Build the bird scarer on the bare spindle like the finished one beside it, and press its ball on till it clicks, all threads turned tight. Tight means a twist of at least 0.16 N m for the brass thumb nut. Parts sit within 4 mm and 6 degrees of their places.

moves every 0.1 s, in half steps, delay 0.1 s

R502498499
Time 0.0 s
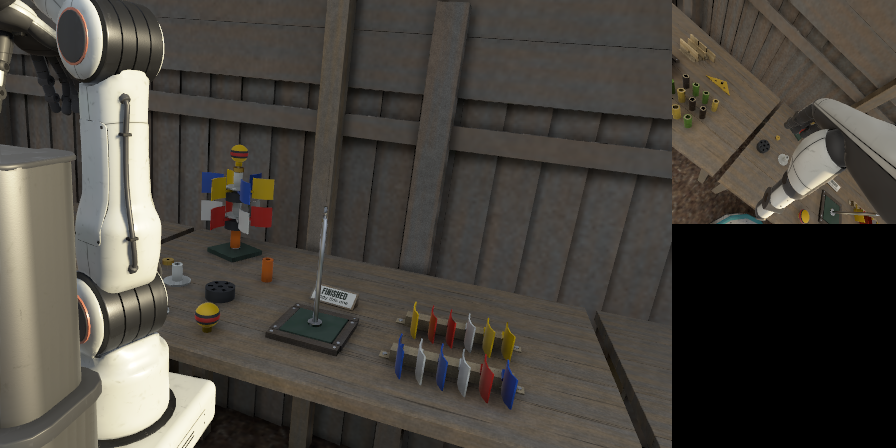C516 R351524498501600500519500598136t521485675i530648677m506649678r482650673l460647646e430494410

B496503500
B485511500
B474519500
B468523501
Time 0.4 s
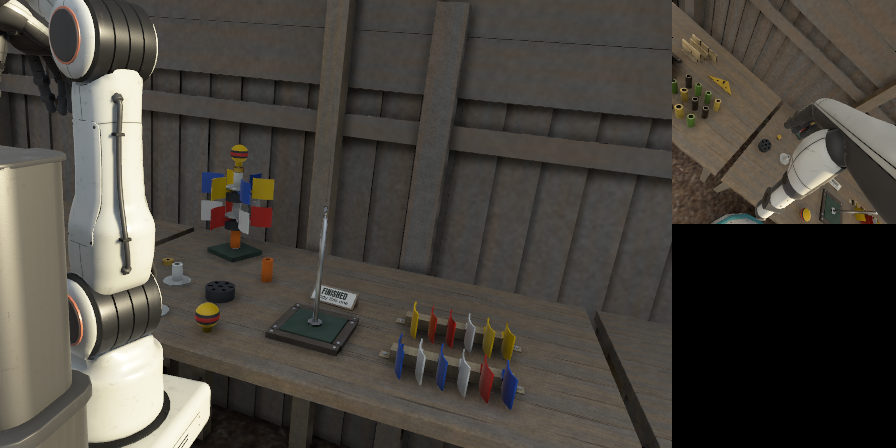C516 R348524495501600499519501598136t521485675i530649677m506649678r482650673l460647646e428494408

B472520501
R504500500 B484512500
hold
hold
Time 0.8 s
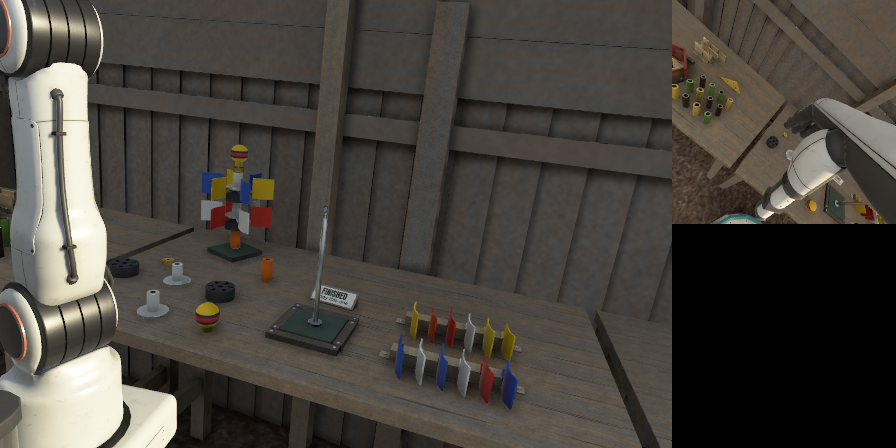C516 R337524485502600500519499598136t521484675i530648677m506649678r482650673l460647646e418494398

hold
hold
hold
hold
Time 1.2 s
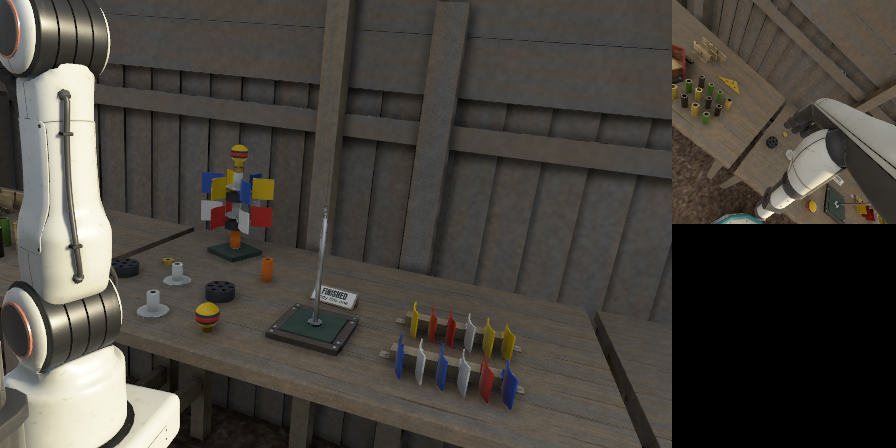C516 R338524486501600500519500598136t521484675i530648677m506649678r482650673l460647646e418494398

hold
hold
R502490499e498490501
R502474499e498474501
R502458499e500462500
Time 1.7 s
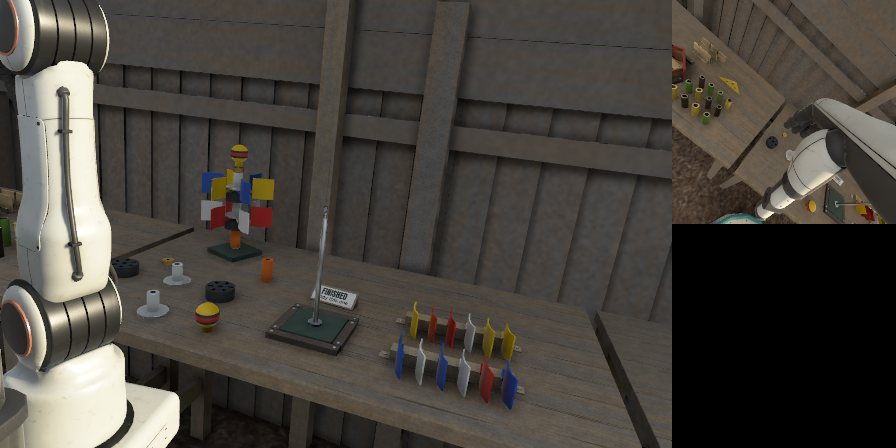C516 R338523486501600500519500598136t521484675i530648677m506649678r482650673l460647646e418494398

R502448499e496458502
R502446499e496458502
R503454501e498458501
R504458500e500458500
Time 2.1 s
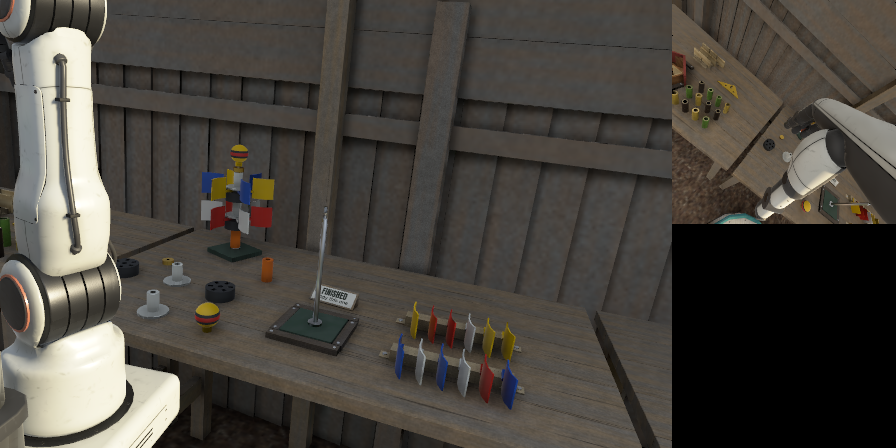C516 R338512486501600500519500598136t521484675i530648677m506649678r482650673l460647646e417485399

R504458498e500458500
R502458499e500460500
R502460499e500458500
R503466501e502458499
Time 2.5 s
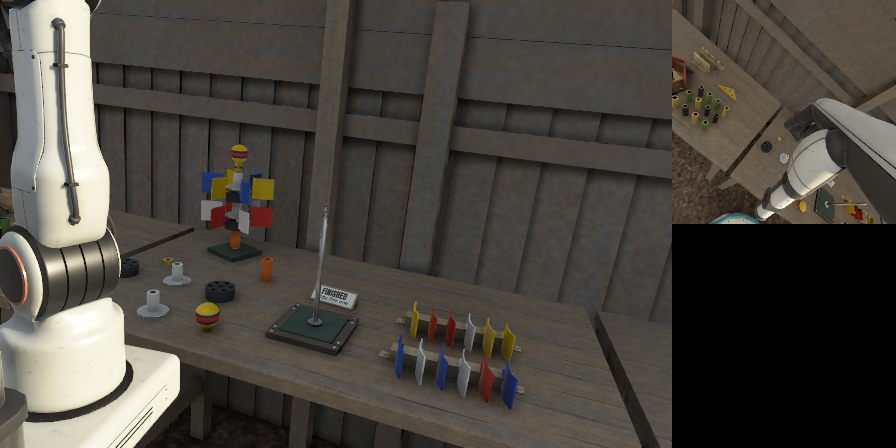C516 R338503486501600500519500598136t521484675i530648677m506649678r482650673l460647646e417476399

R504476500e505464497
R504490498
hold
hold
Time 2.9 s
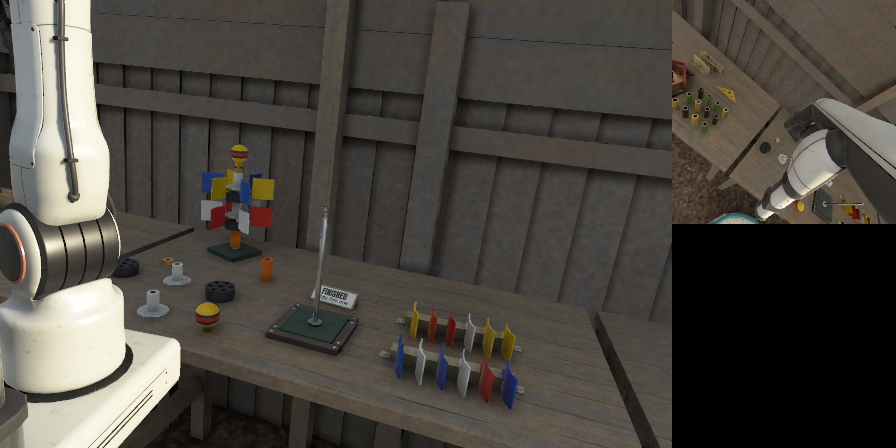C516 R338500486501600500519500598136t521484675i530648677m506649678r482650673l460647646e418469398

hold
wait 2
Ri501500500r500493501l500499500
Ri502500500m501500500r500461498l502479508
Ri503500500m503500500r502417467l507436502
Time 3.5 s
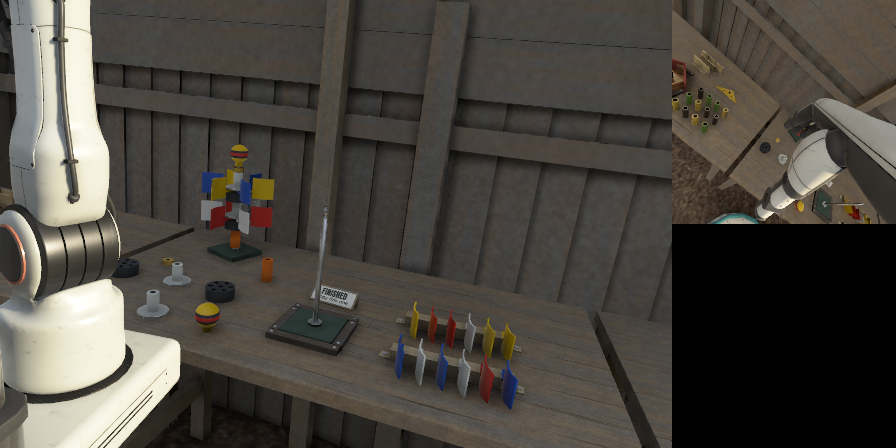C516 R338499486501600500519500598136t521485675i531648677m506649678r482643673l460645647e418469398

Rr503422431l510414467
Rm502500500r502459431l506439435
Rr501492465l502480444
Rr501500493
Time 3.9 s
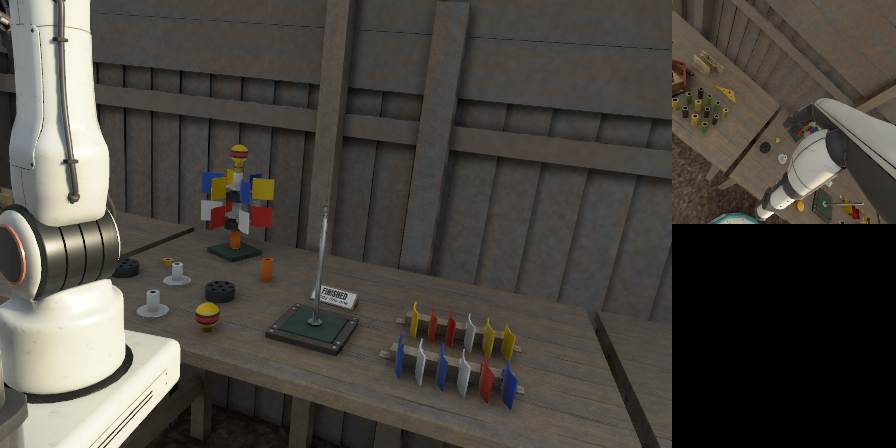C516 R338499486501600500519500598136t521484675i533648677m509649678r485556601l469553600e418469398

Rr501500497l502500495
R508502503500502500500t500504501i501493501m500496500r500501494l501501497
R522512510501508502500t500510501i501487501m500490500r500501495
R540526521502516504500t500511501i500487500m500488500l500501498
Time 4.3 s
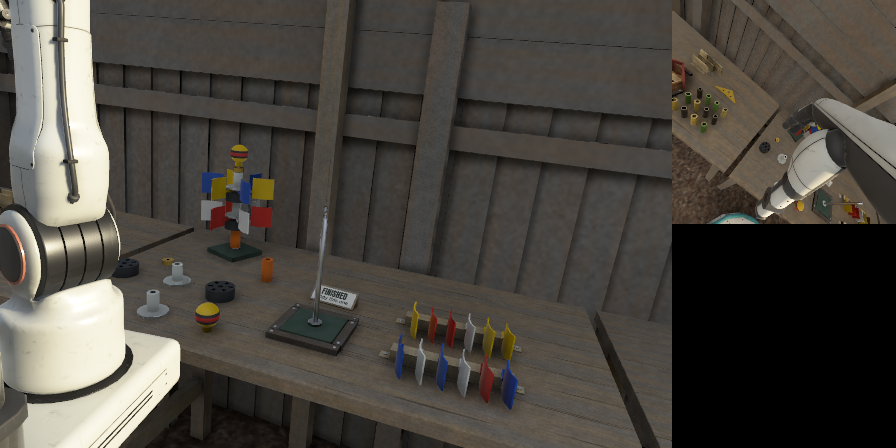C516 R339500487501600500521500598136t522487676i534643678m509646678r486556595l470555586e418469398

R562542535502524504500t500513500i500489500m500488500
R581556547500532504500t500512500i500488500m500488500
R594562551503536505500t500512500i500488500m500488500
R603570556504540505500t500513500i500488500m500488500
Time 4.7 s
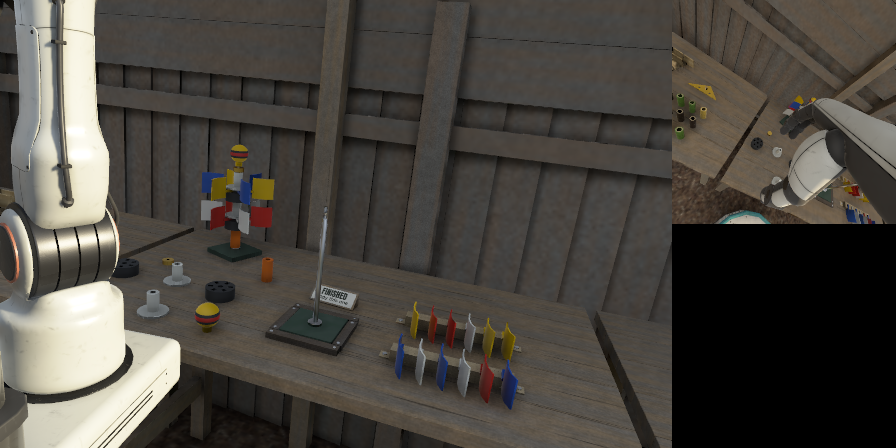C516 R353510495497600500540501592102t522504677i534625678m509629678r486557594l470556585e421470395

R603570556504540505500t500512500i500488500m500488500
R604572558506540504500t500511500i500488500m500488500
R605572555506540504500t500510500i500488500m500488500
R601568553505538502500t500510500i500488500m500488500
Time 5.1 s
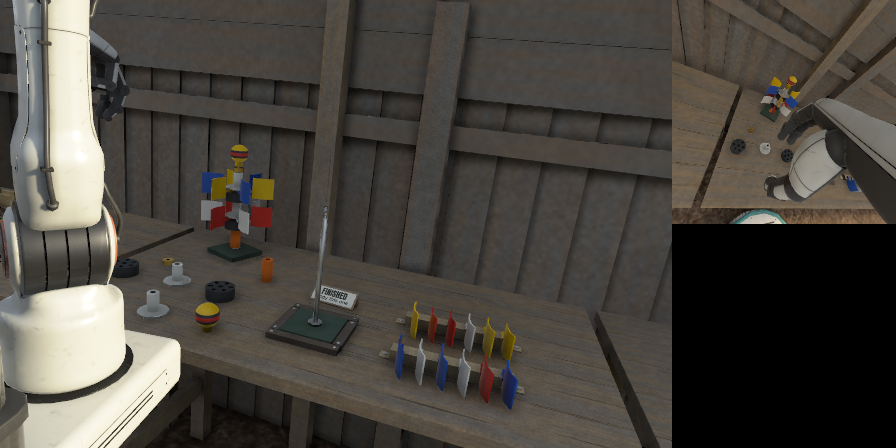C516 R375526507493600504564502577071t522519677i534609678m509613678r486557594l470556585e422470391

R602570554507538501500t500509500i500495500m500488500
R605572555507538501500t500509500i500496500m500495500
R605574555507536501500t500503500m500496500
R604572554509534500500t500503500
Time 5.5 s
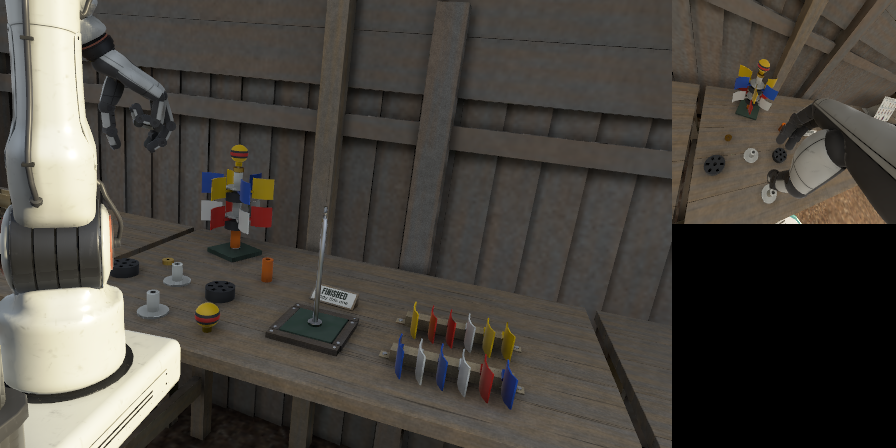C516 R397542519491599509583502556049t522531677i534600678m509601678r486557594l470556585e419469394

R603572552508534498500t500506499i500496499m500496499r500500499l500500499
R600572551508534498500t500501500i500499500m500499500r500501500l501500500
R601572553509532500500t500501500i500501500l501500500
R603574552509532500500
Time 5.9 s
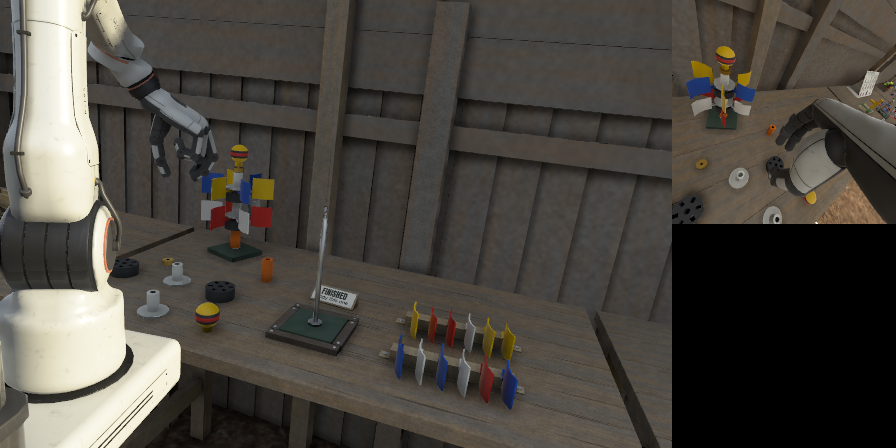C516 R419558530493599516594501534043t522534676i534598678m509598678r486557594l470556584e415469404

R603574552508532498500m500501500
R601574553510530498500
R600574551510530498500
R602578550510530498500
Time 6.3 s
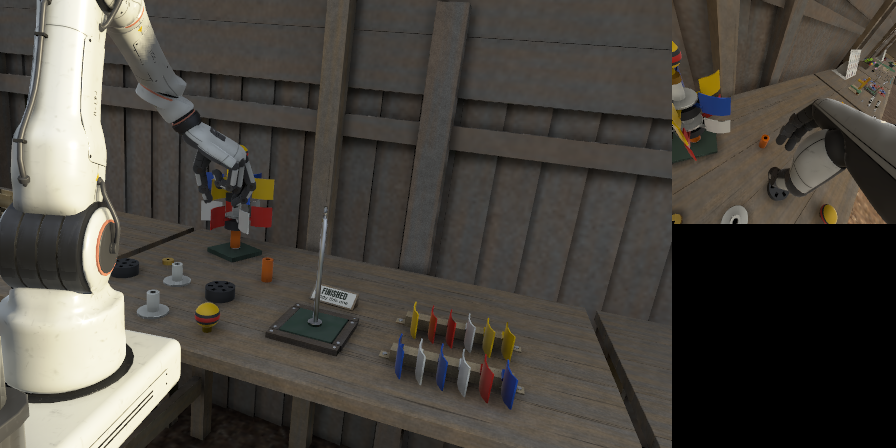C516 R441574542496597522599501512044t522534676i534599678m509599678r486557594l470556584e415472420

R600578551510528498500
R592576548510526498500
R580574540509524496500
R565568532507518497500
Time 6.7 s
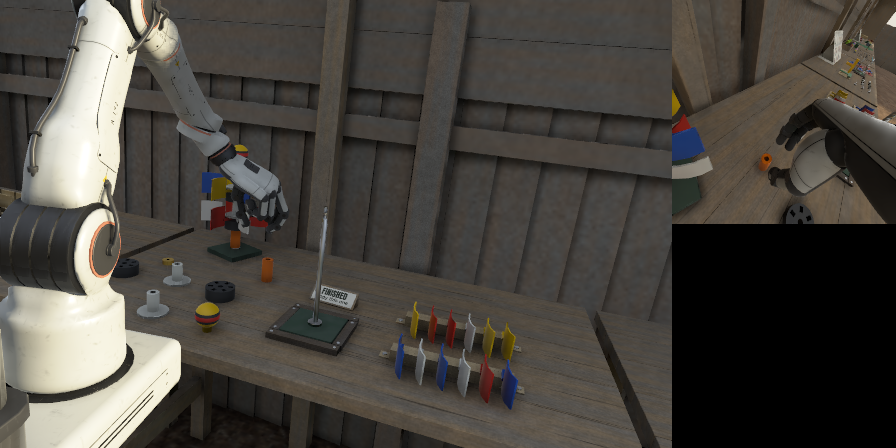C516 R462591552501596528600501492044t522534676i534599678m509600678r486557594l470556584e419479439

R538550520505510497500
R518532510505506497500
R505514502
hold
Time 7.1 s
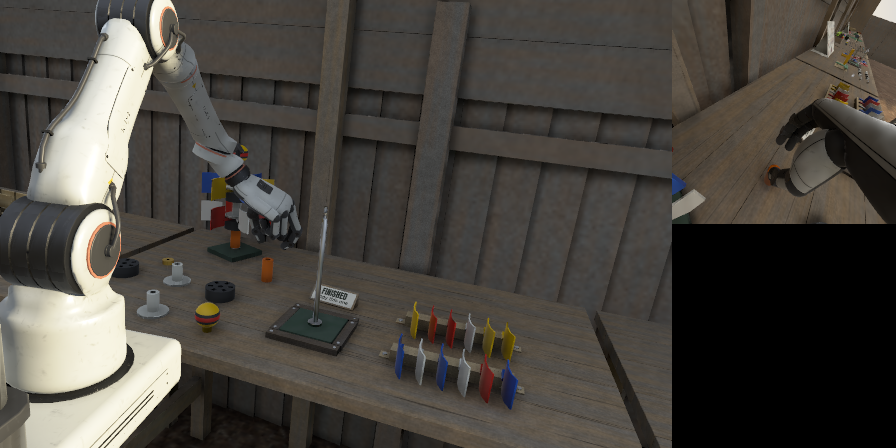C516 R470601556504595530599501485044t522534676i534599678m509600678r486557594l470556584e423485450

hold
hold
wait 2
R501496497
hold
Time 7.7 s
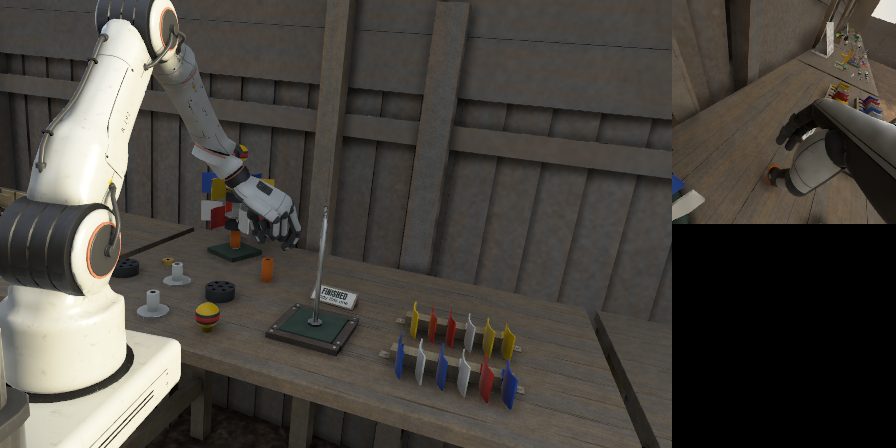C516 R470601556505595531599500485044t522534676i534599678m509600678r486557594l470556584e422485450

hold
hold
R497514497
R491532495
R487548495
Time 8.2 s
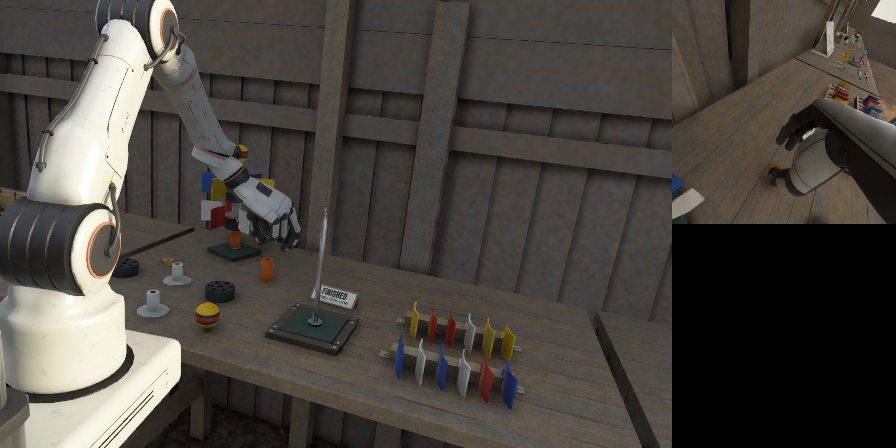C516 R470604556504595531599500485044t522534676i534599678m509600678r486557594l470556584e422486450

R485552496
R489550496
R494542496t500502500i500498500m500497500
R497534497500500500500t500504500i500496500m500495500
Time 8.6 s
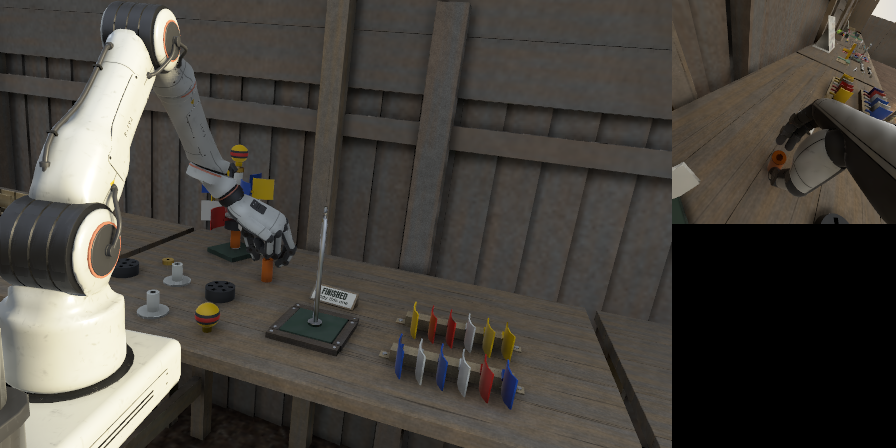C516 R467615555505595531599500485044t522534676i534599678m509599678r486557594l470556584e422489455

R498528496t500504500i500496500m500495500
R502514499t500504500i500495500m500495500
Rt499503500i500496500m500495500
R501498497t499503500i500495500m500495500
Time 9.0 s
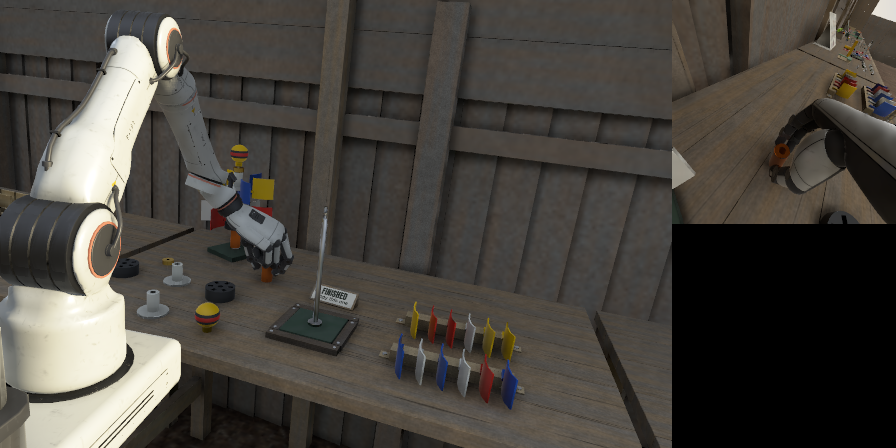C516 R467620555505595531599500485033t522539676i534593678m509593678r486557594l470556584e422492458

Rt500504500i500495500m500495500
Rt500504500i500495500m500495500
Rt500504500i500495500m500495500
Rt500499500i500501500m500495500
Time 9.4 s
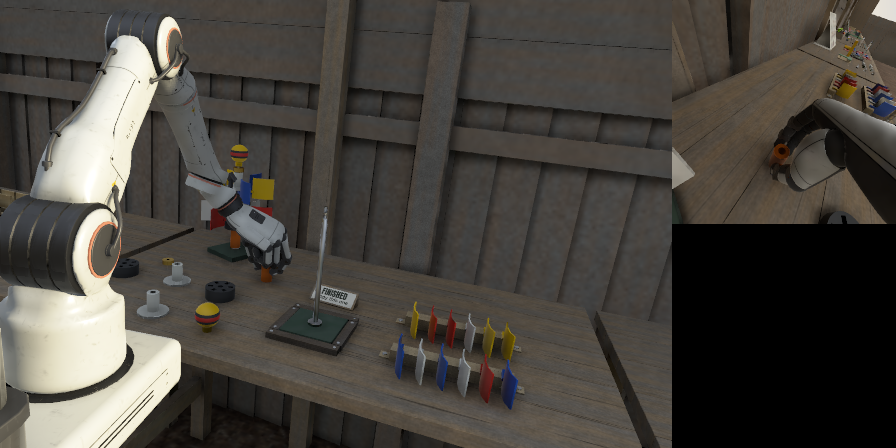C516 R467620555505595531599500485024t521542677i534588678m509586678r486557594l470556584e422492458

Rt500503499i499498499m500499499r500500499
Rt501508498i499497499m500498498r500500497l500500498
Rt501510498i499496499r500500496l500500496
Rr500500496
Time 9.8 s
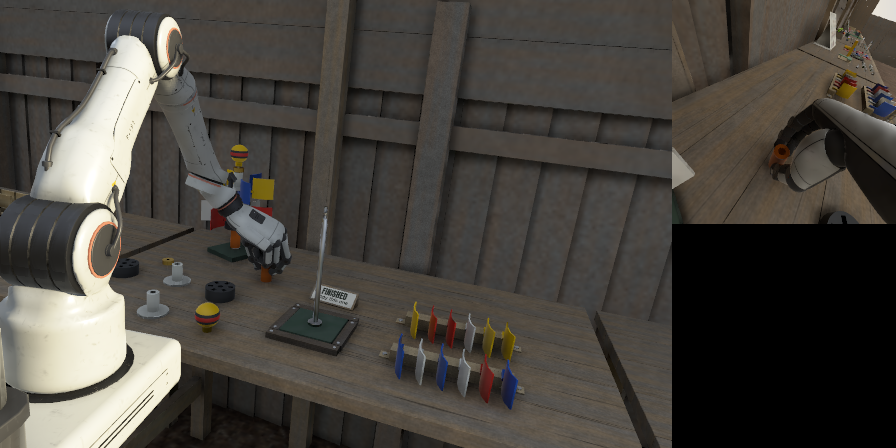C516 R467620555505595531599500485022t522543676i533588678m509585678r486557592l470556583e422492458

Rt500508498i500495499m500497499r500500496l501501496
Rr500500496l501501496
Rm500496499r500501496
Rr500501496l500501497
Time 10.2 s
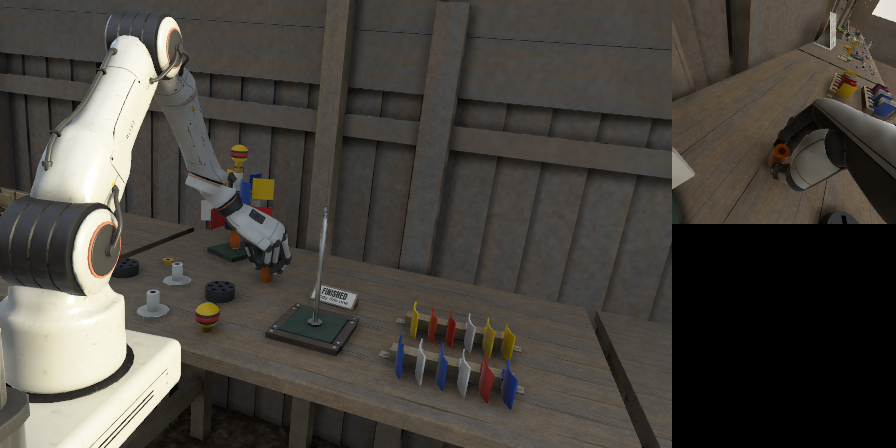C516 R467620555505595531599500485022t521544676i534587678m509586678r486557587l470557578e422492458

R499496498t501508498r499501496l500501497
R499482498t501509498r499501496l500501497
R502464495500502500500l500501497
R507440477500508500500r500502498
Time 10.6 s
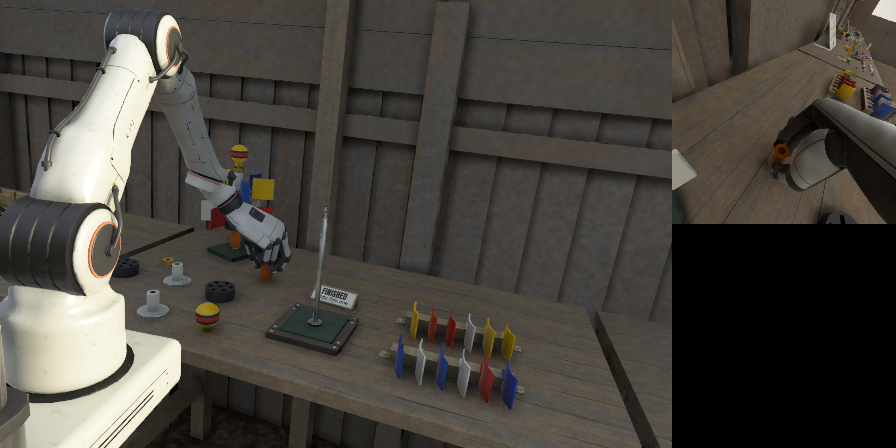C516 R467617555505595531599500485022t521544676i534587678m509585678r486558582l470558574e422491457

R515424456500514500500i499495498m500496498r500502498l500501499
R520414434500520500500t501510498m500495498
R526412418499524498500t501511497i499494498r499502499
R530410411499526498500m499495498
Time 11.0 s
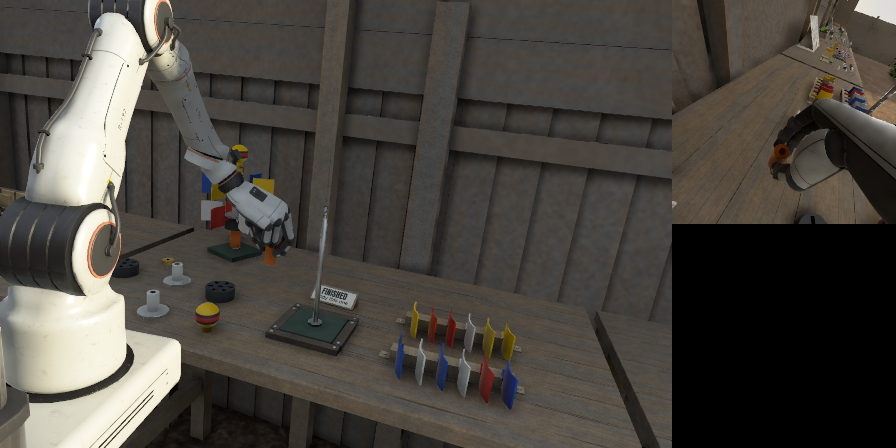C516 R470601544509595530596500473021t521544677i534587678m509585678r486560580l469559572e421483447

R531412409498528501500t502511497
R531414409498528501500
R531414409497528499500
R531416409497528499500
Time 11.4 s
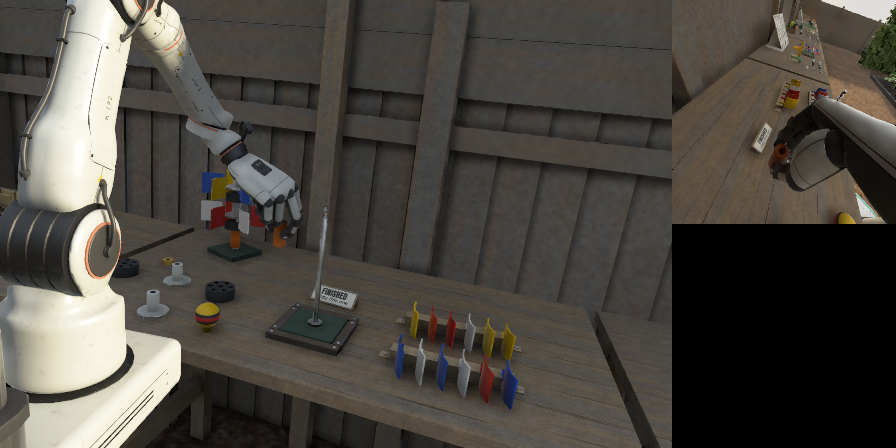C516 R477582525515595528589500455021t522544676i534587678m509585678r485561580l469560572e421475429

R531416409497528499500
R533416408497528499500
R534414407497528499500
R534416407497528499500
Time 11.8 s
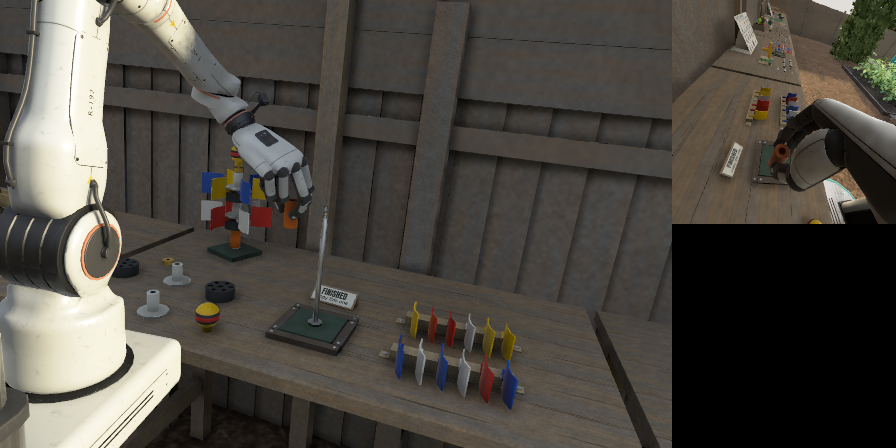C516 R483564505520595525578499438021t522544676i534587678m509585678r485561580l469560572e419470413

R535422413499528498500
R537432428499524498500
R537448446497520499500
R533470472497514499500
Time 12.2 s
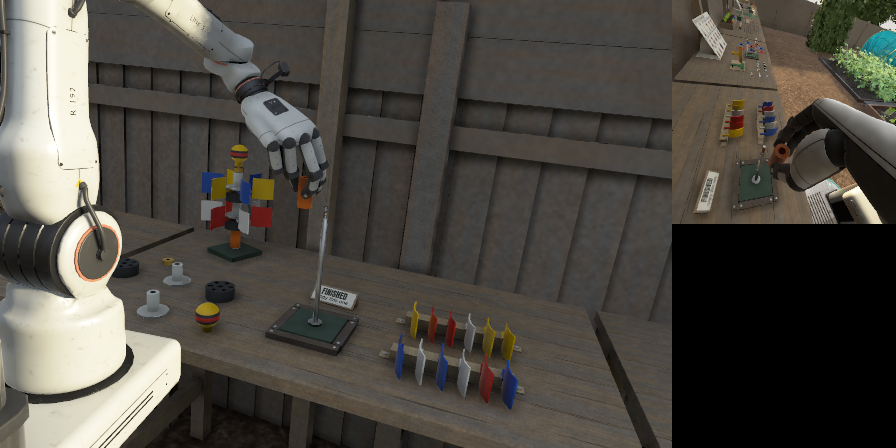C516 R491548488524595521566500425021t522544676i534587678m509585678r485561580l469560572e417469401

R526490495
R517498503497504499500
R510500502
hold
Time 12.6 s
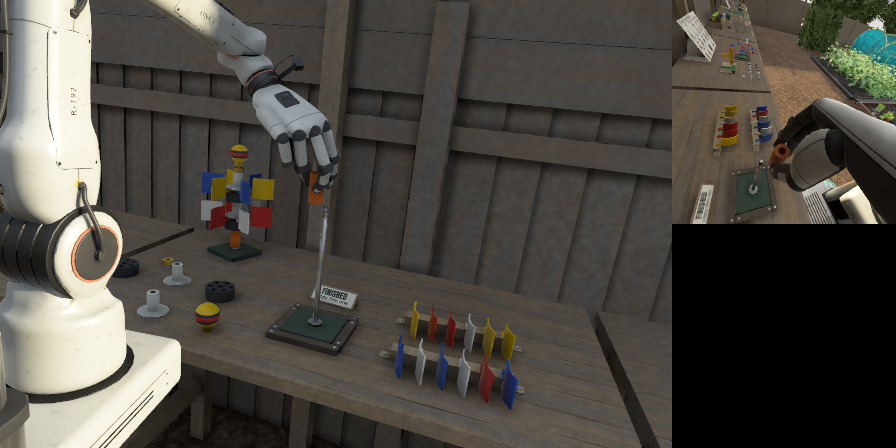C516 R495546486525595519562499422021t522544676i534587678m509585678r485561580l469560572e417469402

hold
hold
R511498510
R521500521499500503500
R524502524
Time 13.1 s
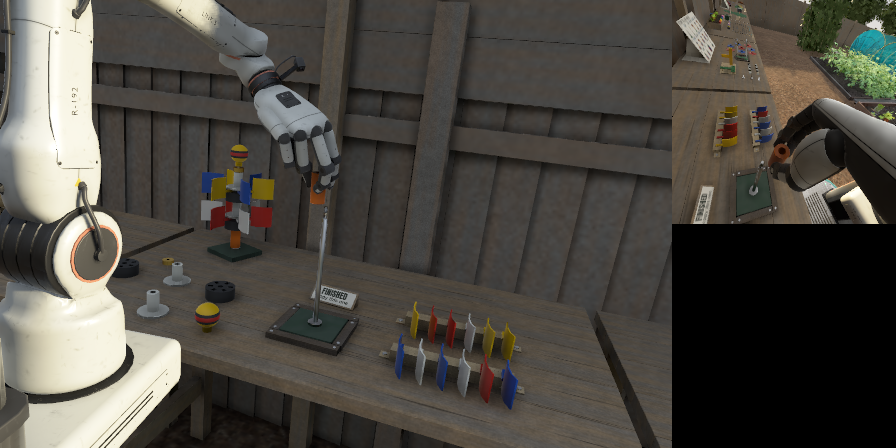C516 R497546487526595519562498422021t522544676i534587678m509585678r485561580l469560572e418469404

R523500520499500503500
R514498511501500502500
hold
hold
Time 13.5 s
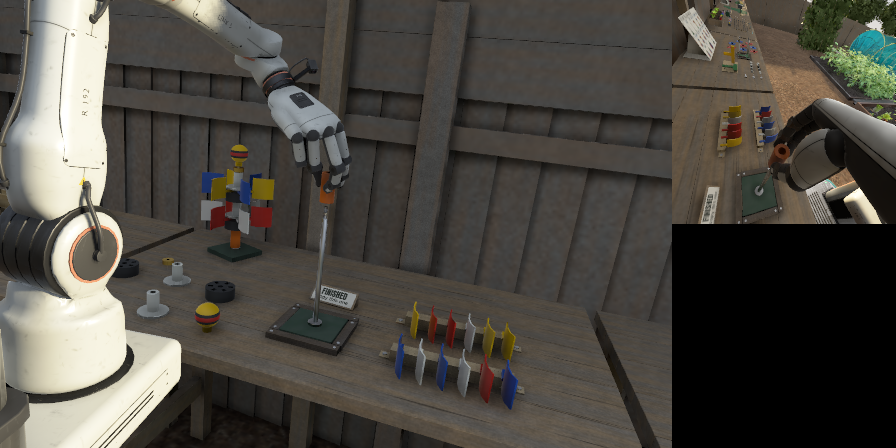C516 R501546492523596517562499421021t522544676i534587678m509585678r485561580l469560572e421470410

hold
R499500498
R499502498
R499504498
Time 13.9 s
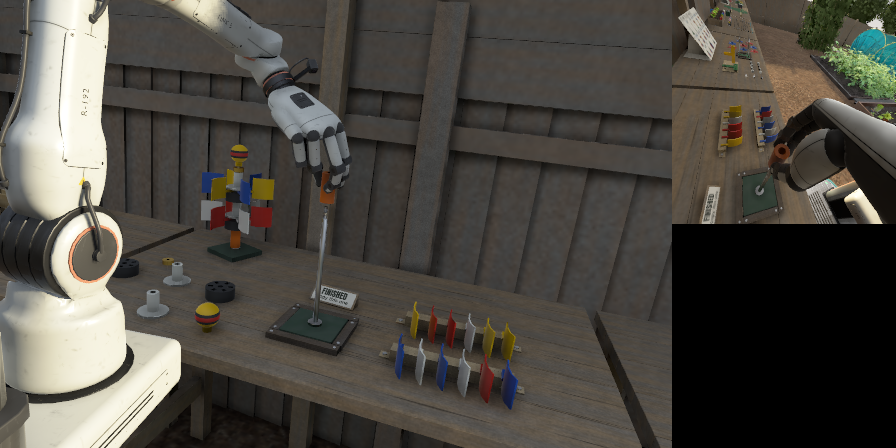C516 R501546492523596518562500422021t522544676i534587678m509585678r485561580l469560572e421470409

R499508498
R499510498
R500510500
R499510498
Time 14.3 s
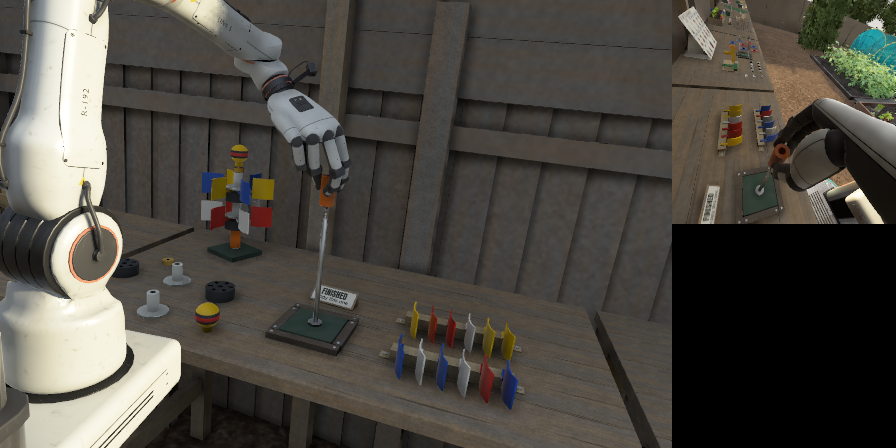C516 R501548492524596518562500422021t522544676i534587678m509585678r485561580l469560572e421470409

R499510498
hold
hold
Rt500510497i498494498m500496498
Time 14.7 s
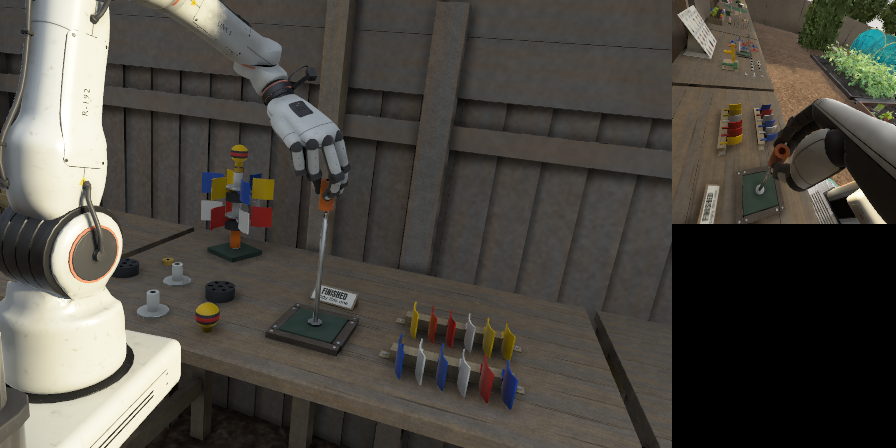C516 R501550492523596518562499422021t522544676i534587678m509585678r485561580l469560572e421470410

hold
R499504498
R499520498
R500542500
R500566500
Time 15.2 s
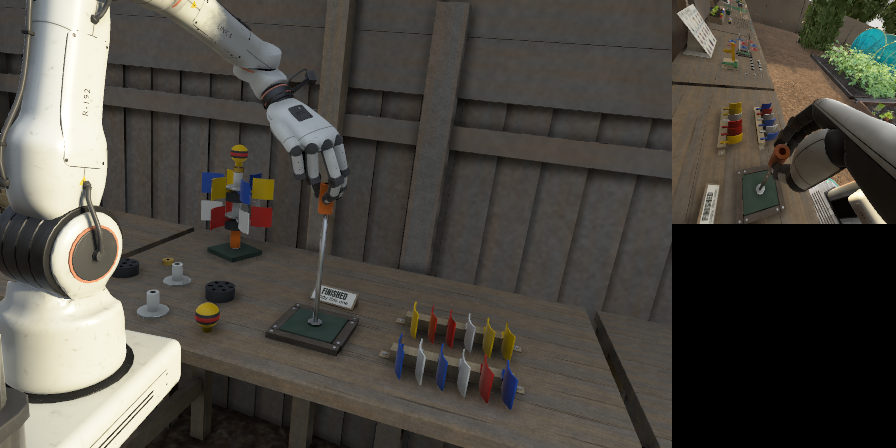C516 R501553492523596518562500422021t521544676i533587678m509585677r485561580l469560572e421470410

R500582500
R499588498
R499590498
R499588498
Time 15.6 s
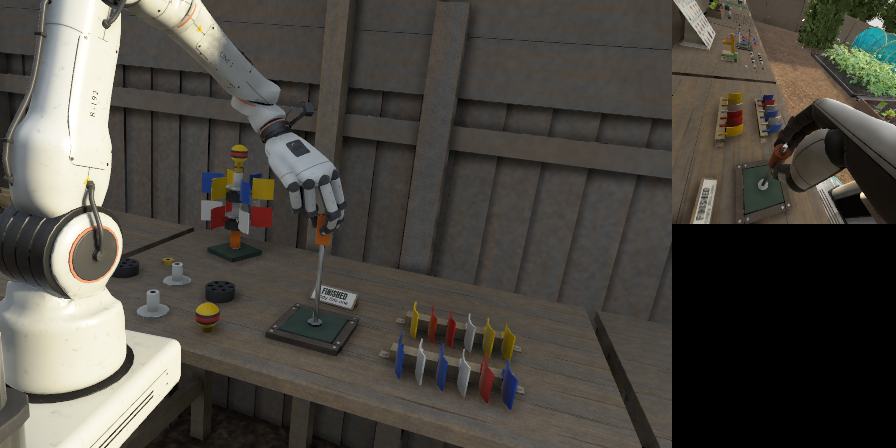C516 R501571492524596518562499422021t521544676i533587678m509585677r485561580l469560572e423471415

R499586498
R500586500
R500586500
R499588498
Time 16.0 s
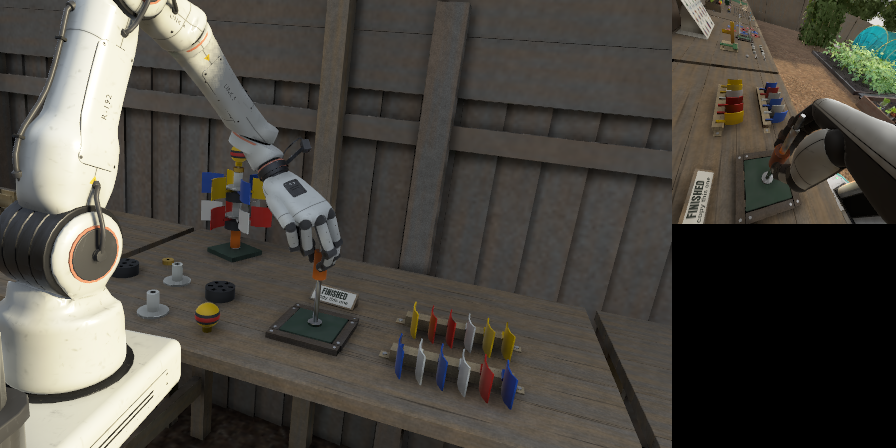C516 R501591492524596518562499422021t521544676i533587678m509585678r485561580l469560572e427473423

R499584498
R500576500
R499564498t501507499i499496499m500497499
R499542498t500501500i500499500m500499500
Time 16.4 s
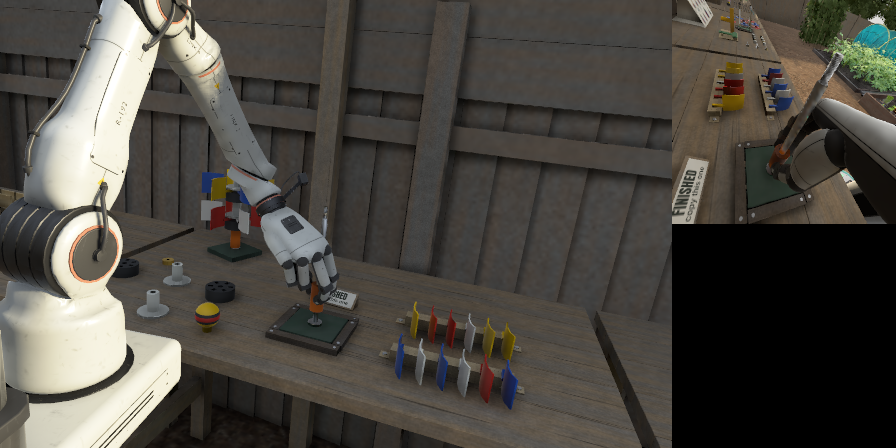C516 R501609492524596518562499422021t521544676i533587678m509585678r485561580l469560572e431477433

R500522500t500499500i500501500m500501500
R500508500t500499500i500501500m500502500
Rt500498500i500502500m500502500
Rt500497500i500502500m500502500
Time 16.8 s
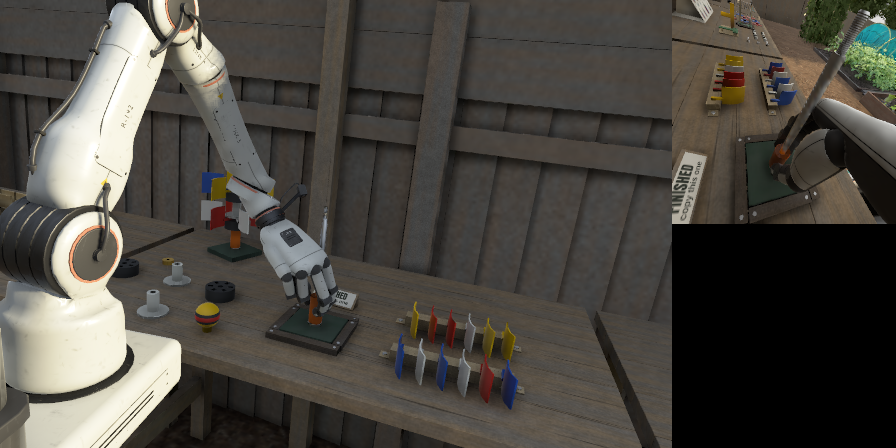C516 R501614492523596518562499422025t520542676i534589678m509588678r485561580l469560572e433480437

Rt500493500i500507500m500510500r500499502l500499502
R498496496t501493500i500508500m500511500r500500505l500500504
R497486495t501496500m500507500r500499506l501498505
R492474493m500502500r500499504l501497508
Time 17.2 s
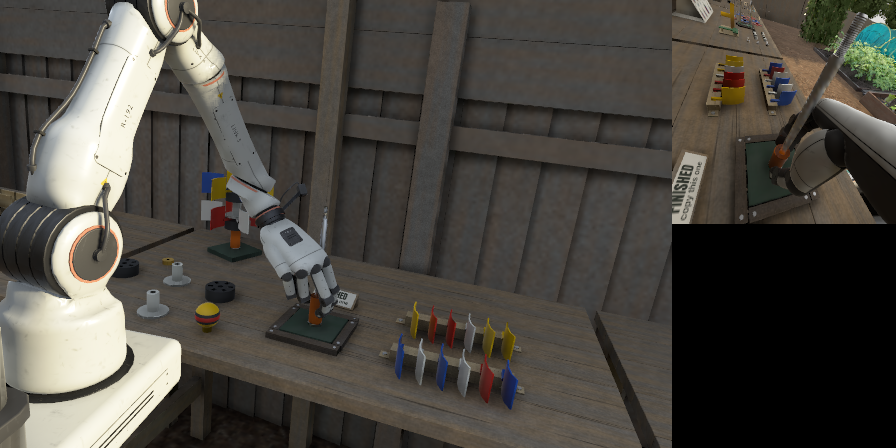C516 R501613492523596518562500422041t521535676i534597678m509598678r485561583l468559575e432479437

R482468484r501496506
R472470478t500498500i500502500m500502500r500497505l500500502
R461476474t500492500i500508500m500508500r500498505l501500502
R451482479t500487500i500513500m500513500r500500503l501500502
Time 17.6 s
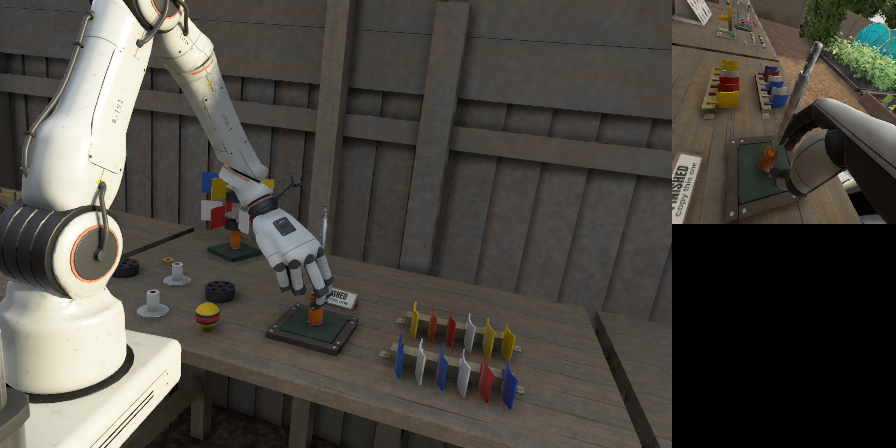C516 R496607488524595518562500422045t521534676i534600678m509600678r486557591l469556582e429476431

R435490501500502500500t500484500i500516500m500516500r500501503
R419496530500504500500t500486500i500514500m500514500l501499501
R408502558500504500500i500508500m500508500r500500501
R400508575501504502500
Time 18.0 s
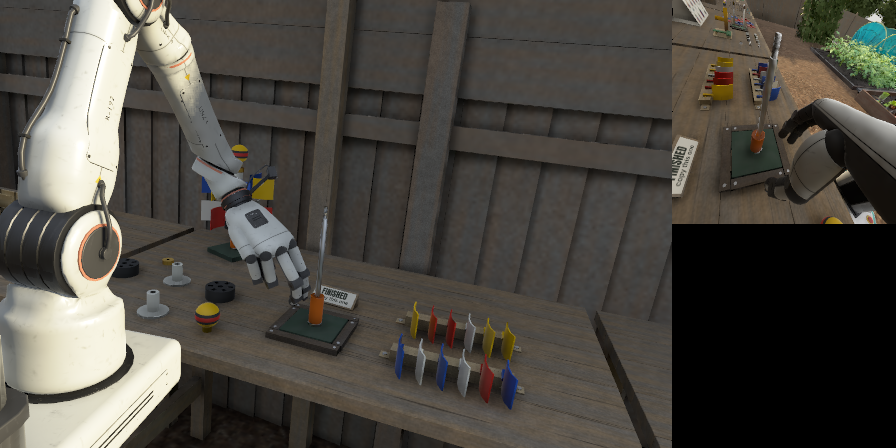C516 R481605491525595518561499420082t521515676i534619678m509619678r486557594l470556584e424475428

R398510580501504502500
R403512580501504502500
R403514580
R406518578502502504500
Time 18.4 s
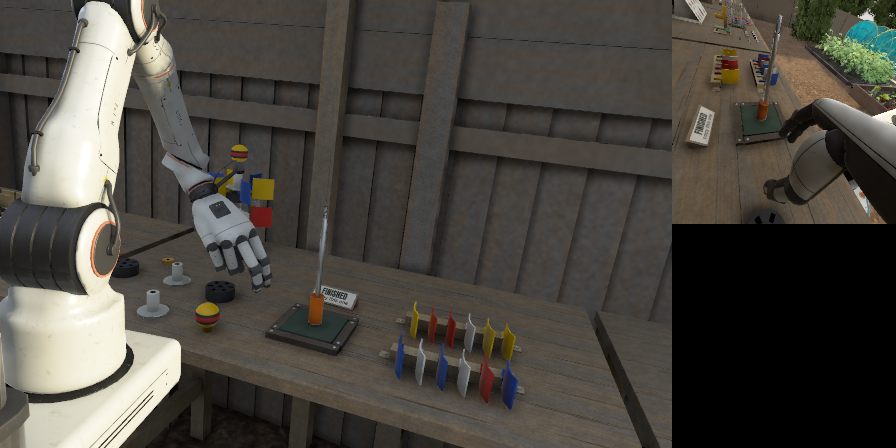C516 R460607508527595517558498418086t521513676i534620678m509620678r486557594l470555584e418480441

R415524570502502504500
R432532558502502504500
R459534536
R482532517
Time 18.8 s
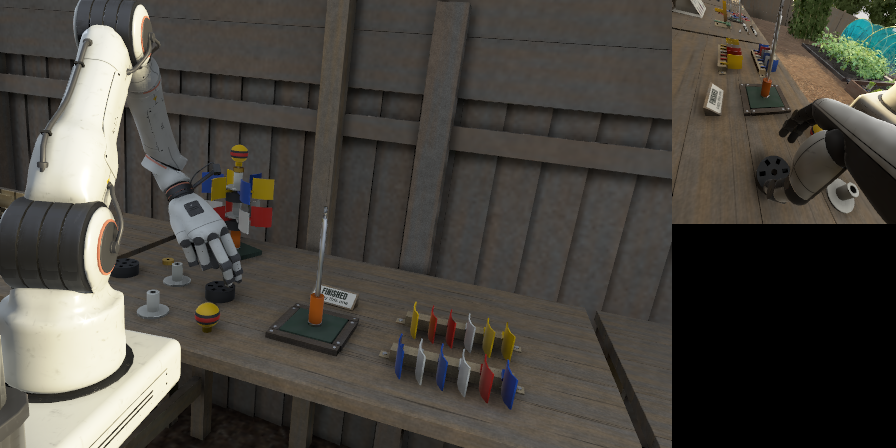C516 R443613522526595516556499417086t521513676i534620678m509620678r486557594l470555584e411489454

R495518504
hold
hold
R500510500502498499500
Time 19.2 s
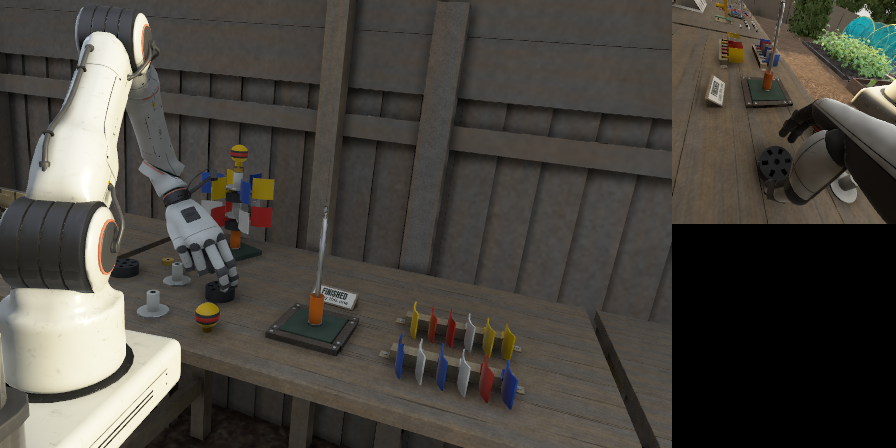C516 R442616524526595517556500417086t521513676i534620678m509620678r486557594l470555584e410491458

R496522502
R497530499500498500500
R499528498t500505500i500497500m500497500
R501526497t500508500i500495500m500495500
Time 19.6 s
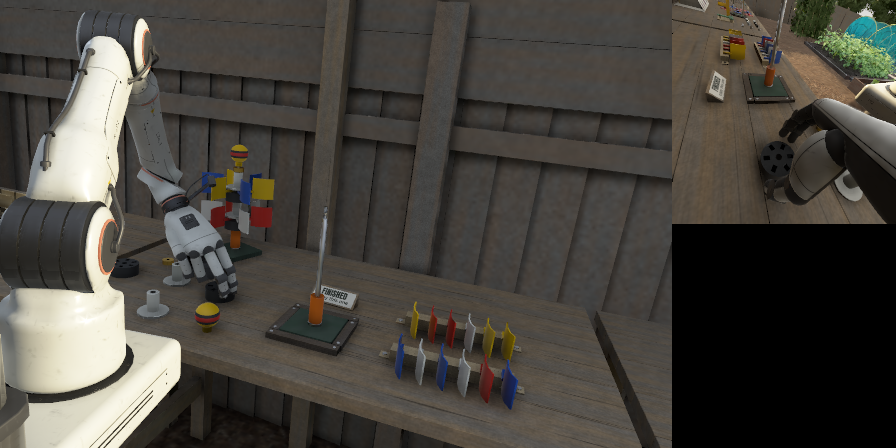C516 R441621524526595517557500418085t521513676i534620678m509620678r486557594l470555584e410493460

R501522497i500495500m500495500
R501512497t500504500i500495500m500495500
Rt500503500i500495500m500495500
Rt500503500i500495500m500495500
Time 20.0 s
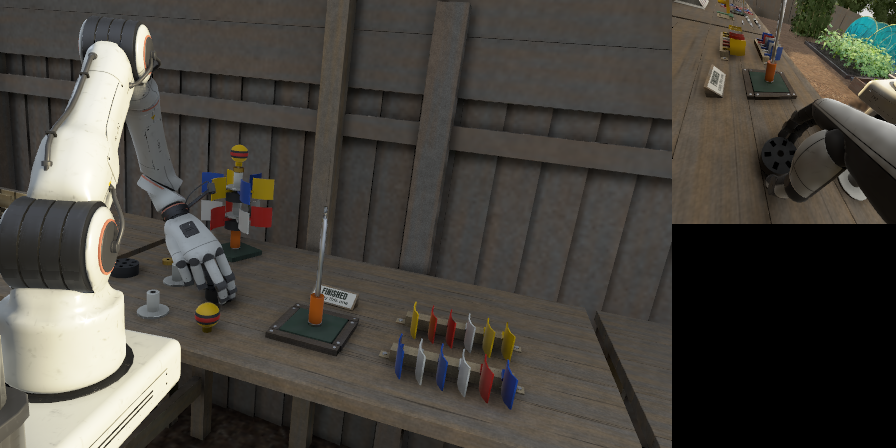C516 R441625524526595517557499418072t521521676i534613678m509615678r486557594l470555584e409495462

Rt500503500i500495500m500495500
Rt500499500i500500499m500495500
Ri500501500m500495500
Rt500499500m500495500
Rm499500500
Rt501506500i500497500m499498500r500500499
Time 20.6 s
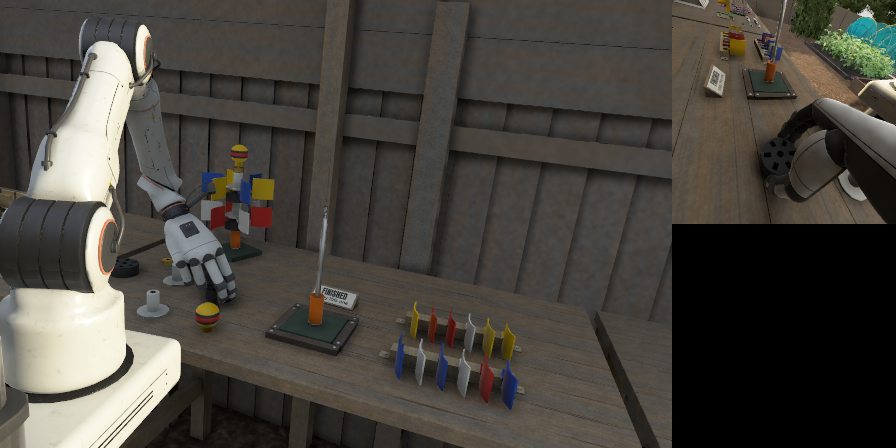C516 R441625524526595517557499418069t521520677i534612678m509610678r486557594l470555584e409495462

Rt501510499i499495499m499496499r500500496l500501497
Rt501513499i499494499m500494499l501501496
Rr500500496l501501496
Rt500512499i500493500m500493499r500500496l501501496
Rr500500496
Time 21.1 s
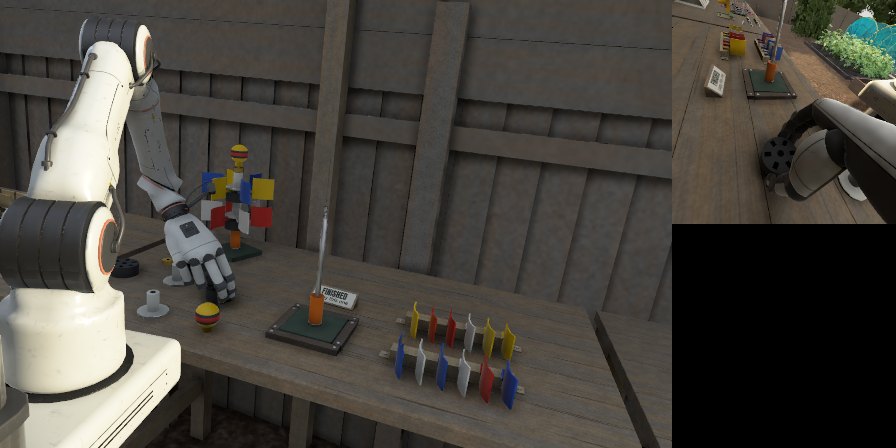C516 R441625524526595517557499418065t521523677i534610678m509609677r486557589l470556580e409495462

Rr500501496l500501497
R499498498r500501496l500501497
R501480497
R505458496i499494499r499501496l500501497
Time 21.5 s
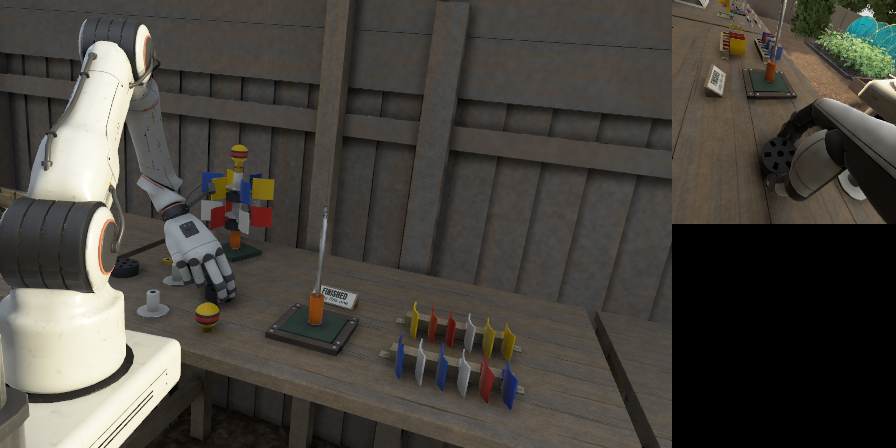C516 R441625524526595517557499418065t521523677i534610678m509609678r486558584l470558575e409495462

R521426488
R538402478
R556384468500498500500t501513498r500502498l500501499
R564382462
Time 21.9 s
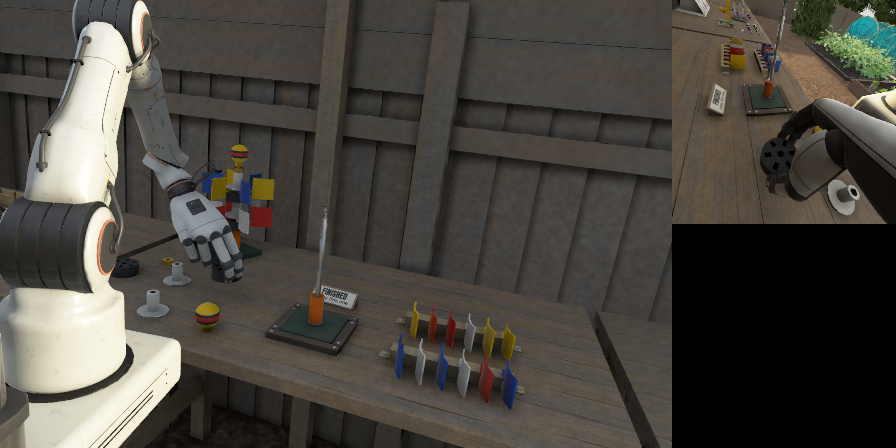C516 R447608521525595518558500418065t521523677i534610678m509609678r486558581l469559573e412487453

R569380459
R571384458499500498500r499502499
R574384459499498498500
R577384456498498496500
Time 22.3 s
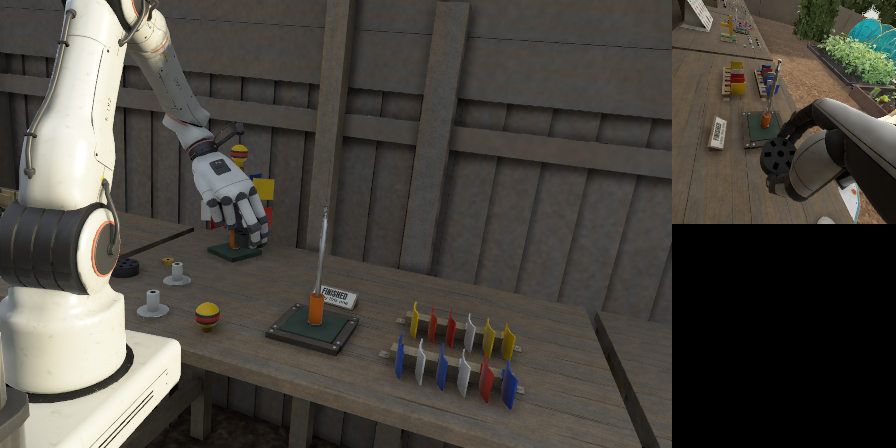C516 R461582512524595519559501419065t521523676i534610678m509609678r486561579l469560572e417476434

R580390454
R584394453498500496500
R592402451498498496500
R597416449498498496500
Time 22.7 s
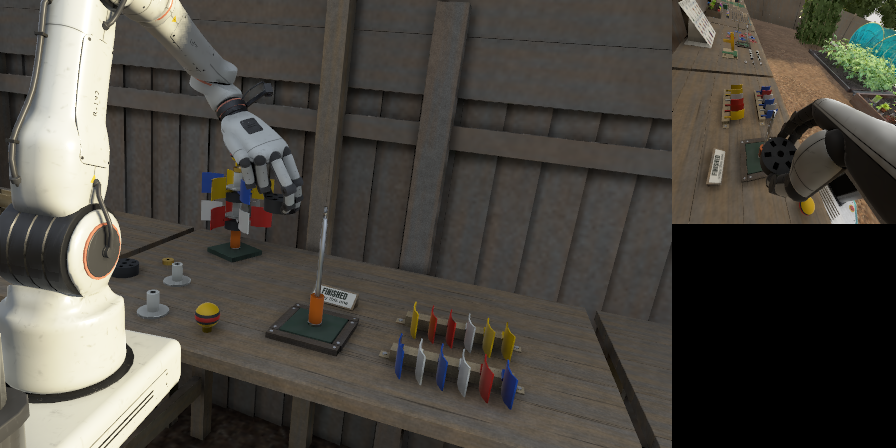C516 R478559503524595519561501420065t521523676i534610678m509609678r485561579l469560572e420471418

R601440451498496496500
R592468456
R562498472499500498500
R531516486499500498500
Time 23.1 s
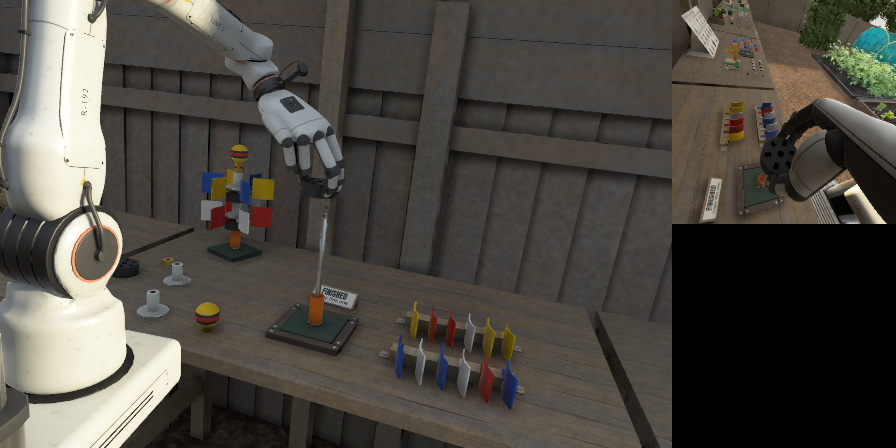C516 R498548493523595519563500422065t521523676i534610678m509609678r485561579l469560572e420470409

R511516495
R505508497
R503502497
R501502497
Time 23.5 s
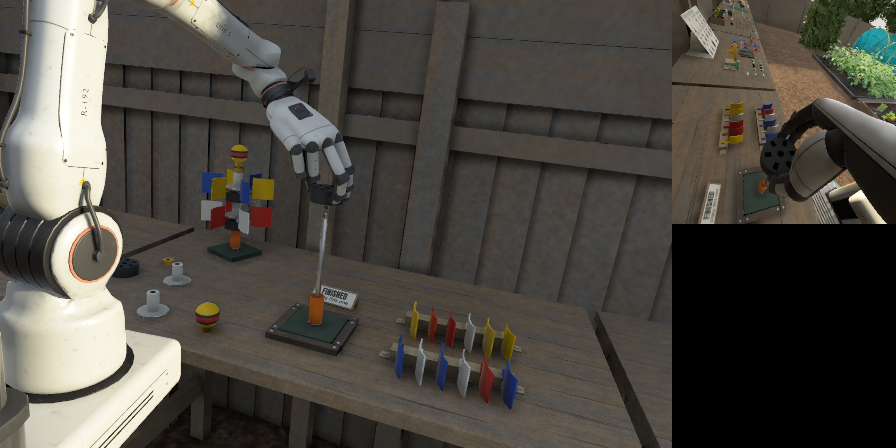C516 R501551492524595519563500422065t521523676i534610678m509609678r485561579l469560572e421470409

hold
hold
hold
R500502500
R500508500500502500500
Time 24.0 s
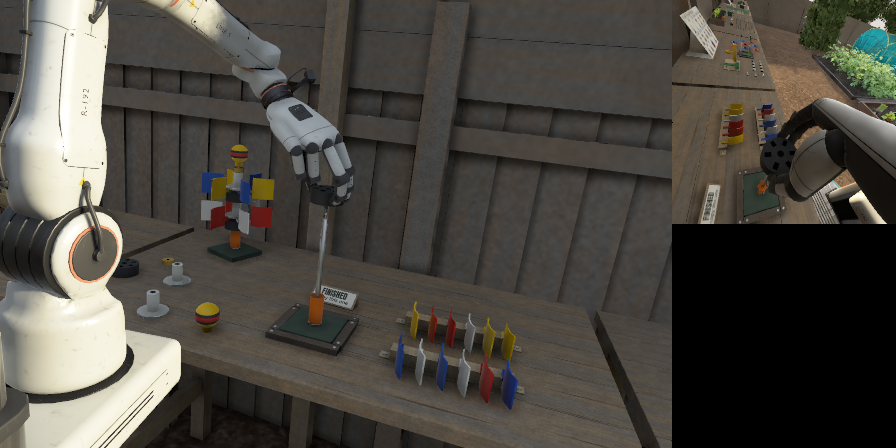C516 R501552492524595519563500422065t521523676i534610678m509609678r485561579l469560572e421470409

R499510498
R499510498
R499510498
R499510498
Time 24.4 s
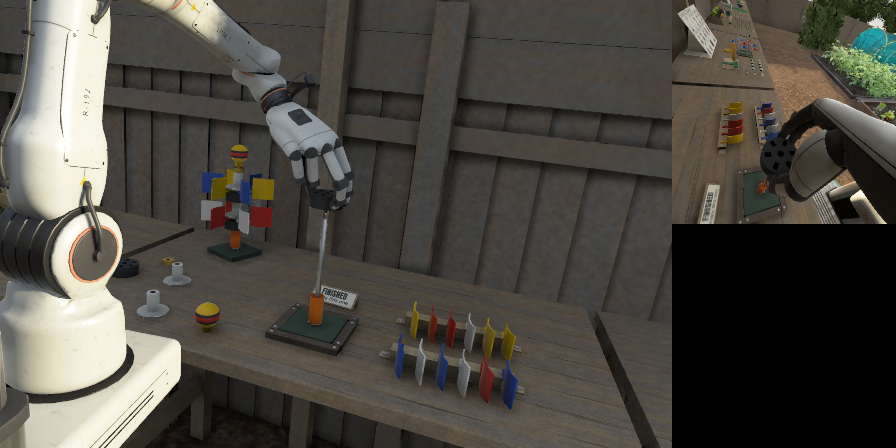C516 R501554492524595519562500422065t521523676i534610678m509609678r485561579l469560572e421470410

R499508498
R499506498
hold
hold
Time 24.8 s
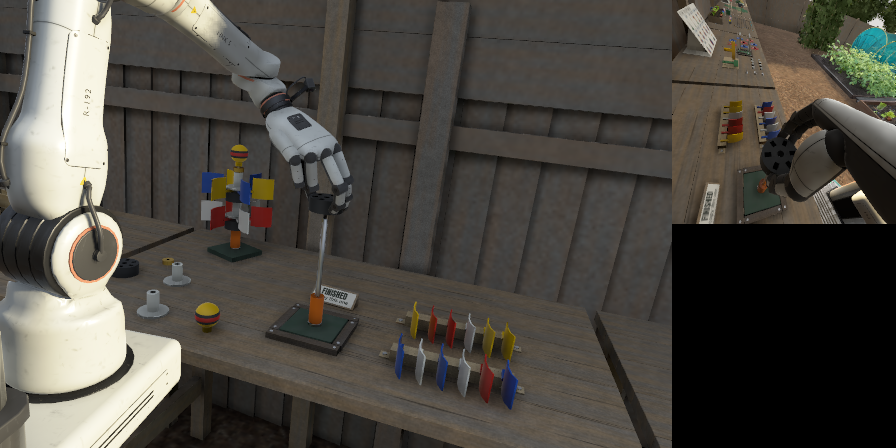C516 R501556492524595519562500422065t521523676i534610678m509609678r485561579l469560572e421470411

hold
R502514499
R502532499
R499556498
R499570498
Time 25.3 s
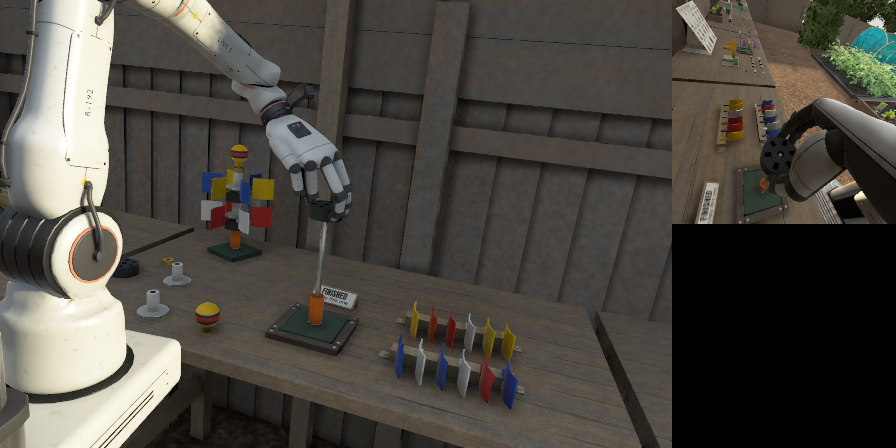C516 R501561492524595519562500422065t521523676i534610678m509609678r485561579l469560572e422470412

R499580498
R500580500
R499580498
R499578498
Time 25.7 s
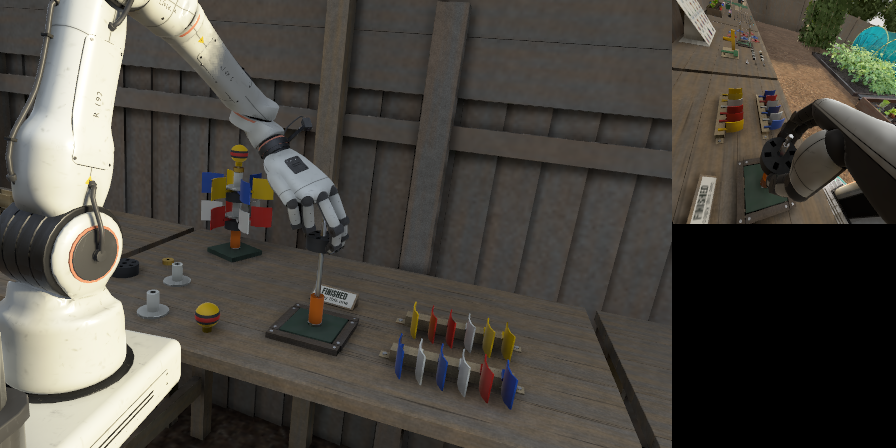C516 R501579492524595518562499422065t521523676i534610678m509609678r485561579l469560572e424471417

R499578498
R501580497t502512499
R501570497
R500556500t502509499i499496499m500495499
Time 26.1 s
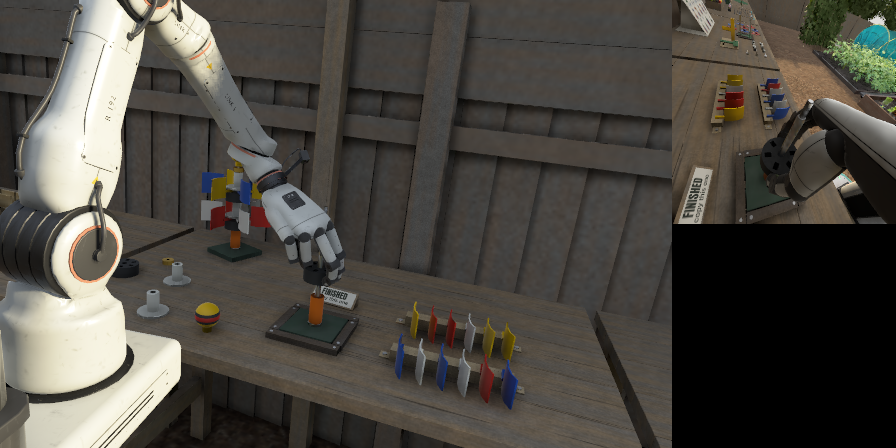C516 R501596491524595518562499422065t521523676i534610678m509609678r485561579l469560572e428474426

R499540498t500503500i500499500m500498500
R499522498t499500500i500501500m500501500
R500508500t500499500i500501500m500502500
Rt500499500i500502500m500502500
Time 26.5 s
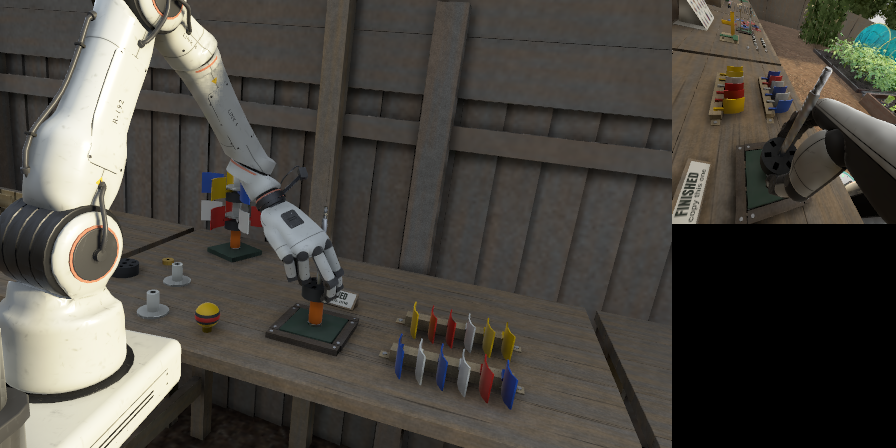C516 R501604492524595519562500422067t521522677i534611678m509610678r485561579l469560572e430476431

Rt500498500i500502500m500502500
Rt500495500i500505500m500506500r500499502l500499502
Rt500492500i500508500m500509500l500500504
R497486495r500497508l501498505
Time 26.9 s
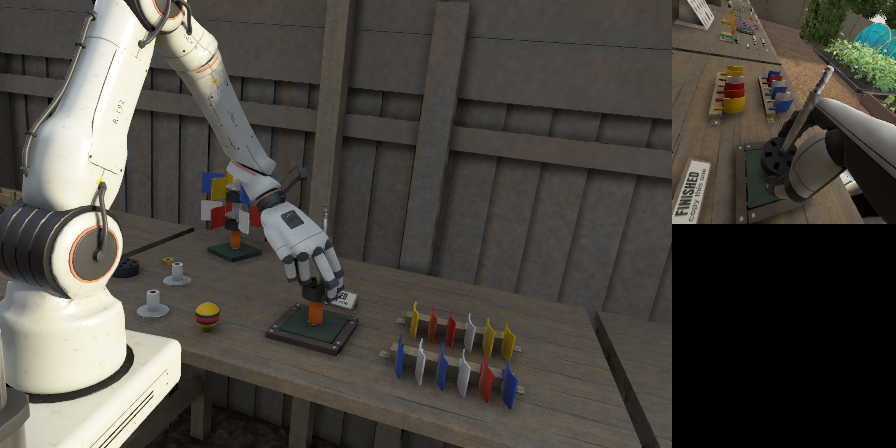C516 R501604492524595519562500422076t521518677i534615678m509615678r485560581l468559574e430476431

R492472493t501496500r500498505l502497508
R482468484r501496506
R474470477t500503500i500498500m500498500r500499508l501498506
R472474467498498501500t500509500i500492500m500493500
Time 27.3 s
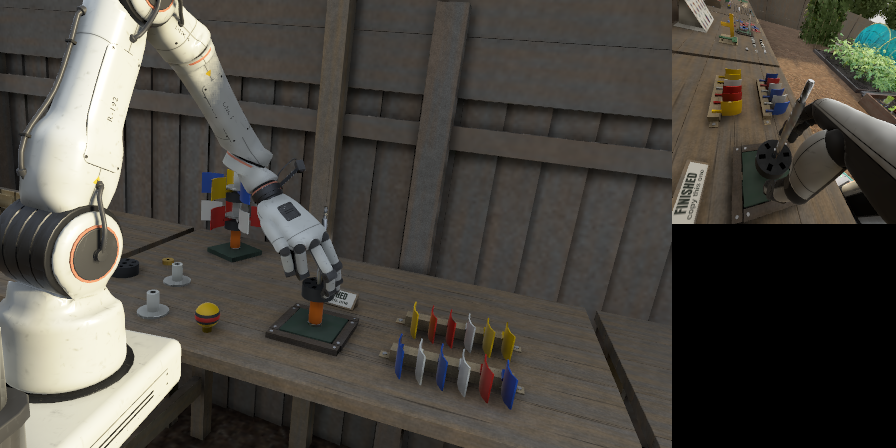C516 R498599489524595519562500422086t521513677i534620678m509620678r486556589l470556582e428475427

R475476461498496501500t500512500i500488500m500488500
R507480453495488503500t500511500i500488500m500488500
R547482450491478504500t500510500i500488500m500488500
R587488445486470504500t500509500i500488500m500488500
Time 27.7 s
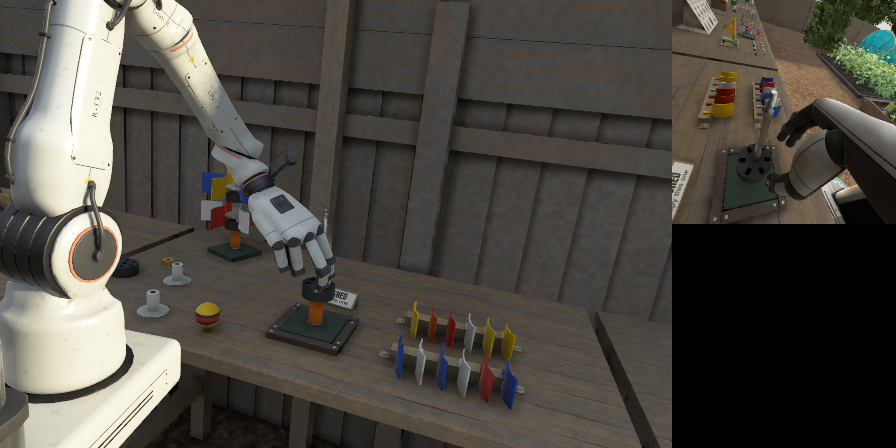C516 R497594481522596518568498426059t521526677i534606678m509606678r486557594l470555585e424471417

R610494443484468503500t500509500i500488500m500488500
R622502444483466501500t500510500i500488500m500488500
R623506448484468499500t500510500i500488500m500488500
R624512449485470496500t500511500i500494500m500495500
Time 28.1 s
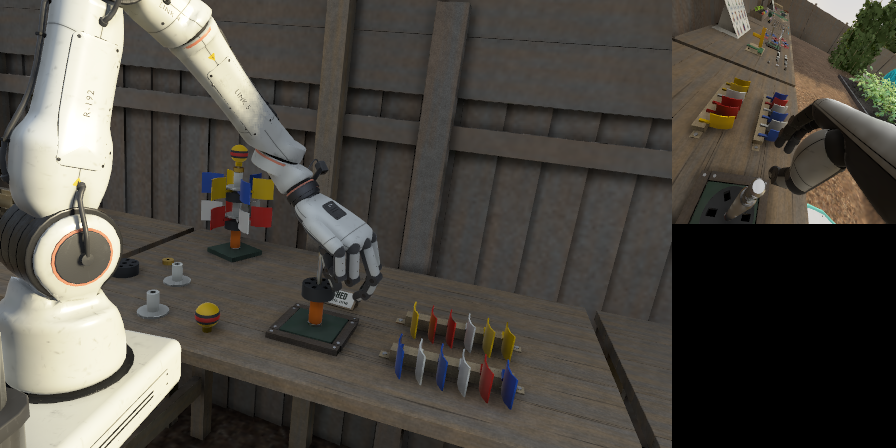C516 R520594468514598511584495446031t521538677i534590678m509590678r486557594l470555585e426471412

R622518450485470496500t500501500i500499500
R614524456485472496500t500504499i499496499m500496499r500500498l500500499
R597530462487476495500t500504500i500498500m500497500r500501500l501500500
R563534475491484495500t500504499m500499499l501500500
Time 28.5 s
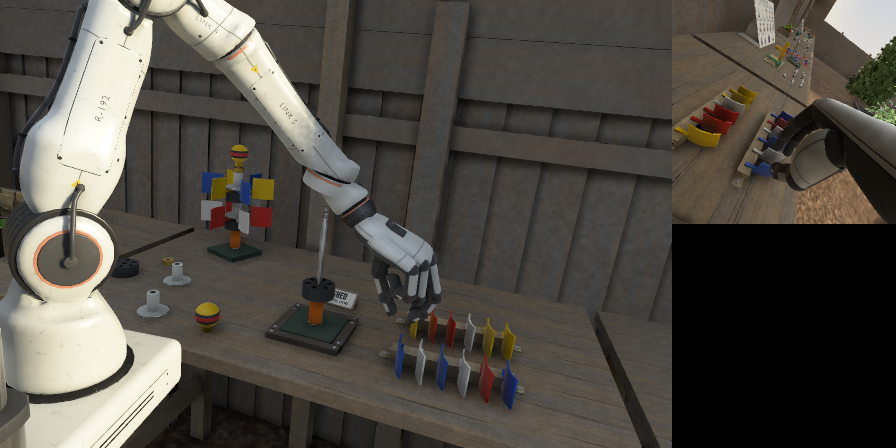C516 R545599458511599504594491467018t522545676i533584678m509585678r486557593l469555584e437473415

R532534488496492495500t499500500m500501500r500500501
R510520498t500501500
R502508499
hold
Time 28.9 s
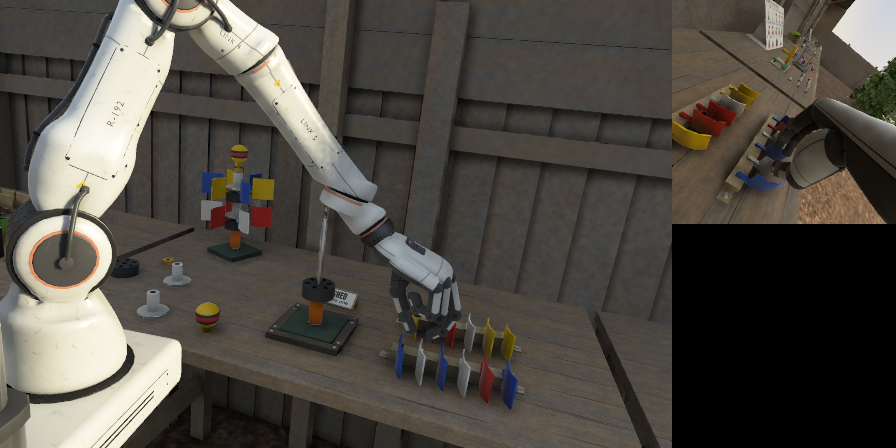C516 R551605455512599501596489473016t521548676i534584678m509585678r486557594l470555585e445476417

hold
hold
hold
R498516501499500498500
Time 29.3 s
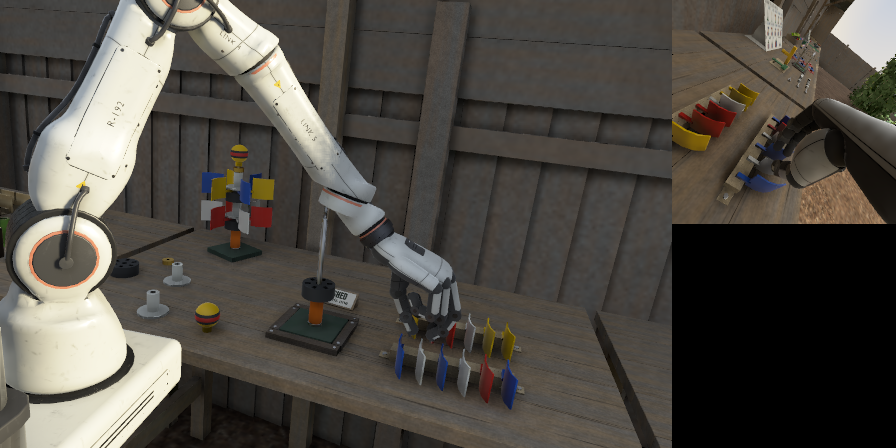C516 R552605455513599501595488473015t521548676i534584678m509585678r486557594l470555585e445476417

R500532500t500502500i500497500m500498500
R500538500500498500500t500504500i500494500m500496500
R500532500t500504500i500494500m500495500
R498522501t500504500i500494499m500495500
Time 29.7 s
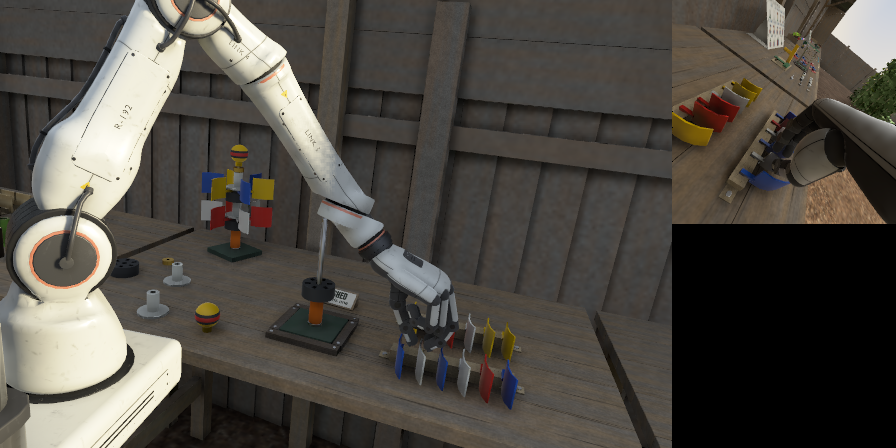C516 R552612455513599501596488474008t522551676i534580678m509582678r486557594l470555585e448478420

R498510501t500504500i500494499m500495500
Rt500504500i500496500m500495500
Rt500499500i499500500m500495500
Rt501509497i498496498m499497498r500500498l500500498
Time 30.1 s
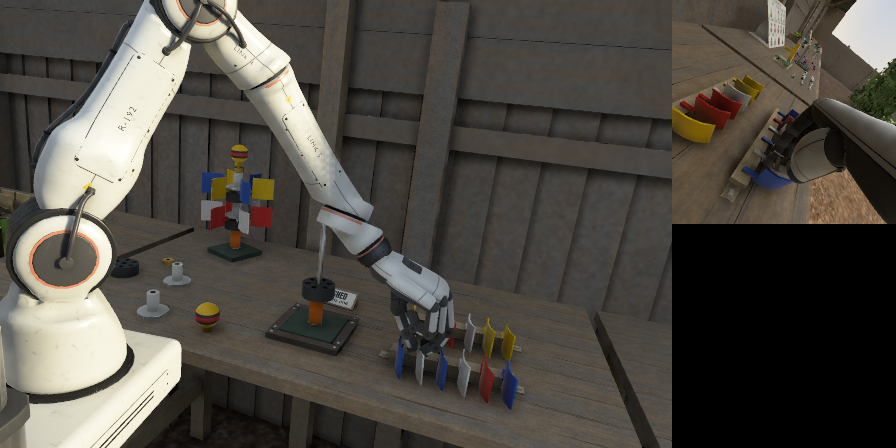C516 R552614455513599501596488474001t522554677i535576679m509576678r486557594l470555585e450479421

Rt502520493i497491496m499494496r500500496l500500496
Rt503528489i497487495m499490494r500500496l501501496
Rt503526490r500500496l501501496
R499488498i497486495m499489494r500500496l501501496
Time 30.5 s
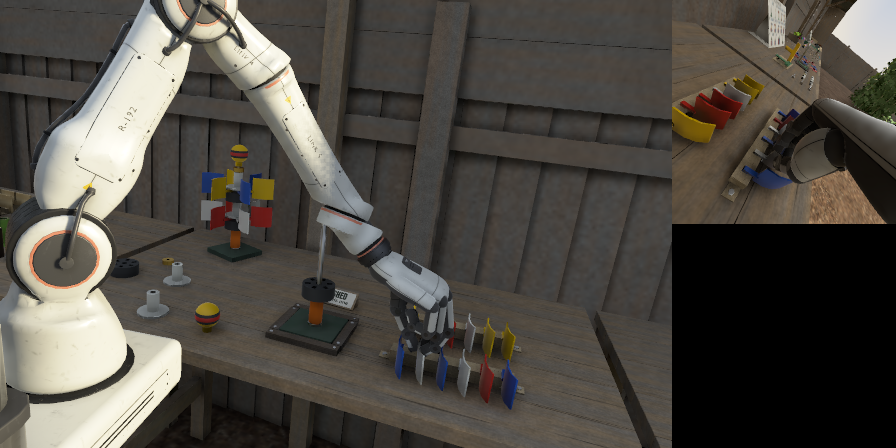C516 R552614455513599501596488474000t522556676i533575678m509576677r486557590l470556581e450479421

R499472498r500501496
R497448499r500501496l500501497
R496430500499498498500r500501496l500501497
R481420507498496496500
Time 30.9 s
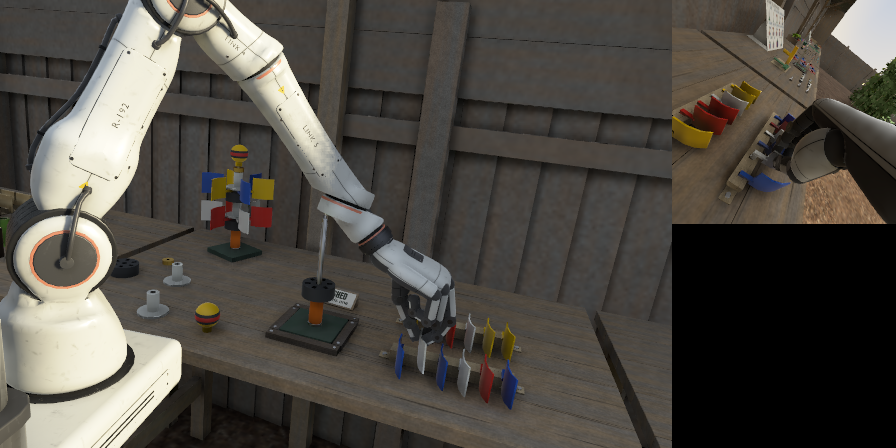C516 R552606455514599501596487474000t521556676i533575678m509576677r486558584l470557576e447477419

R458418513r499501497l500501497
R426426516498500501500
R395446522498502505500r500502498l500501498
R376462528498506510500
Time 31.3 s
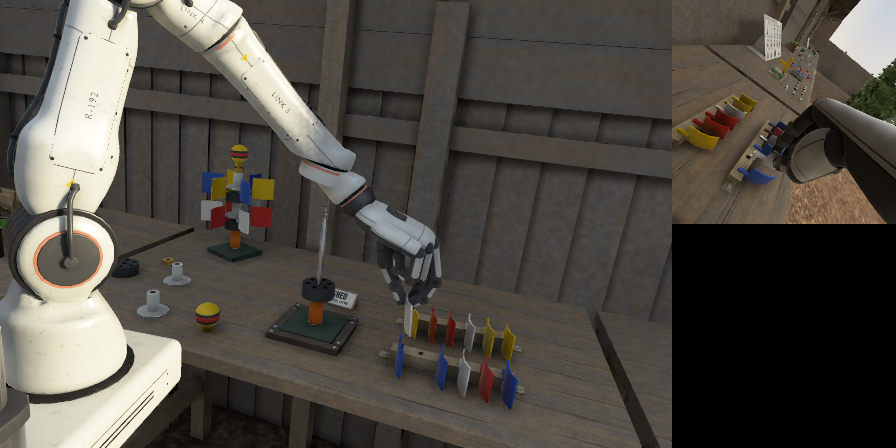C516 R540590458515599500596485475000t521556676i533575678m509576677r486558581l469559573e433472411

R367472532499508512500
R368478539499506512500t502526490r499502499
R371482550498506510500
R389490555498506510500
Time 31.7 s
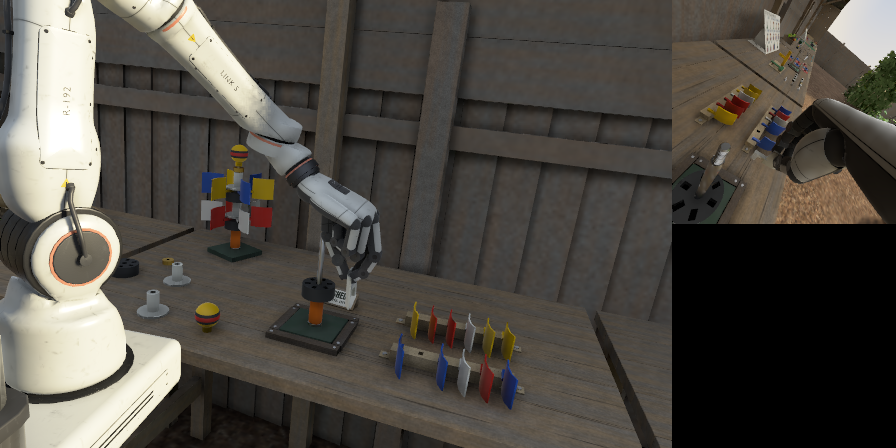C516 R513583466511599499595489470000t521556676i533575678m509576677r486561580l469559572e419469403

R410496559500504509500
R440504547502502508500
R471514524
R493516508503500505500
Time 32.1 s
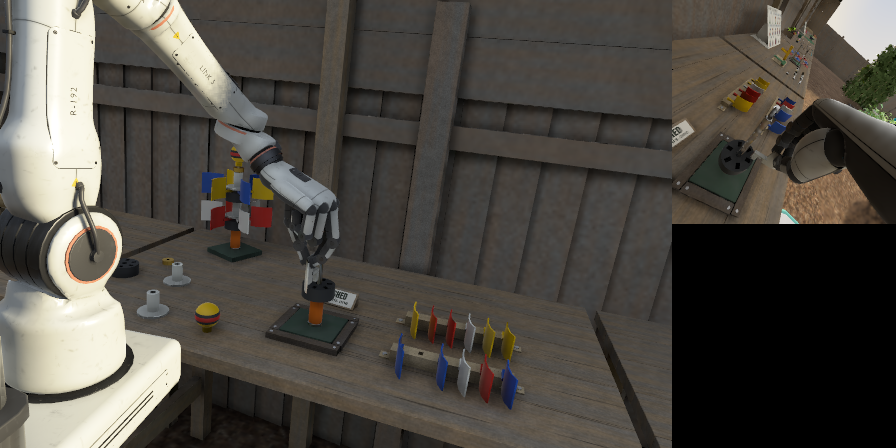C516 R496583477508600499594492467000t521556676i533575678m509576677r486561580l469559572e418469403

R499512503
hold
R500500500
hold
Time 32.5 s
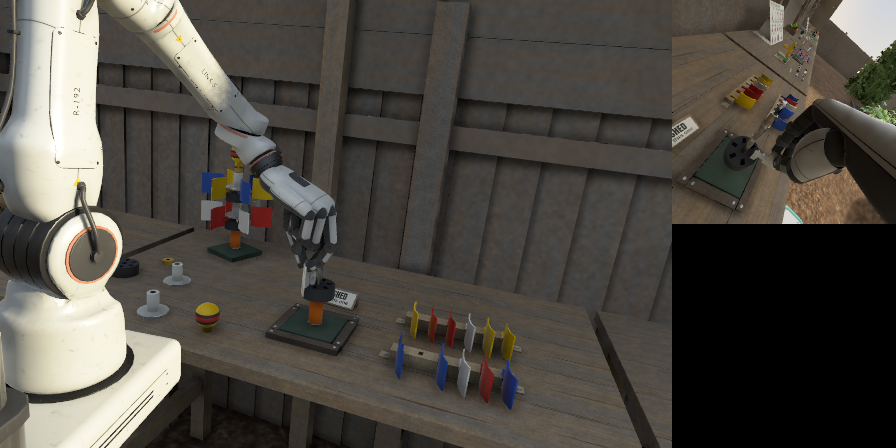C516 R495585478506600499594494467000t521556676i533575678m509576677r486561580l469559572e419469405

hold
R499502498502502499500
R501504497503506497500
R503506497
R503508497
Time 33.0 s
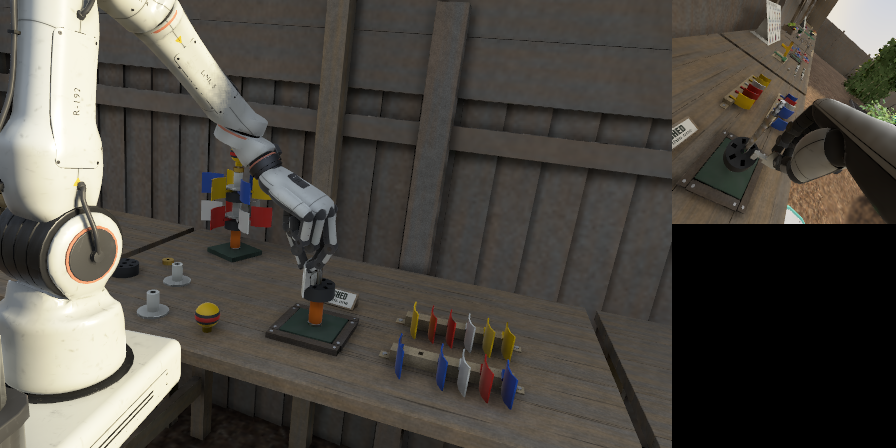C516 R496586478508600501593493465000t521556676i533575678m509576677r486561580l469559572e419469405

R503510497
R500510500
R498508501
hold
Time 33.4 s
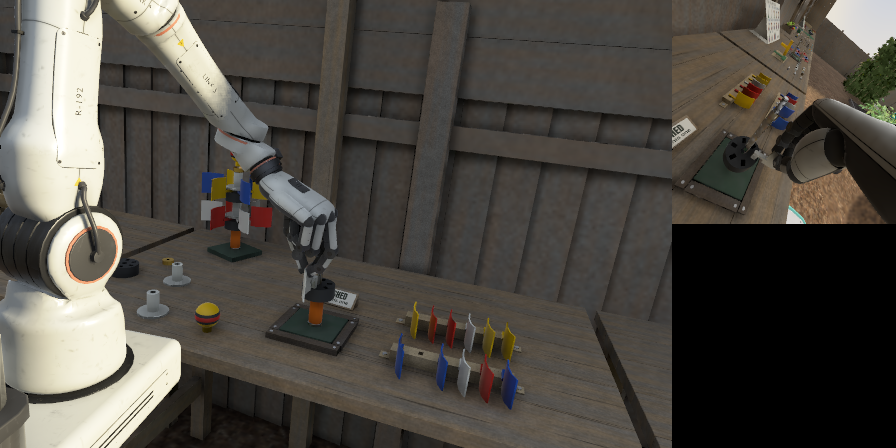C516 R496588478508600501593493464000t521556676i533575678m509576677r486561580l469559572e420470406

hold
hold
R501514497502502499500
R499526498502504499500
R490522502502516499500
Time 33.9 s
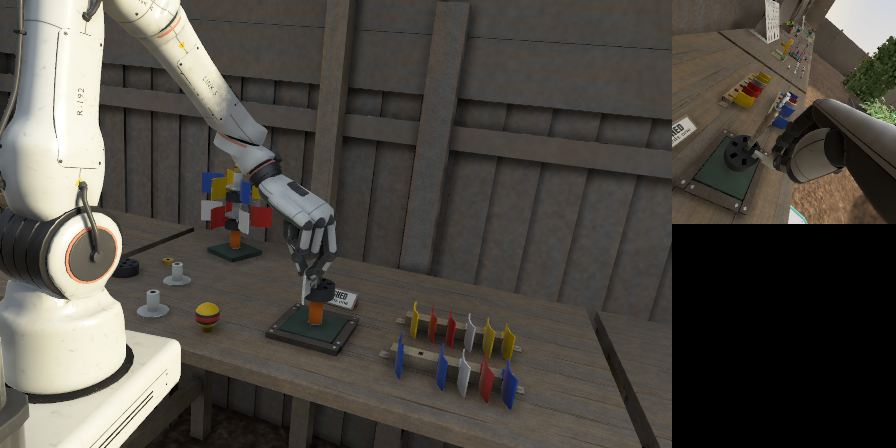C516 R496590477508600501593493464000t521556676i533575678m509576677r486561580l469559572e420470407

R480506509502532499500
R473500517501550502500
R470500525499568503500
R471500533499576503500
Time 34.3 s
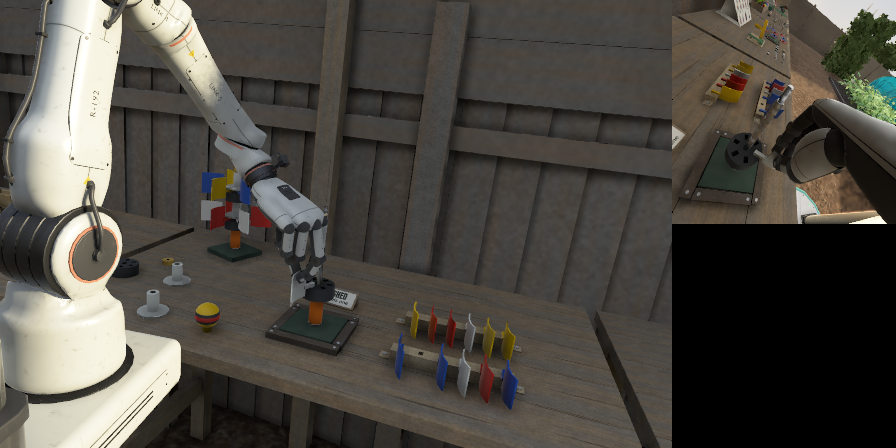C516 R491592480509600500578493438000t521556676i533575678m509576677r486561580l469559572e423471416

R475500538499578503500t501519493i498490496m499492496
R481500535499574503500t500506498i499497499m500497499
R488502532499564503500t500499500i500501500m500501500
R495500522501546502500t500499500i500501500m500501500
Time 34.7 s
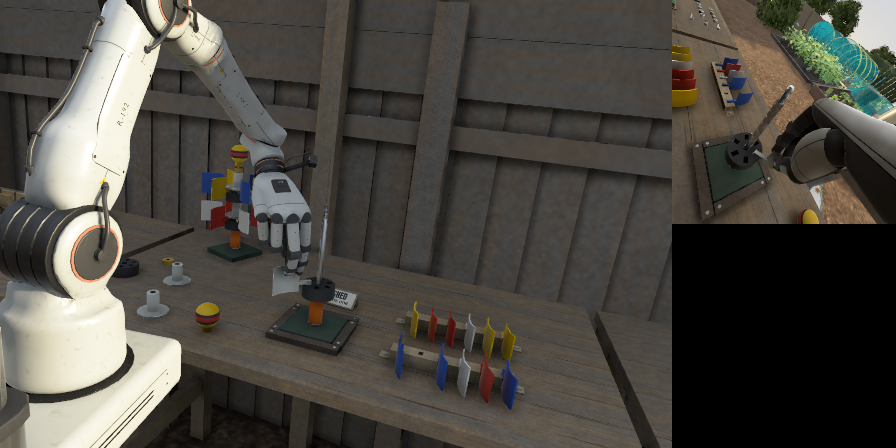C516 R487592487507600495533492406000t521555676i533575678m509576678r486561580l469559572e431478435

R498500514501532502500t500499500i500502500m500502500
R499498507501516502500t500498500i500502500m500502500
Rt500495500i500507500m500506500r500499502l500499502
R499498498i500507500r500500505
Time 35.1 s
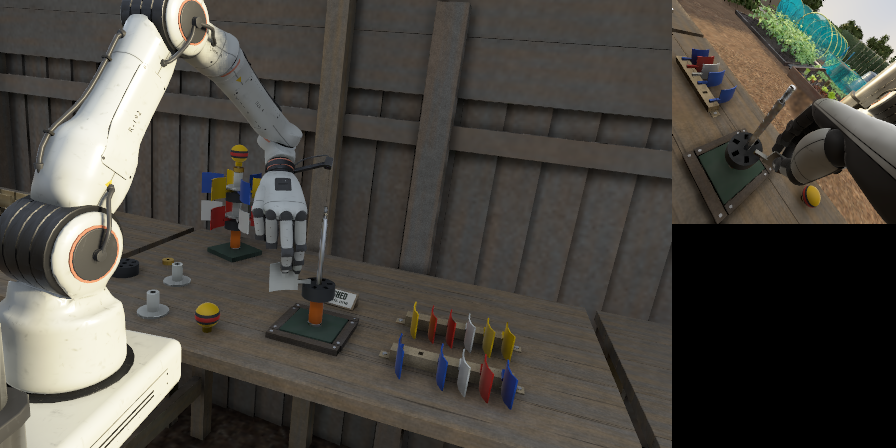C516 R486592491506600493514492401005t521552676i534578678m509579678r486561580l469559572e435483443

Rr500499506l501498507
R501496497r501495506l501499505
R499480498m500501500r500496506l502497505
R500464496502498499500r500499507l501498504
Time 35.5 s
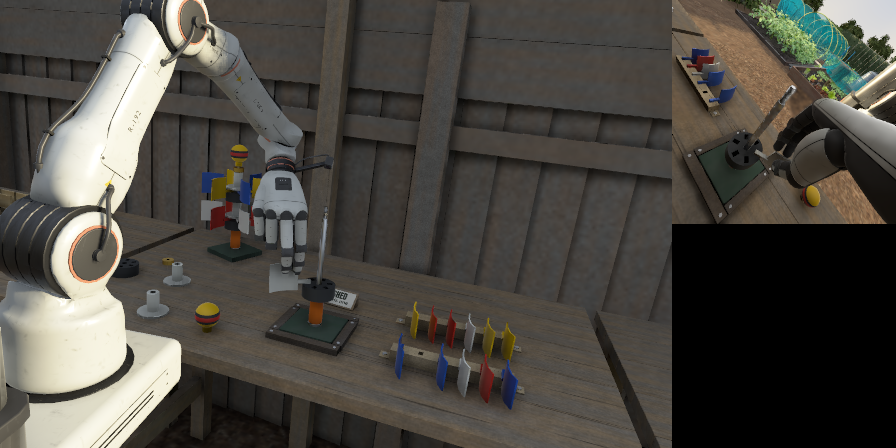C516 R486592490505600493514492401014t521548676i534584678m509584678r486557588l469557579e435483443

R509456487502486499500l501499504
R519456474501474497500
R534466458503456497500l500501502
R548476447504438494500
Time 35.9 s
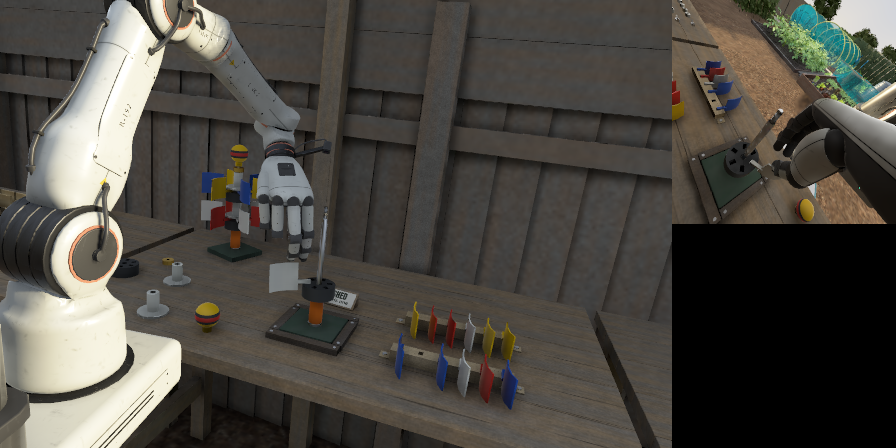C516 R489583487507600496528494404015t521548676i534584678m509584678r486557593l470555583e432479436

R565486439504428494500
R579492446504426494500
R599504461502430495500
R614512480497438495500
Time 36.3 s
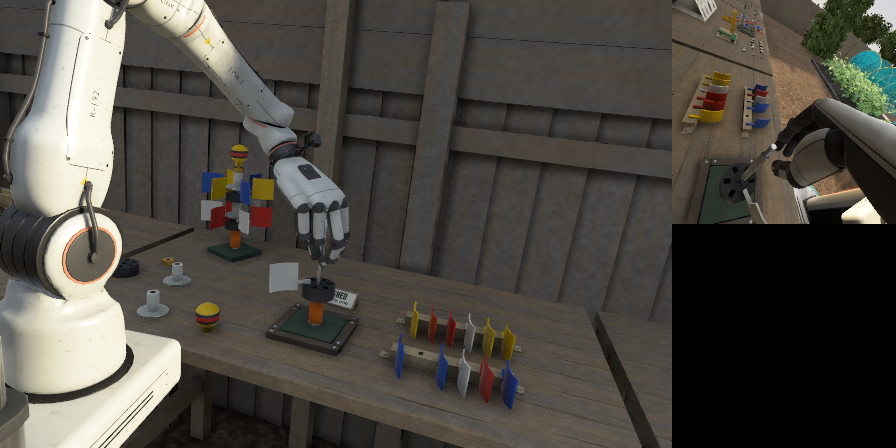C516 R505581476510599504573496432015t521548676i534584678m509584678r486557594l469556584e425471415

R622522506495452494500
R624530526493464494500
R623536543493476494500
R619538549494482492500
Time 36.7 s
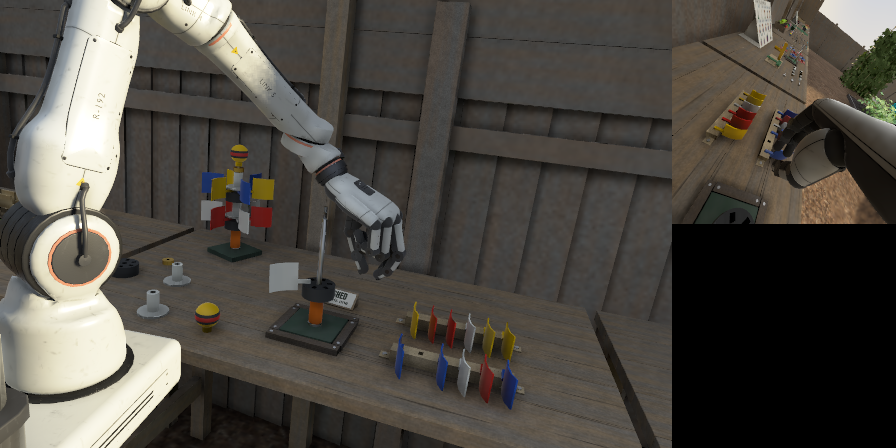C516 R530586478509600503592493460015t521548676i534584678m509584678r486557594l469556584e431472416

R618542556497486493500
R612546556499490494500
R599548552501492493500
R582550544501494493500
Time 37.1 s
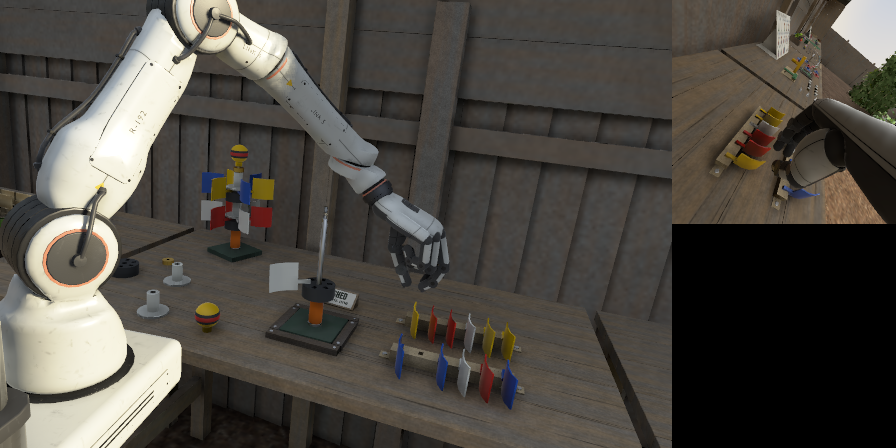C516 R555596489510599500595490470015t521548676i534584678m509584678r486557594l469556584e448481431

R554544526501496493500
R526536512
R509518505
hold
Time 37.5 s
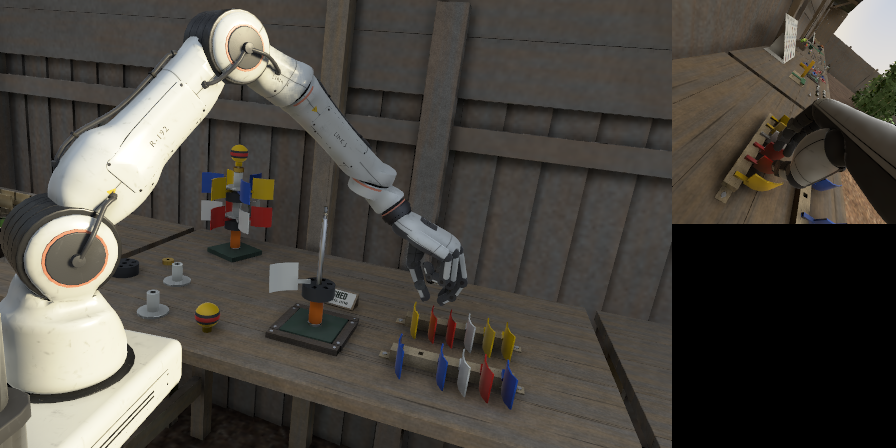C516 R565605494512599500595488473015t521548676i534584678m509584678r486557594l469556584e459490438

hold
hold
hold
R497498499
hold
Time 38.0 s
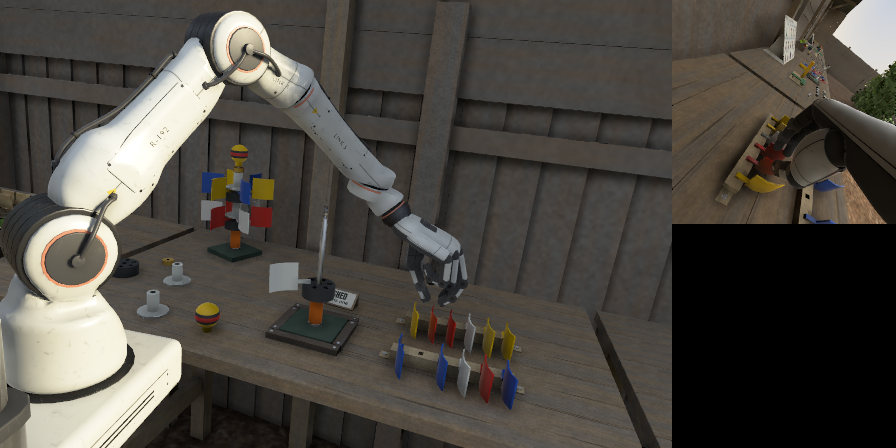C516 R566605495513599501595488472015t521548676i534584678m509584678r486557594l469556584e459491439

R497498499
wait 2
R498514501500498500500
R496532502500496500500t500502500i500496499m500498500
R498538501t500504500i500494499m500496500
R498532501t500504500i500495500m500496500
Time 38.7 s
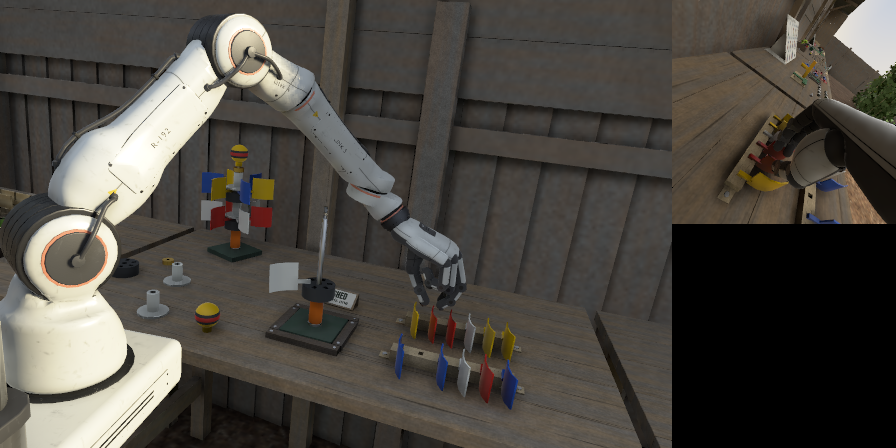C516 R565609495513599501596488474014t521549676i534583678m509584678r486557594l469556584e460492440

R500520500t500504500i500496500m500495500
R497510499t500504500i500496500m500495500
Rt500504500i500495500m500495500
Rt501500500i499500500m501500500
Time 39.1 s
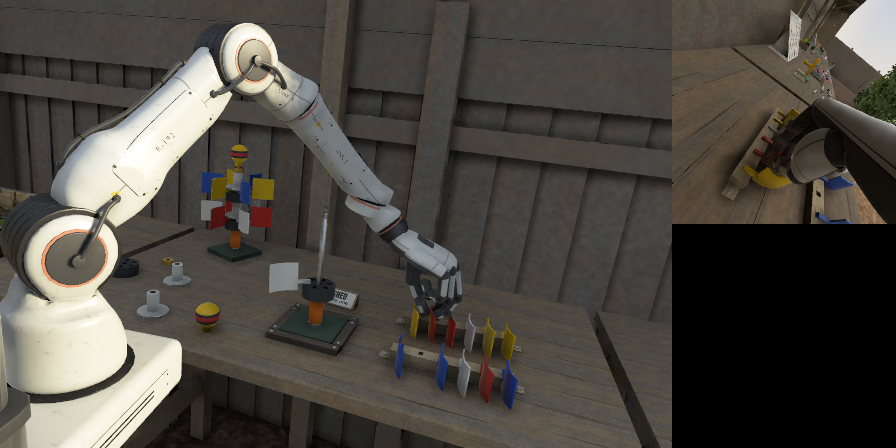C516 R566614495513599501596488474003t521554677i534577678m509578678r486557594l469556584e462494441

Rt501510497i499496498m500496498r500500498l501500499
Rt502520493i498491496m499492495r500500496l501500496
R499496498t503526490i497487495m498488494r500500496
R499480498r500500496l501501496
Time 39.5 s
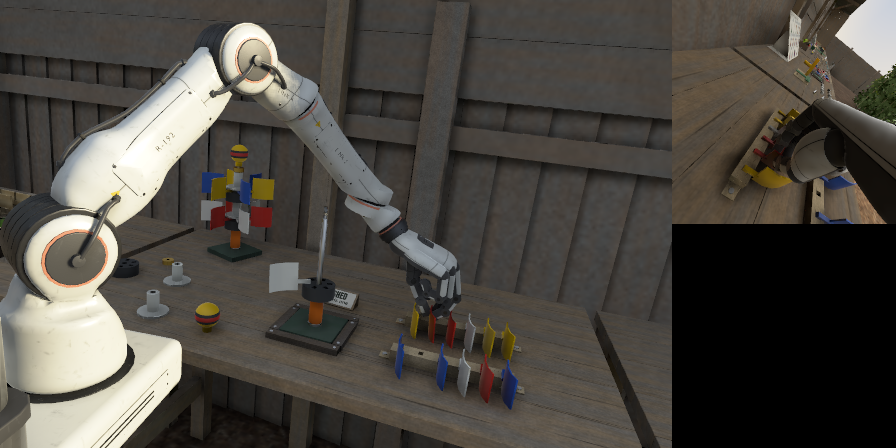C516 R565614495513599501596488474000t522556676i534576678m509577678r486557592l470556583e462494441

R498460496t503525490i497487495m499487494r500500496l501501496
R495440489r500501496
R487428477499500498500t503525490m500488494r500501496l500501497
R468418455498500496500r500501496l500501497
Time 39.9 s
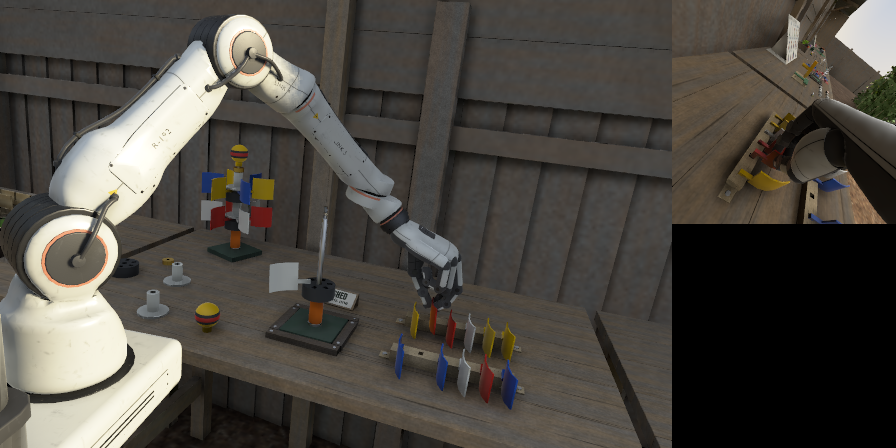C516 R565607495513599501596487474000t521556676i533576678m508576677r486557586l470557577e459491439

R444420436
R417434430498504501500r499501497l500501497
R395450434498506505500
R383466446498508510500r499502498l500501498
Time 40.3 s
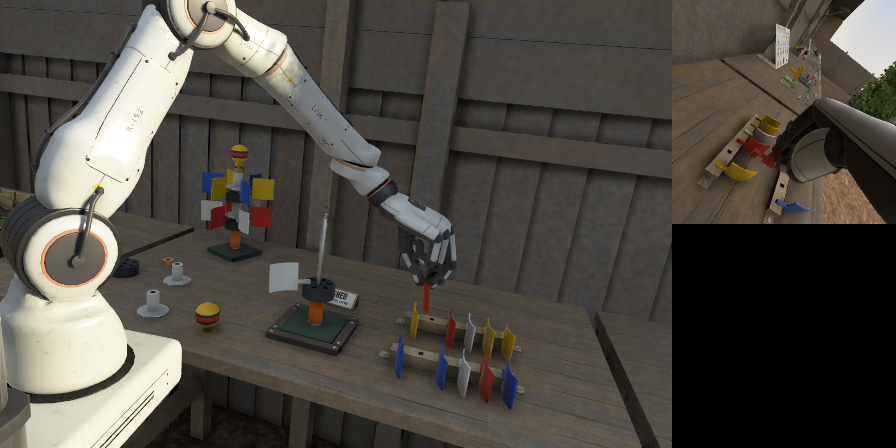C516 R554590483516599501595485473000t521556676i533576678m509576677r486558582l470558574e445479426

R375474454496508511500
R371482463494506511500
R368486471494506511500r500502499
R366488487495506509500
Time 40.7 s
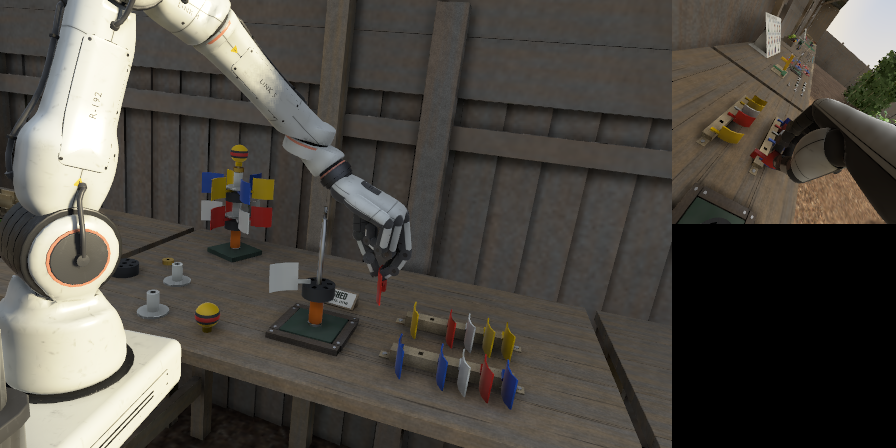C516 R528584473511599499594489469000t521556676i533576678m509576677r486560580l469559572e428471413

R373490506497504508500
R392496523500500509500
R418502533503498507500
R454510525503500507500
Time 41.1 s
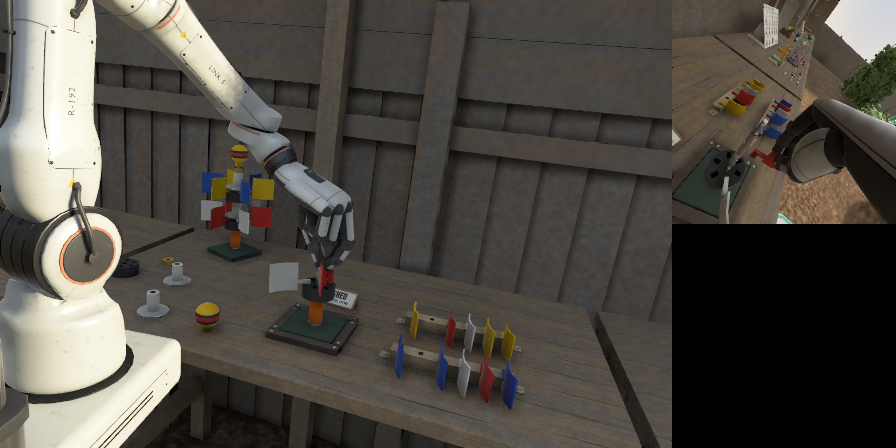C516 R501582474508600498594492466000t521556676i533576678m509576677r486561580l469559572e418469403

R482516513503500505500
R496516506
R499508503
hold
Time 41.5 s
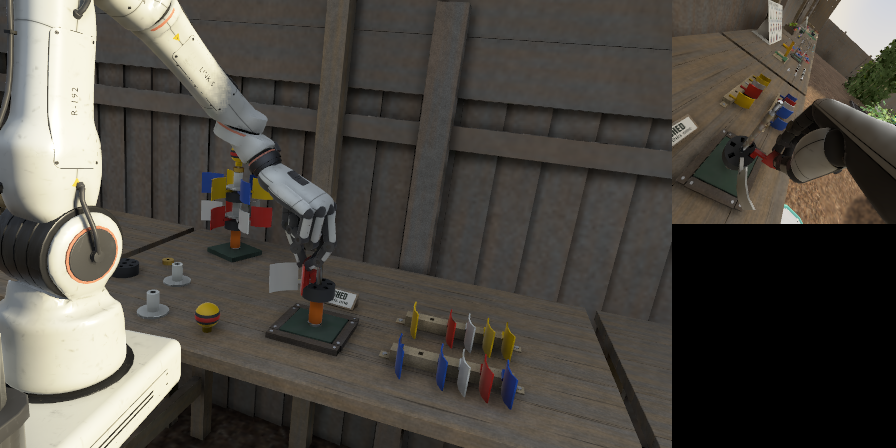C516 R495585477506600500594494466000t521556676i533576678m509576677r486561580l469559572e419469404

R500500500
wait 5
R500500500
hold
hold
hold
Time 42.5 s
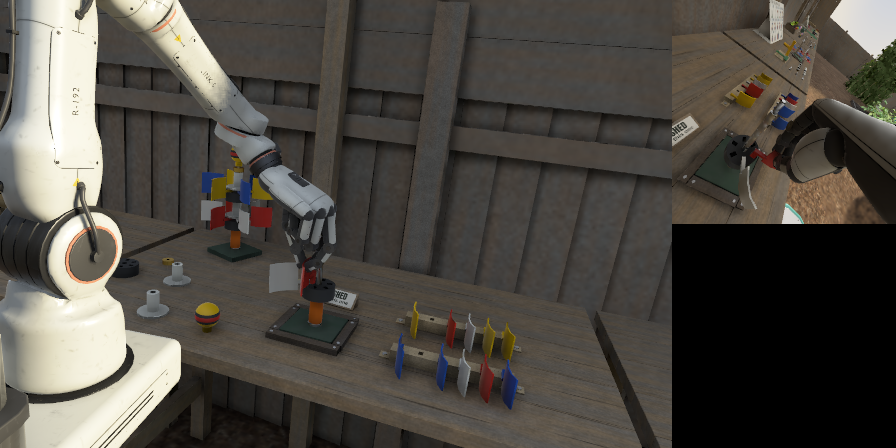C516 R495585478505600500594495466000t521556676i533576678m509576677r486561580l469559572e419469404

R503502497500498500500
R505504496501496502500
R507506497501496502500
R507506497
R505508496
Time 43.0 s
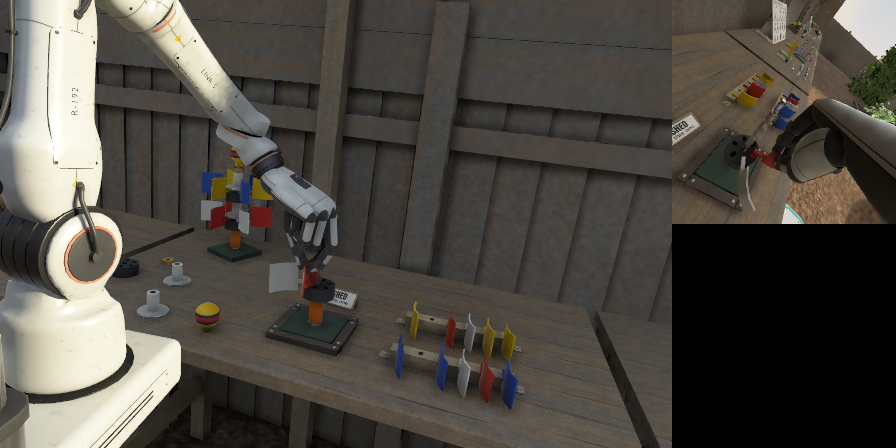C516 R496586477505600500595496469000t521556676i533576678m509576677r486561580l469559572e419469404

R501508497
R500510500
R500508500
hold
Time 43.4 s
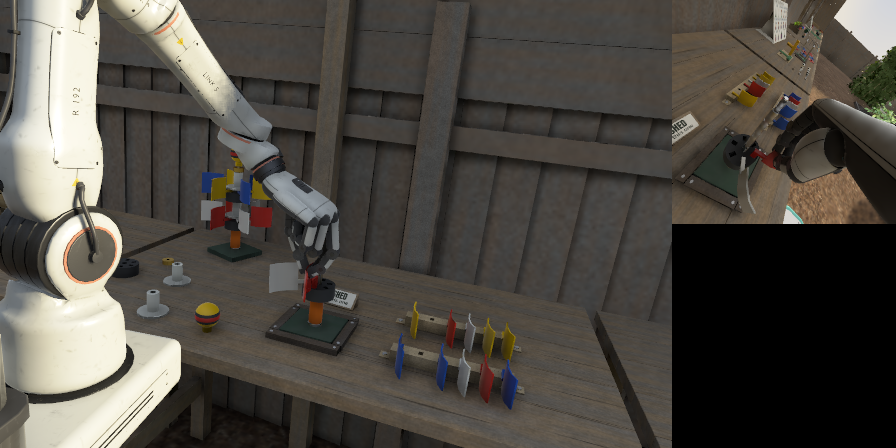C516 R496588477505600500595496469000t521556676i533576678m509576677r486561580l469559572e419470405

hold
R500500500
R497512499502498499500
R495524498504502498500
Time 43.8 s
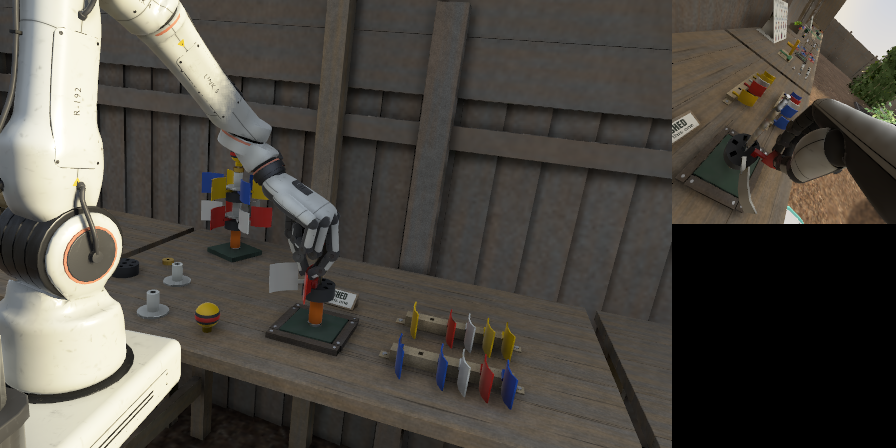C516 R496589477505600500595496469000t521556676i533576678m509576677r486561580l469559572e420470406

R487518501502516499500
R480506509500534500500
R473500519500554500500
R468500526500568500500
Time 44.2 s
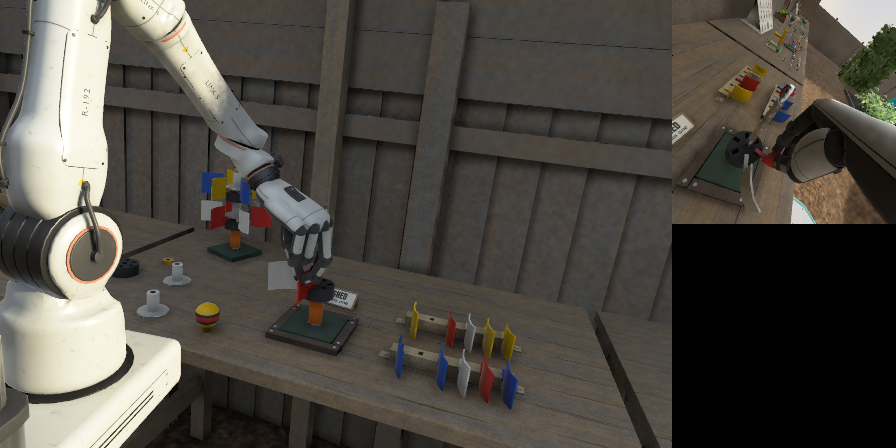C516 R493592478506600501588495453000t521556676i533576678m509576677r486561580l469559572e421470410

R469500534499576503500
R475502536499578503500t501519493i498491496m499491495
R482502537499574503500t500506498i499497499m500497499
R486500533499564503500t500499500i500501500m500501500
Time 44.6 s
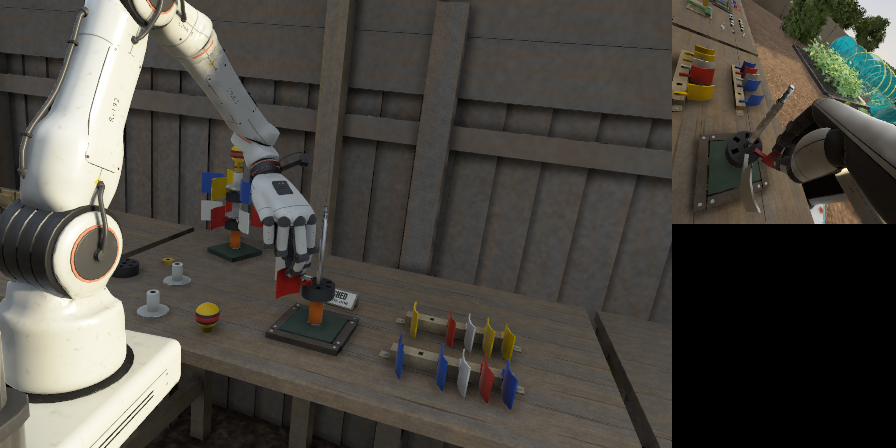C516 R487592485506600497549495413000t521556676i533576678m509576677r486561580l469559572e428475429

R494500525502548504500t500499500i500501500m500501500
R498500514501530502500t500499500i500502500m500502500
R498500505501516502500t500498500i500502500m500502500
Rt500495500i500506500m500506500r500499502l500499502
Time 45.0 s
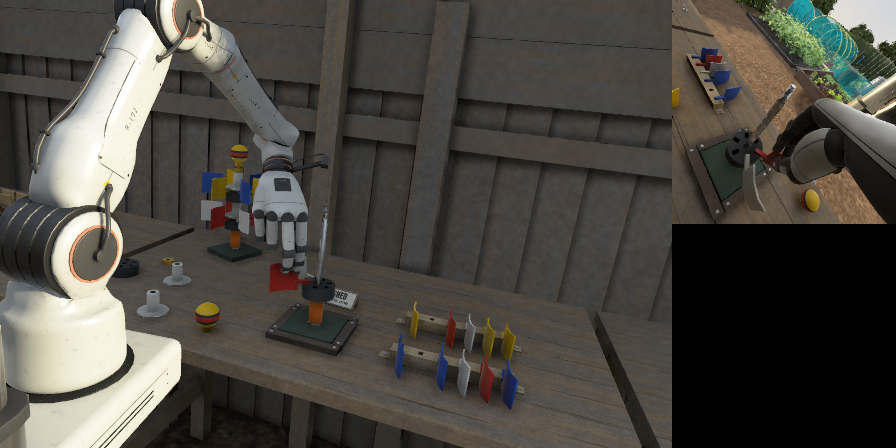C516 R486592490505600495519494402003t521554676i533578678m509578678r486561580l469559572e434481440

Rr500500505
Rr500499506l501497507
R502494499r500499504l501498505
R501480497r500496506l501497505
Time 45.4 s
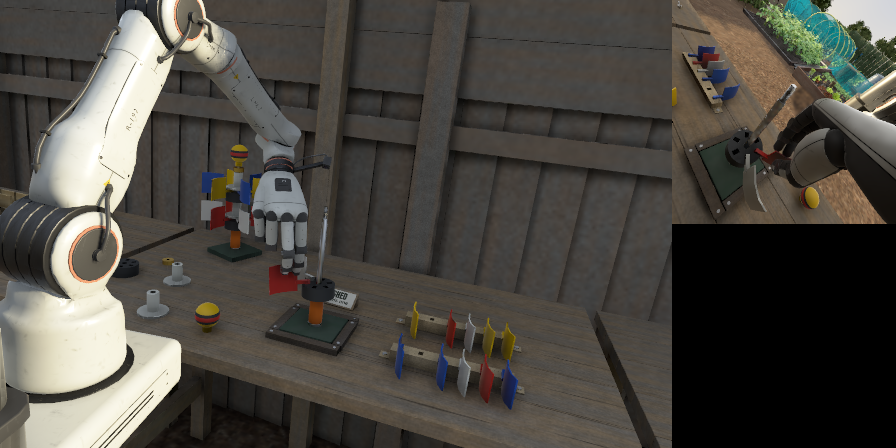C516 R486592490504600495518495402013t521549676i533584678m509584678r486560585l469556577e434482441

R500464496500498500500r500497505l501498504
R509454485501490497500r500498505
R522454470503476497500r500500503l501500502
R547462443502458495500r500500503l500501502
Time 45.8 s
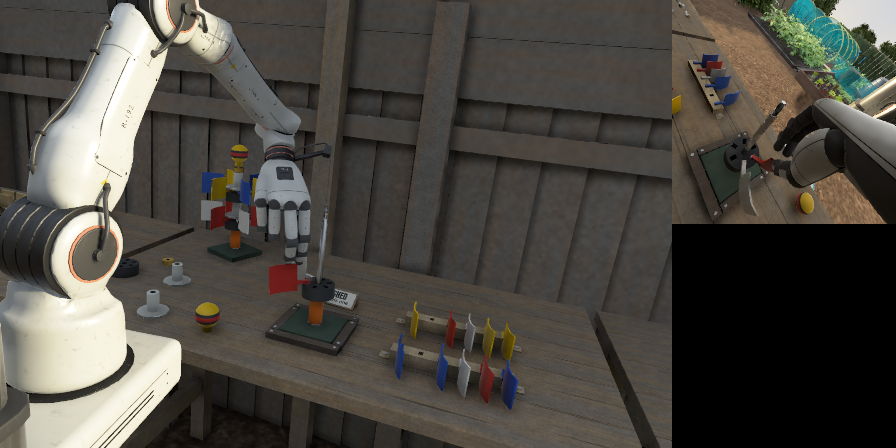C516 R487585488505600496524495403014t521549676i533584678m509584678r486557592l470554582e433480437

R568476423501444493500
R590490417499438494500l500501502
R601500423497442495500
R609512435496452495500
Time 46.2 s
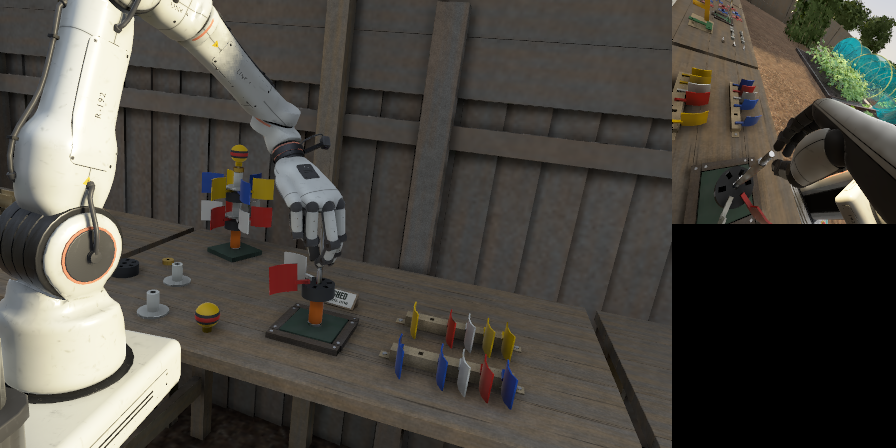C516 R503581473508600501561495421014t521549676i533584678m509584678r486557594l469555584e427472419

R615520443496458495500
R619526452493464494500
R617528457493470494500
R619532461495472494500
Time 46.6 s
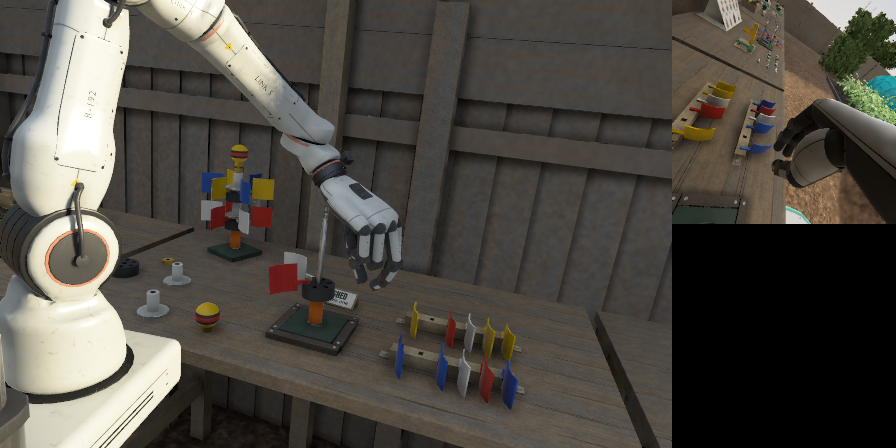C516 R528586461508600500582493444014t521549676i533584678m509584678r486557594l470555585e428471412

R621536462497474493500
R620540465498474492500
R615542467500476491500
R602544468499478494500
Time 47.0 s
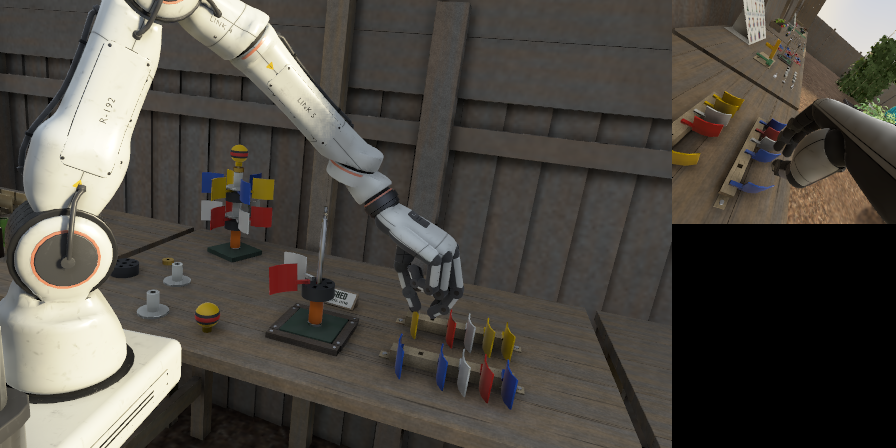C516 R554594453510599500592491462014t521549676i533584678m509584678r486557594l470555585e441474416

R583546475499482494500
R554542484501490493500
R525534493502496495500
R508516498
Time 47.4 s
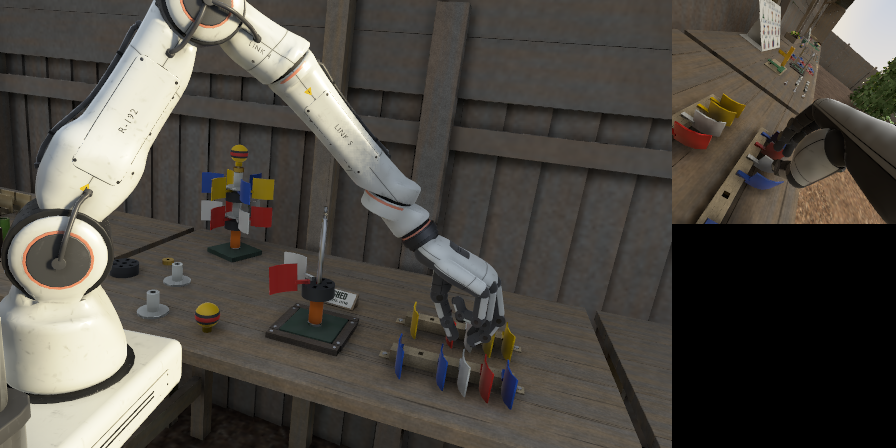C516 R569604449512599501596489473014t521549676i533584678m509584678r486557594l470555585e454480417

R502504499
hold
hold
R499516498
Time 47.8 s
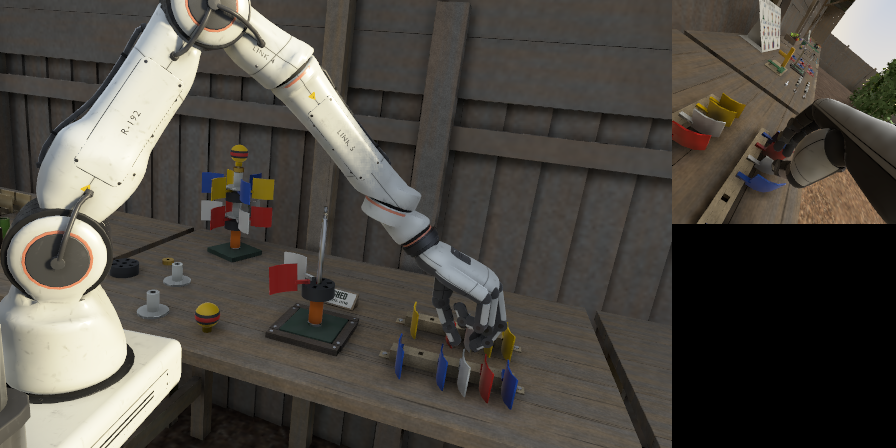C516 R570605448513599501596488473014t521549676i533584678m509584678r486557594l470555585e455481418

R499532498500498500500t500502500i501498500m499497500
R499540498t500504500i501495500m499495500
R500532500t500504500i500495500m500495500
R498522501t500504500i500495500m500495500
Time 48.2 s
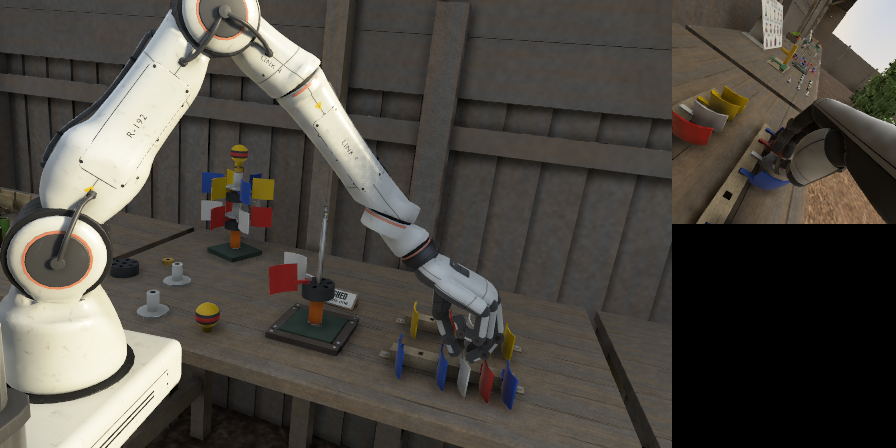C516 R570612448513599501596488474007t521552676i534581678m509580678r486557594l470555585e458482419

R498510501t500504500i500495500m500495500
Rt500504500i500495500m500495500
Rt501505499i499498499m500498499r500500499l501500499
Rt502515495i498494497m499494496r500500496l501501497
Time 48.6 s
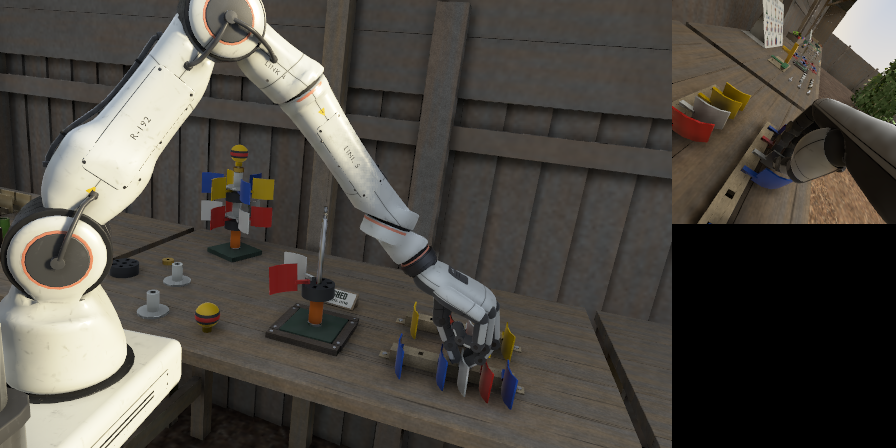C516 R571614448513599501596488474001t521554677i534576679m509576679r486557594l470555585e460484420

Rt503525490i497490495m499489493l501501496
R497496499t503525489i497488495m499488493r500500496l501501496
R497482499t503525490i497486495m499486494r500500496l501501496
R497464499m499487494r500500496
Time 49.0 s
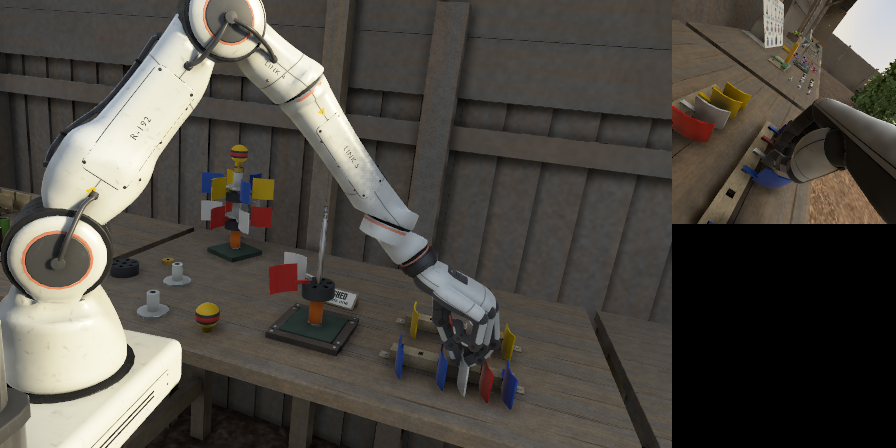C516 R570614449513599501596488474000t522557676i533576678m509576677r486557589l470557580e460484420

R497444499499498498500i497487495r500501496l500500497
R495432503498498496500r500501496l500500497
R480422509497496495500
R458420515497496495500r499501496l500501497
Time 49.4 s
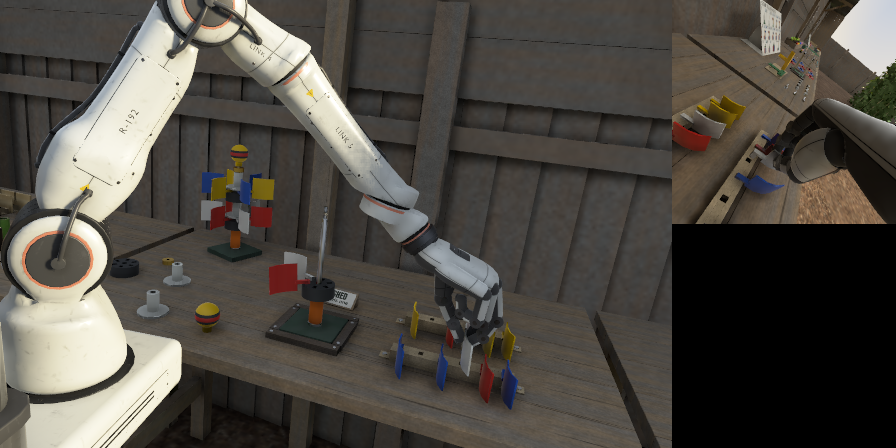C516 R570602449515599501596486475000t522556676i533575678m509576678r486558584l470557576e454480417

R428432520497498499500
R399450524498502505500
R383466527499506507500r500502499l500501499
R376476528500506509500
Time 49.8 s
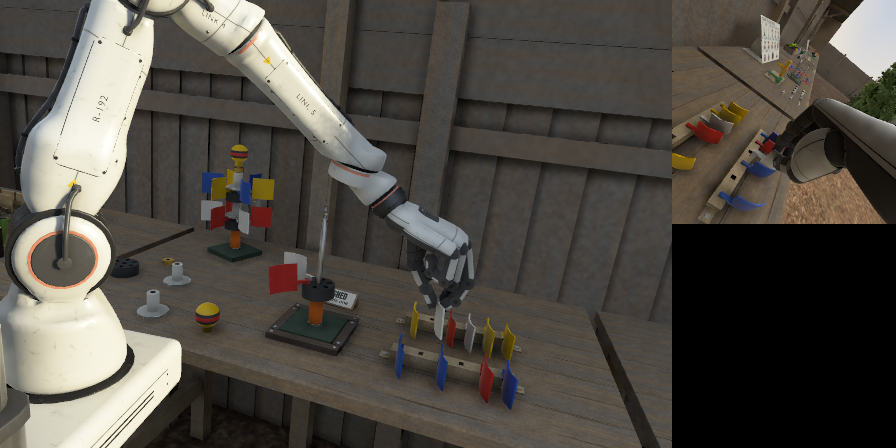C516 R553588454516599499596485475000t522556676i533575678m509576678r486558581l469558573e439473413

R376484528498506510500
R375486531498506510500t502526490r499502499
R374488536498506510500
R378490541498506510500
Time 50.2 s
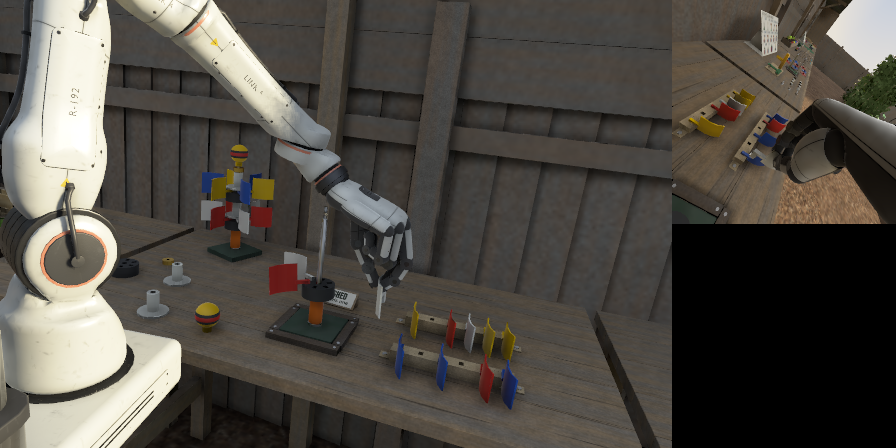C516 R526584460512599498595488471000t521556676i533575678m509576678r486561580l469559573e424470406

R385492551
R392494556501504506500
R409498555
R433504546503502507500
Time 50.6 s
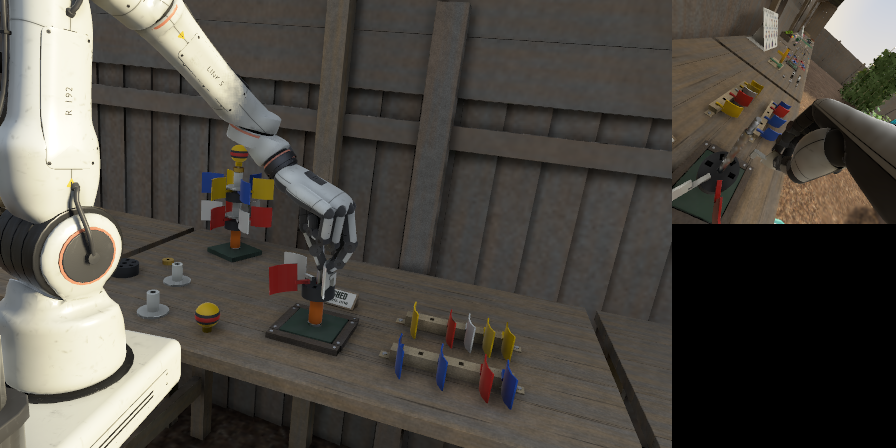C516 R502582472511599497594489467000t521556676i533575678m509576678r485561580l469559573e418469402

R461512529
R483516512
R495512504
R500506500
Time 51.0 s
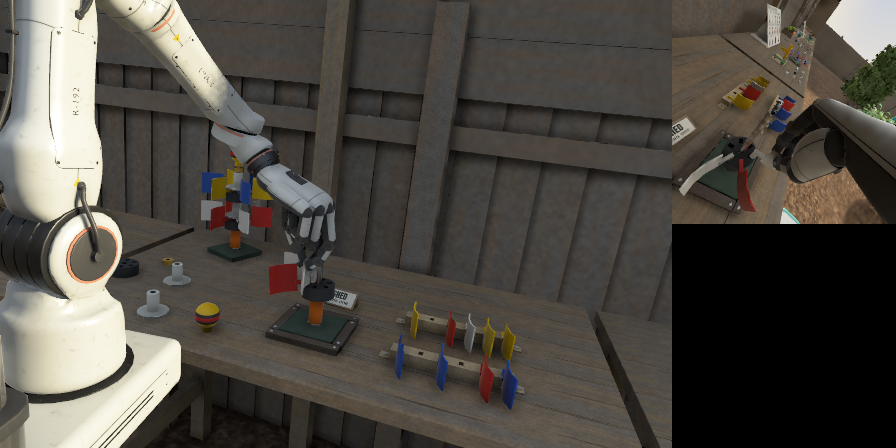C516 R495584477508600498594491467000t521556676i533575678m509576678r485561580l469559573e419469404

R500502500
hold
hold
hold
R502500499499496498500
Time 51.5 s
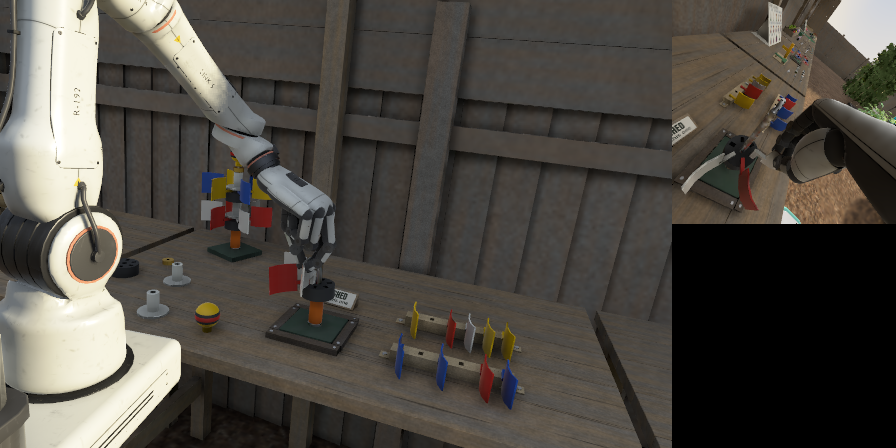C516 R495585477508600498594492467000t521556676i533575678m509576678r485561580l469559573e419469405

R503502501497488493500
R502504499496486491500
R501504497
R501504497
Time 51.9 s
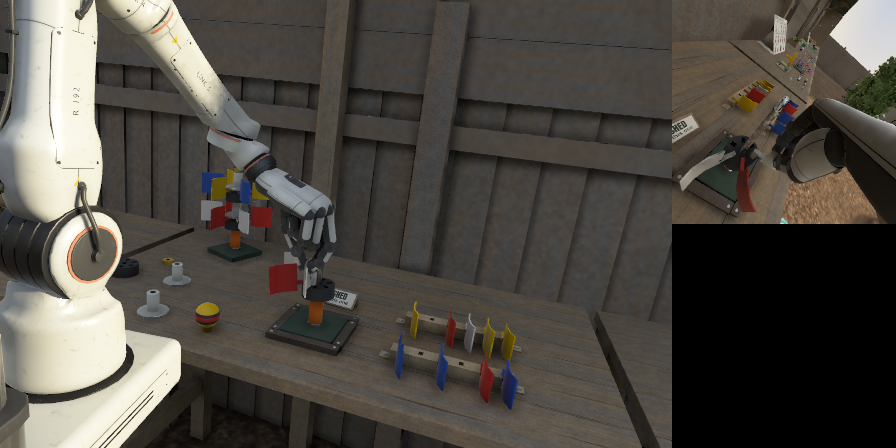C516 R495586477512599497596488474000t521556676i533575678m509576678r485561580l469559573e419469404

R504508498
R504510498
R502510499
R500506500
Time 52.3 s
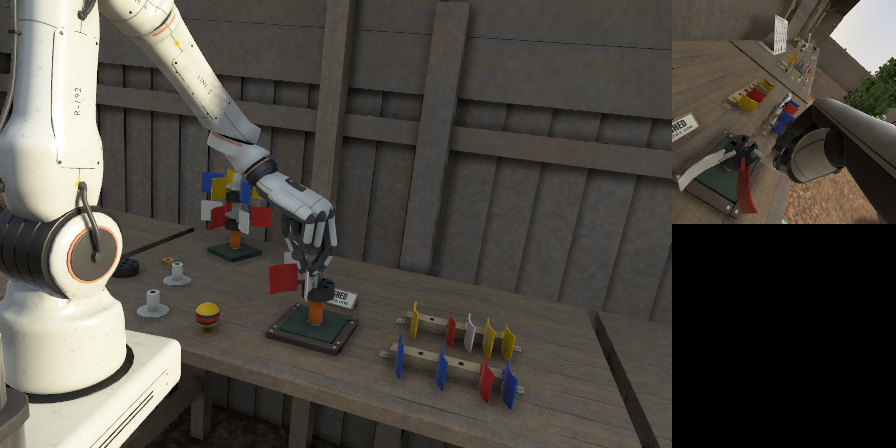C516 R496588477512599497596487474000t521556676i533575678m509576678r485561580l469559573e419470405

hold
R499500498
hold
hold
hold
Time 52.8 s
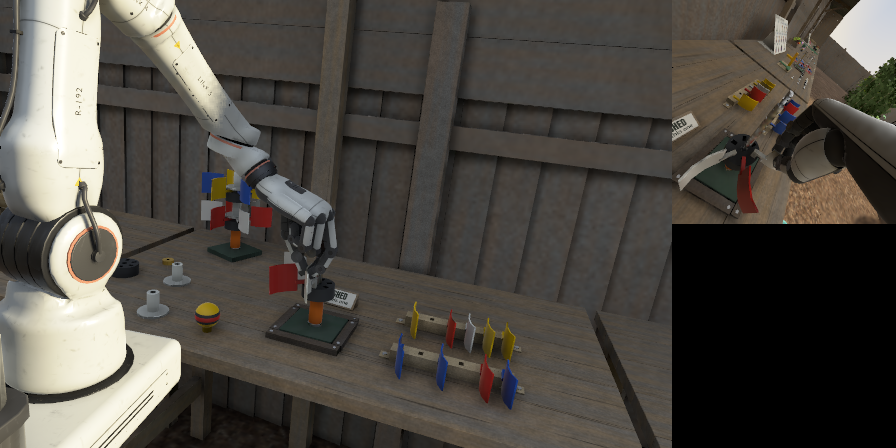C516 R496588477512599497596487474000t521556676i533575678m509576678r485561580l469559573e419470406

R501512497503500503500
R501524497504504505500
R492518502502520504500
R479506512501538502500
R470500520500556500500
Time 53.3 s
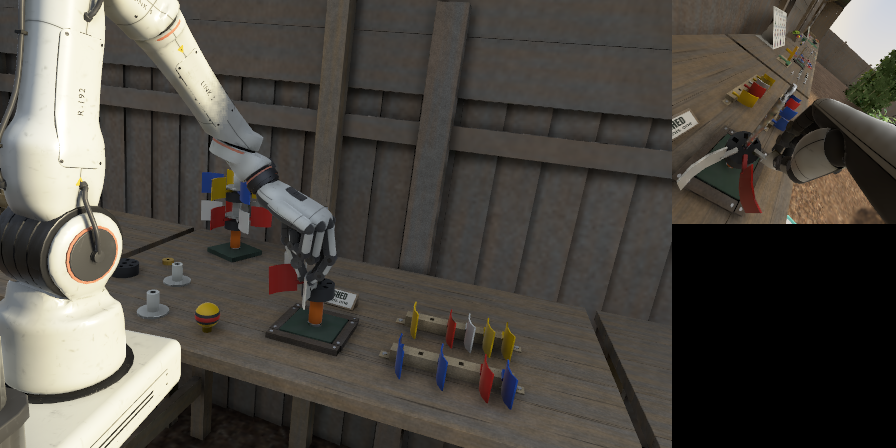C516 R495592477510600498594490468000t521556676i533575678m509576678r485561580l469559573e421470409

R466500527500570500500i498489495m498487493
R469500534499578503500
R475502538499582503500t502519493i498491497m499490495
R482502537499574503500t501507498i499497499m501497498
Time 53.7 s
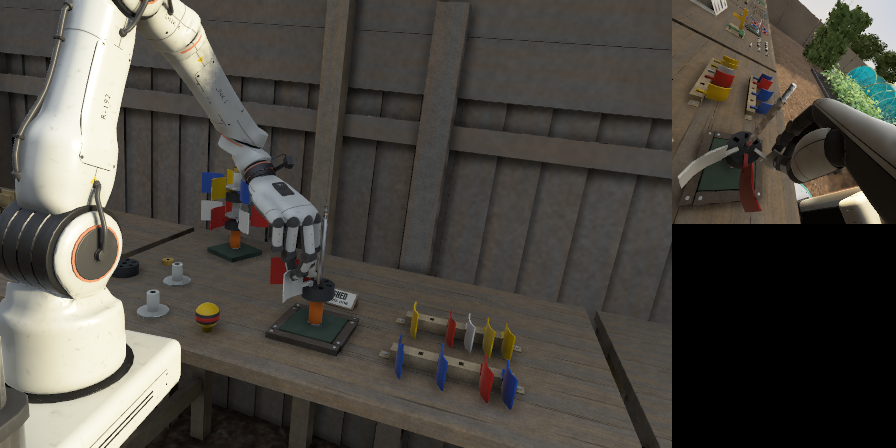C516 R489591482509599494567490426000t521556676i534576678m508576678r485561580l469559573e426474426

R487500534500566504500t500499500i499500500m501500500
R494500525502550504500t500499500i499501500m501501500
R498500514501532502500t500499500i500502500m500502500
R498498505501516502500t500499500i500502500m500503500
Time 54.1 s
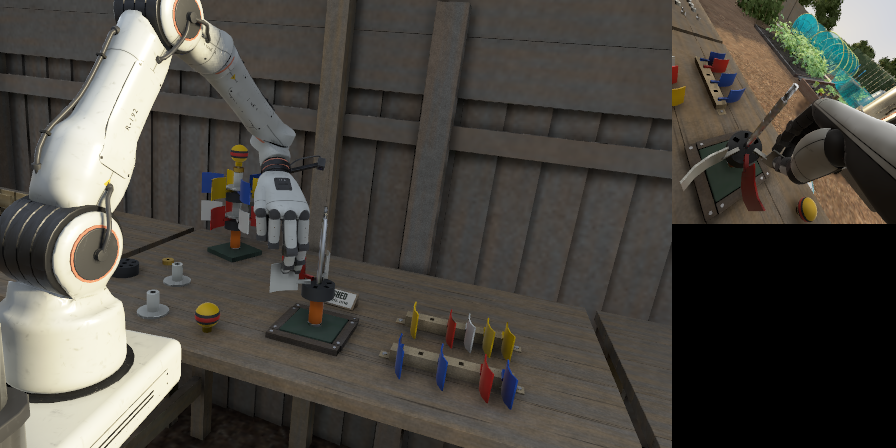C516 R486592490504599491525490404002t521554677i533577678m509577678r485561580l469559573e434482442

Rt500495500i500506500m500507500r500499502l500499502
Rt500495500r500500505l500500504
Rt500497500i500504500r500499506l500499505
R500496500r500499504l502497507
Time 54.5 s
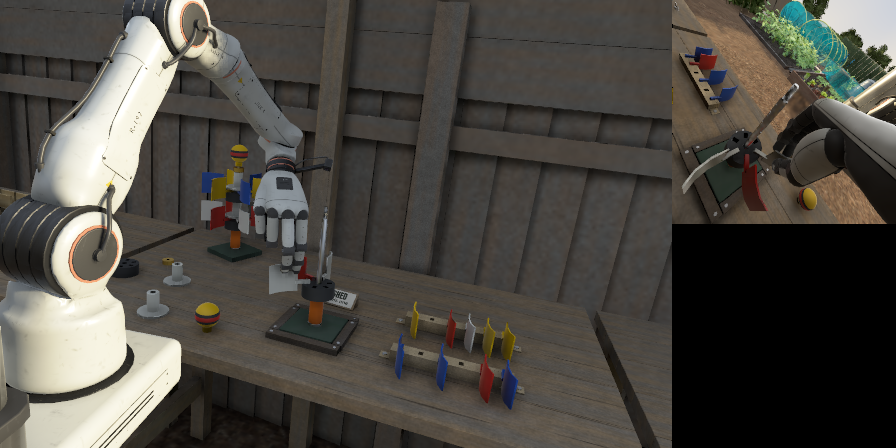C516 R486592490503600490518490402012t521550676i533583678m509584678r485560582l468559575e436484444

R499480498r501496506
R502462495500498500500r500497505l501498504
R510454484501484497500r500498505l500500503
R522456470502468495500
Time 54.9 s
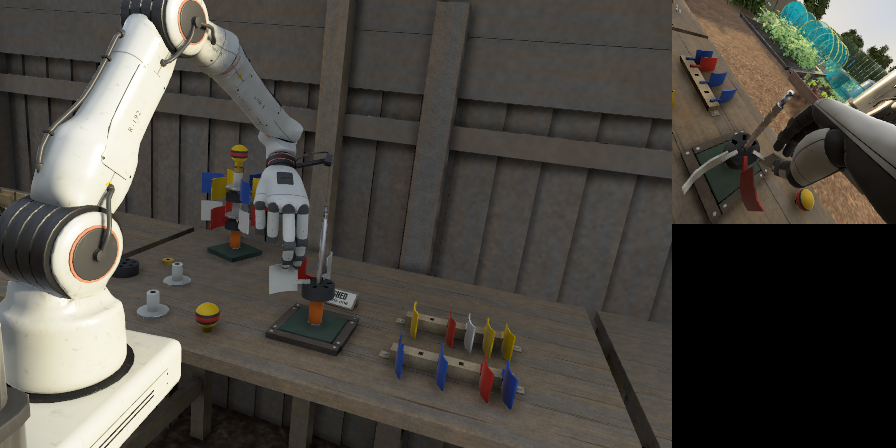C516 R486588490503600491518490402014t521549677i533584678m509585678r486557590l470555582e435483442

R537464452504450494500r500501502l501500502
R557474441506434493500
R574486440506426493500
R584494448504428494500r500500501
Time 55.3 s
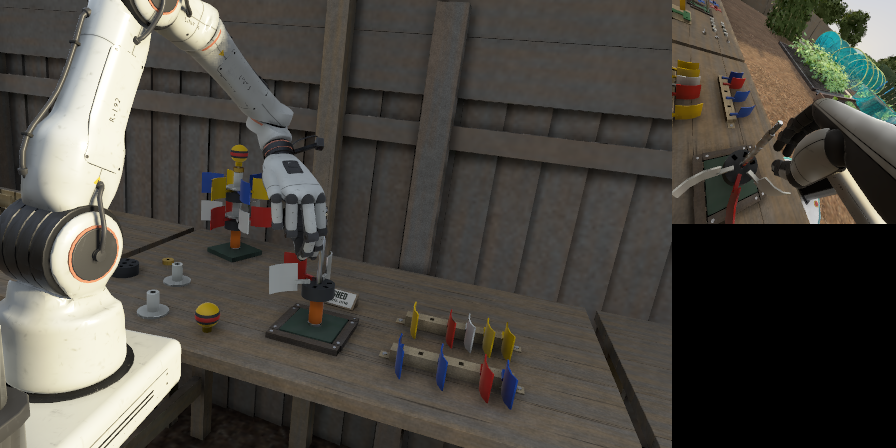C516 R494581482509600496552492415014t521549677i533584678m509585678r486557593l470555585e428474425

R604504463502434495500
R622514483500444496500
R636524504496456495500
R635530521493470494500
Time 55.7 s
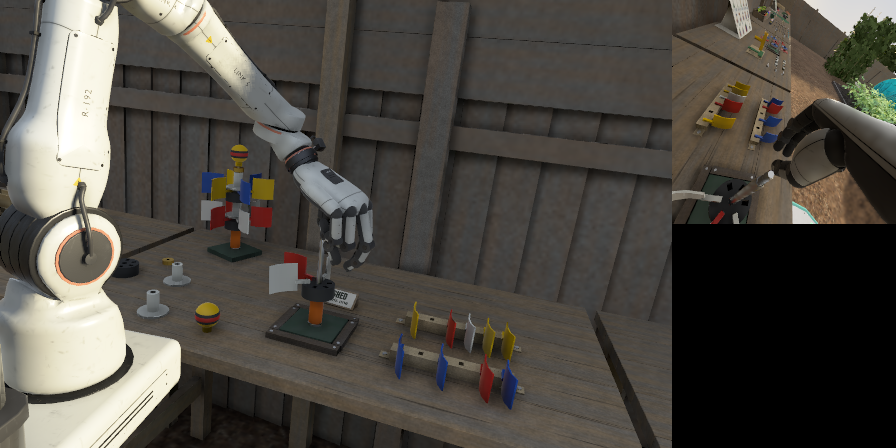C516 R516582474510599503586493449014t521549677i533584678m509585678r486557594l470555585e425471411

R633534536495480494500
R632538543497486493500
R629542546499488494500
R623542547499490494500
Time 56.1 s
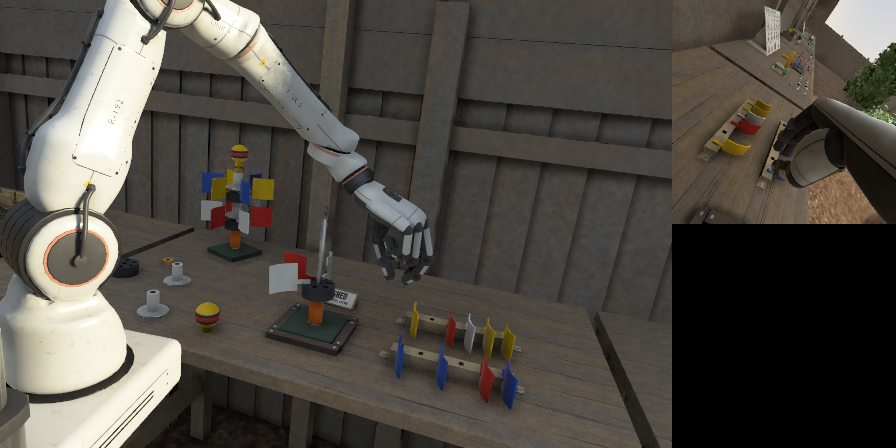C516 R545589480510599500594491466014t521549676i533584678m509585678r486557594l470555585e441477424

R612546543501494493500
R600550540502496495500
R570548527502496495500
R535538515
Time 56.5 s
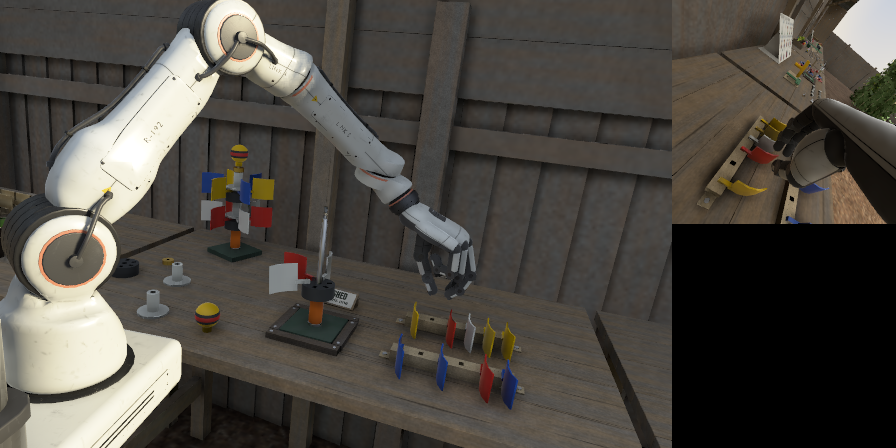C516 R570599489511599500595490472014t521549676i533584678m509585678r486557594l470555585e459489436

R513522505
R503508501
hold
hold
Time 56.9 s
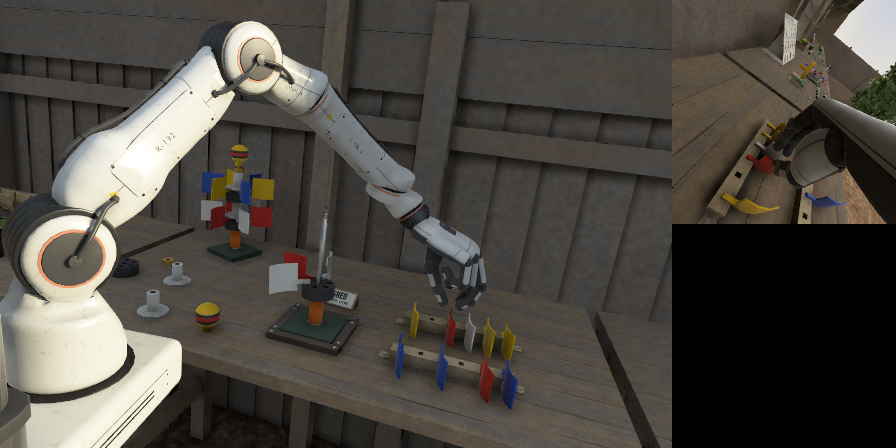C516 R575605492512599500596488473014t521549676i533584678m509585678r486557594l470555585e464494438

hold
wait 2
R497496499
hold
hold
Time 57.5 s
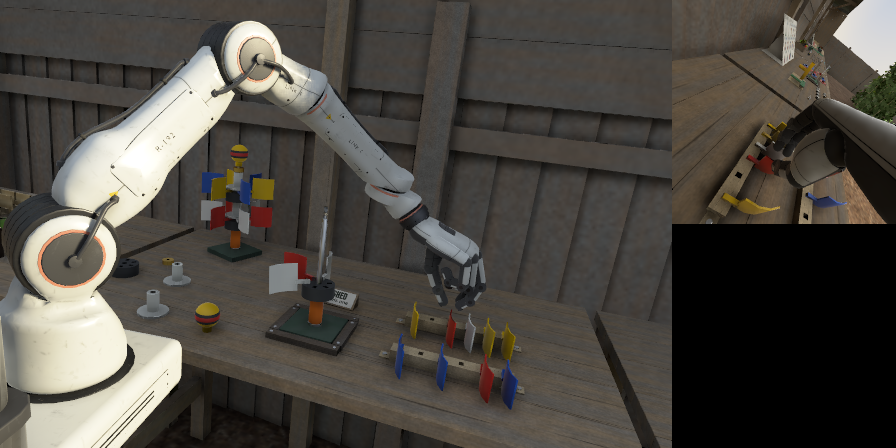C516 R575605492513599501595488473014t521549676i533584678m509585678r486557594l470555585e464494438

hold
R499514498502498499500
R499532498t500502500i500497500m500497500
R499540498500498500500t500505500i500495500m500495500
R498530501i500495500m500495500
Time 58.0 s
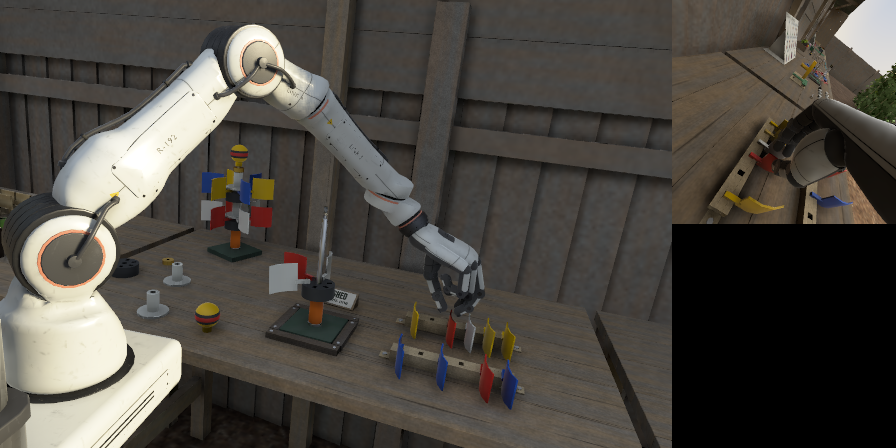C516 R575610492513599501596488474011t521550677i533582678m509583678r486557594l470555585e465495439

R498518501t500504500i500494500m500494500
R497508499t500504500i500494500m500494500
R499502498t500504500m500495500
Rt501509497i499496498m499496498r500500498l500500498
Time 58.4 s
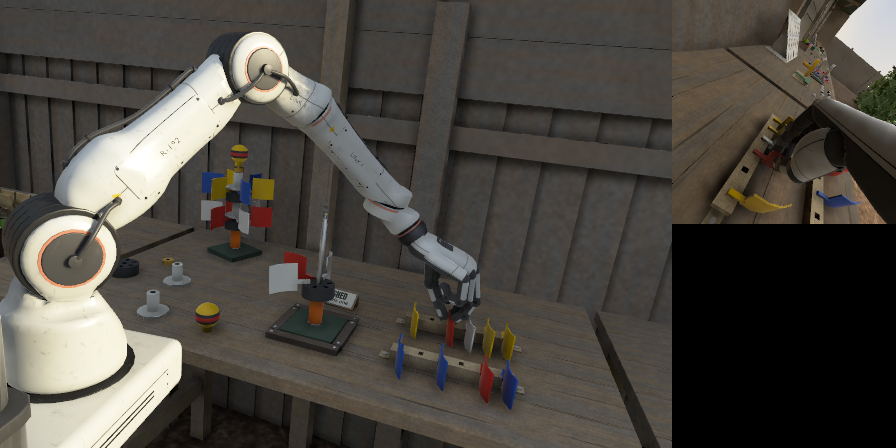C516 R575614492513599501596488474001t521554677i534576679m510576679r486557594l470555585e466497440

Rt502519493i498491496m499493495r500500496l501500496
Rt503527489i497488494m499489493r500500496
Rr500500496l501501496
R497498499t503526490i497486495m498487494r500500496l501501496
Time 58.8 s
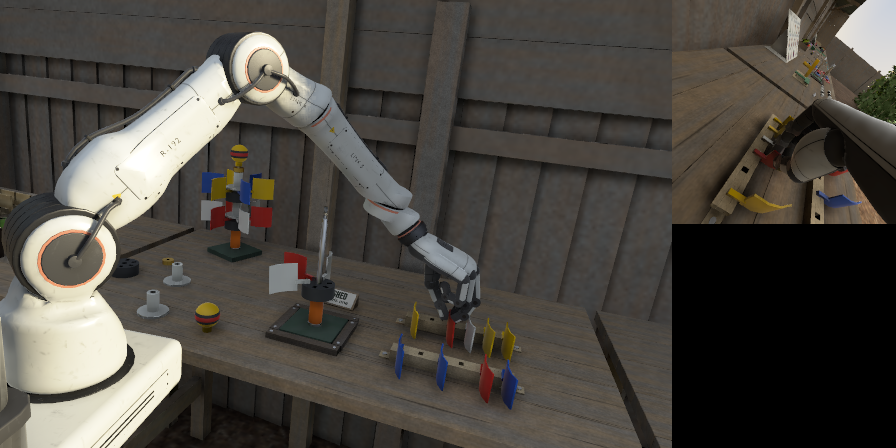C516 R575614492513599501596488474000t521556676i534576678m510576678r486557590l470555581e466497440

R497488499r500500496
R497470499r500501496l500501497
R490450493r500501496l500501497
R477434489500502500500
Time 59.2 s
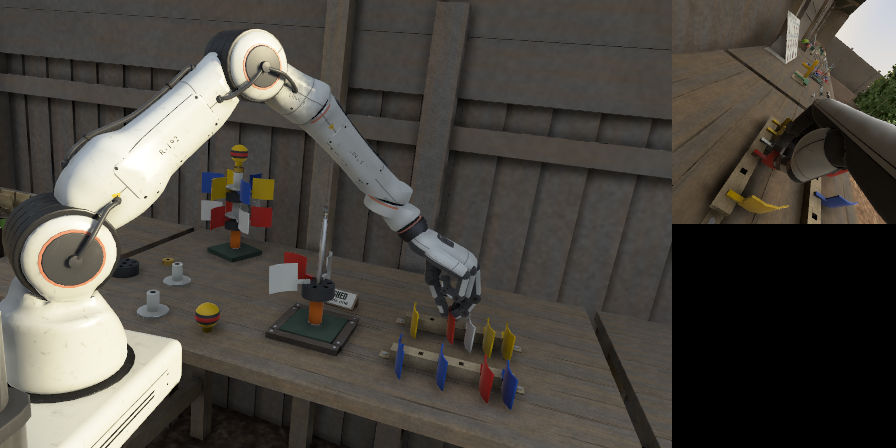C516 R575610492513599501596488474000t521556676i534575678m508576678r486557585l470557577e465496440

R452430476500504500500r499501497l500501497
R419430462500506500500
R394432452499508503500
R380440450498508505500i496487494r500502498l500501499
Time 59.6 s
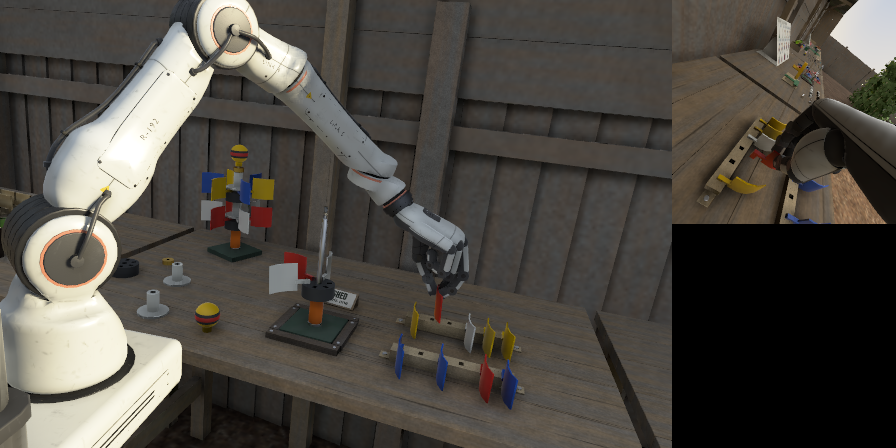C516 R562596486514599501595487471000t521556676i534575678m508576678r486558581l469558573e455486433

R378456450498508505500
R373466453496508506500
R370472456495506509500r499502499
R366476462495504509500
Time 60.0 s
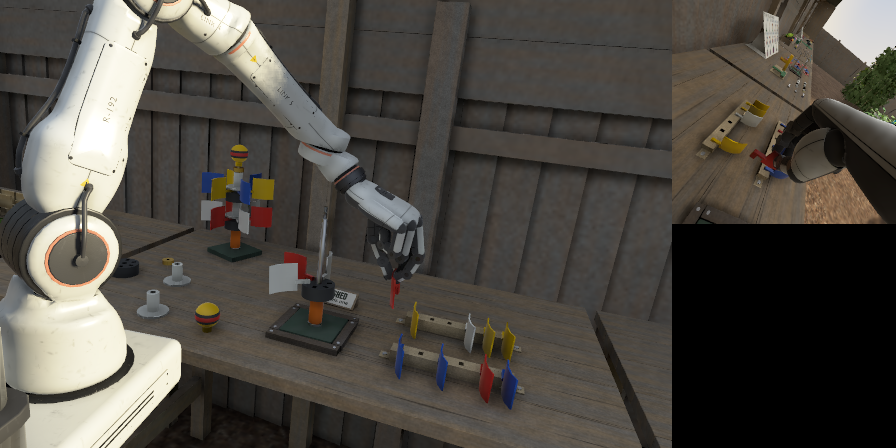C516 R535586476512599500593488466000t521556676i533575678m508576678r486560580l469559573e436474420

R365480474495502509500
R364484487495500509500
R377490506497498508500
R400496526502496508500
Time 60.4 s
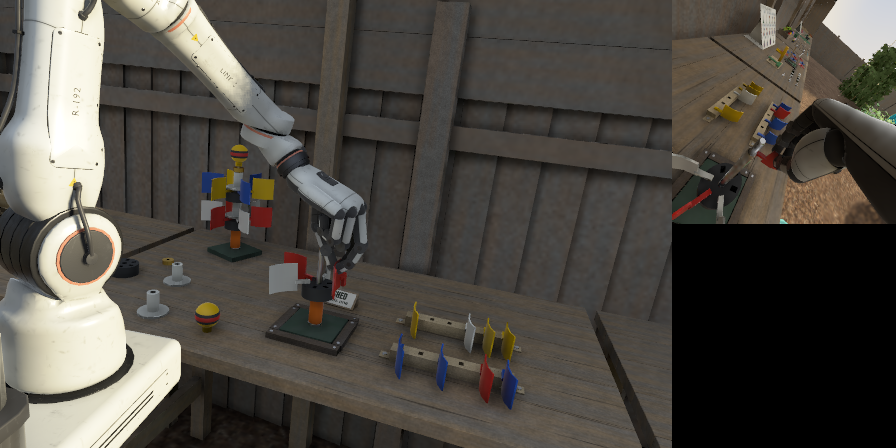C516 R506582472509600498593490465000t521556676i533575678m508576678r485561579l469559572e421470406

R435504530
R469514519501498506500
R493518508502498504500
R500512504
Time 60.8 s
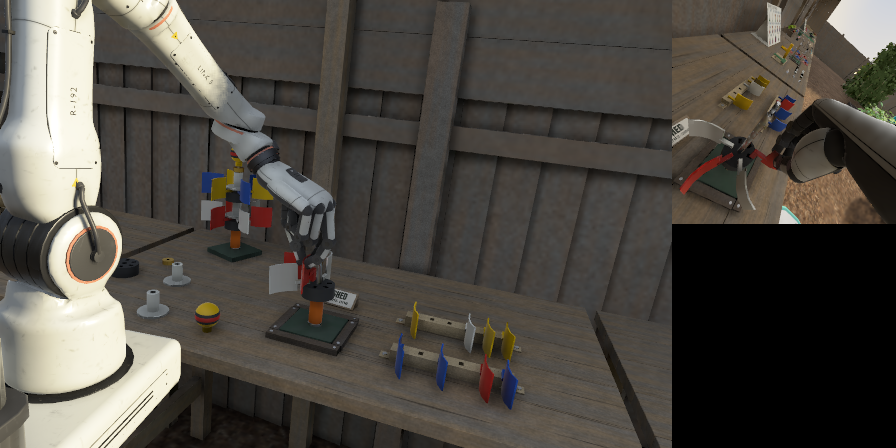C516 R494584477507600499594493467000t521556676i533575678m508576678r485561579l469559572e418469403

hold
R500500500501500502500
hold
hold
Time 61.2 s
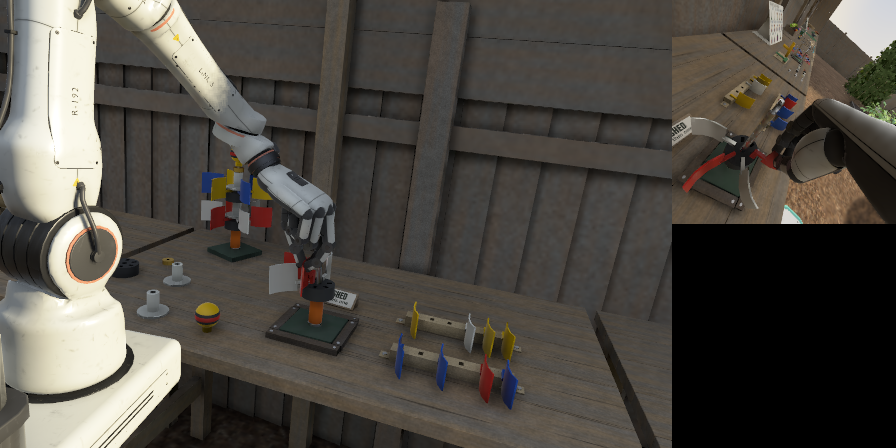C516 R494585477506600500594494467000t521556676i533575678m508576678r485561579l469559572e419469404

hold
hold
hold
R500500500
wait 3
R502500499497496499500
R507502501495490498500
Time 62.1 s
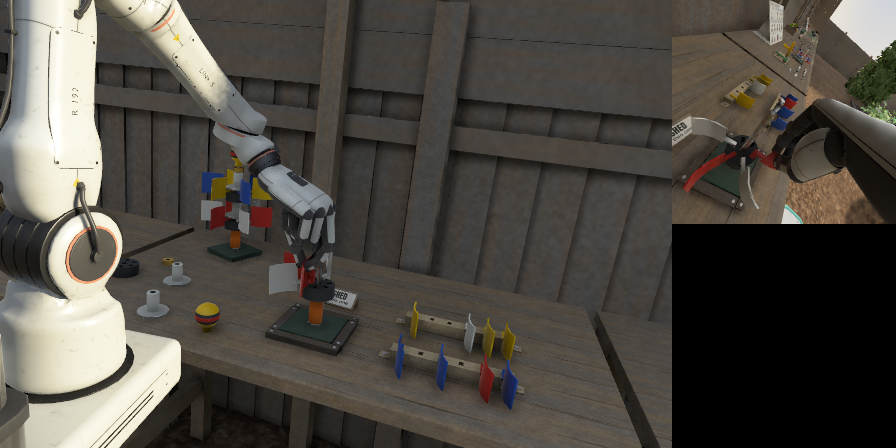C516 R495585477506600499594494467000t521556676i533575678m508576678r485561579l469559572e419469404

R510504502495488498500
R506504499
R503506497
R505508496
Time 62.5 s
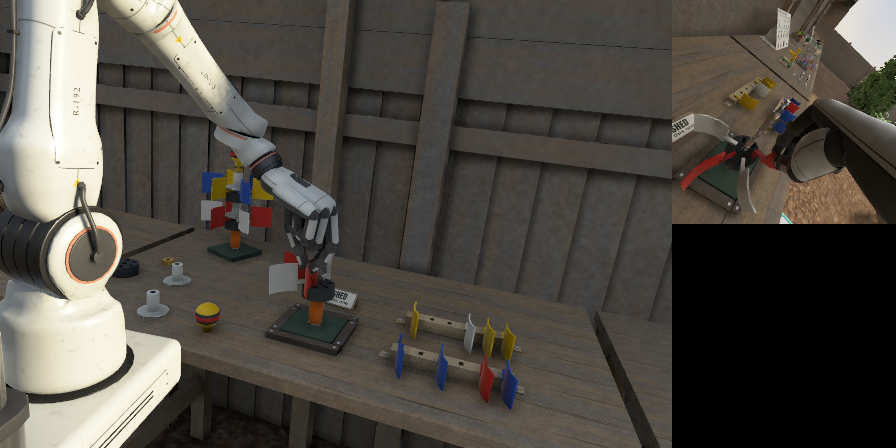C516 R496586478507600497596492473000t521556676i533575678m508576678r485561579l469559572e419469405

R505508496
R501508497
R498508501
hold
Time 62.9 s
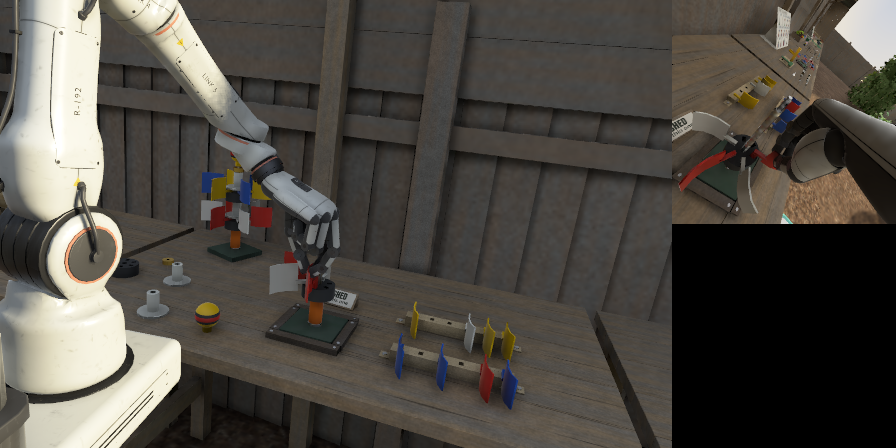C516 R497588477507600497596492473000t521556676i533575678m508576678r485561579l469559572e419470405

hold
hold
R503512497503500501500
R502524495505500502500
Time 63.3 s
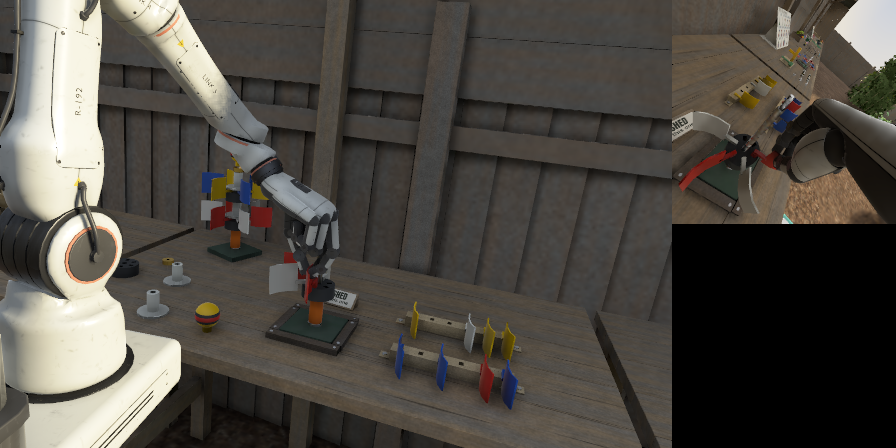C516 R497588477508600497596492473000t521556676i533575678m508576678r485561579l469559572e420470406

R496520495505510502500
R486508502503522501500
R476502511500538500500
R471500518500554500500
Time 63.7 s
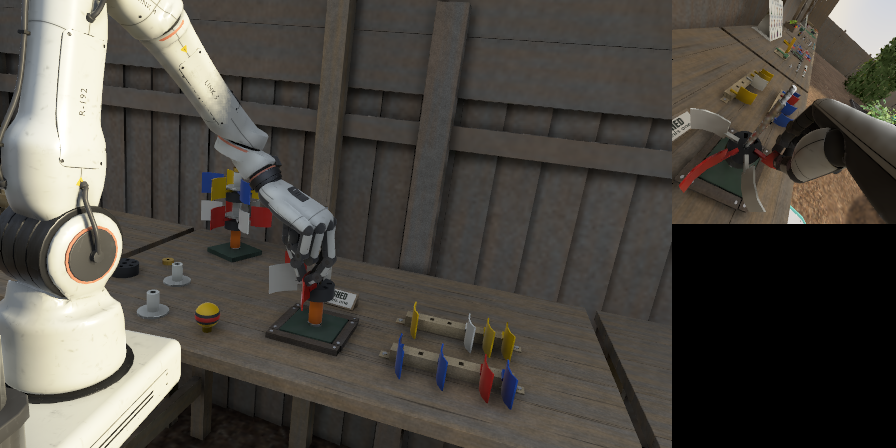C516 R495592477506600499592494462000t521556676i533575678m508576678r485561579l469559572e421470408

R471502524500564500500
R473502528499570503500
R477500531499570503500
R480500533499570503500t502520493i498489496m500491495
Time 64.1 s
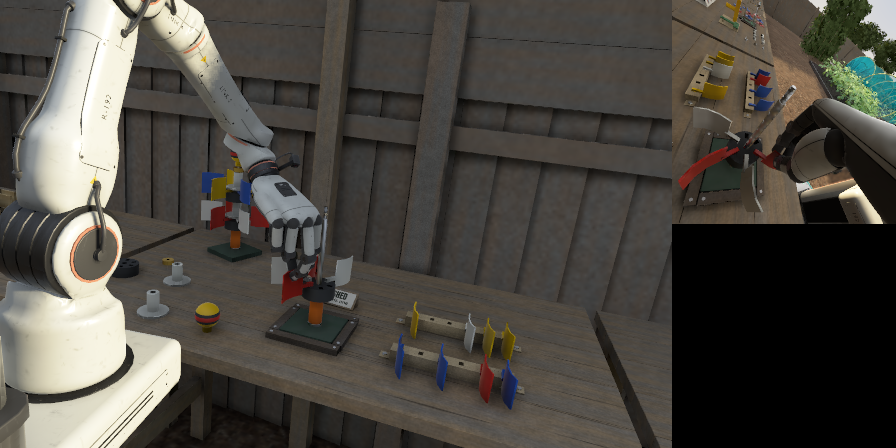C516 R489592482506600497564493423000t521556676i533575678m508576678r485561579l469559572e426473424

R486502531499562503500t501507498i499496499m500497499
R490502527501554502500t500499500i500501500m500501500
R496500520501540502500t500499500i500501500
R500500513501526502500t500499500i500502500m500502500
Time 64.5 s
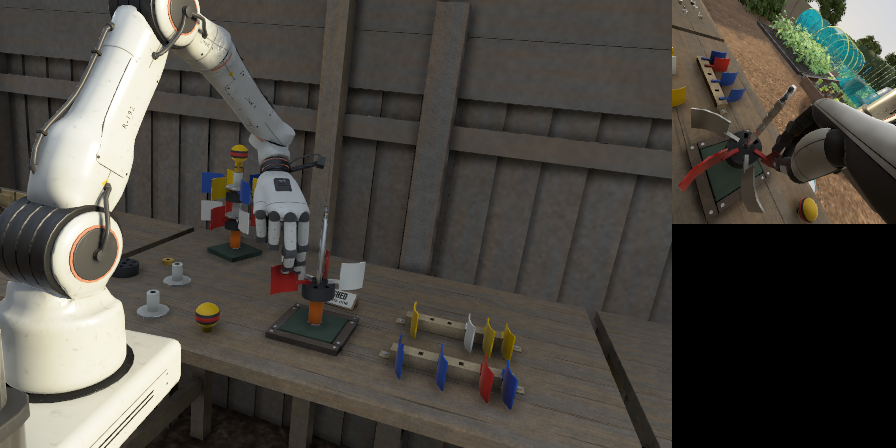C516 R486592489504600494525493403002t520554677i534576678m508577678r485561579l469559572e433480439

Rt500498500i500502500m500502500
Rt500495500i500507500m500506500r500499502l500499502
R499498498501500502500t501495500l500500504
R499498498t501497500m500504500r500497508l500499505
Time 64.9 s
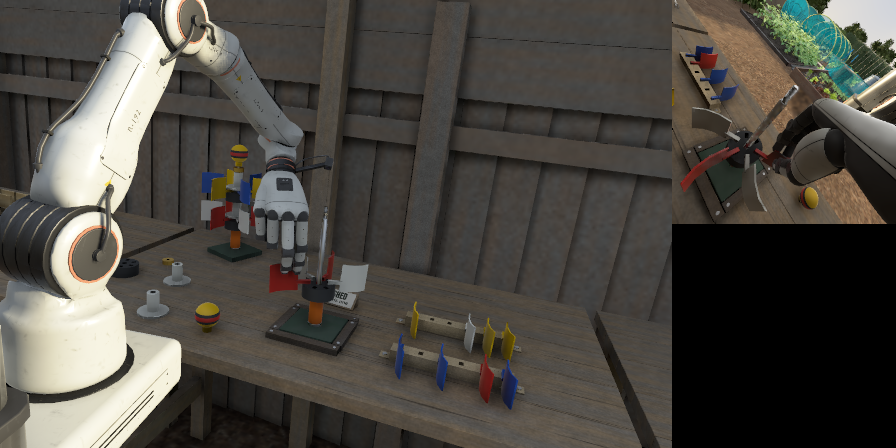C516 R486592490503600494517493402010t520550677i534582678m508582678r485560581l468559574e435483442

Rr500498505l502497508
R499496498r501496506
R499480498r501498505
R500464496502498499500r500500503l500500503
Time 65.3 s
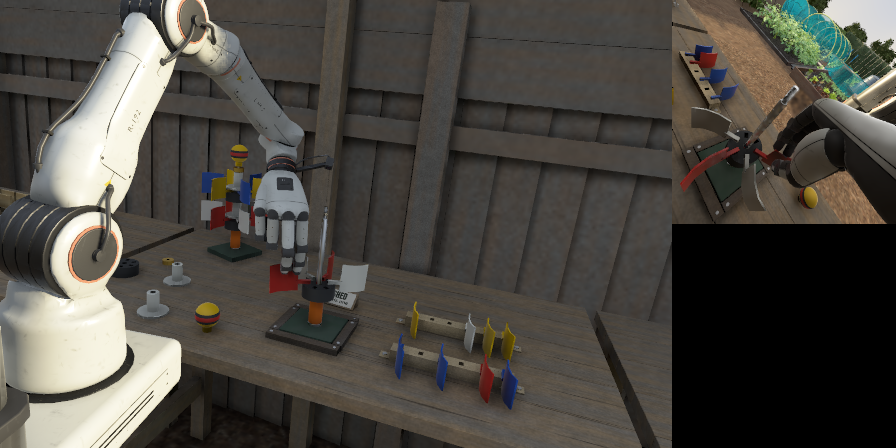C516 R486592490503600494517493402014t521549677i534584678m508584678r486556589l470556582e435483442

R507456486501488497500r500500502l500500502
R519458474501474497500r500501502
R534466458502456495500r500501502
R550474446503440492500r499501502
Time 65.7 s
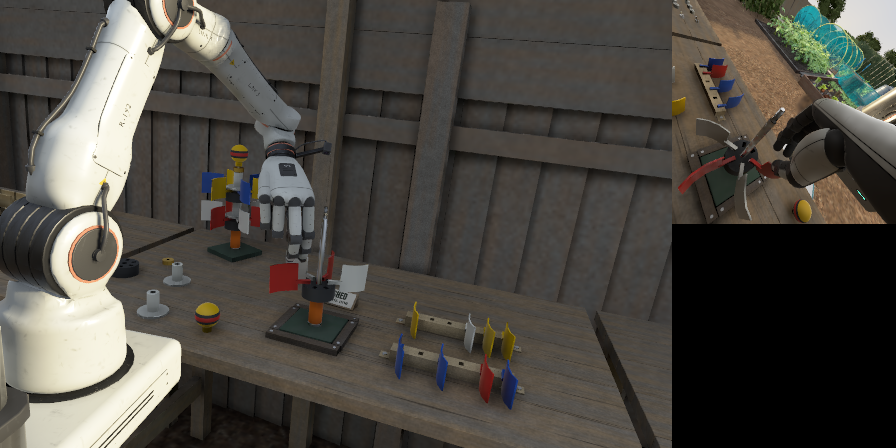C516 R489583487505600496531494405014t521549677i534584678m508584678r486556592l469556584e432479436

R567484440505430491500
R588492442503426492500
R605502456501434493500
R621510475497444495500
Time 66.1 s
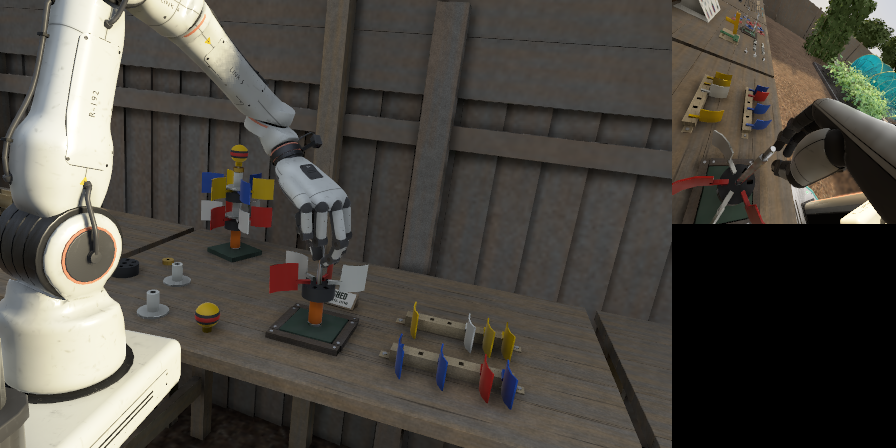C516 R505580475509600502574495433014t521549677i534584678m508584678r486557593l469556584e425471415

R630518495496458495500
R632524510496470495500
R630528519495478494500
R629530527495482494500
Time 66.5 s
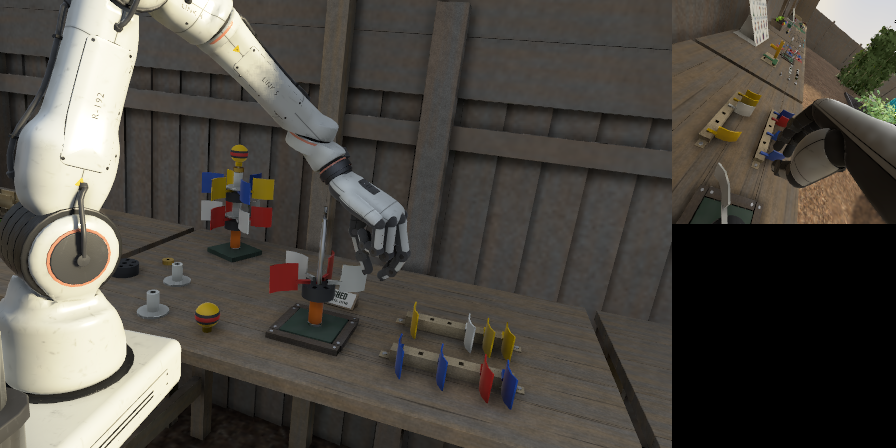C516 R533585474508600502591493458014t521549677i534584678m508584678r486557593l469556584e431472415

R627532532497486493500
R625534533498490492500
R624536535501492493500
R622538536501492493500
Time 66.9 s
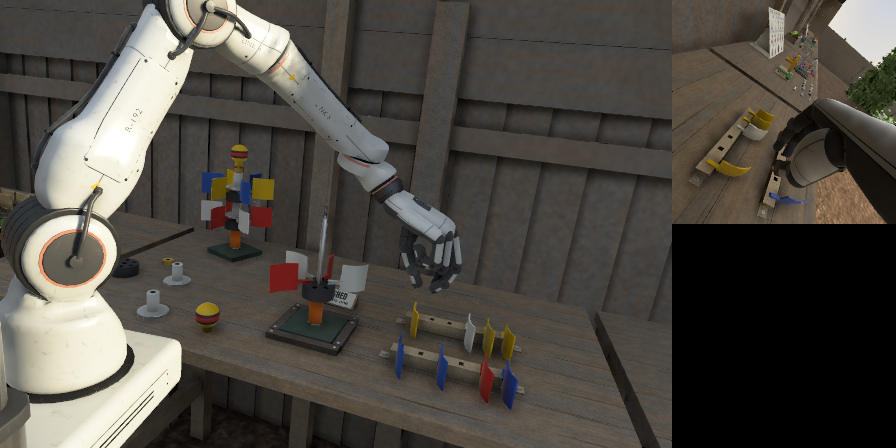C516 R560592481510599500594490468014t521549677i534584678m508584678r486557593l469556584e448480427

R610542533501494493500
R589544527502496495500
R559540517502498495500
R530532508
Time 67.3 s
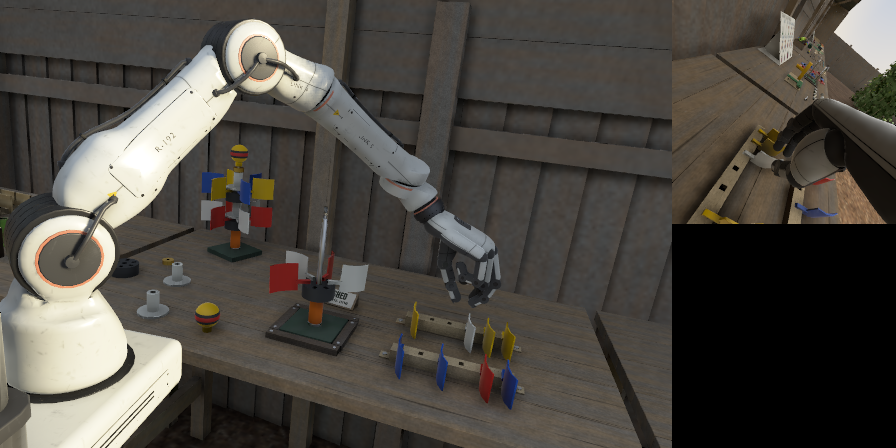C516 R582602487511599500596490472014t521549677i534584678m508584678r486557593l469556584e465493436

R510518502
R502506499503500497500
hold
R499498498
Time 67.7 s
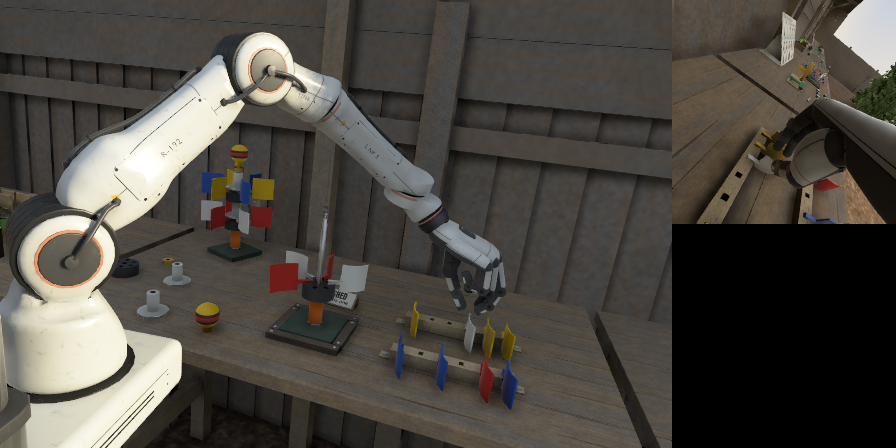C516 R584605488513599501595488473015t521549677i534584678m508584678r486557593l469556584e468497438

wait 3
R497496497
hold
hold
R497498499
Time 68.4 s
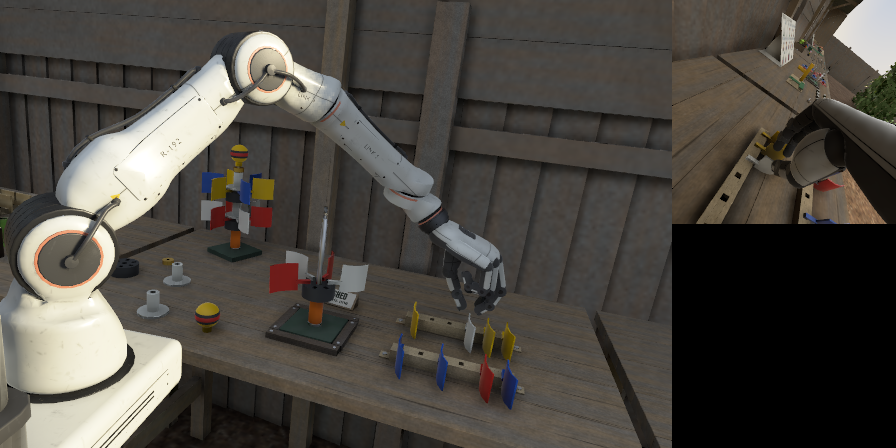C516 R584605488513599501595488473015t521549677i534584678m508584678r486557593l469556584e468497438

hold
R498506501
R499522503500498500500
R499534503t500505500i500494500m501495500
R500536500
R500526500t500505500i500494500m500494500
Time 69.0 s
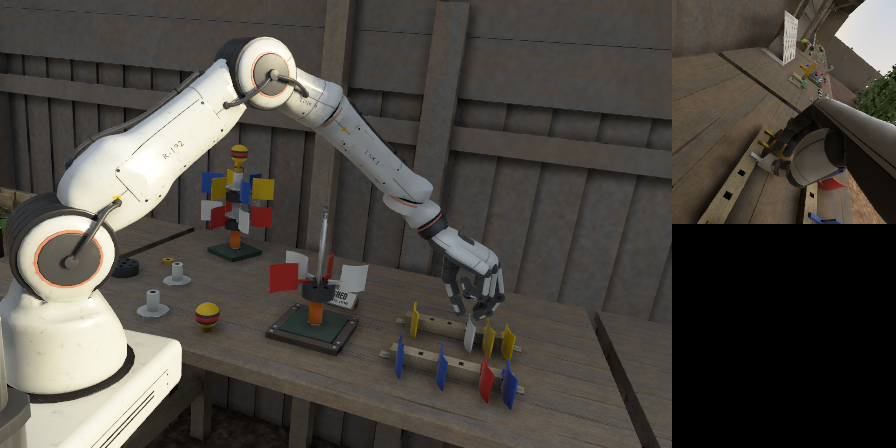C516 R584610489513599501596488473012t521550677i534583679m509583678r486557593l469556584e470499439

R497514499t500505500i500494500m500494500
R497502499t500504500m500494500
Rt500504498i499496498m500498498
Rt501515494i498492496m499494495r500501497l501500497
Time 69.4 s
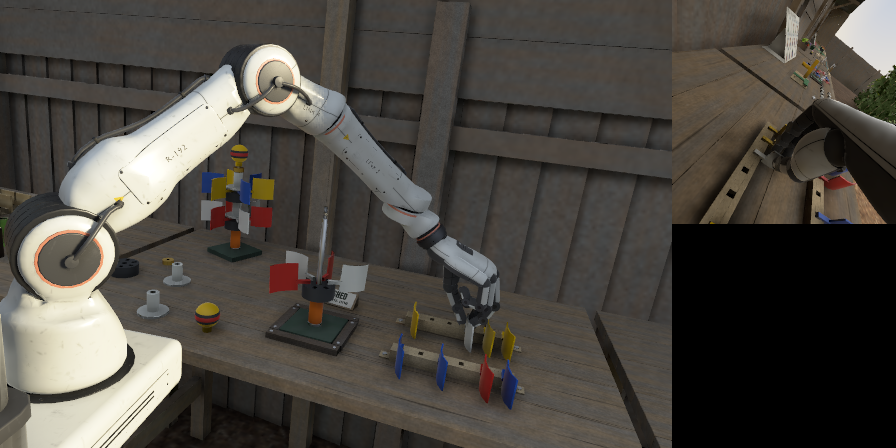C516 R584614489513599501596488474001t521554677i534576679m509576679r486557593l469556584e471501440

Rt503524490i497488495m499490494r500500496l501501496
Rt503526490i497487495m499488494r500500496
R497488497r500500496l501501496
R497472497r500501496
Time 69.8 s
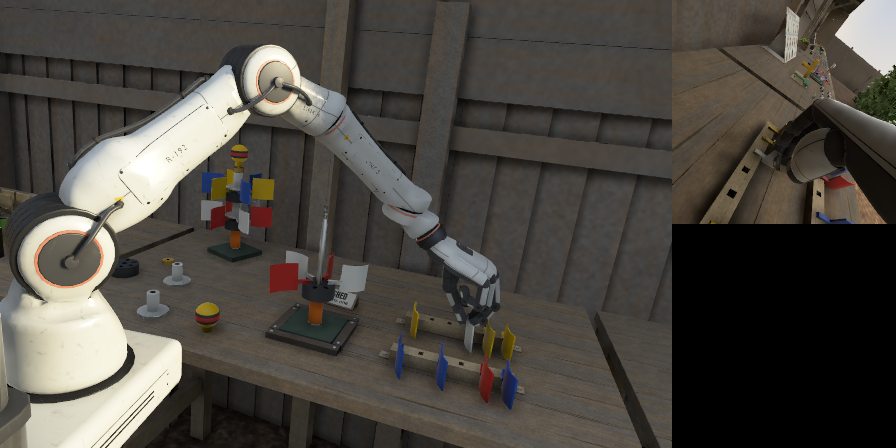C516 R584614489513599501596488474000t521556676i534576678m509576677r486557590l470557581e471501440

R491454495r500501496l501501497
R481444493r500501496l500501497
R458442484500504500500
R426444472499506503500r500501496l500501497
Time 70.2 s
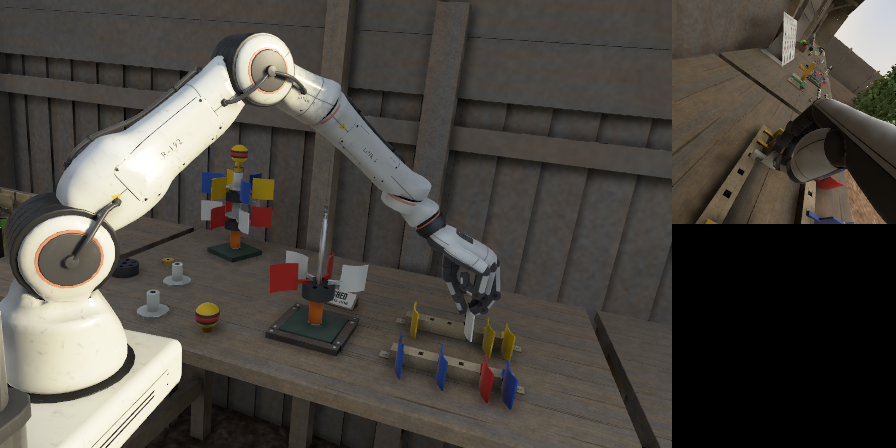C516 R583606488513599501596488473000t521556676i534575678m510576677r486558584l470558576e468496437

R397448464499506503500
R384452459500508504500r500501497l500501497
R380458458498508505500
R378462459498508505500r499502499
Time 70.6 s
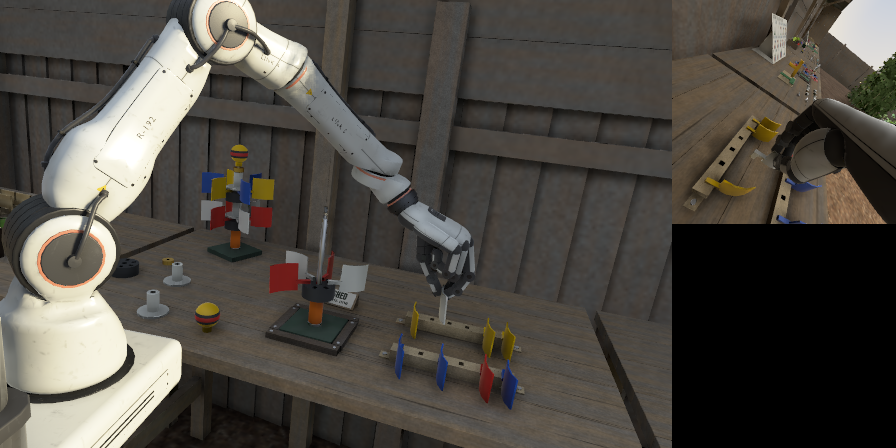C516 R563595481513599501594488469000t521556676i534575678m510576677r486559581l469559573e453483429

R374468461496506506500
R373472464497506508500
R371474469495504509500
R369476474495502509500
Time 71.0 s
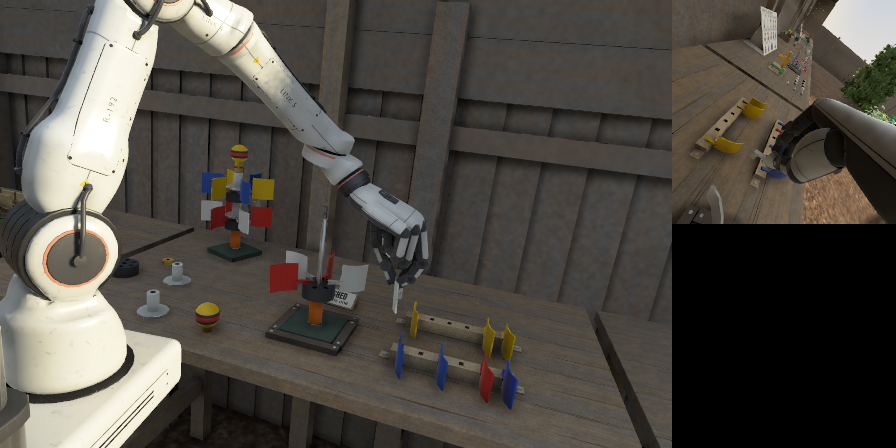C516 R537587474511599500593490464000t521556676i534575678m510576677r486560580l469559572e435473418

R371480487495502509500
R371482502497500508500
R387488521499496507500
R409494533502496508500
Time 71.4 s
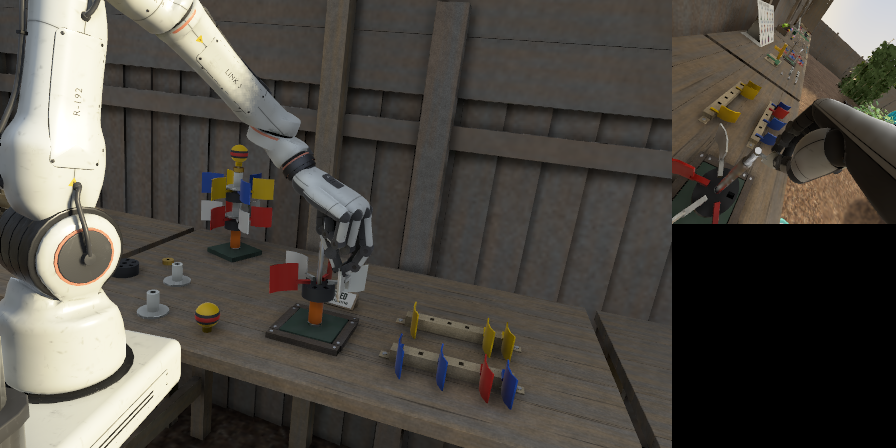C516 R509582471509600498593491463000t521556676i534575678m510576677r486561580l469559572e421470405

R440504532503496507500
R472514520
R491516509
R499510503t504525490i496487494
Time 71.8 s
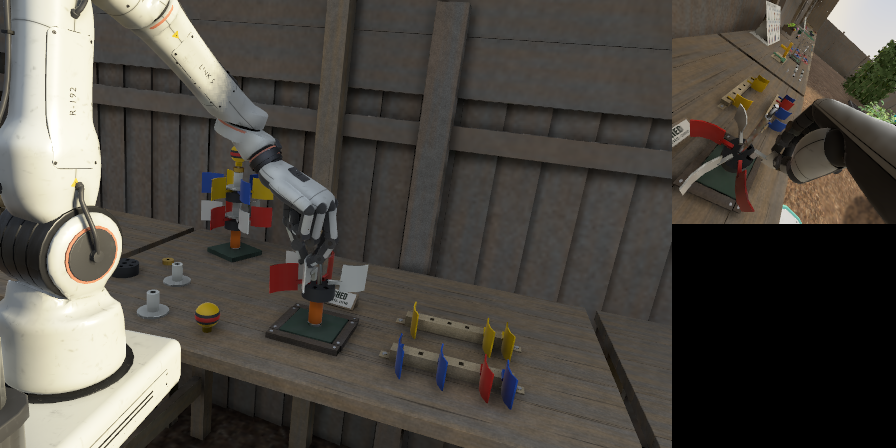C516 R495583477507600499594493466000t521556676i534575678m510576677r486561580l469559572e418469403

R501504502
R500502500501498502500
hold
hold
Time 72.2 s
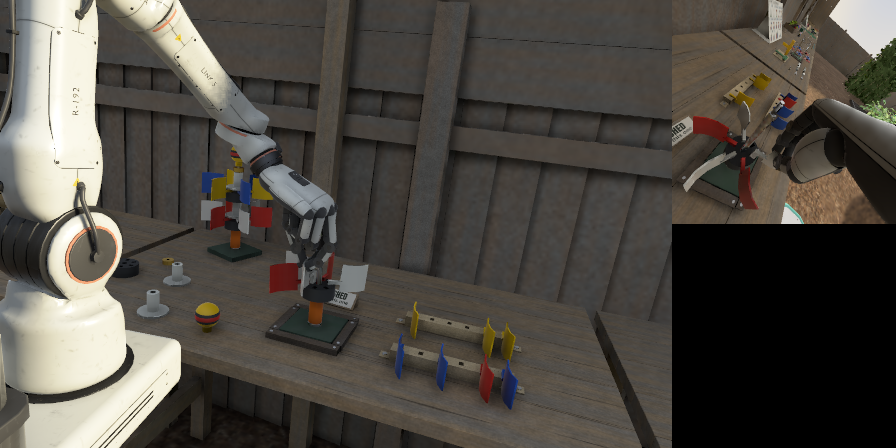C516 R495585477505600500594495466000t521556676i533576678m510576677r486561580l469559572e419469404

hold
hold
hold
R502500499
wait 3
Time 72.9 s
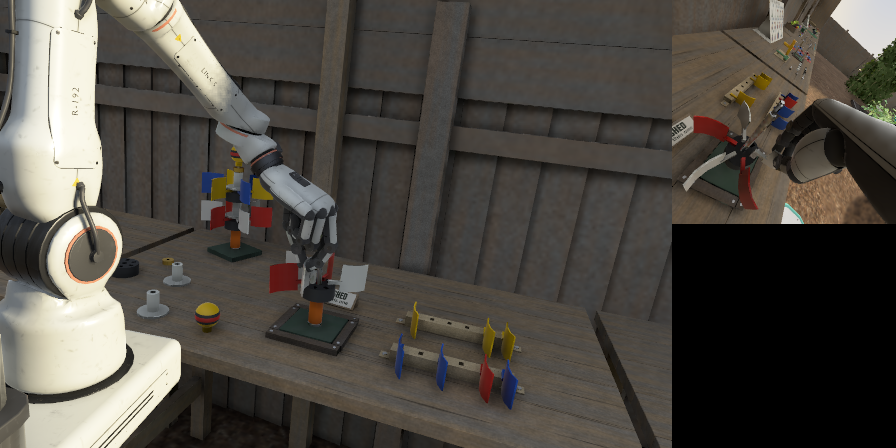C516 R495585477505600500594495466000t521556676i533576678m510576677r486561580l469559572e419469404

R502500499499498498500
R504502500497496499500
R506506499497494499500
R506506499
R503506497
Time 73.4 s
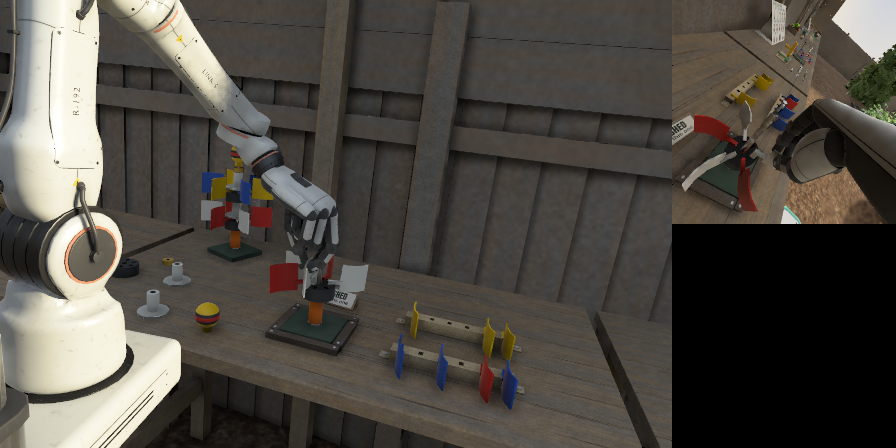C516 R496586477506600498595494469000t521556676i533576678m510576677r486561580l469559572e419469405

R503506497
R503508497
R502510499
R498508501
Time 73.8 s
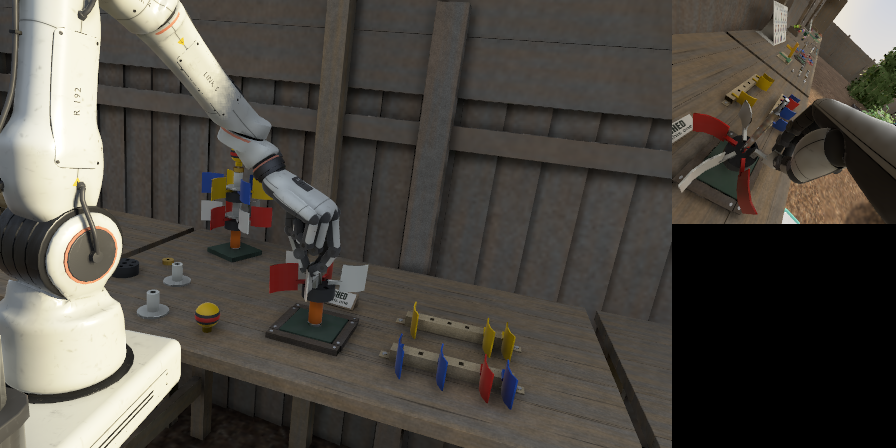C516 R497587477506600498595494469000t521556676i533576678m510576677r486561580l469559572e420470406

R498504501
hold
hold
R499512498
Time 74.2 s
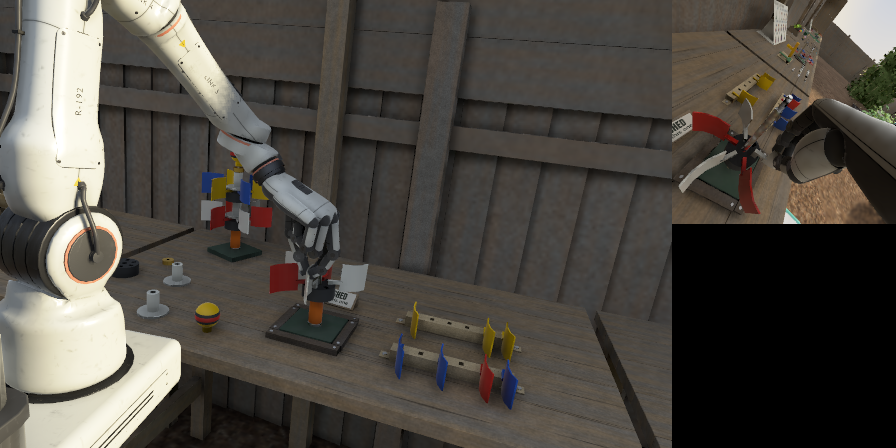C516 R497589477506600498595494469000t521556676i533576678m510576677r486561580l469559572e420470406

R497524499501502497500
R488520503501516497500
R478506510502536499500
R472500520500556500500
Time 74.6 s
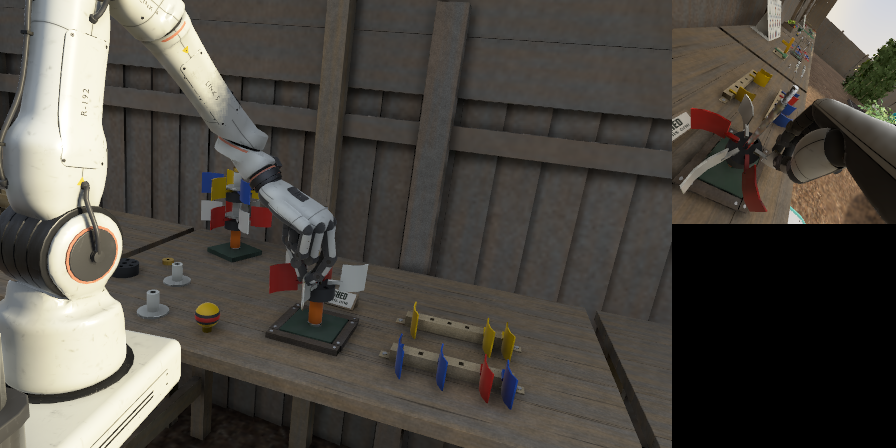C516 R495592478507600499592493461000t521556676i533576678m510576677r486561580l469559572e421470410

R468500526500570500500
R470500531499576503500
R475500536499580503500t503519493i498490496m499491496
R482502537499576503500t501506498i499497499m499497499
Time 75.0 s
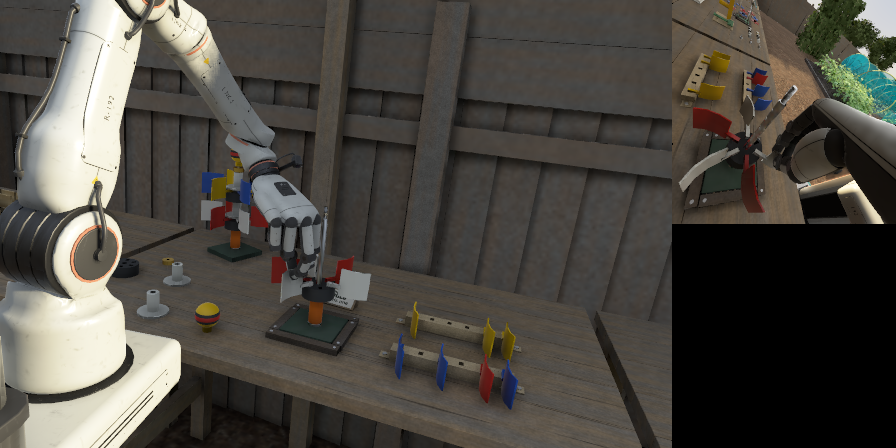C516 R489592483506600495560493420000t521556676i533576678m510576677r486561580l469559572e427474426

R487502534502568504500t500499500i500501500m500501500
R494500525502550504500t500499500i500501500m500501500
R499500516501530502500t500499500i500502500m500502500
R501500506501516502500t500498500i500502500m500502500
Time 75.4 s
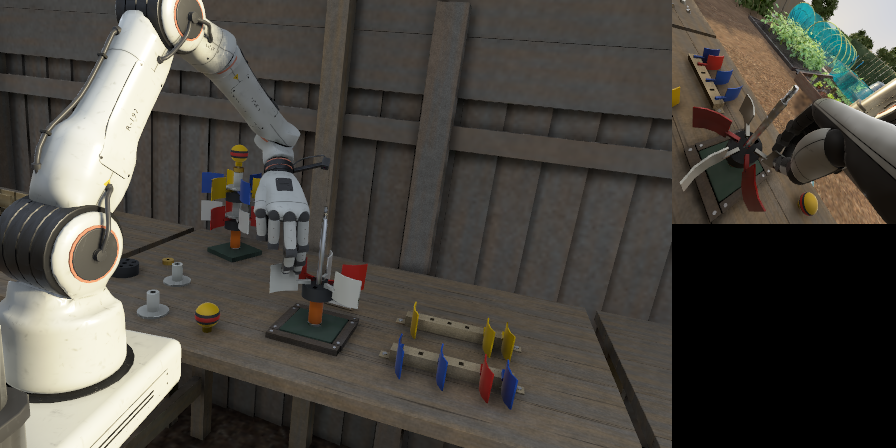C516 R486592490503600493520492402002t521554676i534578678m509578678r486561580l469559572e434482441

Rt500495500i500506500m500506500r500499502l500499502
Rt500495500r501496505
Rr500498508l501497507
Rr500499506l501499504
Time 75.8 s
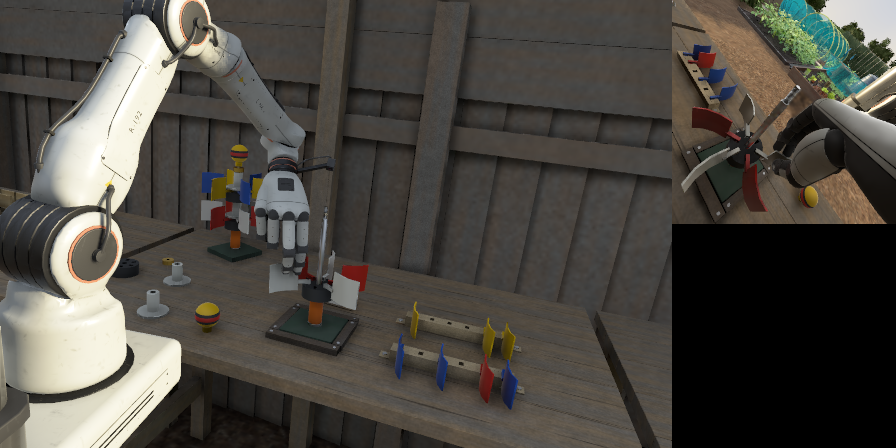C516 R486592490502600493516493402013t521549676i534583678m509584678r486558583l468558574e436483443

Rr500500503l501498507
Rr500500503l501499506
R499496498r500500503l501499505
Rr500500503
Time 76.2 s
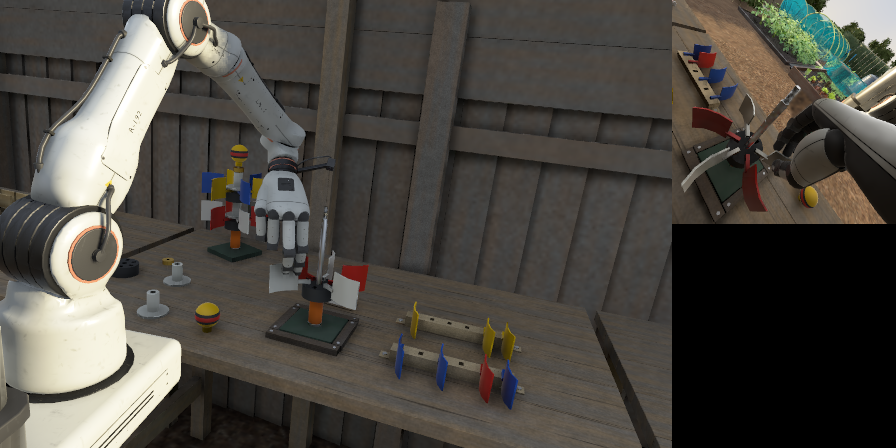C516 R486592490502600493516493402014t521549676i534584678m509584678r486557590l470556583e436483443

Rr500500503
Rr500500503l500500501
hold
R501490497
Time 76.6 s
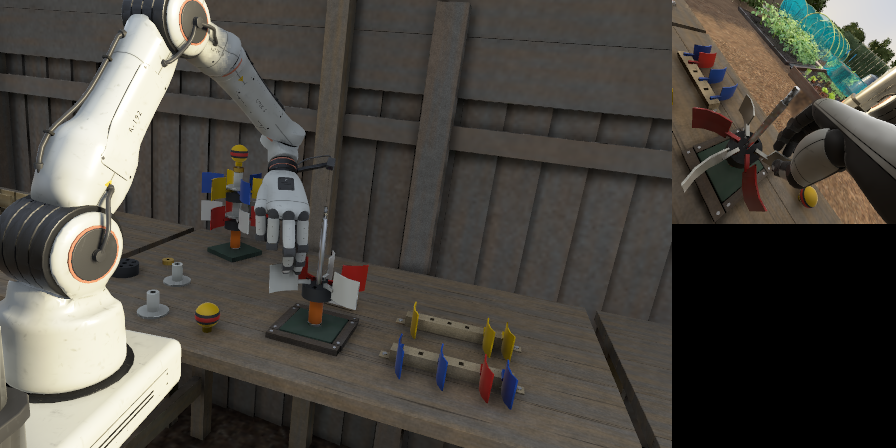C516 R486592490502600493516493402014t521549676i534584678m509584678r486557593l470555585e436483443

R501470497
R506456489501492497500
R517452470501478497500
R539458445502460495500
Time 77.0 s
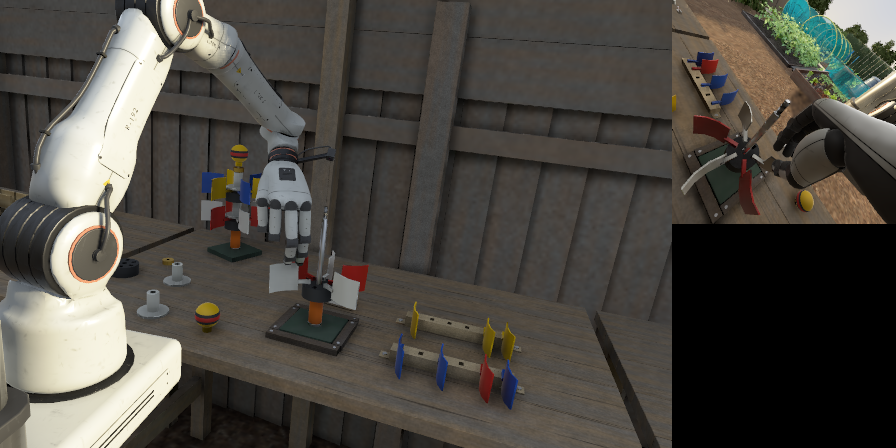C516 R487586489503600494520493402014t521549676i534584678m509584678r486557594l470555585e435481440

R565468422503442492500
R587484412503434492500
R602496416499438494500
R613508426497448495500
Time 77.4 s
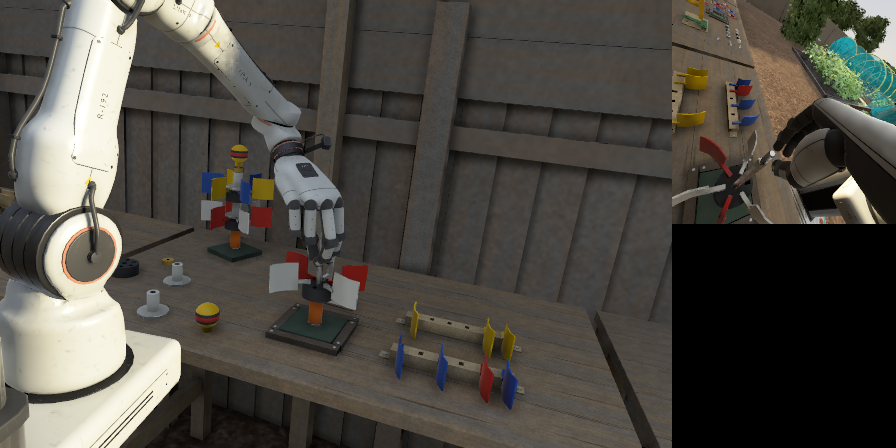C516 R503580473508600499559494420014t521549676i534584678m509584678r486557594l470555585e428472420

R623518437496456495500
R625524447494464496500
R628528452493470494500
R630530458495474494500
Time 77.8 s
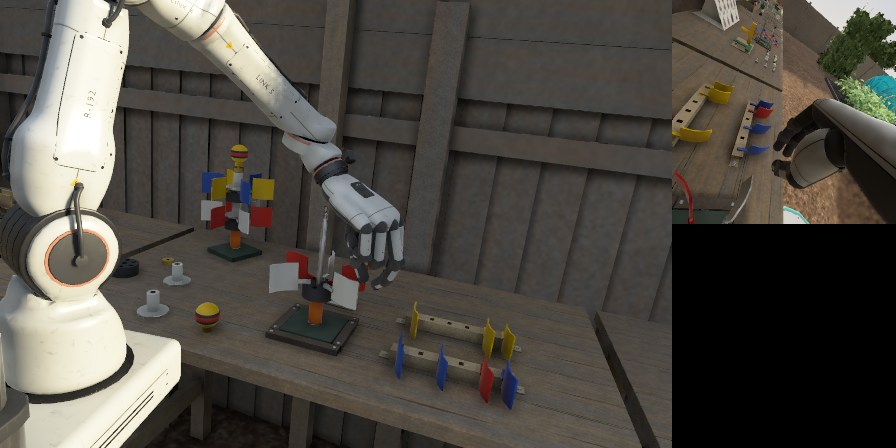C516 R529585460508600499582493443014t521549676i534584678m509584678r486557594l470555585e428471412

R629532460497476493500
R630536462498476492500
R630540462501476493500
R622542464501478493500
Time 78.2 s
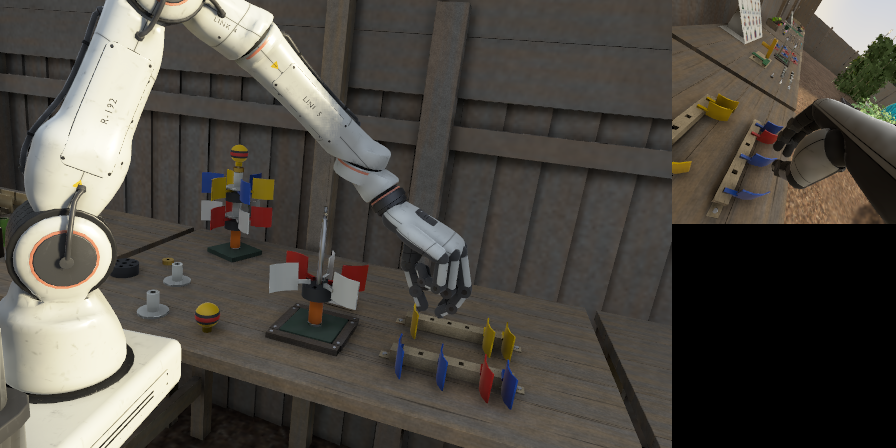C516 R557593451510600499591491460014t521549676i534584678m509584678r486557594l470555585e442475416

R610544467501482493500
R584546477501486493500
R549540486501492493500
R519526493
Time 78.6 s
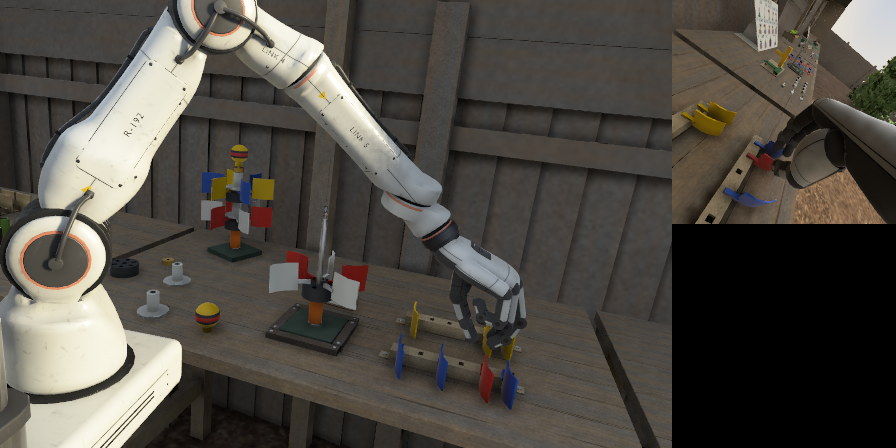C516 R578603445511599501596489472014t521549676i534584678m509584678r486557594l470555585e458482417

R505510497500500496500
hold
hold
hold
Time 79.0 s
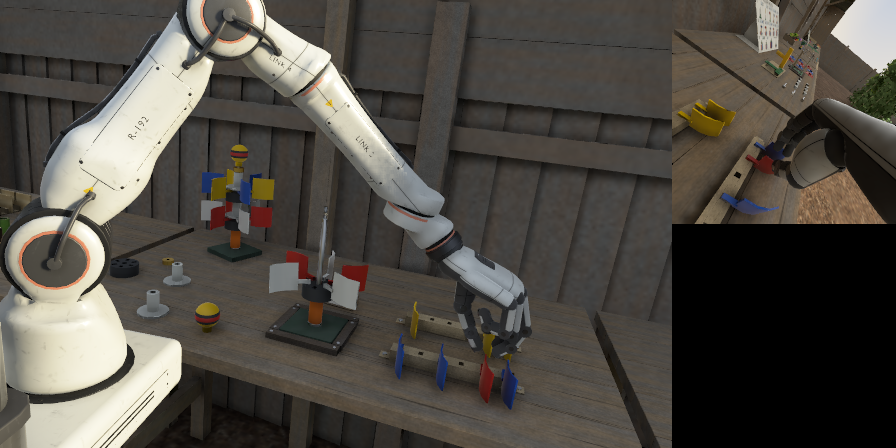C516 R579605445513599501596488473014t521549676i534584678m509584678r486557594l470555585e461483417

hold
R498498501
R496498502
hold
hold
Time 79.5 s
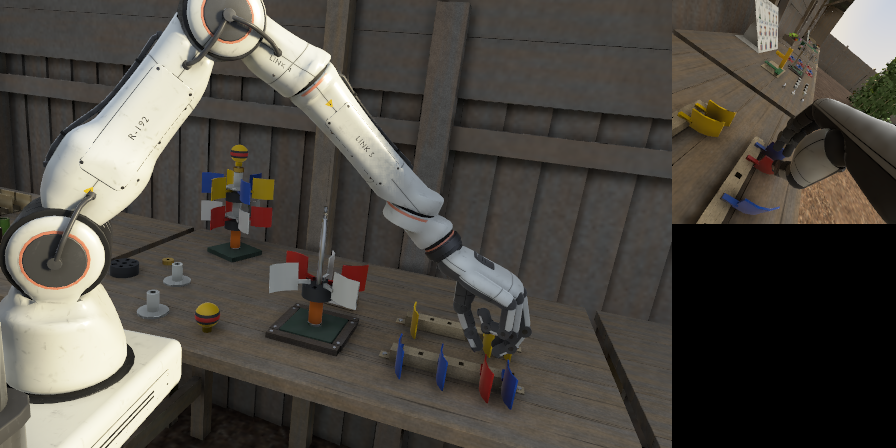C516 R579605445513599501595488473014t521549676i534584678m509584678r486557594l470555585e461483418

hold
R500514500500498500500
R501532502t500501501i500497500m500497500
R500538500500498500500t500503501i500495500m500495500
R498532501t500504500i500495500m500495500
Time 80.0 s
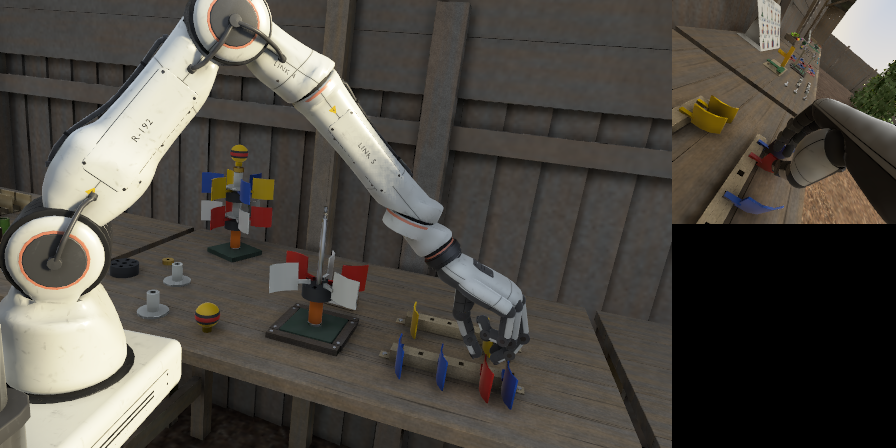C516 R580610445513599501596488474012t521549677i534582678m509582678r486557594l470555585e463485418

R498520501t500506500i500494500m500495500
R498510501t500505500i500494500m500495500
Rt500505500m499495500
Rt501506498i499497499m499498499r500500499l501500499
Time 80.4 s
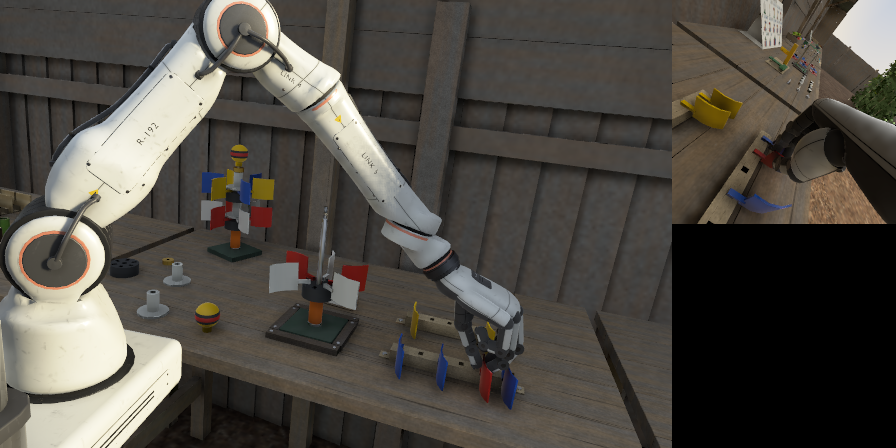C516 R580614445513599501596488474001t521554677i534576679m509576678r486557594l470555585e465487419

Rt502516494i498493497m499494496r500500496l501501497
Rt503526489i497488494m499489493r500500496l501501496
R497496499t503526489i497487494r500500496l501501496
R497480499t503527490i496486495m499487494r500500496l501501496
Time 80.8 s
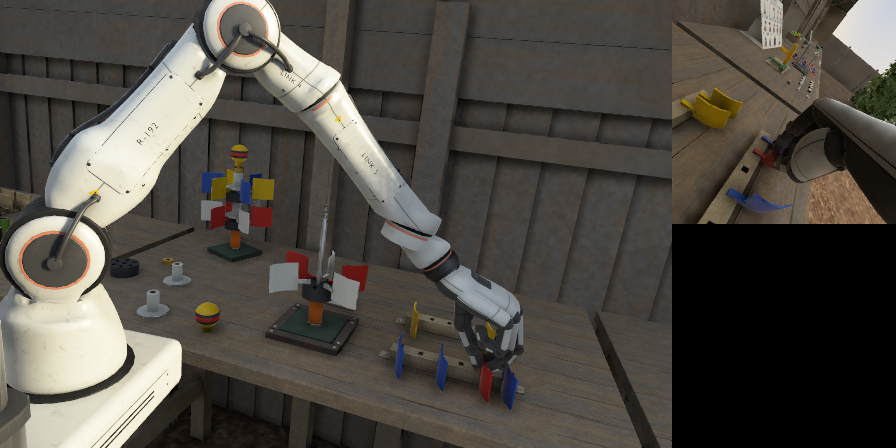C516 R580614445513599501596488474000t521556676i534576678m509576677r486557590l470556581e465487419

R496460500t503526490i496486495r500500496
R485442500r500501496l500500497
R469434499m499488494r500501496l500500497
R437426502498498501500
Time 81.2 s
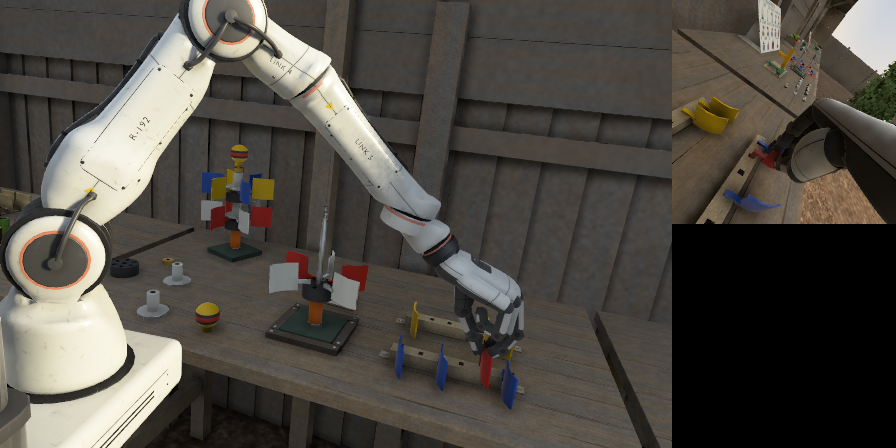C516 R578605445513599501596487474000t521556676i533575678m509575678r486558585l470557577e461484418

R409424504r499501496l500501497
R388430505496496502500
R377444506497496503500
R373458510497498508500r500502498l500501498
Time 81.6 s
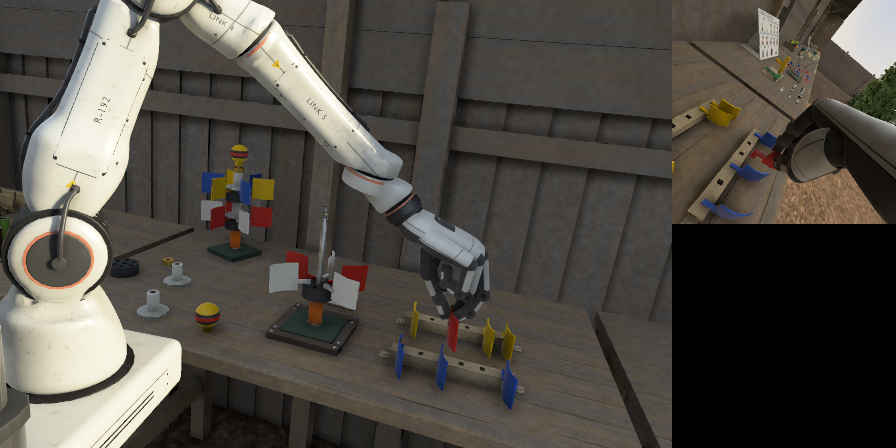C516 R558590446514599500596486476000t521556676i533575678m509576678r486559581l469558574e442474412

R366466515498498510500
R369476521498498510500
R369482527496498511500
R370488538496498511500
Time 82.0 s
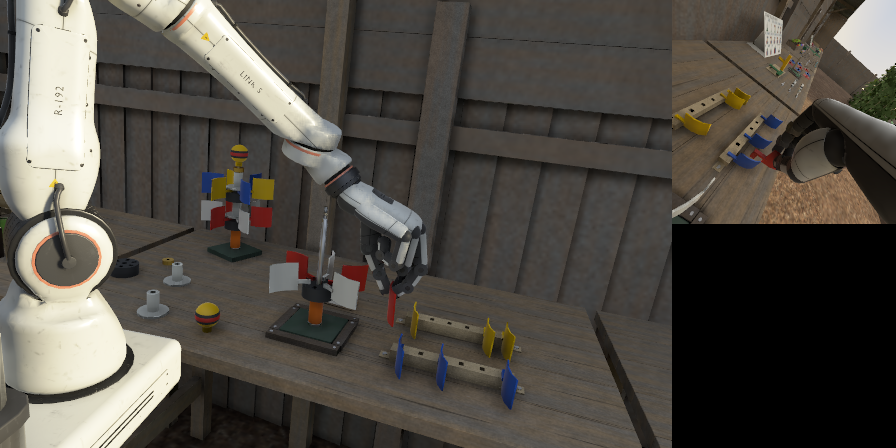C516 R530582450511599498597489478000t521556676i533575678m509576678r486560579l469559572e420469402

R375492549499500512500
R385494566499504512500
R401498581500508509500
R423506586503512507500
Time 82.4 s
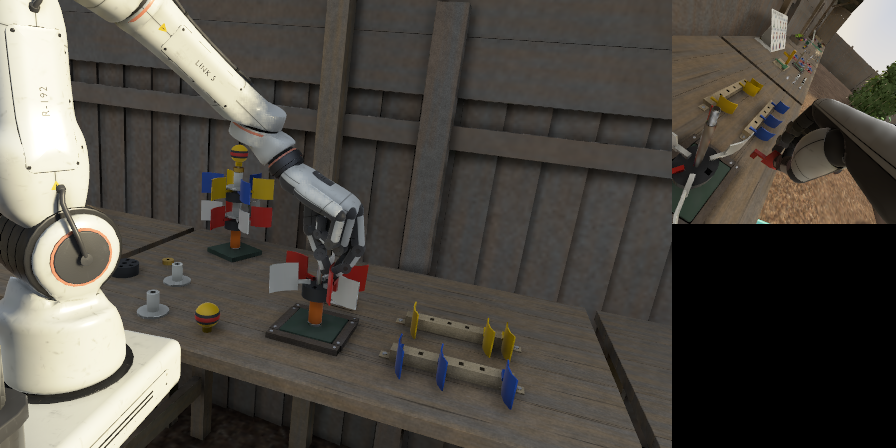C516 R504580462507600497597492475000t521556676i533575678m509576678r486560579l469559572e412470394

R448512579504512505500
R474518554504510505500
R492520526503506503500
R500516509
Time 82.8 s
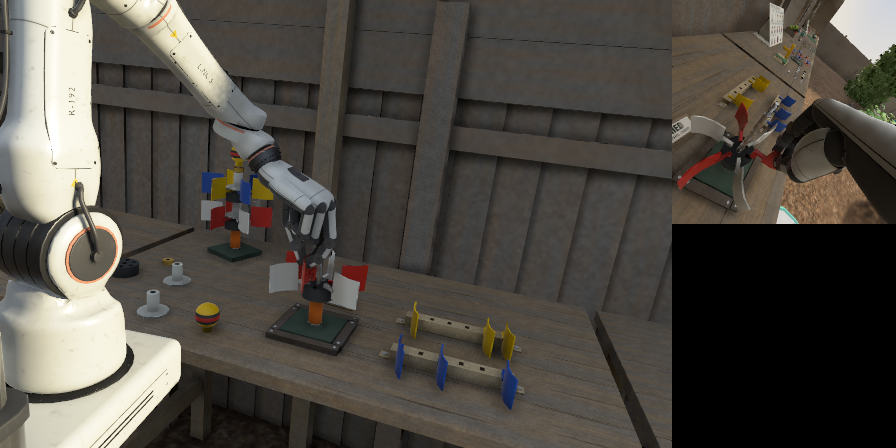C516 R495583476506600498594493467000t521556676i533575678m509576678r486560579l469559572e418469402

R502508504
hold
hold
hold
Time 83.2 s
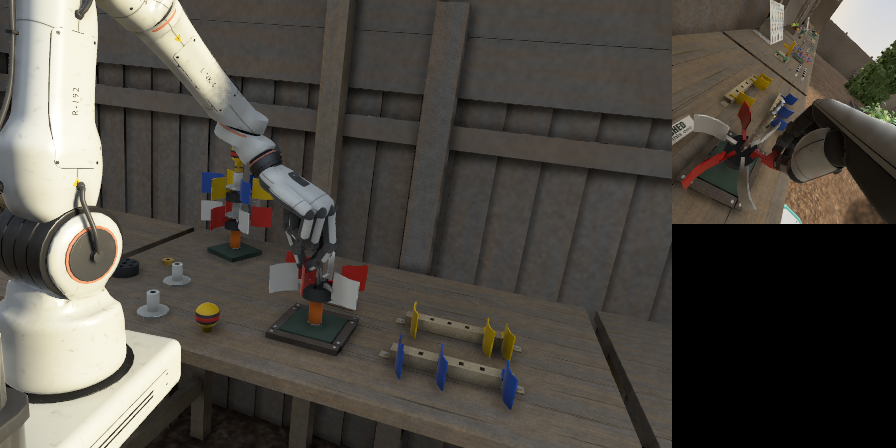C516 R495585477506600499594494467000t521556676i533575678m509576678r486560579l469559572e419469404

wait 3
R502500499
Rt502526490r499501500
hold
hold
R501500497
R504504498502498499500
R505508497502496499500
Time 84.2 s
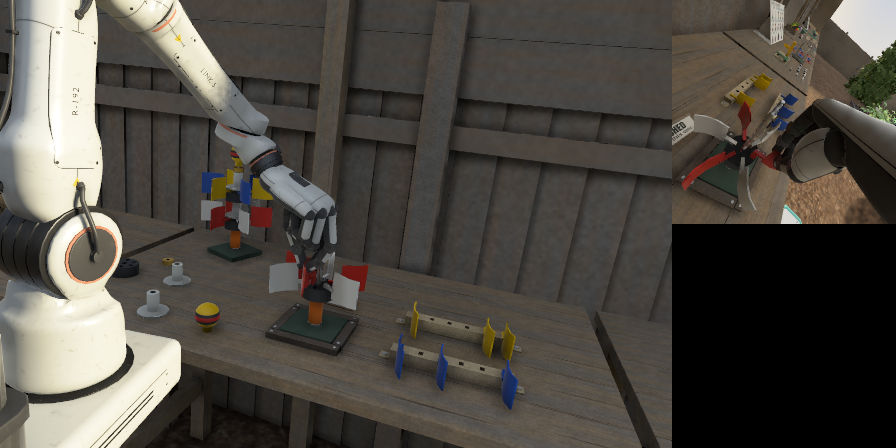C516 R495585477506600499594494467000t521556676i533575678m509576678r485561579l469559572e419469404

R505508496
R505508496
R502508499
R500510500
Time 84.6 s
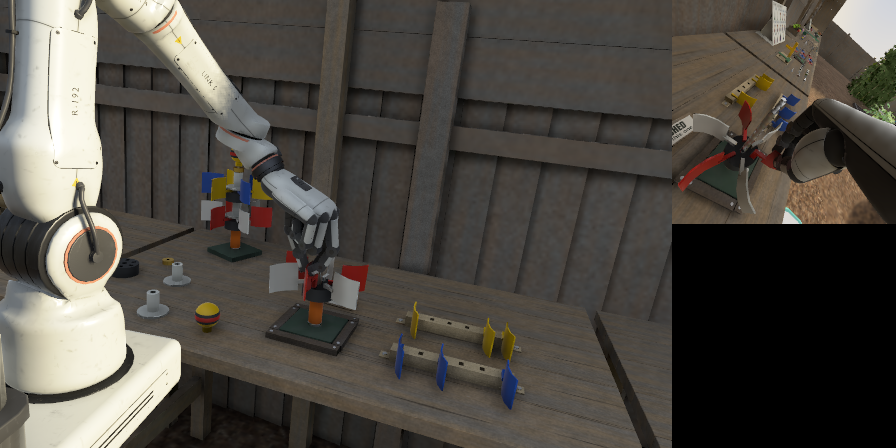C516 R496587477506600500595494469000t521556676i533575678m509576678r485561579l469559572e419469404

hold
hold
hold
R497512499
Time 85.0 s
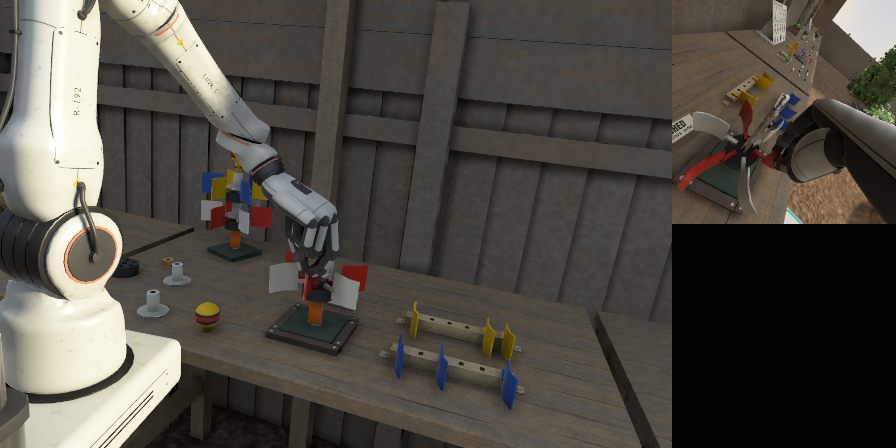C516 R496588477506600500595494469000t521556676i533575678m509576678r485561579l469559572e419470405

R497522499501500497500
R492520502501506497500
R486510504499514498500t501520493i498490496m499491496
R484504508499524498500t500507498i499496499m500497499
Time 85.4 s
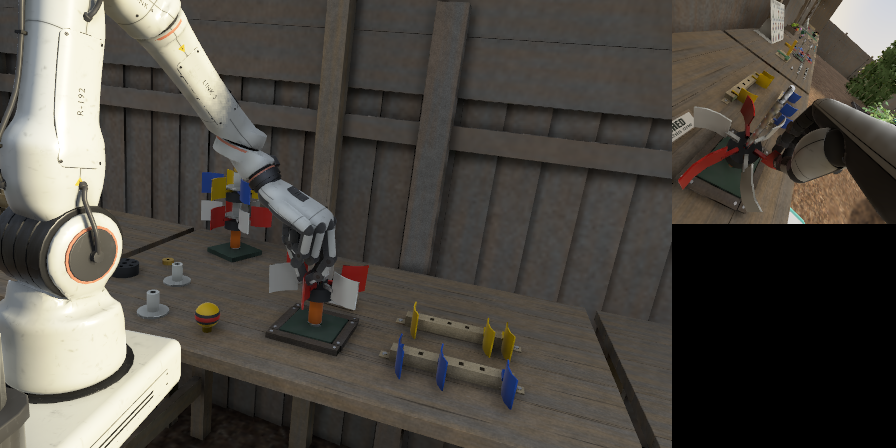C516 R495592477507600500594493466000t521556676i533575678m509576678r485561579l469559572e420470407

R484502509500528500500t500499500i500501500m500501500
R488502508501524502500t500499500i500501500m500501500
R492500506501518502500t500499500i500502500m500502500
R496500502499510503500t500498500i500502500m500502500
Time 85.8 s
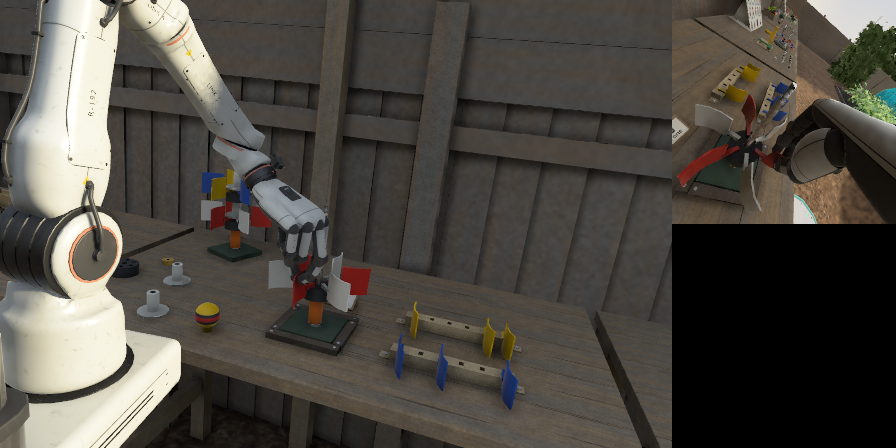C516 R492592479508600499586493449002t520553677i533577679m509577678r485561579l469559572e423471414

R499500498498504501500t500495500i500507500m500506500r500499502l500499502
Rt501495500m500506500
R500498500t501497500r500497508l500499506
R500496500r500498506l502496506
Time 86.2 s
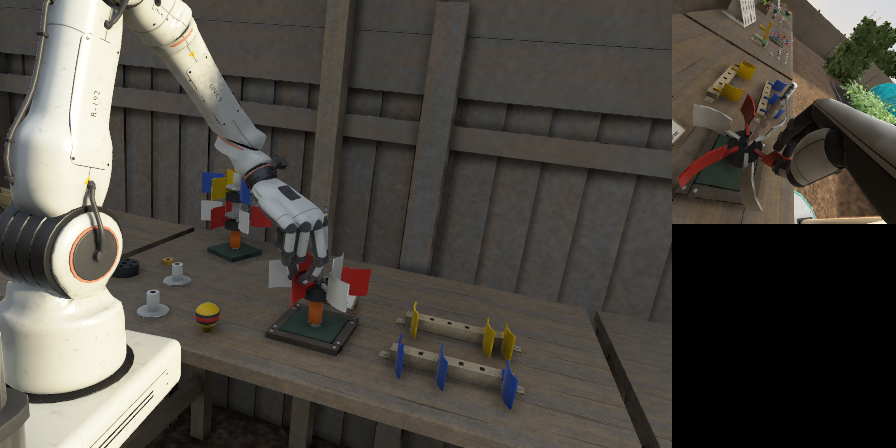C516 R492592479508600498584492447014t521549677i533584679m509583678r486560582l468558574e423471416

R499482498l502498507
R497466499r500500503l501499506
R485458500502500499500i500500499r500500503l500501504
R465462505504502498500t500499500i500501499m500502500r500500503l500500503
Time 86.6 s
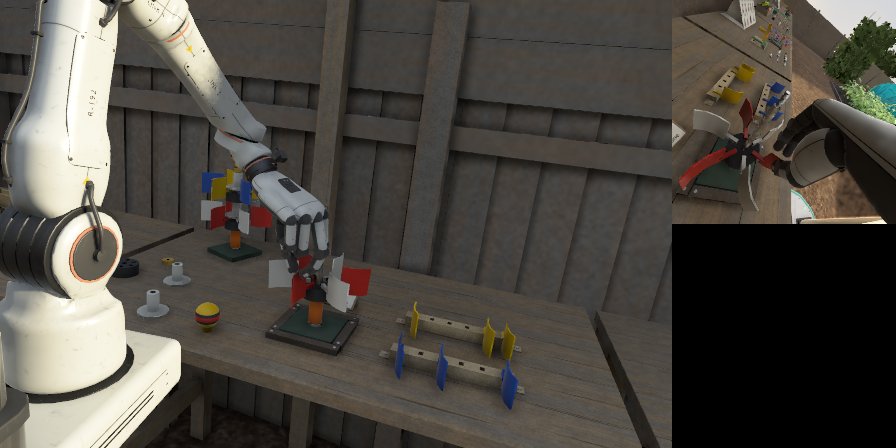C516 R492588479508600498584493447015t521548677i533584679m509584678r486558589l469555583e422471414

R431478512508502498500t500493500i500507500m500507500r500500503
R400496517510502498500t500488500i500512500m500512500r500500503l501500501
R381512519512504497500
R371524522512504497500r500499501
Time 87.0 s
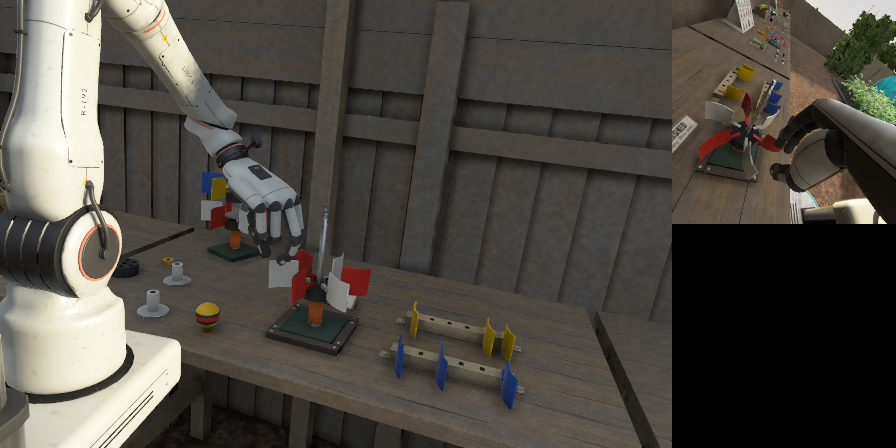C516 R475584483511599504583493445033t521539677i533594678m509594678r486558593l470555585e419470408

R372532524511504499500r500499501
R374538523512502501500
R374540523512502501500
R375542520512502501500
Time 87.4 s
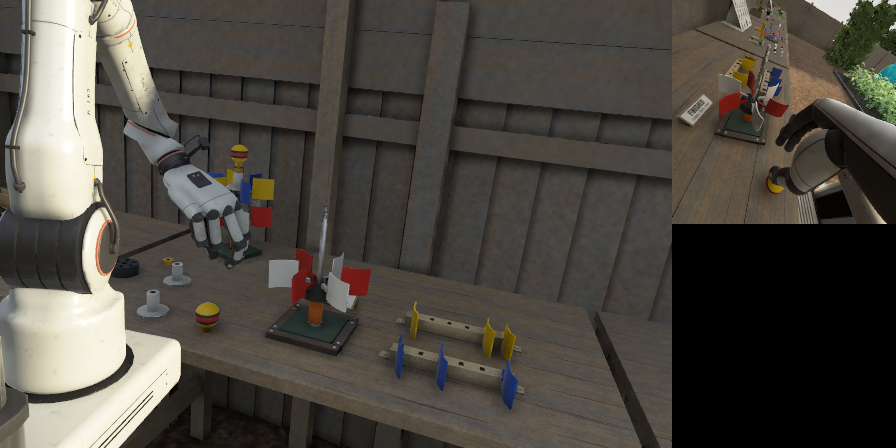C516 R448591489515598513581495442039t521536677i533596678m509597678r486557594l470556585e416470411

R375546520512502501500
R375548520512500501500
R389552518512500501500
R408554516510500502500
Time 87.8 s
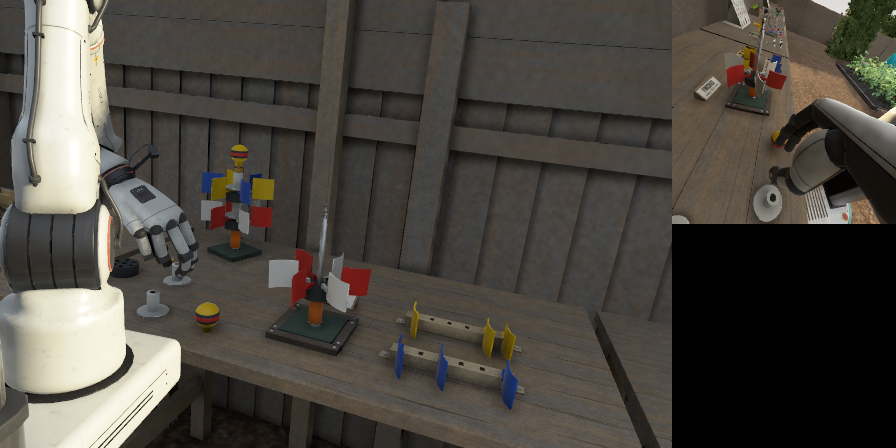C516 R421600494519596521580497440039t521536677i533596678m509597678r486557594l470556585e409472422

R441548510505500502500
R471540504
R492522502502498504500
hold
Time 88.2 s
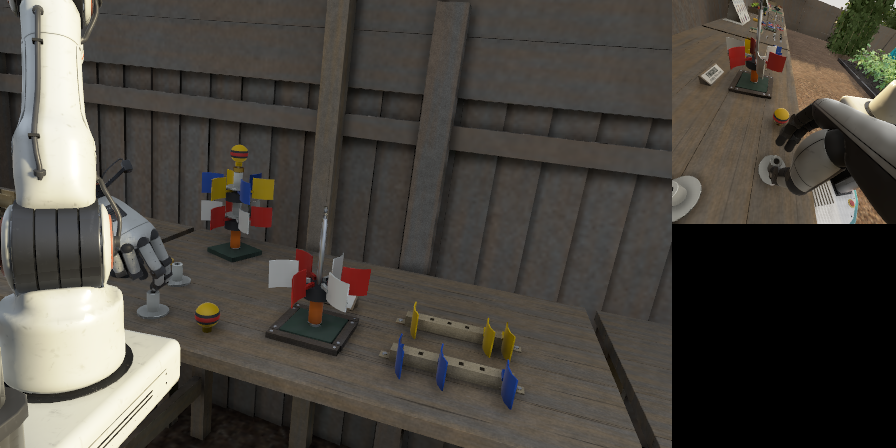C516 R410610496520595524580498440039t521536677i533596678m509597678r486557594l470556585e400477431

R501500497
hold
hold
hold
R504512498
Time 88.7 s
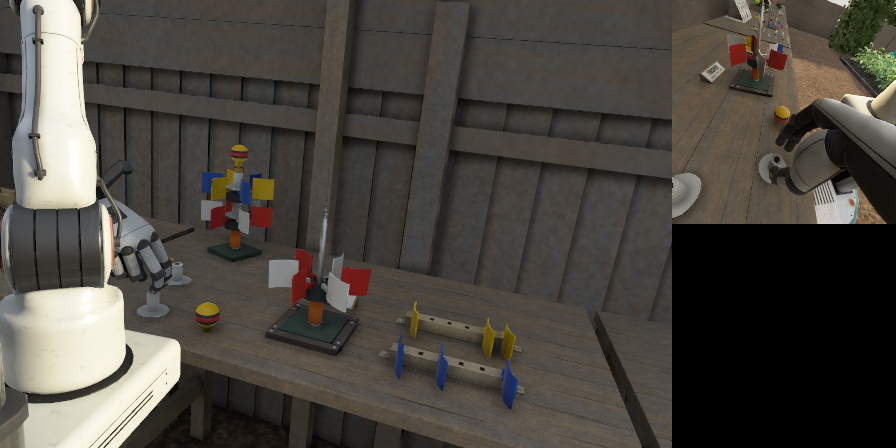C516 R410610496519595525580500441039t521536677i533596678m509597678r486557594l470556585e400477431

R505524497
R504532498
R502530499t500504500i500498500m500497500
R502526499501500502500t500506500i500496500m500495500
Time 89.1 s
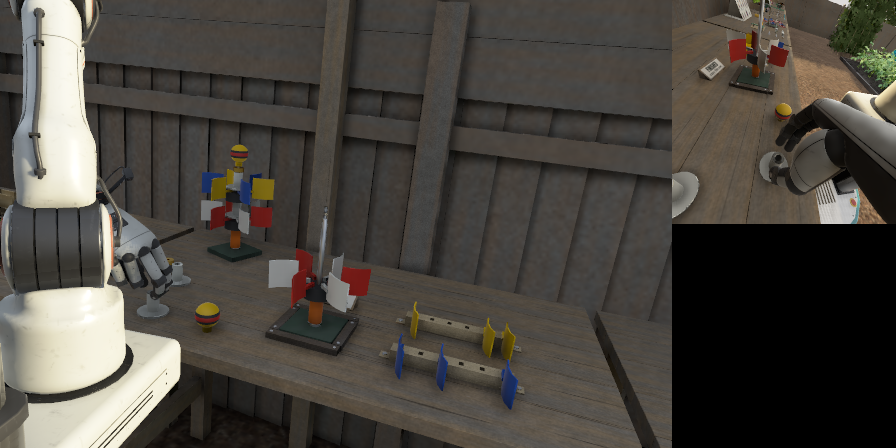C516 R411615496519595525580499440039t521536677i533596678m509597678r486557594l470556585e399478434

R502522499m500495500
R502512499t500505500i500496500m500494500
Rt500504500i500496500m500494500
Rt500504500i500496500m500494500
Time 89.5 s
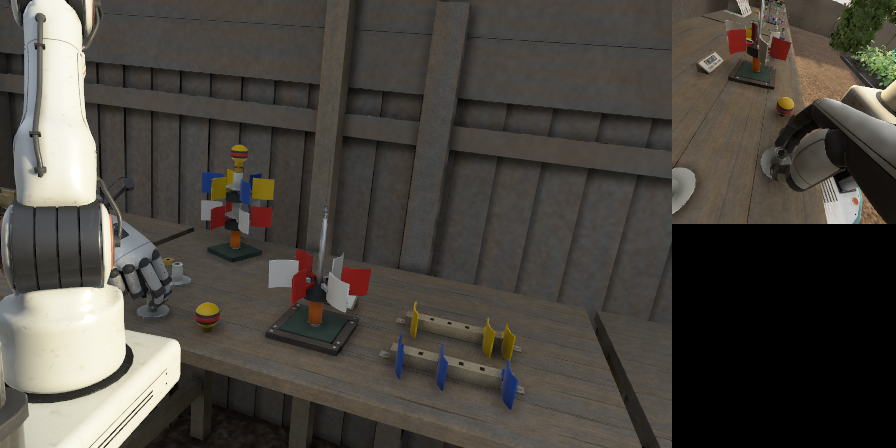C516 R410620496519595525580500440027t521543677i533592678m509590678r486557594l470556585e398480437

Rt500504500i500496500m500494500
Rt500505500i500496500m500494500
Rt500499500i500499500m500500499
Rt500505498m500498498r500500499l500500499
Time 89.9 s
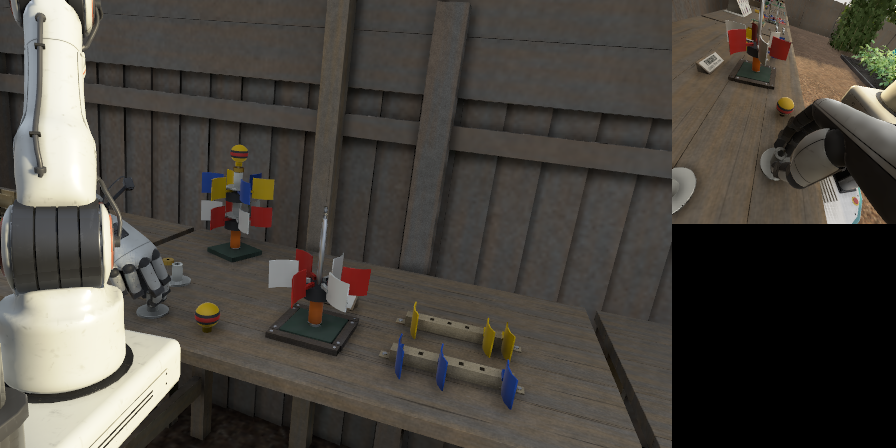C516 R410620496518595525580500440019t521546677i533587678m509584679r486557594l470556585e398480437

Rt501510497i500498499m500496498r500501496l500500496
R504496498t501513497i499495499m500494498r500500496l501500496
R504480498r500500496l501501496
R508458498i499494498m499493497r500500496l501501496
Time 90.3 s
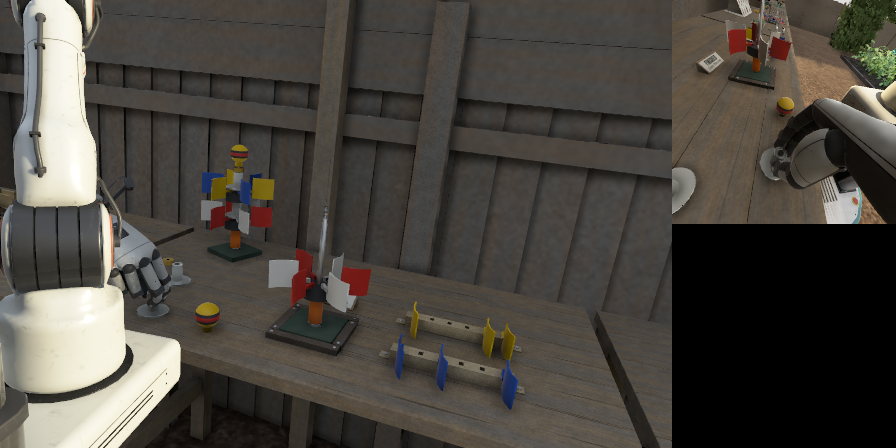C516 R411619496518595525580500440018t522547676i534588678m509585678r486557590l470556582e398480437

R530432497500504500500r500501496
R556412496500506500500r500501496l501501497
R579398495500508500500m500494498r500501496l500501497
R592396493500510500500
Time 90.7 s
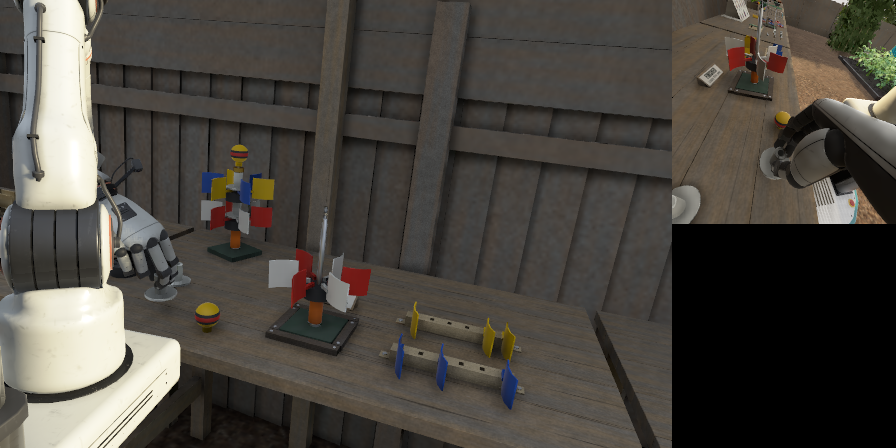C516 R416606496518595525579501439017t522547677i534587678m508584678r486558585l470557577e404475427

R597398495499510498500r500501496l500501497
R599398496500510496500
R599400494500512496500
R602400493500512496500r499502499l500501499
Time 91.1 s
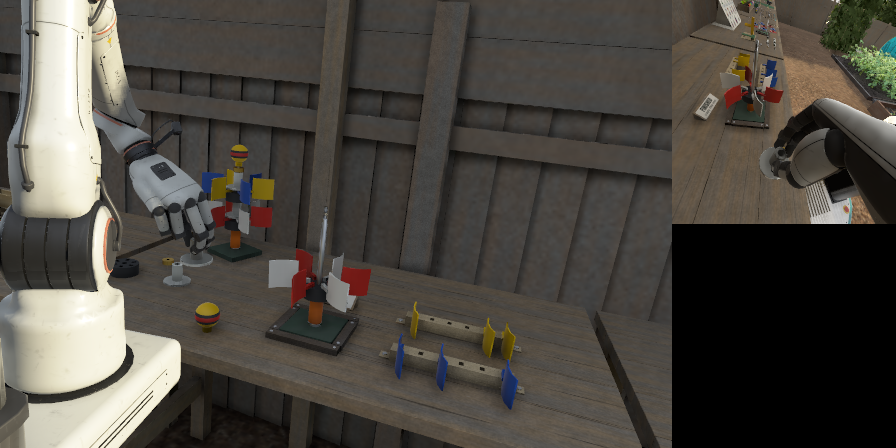C516 R437584495518596523575501434017t522547677i534587678m509584678r486559581l469558573e414470411

R606402495500510496500
R606406495500510496500
R608408495500510496500
R615410496500510496500
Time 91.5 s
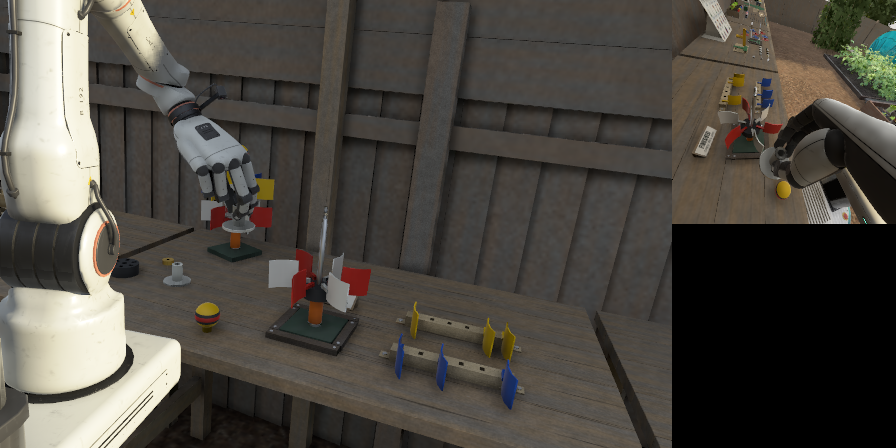C516 R459563493520596522570502429017t522547677i534587678m509584678r486560580l469559572e416469401

R619420496500510496500
R624432496500510496500
R617458497499508498500
R607480497499508498500
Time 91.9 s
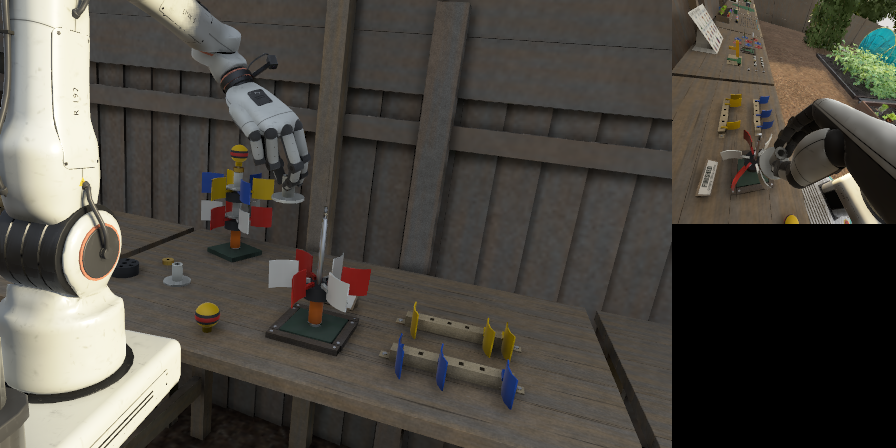C516 R484545492521596520565502424017t522547677i534587678m509584678r486560580l469559572e417469402

R574502499
R539516500
R515516500
R504510500501502497500
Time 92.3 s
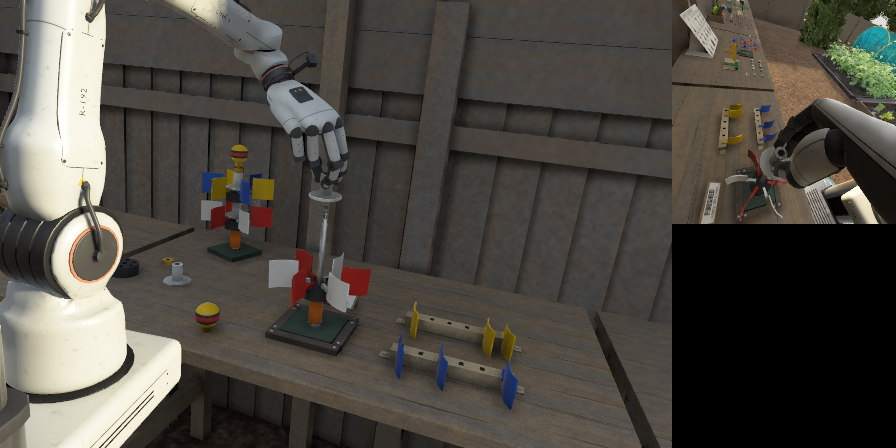C516 R500545491521596519563502422017t522547677i534587678m509584678r486560580l469559572e420470408

hold
R500500500
hold
hold
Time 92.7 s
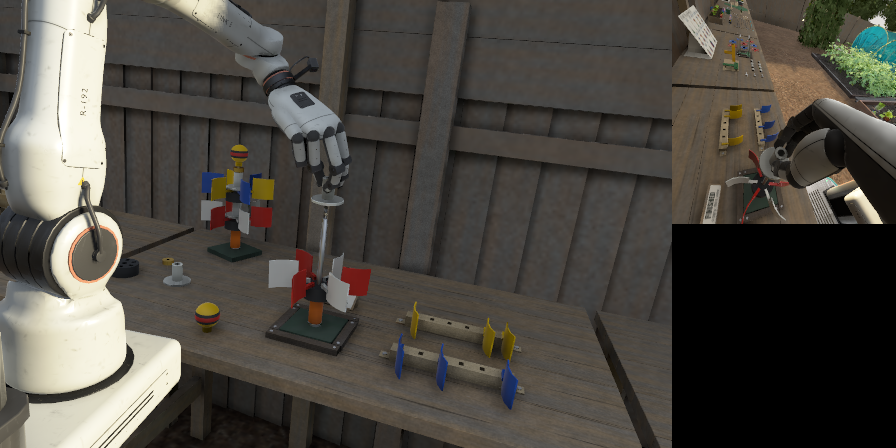C516 R501546492523595519562501422017t522547677i534587678m509584678r486560580l469559572e420470409

R500502500498500501500
R501506502495500503500
R501508502494500505500
R501510502494500505500
R500510500
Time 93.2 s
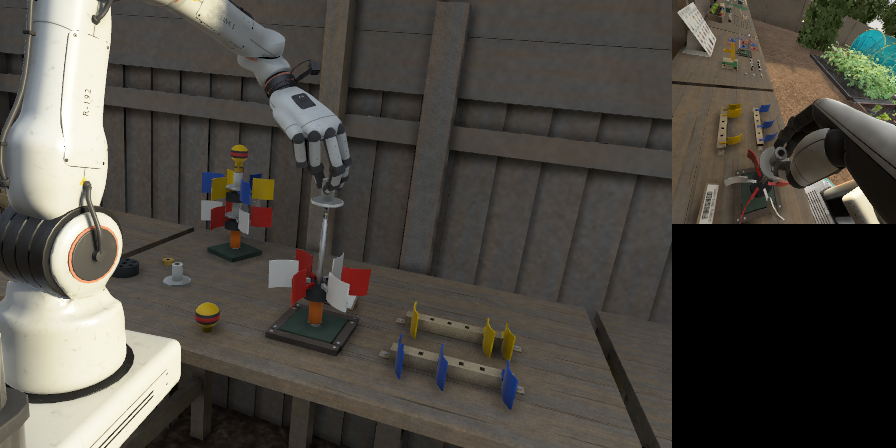C516 R501547492521596516562500422017t522547677i534587678m509584678r486560580l469559572e421470411

R500510500
R499510498
R499510498
R499506498
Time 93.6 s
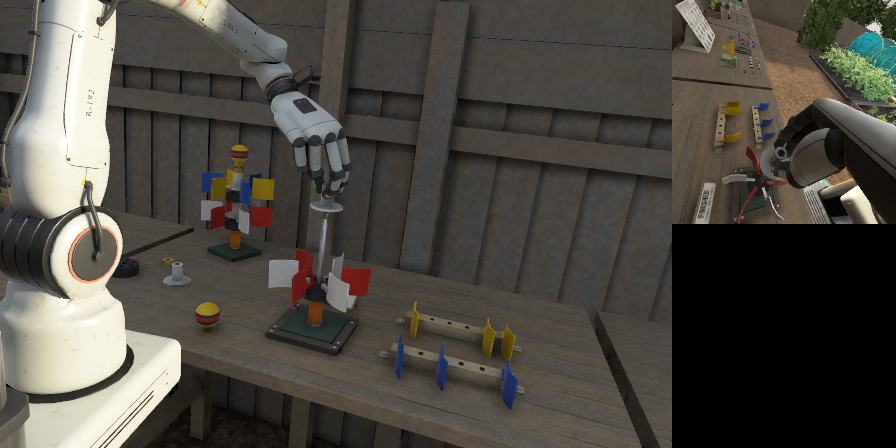C516 R501550492520597515562499422017t522547677i534587678m509584678r486560580l469559572e422470412

R499502498
hold
hold
R499514498
R499534498
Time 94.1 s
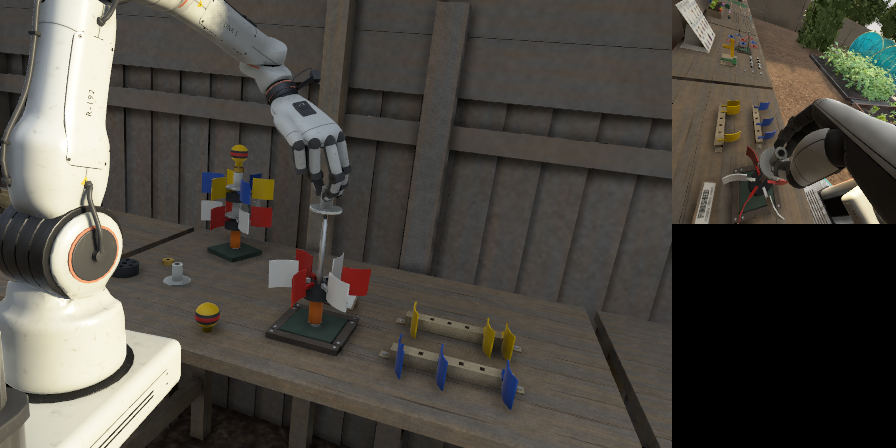C516 R501551492520597515562499422017t522547677i534587678m509584678r486560580l469559572e422470413

R499556498501500497500
R499568498
R499578498503500497500
R500582500t500511497m500495498r500501499
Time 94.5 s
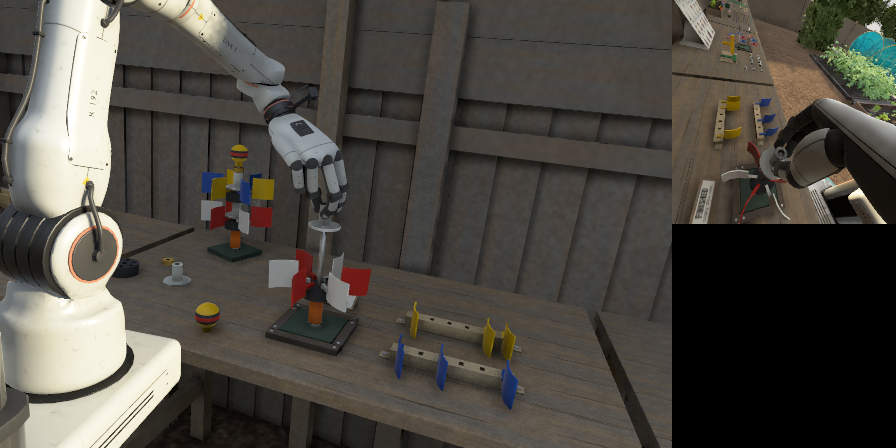C516 R501562492521597515562499422017t522547677i534587678m509584678r486560580l469559572e423471415

R499582498
R502578499502500499500
R500568500504500498500
R499556498t501508498i499496499m500496498
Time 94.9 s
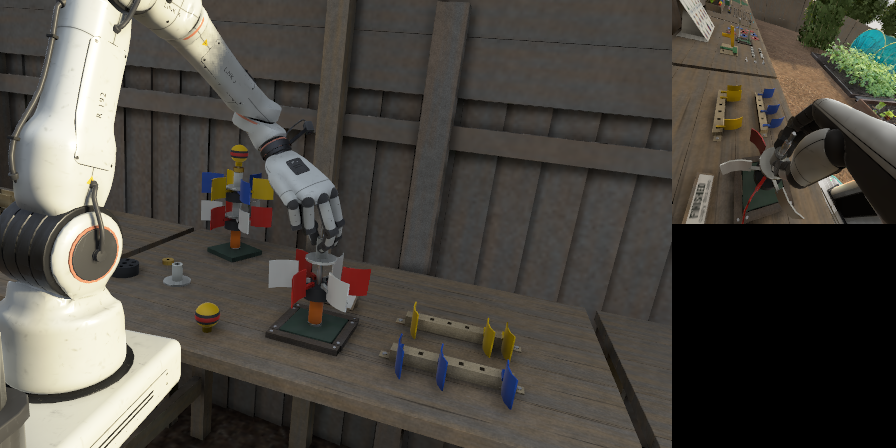C516 R501580492522596516562499422017t521547677i534587678m509584678r486561579l469559572e425472420

R499538498t501503499i500499499m500498499
R500524500t501499500i500501500m500501500
R500508500t500499500i500501500
Rt500498500i500502500m500502500
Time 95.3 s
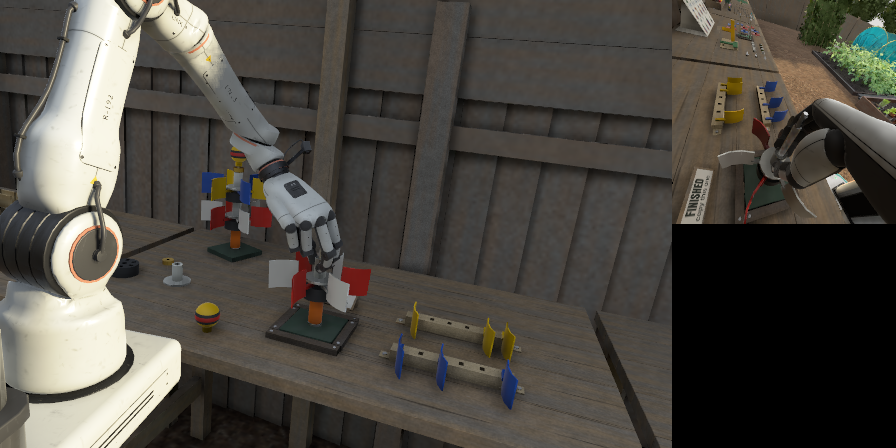C516 R501590492523596517562499422019t521546677i534588678m509585678r486561579l469559572e427473424

Rt500497500i500502500m500502500
R501500497t500494500i500506500m500507500r500499502l500499502
Rt500492500i500508500m500512499l500500504
R497488495i500505501m500508500r500497508l501497507
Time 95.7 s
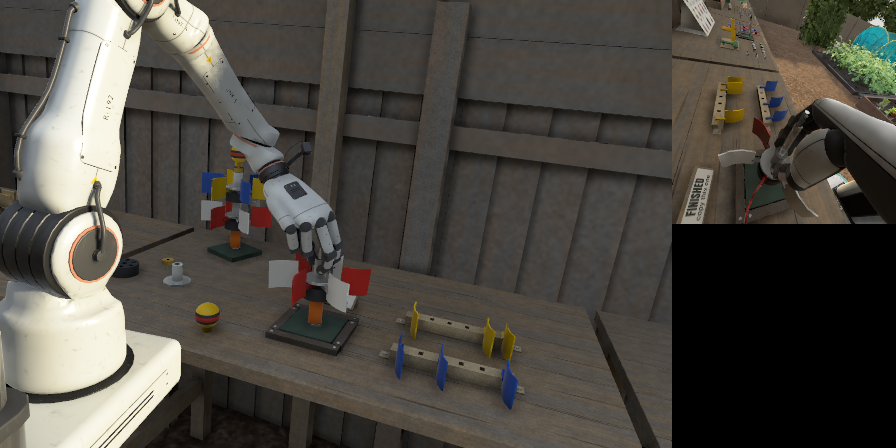C516 R501590492522596517562499422026t521543677i534592678m509589678r486560580l469559573e427474424

R492474493t501497500i500501500m500505500r500498506l501499504
R483468486m501500500l501498506
R471468476m500499500r500500503l501498504
R455474474t500494500i500506500m500504500l501498504
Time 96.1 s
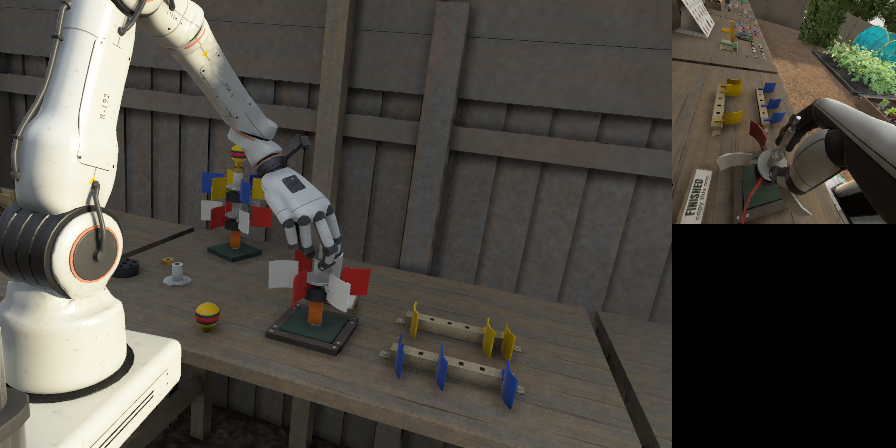C516 R499586491522596517562500422039t521537677i534596678m509598678r486558587l469557580e425472421

R440482479500498500500t500489500i500512500m500511500r500500503l501500502
R417492501499496498500t500484500i500516500m500515500r500500503l500500502
R393502525498494501500t500483500i500516500m500516500r500500503
R378510545498492501500t500487500i500512500m500512500r500500503
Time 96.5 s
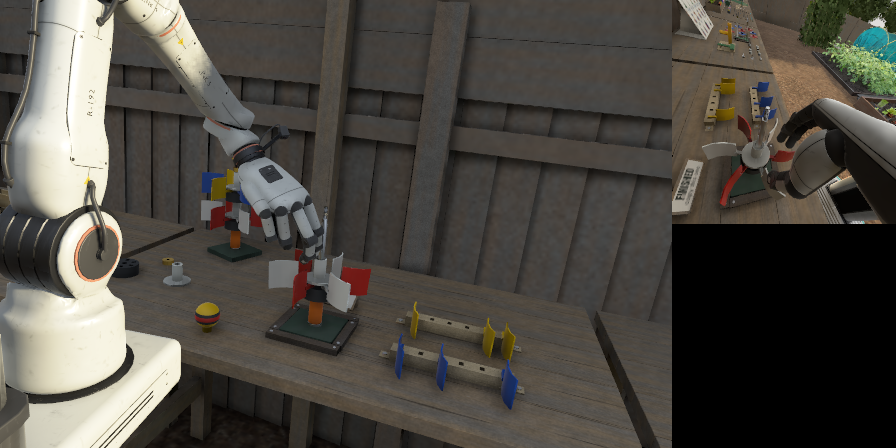C516 R486582487523596518564499423061t521526677i534608678m509608678r486558591l470555584e420470413

R375516553498490501500l501500500
R377520559499488503500
R378522560502488504500
R381526561502488504500
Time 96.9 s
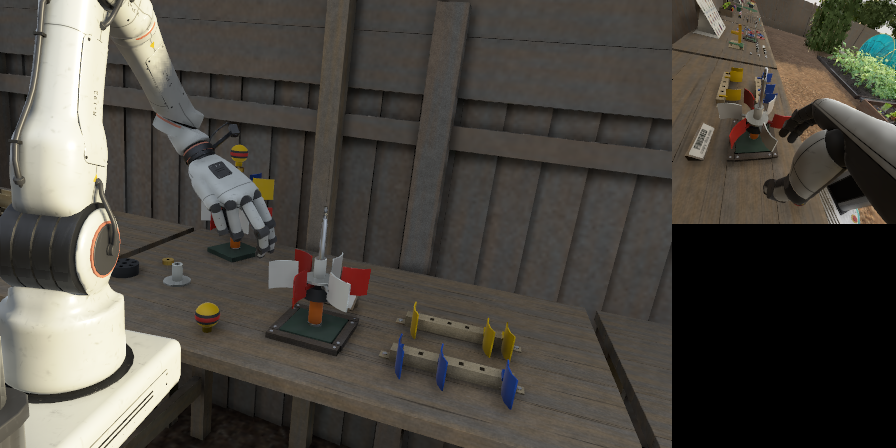C516 R460584499523596518569497427085t521513677i534620678m509620678r486557594l470555585e417472420

R380530564502486504500
R382532563502484504500
R383532562502484504500
R384534564503484505500
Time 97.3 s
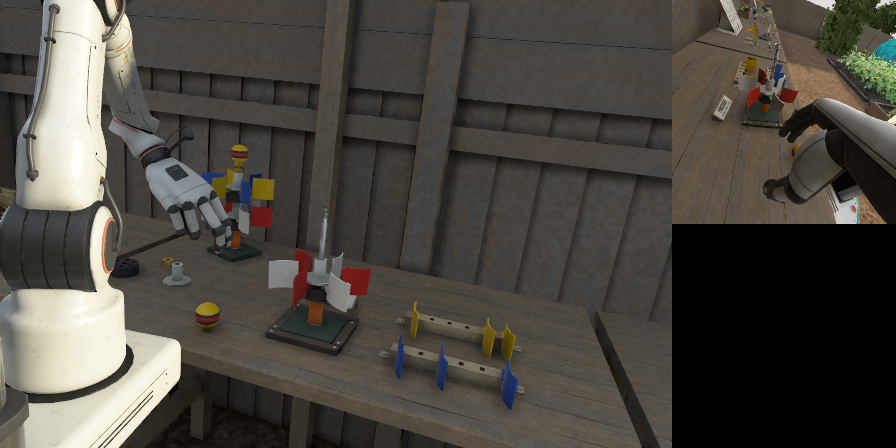C516 R434590513522595521575497434086t521513677i534620678m509620678r486557594l470555585e409476432

R383536567504482505500
R383538567503482503500
R382538565503482503500
R384540564502482504500
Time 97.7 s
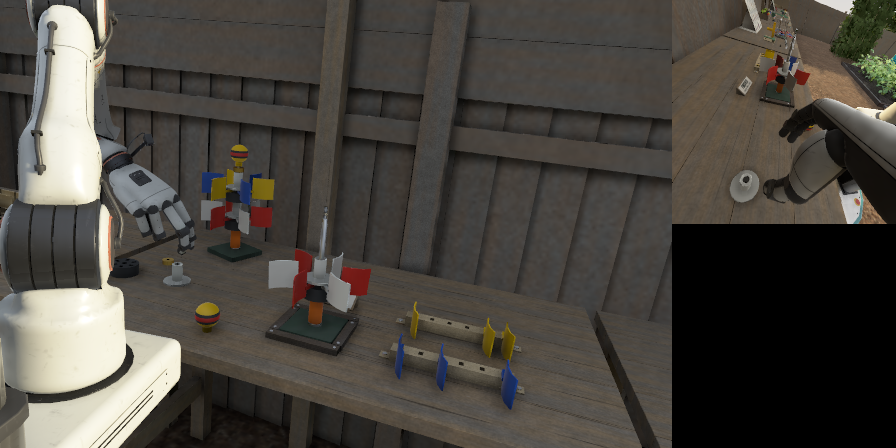C516 R409598527519595524582498443086t521513677i534620678m509620678r486557594l470555585e398484445

R384544564502482504500
R395548559503484503500
R410548553504484505500
R438544537504488505500
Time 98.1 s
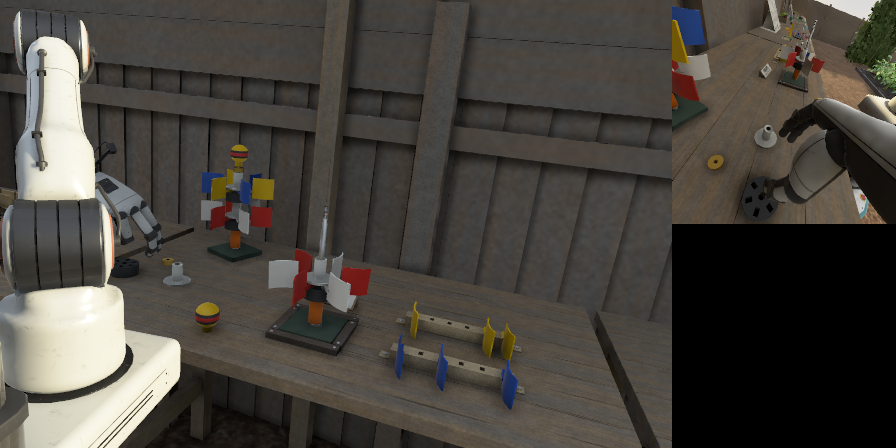C516 R384608541516595526588498452086t521513677i534620678m509620678r486557594l470555585e385498457

R465540520503492503500
R486524508
hold
R500500500
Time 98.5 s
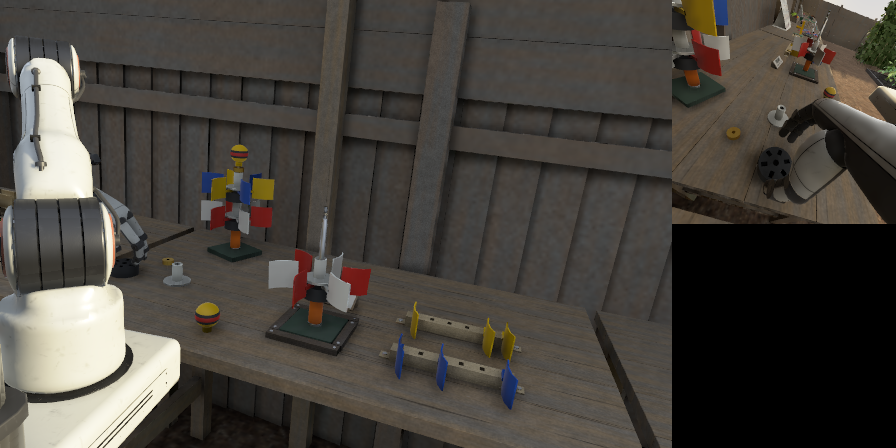C516 R375616547514595528590499457086t521513677i534620678m509620678r486557594l470555585e379506461

hold
hold
R501506497
R501518497500498500500
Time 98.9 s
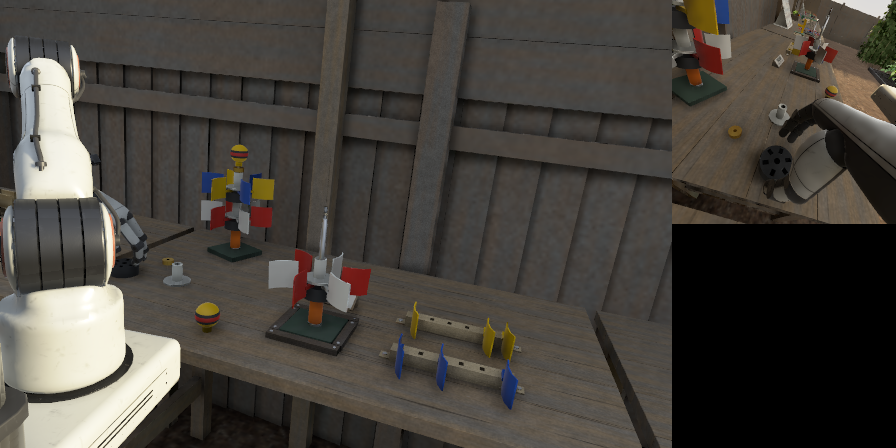C516 R374616547513595528591500458086t521513677i534620678m509620678r486557594l470555585e379506461

R499526498500496500500
R499528498t500502500i500498500m500499500
R501526497t500506500i500495500m500495500
R501524497i500495500
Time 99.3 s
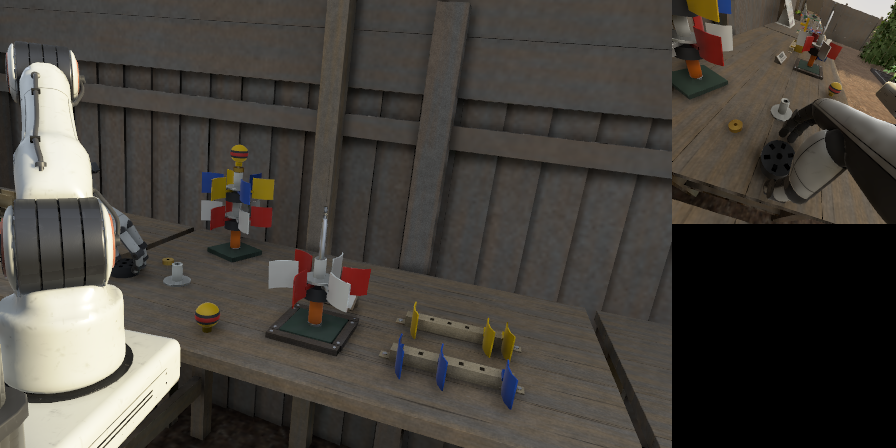C516 R374622547513595528591500459084t521514677i534619678m509619678r486557594l470555585e378508462

R501514497t500504500i500495500m500495500
R502502499t500504500i500495500m500495500
Ri500495500
Rt500504500i500495500m499495500
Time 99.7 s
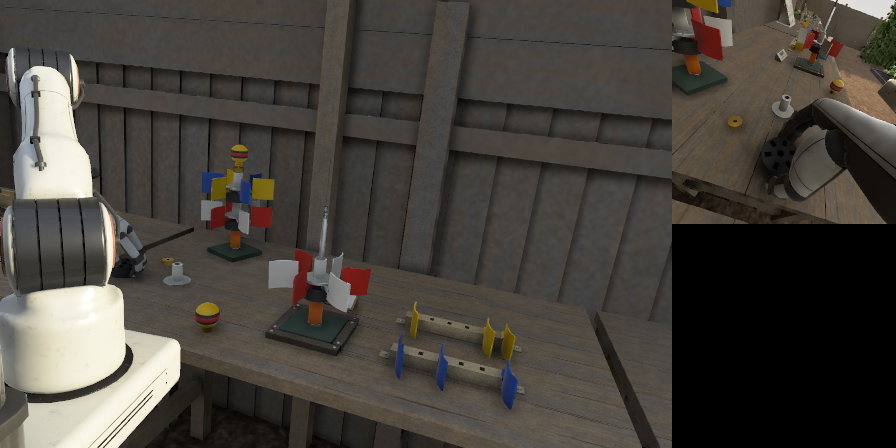C516 R374625547513595528591499459071t521520677i534612678m509614678r486557594l470555585e378510463

Rt500504500i500495500m499495500
Rt500499500i500501500m500495500
Rm500495500
Rm500495500
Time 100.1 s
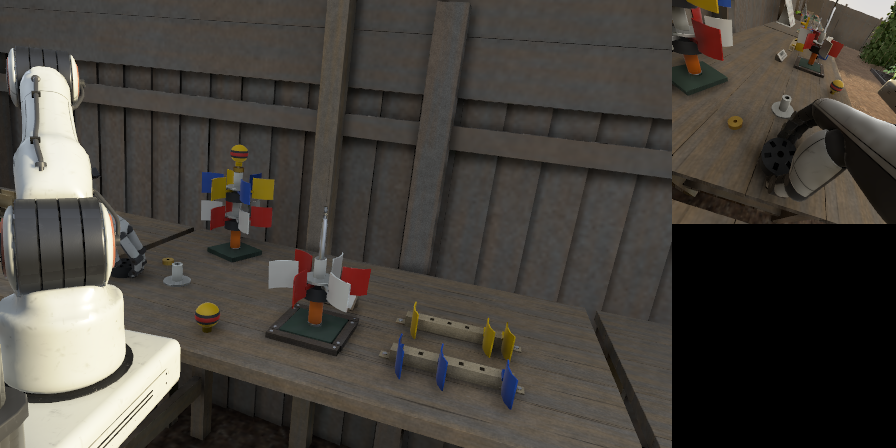C516 R374625547513595528591499459069t521520677i534611678m509609678r486557594l470555585e378510463

Rt500504500i500498500m500499500
Rt500509499i500496500m500498499r500500497l500501498
Rt501513499i499494500m499495499r500500496l501500496
Rt501513498i499494499m499494499r500500496l501501496
Ri499493499m499492499r500500496l501501496
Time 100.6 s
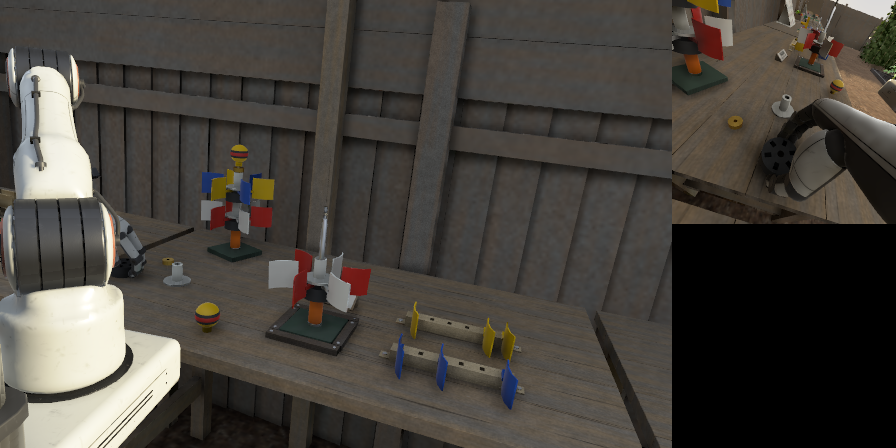C516 R374625547513595528591499459065t521523677i534610678m509609677r486557591l470556582e378510463

Ri500492499r500500496l501501496
Rr500500496
Rt500513499m500493499r499501496l500501497
R501486497i499493499r499501496l500501497
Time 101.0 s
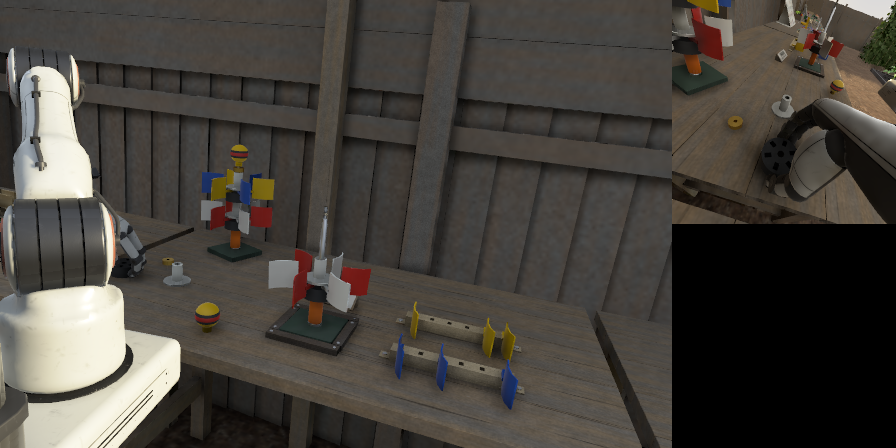C516 R374625547513595528591499459065t521522676i534609678m509608677r486557585l470557577e378510463

R503470497
R522448490501504502500t501513498r500501497l500501497
R548432480500506500500
R574422470500510500500
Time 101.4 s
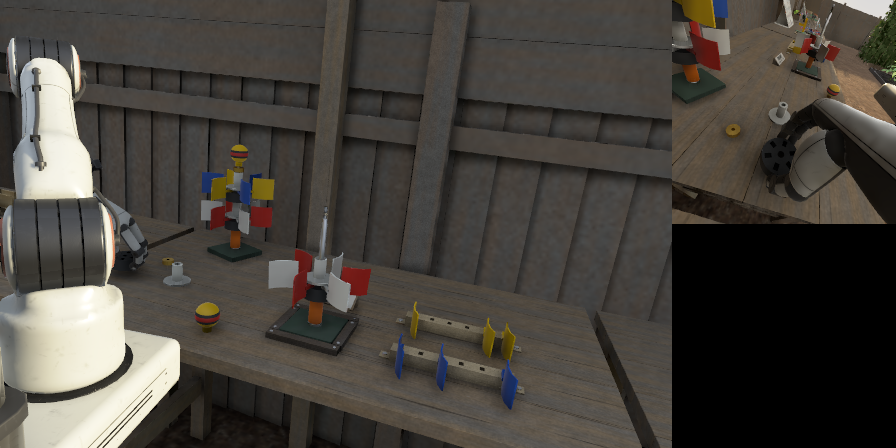C516 R377618546513595528591500458065t521522677i534609678m509608678r486559581l469559573e380506461

R592420460500512500500r499502499l500501499
R601420456500514500500
R603422457497514499500
R605424456497514497500
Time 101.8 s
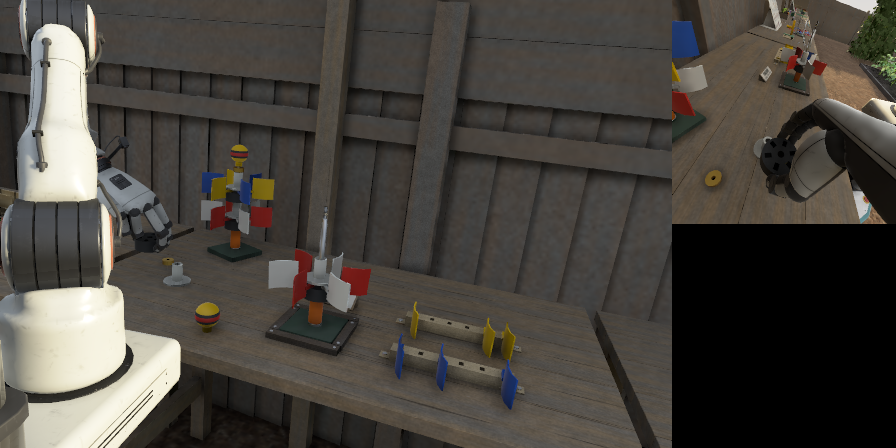C516 R397601538514595528587501450065t521522676i534609678m509608678r485560580l469560572e392491451

R609424454498514496500
R608426453498514496500
R610426452498514496500
R609428454499514498500
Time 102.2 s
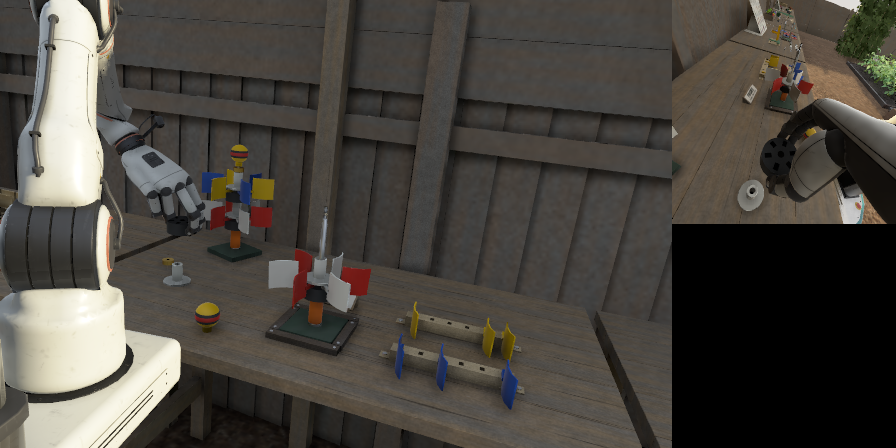C516 R420585528517595525582500443065t521522676i534609678m509608678r485560580l469560572e404480439

R609430454499514498500
R608432453498514496500
R610432452497514495500
R614432452500514496500
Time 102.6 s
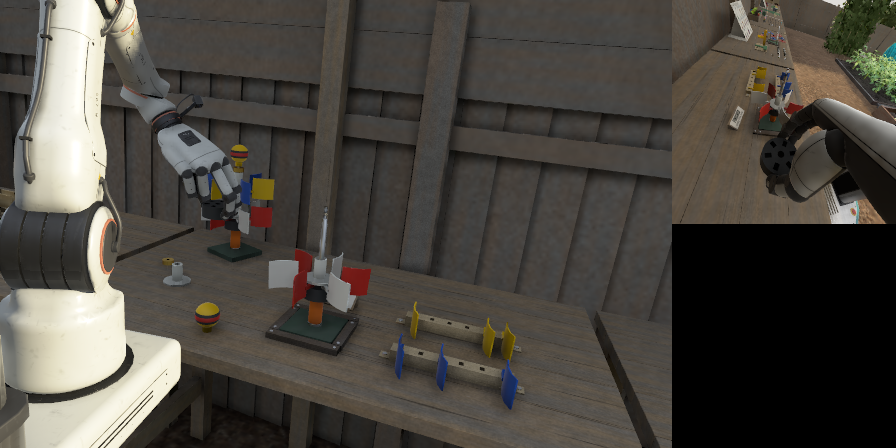C516 R443570517519595523576500435065t521522676i534609678m509608678r485560580l469560572e413473426

R613436453500512496500
R612440451498512496500
R617442448498514496500
R620450449498514496500
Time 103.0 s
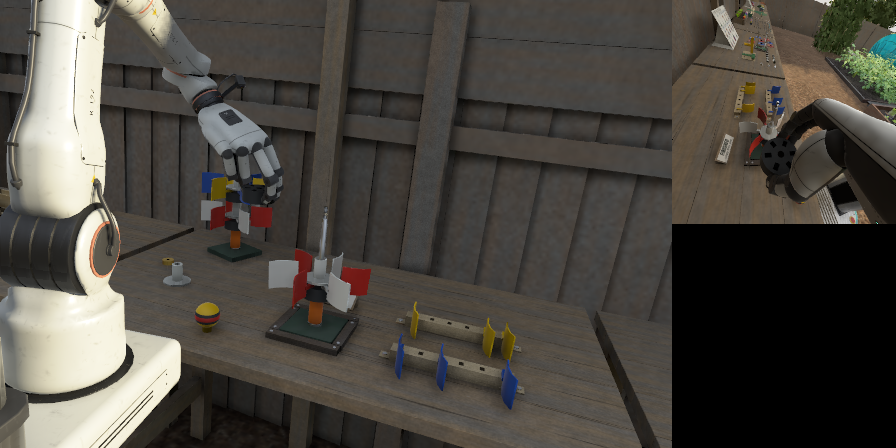C516 R467557507521595522571500429065t521522676i534609678m509608678r485560580l469560572e417471414

R620456449498512496500
R614468452498512496500t502513499r500501499
R603484455499510498500
R575500468501508497500
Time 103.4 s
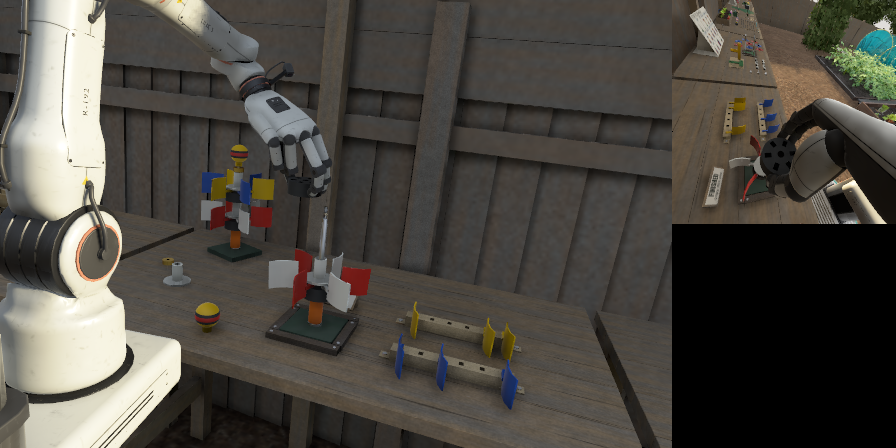C516 R492549496523595519564500424065t521522676i534609678m509608678r485561580l469560572e419470409

R544510480500506496500
R518512492
R507508497
R504504498
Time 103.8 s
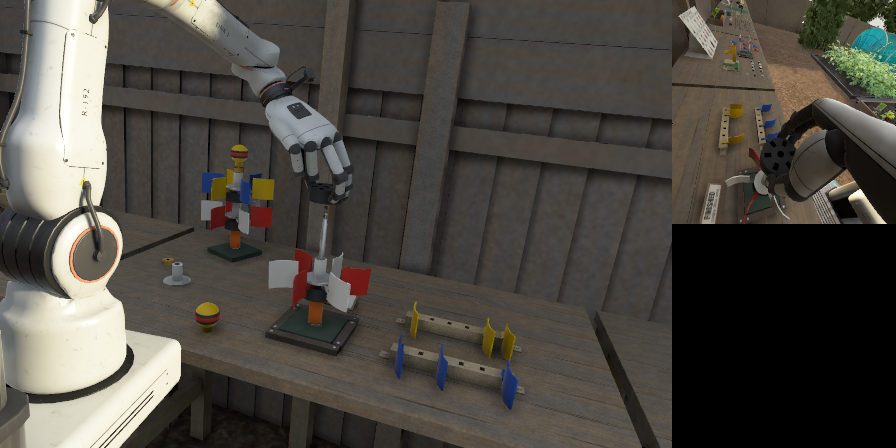C516 R501551492524595519562500422065t522522677i534609678m509608678r486561579l469560572e421470409

hold
hold
hold
R501500497
R501504497498500501500
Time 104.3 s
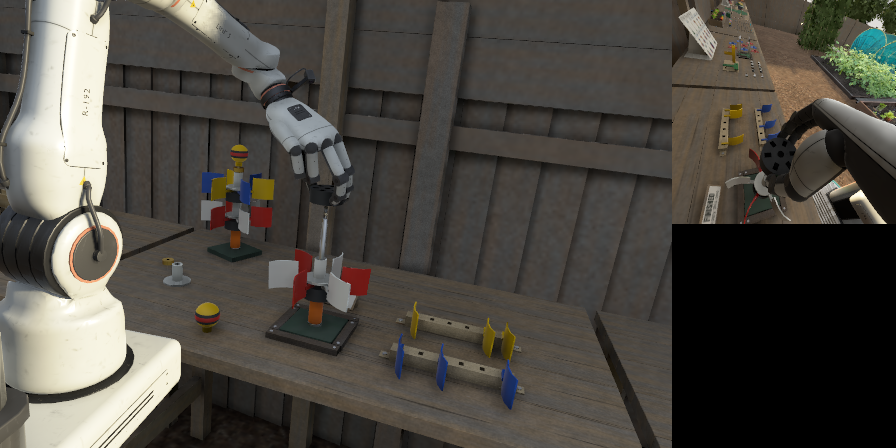C516 R501552492525595519562499422065t522522677i534609678m509608678r486561579l469560572e421470410

R501508497497500503500
R501510497
R501510497
R499510498
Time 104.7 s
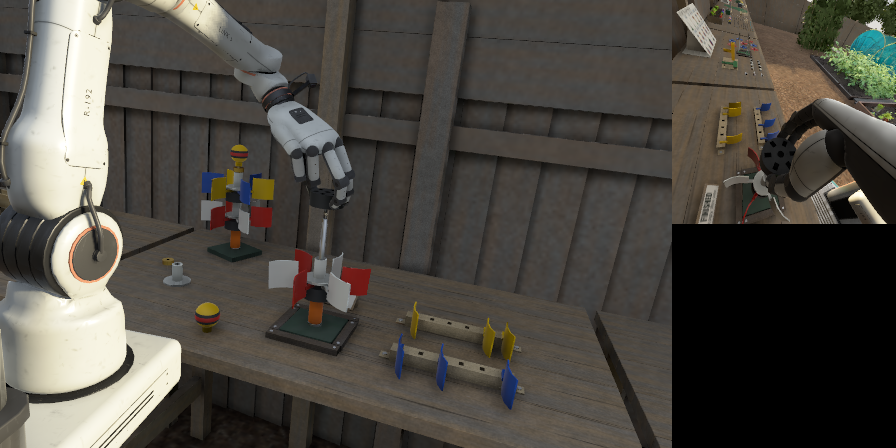C516 R501554491523596517562499422065t522522677i534609678m509608678r486561579l469560572e421470411

R500508500
R500508500
R499506498
hold
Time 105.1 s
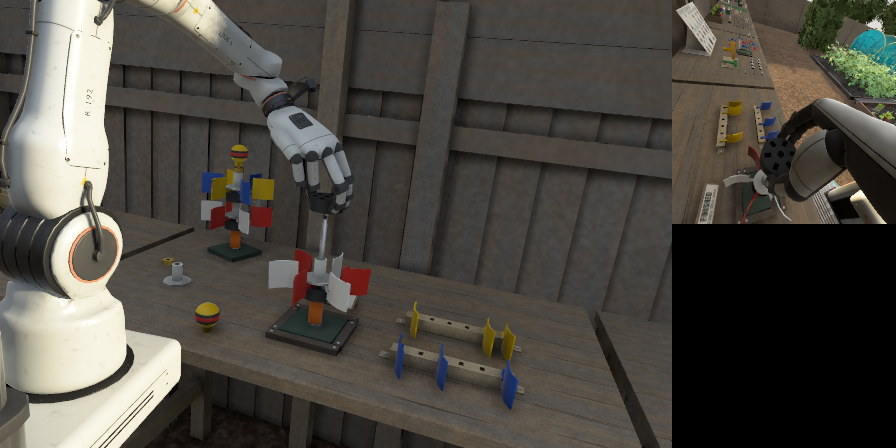C516 R501556492523596517562499422065t522522677i534609678m509608678r486561579l469560572e422470412

hold
R501518497
R502542499
R500568500
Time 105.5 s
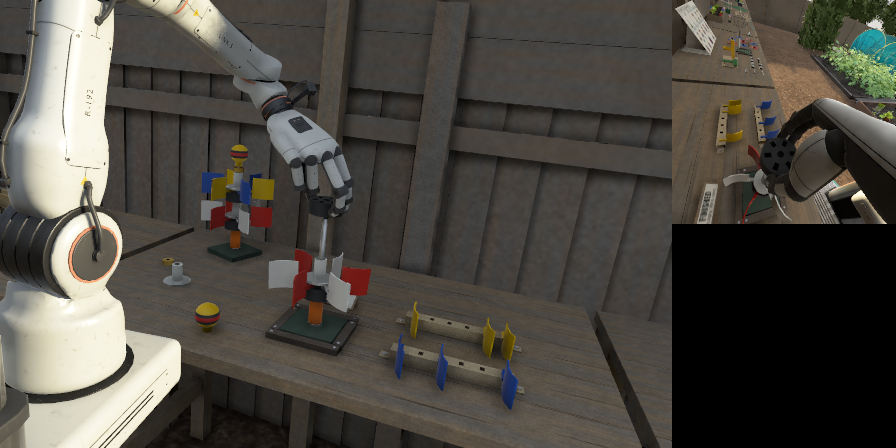C516 R501559491523596517562499422065t522522677i534609678m509608678r486561579l469560572e422470412

R500582500
R499586498
R499578498t500510499i499495500m500495499
R499554498t500503500i500498500m500498500
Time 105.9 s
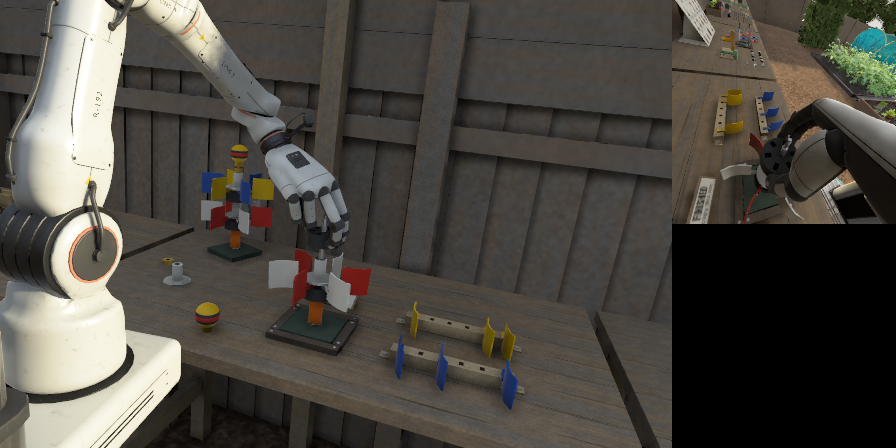C516 R501577492523596517562499422065t521522677i534609678m509608678r486561579l469560572e424471417

R500530500t500499500i500501500m500501500
R499510498t500499500i500501500m500501500
Rt501498500i500502500m500502500
Rt500498500i500503500m500502500
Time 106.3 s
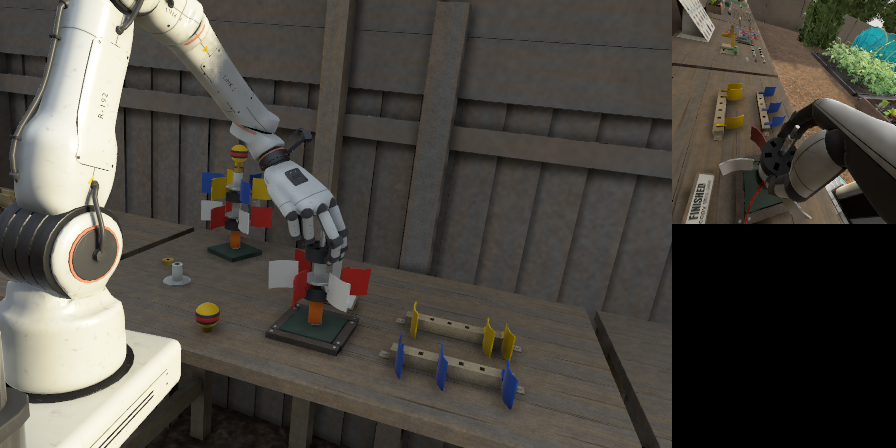C516 R501583492524596517562499422069t521520677i534610678m509610678r486561579l469560572e425472421

Rt500495500i500506500m500507500r500499502l500499502
Rt500493500i500509500m500510500
R498486496r500497508l501497507
R492472493r500498506l502496506
R482466484l501498507
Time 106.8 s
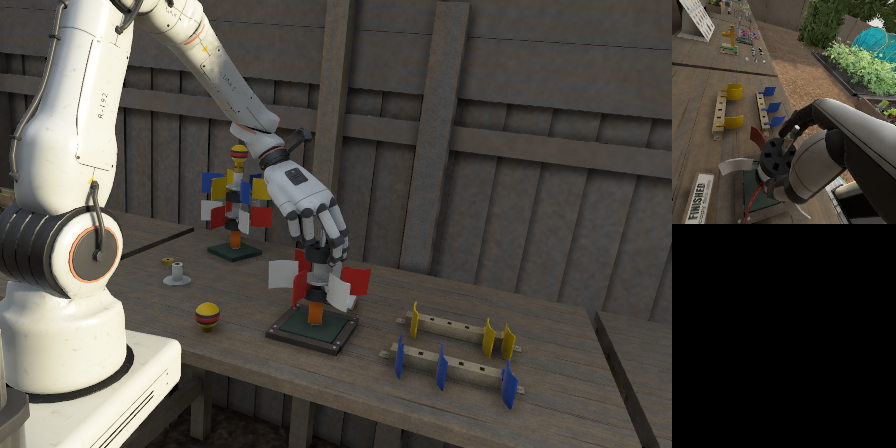C516 R501582491523596517562499422085t521513677i534619678m509619678r486559583l469558575e425472420

R470470474t500504500i500498500m500498500r500499507l501499506
R471474465498498501500t500510500i500492500m500492500
R479478459496494502500t500512500i500488500m500488500
R515478451495484504500t500511500i500488500m500488500
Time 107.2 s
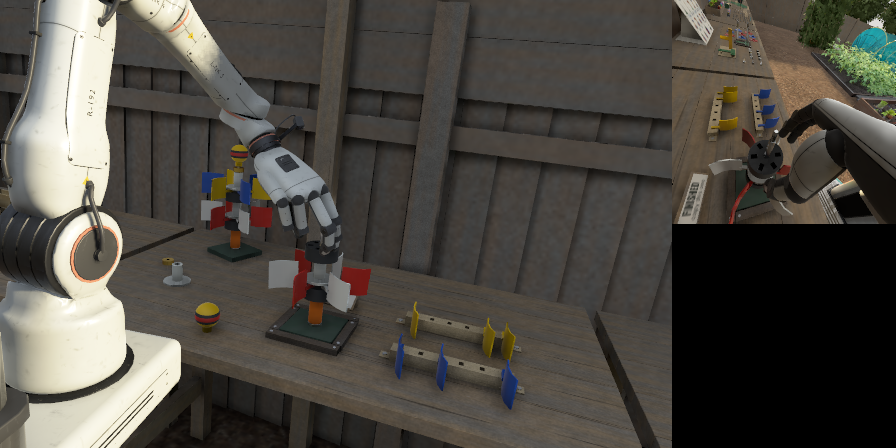C516 R496575486523596517563499422079t521517677i534617678m509617678r486557592l470555584e421470412

R555480442492476506500t500510500i500488500m500488500
R591496439487472506500t500509500i500488500m500488500
R611512440486468502500t500509500i500487500m500488500
R617532448485468500500t500510500i500487500m500488500
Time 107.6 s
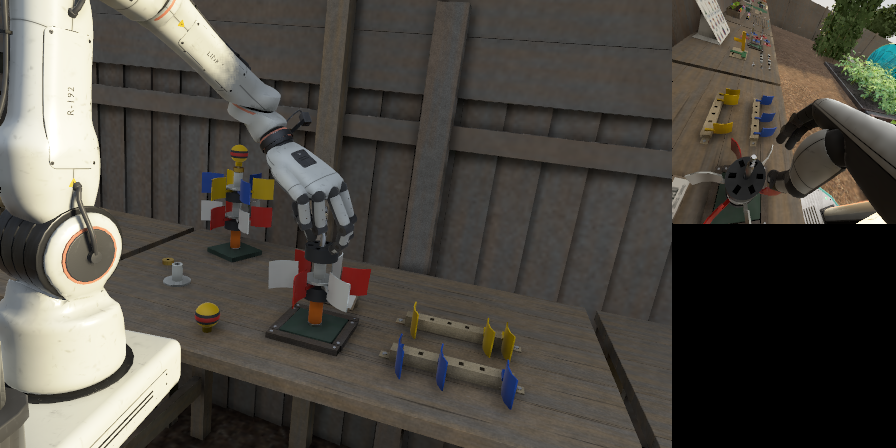C516 R505572475516597515575498434048t522531677i534600678m509600678r486557593l470555585e418469402

R614550452484468499500t500511500i500488500m500489500
R606572458484468494500t500511500i500494500m500494500
R593584464486468493500t500501499m500498499
R573592473487472495500t500504499i499496499m500496499r500501499l500501499
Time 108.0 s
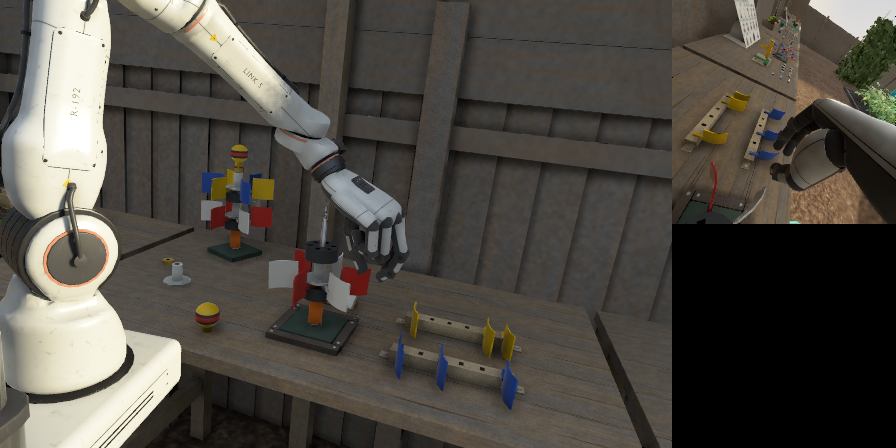C516 R529583464512599507589493455020t522544677i534585678m509586678r486557593l470555585e425470408

R554592479489478494500t500504500i500499500m500498500r500500501l500501500
R530572488493486494500t500504499i500498499m500499499r500500499
R512550492t500508498i500497499m500497499r500501496l501500497
R504524498t499500500i500501500m500501500r500500501l501500500
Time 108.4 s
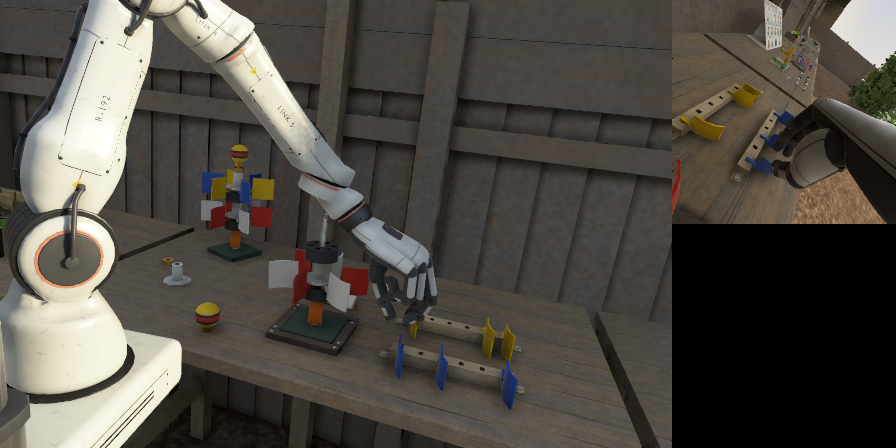C516 R541602459511599501596489472014t522548676i534583678m509584677r486557593l469556584e438473415

R500508500m500501501r500500502
R498500501499500498500m500502501
Rt500499501
hold
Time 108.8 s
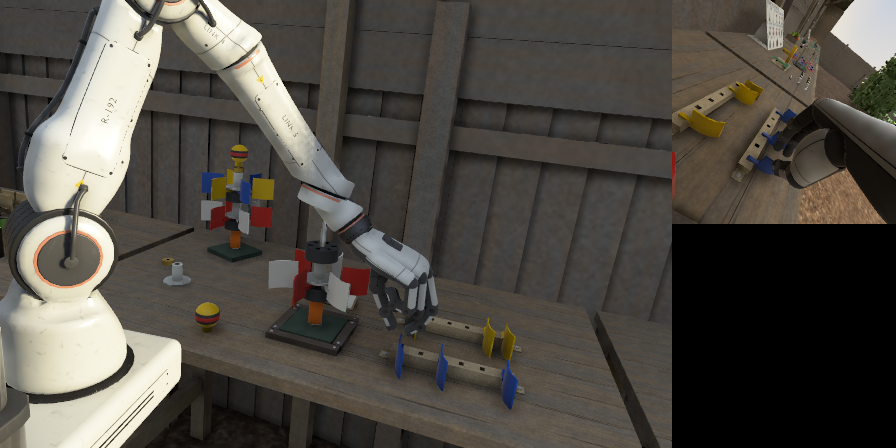C516 R542605458513599501595488473014t521549676i534584678m509584678r486557593l470556584e440474417

R499514498
R499532498500498500500t500503500i500499500m500498500
R500542500t500506500i500496500m500495500
R500536500
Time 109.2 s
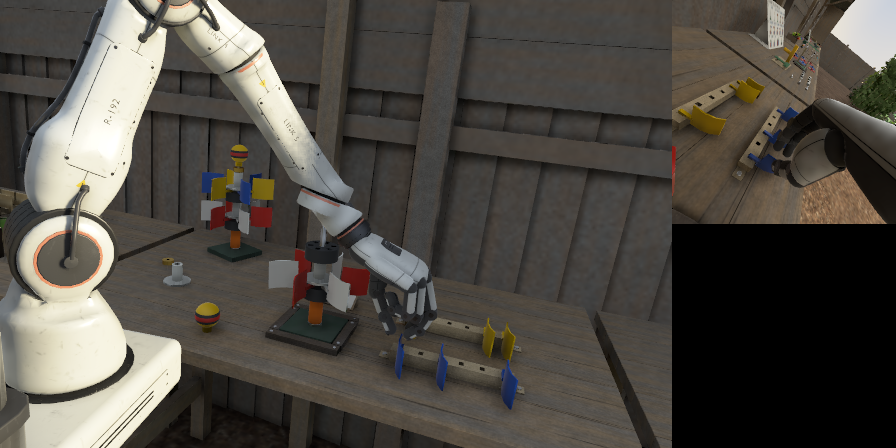C516 R542608458513599501596488473013t521549677i534584678m509584678r486557594l470556584e442475418

R500522500t500505500i500495500m500495500
R499510498t500505500i500495500m500495500
R499504498t500505500i500495500m500499500
Rt500504498i500499499m500498499
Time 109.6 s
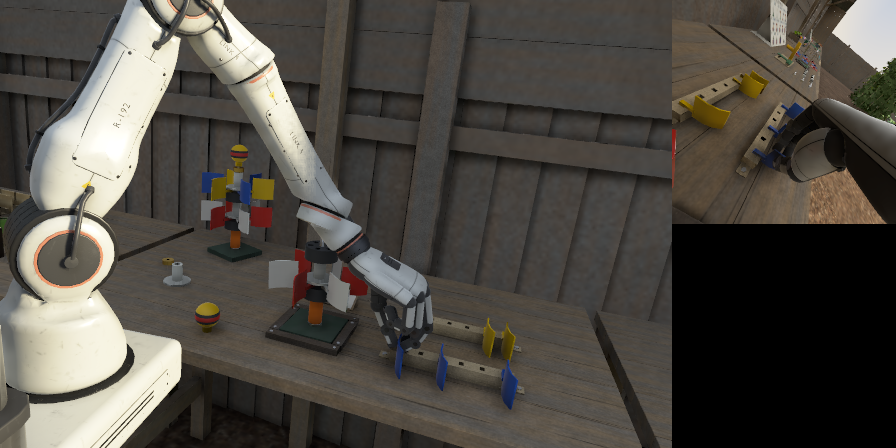C516 R542614458513599501596488474002t521555677i534578678m509578678r486557594l470556584e445477421

Rt501514495i498494498m499493497r500500497l500500498
Rt503523490i497490495m499488494r500500496l500500496
R497496499t503527489i497487495m499487493r500500496l501500496
R497482499r500500496l501501496
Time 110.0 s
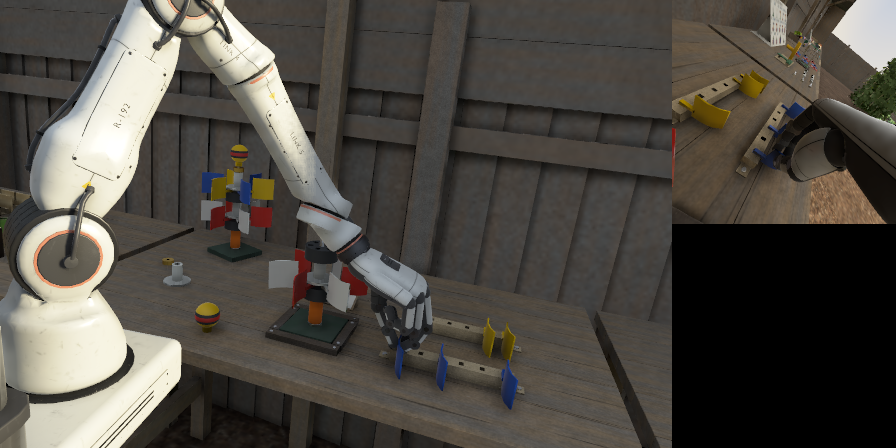C516 R542614458513599501596488474000t521557676i533577678m509577678r486557591l470556582e446477421

R497464499r500500496l501501496
R491442500r500501496
R481426502500504500500r500501496l500501497
R458410504499508498500
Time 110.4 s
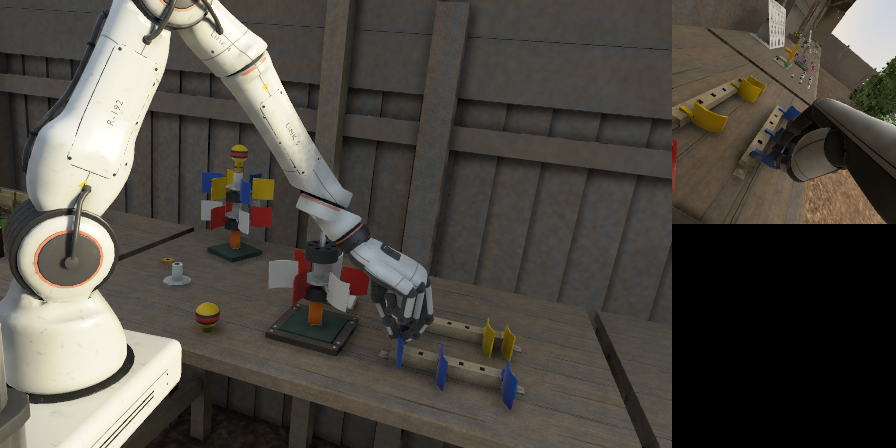C516 R541607458513599501596488473000t521557676i534577678m509577677r486557586l470557577e441475418

R435396508498510501500r499501496l500501497
R419394511496510502500
R412396514497510503500r500502497l500501498
R403402518497508503500
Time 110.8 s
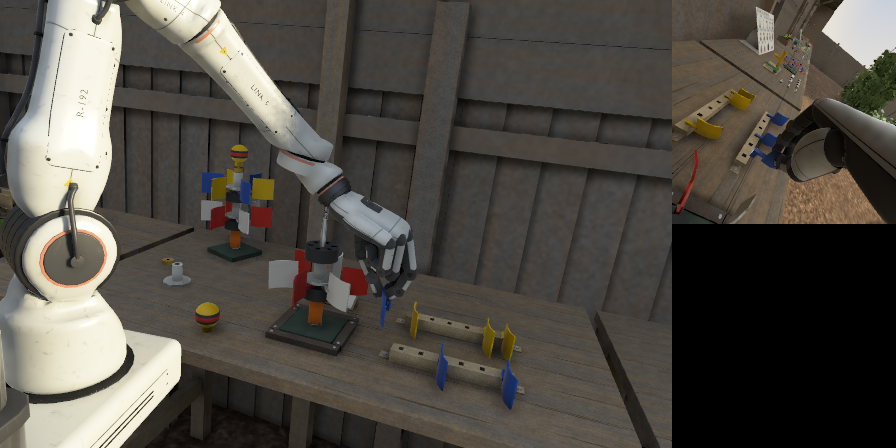C516 R530586460515599499593486467000t521557676i534577678m509577677r486558581l469558574e425470407

R401410524496506506500
R396422537r499502499
R397436549497500508500
R414460557499496507500
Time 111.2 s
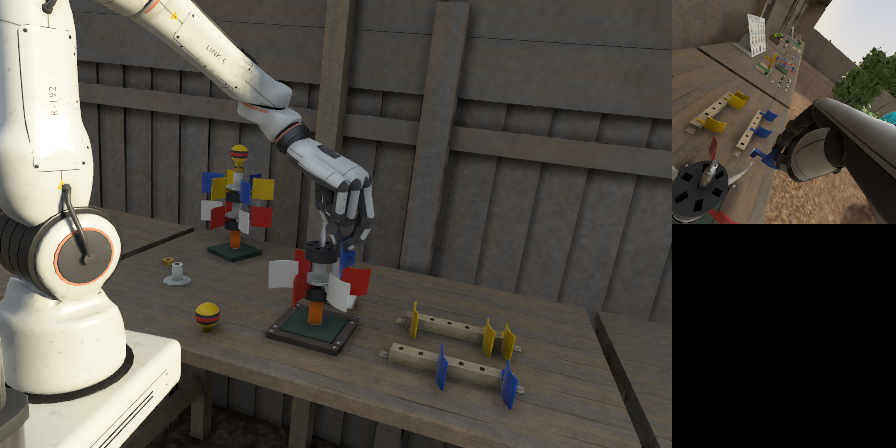C516 R508567465514599497592486463000t521557676i534577678m509577677r486560580l469559573e414469395

R437482560499492507500
R467504539501494506500
R489514518
R499514507502498504500
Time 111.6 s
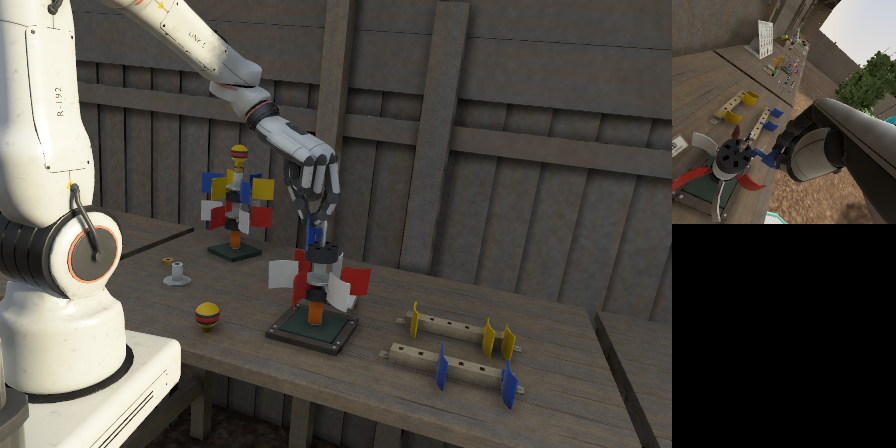C516 R494562476512599497593488466000t521557676i534577678m509577677r486561579l469559573e415469395

R501508502
hold
R500500500
hold
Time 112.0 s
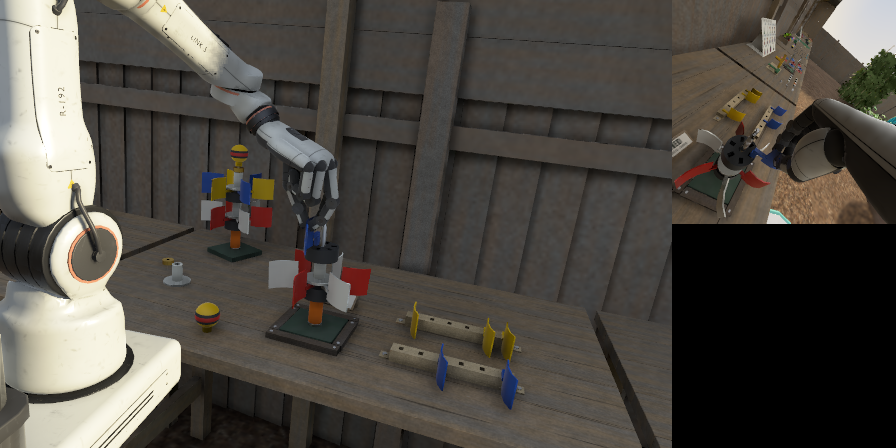C516 R494564477510599497594489467000t521557676i534577678m509577677r486561579l469559573e415469396

R500500500
hold
R502502499500498500500
R504504500501498502500
R504504500
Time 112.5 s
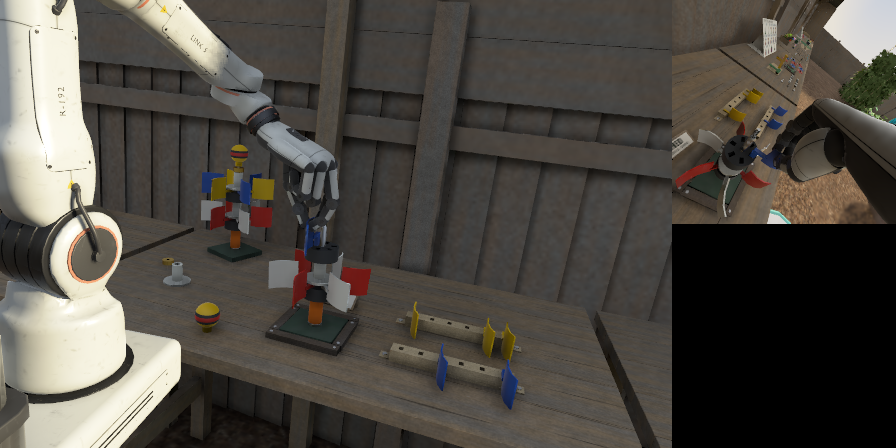C516 R495564477510599497594490467000t521557676i534577678m509577677r486561579l469559573e415469396

R504504500
R504506498
R505508496
R503508497
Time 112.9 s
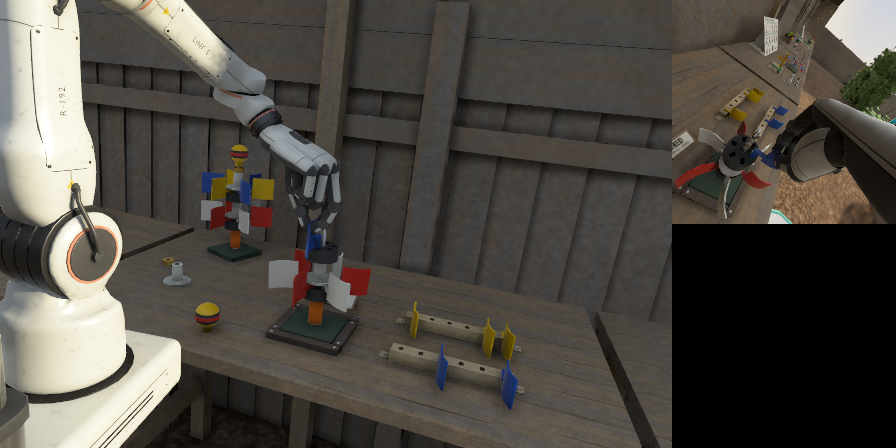C516 R495566477509600498594490468000t521557676i534577678m509577677r486561579l469559573e415469397

R500508500
R498506501
hold
hold
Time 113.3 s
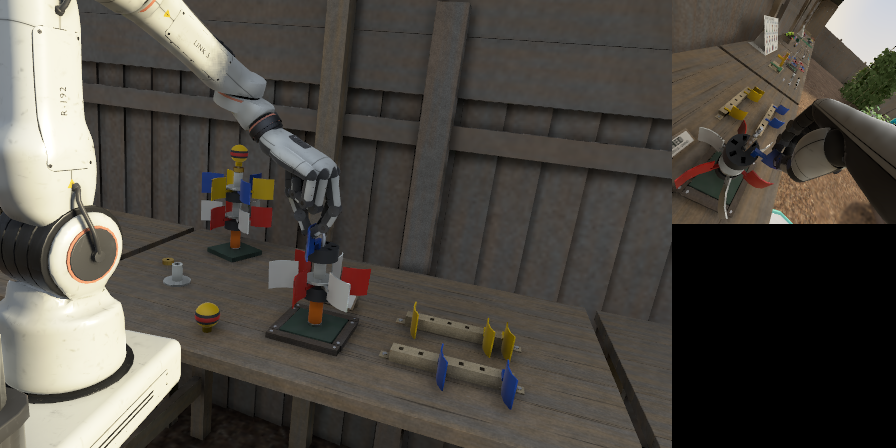C516 R495567477509600498594490467000t521557676i534577678m509577677r486561579l469559573e415469397

R499514498
R498526496502502499500
R490522502502514499500
R482506508502532499500
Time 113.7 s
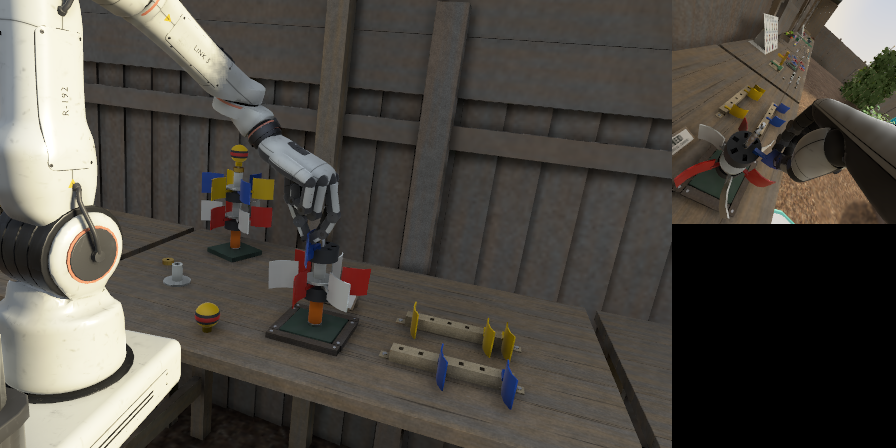C516 R495571477510600498593490466000t521557676i534577678m509577677r486561579l469559573e416469398

R474500521500552500500
R469500528500568500500
R468502537499576503500
R475502538499578503500t502519493i498491497m499491496
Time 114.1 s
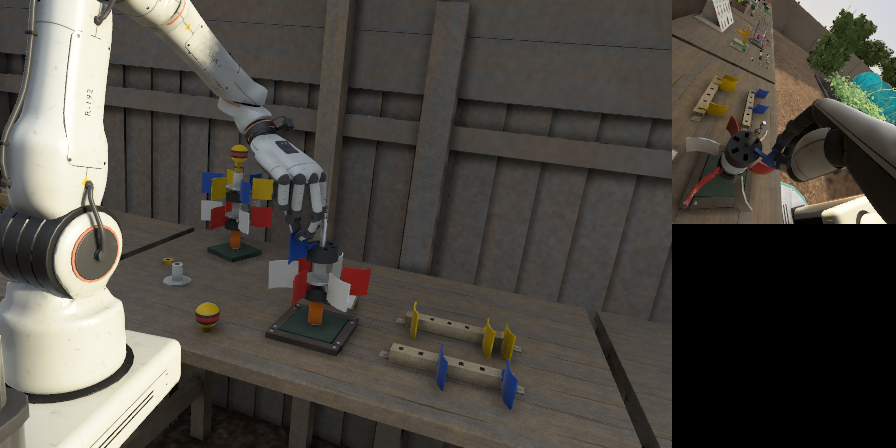C516 R489571482510599495571490431000t521557676i534577678m509577677r486561579l469559573e421470412

R483502539499574503500t501507498i499497499m500497499
R489502534499564503500t500499500i500501500m500501500
R494502525502548504500t500499500i500501500m500501500
R499502516502530504500t500499500i500502500m500502500
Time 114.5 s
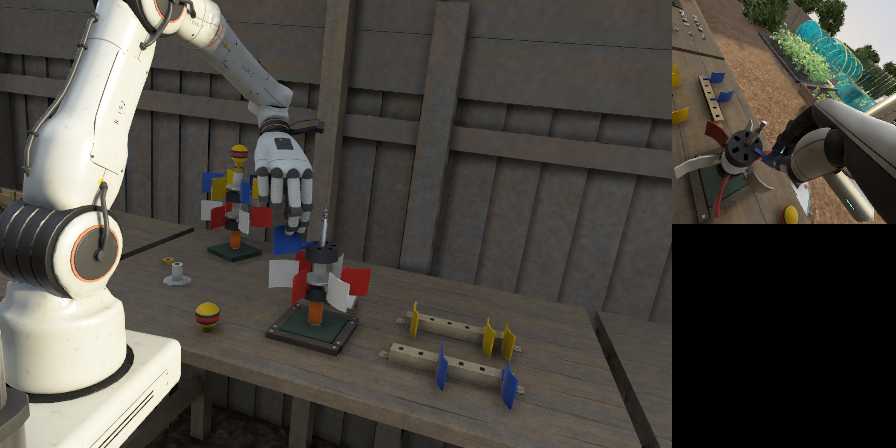C516 R486571489506599490528489405002t521555677i534578678m510578678r486561579l469559573e430477433

R499498507501516502500t500498500i500502500m500502500
Rt500495500i500505500m500505500r500499502l500499502
Rt500495500i500505500l500500504
Ri500503500r500497508l500499505
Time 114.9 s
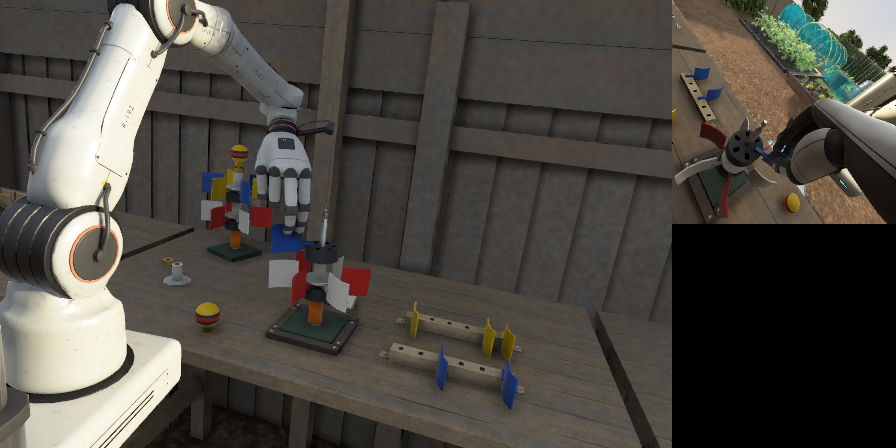C516 R486571491504599490518490402009t521552677i534582678m510582678r486560581l469559574e433480438

Rt501498500r500498505l500499505
Rm499501500r500496506l501497506
Rt500499500r500498505l502498504
R500498496l502499504
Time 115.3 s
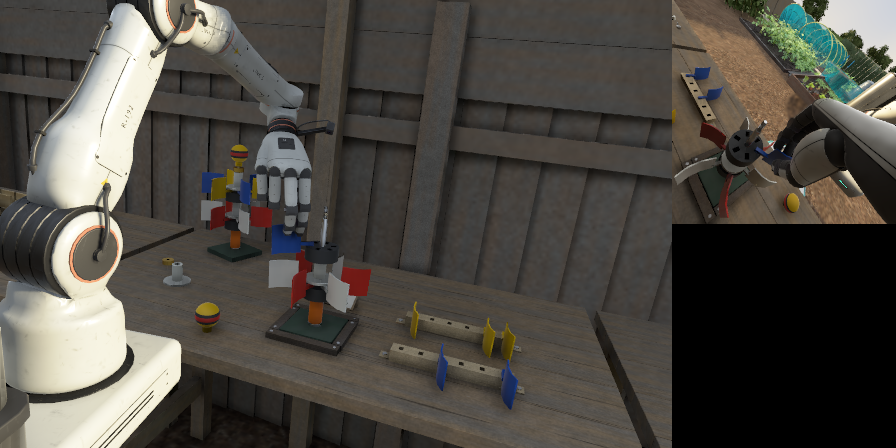C516 R486571491504599491518490402014t522549677i534584678m509584678r486556589l469556581e433480438

Rr500500503l501500502
Rr500501502l500500502
Rr500501502
hold
R499488498
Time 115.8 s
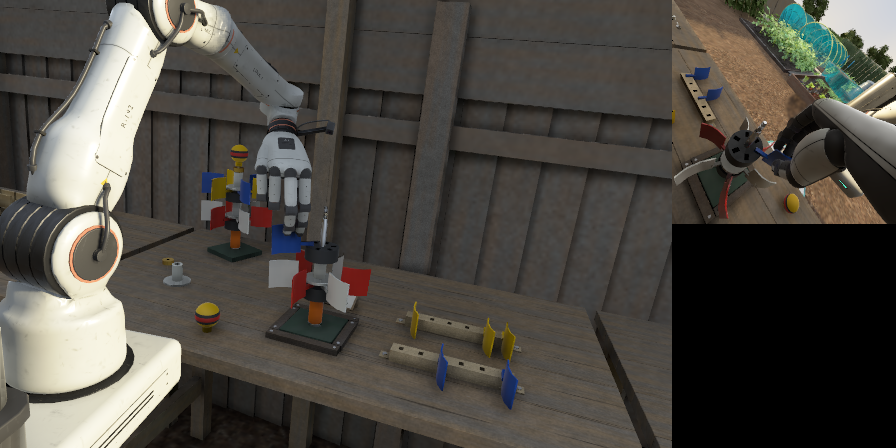C516 R486571491504599491518490402014t521549677i534584678m509585678r486557593l469556585e433480437

R499470498
R506456489502494499500
R520454471502480499500
R544464451502460499500
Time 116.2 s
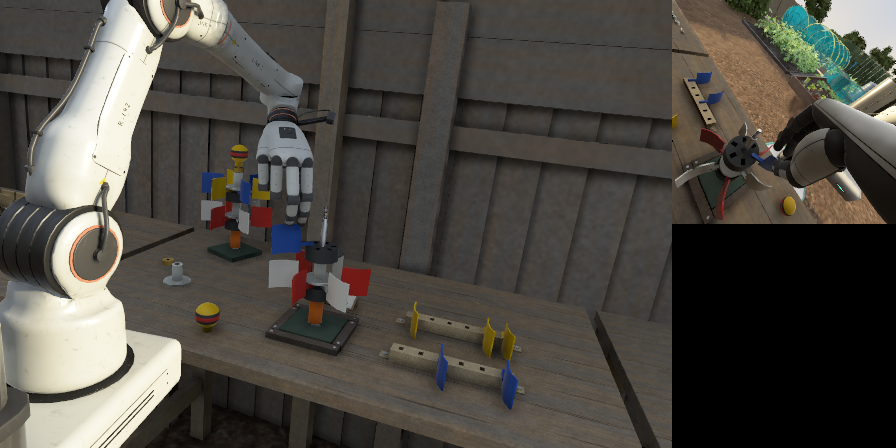C516 R487565489504600492522491403014t521549677i534584678m509585678r486557593l469556585e432478435

R570482433501438497500
R592506436501430497500
R605528456501432497500
R614548485500440496500
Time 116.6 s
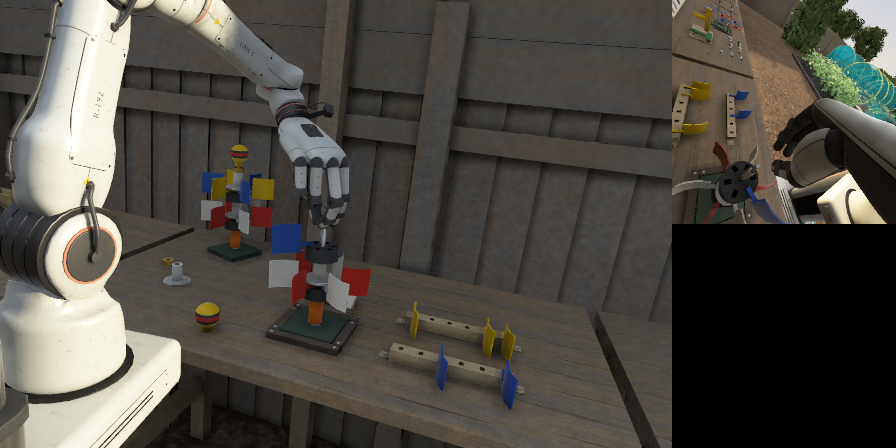C516 R503563477507600496562492422015t521549677i534584678m509585678r486557593l469556585e426472418

R616562513499450494500
R612568537499460494500
R609576551499466494500
R604578558501470493500
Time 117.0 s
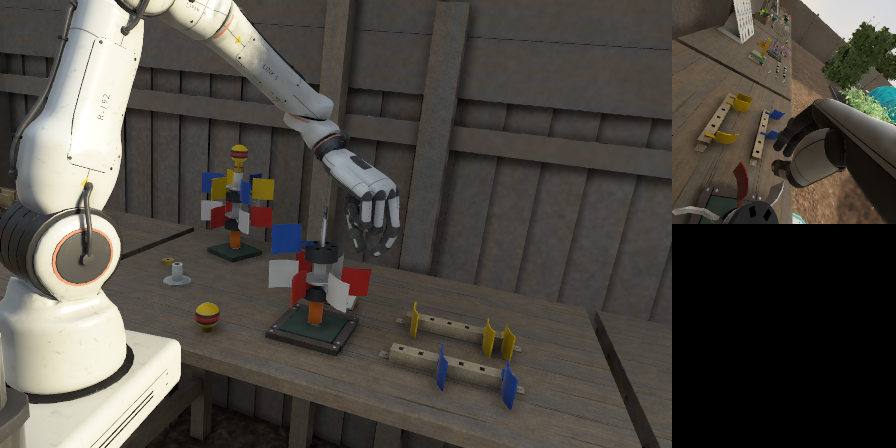C516 R528577481509600497586491449015t521549677i534584678m509585678r486557594l469556585e431473419

R598582561501472493500
R591580559503476492500
R580578554504480494500
R559572543504484494500
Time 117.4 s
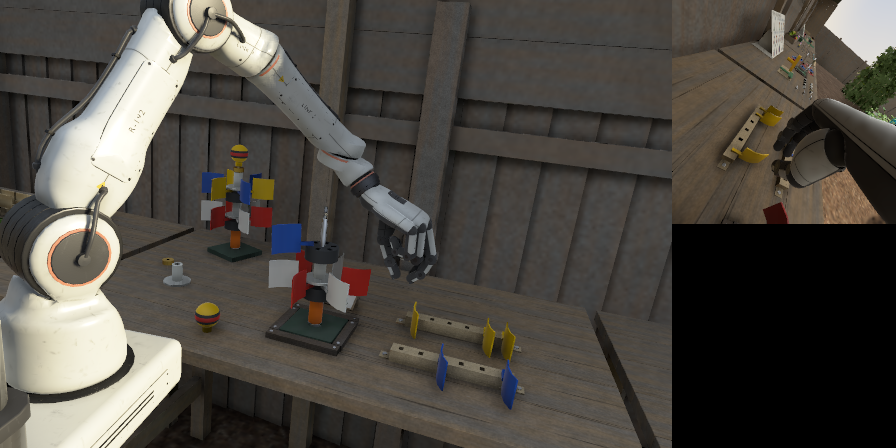C516 R549594493511599499594489467015t521549677i534584678m509585678r486557594l469556585e446481432

R533556524502490495500
R513536509
R503514503503498497500
hold
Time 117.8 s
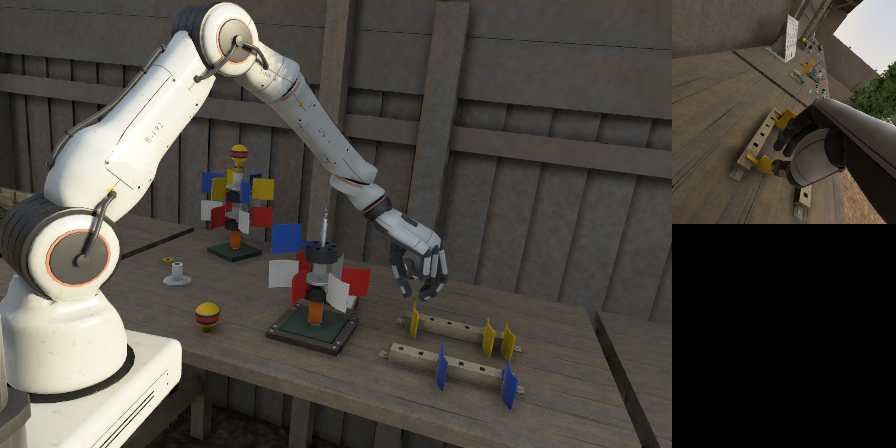C516 R556605498512599500595488473015t521549677i534584678m509585678r486557594l469556585e454488439

hold
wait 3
R497498499
hold
R497498499
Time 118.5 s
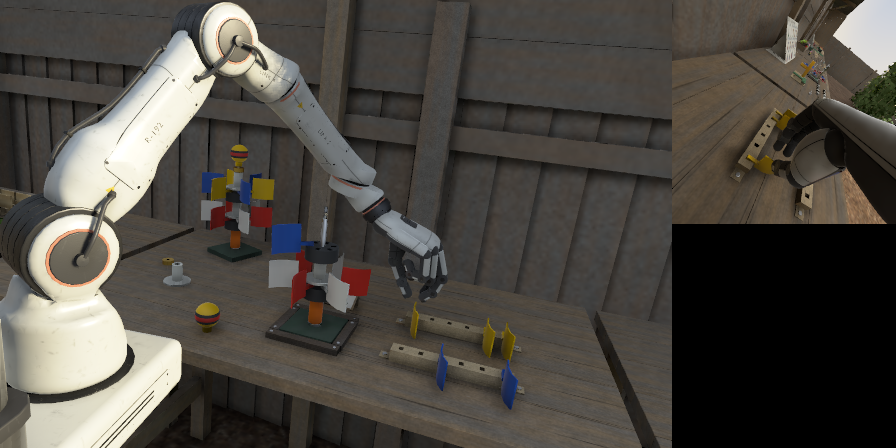C516 R556605498513599501595487473015t521549677i534584678m509585678r486557594l469556585e454488439

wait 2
R500516500
R500534500500498500500t500503500i500497500m500497500
R500540500t500505500i500495500m500495500
R500534500i500495500m500495500
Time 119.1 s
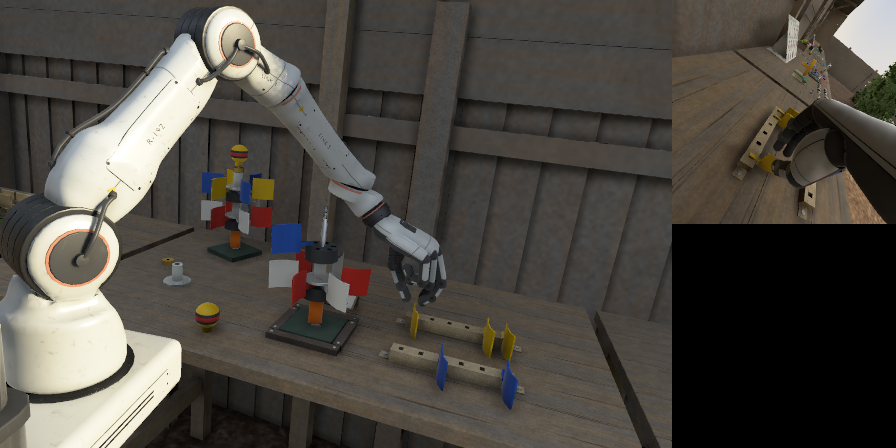C516 R556609498513599500596488474013t521549677i534583678m509584678r486557594l469556585e455490441

R500520500502500499500t500504500i500495500m500495500
R499508498t500504500i500495500m500495500
Rt500504500i500495500m500495500
R497500499t501505499i499497499m500498499l501500499
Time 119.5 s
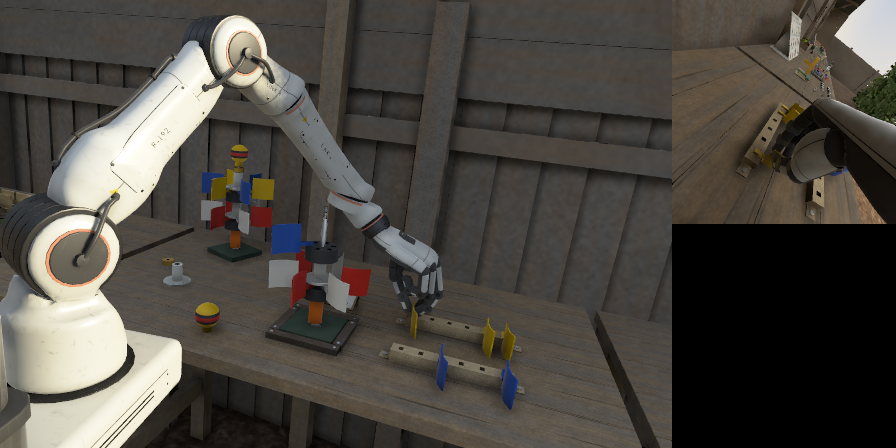C516 R556614499513599501596488474002t521554677i534577679m509577678r486557594l469556585e457492442

Rt502515494i498493496m500494496r500501497l501500497
Rt503525490i497489495m499490494r500500496l501500496
R499496498t503526489i497487494m499489493r500500496l501501496
R499480498m499488494r500500496l501501496
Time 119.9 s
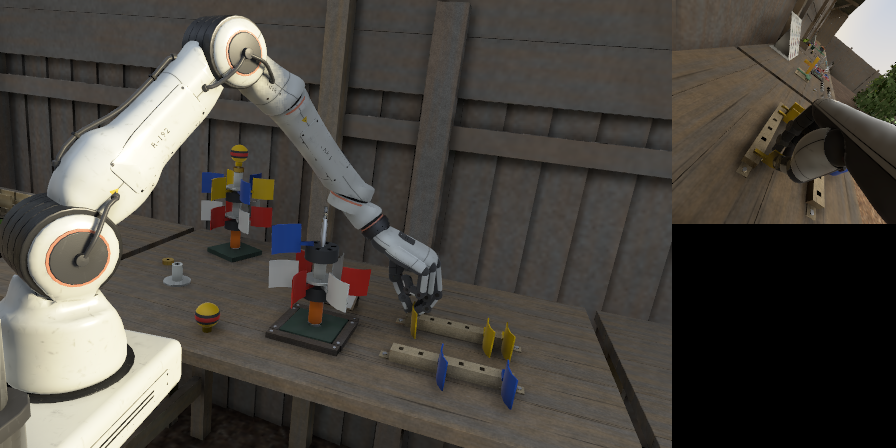C516 R556614499513599501596488474000t522556676i534576678m509576677r486557591l470556582e457492442

R497462497r500500496l501501497
R489442490500502500500i497487495r500501496l500501497
R477430480500506500500r500501496l500501497
R456418461499510503500
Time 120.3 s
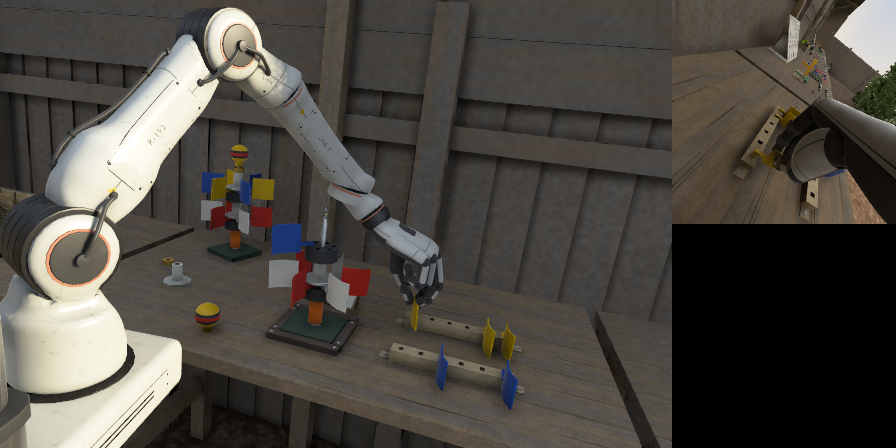C516 R555607498513599501596487473000t521557676i533576678m509576677r486557586l470557577e455489440

R436414446499514503500r499501496l500501497
R422412435499516503500
R416414433497516503500
R410416434498516505500r500502498l500501498
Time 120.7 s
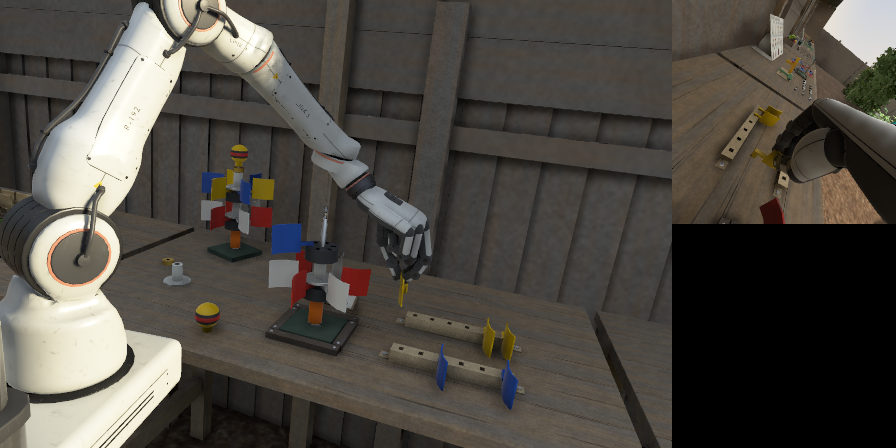C516 R543589488513599500593488464000t521557676i533576678m509576677r486558581l469559574e442478428

R407422437498514505500
R399424443495510504500
R395430454494506505500
R389438474494500507500
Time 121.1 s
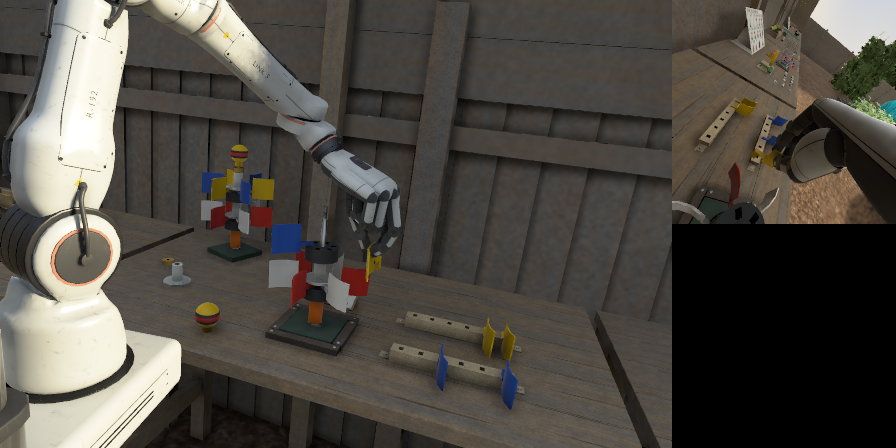C516 R523572475512599499589489456000t521557676i533576678m509576677r486560579l469560572e425470411

R390450495495492509500
R405468517498486510500
R429488533502484510500
R461506529502486508500
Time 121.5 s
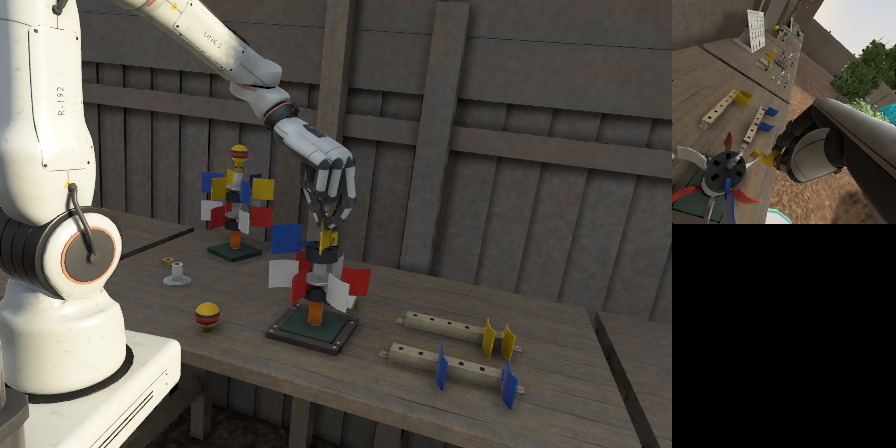C516 R500561473509600497591490460000t521557676i533576678m509576677r486560579l469560572e415469397

R484516514503492505500
R497514503
R501506502
hold
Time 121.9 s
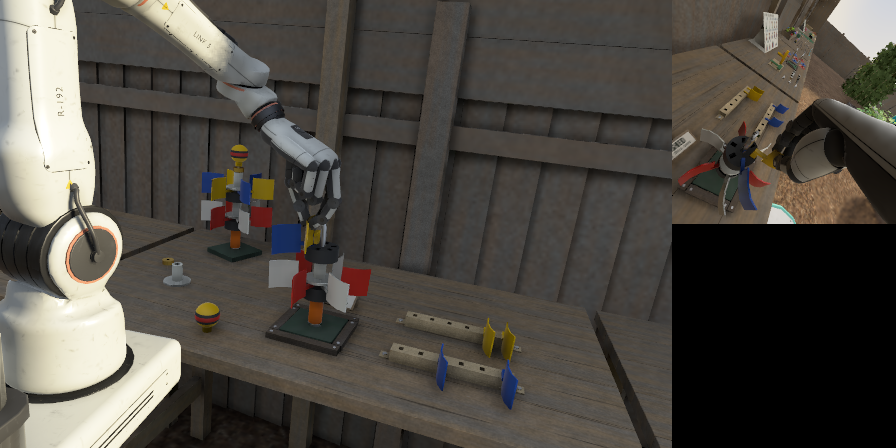C516 R495563478506600499594494466000t521557676i533576678m509576677r486560579l469560572e415469396

R498500501
hold
hold
hold
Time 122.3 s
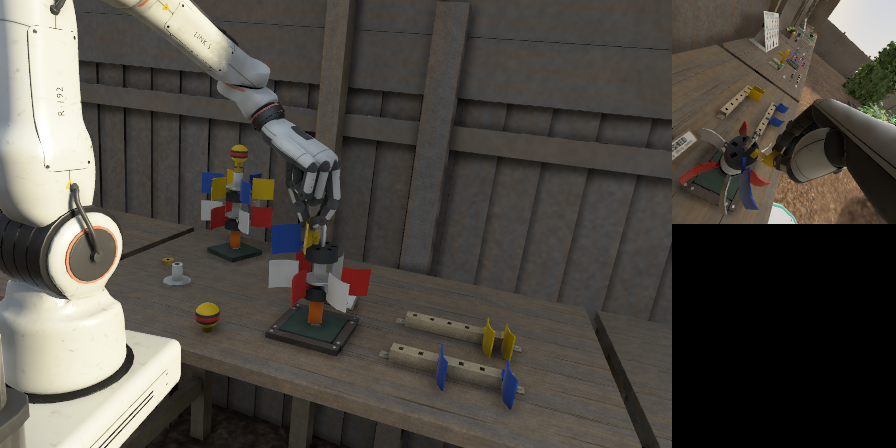C516 R495563478506600500594494466000t521557676i533576678m509576677r486560579l469560572e415469396

hold
R502500499
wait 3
R501502497500498500500
R505506496498496501500
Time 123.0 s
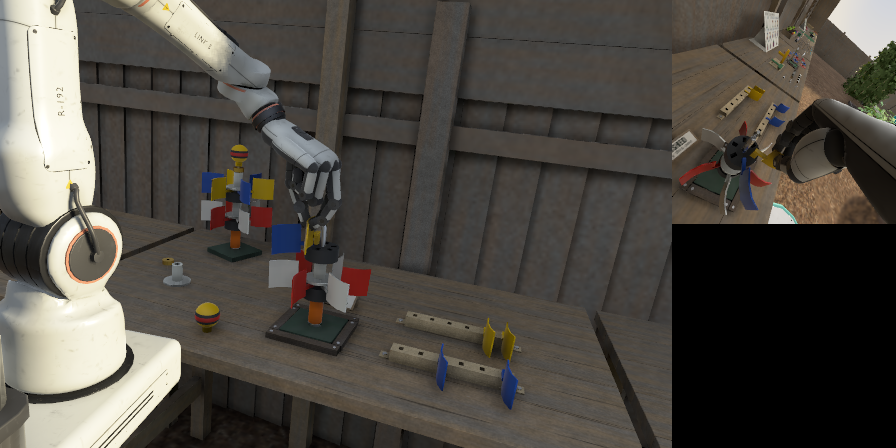C516 R495564478506600500594495466000t521557676i533576678m509576677r486560579l469560572e415469396

R506508495497494499500
R505508496
R505508496
R503508497
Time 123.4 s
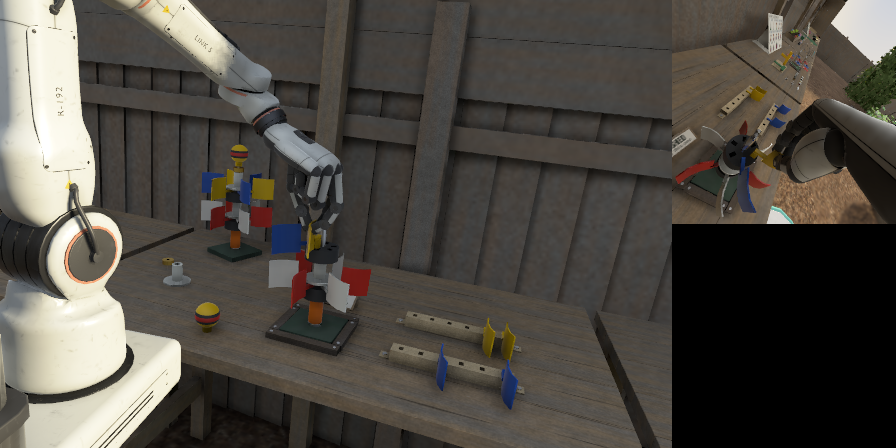C516 R496565477506600499595494469000t521557676i533576678m509576677r486560579l469560572e415469396

R500510500
hold
hold
R500500500
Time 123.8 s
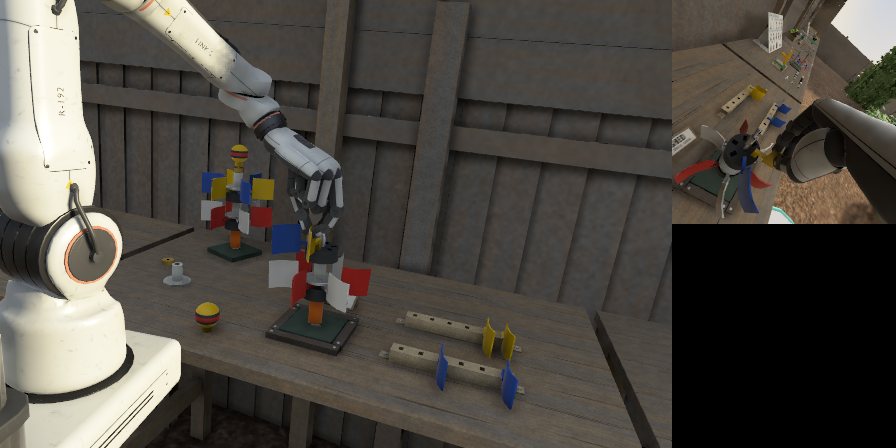C516 R496567477506600499595494469000t521557676i533576678m509576677r486560579l469560572e415469397

hold
hold
hold
R499514498501500497500
R497526497501504497500
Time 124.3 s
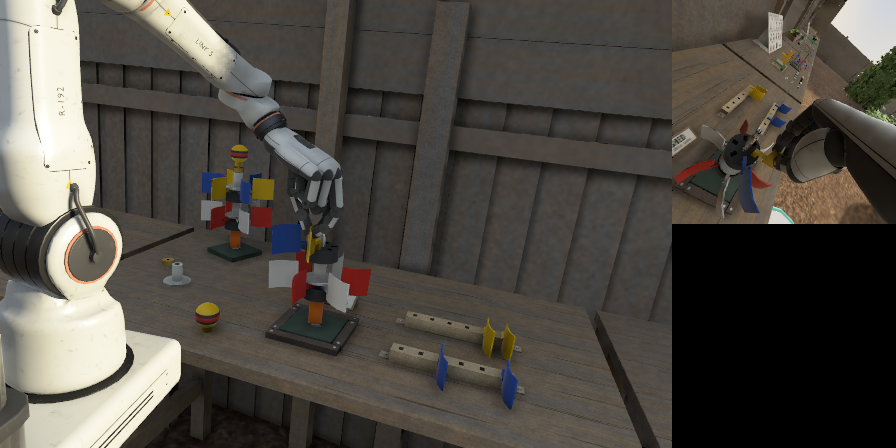C516 R496567477506600499595494469000t521557676i533576678m509576677r486560579l469560572e415469397

R488520503501518497500
R480506509502534499500
R472500520500552500500
R469500528499568503500
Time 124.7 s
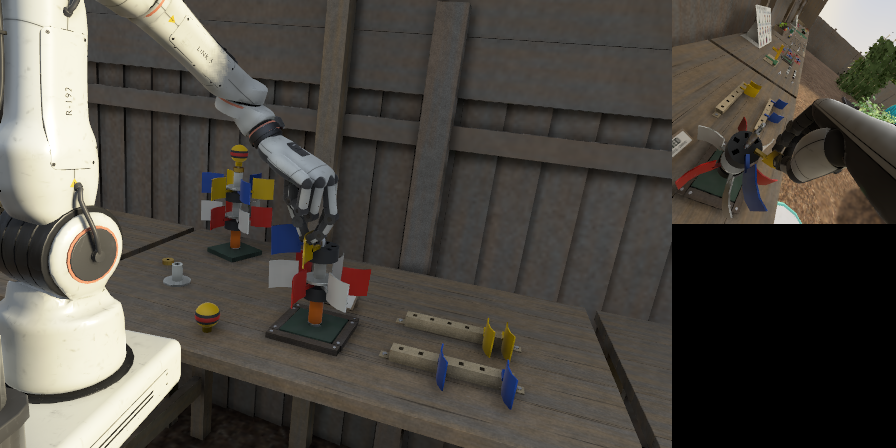C516 R494571478508600499590492457000t521557676i533576678m509576677r486560579l469560572e417469401

R471500533499576503500
R475500536499580503500t502518493i498490496m499491495r500501500
R482502537499576503500t500506498i499497499m500497499
R489502534499566503500t500499500i500501500m500501500r500499500
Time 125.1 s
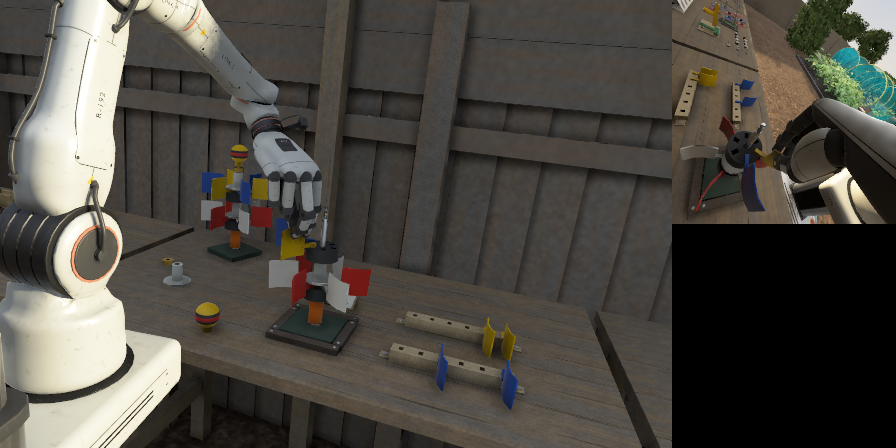C516 R488571484507600495554492416000t521557676i534576678m509576677r486560579l469560572e425473422

R494500525500550504500t500499500i500502500r500499500
R498500514502532504500t500499500i500502500m500502500
R501500506501514502500t500499500i500502500m500502500
Rt500495500i500505500m500506500r500500502l500499502
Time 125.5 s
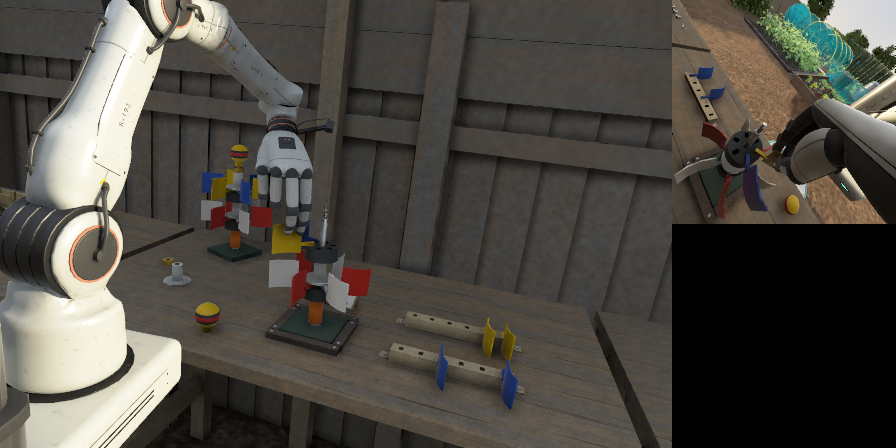C516 R486571490504600493518492402003t521554676i533578678m509578678r486559579l469560572e432479436

Ri500505500r500499503
Rr500498508l501497507
Rr500499505l501498504
Rr500499503l501498507
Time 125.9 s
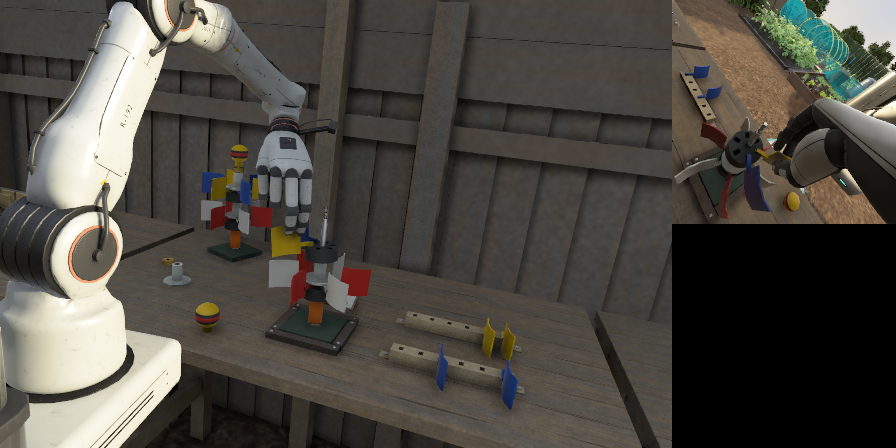C516 R486571490503600492517492402013t521550676i533584678m509584678r486558584l469558575e433479437

R499490498r500500503l501499506
R499474498l501499505
R505460491502496499500r499500503
R512454479502490499500r499500503l500500501
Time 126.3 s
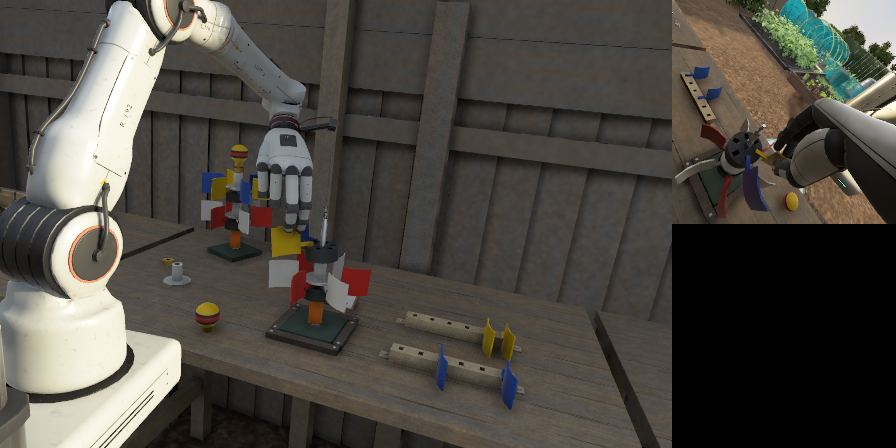C516 R486569491503600493517492402013t521549676i533584678m509584678r486558589l470555583e432479436

R532464459499476498500r500500503
R557482437501458497500r500500503
R578504425501450497500
R592520422498448496500t500499500
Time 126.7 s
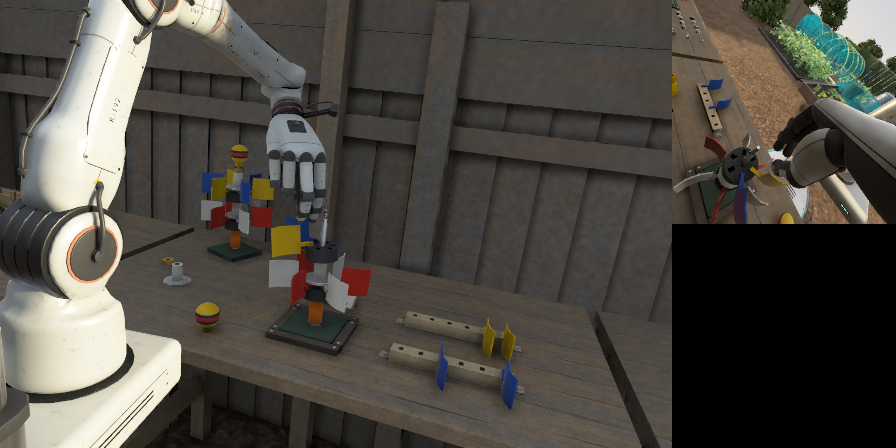C516 R493562483505600494535493407014t521549676i533584678m509584678r486557593l469555584e429474425

R599536433497450495500
R601548442497454495500
R603556451497458495500
R603560457497462493500
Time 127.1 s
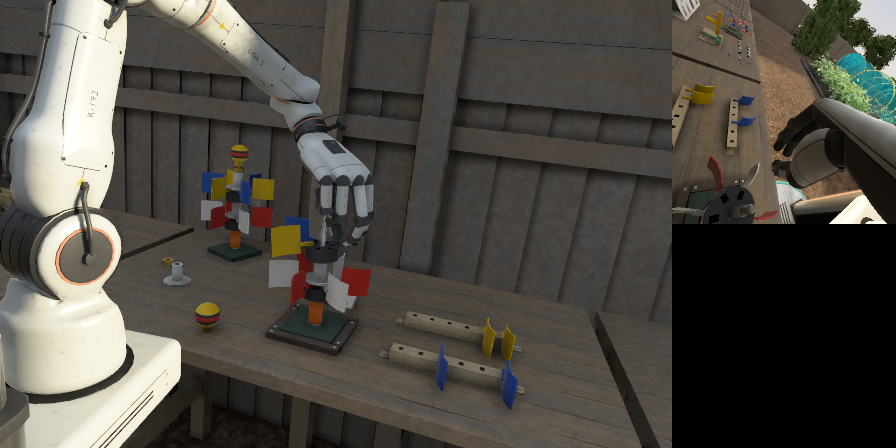C516 R514569468507600496567492426014t521548676i533584678m509584678r486557594l469555584e426471413

R604564459498464492500
R602564464501466493500
R602568464501466493500
R601570467501468493500
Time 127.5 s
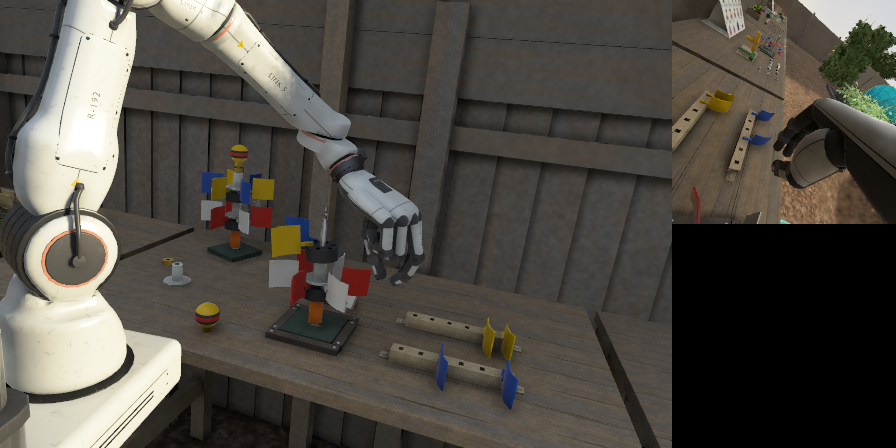C516 R537583459510599497585490448015t521548676i533584678m509584678r486557594l469555584e432472414

R591570469501470493500
R579570475502474495500
R553560482502482495500
R528544489502490495500
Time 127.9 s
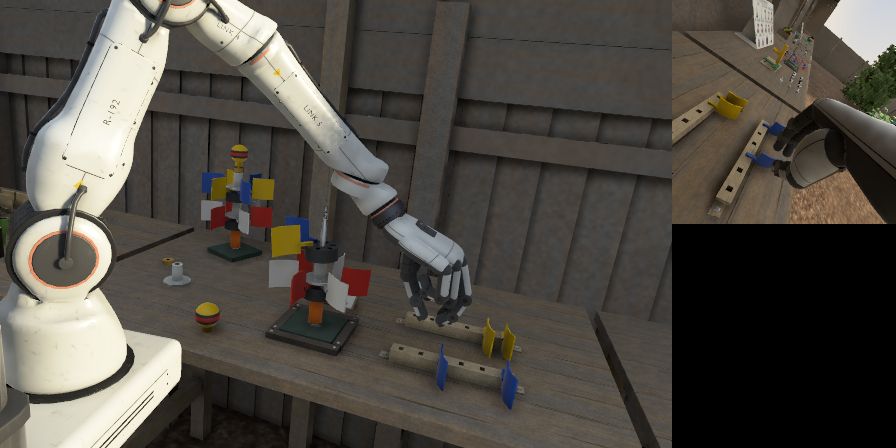C516 R557598453511599500594490469015t521548676i533584678m509584678r486557594l469555584e445476416

R511526495
hold
R498502501
hold
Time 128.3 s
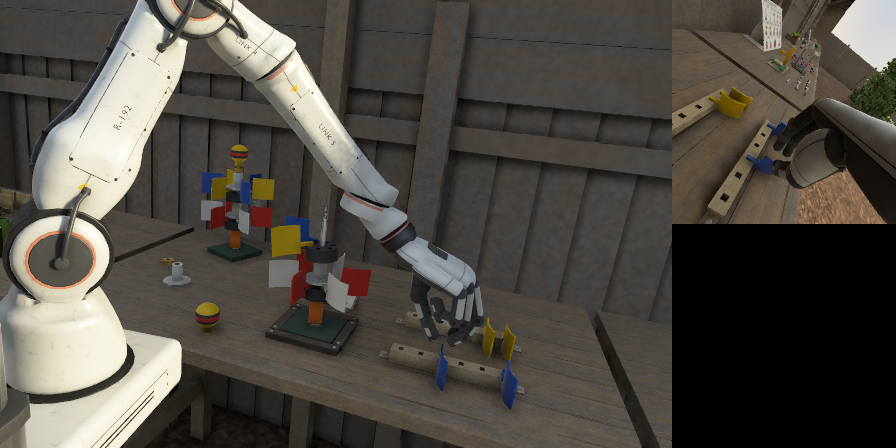C516 R561605451513599501596488473015t521548676i533584678m509584678r486557594l469555584e450478417

hold
R500516500
R501534502500498500500t500502500i500498500m500498500
R499540503t500504500i500495500m500496500
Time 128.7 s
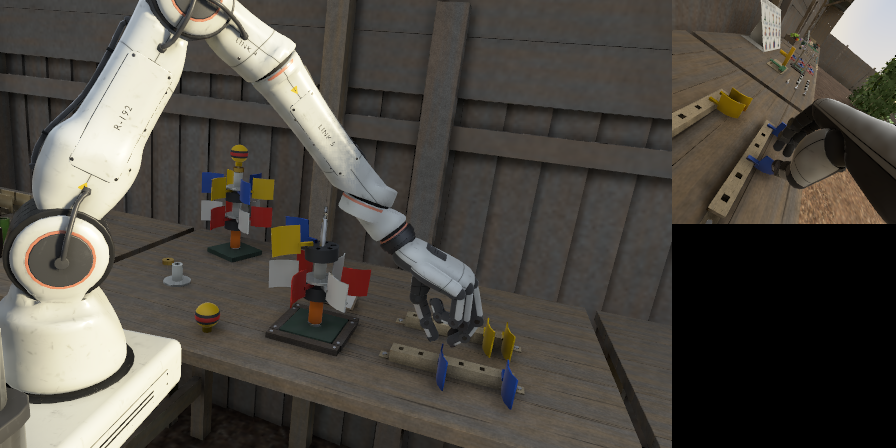C516 R561606452513599501595488473015t521548676i533584678m509584678r486557594l469555584e451478418

R498534501m500496500
R498522501t500503500i500495500m500495500
R498510501t500503500i500495500m500495500
Rt500503500i500495500m500495500
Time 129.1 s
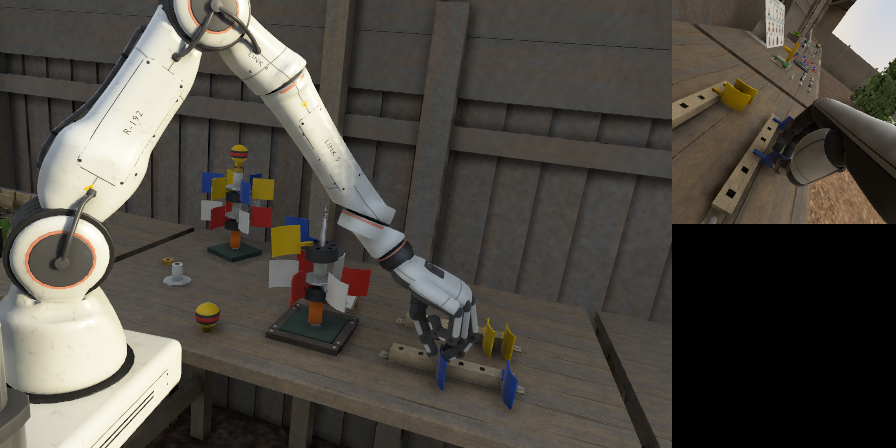C516 R561614452513599501596488474006t521552676i534579678m509579678r486557594l469555584e455481420

R499498498t500504500i500499500m500496500
Rt501504499i499497499m500498499
R497500499t502514495i498492497m499494496r500500496l501501497
R497496499t503524491i497487495m499489494l501501496
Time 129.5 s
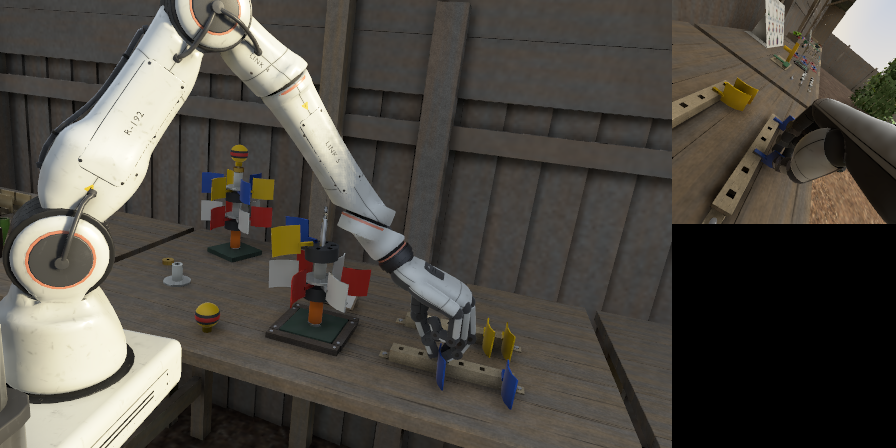C516 R561614452513599502596488474001t521554677i534576678m509576678r486557594l469555584e455481420

R497482499t503525490m499488494r500500496
R496462500t502525490i497486494m499487494r500500496l501501496
R487442501r500500496
R473432504498502501500r500501496l501501497
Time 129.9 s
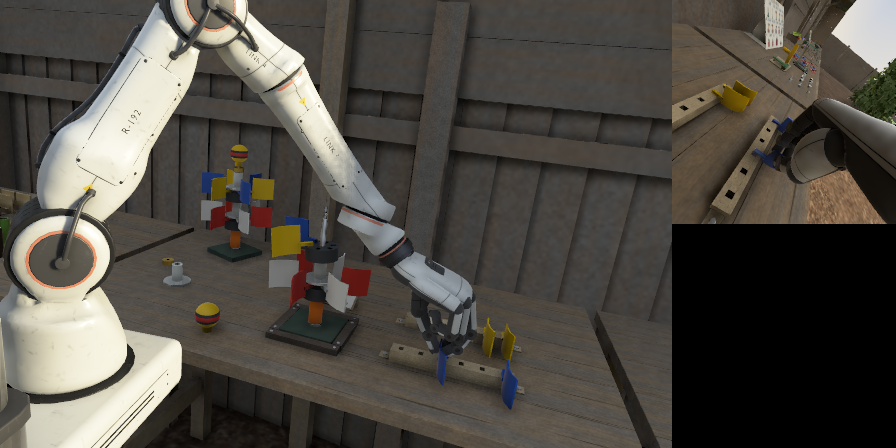C516 R561611452513599502596488474000t522556676i534575678m510575677r486557588l470557580e453480419

R444422508498506501500r500501496l500501497
R416414514499508503500
R400412517500510504500r500501496l500501497
R395416520500508504500
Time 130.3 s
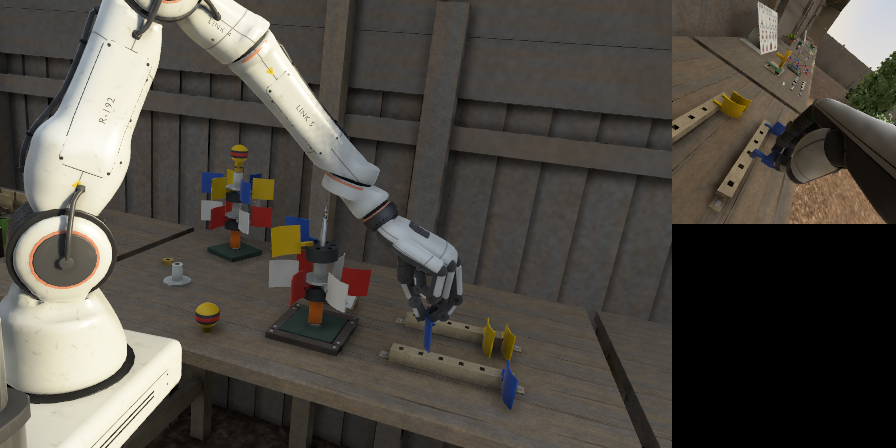C516 R550594454514599500595487470000t522556676i534574678m510575678r486558583l470558575e438473414

R391420521499508507500t503526490r499502498l500501498
R388420525499506507500
R390426529499504507500i497487495r499502499
R391430535499502507500
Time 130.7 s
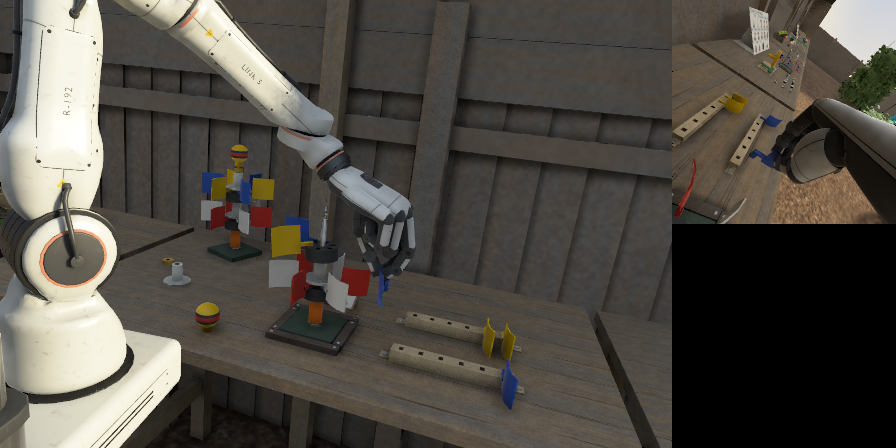C516 R527576459512599500593488464000t522556676i534574678m510575678r486560580l469559573e420469402

R392440547500500509500
R396452557500496509500
R413470560500494509500
R434486557502494508500
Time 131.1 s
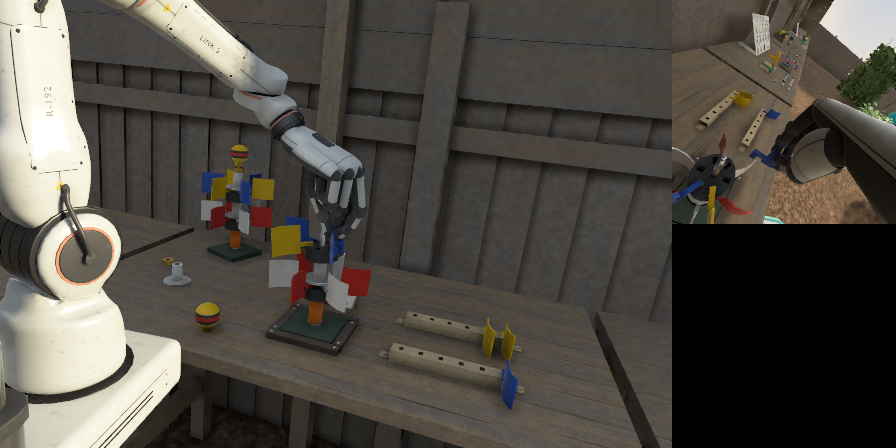C516 R504563468510599499593490464000t522556676i535574678m510575678r485561580l469559573e413470393

R467506537502496508500
R489514518
R498512505
R498506501
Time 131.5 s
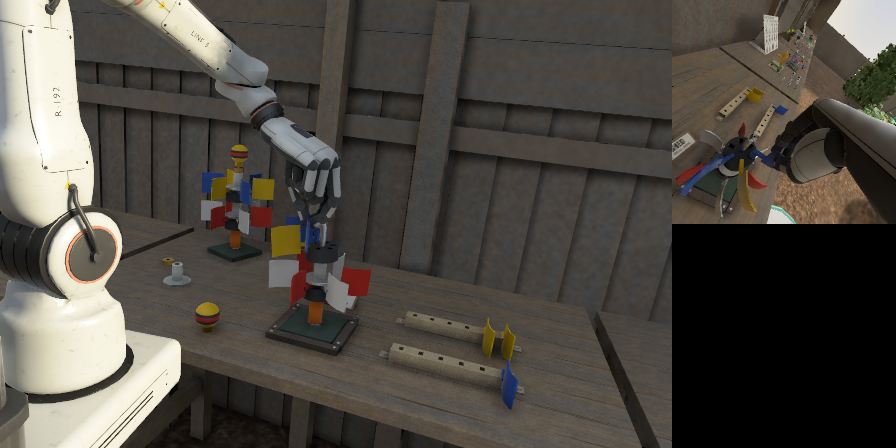C516 R495563477507600500594493467000t522556676i535574678m510575678r485561580l469559573e414469395

R500502500
hold
hold
hold
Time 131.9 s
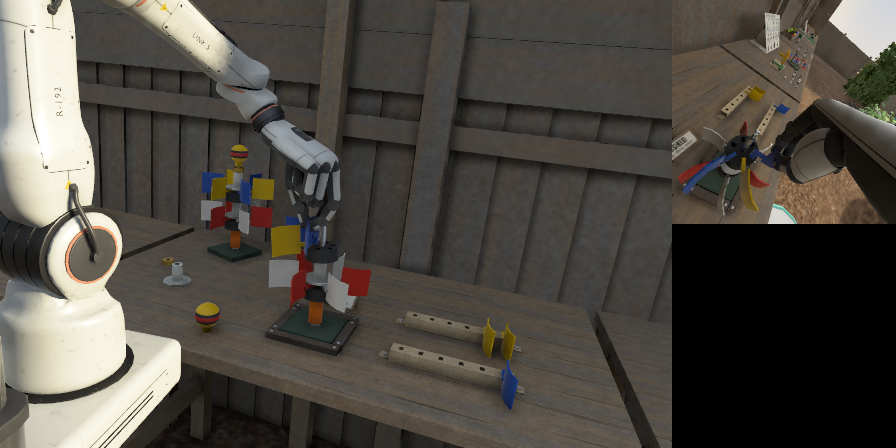C516 R495564477506600500594494467000t522556676i535574678m510575678r485561580l469559573e414469395

R500500500498496496500
R500502500494492492500
R502504499491492491500
R504506498
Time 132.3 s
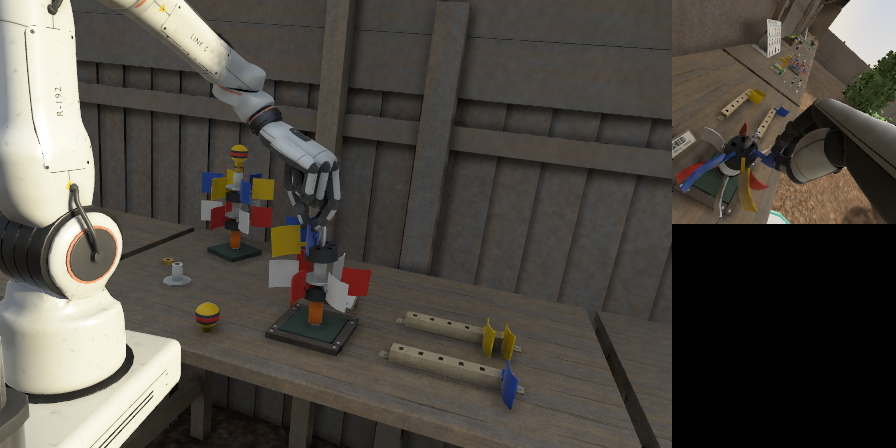C516 R495564477510599498595490471000t522556676i535574678m510575678r485561580l469559573e414469395

R504506498
R505508496
R503508497
R502510499
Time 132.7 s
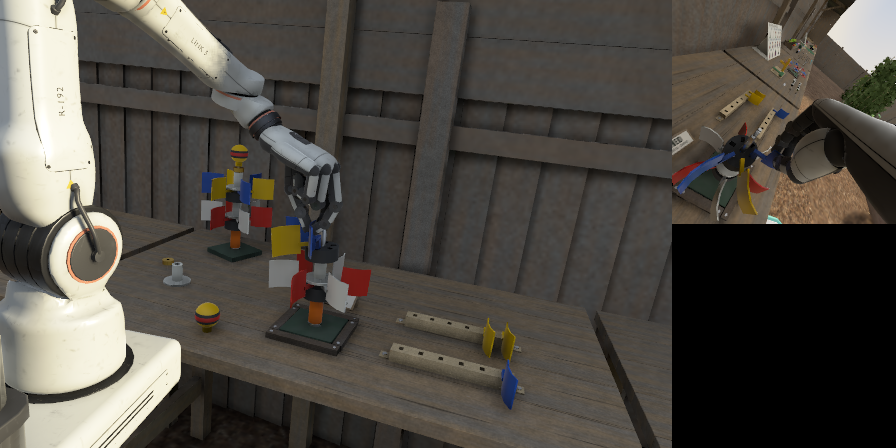C516 R496566477511599496595488472000t522556676i535574678m510575678r485561580l469559573e415469396

R500508500
hold
hold
hold
R501512497503500503500
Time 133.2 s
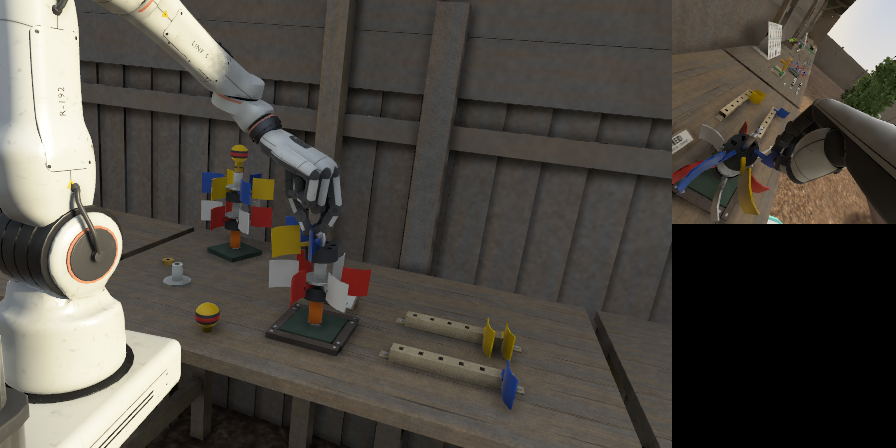C516 R496567477511599496595488472000t522556676i535574678m510575678r485561580l469559573e415469396

R503522497505502506500
R497518499505514506500
R486506504503526503500
R477500513500542500500
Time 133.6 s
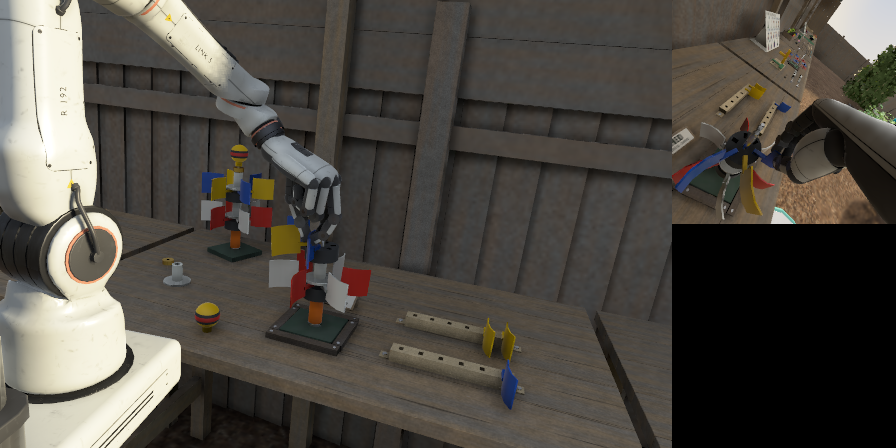C516 R496571477507600499593493465000t522556676i535574678m510575678r485561580l469559573e416469398

R471500518498554501500
R470502525498564501500
R473500528499568503500
R477500532499570503500
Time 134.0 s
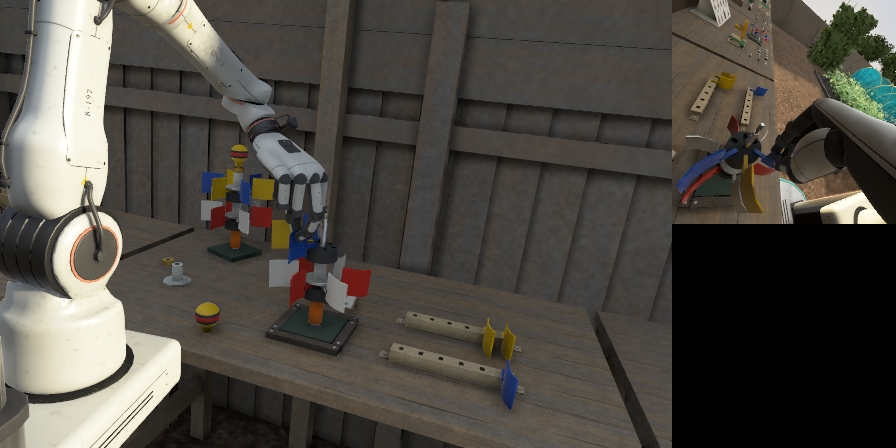C516 R490571481507600496570492429000t522556676i535574678m510575678r485561580l469559573e421470412

R482500533499568503500t502520493i497491496m498490495
R488502532499562503500t501507498i499497499m499497498
R493502528501554502500t500499500i500501500m500501500
R497500517501538502500t500499500i500501500m501501500
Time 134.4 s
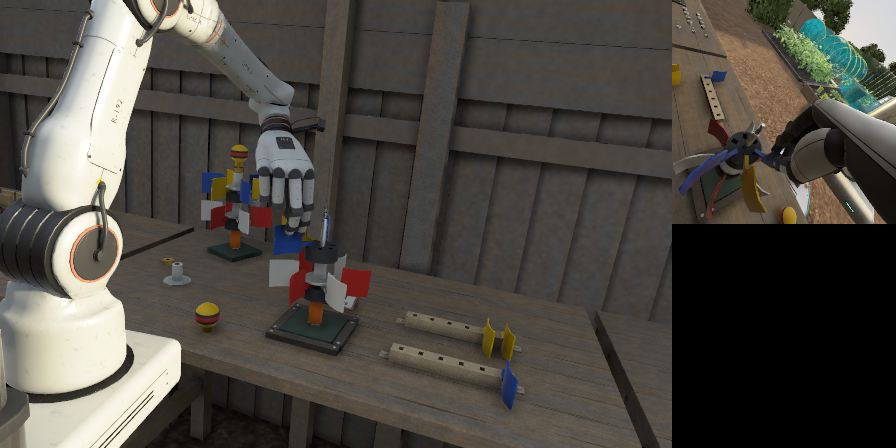C516 R486571488504600493529492405000t522555676i535575678m509576678r485561580l469559573e429476431

R500498509501524502500t500499500i500501500m501502500
R500498504t500498500i500502500m500502500
R500500500501502502500t500495500i500507500m500507500r500499502l500499502
Rt500494500i500507500m499506500r500498506l500500504
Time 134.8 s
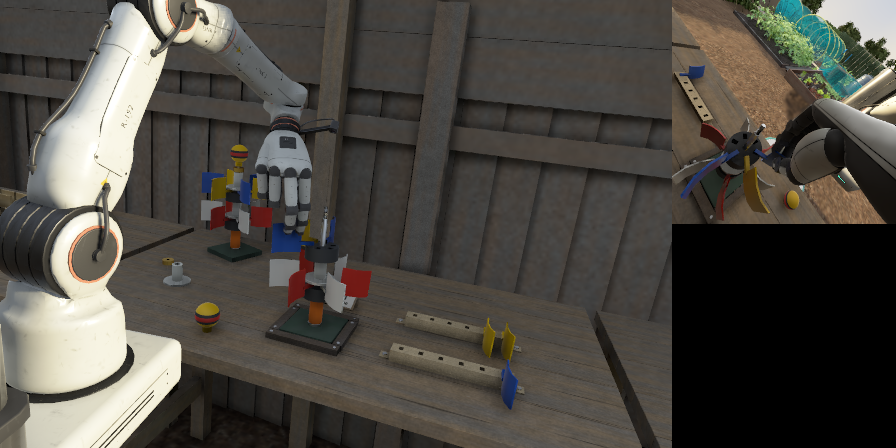C516 R486571490503600492514492401005t522552676i535578678m510579678r485561580l469559573e433479437

R499498498t500497500i499505500r500499504l501497507
R499496498t499500500r500498509l501499504
R499482498t500501500l501497505
R500466496r500499506l501498504
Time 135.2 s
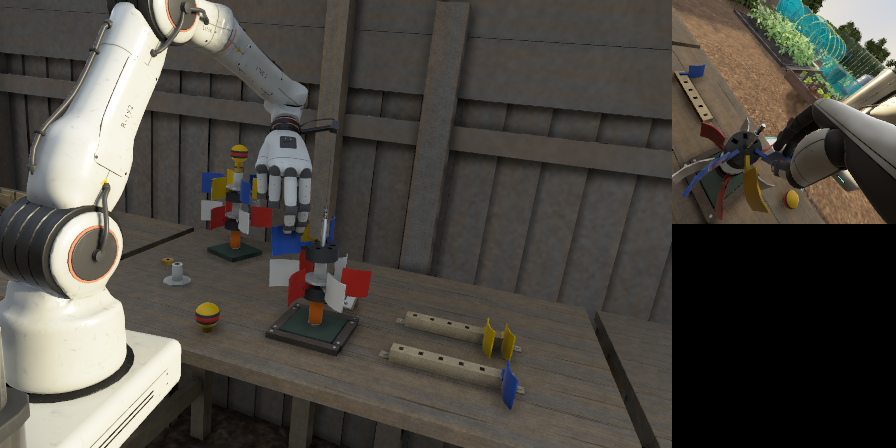C516 R486570490502600492514492401015t521548676i534584678m509584678r486557589l469557579e433479437

R511456486502492499500r500500503l501499504
R526456470502482499500
R553464447502466499500
R580478430501452497500l500500501
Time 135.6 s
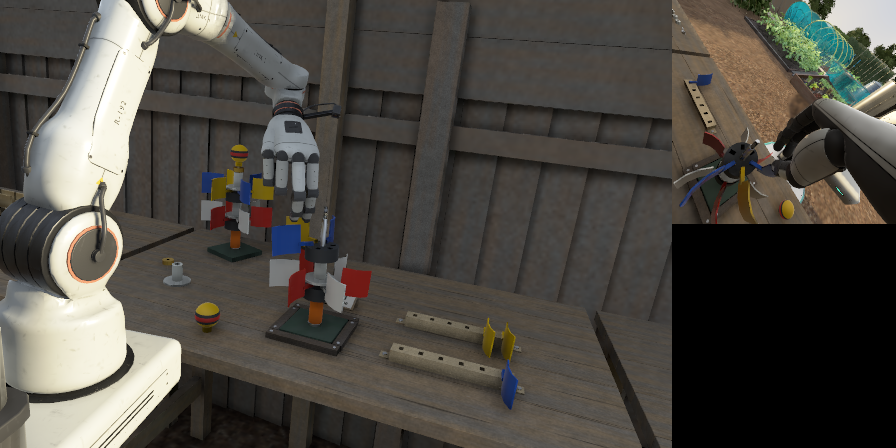C516 R490562486503600494523493403014t521548676i534584678m509584678r486557593l470555584e431477432

R603496433501448497500
R615510449499452498500
R625524467498456496500
R627532484497462495500
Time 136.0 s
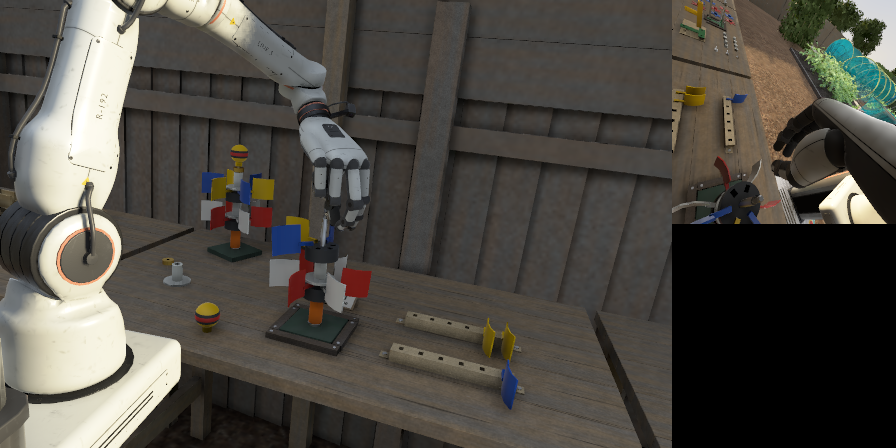C516 R513562473504600496557494418014t521549676i534584678m509584678r486557594l469555585e429472419

R626540497497468493500
R627542503498470492500
R622546508501472493500
R624548511501474493500
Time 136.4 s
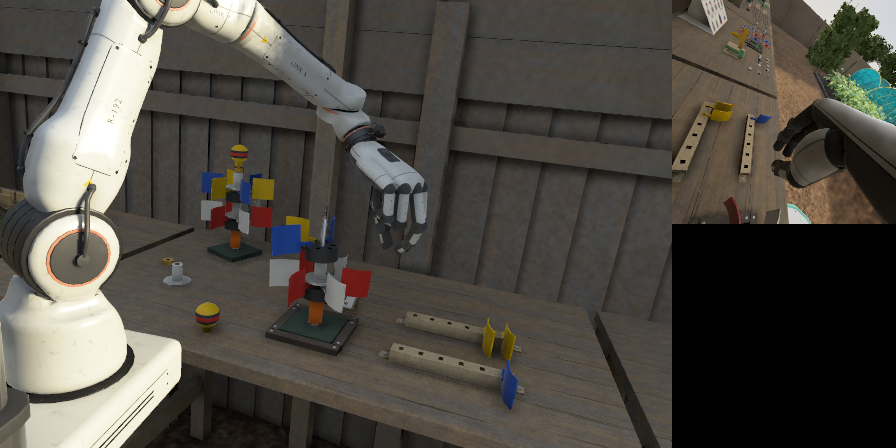C516 R540571473507600496576492435014t521549676i534584678m509584678r486557594l469555585e437475422

R621550515501476493500
R620552517501476493500
R618554518501476493500
R619556520501476493500
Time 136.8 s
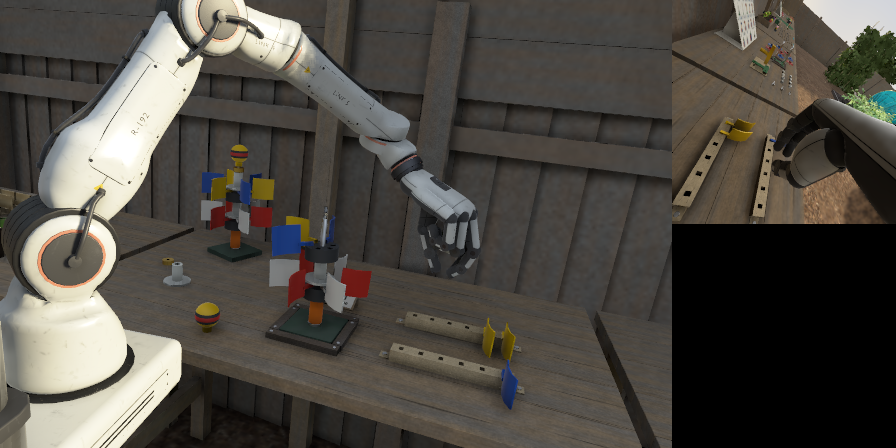C516 R566582476509600496586491450014t521549676i534584678m509584678r486557594l469555585e452482429

R619556520503478492500
R617558519504478494500
R603560519504480494500
R586558515504482494500
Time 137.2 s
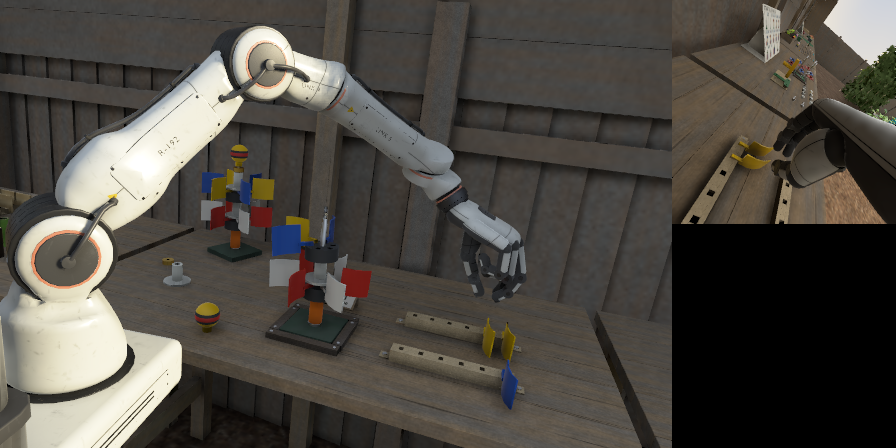C516 R592595480510599498593490465014t521549676i534584678m509584678r486557594l469555585e469495434

R557550509504488494500
R530538504504494494500
R510520502
hold
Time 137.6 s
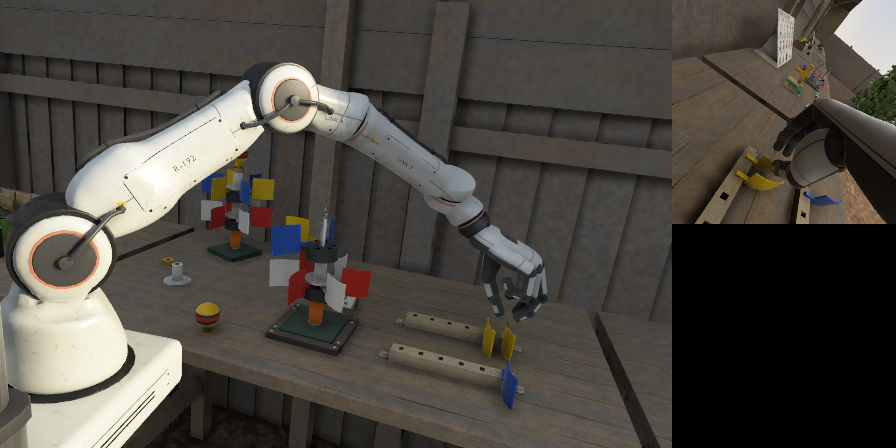C516 R603605482512599500596489473014t521549676i534584678m509584678r486557594l469555585e478506436

R498498501501500497500
hold
hold
hold
hold
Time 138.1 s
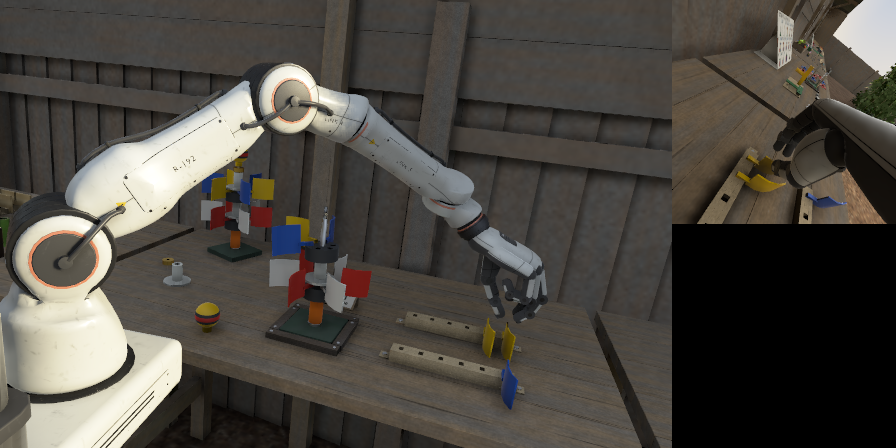C516 R603605482513599501595488473014t521549676i534584678m509584678r486557594l469555585e478507437

R497498497
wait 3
R497514499500498500500
R498532501t500502500i500497500m500497500
R500540500t500505500i500495500m500495500
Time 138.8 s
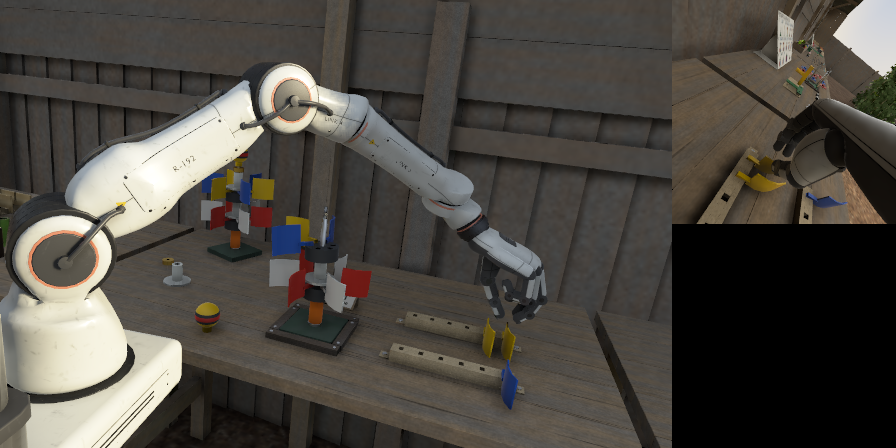C516 R603606482513599501596488473014t521549676i534584678m509584678r486557594l469555585e479507437

R500532500i500494500m500495500
R497520499t500504500i500494500m500494500
R497510499t500504500i500494500m500494500
Rt500504500i500499499m500498499
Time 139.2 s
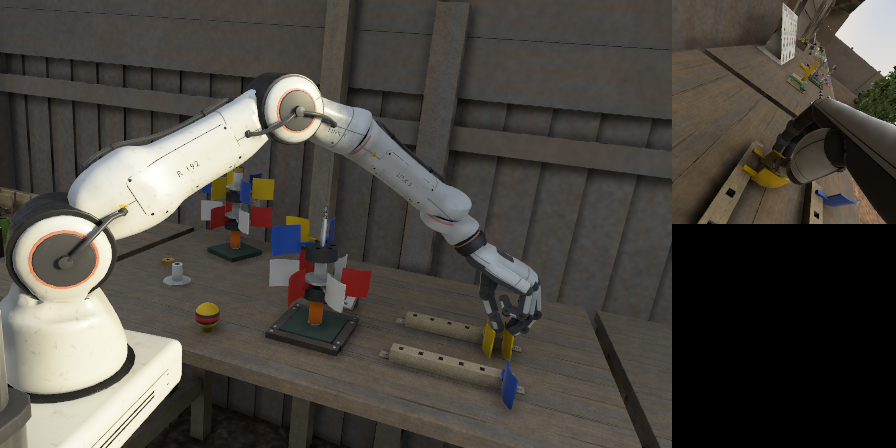C516 R603614482513599501596488473003t521553677i534578679m509578678r486557594l469555585e480510438

Rt500505498i499496498m499497498
Rt502515495i498492497m499493496r500500497l501501497
Rt503523491i497487495m499488494r500500496l501501496
R497494499t503525490i497486495m499487494r500500496
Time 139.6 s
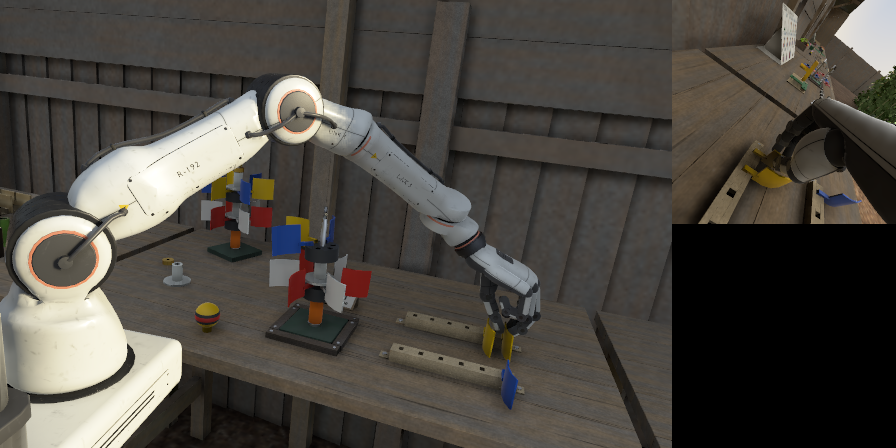C516 R603614482513599501596488473000t521555676i534576678m509577678r486557593l470556584e481510438

R497480499t503525490i497486495m499487494r500500496l501501496
R497462497r500500496
R495440494501498497500i496486494r500501496l501501497
R490426487r500501496l500501497
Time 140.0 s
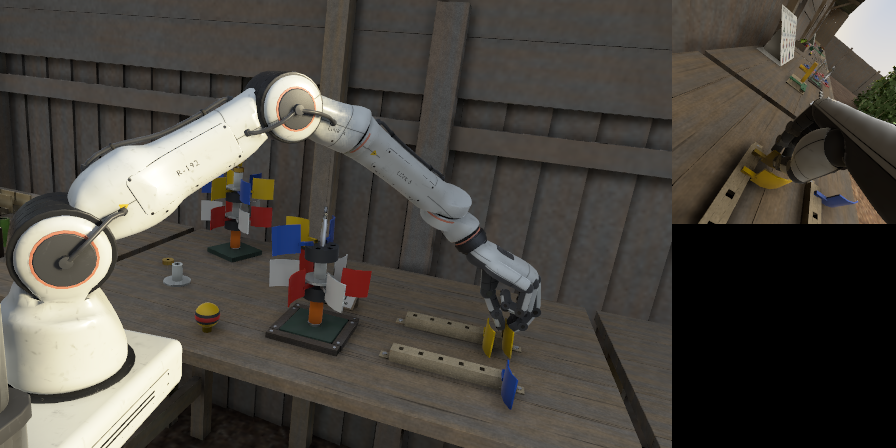C516 R603611482513599501596488473000t522556676i534575678m510576678r486557587l470557578e480509437

R471410471498496496500
R450402459497496495500t503526490r500501496l500501497
R425406457
R405420462499502503500r499501497l500501497
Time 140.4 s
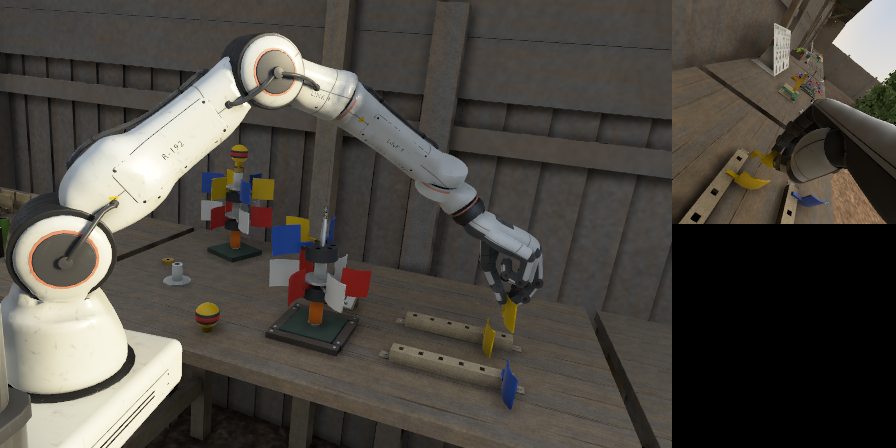C516 R598593477517599501596484476000t522556676i534575678m510576678r486558583l469558575e470495431

R390434467497506508500
R384448472498508510500i497487495r499502499
R379456476498510510500
R375458478498510510500
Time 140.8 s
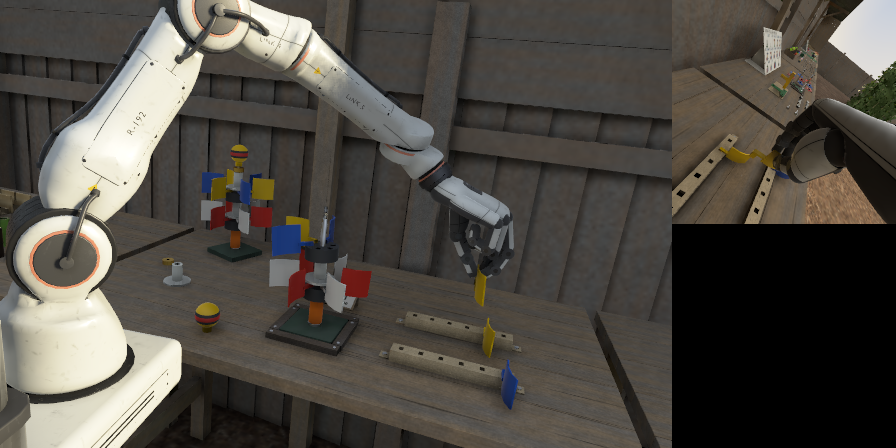C516 R575578470515599500595485473000t522556676i534575678m510576678r485559580l469559572e452480422

R372462484498508510500
R370464485497508508500
R368468490497508508500
R370470496495506509500
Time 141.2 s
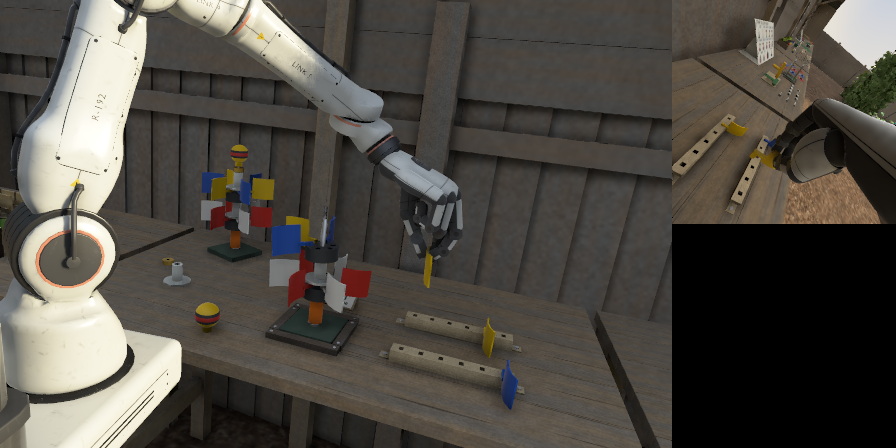C516 R548569466512599499594488467000t522556676i534575678m510576678r485560580l469559572e432472412

R370472505497504508500
R370476514497502508500
R373480525500500509500
R378482536502498508500
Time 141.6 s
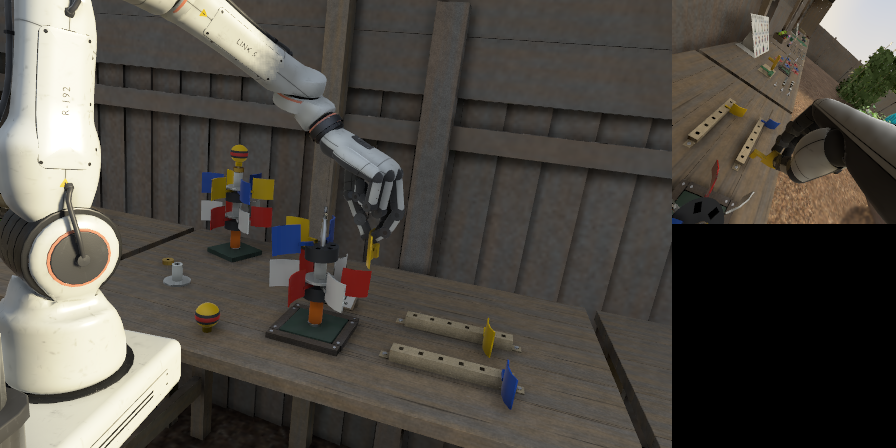C516 R520563467510599497593490464000t522556676i534575678m510576678r485560580l469559572e418469401

R396490541502496508500
R416500538503496507500
R450510525503496507500
R477514513
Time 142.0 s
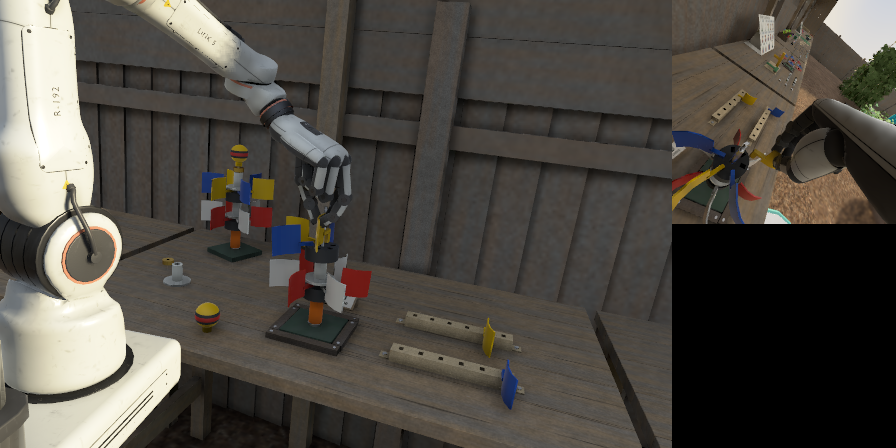C516 R498561475508600499593492465000t522556676i534575678m510576678r485560580l469559572e414469395

R492512506
R496508502
R498502501
R500500500501500502500
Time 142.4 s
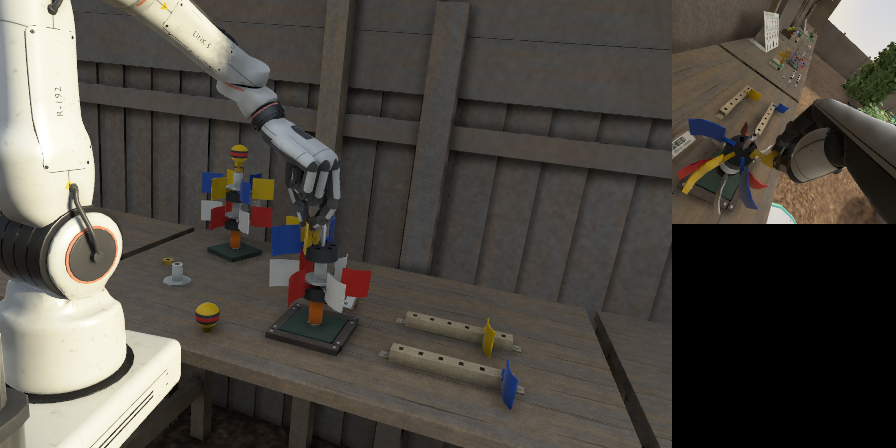C516 R495563477506600499594494466000t522556676i534575678m510576678r485560580l469559572e414469395

hold
hold
R500498500
hold
hold
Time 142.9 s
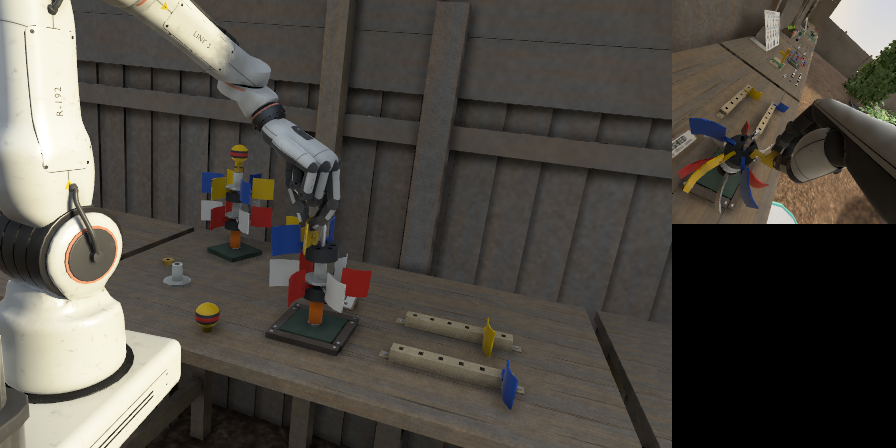C516 R495563477505600500594495466000t522556676i534575678m510576678r485560580l469559572e414469395

R502500499
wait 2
R500498500
hold
R503500501498496496500
R505502502494488492500
R504504500494486492500
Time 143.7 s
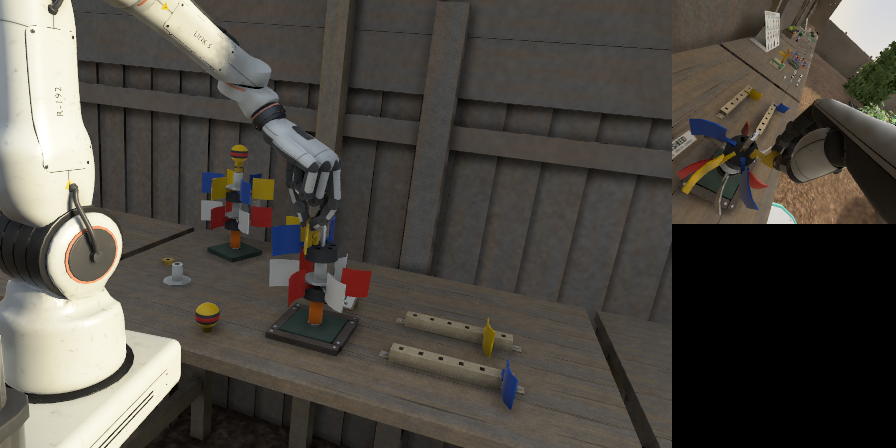C516 R495563477506600499594494467000t522556676i534575678m510576678r485560580l469559572e414469395

R504504498
R503506497
R503508497
R503510497
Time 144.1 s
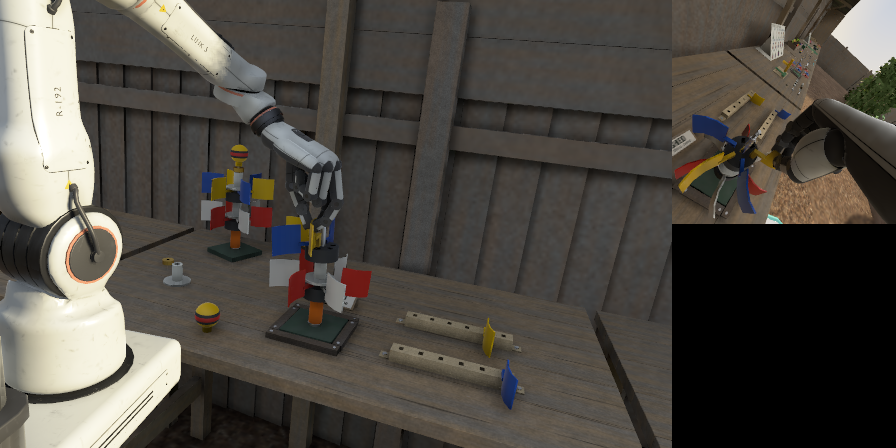C516 R496564477510599497596490474000t522556676i534575678m510576678r485560580l469559572e414469395

R502510499499500498500
R500508500
hold
hold
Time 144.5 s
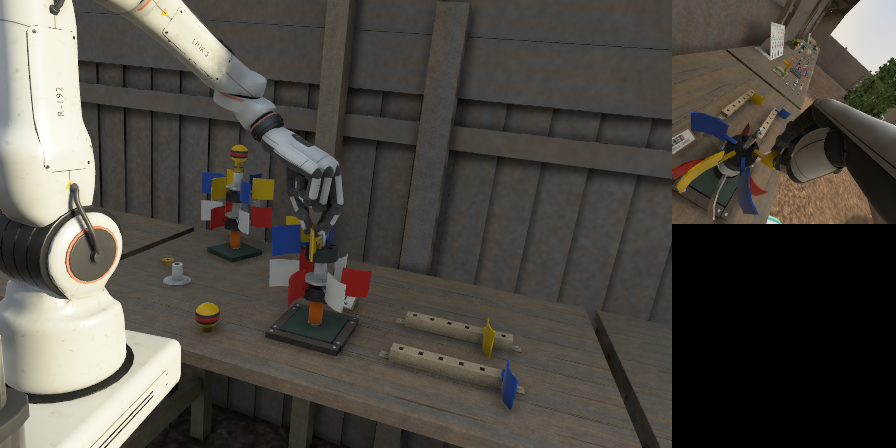C516 R497567477510599497596489474000t522556676i534575678m510576678r485560580l469559572e415469396

R501512497503500503500
R501522497506502504500
R496518500504512505500
R486508504503524503500
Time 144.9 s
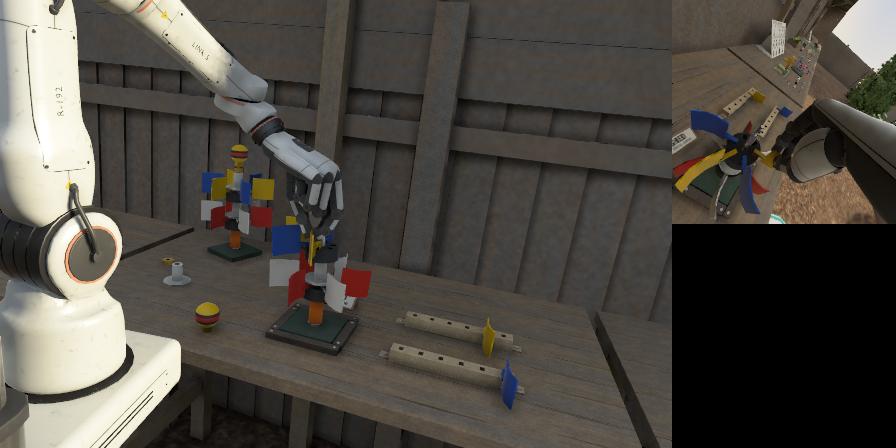C516 R497569477509600499596491473000t522556676i534575678m510576678r485560580l469559572e415469396

R478504510500540500500
R471500518498554501500
R470500525499566503500
R473502528499570503500
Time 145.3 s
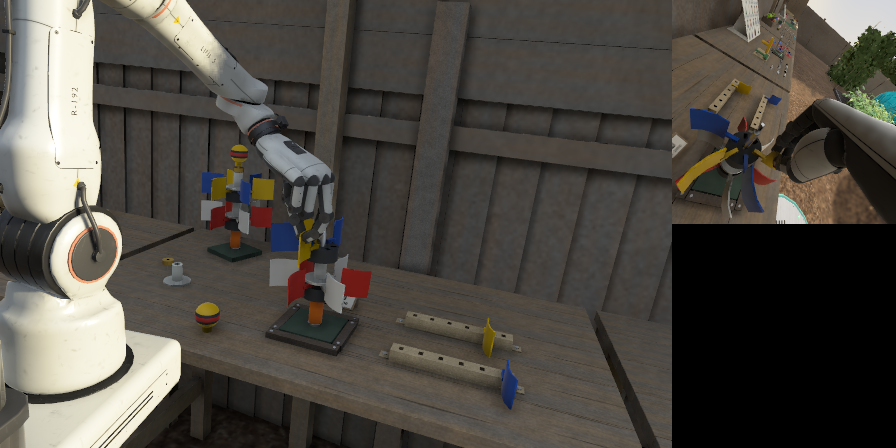C516 R492570479508600498584492447000t522556676i534575678m510576678r485560580l469559572e419470406

R477502532499572503500
R480502533499570503500t503520492i497490496m498490495r500501499
R486502531499564503500t501507498i499497499m499497499
R491500528501556502500t500499500i500501500m500501500r500499500
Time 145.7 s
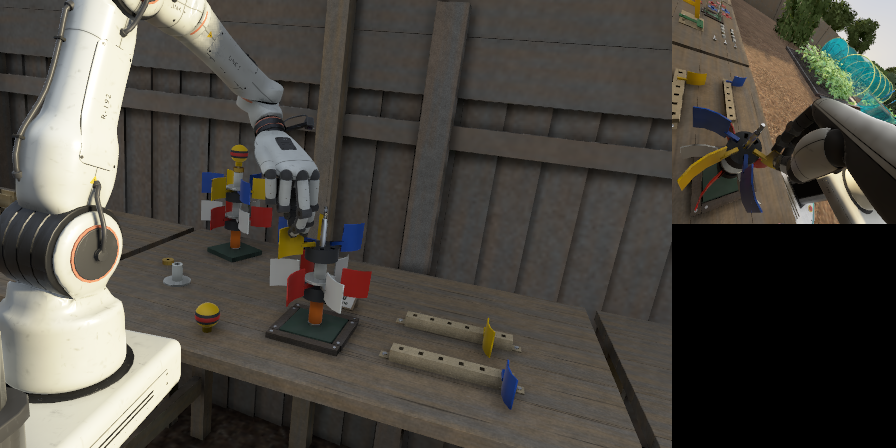C516 R487570485506600494546492412000t522556676i534575678m510576678r485561580l469559572e427474425

R496500520501538502500t500499500i500501500r500499500
R499500512501524502500t500499500i500502500m501502500
R500500504501512502500t500498500i500502500m501502500
Rt500495500i500507500m500507500r500500502l500499502
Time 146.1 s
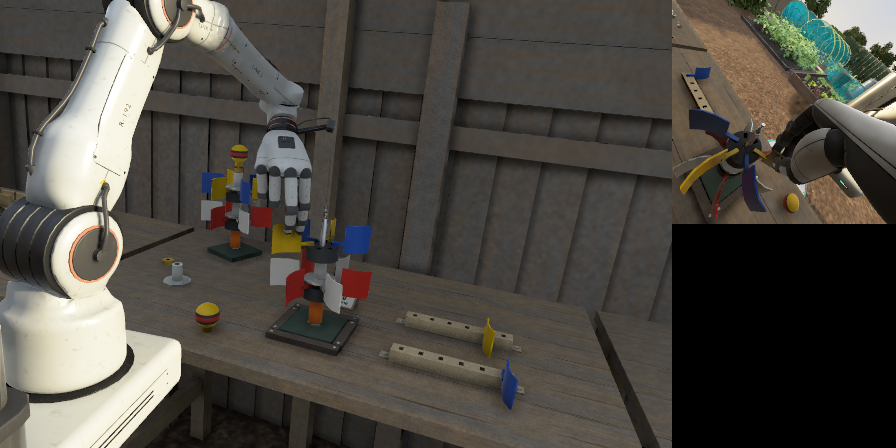C516 R486571490504600493517492402003t521553677i534577679m510578678r486560580l469559572e432479436

Rt500495500r500499505l501496504
Rt500497500m499504500l500499506
Rr500498509l501499504
Rl501499507
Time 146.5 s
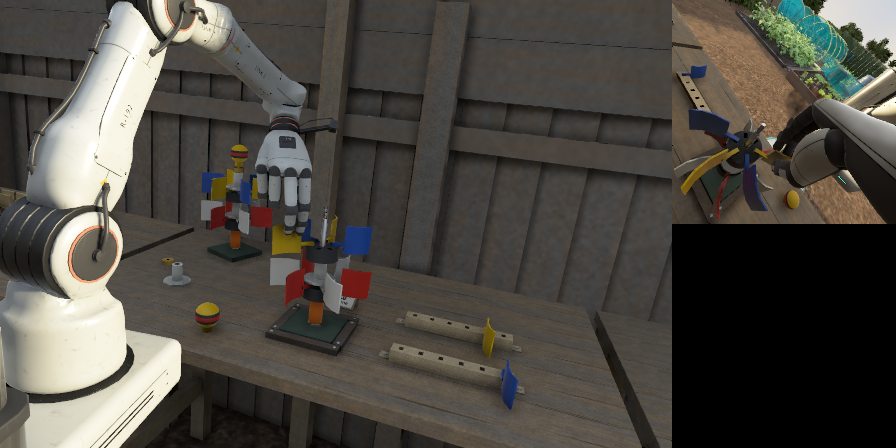C516 R486571490503600493515492401014t521548677i534584678m510584678r486559584l469557576e433479437

Rr500499506
R498498496r500500503l501499504
Rr500500502l501500502
hold
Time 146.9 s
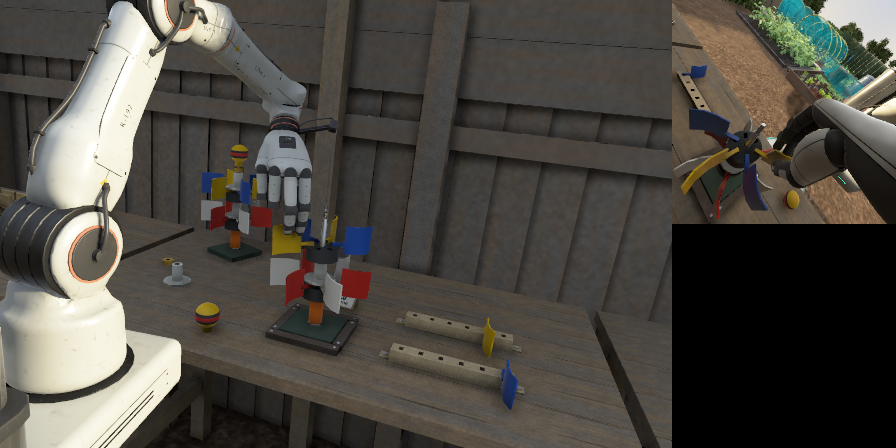C516 R486571490503600493515493401015t521548677i534584679m509584678r486557592l470555583e433479436

Rr500500501l500500501
hold
R501490497
R501470497
R508458488500496500500
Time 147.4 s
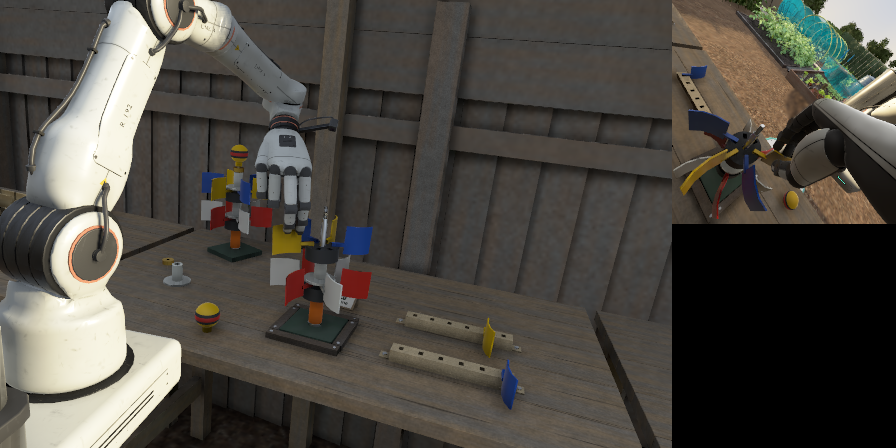C516 R486569490503600493515493401015t521548677i534584679m509584678r486557594l470555584e433479436

R521456473500486500500
R544466451502474499500
R573480429501460497500
R596500416501452497500
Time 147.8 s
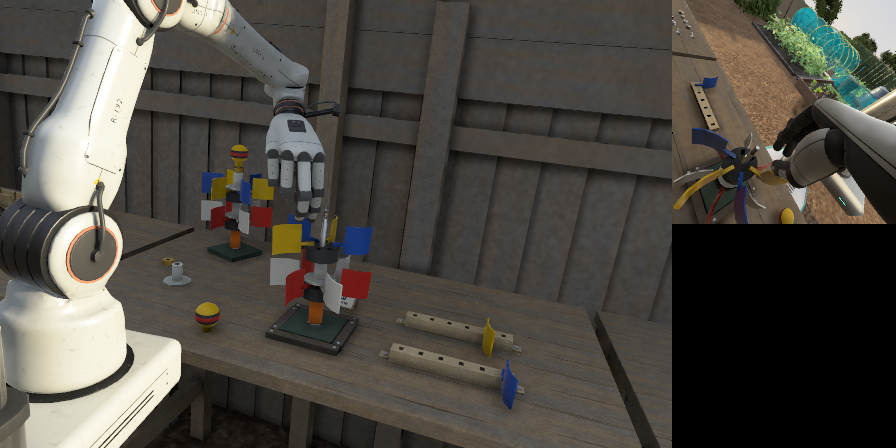C516 R493561483504600494529494405015t521548677i534584679m509584678r486557594l470555585e431476429

R608516419500452496500
R612526429497458495500
R617534438496462495500
R619542448497464495500
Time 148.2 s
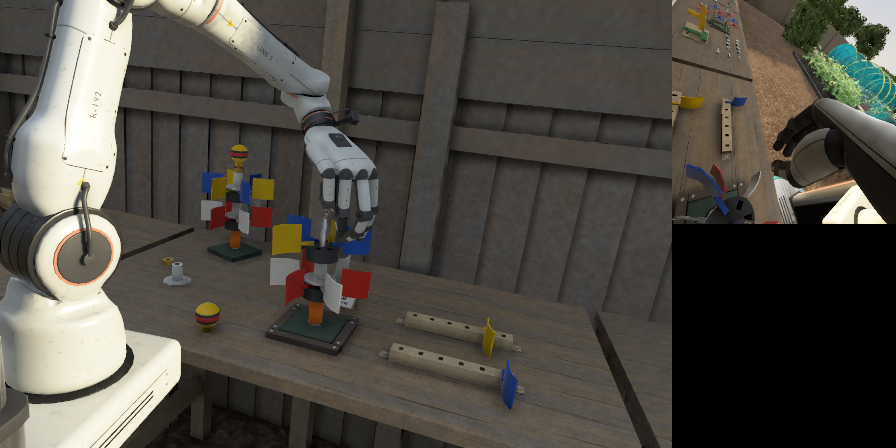C516 R516565466506600496560493420015t521548677i534584679m509584678r486557594l470555585e428471415

R621548451497466495500
R620550454498470492500
R621552457498470492500
R622556459499470494500
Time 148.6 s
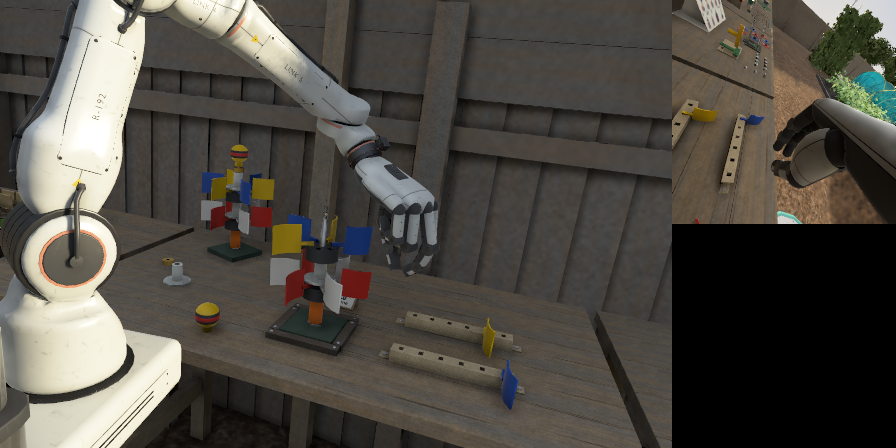C516 R542576456508600496578491437015t521548677i534584679m509584678r486557594l470555585e434472415

R621556462501472493500
R621560462500470491500
R619562463500470491500
R609562465501472493500
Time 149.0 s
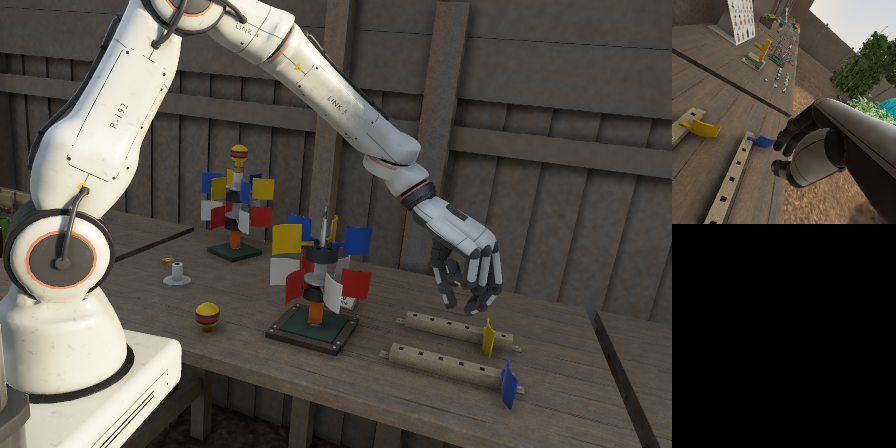C516 R569589448510599498590490457015t521548677i534584679m509584678r486557594l470555585e448477417

R600564467503476492500
R575558477502482495500
R541544488502490495500
R517528494
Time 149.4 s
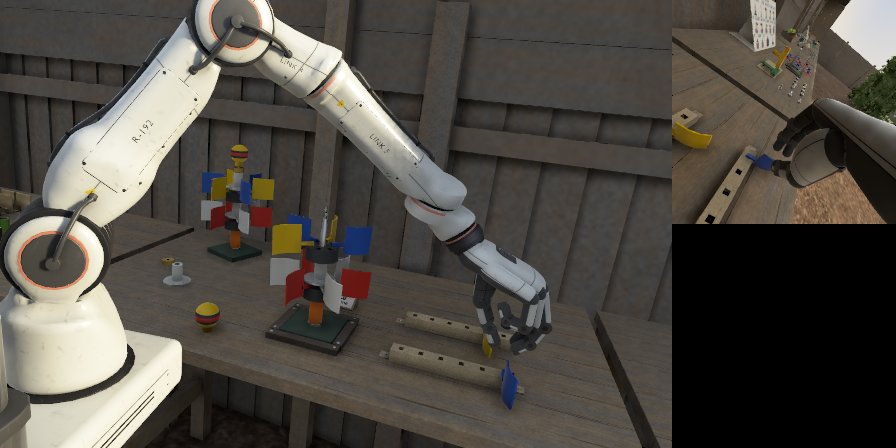C516 R587602442511599500595490472015t521548677i534584679m509584678r486557594l470555585e464485417

R504512498
R500502500
hold
hold
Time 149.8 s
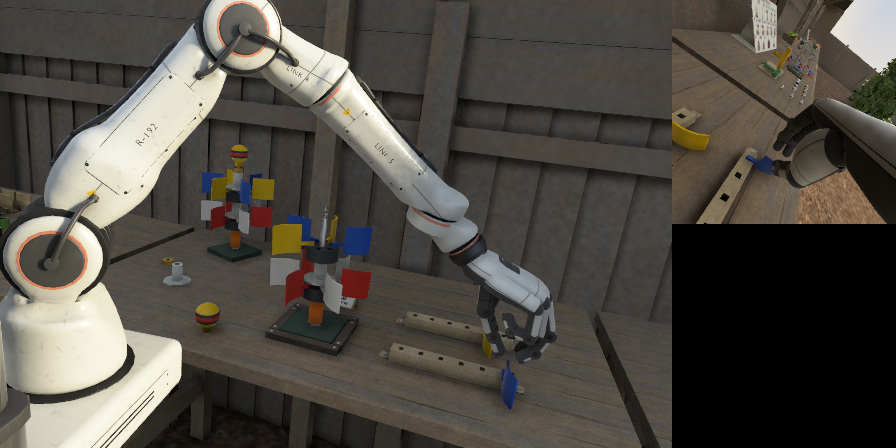C516 R589605441513599501595488472015t521548677i534584679m509584678r486557594l470555585e466487417

hold
hold
R498498501
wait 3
R498516501500498500500
R499534503500496500500t500503500i500496500m500497500
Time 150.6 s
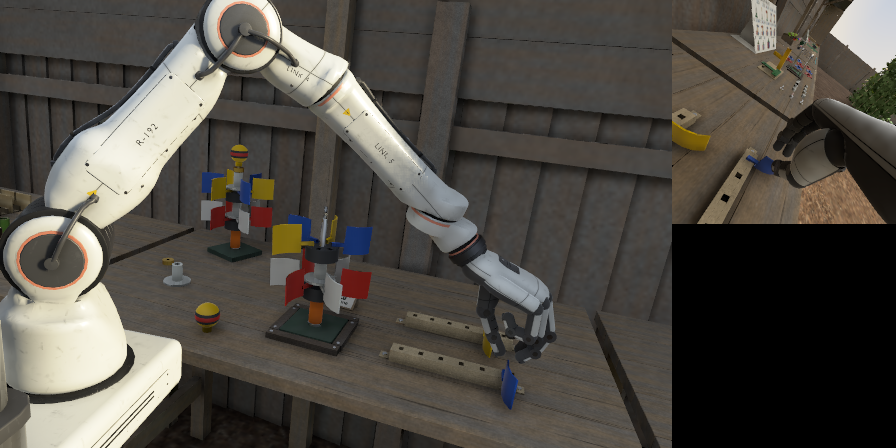C516 R589605442513599501595488472015t521548677i534584679m509584678r486557594l470555585e466487417

R499542503t500505500i500493500m500494500
R498534501t500505500i500493499
R498520501t500504500i500493499m500494500
R498510501t500504500m500494500
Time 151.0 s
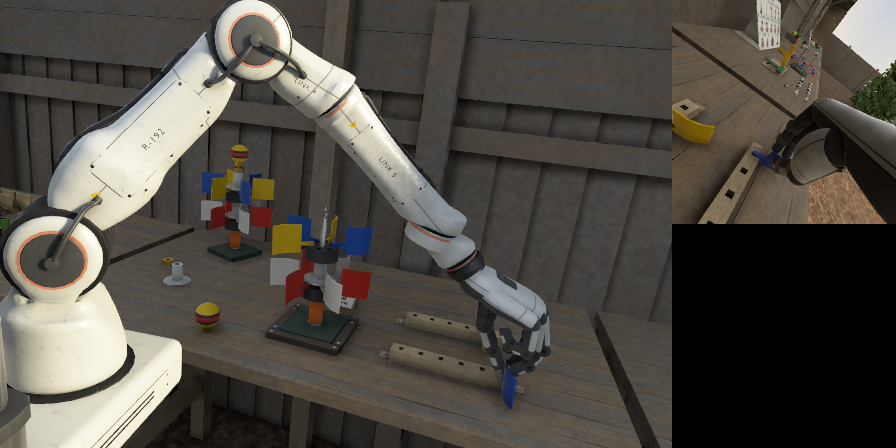C516 R589613442513599501596488474005t521553677i534578678m509579678r486557594l470555585e470490418

Rt500500499i499499500m500499500
Rt501510497i498495498m499496497r500500498l500500499
Rt502520493i497491496m499492495r500500496l501501496
Rt503526490i497487495m499488494r500500496
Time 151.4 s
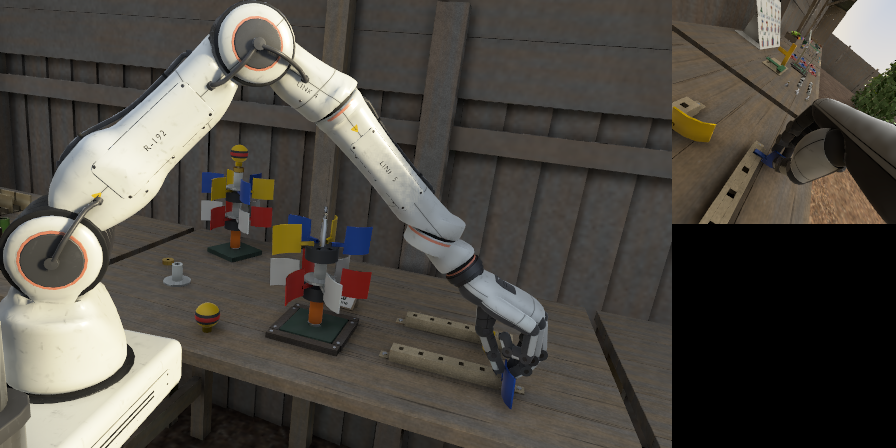C516 R589614442513599501596488474001t521554676i534576678m509576678r486557593l470555584e471490419

R497496499i497487495m499488494r500500496l501501496
R497482499t503525490i497486494r500500496l501501497
R496464500r500501496l501501497
R487446501r500501496l500501497
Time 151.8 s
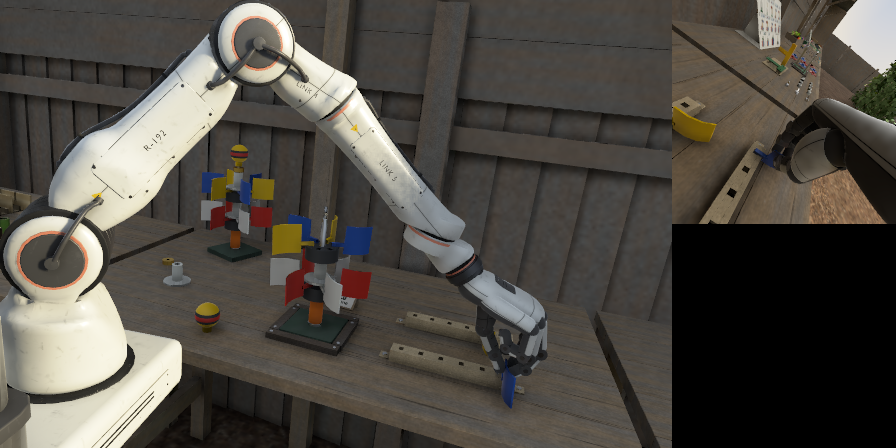C516 R589613442513599501596488474000t521556676i534576678m509576678r486557588l470557579e470490418

R471438504500502500500
R441434511499504503500i497487495r500501496l500501497
R414432520499506503500
R396432523499508503500r499501497l500501497
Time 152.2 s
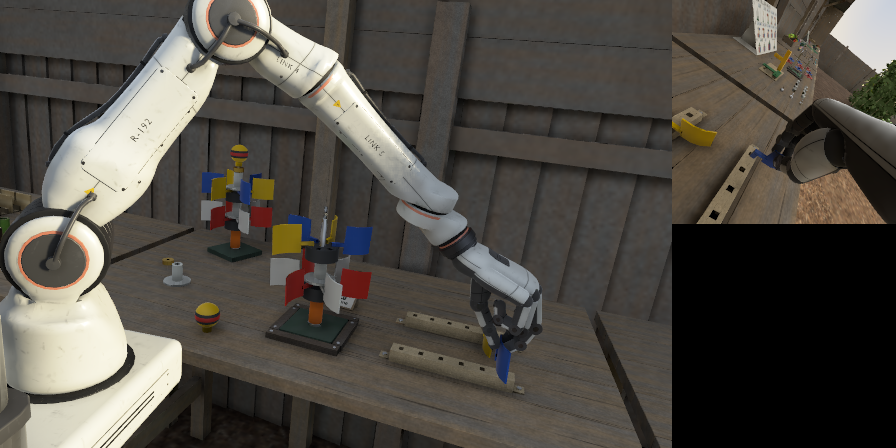C516 R583601444513599501595488472000t521556676i534575678m509576678r486558583l470558575e461483417

R386434526500508504500
R385440527499506507500r499502498
R385442527499506507500
R384442529
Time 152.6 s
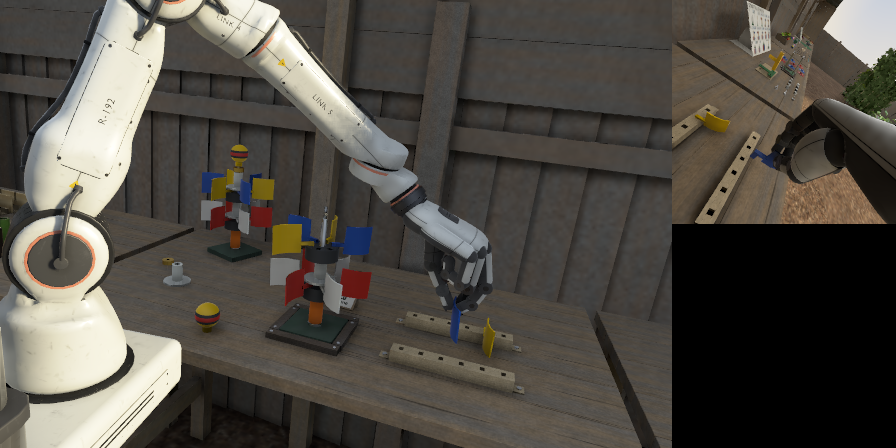C516 R560586449513599500594488467000t521556676i534575678m509576678r486559580l469559573e441474413

R384444529499504507500
R384446531
R384446536499502507500
R386450539
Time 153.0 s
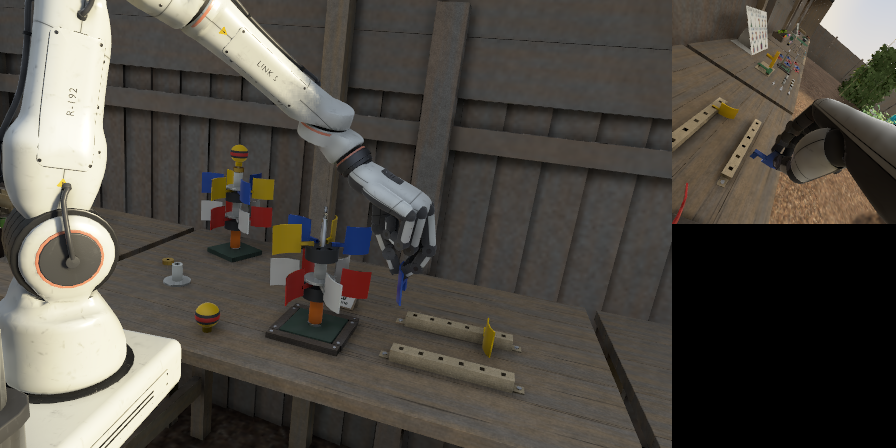C516 R535574456511599499593489464000t521556676i534575678m509576678r485560580l469559572e422470404

R386454544499500507500
R388460554500498509500
R393468560500496509500
R412482558502496508500
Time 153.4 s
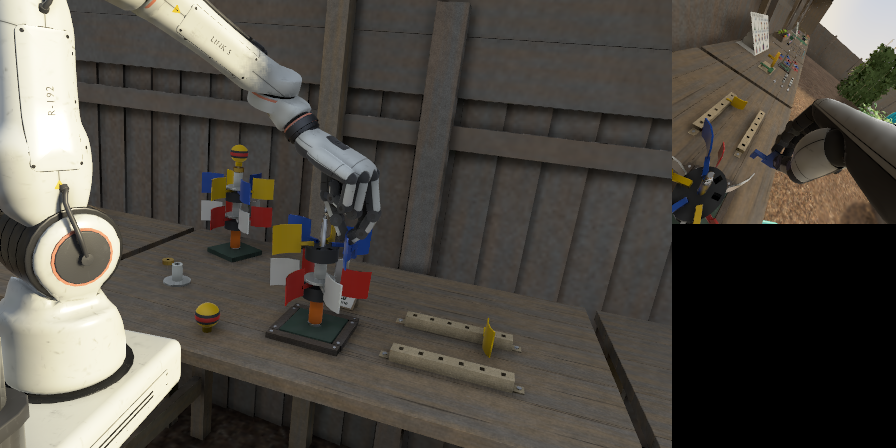C516 R510564466510600499593491464000t521556676i534575678m509576678r485560580l469559572e413469395

R434494552502496508500
R462506533501496506500
R485514516
R496512506502498504500
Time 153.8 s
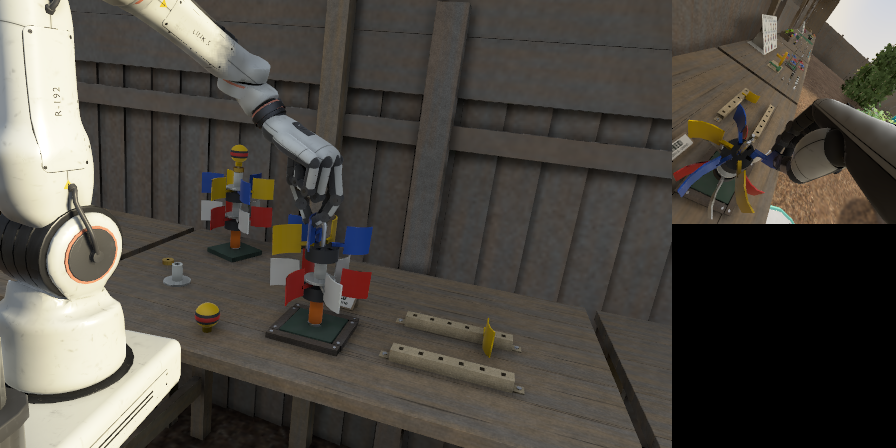C516 R495562477507600499594493466000t521556676i534575678m509576678r485560580l469559572e414469395

R499506503
hold
R499500498501500502500
hold
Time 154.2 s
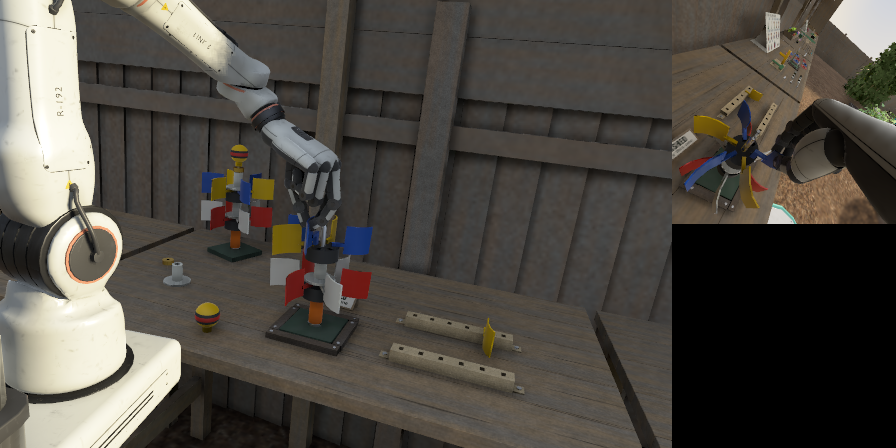C516 R495564478506600500594495467000t521556676i534575678m509576678r485560580l469559572e415469395

hold
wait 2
R502498499
R502500499
R502500499
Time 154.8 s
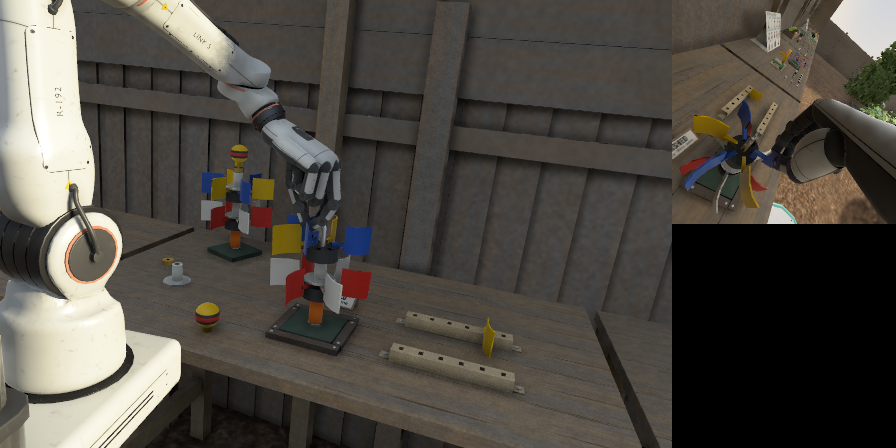C516 R495564478505600500594495467000t521556676i534575678m509576678r485560580l469559572e414469395

hold
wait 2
R504502498499498498500
R508504498497496497500
R508504498497496497500
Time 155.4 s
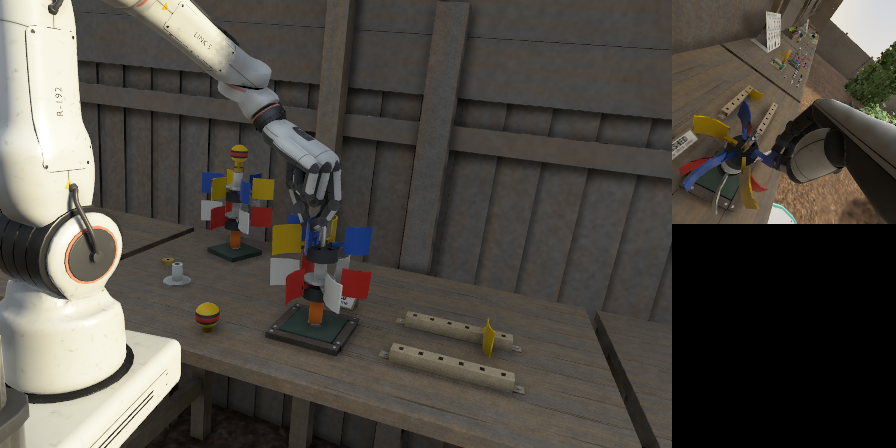C516 R495564478506600500594495468000t521556676i534575678m509576678r485560580l469559572e415469396

R505502497
R503504497
R503506497
R501510497
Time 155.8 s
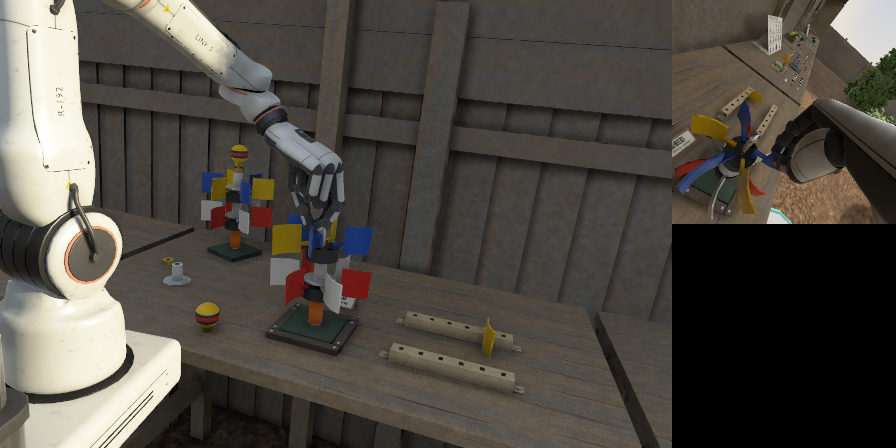C516 R497565477507600498595493470000t521556676i534575678m509576678r485560580l469559572e415469396

R500510500
R498508501
hold
R500500500
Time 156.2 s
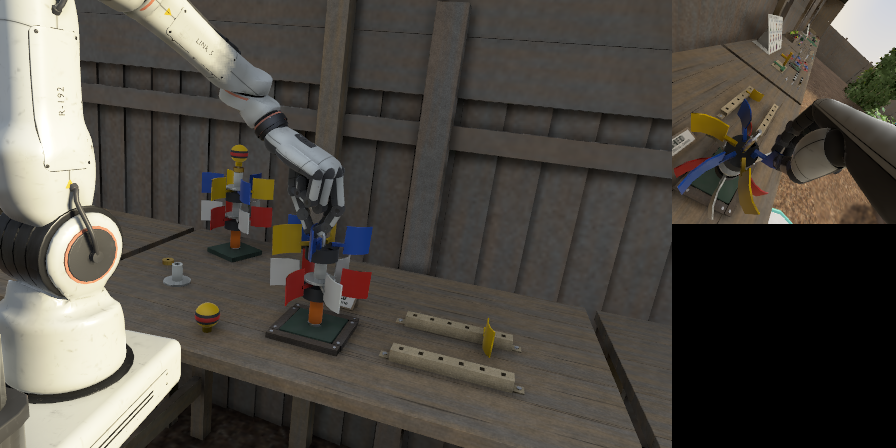C516 R497567477507600498595493469000t521556676i534575678m509576678r485560580l469559572e415469397

hold
hold
R499512498502500499500
R497524499502504499500
R488520503502518499500
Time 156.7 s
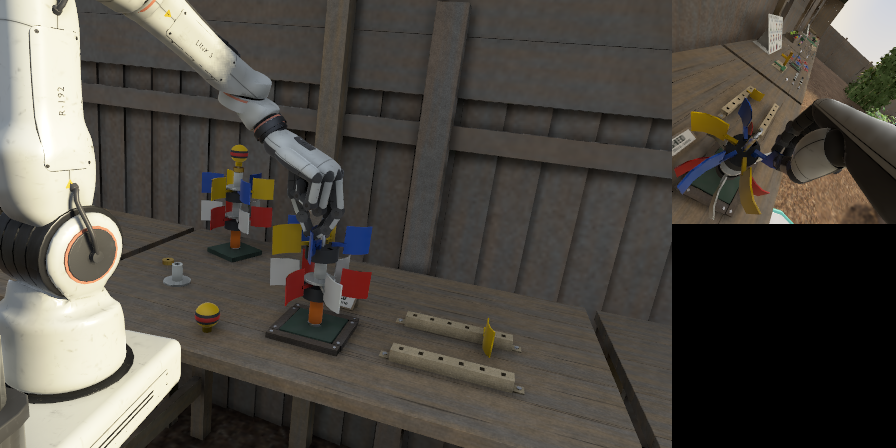C516 R497569477507600499595493469000t521556676i534575678m509576678r485560580l469559572e415469397

R480506509502536499500
R471500518500556500500
R468500526499572503500i496486494r500501499
R469500534499580503500
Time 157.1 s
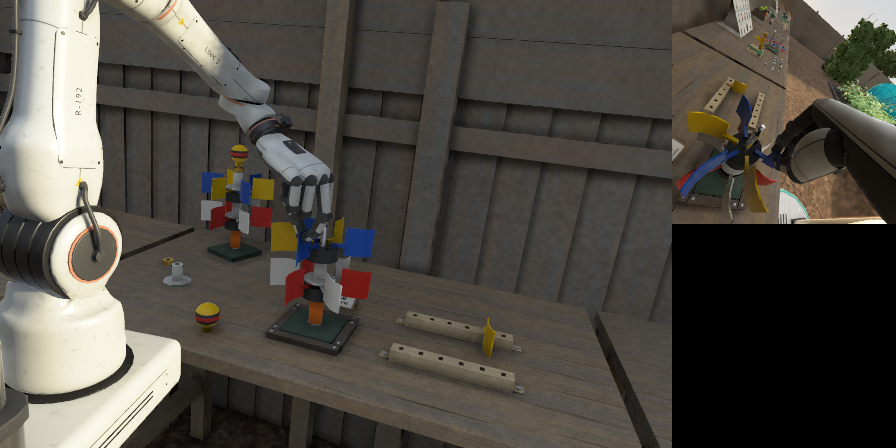C516 R492570480508600498580493440000t521556676i534575678m509576678r485560580l469559572e419470406

R475502538499580503500t502519494i497490496m499491496
R480502538499576503500t501506498i499496499m500497499
R487502534499568503500t500499500i500501500m500501500r500499500
R494500525501550502500i500501500m500501500
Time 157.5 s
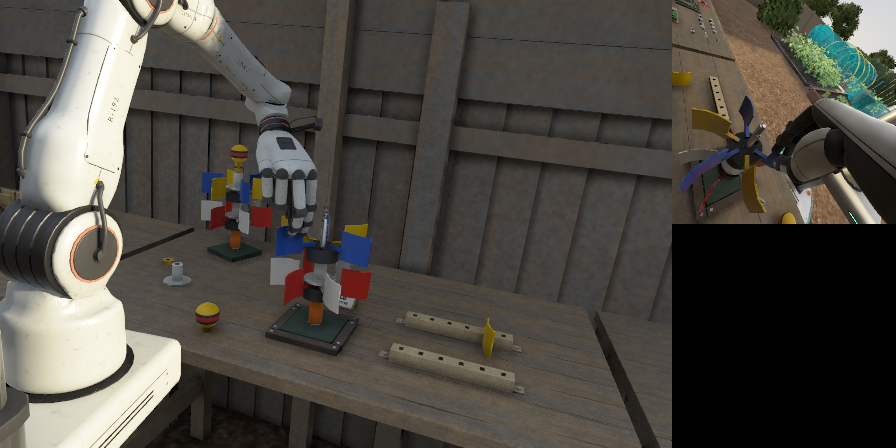C516 R487570487505600494534492406000t521555676i534576678m509576678r486561579l469559572e428475428

R499500516501532502500t500499500i500502500m500502500
R499500507501516502500t500498500i500502500m500502500
Rt500495500i500507500m500507500r500500502l500499502
Rt500495500m500506500r500499502
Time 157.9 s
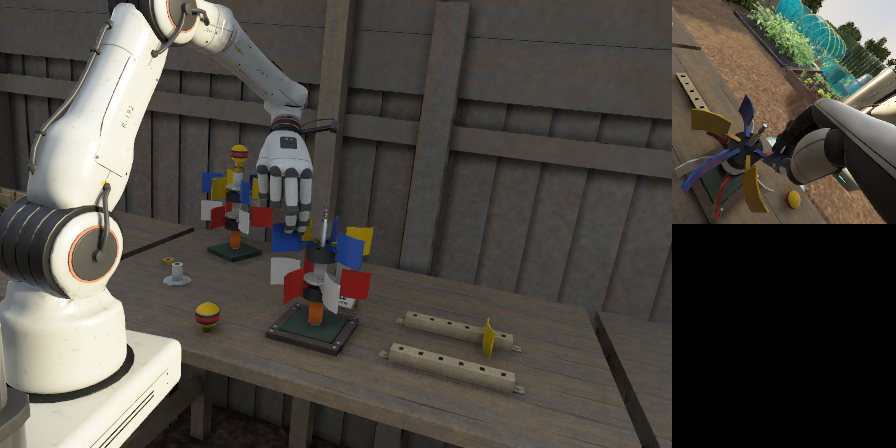C516 R486571491503600492514492401005t521553676i534579678m509579678r486560580l469559572e433480437

Rt500497500r500498508l501498507
Rr500499506l501498505
Rr500499504
R498498496r500500503l501498504
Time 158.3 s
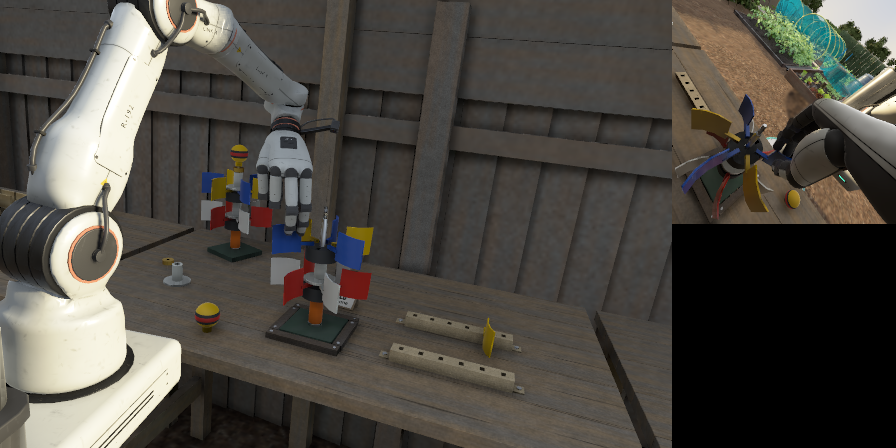C516 R486571491503600493514492401014t521549676i534584678m509584678r486558587l469556579e433479437

hold
Rr500500503l501500502
Rr500500503l500500502
Rr500500503
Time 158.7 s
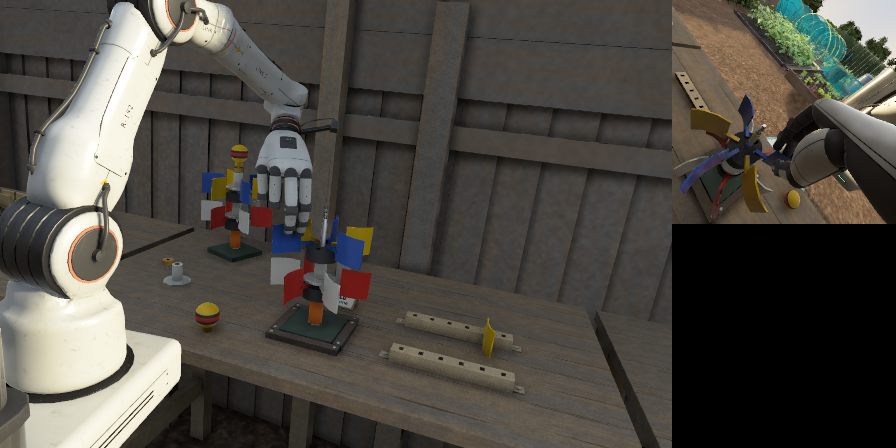C516 R486571490503600493514493401015t521549676i534584678m509585678r486558591l470555582e433479437

Rl500500502
R501488497
R501470497
R508454488500494500500r500499501
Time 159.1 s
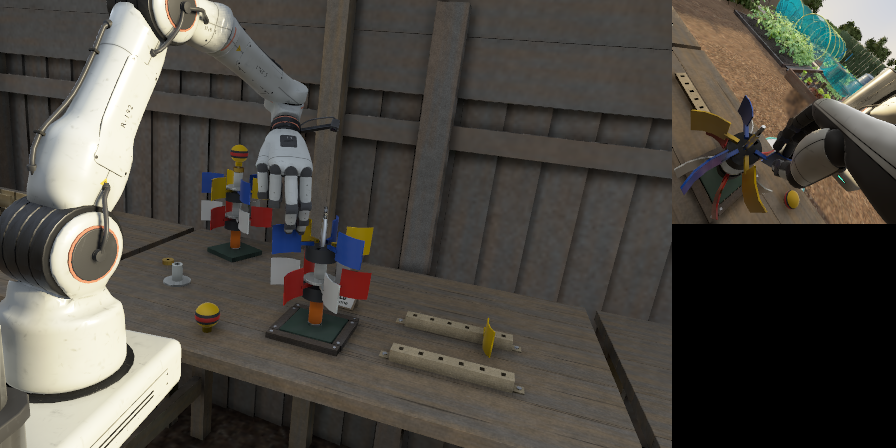C516 R486569490503600493514493401015t521549676i534584678m509585678r486558593l469555584e433479437

R520452471500486500500
R546458452500472500500
R578470435500456500500
R607484436499450498500
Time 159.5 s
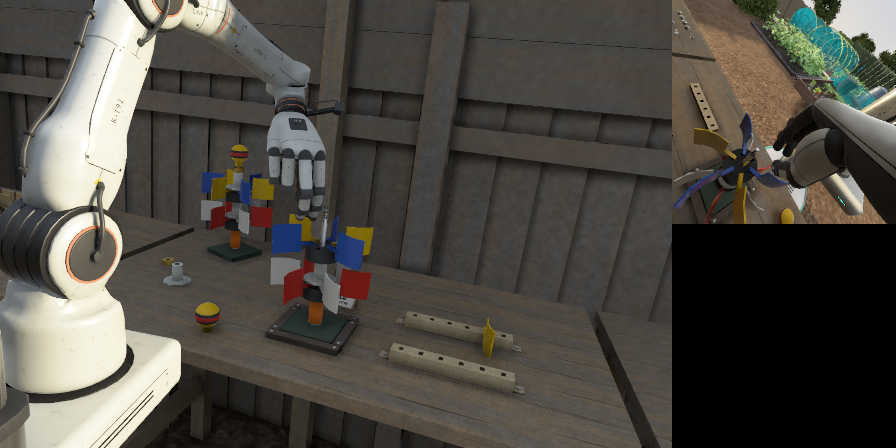C516 R493560483504600494529493405015t521549676i534584678m509584678r486557594l469555585e431476429

R623500452498452496500
R634516476497456495500
R634526495499460494500
R630536506499464494500
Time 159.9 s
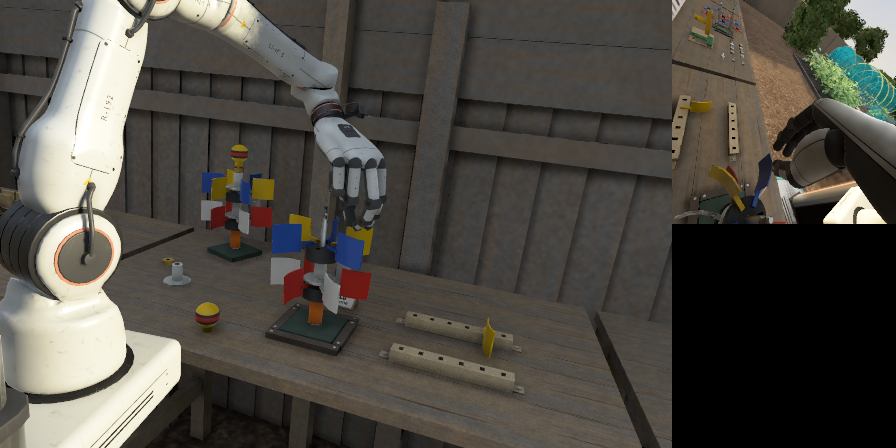C516 R520561475505600495560492421015t521549676i534584678m509585678r486557594l470555585e432473421

R628546511499468494500
R627554517501470493500
R626558519501470493500
R621562519501470493500
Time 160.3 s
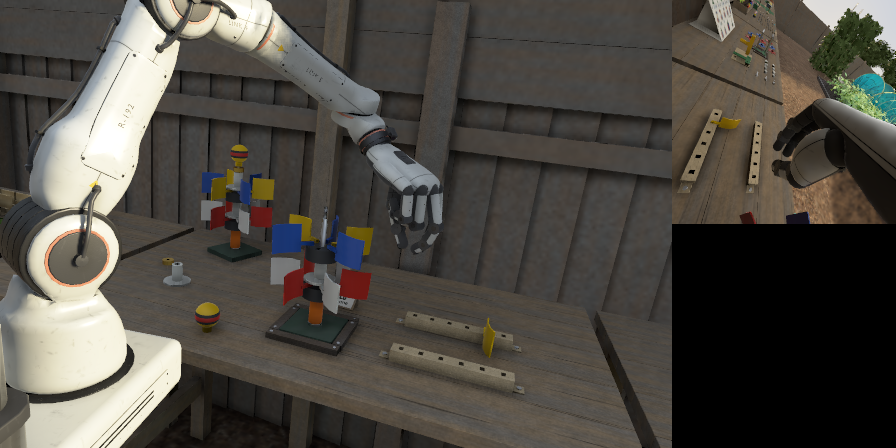C516 R549572477508600495578491438015t521549676i534584678m509585678r486557594l470555585e443478427

R617566521503470492500
R615570520503470492500
R615574520504470494500
R606576520504472494500
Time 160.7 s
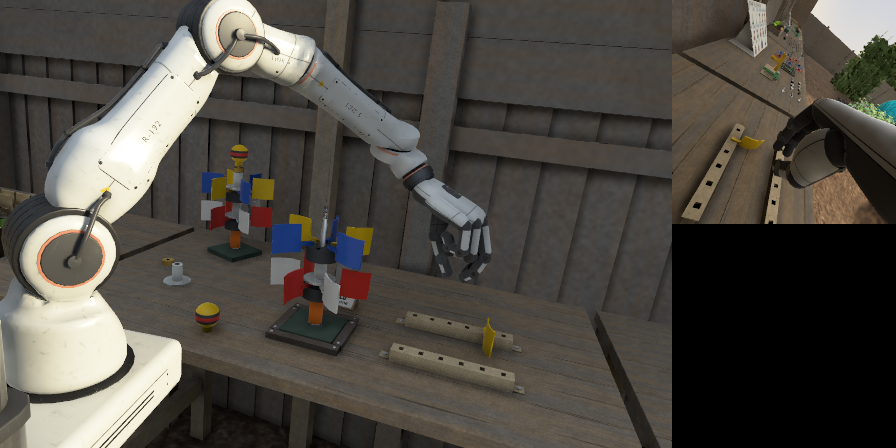C516 R574587481510599497590490457015t521549676i534584678m509585678r486557594l470555585e458487433

R593574516503476492500
R569566512504482494500
R538550507504490494500
R516530501504494494500
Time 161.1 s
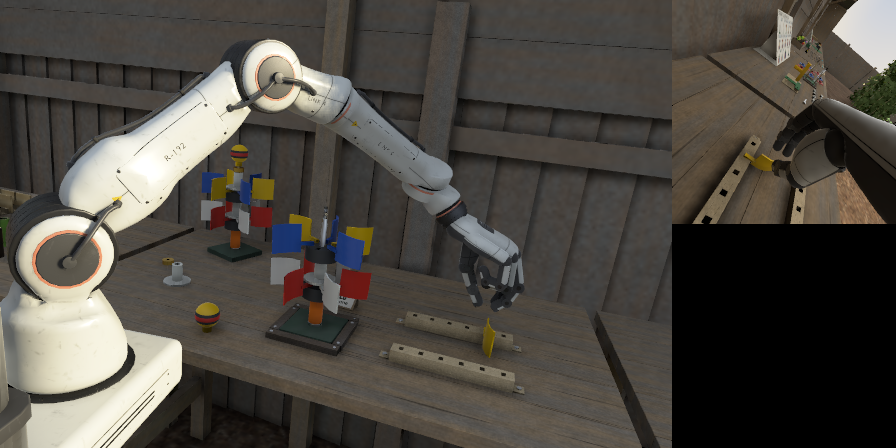C516 R592602485511599500595489471015t521549676i534584678m509585678r486557594l470555585e472499437

R503512501503498497500
hold
R498500501
hold
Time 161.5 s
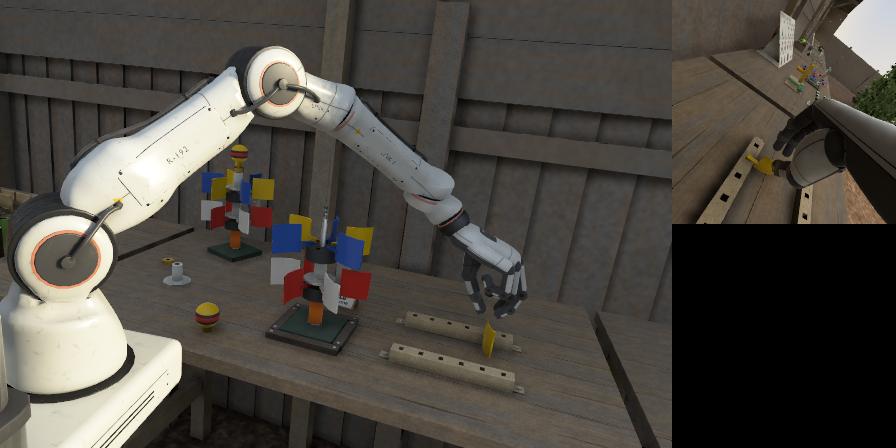C516 R594605485513599501595488473015t521549676i534584678m509585678r486557594l470555585e473501437

hold
hold
R496496500
hold
hold
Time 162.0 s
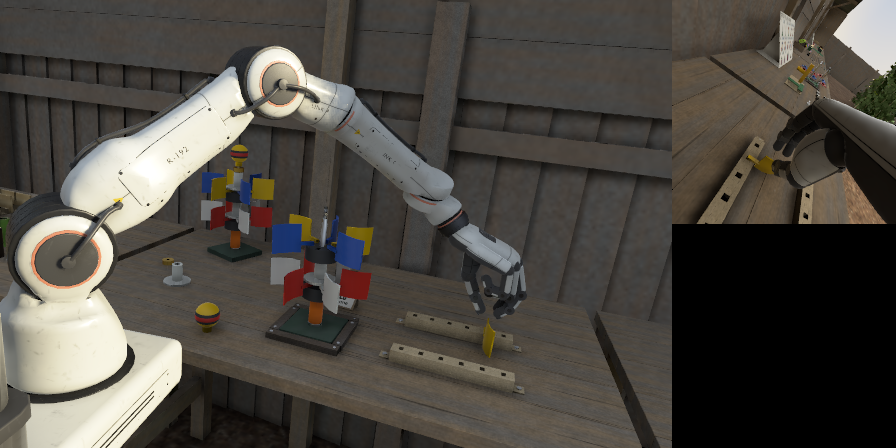C516 R593605485513599501595488473015t521549676i534584678m509585678r486557594l470555585e473501437

hold
R499516498500498500500
R500534500t500502500i499496500m499497500
R498542501t500504500i499494500m499494500
R498530501i500494500
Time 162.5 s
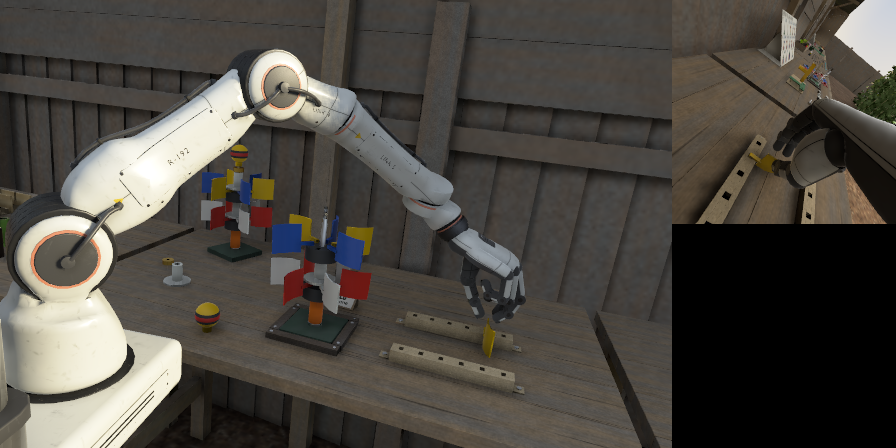C516 R594609485512599501596488473013t521549676i534583678m509584678r486557594l470555585e474503438

R497518499t500504501i500494500m500494500
R499508498t500504501i500494500m500495500
R499500498t500505500i500499499m500499499
R497500499t501506498i499496498m500497498
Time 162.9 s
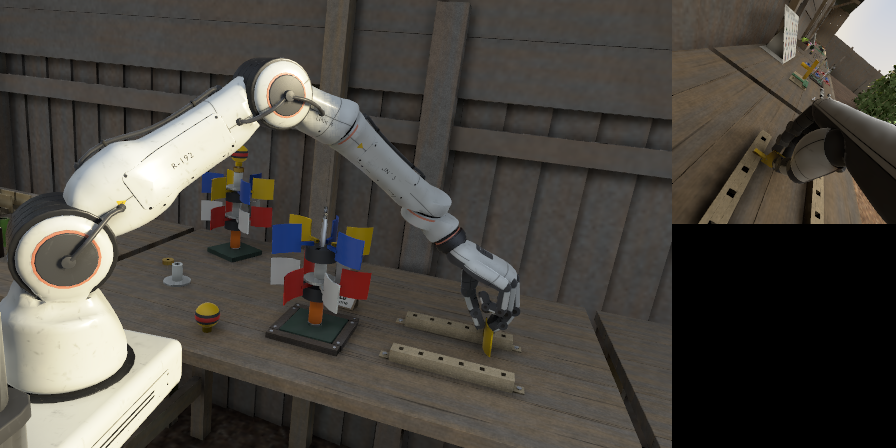C516 R594614485513599501596488473002t521554677i534577679m509577679r486557594l470555585e476505439

Rt502515494i498491496m500492496r500501497l501501497
R497498499t503524490i497486495m499487494r500500496l501501496
R497494499t503527489i496485494m499487493r500500496l501501496
R497480499m499487494r500500496l501501496
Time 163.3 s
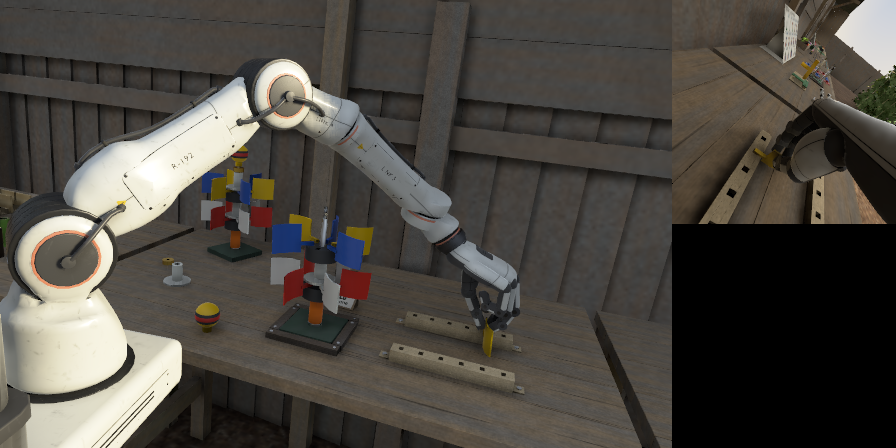C516 R594614485513599501596488473000t521556676i534576678m509576677r486557591l470556582e476505439

R495464498r500500496
R488448492r500501496l500501497
R475444485m498488494r500501496l500501497
R449444471499502503500
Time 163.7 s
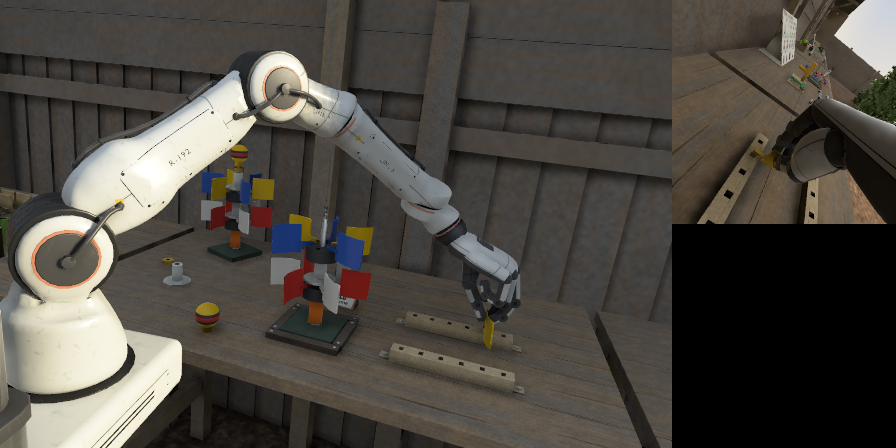C516 R593608485513599501596488473000t521556676i533575678m510575678r486557586l470557577e474502437

R420444455499506503500r499501496l500501497
R402446446499508503500
R394450441497508503500
R391454440496506506500r500502498l500501498
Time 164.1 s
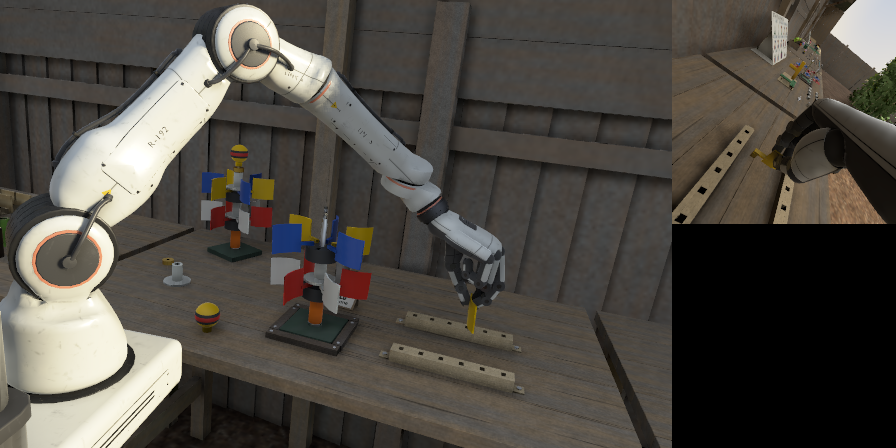C516 R578596477513599501595488470000t521556676i533575678m508575678r486558582l469559574e461488430

R390456443496506506500
R389454445494506507500
R386454449494506507500
R387456455494506507500
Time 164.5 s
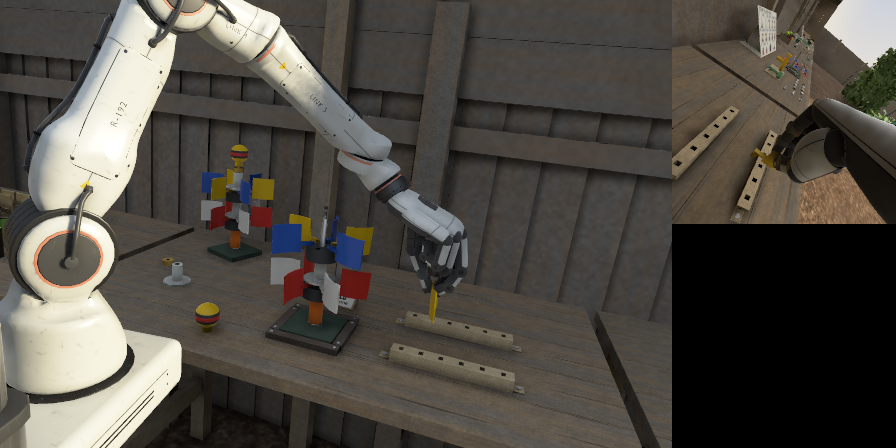C516 R554586465511599498593489466000t521556676i533575678m508575678r486560580l469560572e442475418

R382454459494504507500
R382452468493502510500
R381452480493502510500
R382452501497500508500
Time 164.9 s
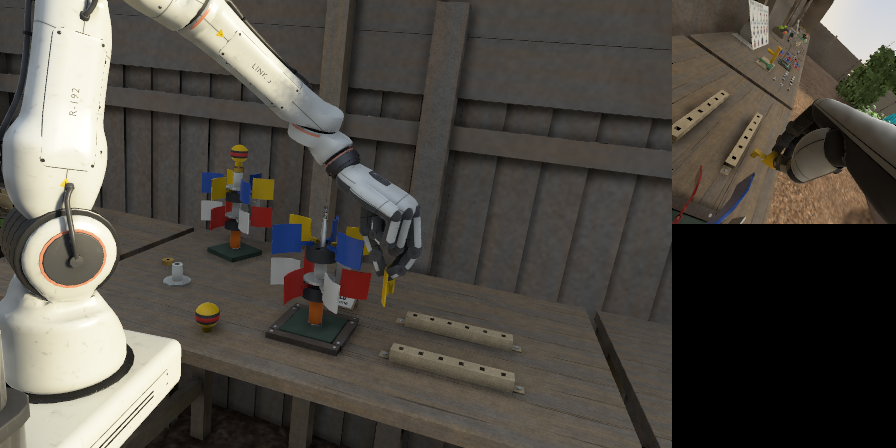C516 R529576457508600495593490464000t521556676i533575678m508575678r486560580l469560572e422470404

R387450523499498507500
R398452551502496508500
R411458574503496507500
R437472579505496506500
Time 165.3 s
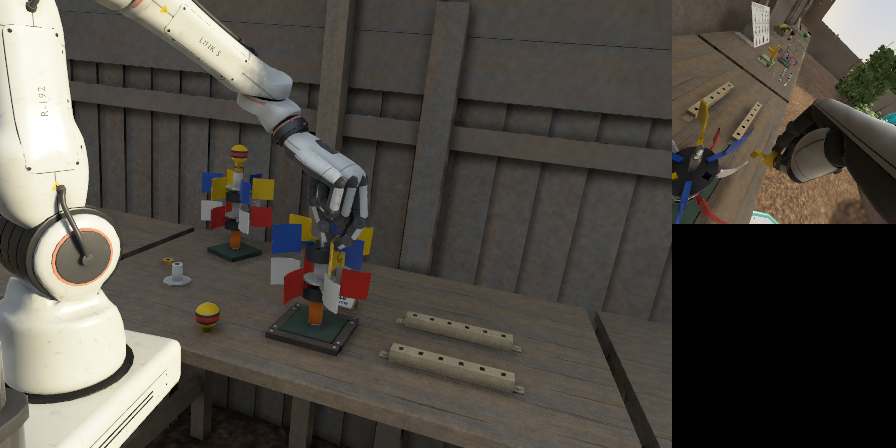C516 R505565461507600495593492465000t521556676i533575678m508575678r486560580l469560572e411470392

R460486571507498506500
R481500549506498504500
R494510525
R502510508
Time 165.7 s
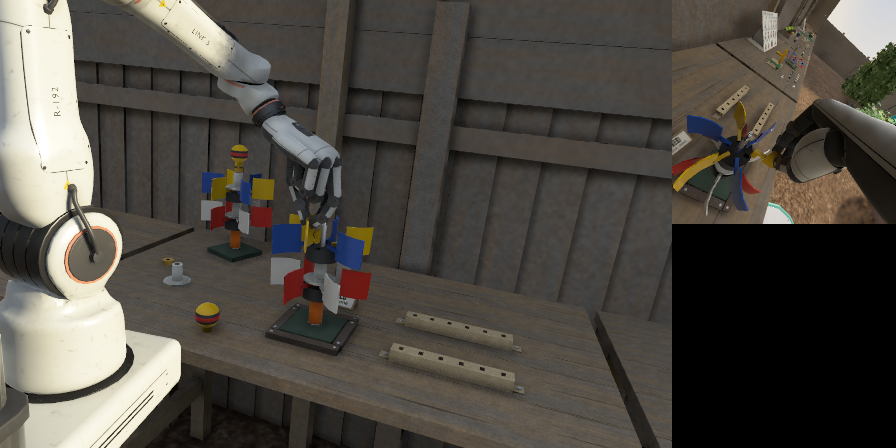C516 R495562476506600499594494466000t521556676i533575678m508575678r486560580l469560572e414469394

R502504504
R501500502
hold
hold
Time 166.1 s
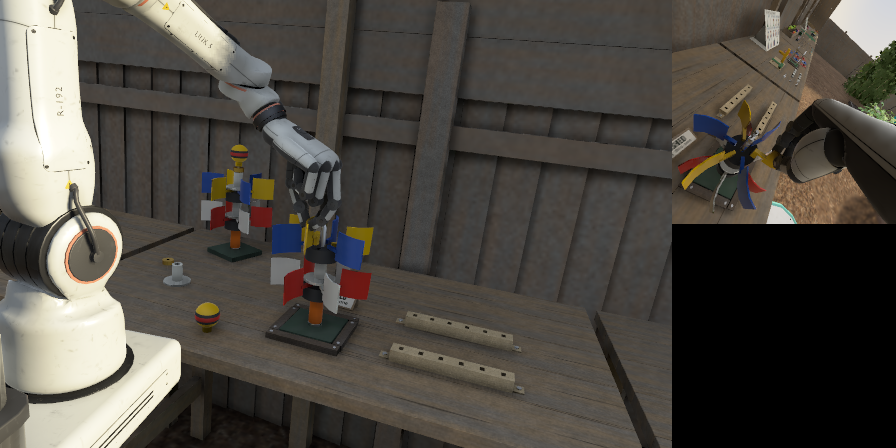C516 R495563477505600499594495466000t521556676i533575678m508575678r486560580l469560572e415469396

hold
hold
R502500499
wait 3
R502502499502498499500
R504504500501494497500
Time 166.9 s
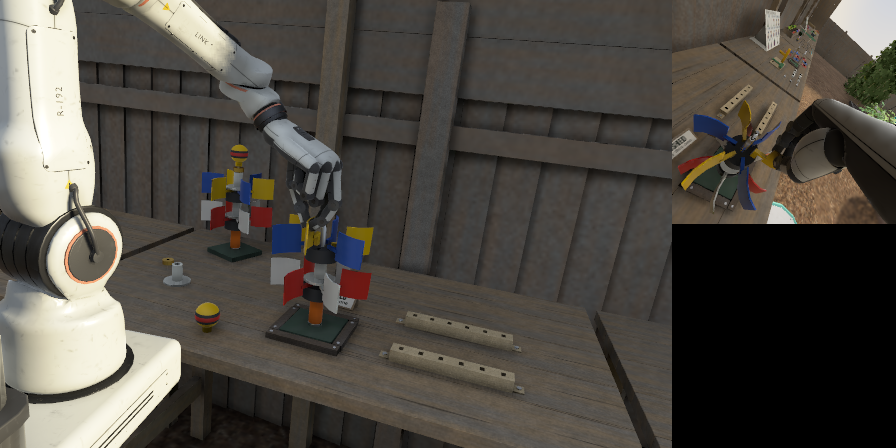C516 R495564477505600500594496466000t521556676i533575678m508575678r486560580l469560572e415469396

R505506497498492496500
R503506497499496498500t502526490i497486495r499501499
R503506497
R504506498
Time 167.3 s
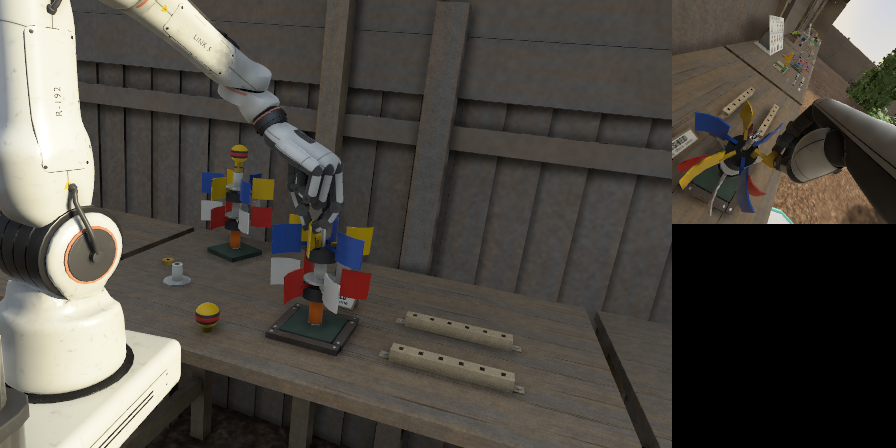C516 R496565477506600500595494470000t521556676i533575678m508575678r486560580l469560572e414469395

R504508498
R500510500
R498508501
hold
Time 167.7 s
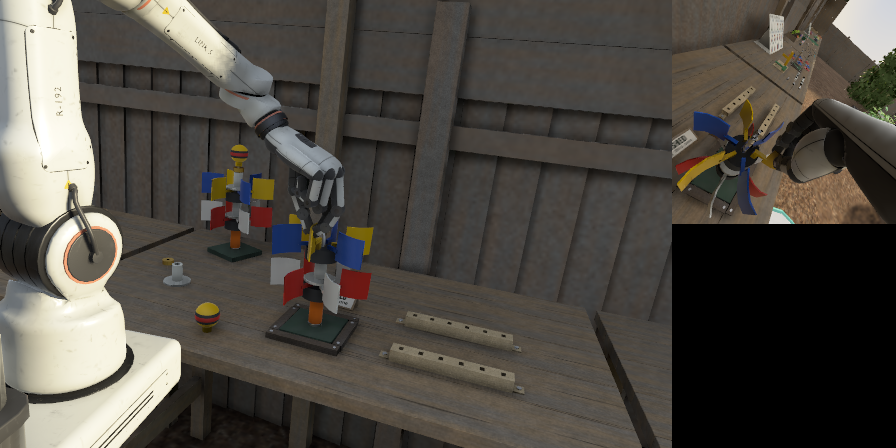C516 R497567477506600500595494470000t520556676i533575678m508575678r485561579l469560572e415469396

hold
hold
hold
hold
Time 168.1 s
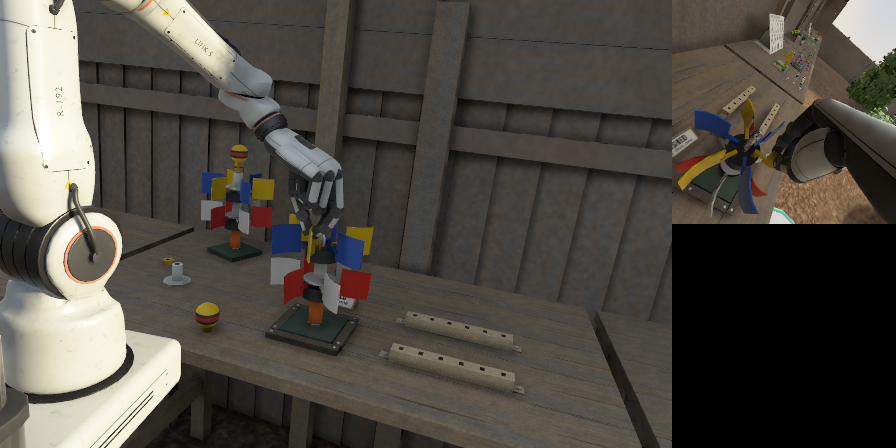C516 R497567477506600500595494470000t520556676i533575678m508575678r485561579l469560572e415469396

R499512498502502499500
R497524497504508498500
R486520502504520498500
R478506510502532499500t502520493i498490496m500491496
R474500516500544500500t500507498i499497499m500497499
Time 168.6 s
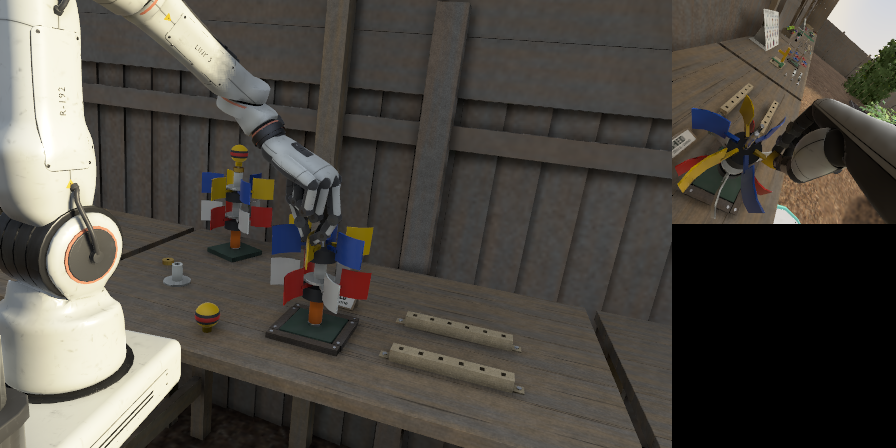C516 R495571477507600501593494463000t520556676i533575678m508575678r485561579l469560572e416469398

R477500517498550501500t500499500i500501500m500501500
R483500515498542501500t500499500i500501500
R488500512499530503500t500499500i500502500m500502500
R494500505t500499500i500502500m500502500
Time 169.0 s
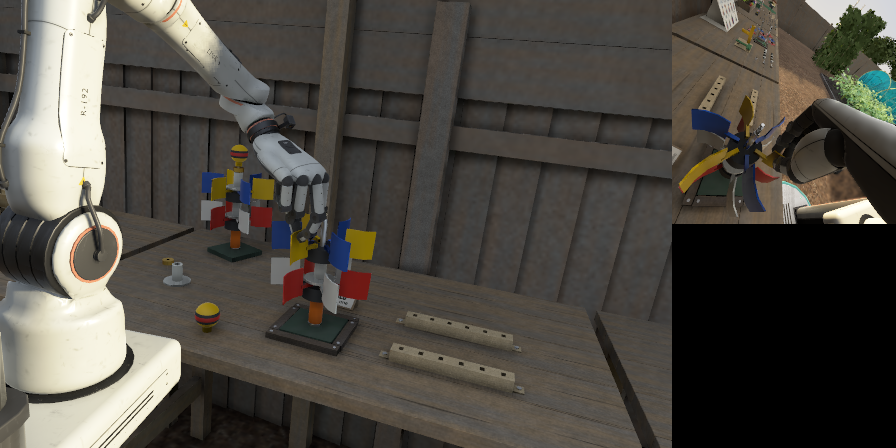C516 R491571480509600499576493435002t520553677i533576679m508577678r485561579l469560572e421470410

R498500501501504502500t500495500i500507500m500506500r500499502l500499502
Rt501495500i500507500m500506500
R499500498500500500500t501497500r500498508l501497507
R499498498r500498506l501498504
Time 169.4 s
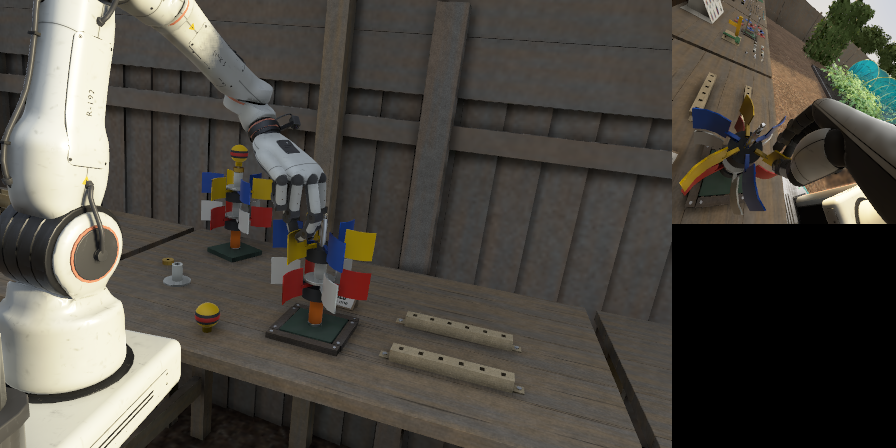C516 R490571481508600499571494430012t520549677i533583679m508583678r486560581l468559573e422470413

R499484498r500499504l501498507
R500466500r500500503l501499506
R486458504500502500500r500500503l501499505
R469460510502504499500t500499500i501501500m501502500r500500503
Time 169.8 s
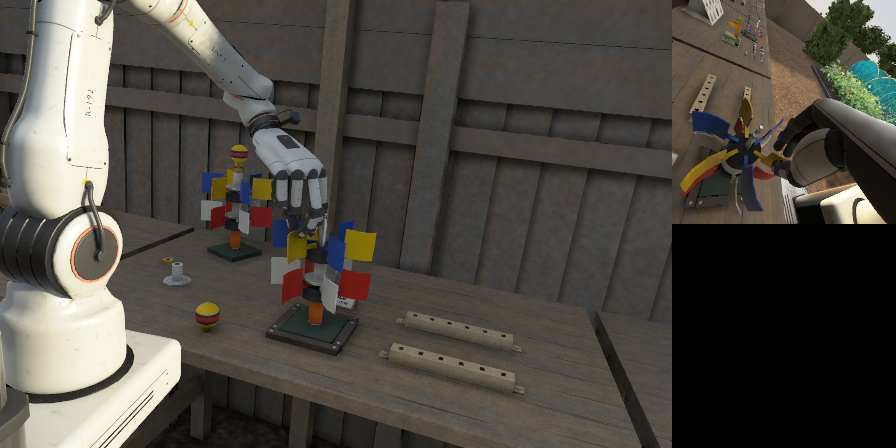C516 R490567481508600498571493430015t521548677i533585679m508584678r486558588l469556582e421470411

R438472524505508496500t500493500i501507500m501507500r500500503l501500501
R411490536506512495500t500488500i500512500m500512500r500500503
R395510548506512495500
R387524556508512494500r500499502
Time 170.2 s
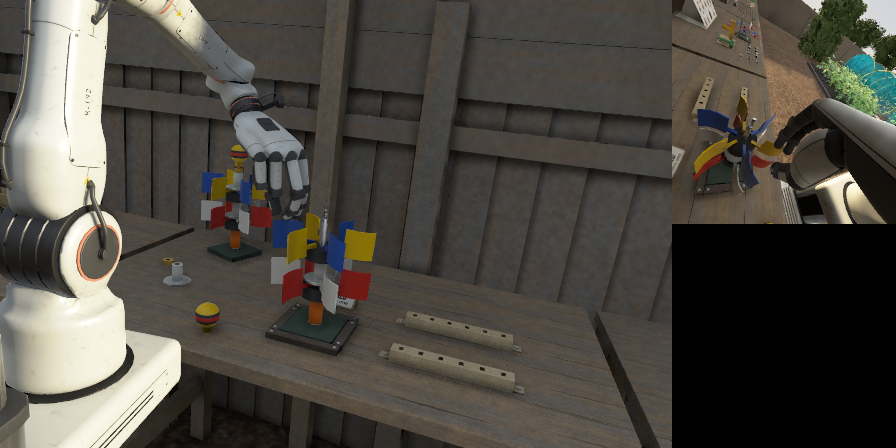C516 R478561487511599501567493426029t521542677i534592679m509591678r486558592l470555584e419470411

R390536562507510497500
R398544565508506498500
R402554569508504498500
R406558569508502498500
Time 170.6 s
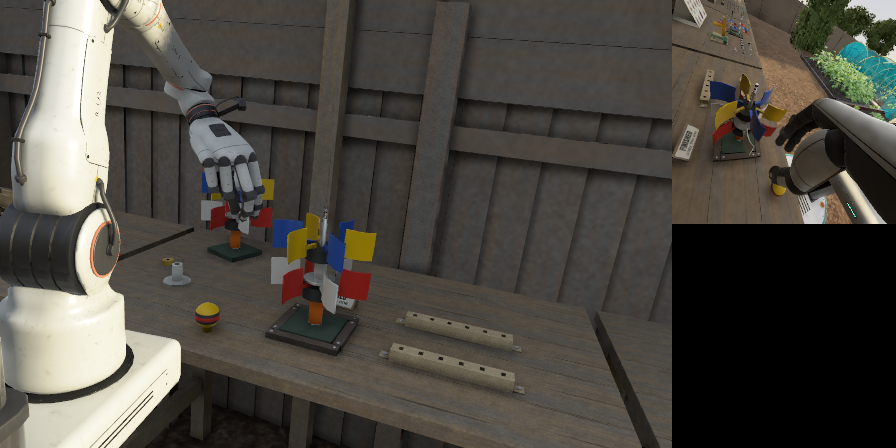C516 R455568500517598505561494421039t521536677i533597679m509596678r486557594l470555584e417472423

R408564573508500498500
R413566573509500500500
R417568573509500500500
R418568571510498498500
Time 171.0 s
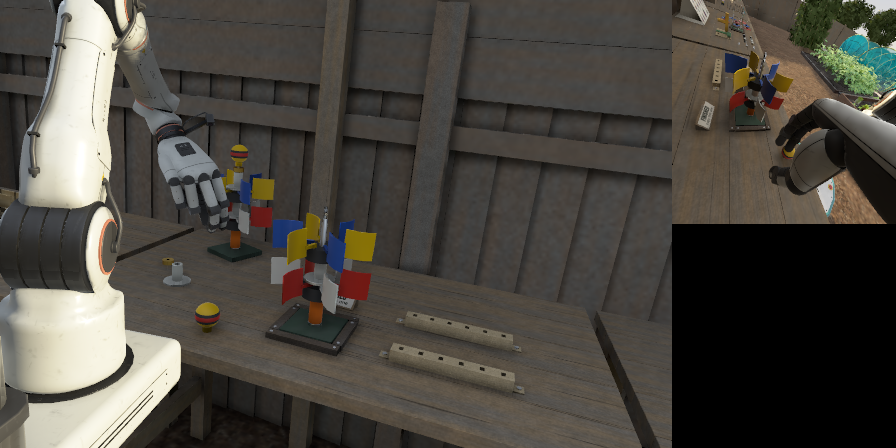C516 R436581517520598509559495420039t521536677i533597679m509596678r486557594l470555584e411479440

R420572570510496498500
R422576569510496498500
R432574562510498498500
R445570552508498498500
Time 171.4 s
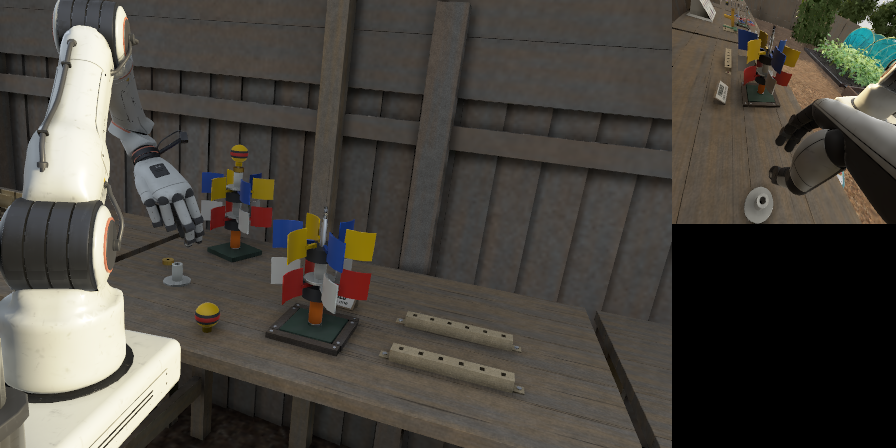C516 R419597532524596514560497420039t521536677i533597679m509596678r486557594l470555584e402492456

R469556532
R485542516505498502500
R495520504
R499506498
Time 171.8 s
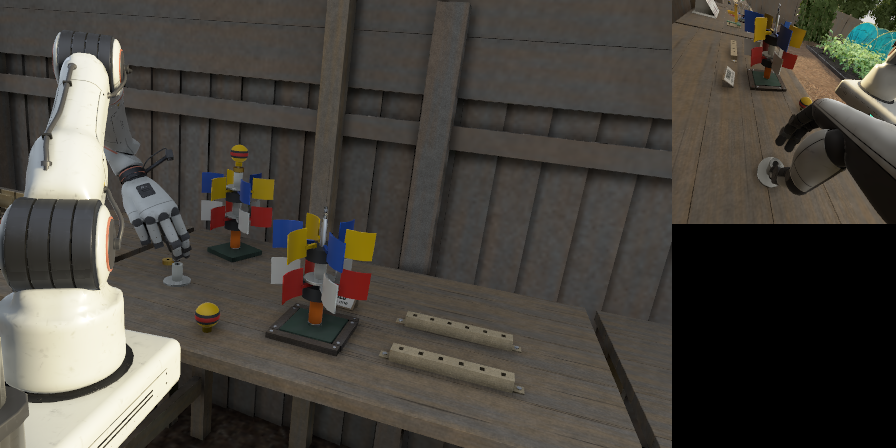C516 R410609541526595518560499420039t521536677i533597679m509596678r486557594l470555584e396502465

hold
hold
hold
hold
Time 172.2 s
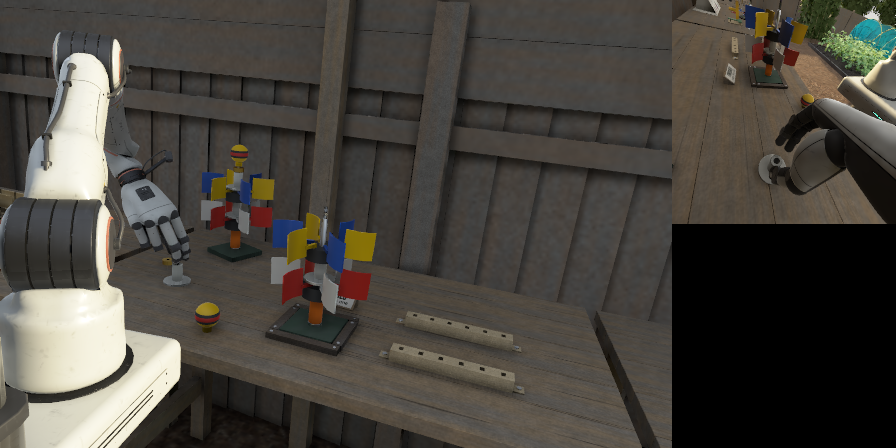C516 R410610541525595519560500420039t521536677i533597679m509596678r486557594l470555584e396502465

R503498497
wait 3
R504510498
R504524498
R502532499
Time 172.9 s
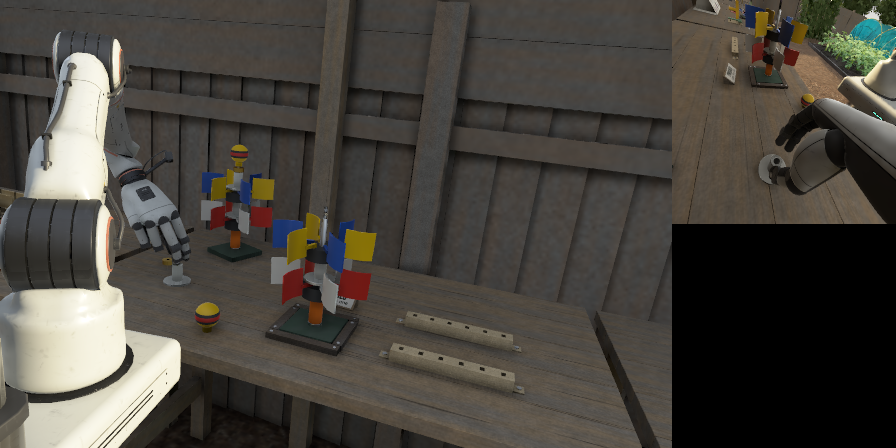C516 R410611541525595519560500420039t521536677i533597679m509596678r486557594l470555584e396502465

R501530497t500505500i500495500m500497500
R501526497t500507500i500493500m500495500
R501520497i500493499m500495500
R501512497t500505500i500493499m500495500
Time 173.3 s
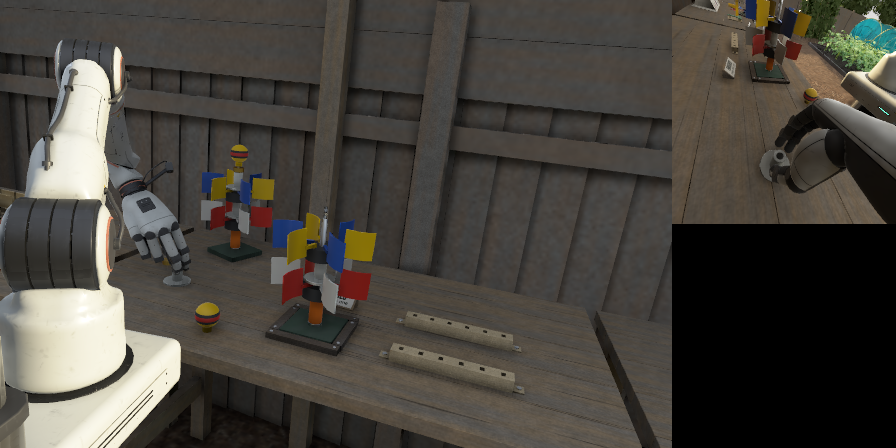C516 R411618541525595519560500420031t521541677i533592679m509594678r486557594l470555584e396505467

Rt500505500i500494500m500495500
Rt500505500m500495500
Rt500500499i500501500m500495500
Rt500499499i500501499m500495500
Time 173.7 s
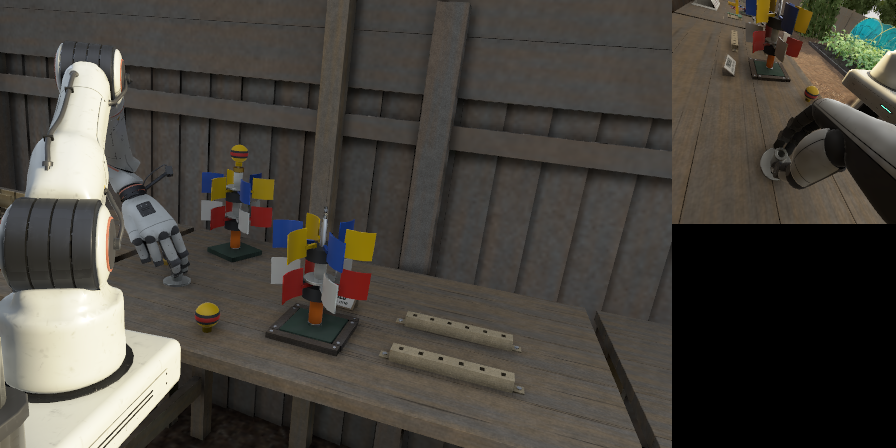C516 R410620541525595519560500420020t521545677i534586679m509587678r486557594l470555584e395505468

Rt500502499i500497499m500500499
Rt501508499i500495499m500499499r500500499
Rt501511498i499494499m500498499r500500496l500501497
R502494499t501507498i499496499m500498499l501500496
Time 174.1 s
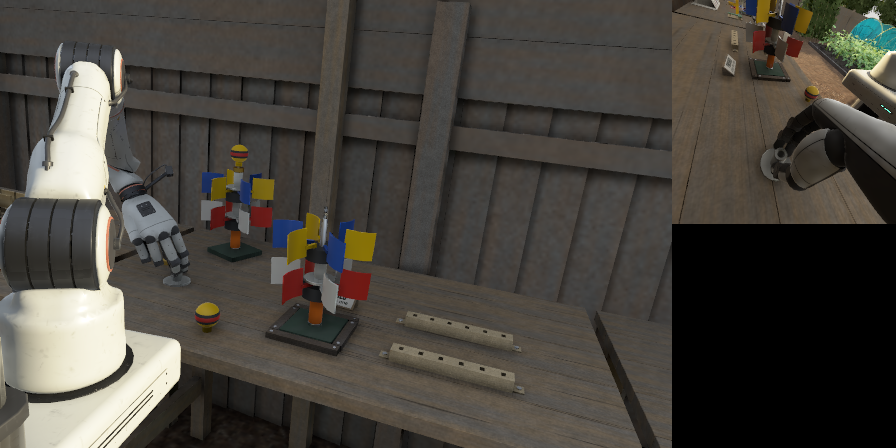C516 R410620541525595519560500420019t521545677i534586678m509585678r486557594l470555584e395505468

R504478498i499495499r500500496l501501496
R506460495t501508499m500497499r500500496l501501496
R526436484t501508498i499494498r500500496
R551418472r500501496l500501497
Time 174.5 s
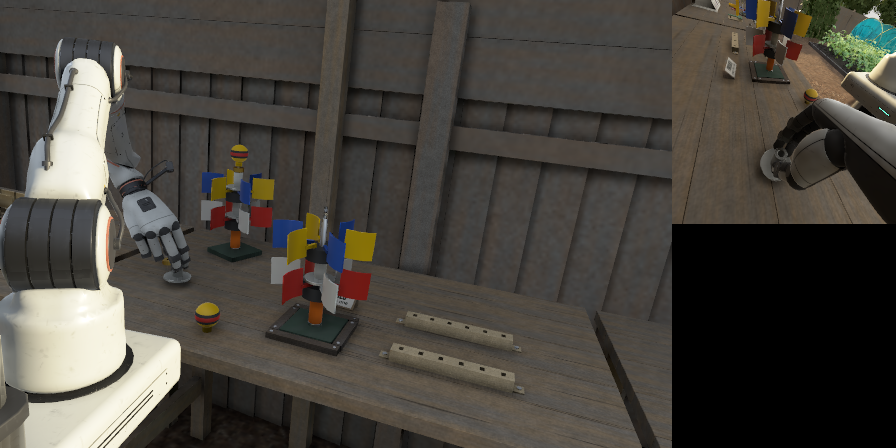C516 R411616541525595519560500420018t521546676i534586678m509585678r486557588l470557579e396503466

R573406462t501509498r500501496l500501497
R584406457t501510497m500497498r500501496l500501497
R591406454t502512497i499494498m500496498r500501496l500501497
R592408451i499493498
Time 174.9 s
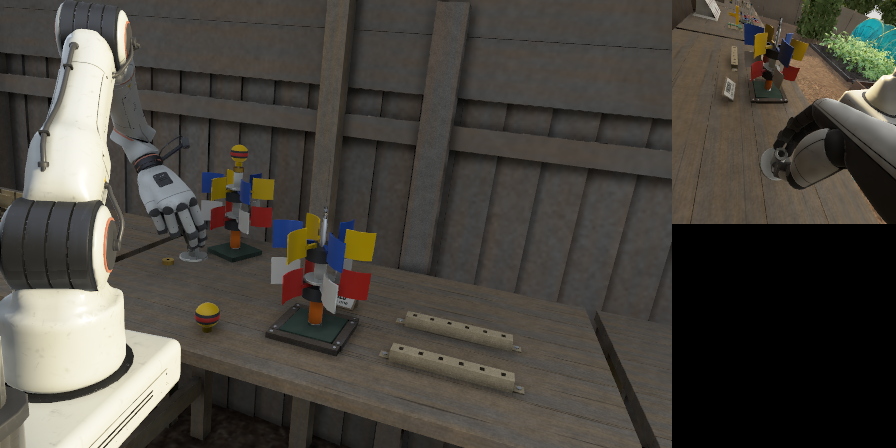C516 R425597533524595519561501421017t521546677i534585678m509584678r486558583l470558575e404489454

R596408449r499502498l500501498
R593412448
R597410447498500496500r499502499
R595412448
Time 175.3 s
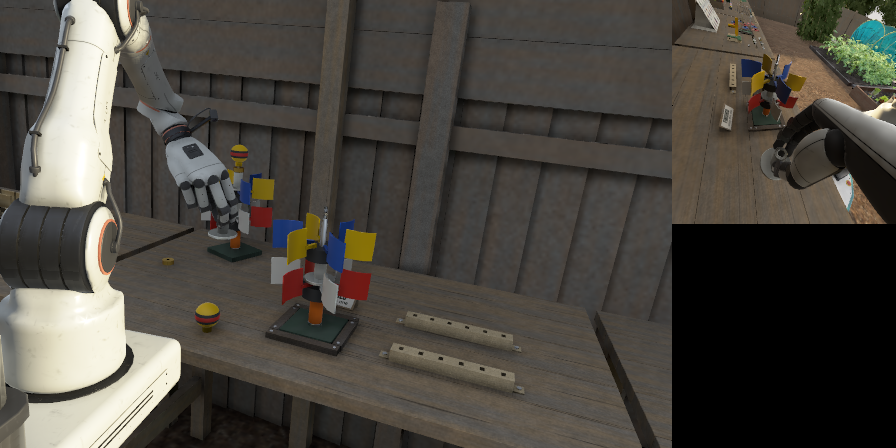C516 R444577523523595520561501421017t521547676i535585678m509584677r486559580l469559572e413478438

R597414449
R601416447
R602420444498500496500
R602428444
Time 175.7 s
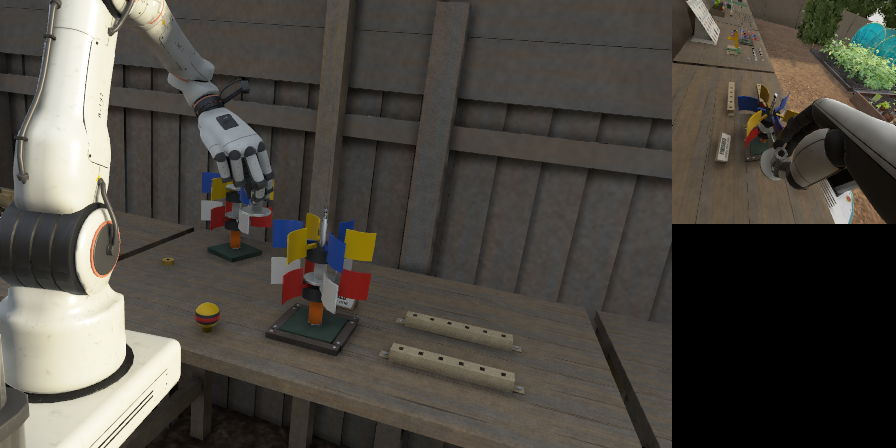C516 R465559512523595520562501421017t521547676i535586678m509584677r485560580l469559572e418472422

R608434442
R609444441499500498500
R602464444
R591484449501500497500
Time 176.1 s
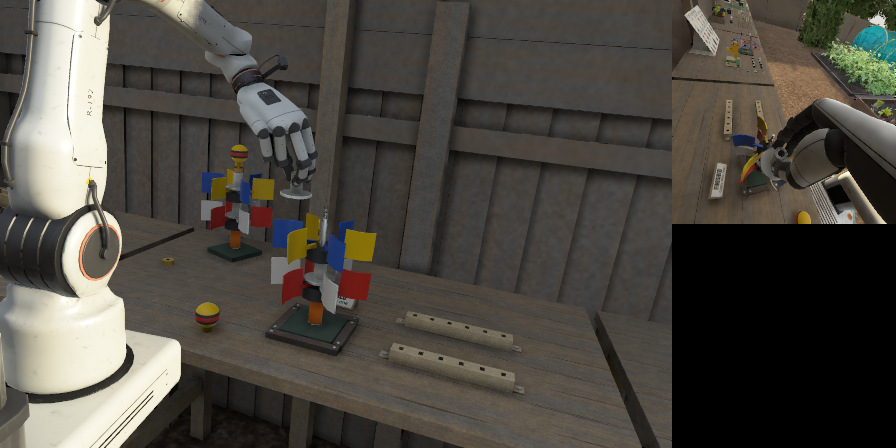C516 R487545499523595520562501422017t521547676i535586678m509584677r485560580l469559572e420470411

R559504466
R528514485
R511516495
R505510497
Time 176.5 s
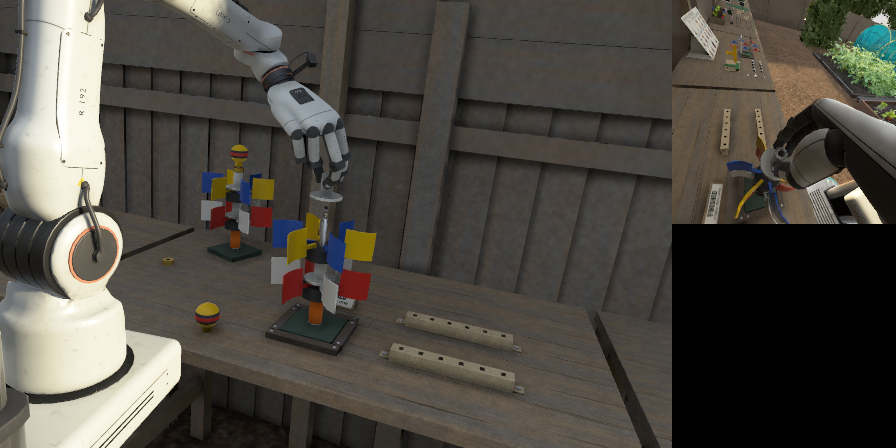C516 R501545492523595520563502422017t521547676i535586678m509584677r485560580l469559572e420470408

hold
Ri498492497r500501499
hold
hold
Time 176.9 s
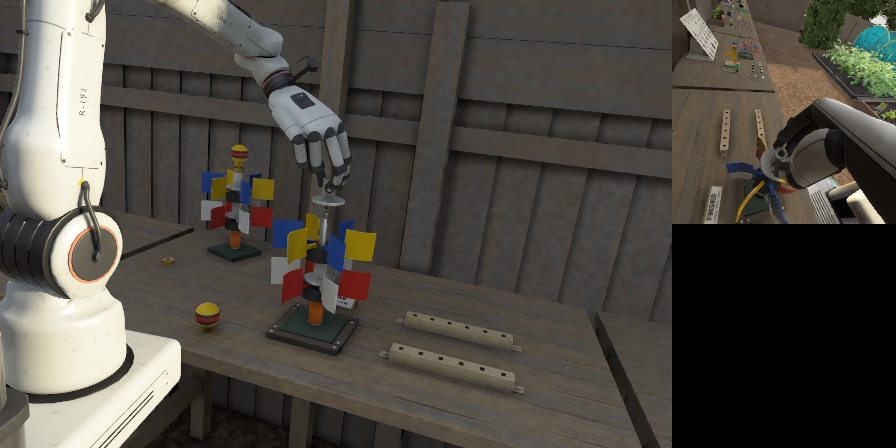C516 R501546491524595520562501422017t521547676i534585678m509584677r485560580l469559572e420470408

hold
hold
R499500498
R497500499
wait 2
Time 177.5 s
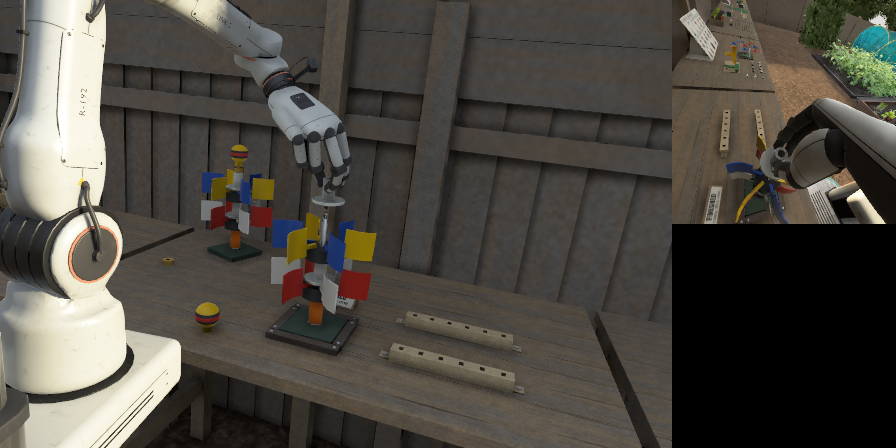C516 R501546492524595520562501422017t521547676i534585678m509584677r486561579l469559572e420470408

hold
R499500498499500503500
R500506500498500505500
R501510502496500506500
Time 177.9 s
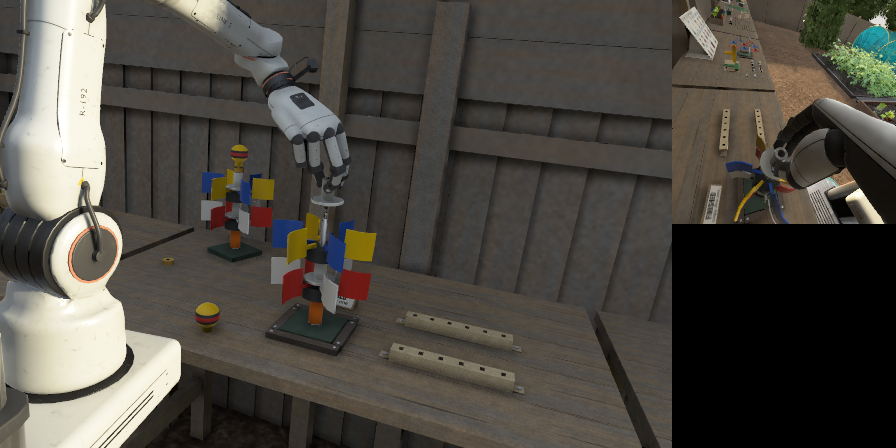C516 R501547492523595519562501422017t521547676i534585678m509584677r486561579l469559572e420470408

R500510500
R500508500
R499510498
R499510498t503511497i498492498m500497499
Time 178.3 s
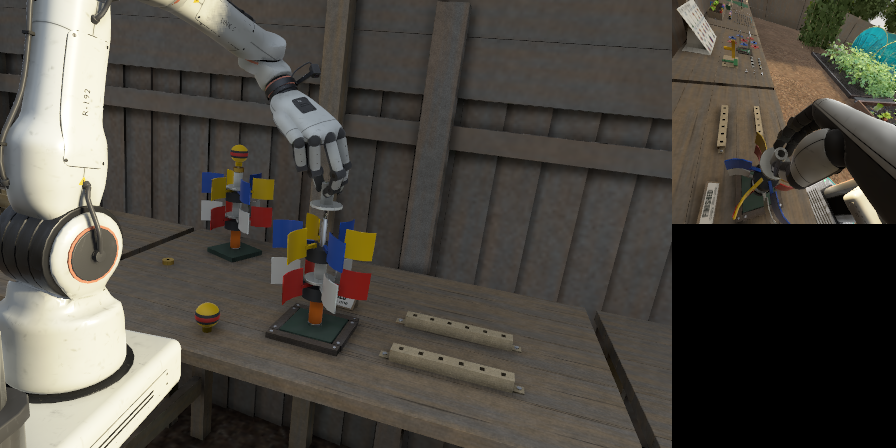C516 R501549492520596518562501422017t521547676i534585678m509584677r486561579l469559572e421470410

R499510498t503508498i498493498m500499500
R499506498
R499502498501500502500t501508498
Ri499493498
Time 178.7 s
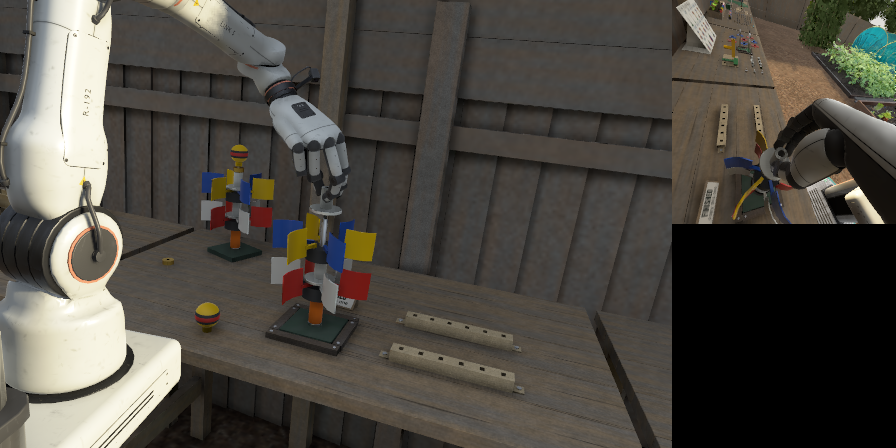C516 R501551492520596518562501422017t522547677i534586678m509585678r486561579l469559572e421470410

hold
hold
R500514500
R500536500
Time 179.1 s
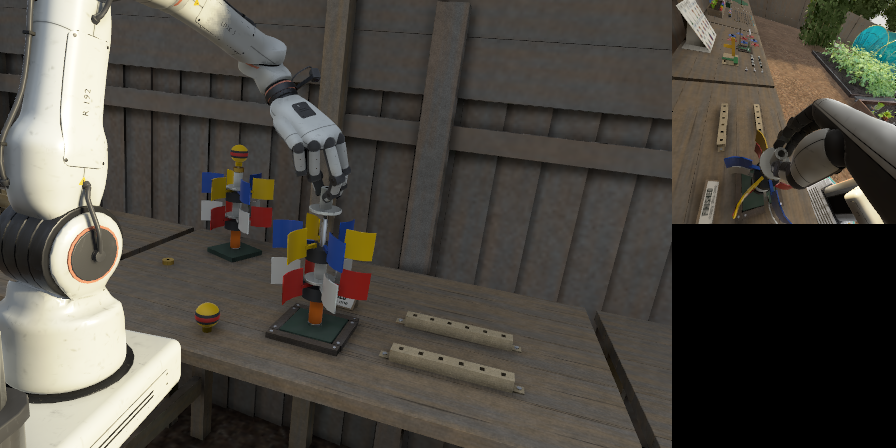C516 R501551492520596518562502422017t521547677i534586678m509585678r486561579l469559572e421470410

R502560499
R502572499t501507498i499494498
R499564498t501503499i499497499m500499500
R497540499t501500500i500501500m500501500
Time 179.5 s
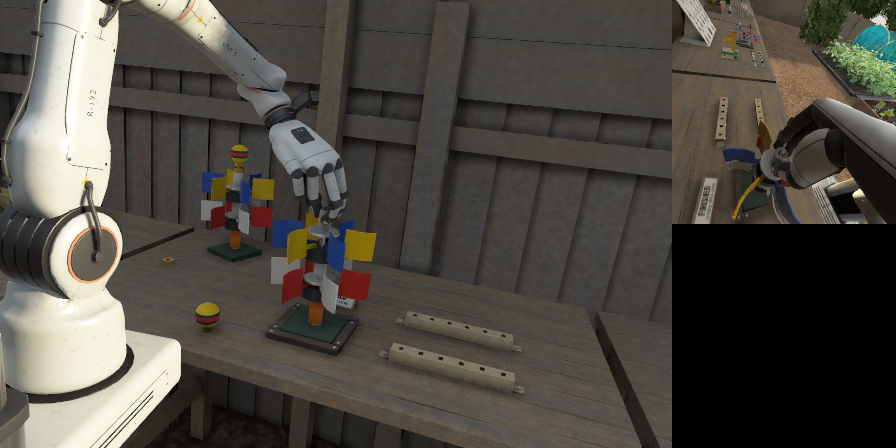C516 R501565492520596518562502422018t521546677i534586678m509585678r486561579l469559572e423471413

R499518498t500499500
Rt500499500i500502500m500502500
R499500498500500500500t500498500i500502500m500503500
Rt500496500i500504500m500505500
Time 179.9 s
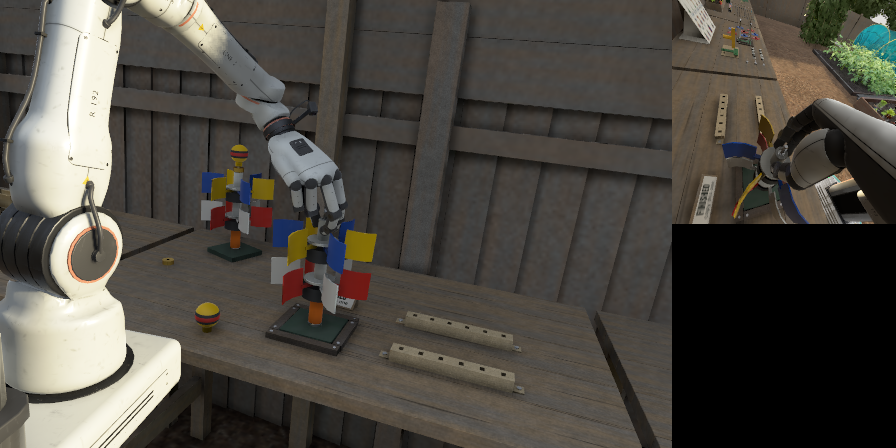C516 R501569492520596518562502422021t521545677i534588678m509586678r486561579l469559572e423471415

Rt500492500i500508500m500511500r500498506l501498505
R498492496m500512500r500498505l500498504
R495478494m500510501r500498509l501498508
R488468488m500506501l501499504
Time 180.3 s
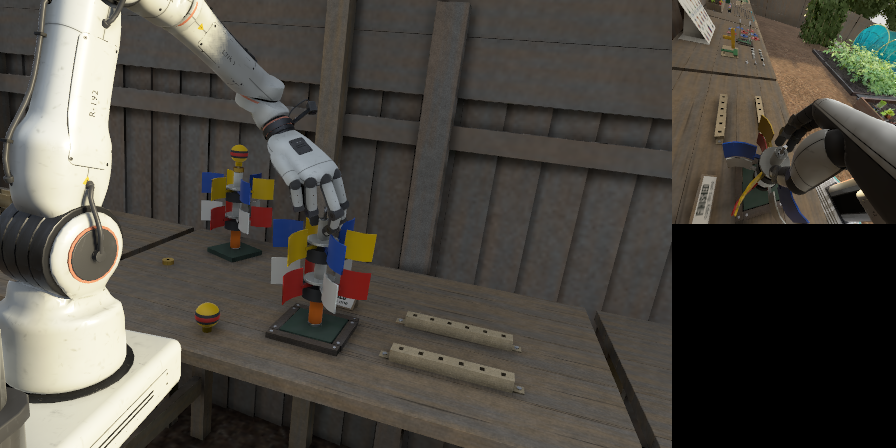C516 R501568492520596518562502422038t521537677i534596678m509598677r486559584l469557576e423471415

R477468480m500500501r500500505
R462472475t500497500i500502500m500499500r500500503l500500502
R450478477498496501500m500498500r500500503
R432486496496492502500l500500502
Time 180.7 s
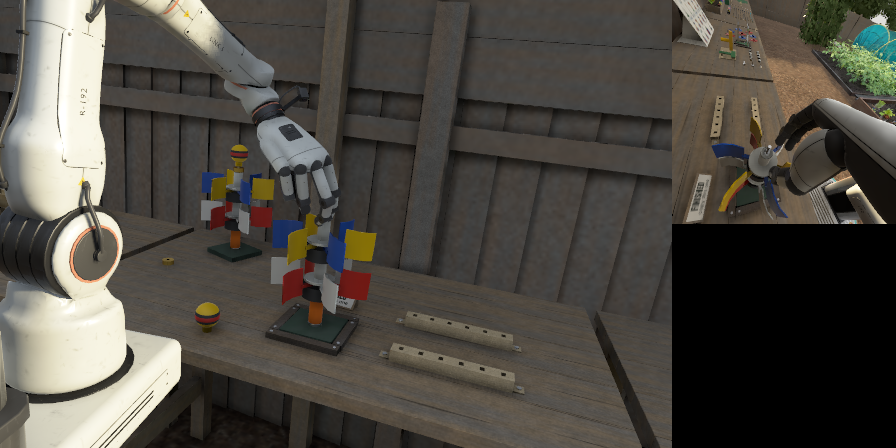C516 R494561488520596518563502422042t521535677i534598678m509600678r486558591l469556581e420470408

R410494524495484503500r500499502l501500502
R395502550493478503500l501500502
R391510565492474506500
R392520576493468508500l500499501
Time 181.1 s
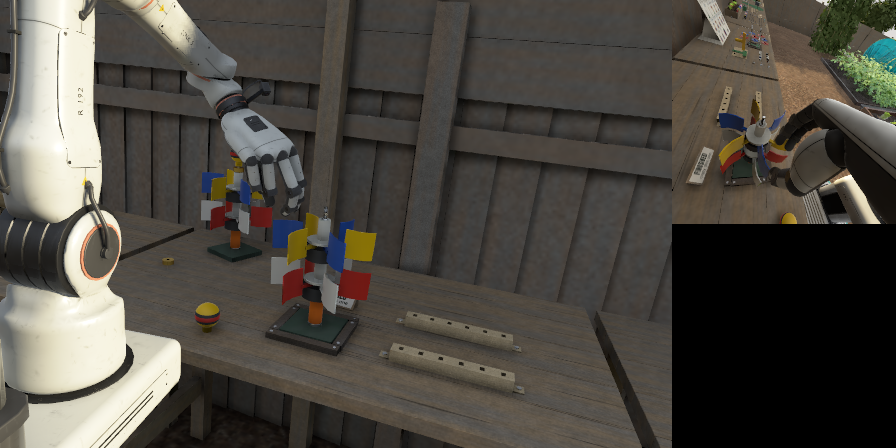C516 R475560494517597517572499431043t521534677i534598678m509599678r486557594l470556584e418469405

R396530581493466508500
R403538582494466507500
R405546585496464506500
R409550586496462506500
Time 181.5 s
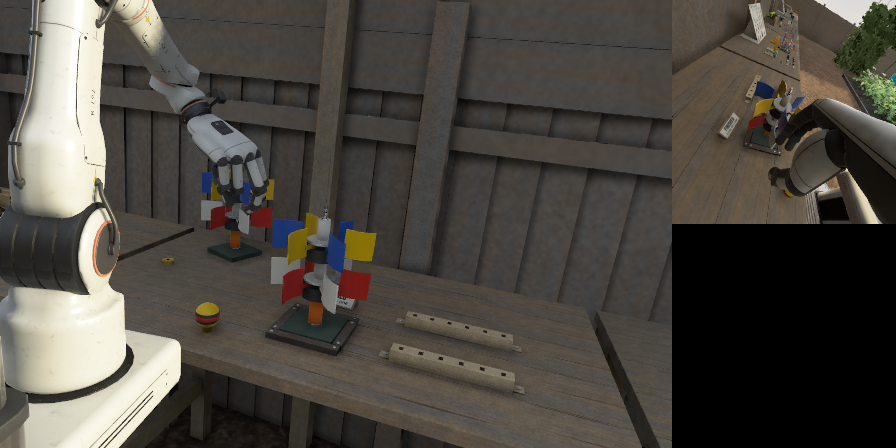C516 R453567512510599514587498450043t521534677i534598678m509599678r486557594l469555584e416471416

R410556587496462506500
R414560586496462506500
R418562584495462504500
R418564586495460504500
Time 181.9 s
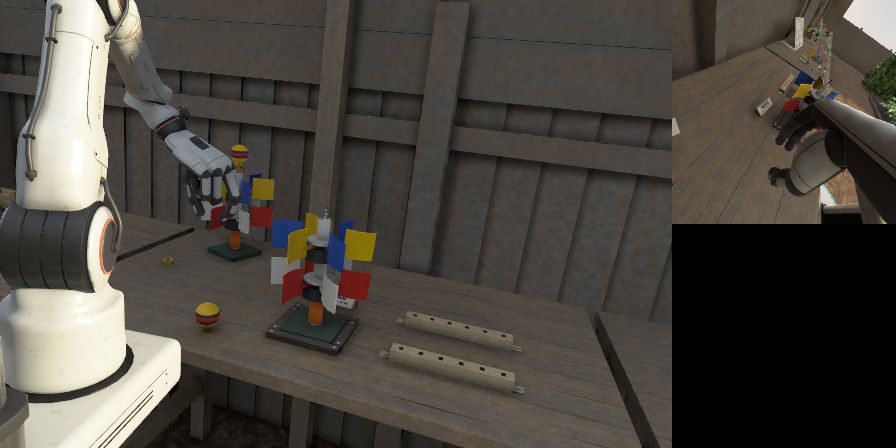C516 R434580530504599510597499475043t521534677i534598678m509599678r486557594l469555584e412475430

R418568586495460504500
R422568584497462503500
R420570585497462503500
R422572584496462502500
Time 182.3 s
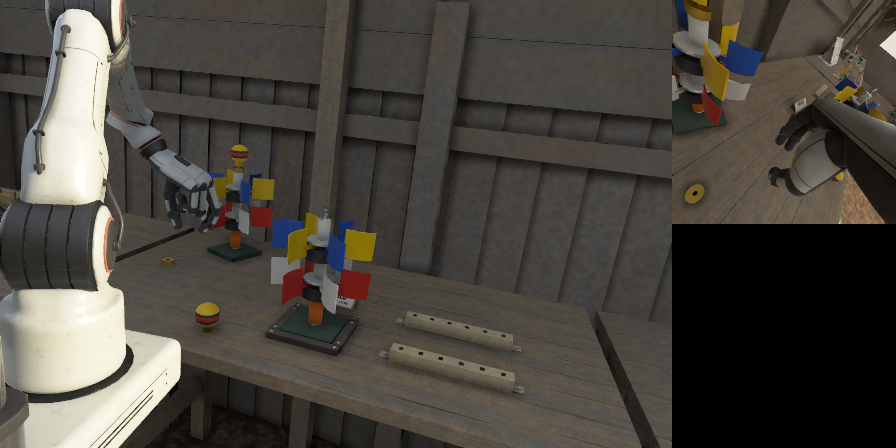C516 R416594549501600505600499503043t521534677i534598678m509599678r486557594l469555584e405483446

R426572583498462501500
R429576576498464501500
R440572565498470501500
R456564549500478500500
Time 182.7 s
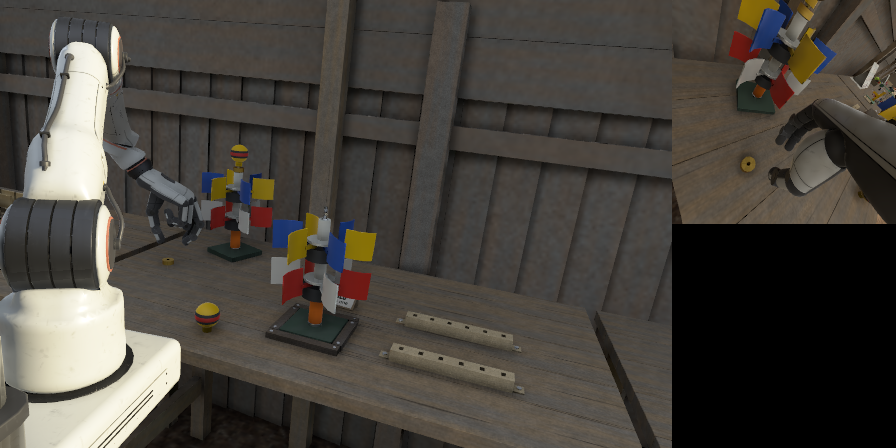C516 R400610565500600500596500529043t521534677i534598678m509599678r486557594l469555584e398497461

R474550530501486502500
R488530512
R499510503
R502502499
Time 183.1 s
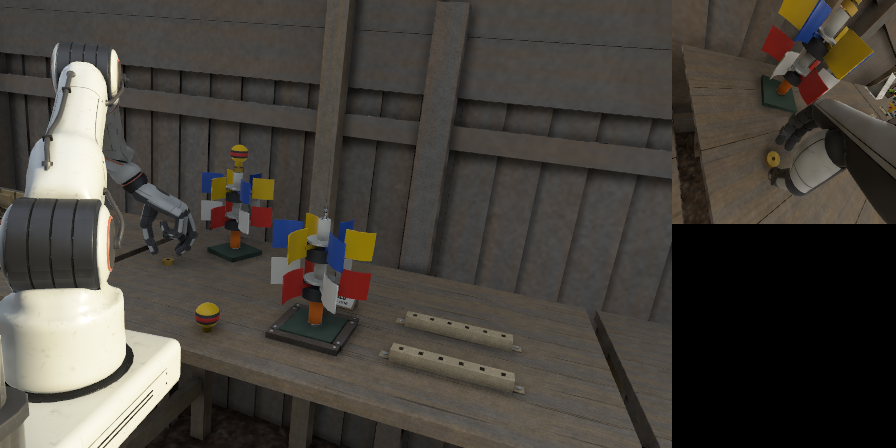C516 R395620571500600499593500537043t521534677i534598678m509599678r486557594l469555584e394506467

hold
hold
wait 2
R504496498
hold
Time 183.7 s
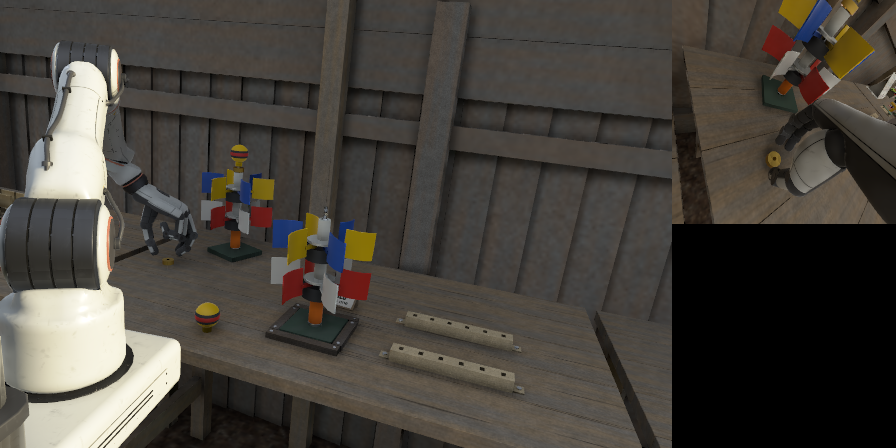C516 R395620571500600500593500537043t521534677i534598678m509599678r486557594l469555584e394505467

hold
hold
R503512497
R505526496t500503500i500496500m500496500
R505534496t500505500i500494500m500494500
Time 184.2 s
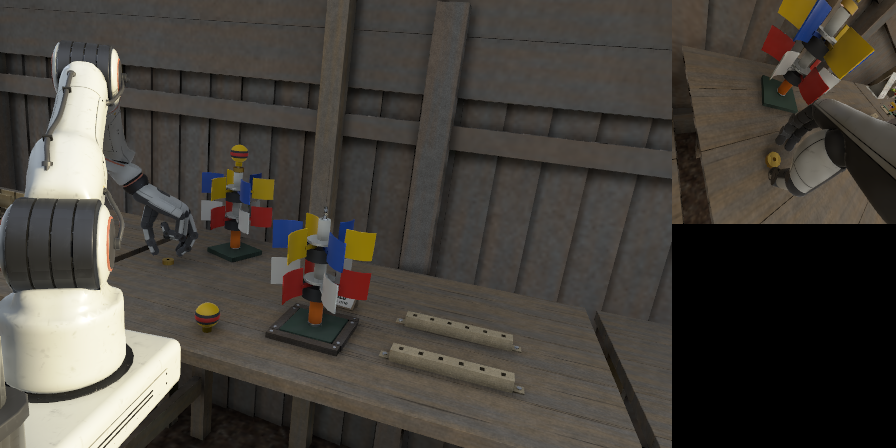C516 R396621571500600500593500537043t521534677i534598678m509599678r486557594l469555584e394506468

R503530497502498499500t500505500i500494500m500494500
R501518497t500504500i499494500m500494500
R501506497500500500500t500504500i500494500m500494500
Rt500504500i500494500m500494500
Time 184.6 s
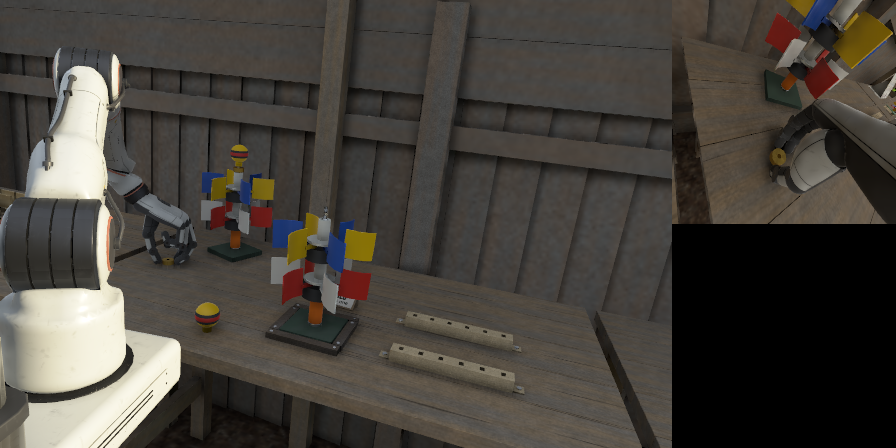C516 R396626571500600500593500538031t521539677i534591678m509592678r486557594l469555584e394508469

Rt501506500i500493500m500494500
Ri500493500m500494500
Rt501503499i499497499m500499499
R500508496t501508498i499496498m500498498r500500498l501500499
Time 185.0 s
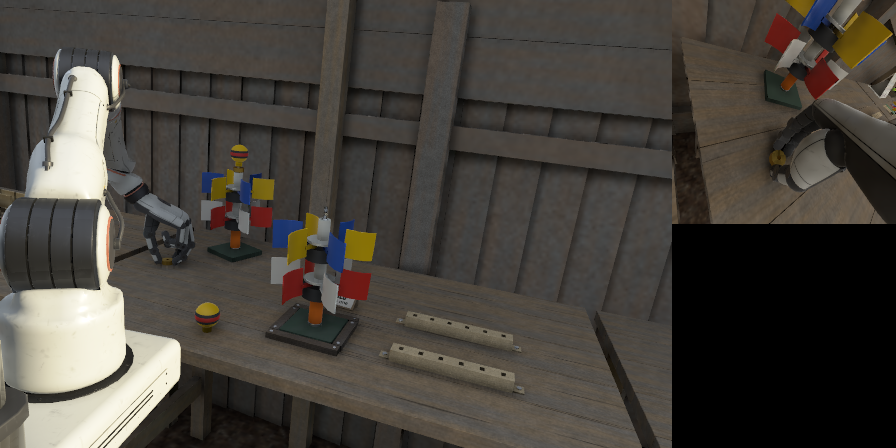C516 R396626571500600500593500537024t521540678i534586679m509585679r486557594l469555584e394508469

Rt501513496i499494497m500496497r500500496l501501496
R502504495t502515496i499493497m499494497r500500496
R504488494r500500496l501501496
R509468491m500495498r500500496l501501497
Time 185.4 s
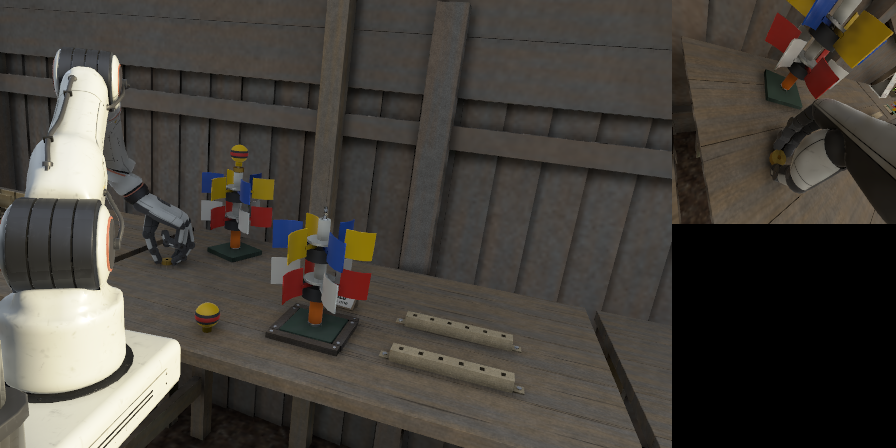C516 R396626571500600500593500538022t521541676i534585678m509584677r486557590l470556581e394508469

R528440479r500501496l501501497
R549424462i498493498r500501496l500501497
R570414446500502500500
R585412437r500501496l500501497
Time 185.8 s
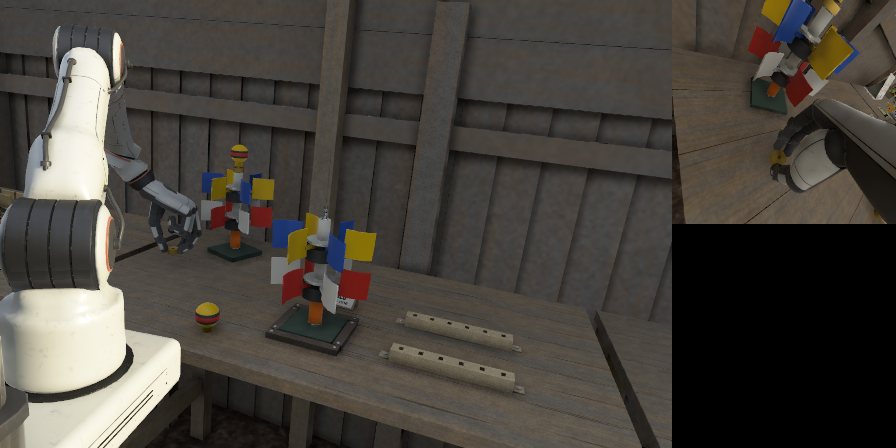C516 R403614565500600500593500538023t521541676i534586678m509585677r486558585l470558576e397499463

R592414431498504501500
R595416428r499501497l500501497
R593420429
R595418430497502499500t501514497r499502498
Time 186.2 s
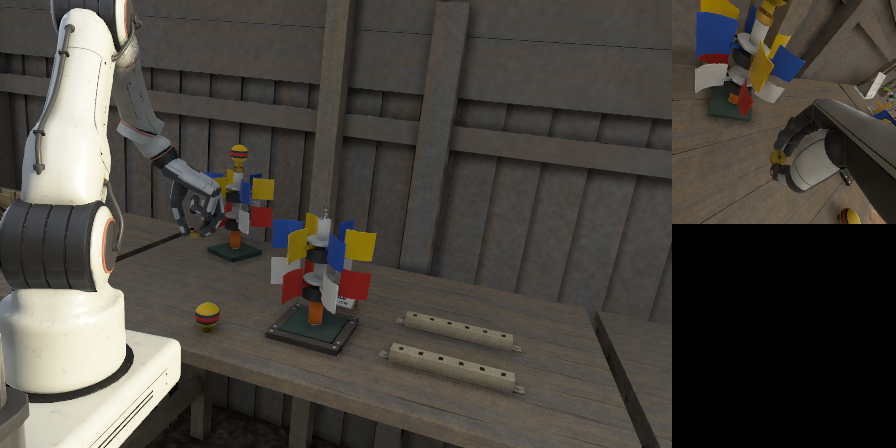C516 R422596551499600501593501536023t521541676i534586678m509585677r486558581l469559573e408483446

R597420429497504499500
R597422429
R595424430497502499500
R596424427497502499500
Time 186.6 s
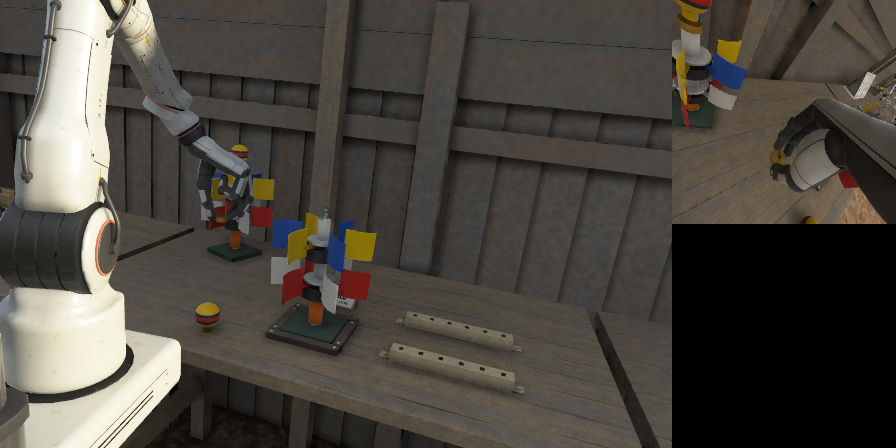C516 R442579536498600500594501534023t521542677i534586678m509585677r486560580l469559572e415474426

R599426424
R598430426497502497500
R600432425
R599436424496502500500
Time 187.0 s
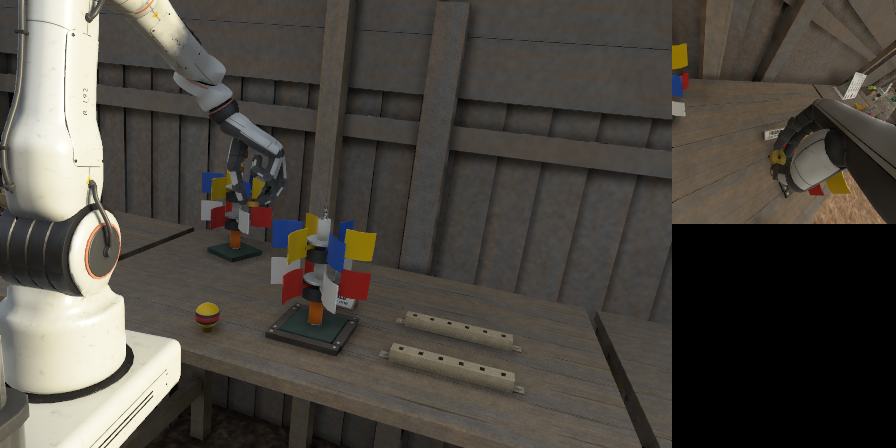C516 R463564520498600500594502534023t521542677i534586678m509585677r486560580l469559572e418470408

R603442417
R605450417
R604462415498498496500
R600474416500496496500
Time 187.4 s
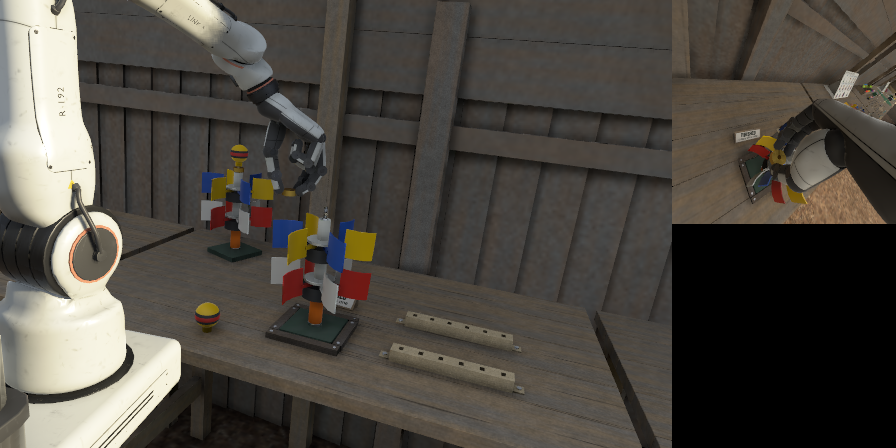C516 R485553502497600498594503533022t521542677i534586678m509585677r486560580l469559572e415469395

R589488426503496497500
R573500442503498497500
R548508471501498497500
R524512495
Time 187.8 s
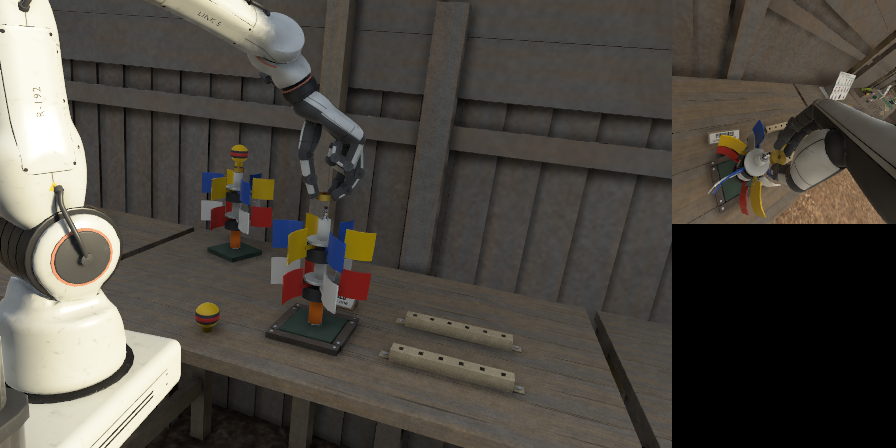C516 R502551487498600500593502536022t521542677i534586678m509585677r486560580l469559572e410470391

R509510505
R501502502501500497500
hold
hold
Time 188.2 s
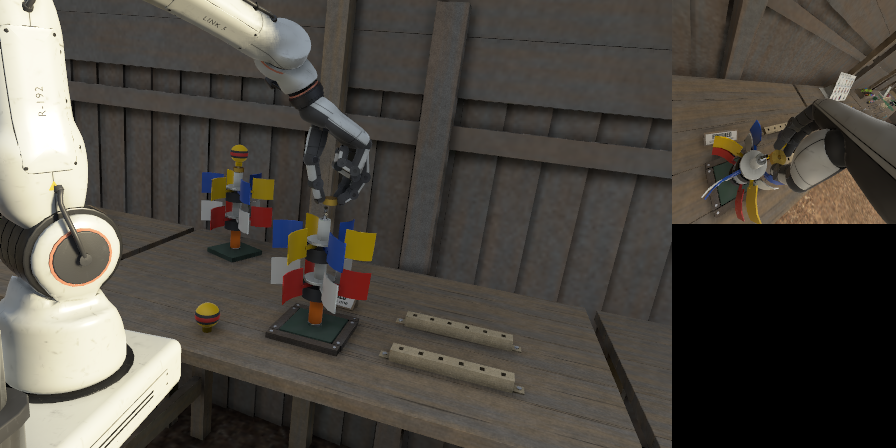C516 R504553488498600501593501537022t521542677i534586678m509585677r486560580l469559572e411470392

R500500500499500498500
hold
hold
hold
hold
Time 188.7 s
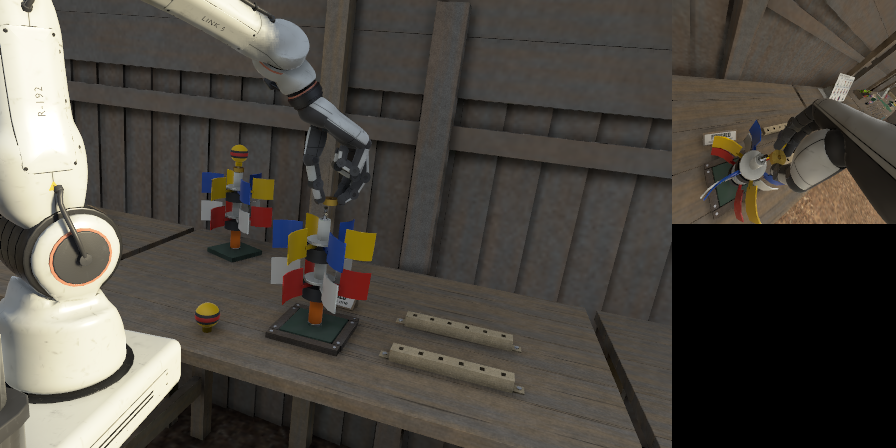C516 R504553488499600500593500537022t521542677i534586678m509585677r486560580l469559572e410470392

hold
R498500501
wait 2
R499498498
hold
R498500501
R498502505501500502500
R495502509
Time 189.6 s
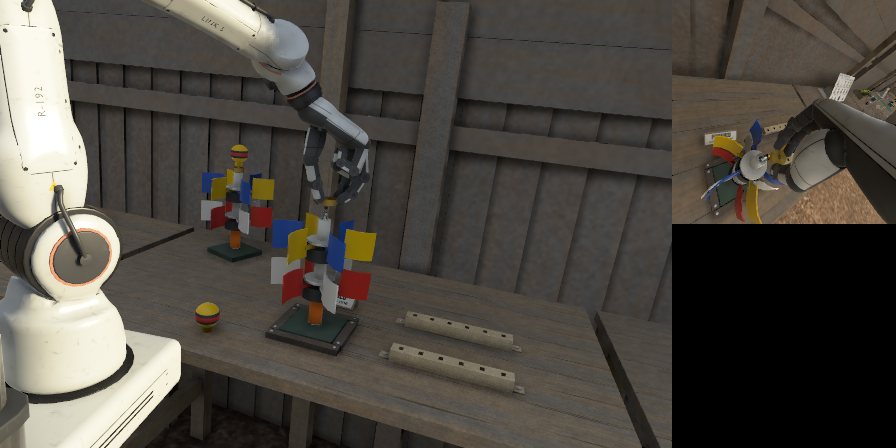C516 R504553488499600500593500537022t521542677i534586678m509585677r486560580l469559572e410470392

R496502511
R495504509
R497504508501500502500
R495504509
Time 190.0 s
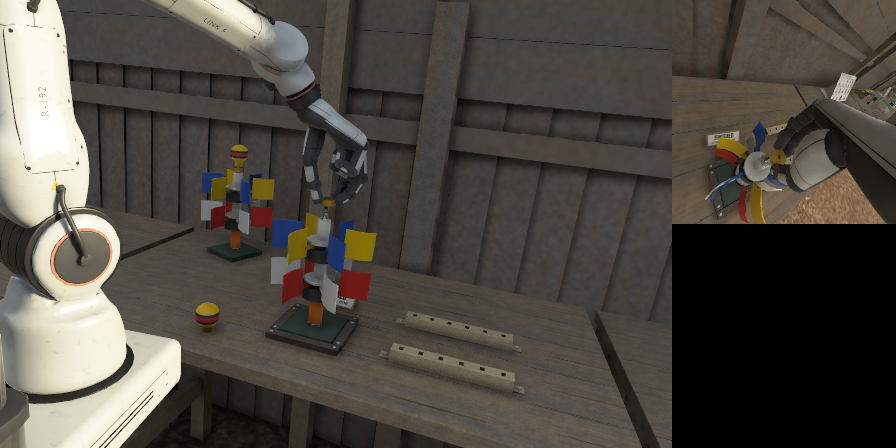C516 R503554490499600500593501537022t521542677i534586678m509585677r486560580l469559572e412470393

R497504508
R498506505
R500508500
R499510498
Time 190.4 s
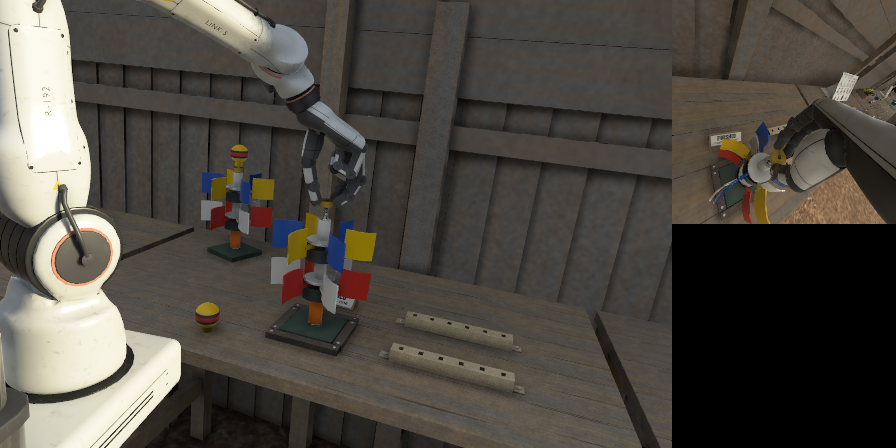C516 R503555492498600501593502537022t521542677i534586678m509585677r486560580l469559572e412469394

R499510498
R499510498
R500510500
R500512500
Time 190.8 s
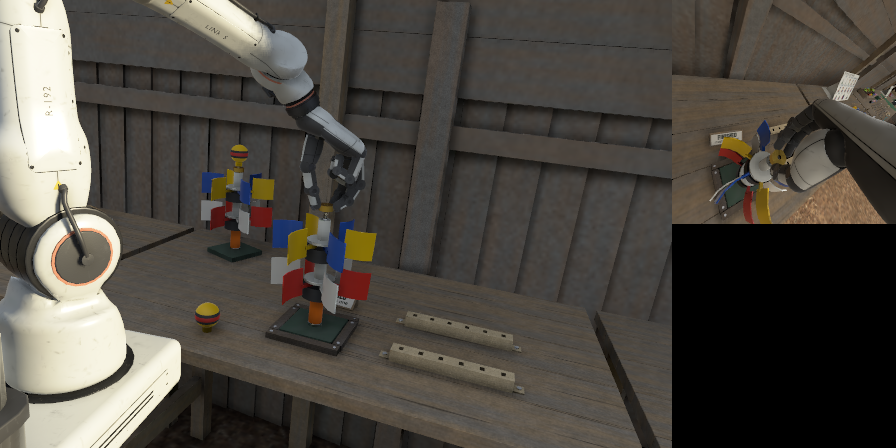C516 R502557492498600501593502537022t521542677i534586678m509585677r486560580l469559572e413469395

R499512498
R499510498
R500508500
R500510500
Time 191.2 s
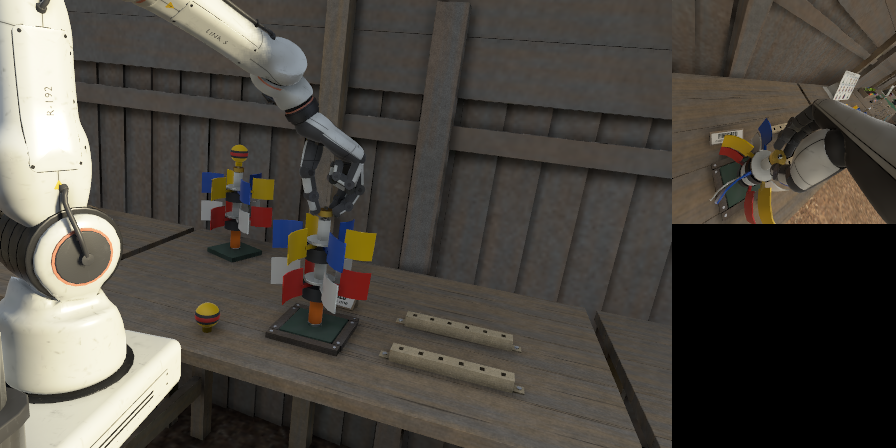C516 R502560492498600501593502537022t521542677i534586678m509585677r486560580l469559572e413469395

R499508498
R499498498
Rt500514497i499493499m499495499r500502499
hold
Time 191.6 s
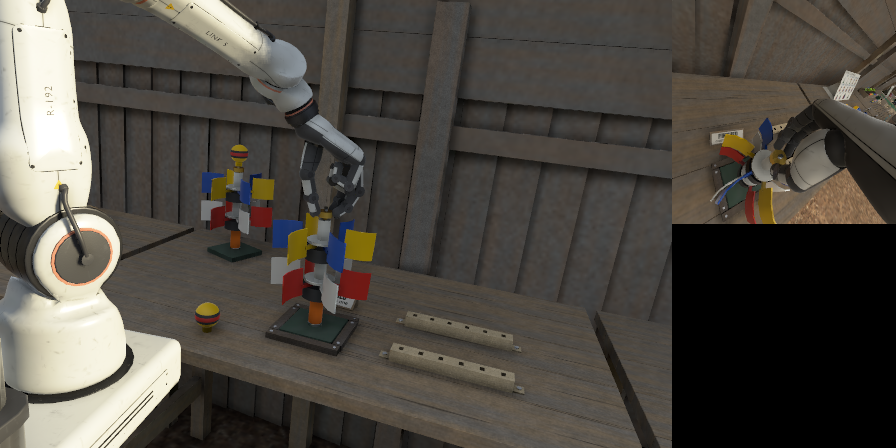C516 R502561492498600501593502537023t521542677i534586678m509585677r486560580l469559572e413469395

hold
hold
hold
R498510496499510498500t500508498i500496499m500497499
R497518495498524496500t500501500i500499500m500499500
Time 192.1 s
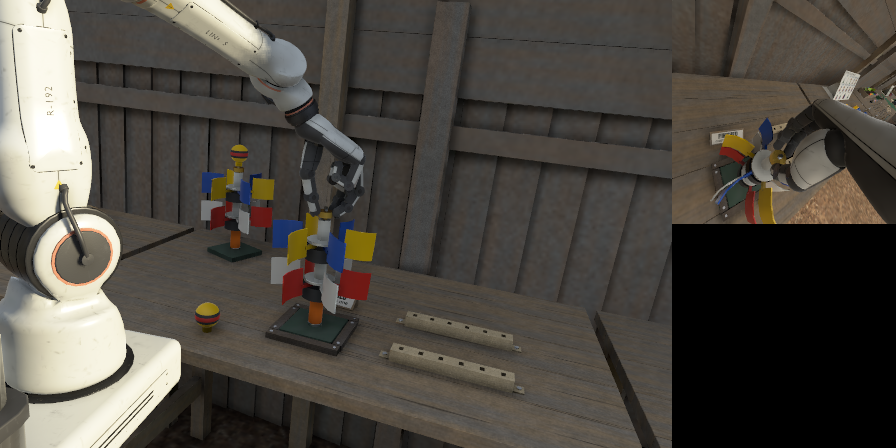C516 R502560492498600501593501536022t520542677i534586679m508585678r486561579l469559572e413469395

R497518497497548499500t500499500i500501500m500501500
R497510499498570501500t500498500i499501500m500502500
R498502501498582501500
R500500500498592501500
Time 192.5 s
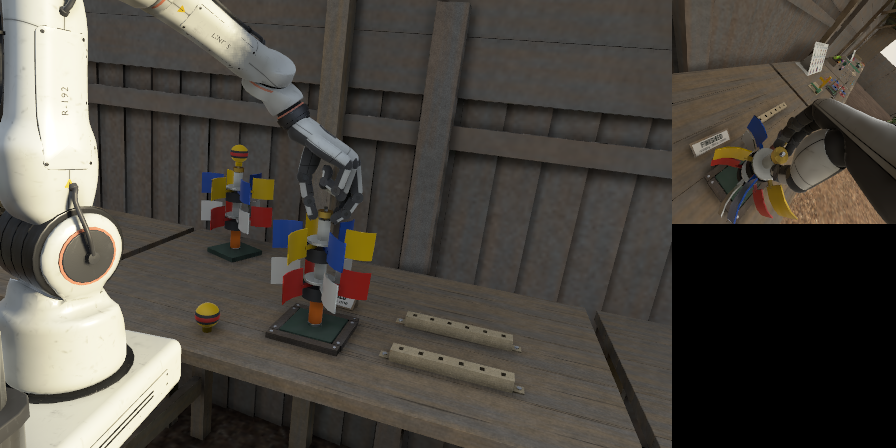C516 R502563491499600501600501496026t520540677i534589680m508587678r486561579l469559572e417469400

R501502502498598501500i500499499
R501502502498602501500
R501500502496606502500t501501500
R501500502497610503500
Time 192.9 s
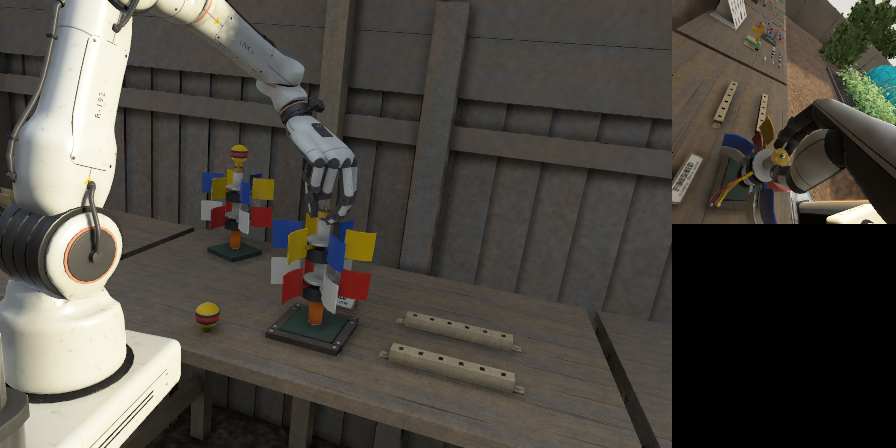C516 R502563491501600502571501429028t519539677i534588679m508587678r486561579l469559572e426472418

R501502502499608503500t501499500i500504501m500503500
R502502499499610503500t502496500i500508500m500508500r500499502l499499502
R502502499499602503500t502495499r501497509l500497508
R502502499499556503500t501499499i500503499r501498506l500498505
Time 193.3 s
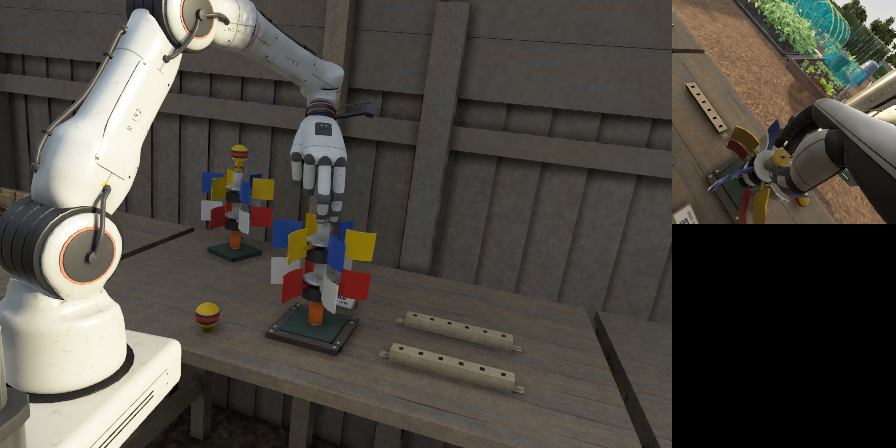C516 R502563492501600500497501400036t521536677i534594679m508593678r486560581l468558574e440481437

R499500498499498503500t500503500r501496506l502497505
R497496497501444502500r499497505l502498504
R497496497500408500500
R495496498501392497500r499500503l500500502
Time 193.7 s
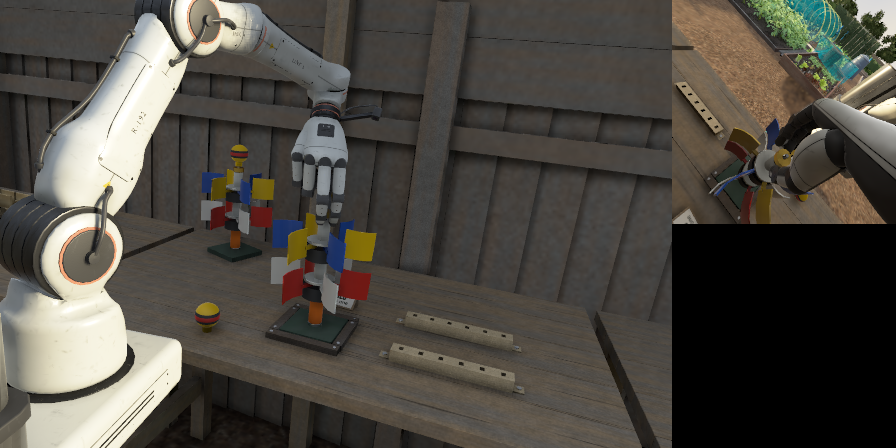C516 R503563492500600500510500401036t522538677i534595678m508595678r486556590l470554581e442483439

R496496500501390497500r500501502l500501502
R497496499501394497500r500501502
R499496498501394497500r500501502l500501502
R498496496502396499500
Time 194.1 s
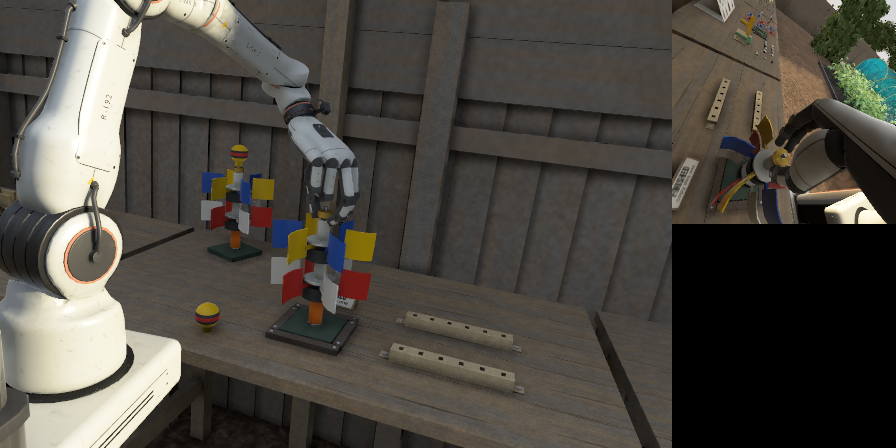C516 R502563492499600500580500440036t522538677i534595678m508595678r486557593l470555584e428473422

R498496496502400499500t500502500i500499500m501498500
R498496496504410498500t500501500i500495500m501494500
R499494498504422498500
R499496498504426498500t500501500i500498500m500499500
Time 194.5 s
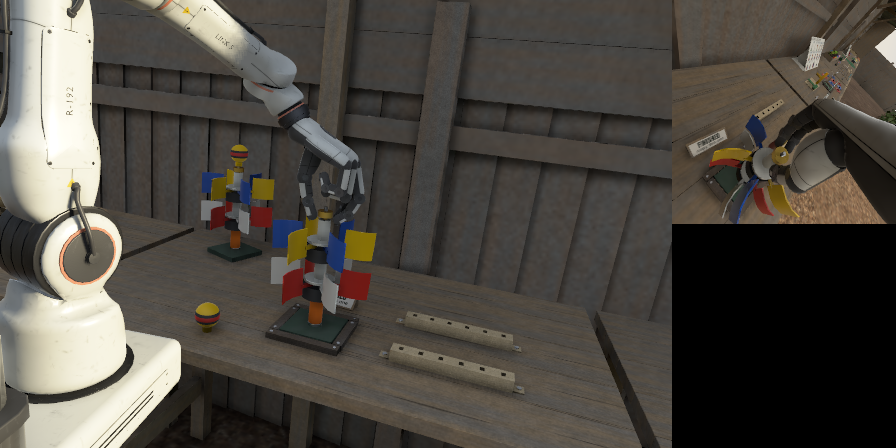C516 R502563491499600499600502506031t522539677i534592678m509591679r486557594l469556585e418469402

R499496498503454497500t500508498i499498499m499497498r500500499l501500499
R501496497504494498500t500505500i500499500m500499500r500500501l501500500
R500498500503534501500t500505499i499496499m500496499r500500499l501500499
R500498500502564499500t501509497i499493498m500494498r500500496l500500496
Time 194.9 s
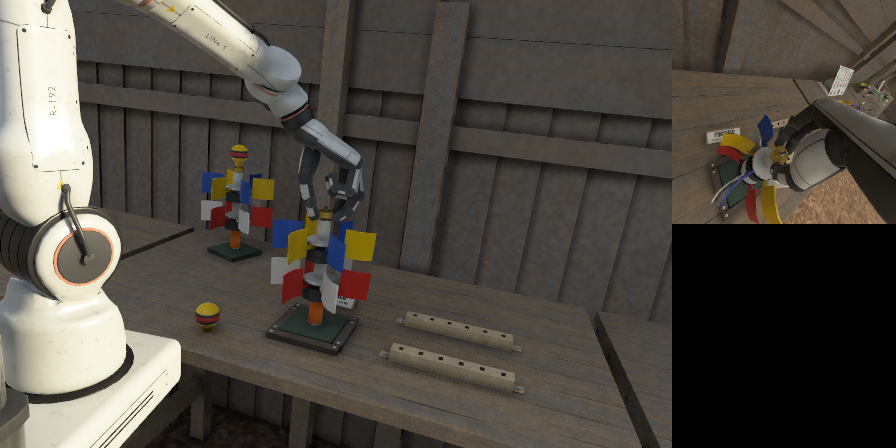C516 R502563491499600500596501528026t521543677i534591678m509589678r486557594l470556584e414469396

R501500502499580498500t501511497i499492498l501500496
R501500502500592500500t503513496i499492498m500496498r500500496l501501496
R502498504498598501500t503515496m500496499r500500496l501501496
R503498503498602501500t504515496r500501496
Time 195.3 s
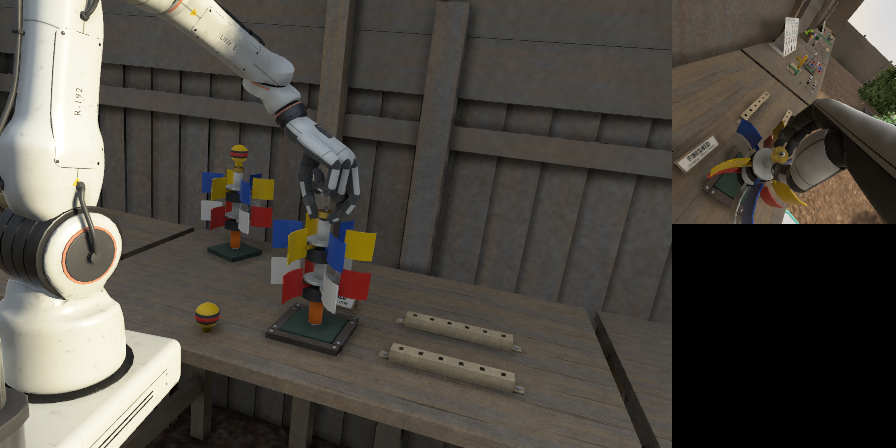C516 R502563491500600501594500467022t520543676i534589678m509585676r486557589l470556579e420470406

R503500503498604501500r500501496l500501497
R505500502499606503500t506515496r500501496l500501497
R505500502499608503500t505514496m500497498
R506500499499608503500t502506498i499497499m500499499r499500500l501500500
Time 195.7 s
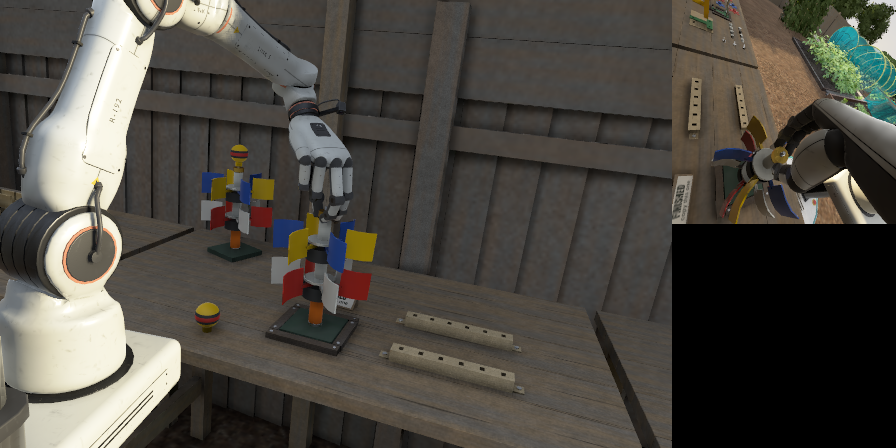C516 R502563492501600501543501410022t519544676i534588678m509585677r486558583l470558575e431475428

R506500499499608503500t500499500i500500499m500500501r500500502l500499502
R505500497499572503500t500499500i500501500m500501500
R504500498499516503500t501499500i500502500m500501500
R501498497501460502500t501499500i500503501m500501499
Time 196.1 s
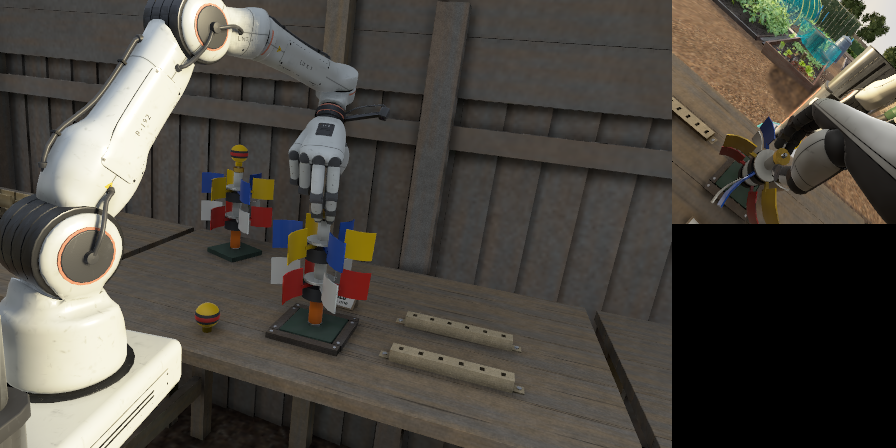C516 R502563492501600500483500401026t518541676i534589677m509587677r486558585l469557577e444484441

R501498497501416502500t501498500i500504500m500502499
R498498496500394500500t501498500
R497498497501390497500i500501500m500501500
R495496498501392497500
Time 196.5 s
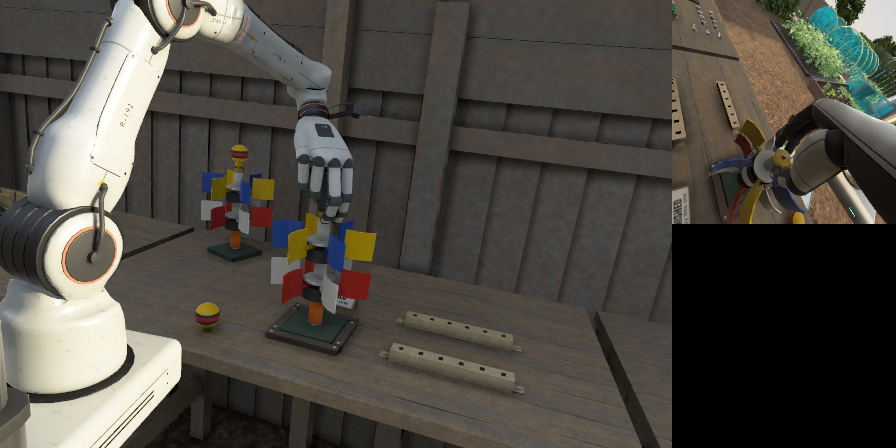C516 R503563492499600500544500410032t519538676i534593677m509589676r486558585l469557577e436478433

R495496498501394497500
R497496499502396499500t499501500
R498496496502400499500t500501500i500501500m500504501r500500503l501500502
R498496496503404497500t502504500i500496500m500499501r499499509l501499508
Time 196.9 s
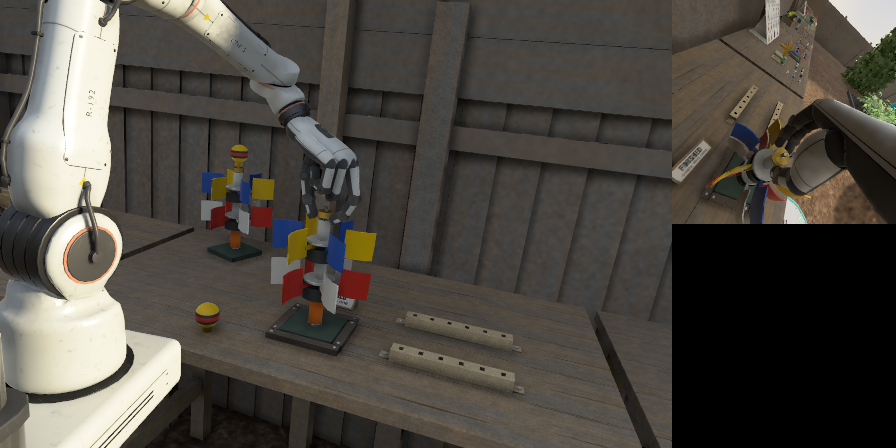C516 R502563492499600499595501469032t519538676i534593678m509590677r486558585l469557577e424471413

R498496496504418498500t502504501
R499496498504426498500t502504500
R501496497504442498500t501500500i500501500m500500501
R501496497504470498500t501504498i499498499m500498499r500500499l500500499
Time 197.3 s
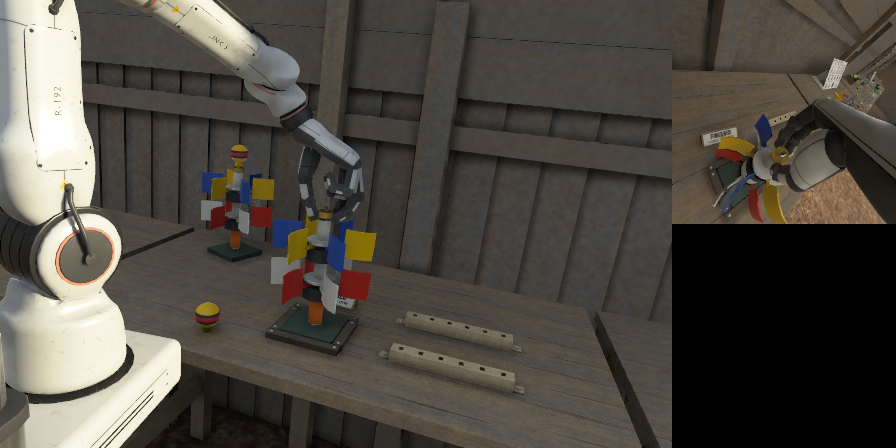C516 R502563492499600499596501529027t521542677i534590678m509589678r486557594l470556585e415469397

Rt501511497i499494498m500495497r500500496l500500496
Rt501516496i499492498m499493497l501500496
Rt501512497m500496498r500500496l501501496
R502498499500500500500m500496499r500500496l501501496
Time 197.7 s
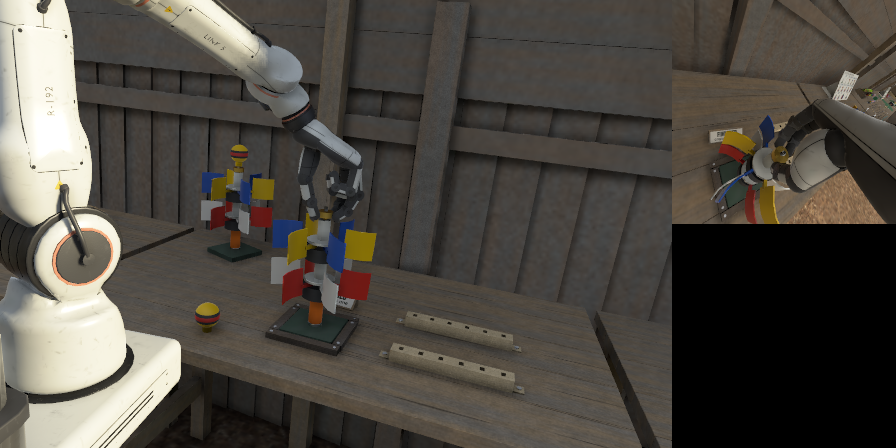C516 R502563491500600500593500536023t522544676i534589677m509586676r486557590l470556581e413469395

Rr500501496
R500498500500508500500t501513497r500501496l500501497
R499498498500520500500t501515496i499493498m500495498r500501496l500501497
R499500498500542500500r500501496l500501497
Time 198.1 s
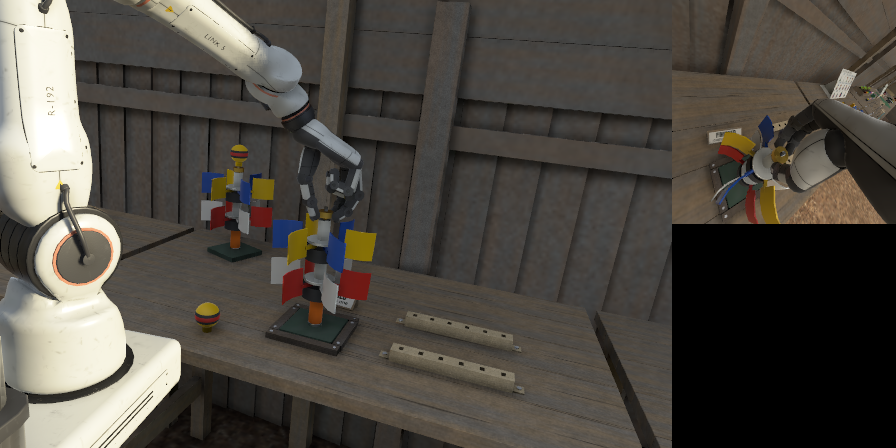C516 R502563491500600500595500532023t521544676i534589677m509586677r486557585l470558576e413469395

R500500500500568500500t502515496i499491498m499494498r500501497l500501497
R500500500498584501500r500502497
R502500499498592501500
R503500501498598501500
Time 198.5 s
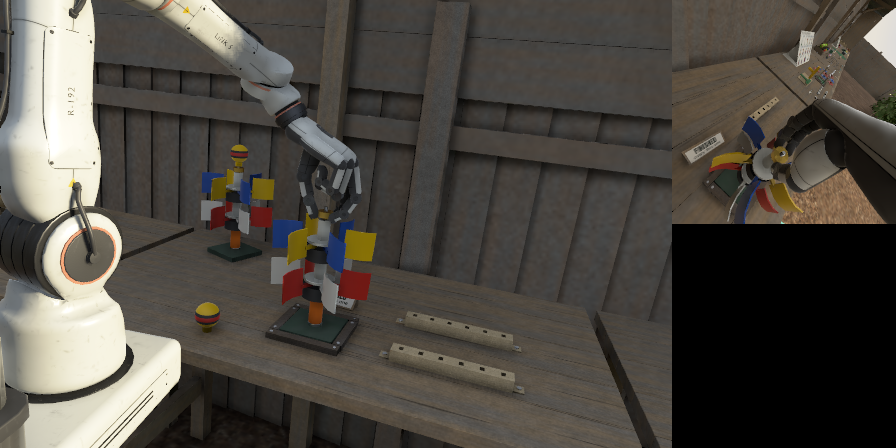C516 R502563491500600501598500482022t521543676i534588678m508585677r486559580l469559573e418469403

R503502501498604501500t502517496i498493498r499502499l500501499
R503502501497604503500t503516496m500496499
R504502500497608503500
R504502498497610503500t504512497i499496499m500497499
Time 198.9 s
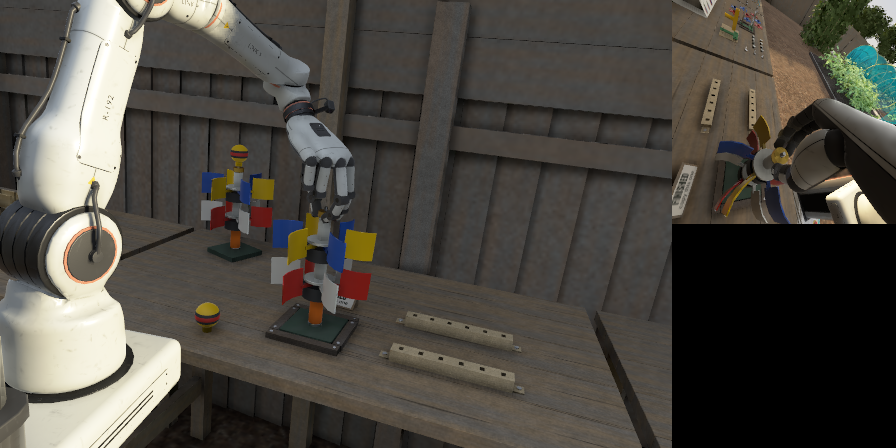C516 R502563492501600501557500418022t519543676i534588678m508585677r486561579l468560572e429473423

R504502498499608503500t501504499i500498499m500499499
R505502497500604504500t500499500i500501500m500500499
R505502497500560504500m500501500
R505502496501504502500t501499500i500502500m500501500
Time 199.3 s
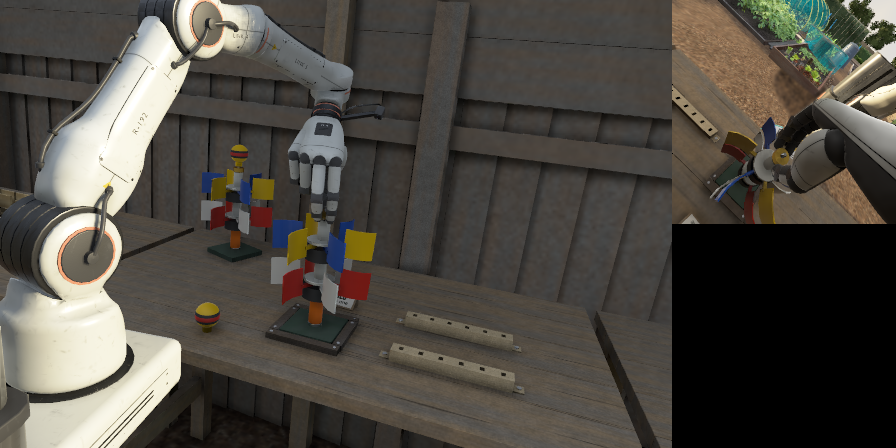C516 R502563492501600500484500401026t518541676i534588678m508587677r486561579l468560572e443484440

R500500496501448502500t501499500i500503500m500501500
R498498496501410502500t501497500i500504500m500503500
R497496497500392500500
R495496498499390498500
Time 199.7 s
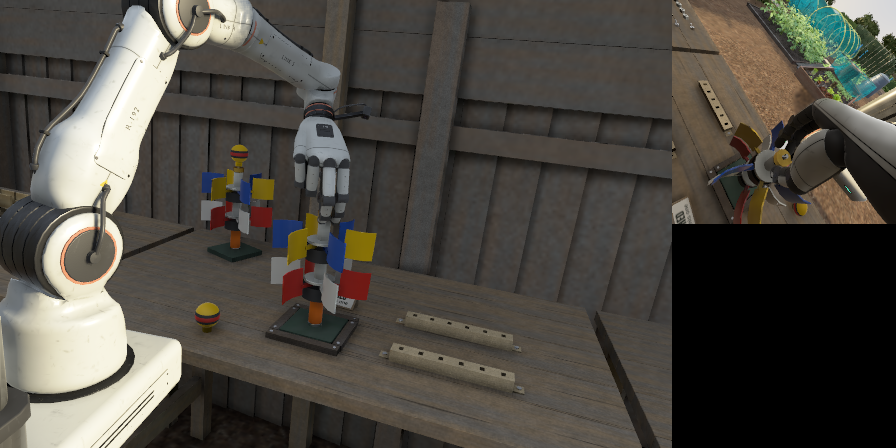C516 R503563492499600500528500404032t519537677i534592678m508590677r486561579l468560572e438480436

R496498500501392497500
R497498499502394499500r500499501l500499501
R497496497502394499500t501501500i500501500m500502500r500499502l501497504
R497496497501398497500t502501500m501501500r501497509l501496510
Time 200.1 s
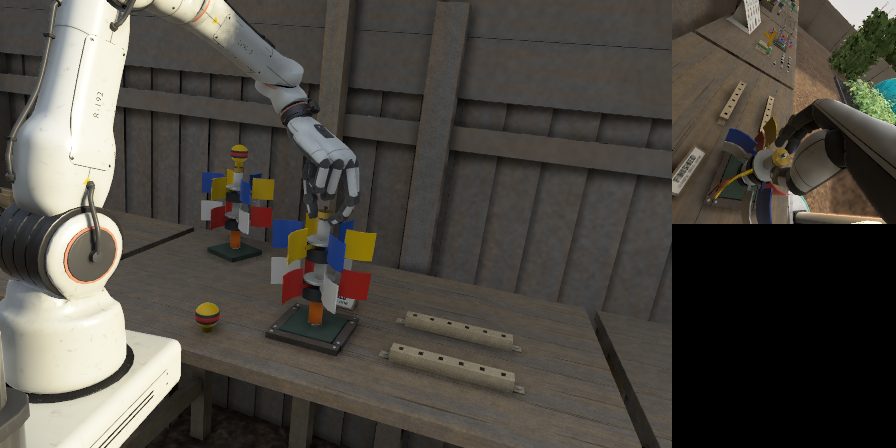C516 R502563492499600499589501454034t519537676i534593678m508591677r486560580l468559573e426472417

R497496497503408497500t502506500i500496500m501497500r500497513l502497511
R498496496504420498500i500496500
R500498496504426498500i500496500
R501496497504452498500i499500500m500501500
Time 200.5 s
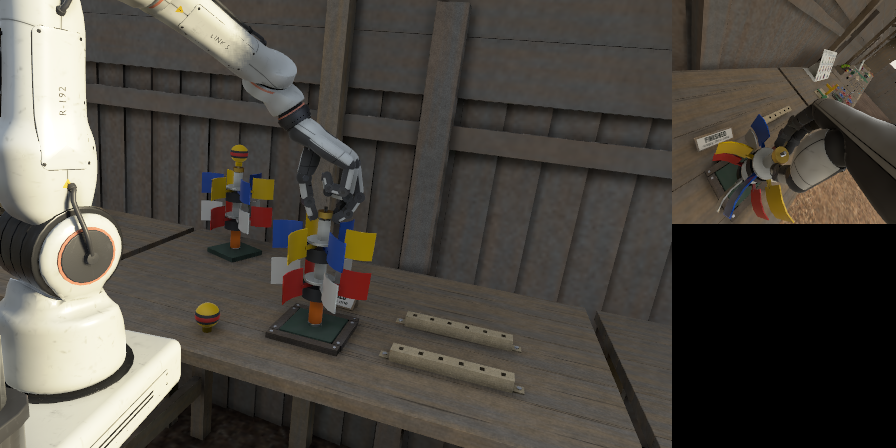C516 R502563492499600499598501519027t521542677i534590678m509589677r486557593l470555584e416469399

R501496497504488498500t501508498i499497499m500498499r500501497l500501497
R499498498502528499500t501515496i499494498m500494498r500500496l501500496
R499500498500562500500t501513496m500495498r500500496l501501496
R501500502500580500500t501511497r500500496l501501496
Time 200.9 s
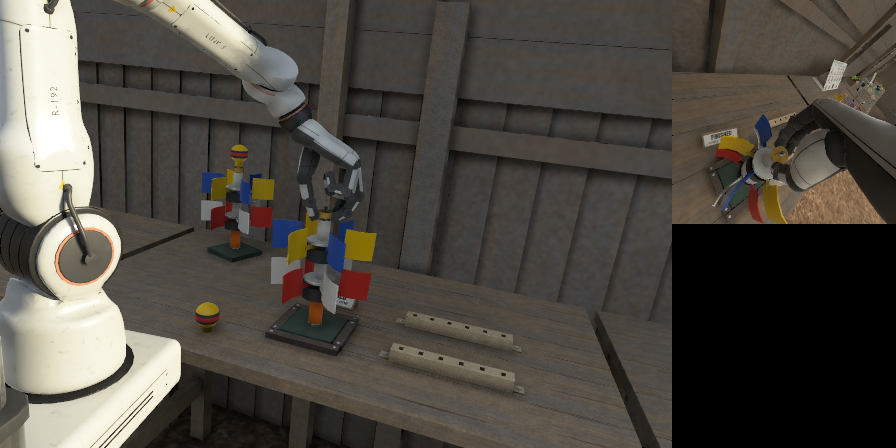C516 R502563491500600500598500519023t521544676i534590678m509587676r486557590l470556581e414469396

R503500501498590501500t502512497i499493498r500501496
R503498501498598501500t503514496m499497499r500501496l501501497
R503500501498604501500r500501496l500501497
R504500500499606503500t503515496r500501496l500501497
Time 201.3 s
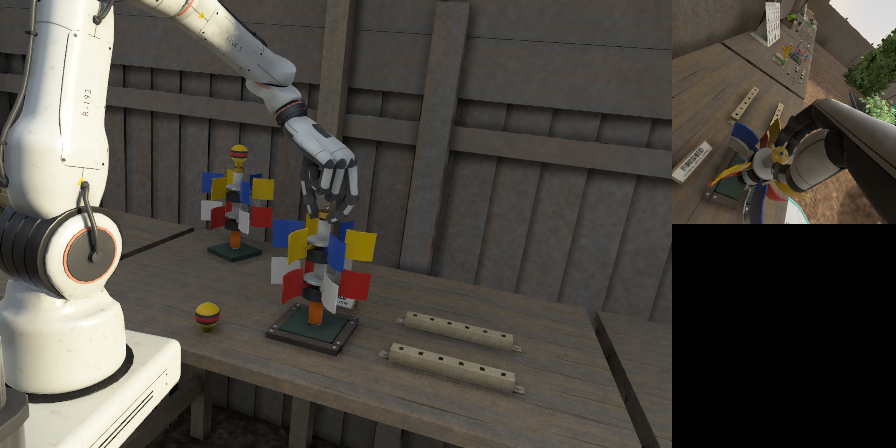C516 R502563492501600501587500451023t520544676i534589677m508586676r486558585l470557577e422470411

R504500500497606503500r500501496l500501497
R504500498497608503500t503514496
R504500498499610503500t502507498i499497499m500499499r499500500
R505500496499610503500t501500500i500501500m500501500r500499502l500499502
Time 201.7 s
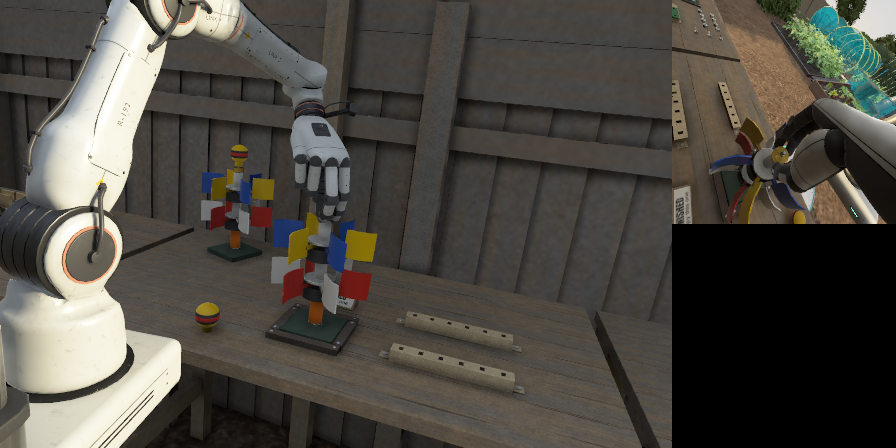C516 R502563492501600501526500403023t520544676i534589677m508586676r486559581l469559574e435478432

R505500496499578503500t501499500
R503500497499520503500t501500500i500503500m500502500r500500501
R500500496501464502500t501499500i500503500m500502500
R499500498501420502500m500502500
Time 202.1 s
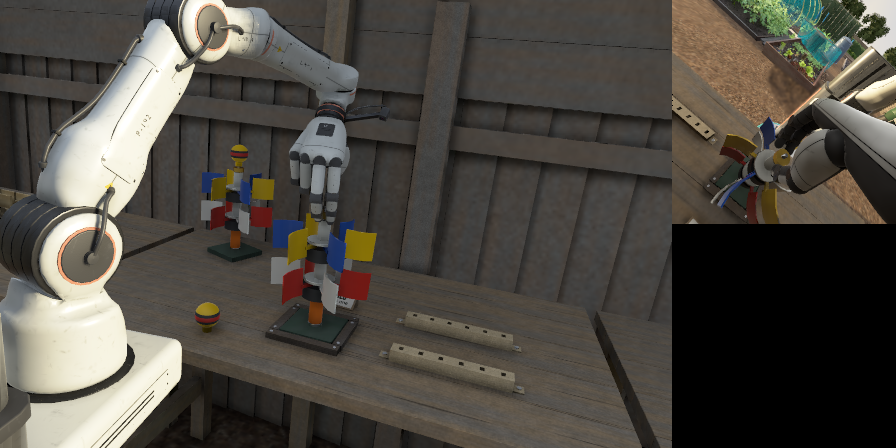C516 R503563492501600500488500401028t519540676i534591677m508588676r486558583l469558576e444484441

R497498497500396500500
R495496498499388498500
R497496497501392497500t499502499
R497496497502394499500
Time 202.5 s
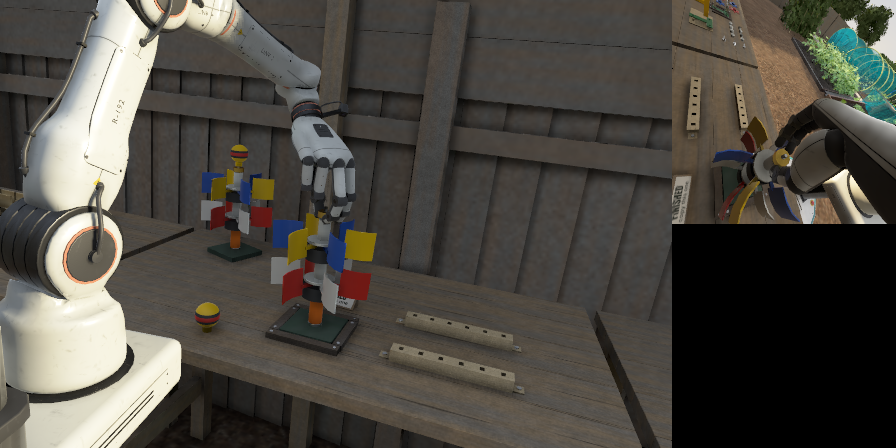C516 R502563492500600500560500420031t521538676i534592677m508590676r486558583l469558576e432476429

R497496497502396499500
R497496497501398497500
R498496496501404497500t501499501i500498501m501499502r500499511l501498509
R498496496504416498500
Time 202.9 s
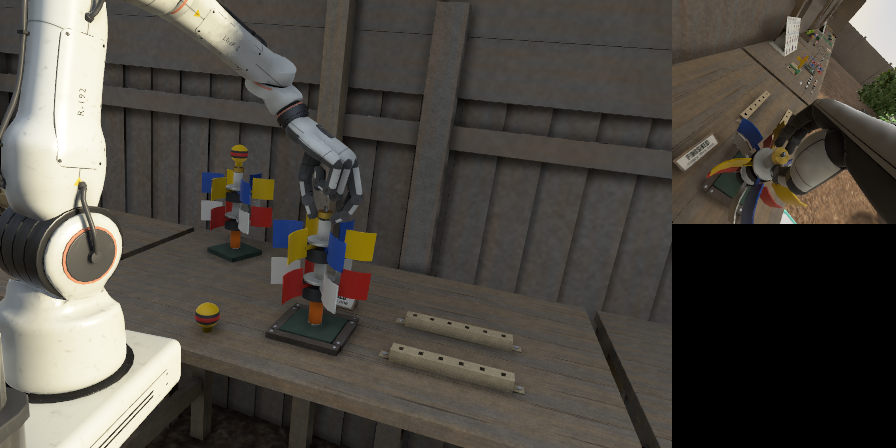C516 R502563492499600499599501485030t520540676i534592677m508590676r486558584l469557576e421470408

R498498496504426498500i500496501
R501498497504438498500t501506499i500498499m500498499r500501501
R501496497504466498500t501513497i499495498m500496498r500501497l501501497
R501496497502490499500t502517496i498492497m499493497r500500496
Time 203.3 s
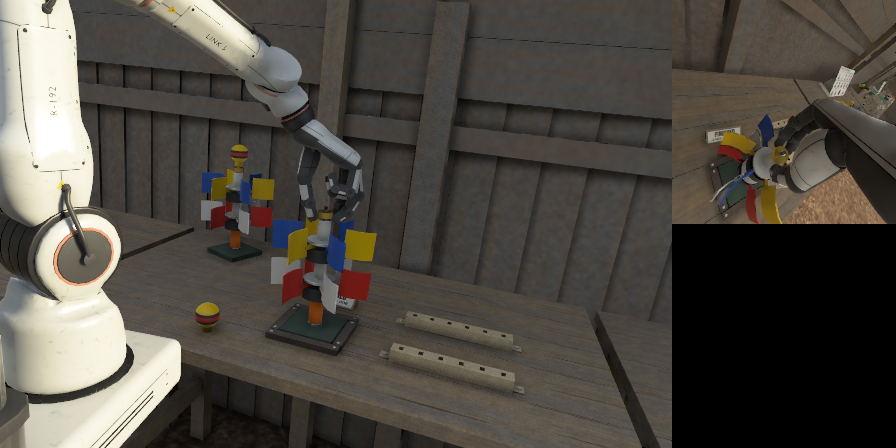C516 R502563491499600499594501535026t521542676i534590678m509588677r486557593l470556584e414469396

Rr500500496l501501496
Rt500509498i499493498m500496499r500500496l501501496
Rr500500496
Rm500497499r499501496l500500497
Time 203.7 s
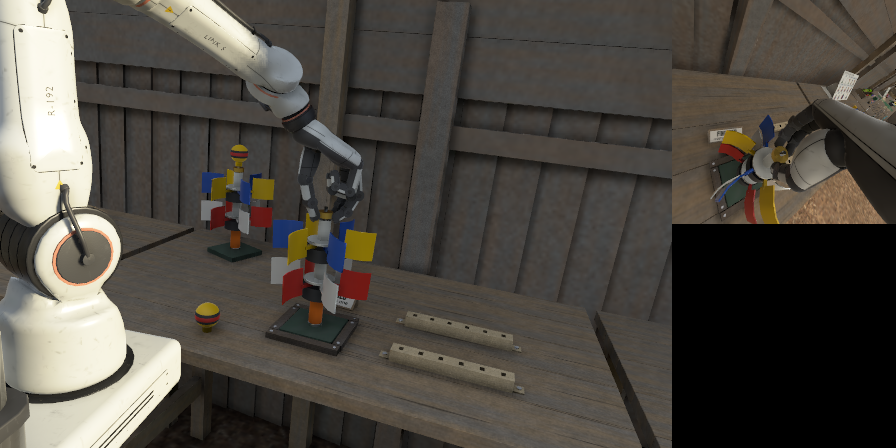C516 R502563491500600500593500537023t522544676i534590678m509586677r486557587l470557579e413469395

Rr499501496l500500497
R499496498
Rt500510498m500496499r500501496l500501497
hold
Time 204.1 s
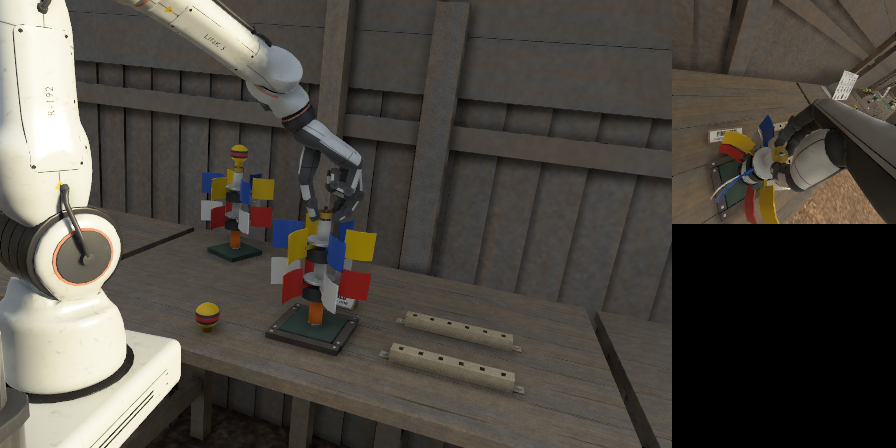C516 R502563491500600500593500536023t522544676i534590678m509586677r486558583l470558575e413469395

hold
R502496499502510499500r500502498l500501498
R500498500500524500500
R500498500500548500500t500509498i499494499m500497499r499502499
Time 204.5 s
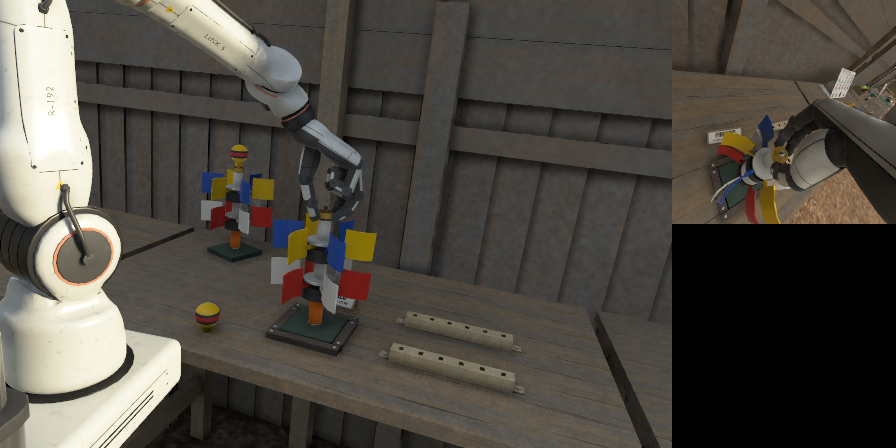C516 R502563491500600500595500531023t521544676i534590678m509586677r486560580l469559572e413469395

R500500500500572500500
R500500500500586500500t502510498
R501500502498594501500t503508498i499496499m500499499
R503500501496598502500t504505499i499498500m500501500
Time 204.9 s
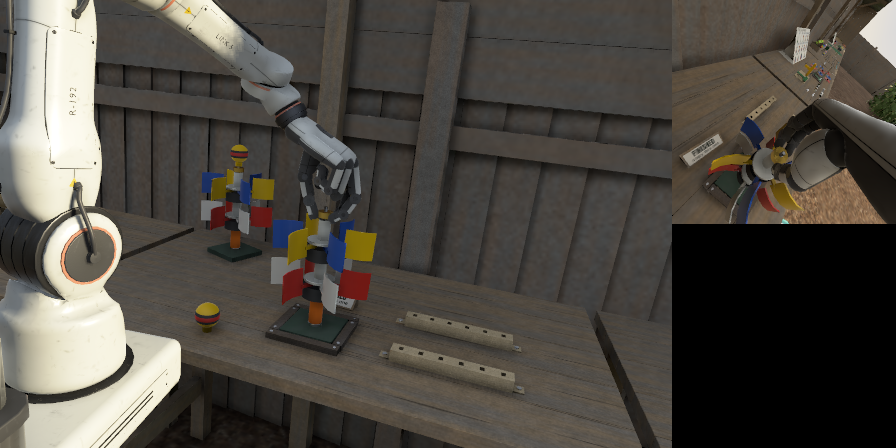C516 R502563491500600502597500478023t519543677i534589678m509585677r485561579l469559572e419469404

R503500501497604503500t504504499i500499500r500500501l501500501
R503500501499606503500t504504499m500502501r500499503l501499503
R504502500499608503500t504504499i500500499r500499504l501498504
R504502500497608503500t503503500l501499502
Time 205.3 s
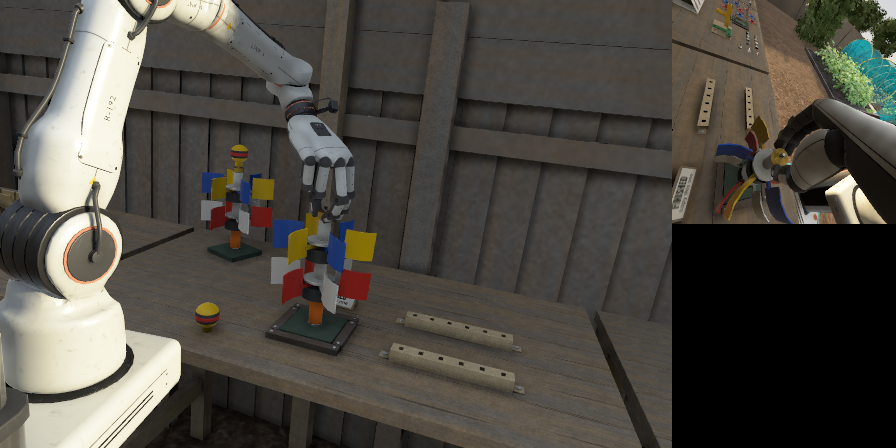C516 R502562492501600502553501415025t519541677i534588678m509587677r486560582l469559574e429474424

R506502499497610503500t500501500i500500501m500499499r500500498l500501499
R504504498499598503500t499500500i500501501m500499499l500501498
R501504497500550504500t499500499i500502500m500500499r500501497l500501498
R499500498500494504500t500498500i500502500m500500499
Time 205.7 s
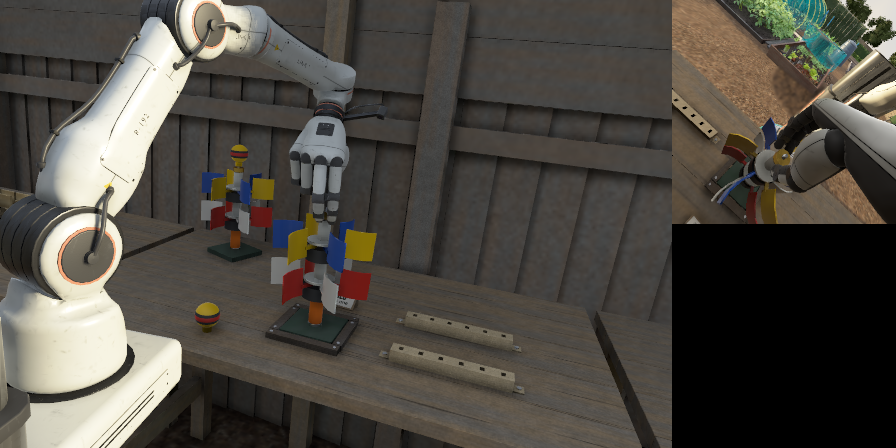C516 R503563492502600500483500401028t519540677i533589678m509588678r486560581l469559574e443484440

R497498497501440502500t500498500i500503500m500501500
R497498497500404500500t501496500i500505500m500505500r500499502l501499502
R497498497499392498500t501498500i500504500m500506501l500500504
R497498499501390497500t502500500i500502500r500498509l501498506
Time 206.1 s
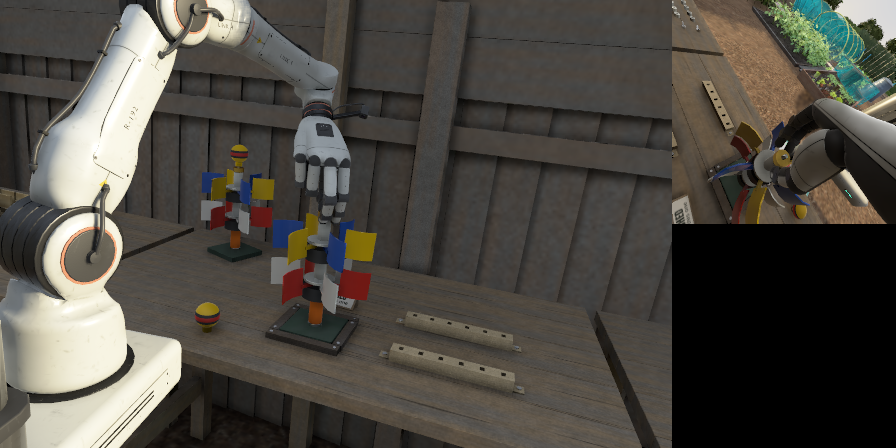C516 R503563492499600500532500405035t519536677i533594678m509592677r486560582l469559574e438480436

R497496499502392499500t501502500r500499506l500499505
R497496497502394499500t501502500r500499504l502497505
R497496497501396497500r500500503l501498504
R497496497503402497500t501503500i500498500m500498500r500499506l501499504
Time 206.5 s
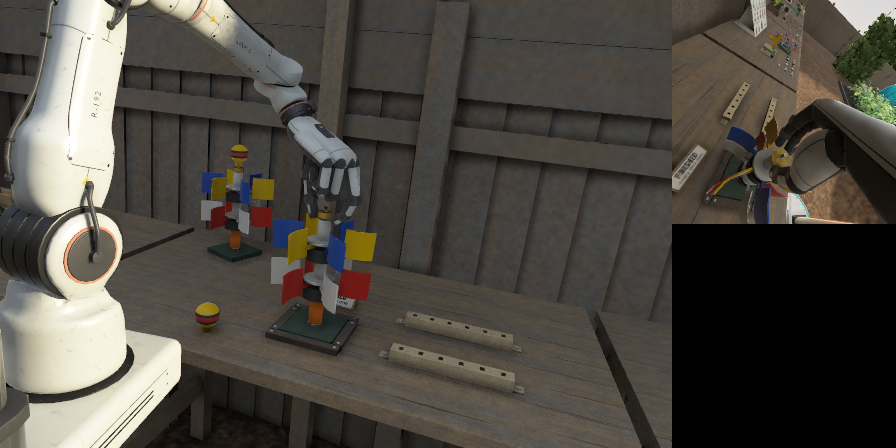C516 R502563492499600499591501458036t521538677i534595678m509595678r486558589l469556581e425471416

R498496496504410498500t500506500i500495500m500495500
R500498496504422498500i500495500m500495500
R500498496504428498500t500502499i500499499m500500499
R501496497504460498500t501507498i500498499m500499499r500500497l501500498
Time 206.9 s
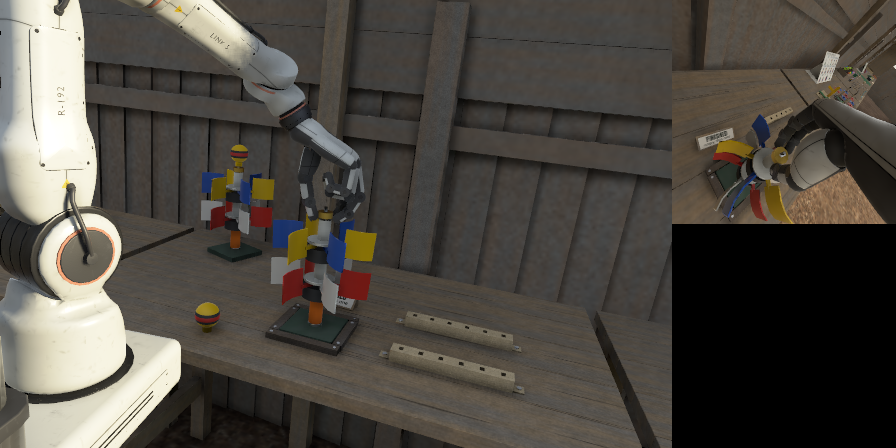C516 R502563491499600499598501522027t521542677i534590678m509590678r486557594l470556584e416469399

R501496497504498498500t501513496i499494498m500496498r500500496l501500496
R499498498502536499500t501515496i499493498m500494498r500500496
R500498500500566500500i499493498r500500496l501501496
R501498502500584500500t502515496i498491498m500496499r500500496l501501496
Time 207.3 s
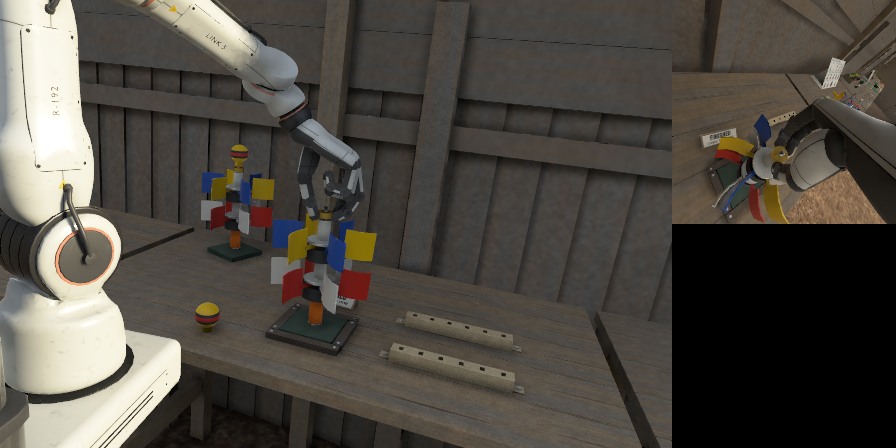C516 R502563491500600500599500516023t520545676i534591678m509587676r486557590l470556581e415469397

R503498501498594501500t503515496r500501496
R504500500498600501500t504515496r500501496l500501497
R505500502498602501500t505516496i499492498r500501496l500501497
R503500501498604501500r499501496l500501497
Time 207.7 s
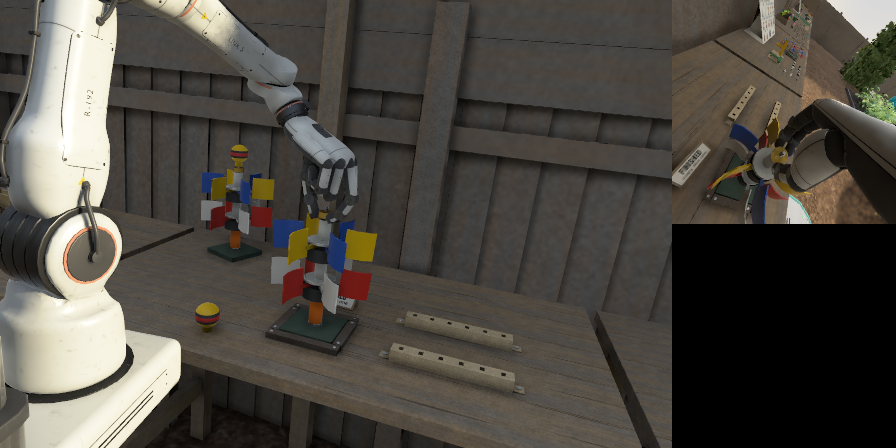C516 R502563491501600501585500448022t519544676i533589678m509585676r486558584l470557576e423470412

R503500501497608503500
R504500500497610503500t505514496i499493498l500501498
R506502499499610503500t502506499i499497499m500499500l501500500
R505502497499608503500t500499500i500501500m500501500r501500501l500499501
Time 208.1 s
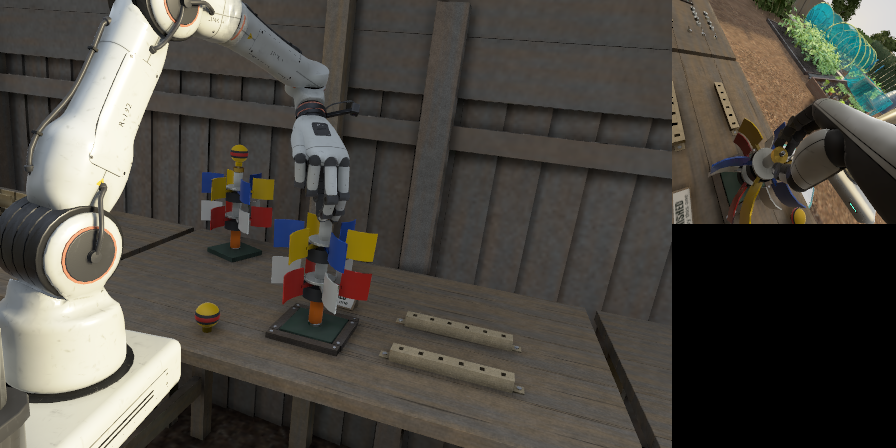C516 R502563492501600500522500402022t519544676i534589678m509586676r486558581l469559573e435478433

R505500496499568503500
R505500496501512502500t502499500i500502500m500502500r500500501
R502498495501454502500t502500500i500503500m500502500
R500498496500414500500t501499499i500504500m500503499
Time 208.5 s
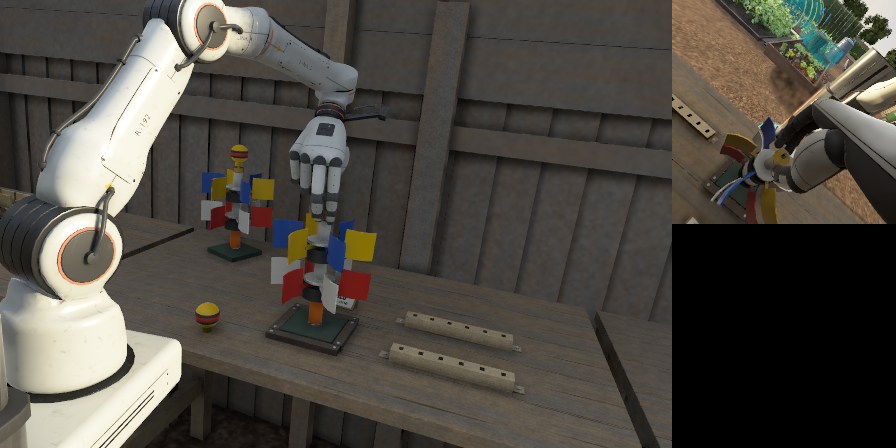C516 R502563492501600500490500401028t518540677i533591678m509589677r486558582l469557574e444484440

R497498497500396500500i500502500
R495498498500390500500m500501500
R497496497501392497500
R497496497501394497500
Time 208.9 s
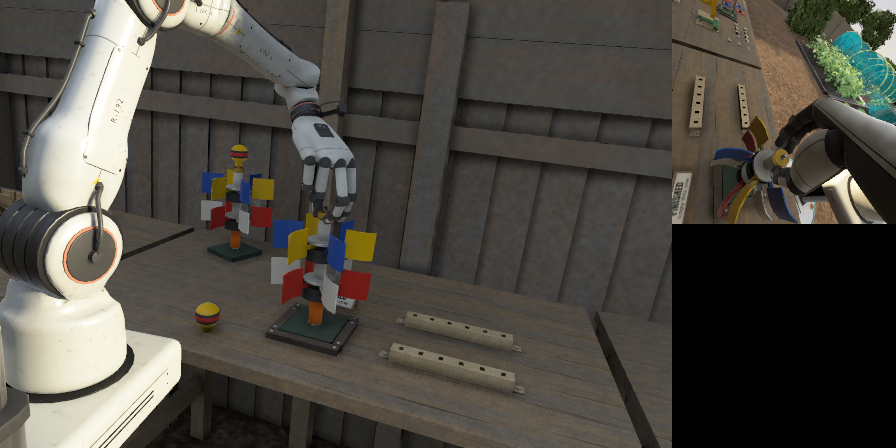C516 R502563492499600500563500422033t519538676i534594678m509591676r486558582l469557574e432475428

R497498497501396497500
R498498496504400498500
R498496496504406498500t503499501i500496500m500499502r500499511l501498510
R498494496503418497500t503498501
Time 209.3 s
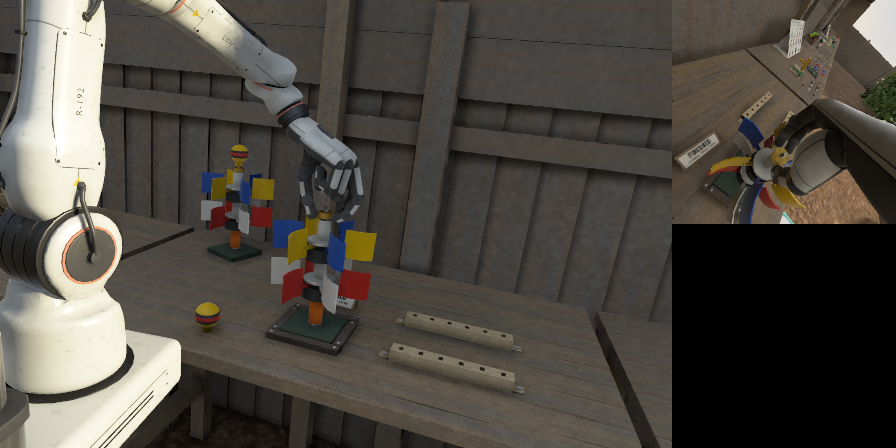C516 R502563491499600499599501488032t519539676i533593678m509591676r486558583l469557575e421470407

R499496498504426498500i500496500m500498501
R501498497502442499500t501506499i500499499m500499499
R503498497502472499500t501512498i499496499m500497498r500501497l500501497
Rt501517496i499494498m500495497r500500496l501501496
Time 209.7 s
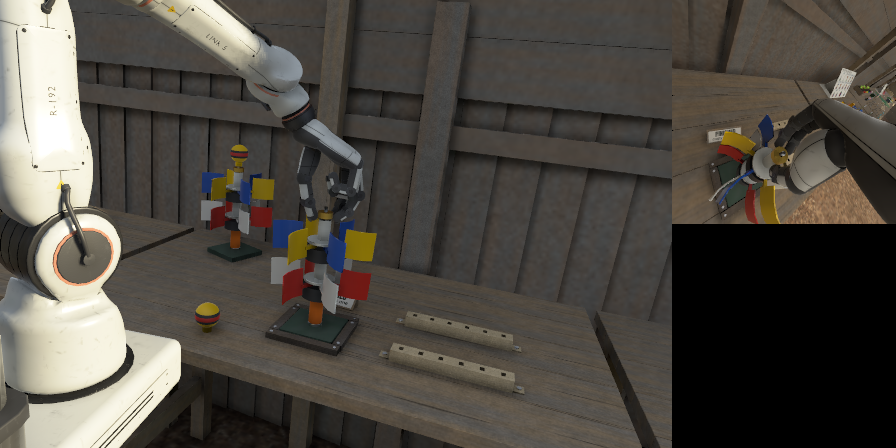C516 R502563491500600499593501536028t522541676i534590677m509589677r486557593l470555584e414469396

R499498498t501514496i499493498m500495498r500500496
Rt501512497r500500496l501501496
R500498500502506499500t501513497i499492498m500496499r500500496
R499498498502514499500i499491498r499501496l500501497
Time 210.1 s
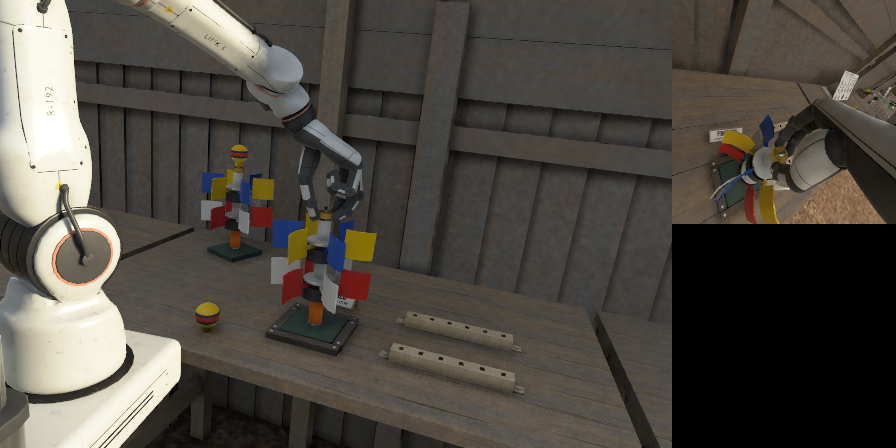C516 R502563491500600500593500536023t522544676i534590677m509586676r486557587l470557579e413469395

R497500499500532500500t501514496m500496499r499501496l500501497
R497500499498558501500i498490498m500495499r500501496l500501497
R500500500498578501500
R500500500498590501500t502514496i498490497r500501497l500501497
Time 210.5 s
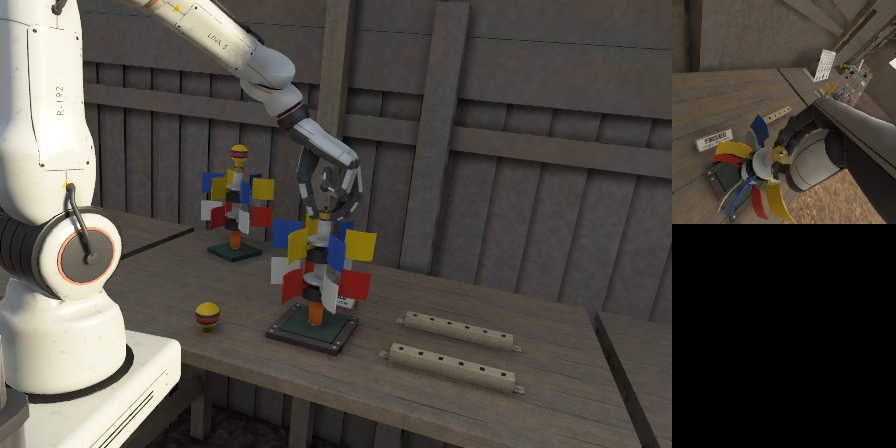C516 R502563491500600501600500505022t521544676i534590678m509586676r486558582l470558575e416469398

R500502500498596501500
R503502501499600503500t503516496r499502498
R503500501497602503500
R502502499497606503500
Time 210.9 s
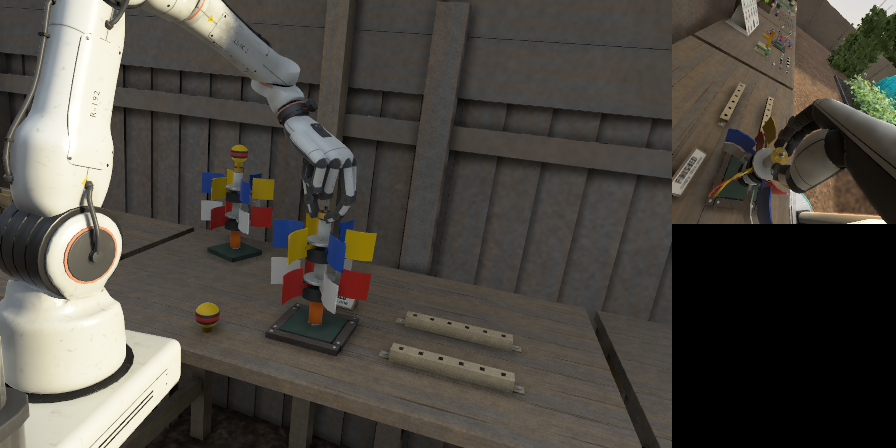C516 R502563491501600502577501437023t520542676i533588678m509585676r486560580l469559572e425471416

R504502498497608503500
R505502497499612503500t502509498i499496499m500498499
R505502497499612503500t501500500i500501500m500501500
R503502497499580503500t501499500
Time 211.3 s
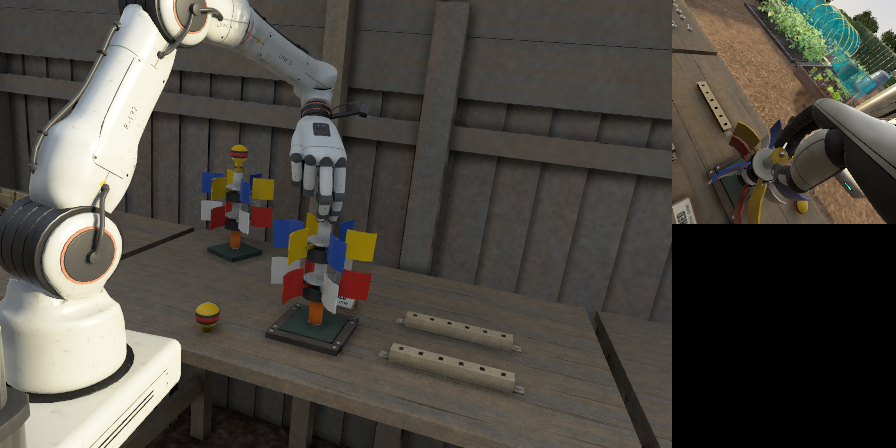C516 R502563492502600501507501400023t519542676i533588678m509585676r486560580l469559572e438480436

R503502497499528503500t501499500i500502500m500501500
R501500497499470503500t501499500i500503500m500501500
R499498498501424502500t501499500i500504500m500502500
R497498497500396500500t501498499m500503499
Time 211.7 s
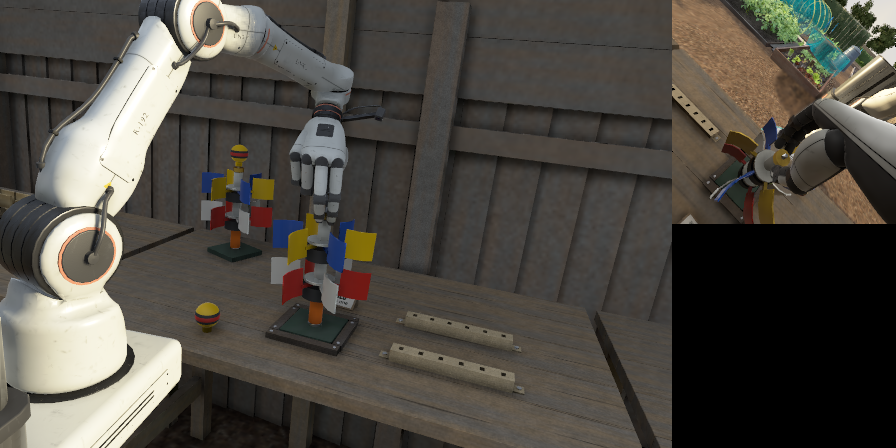C516 R503563492500600500500500400029t520539676i533590677m509588677r486560580l469559572e443484440

R497496497502390499500
R497496497502390499500m500501500
R497496497501392497500r501500500l499500500
R497498497501396497500t500501501i500501500m500502501r501499502l499499502
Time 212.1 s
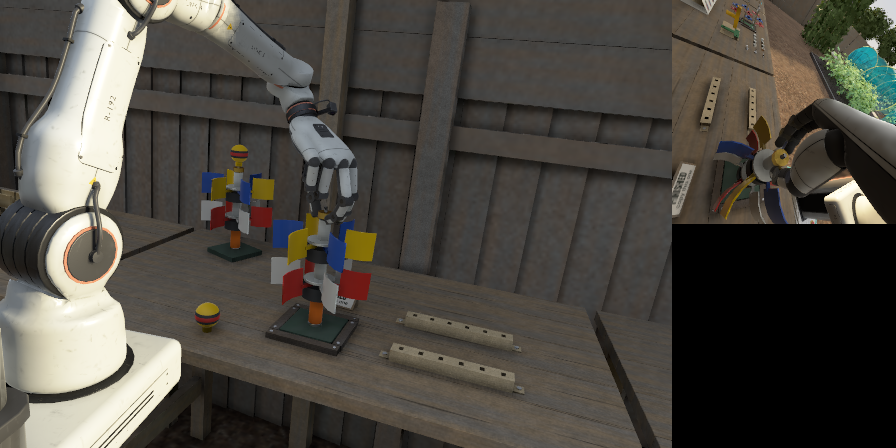C516 R502563491499600500573501432033t520537675i533593678m509590676r486560580l469559572e429474424

R497498497501396497500t500502501m500503501r501497504
R497496497502402499500t501502501i500498501m500499502r500497514l502496512
R497496497504414498500t501505500i500497500m500497501r499499512
R499496498504424498500t501505500i500495500
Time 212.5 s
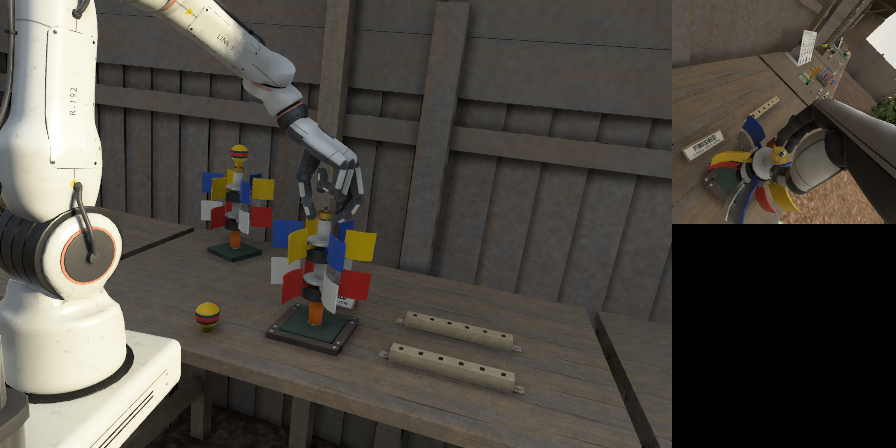C516 R502563491499600499600501500032t521539677i533592678m509591678r487556590l469555581e419469404

R499498498504438498500t500501500i500499500m500499500
R501496497504472498500t500503499i500497499m500498499r500500499l501501499
R499498498502512499500t501509497i499494498m500495498r500500496l501501497
R497500499500550500500t502515496i499491498m499493497r500500496l501501496
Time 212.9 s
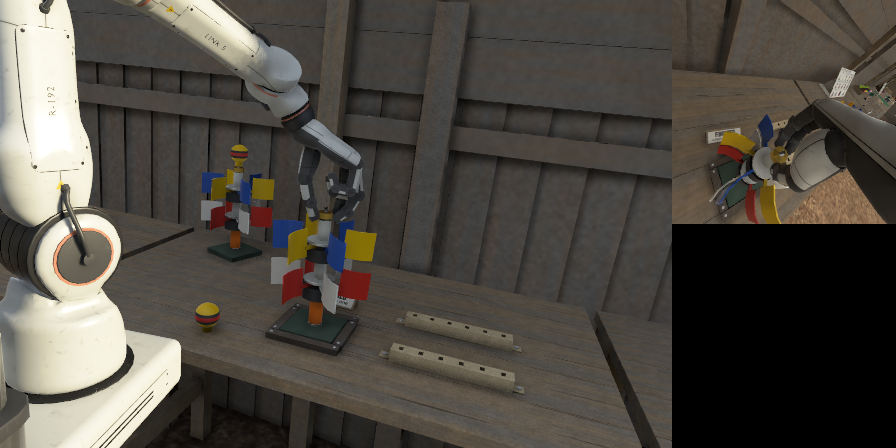C516 R502563491500600500595500531025t521543676i534591678m509588677r486557593l470556584e414469396

R498500501500574500500t502512497i499492498r500500496l501501496
R500500500500588500500t502512497i498491498r500500496l501501496
R503500501500594500500t503514496i498490497m500495498r500501496l501501497
R503500501498600501500t503515496m500496499r500501496l500501497
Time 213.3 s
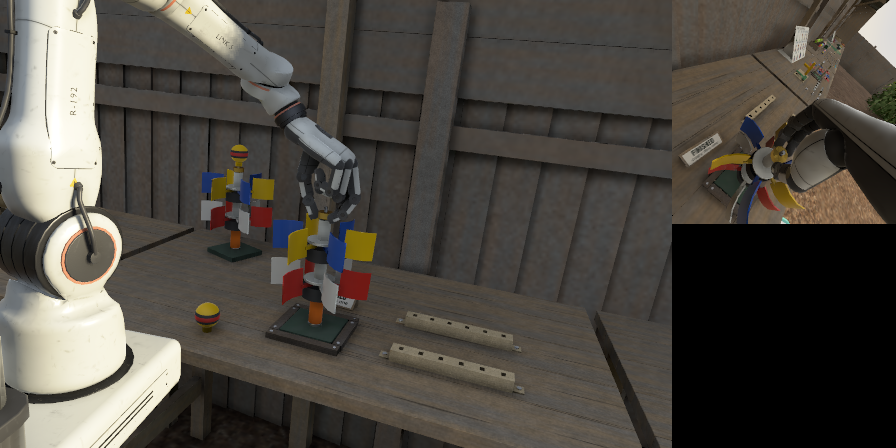C516 R501563491500600501597500476021t520544676i534589678m508584676r486557587l470557578e419469404

R503500501497606503500r500501496l500501497
R503500501497606503500
R504500500497608503500t504516496r499501496l500501497
R504500498499610503500t503511498i499495499m500498500r500501498l500500498
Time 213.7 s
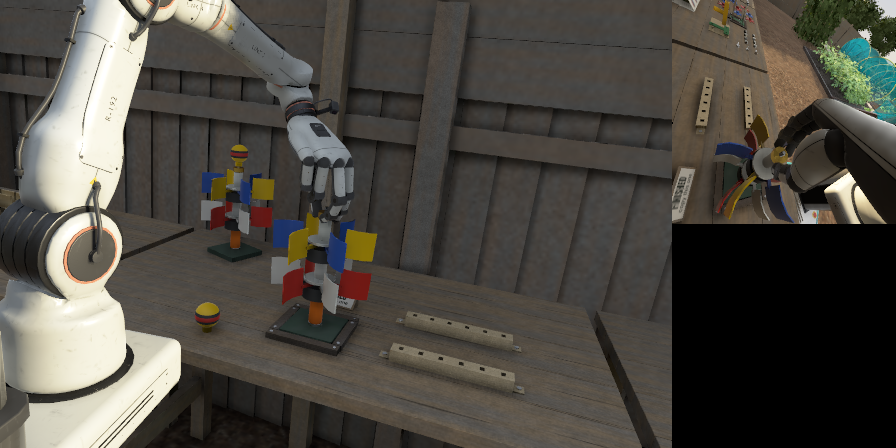C516 R501563492501600501553501415021t519544676i534589678m508584676r486558583l470558575e430474425

R505502497499612503500t501502500i500499500m500499500r500500501l500500501
R505502497499596503500t500499500i500501500m500501500
R505502496499544503500i500502500m500502500
R503500497499488503500t502499500i500503500m500502500
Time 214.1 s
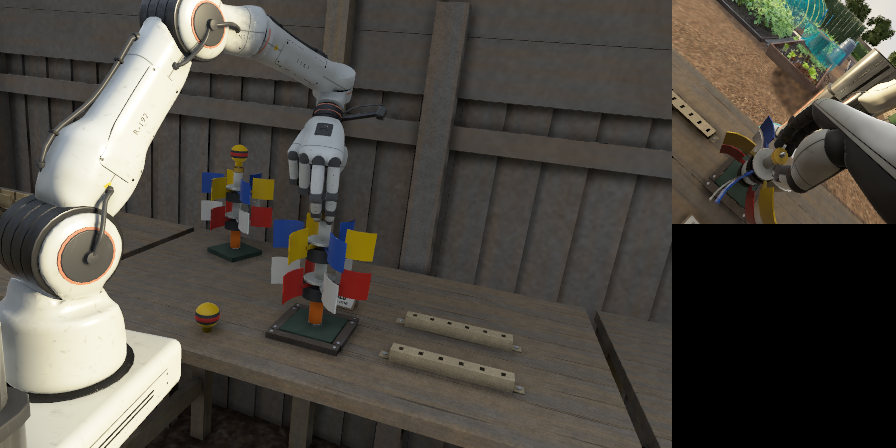C516 R502563492501600500483500402025t518541676i534589678m508586677r486559583l469558575e443484440

R500498496500436500500t502499499i500503500m500502499
R498498496500404500500t501499499i500503500m500502499
R497498497500392500500t501500499
R497496497501390497500
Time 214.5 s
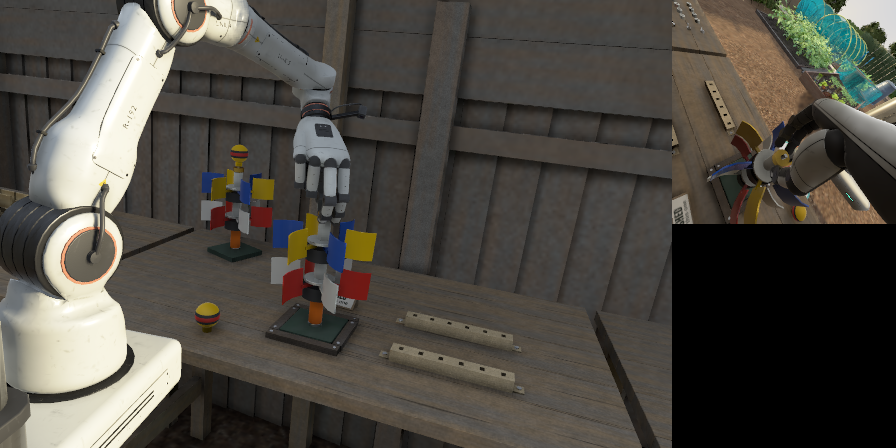C516 R502563491499600500534500406032t520538676i534593678m508588676r486559583l469558575e437479435

R495496498501392497500
R497496497501396497500t500502500
R497498499502398499500
R497496497502400499500t501500501i500498500m501502502r500499511l501497510
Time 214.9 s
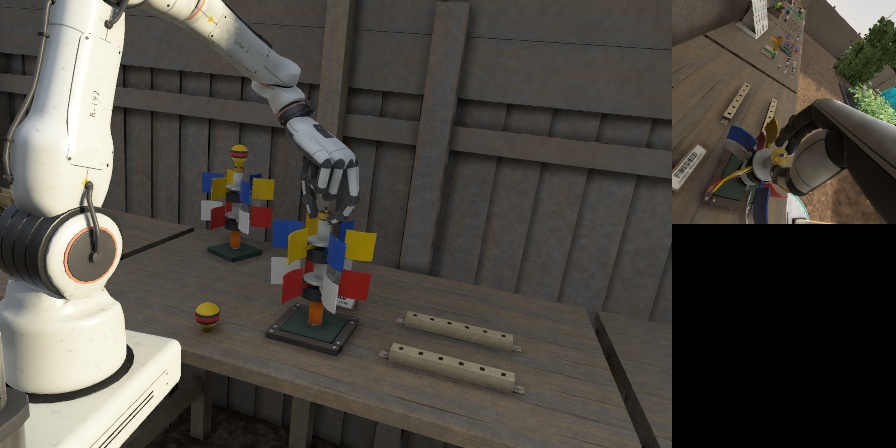C516 R502563491499600499591500460031t520539676i534594678m508589676r486559583l469558575e425471415

R498496496504412498500t501503501i500496500m501500502
R498496496504422498500i500496500
R499498498504430498500t500505500i500497500l500500501
R499496498504454498500t500502499i500498499m500499499
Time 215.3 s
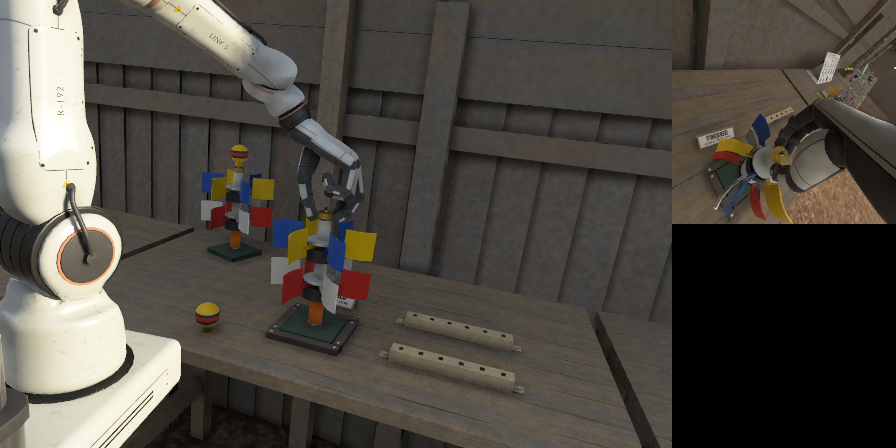C516 R502563491499600499597501524027t521542677i534591678m509589678r486558594l470555585e416469398

R501496497504484498500t501507498i499496498m500496498r500500497l500501497
Rt501513497i499492498m500494498r500500496l501500496
Rt501513497m499494498r500500496l501501496
Rt501509498i499493499m499496499r500500496l501501496
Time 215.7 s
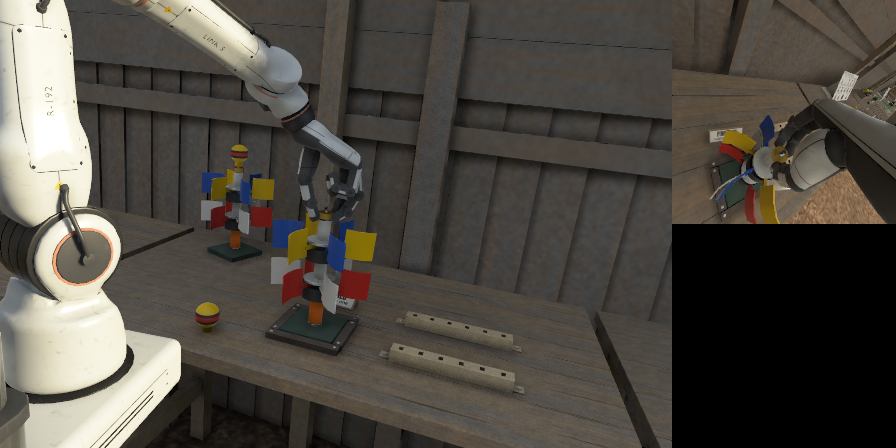C516 R502563491500600500593500537023t521544676i534590678m509587677r486557591l470556581e413469395

R500498500500508500500m500496499r500500496l501501496
R498498501500520500500r500500496
R498500501501542502500t501510497r499501496l500501497
R498500501501568502500
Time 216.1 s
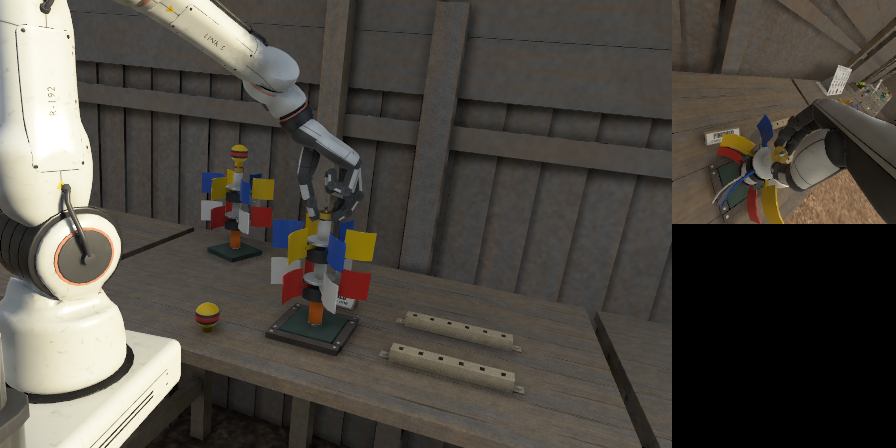C516 R502563491500600500596500526023t521544676i534590678m509587677r486557586l470557577e414469395

R499500503498584501500t502511497m500495498r500501496l500501497
R501500502498594501500l500501497
R501500502498598501500m500496498r500501497
R503500501496602502500r499502498
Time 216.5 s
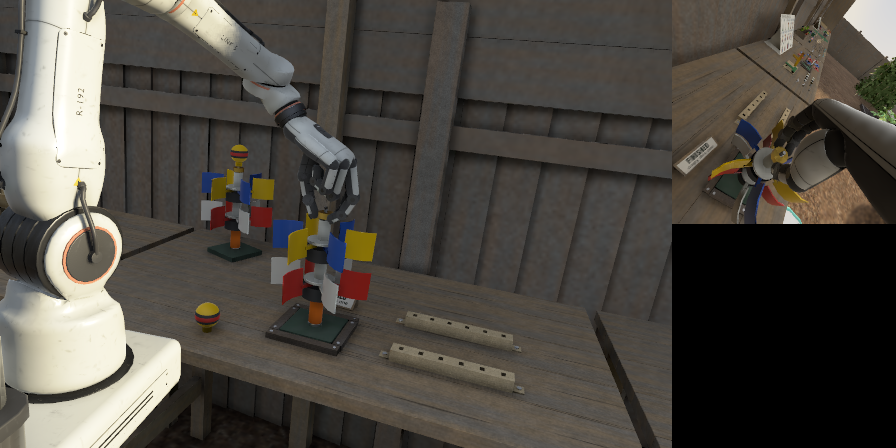C516 R501563491500600502593500463023t521543676i534589678m509586677r486558581l469559573e421470407

R503500501497604503500
R504500500499608503500
R504500498499608503500t503510498i499496499m500497499r500501499
R504502498497610503500t501504499i500499499m500499499
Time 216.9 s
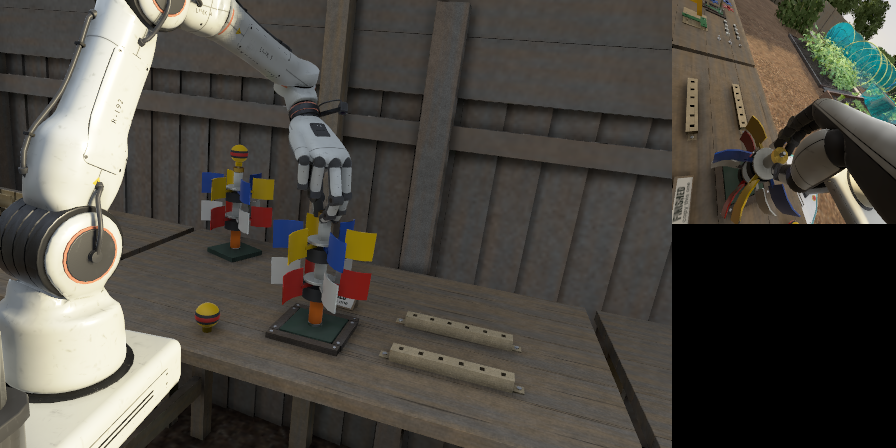C516 R501563492501600501539501408023t520543676i534588678m509586677r486560580l469559573e432476429

R504502498499606503500t501500500i500501500m500501500r500499500
R505500497499562503500t501499500i500502500r500499500
R503500497499504503500t501498500i500503500m500501500
R500500496501448502500t501498500m500501500
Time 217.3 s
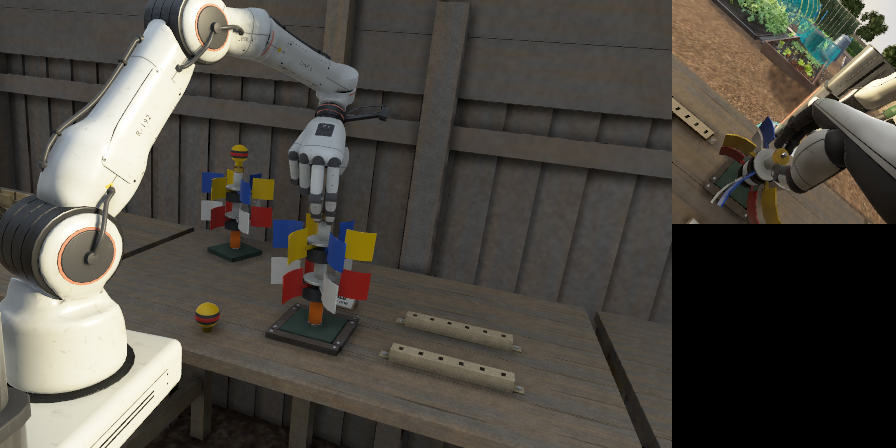C516 R502563492501600500483500401027t519540676i534590678m509588677r486559580l469559573e444485441

R498498496500410500500t501498500i500504501m500503500
R495496498500394500500t500498500
R495496498500390500500t500499499i500502500
R497496497501390497500m500502500r500500501l500499501
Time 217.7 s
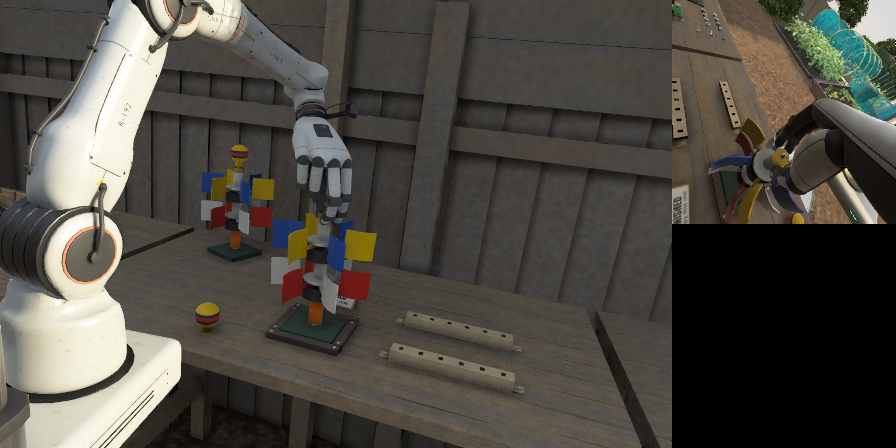C516 R502563492499600500547500412034t520538676i534594679m509591677r486559580l469559572e435478433

R497496497501394497500t501501500m500503500r500499506l500499504
R497496497502396499500r500499505l500498504
R498496496504398498500t501499501i500499500m500501501r500498509l501498508
R498496496504406498500t501504501i500495500m500496501r500499509l501498509
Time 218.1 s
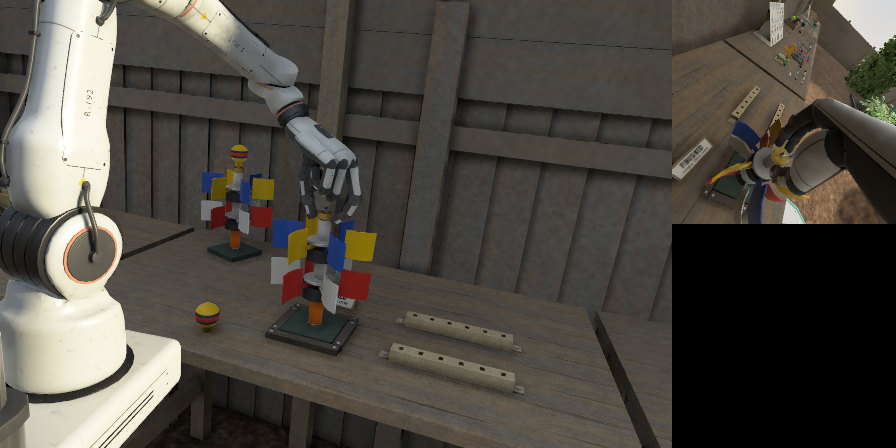C516 R502563492499600499596501472035t521538676i534594678m509594677r486558585l469557577e423470412

R498496496503420497500
R499498498504428498500t500506500i500496500m500496500
R499498498504452498500t500502499i499499499m500499499l501500500
R501496497504488498500t500507497i499496498m500497498r500500497l501501497
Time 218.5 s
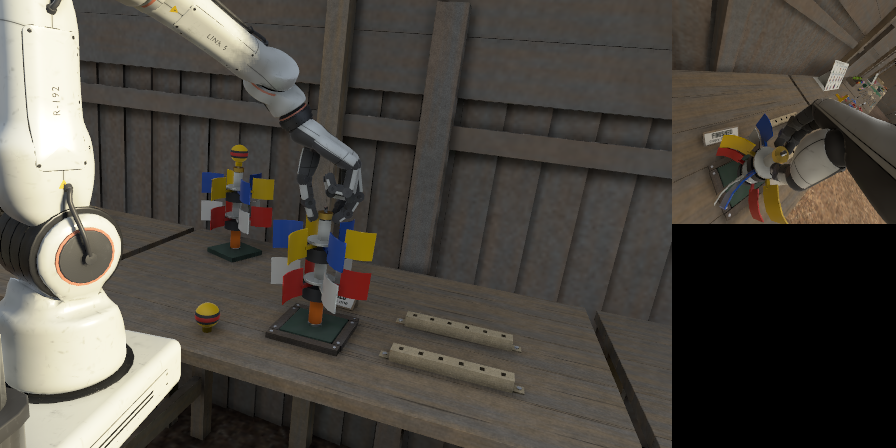C516 R502563491499600499595501530026t521543677i534591679m509590678r486557594l470555585e415469397

R499498498502528499500t501513496i499493498m499495497r500500496l501500496
R500498500500562500500t501514496i499491498m499494498r500500496l501500496
R500498500500580500500t502514497i498491498r500500496l501501496
R501498502500590500500i498490498m500495499r500500496l501501496
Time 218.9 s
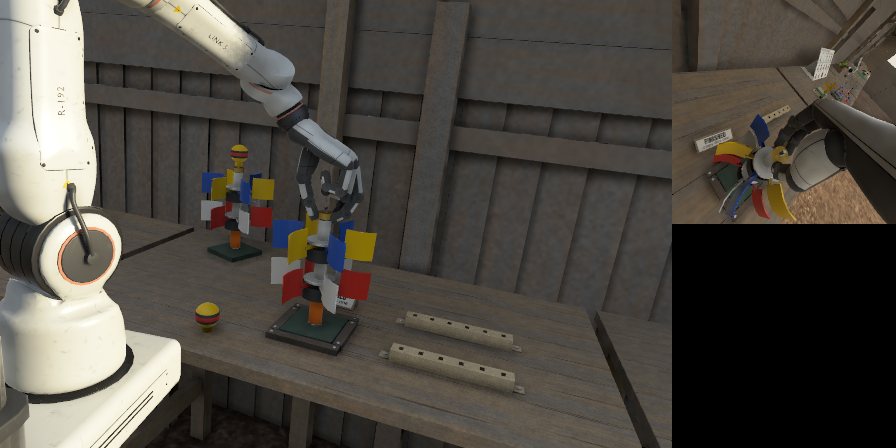C516 R501563491500600501600500503022t520545676i534590678m508587676r486557589l470556580e416469399

R501498502498596501500t503515496r500501496l500501497
R503500501496602502500r500501496l500501497
R503500501497606503500t503514496i499492497m500497499r499501496l500501497
R504500498499608503500t503512497i499494498m500499499r499501496l500501497
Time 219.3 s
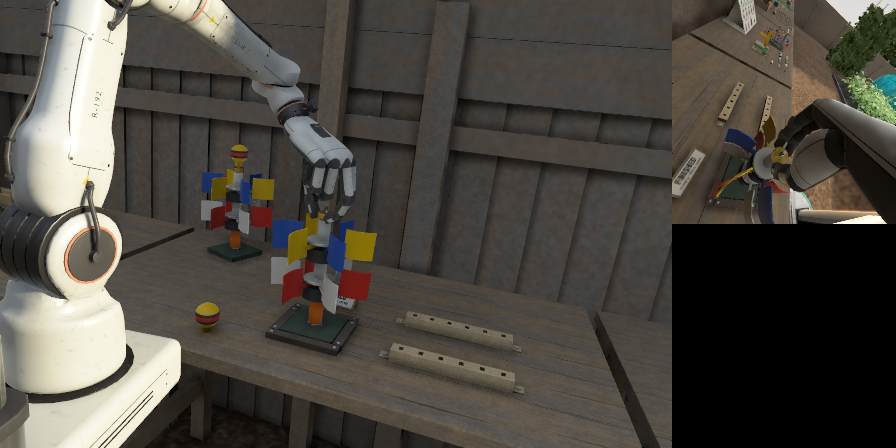C516 R501563492501600501576500435022t520544676i534589678m508585677r486558584l470558576e425471417

R504500498499608503500t503510498m500499500
R504500498499610503500t502505499i499498500r500501500
R505500497499612503500t500501500i500501500m500499500r501500502l500499502
R505500497499576503500t501500500m500501500
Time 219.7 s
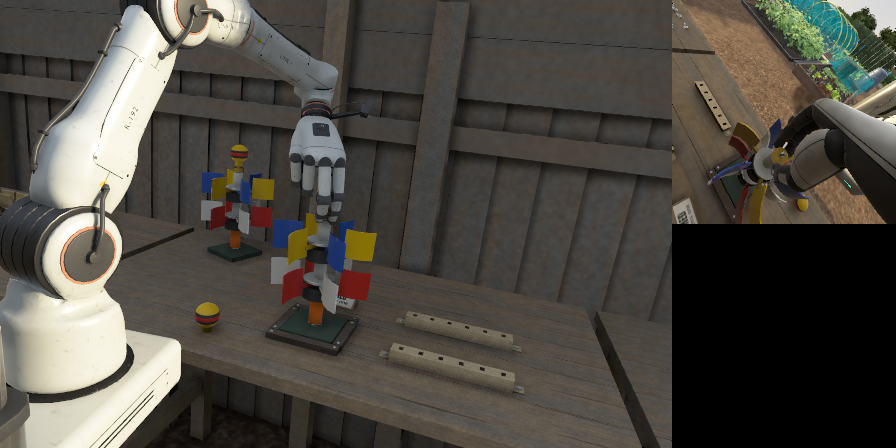C516 R501563492502600501505501400024t519542677i534589678m508586677r486559581l469558574e438480436

R505500496499522503500t502500500i500502500m500502500
R500500496499464503500t501499499i500503500m500502499
R498500496500418500500t501498499i500504500m500503499
R497498497500396500500t500498499m500504500
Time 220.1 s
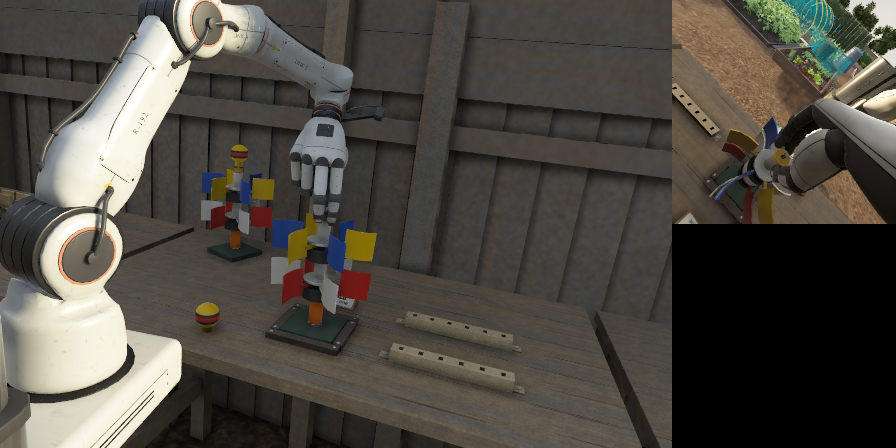C516 R502563492500600500502500400029t520539676i534591678m508589677r487558583l469557575e442483440

R495496498500390500500i500502500m500502500
R497496499501390497500
R497496497501394497500
R497496497502396499500t501501501m500502501r499499503l501499503
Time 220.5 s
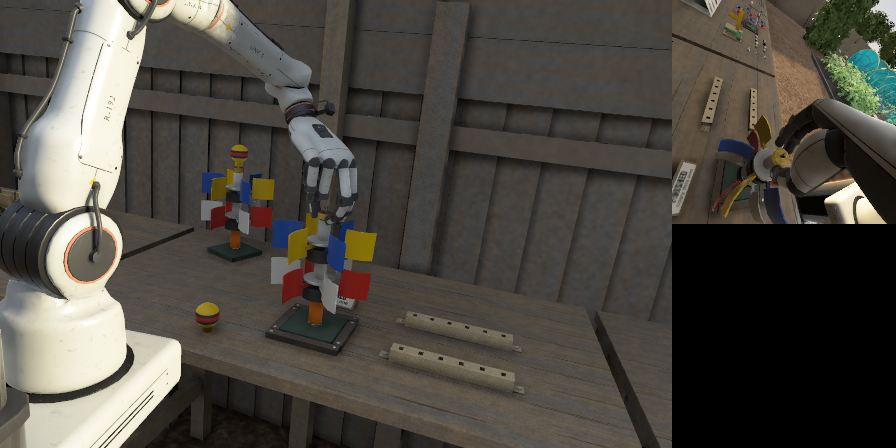C516 R502563492500600500574500433034t520538676i534594678m508591676r487558583l469557575e429474424

R497496497502398499500m500503501r499500505l501497504
R497496497503404497500t501503501i500496500m501498501r499499510l501498508
R498496496503414497500t501505500
R499498498504424498500t501505500i500495500m500496500
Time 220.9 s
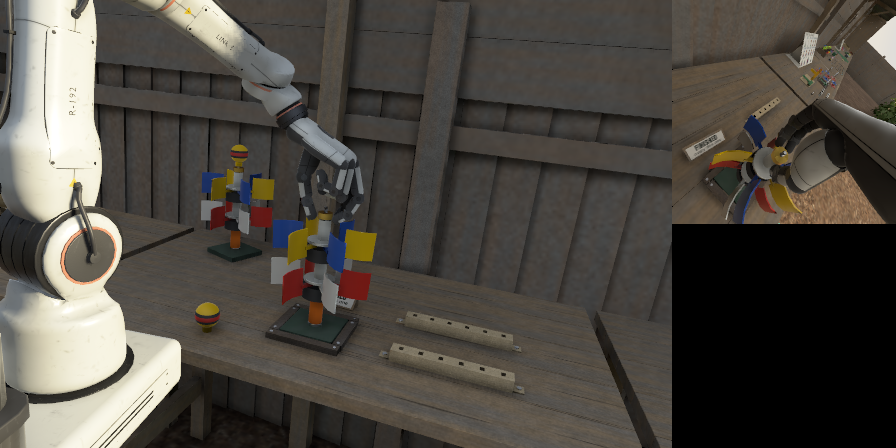C516 R502563492499600499600501501031t521540677i534592678m509592678r486557591l470555582e419469403

R499498498504438498500t501504499i500499500m500500499r500500501
R501496497504466498500t501509498i499496499m500498499r500501496l500501497
Rt501515496i499493498m500495498r500500496l501501496
Rt500515496i499492497r500500496l501501496
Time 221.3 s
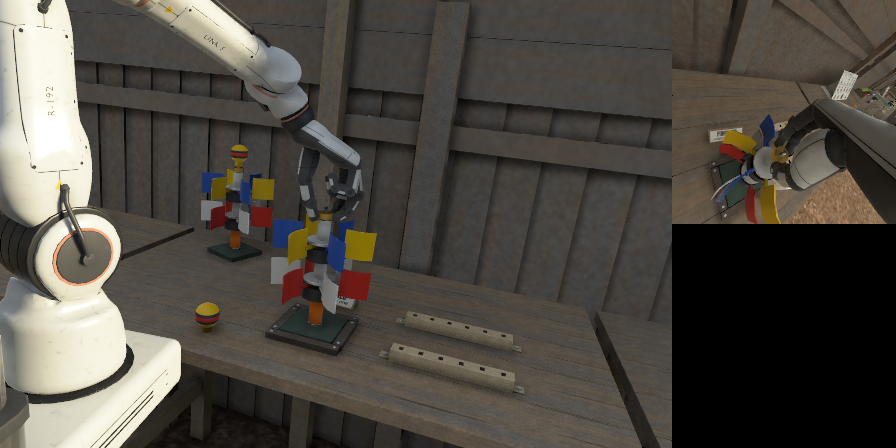C516 R502563491500600500593500537024t522545676i534591678m509589677r486558591l470556582e413469395

Rt500516495i499490497m499493498r500500496l501501496
R500498500500502500500t500510497i499493498m500496499r500501496
R500498500500512500500t500512497m500496499r500501496l500501497
R500498500500528500500t500511497r500501496l500501497
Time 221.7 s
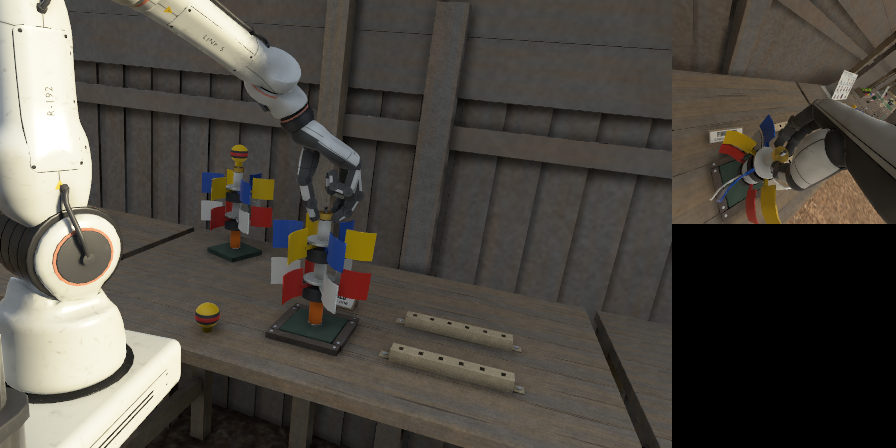C516 R502563491500600500594500535023t522545676i534590678m509588677r486558586l470557578e413469395

R499500498501554502500t500513496i498493498r500501496l500501497
R499500498500574500500t501515496i498492498m500494498r500501496l500501497
R500500500498588501500t502516496i498491498
R502500499498594501500r499502498l500501498
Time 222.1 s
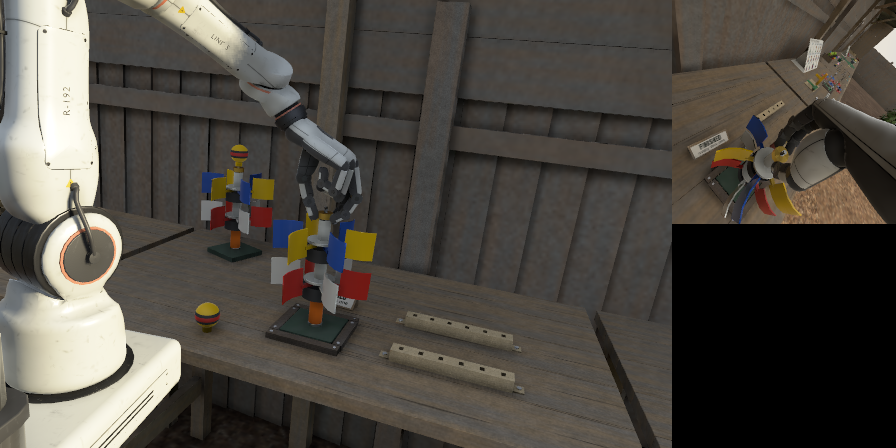C516 R501563492500600501600500491023t521545676i534590678m509588677r486559581l469558573e417469401

R502500499498600501500
R502500499497602503500t501514496i499494498m499496498r499502499
R504500498497606503500t501510497i499496498m500499499r500501499
R504500498497610503500t501508498i500497499m500499500
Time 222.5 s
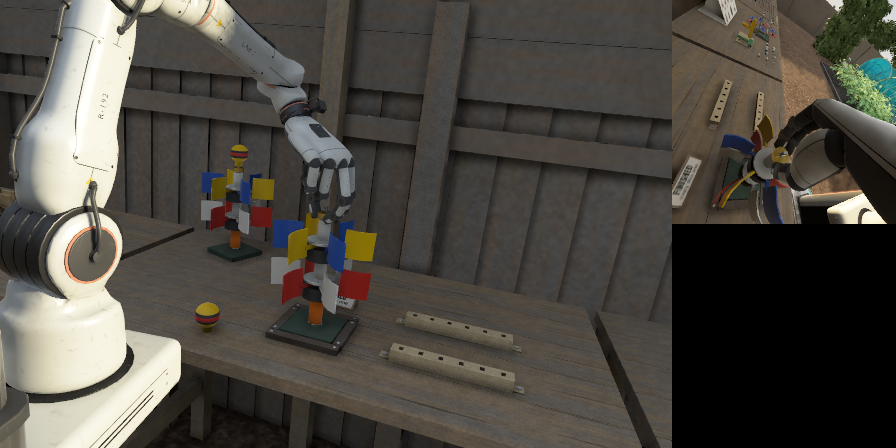C516 R501563492501600501567500426023t520544677i534589678m509587677r485561580l469559572e427472420

R503500497497610503500t502505499i500499500
R503502497500610504500t501502500i500500501m500499500
R503502497500590504500t501501500i500501501m500500499
R503502497500536504500t501500500i500502500m500502500
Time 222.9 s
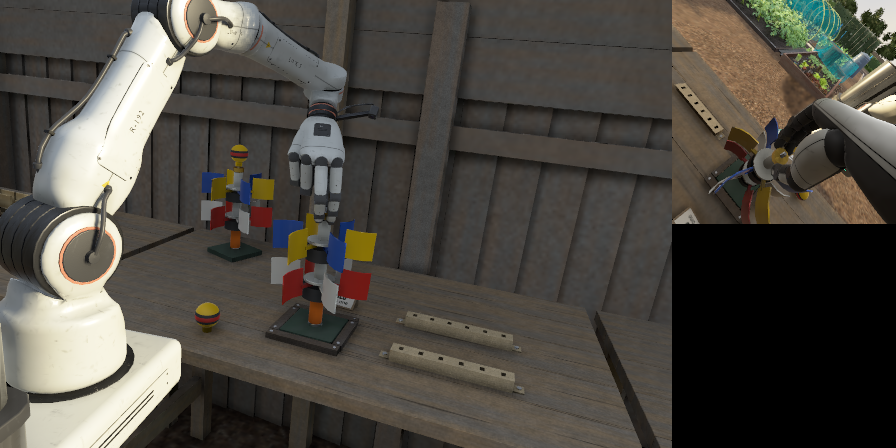C516 R502563492502600500491500400025t519542677i534589678m509588677r486561579l469559572e441482439

R500500496501480502500t502499500i500503500m500502500
R498500496500430500500i500504500m500503500
R497498497500402500500t501498499m500503500
R495498498500390500500t500498499i500502500
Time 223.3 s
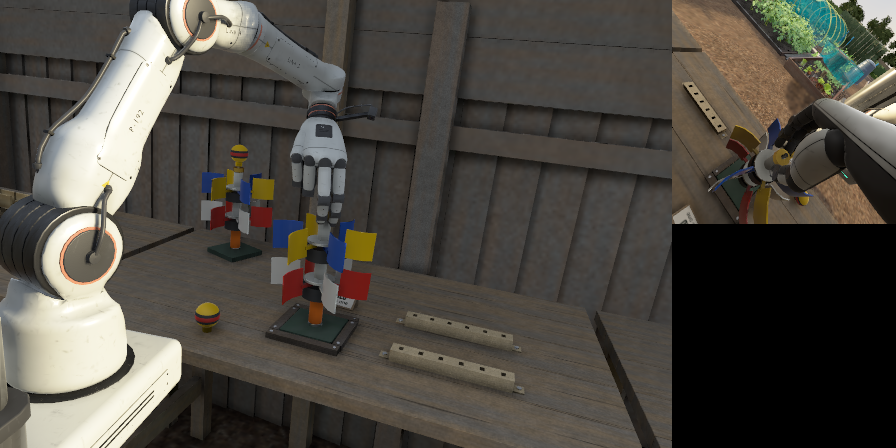C516 R502564492501600500516500401031t521539677i534593678m509591677r486561579l469559572e440482438

R497496497500390500500
R497496497500392500500
R497496497501392497500m500501500r500498506l501497504
R497498497503396497500m500502500r500498505l500497508
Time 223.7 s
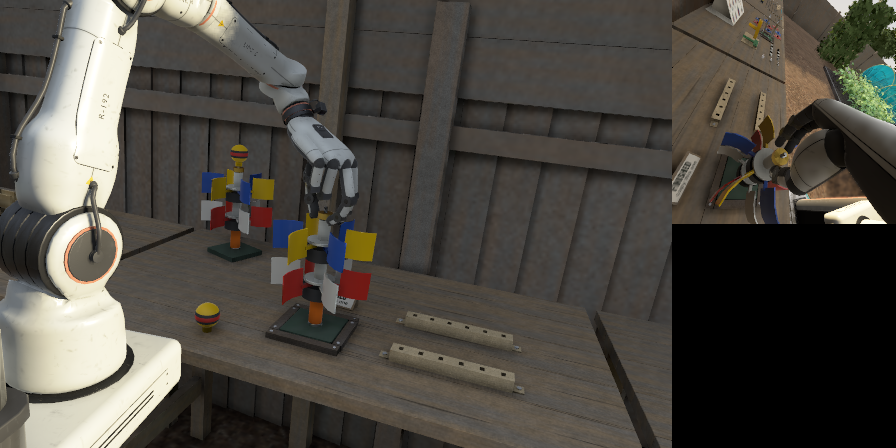C516 R502564492499600499583500444034t521538676i534594678m509592677r486561580l469559572e427473420

R497498497504402498500t501503501i500496500m500498501r501497513l501497512
R498496496502412499500t501504501i500494500m500496501r500498510
R498496496502422499500t500505500l501500504
R499498498504434498500t500503499i500498499m500499499r499500501
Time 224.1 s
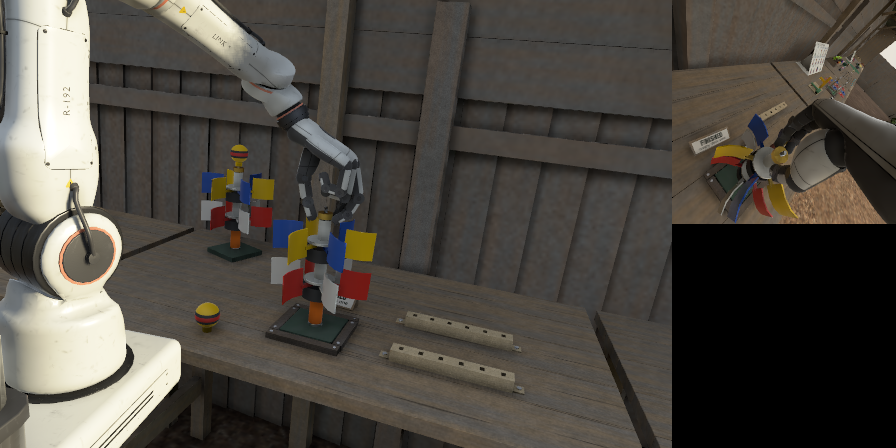C516 R502563491499600499599501511028t521541677i534591679m509590678r486557593l470555585e417469401

Rt501508498i499495498m500498498r500501497l501501498
R499498498504504498500t501513496i499492497m500495497r500500496l501501496
R497498499502542499500t501515496i498490497m500494498r500500496
R498498501500570500500r500500496l501501496
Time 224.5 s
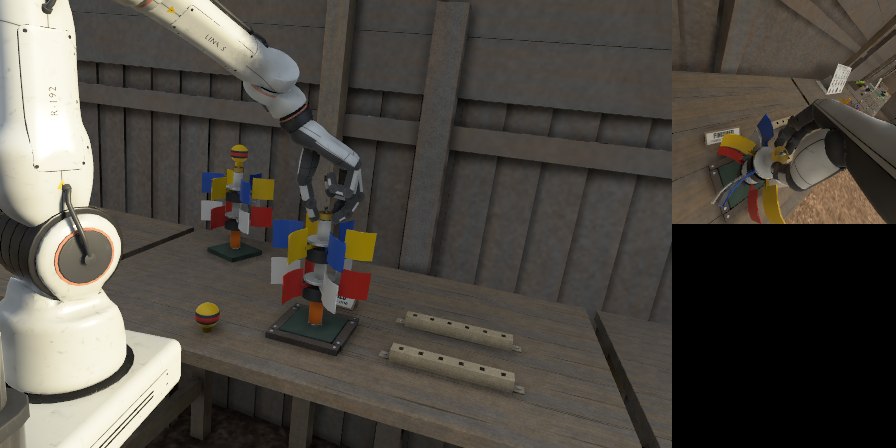C516 R502564491500600500597500525023t521545676i534590678m509588676r486557590l470556582e414469396

R501498502500586500500i498489497r500500496l501501497
R501498502498592501500t503514496r500501496l500501497
R503498501498598501500r500501496l500501497
R503498501499602503500
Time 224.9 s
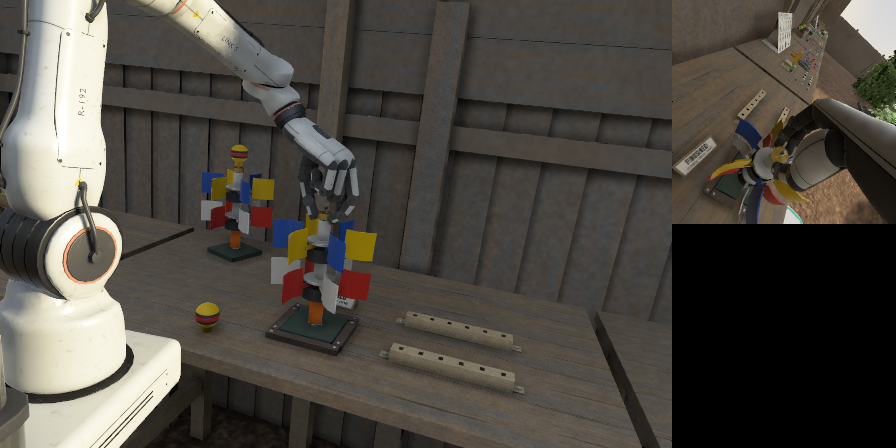C516 R501563492501600501592500462022t520544676i534589678m509587676r486558585l470558577e421470408

R502498499499606503500i498491498r499501496l500501497
R504500498497608503500
R504500498497610503500t503512497i499494498m500498499r500501498
R504500498499610503500t501504499i500498499m500499500r501500501l500500501
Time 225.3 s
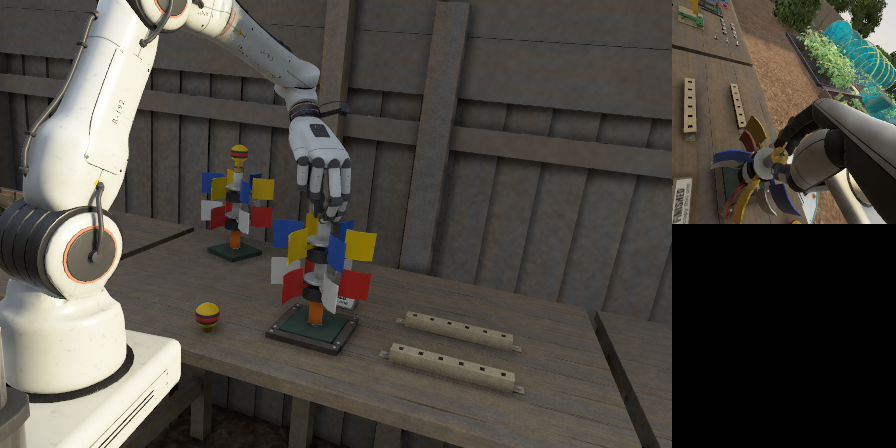C516 R501563492501600501538500407023t520544676i534588678m509586676r486559581l469559574e432476429

R505500496499602503500t501500500i500501500m500501500r501499502l500499502
R505498496500554504500t501499500i500502500m500502500
R503500497500500504500t502500500i500503500m500503500
R498500496501444502500t501499500i500503500
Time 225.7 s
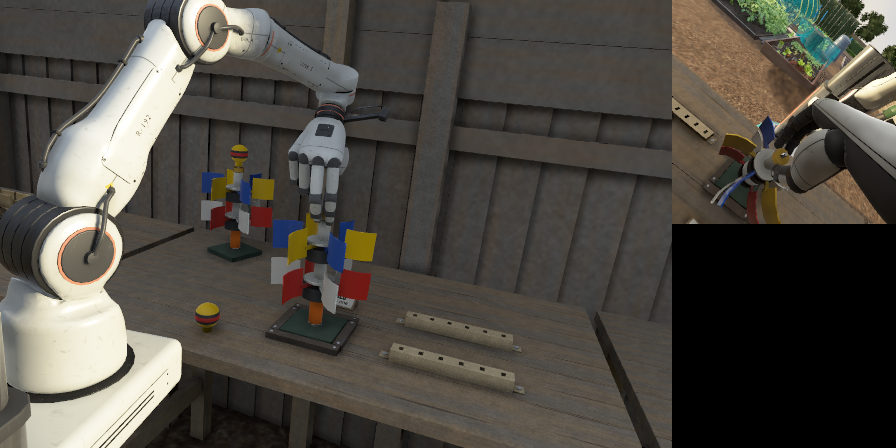C516 R502563492501600500483500401027t519540677i534590678m509588676r487558583l469558576e444485441

R497498497500408500500t501499499i500503500m500503500
R497496497500390500500m500502500
R497496499502388499500
R497498499501390497500
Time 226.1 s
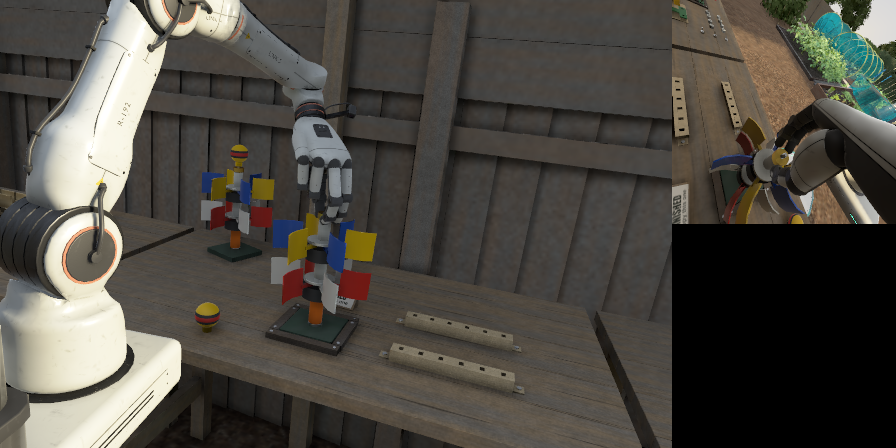C516 R502564492499600500549500413033t520538676i534593678m509591677r487558583l469558576e435478432

R497496497501394497500
R497496497502394499500
R498496496502398499500t501499501i500499500m500502501r499499509l501498509
R497498497504410498500t501503501i500495500m500498501r499499511
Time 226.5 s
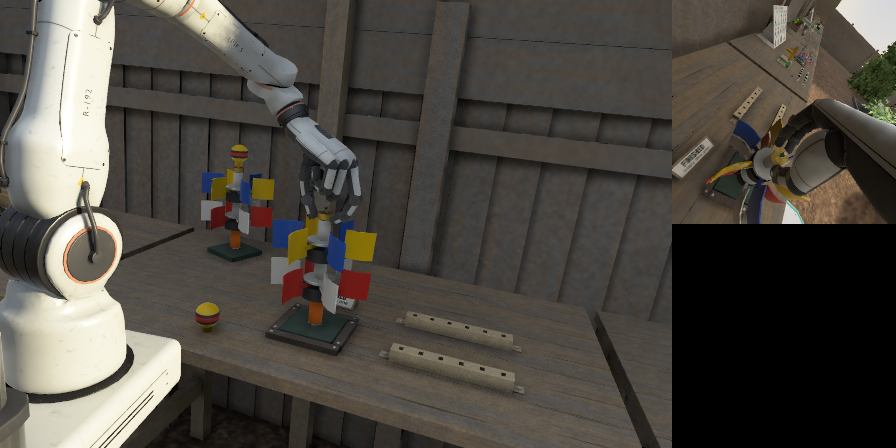C516 R502564492499600499597501475032t520539676i534593678m509591677r487558584l469558576e423470411

R498498496504422498500m500497501
R498496496504426498500t501505500
R499496498504448498500t500502500i499498500m500501500r500501500
R499496498504478498500t501506499i499496499m500499499r500501497l501500498
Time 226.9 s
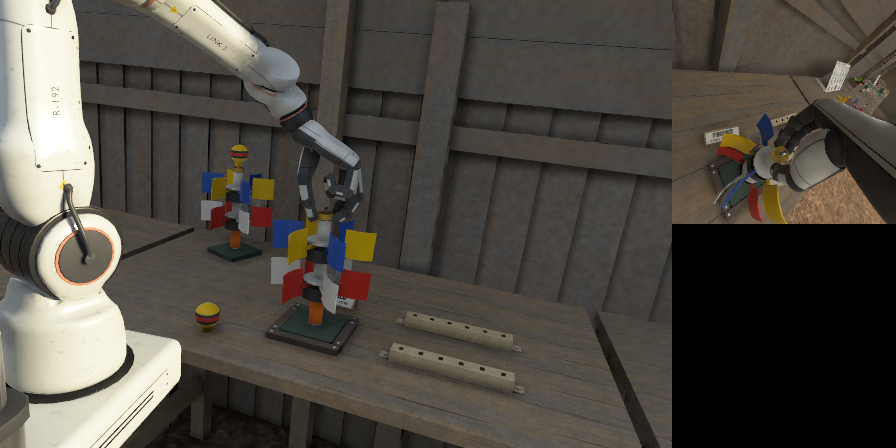C516 R502564491499600499595501532026t521543677i534591679m509589678r486557594l470556585e415469397

Rt501512497i499492498m500495498r500500496l501500496
R499498498502500499500t501515496i499491497m499494498r500500496
Rt501510497i499492497m500496498r500500496l501501496
R500498500500506500500i498491498m500496499r500500496l501501496
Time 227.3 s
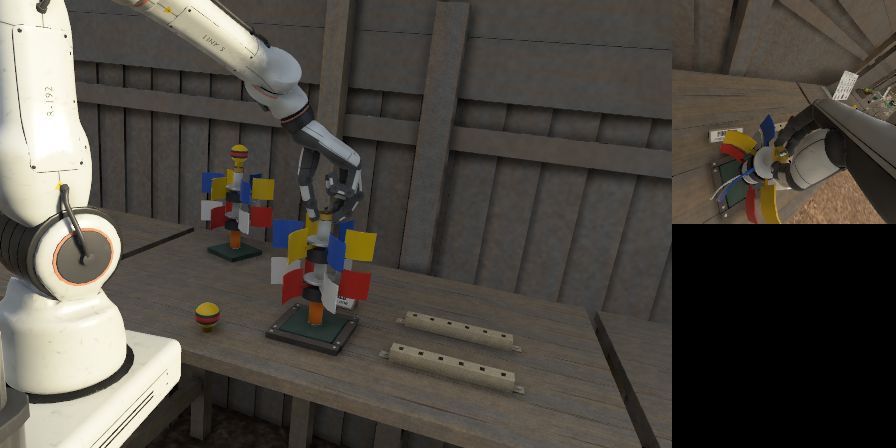C516 R502563491500600500593500536023t522545676i534591678m509588677r486557589l470556581e413469395

R500498500500516500500r500501496
R500500500500536500500t501511497m500496499r500501496l500501497
R499500498500564500500t502513496i499490497m500495498r500501496l500501497
R499500498498580501500t502515496m500494498r500501496l500501497
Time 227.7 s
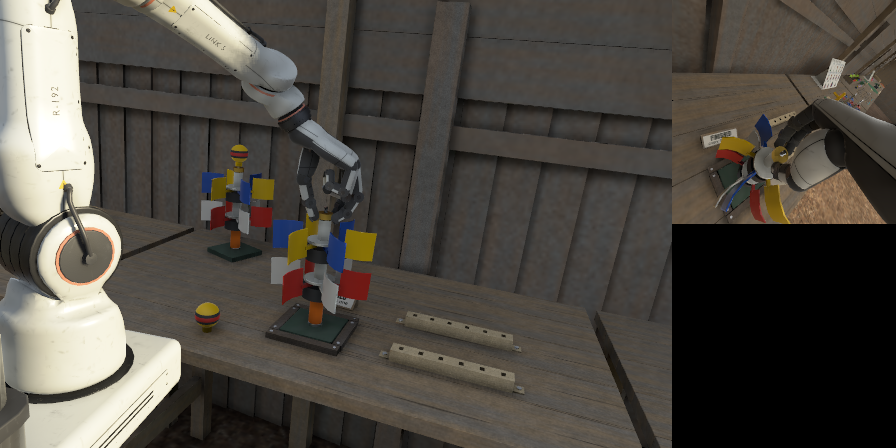C516 R502563491500600501599500516023t521545676i534590679m509588677r486558584l470558576e414469397

R500500500498590501500l500501497
R502500499498598501500t502514496m499495498r499502498
R502500499498602501500t502513497i498492498m499496499r499502498l500501498
R502500499497604503500t502512497i498493498m500498499
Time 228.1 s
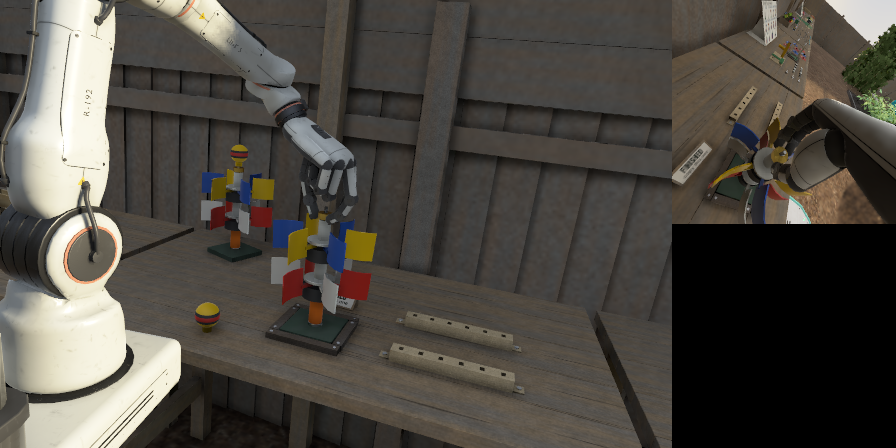C516 R501563492501600502586500449022t521544676i535589678m509586677r486559581l469559573e423470411

R504500498497606503500t502511497i498494498r500502499
R504502498497610503500t502510498i499495499m500499500
R503502497499610503500t501505499i500498500r499500500
R505502496500606504500t501500500i500501500m499500500r500499500
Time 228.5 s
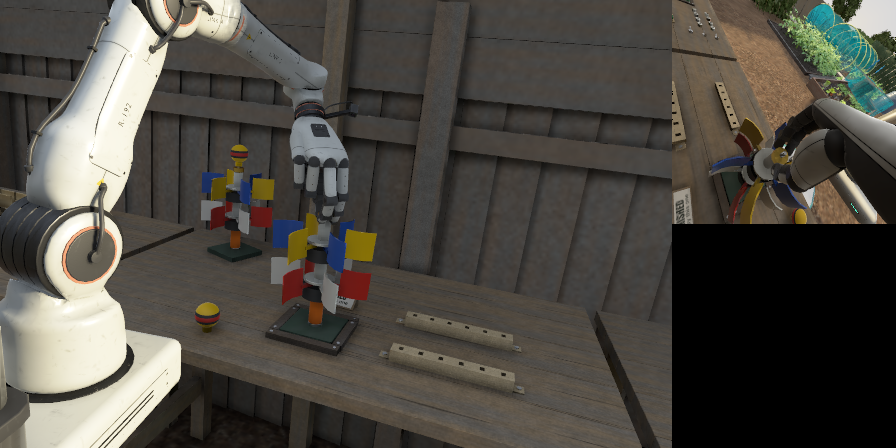C516 R502563492502600500522500403023t519543676i534588678m509587677r486561579l469560572e435478433

R505502496500568504500t501500500i500502500m500501500
R503502497500514504500t502500500i500503500m500502500
R498498496501460502500t501499500i500503500m500502500
R498498496500416500500t501497500i500504500m500504500
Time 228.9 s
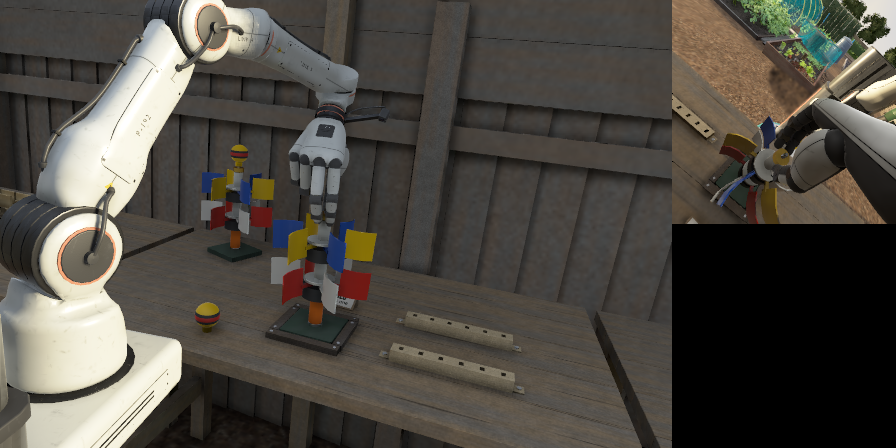C516 R502564492500600500488500401028t520540677i534590678m508588677r486560579l469560572e444484441

R497498497500394500500t501497499
R495498498500388500500i500502500
R497496497501392497500i500502500m500501500r500500501l500500501
R497496499501392497500t500501500m500502500r500497504l500499504
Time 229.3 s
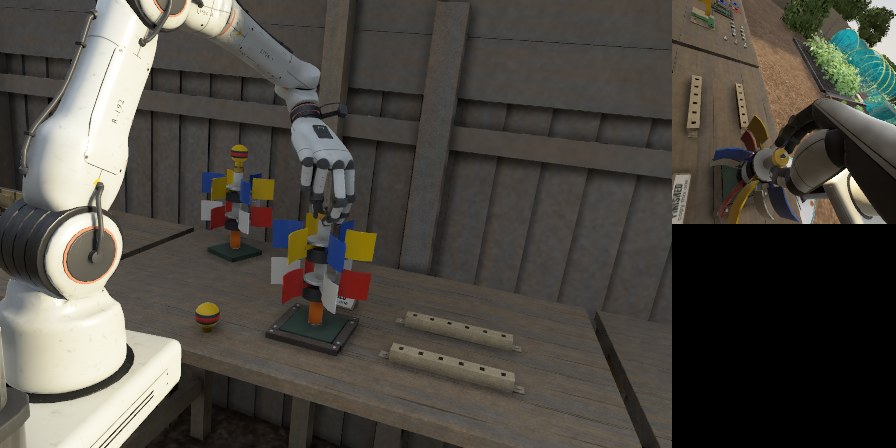C516 R502564492499600500561500421035t521537676i534594678m508592677r486560580l469560572e432476429

R497496499502394499500r500498509l500498504
R497496497502398499500r500499506l501497507
R497496497503404497500t501503501i500494500m501496501r500500509l501497509
R498496496504418498500t501503501
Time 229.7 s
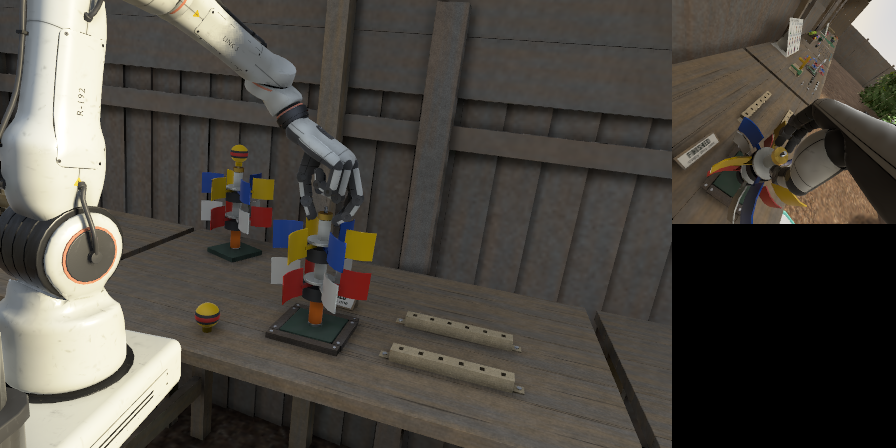C516 R502564491499600499599501487035t521538676i534595678m508594677r486558588l469556579e421470407

R498498496504426498500t500504500i500495500m500496500
R499498498504442498500t500501499m500499499
R499496498504480498500t500505499i499496499m500498499r500500499l501500499
R499498498502520499500t501511497i498492497m500495498r500500496l501501496
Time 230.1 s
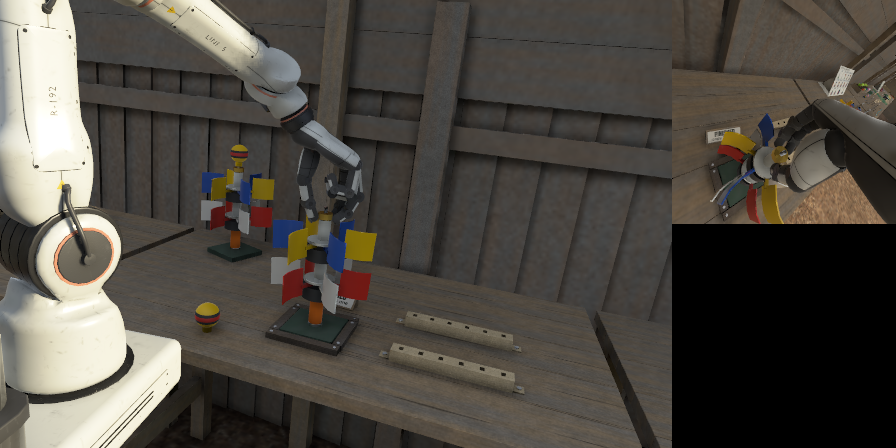C516 R502564491500600499594501533027t521542676i534591679m509589678r486558593l469555584e414469396

R497500499502556499500t501516496i498490497m499493497
R498500501500578500500t502514496r499500496l501501496
R501498502500588500500i498489497m500494498r499500496l501501497
R501498502498596501500t503514496m500495499r500501496l501501497
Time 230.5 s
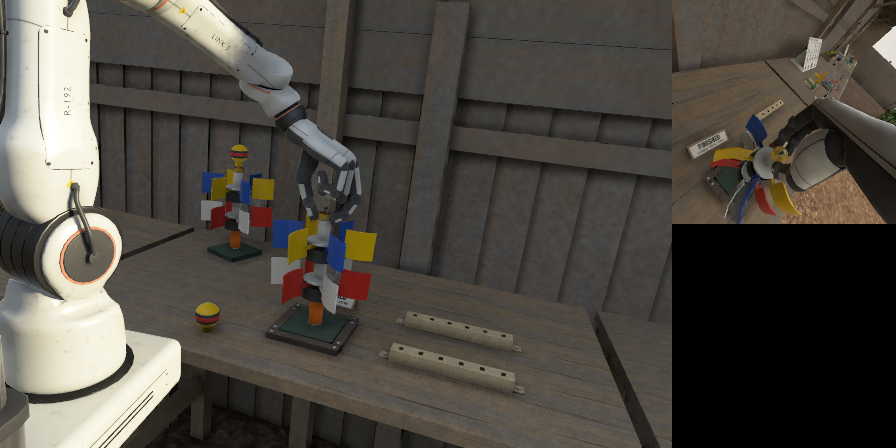C516 R501564491500600501599500489022t520545676i534590678m508586676r486558588l470556579e417469401

R503500501499600503500m500496499r500501496l500501497
R503500501499602503500r500501496l500501497
R503500501497604503500
R504500498497608503500t504516496m500497499r500501496l500501497
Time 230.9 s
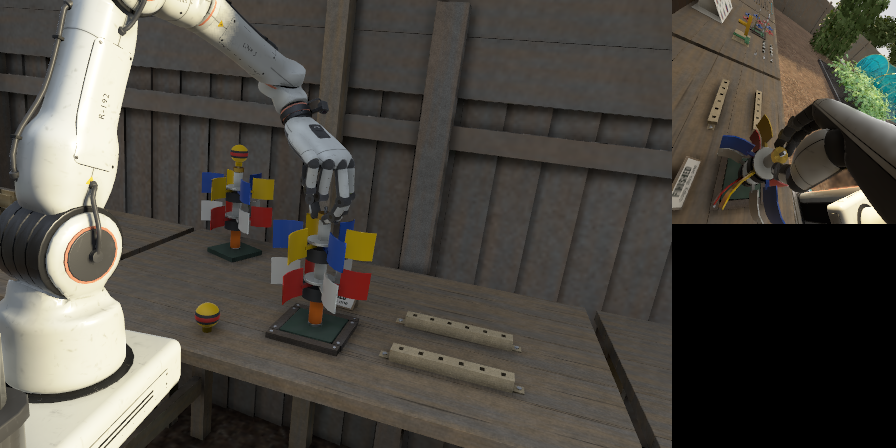C516 R501563492501600502565500424022t520544676i534589678m508585676r486558583l470558575e427473421

R504500498497612503500t502509498i499495499m500498500r500500499l500500499
R505500497499610503500t500501500i500499500m500499500r500500501l500500501
R505500497499586503500t501500500i500501500m500501500r500500502
R505500496500532504500t502499500i500502500m500502500
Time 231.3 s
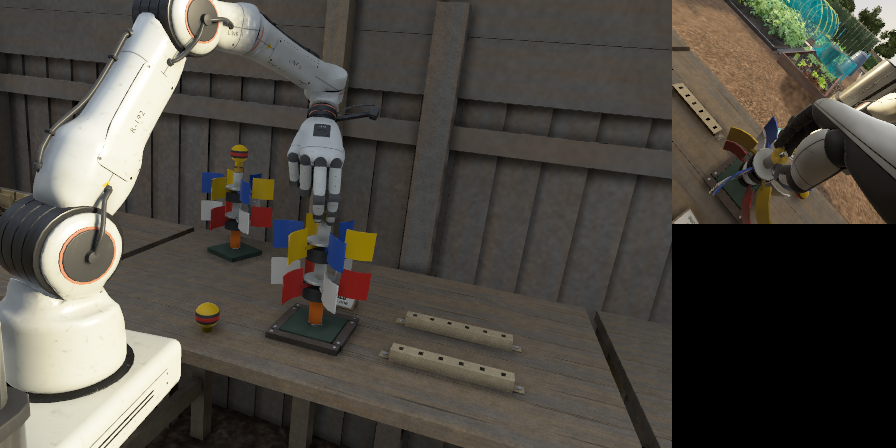C516 R502563492502600500490500400024t518542676i534588678m508585677r486559582l469558575e441482439

R503500497501476502500t502499500i500503500m500502500
R500500496501426502500t501499499i500504500m500502499
R497498497500398500500t501499499m500503499
R495496498500388500500t500500499i500502500
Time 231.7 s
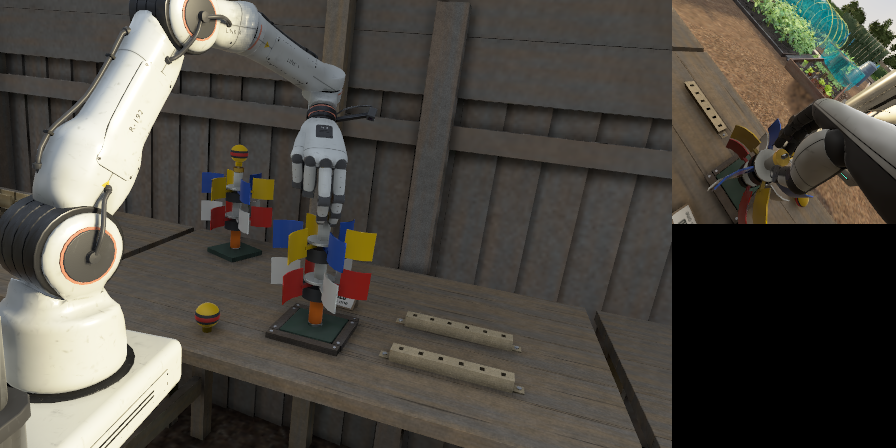C516 R502564492500600500517500402031t520538676i534592678m508588676r486559583l469558575e440482438

R497496497501390497500m500501500
R497498499502392499500
R497496499502394499500
R497496497501396497500
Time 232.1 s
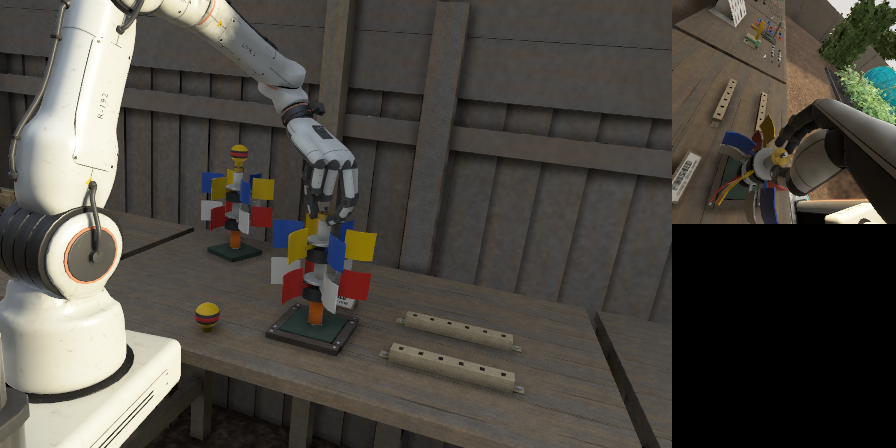C516 R502564492499600500584501445032t520538676i534594678m508590676r486559583l469558575e427472420

R496496495503400497500t501501501i500496500m501500502r500498511l501497510
R498496496504414498500t501503501i500495500m501498502
R499496498502424499500t501503501m500498501
R499498498502432499500t501504501i500499500
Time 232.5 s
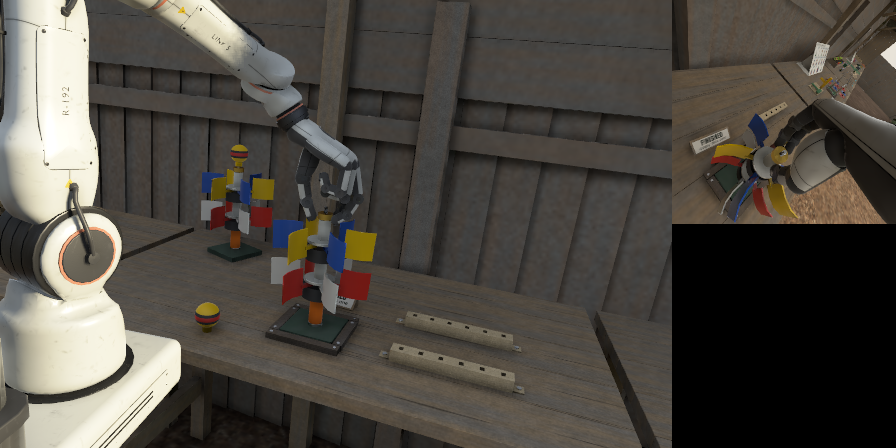C516 R502564491499600499599501512029t521540676i534591679m509589678r486557593l470555584e417469401

R499498498504460498500t501501500i500497499m500498499
Rt501506498i499494498m500496498r500501497l500500498
Rt500502500i500497499m500500499r499500500l500500499
Rt500501500
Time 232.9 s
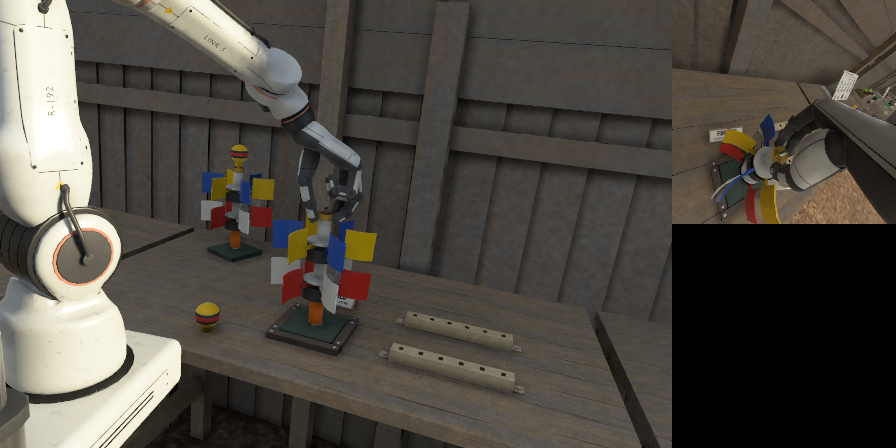C516 R502564491500600500593500536024t522543676i534591678m509588677r486557592l470555584e413469395

Rt501509498i499494499m500496499r500500499l501500499
R500498500500504500500t502520494i498489497m500490497r500500496l501501497
R502498499500514500500t502526491i497485495m499487495r500500496l501501496
R502498499500532500500t502526491r500500496l501501496
R500498500500550500500t503528491i498485495m499488495r500500496l501501497
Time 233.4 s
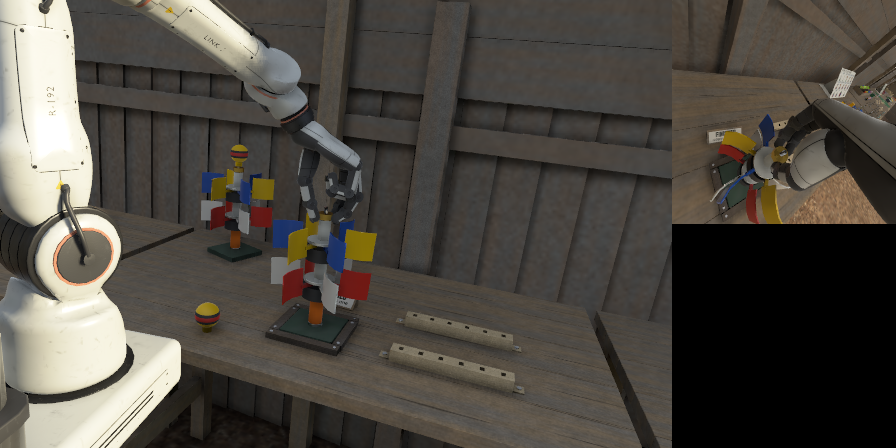C516 R502564491500600500595500532022t521545676i534589678m509586677r486557590l470556581e414469396

R500498500500558500500t504531489i498484495m500487495r500501496l500501497
R502498499500556500500r500501496l500501497
R502500499498548501500r500501496l500501497
R502500499498542501500t504530489r500501496l500501497
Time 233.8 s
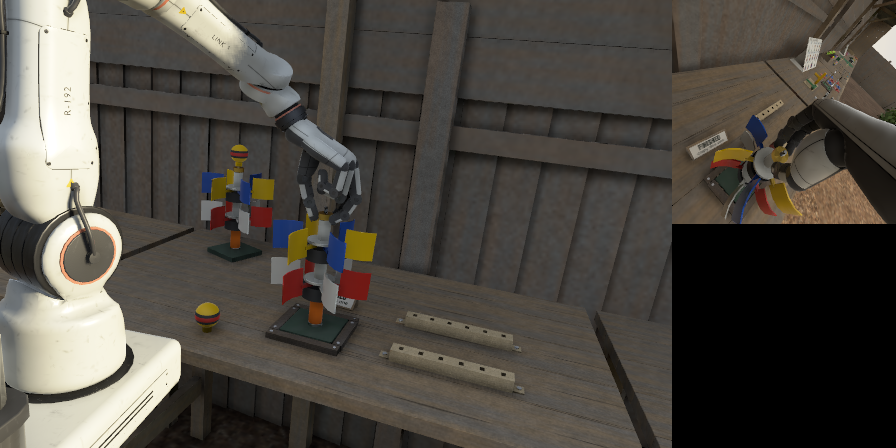C516 R502564491500600501600500493021t521545676i535588678m509586677r486558585l470558577e418469402

R502500499498538501500t504529490i497486496m499488495l500501497
R502500499498538501500t504528491i497487496m499489495r499502498
R502500499498536501500t504526491r499502498
R504500498498536501500t504525492i497488496m500490496
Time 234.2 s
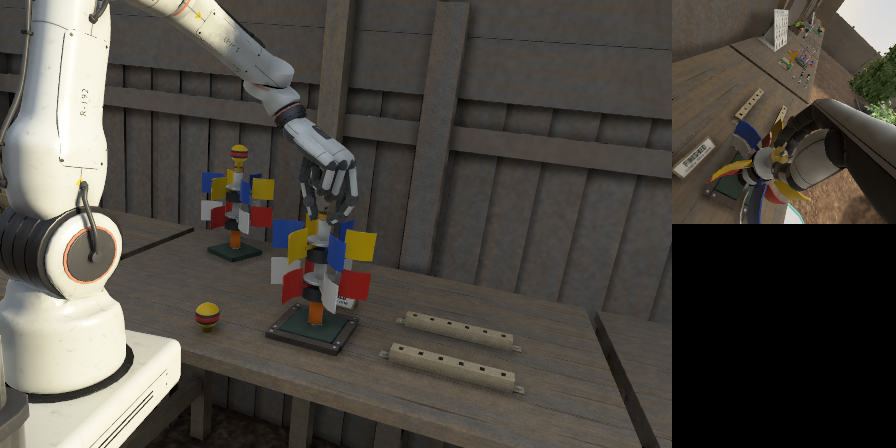C516 R502564492501600501593500463021t520544676i534588678m509586677r486559581l469559573e422470410

R504500498499536503500t504523493i498489497m500491497r500502499
R504500498501538502500
R504500498500538500500t505522493i498490497
R504500498498536501500t505521494i498491497m499492497
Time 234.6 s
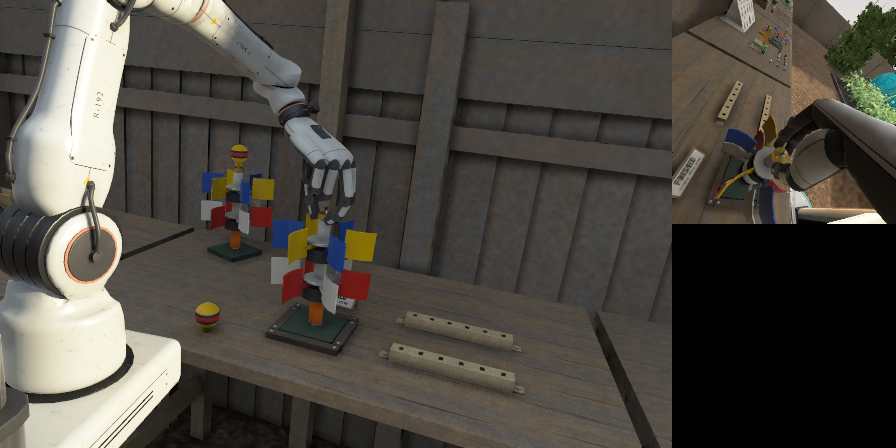C516 R502564492500600501579500439022t520544676i534588678m509586677r486561580l469559572e426472418

R504500498498536501500t505520494i498492497m499493497
R504500498499538503500t505519494m500494497
R503500497501536502500t505519495
R505500496500536500500t505523493i498490497m500492497
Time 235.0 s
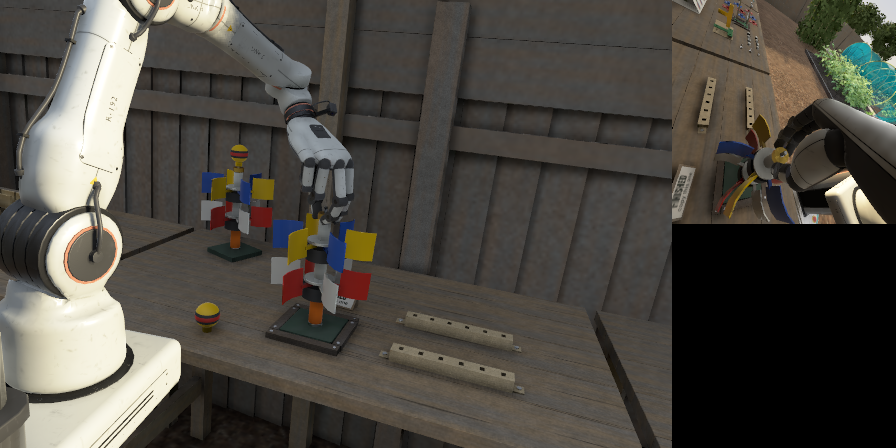C516 R501564492501600500560500420022t521544676i534588678m508586677r486561580l469559572e430475426

R505500497498538501500t505528491i498488496m500490496
R504500498499538503500t505530490i498487496
R503500497501536502500t506529490m499489496
R505500496500536500500
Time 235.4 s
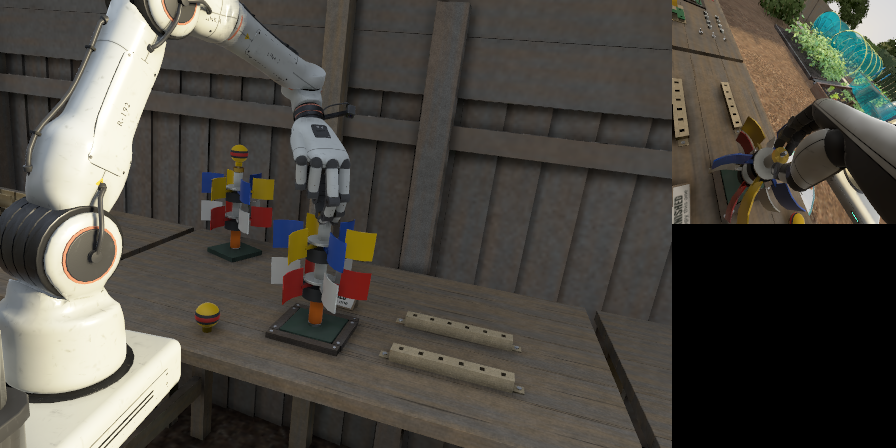C516 R502564492501600500535500406021t520544676i534588678m509586677r486561580l469559572e435478433

R505500496500538500500t507528491i498488496m499490496
R505500496501538502500
R505500496501536502500t508526492i498489497
R505500496501534502500
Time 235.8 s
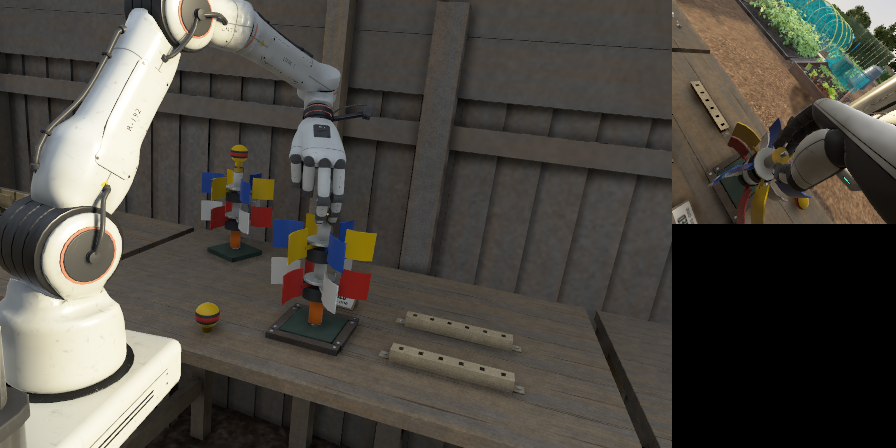C516 R502564492501600500508500400021t518544676i534587678m508586677r486561580l469559572e440482438

R502500495501522502500t509525492i498491497m500490496
R502500495501510502500t510524493
Rt510523493i498492497m500491496
Rt510522493
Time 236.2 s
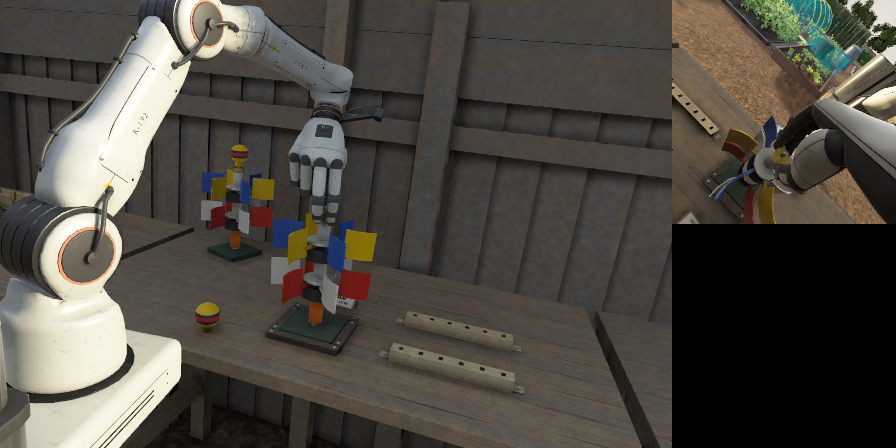C516 R502564492501600500492500400021t518544676i534586678m508586677r486561580l469559572e443484440

R499498498500500500500t511522493
hold
hold
hold
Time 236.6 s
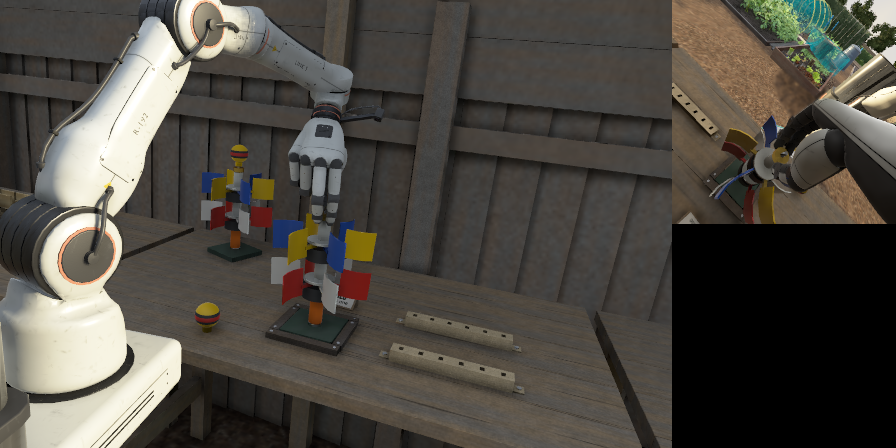C516 R502564492501600500492500400022t520544676i534587678m508587677r486561580l469559572e443484440

R499498498500500500500
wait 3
Rt508521494
Rt504510498i499496499m500496499
Rt500499500i500501500m500500501
Rm500501500
Rt501499500i500502500m500501500r501500500l499500500
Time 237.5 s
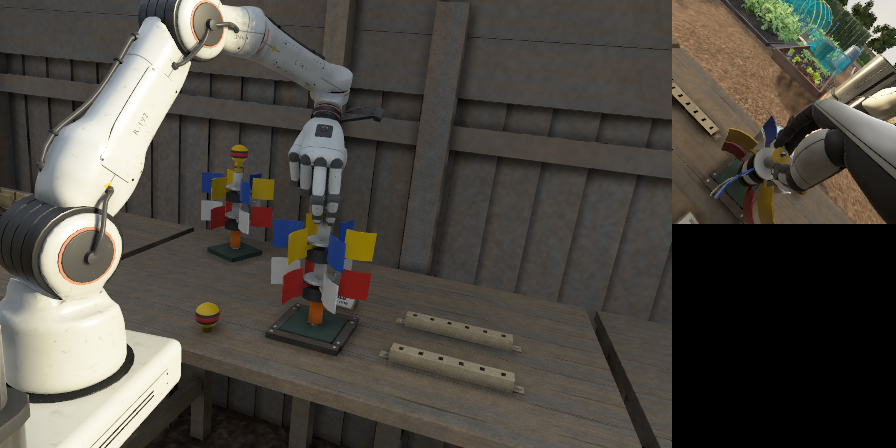C516 R502564492500600500492500400025t520542676i534589678m508588678r486561580l469559572e443484440

Rt501499500i500502500m500502499
Rt501497500i500503500m500503500
Rt501494500i500505500m500507500r499498505l501500503
Rt501496500i500505500l502497507
Rr500496506l501498504
Rr500498507l501498506
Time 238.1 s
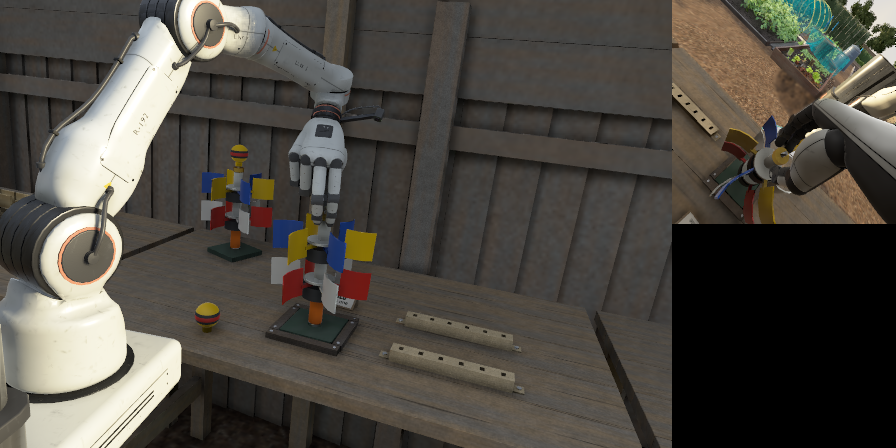C516 R502564492500600500492500400037t521537677i534595678m508595678r486559584l469558576e443484440

R500488496r500499506l501499506
R502470495500502500500r499501505
R497456495500500500500r500500503
R490452492500496500500t500499500i499501500m501501500r500500502l500500501
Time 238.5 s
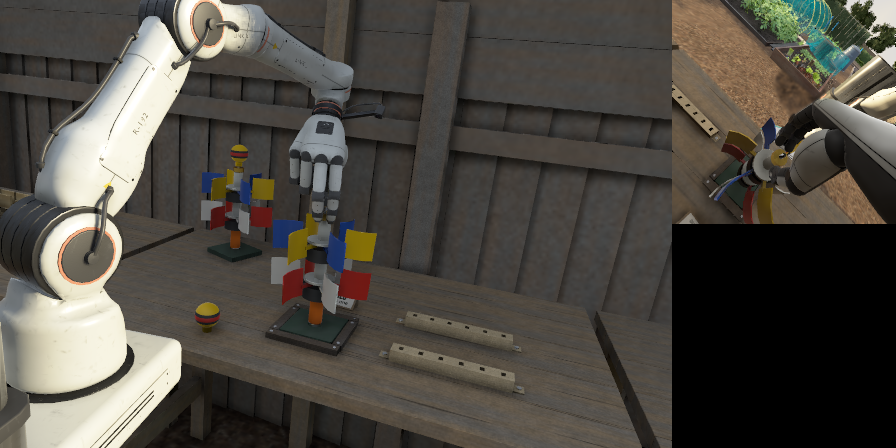C516 R502561492501600500492500400038t521537676i534596678m508596678r486557592l470556583e443484440

R465464485502484499500t500494500i499507500m501507500
R435488477502470499500t500488500i500512500m500512500
R406514468502458499500t500489500i500511500m500511500
R389536465500452500500i500506500m500506500
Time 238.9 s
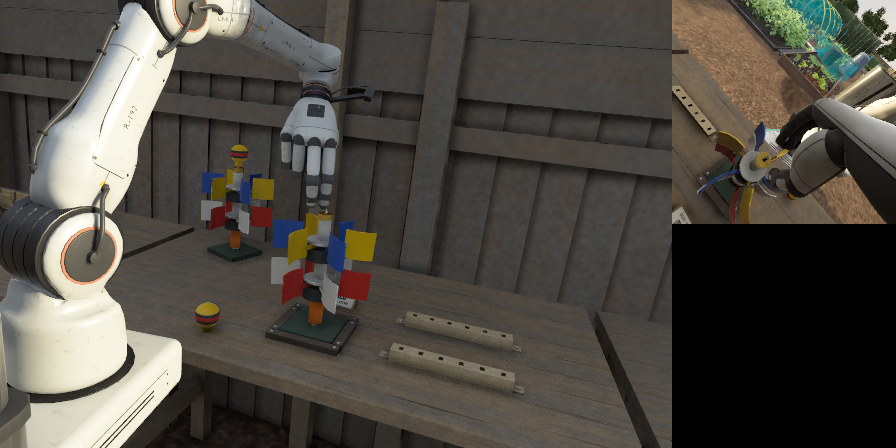C516 R495554490501600501504501400052t521530677i533603678m509603678r486557593l469556584e436478433

R384556468498452501500
R392570475498458501500
R400588480498464501500
R412598485498468501500
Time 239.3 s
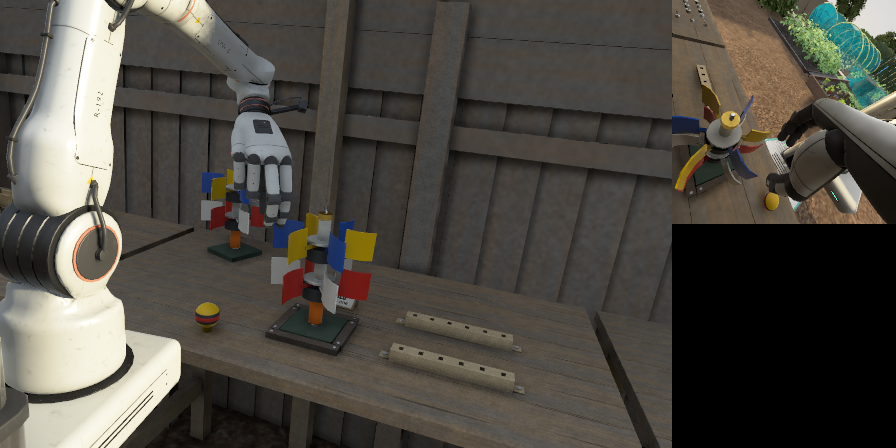C516 R471566484501600502538501408064t521524676i533609678m509609678r486557593l469556584e422471417

R421604490497472503500
R424612493497474503500
R438608495499480503500
R451600498501484502500
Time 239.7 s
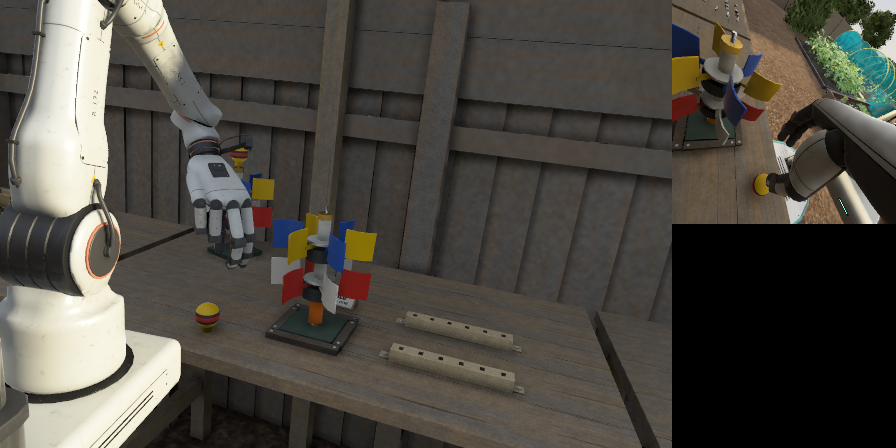C516 R453589481501600500558499419064t521524676i533609678m509609678r486557593l469556584e418471418

R469580499502488504500
R484556499
R497530499
R502510499501500502500
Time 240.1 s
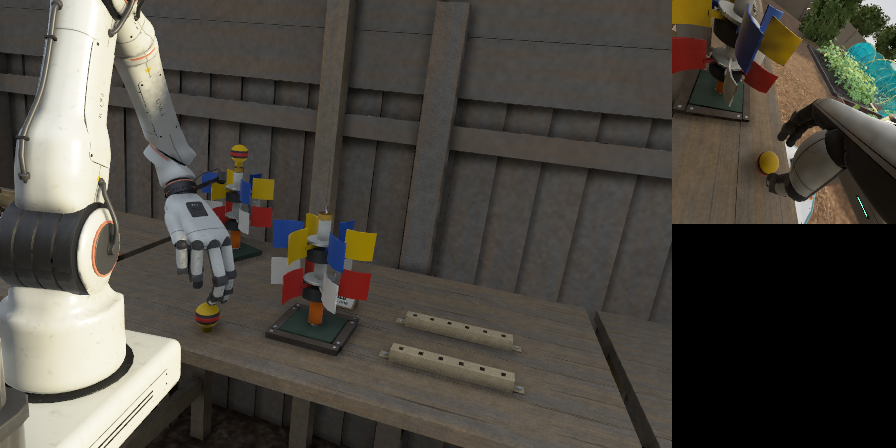C516 R445607481501600500566499424064t521524676i533609678m509609678r486557593l469556584e417474426

hold
hold
hold
hold
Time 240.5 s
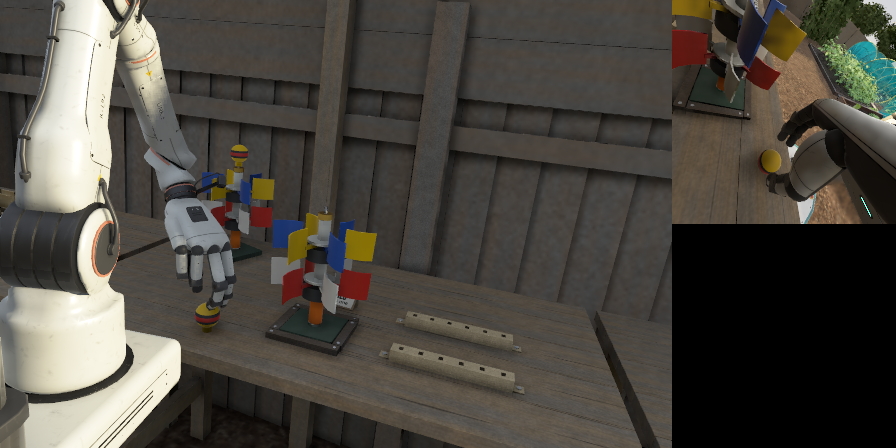C516 R445609481500600500566500425064t521524676i533609678m509609678r486557593l469556584e417474427

hold
R500500500
hold
R502500499
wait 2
R500514496
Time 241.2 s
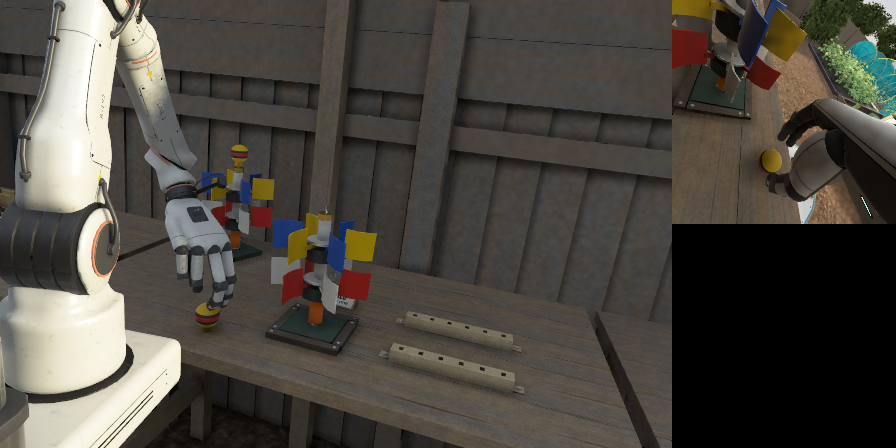C516 R445609481500600500566500424064t521524676i533609678m509609678r486557593l469556584e417474427

R500528496
R500534496
R501534497t500505500i500497500m500497500
R499530498t500507500i500495500m500495500
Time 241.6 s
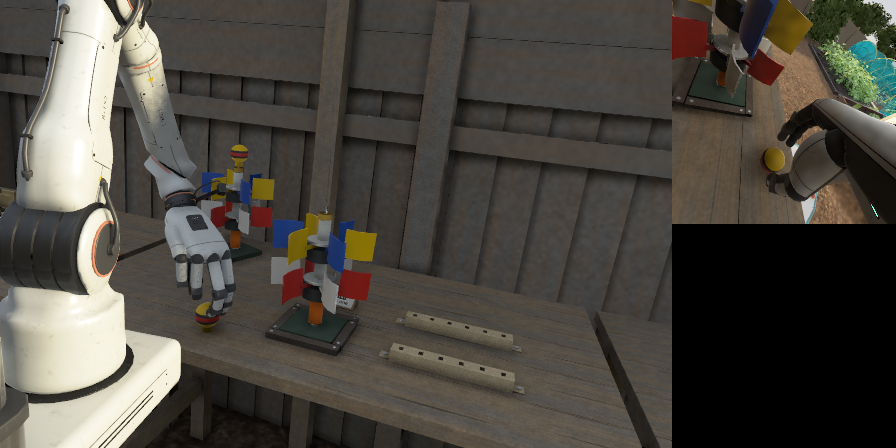C516 R445614481500600500565500424064t521524676i533609678m509609678r486557593l469556584e417475431

R500524500i500495500m500495500
R500512500t500504500i500495500m500495500
R501504497t500503500i500495500m500495500
Rt500503500i500495500m500495500
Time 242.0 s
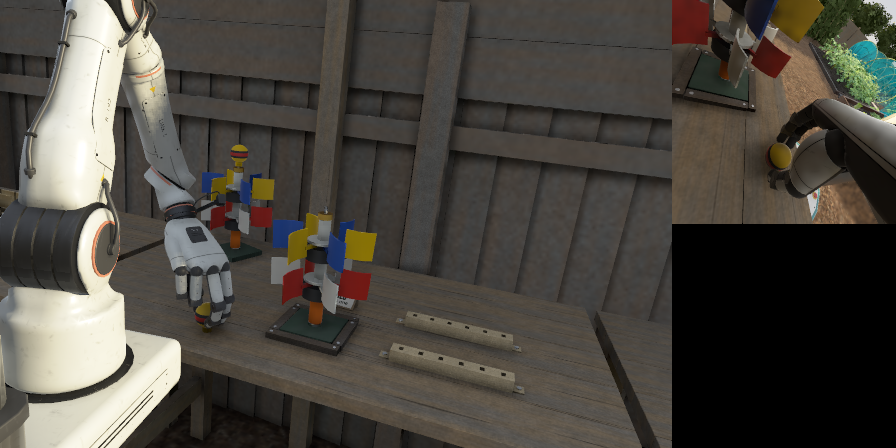C516 R445619481500600500566500424051t521531677i533603678m509603678r486557593l469556584e417477435

Rt500504500i500495500m500495500
Rt500499500i500501500m500495500
Rt500501500i500499500m500499500
Rt501511498i499495499m500497499r500500498l501500499
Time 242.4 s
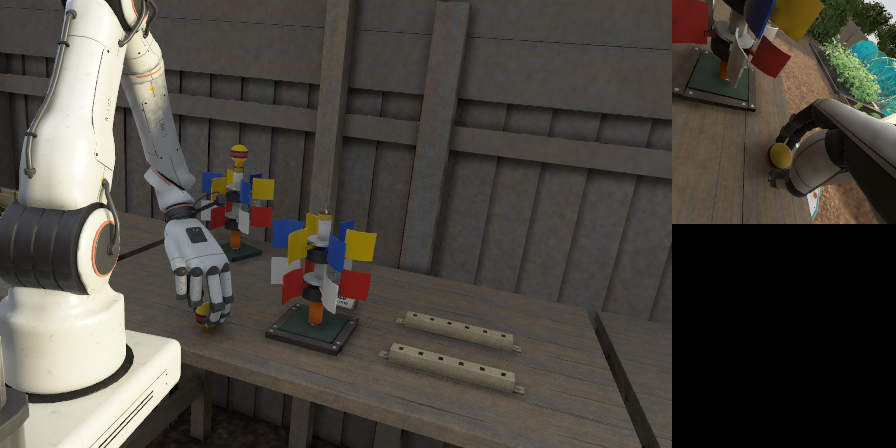C516 R445619481500600500566500424046t521531677i534600678m509598678r486557593l469556584e417477435

Rt502521495i499490498m500493497r500500496l501501496
R500496500t502526494i499487497m499489496r500500496
R502482499r500500496l501501496
R504464498t501525494i498486497m499488496r500500496l501501497
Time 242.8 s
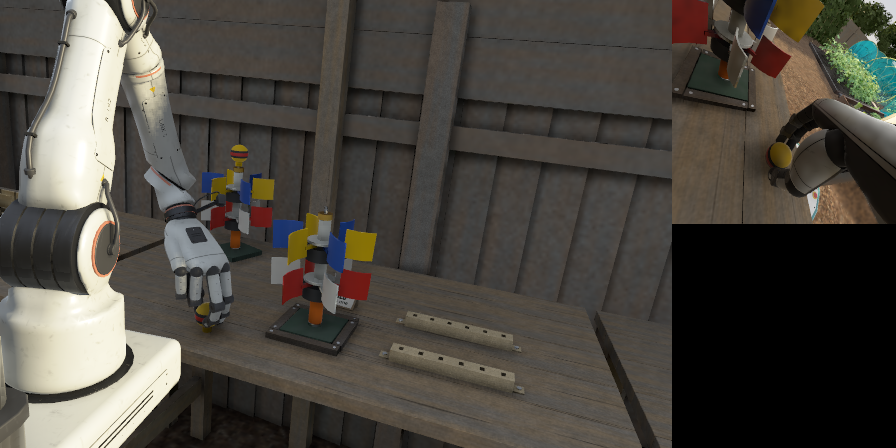C516 R445619481500600500566500424043t522534676i534599678m509597678r486557590l470556581e417477435

R513438500r500501496l501501497
R528416503500502500500r500501496l500501497
R544396504
R554390504500504500500r499501496l500501497
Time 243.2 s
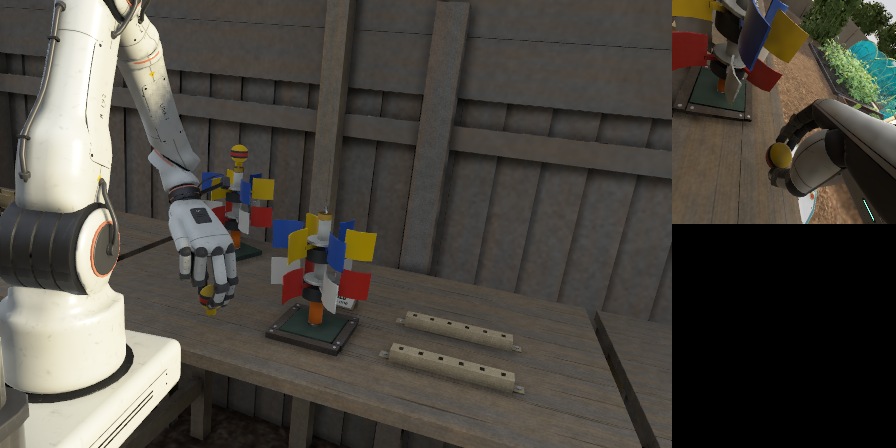C516 R448606481500600501565500424042t521534676i533598678m508597678r486558585l470558577e418473426

R560388506
R565388508501504497500r500501497l500501497
R570394508r500502498
R575392510
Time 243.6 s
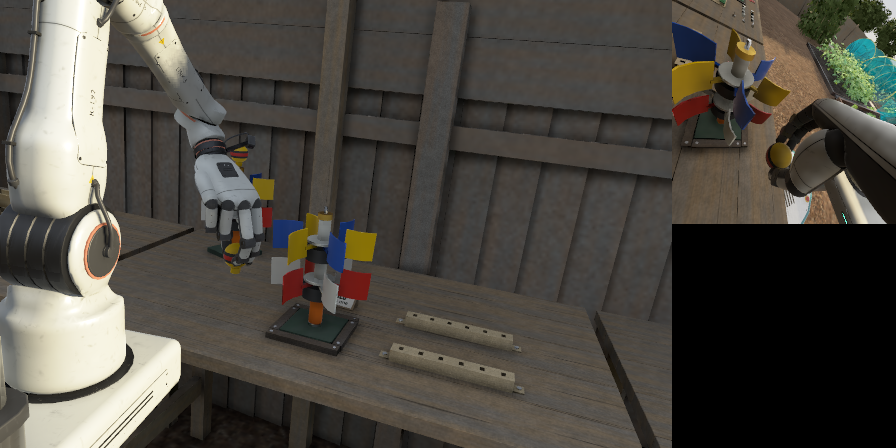C516 R460583482499600501563502423042t521534676i533598678m508597678r486559581l469559573e419470413

R577398509499502498500
R582402511
R592408513
R594416514501500497500
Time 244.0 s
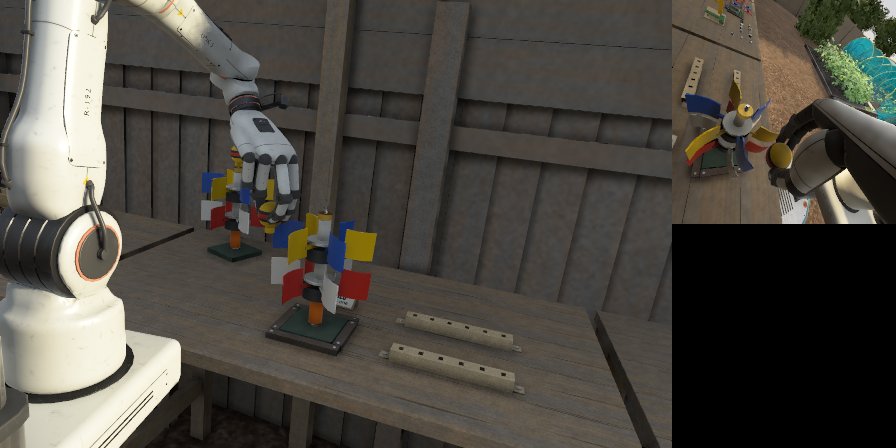C516 R476560485499600502562502422042t521534676i533598678m508597678r486560580l469559572e420470411

R593432516
R584452519
R561482518
R540500515
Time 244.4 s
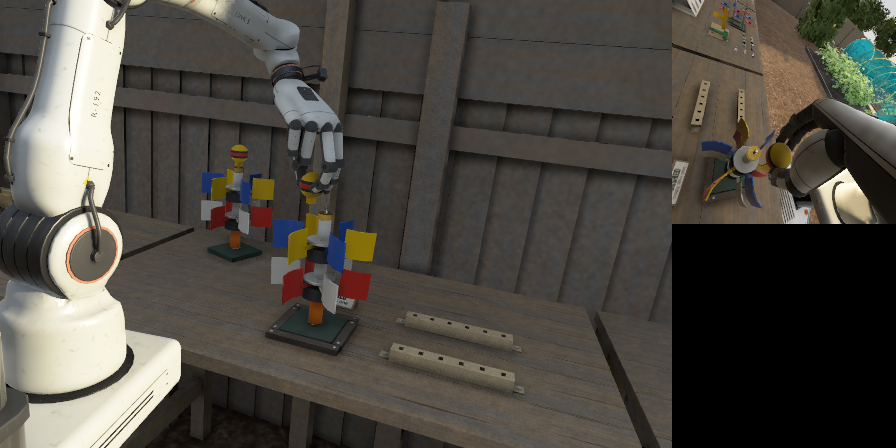C516 R495546488499600502562502422042t521534676i533598678m508597678r486560580l469559572e425471417

R517508508
hold
hold
hold
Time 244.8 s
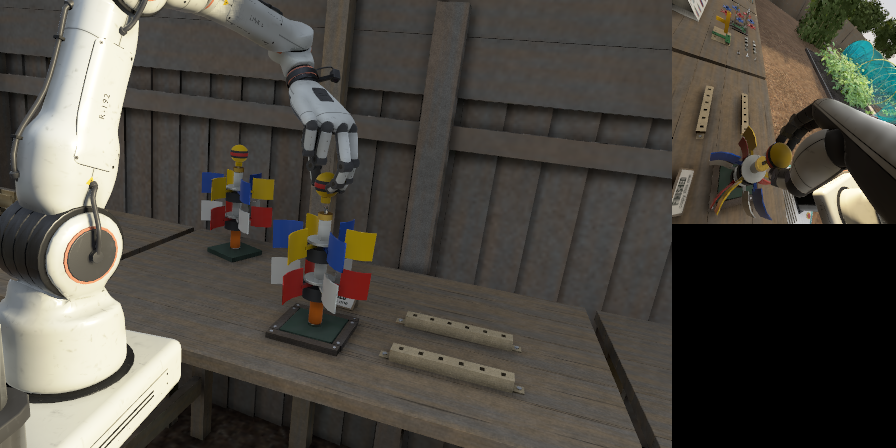C516 R501546490500600502562502422042t521534676i533598678m508597678r486560580l469559572e428473421

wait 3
R499498498
hold
hold
R500500500
R501504502502500499500
R501506506
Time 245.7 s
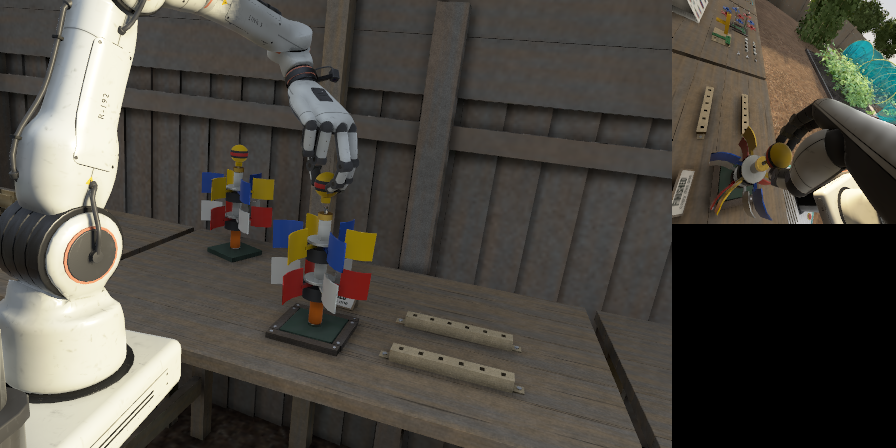C516 R501546490500600502562502422042t521534676i533598678m508597678r486560580l469559572e427472420

R501506506502500499500
R502508504t500525494r499501499
R500510500
R499510498
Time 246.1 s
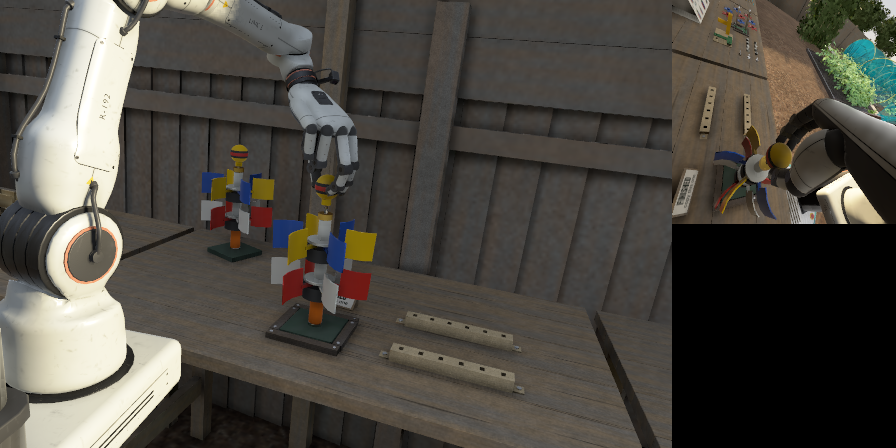C516 R501548492501600503562502422042t521534676i533598678m508597678r486560580l469559572e428473421

R499510498
R499510498
R499510498
R499508498
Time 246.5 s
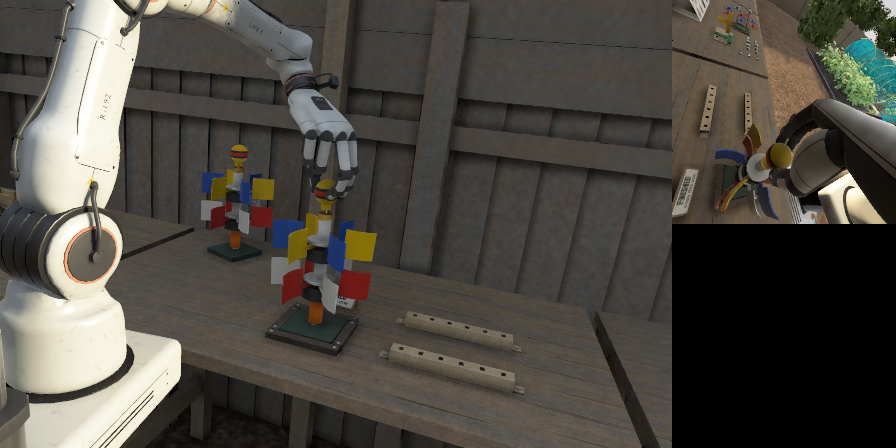C516 R501550492501600503562502422042t520534676i533598678m508597678r485561579l469559572e428473421

R499498498
hold
hold
hold
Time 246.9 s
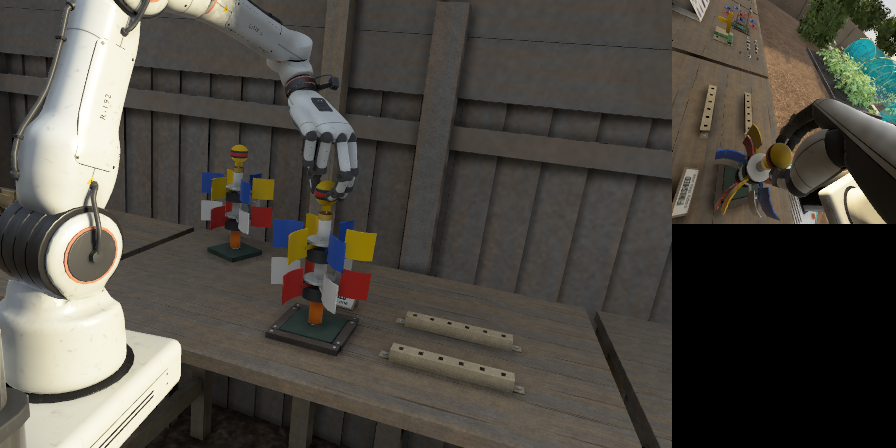C516 R501551492501600503562502422042t520534676i533598678m508597677r485561579l469559572e428473421

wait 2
R499500498
R499506498t504538488i498480495m500483494r500500501l500500501
R499512498t506550481i497474492m500477491
R498518496t506551480r500501500
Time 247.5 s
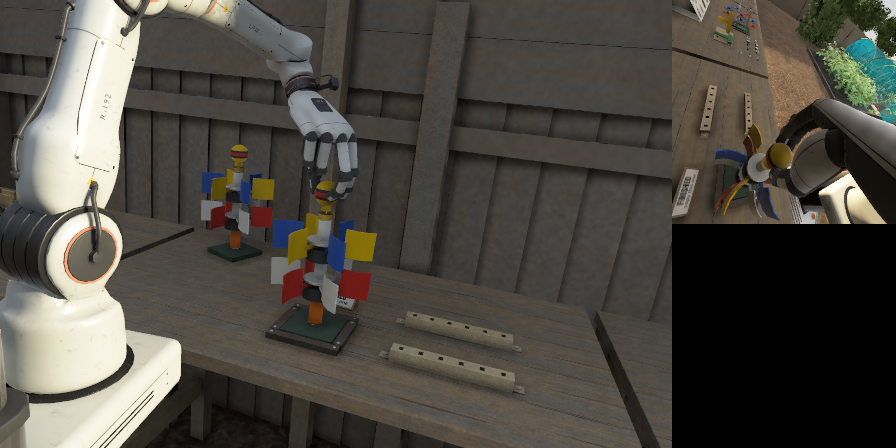C516 R501551492501600504562502422042t520534676i533598678m508596677r485561580l469559572e428473421

R499524498t506552480i497473492m499476491l501500499
R499524498t507552480
Rr500500499
hold
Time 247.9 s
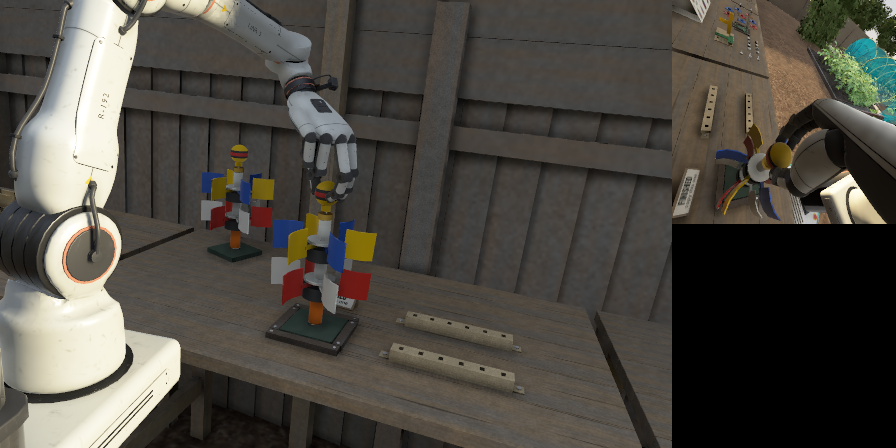C516 R501551492502600504563502422041t520535676i534597678m509596677r486561579l469559572e428473421

hold
R499530498
R499534498
R499534498
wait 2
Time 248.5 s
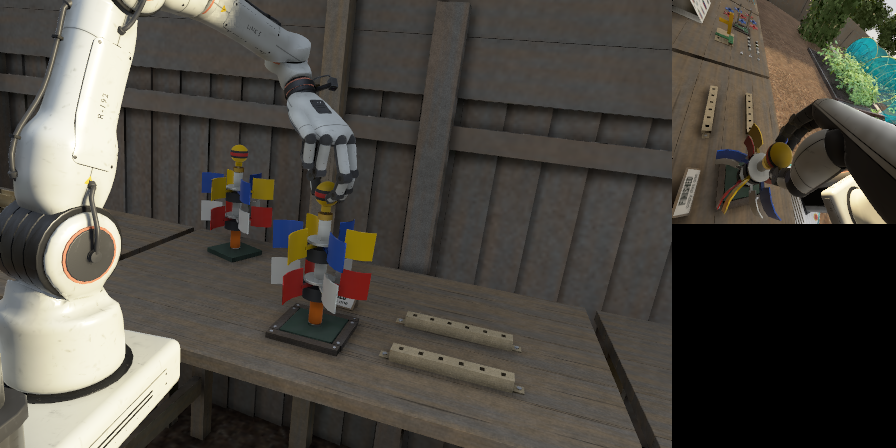C516 R501552492502600505563503422040t520535676i534597678m508596677r486561579l469559572e428473421

R499512498
R499496498
R499494498
R499494498m499475489
hold
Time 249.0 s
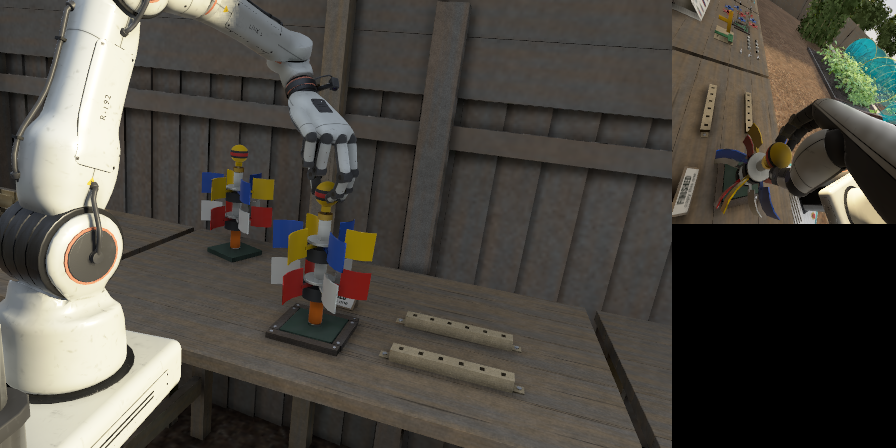C516 R501551492500600504562503422041t521535676i534598678m508596678r486561579l469559572e428473421

hold
R498496496t503527493i498486497m500487496
R499498498500500500500t501500500i500499500m501500500
Rt500499500i500501500m500501500
R499496498t500499500i500501500m500501500
R499484498t500499500i500502500m500501500
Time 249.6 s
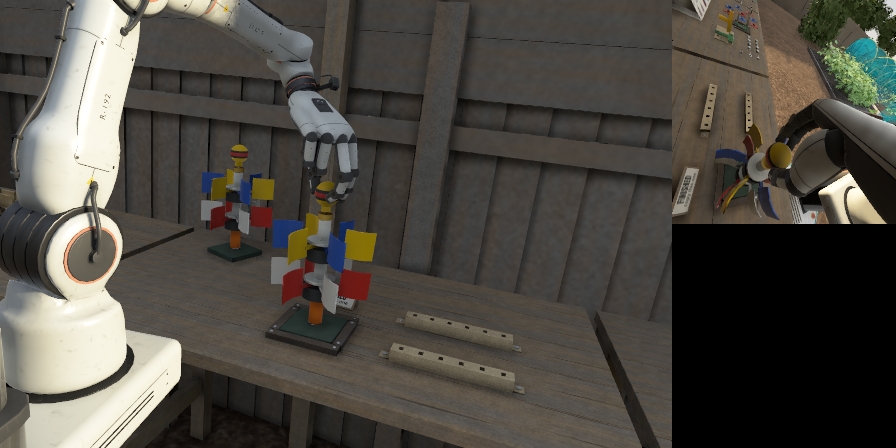C516 R501551492500600504563503422045t521533677i534600679m508598678r486561579l469559572e428473421

R499470498t500498500i500502500m500502500
R499456498t500493499i500507499m500508499r500498505l501498505
R497450497t501489500i499512500m500513500
R491454489t501489500i499512500m501513500r500498509l501497508
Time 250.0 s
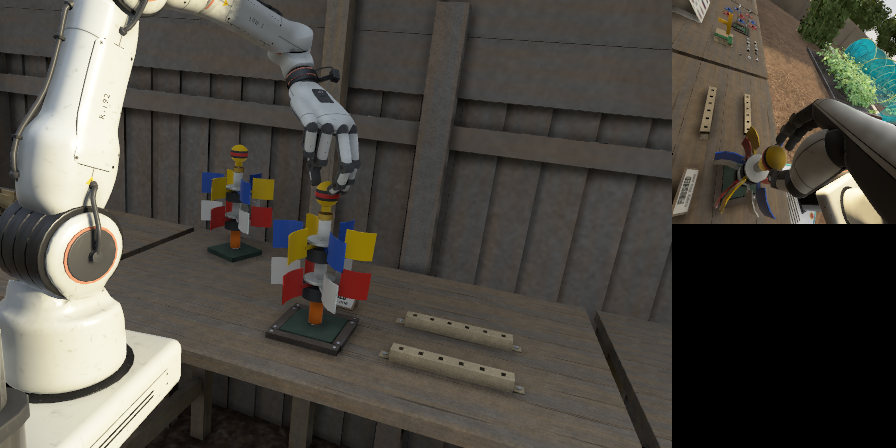C516 R501545492500600504563503422052t521530677i534603678m508602678r486560581l469559573e428473421

R485462481i500506500r500498507l500499505
R472460469r500501505l500500504
R464458459r500500503l501500502
R469462461r500500503l501500502
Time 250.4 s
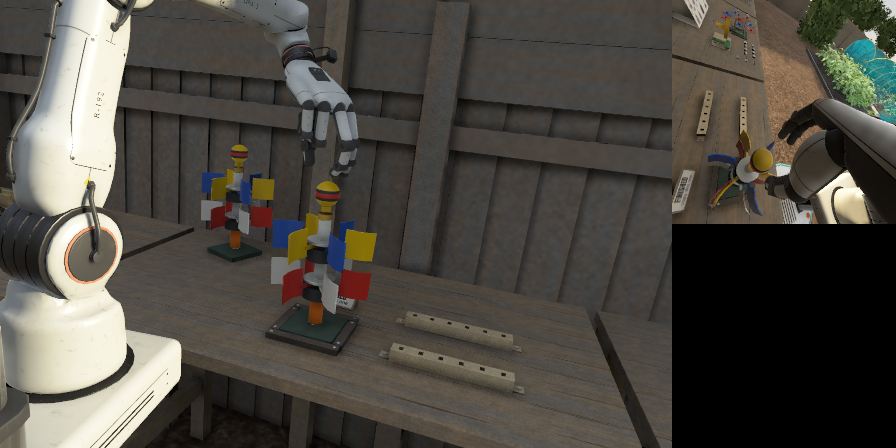C516 R498536488500600504562503422074t521519677i534614678m509614678r486558590l469556581e425471416

R479474474l501500502
R490490487r500499502l500499502
hold
hold
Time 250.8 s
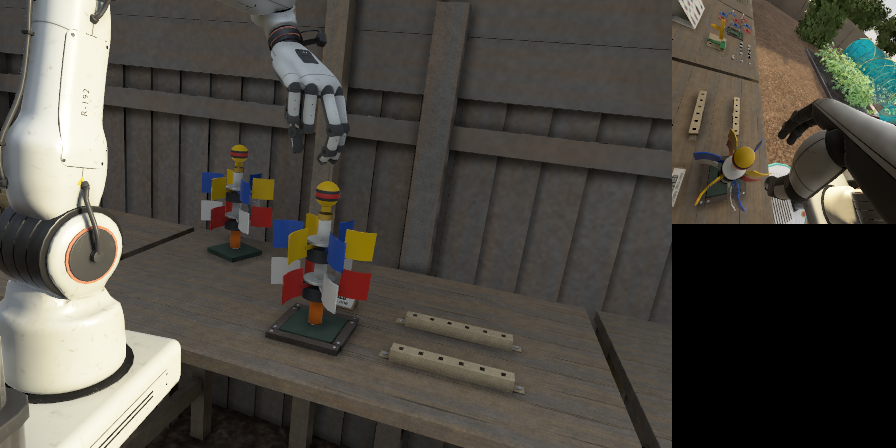C516 R493530483501600504563503422075t521519676i534614678m509615678r486558593l470556584e421470410

Rl501500500
R499498498
hold
hold
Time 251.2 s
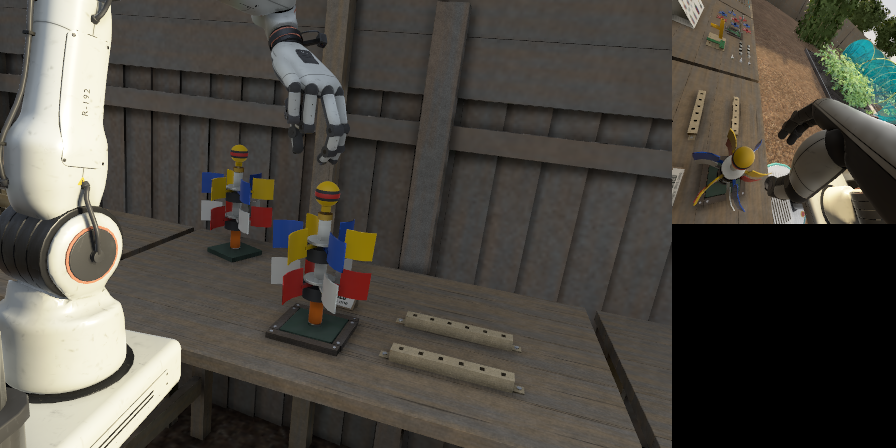C516 R493530482500600504562503422075t521519677i534614678m509615678r486557594l470555584e422470410

hold
hold
hold
hold
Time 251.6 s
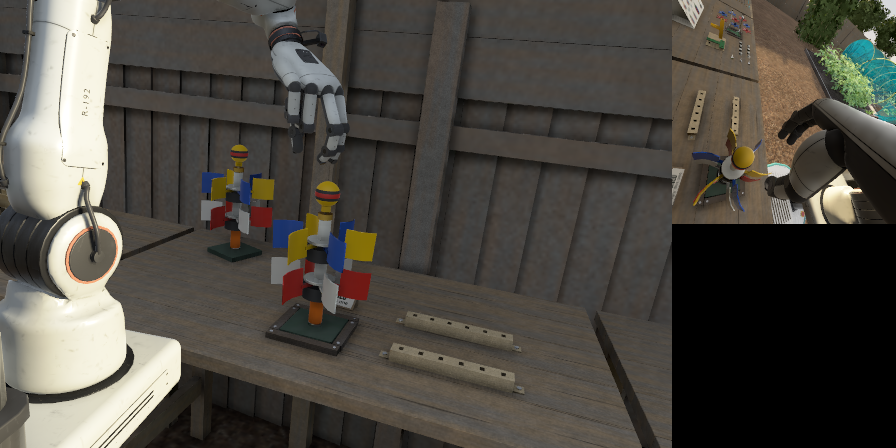C516 R493530482500600504562503422075t521519677i534614678m509615678r486557594l470555584e422470410

hold
hold
hold
hold
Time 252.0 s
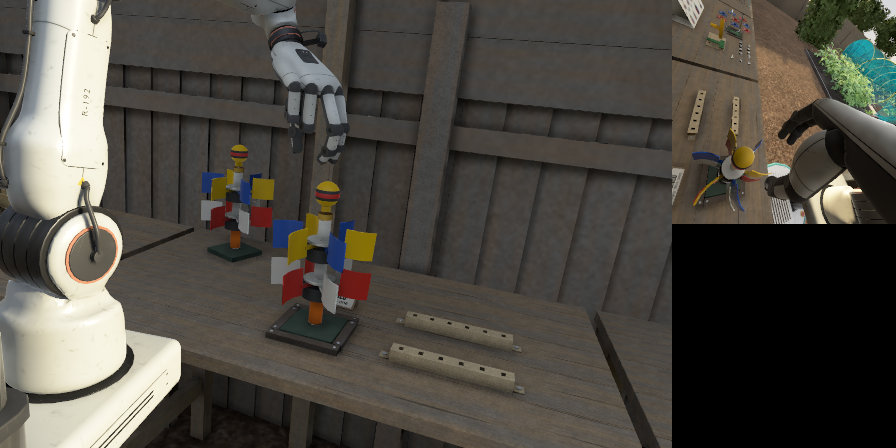C516 R493530482500600504562503422075t521519677i534614678m509615678r486557594l470555584e422470410

done
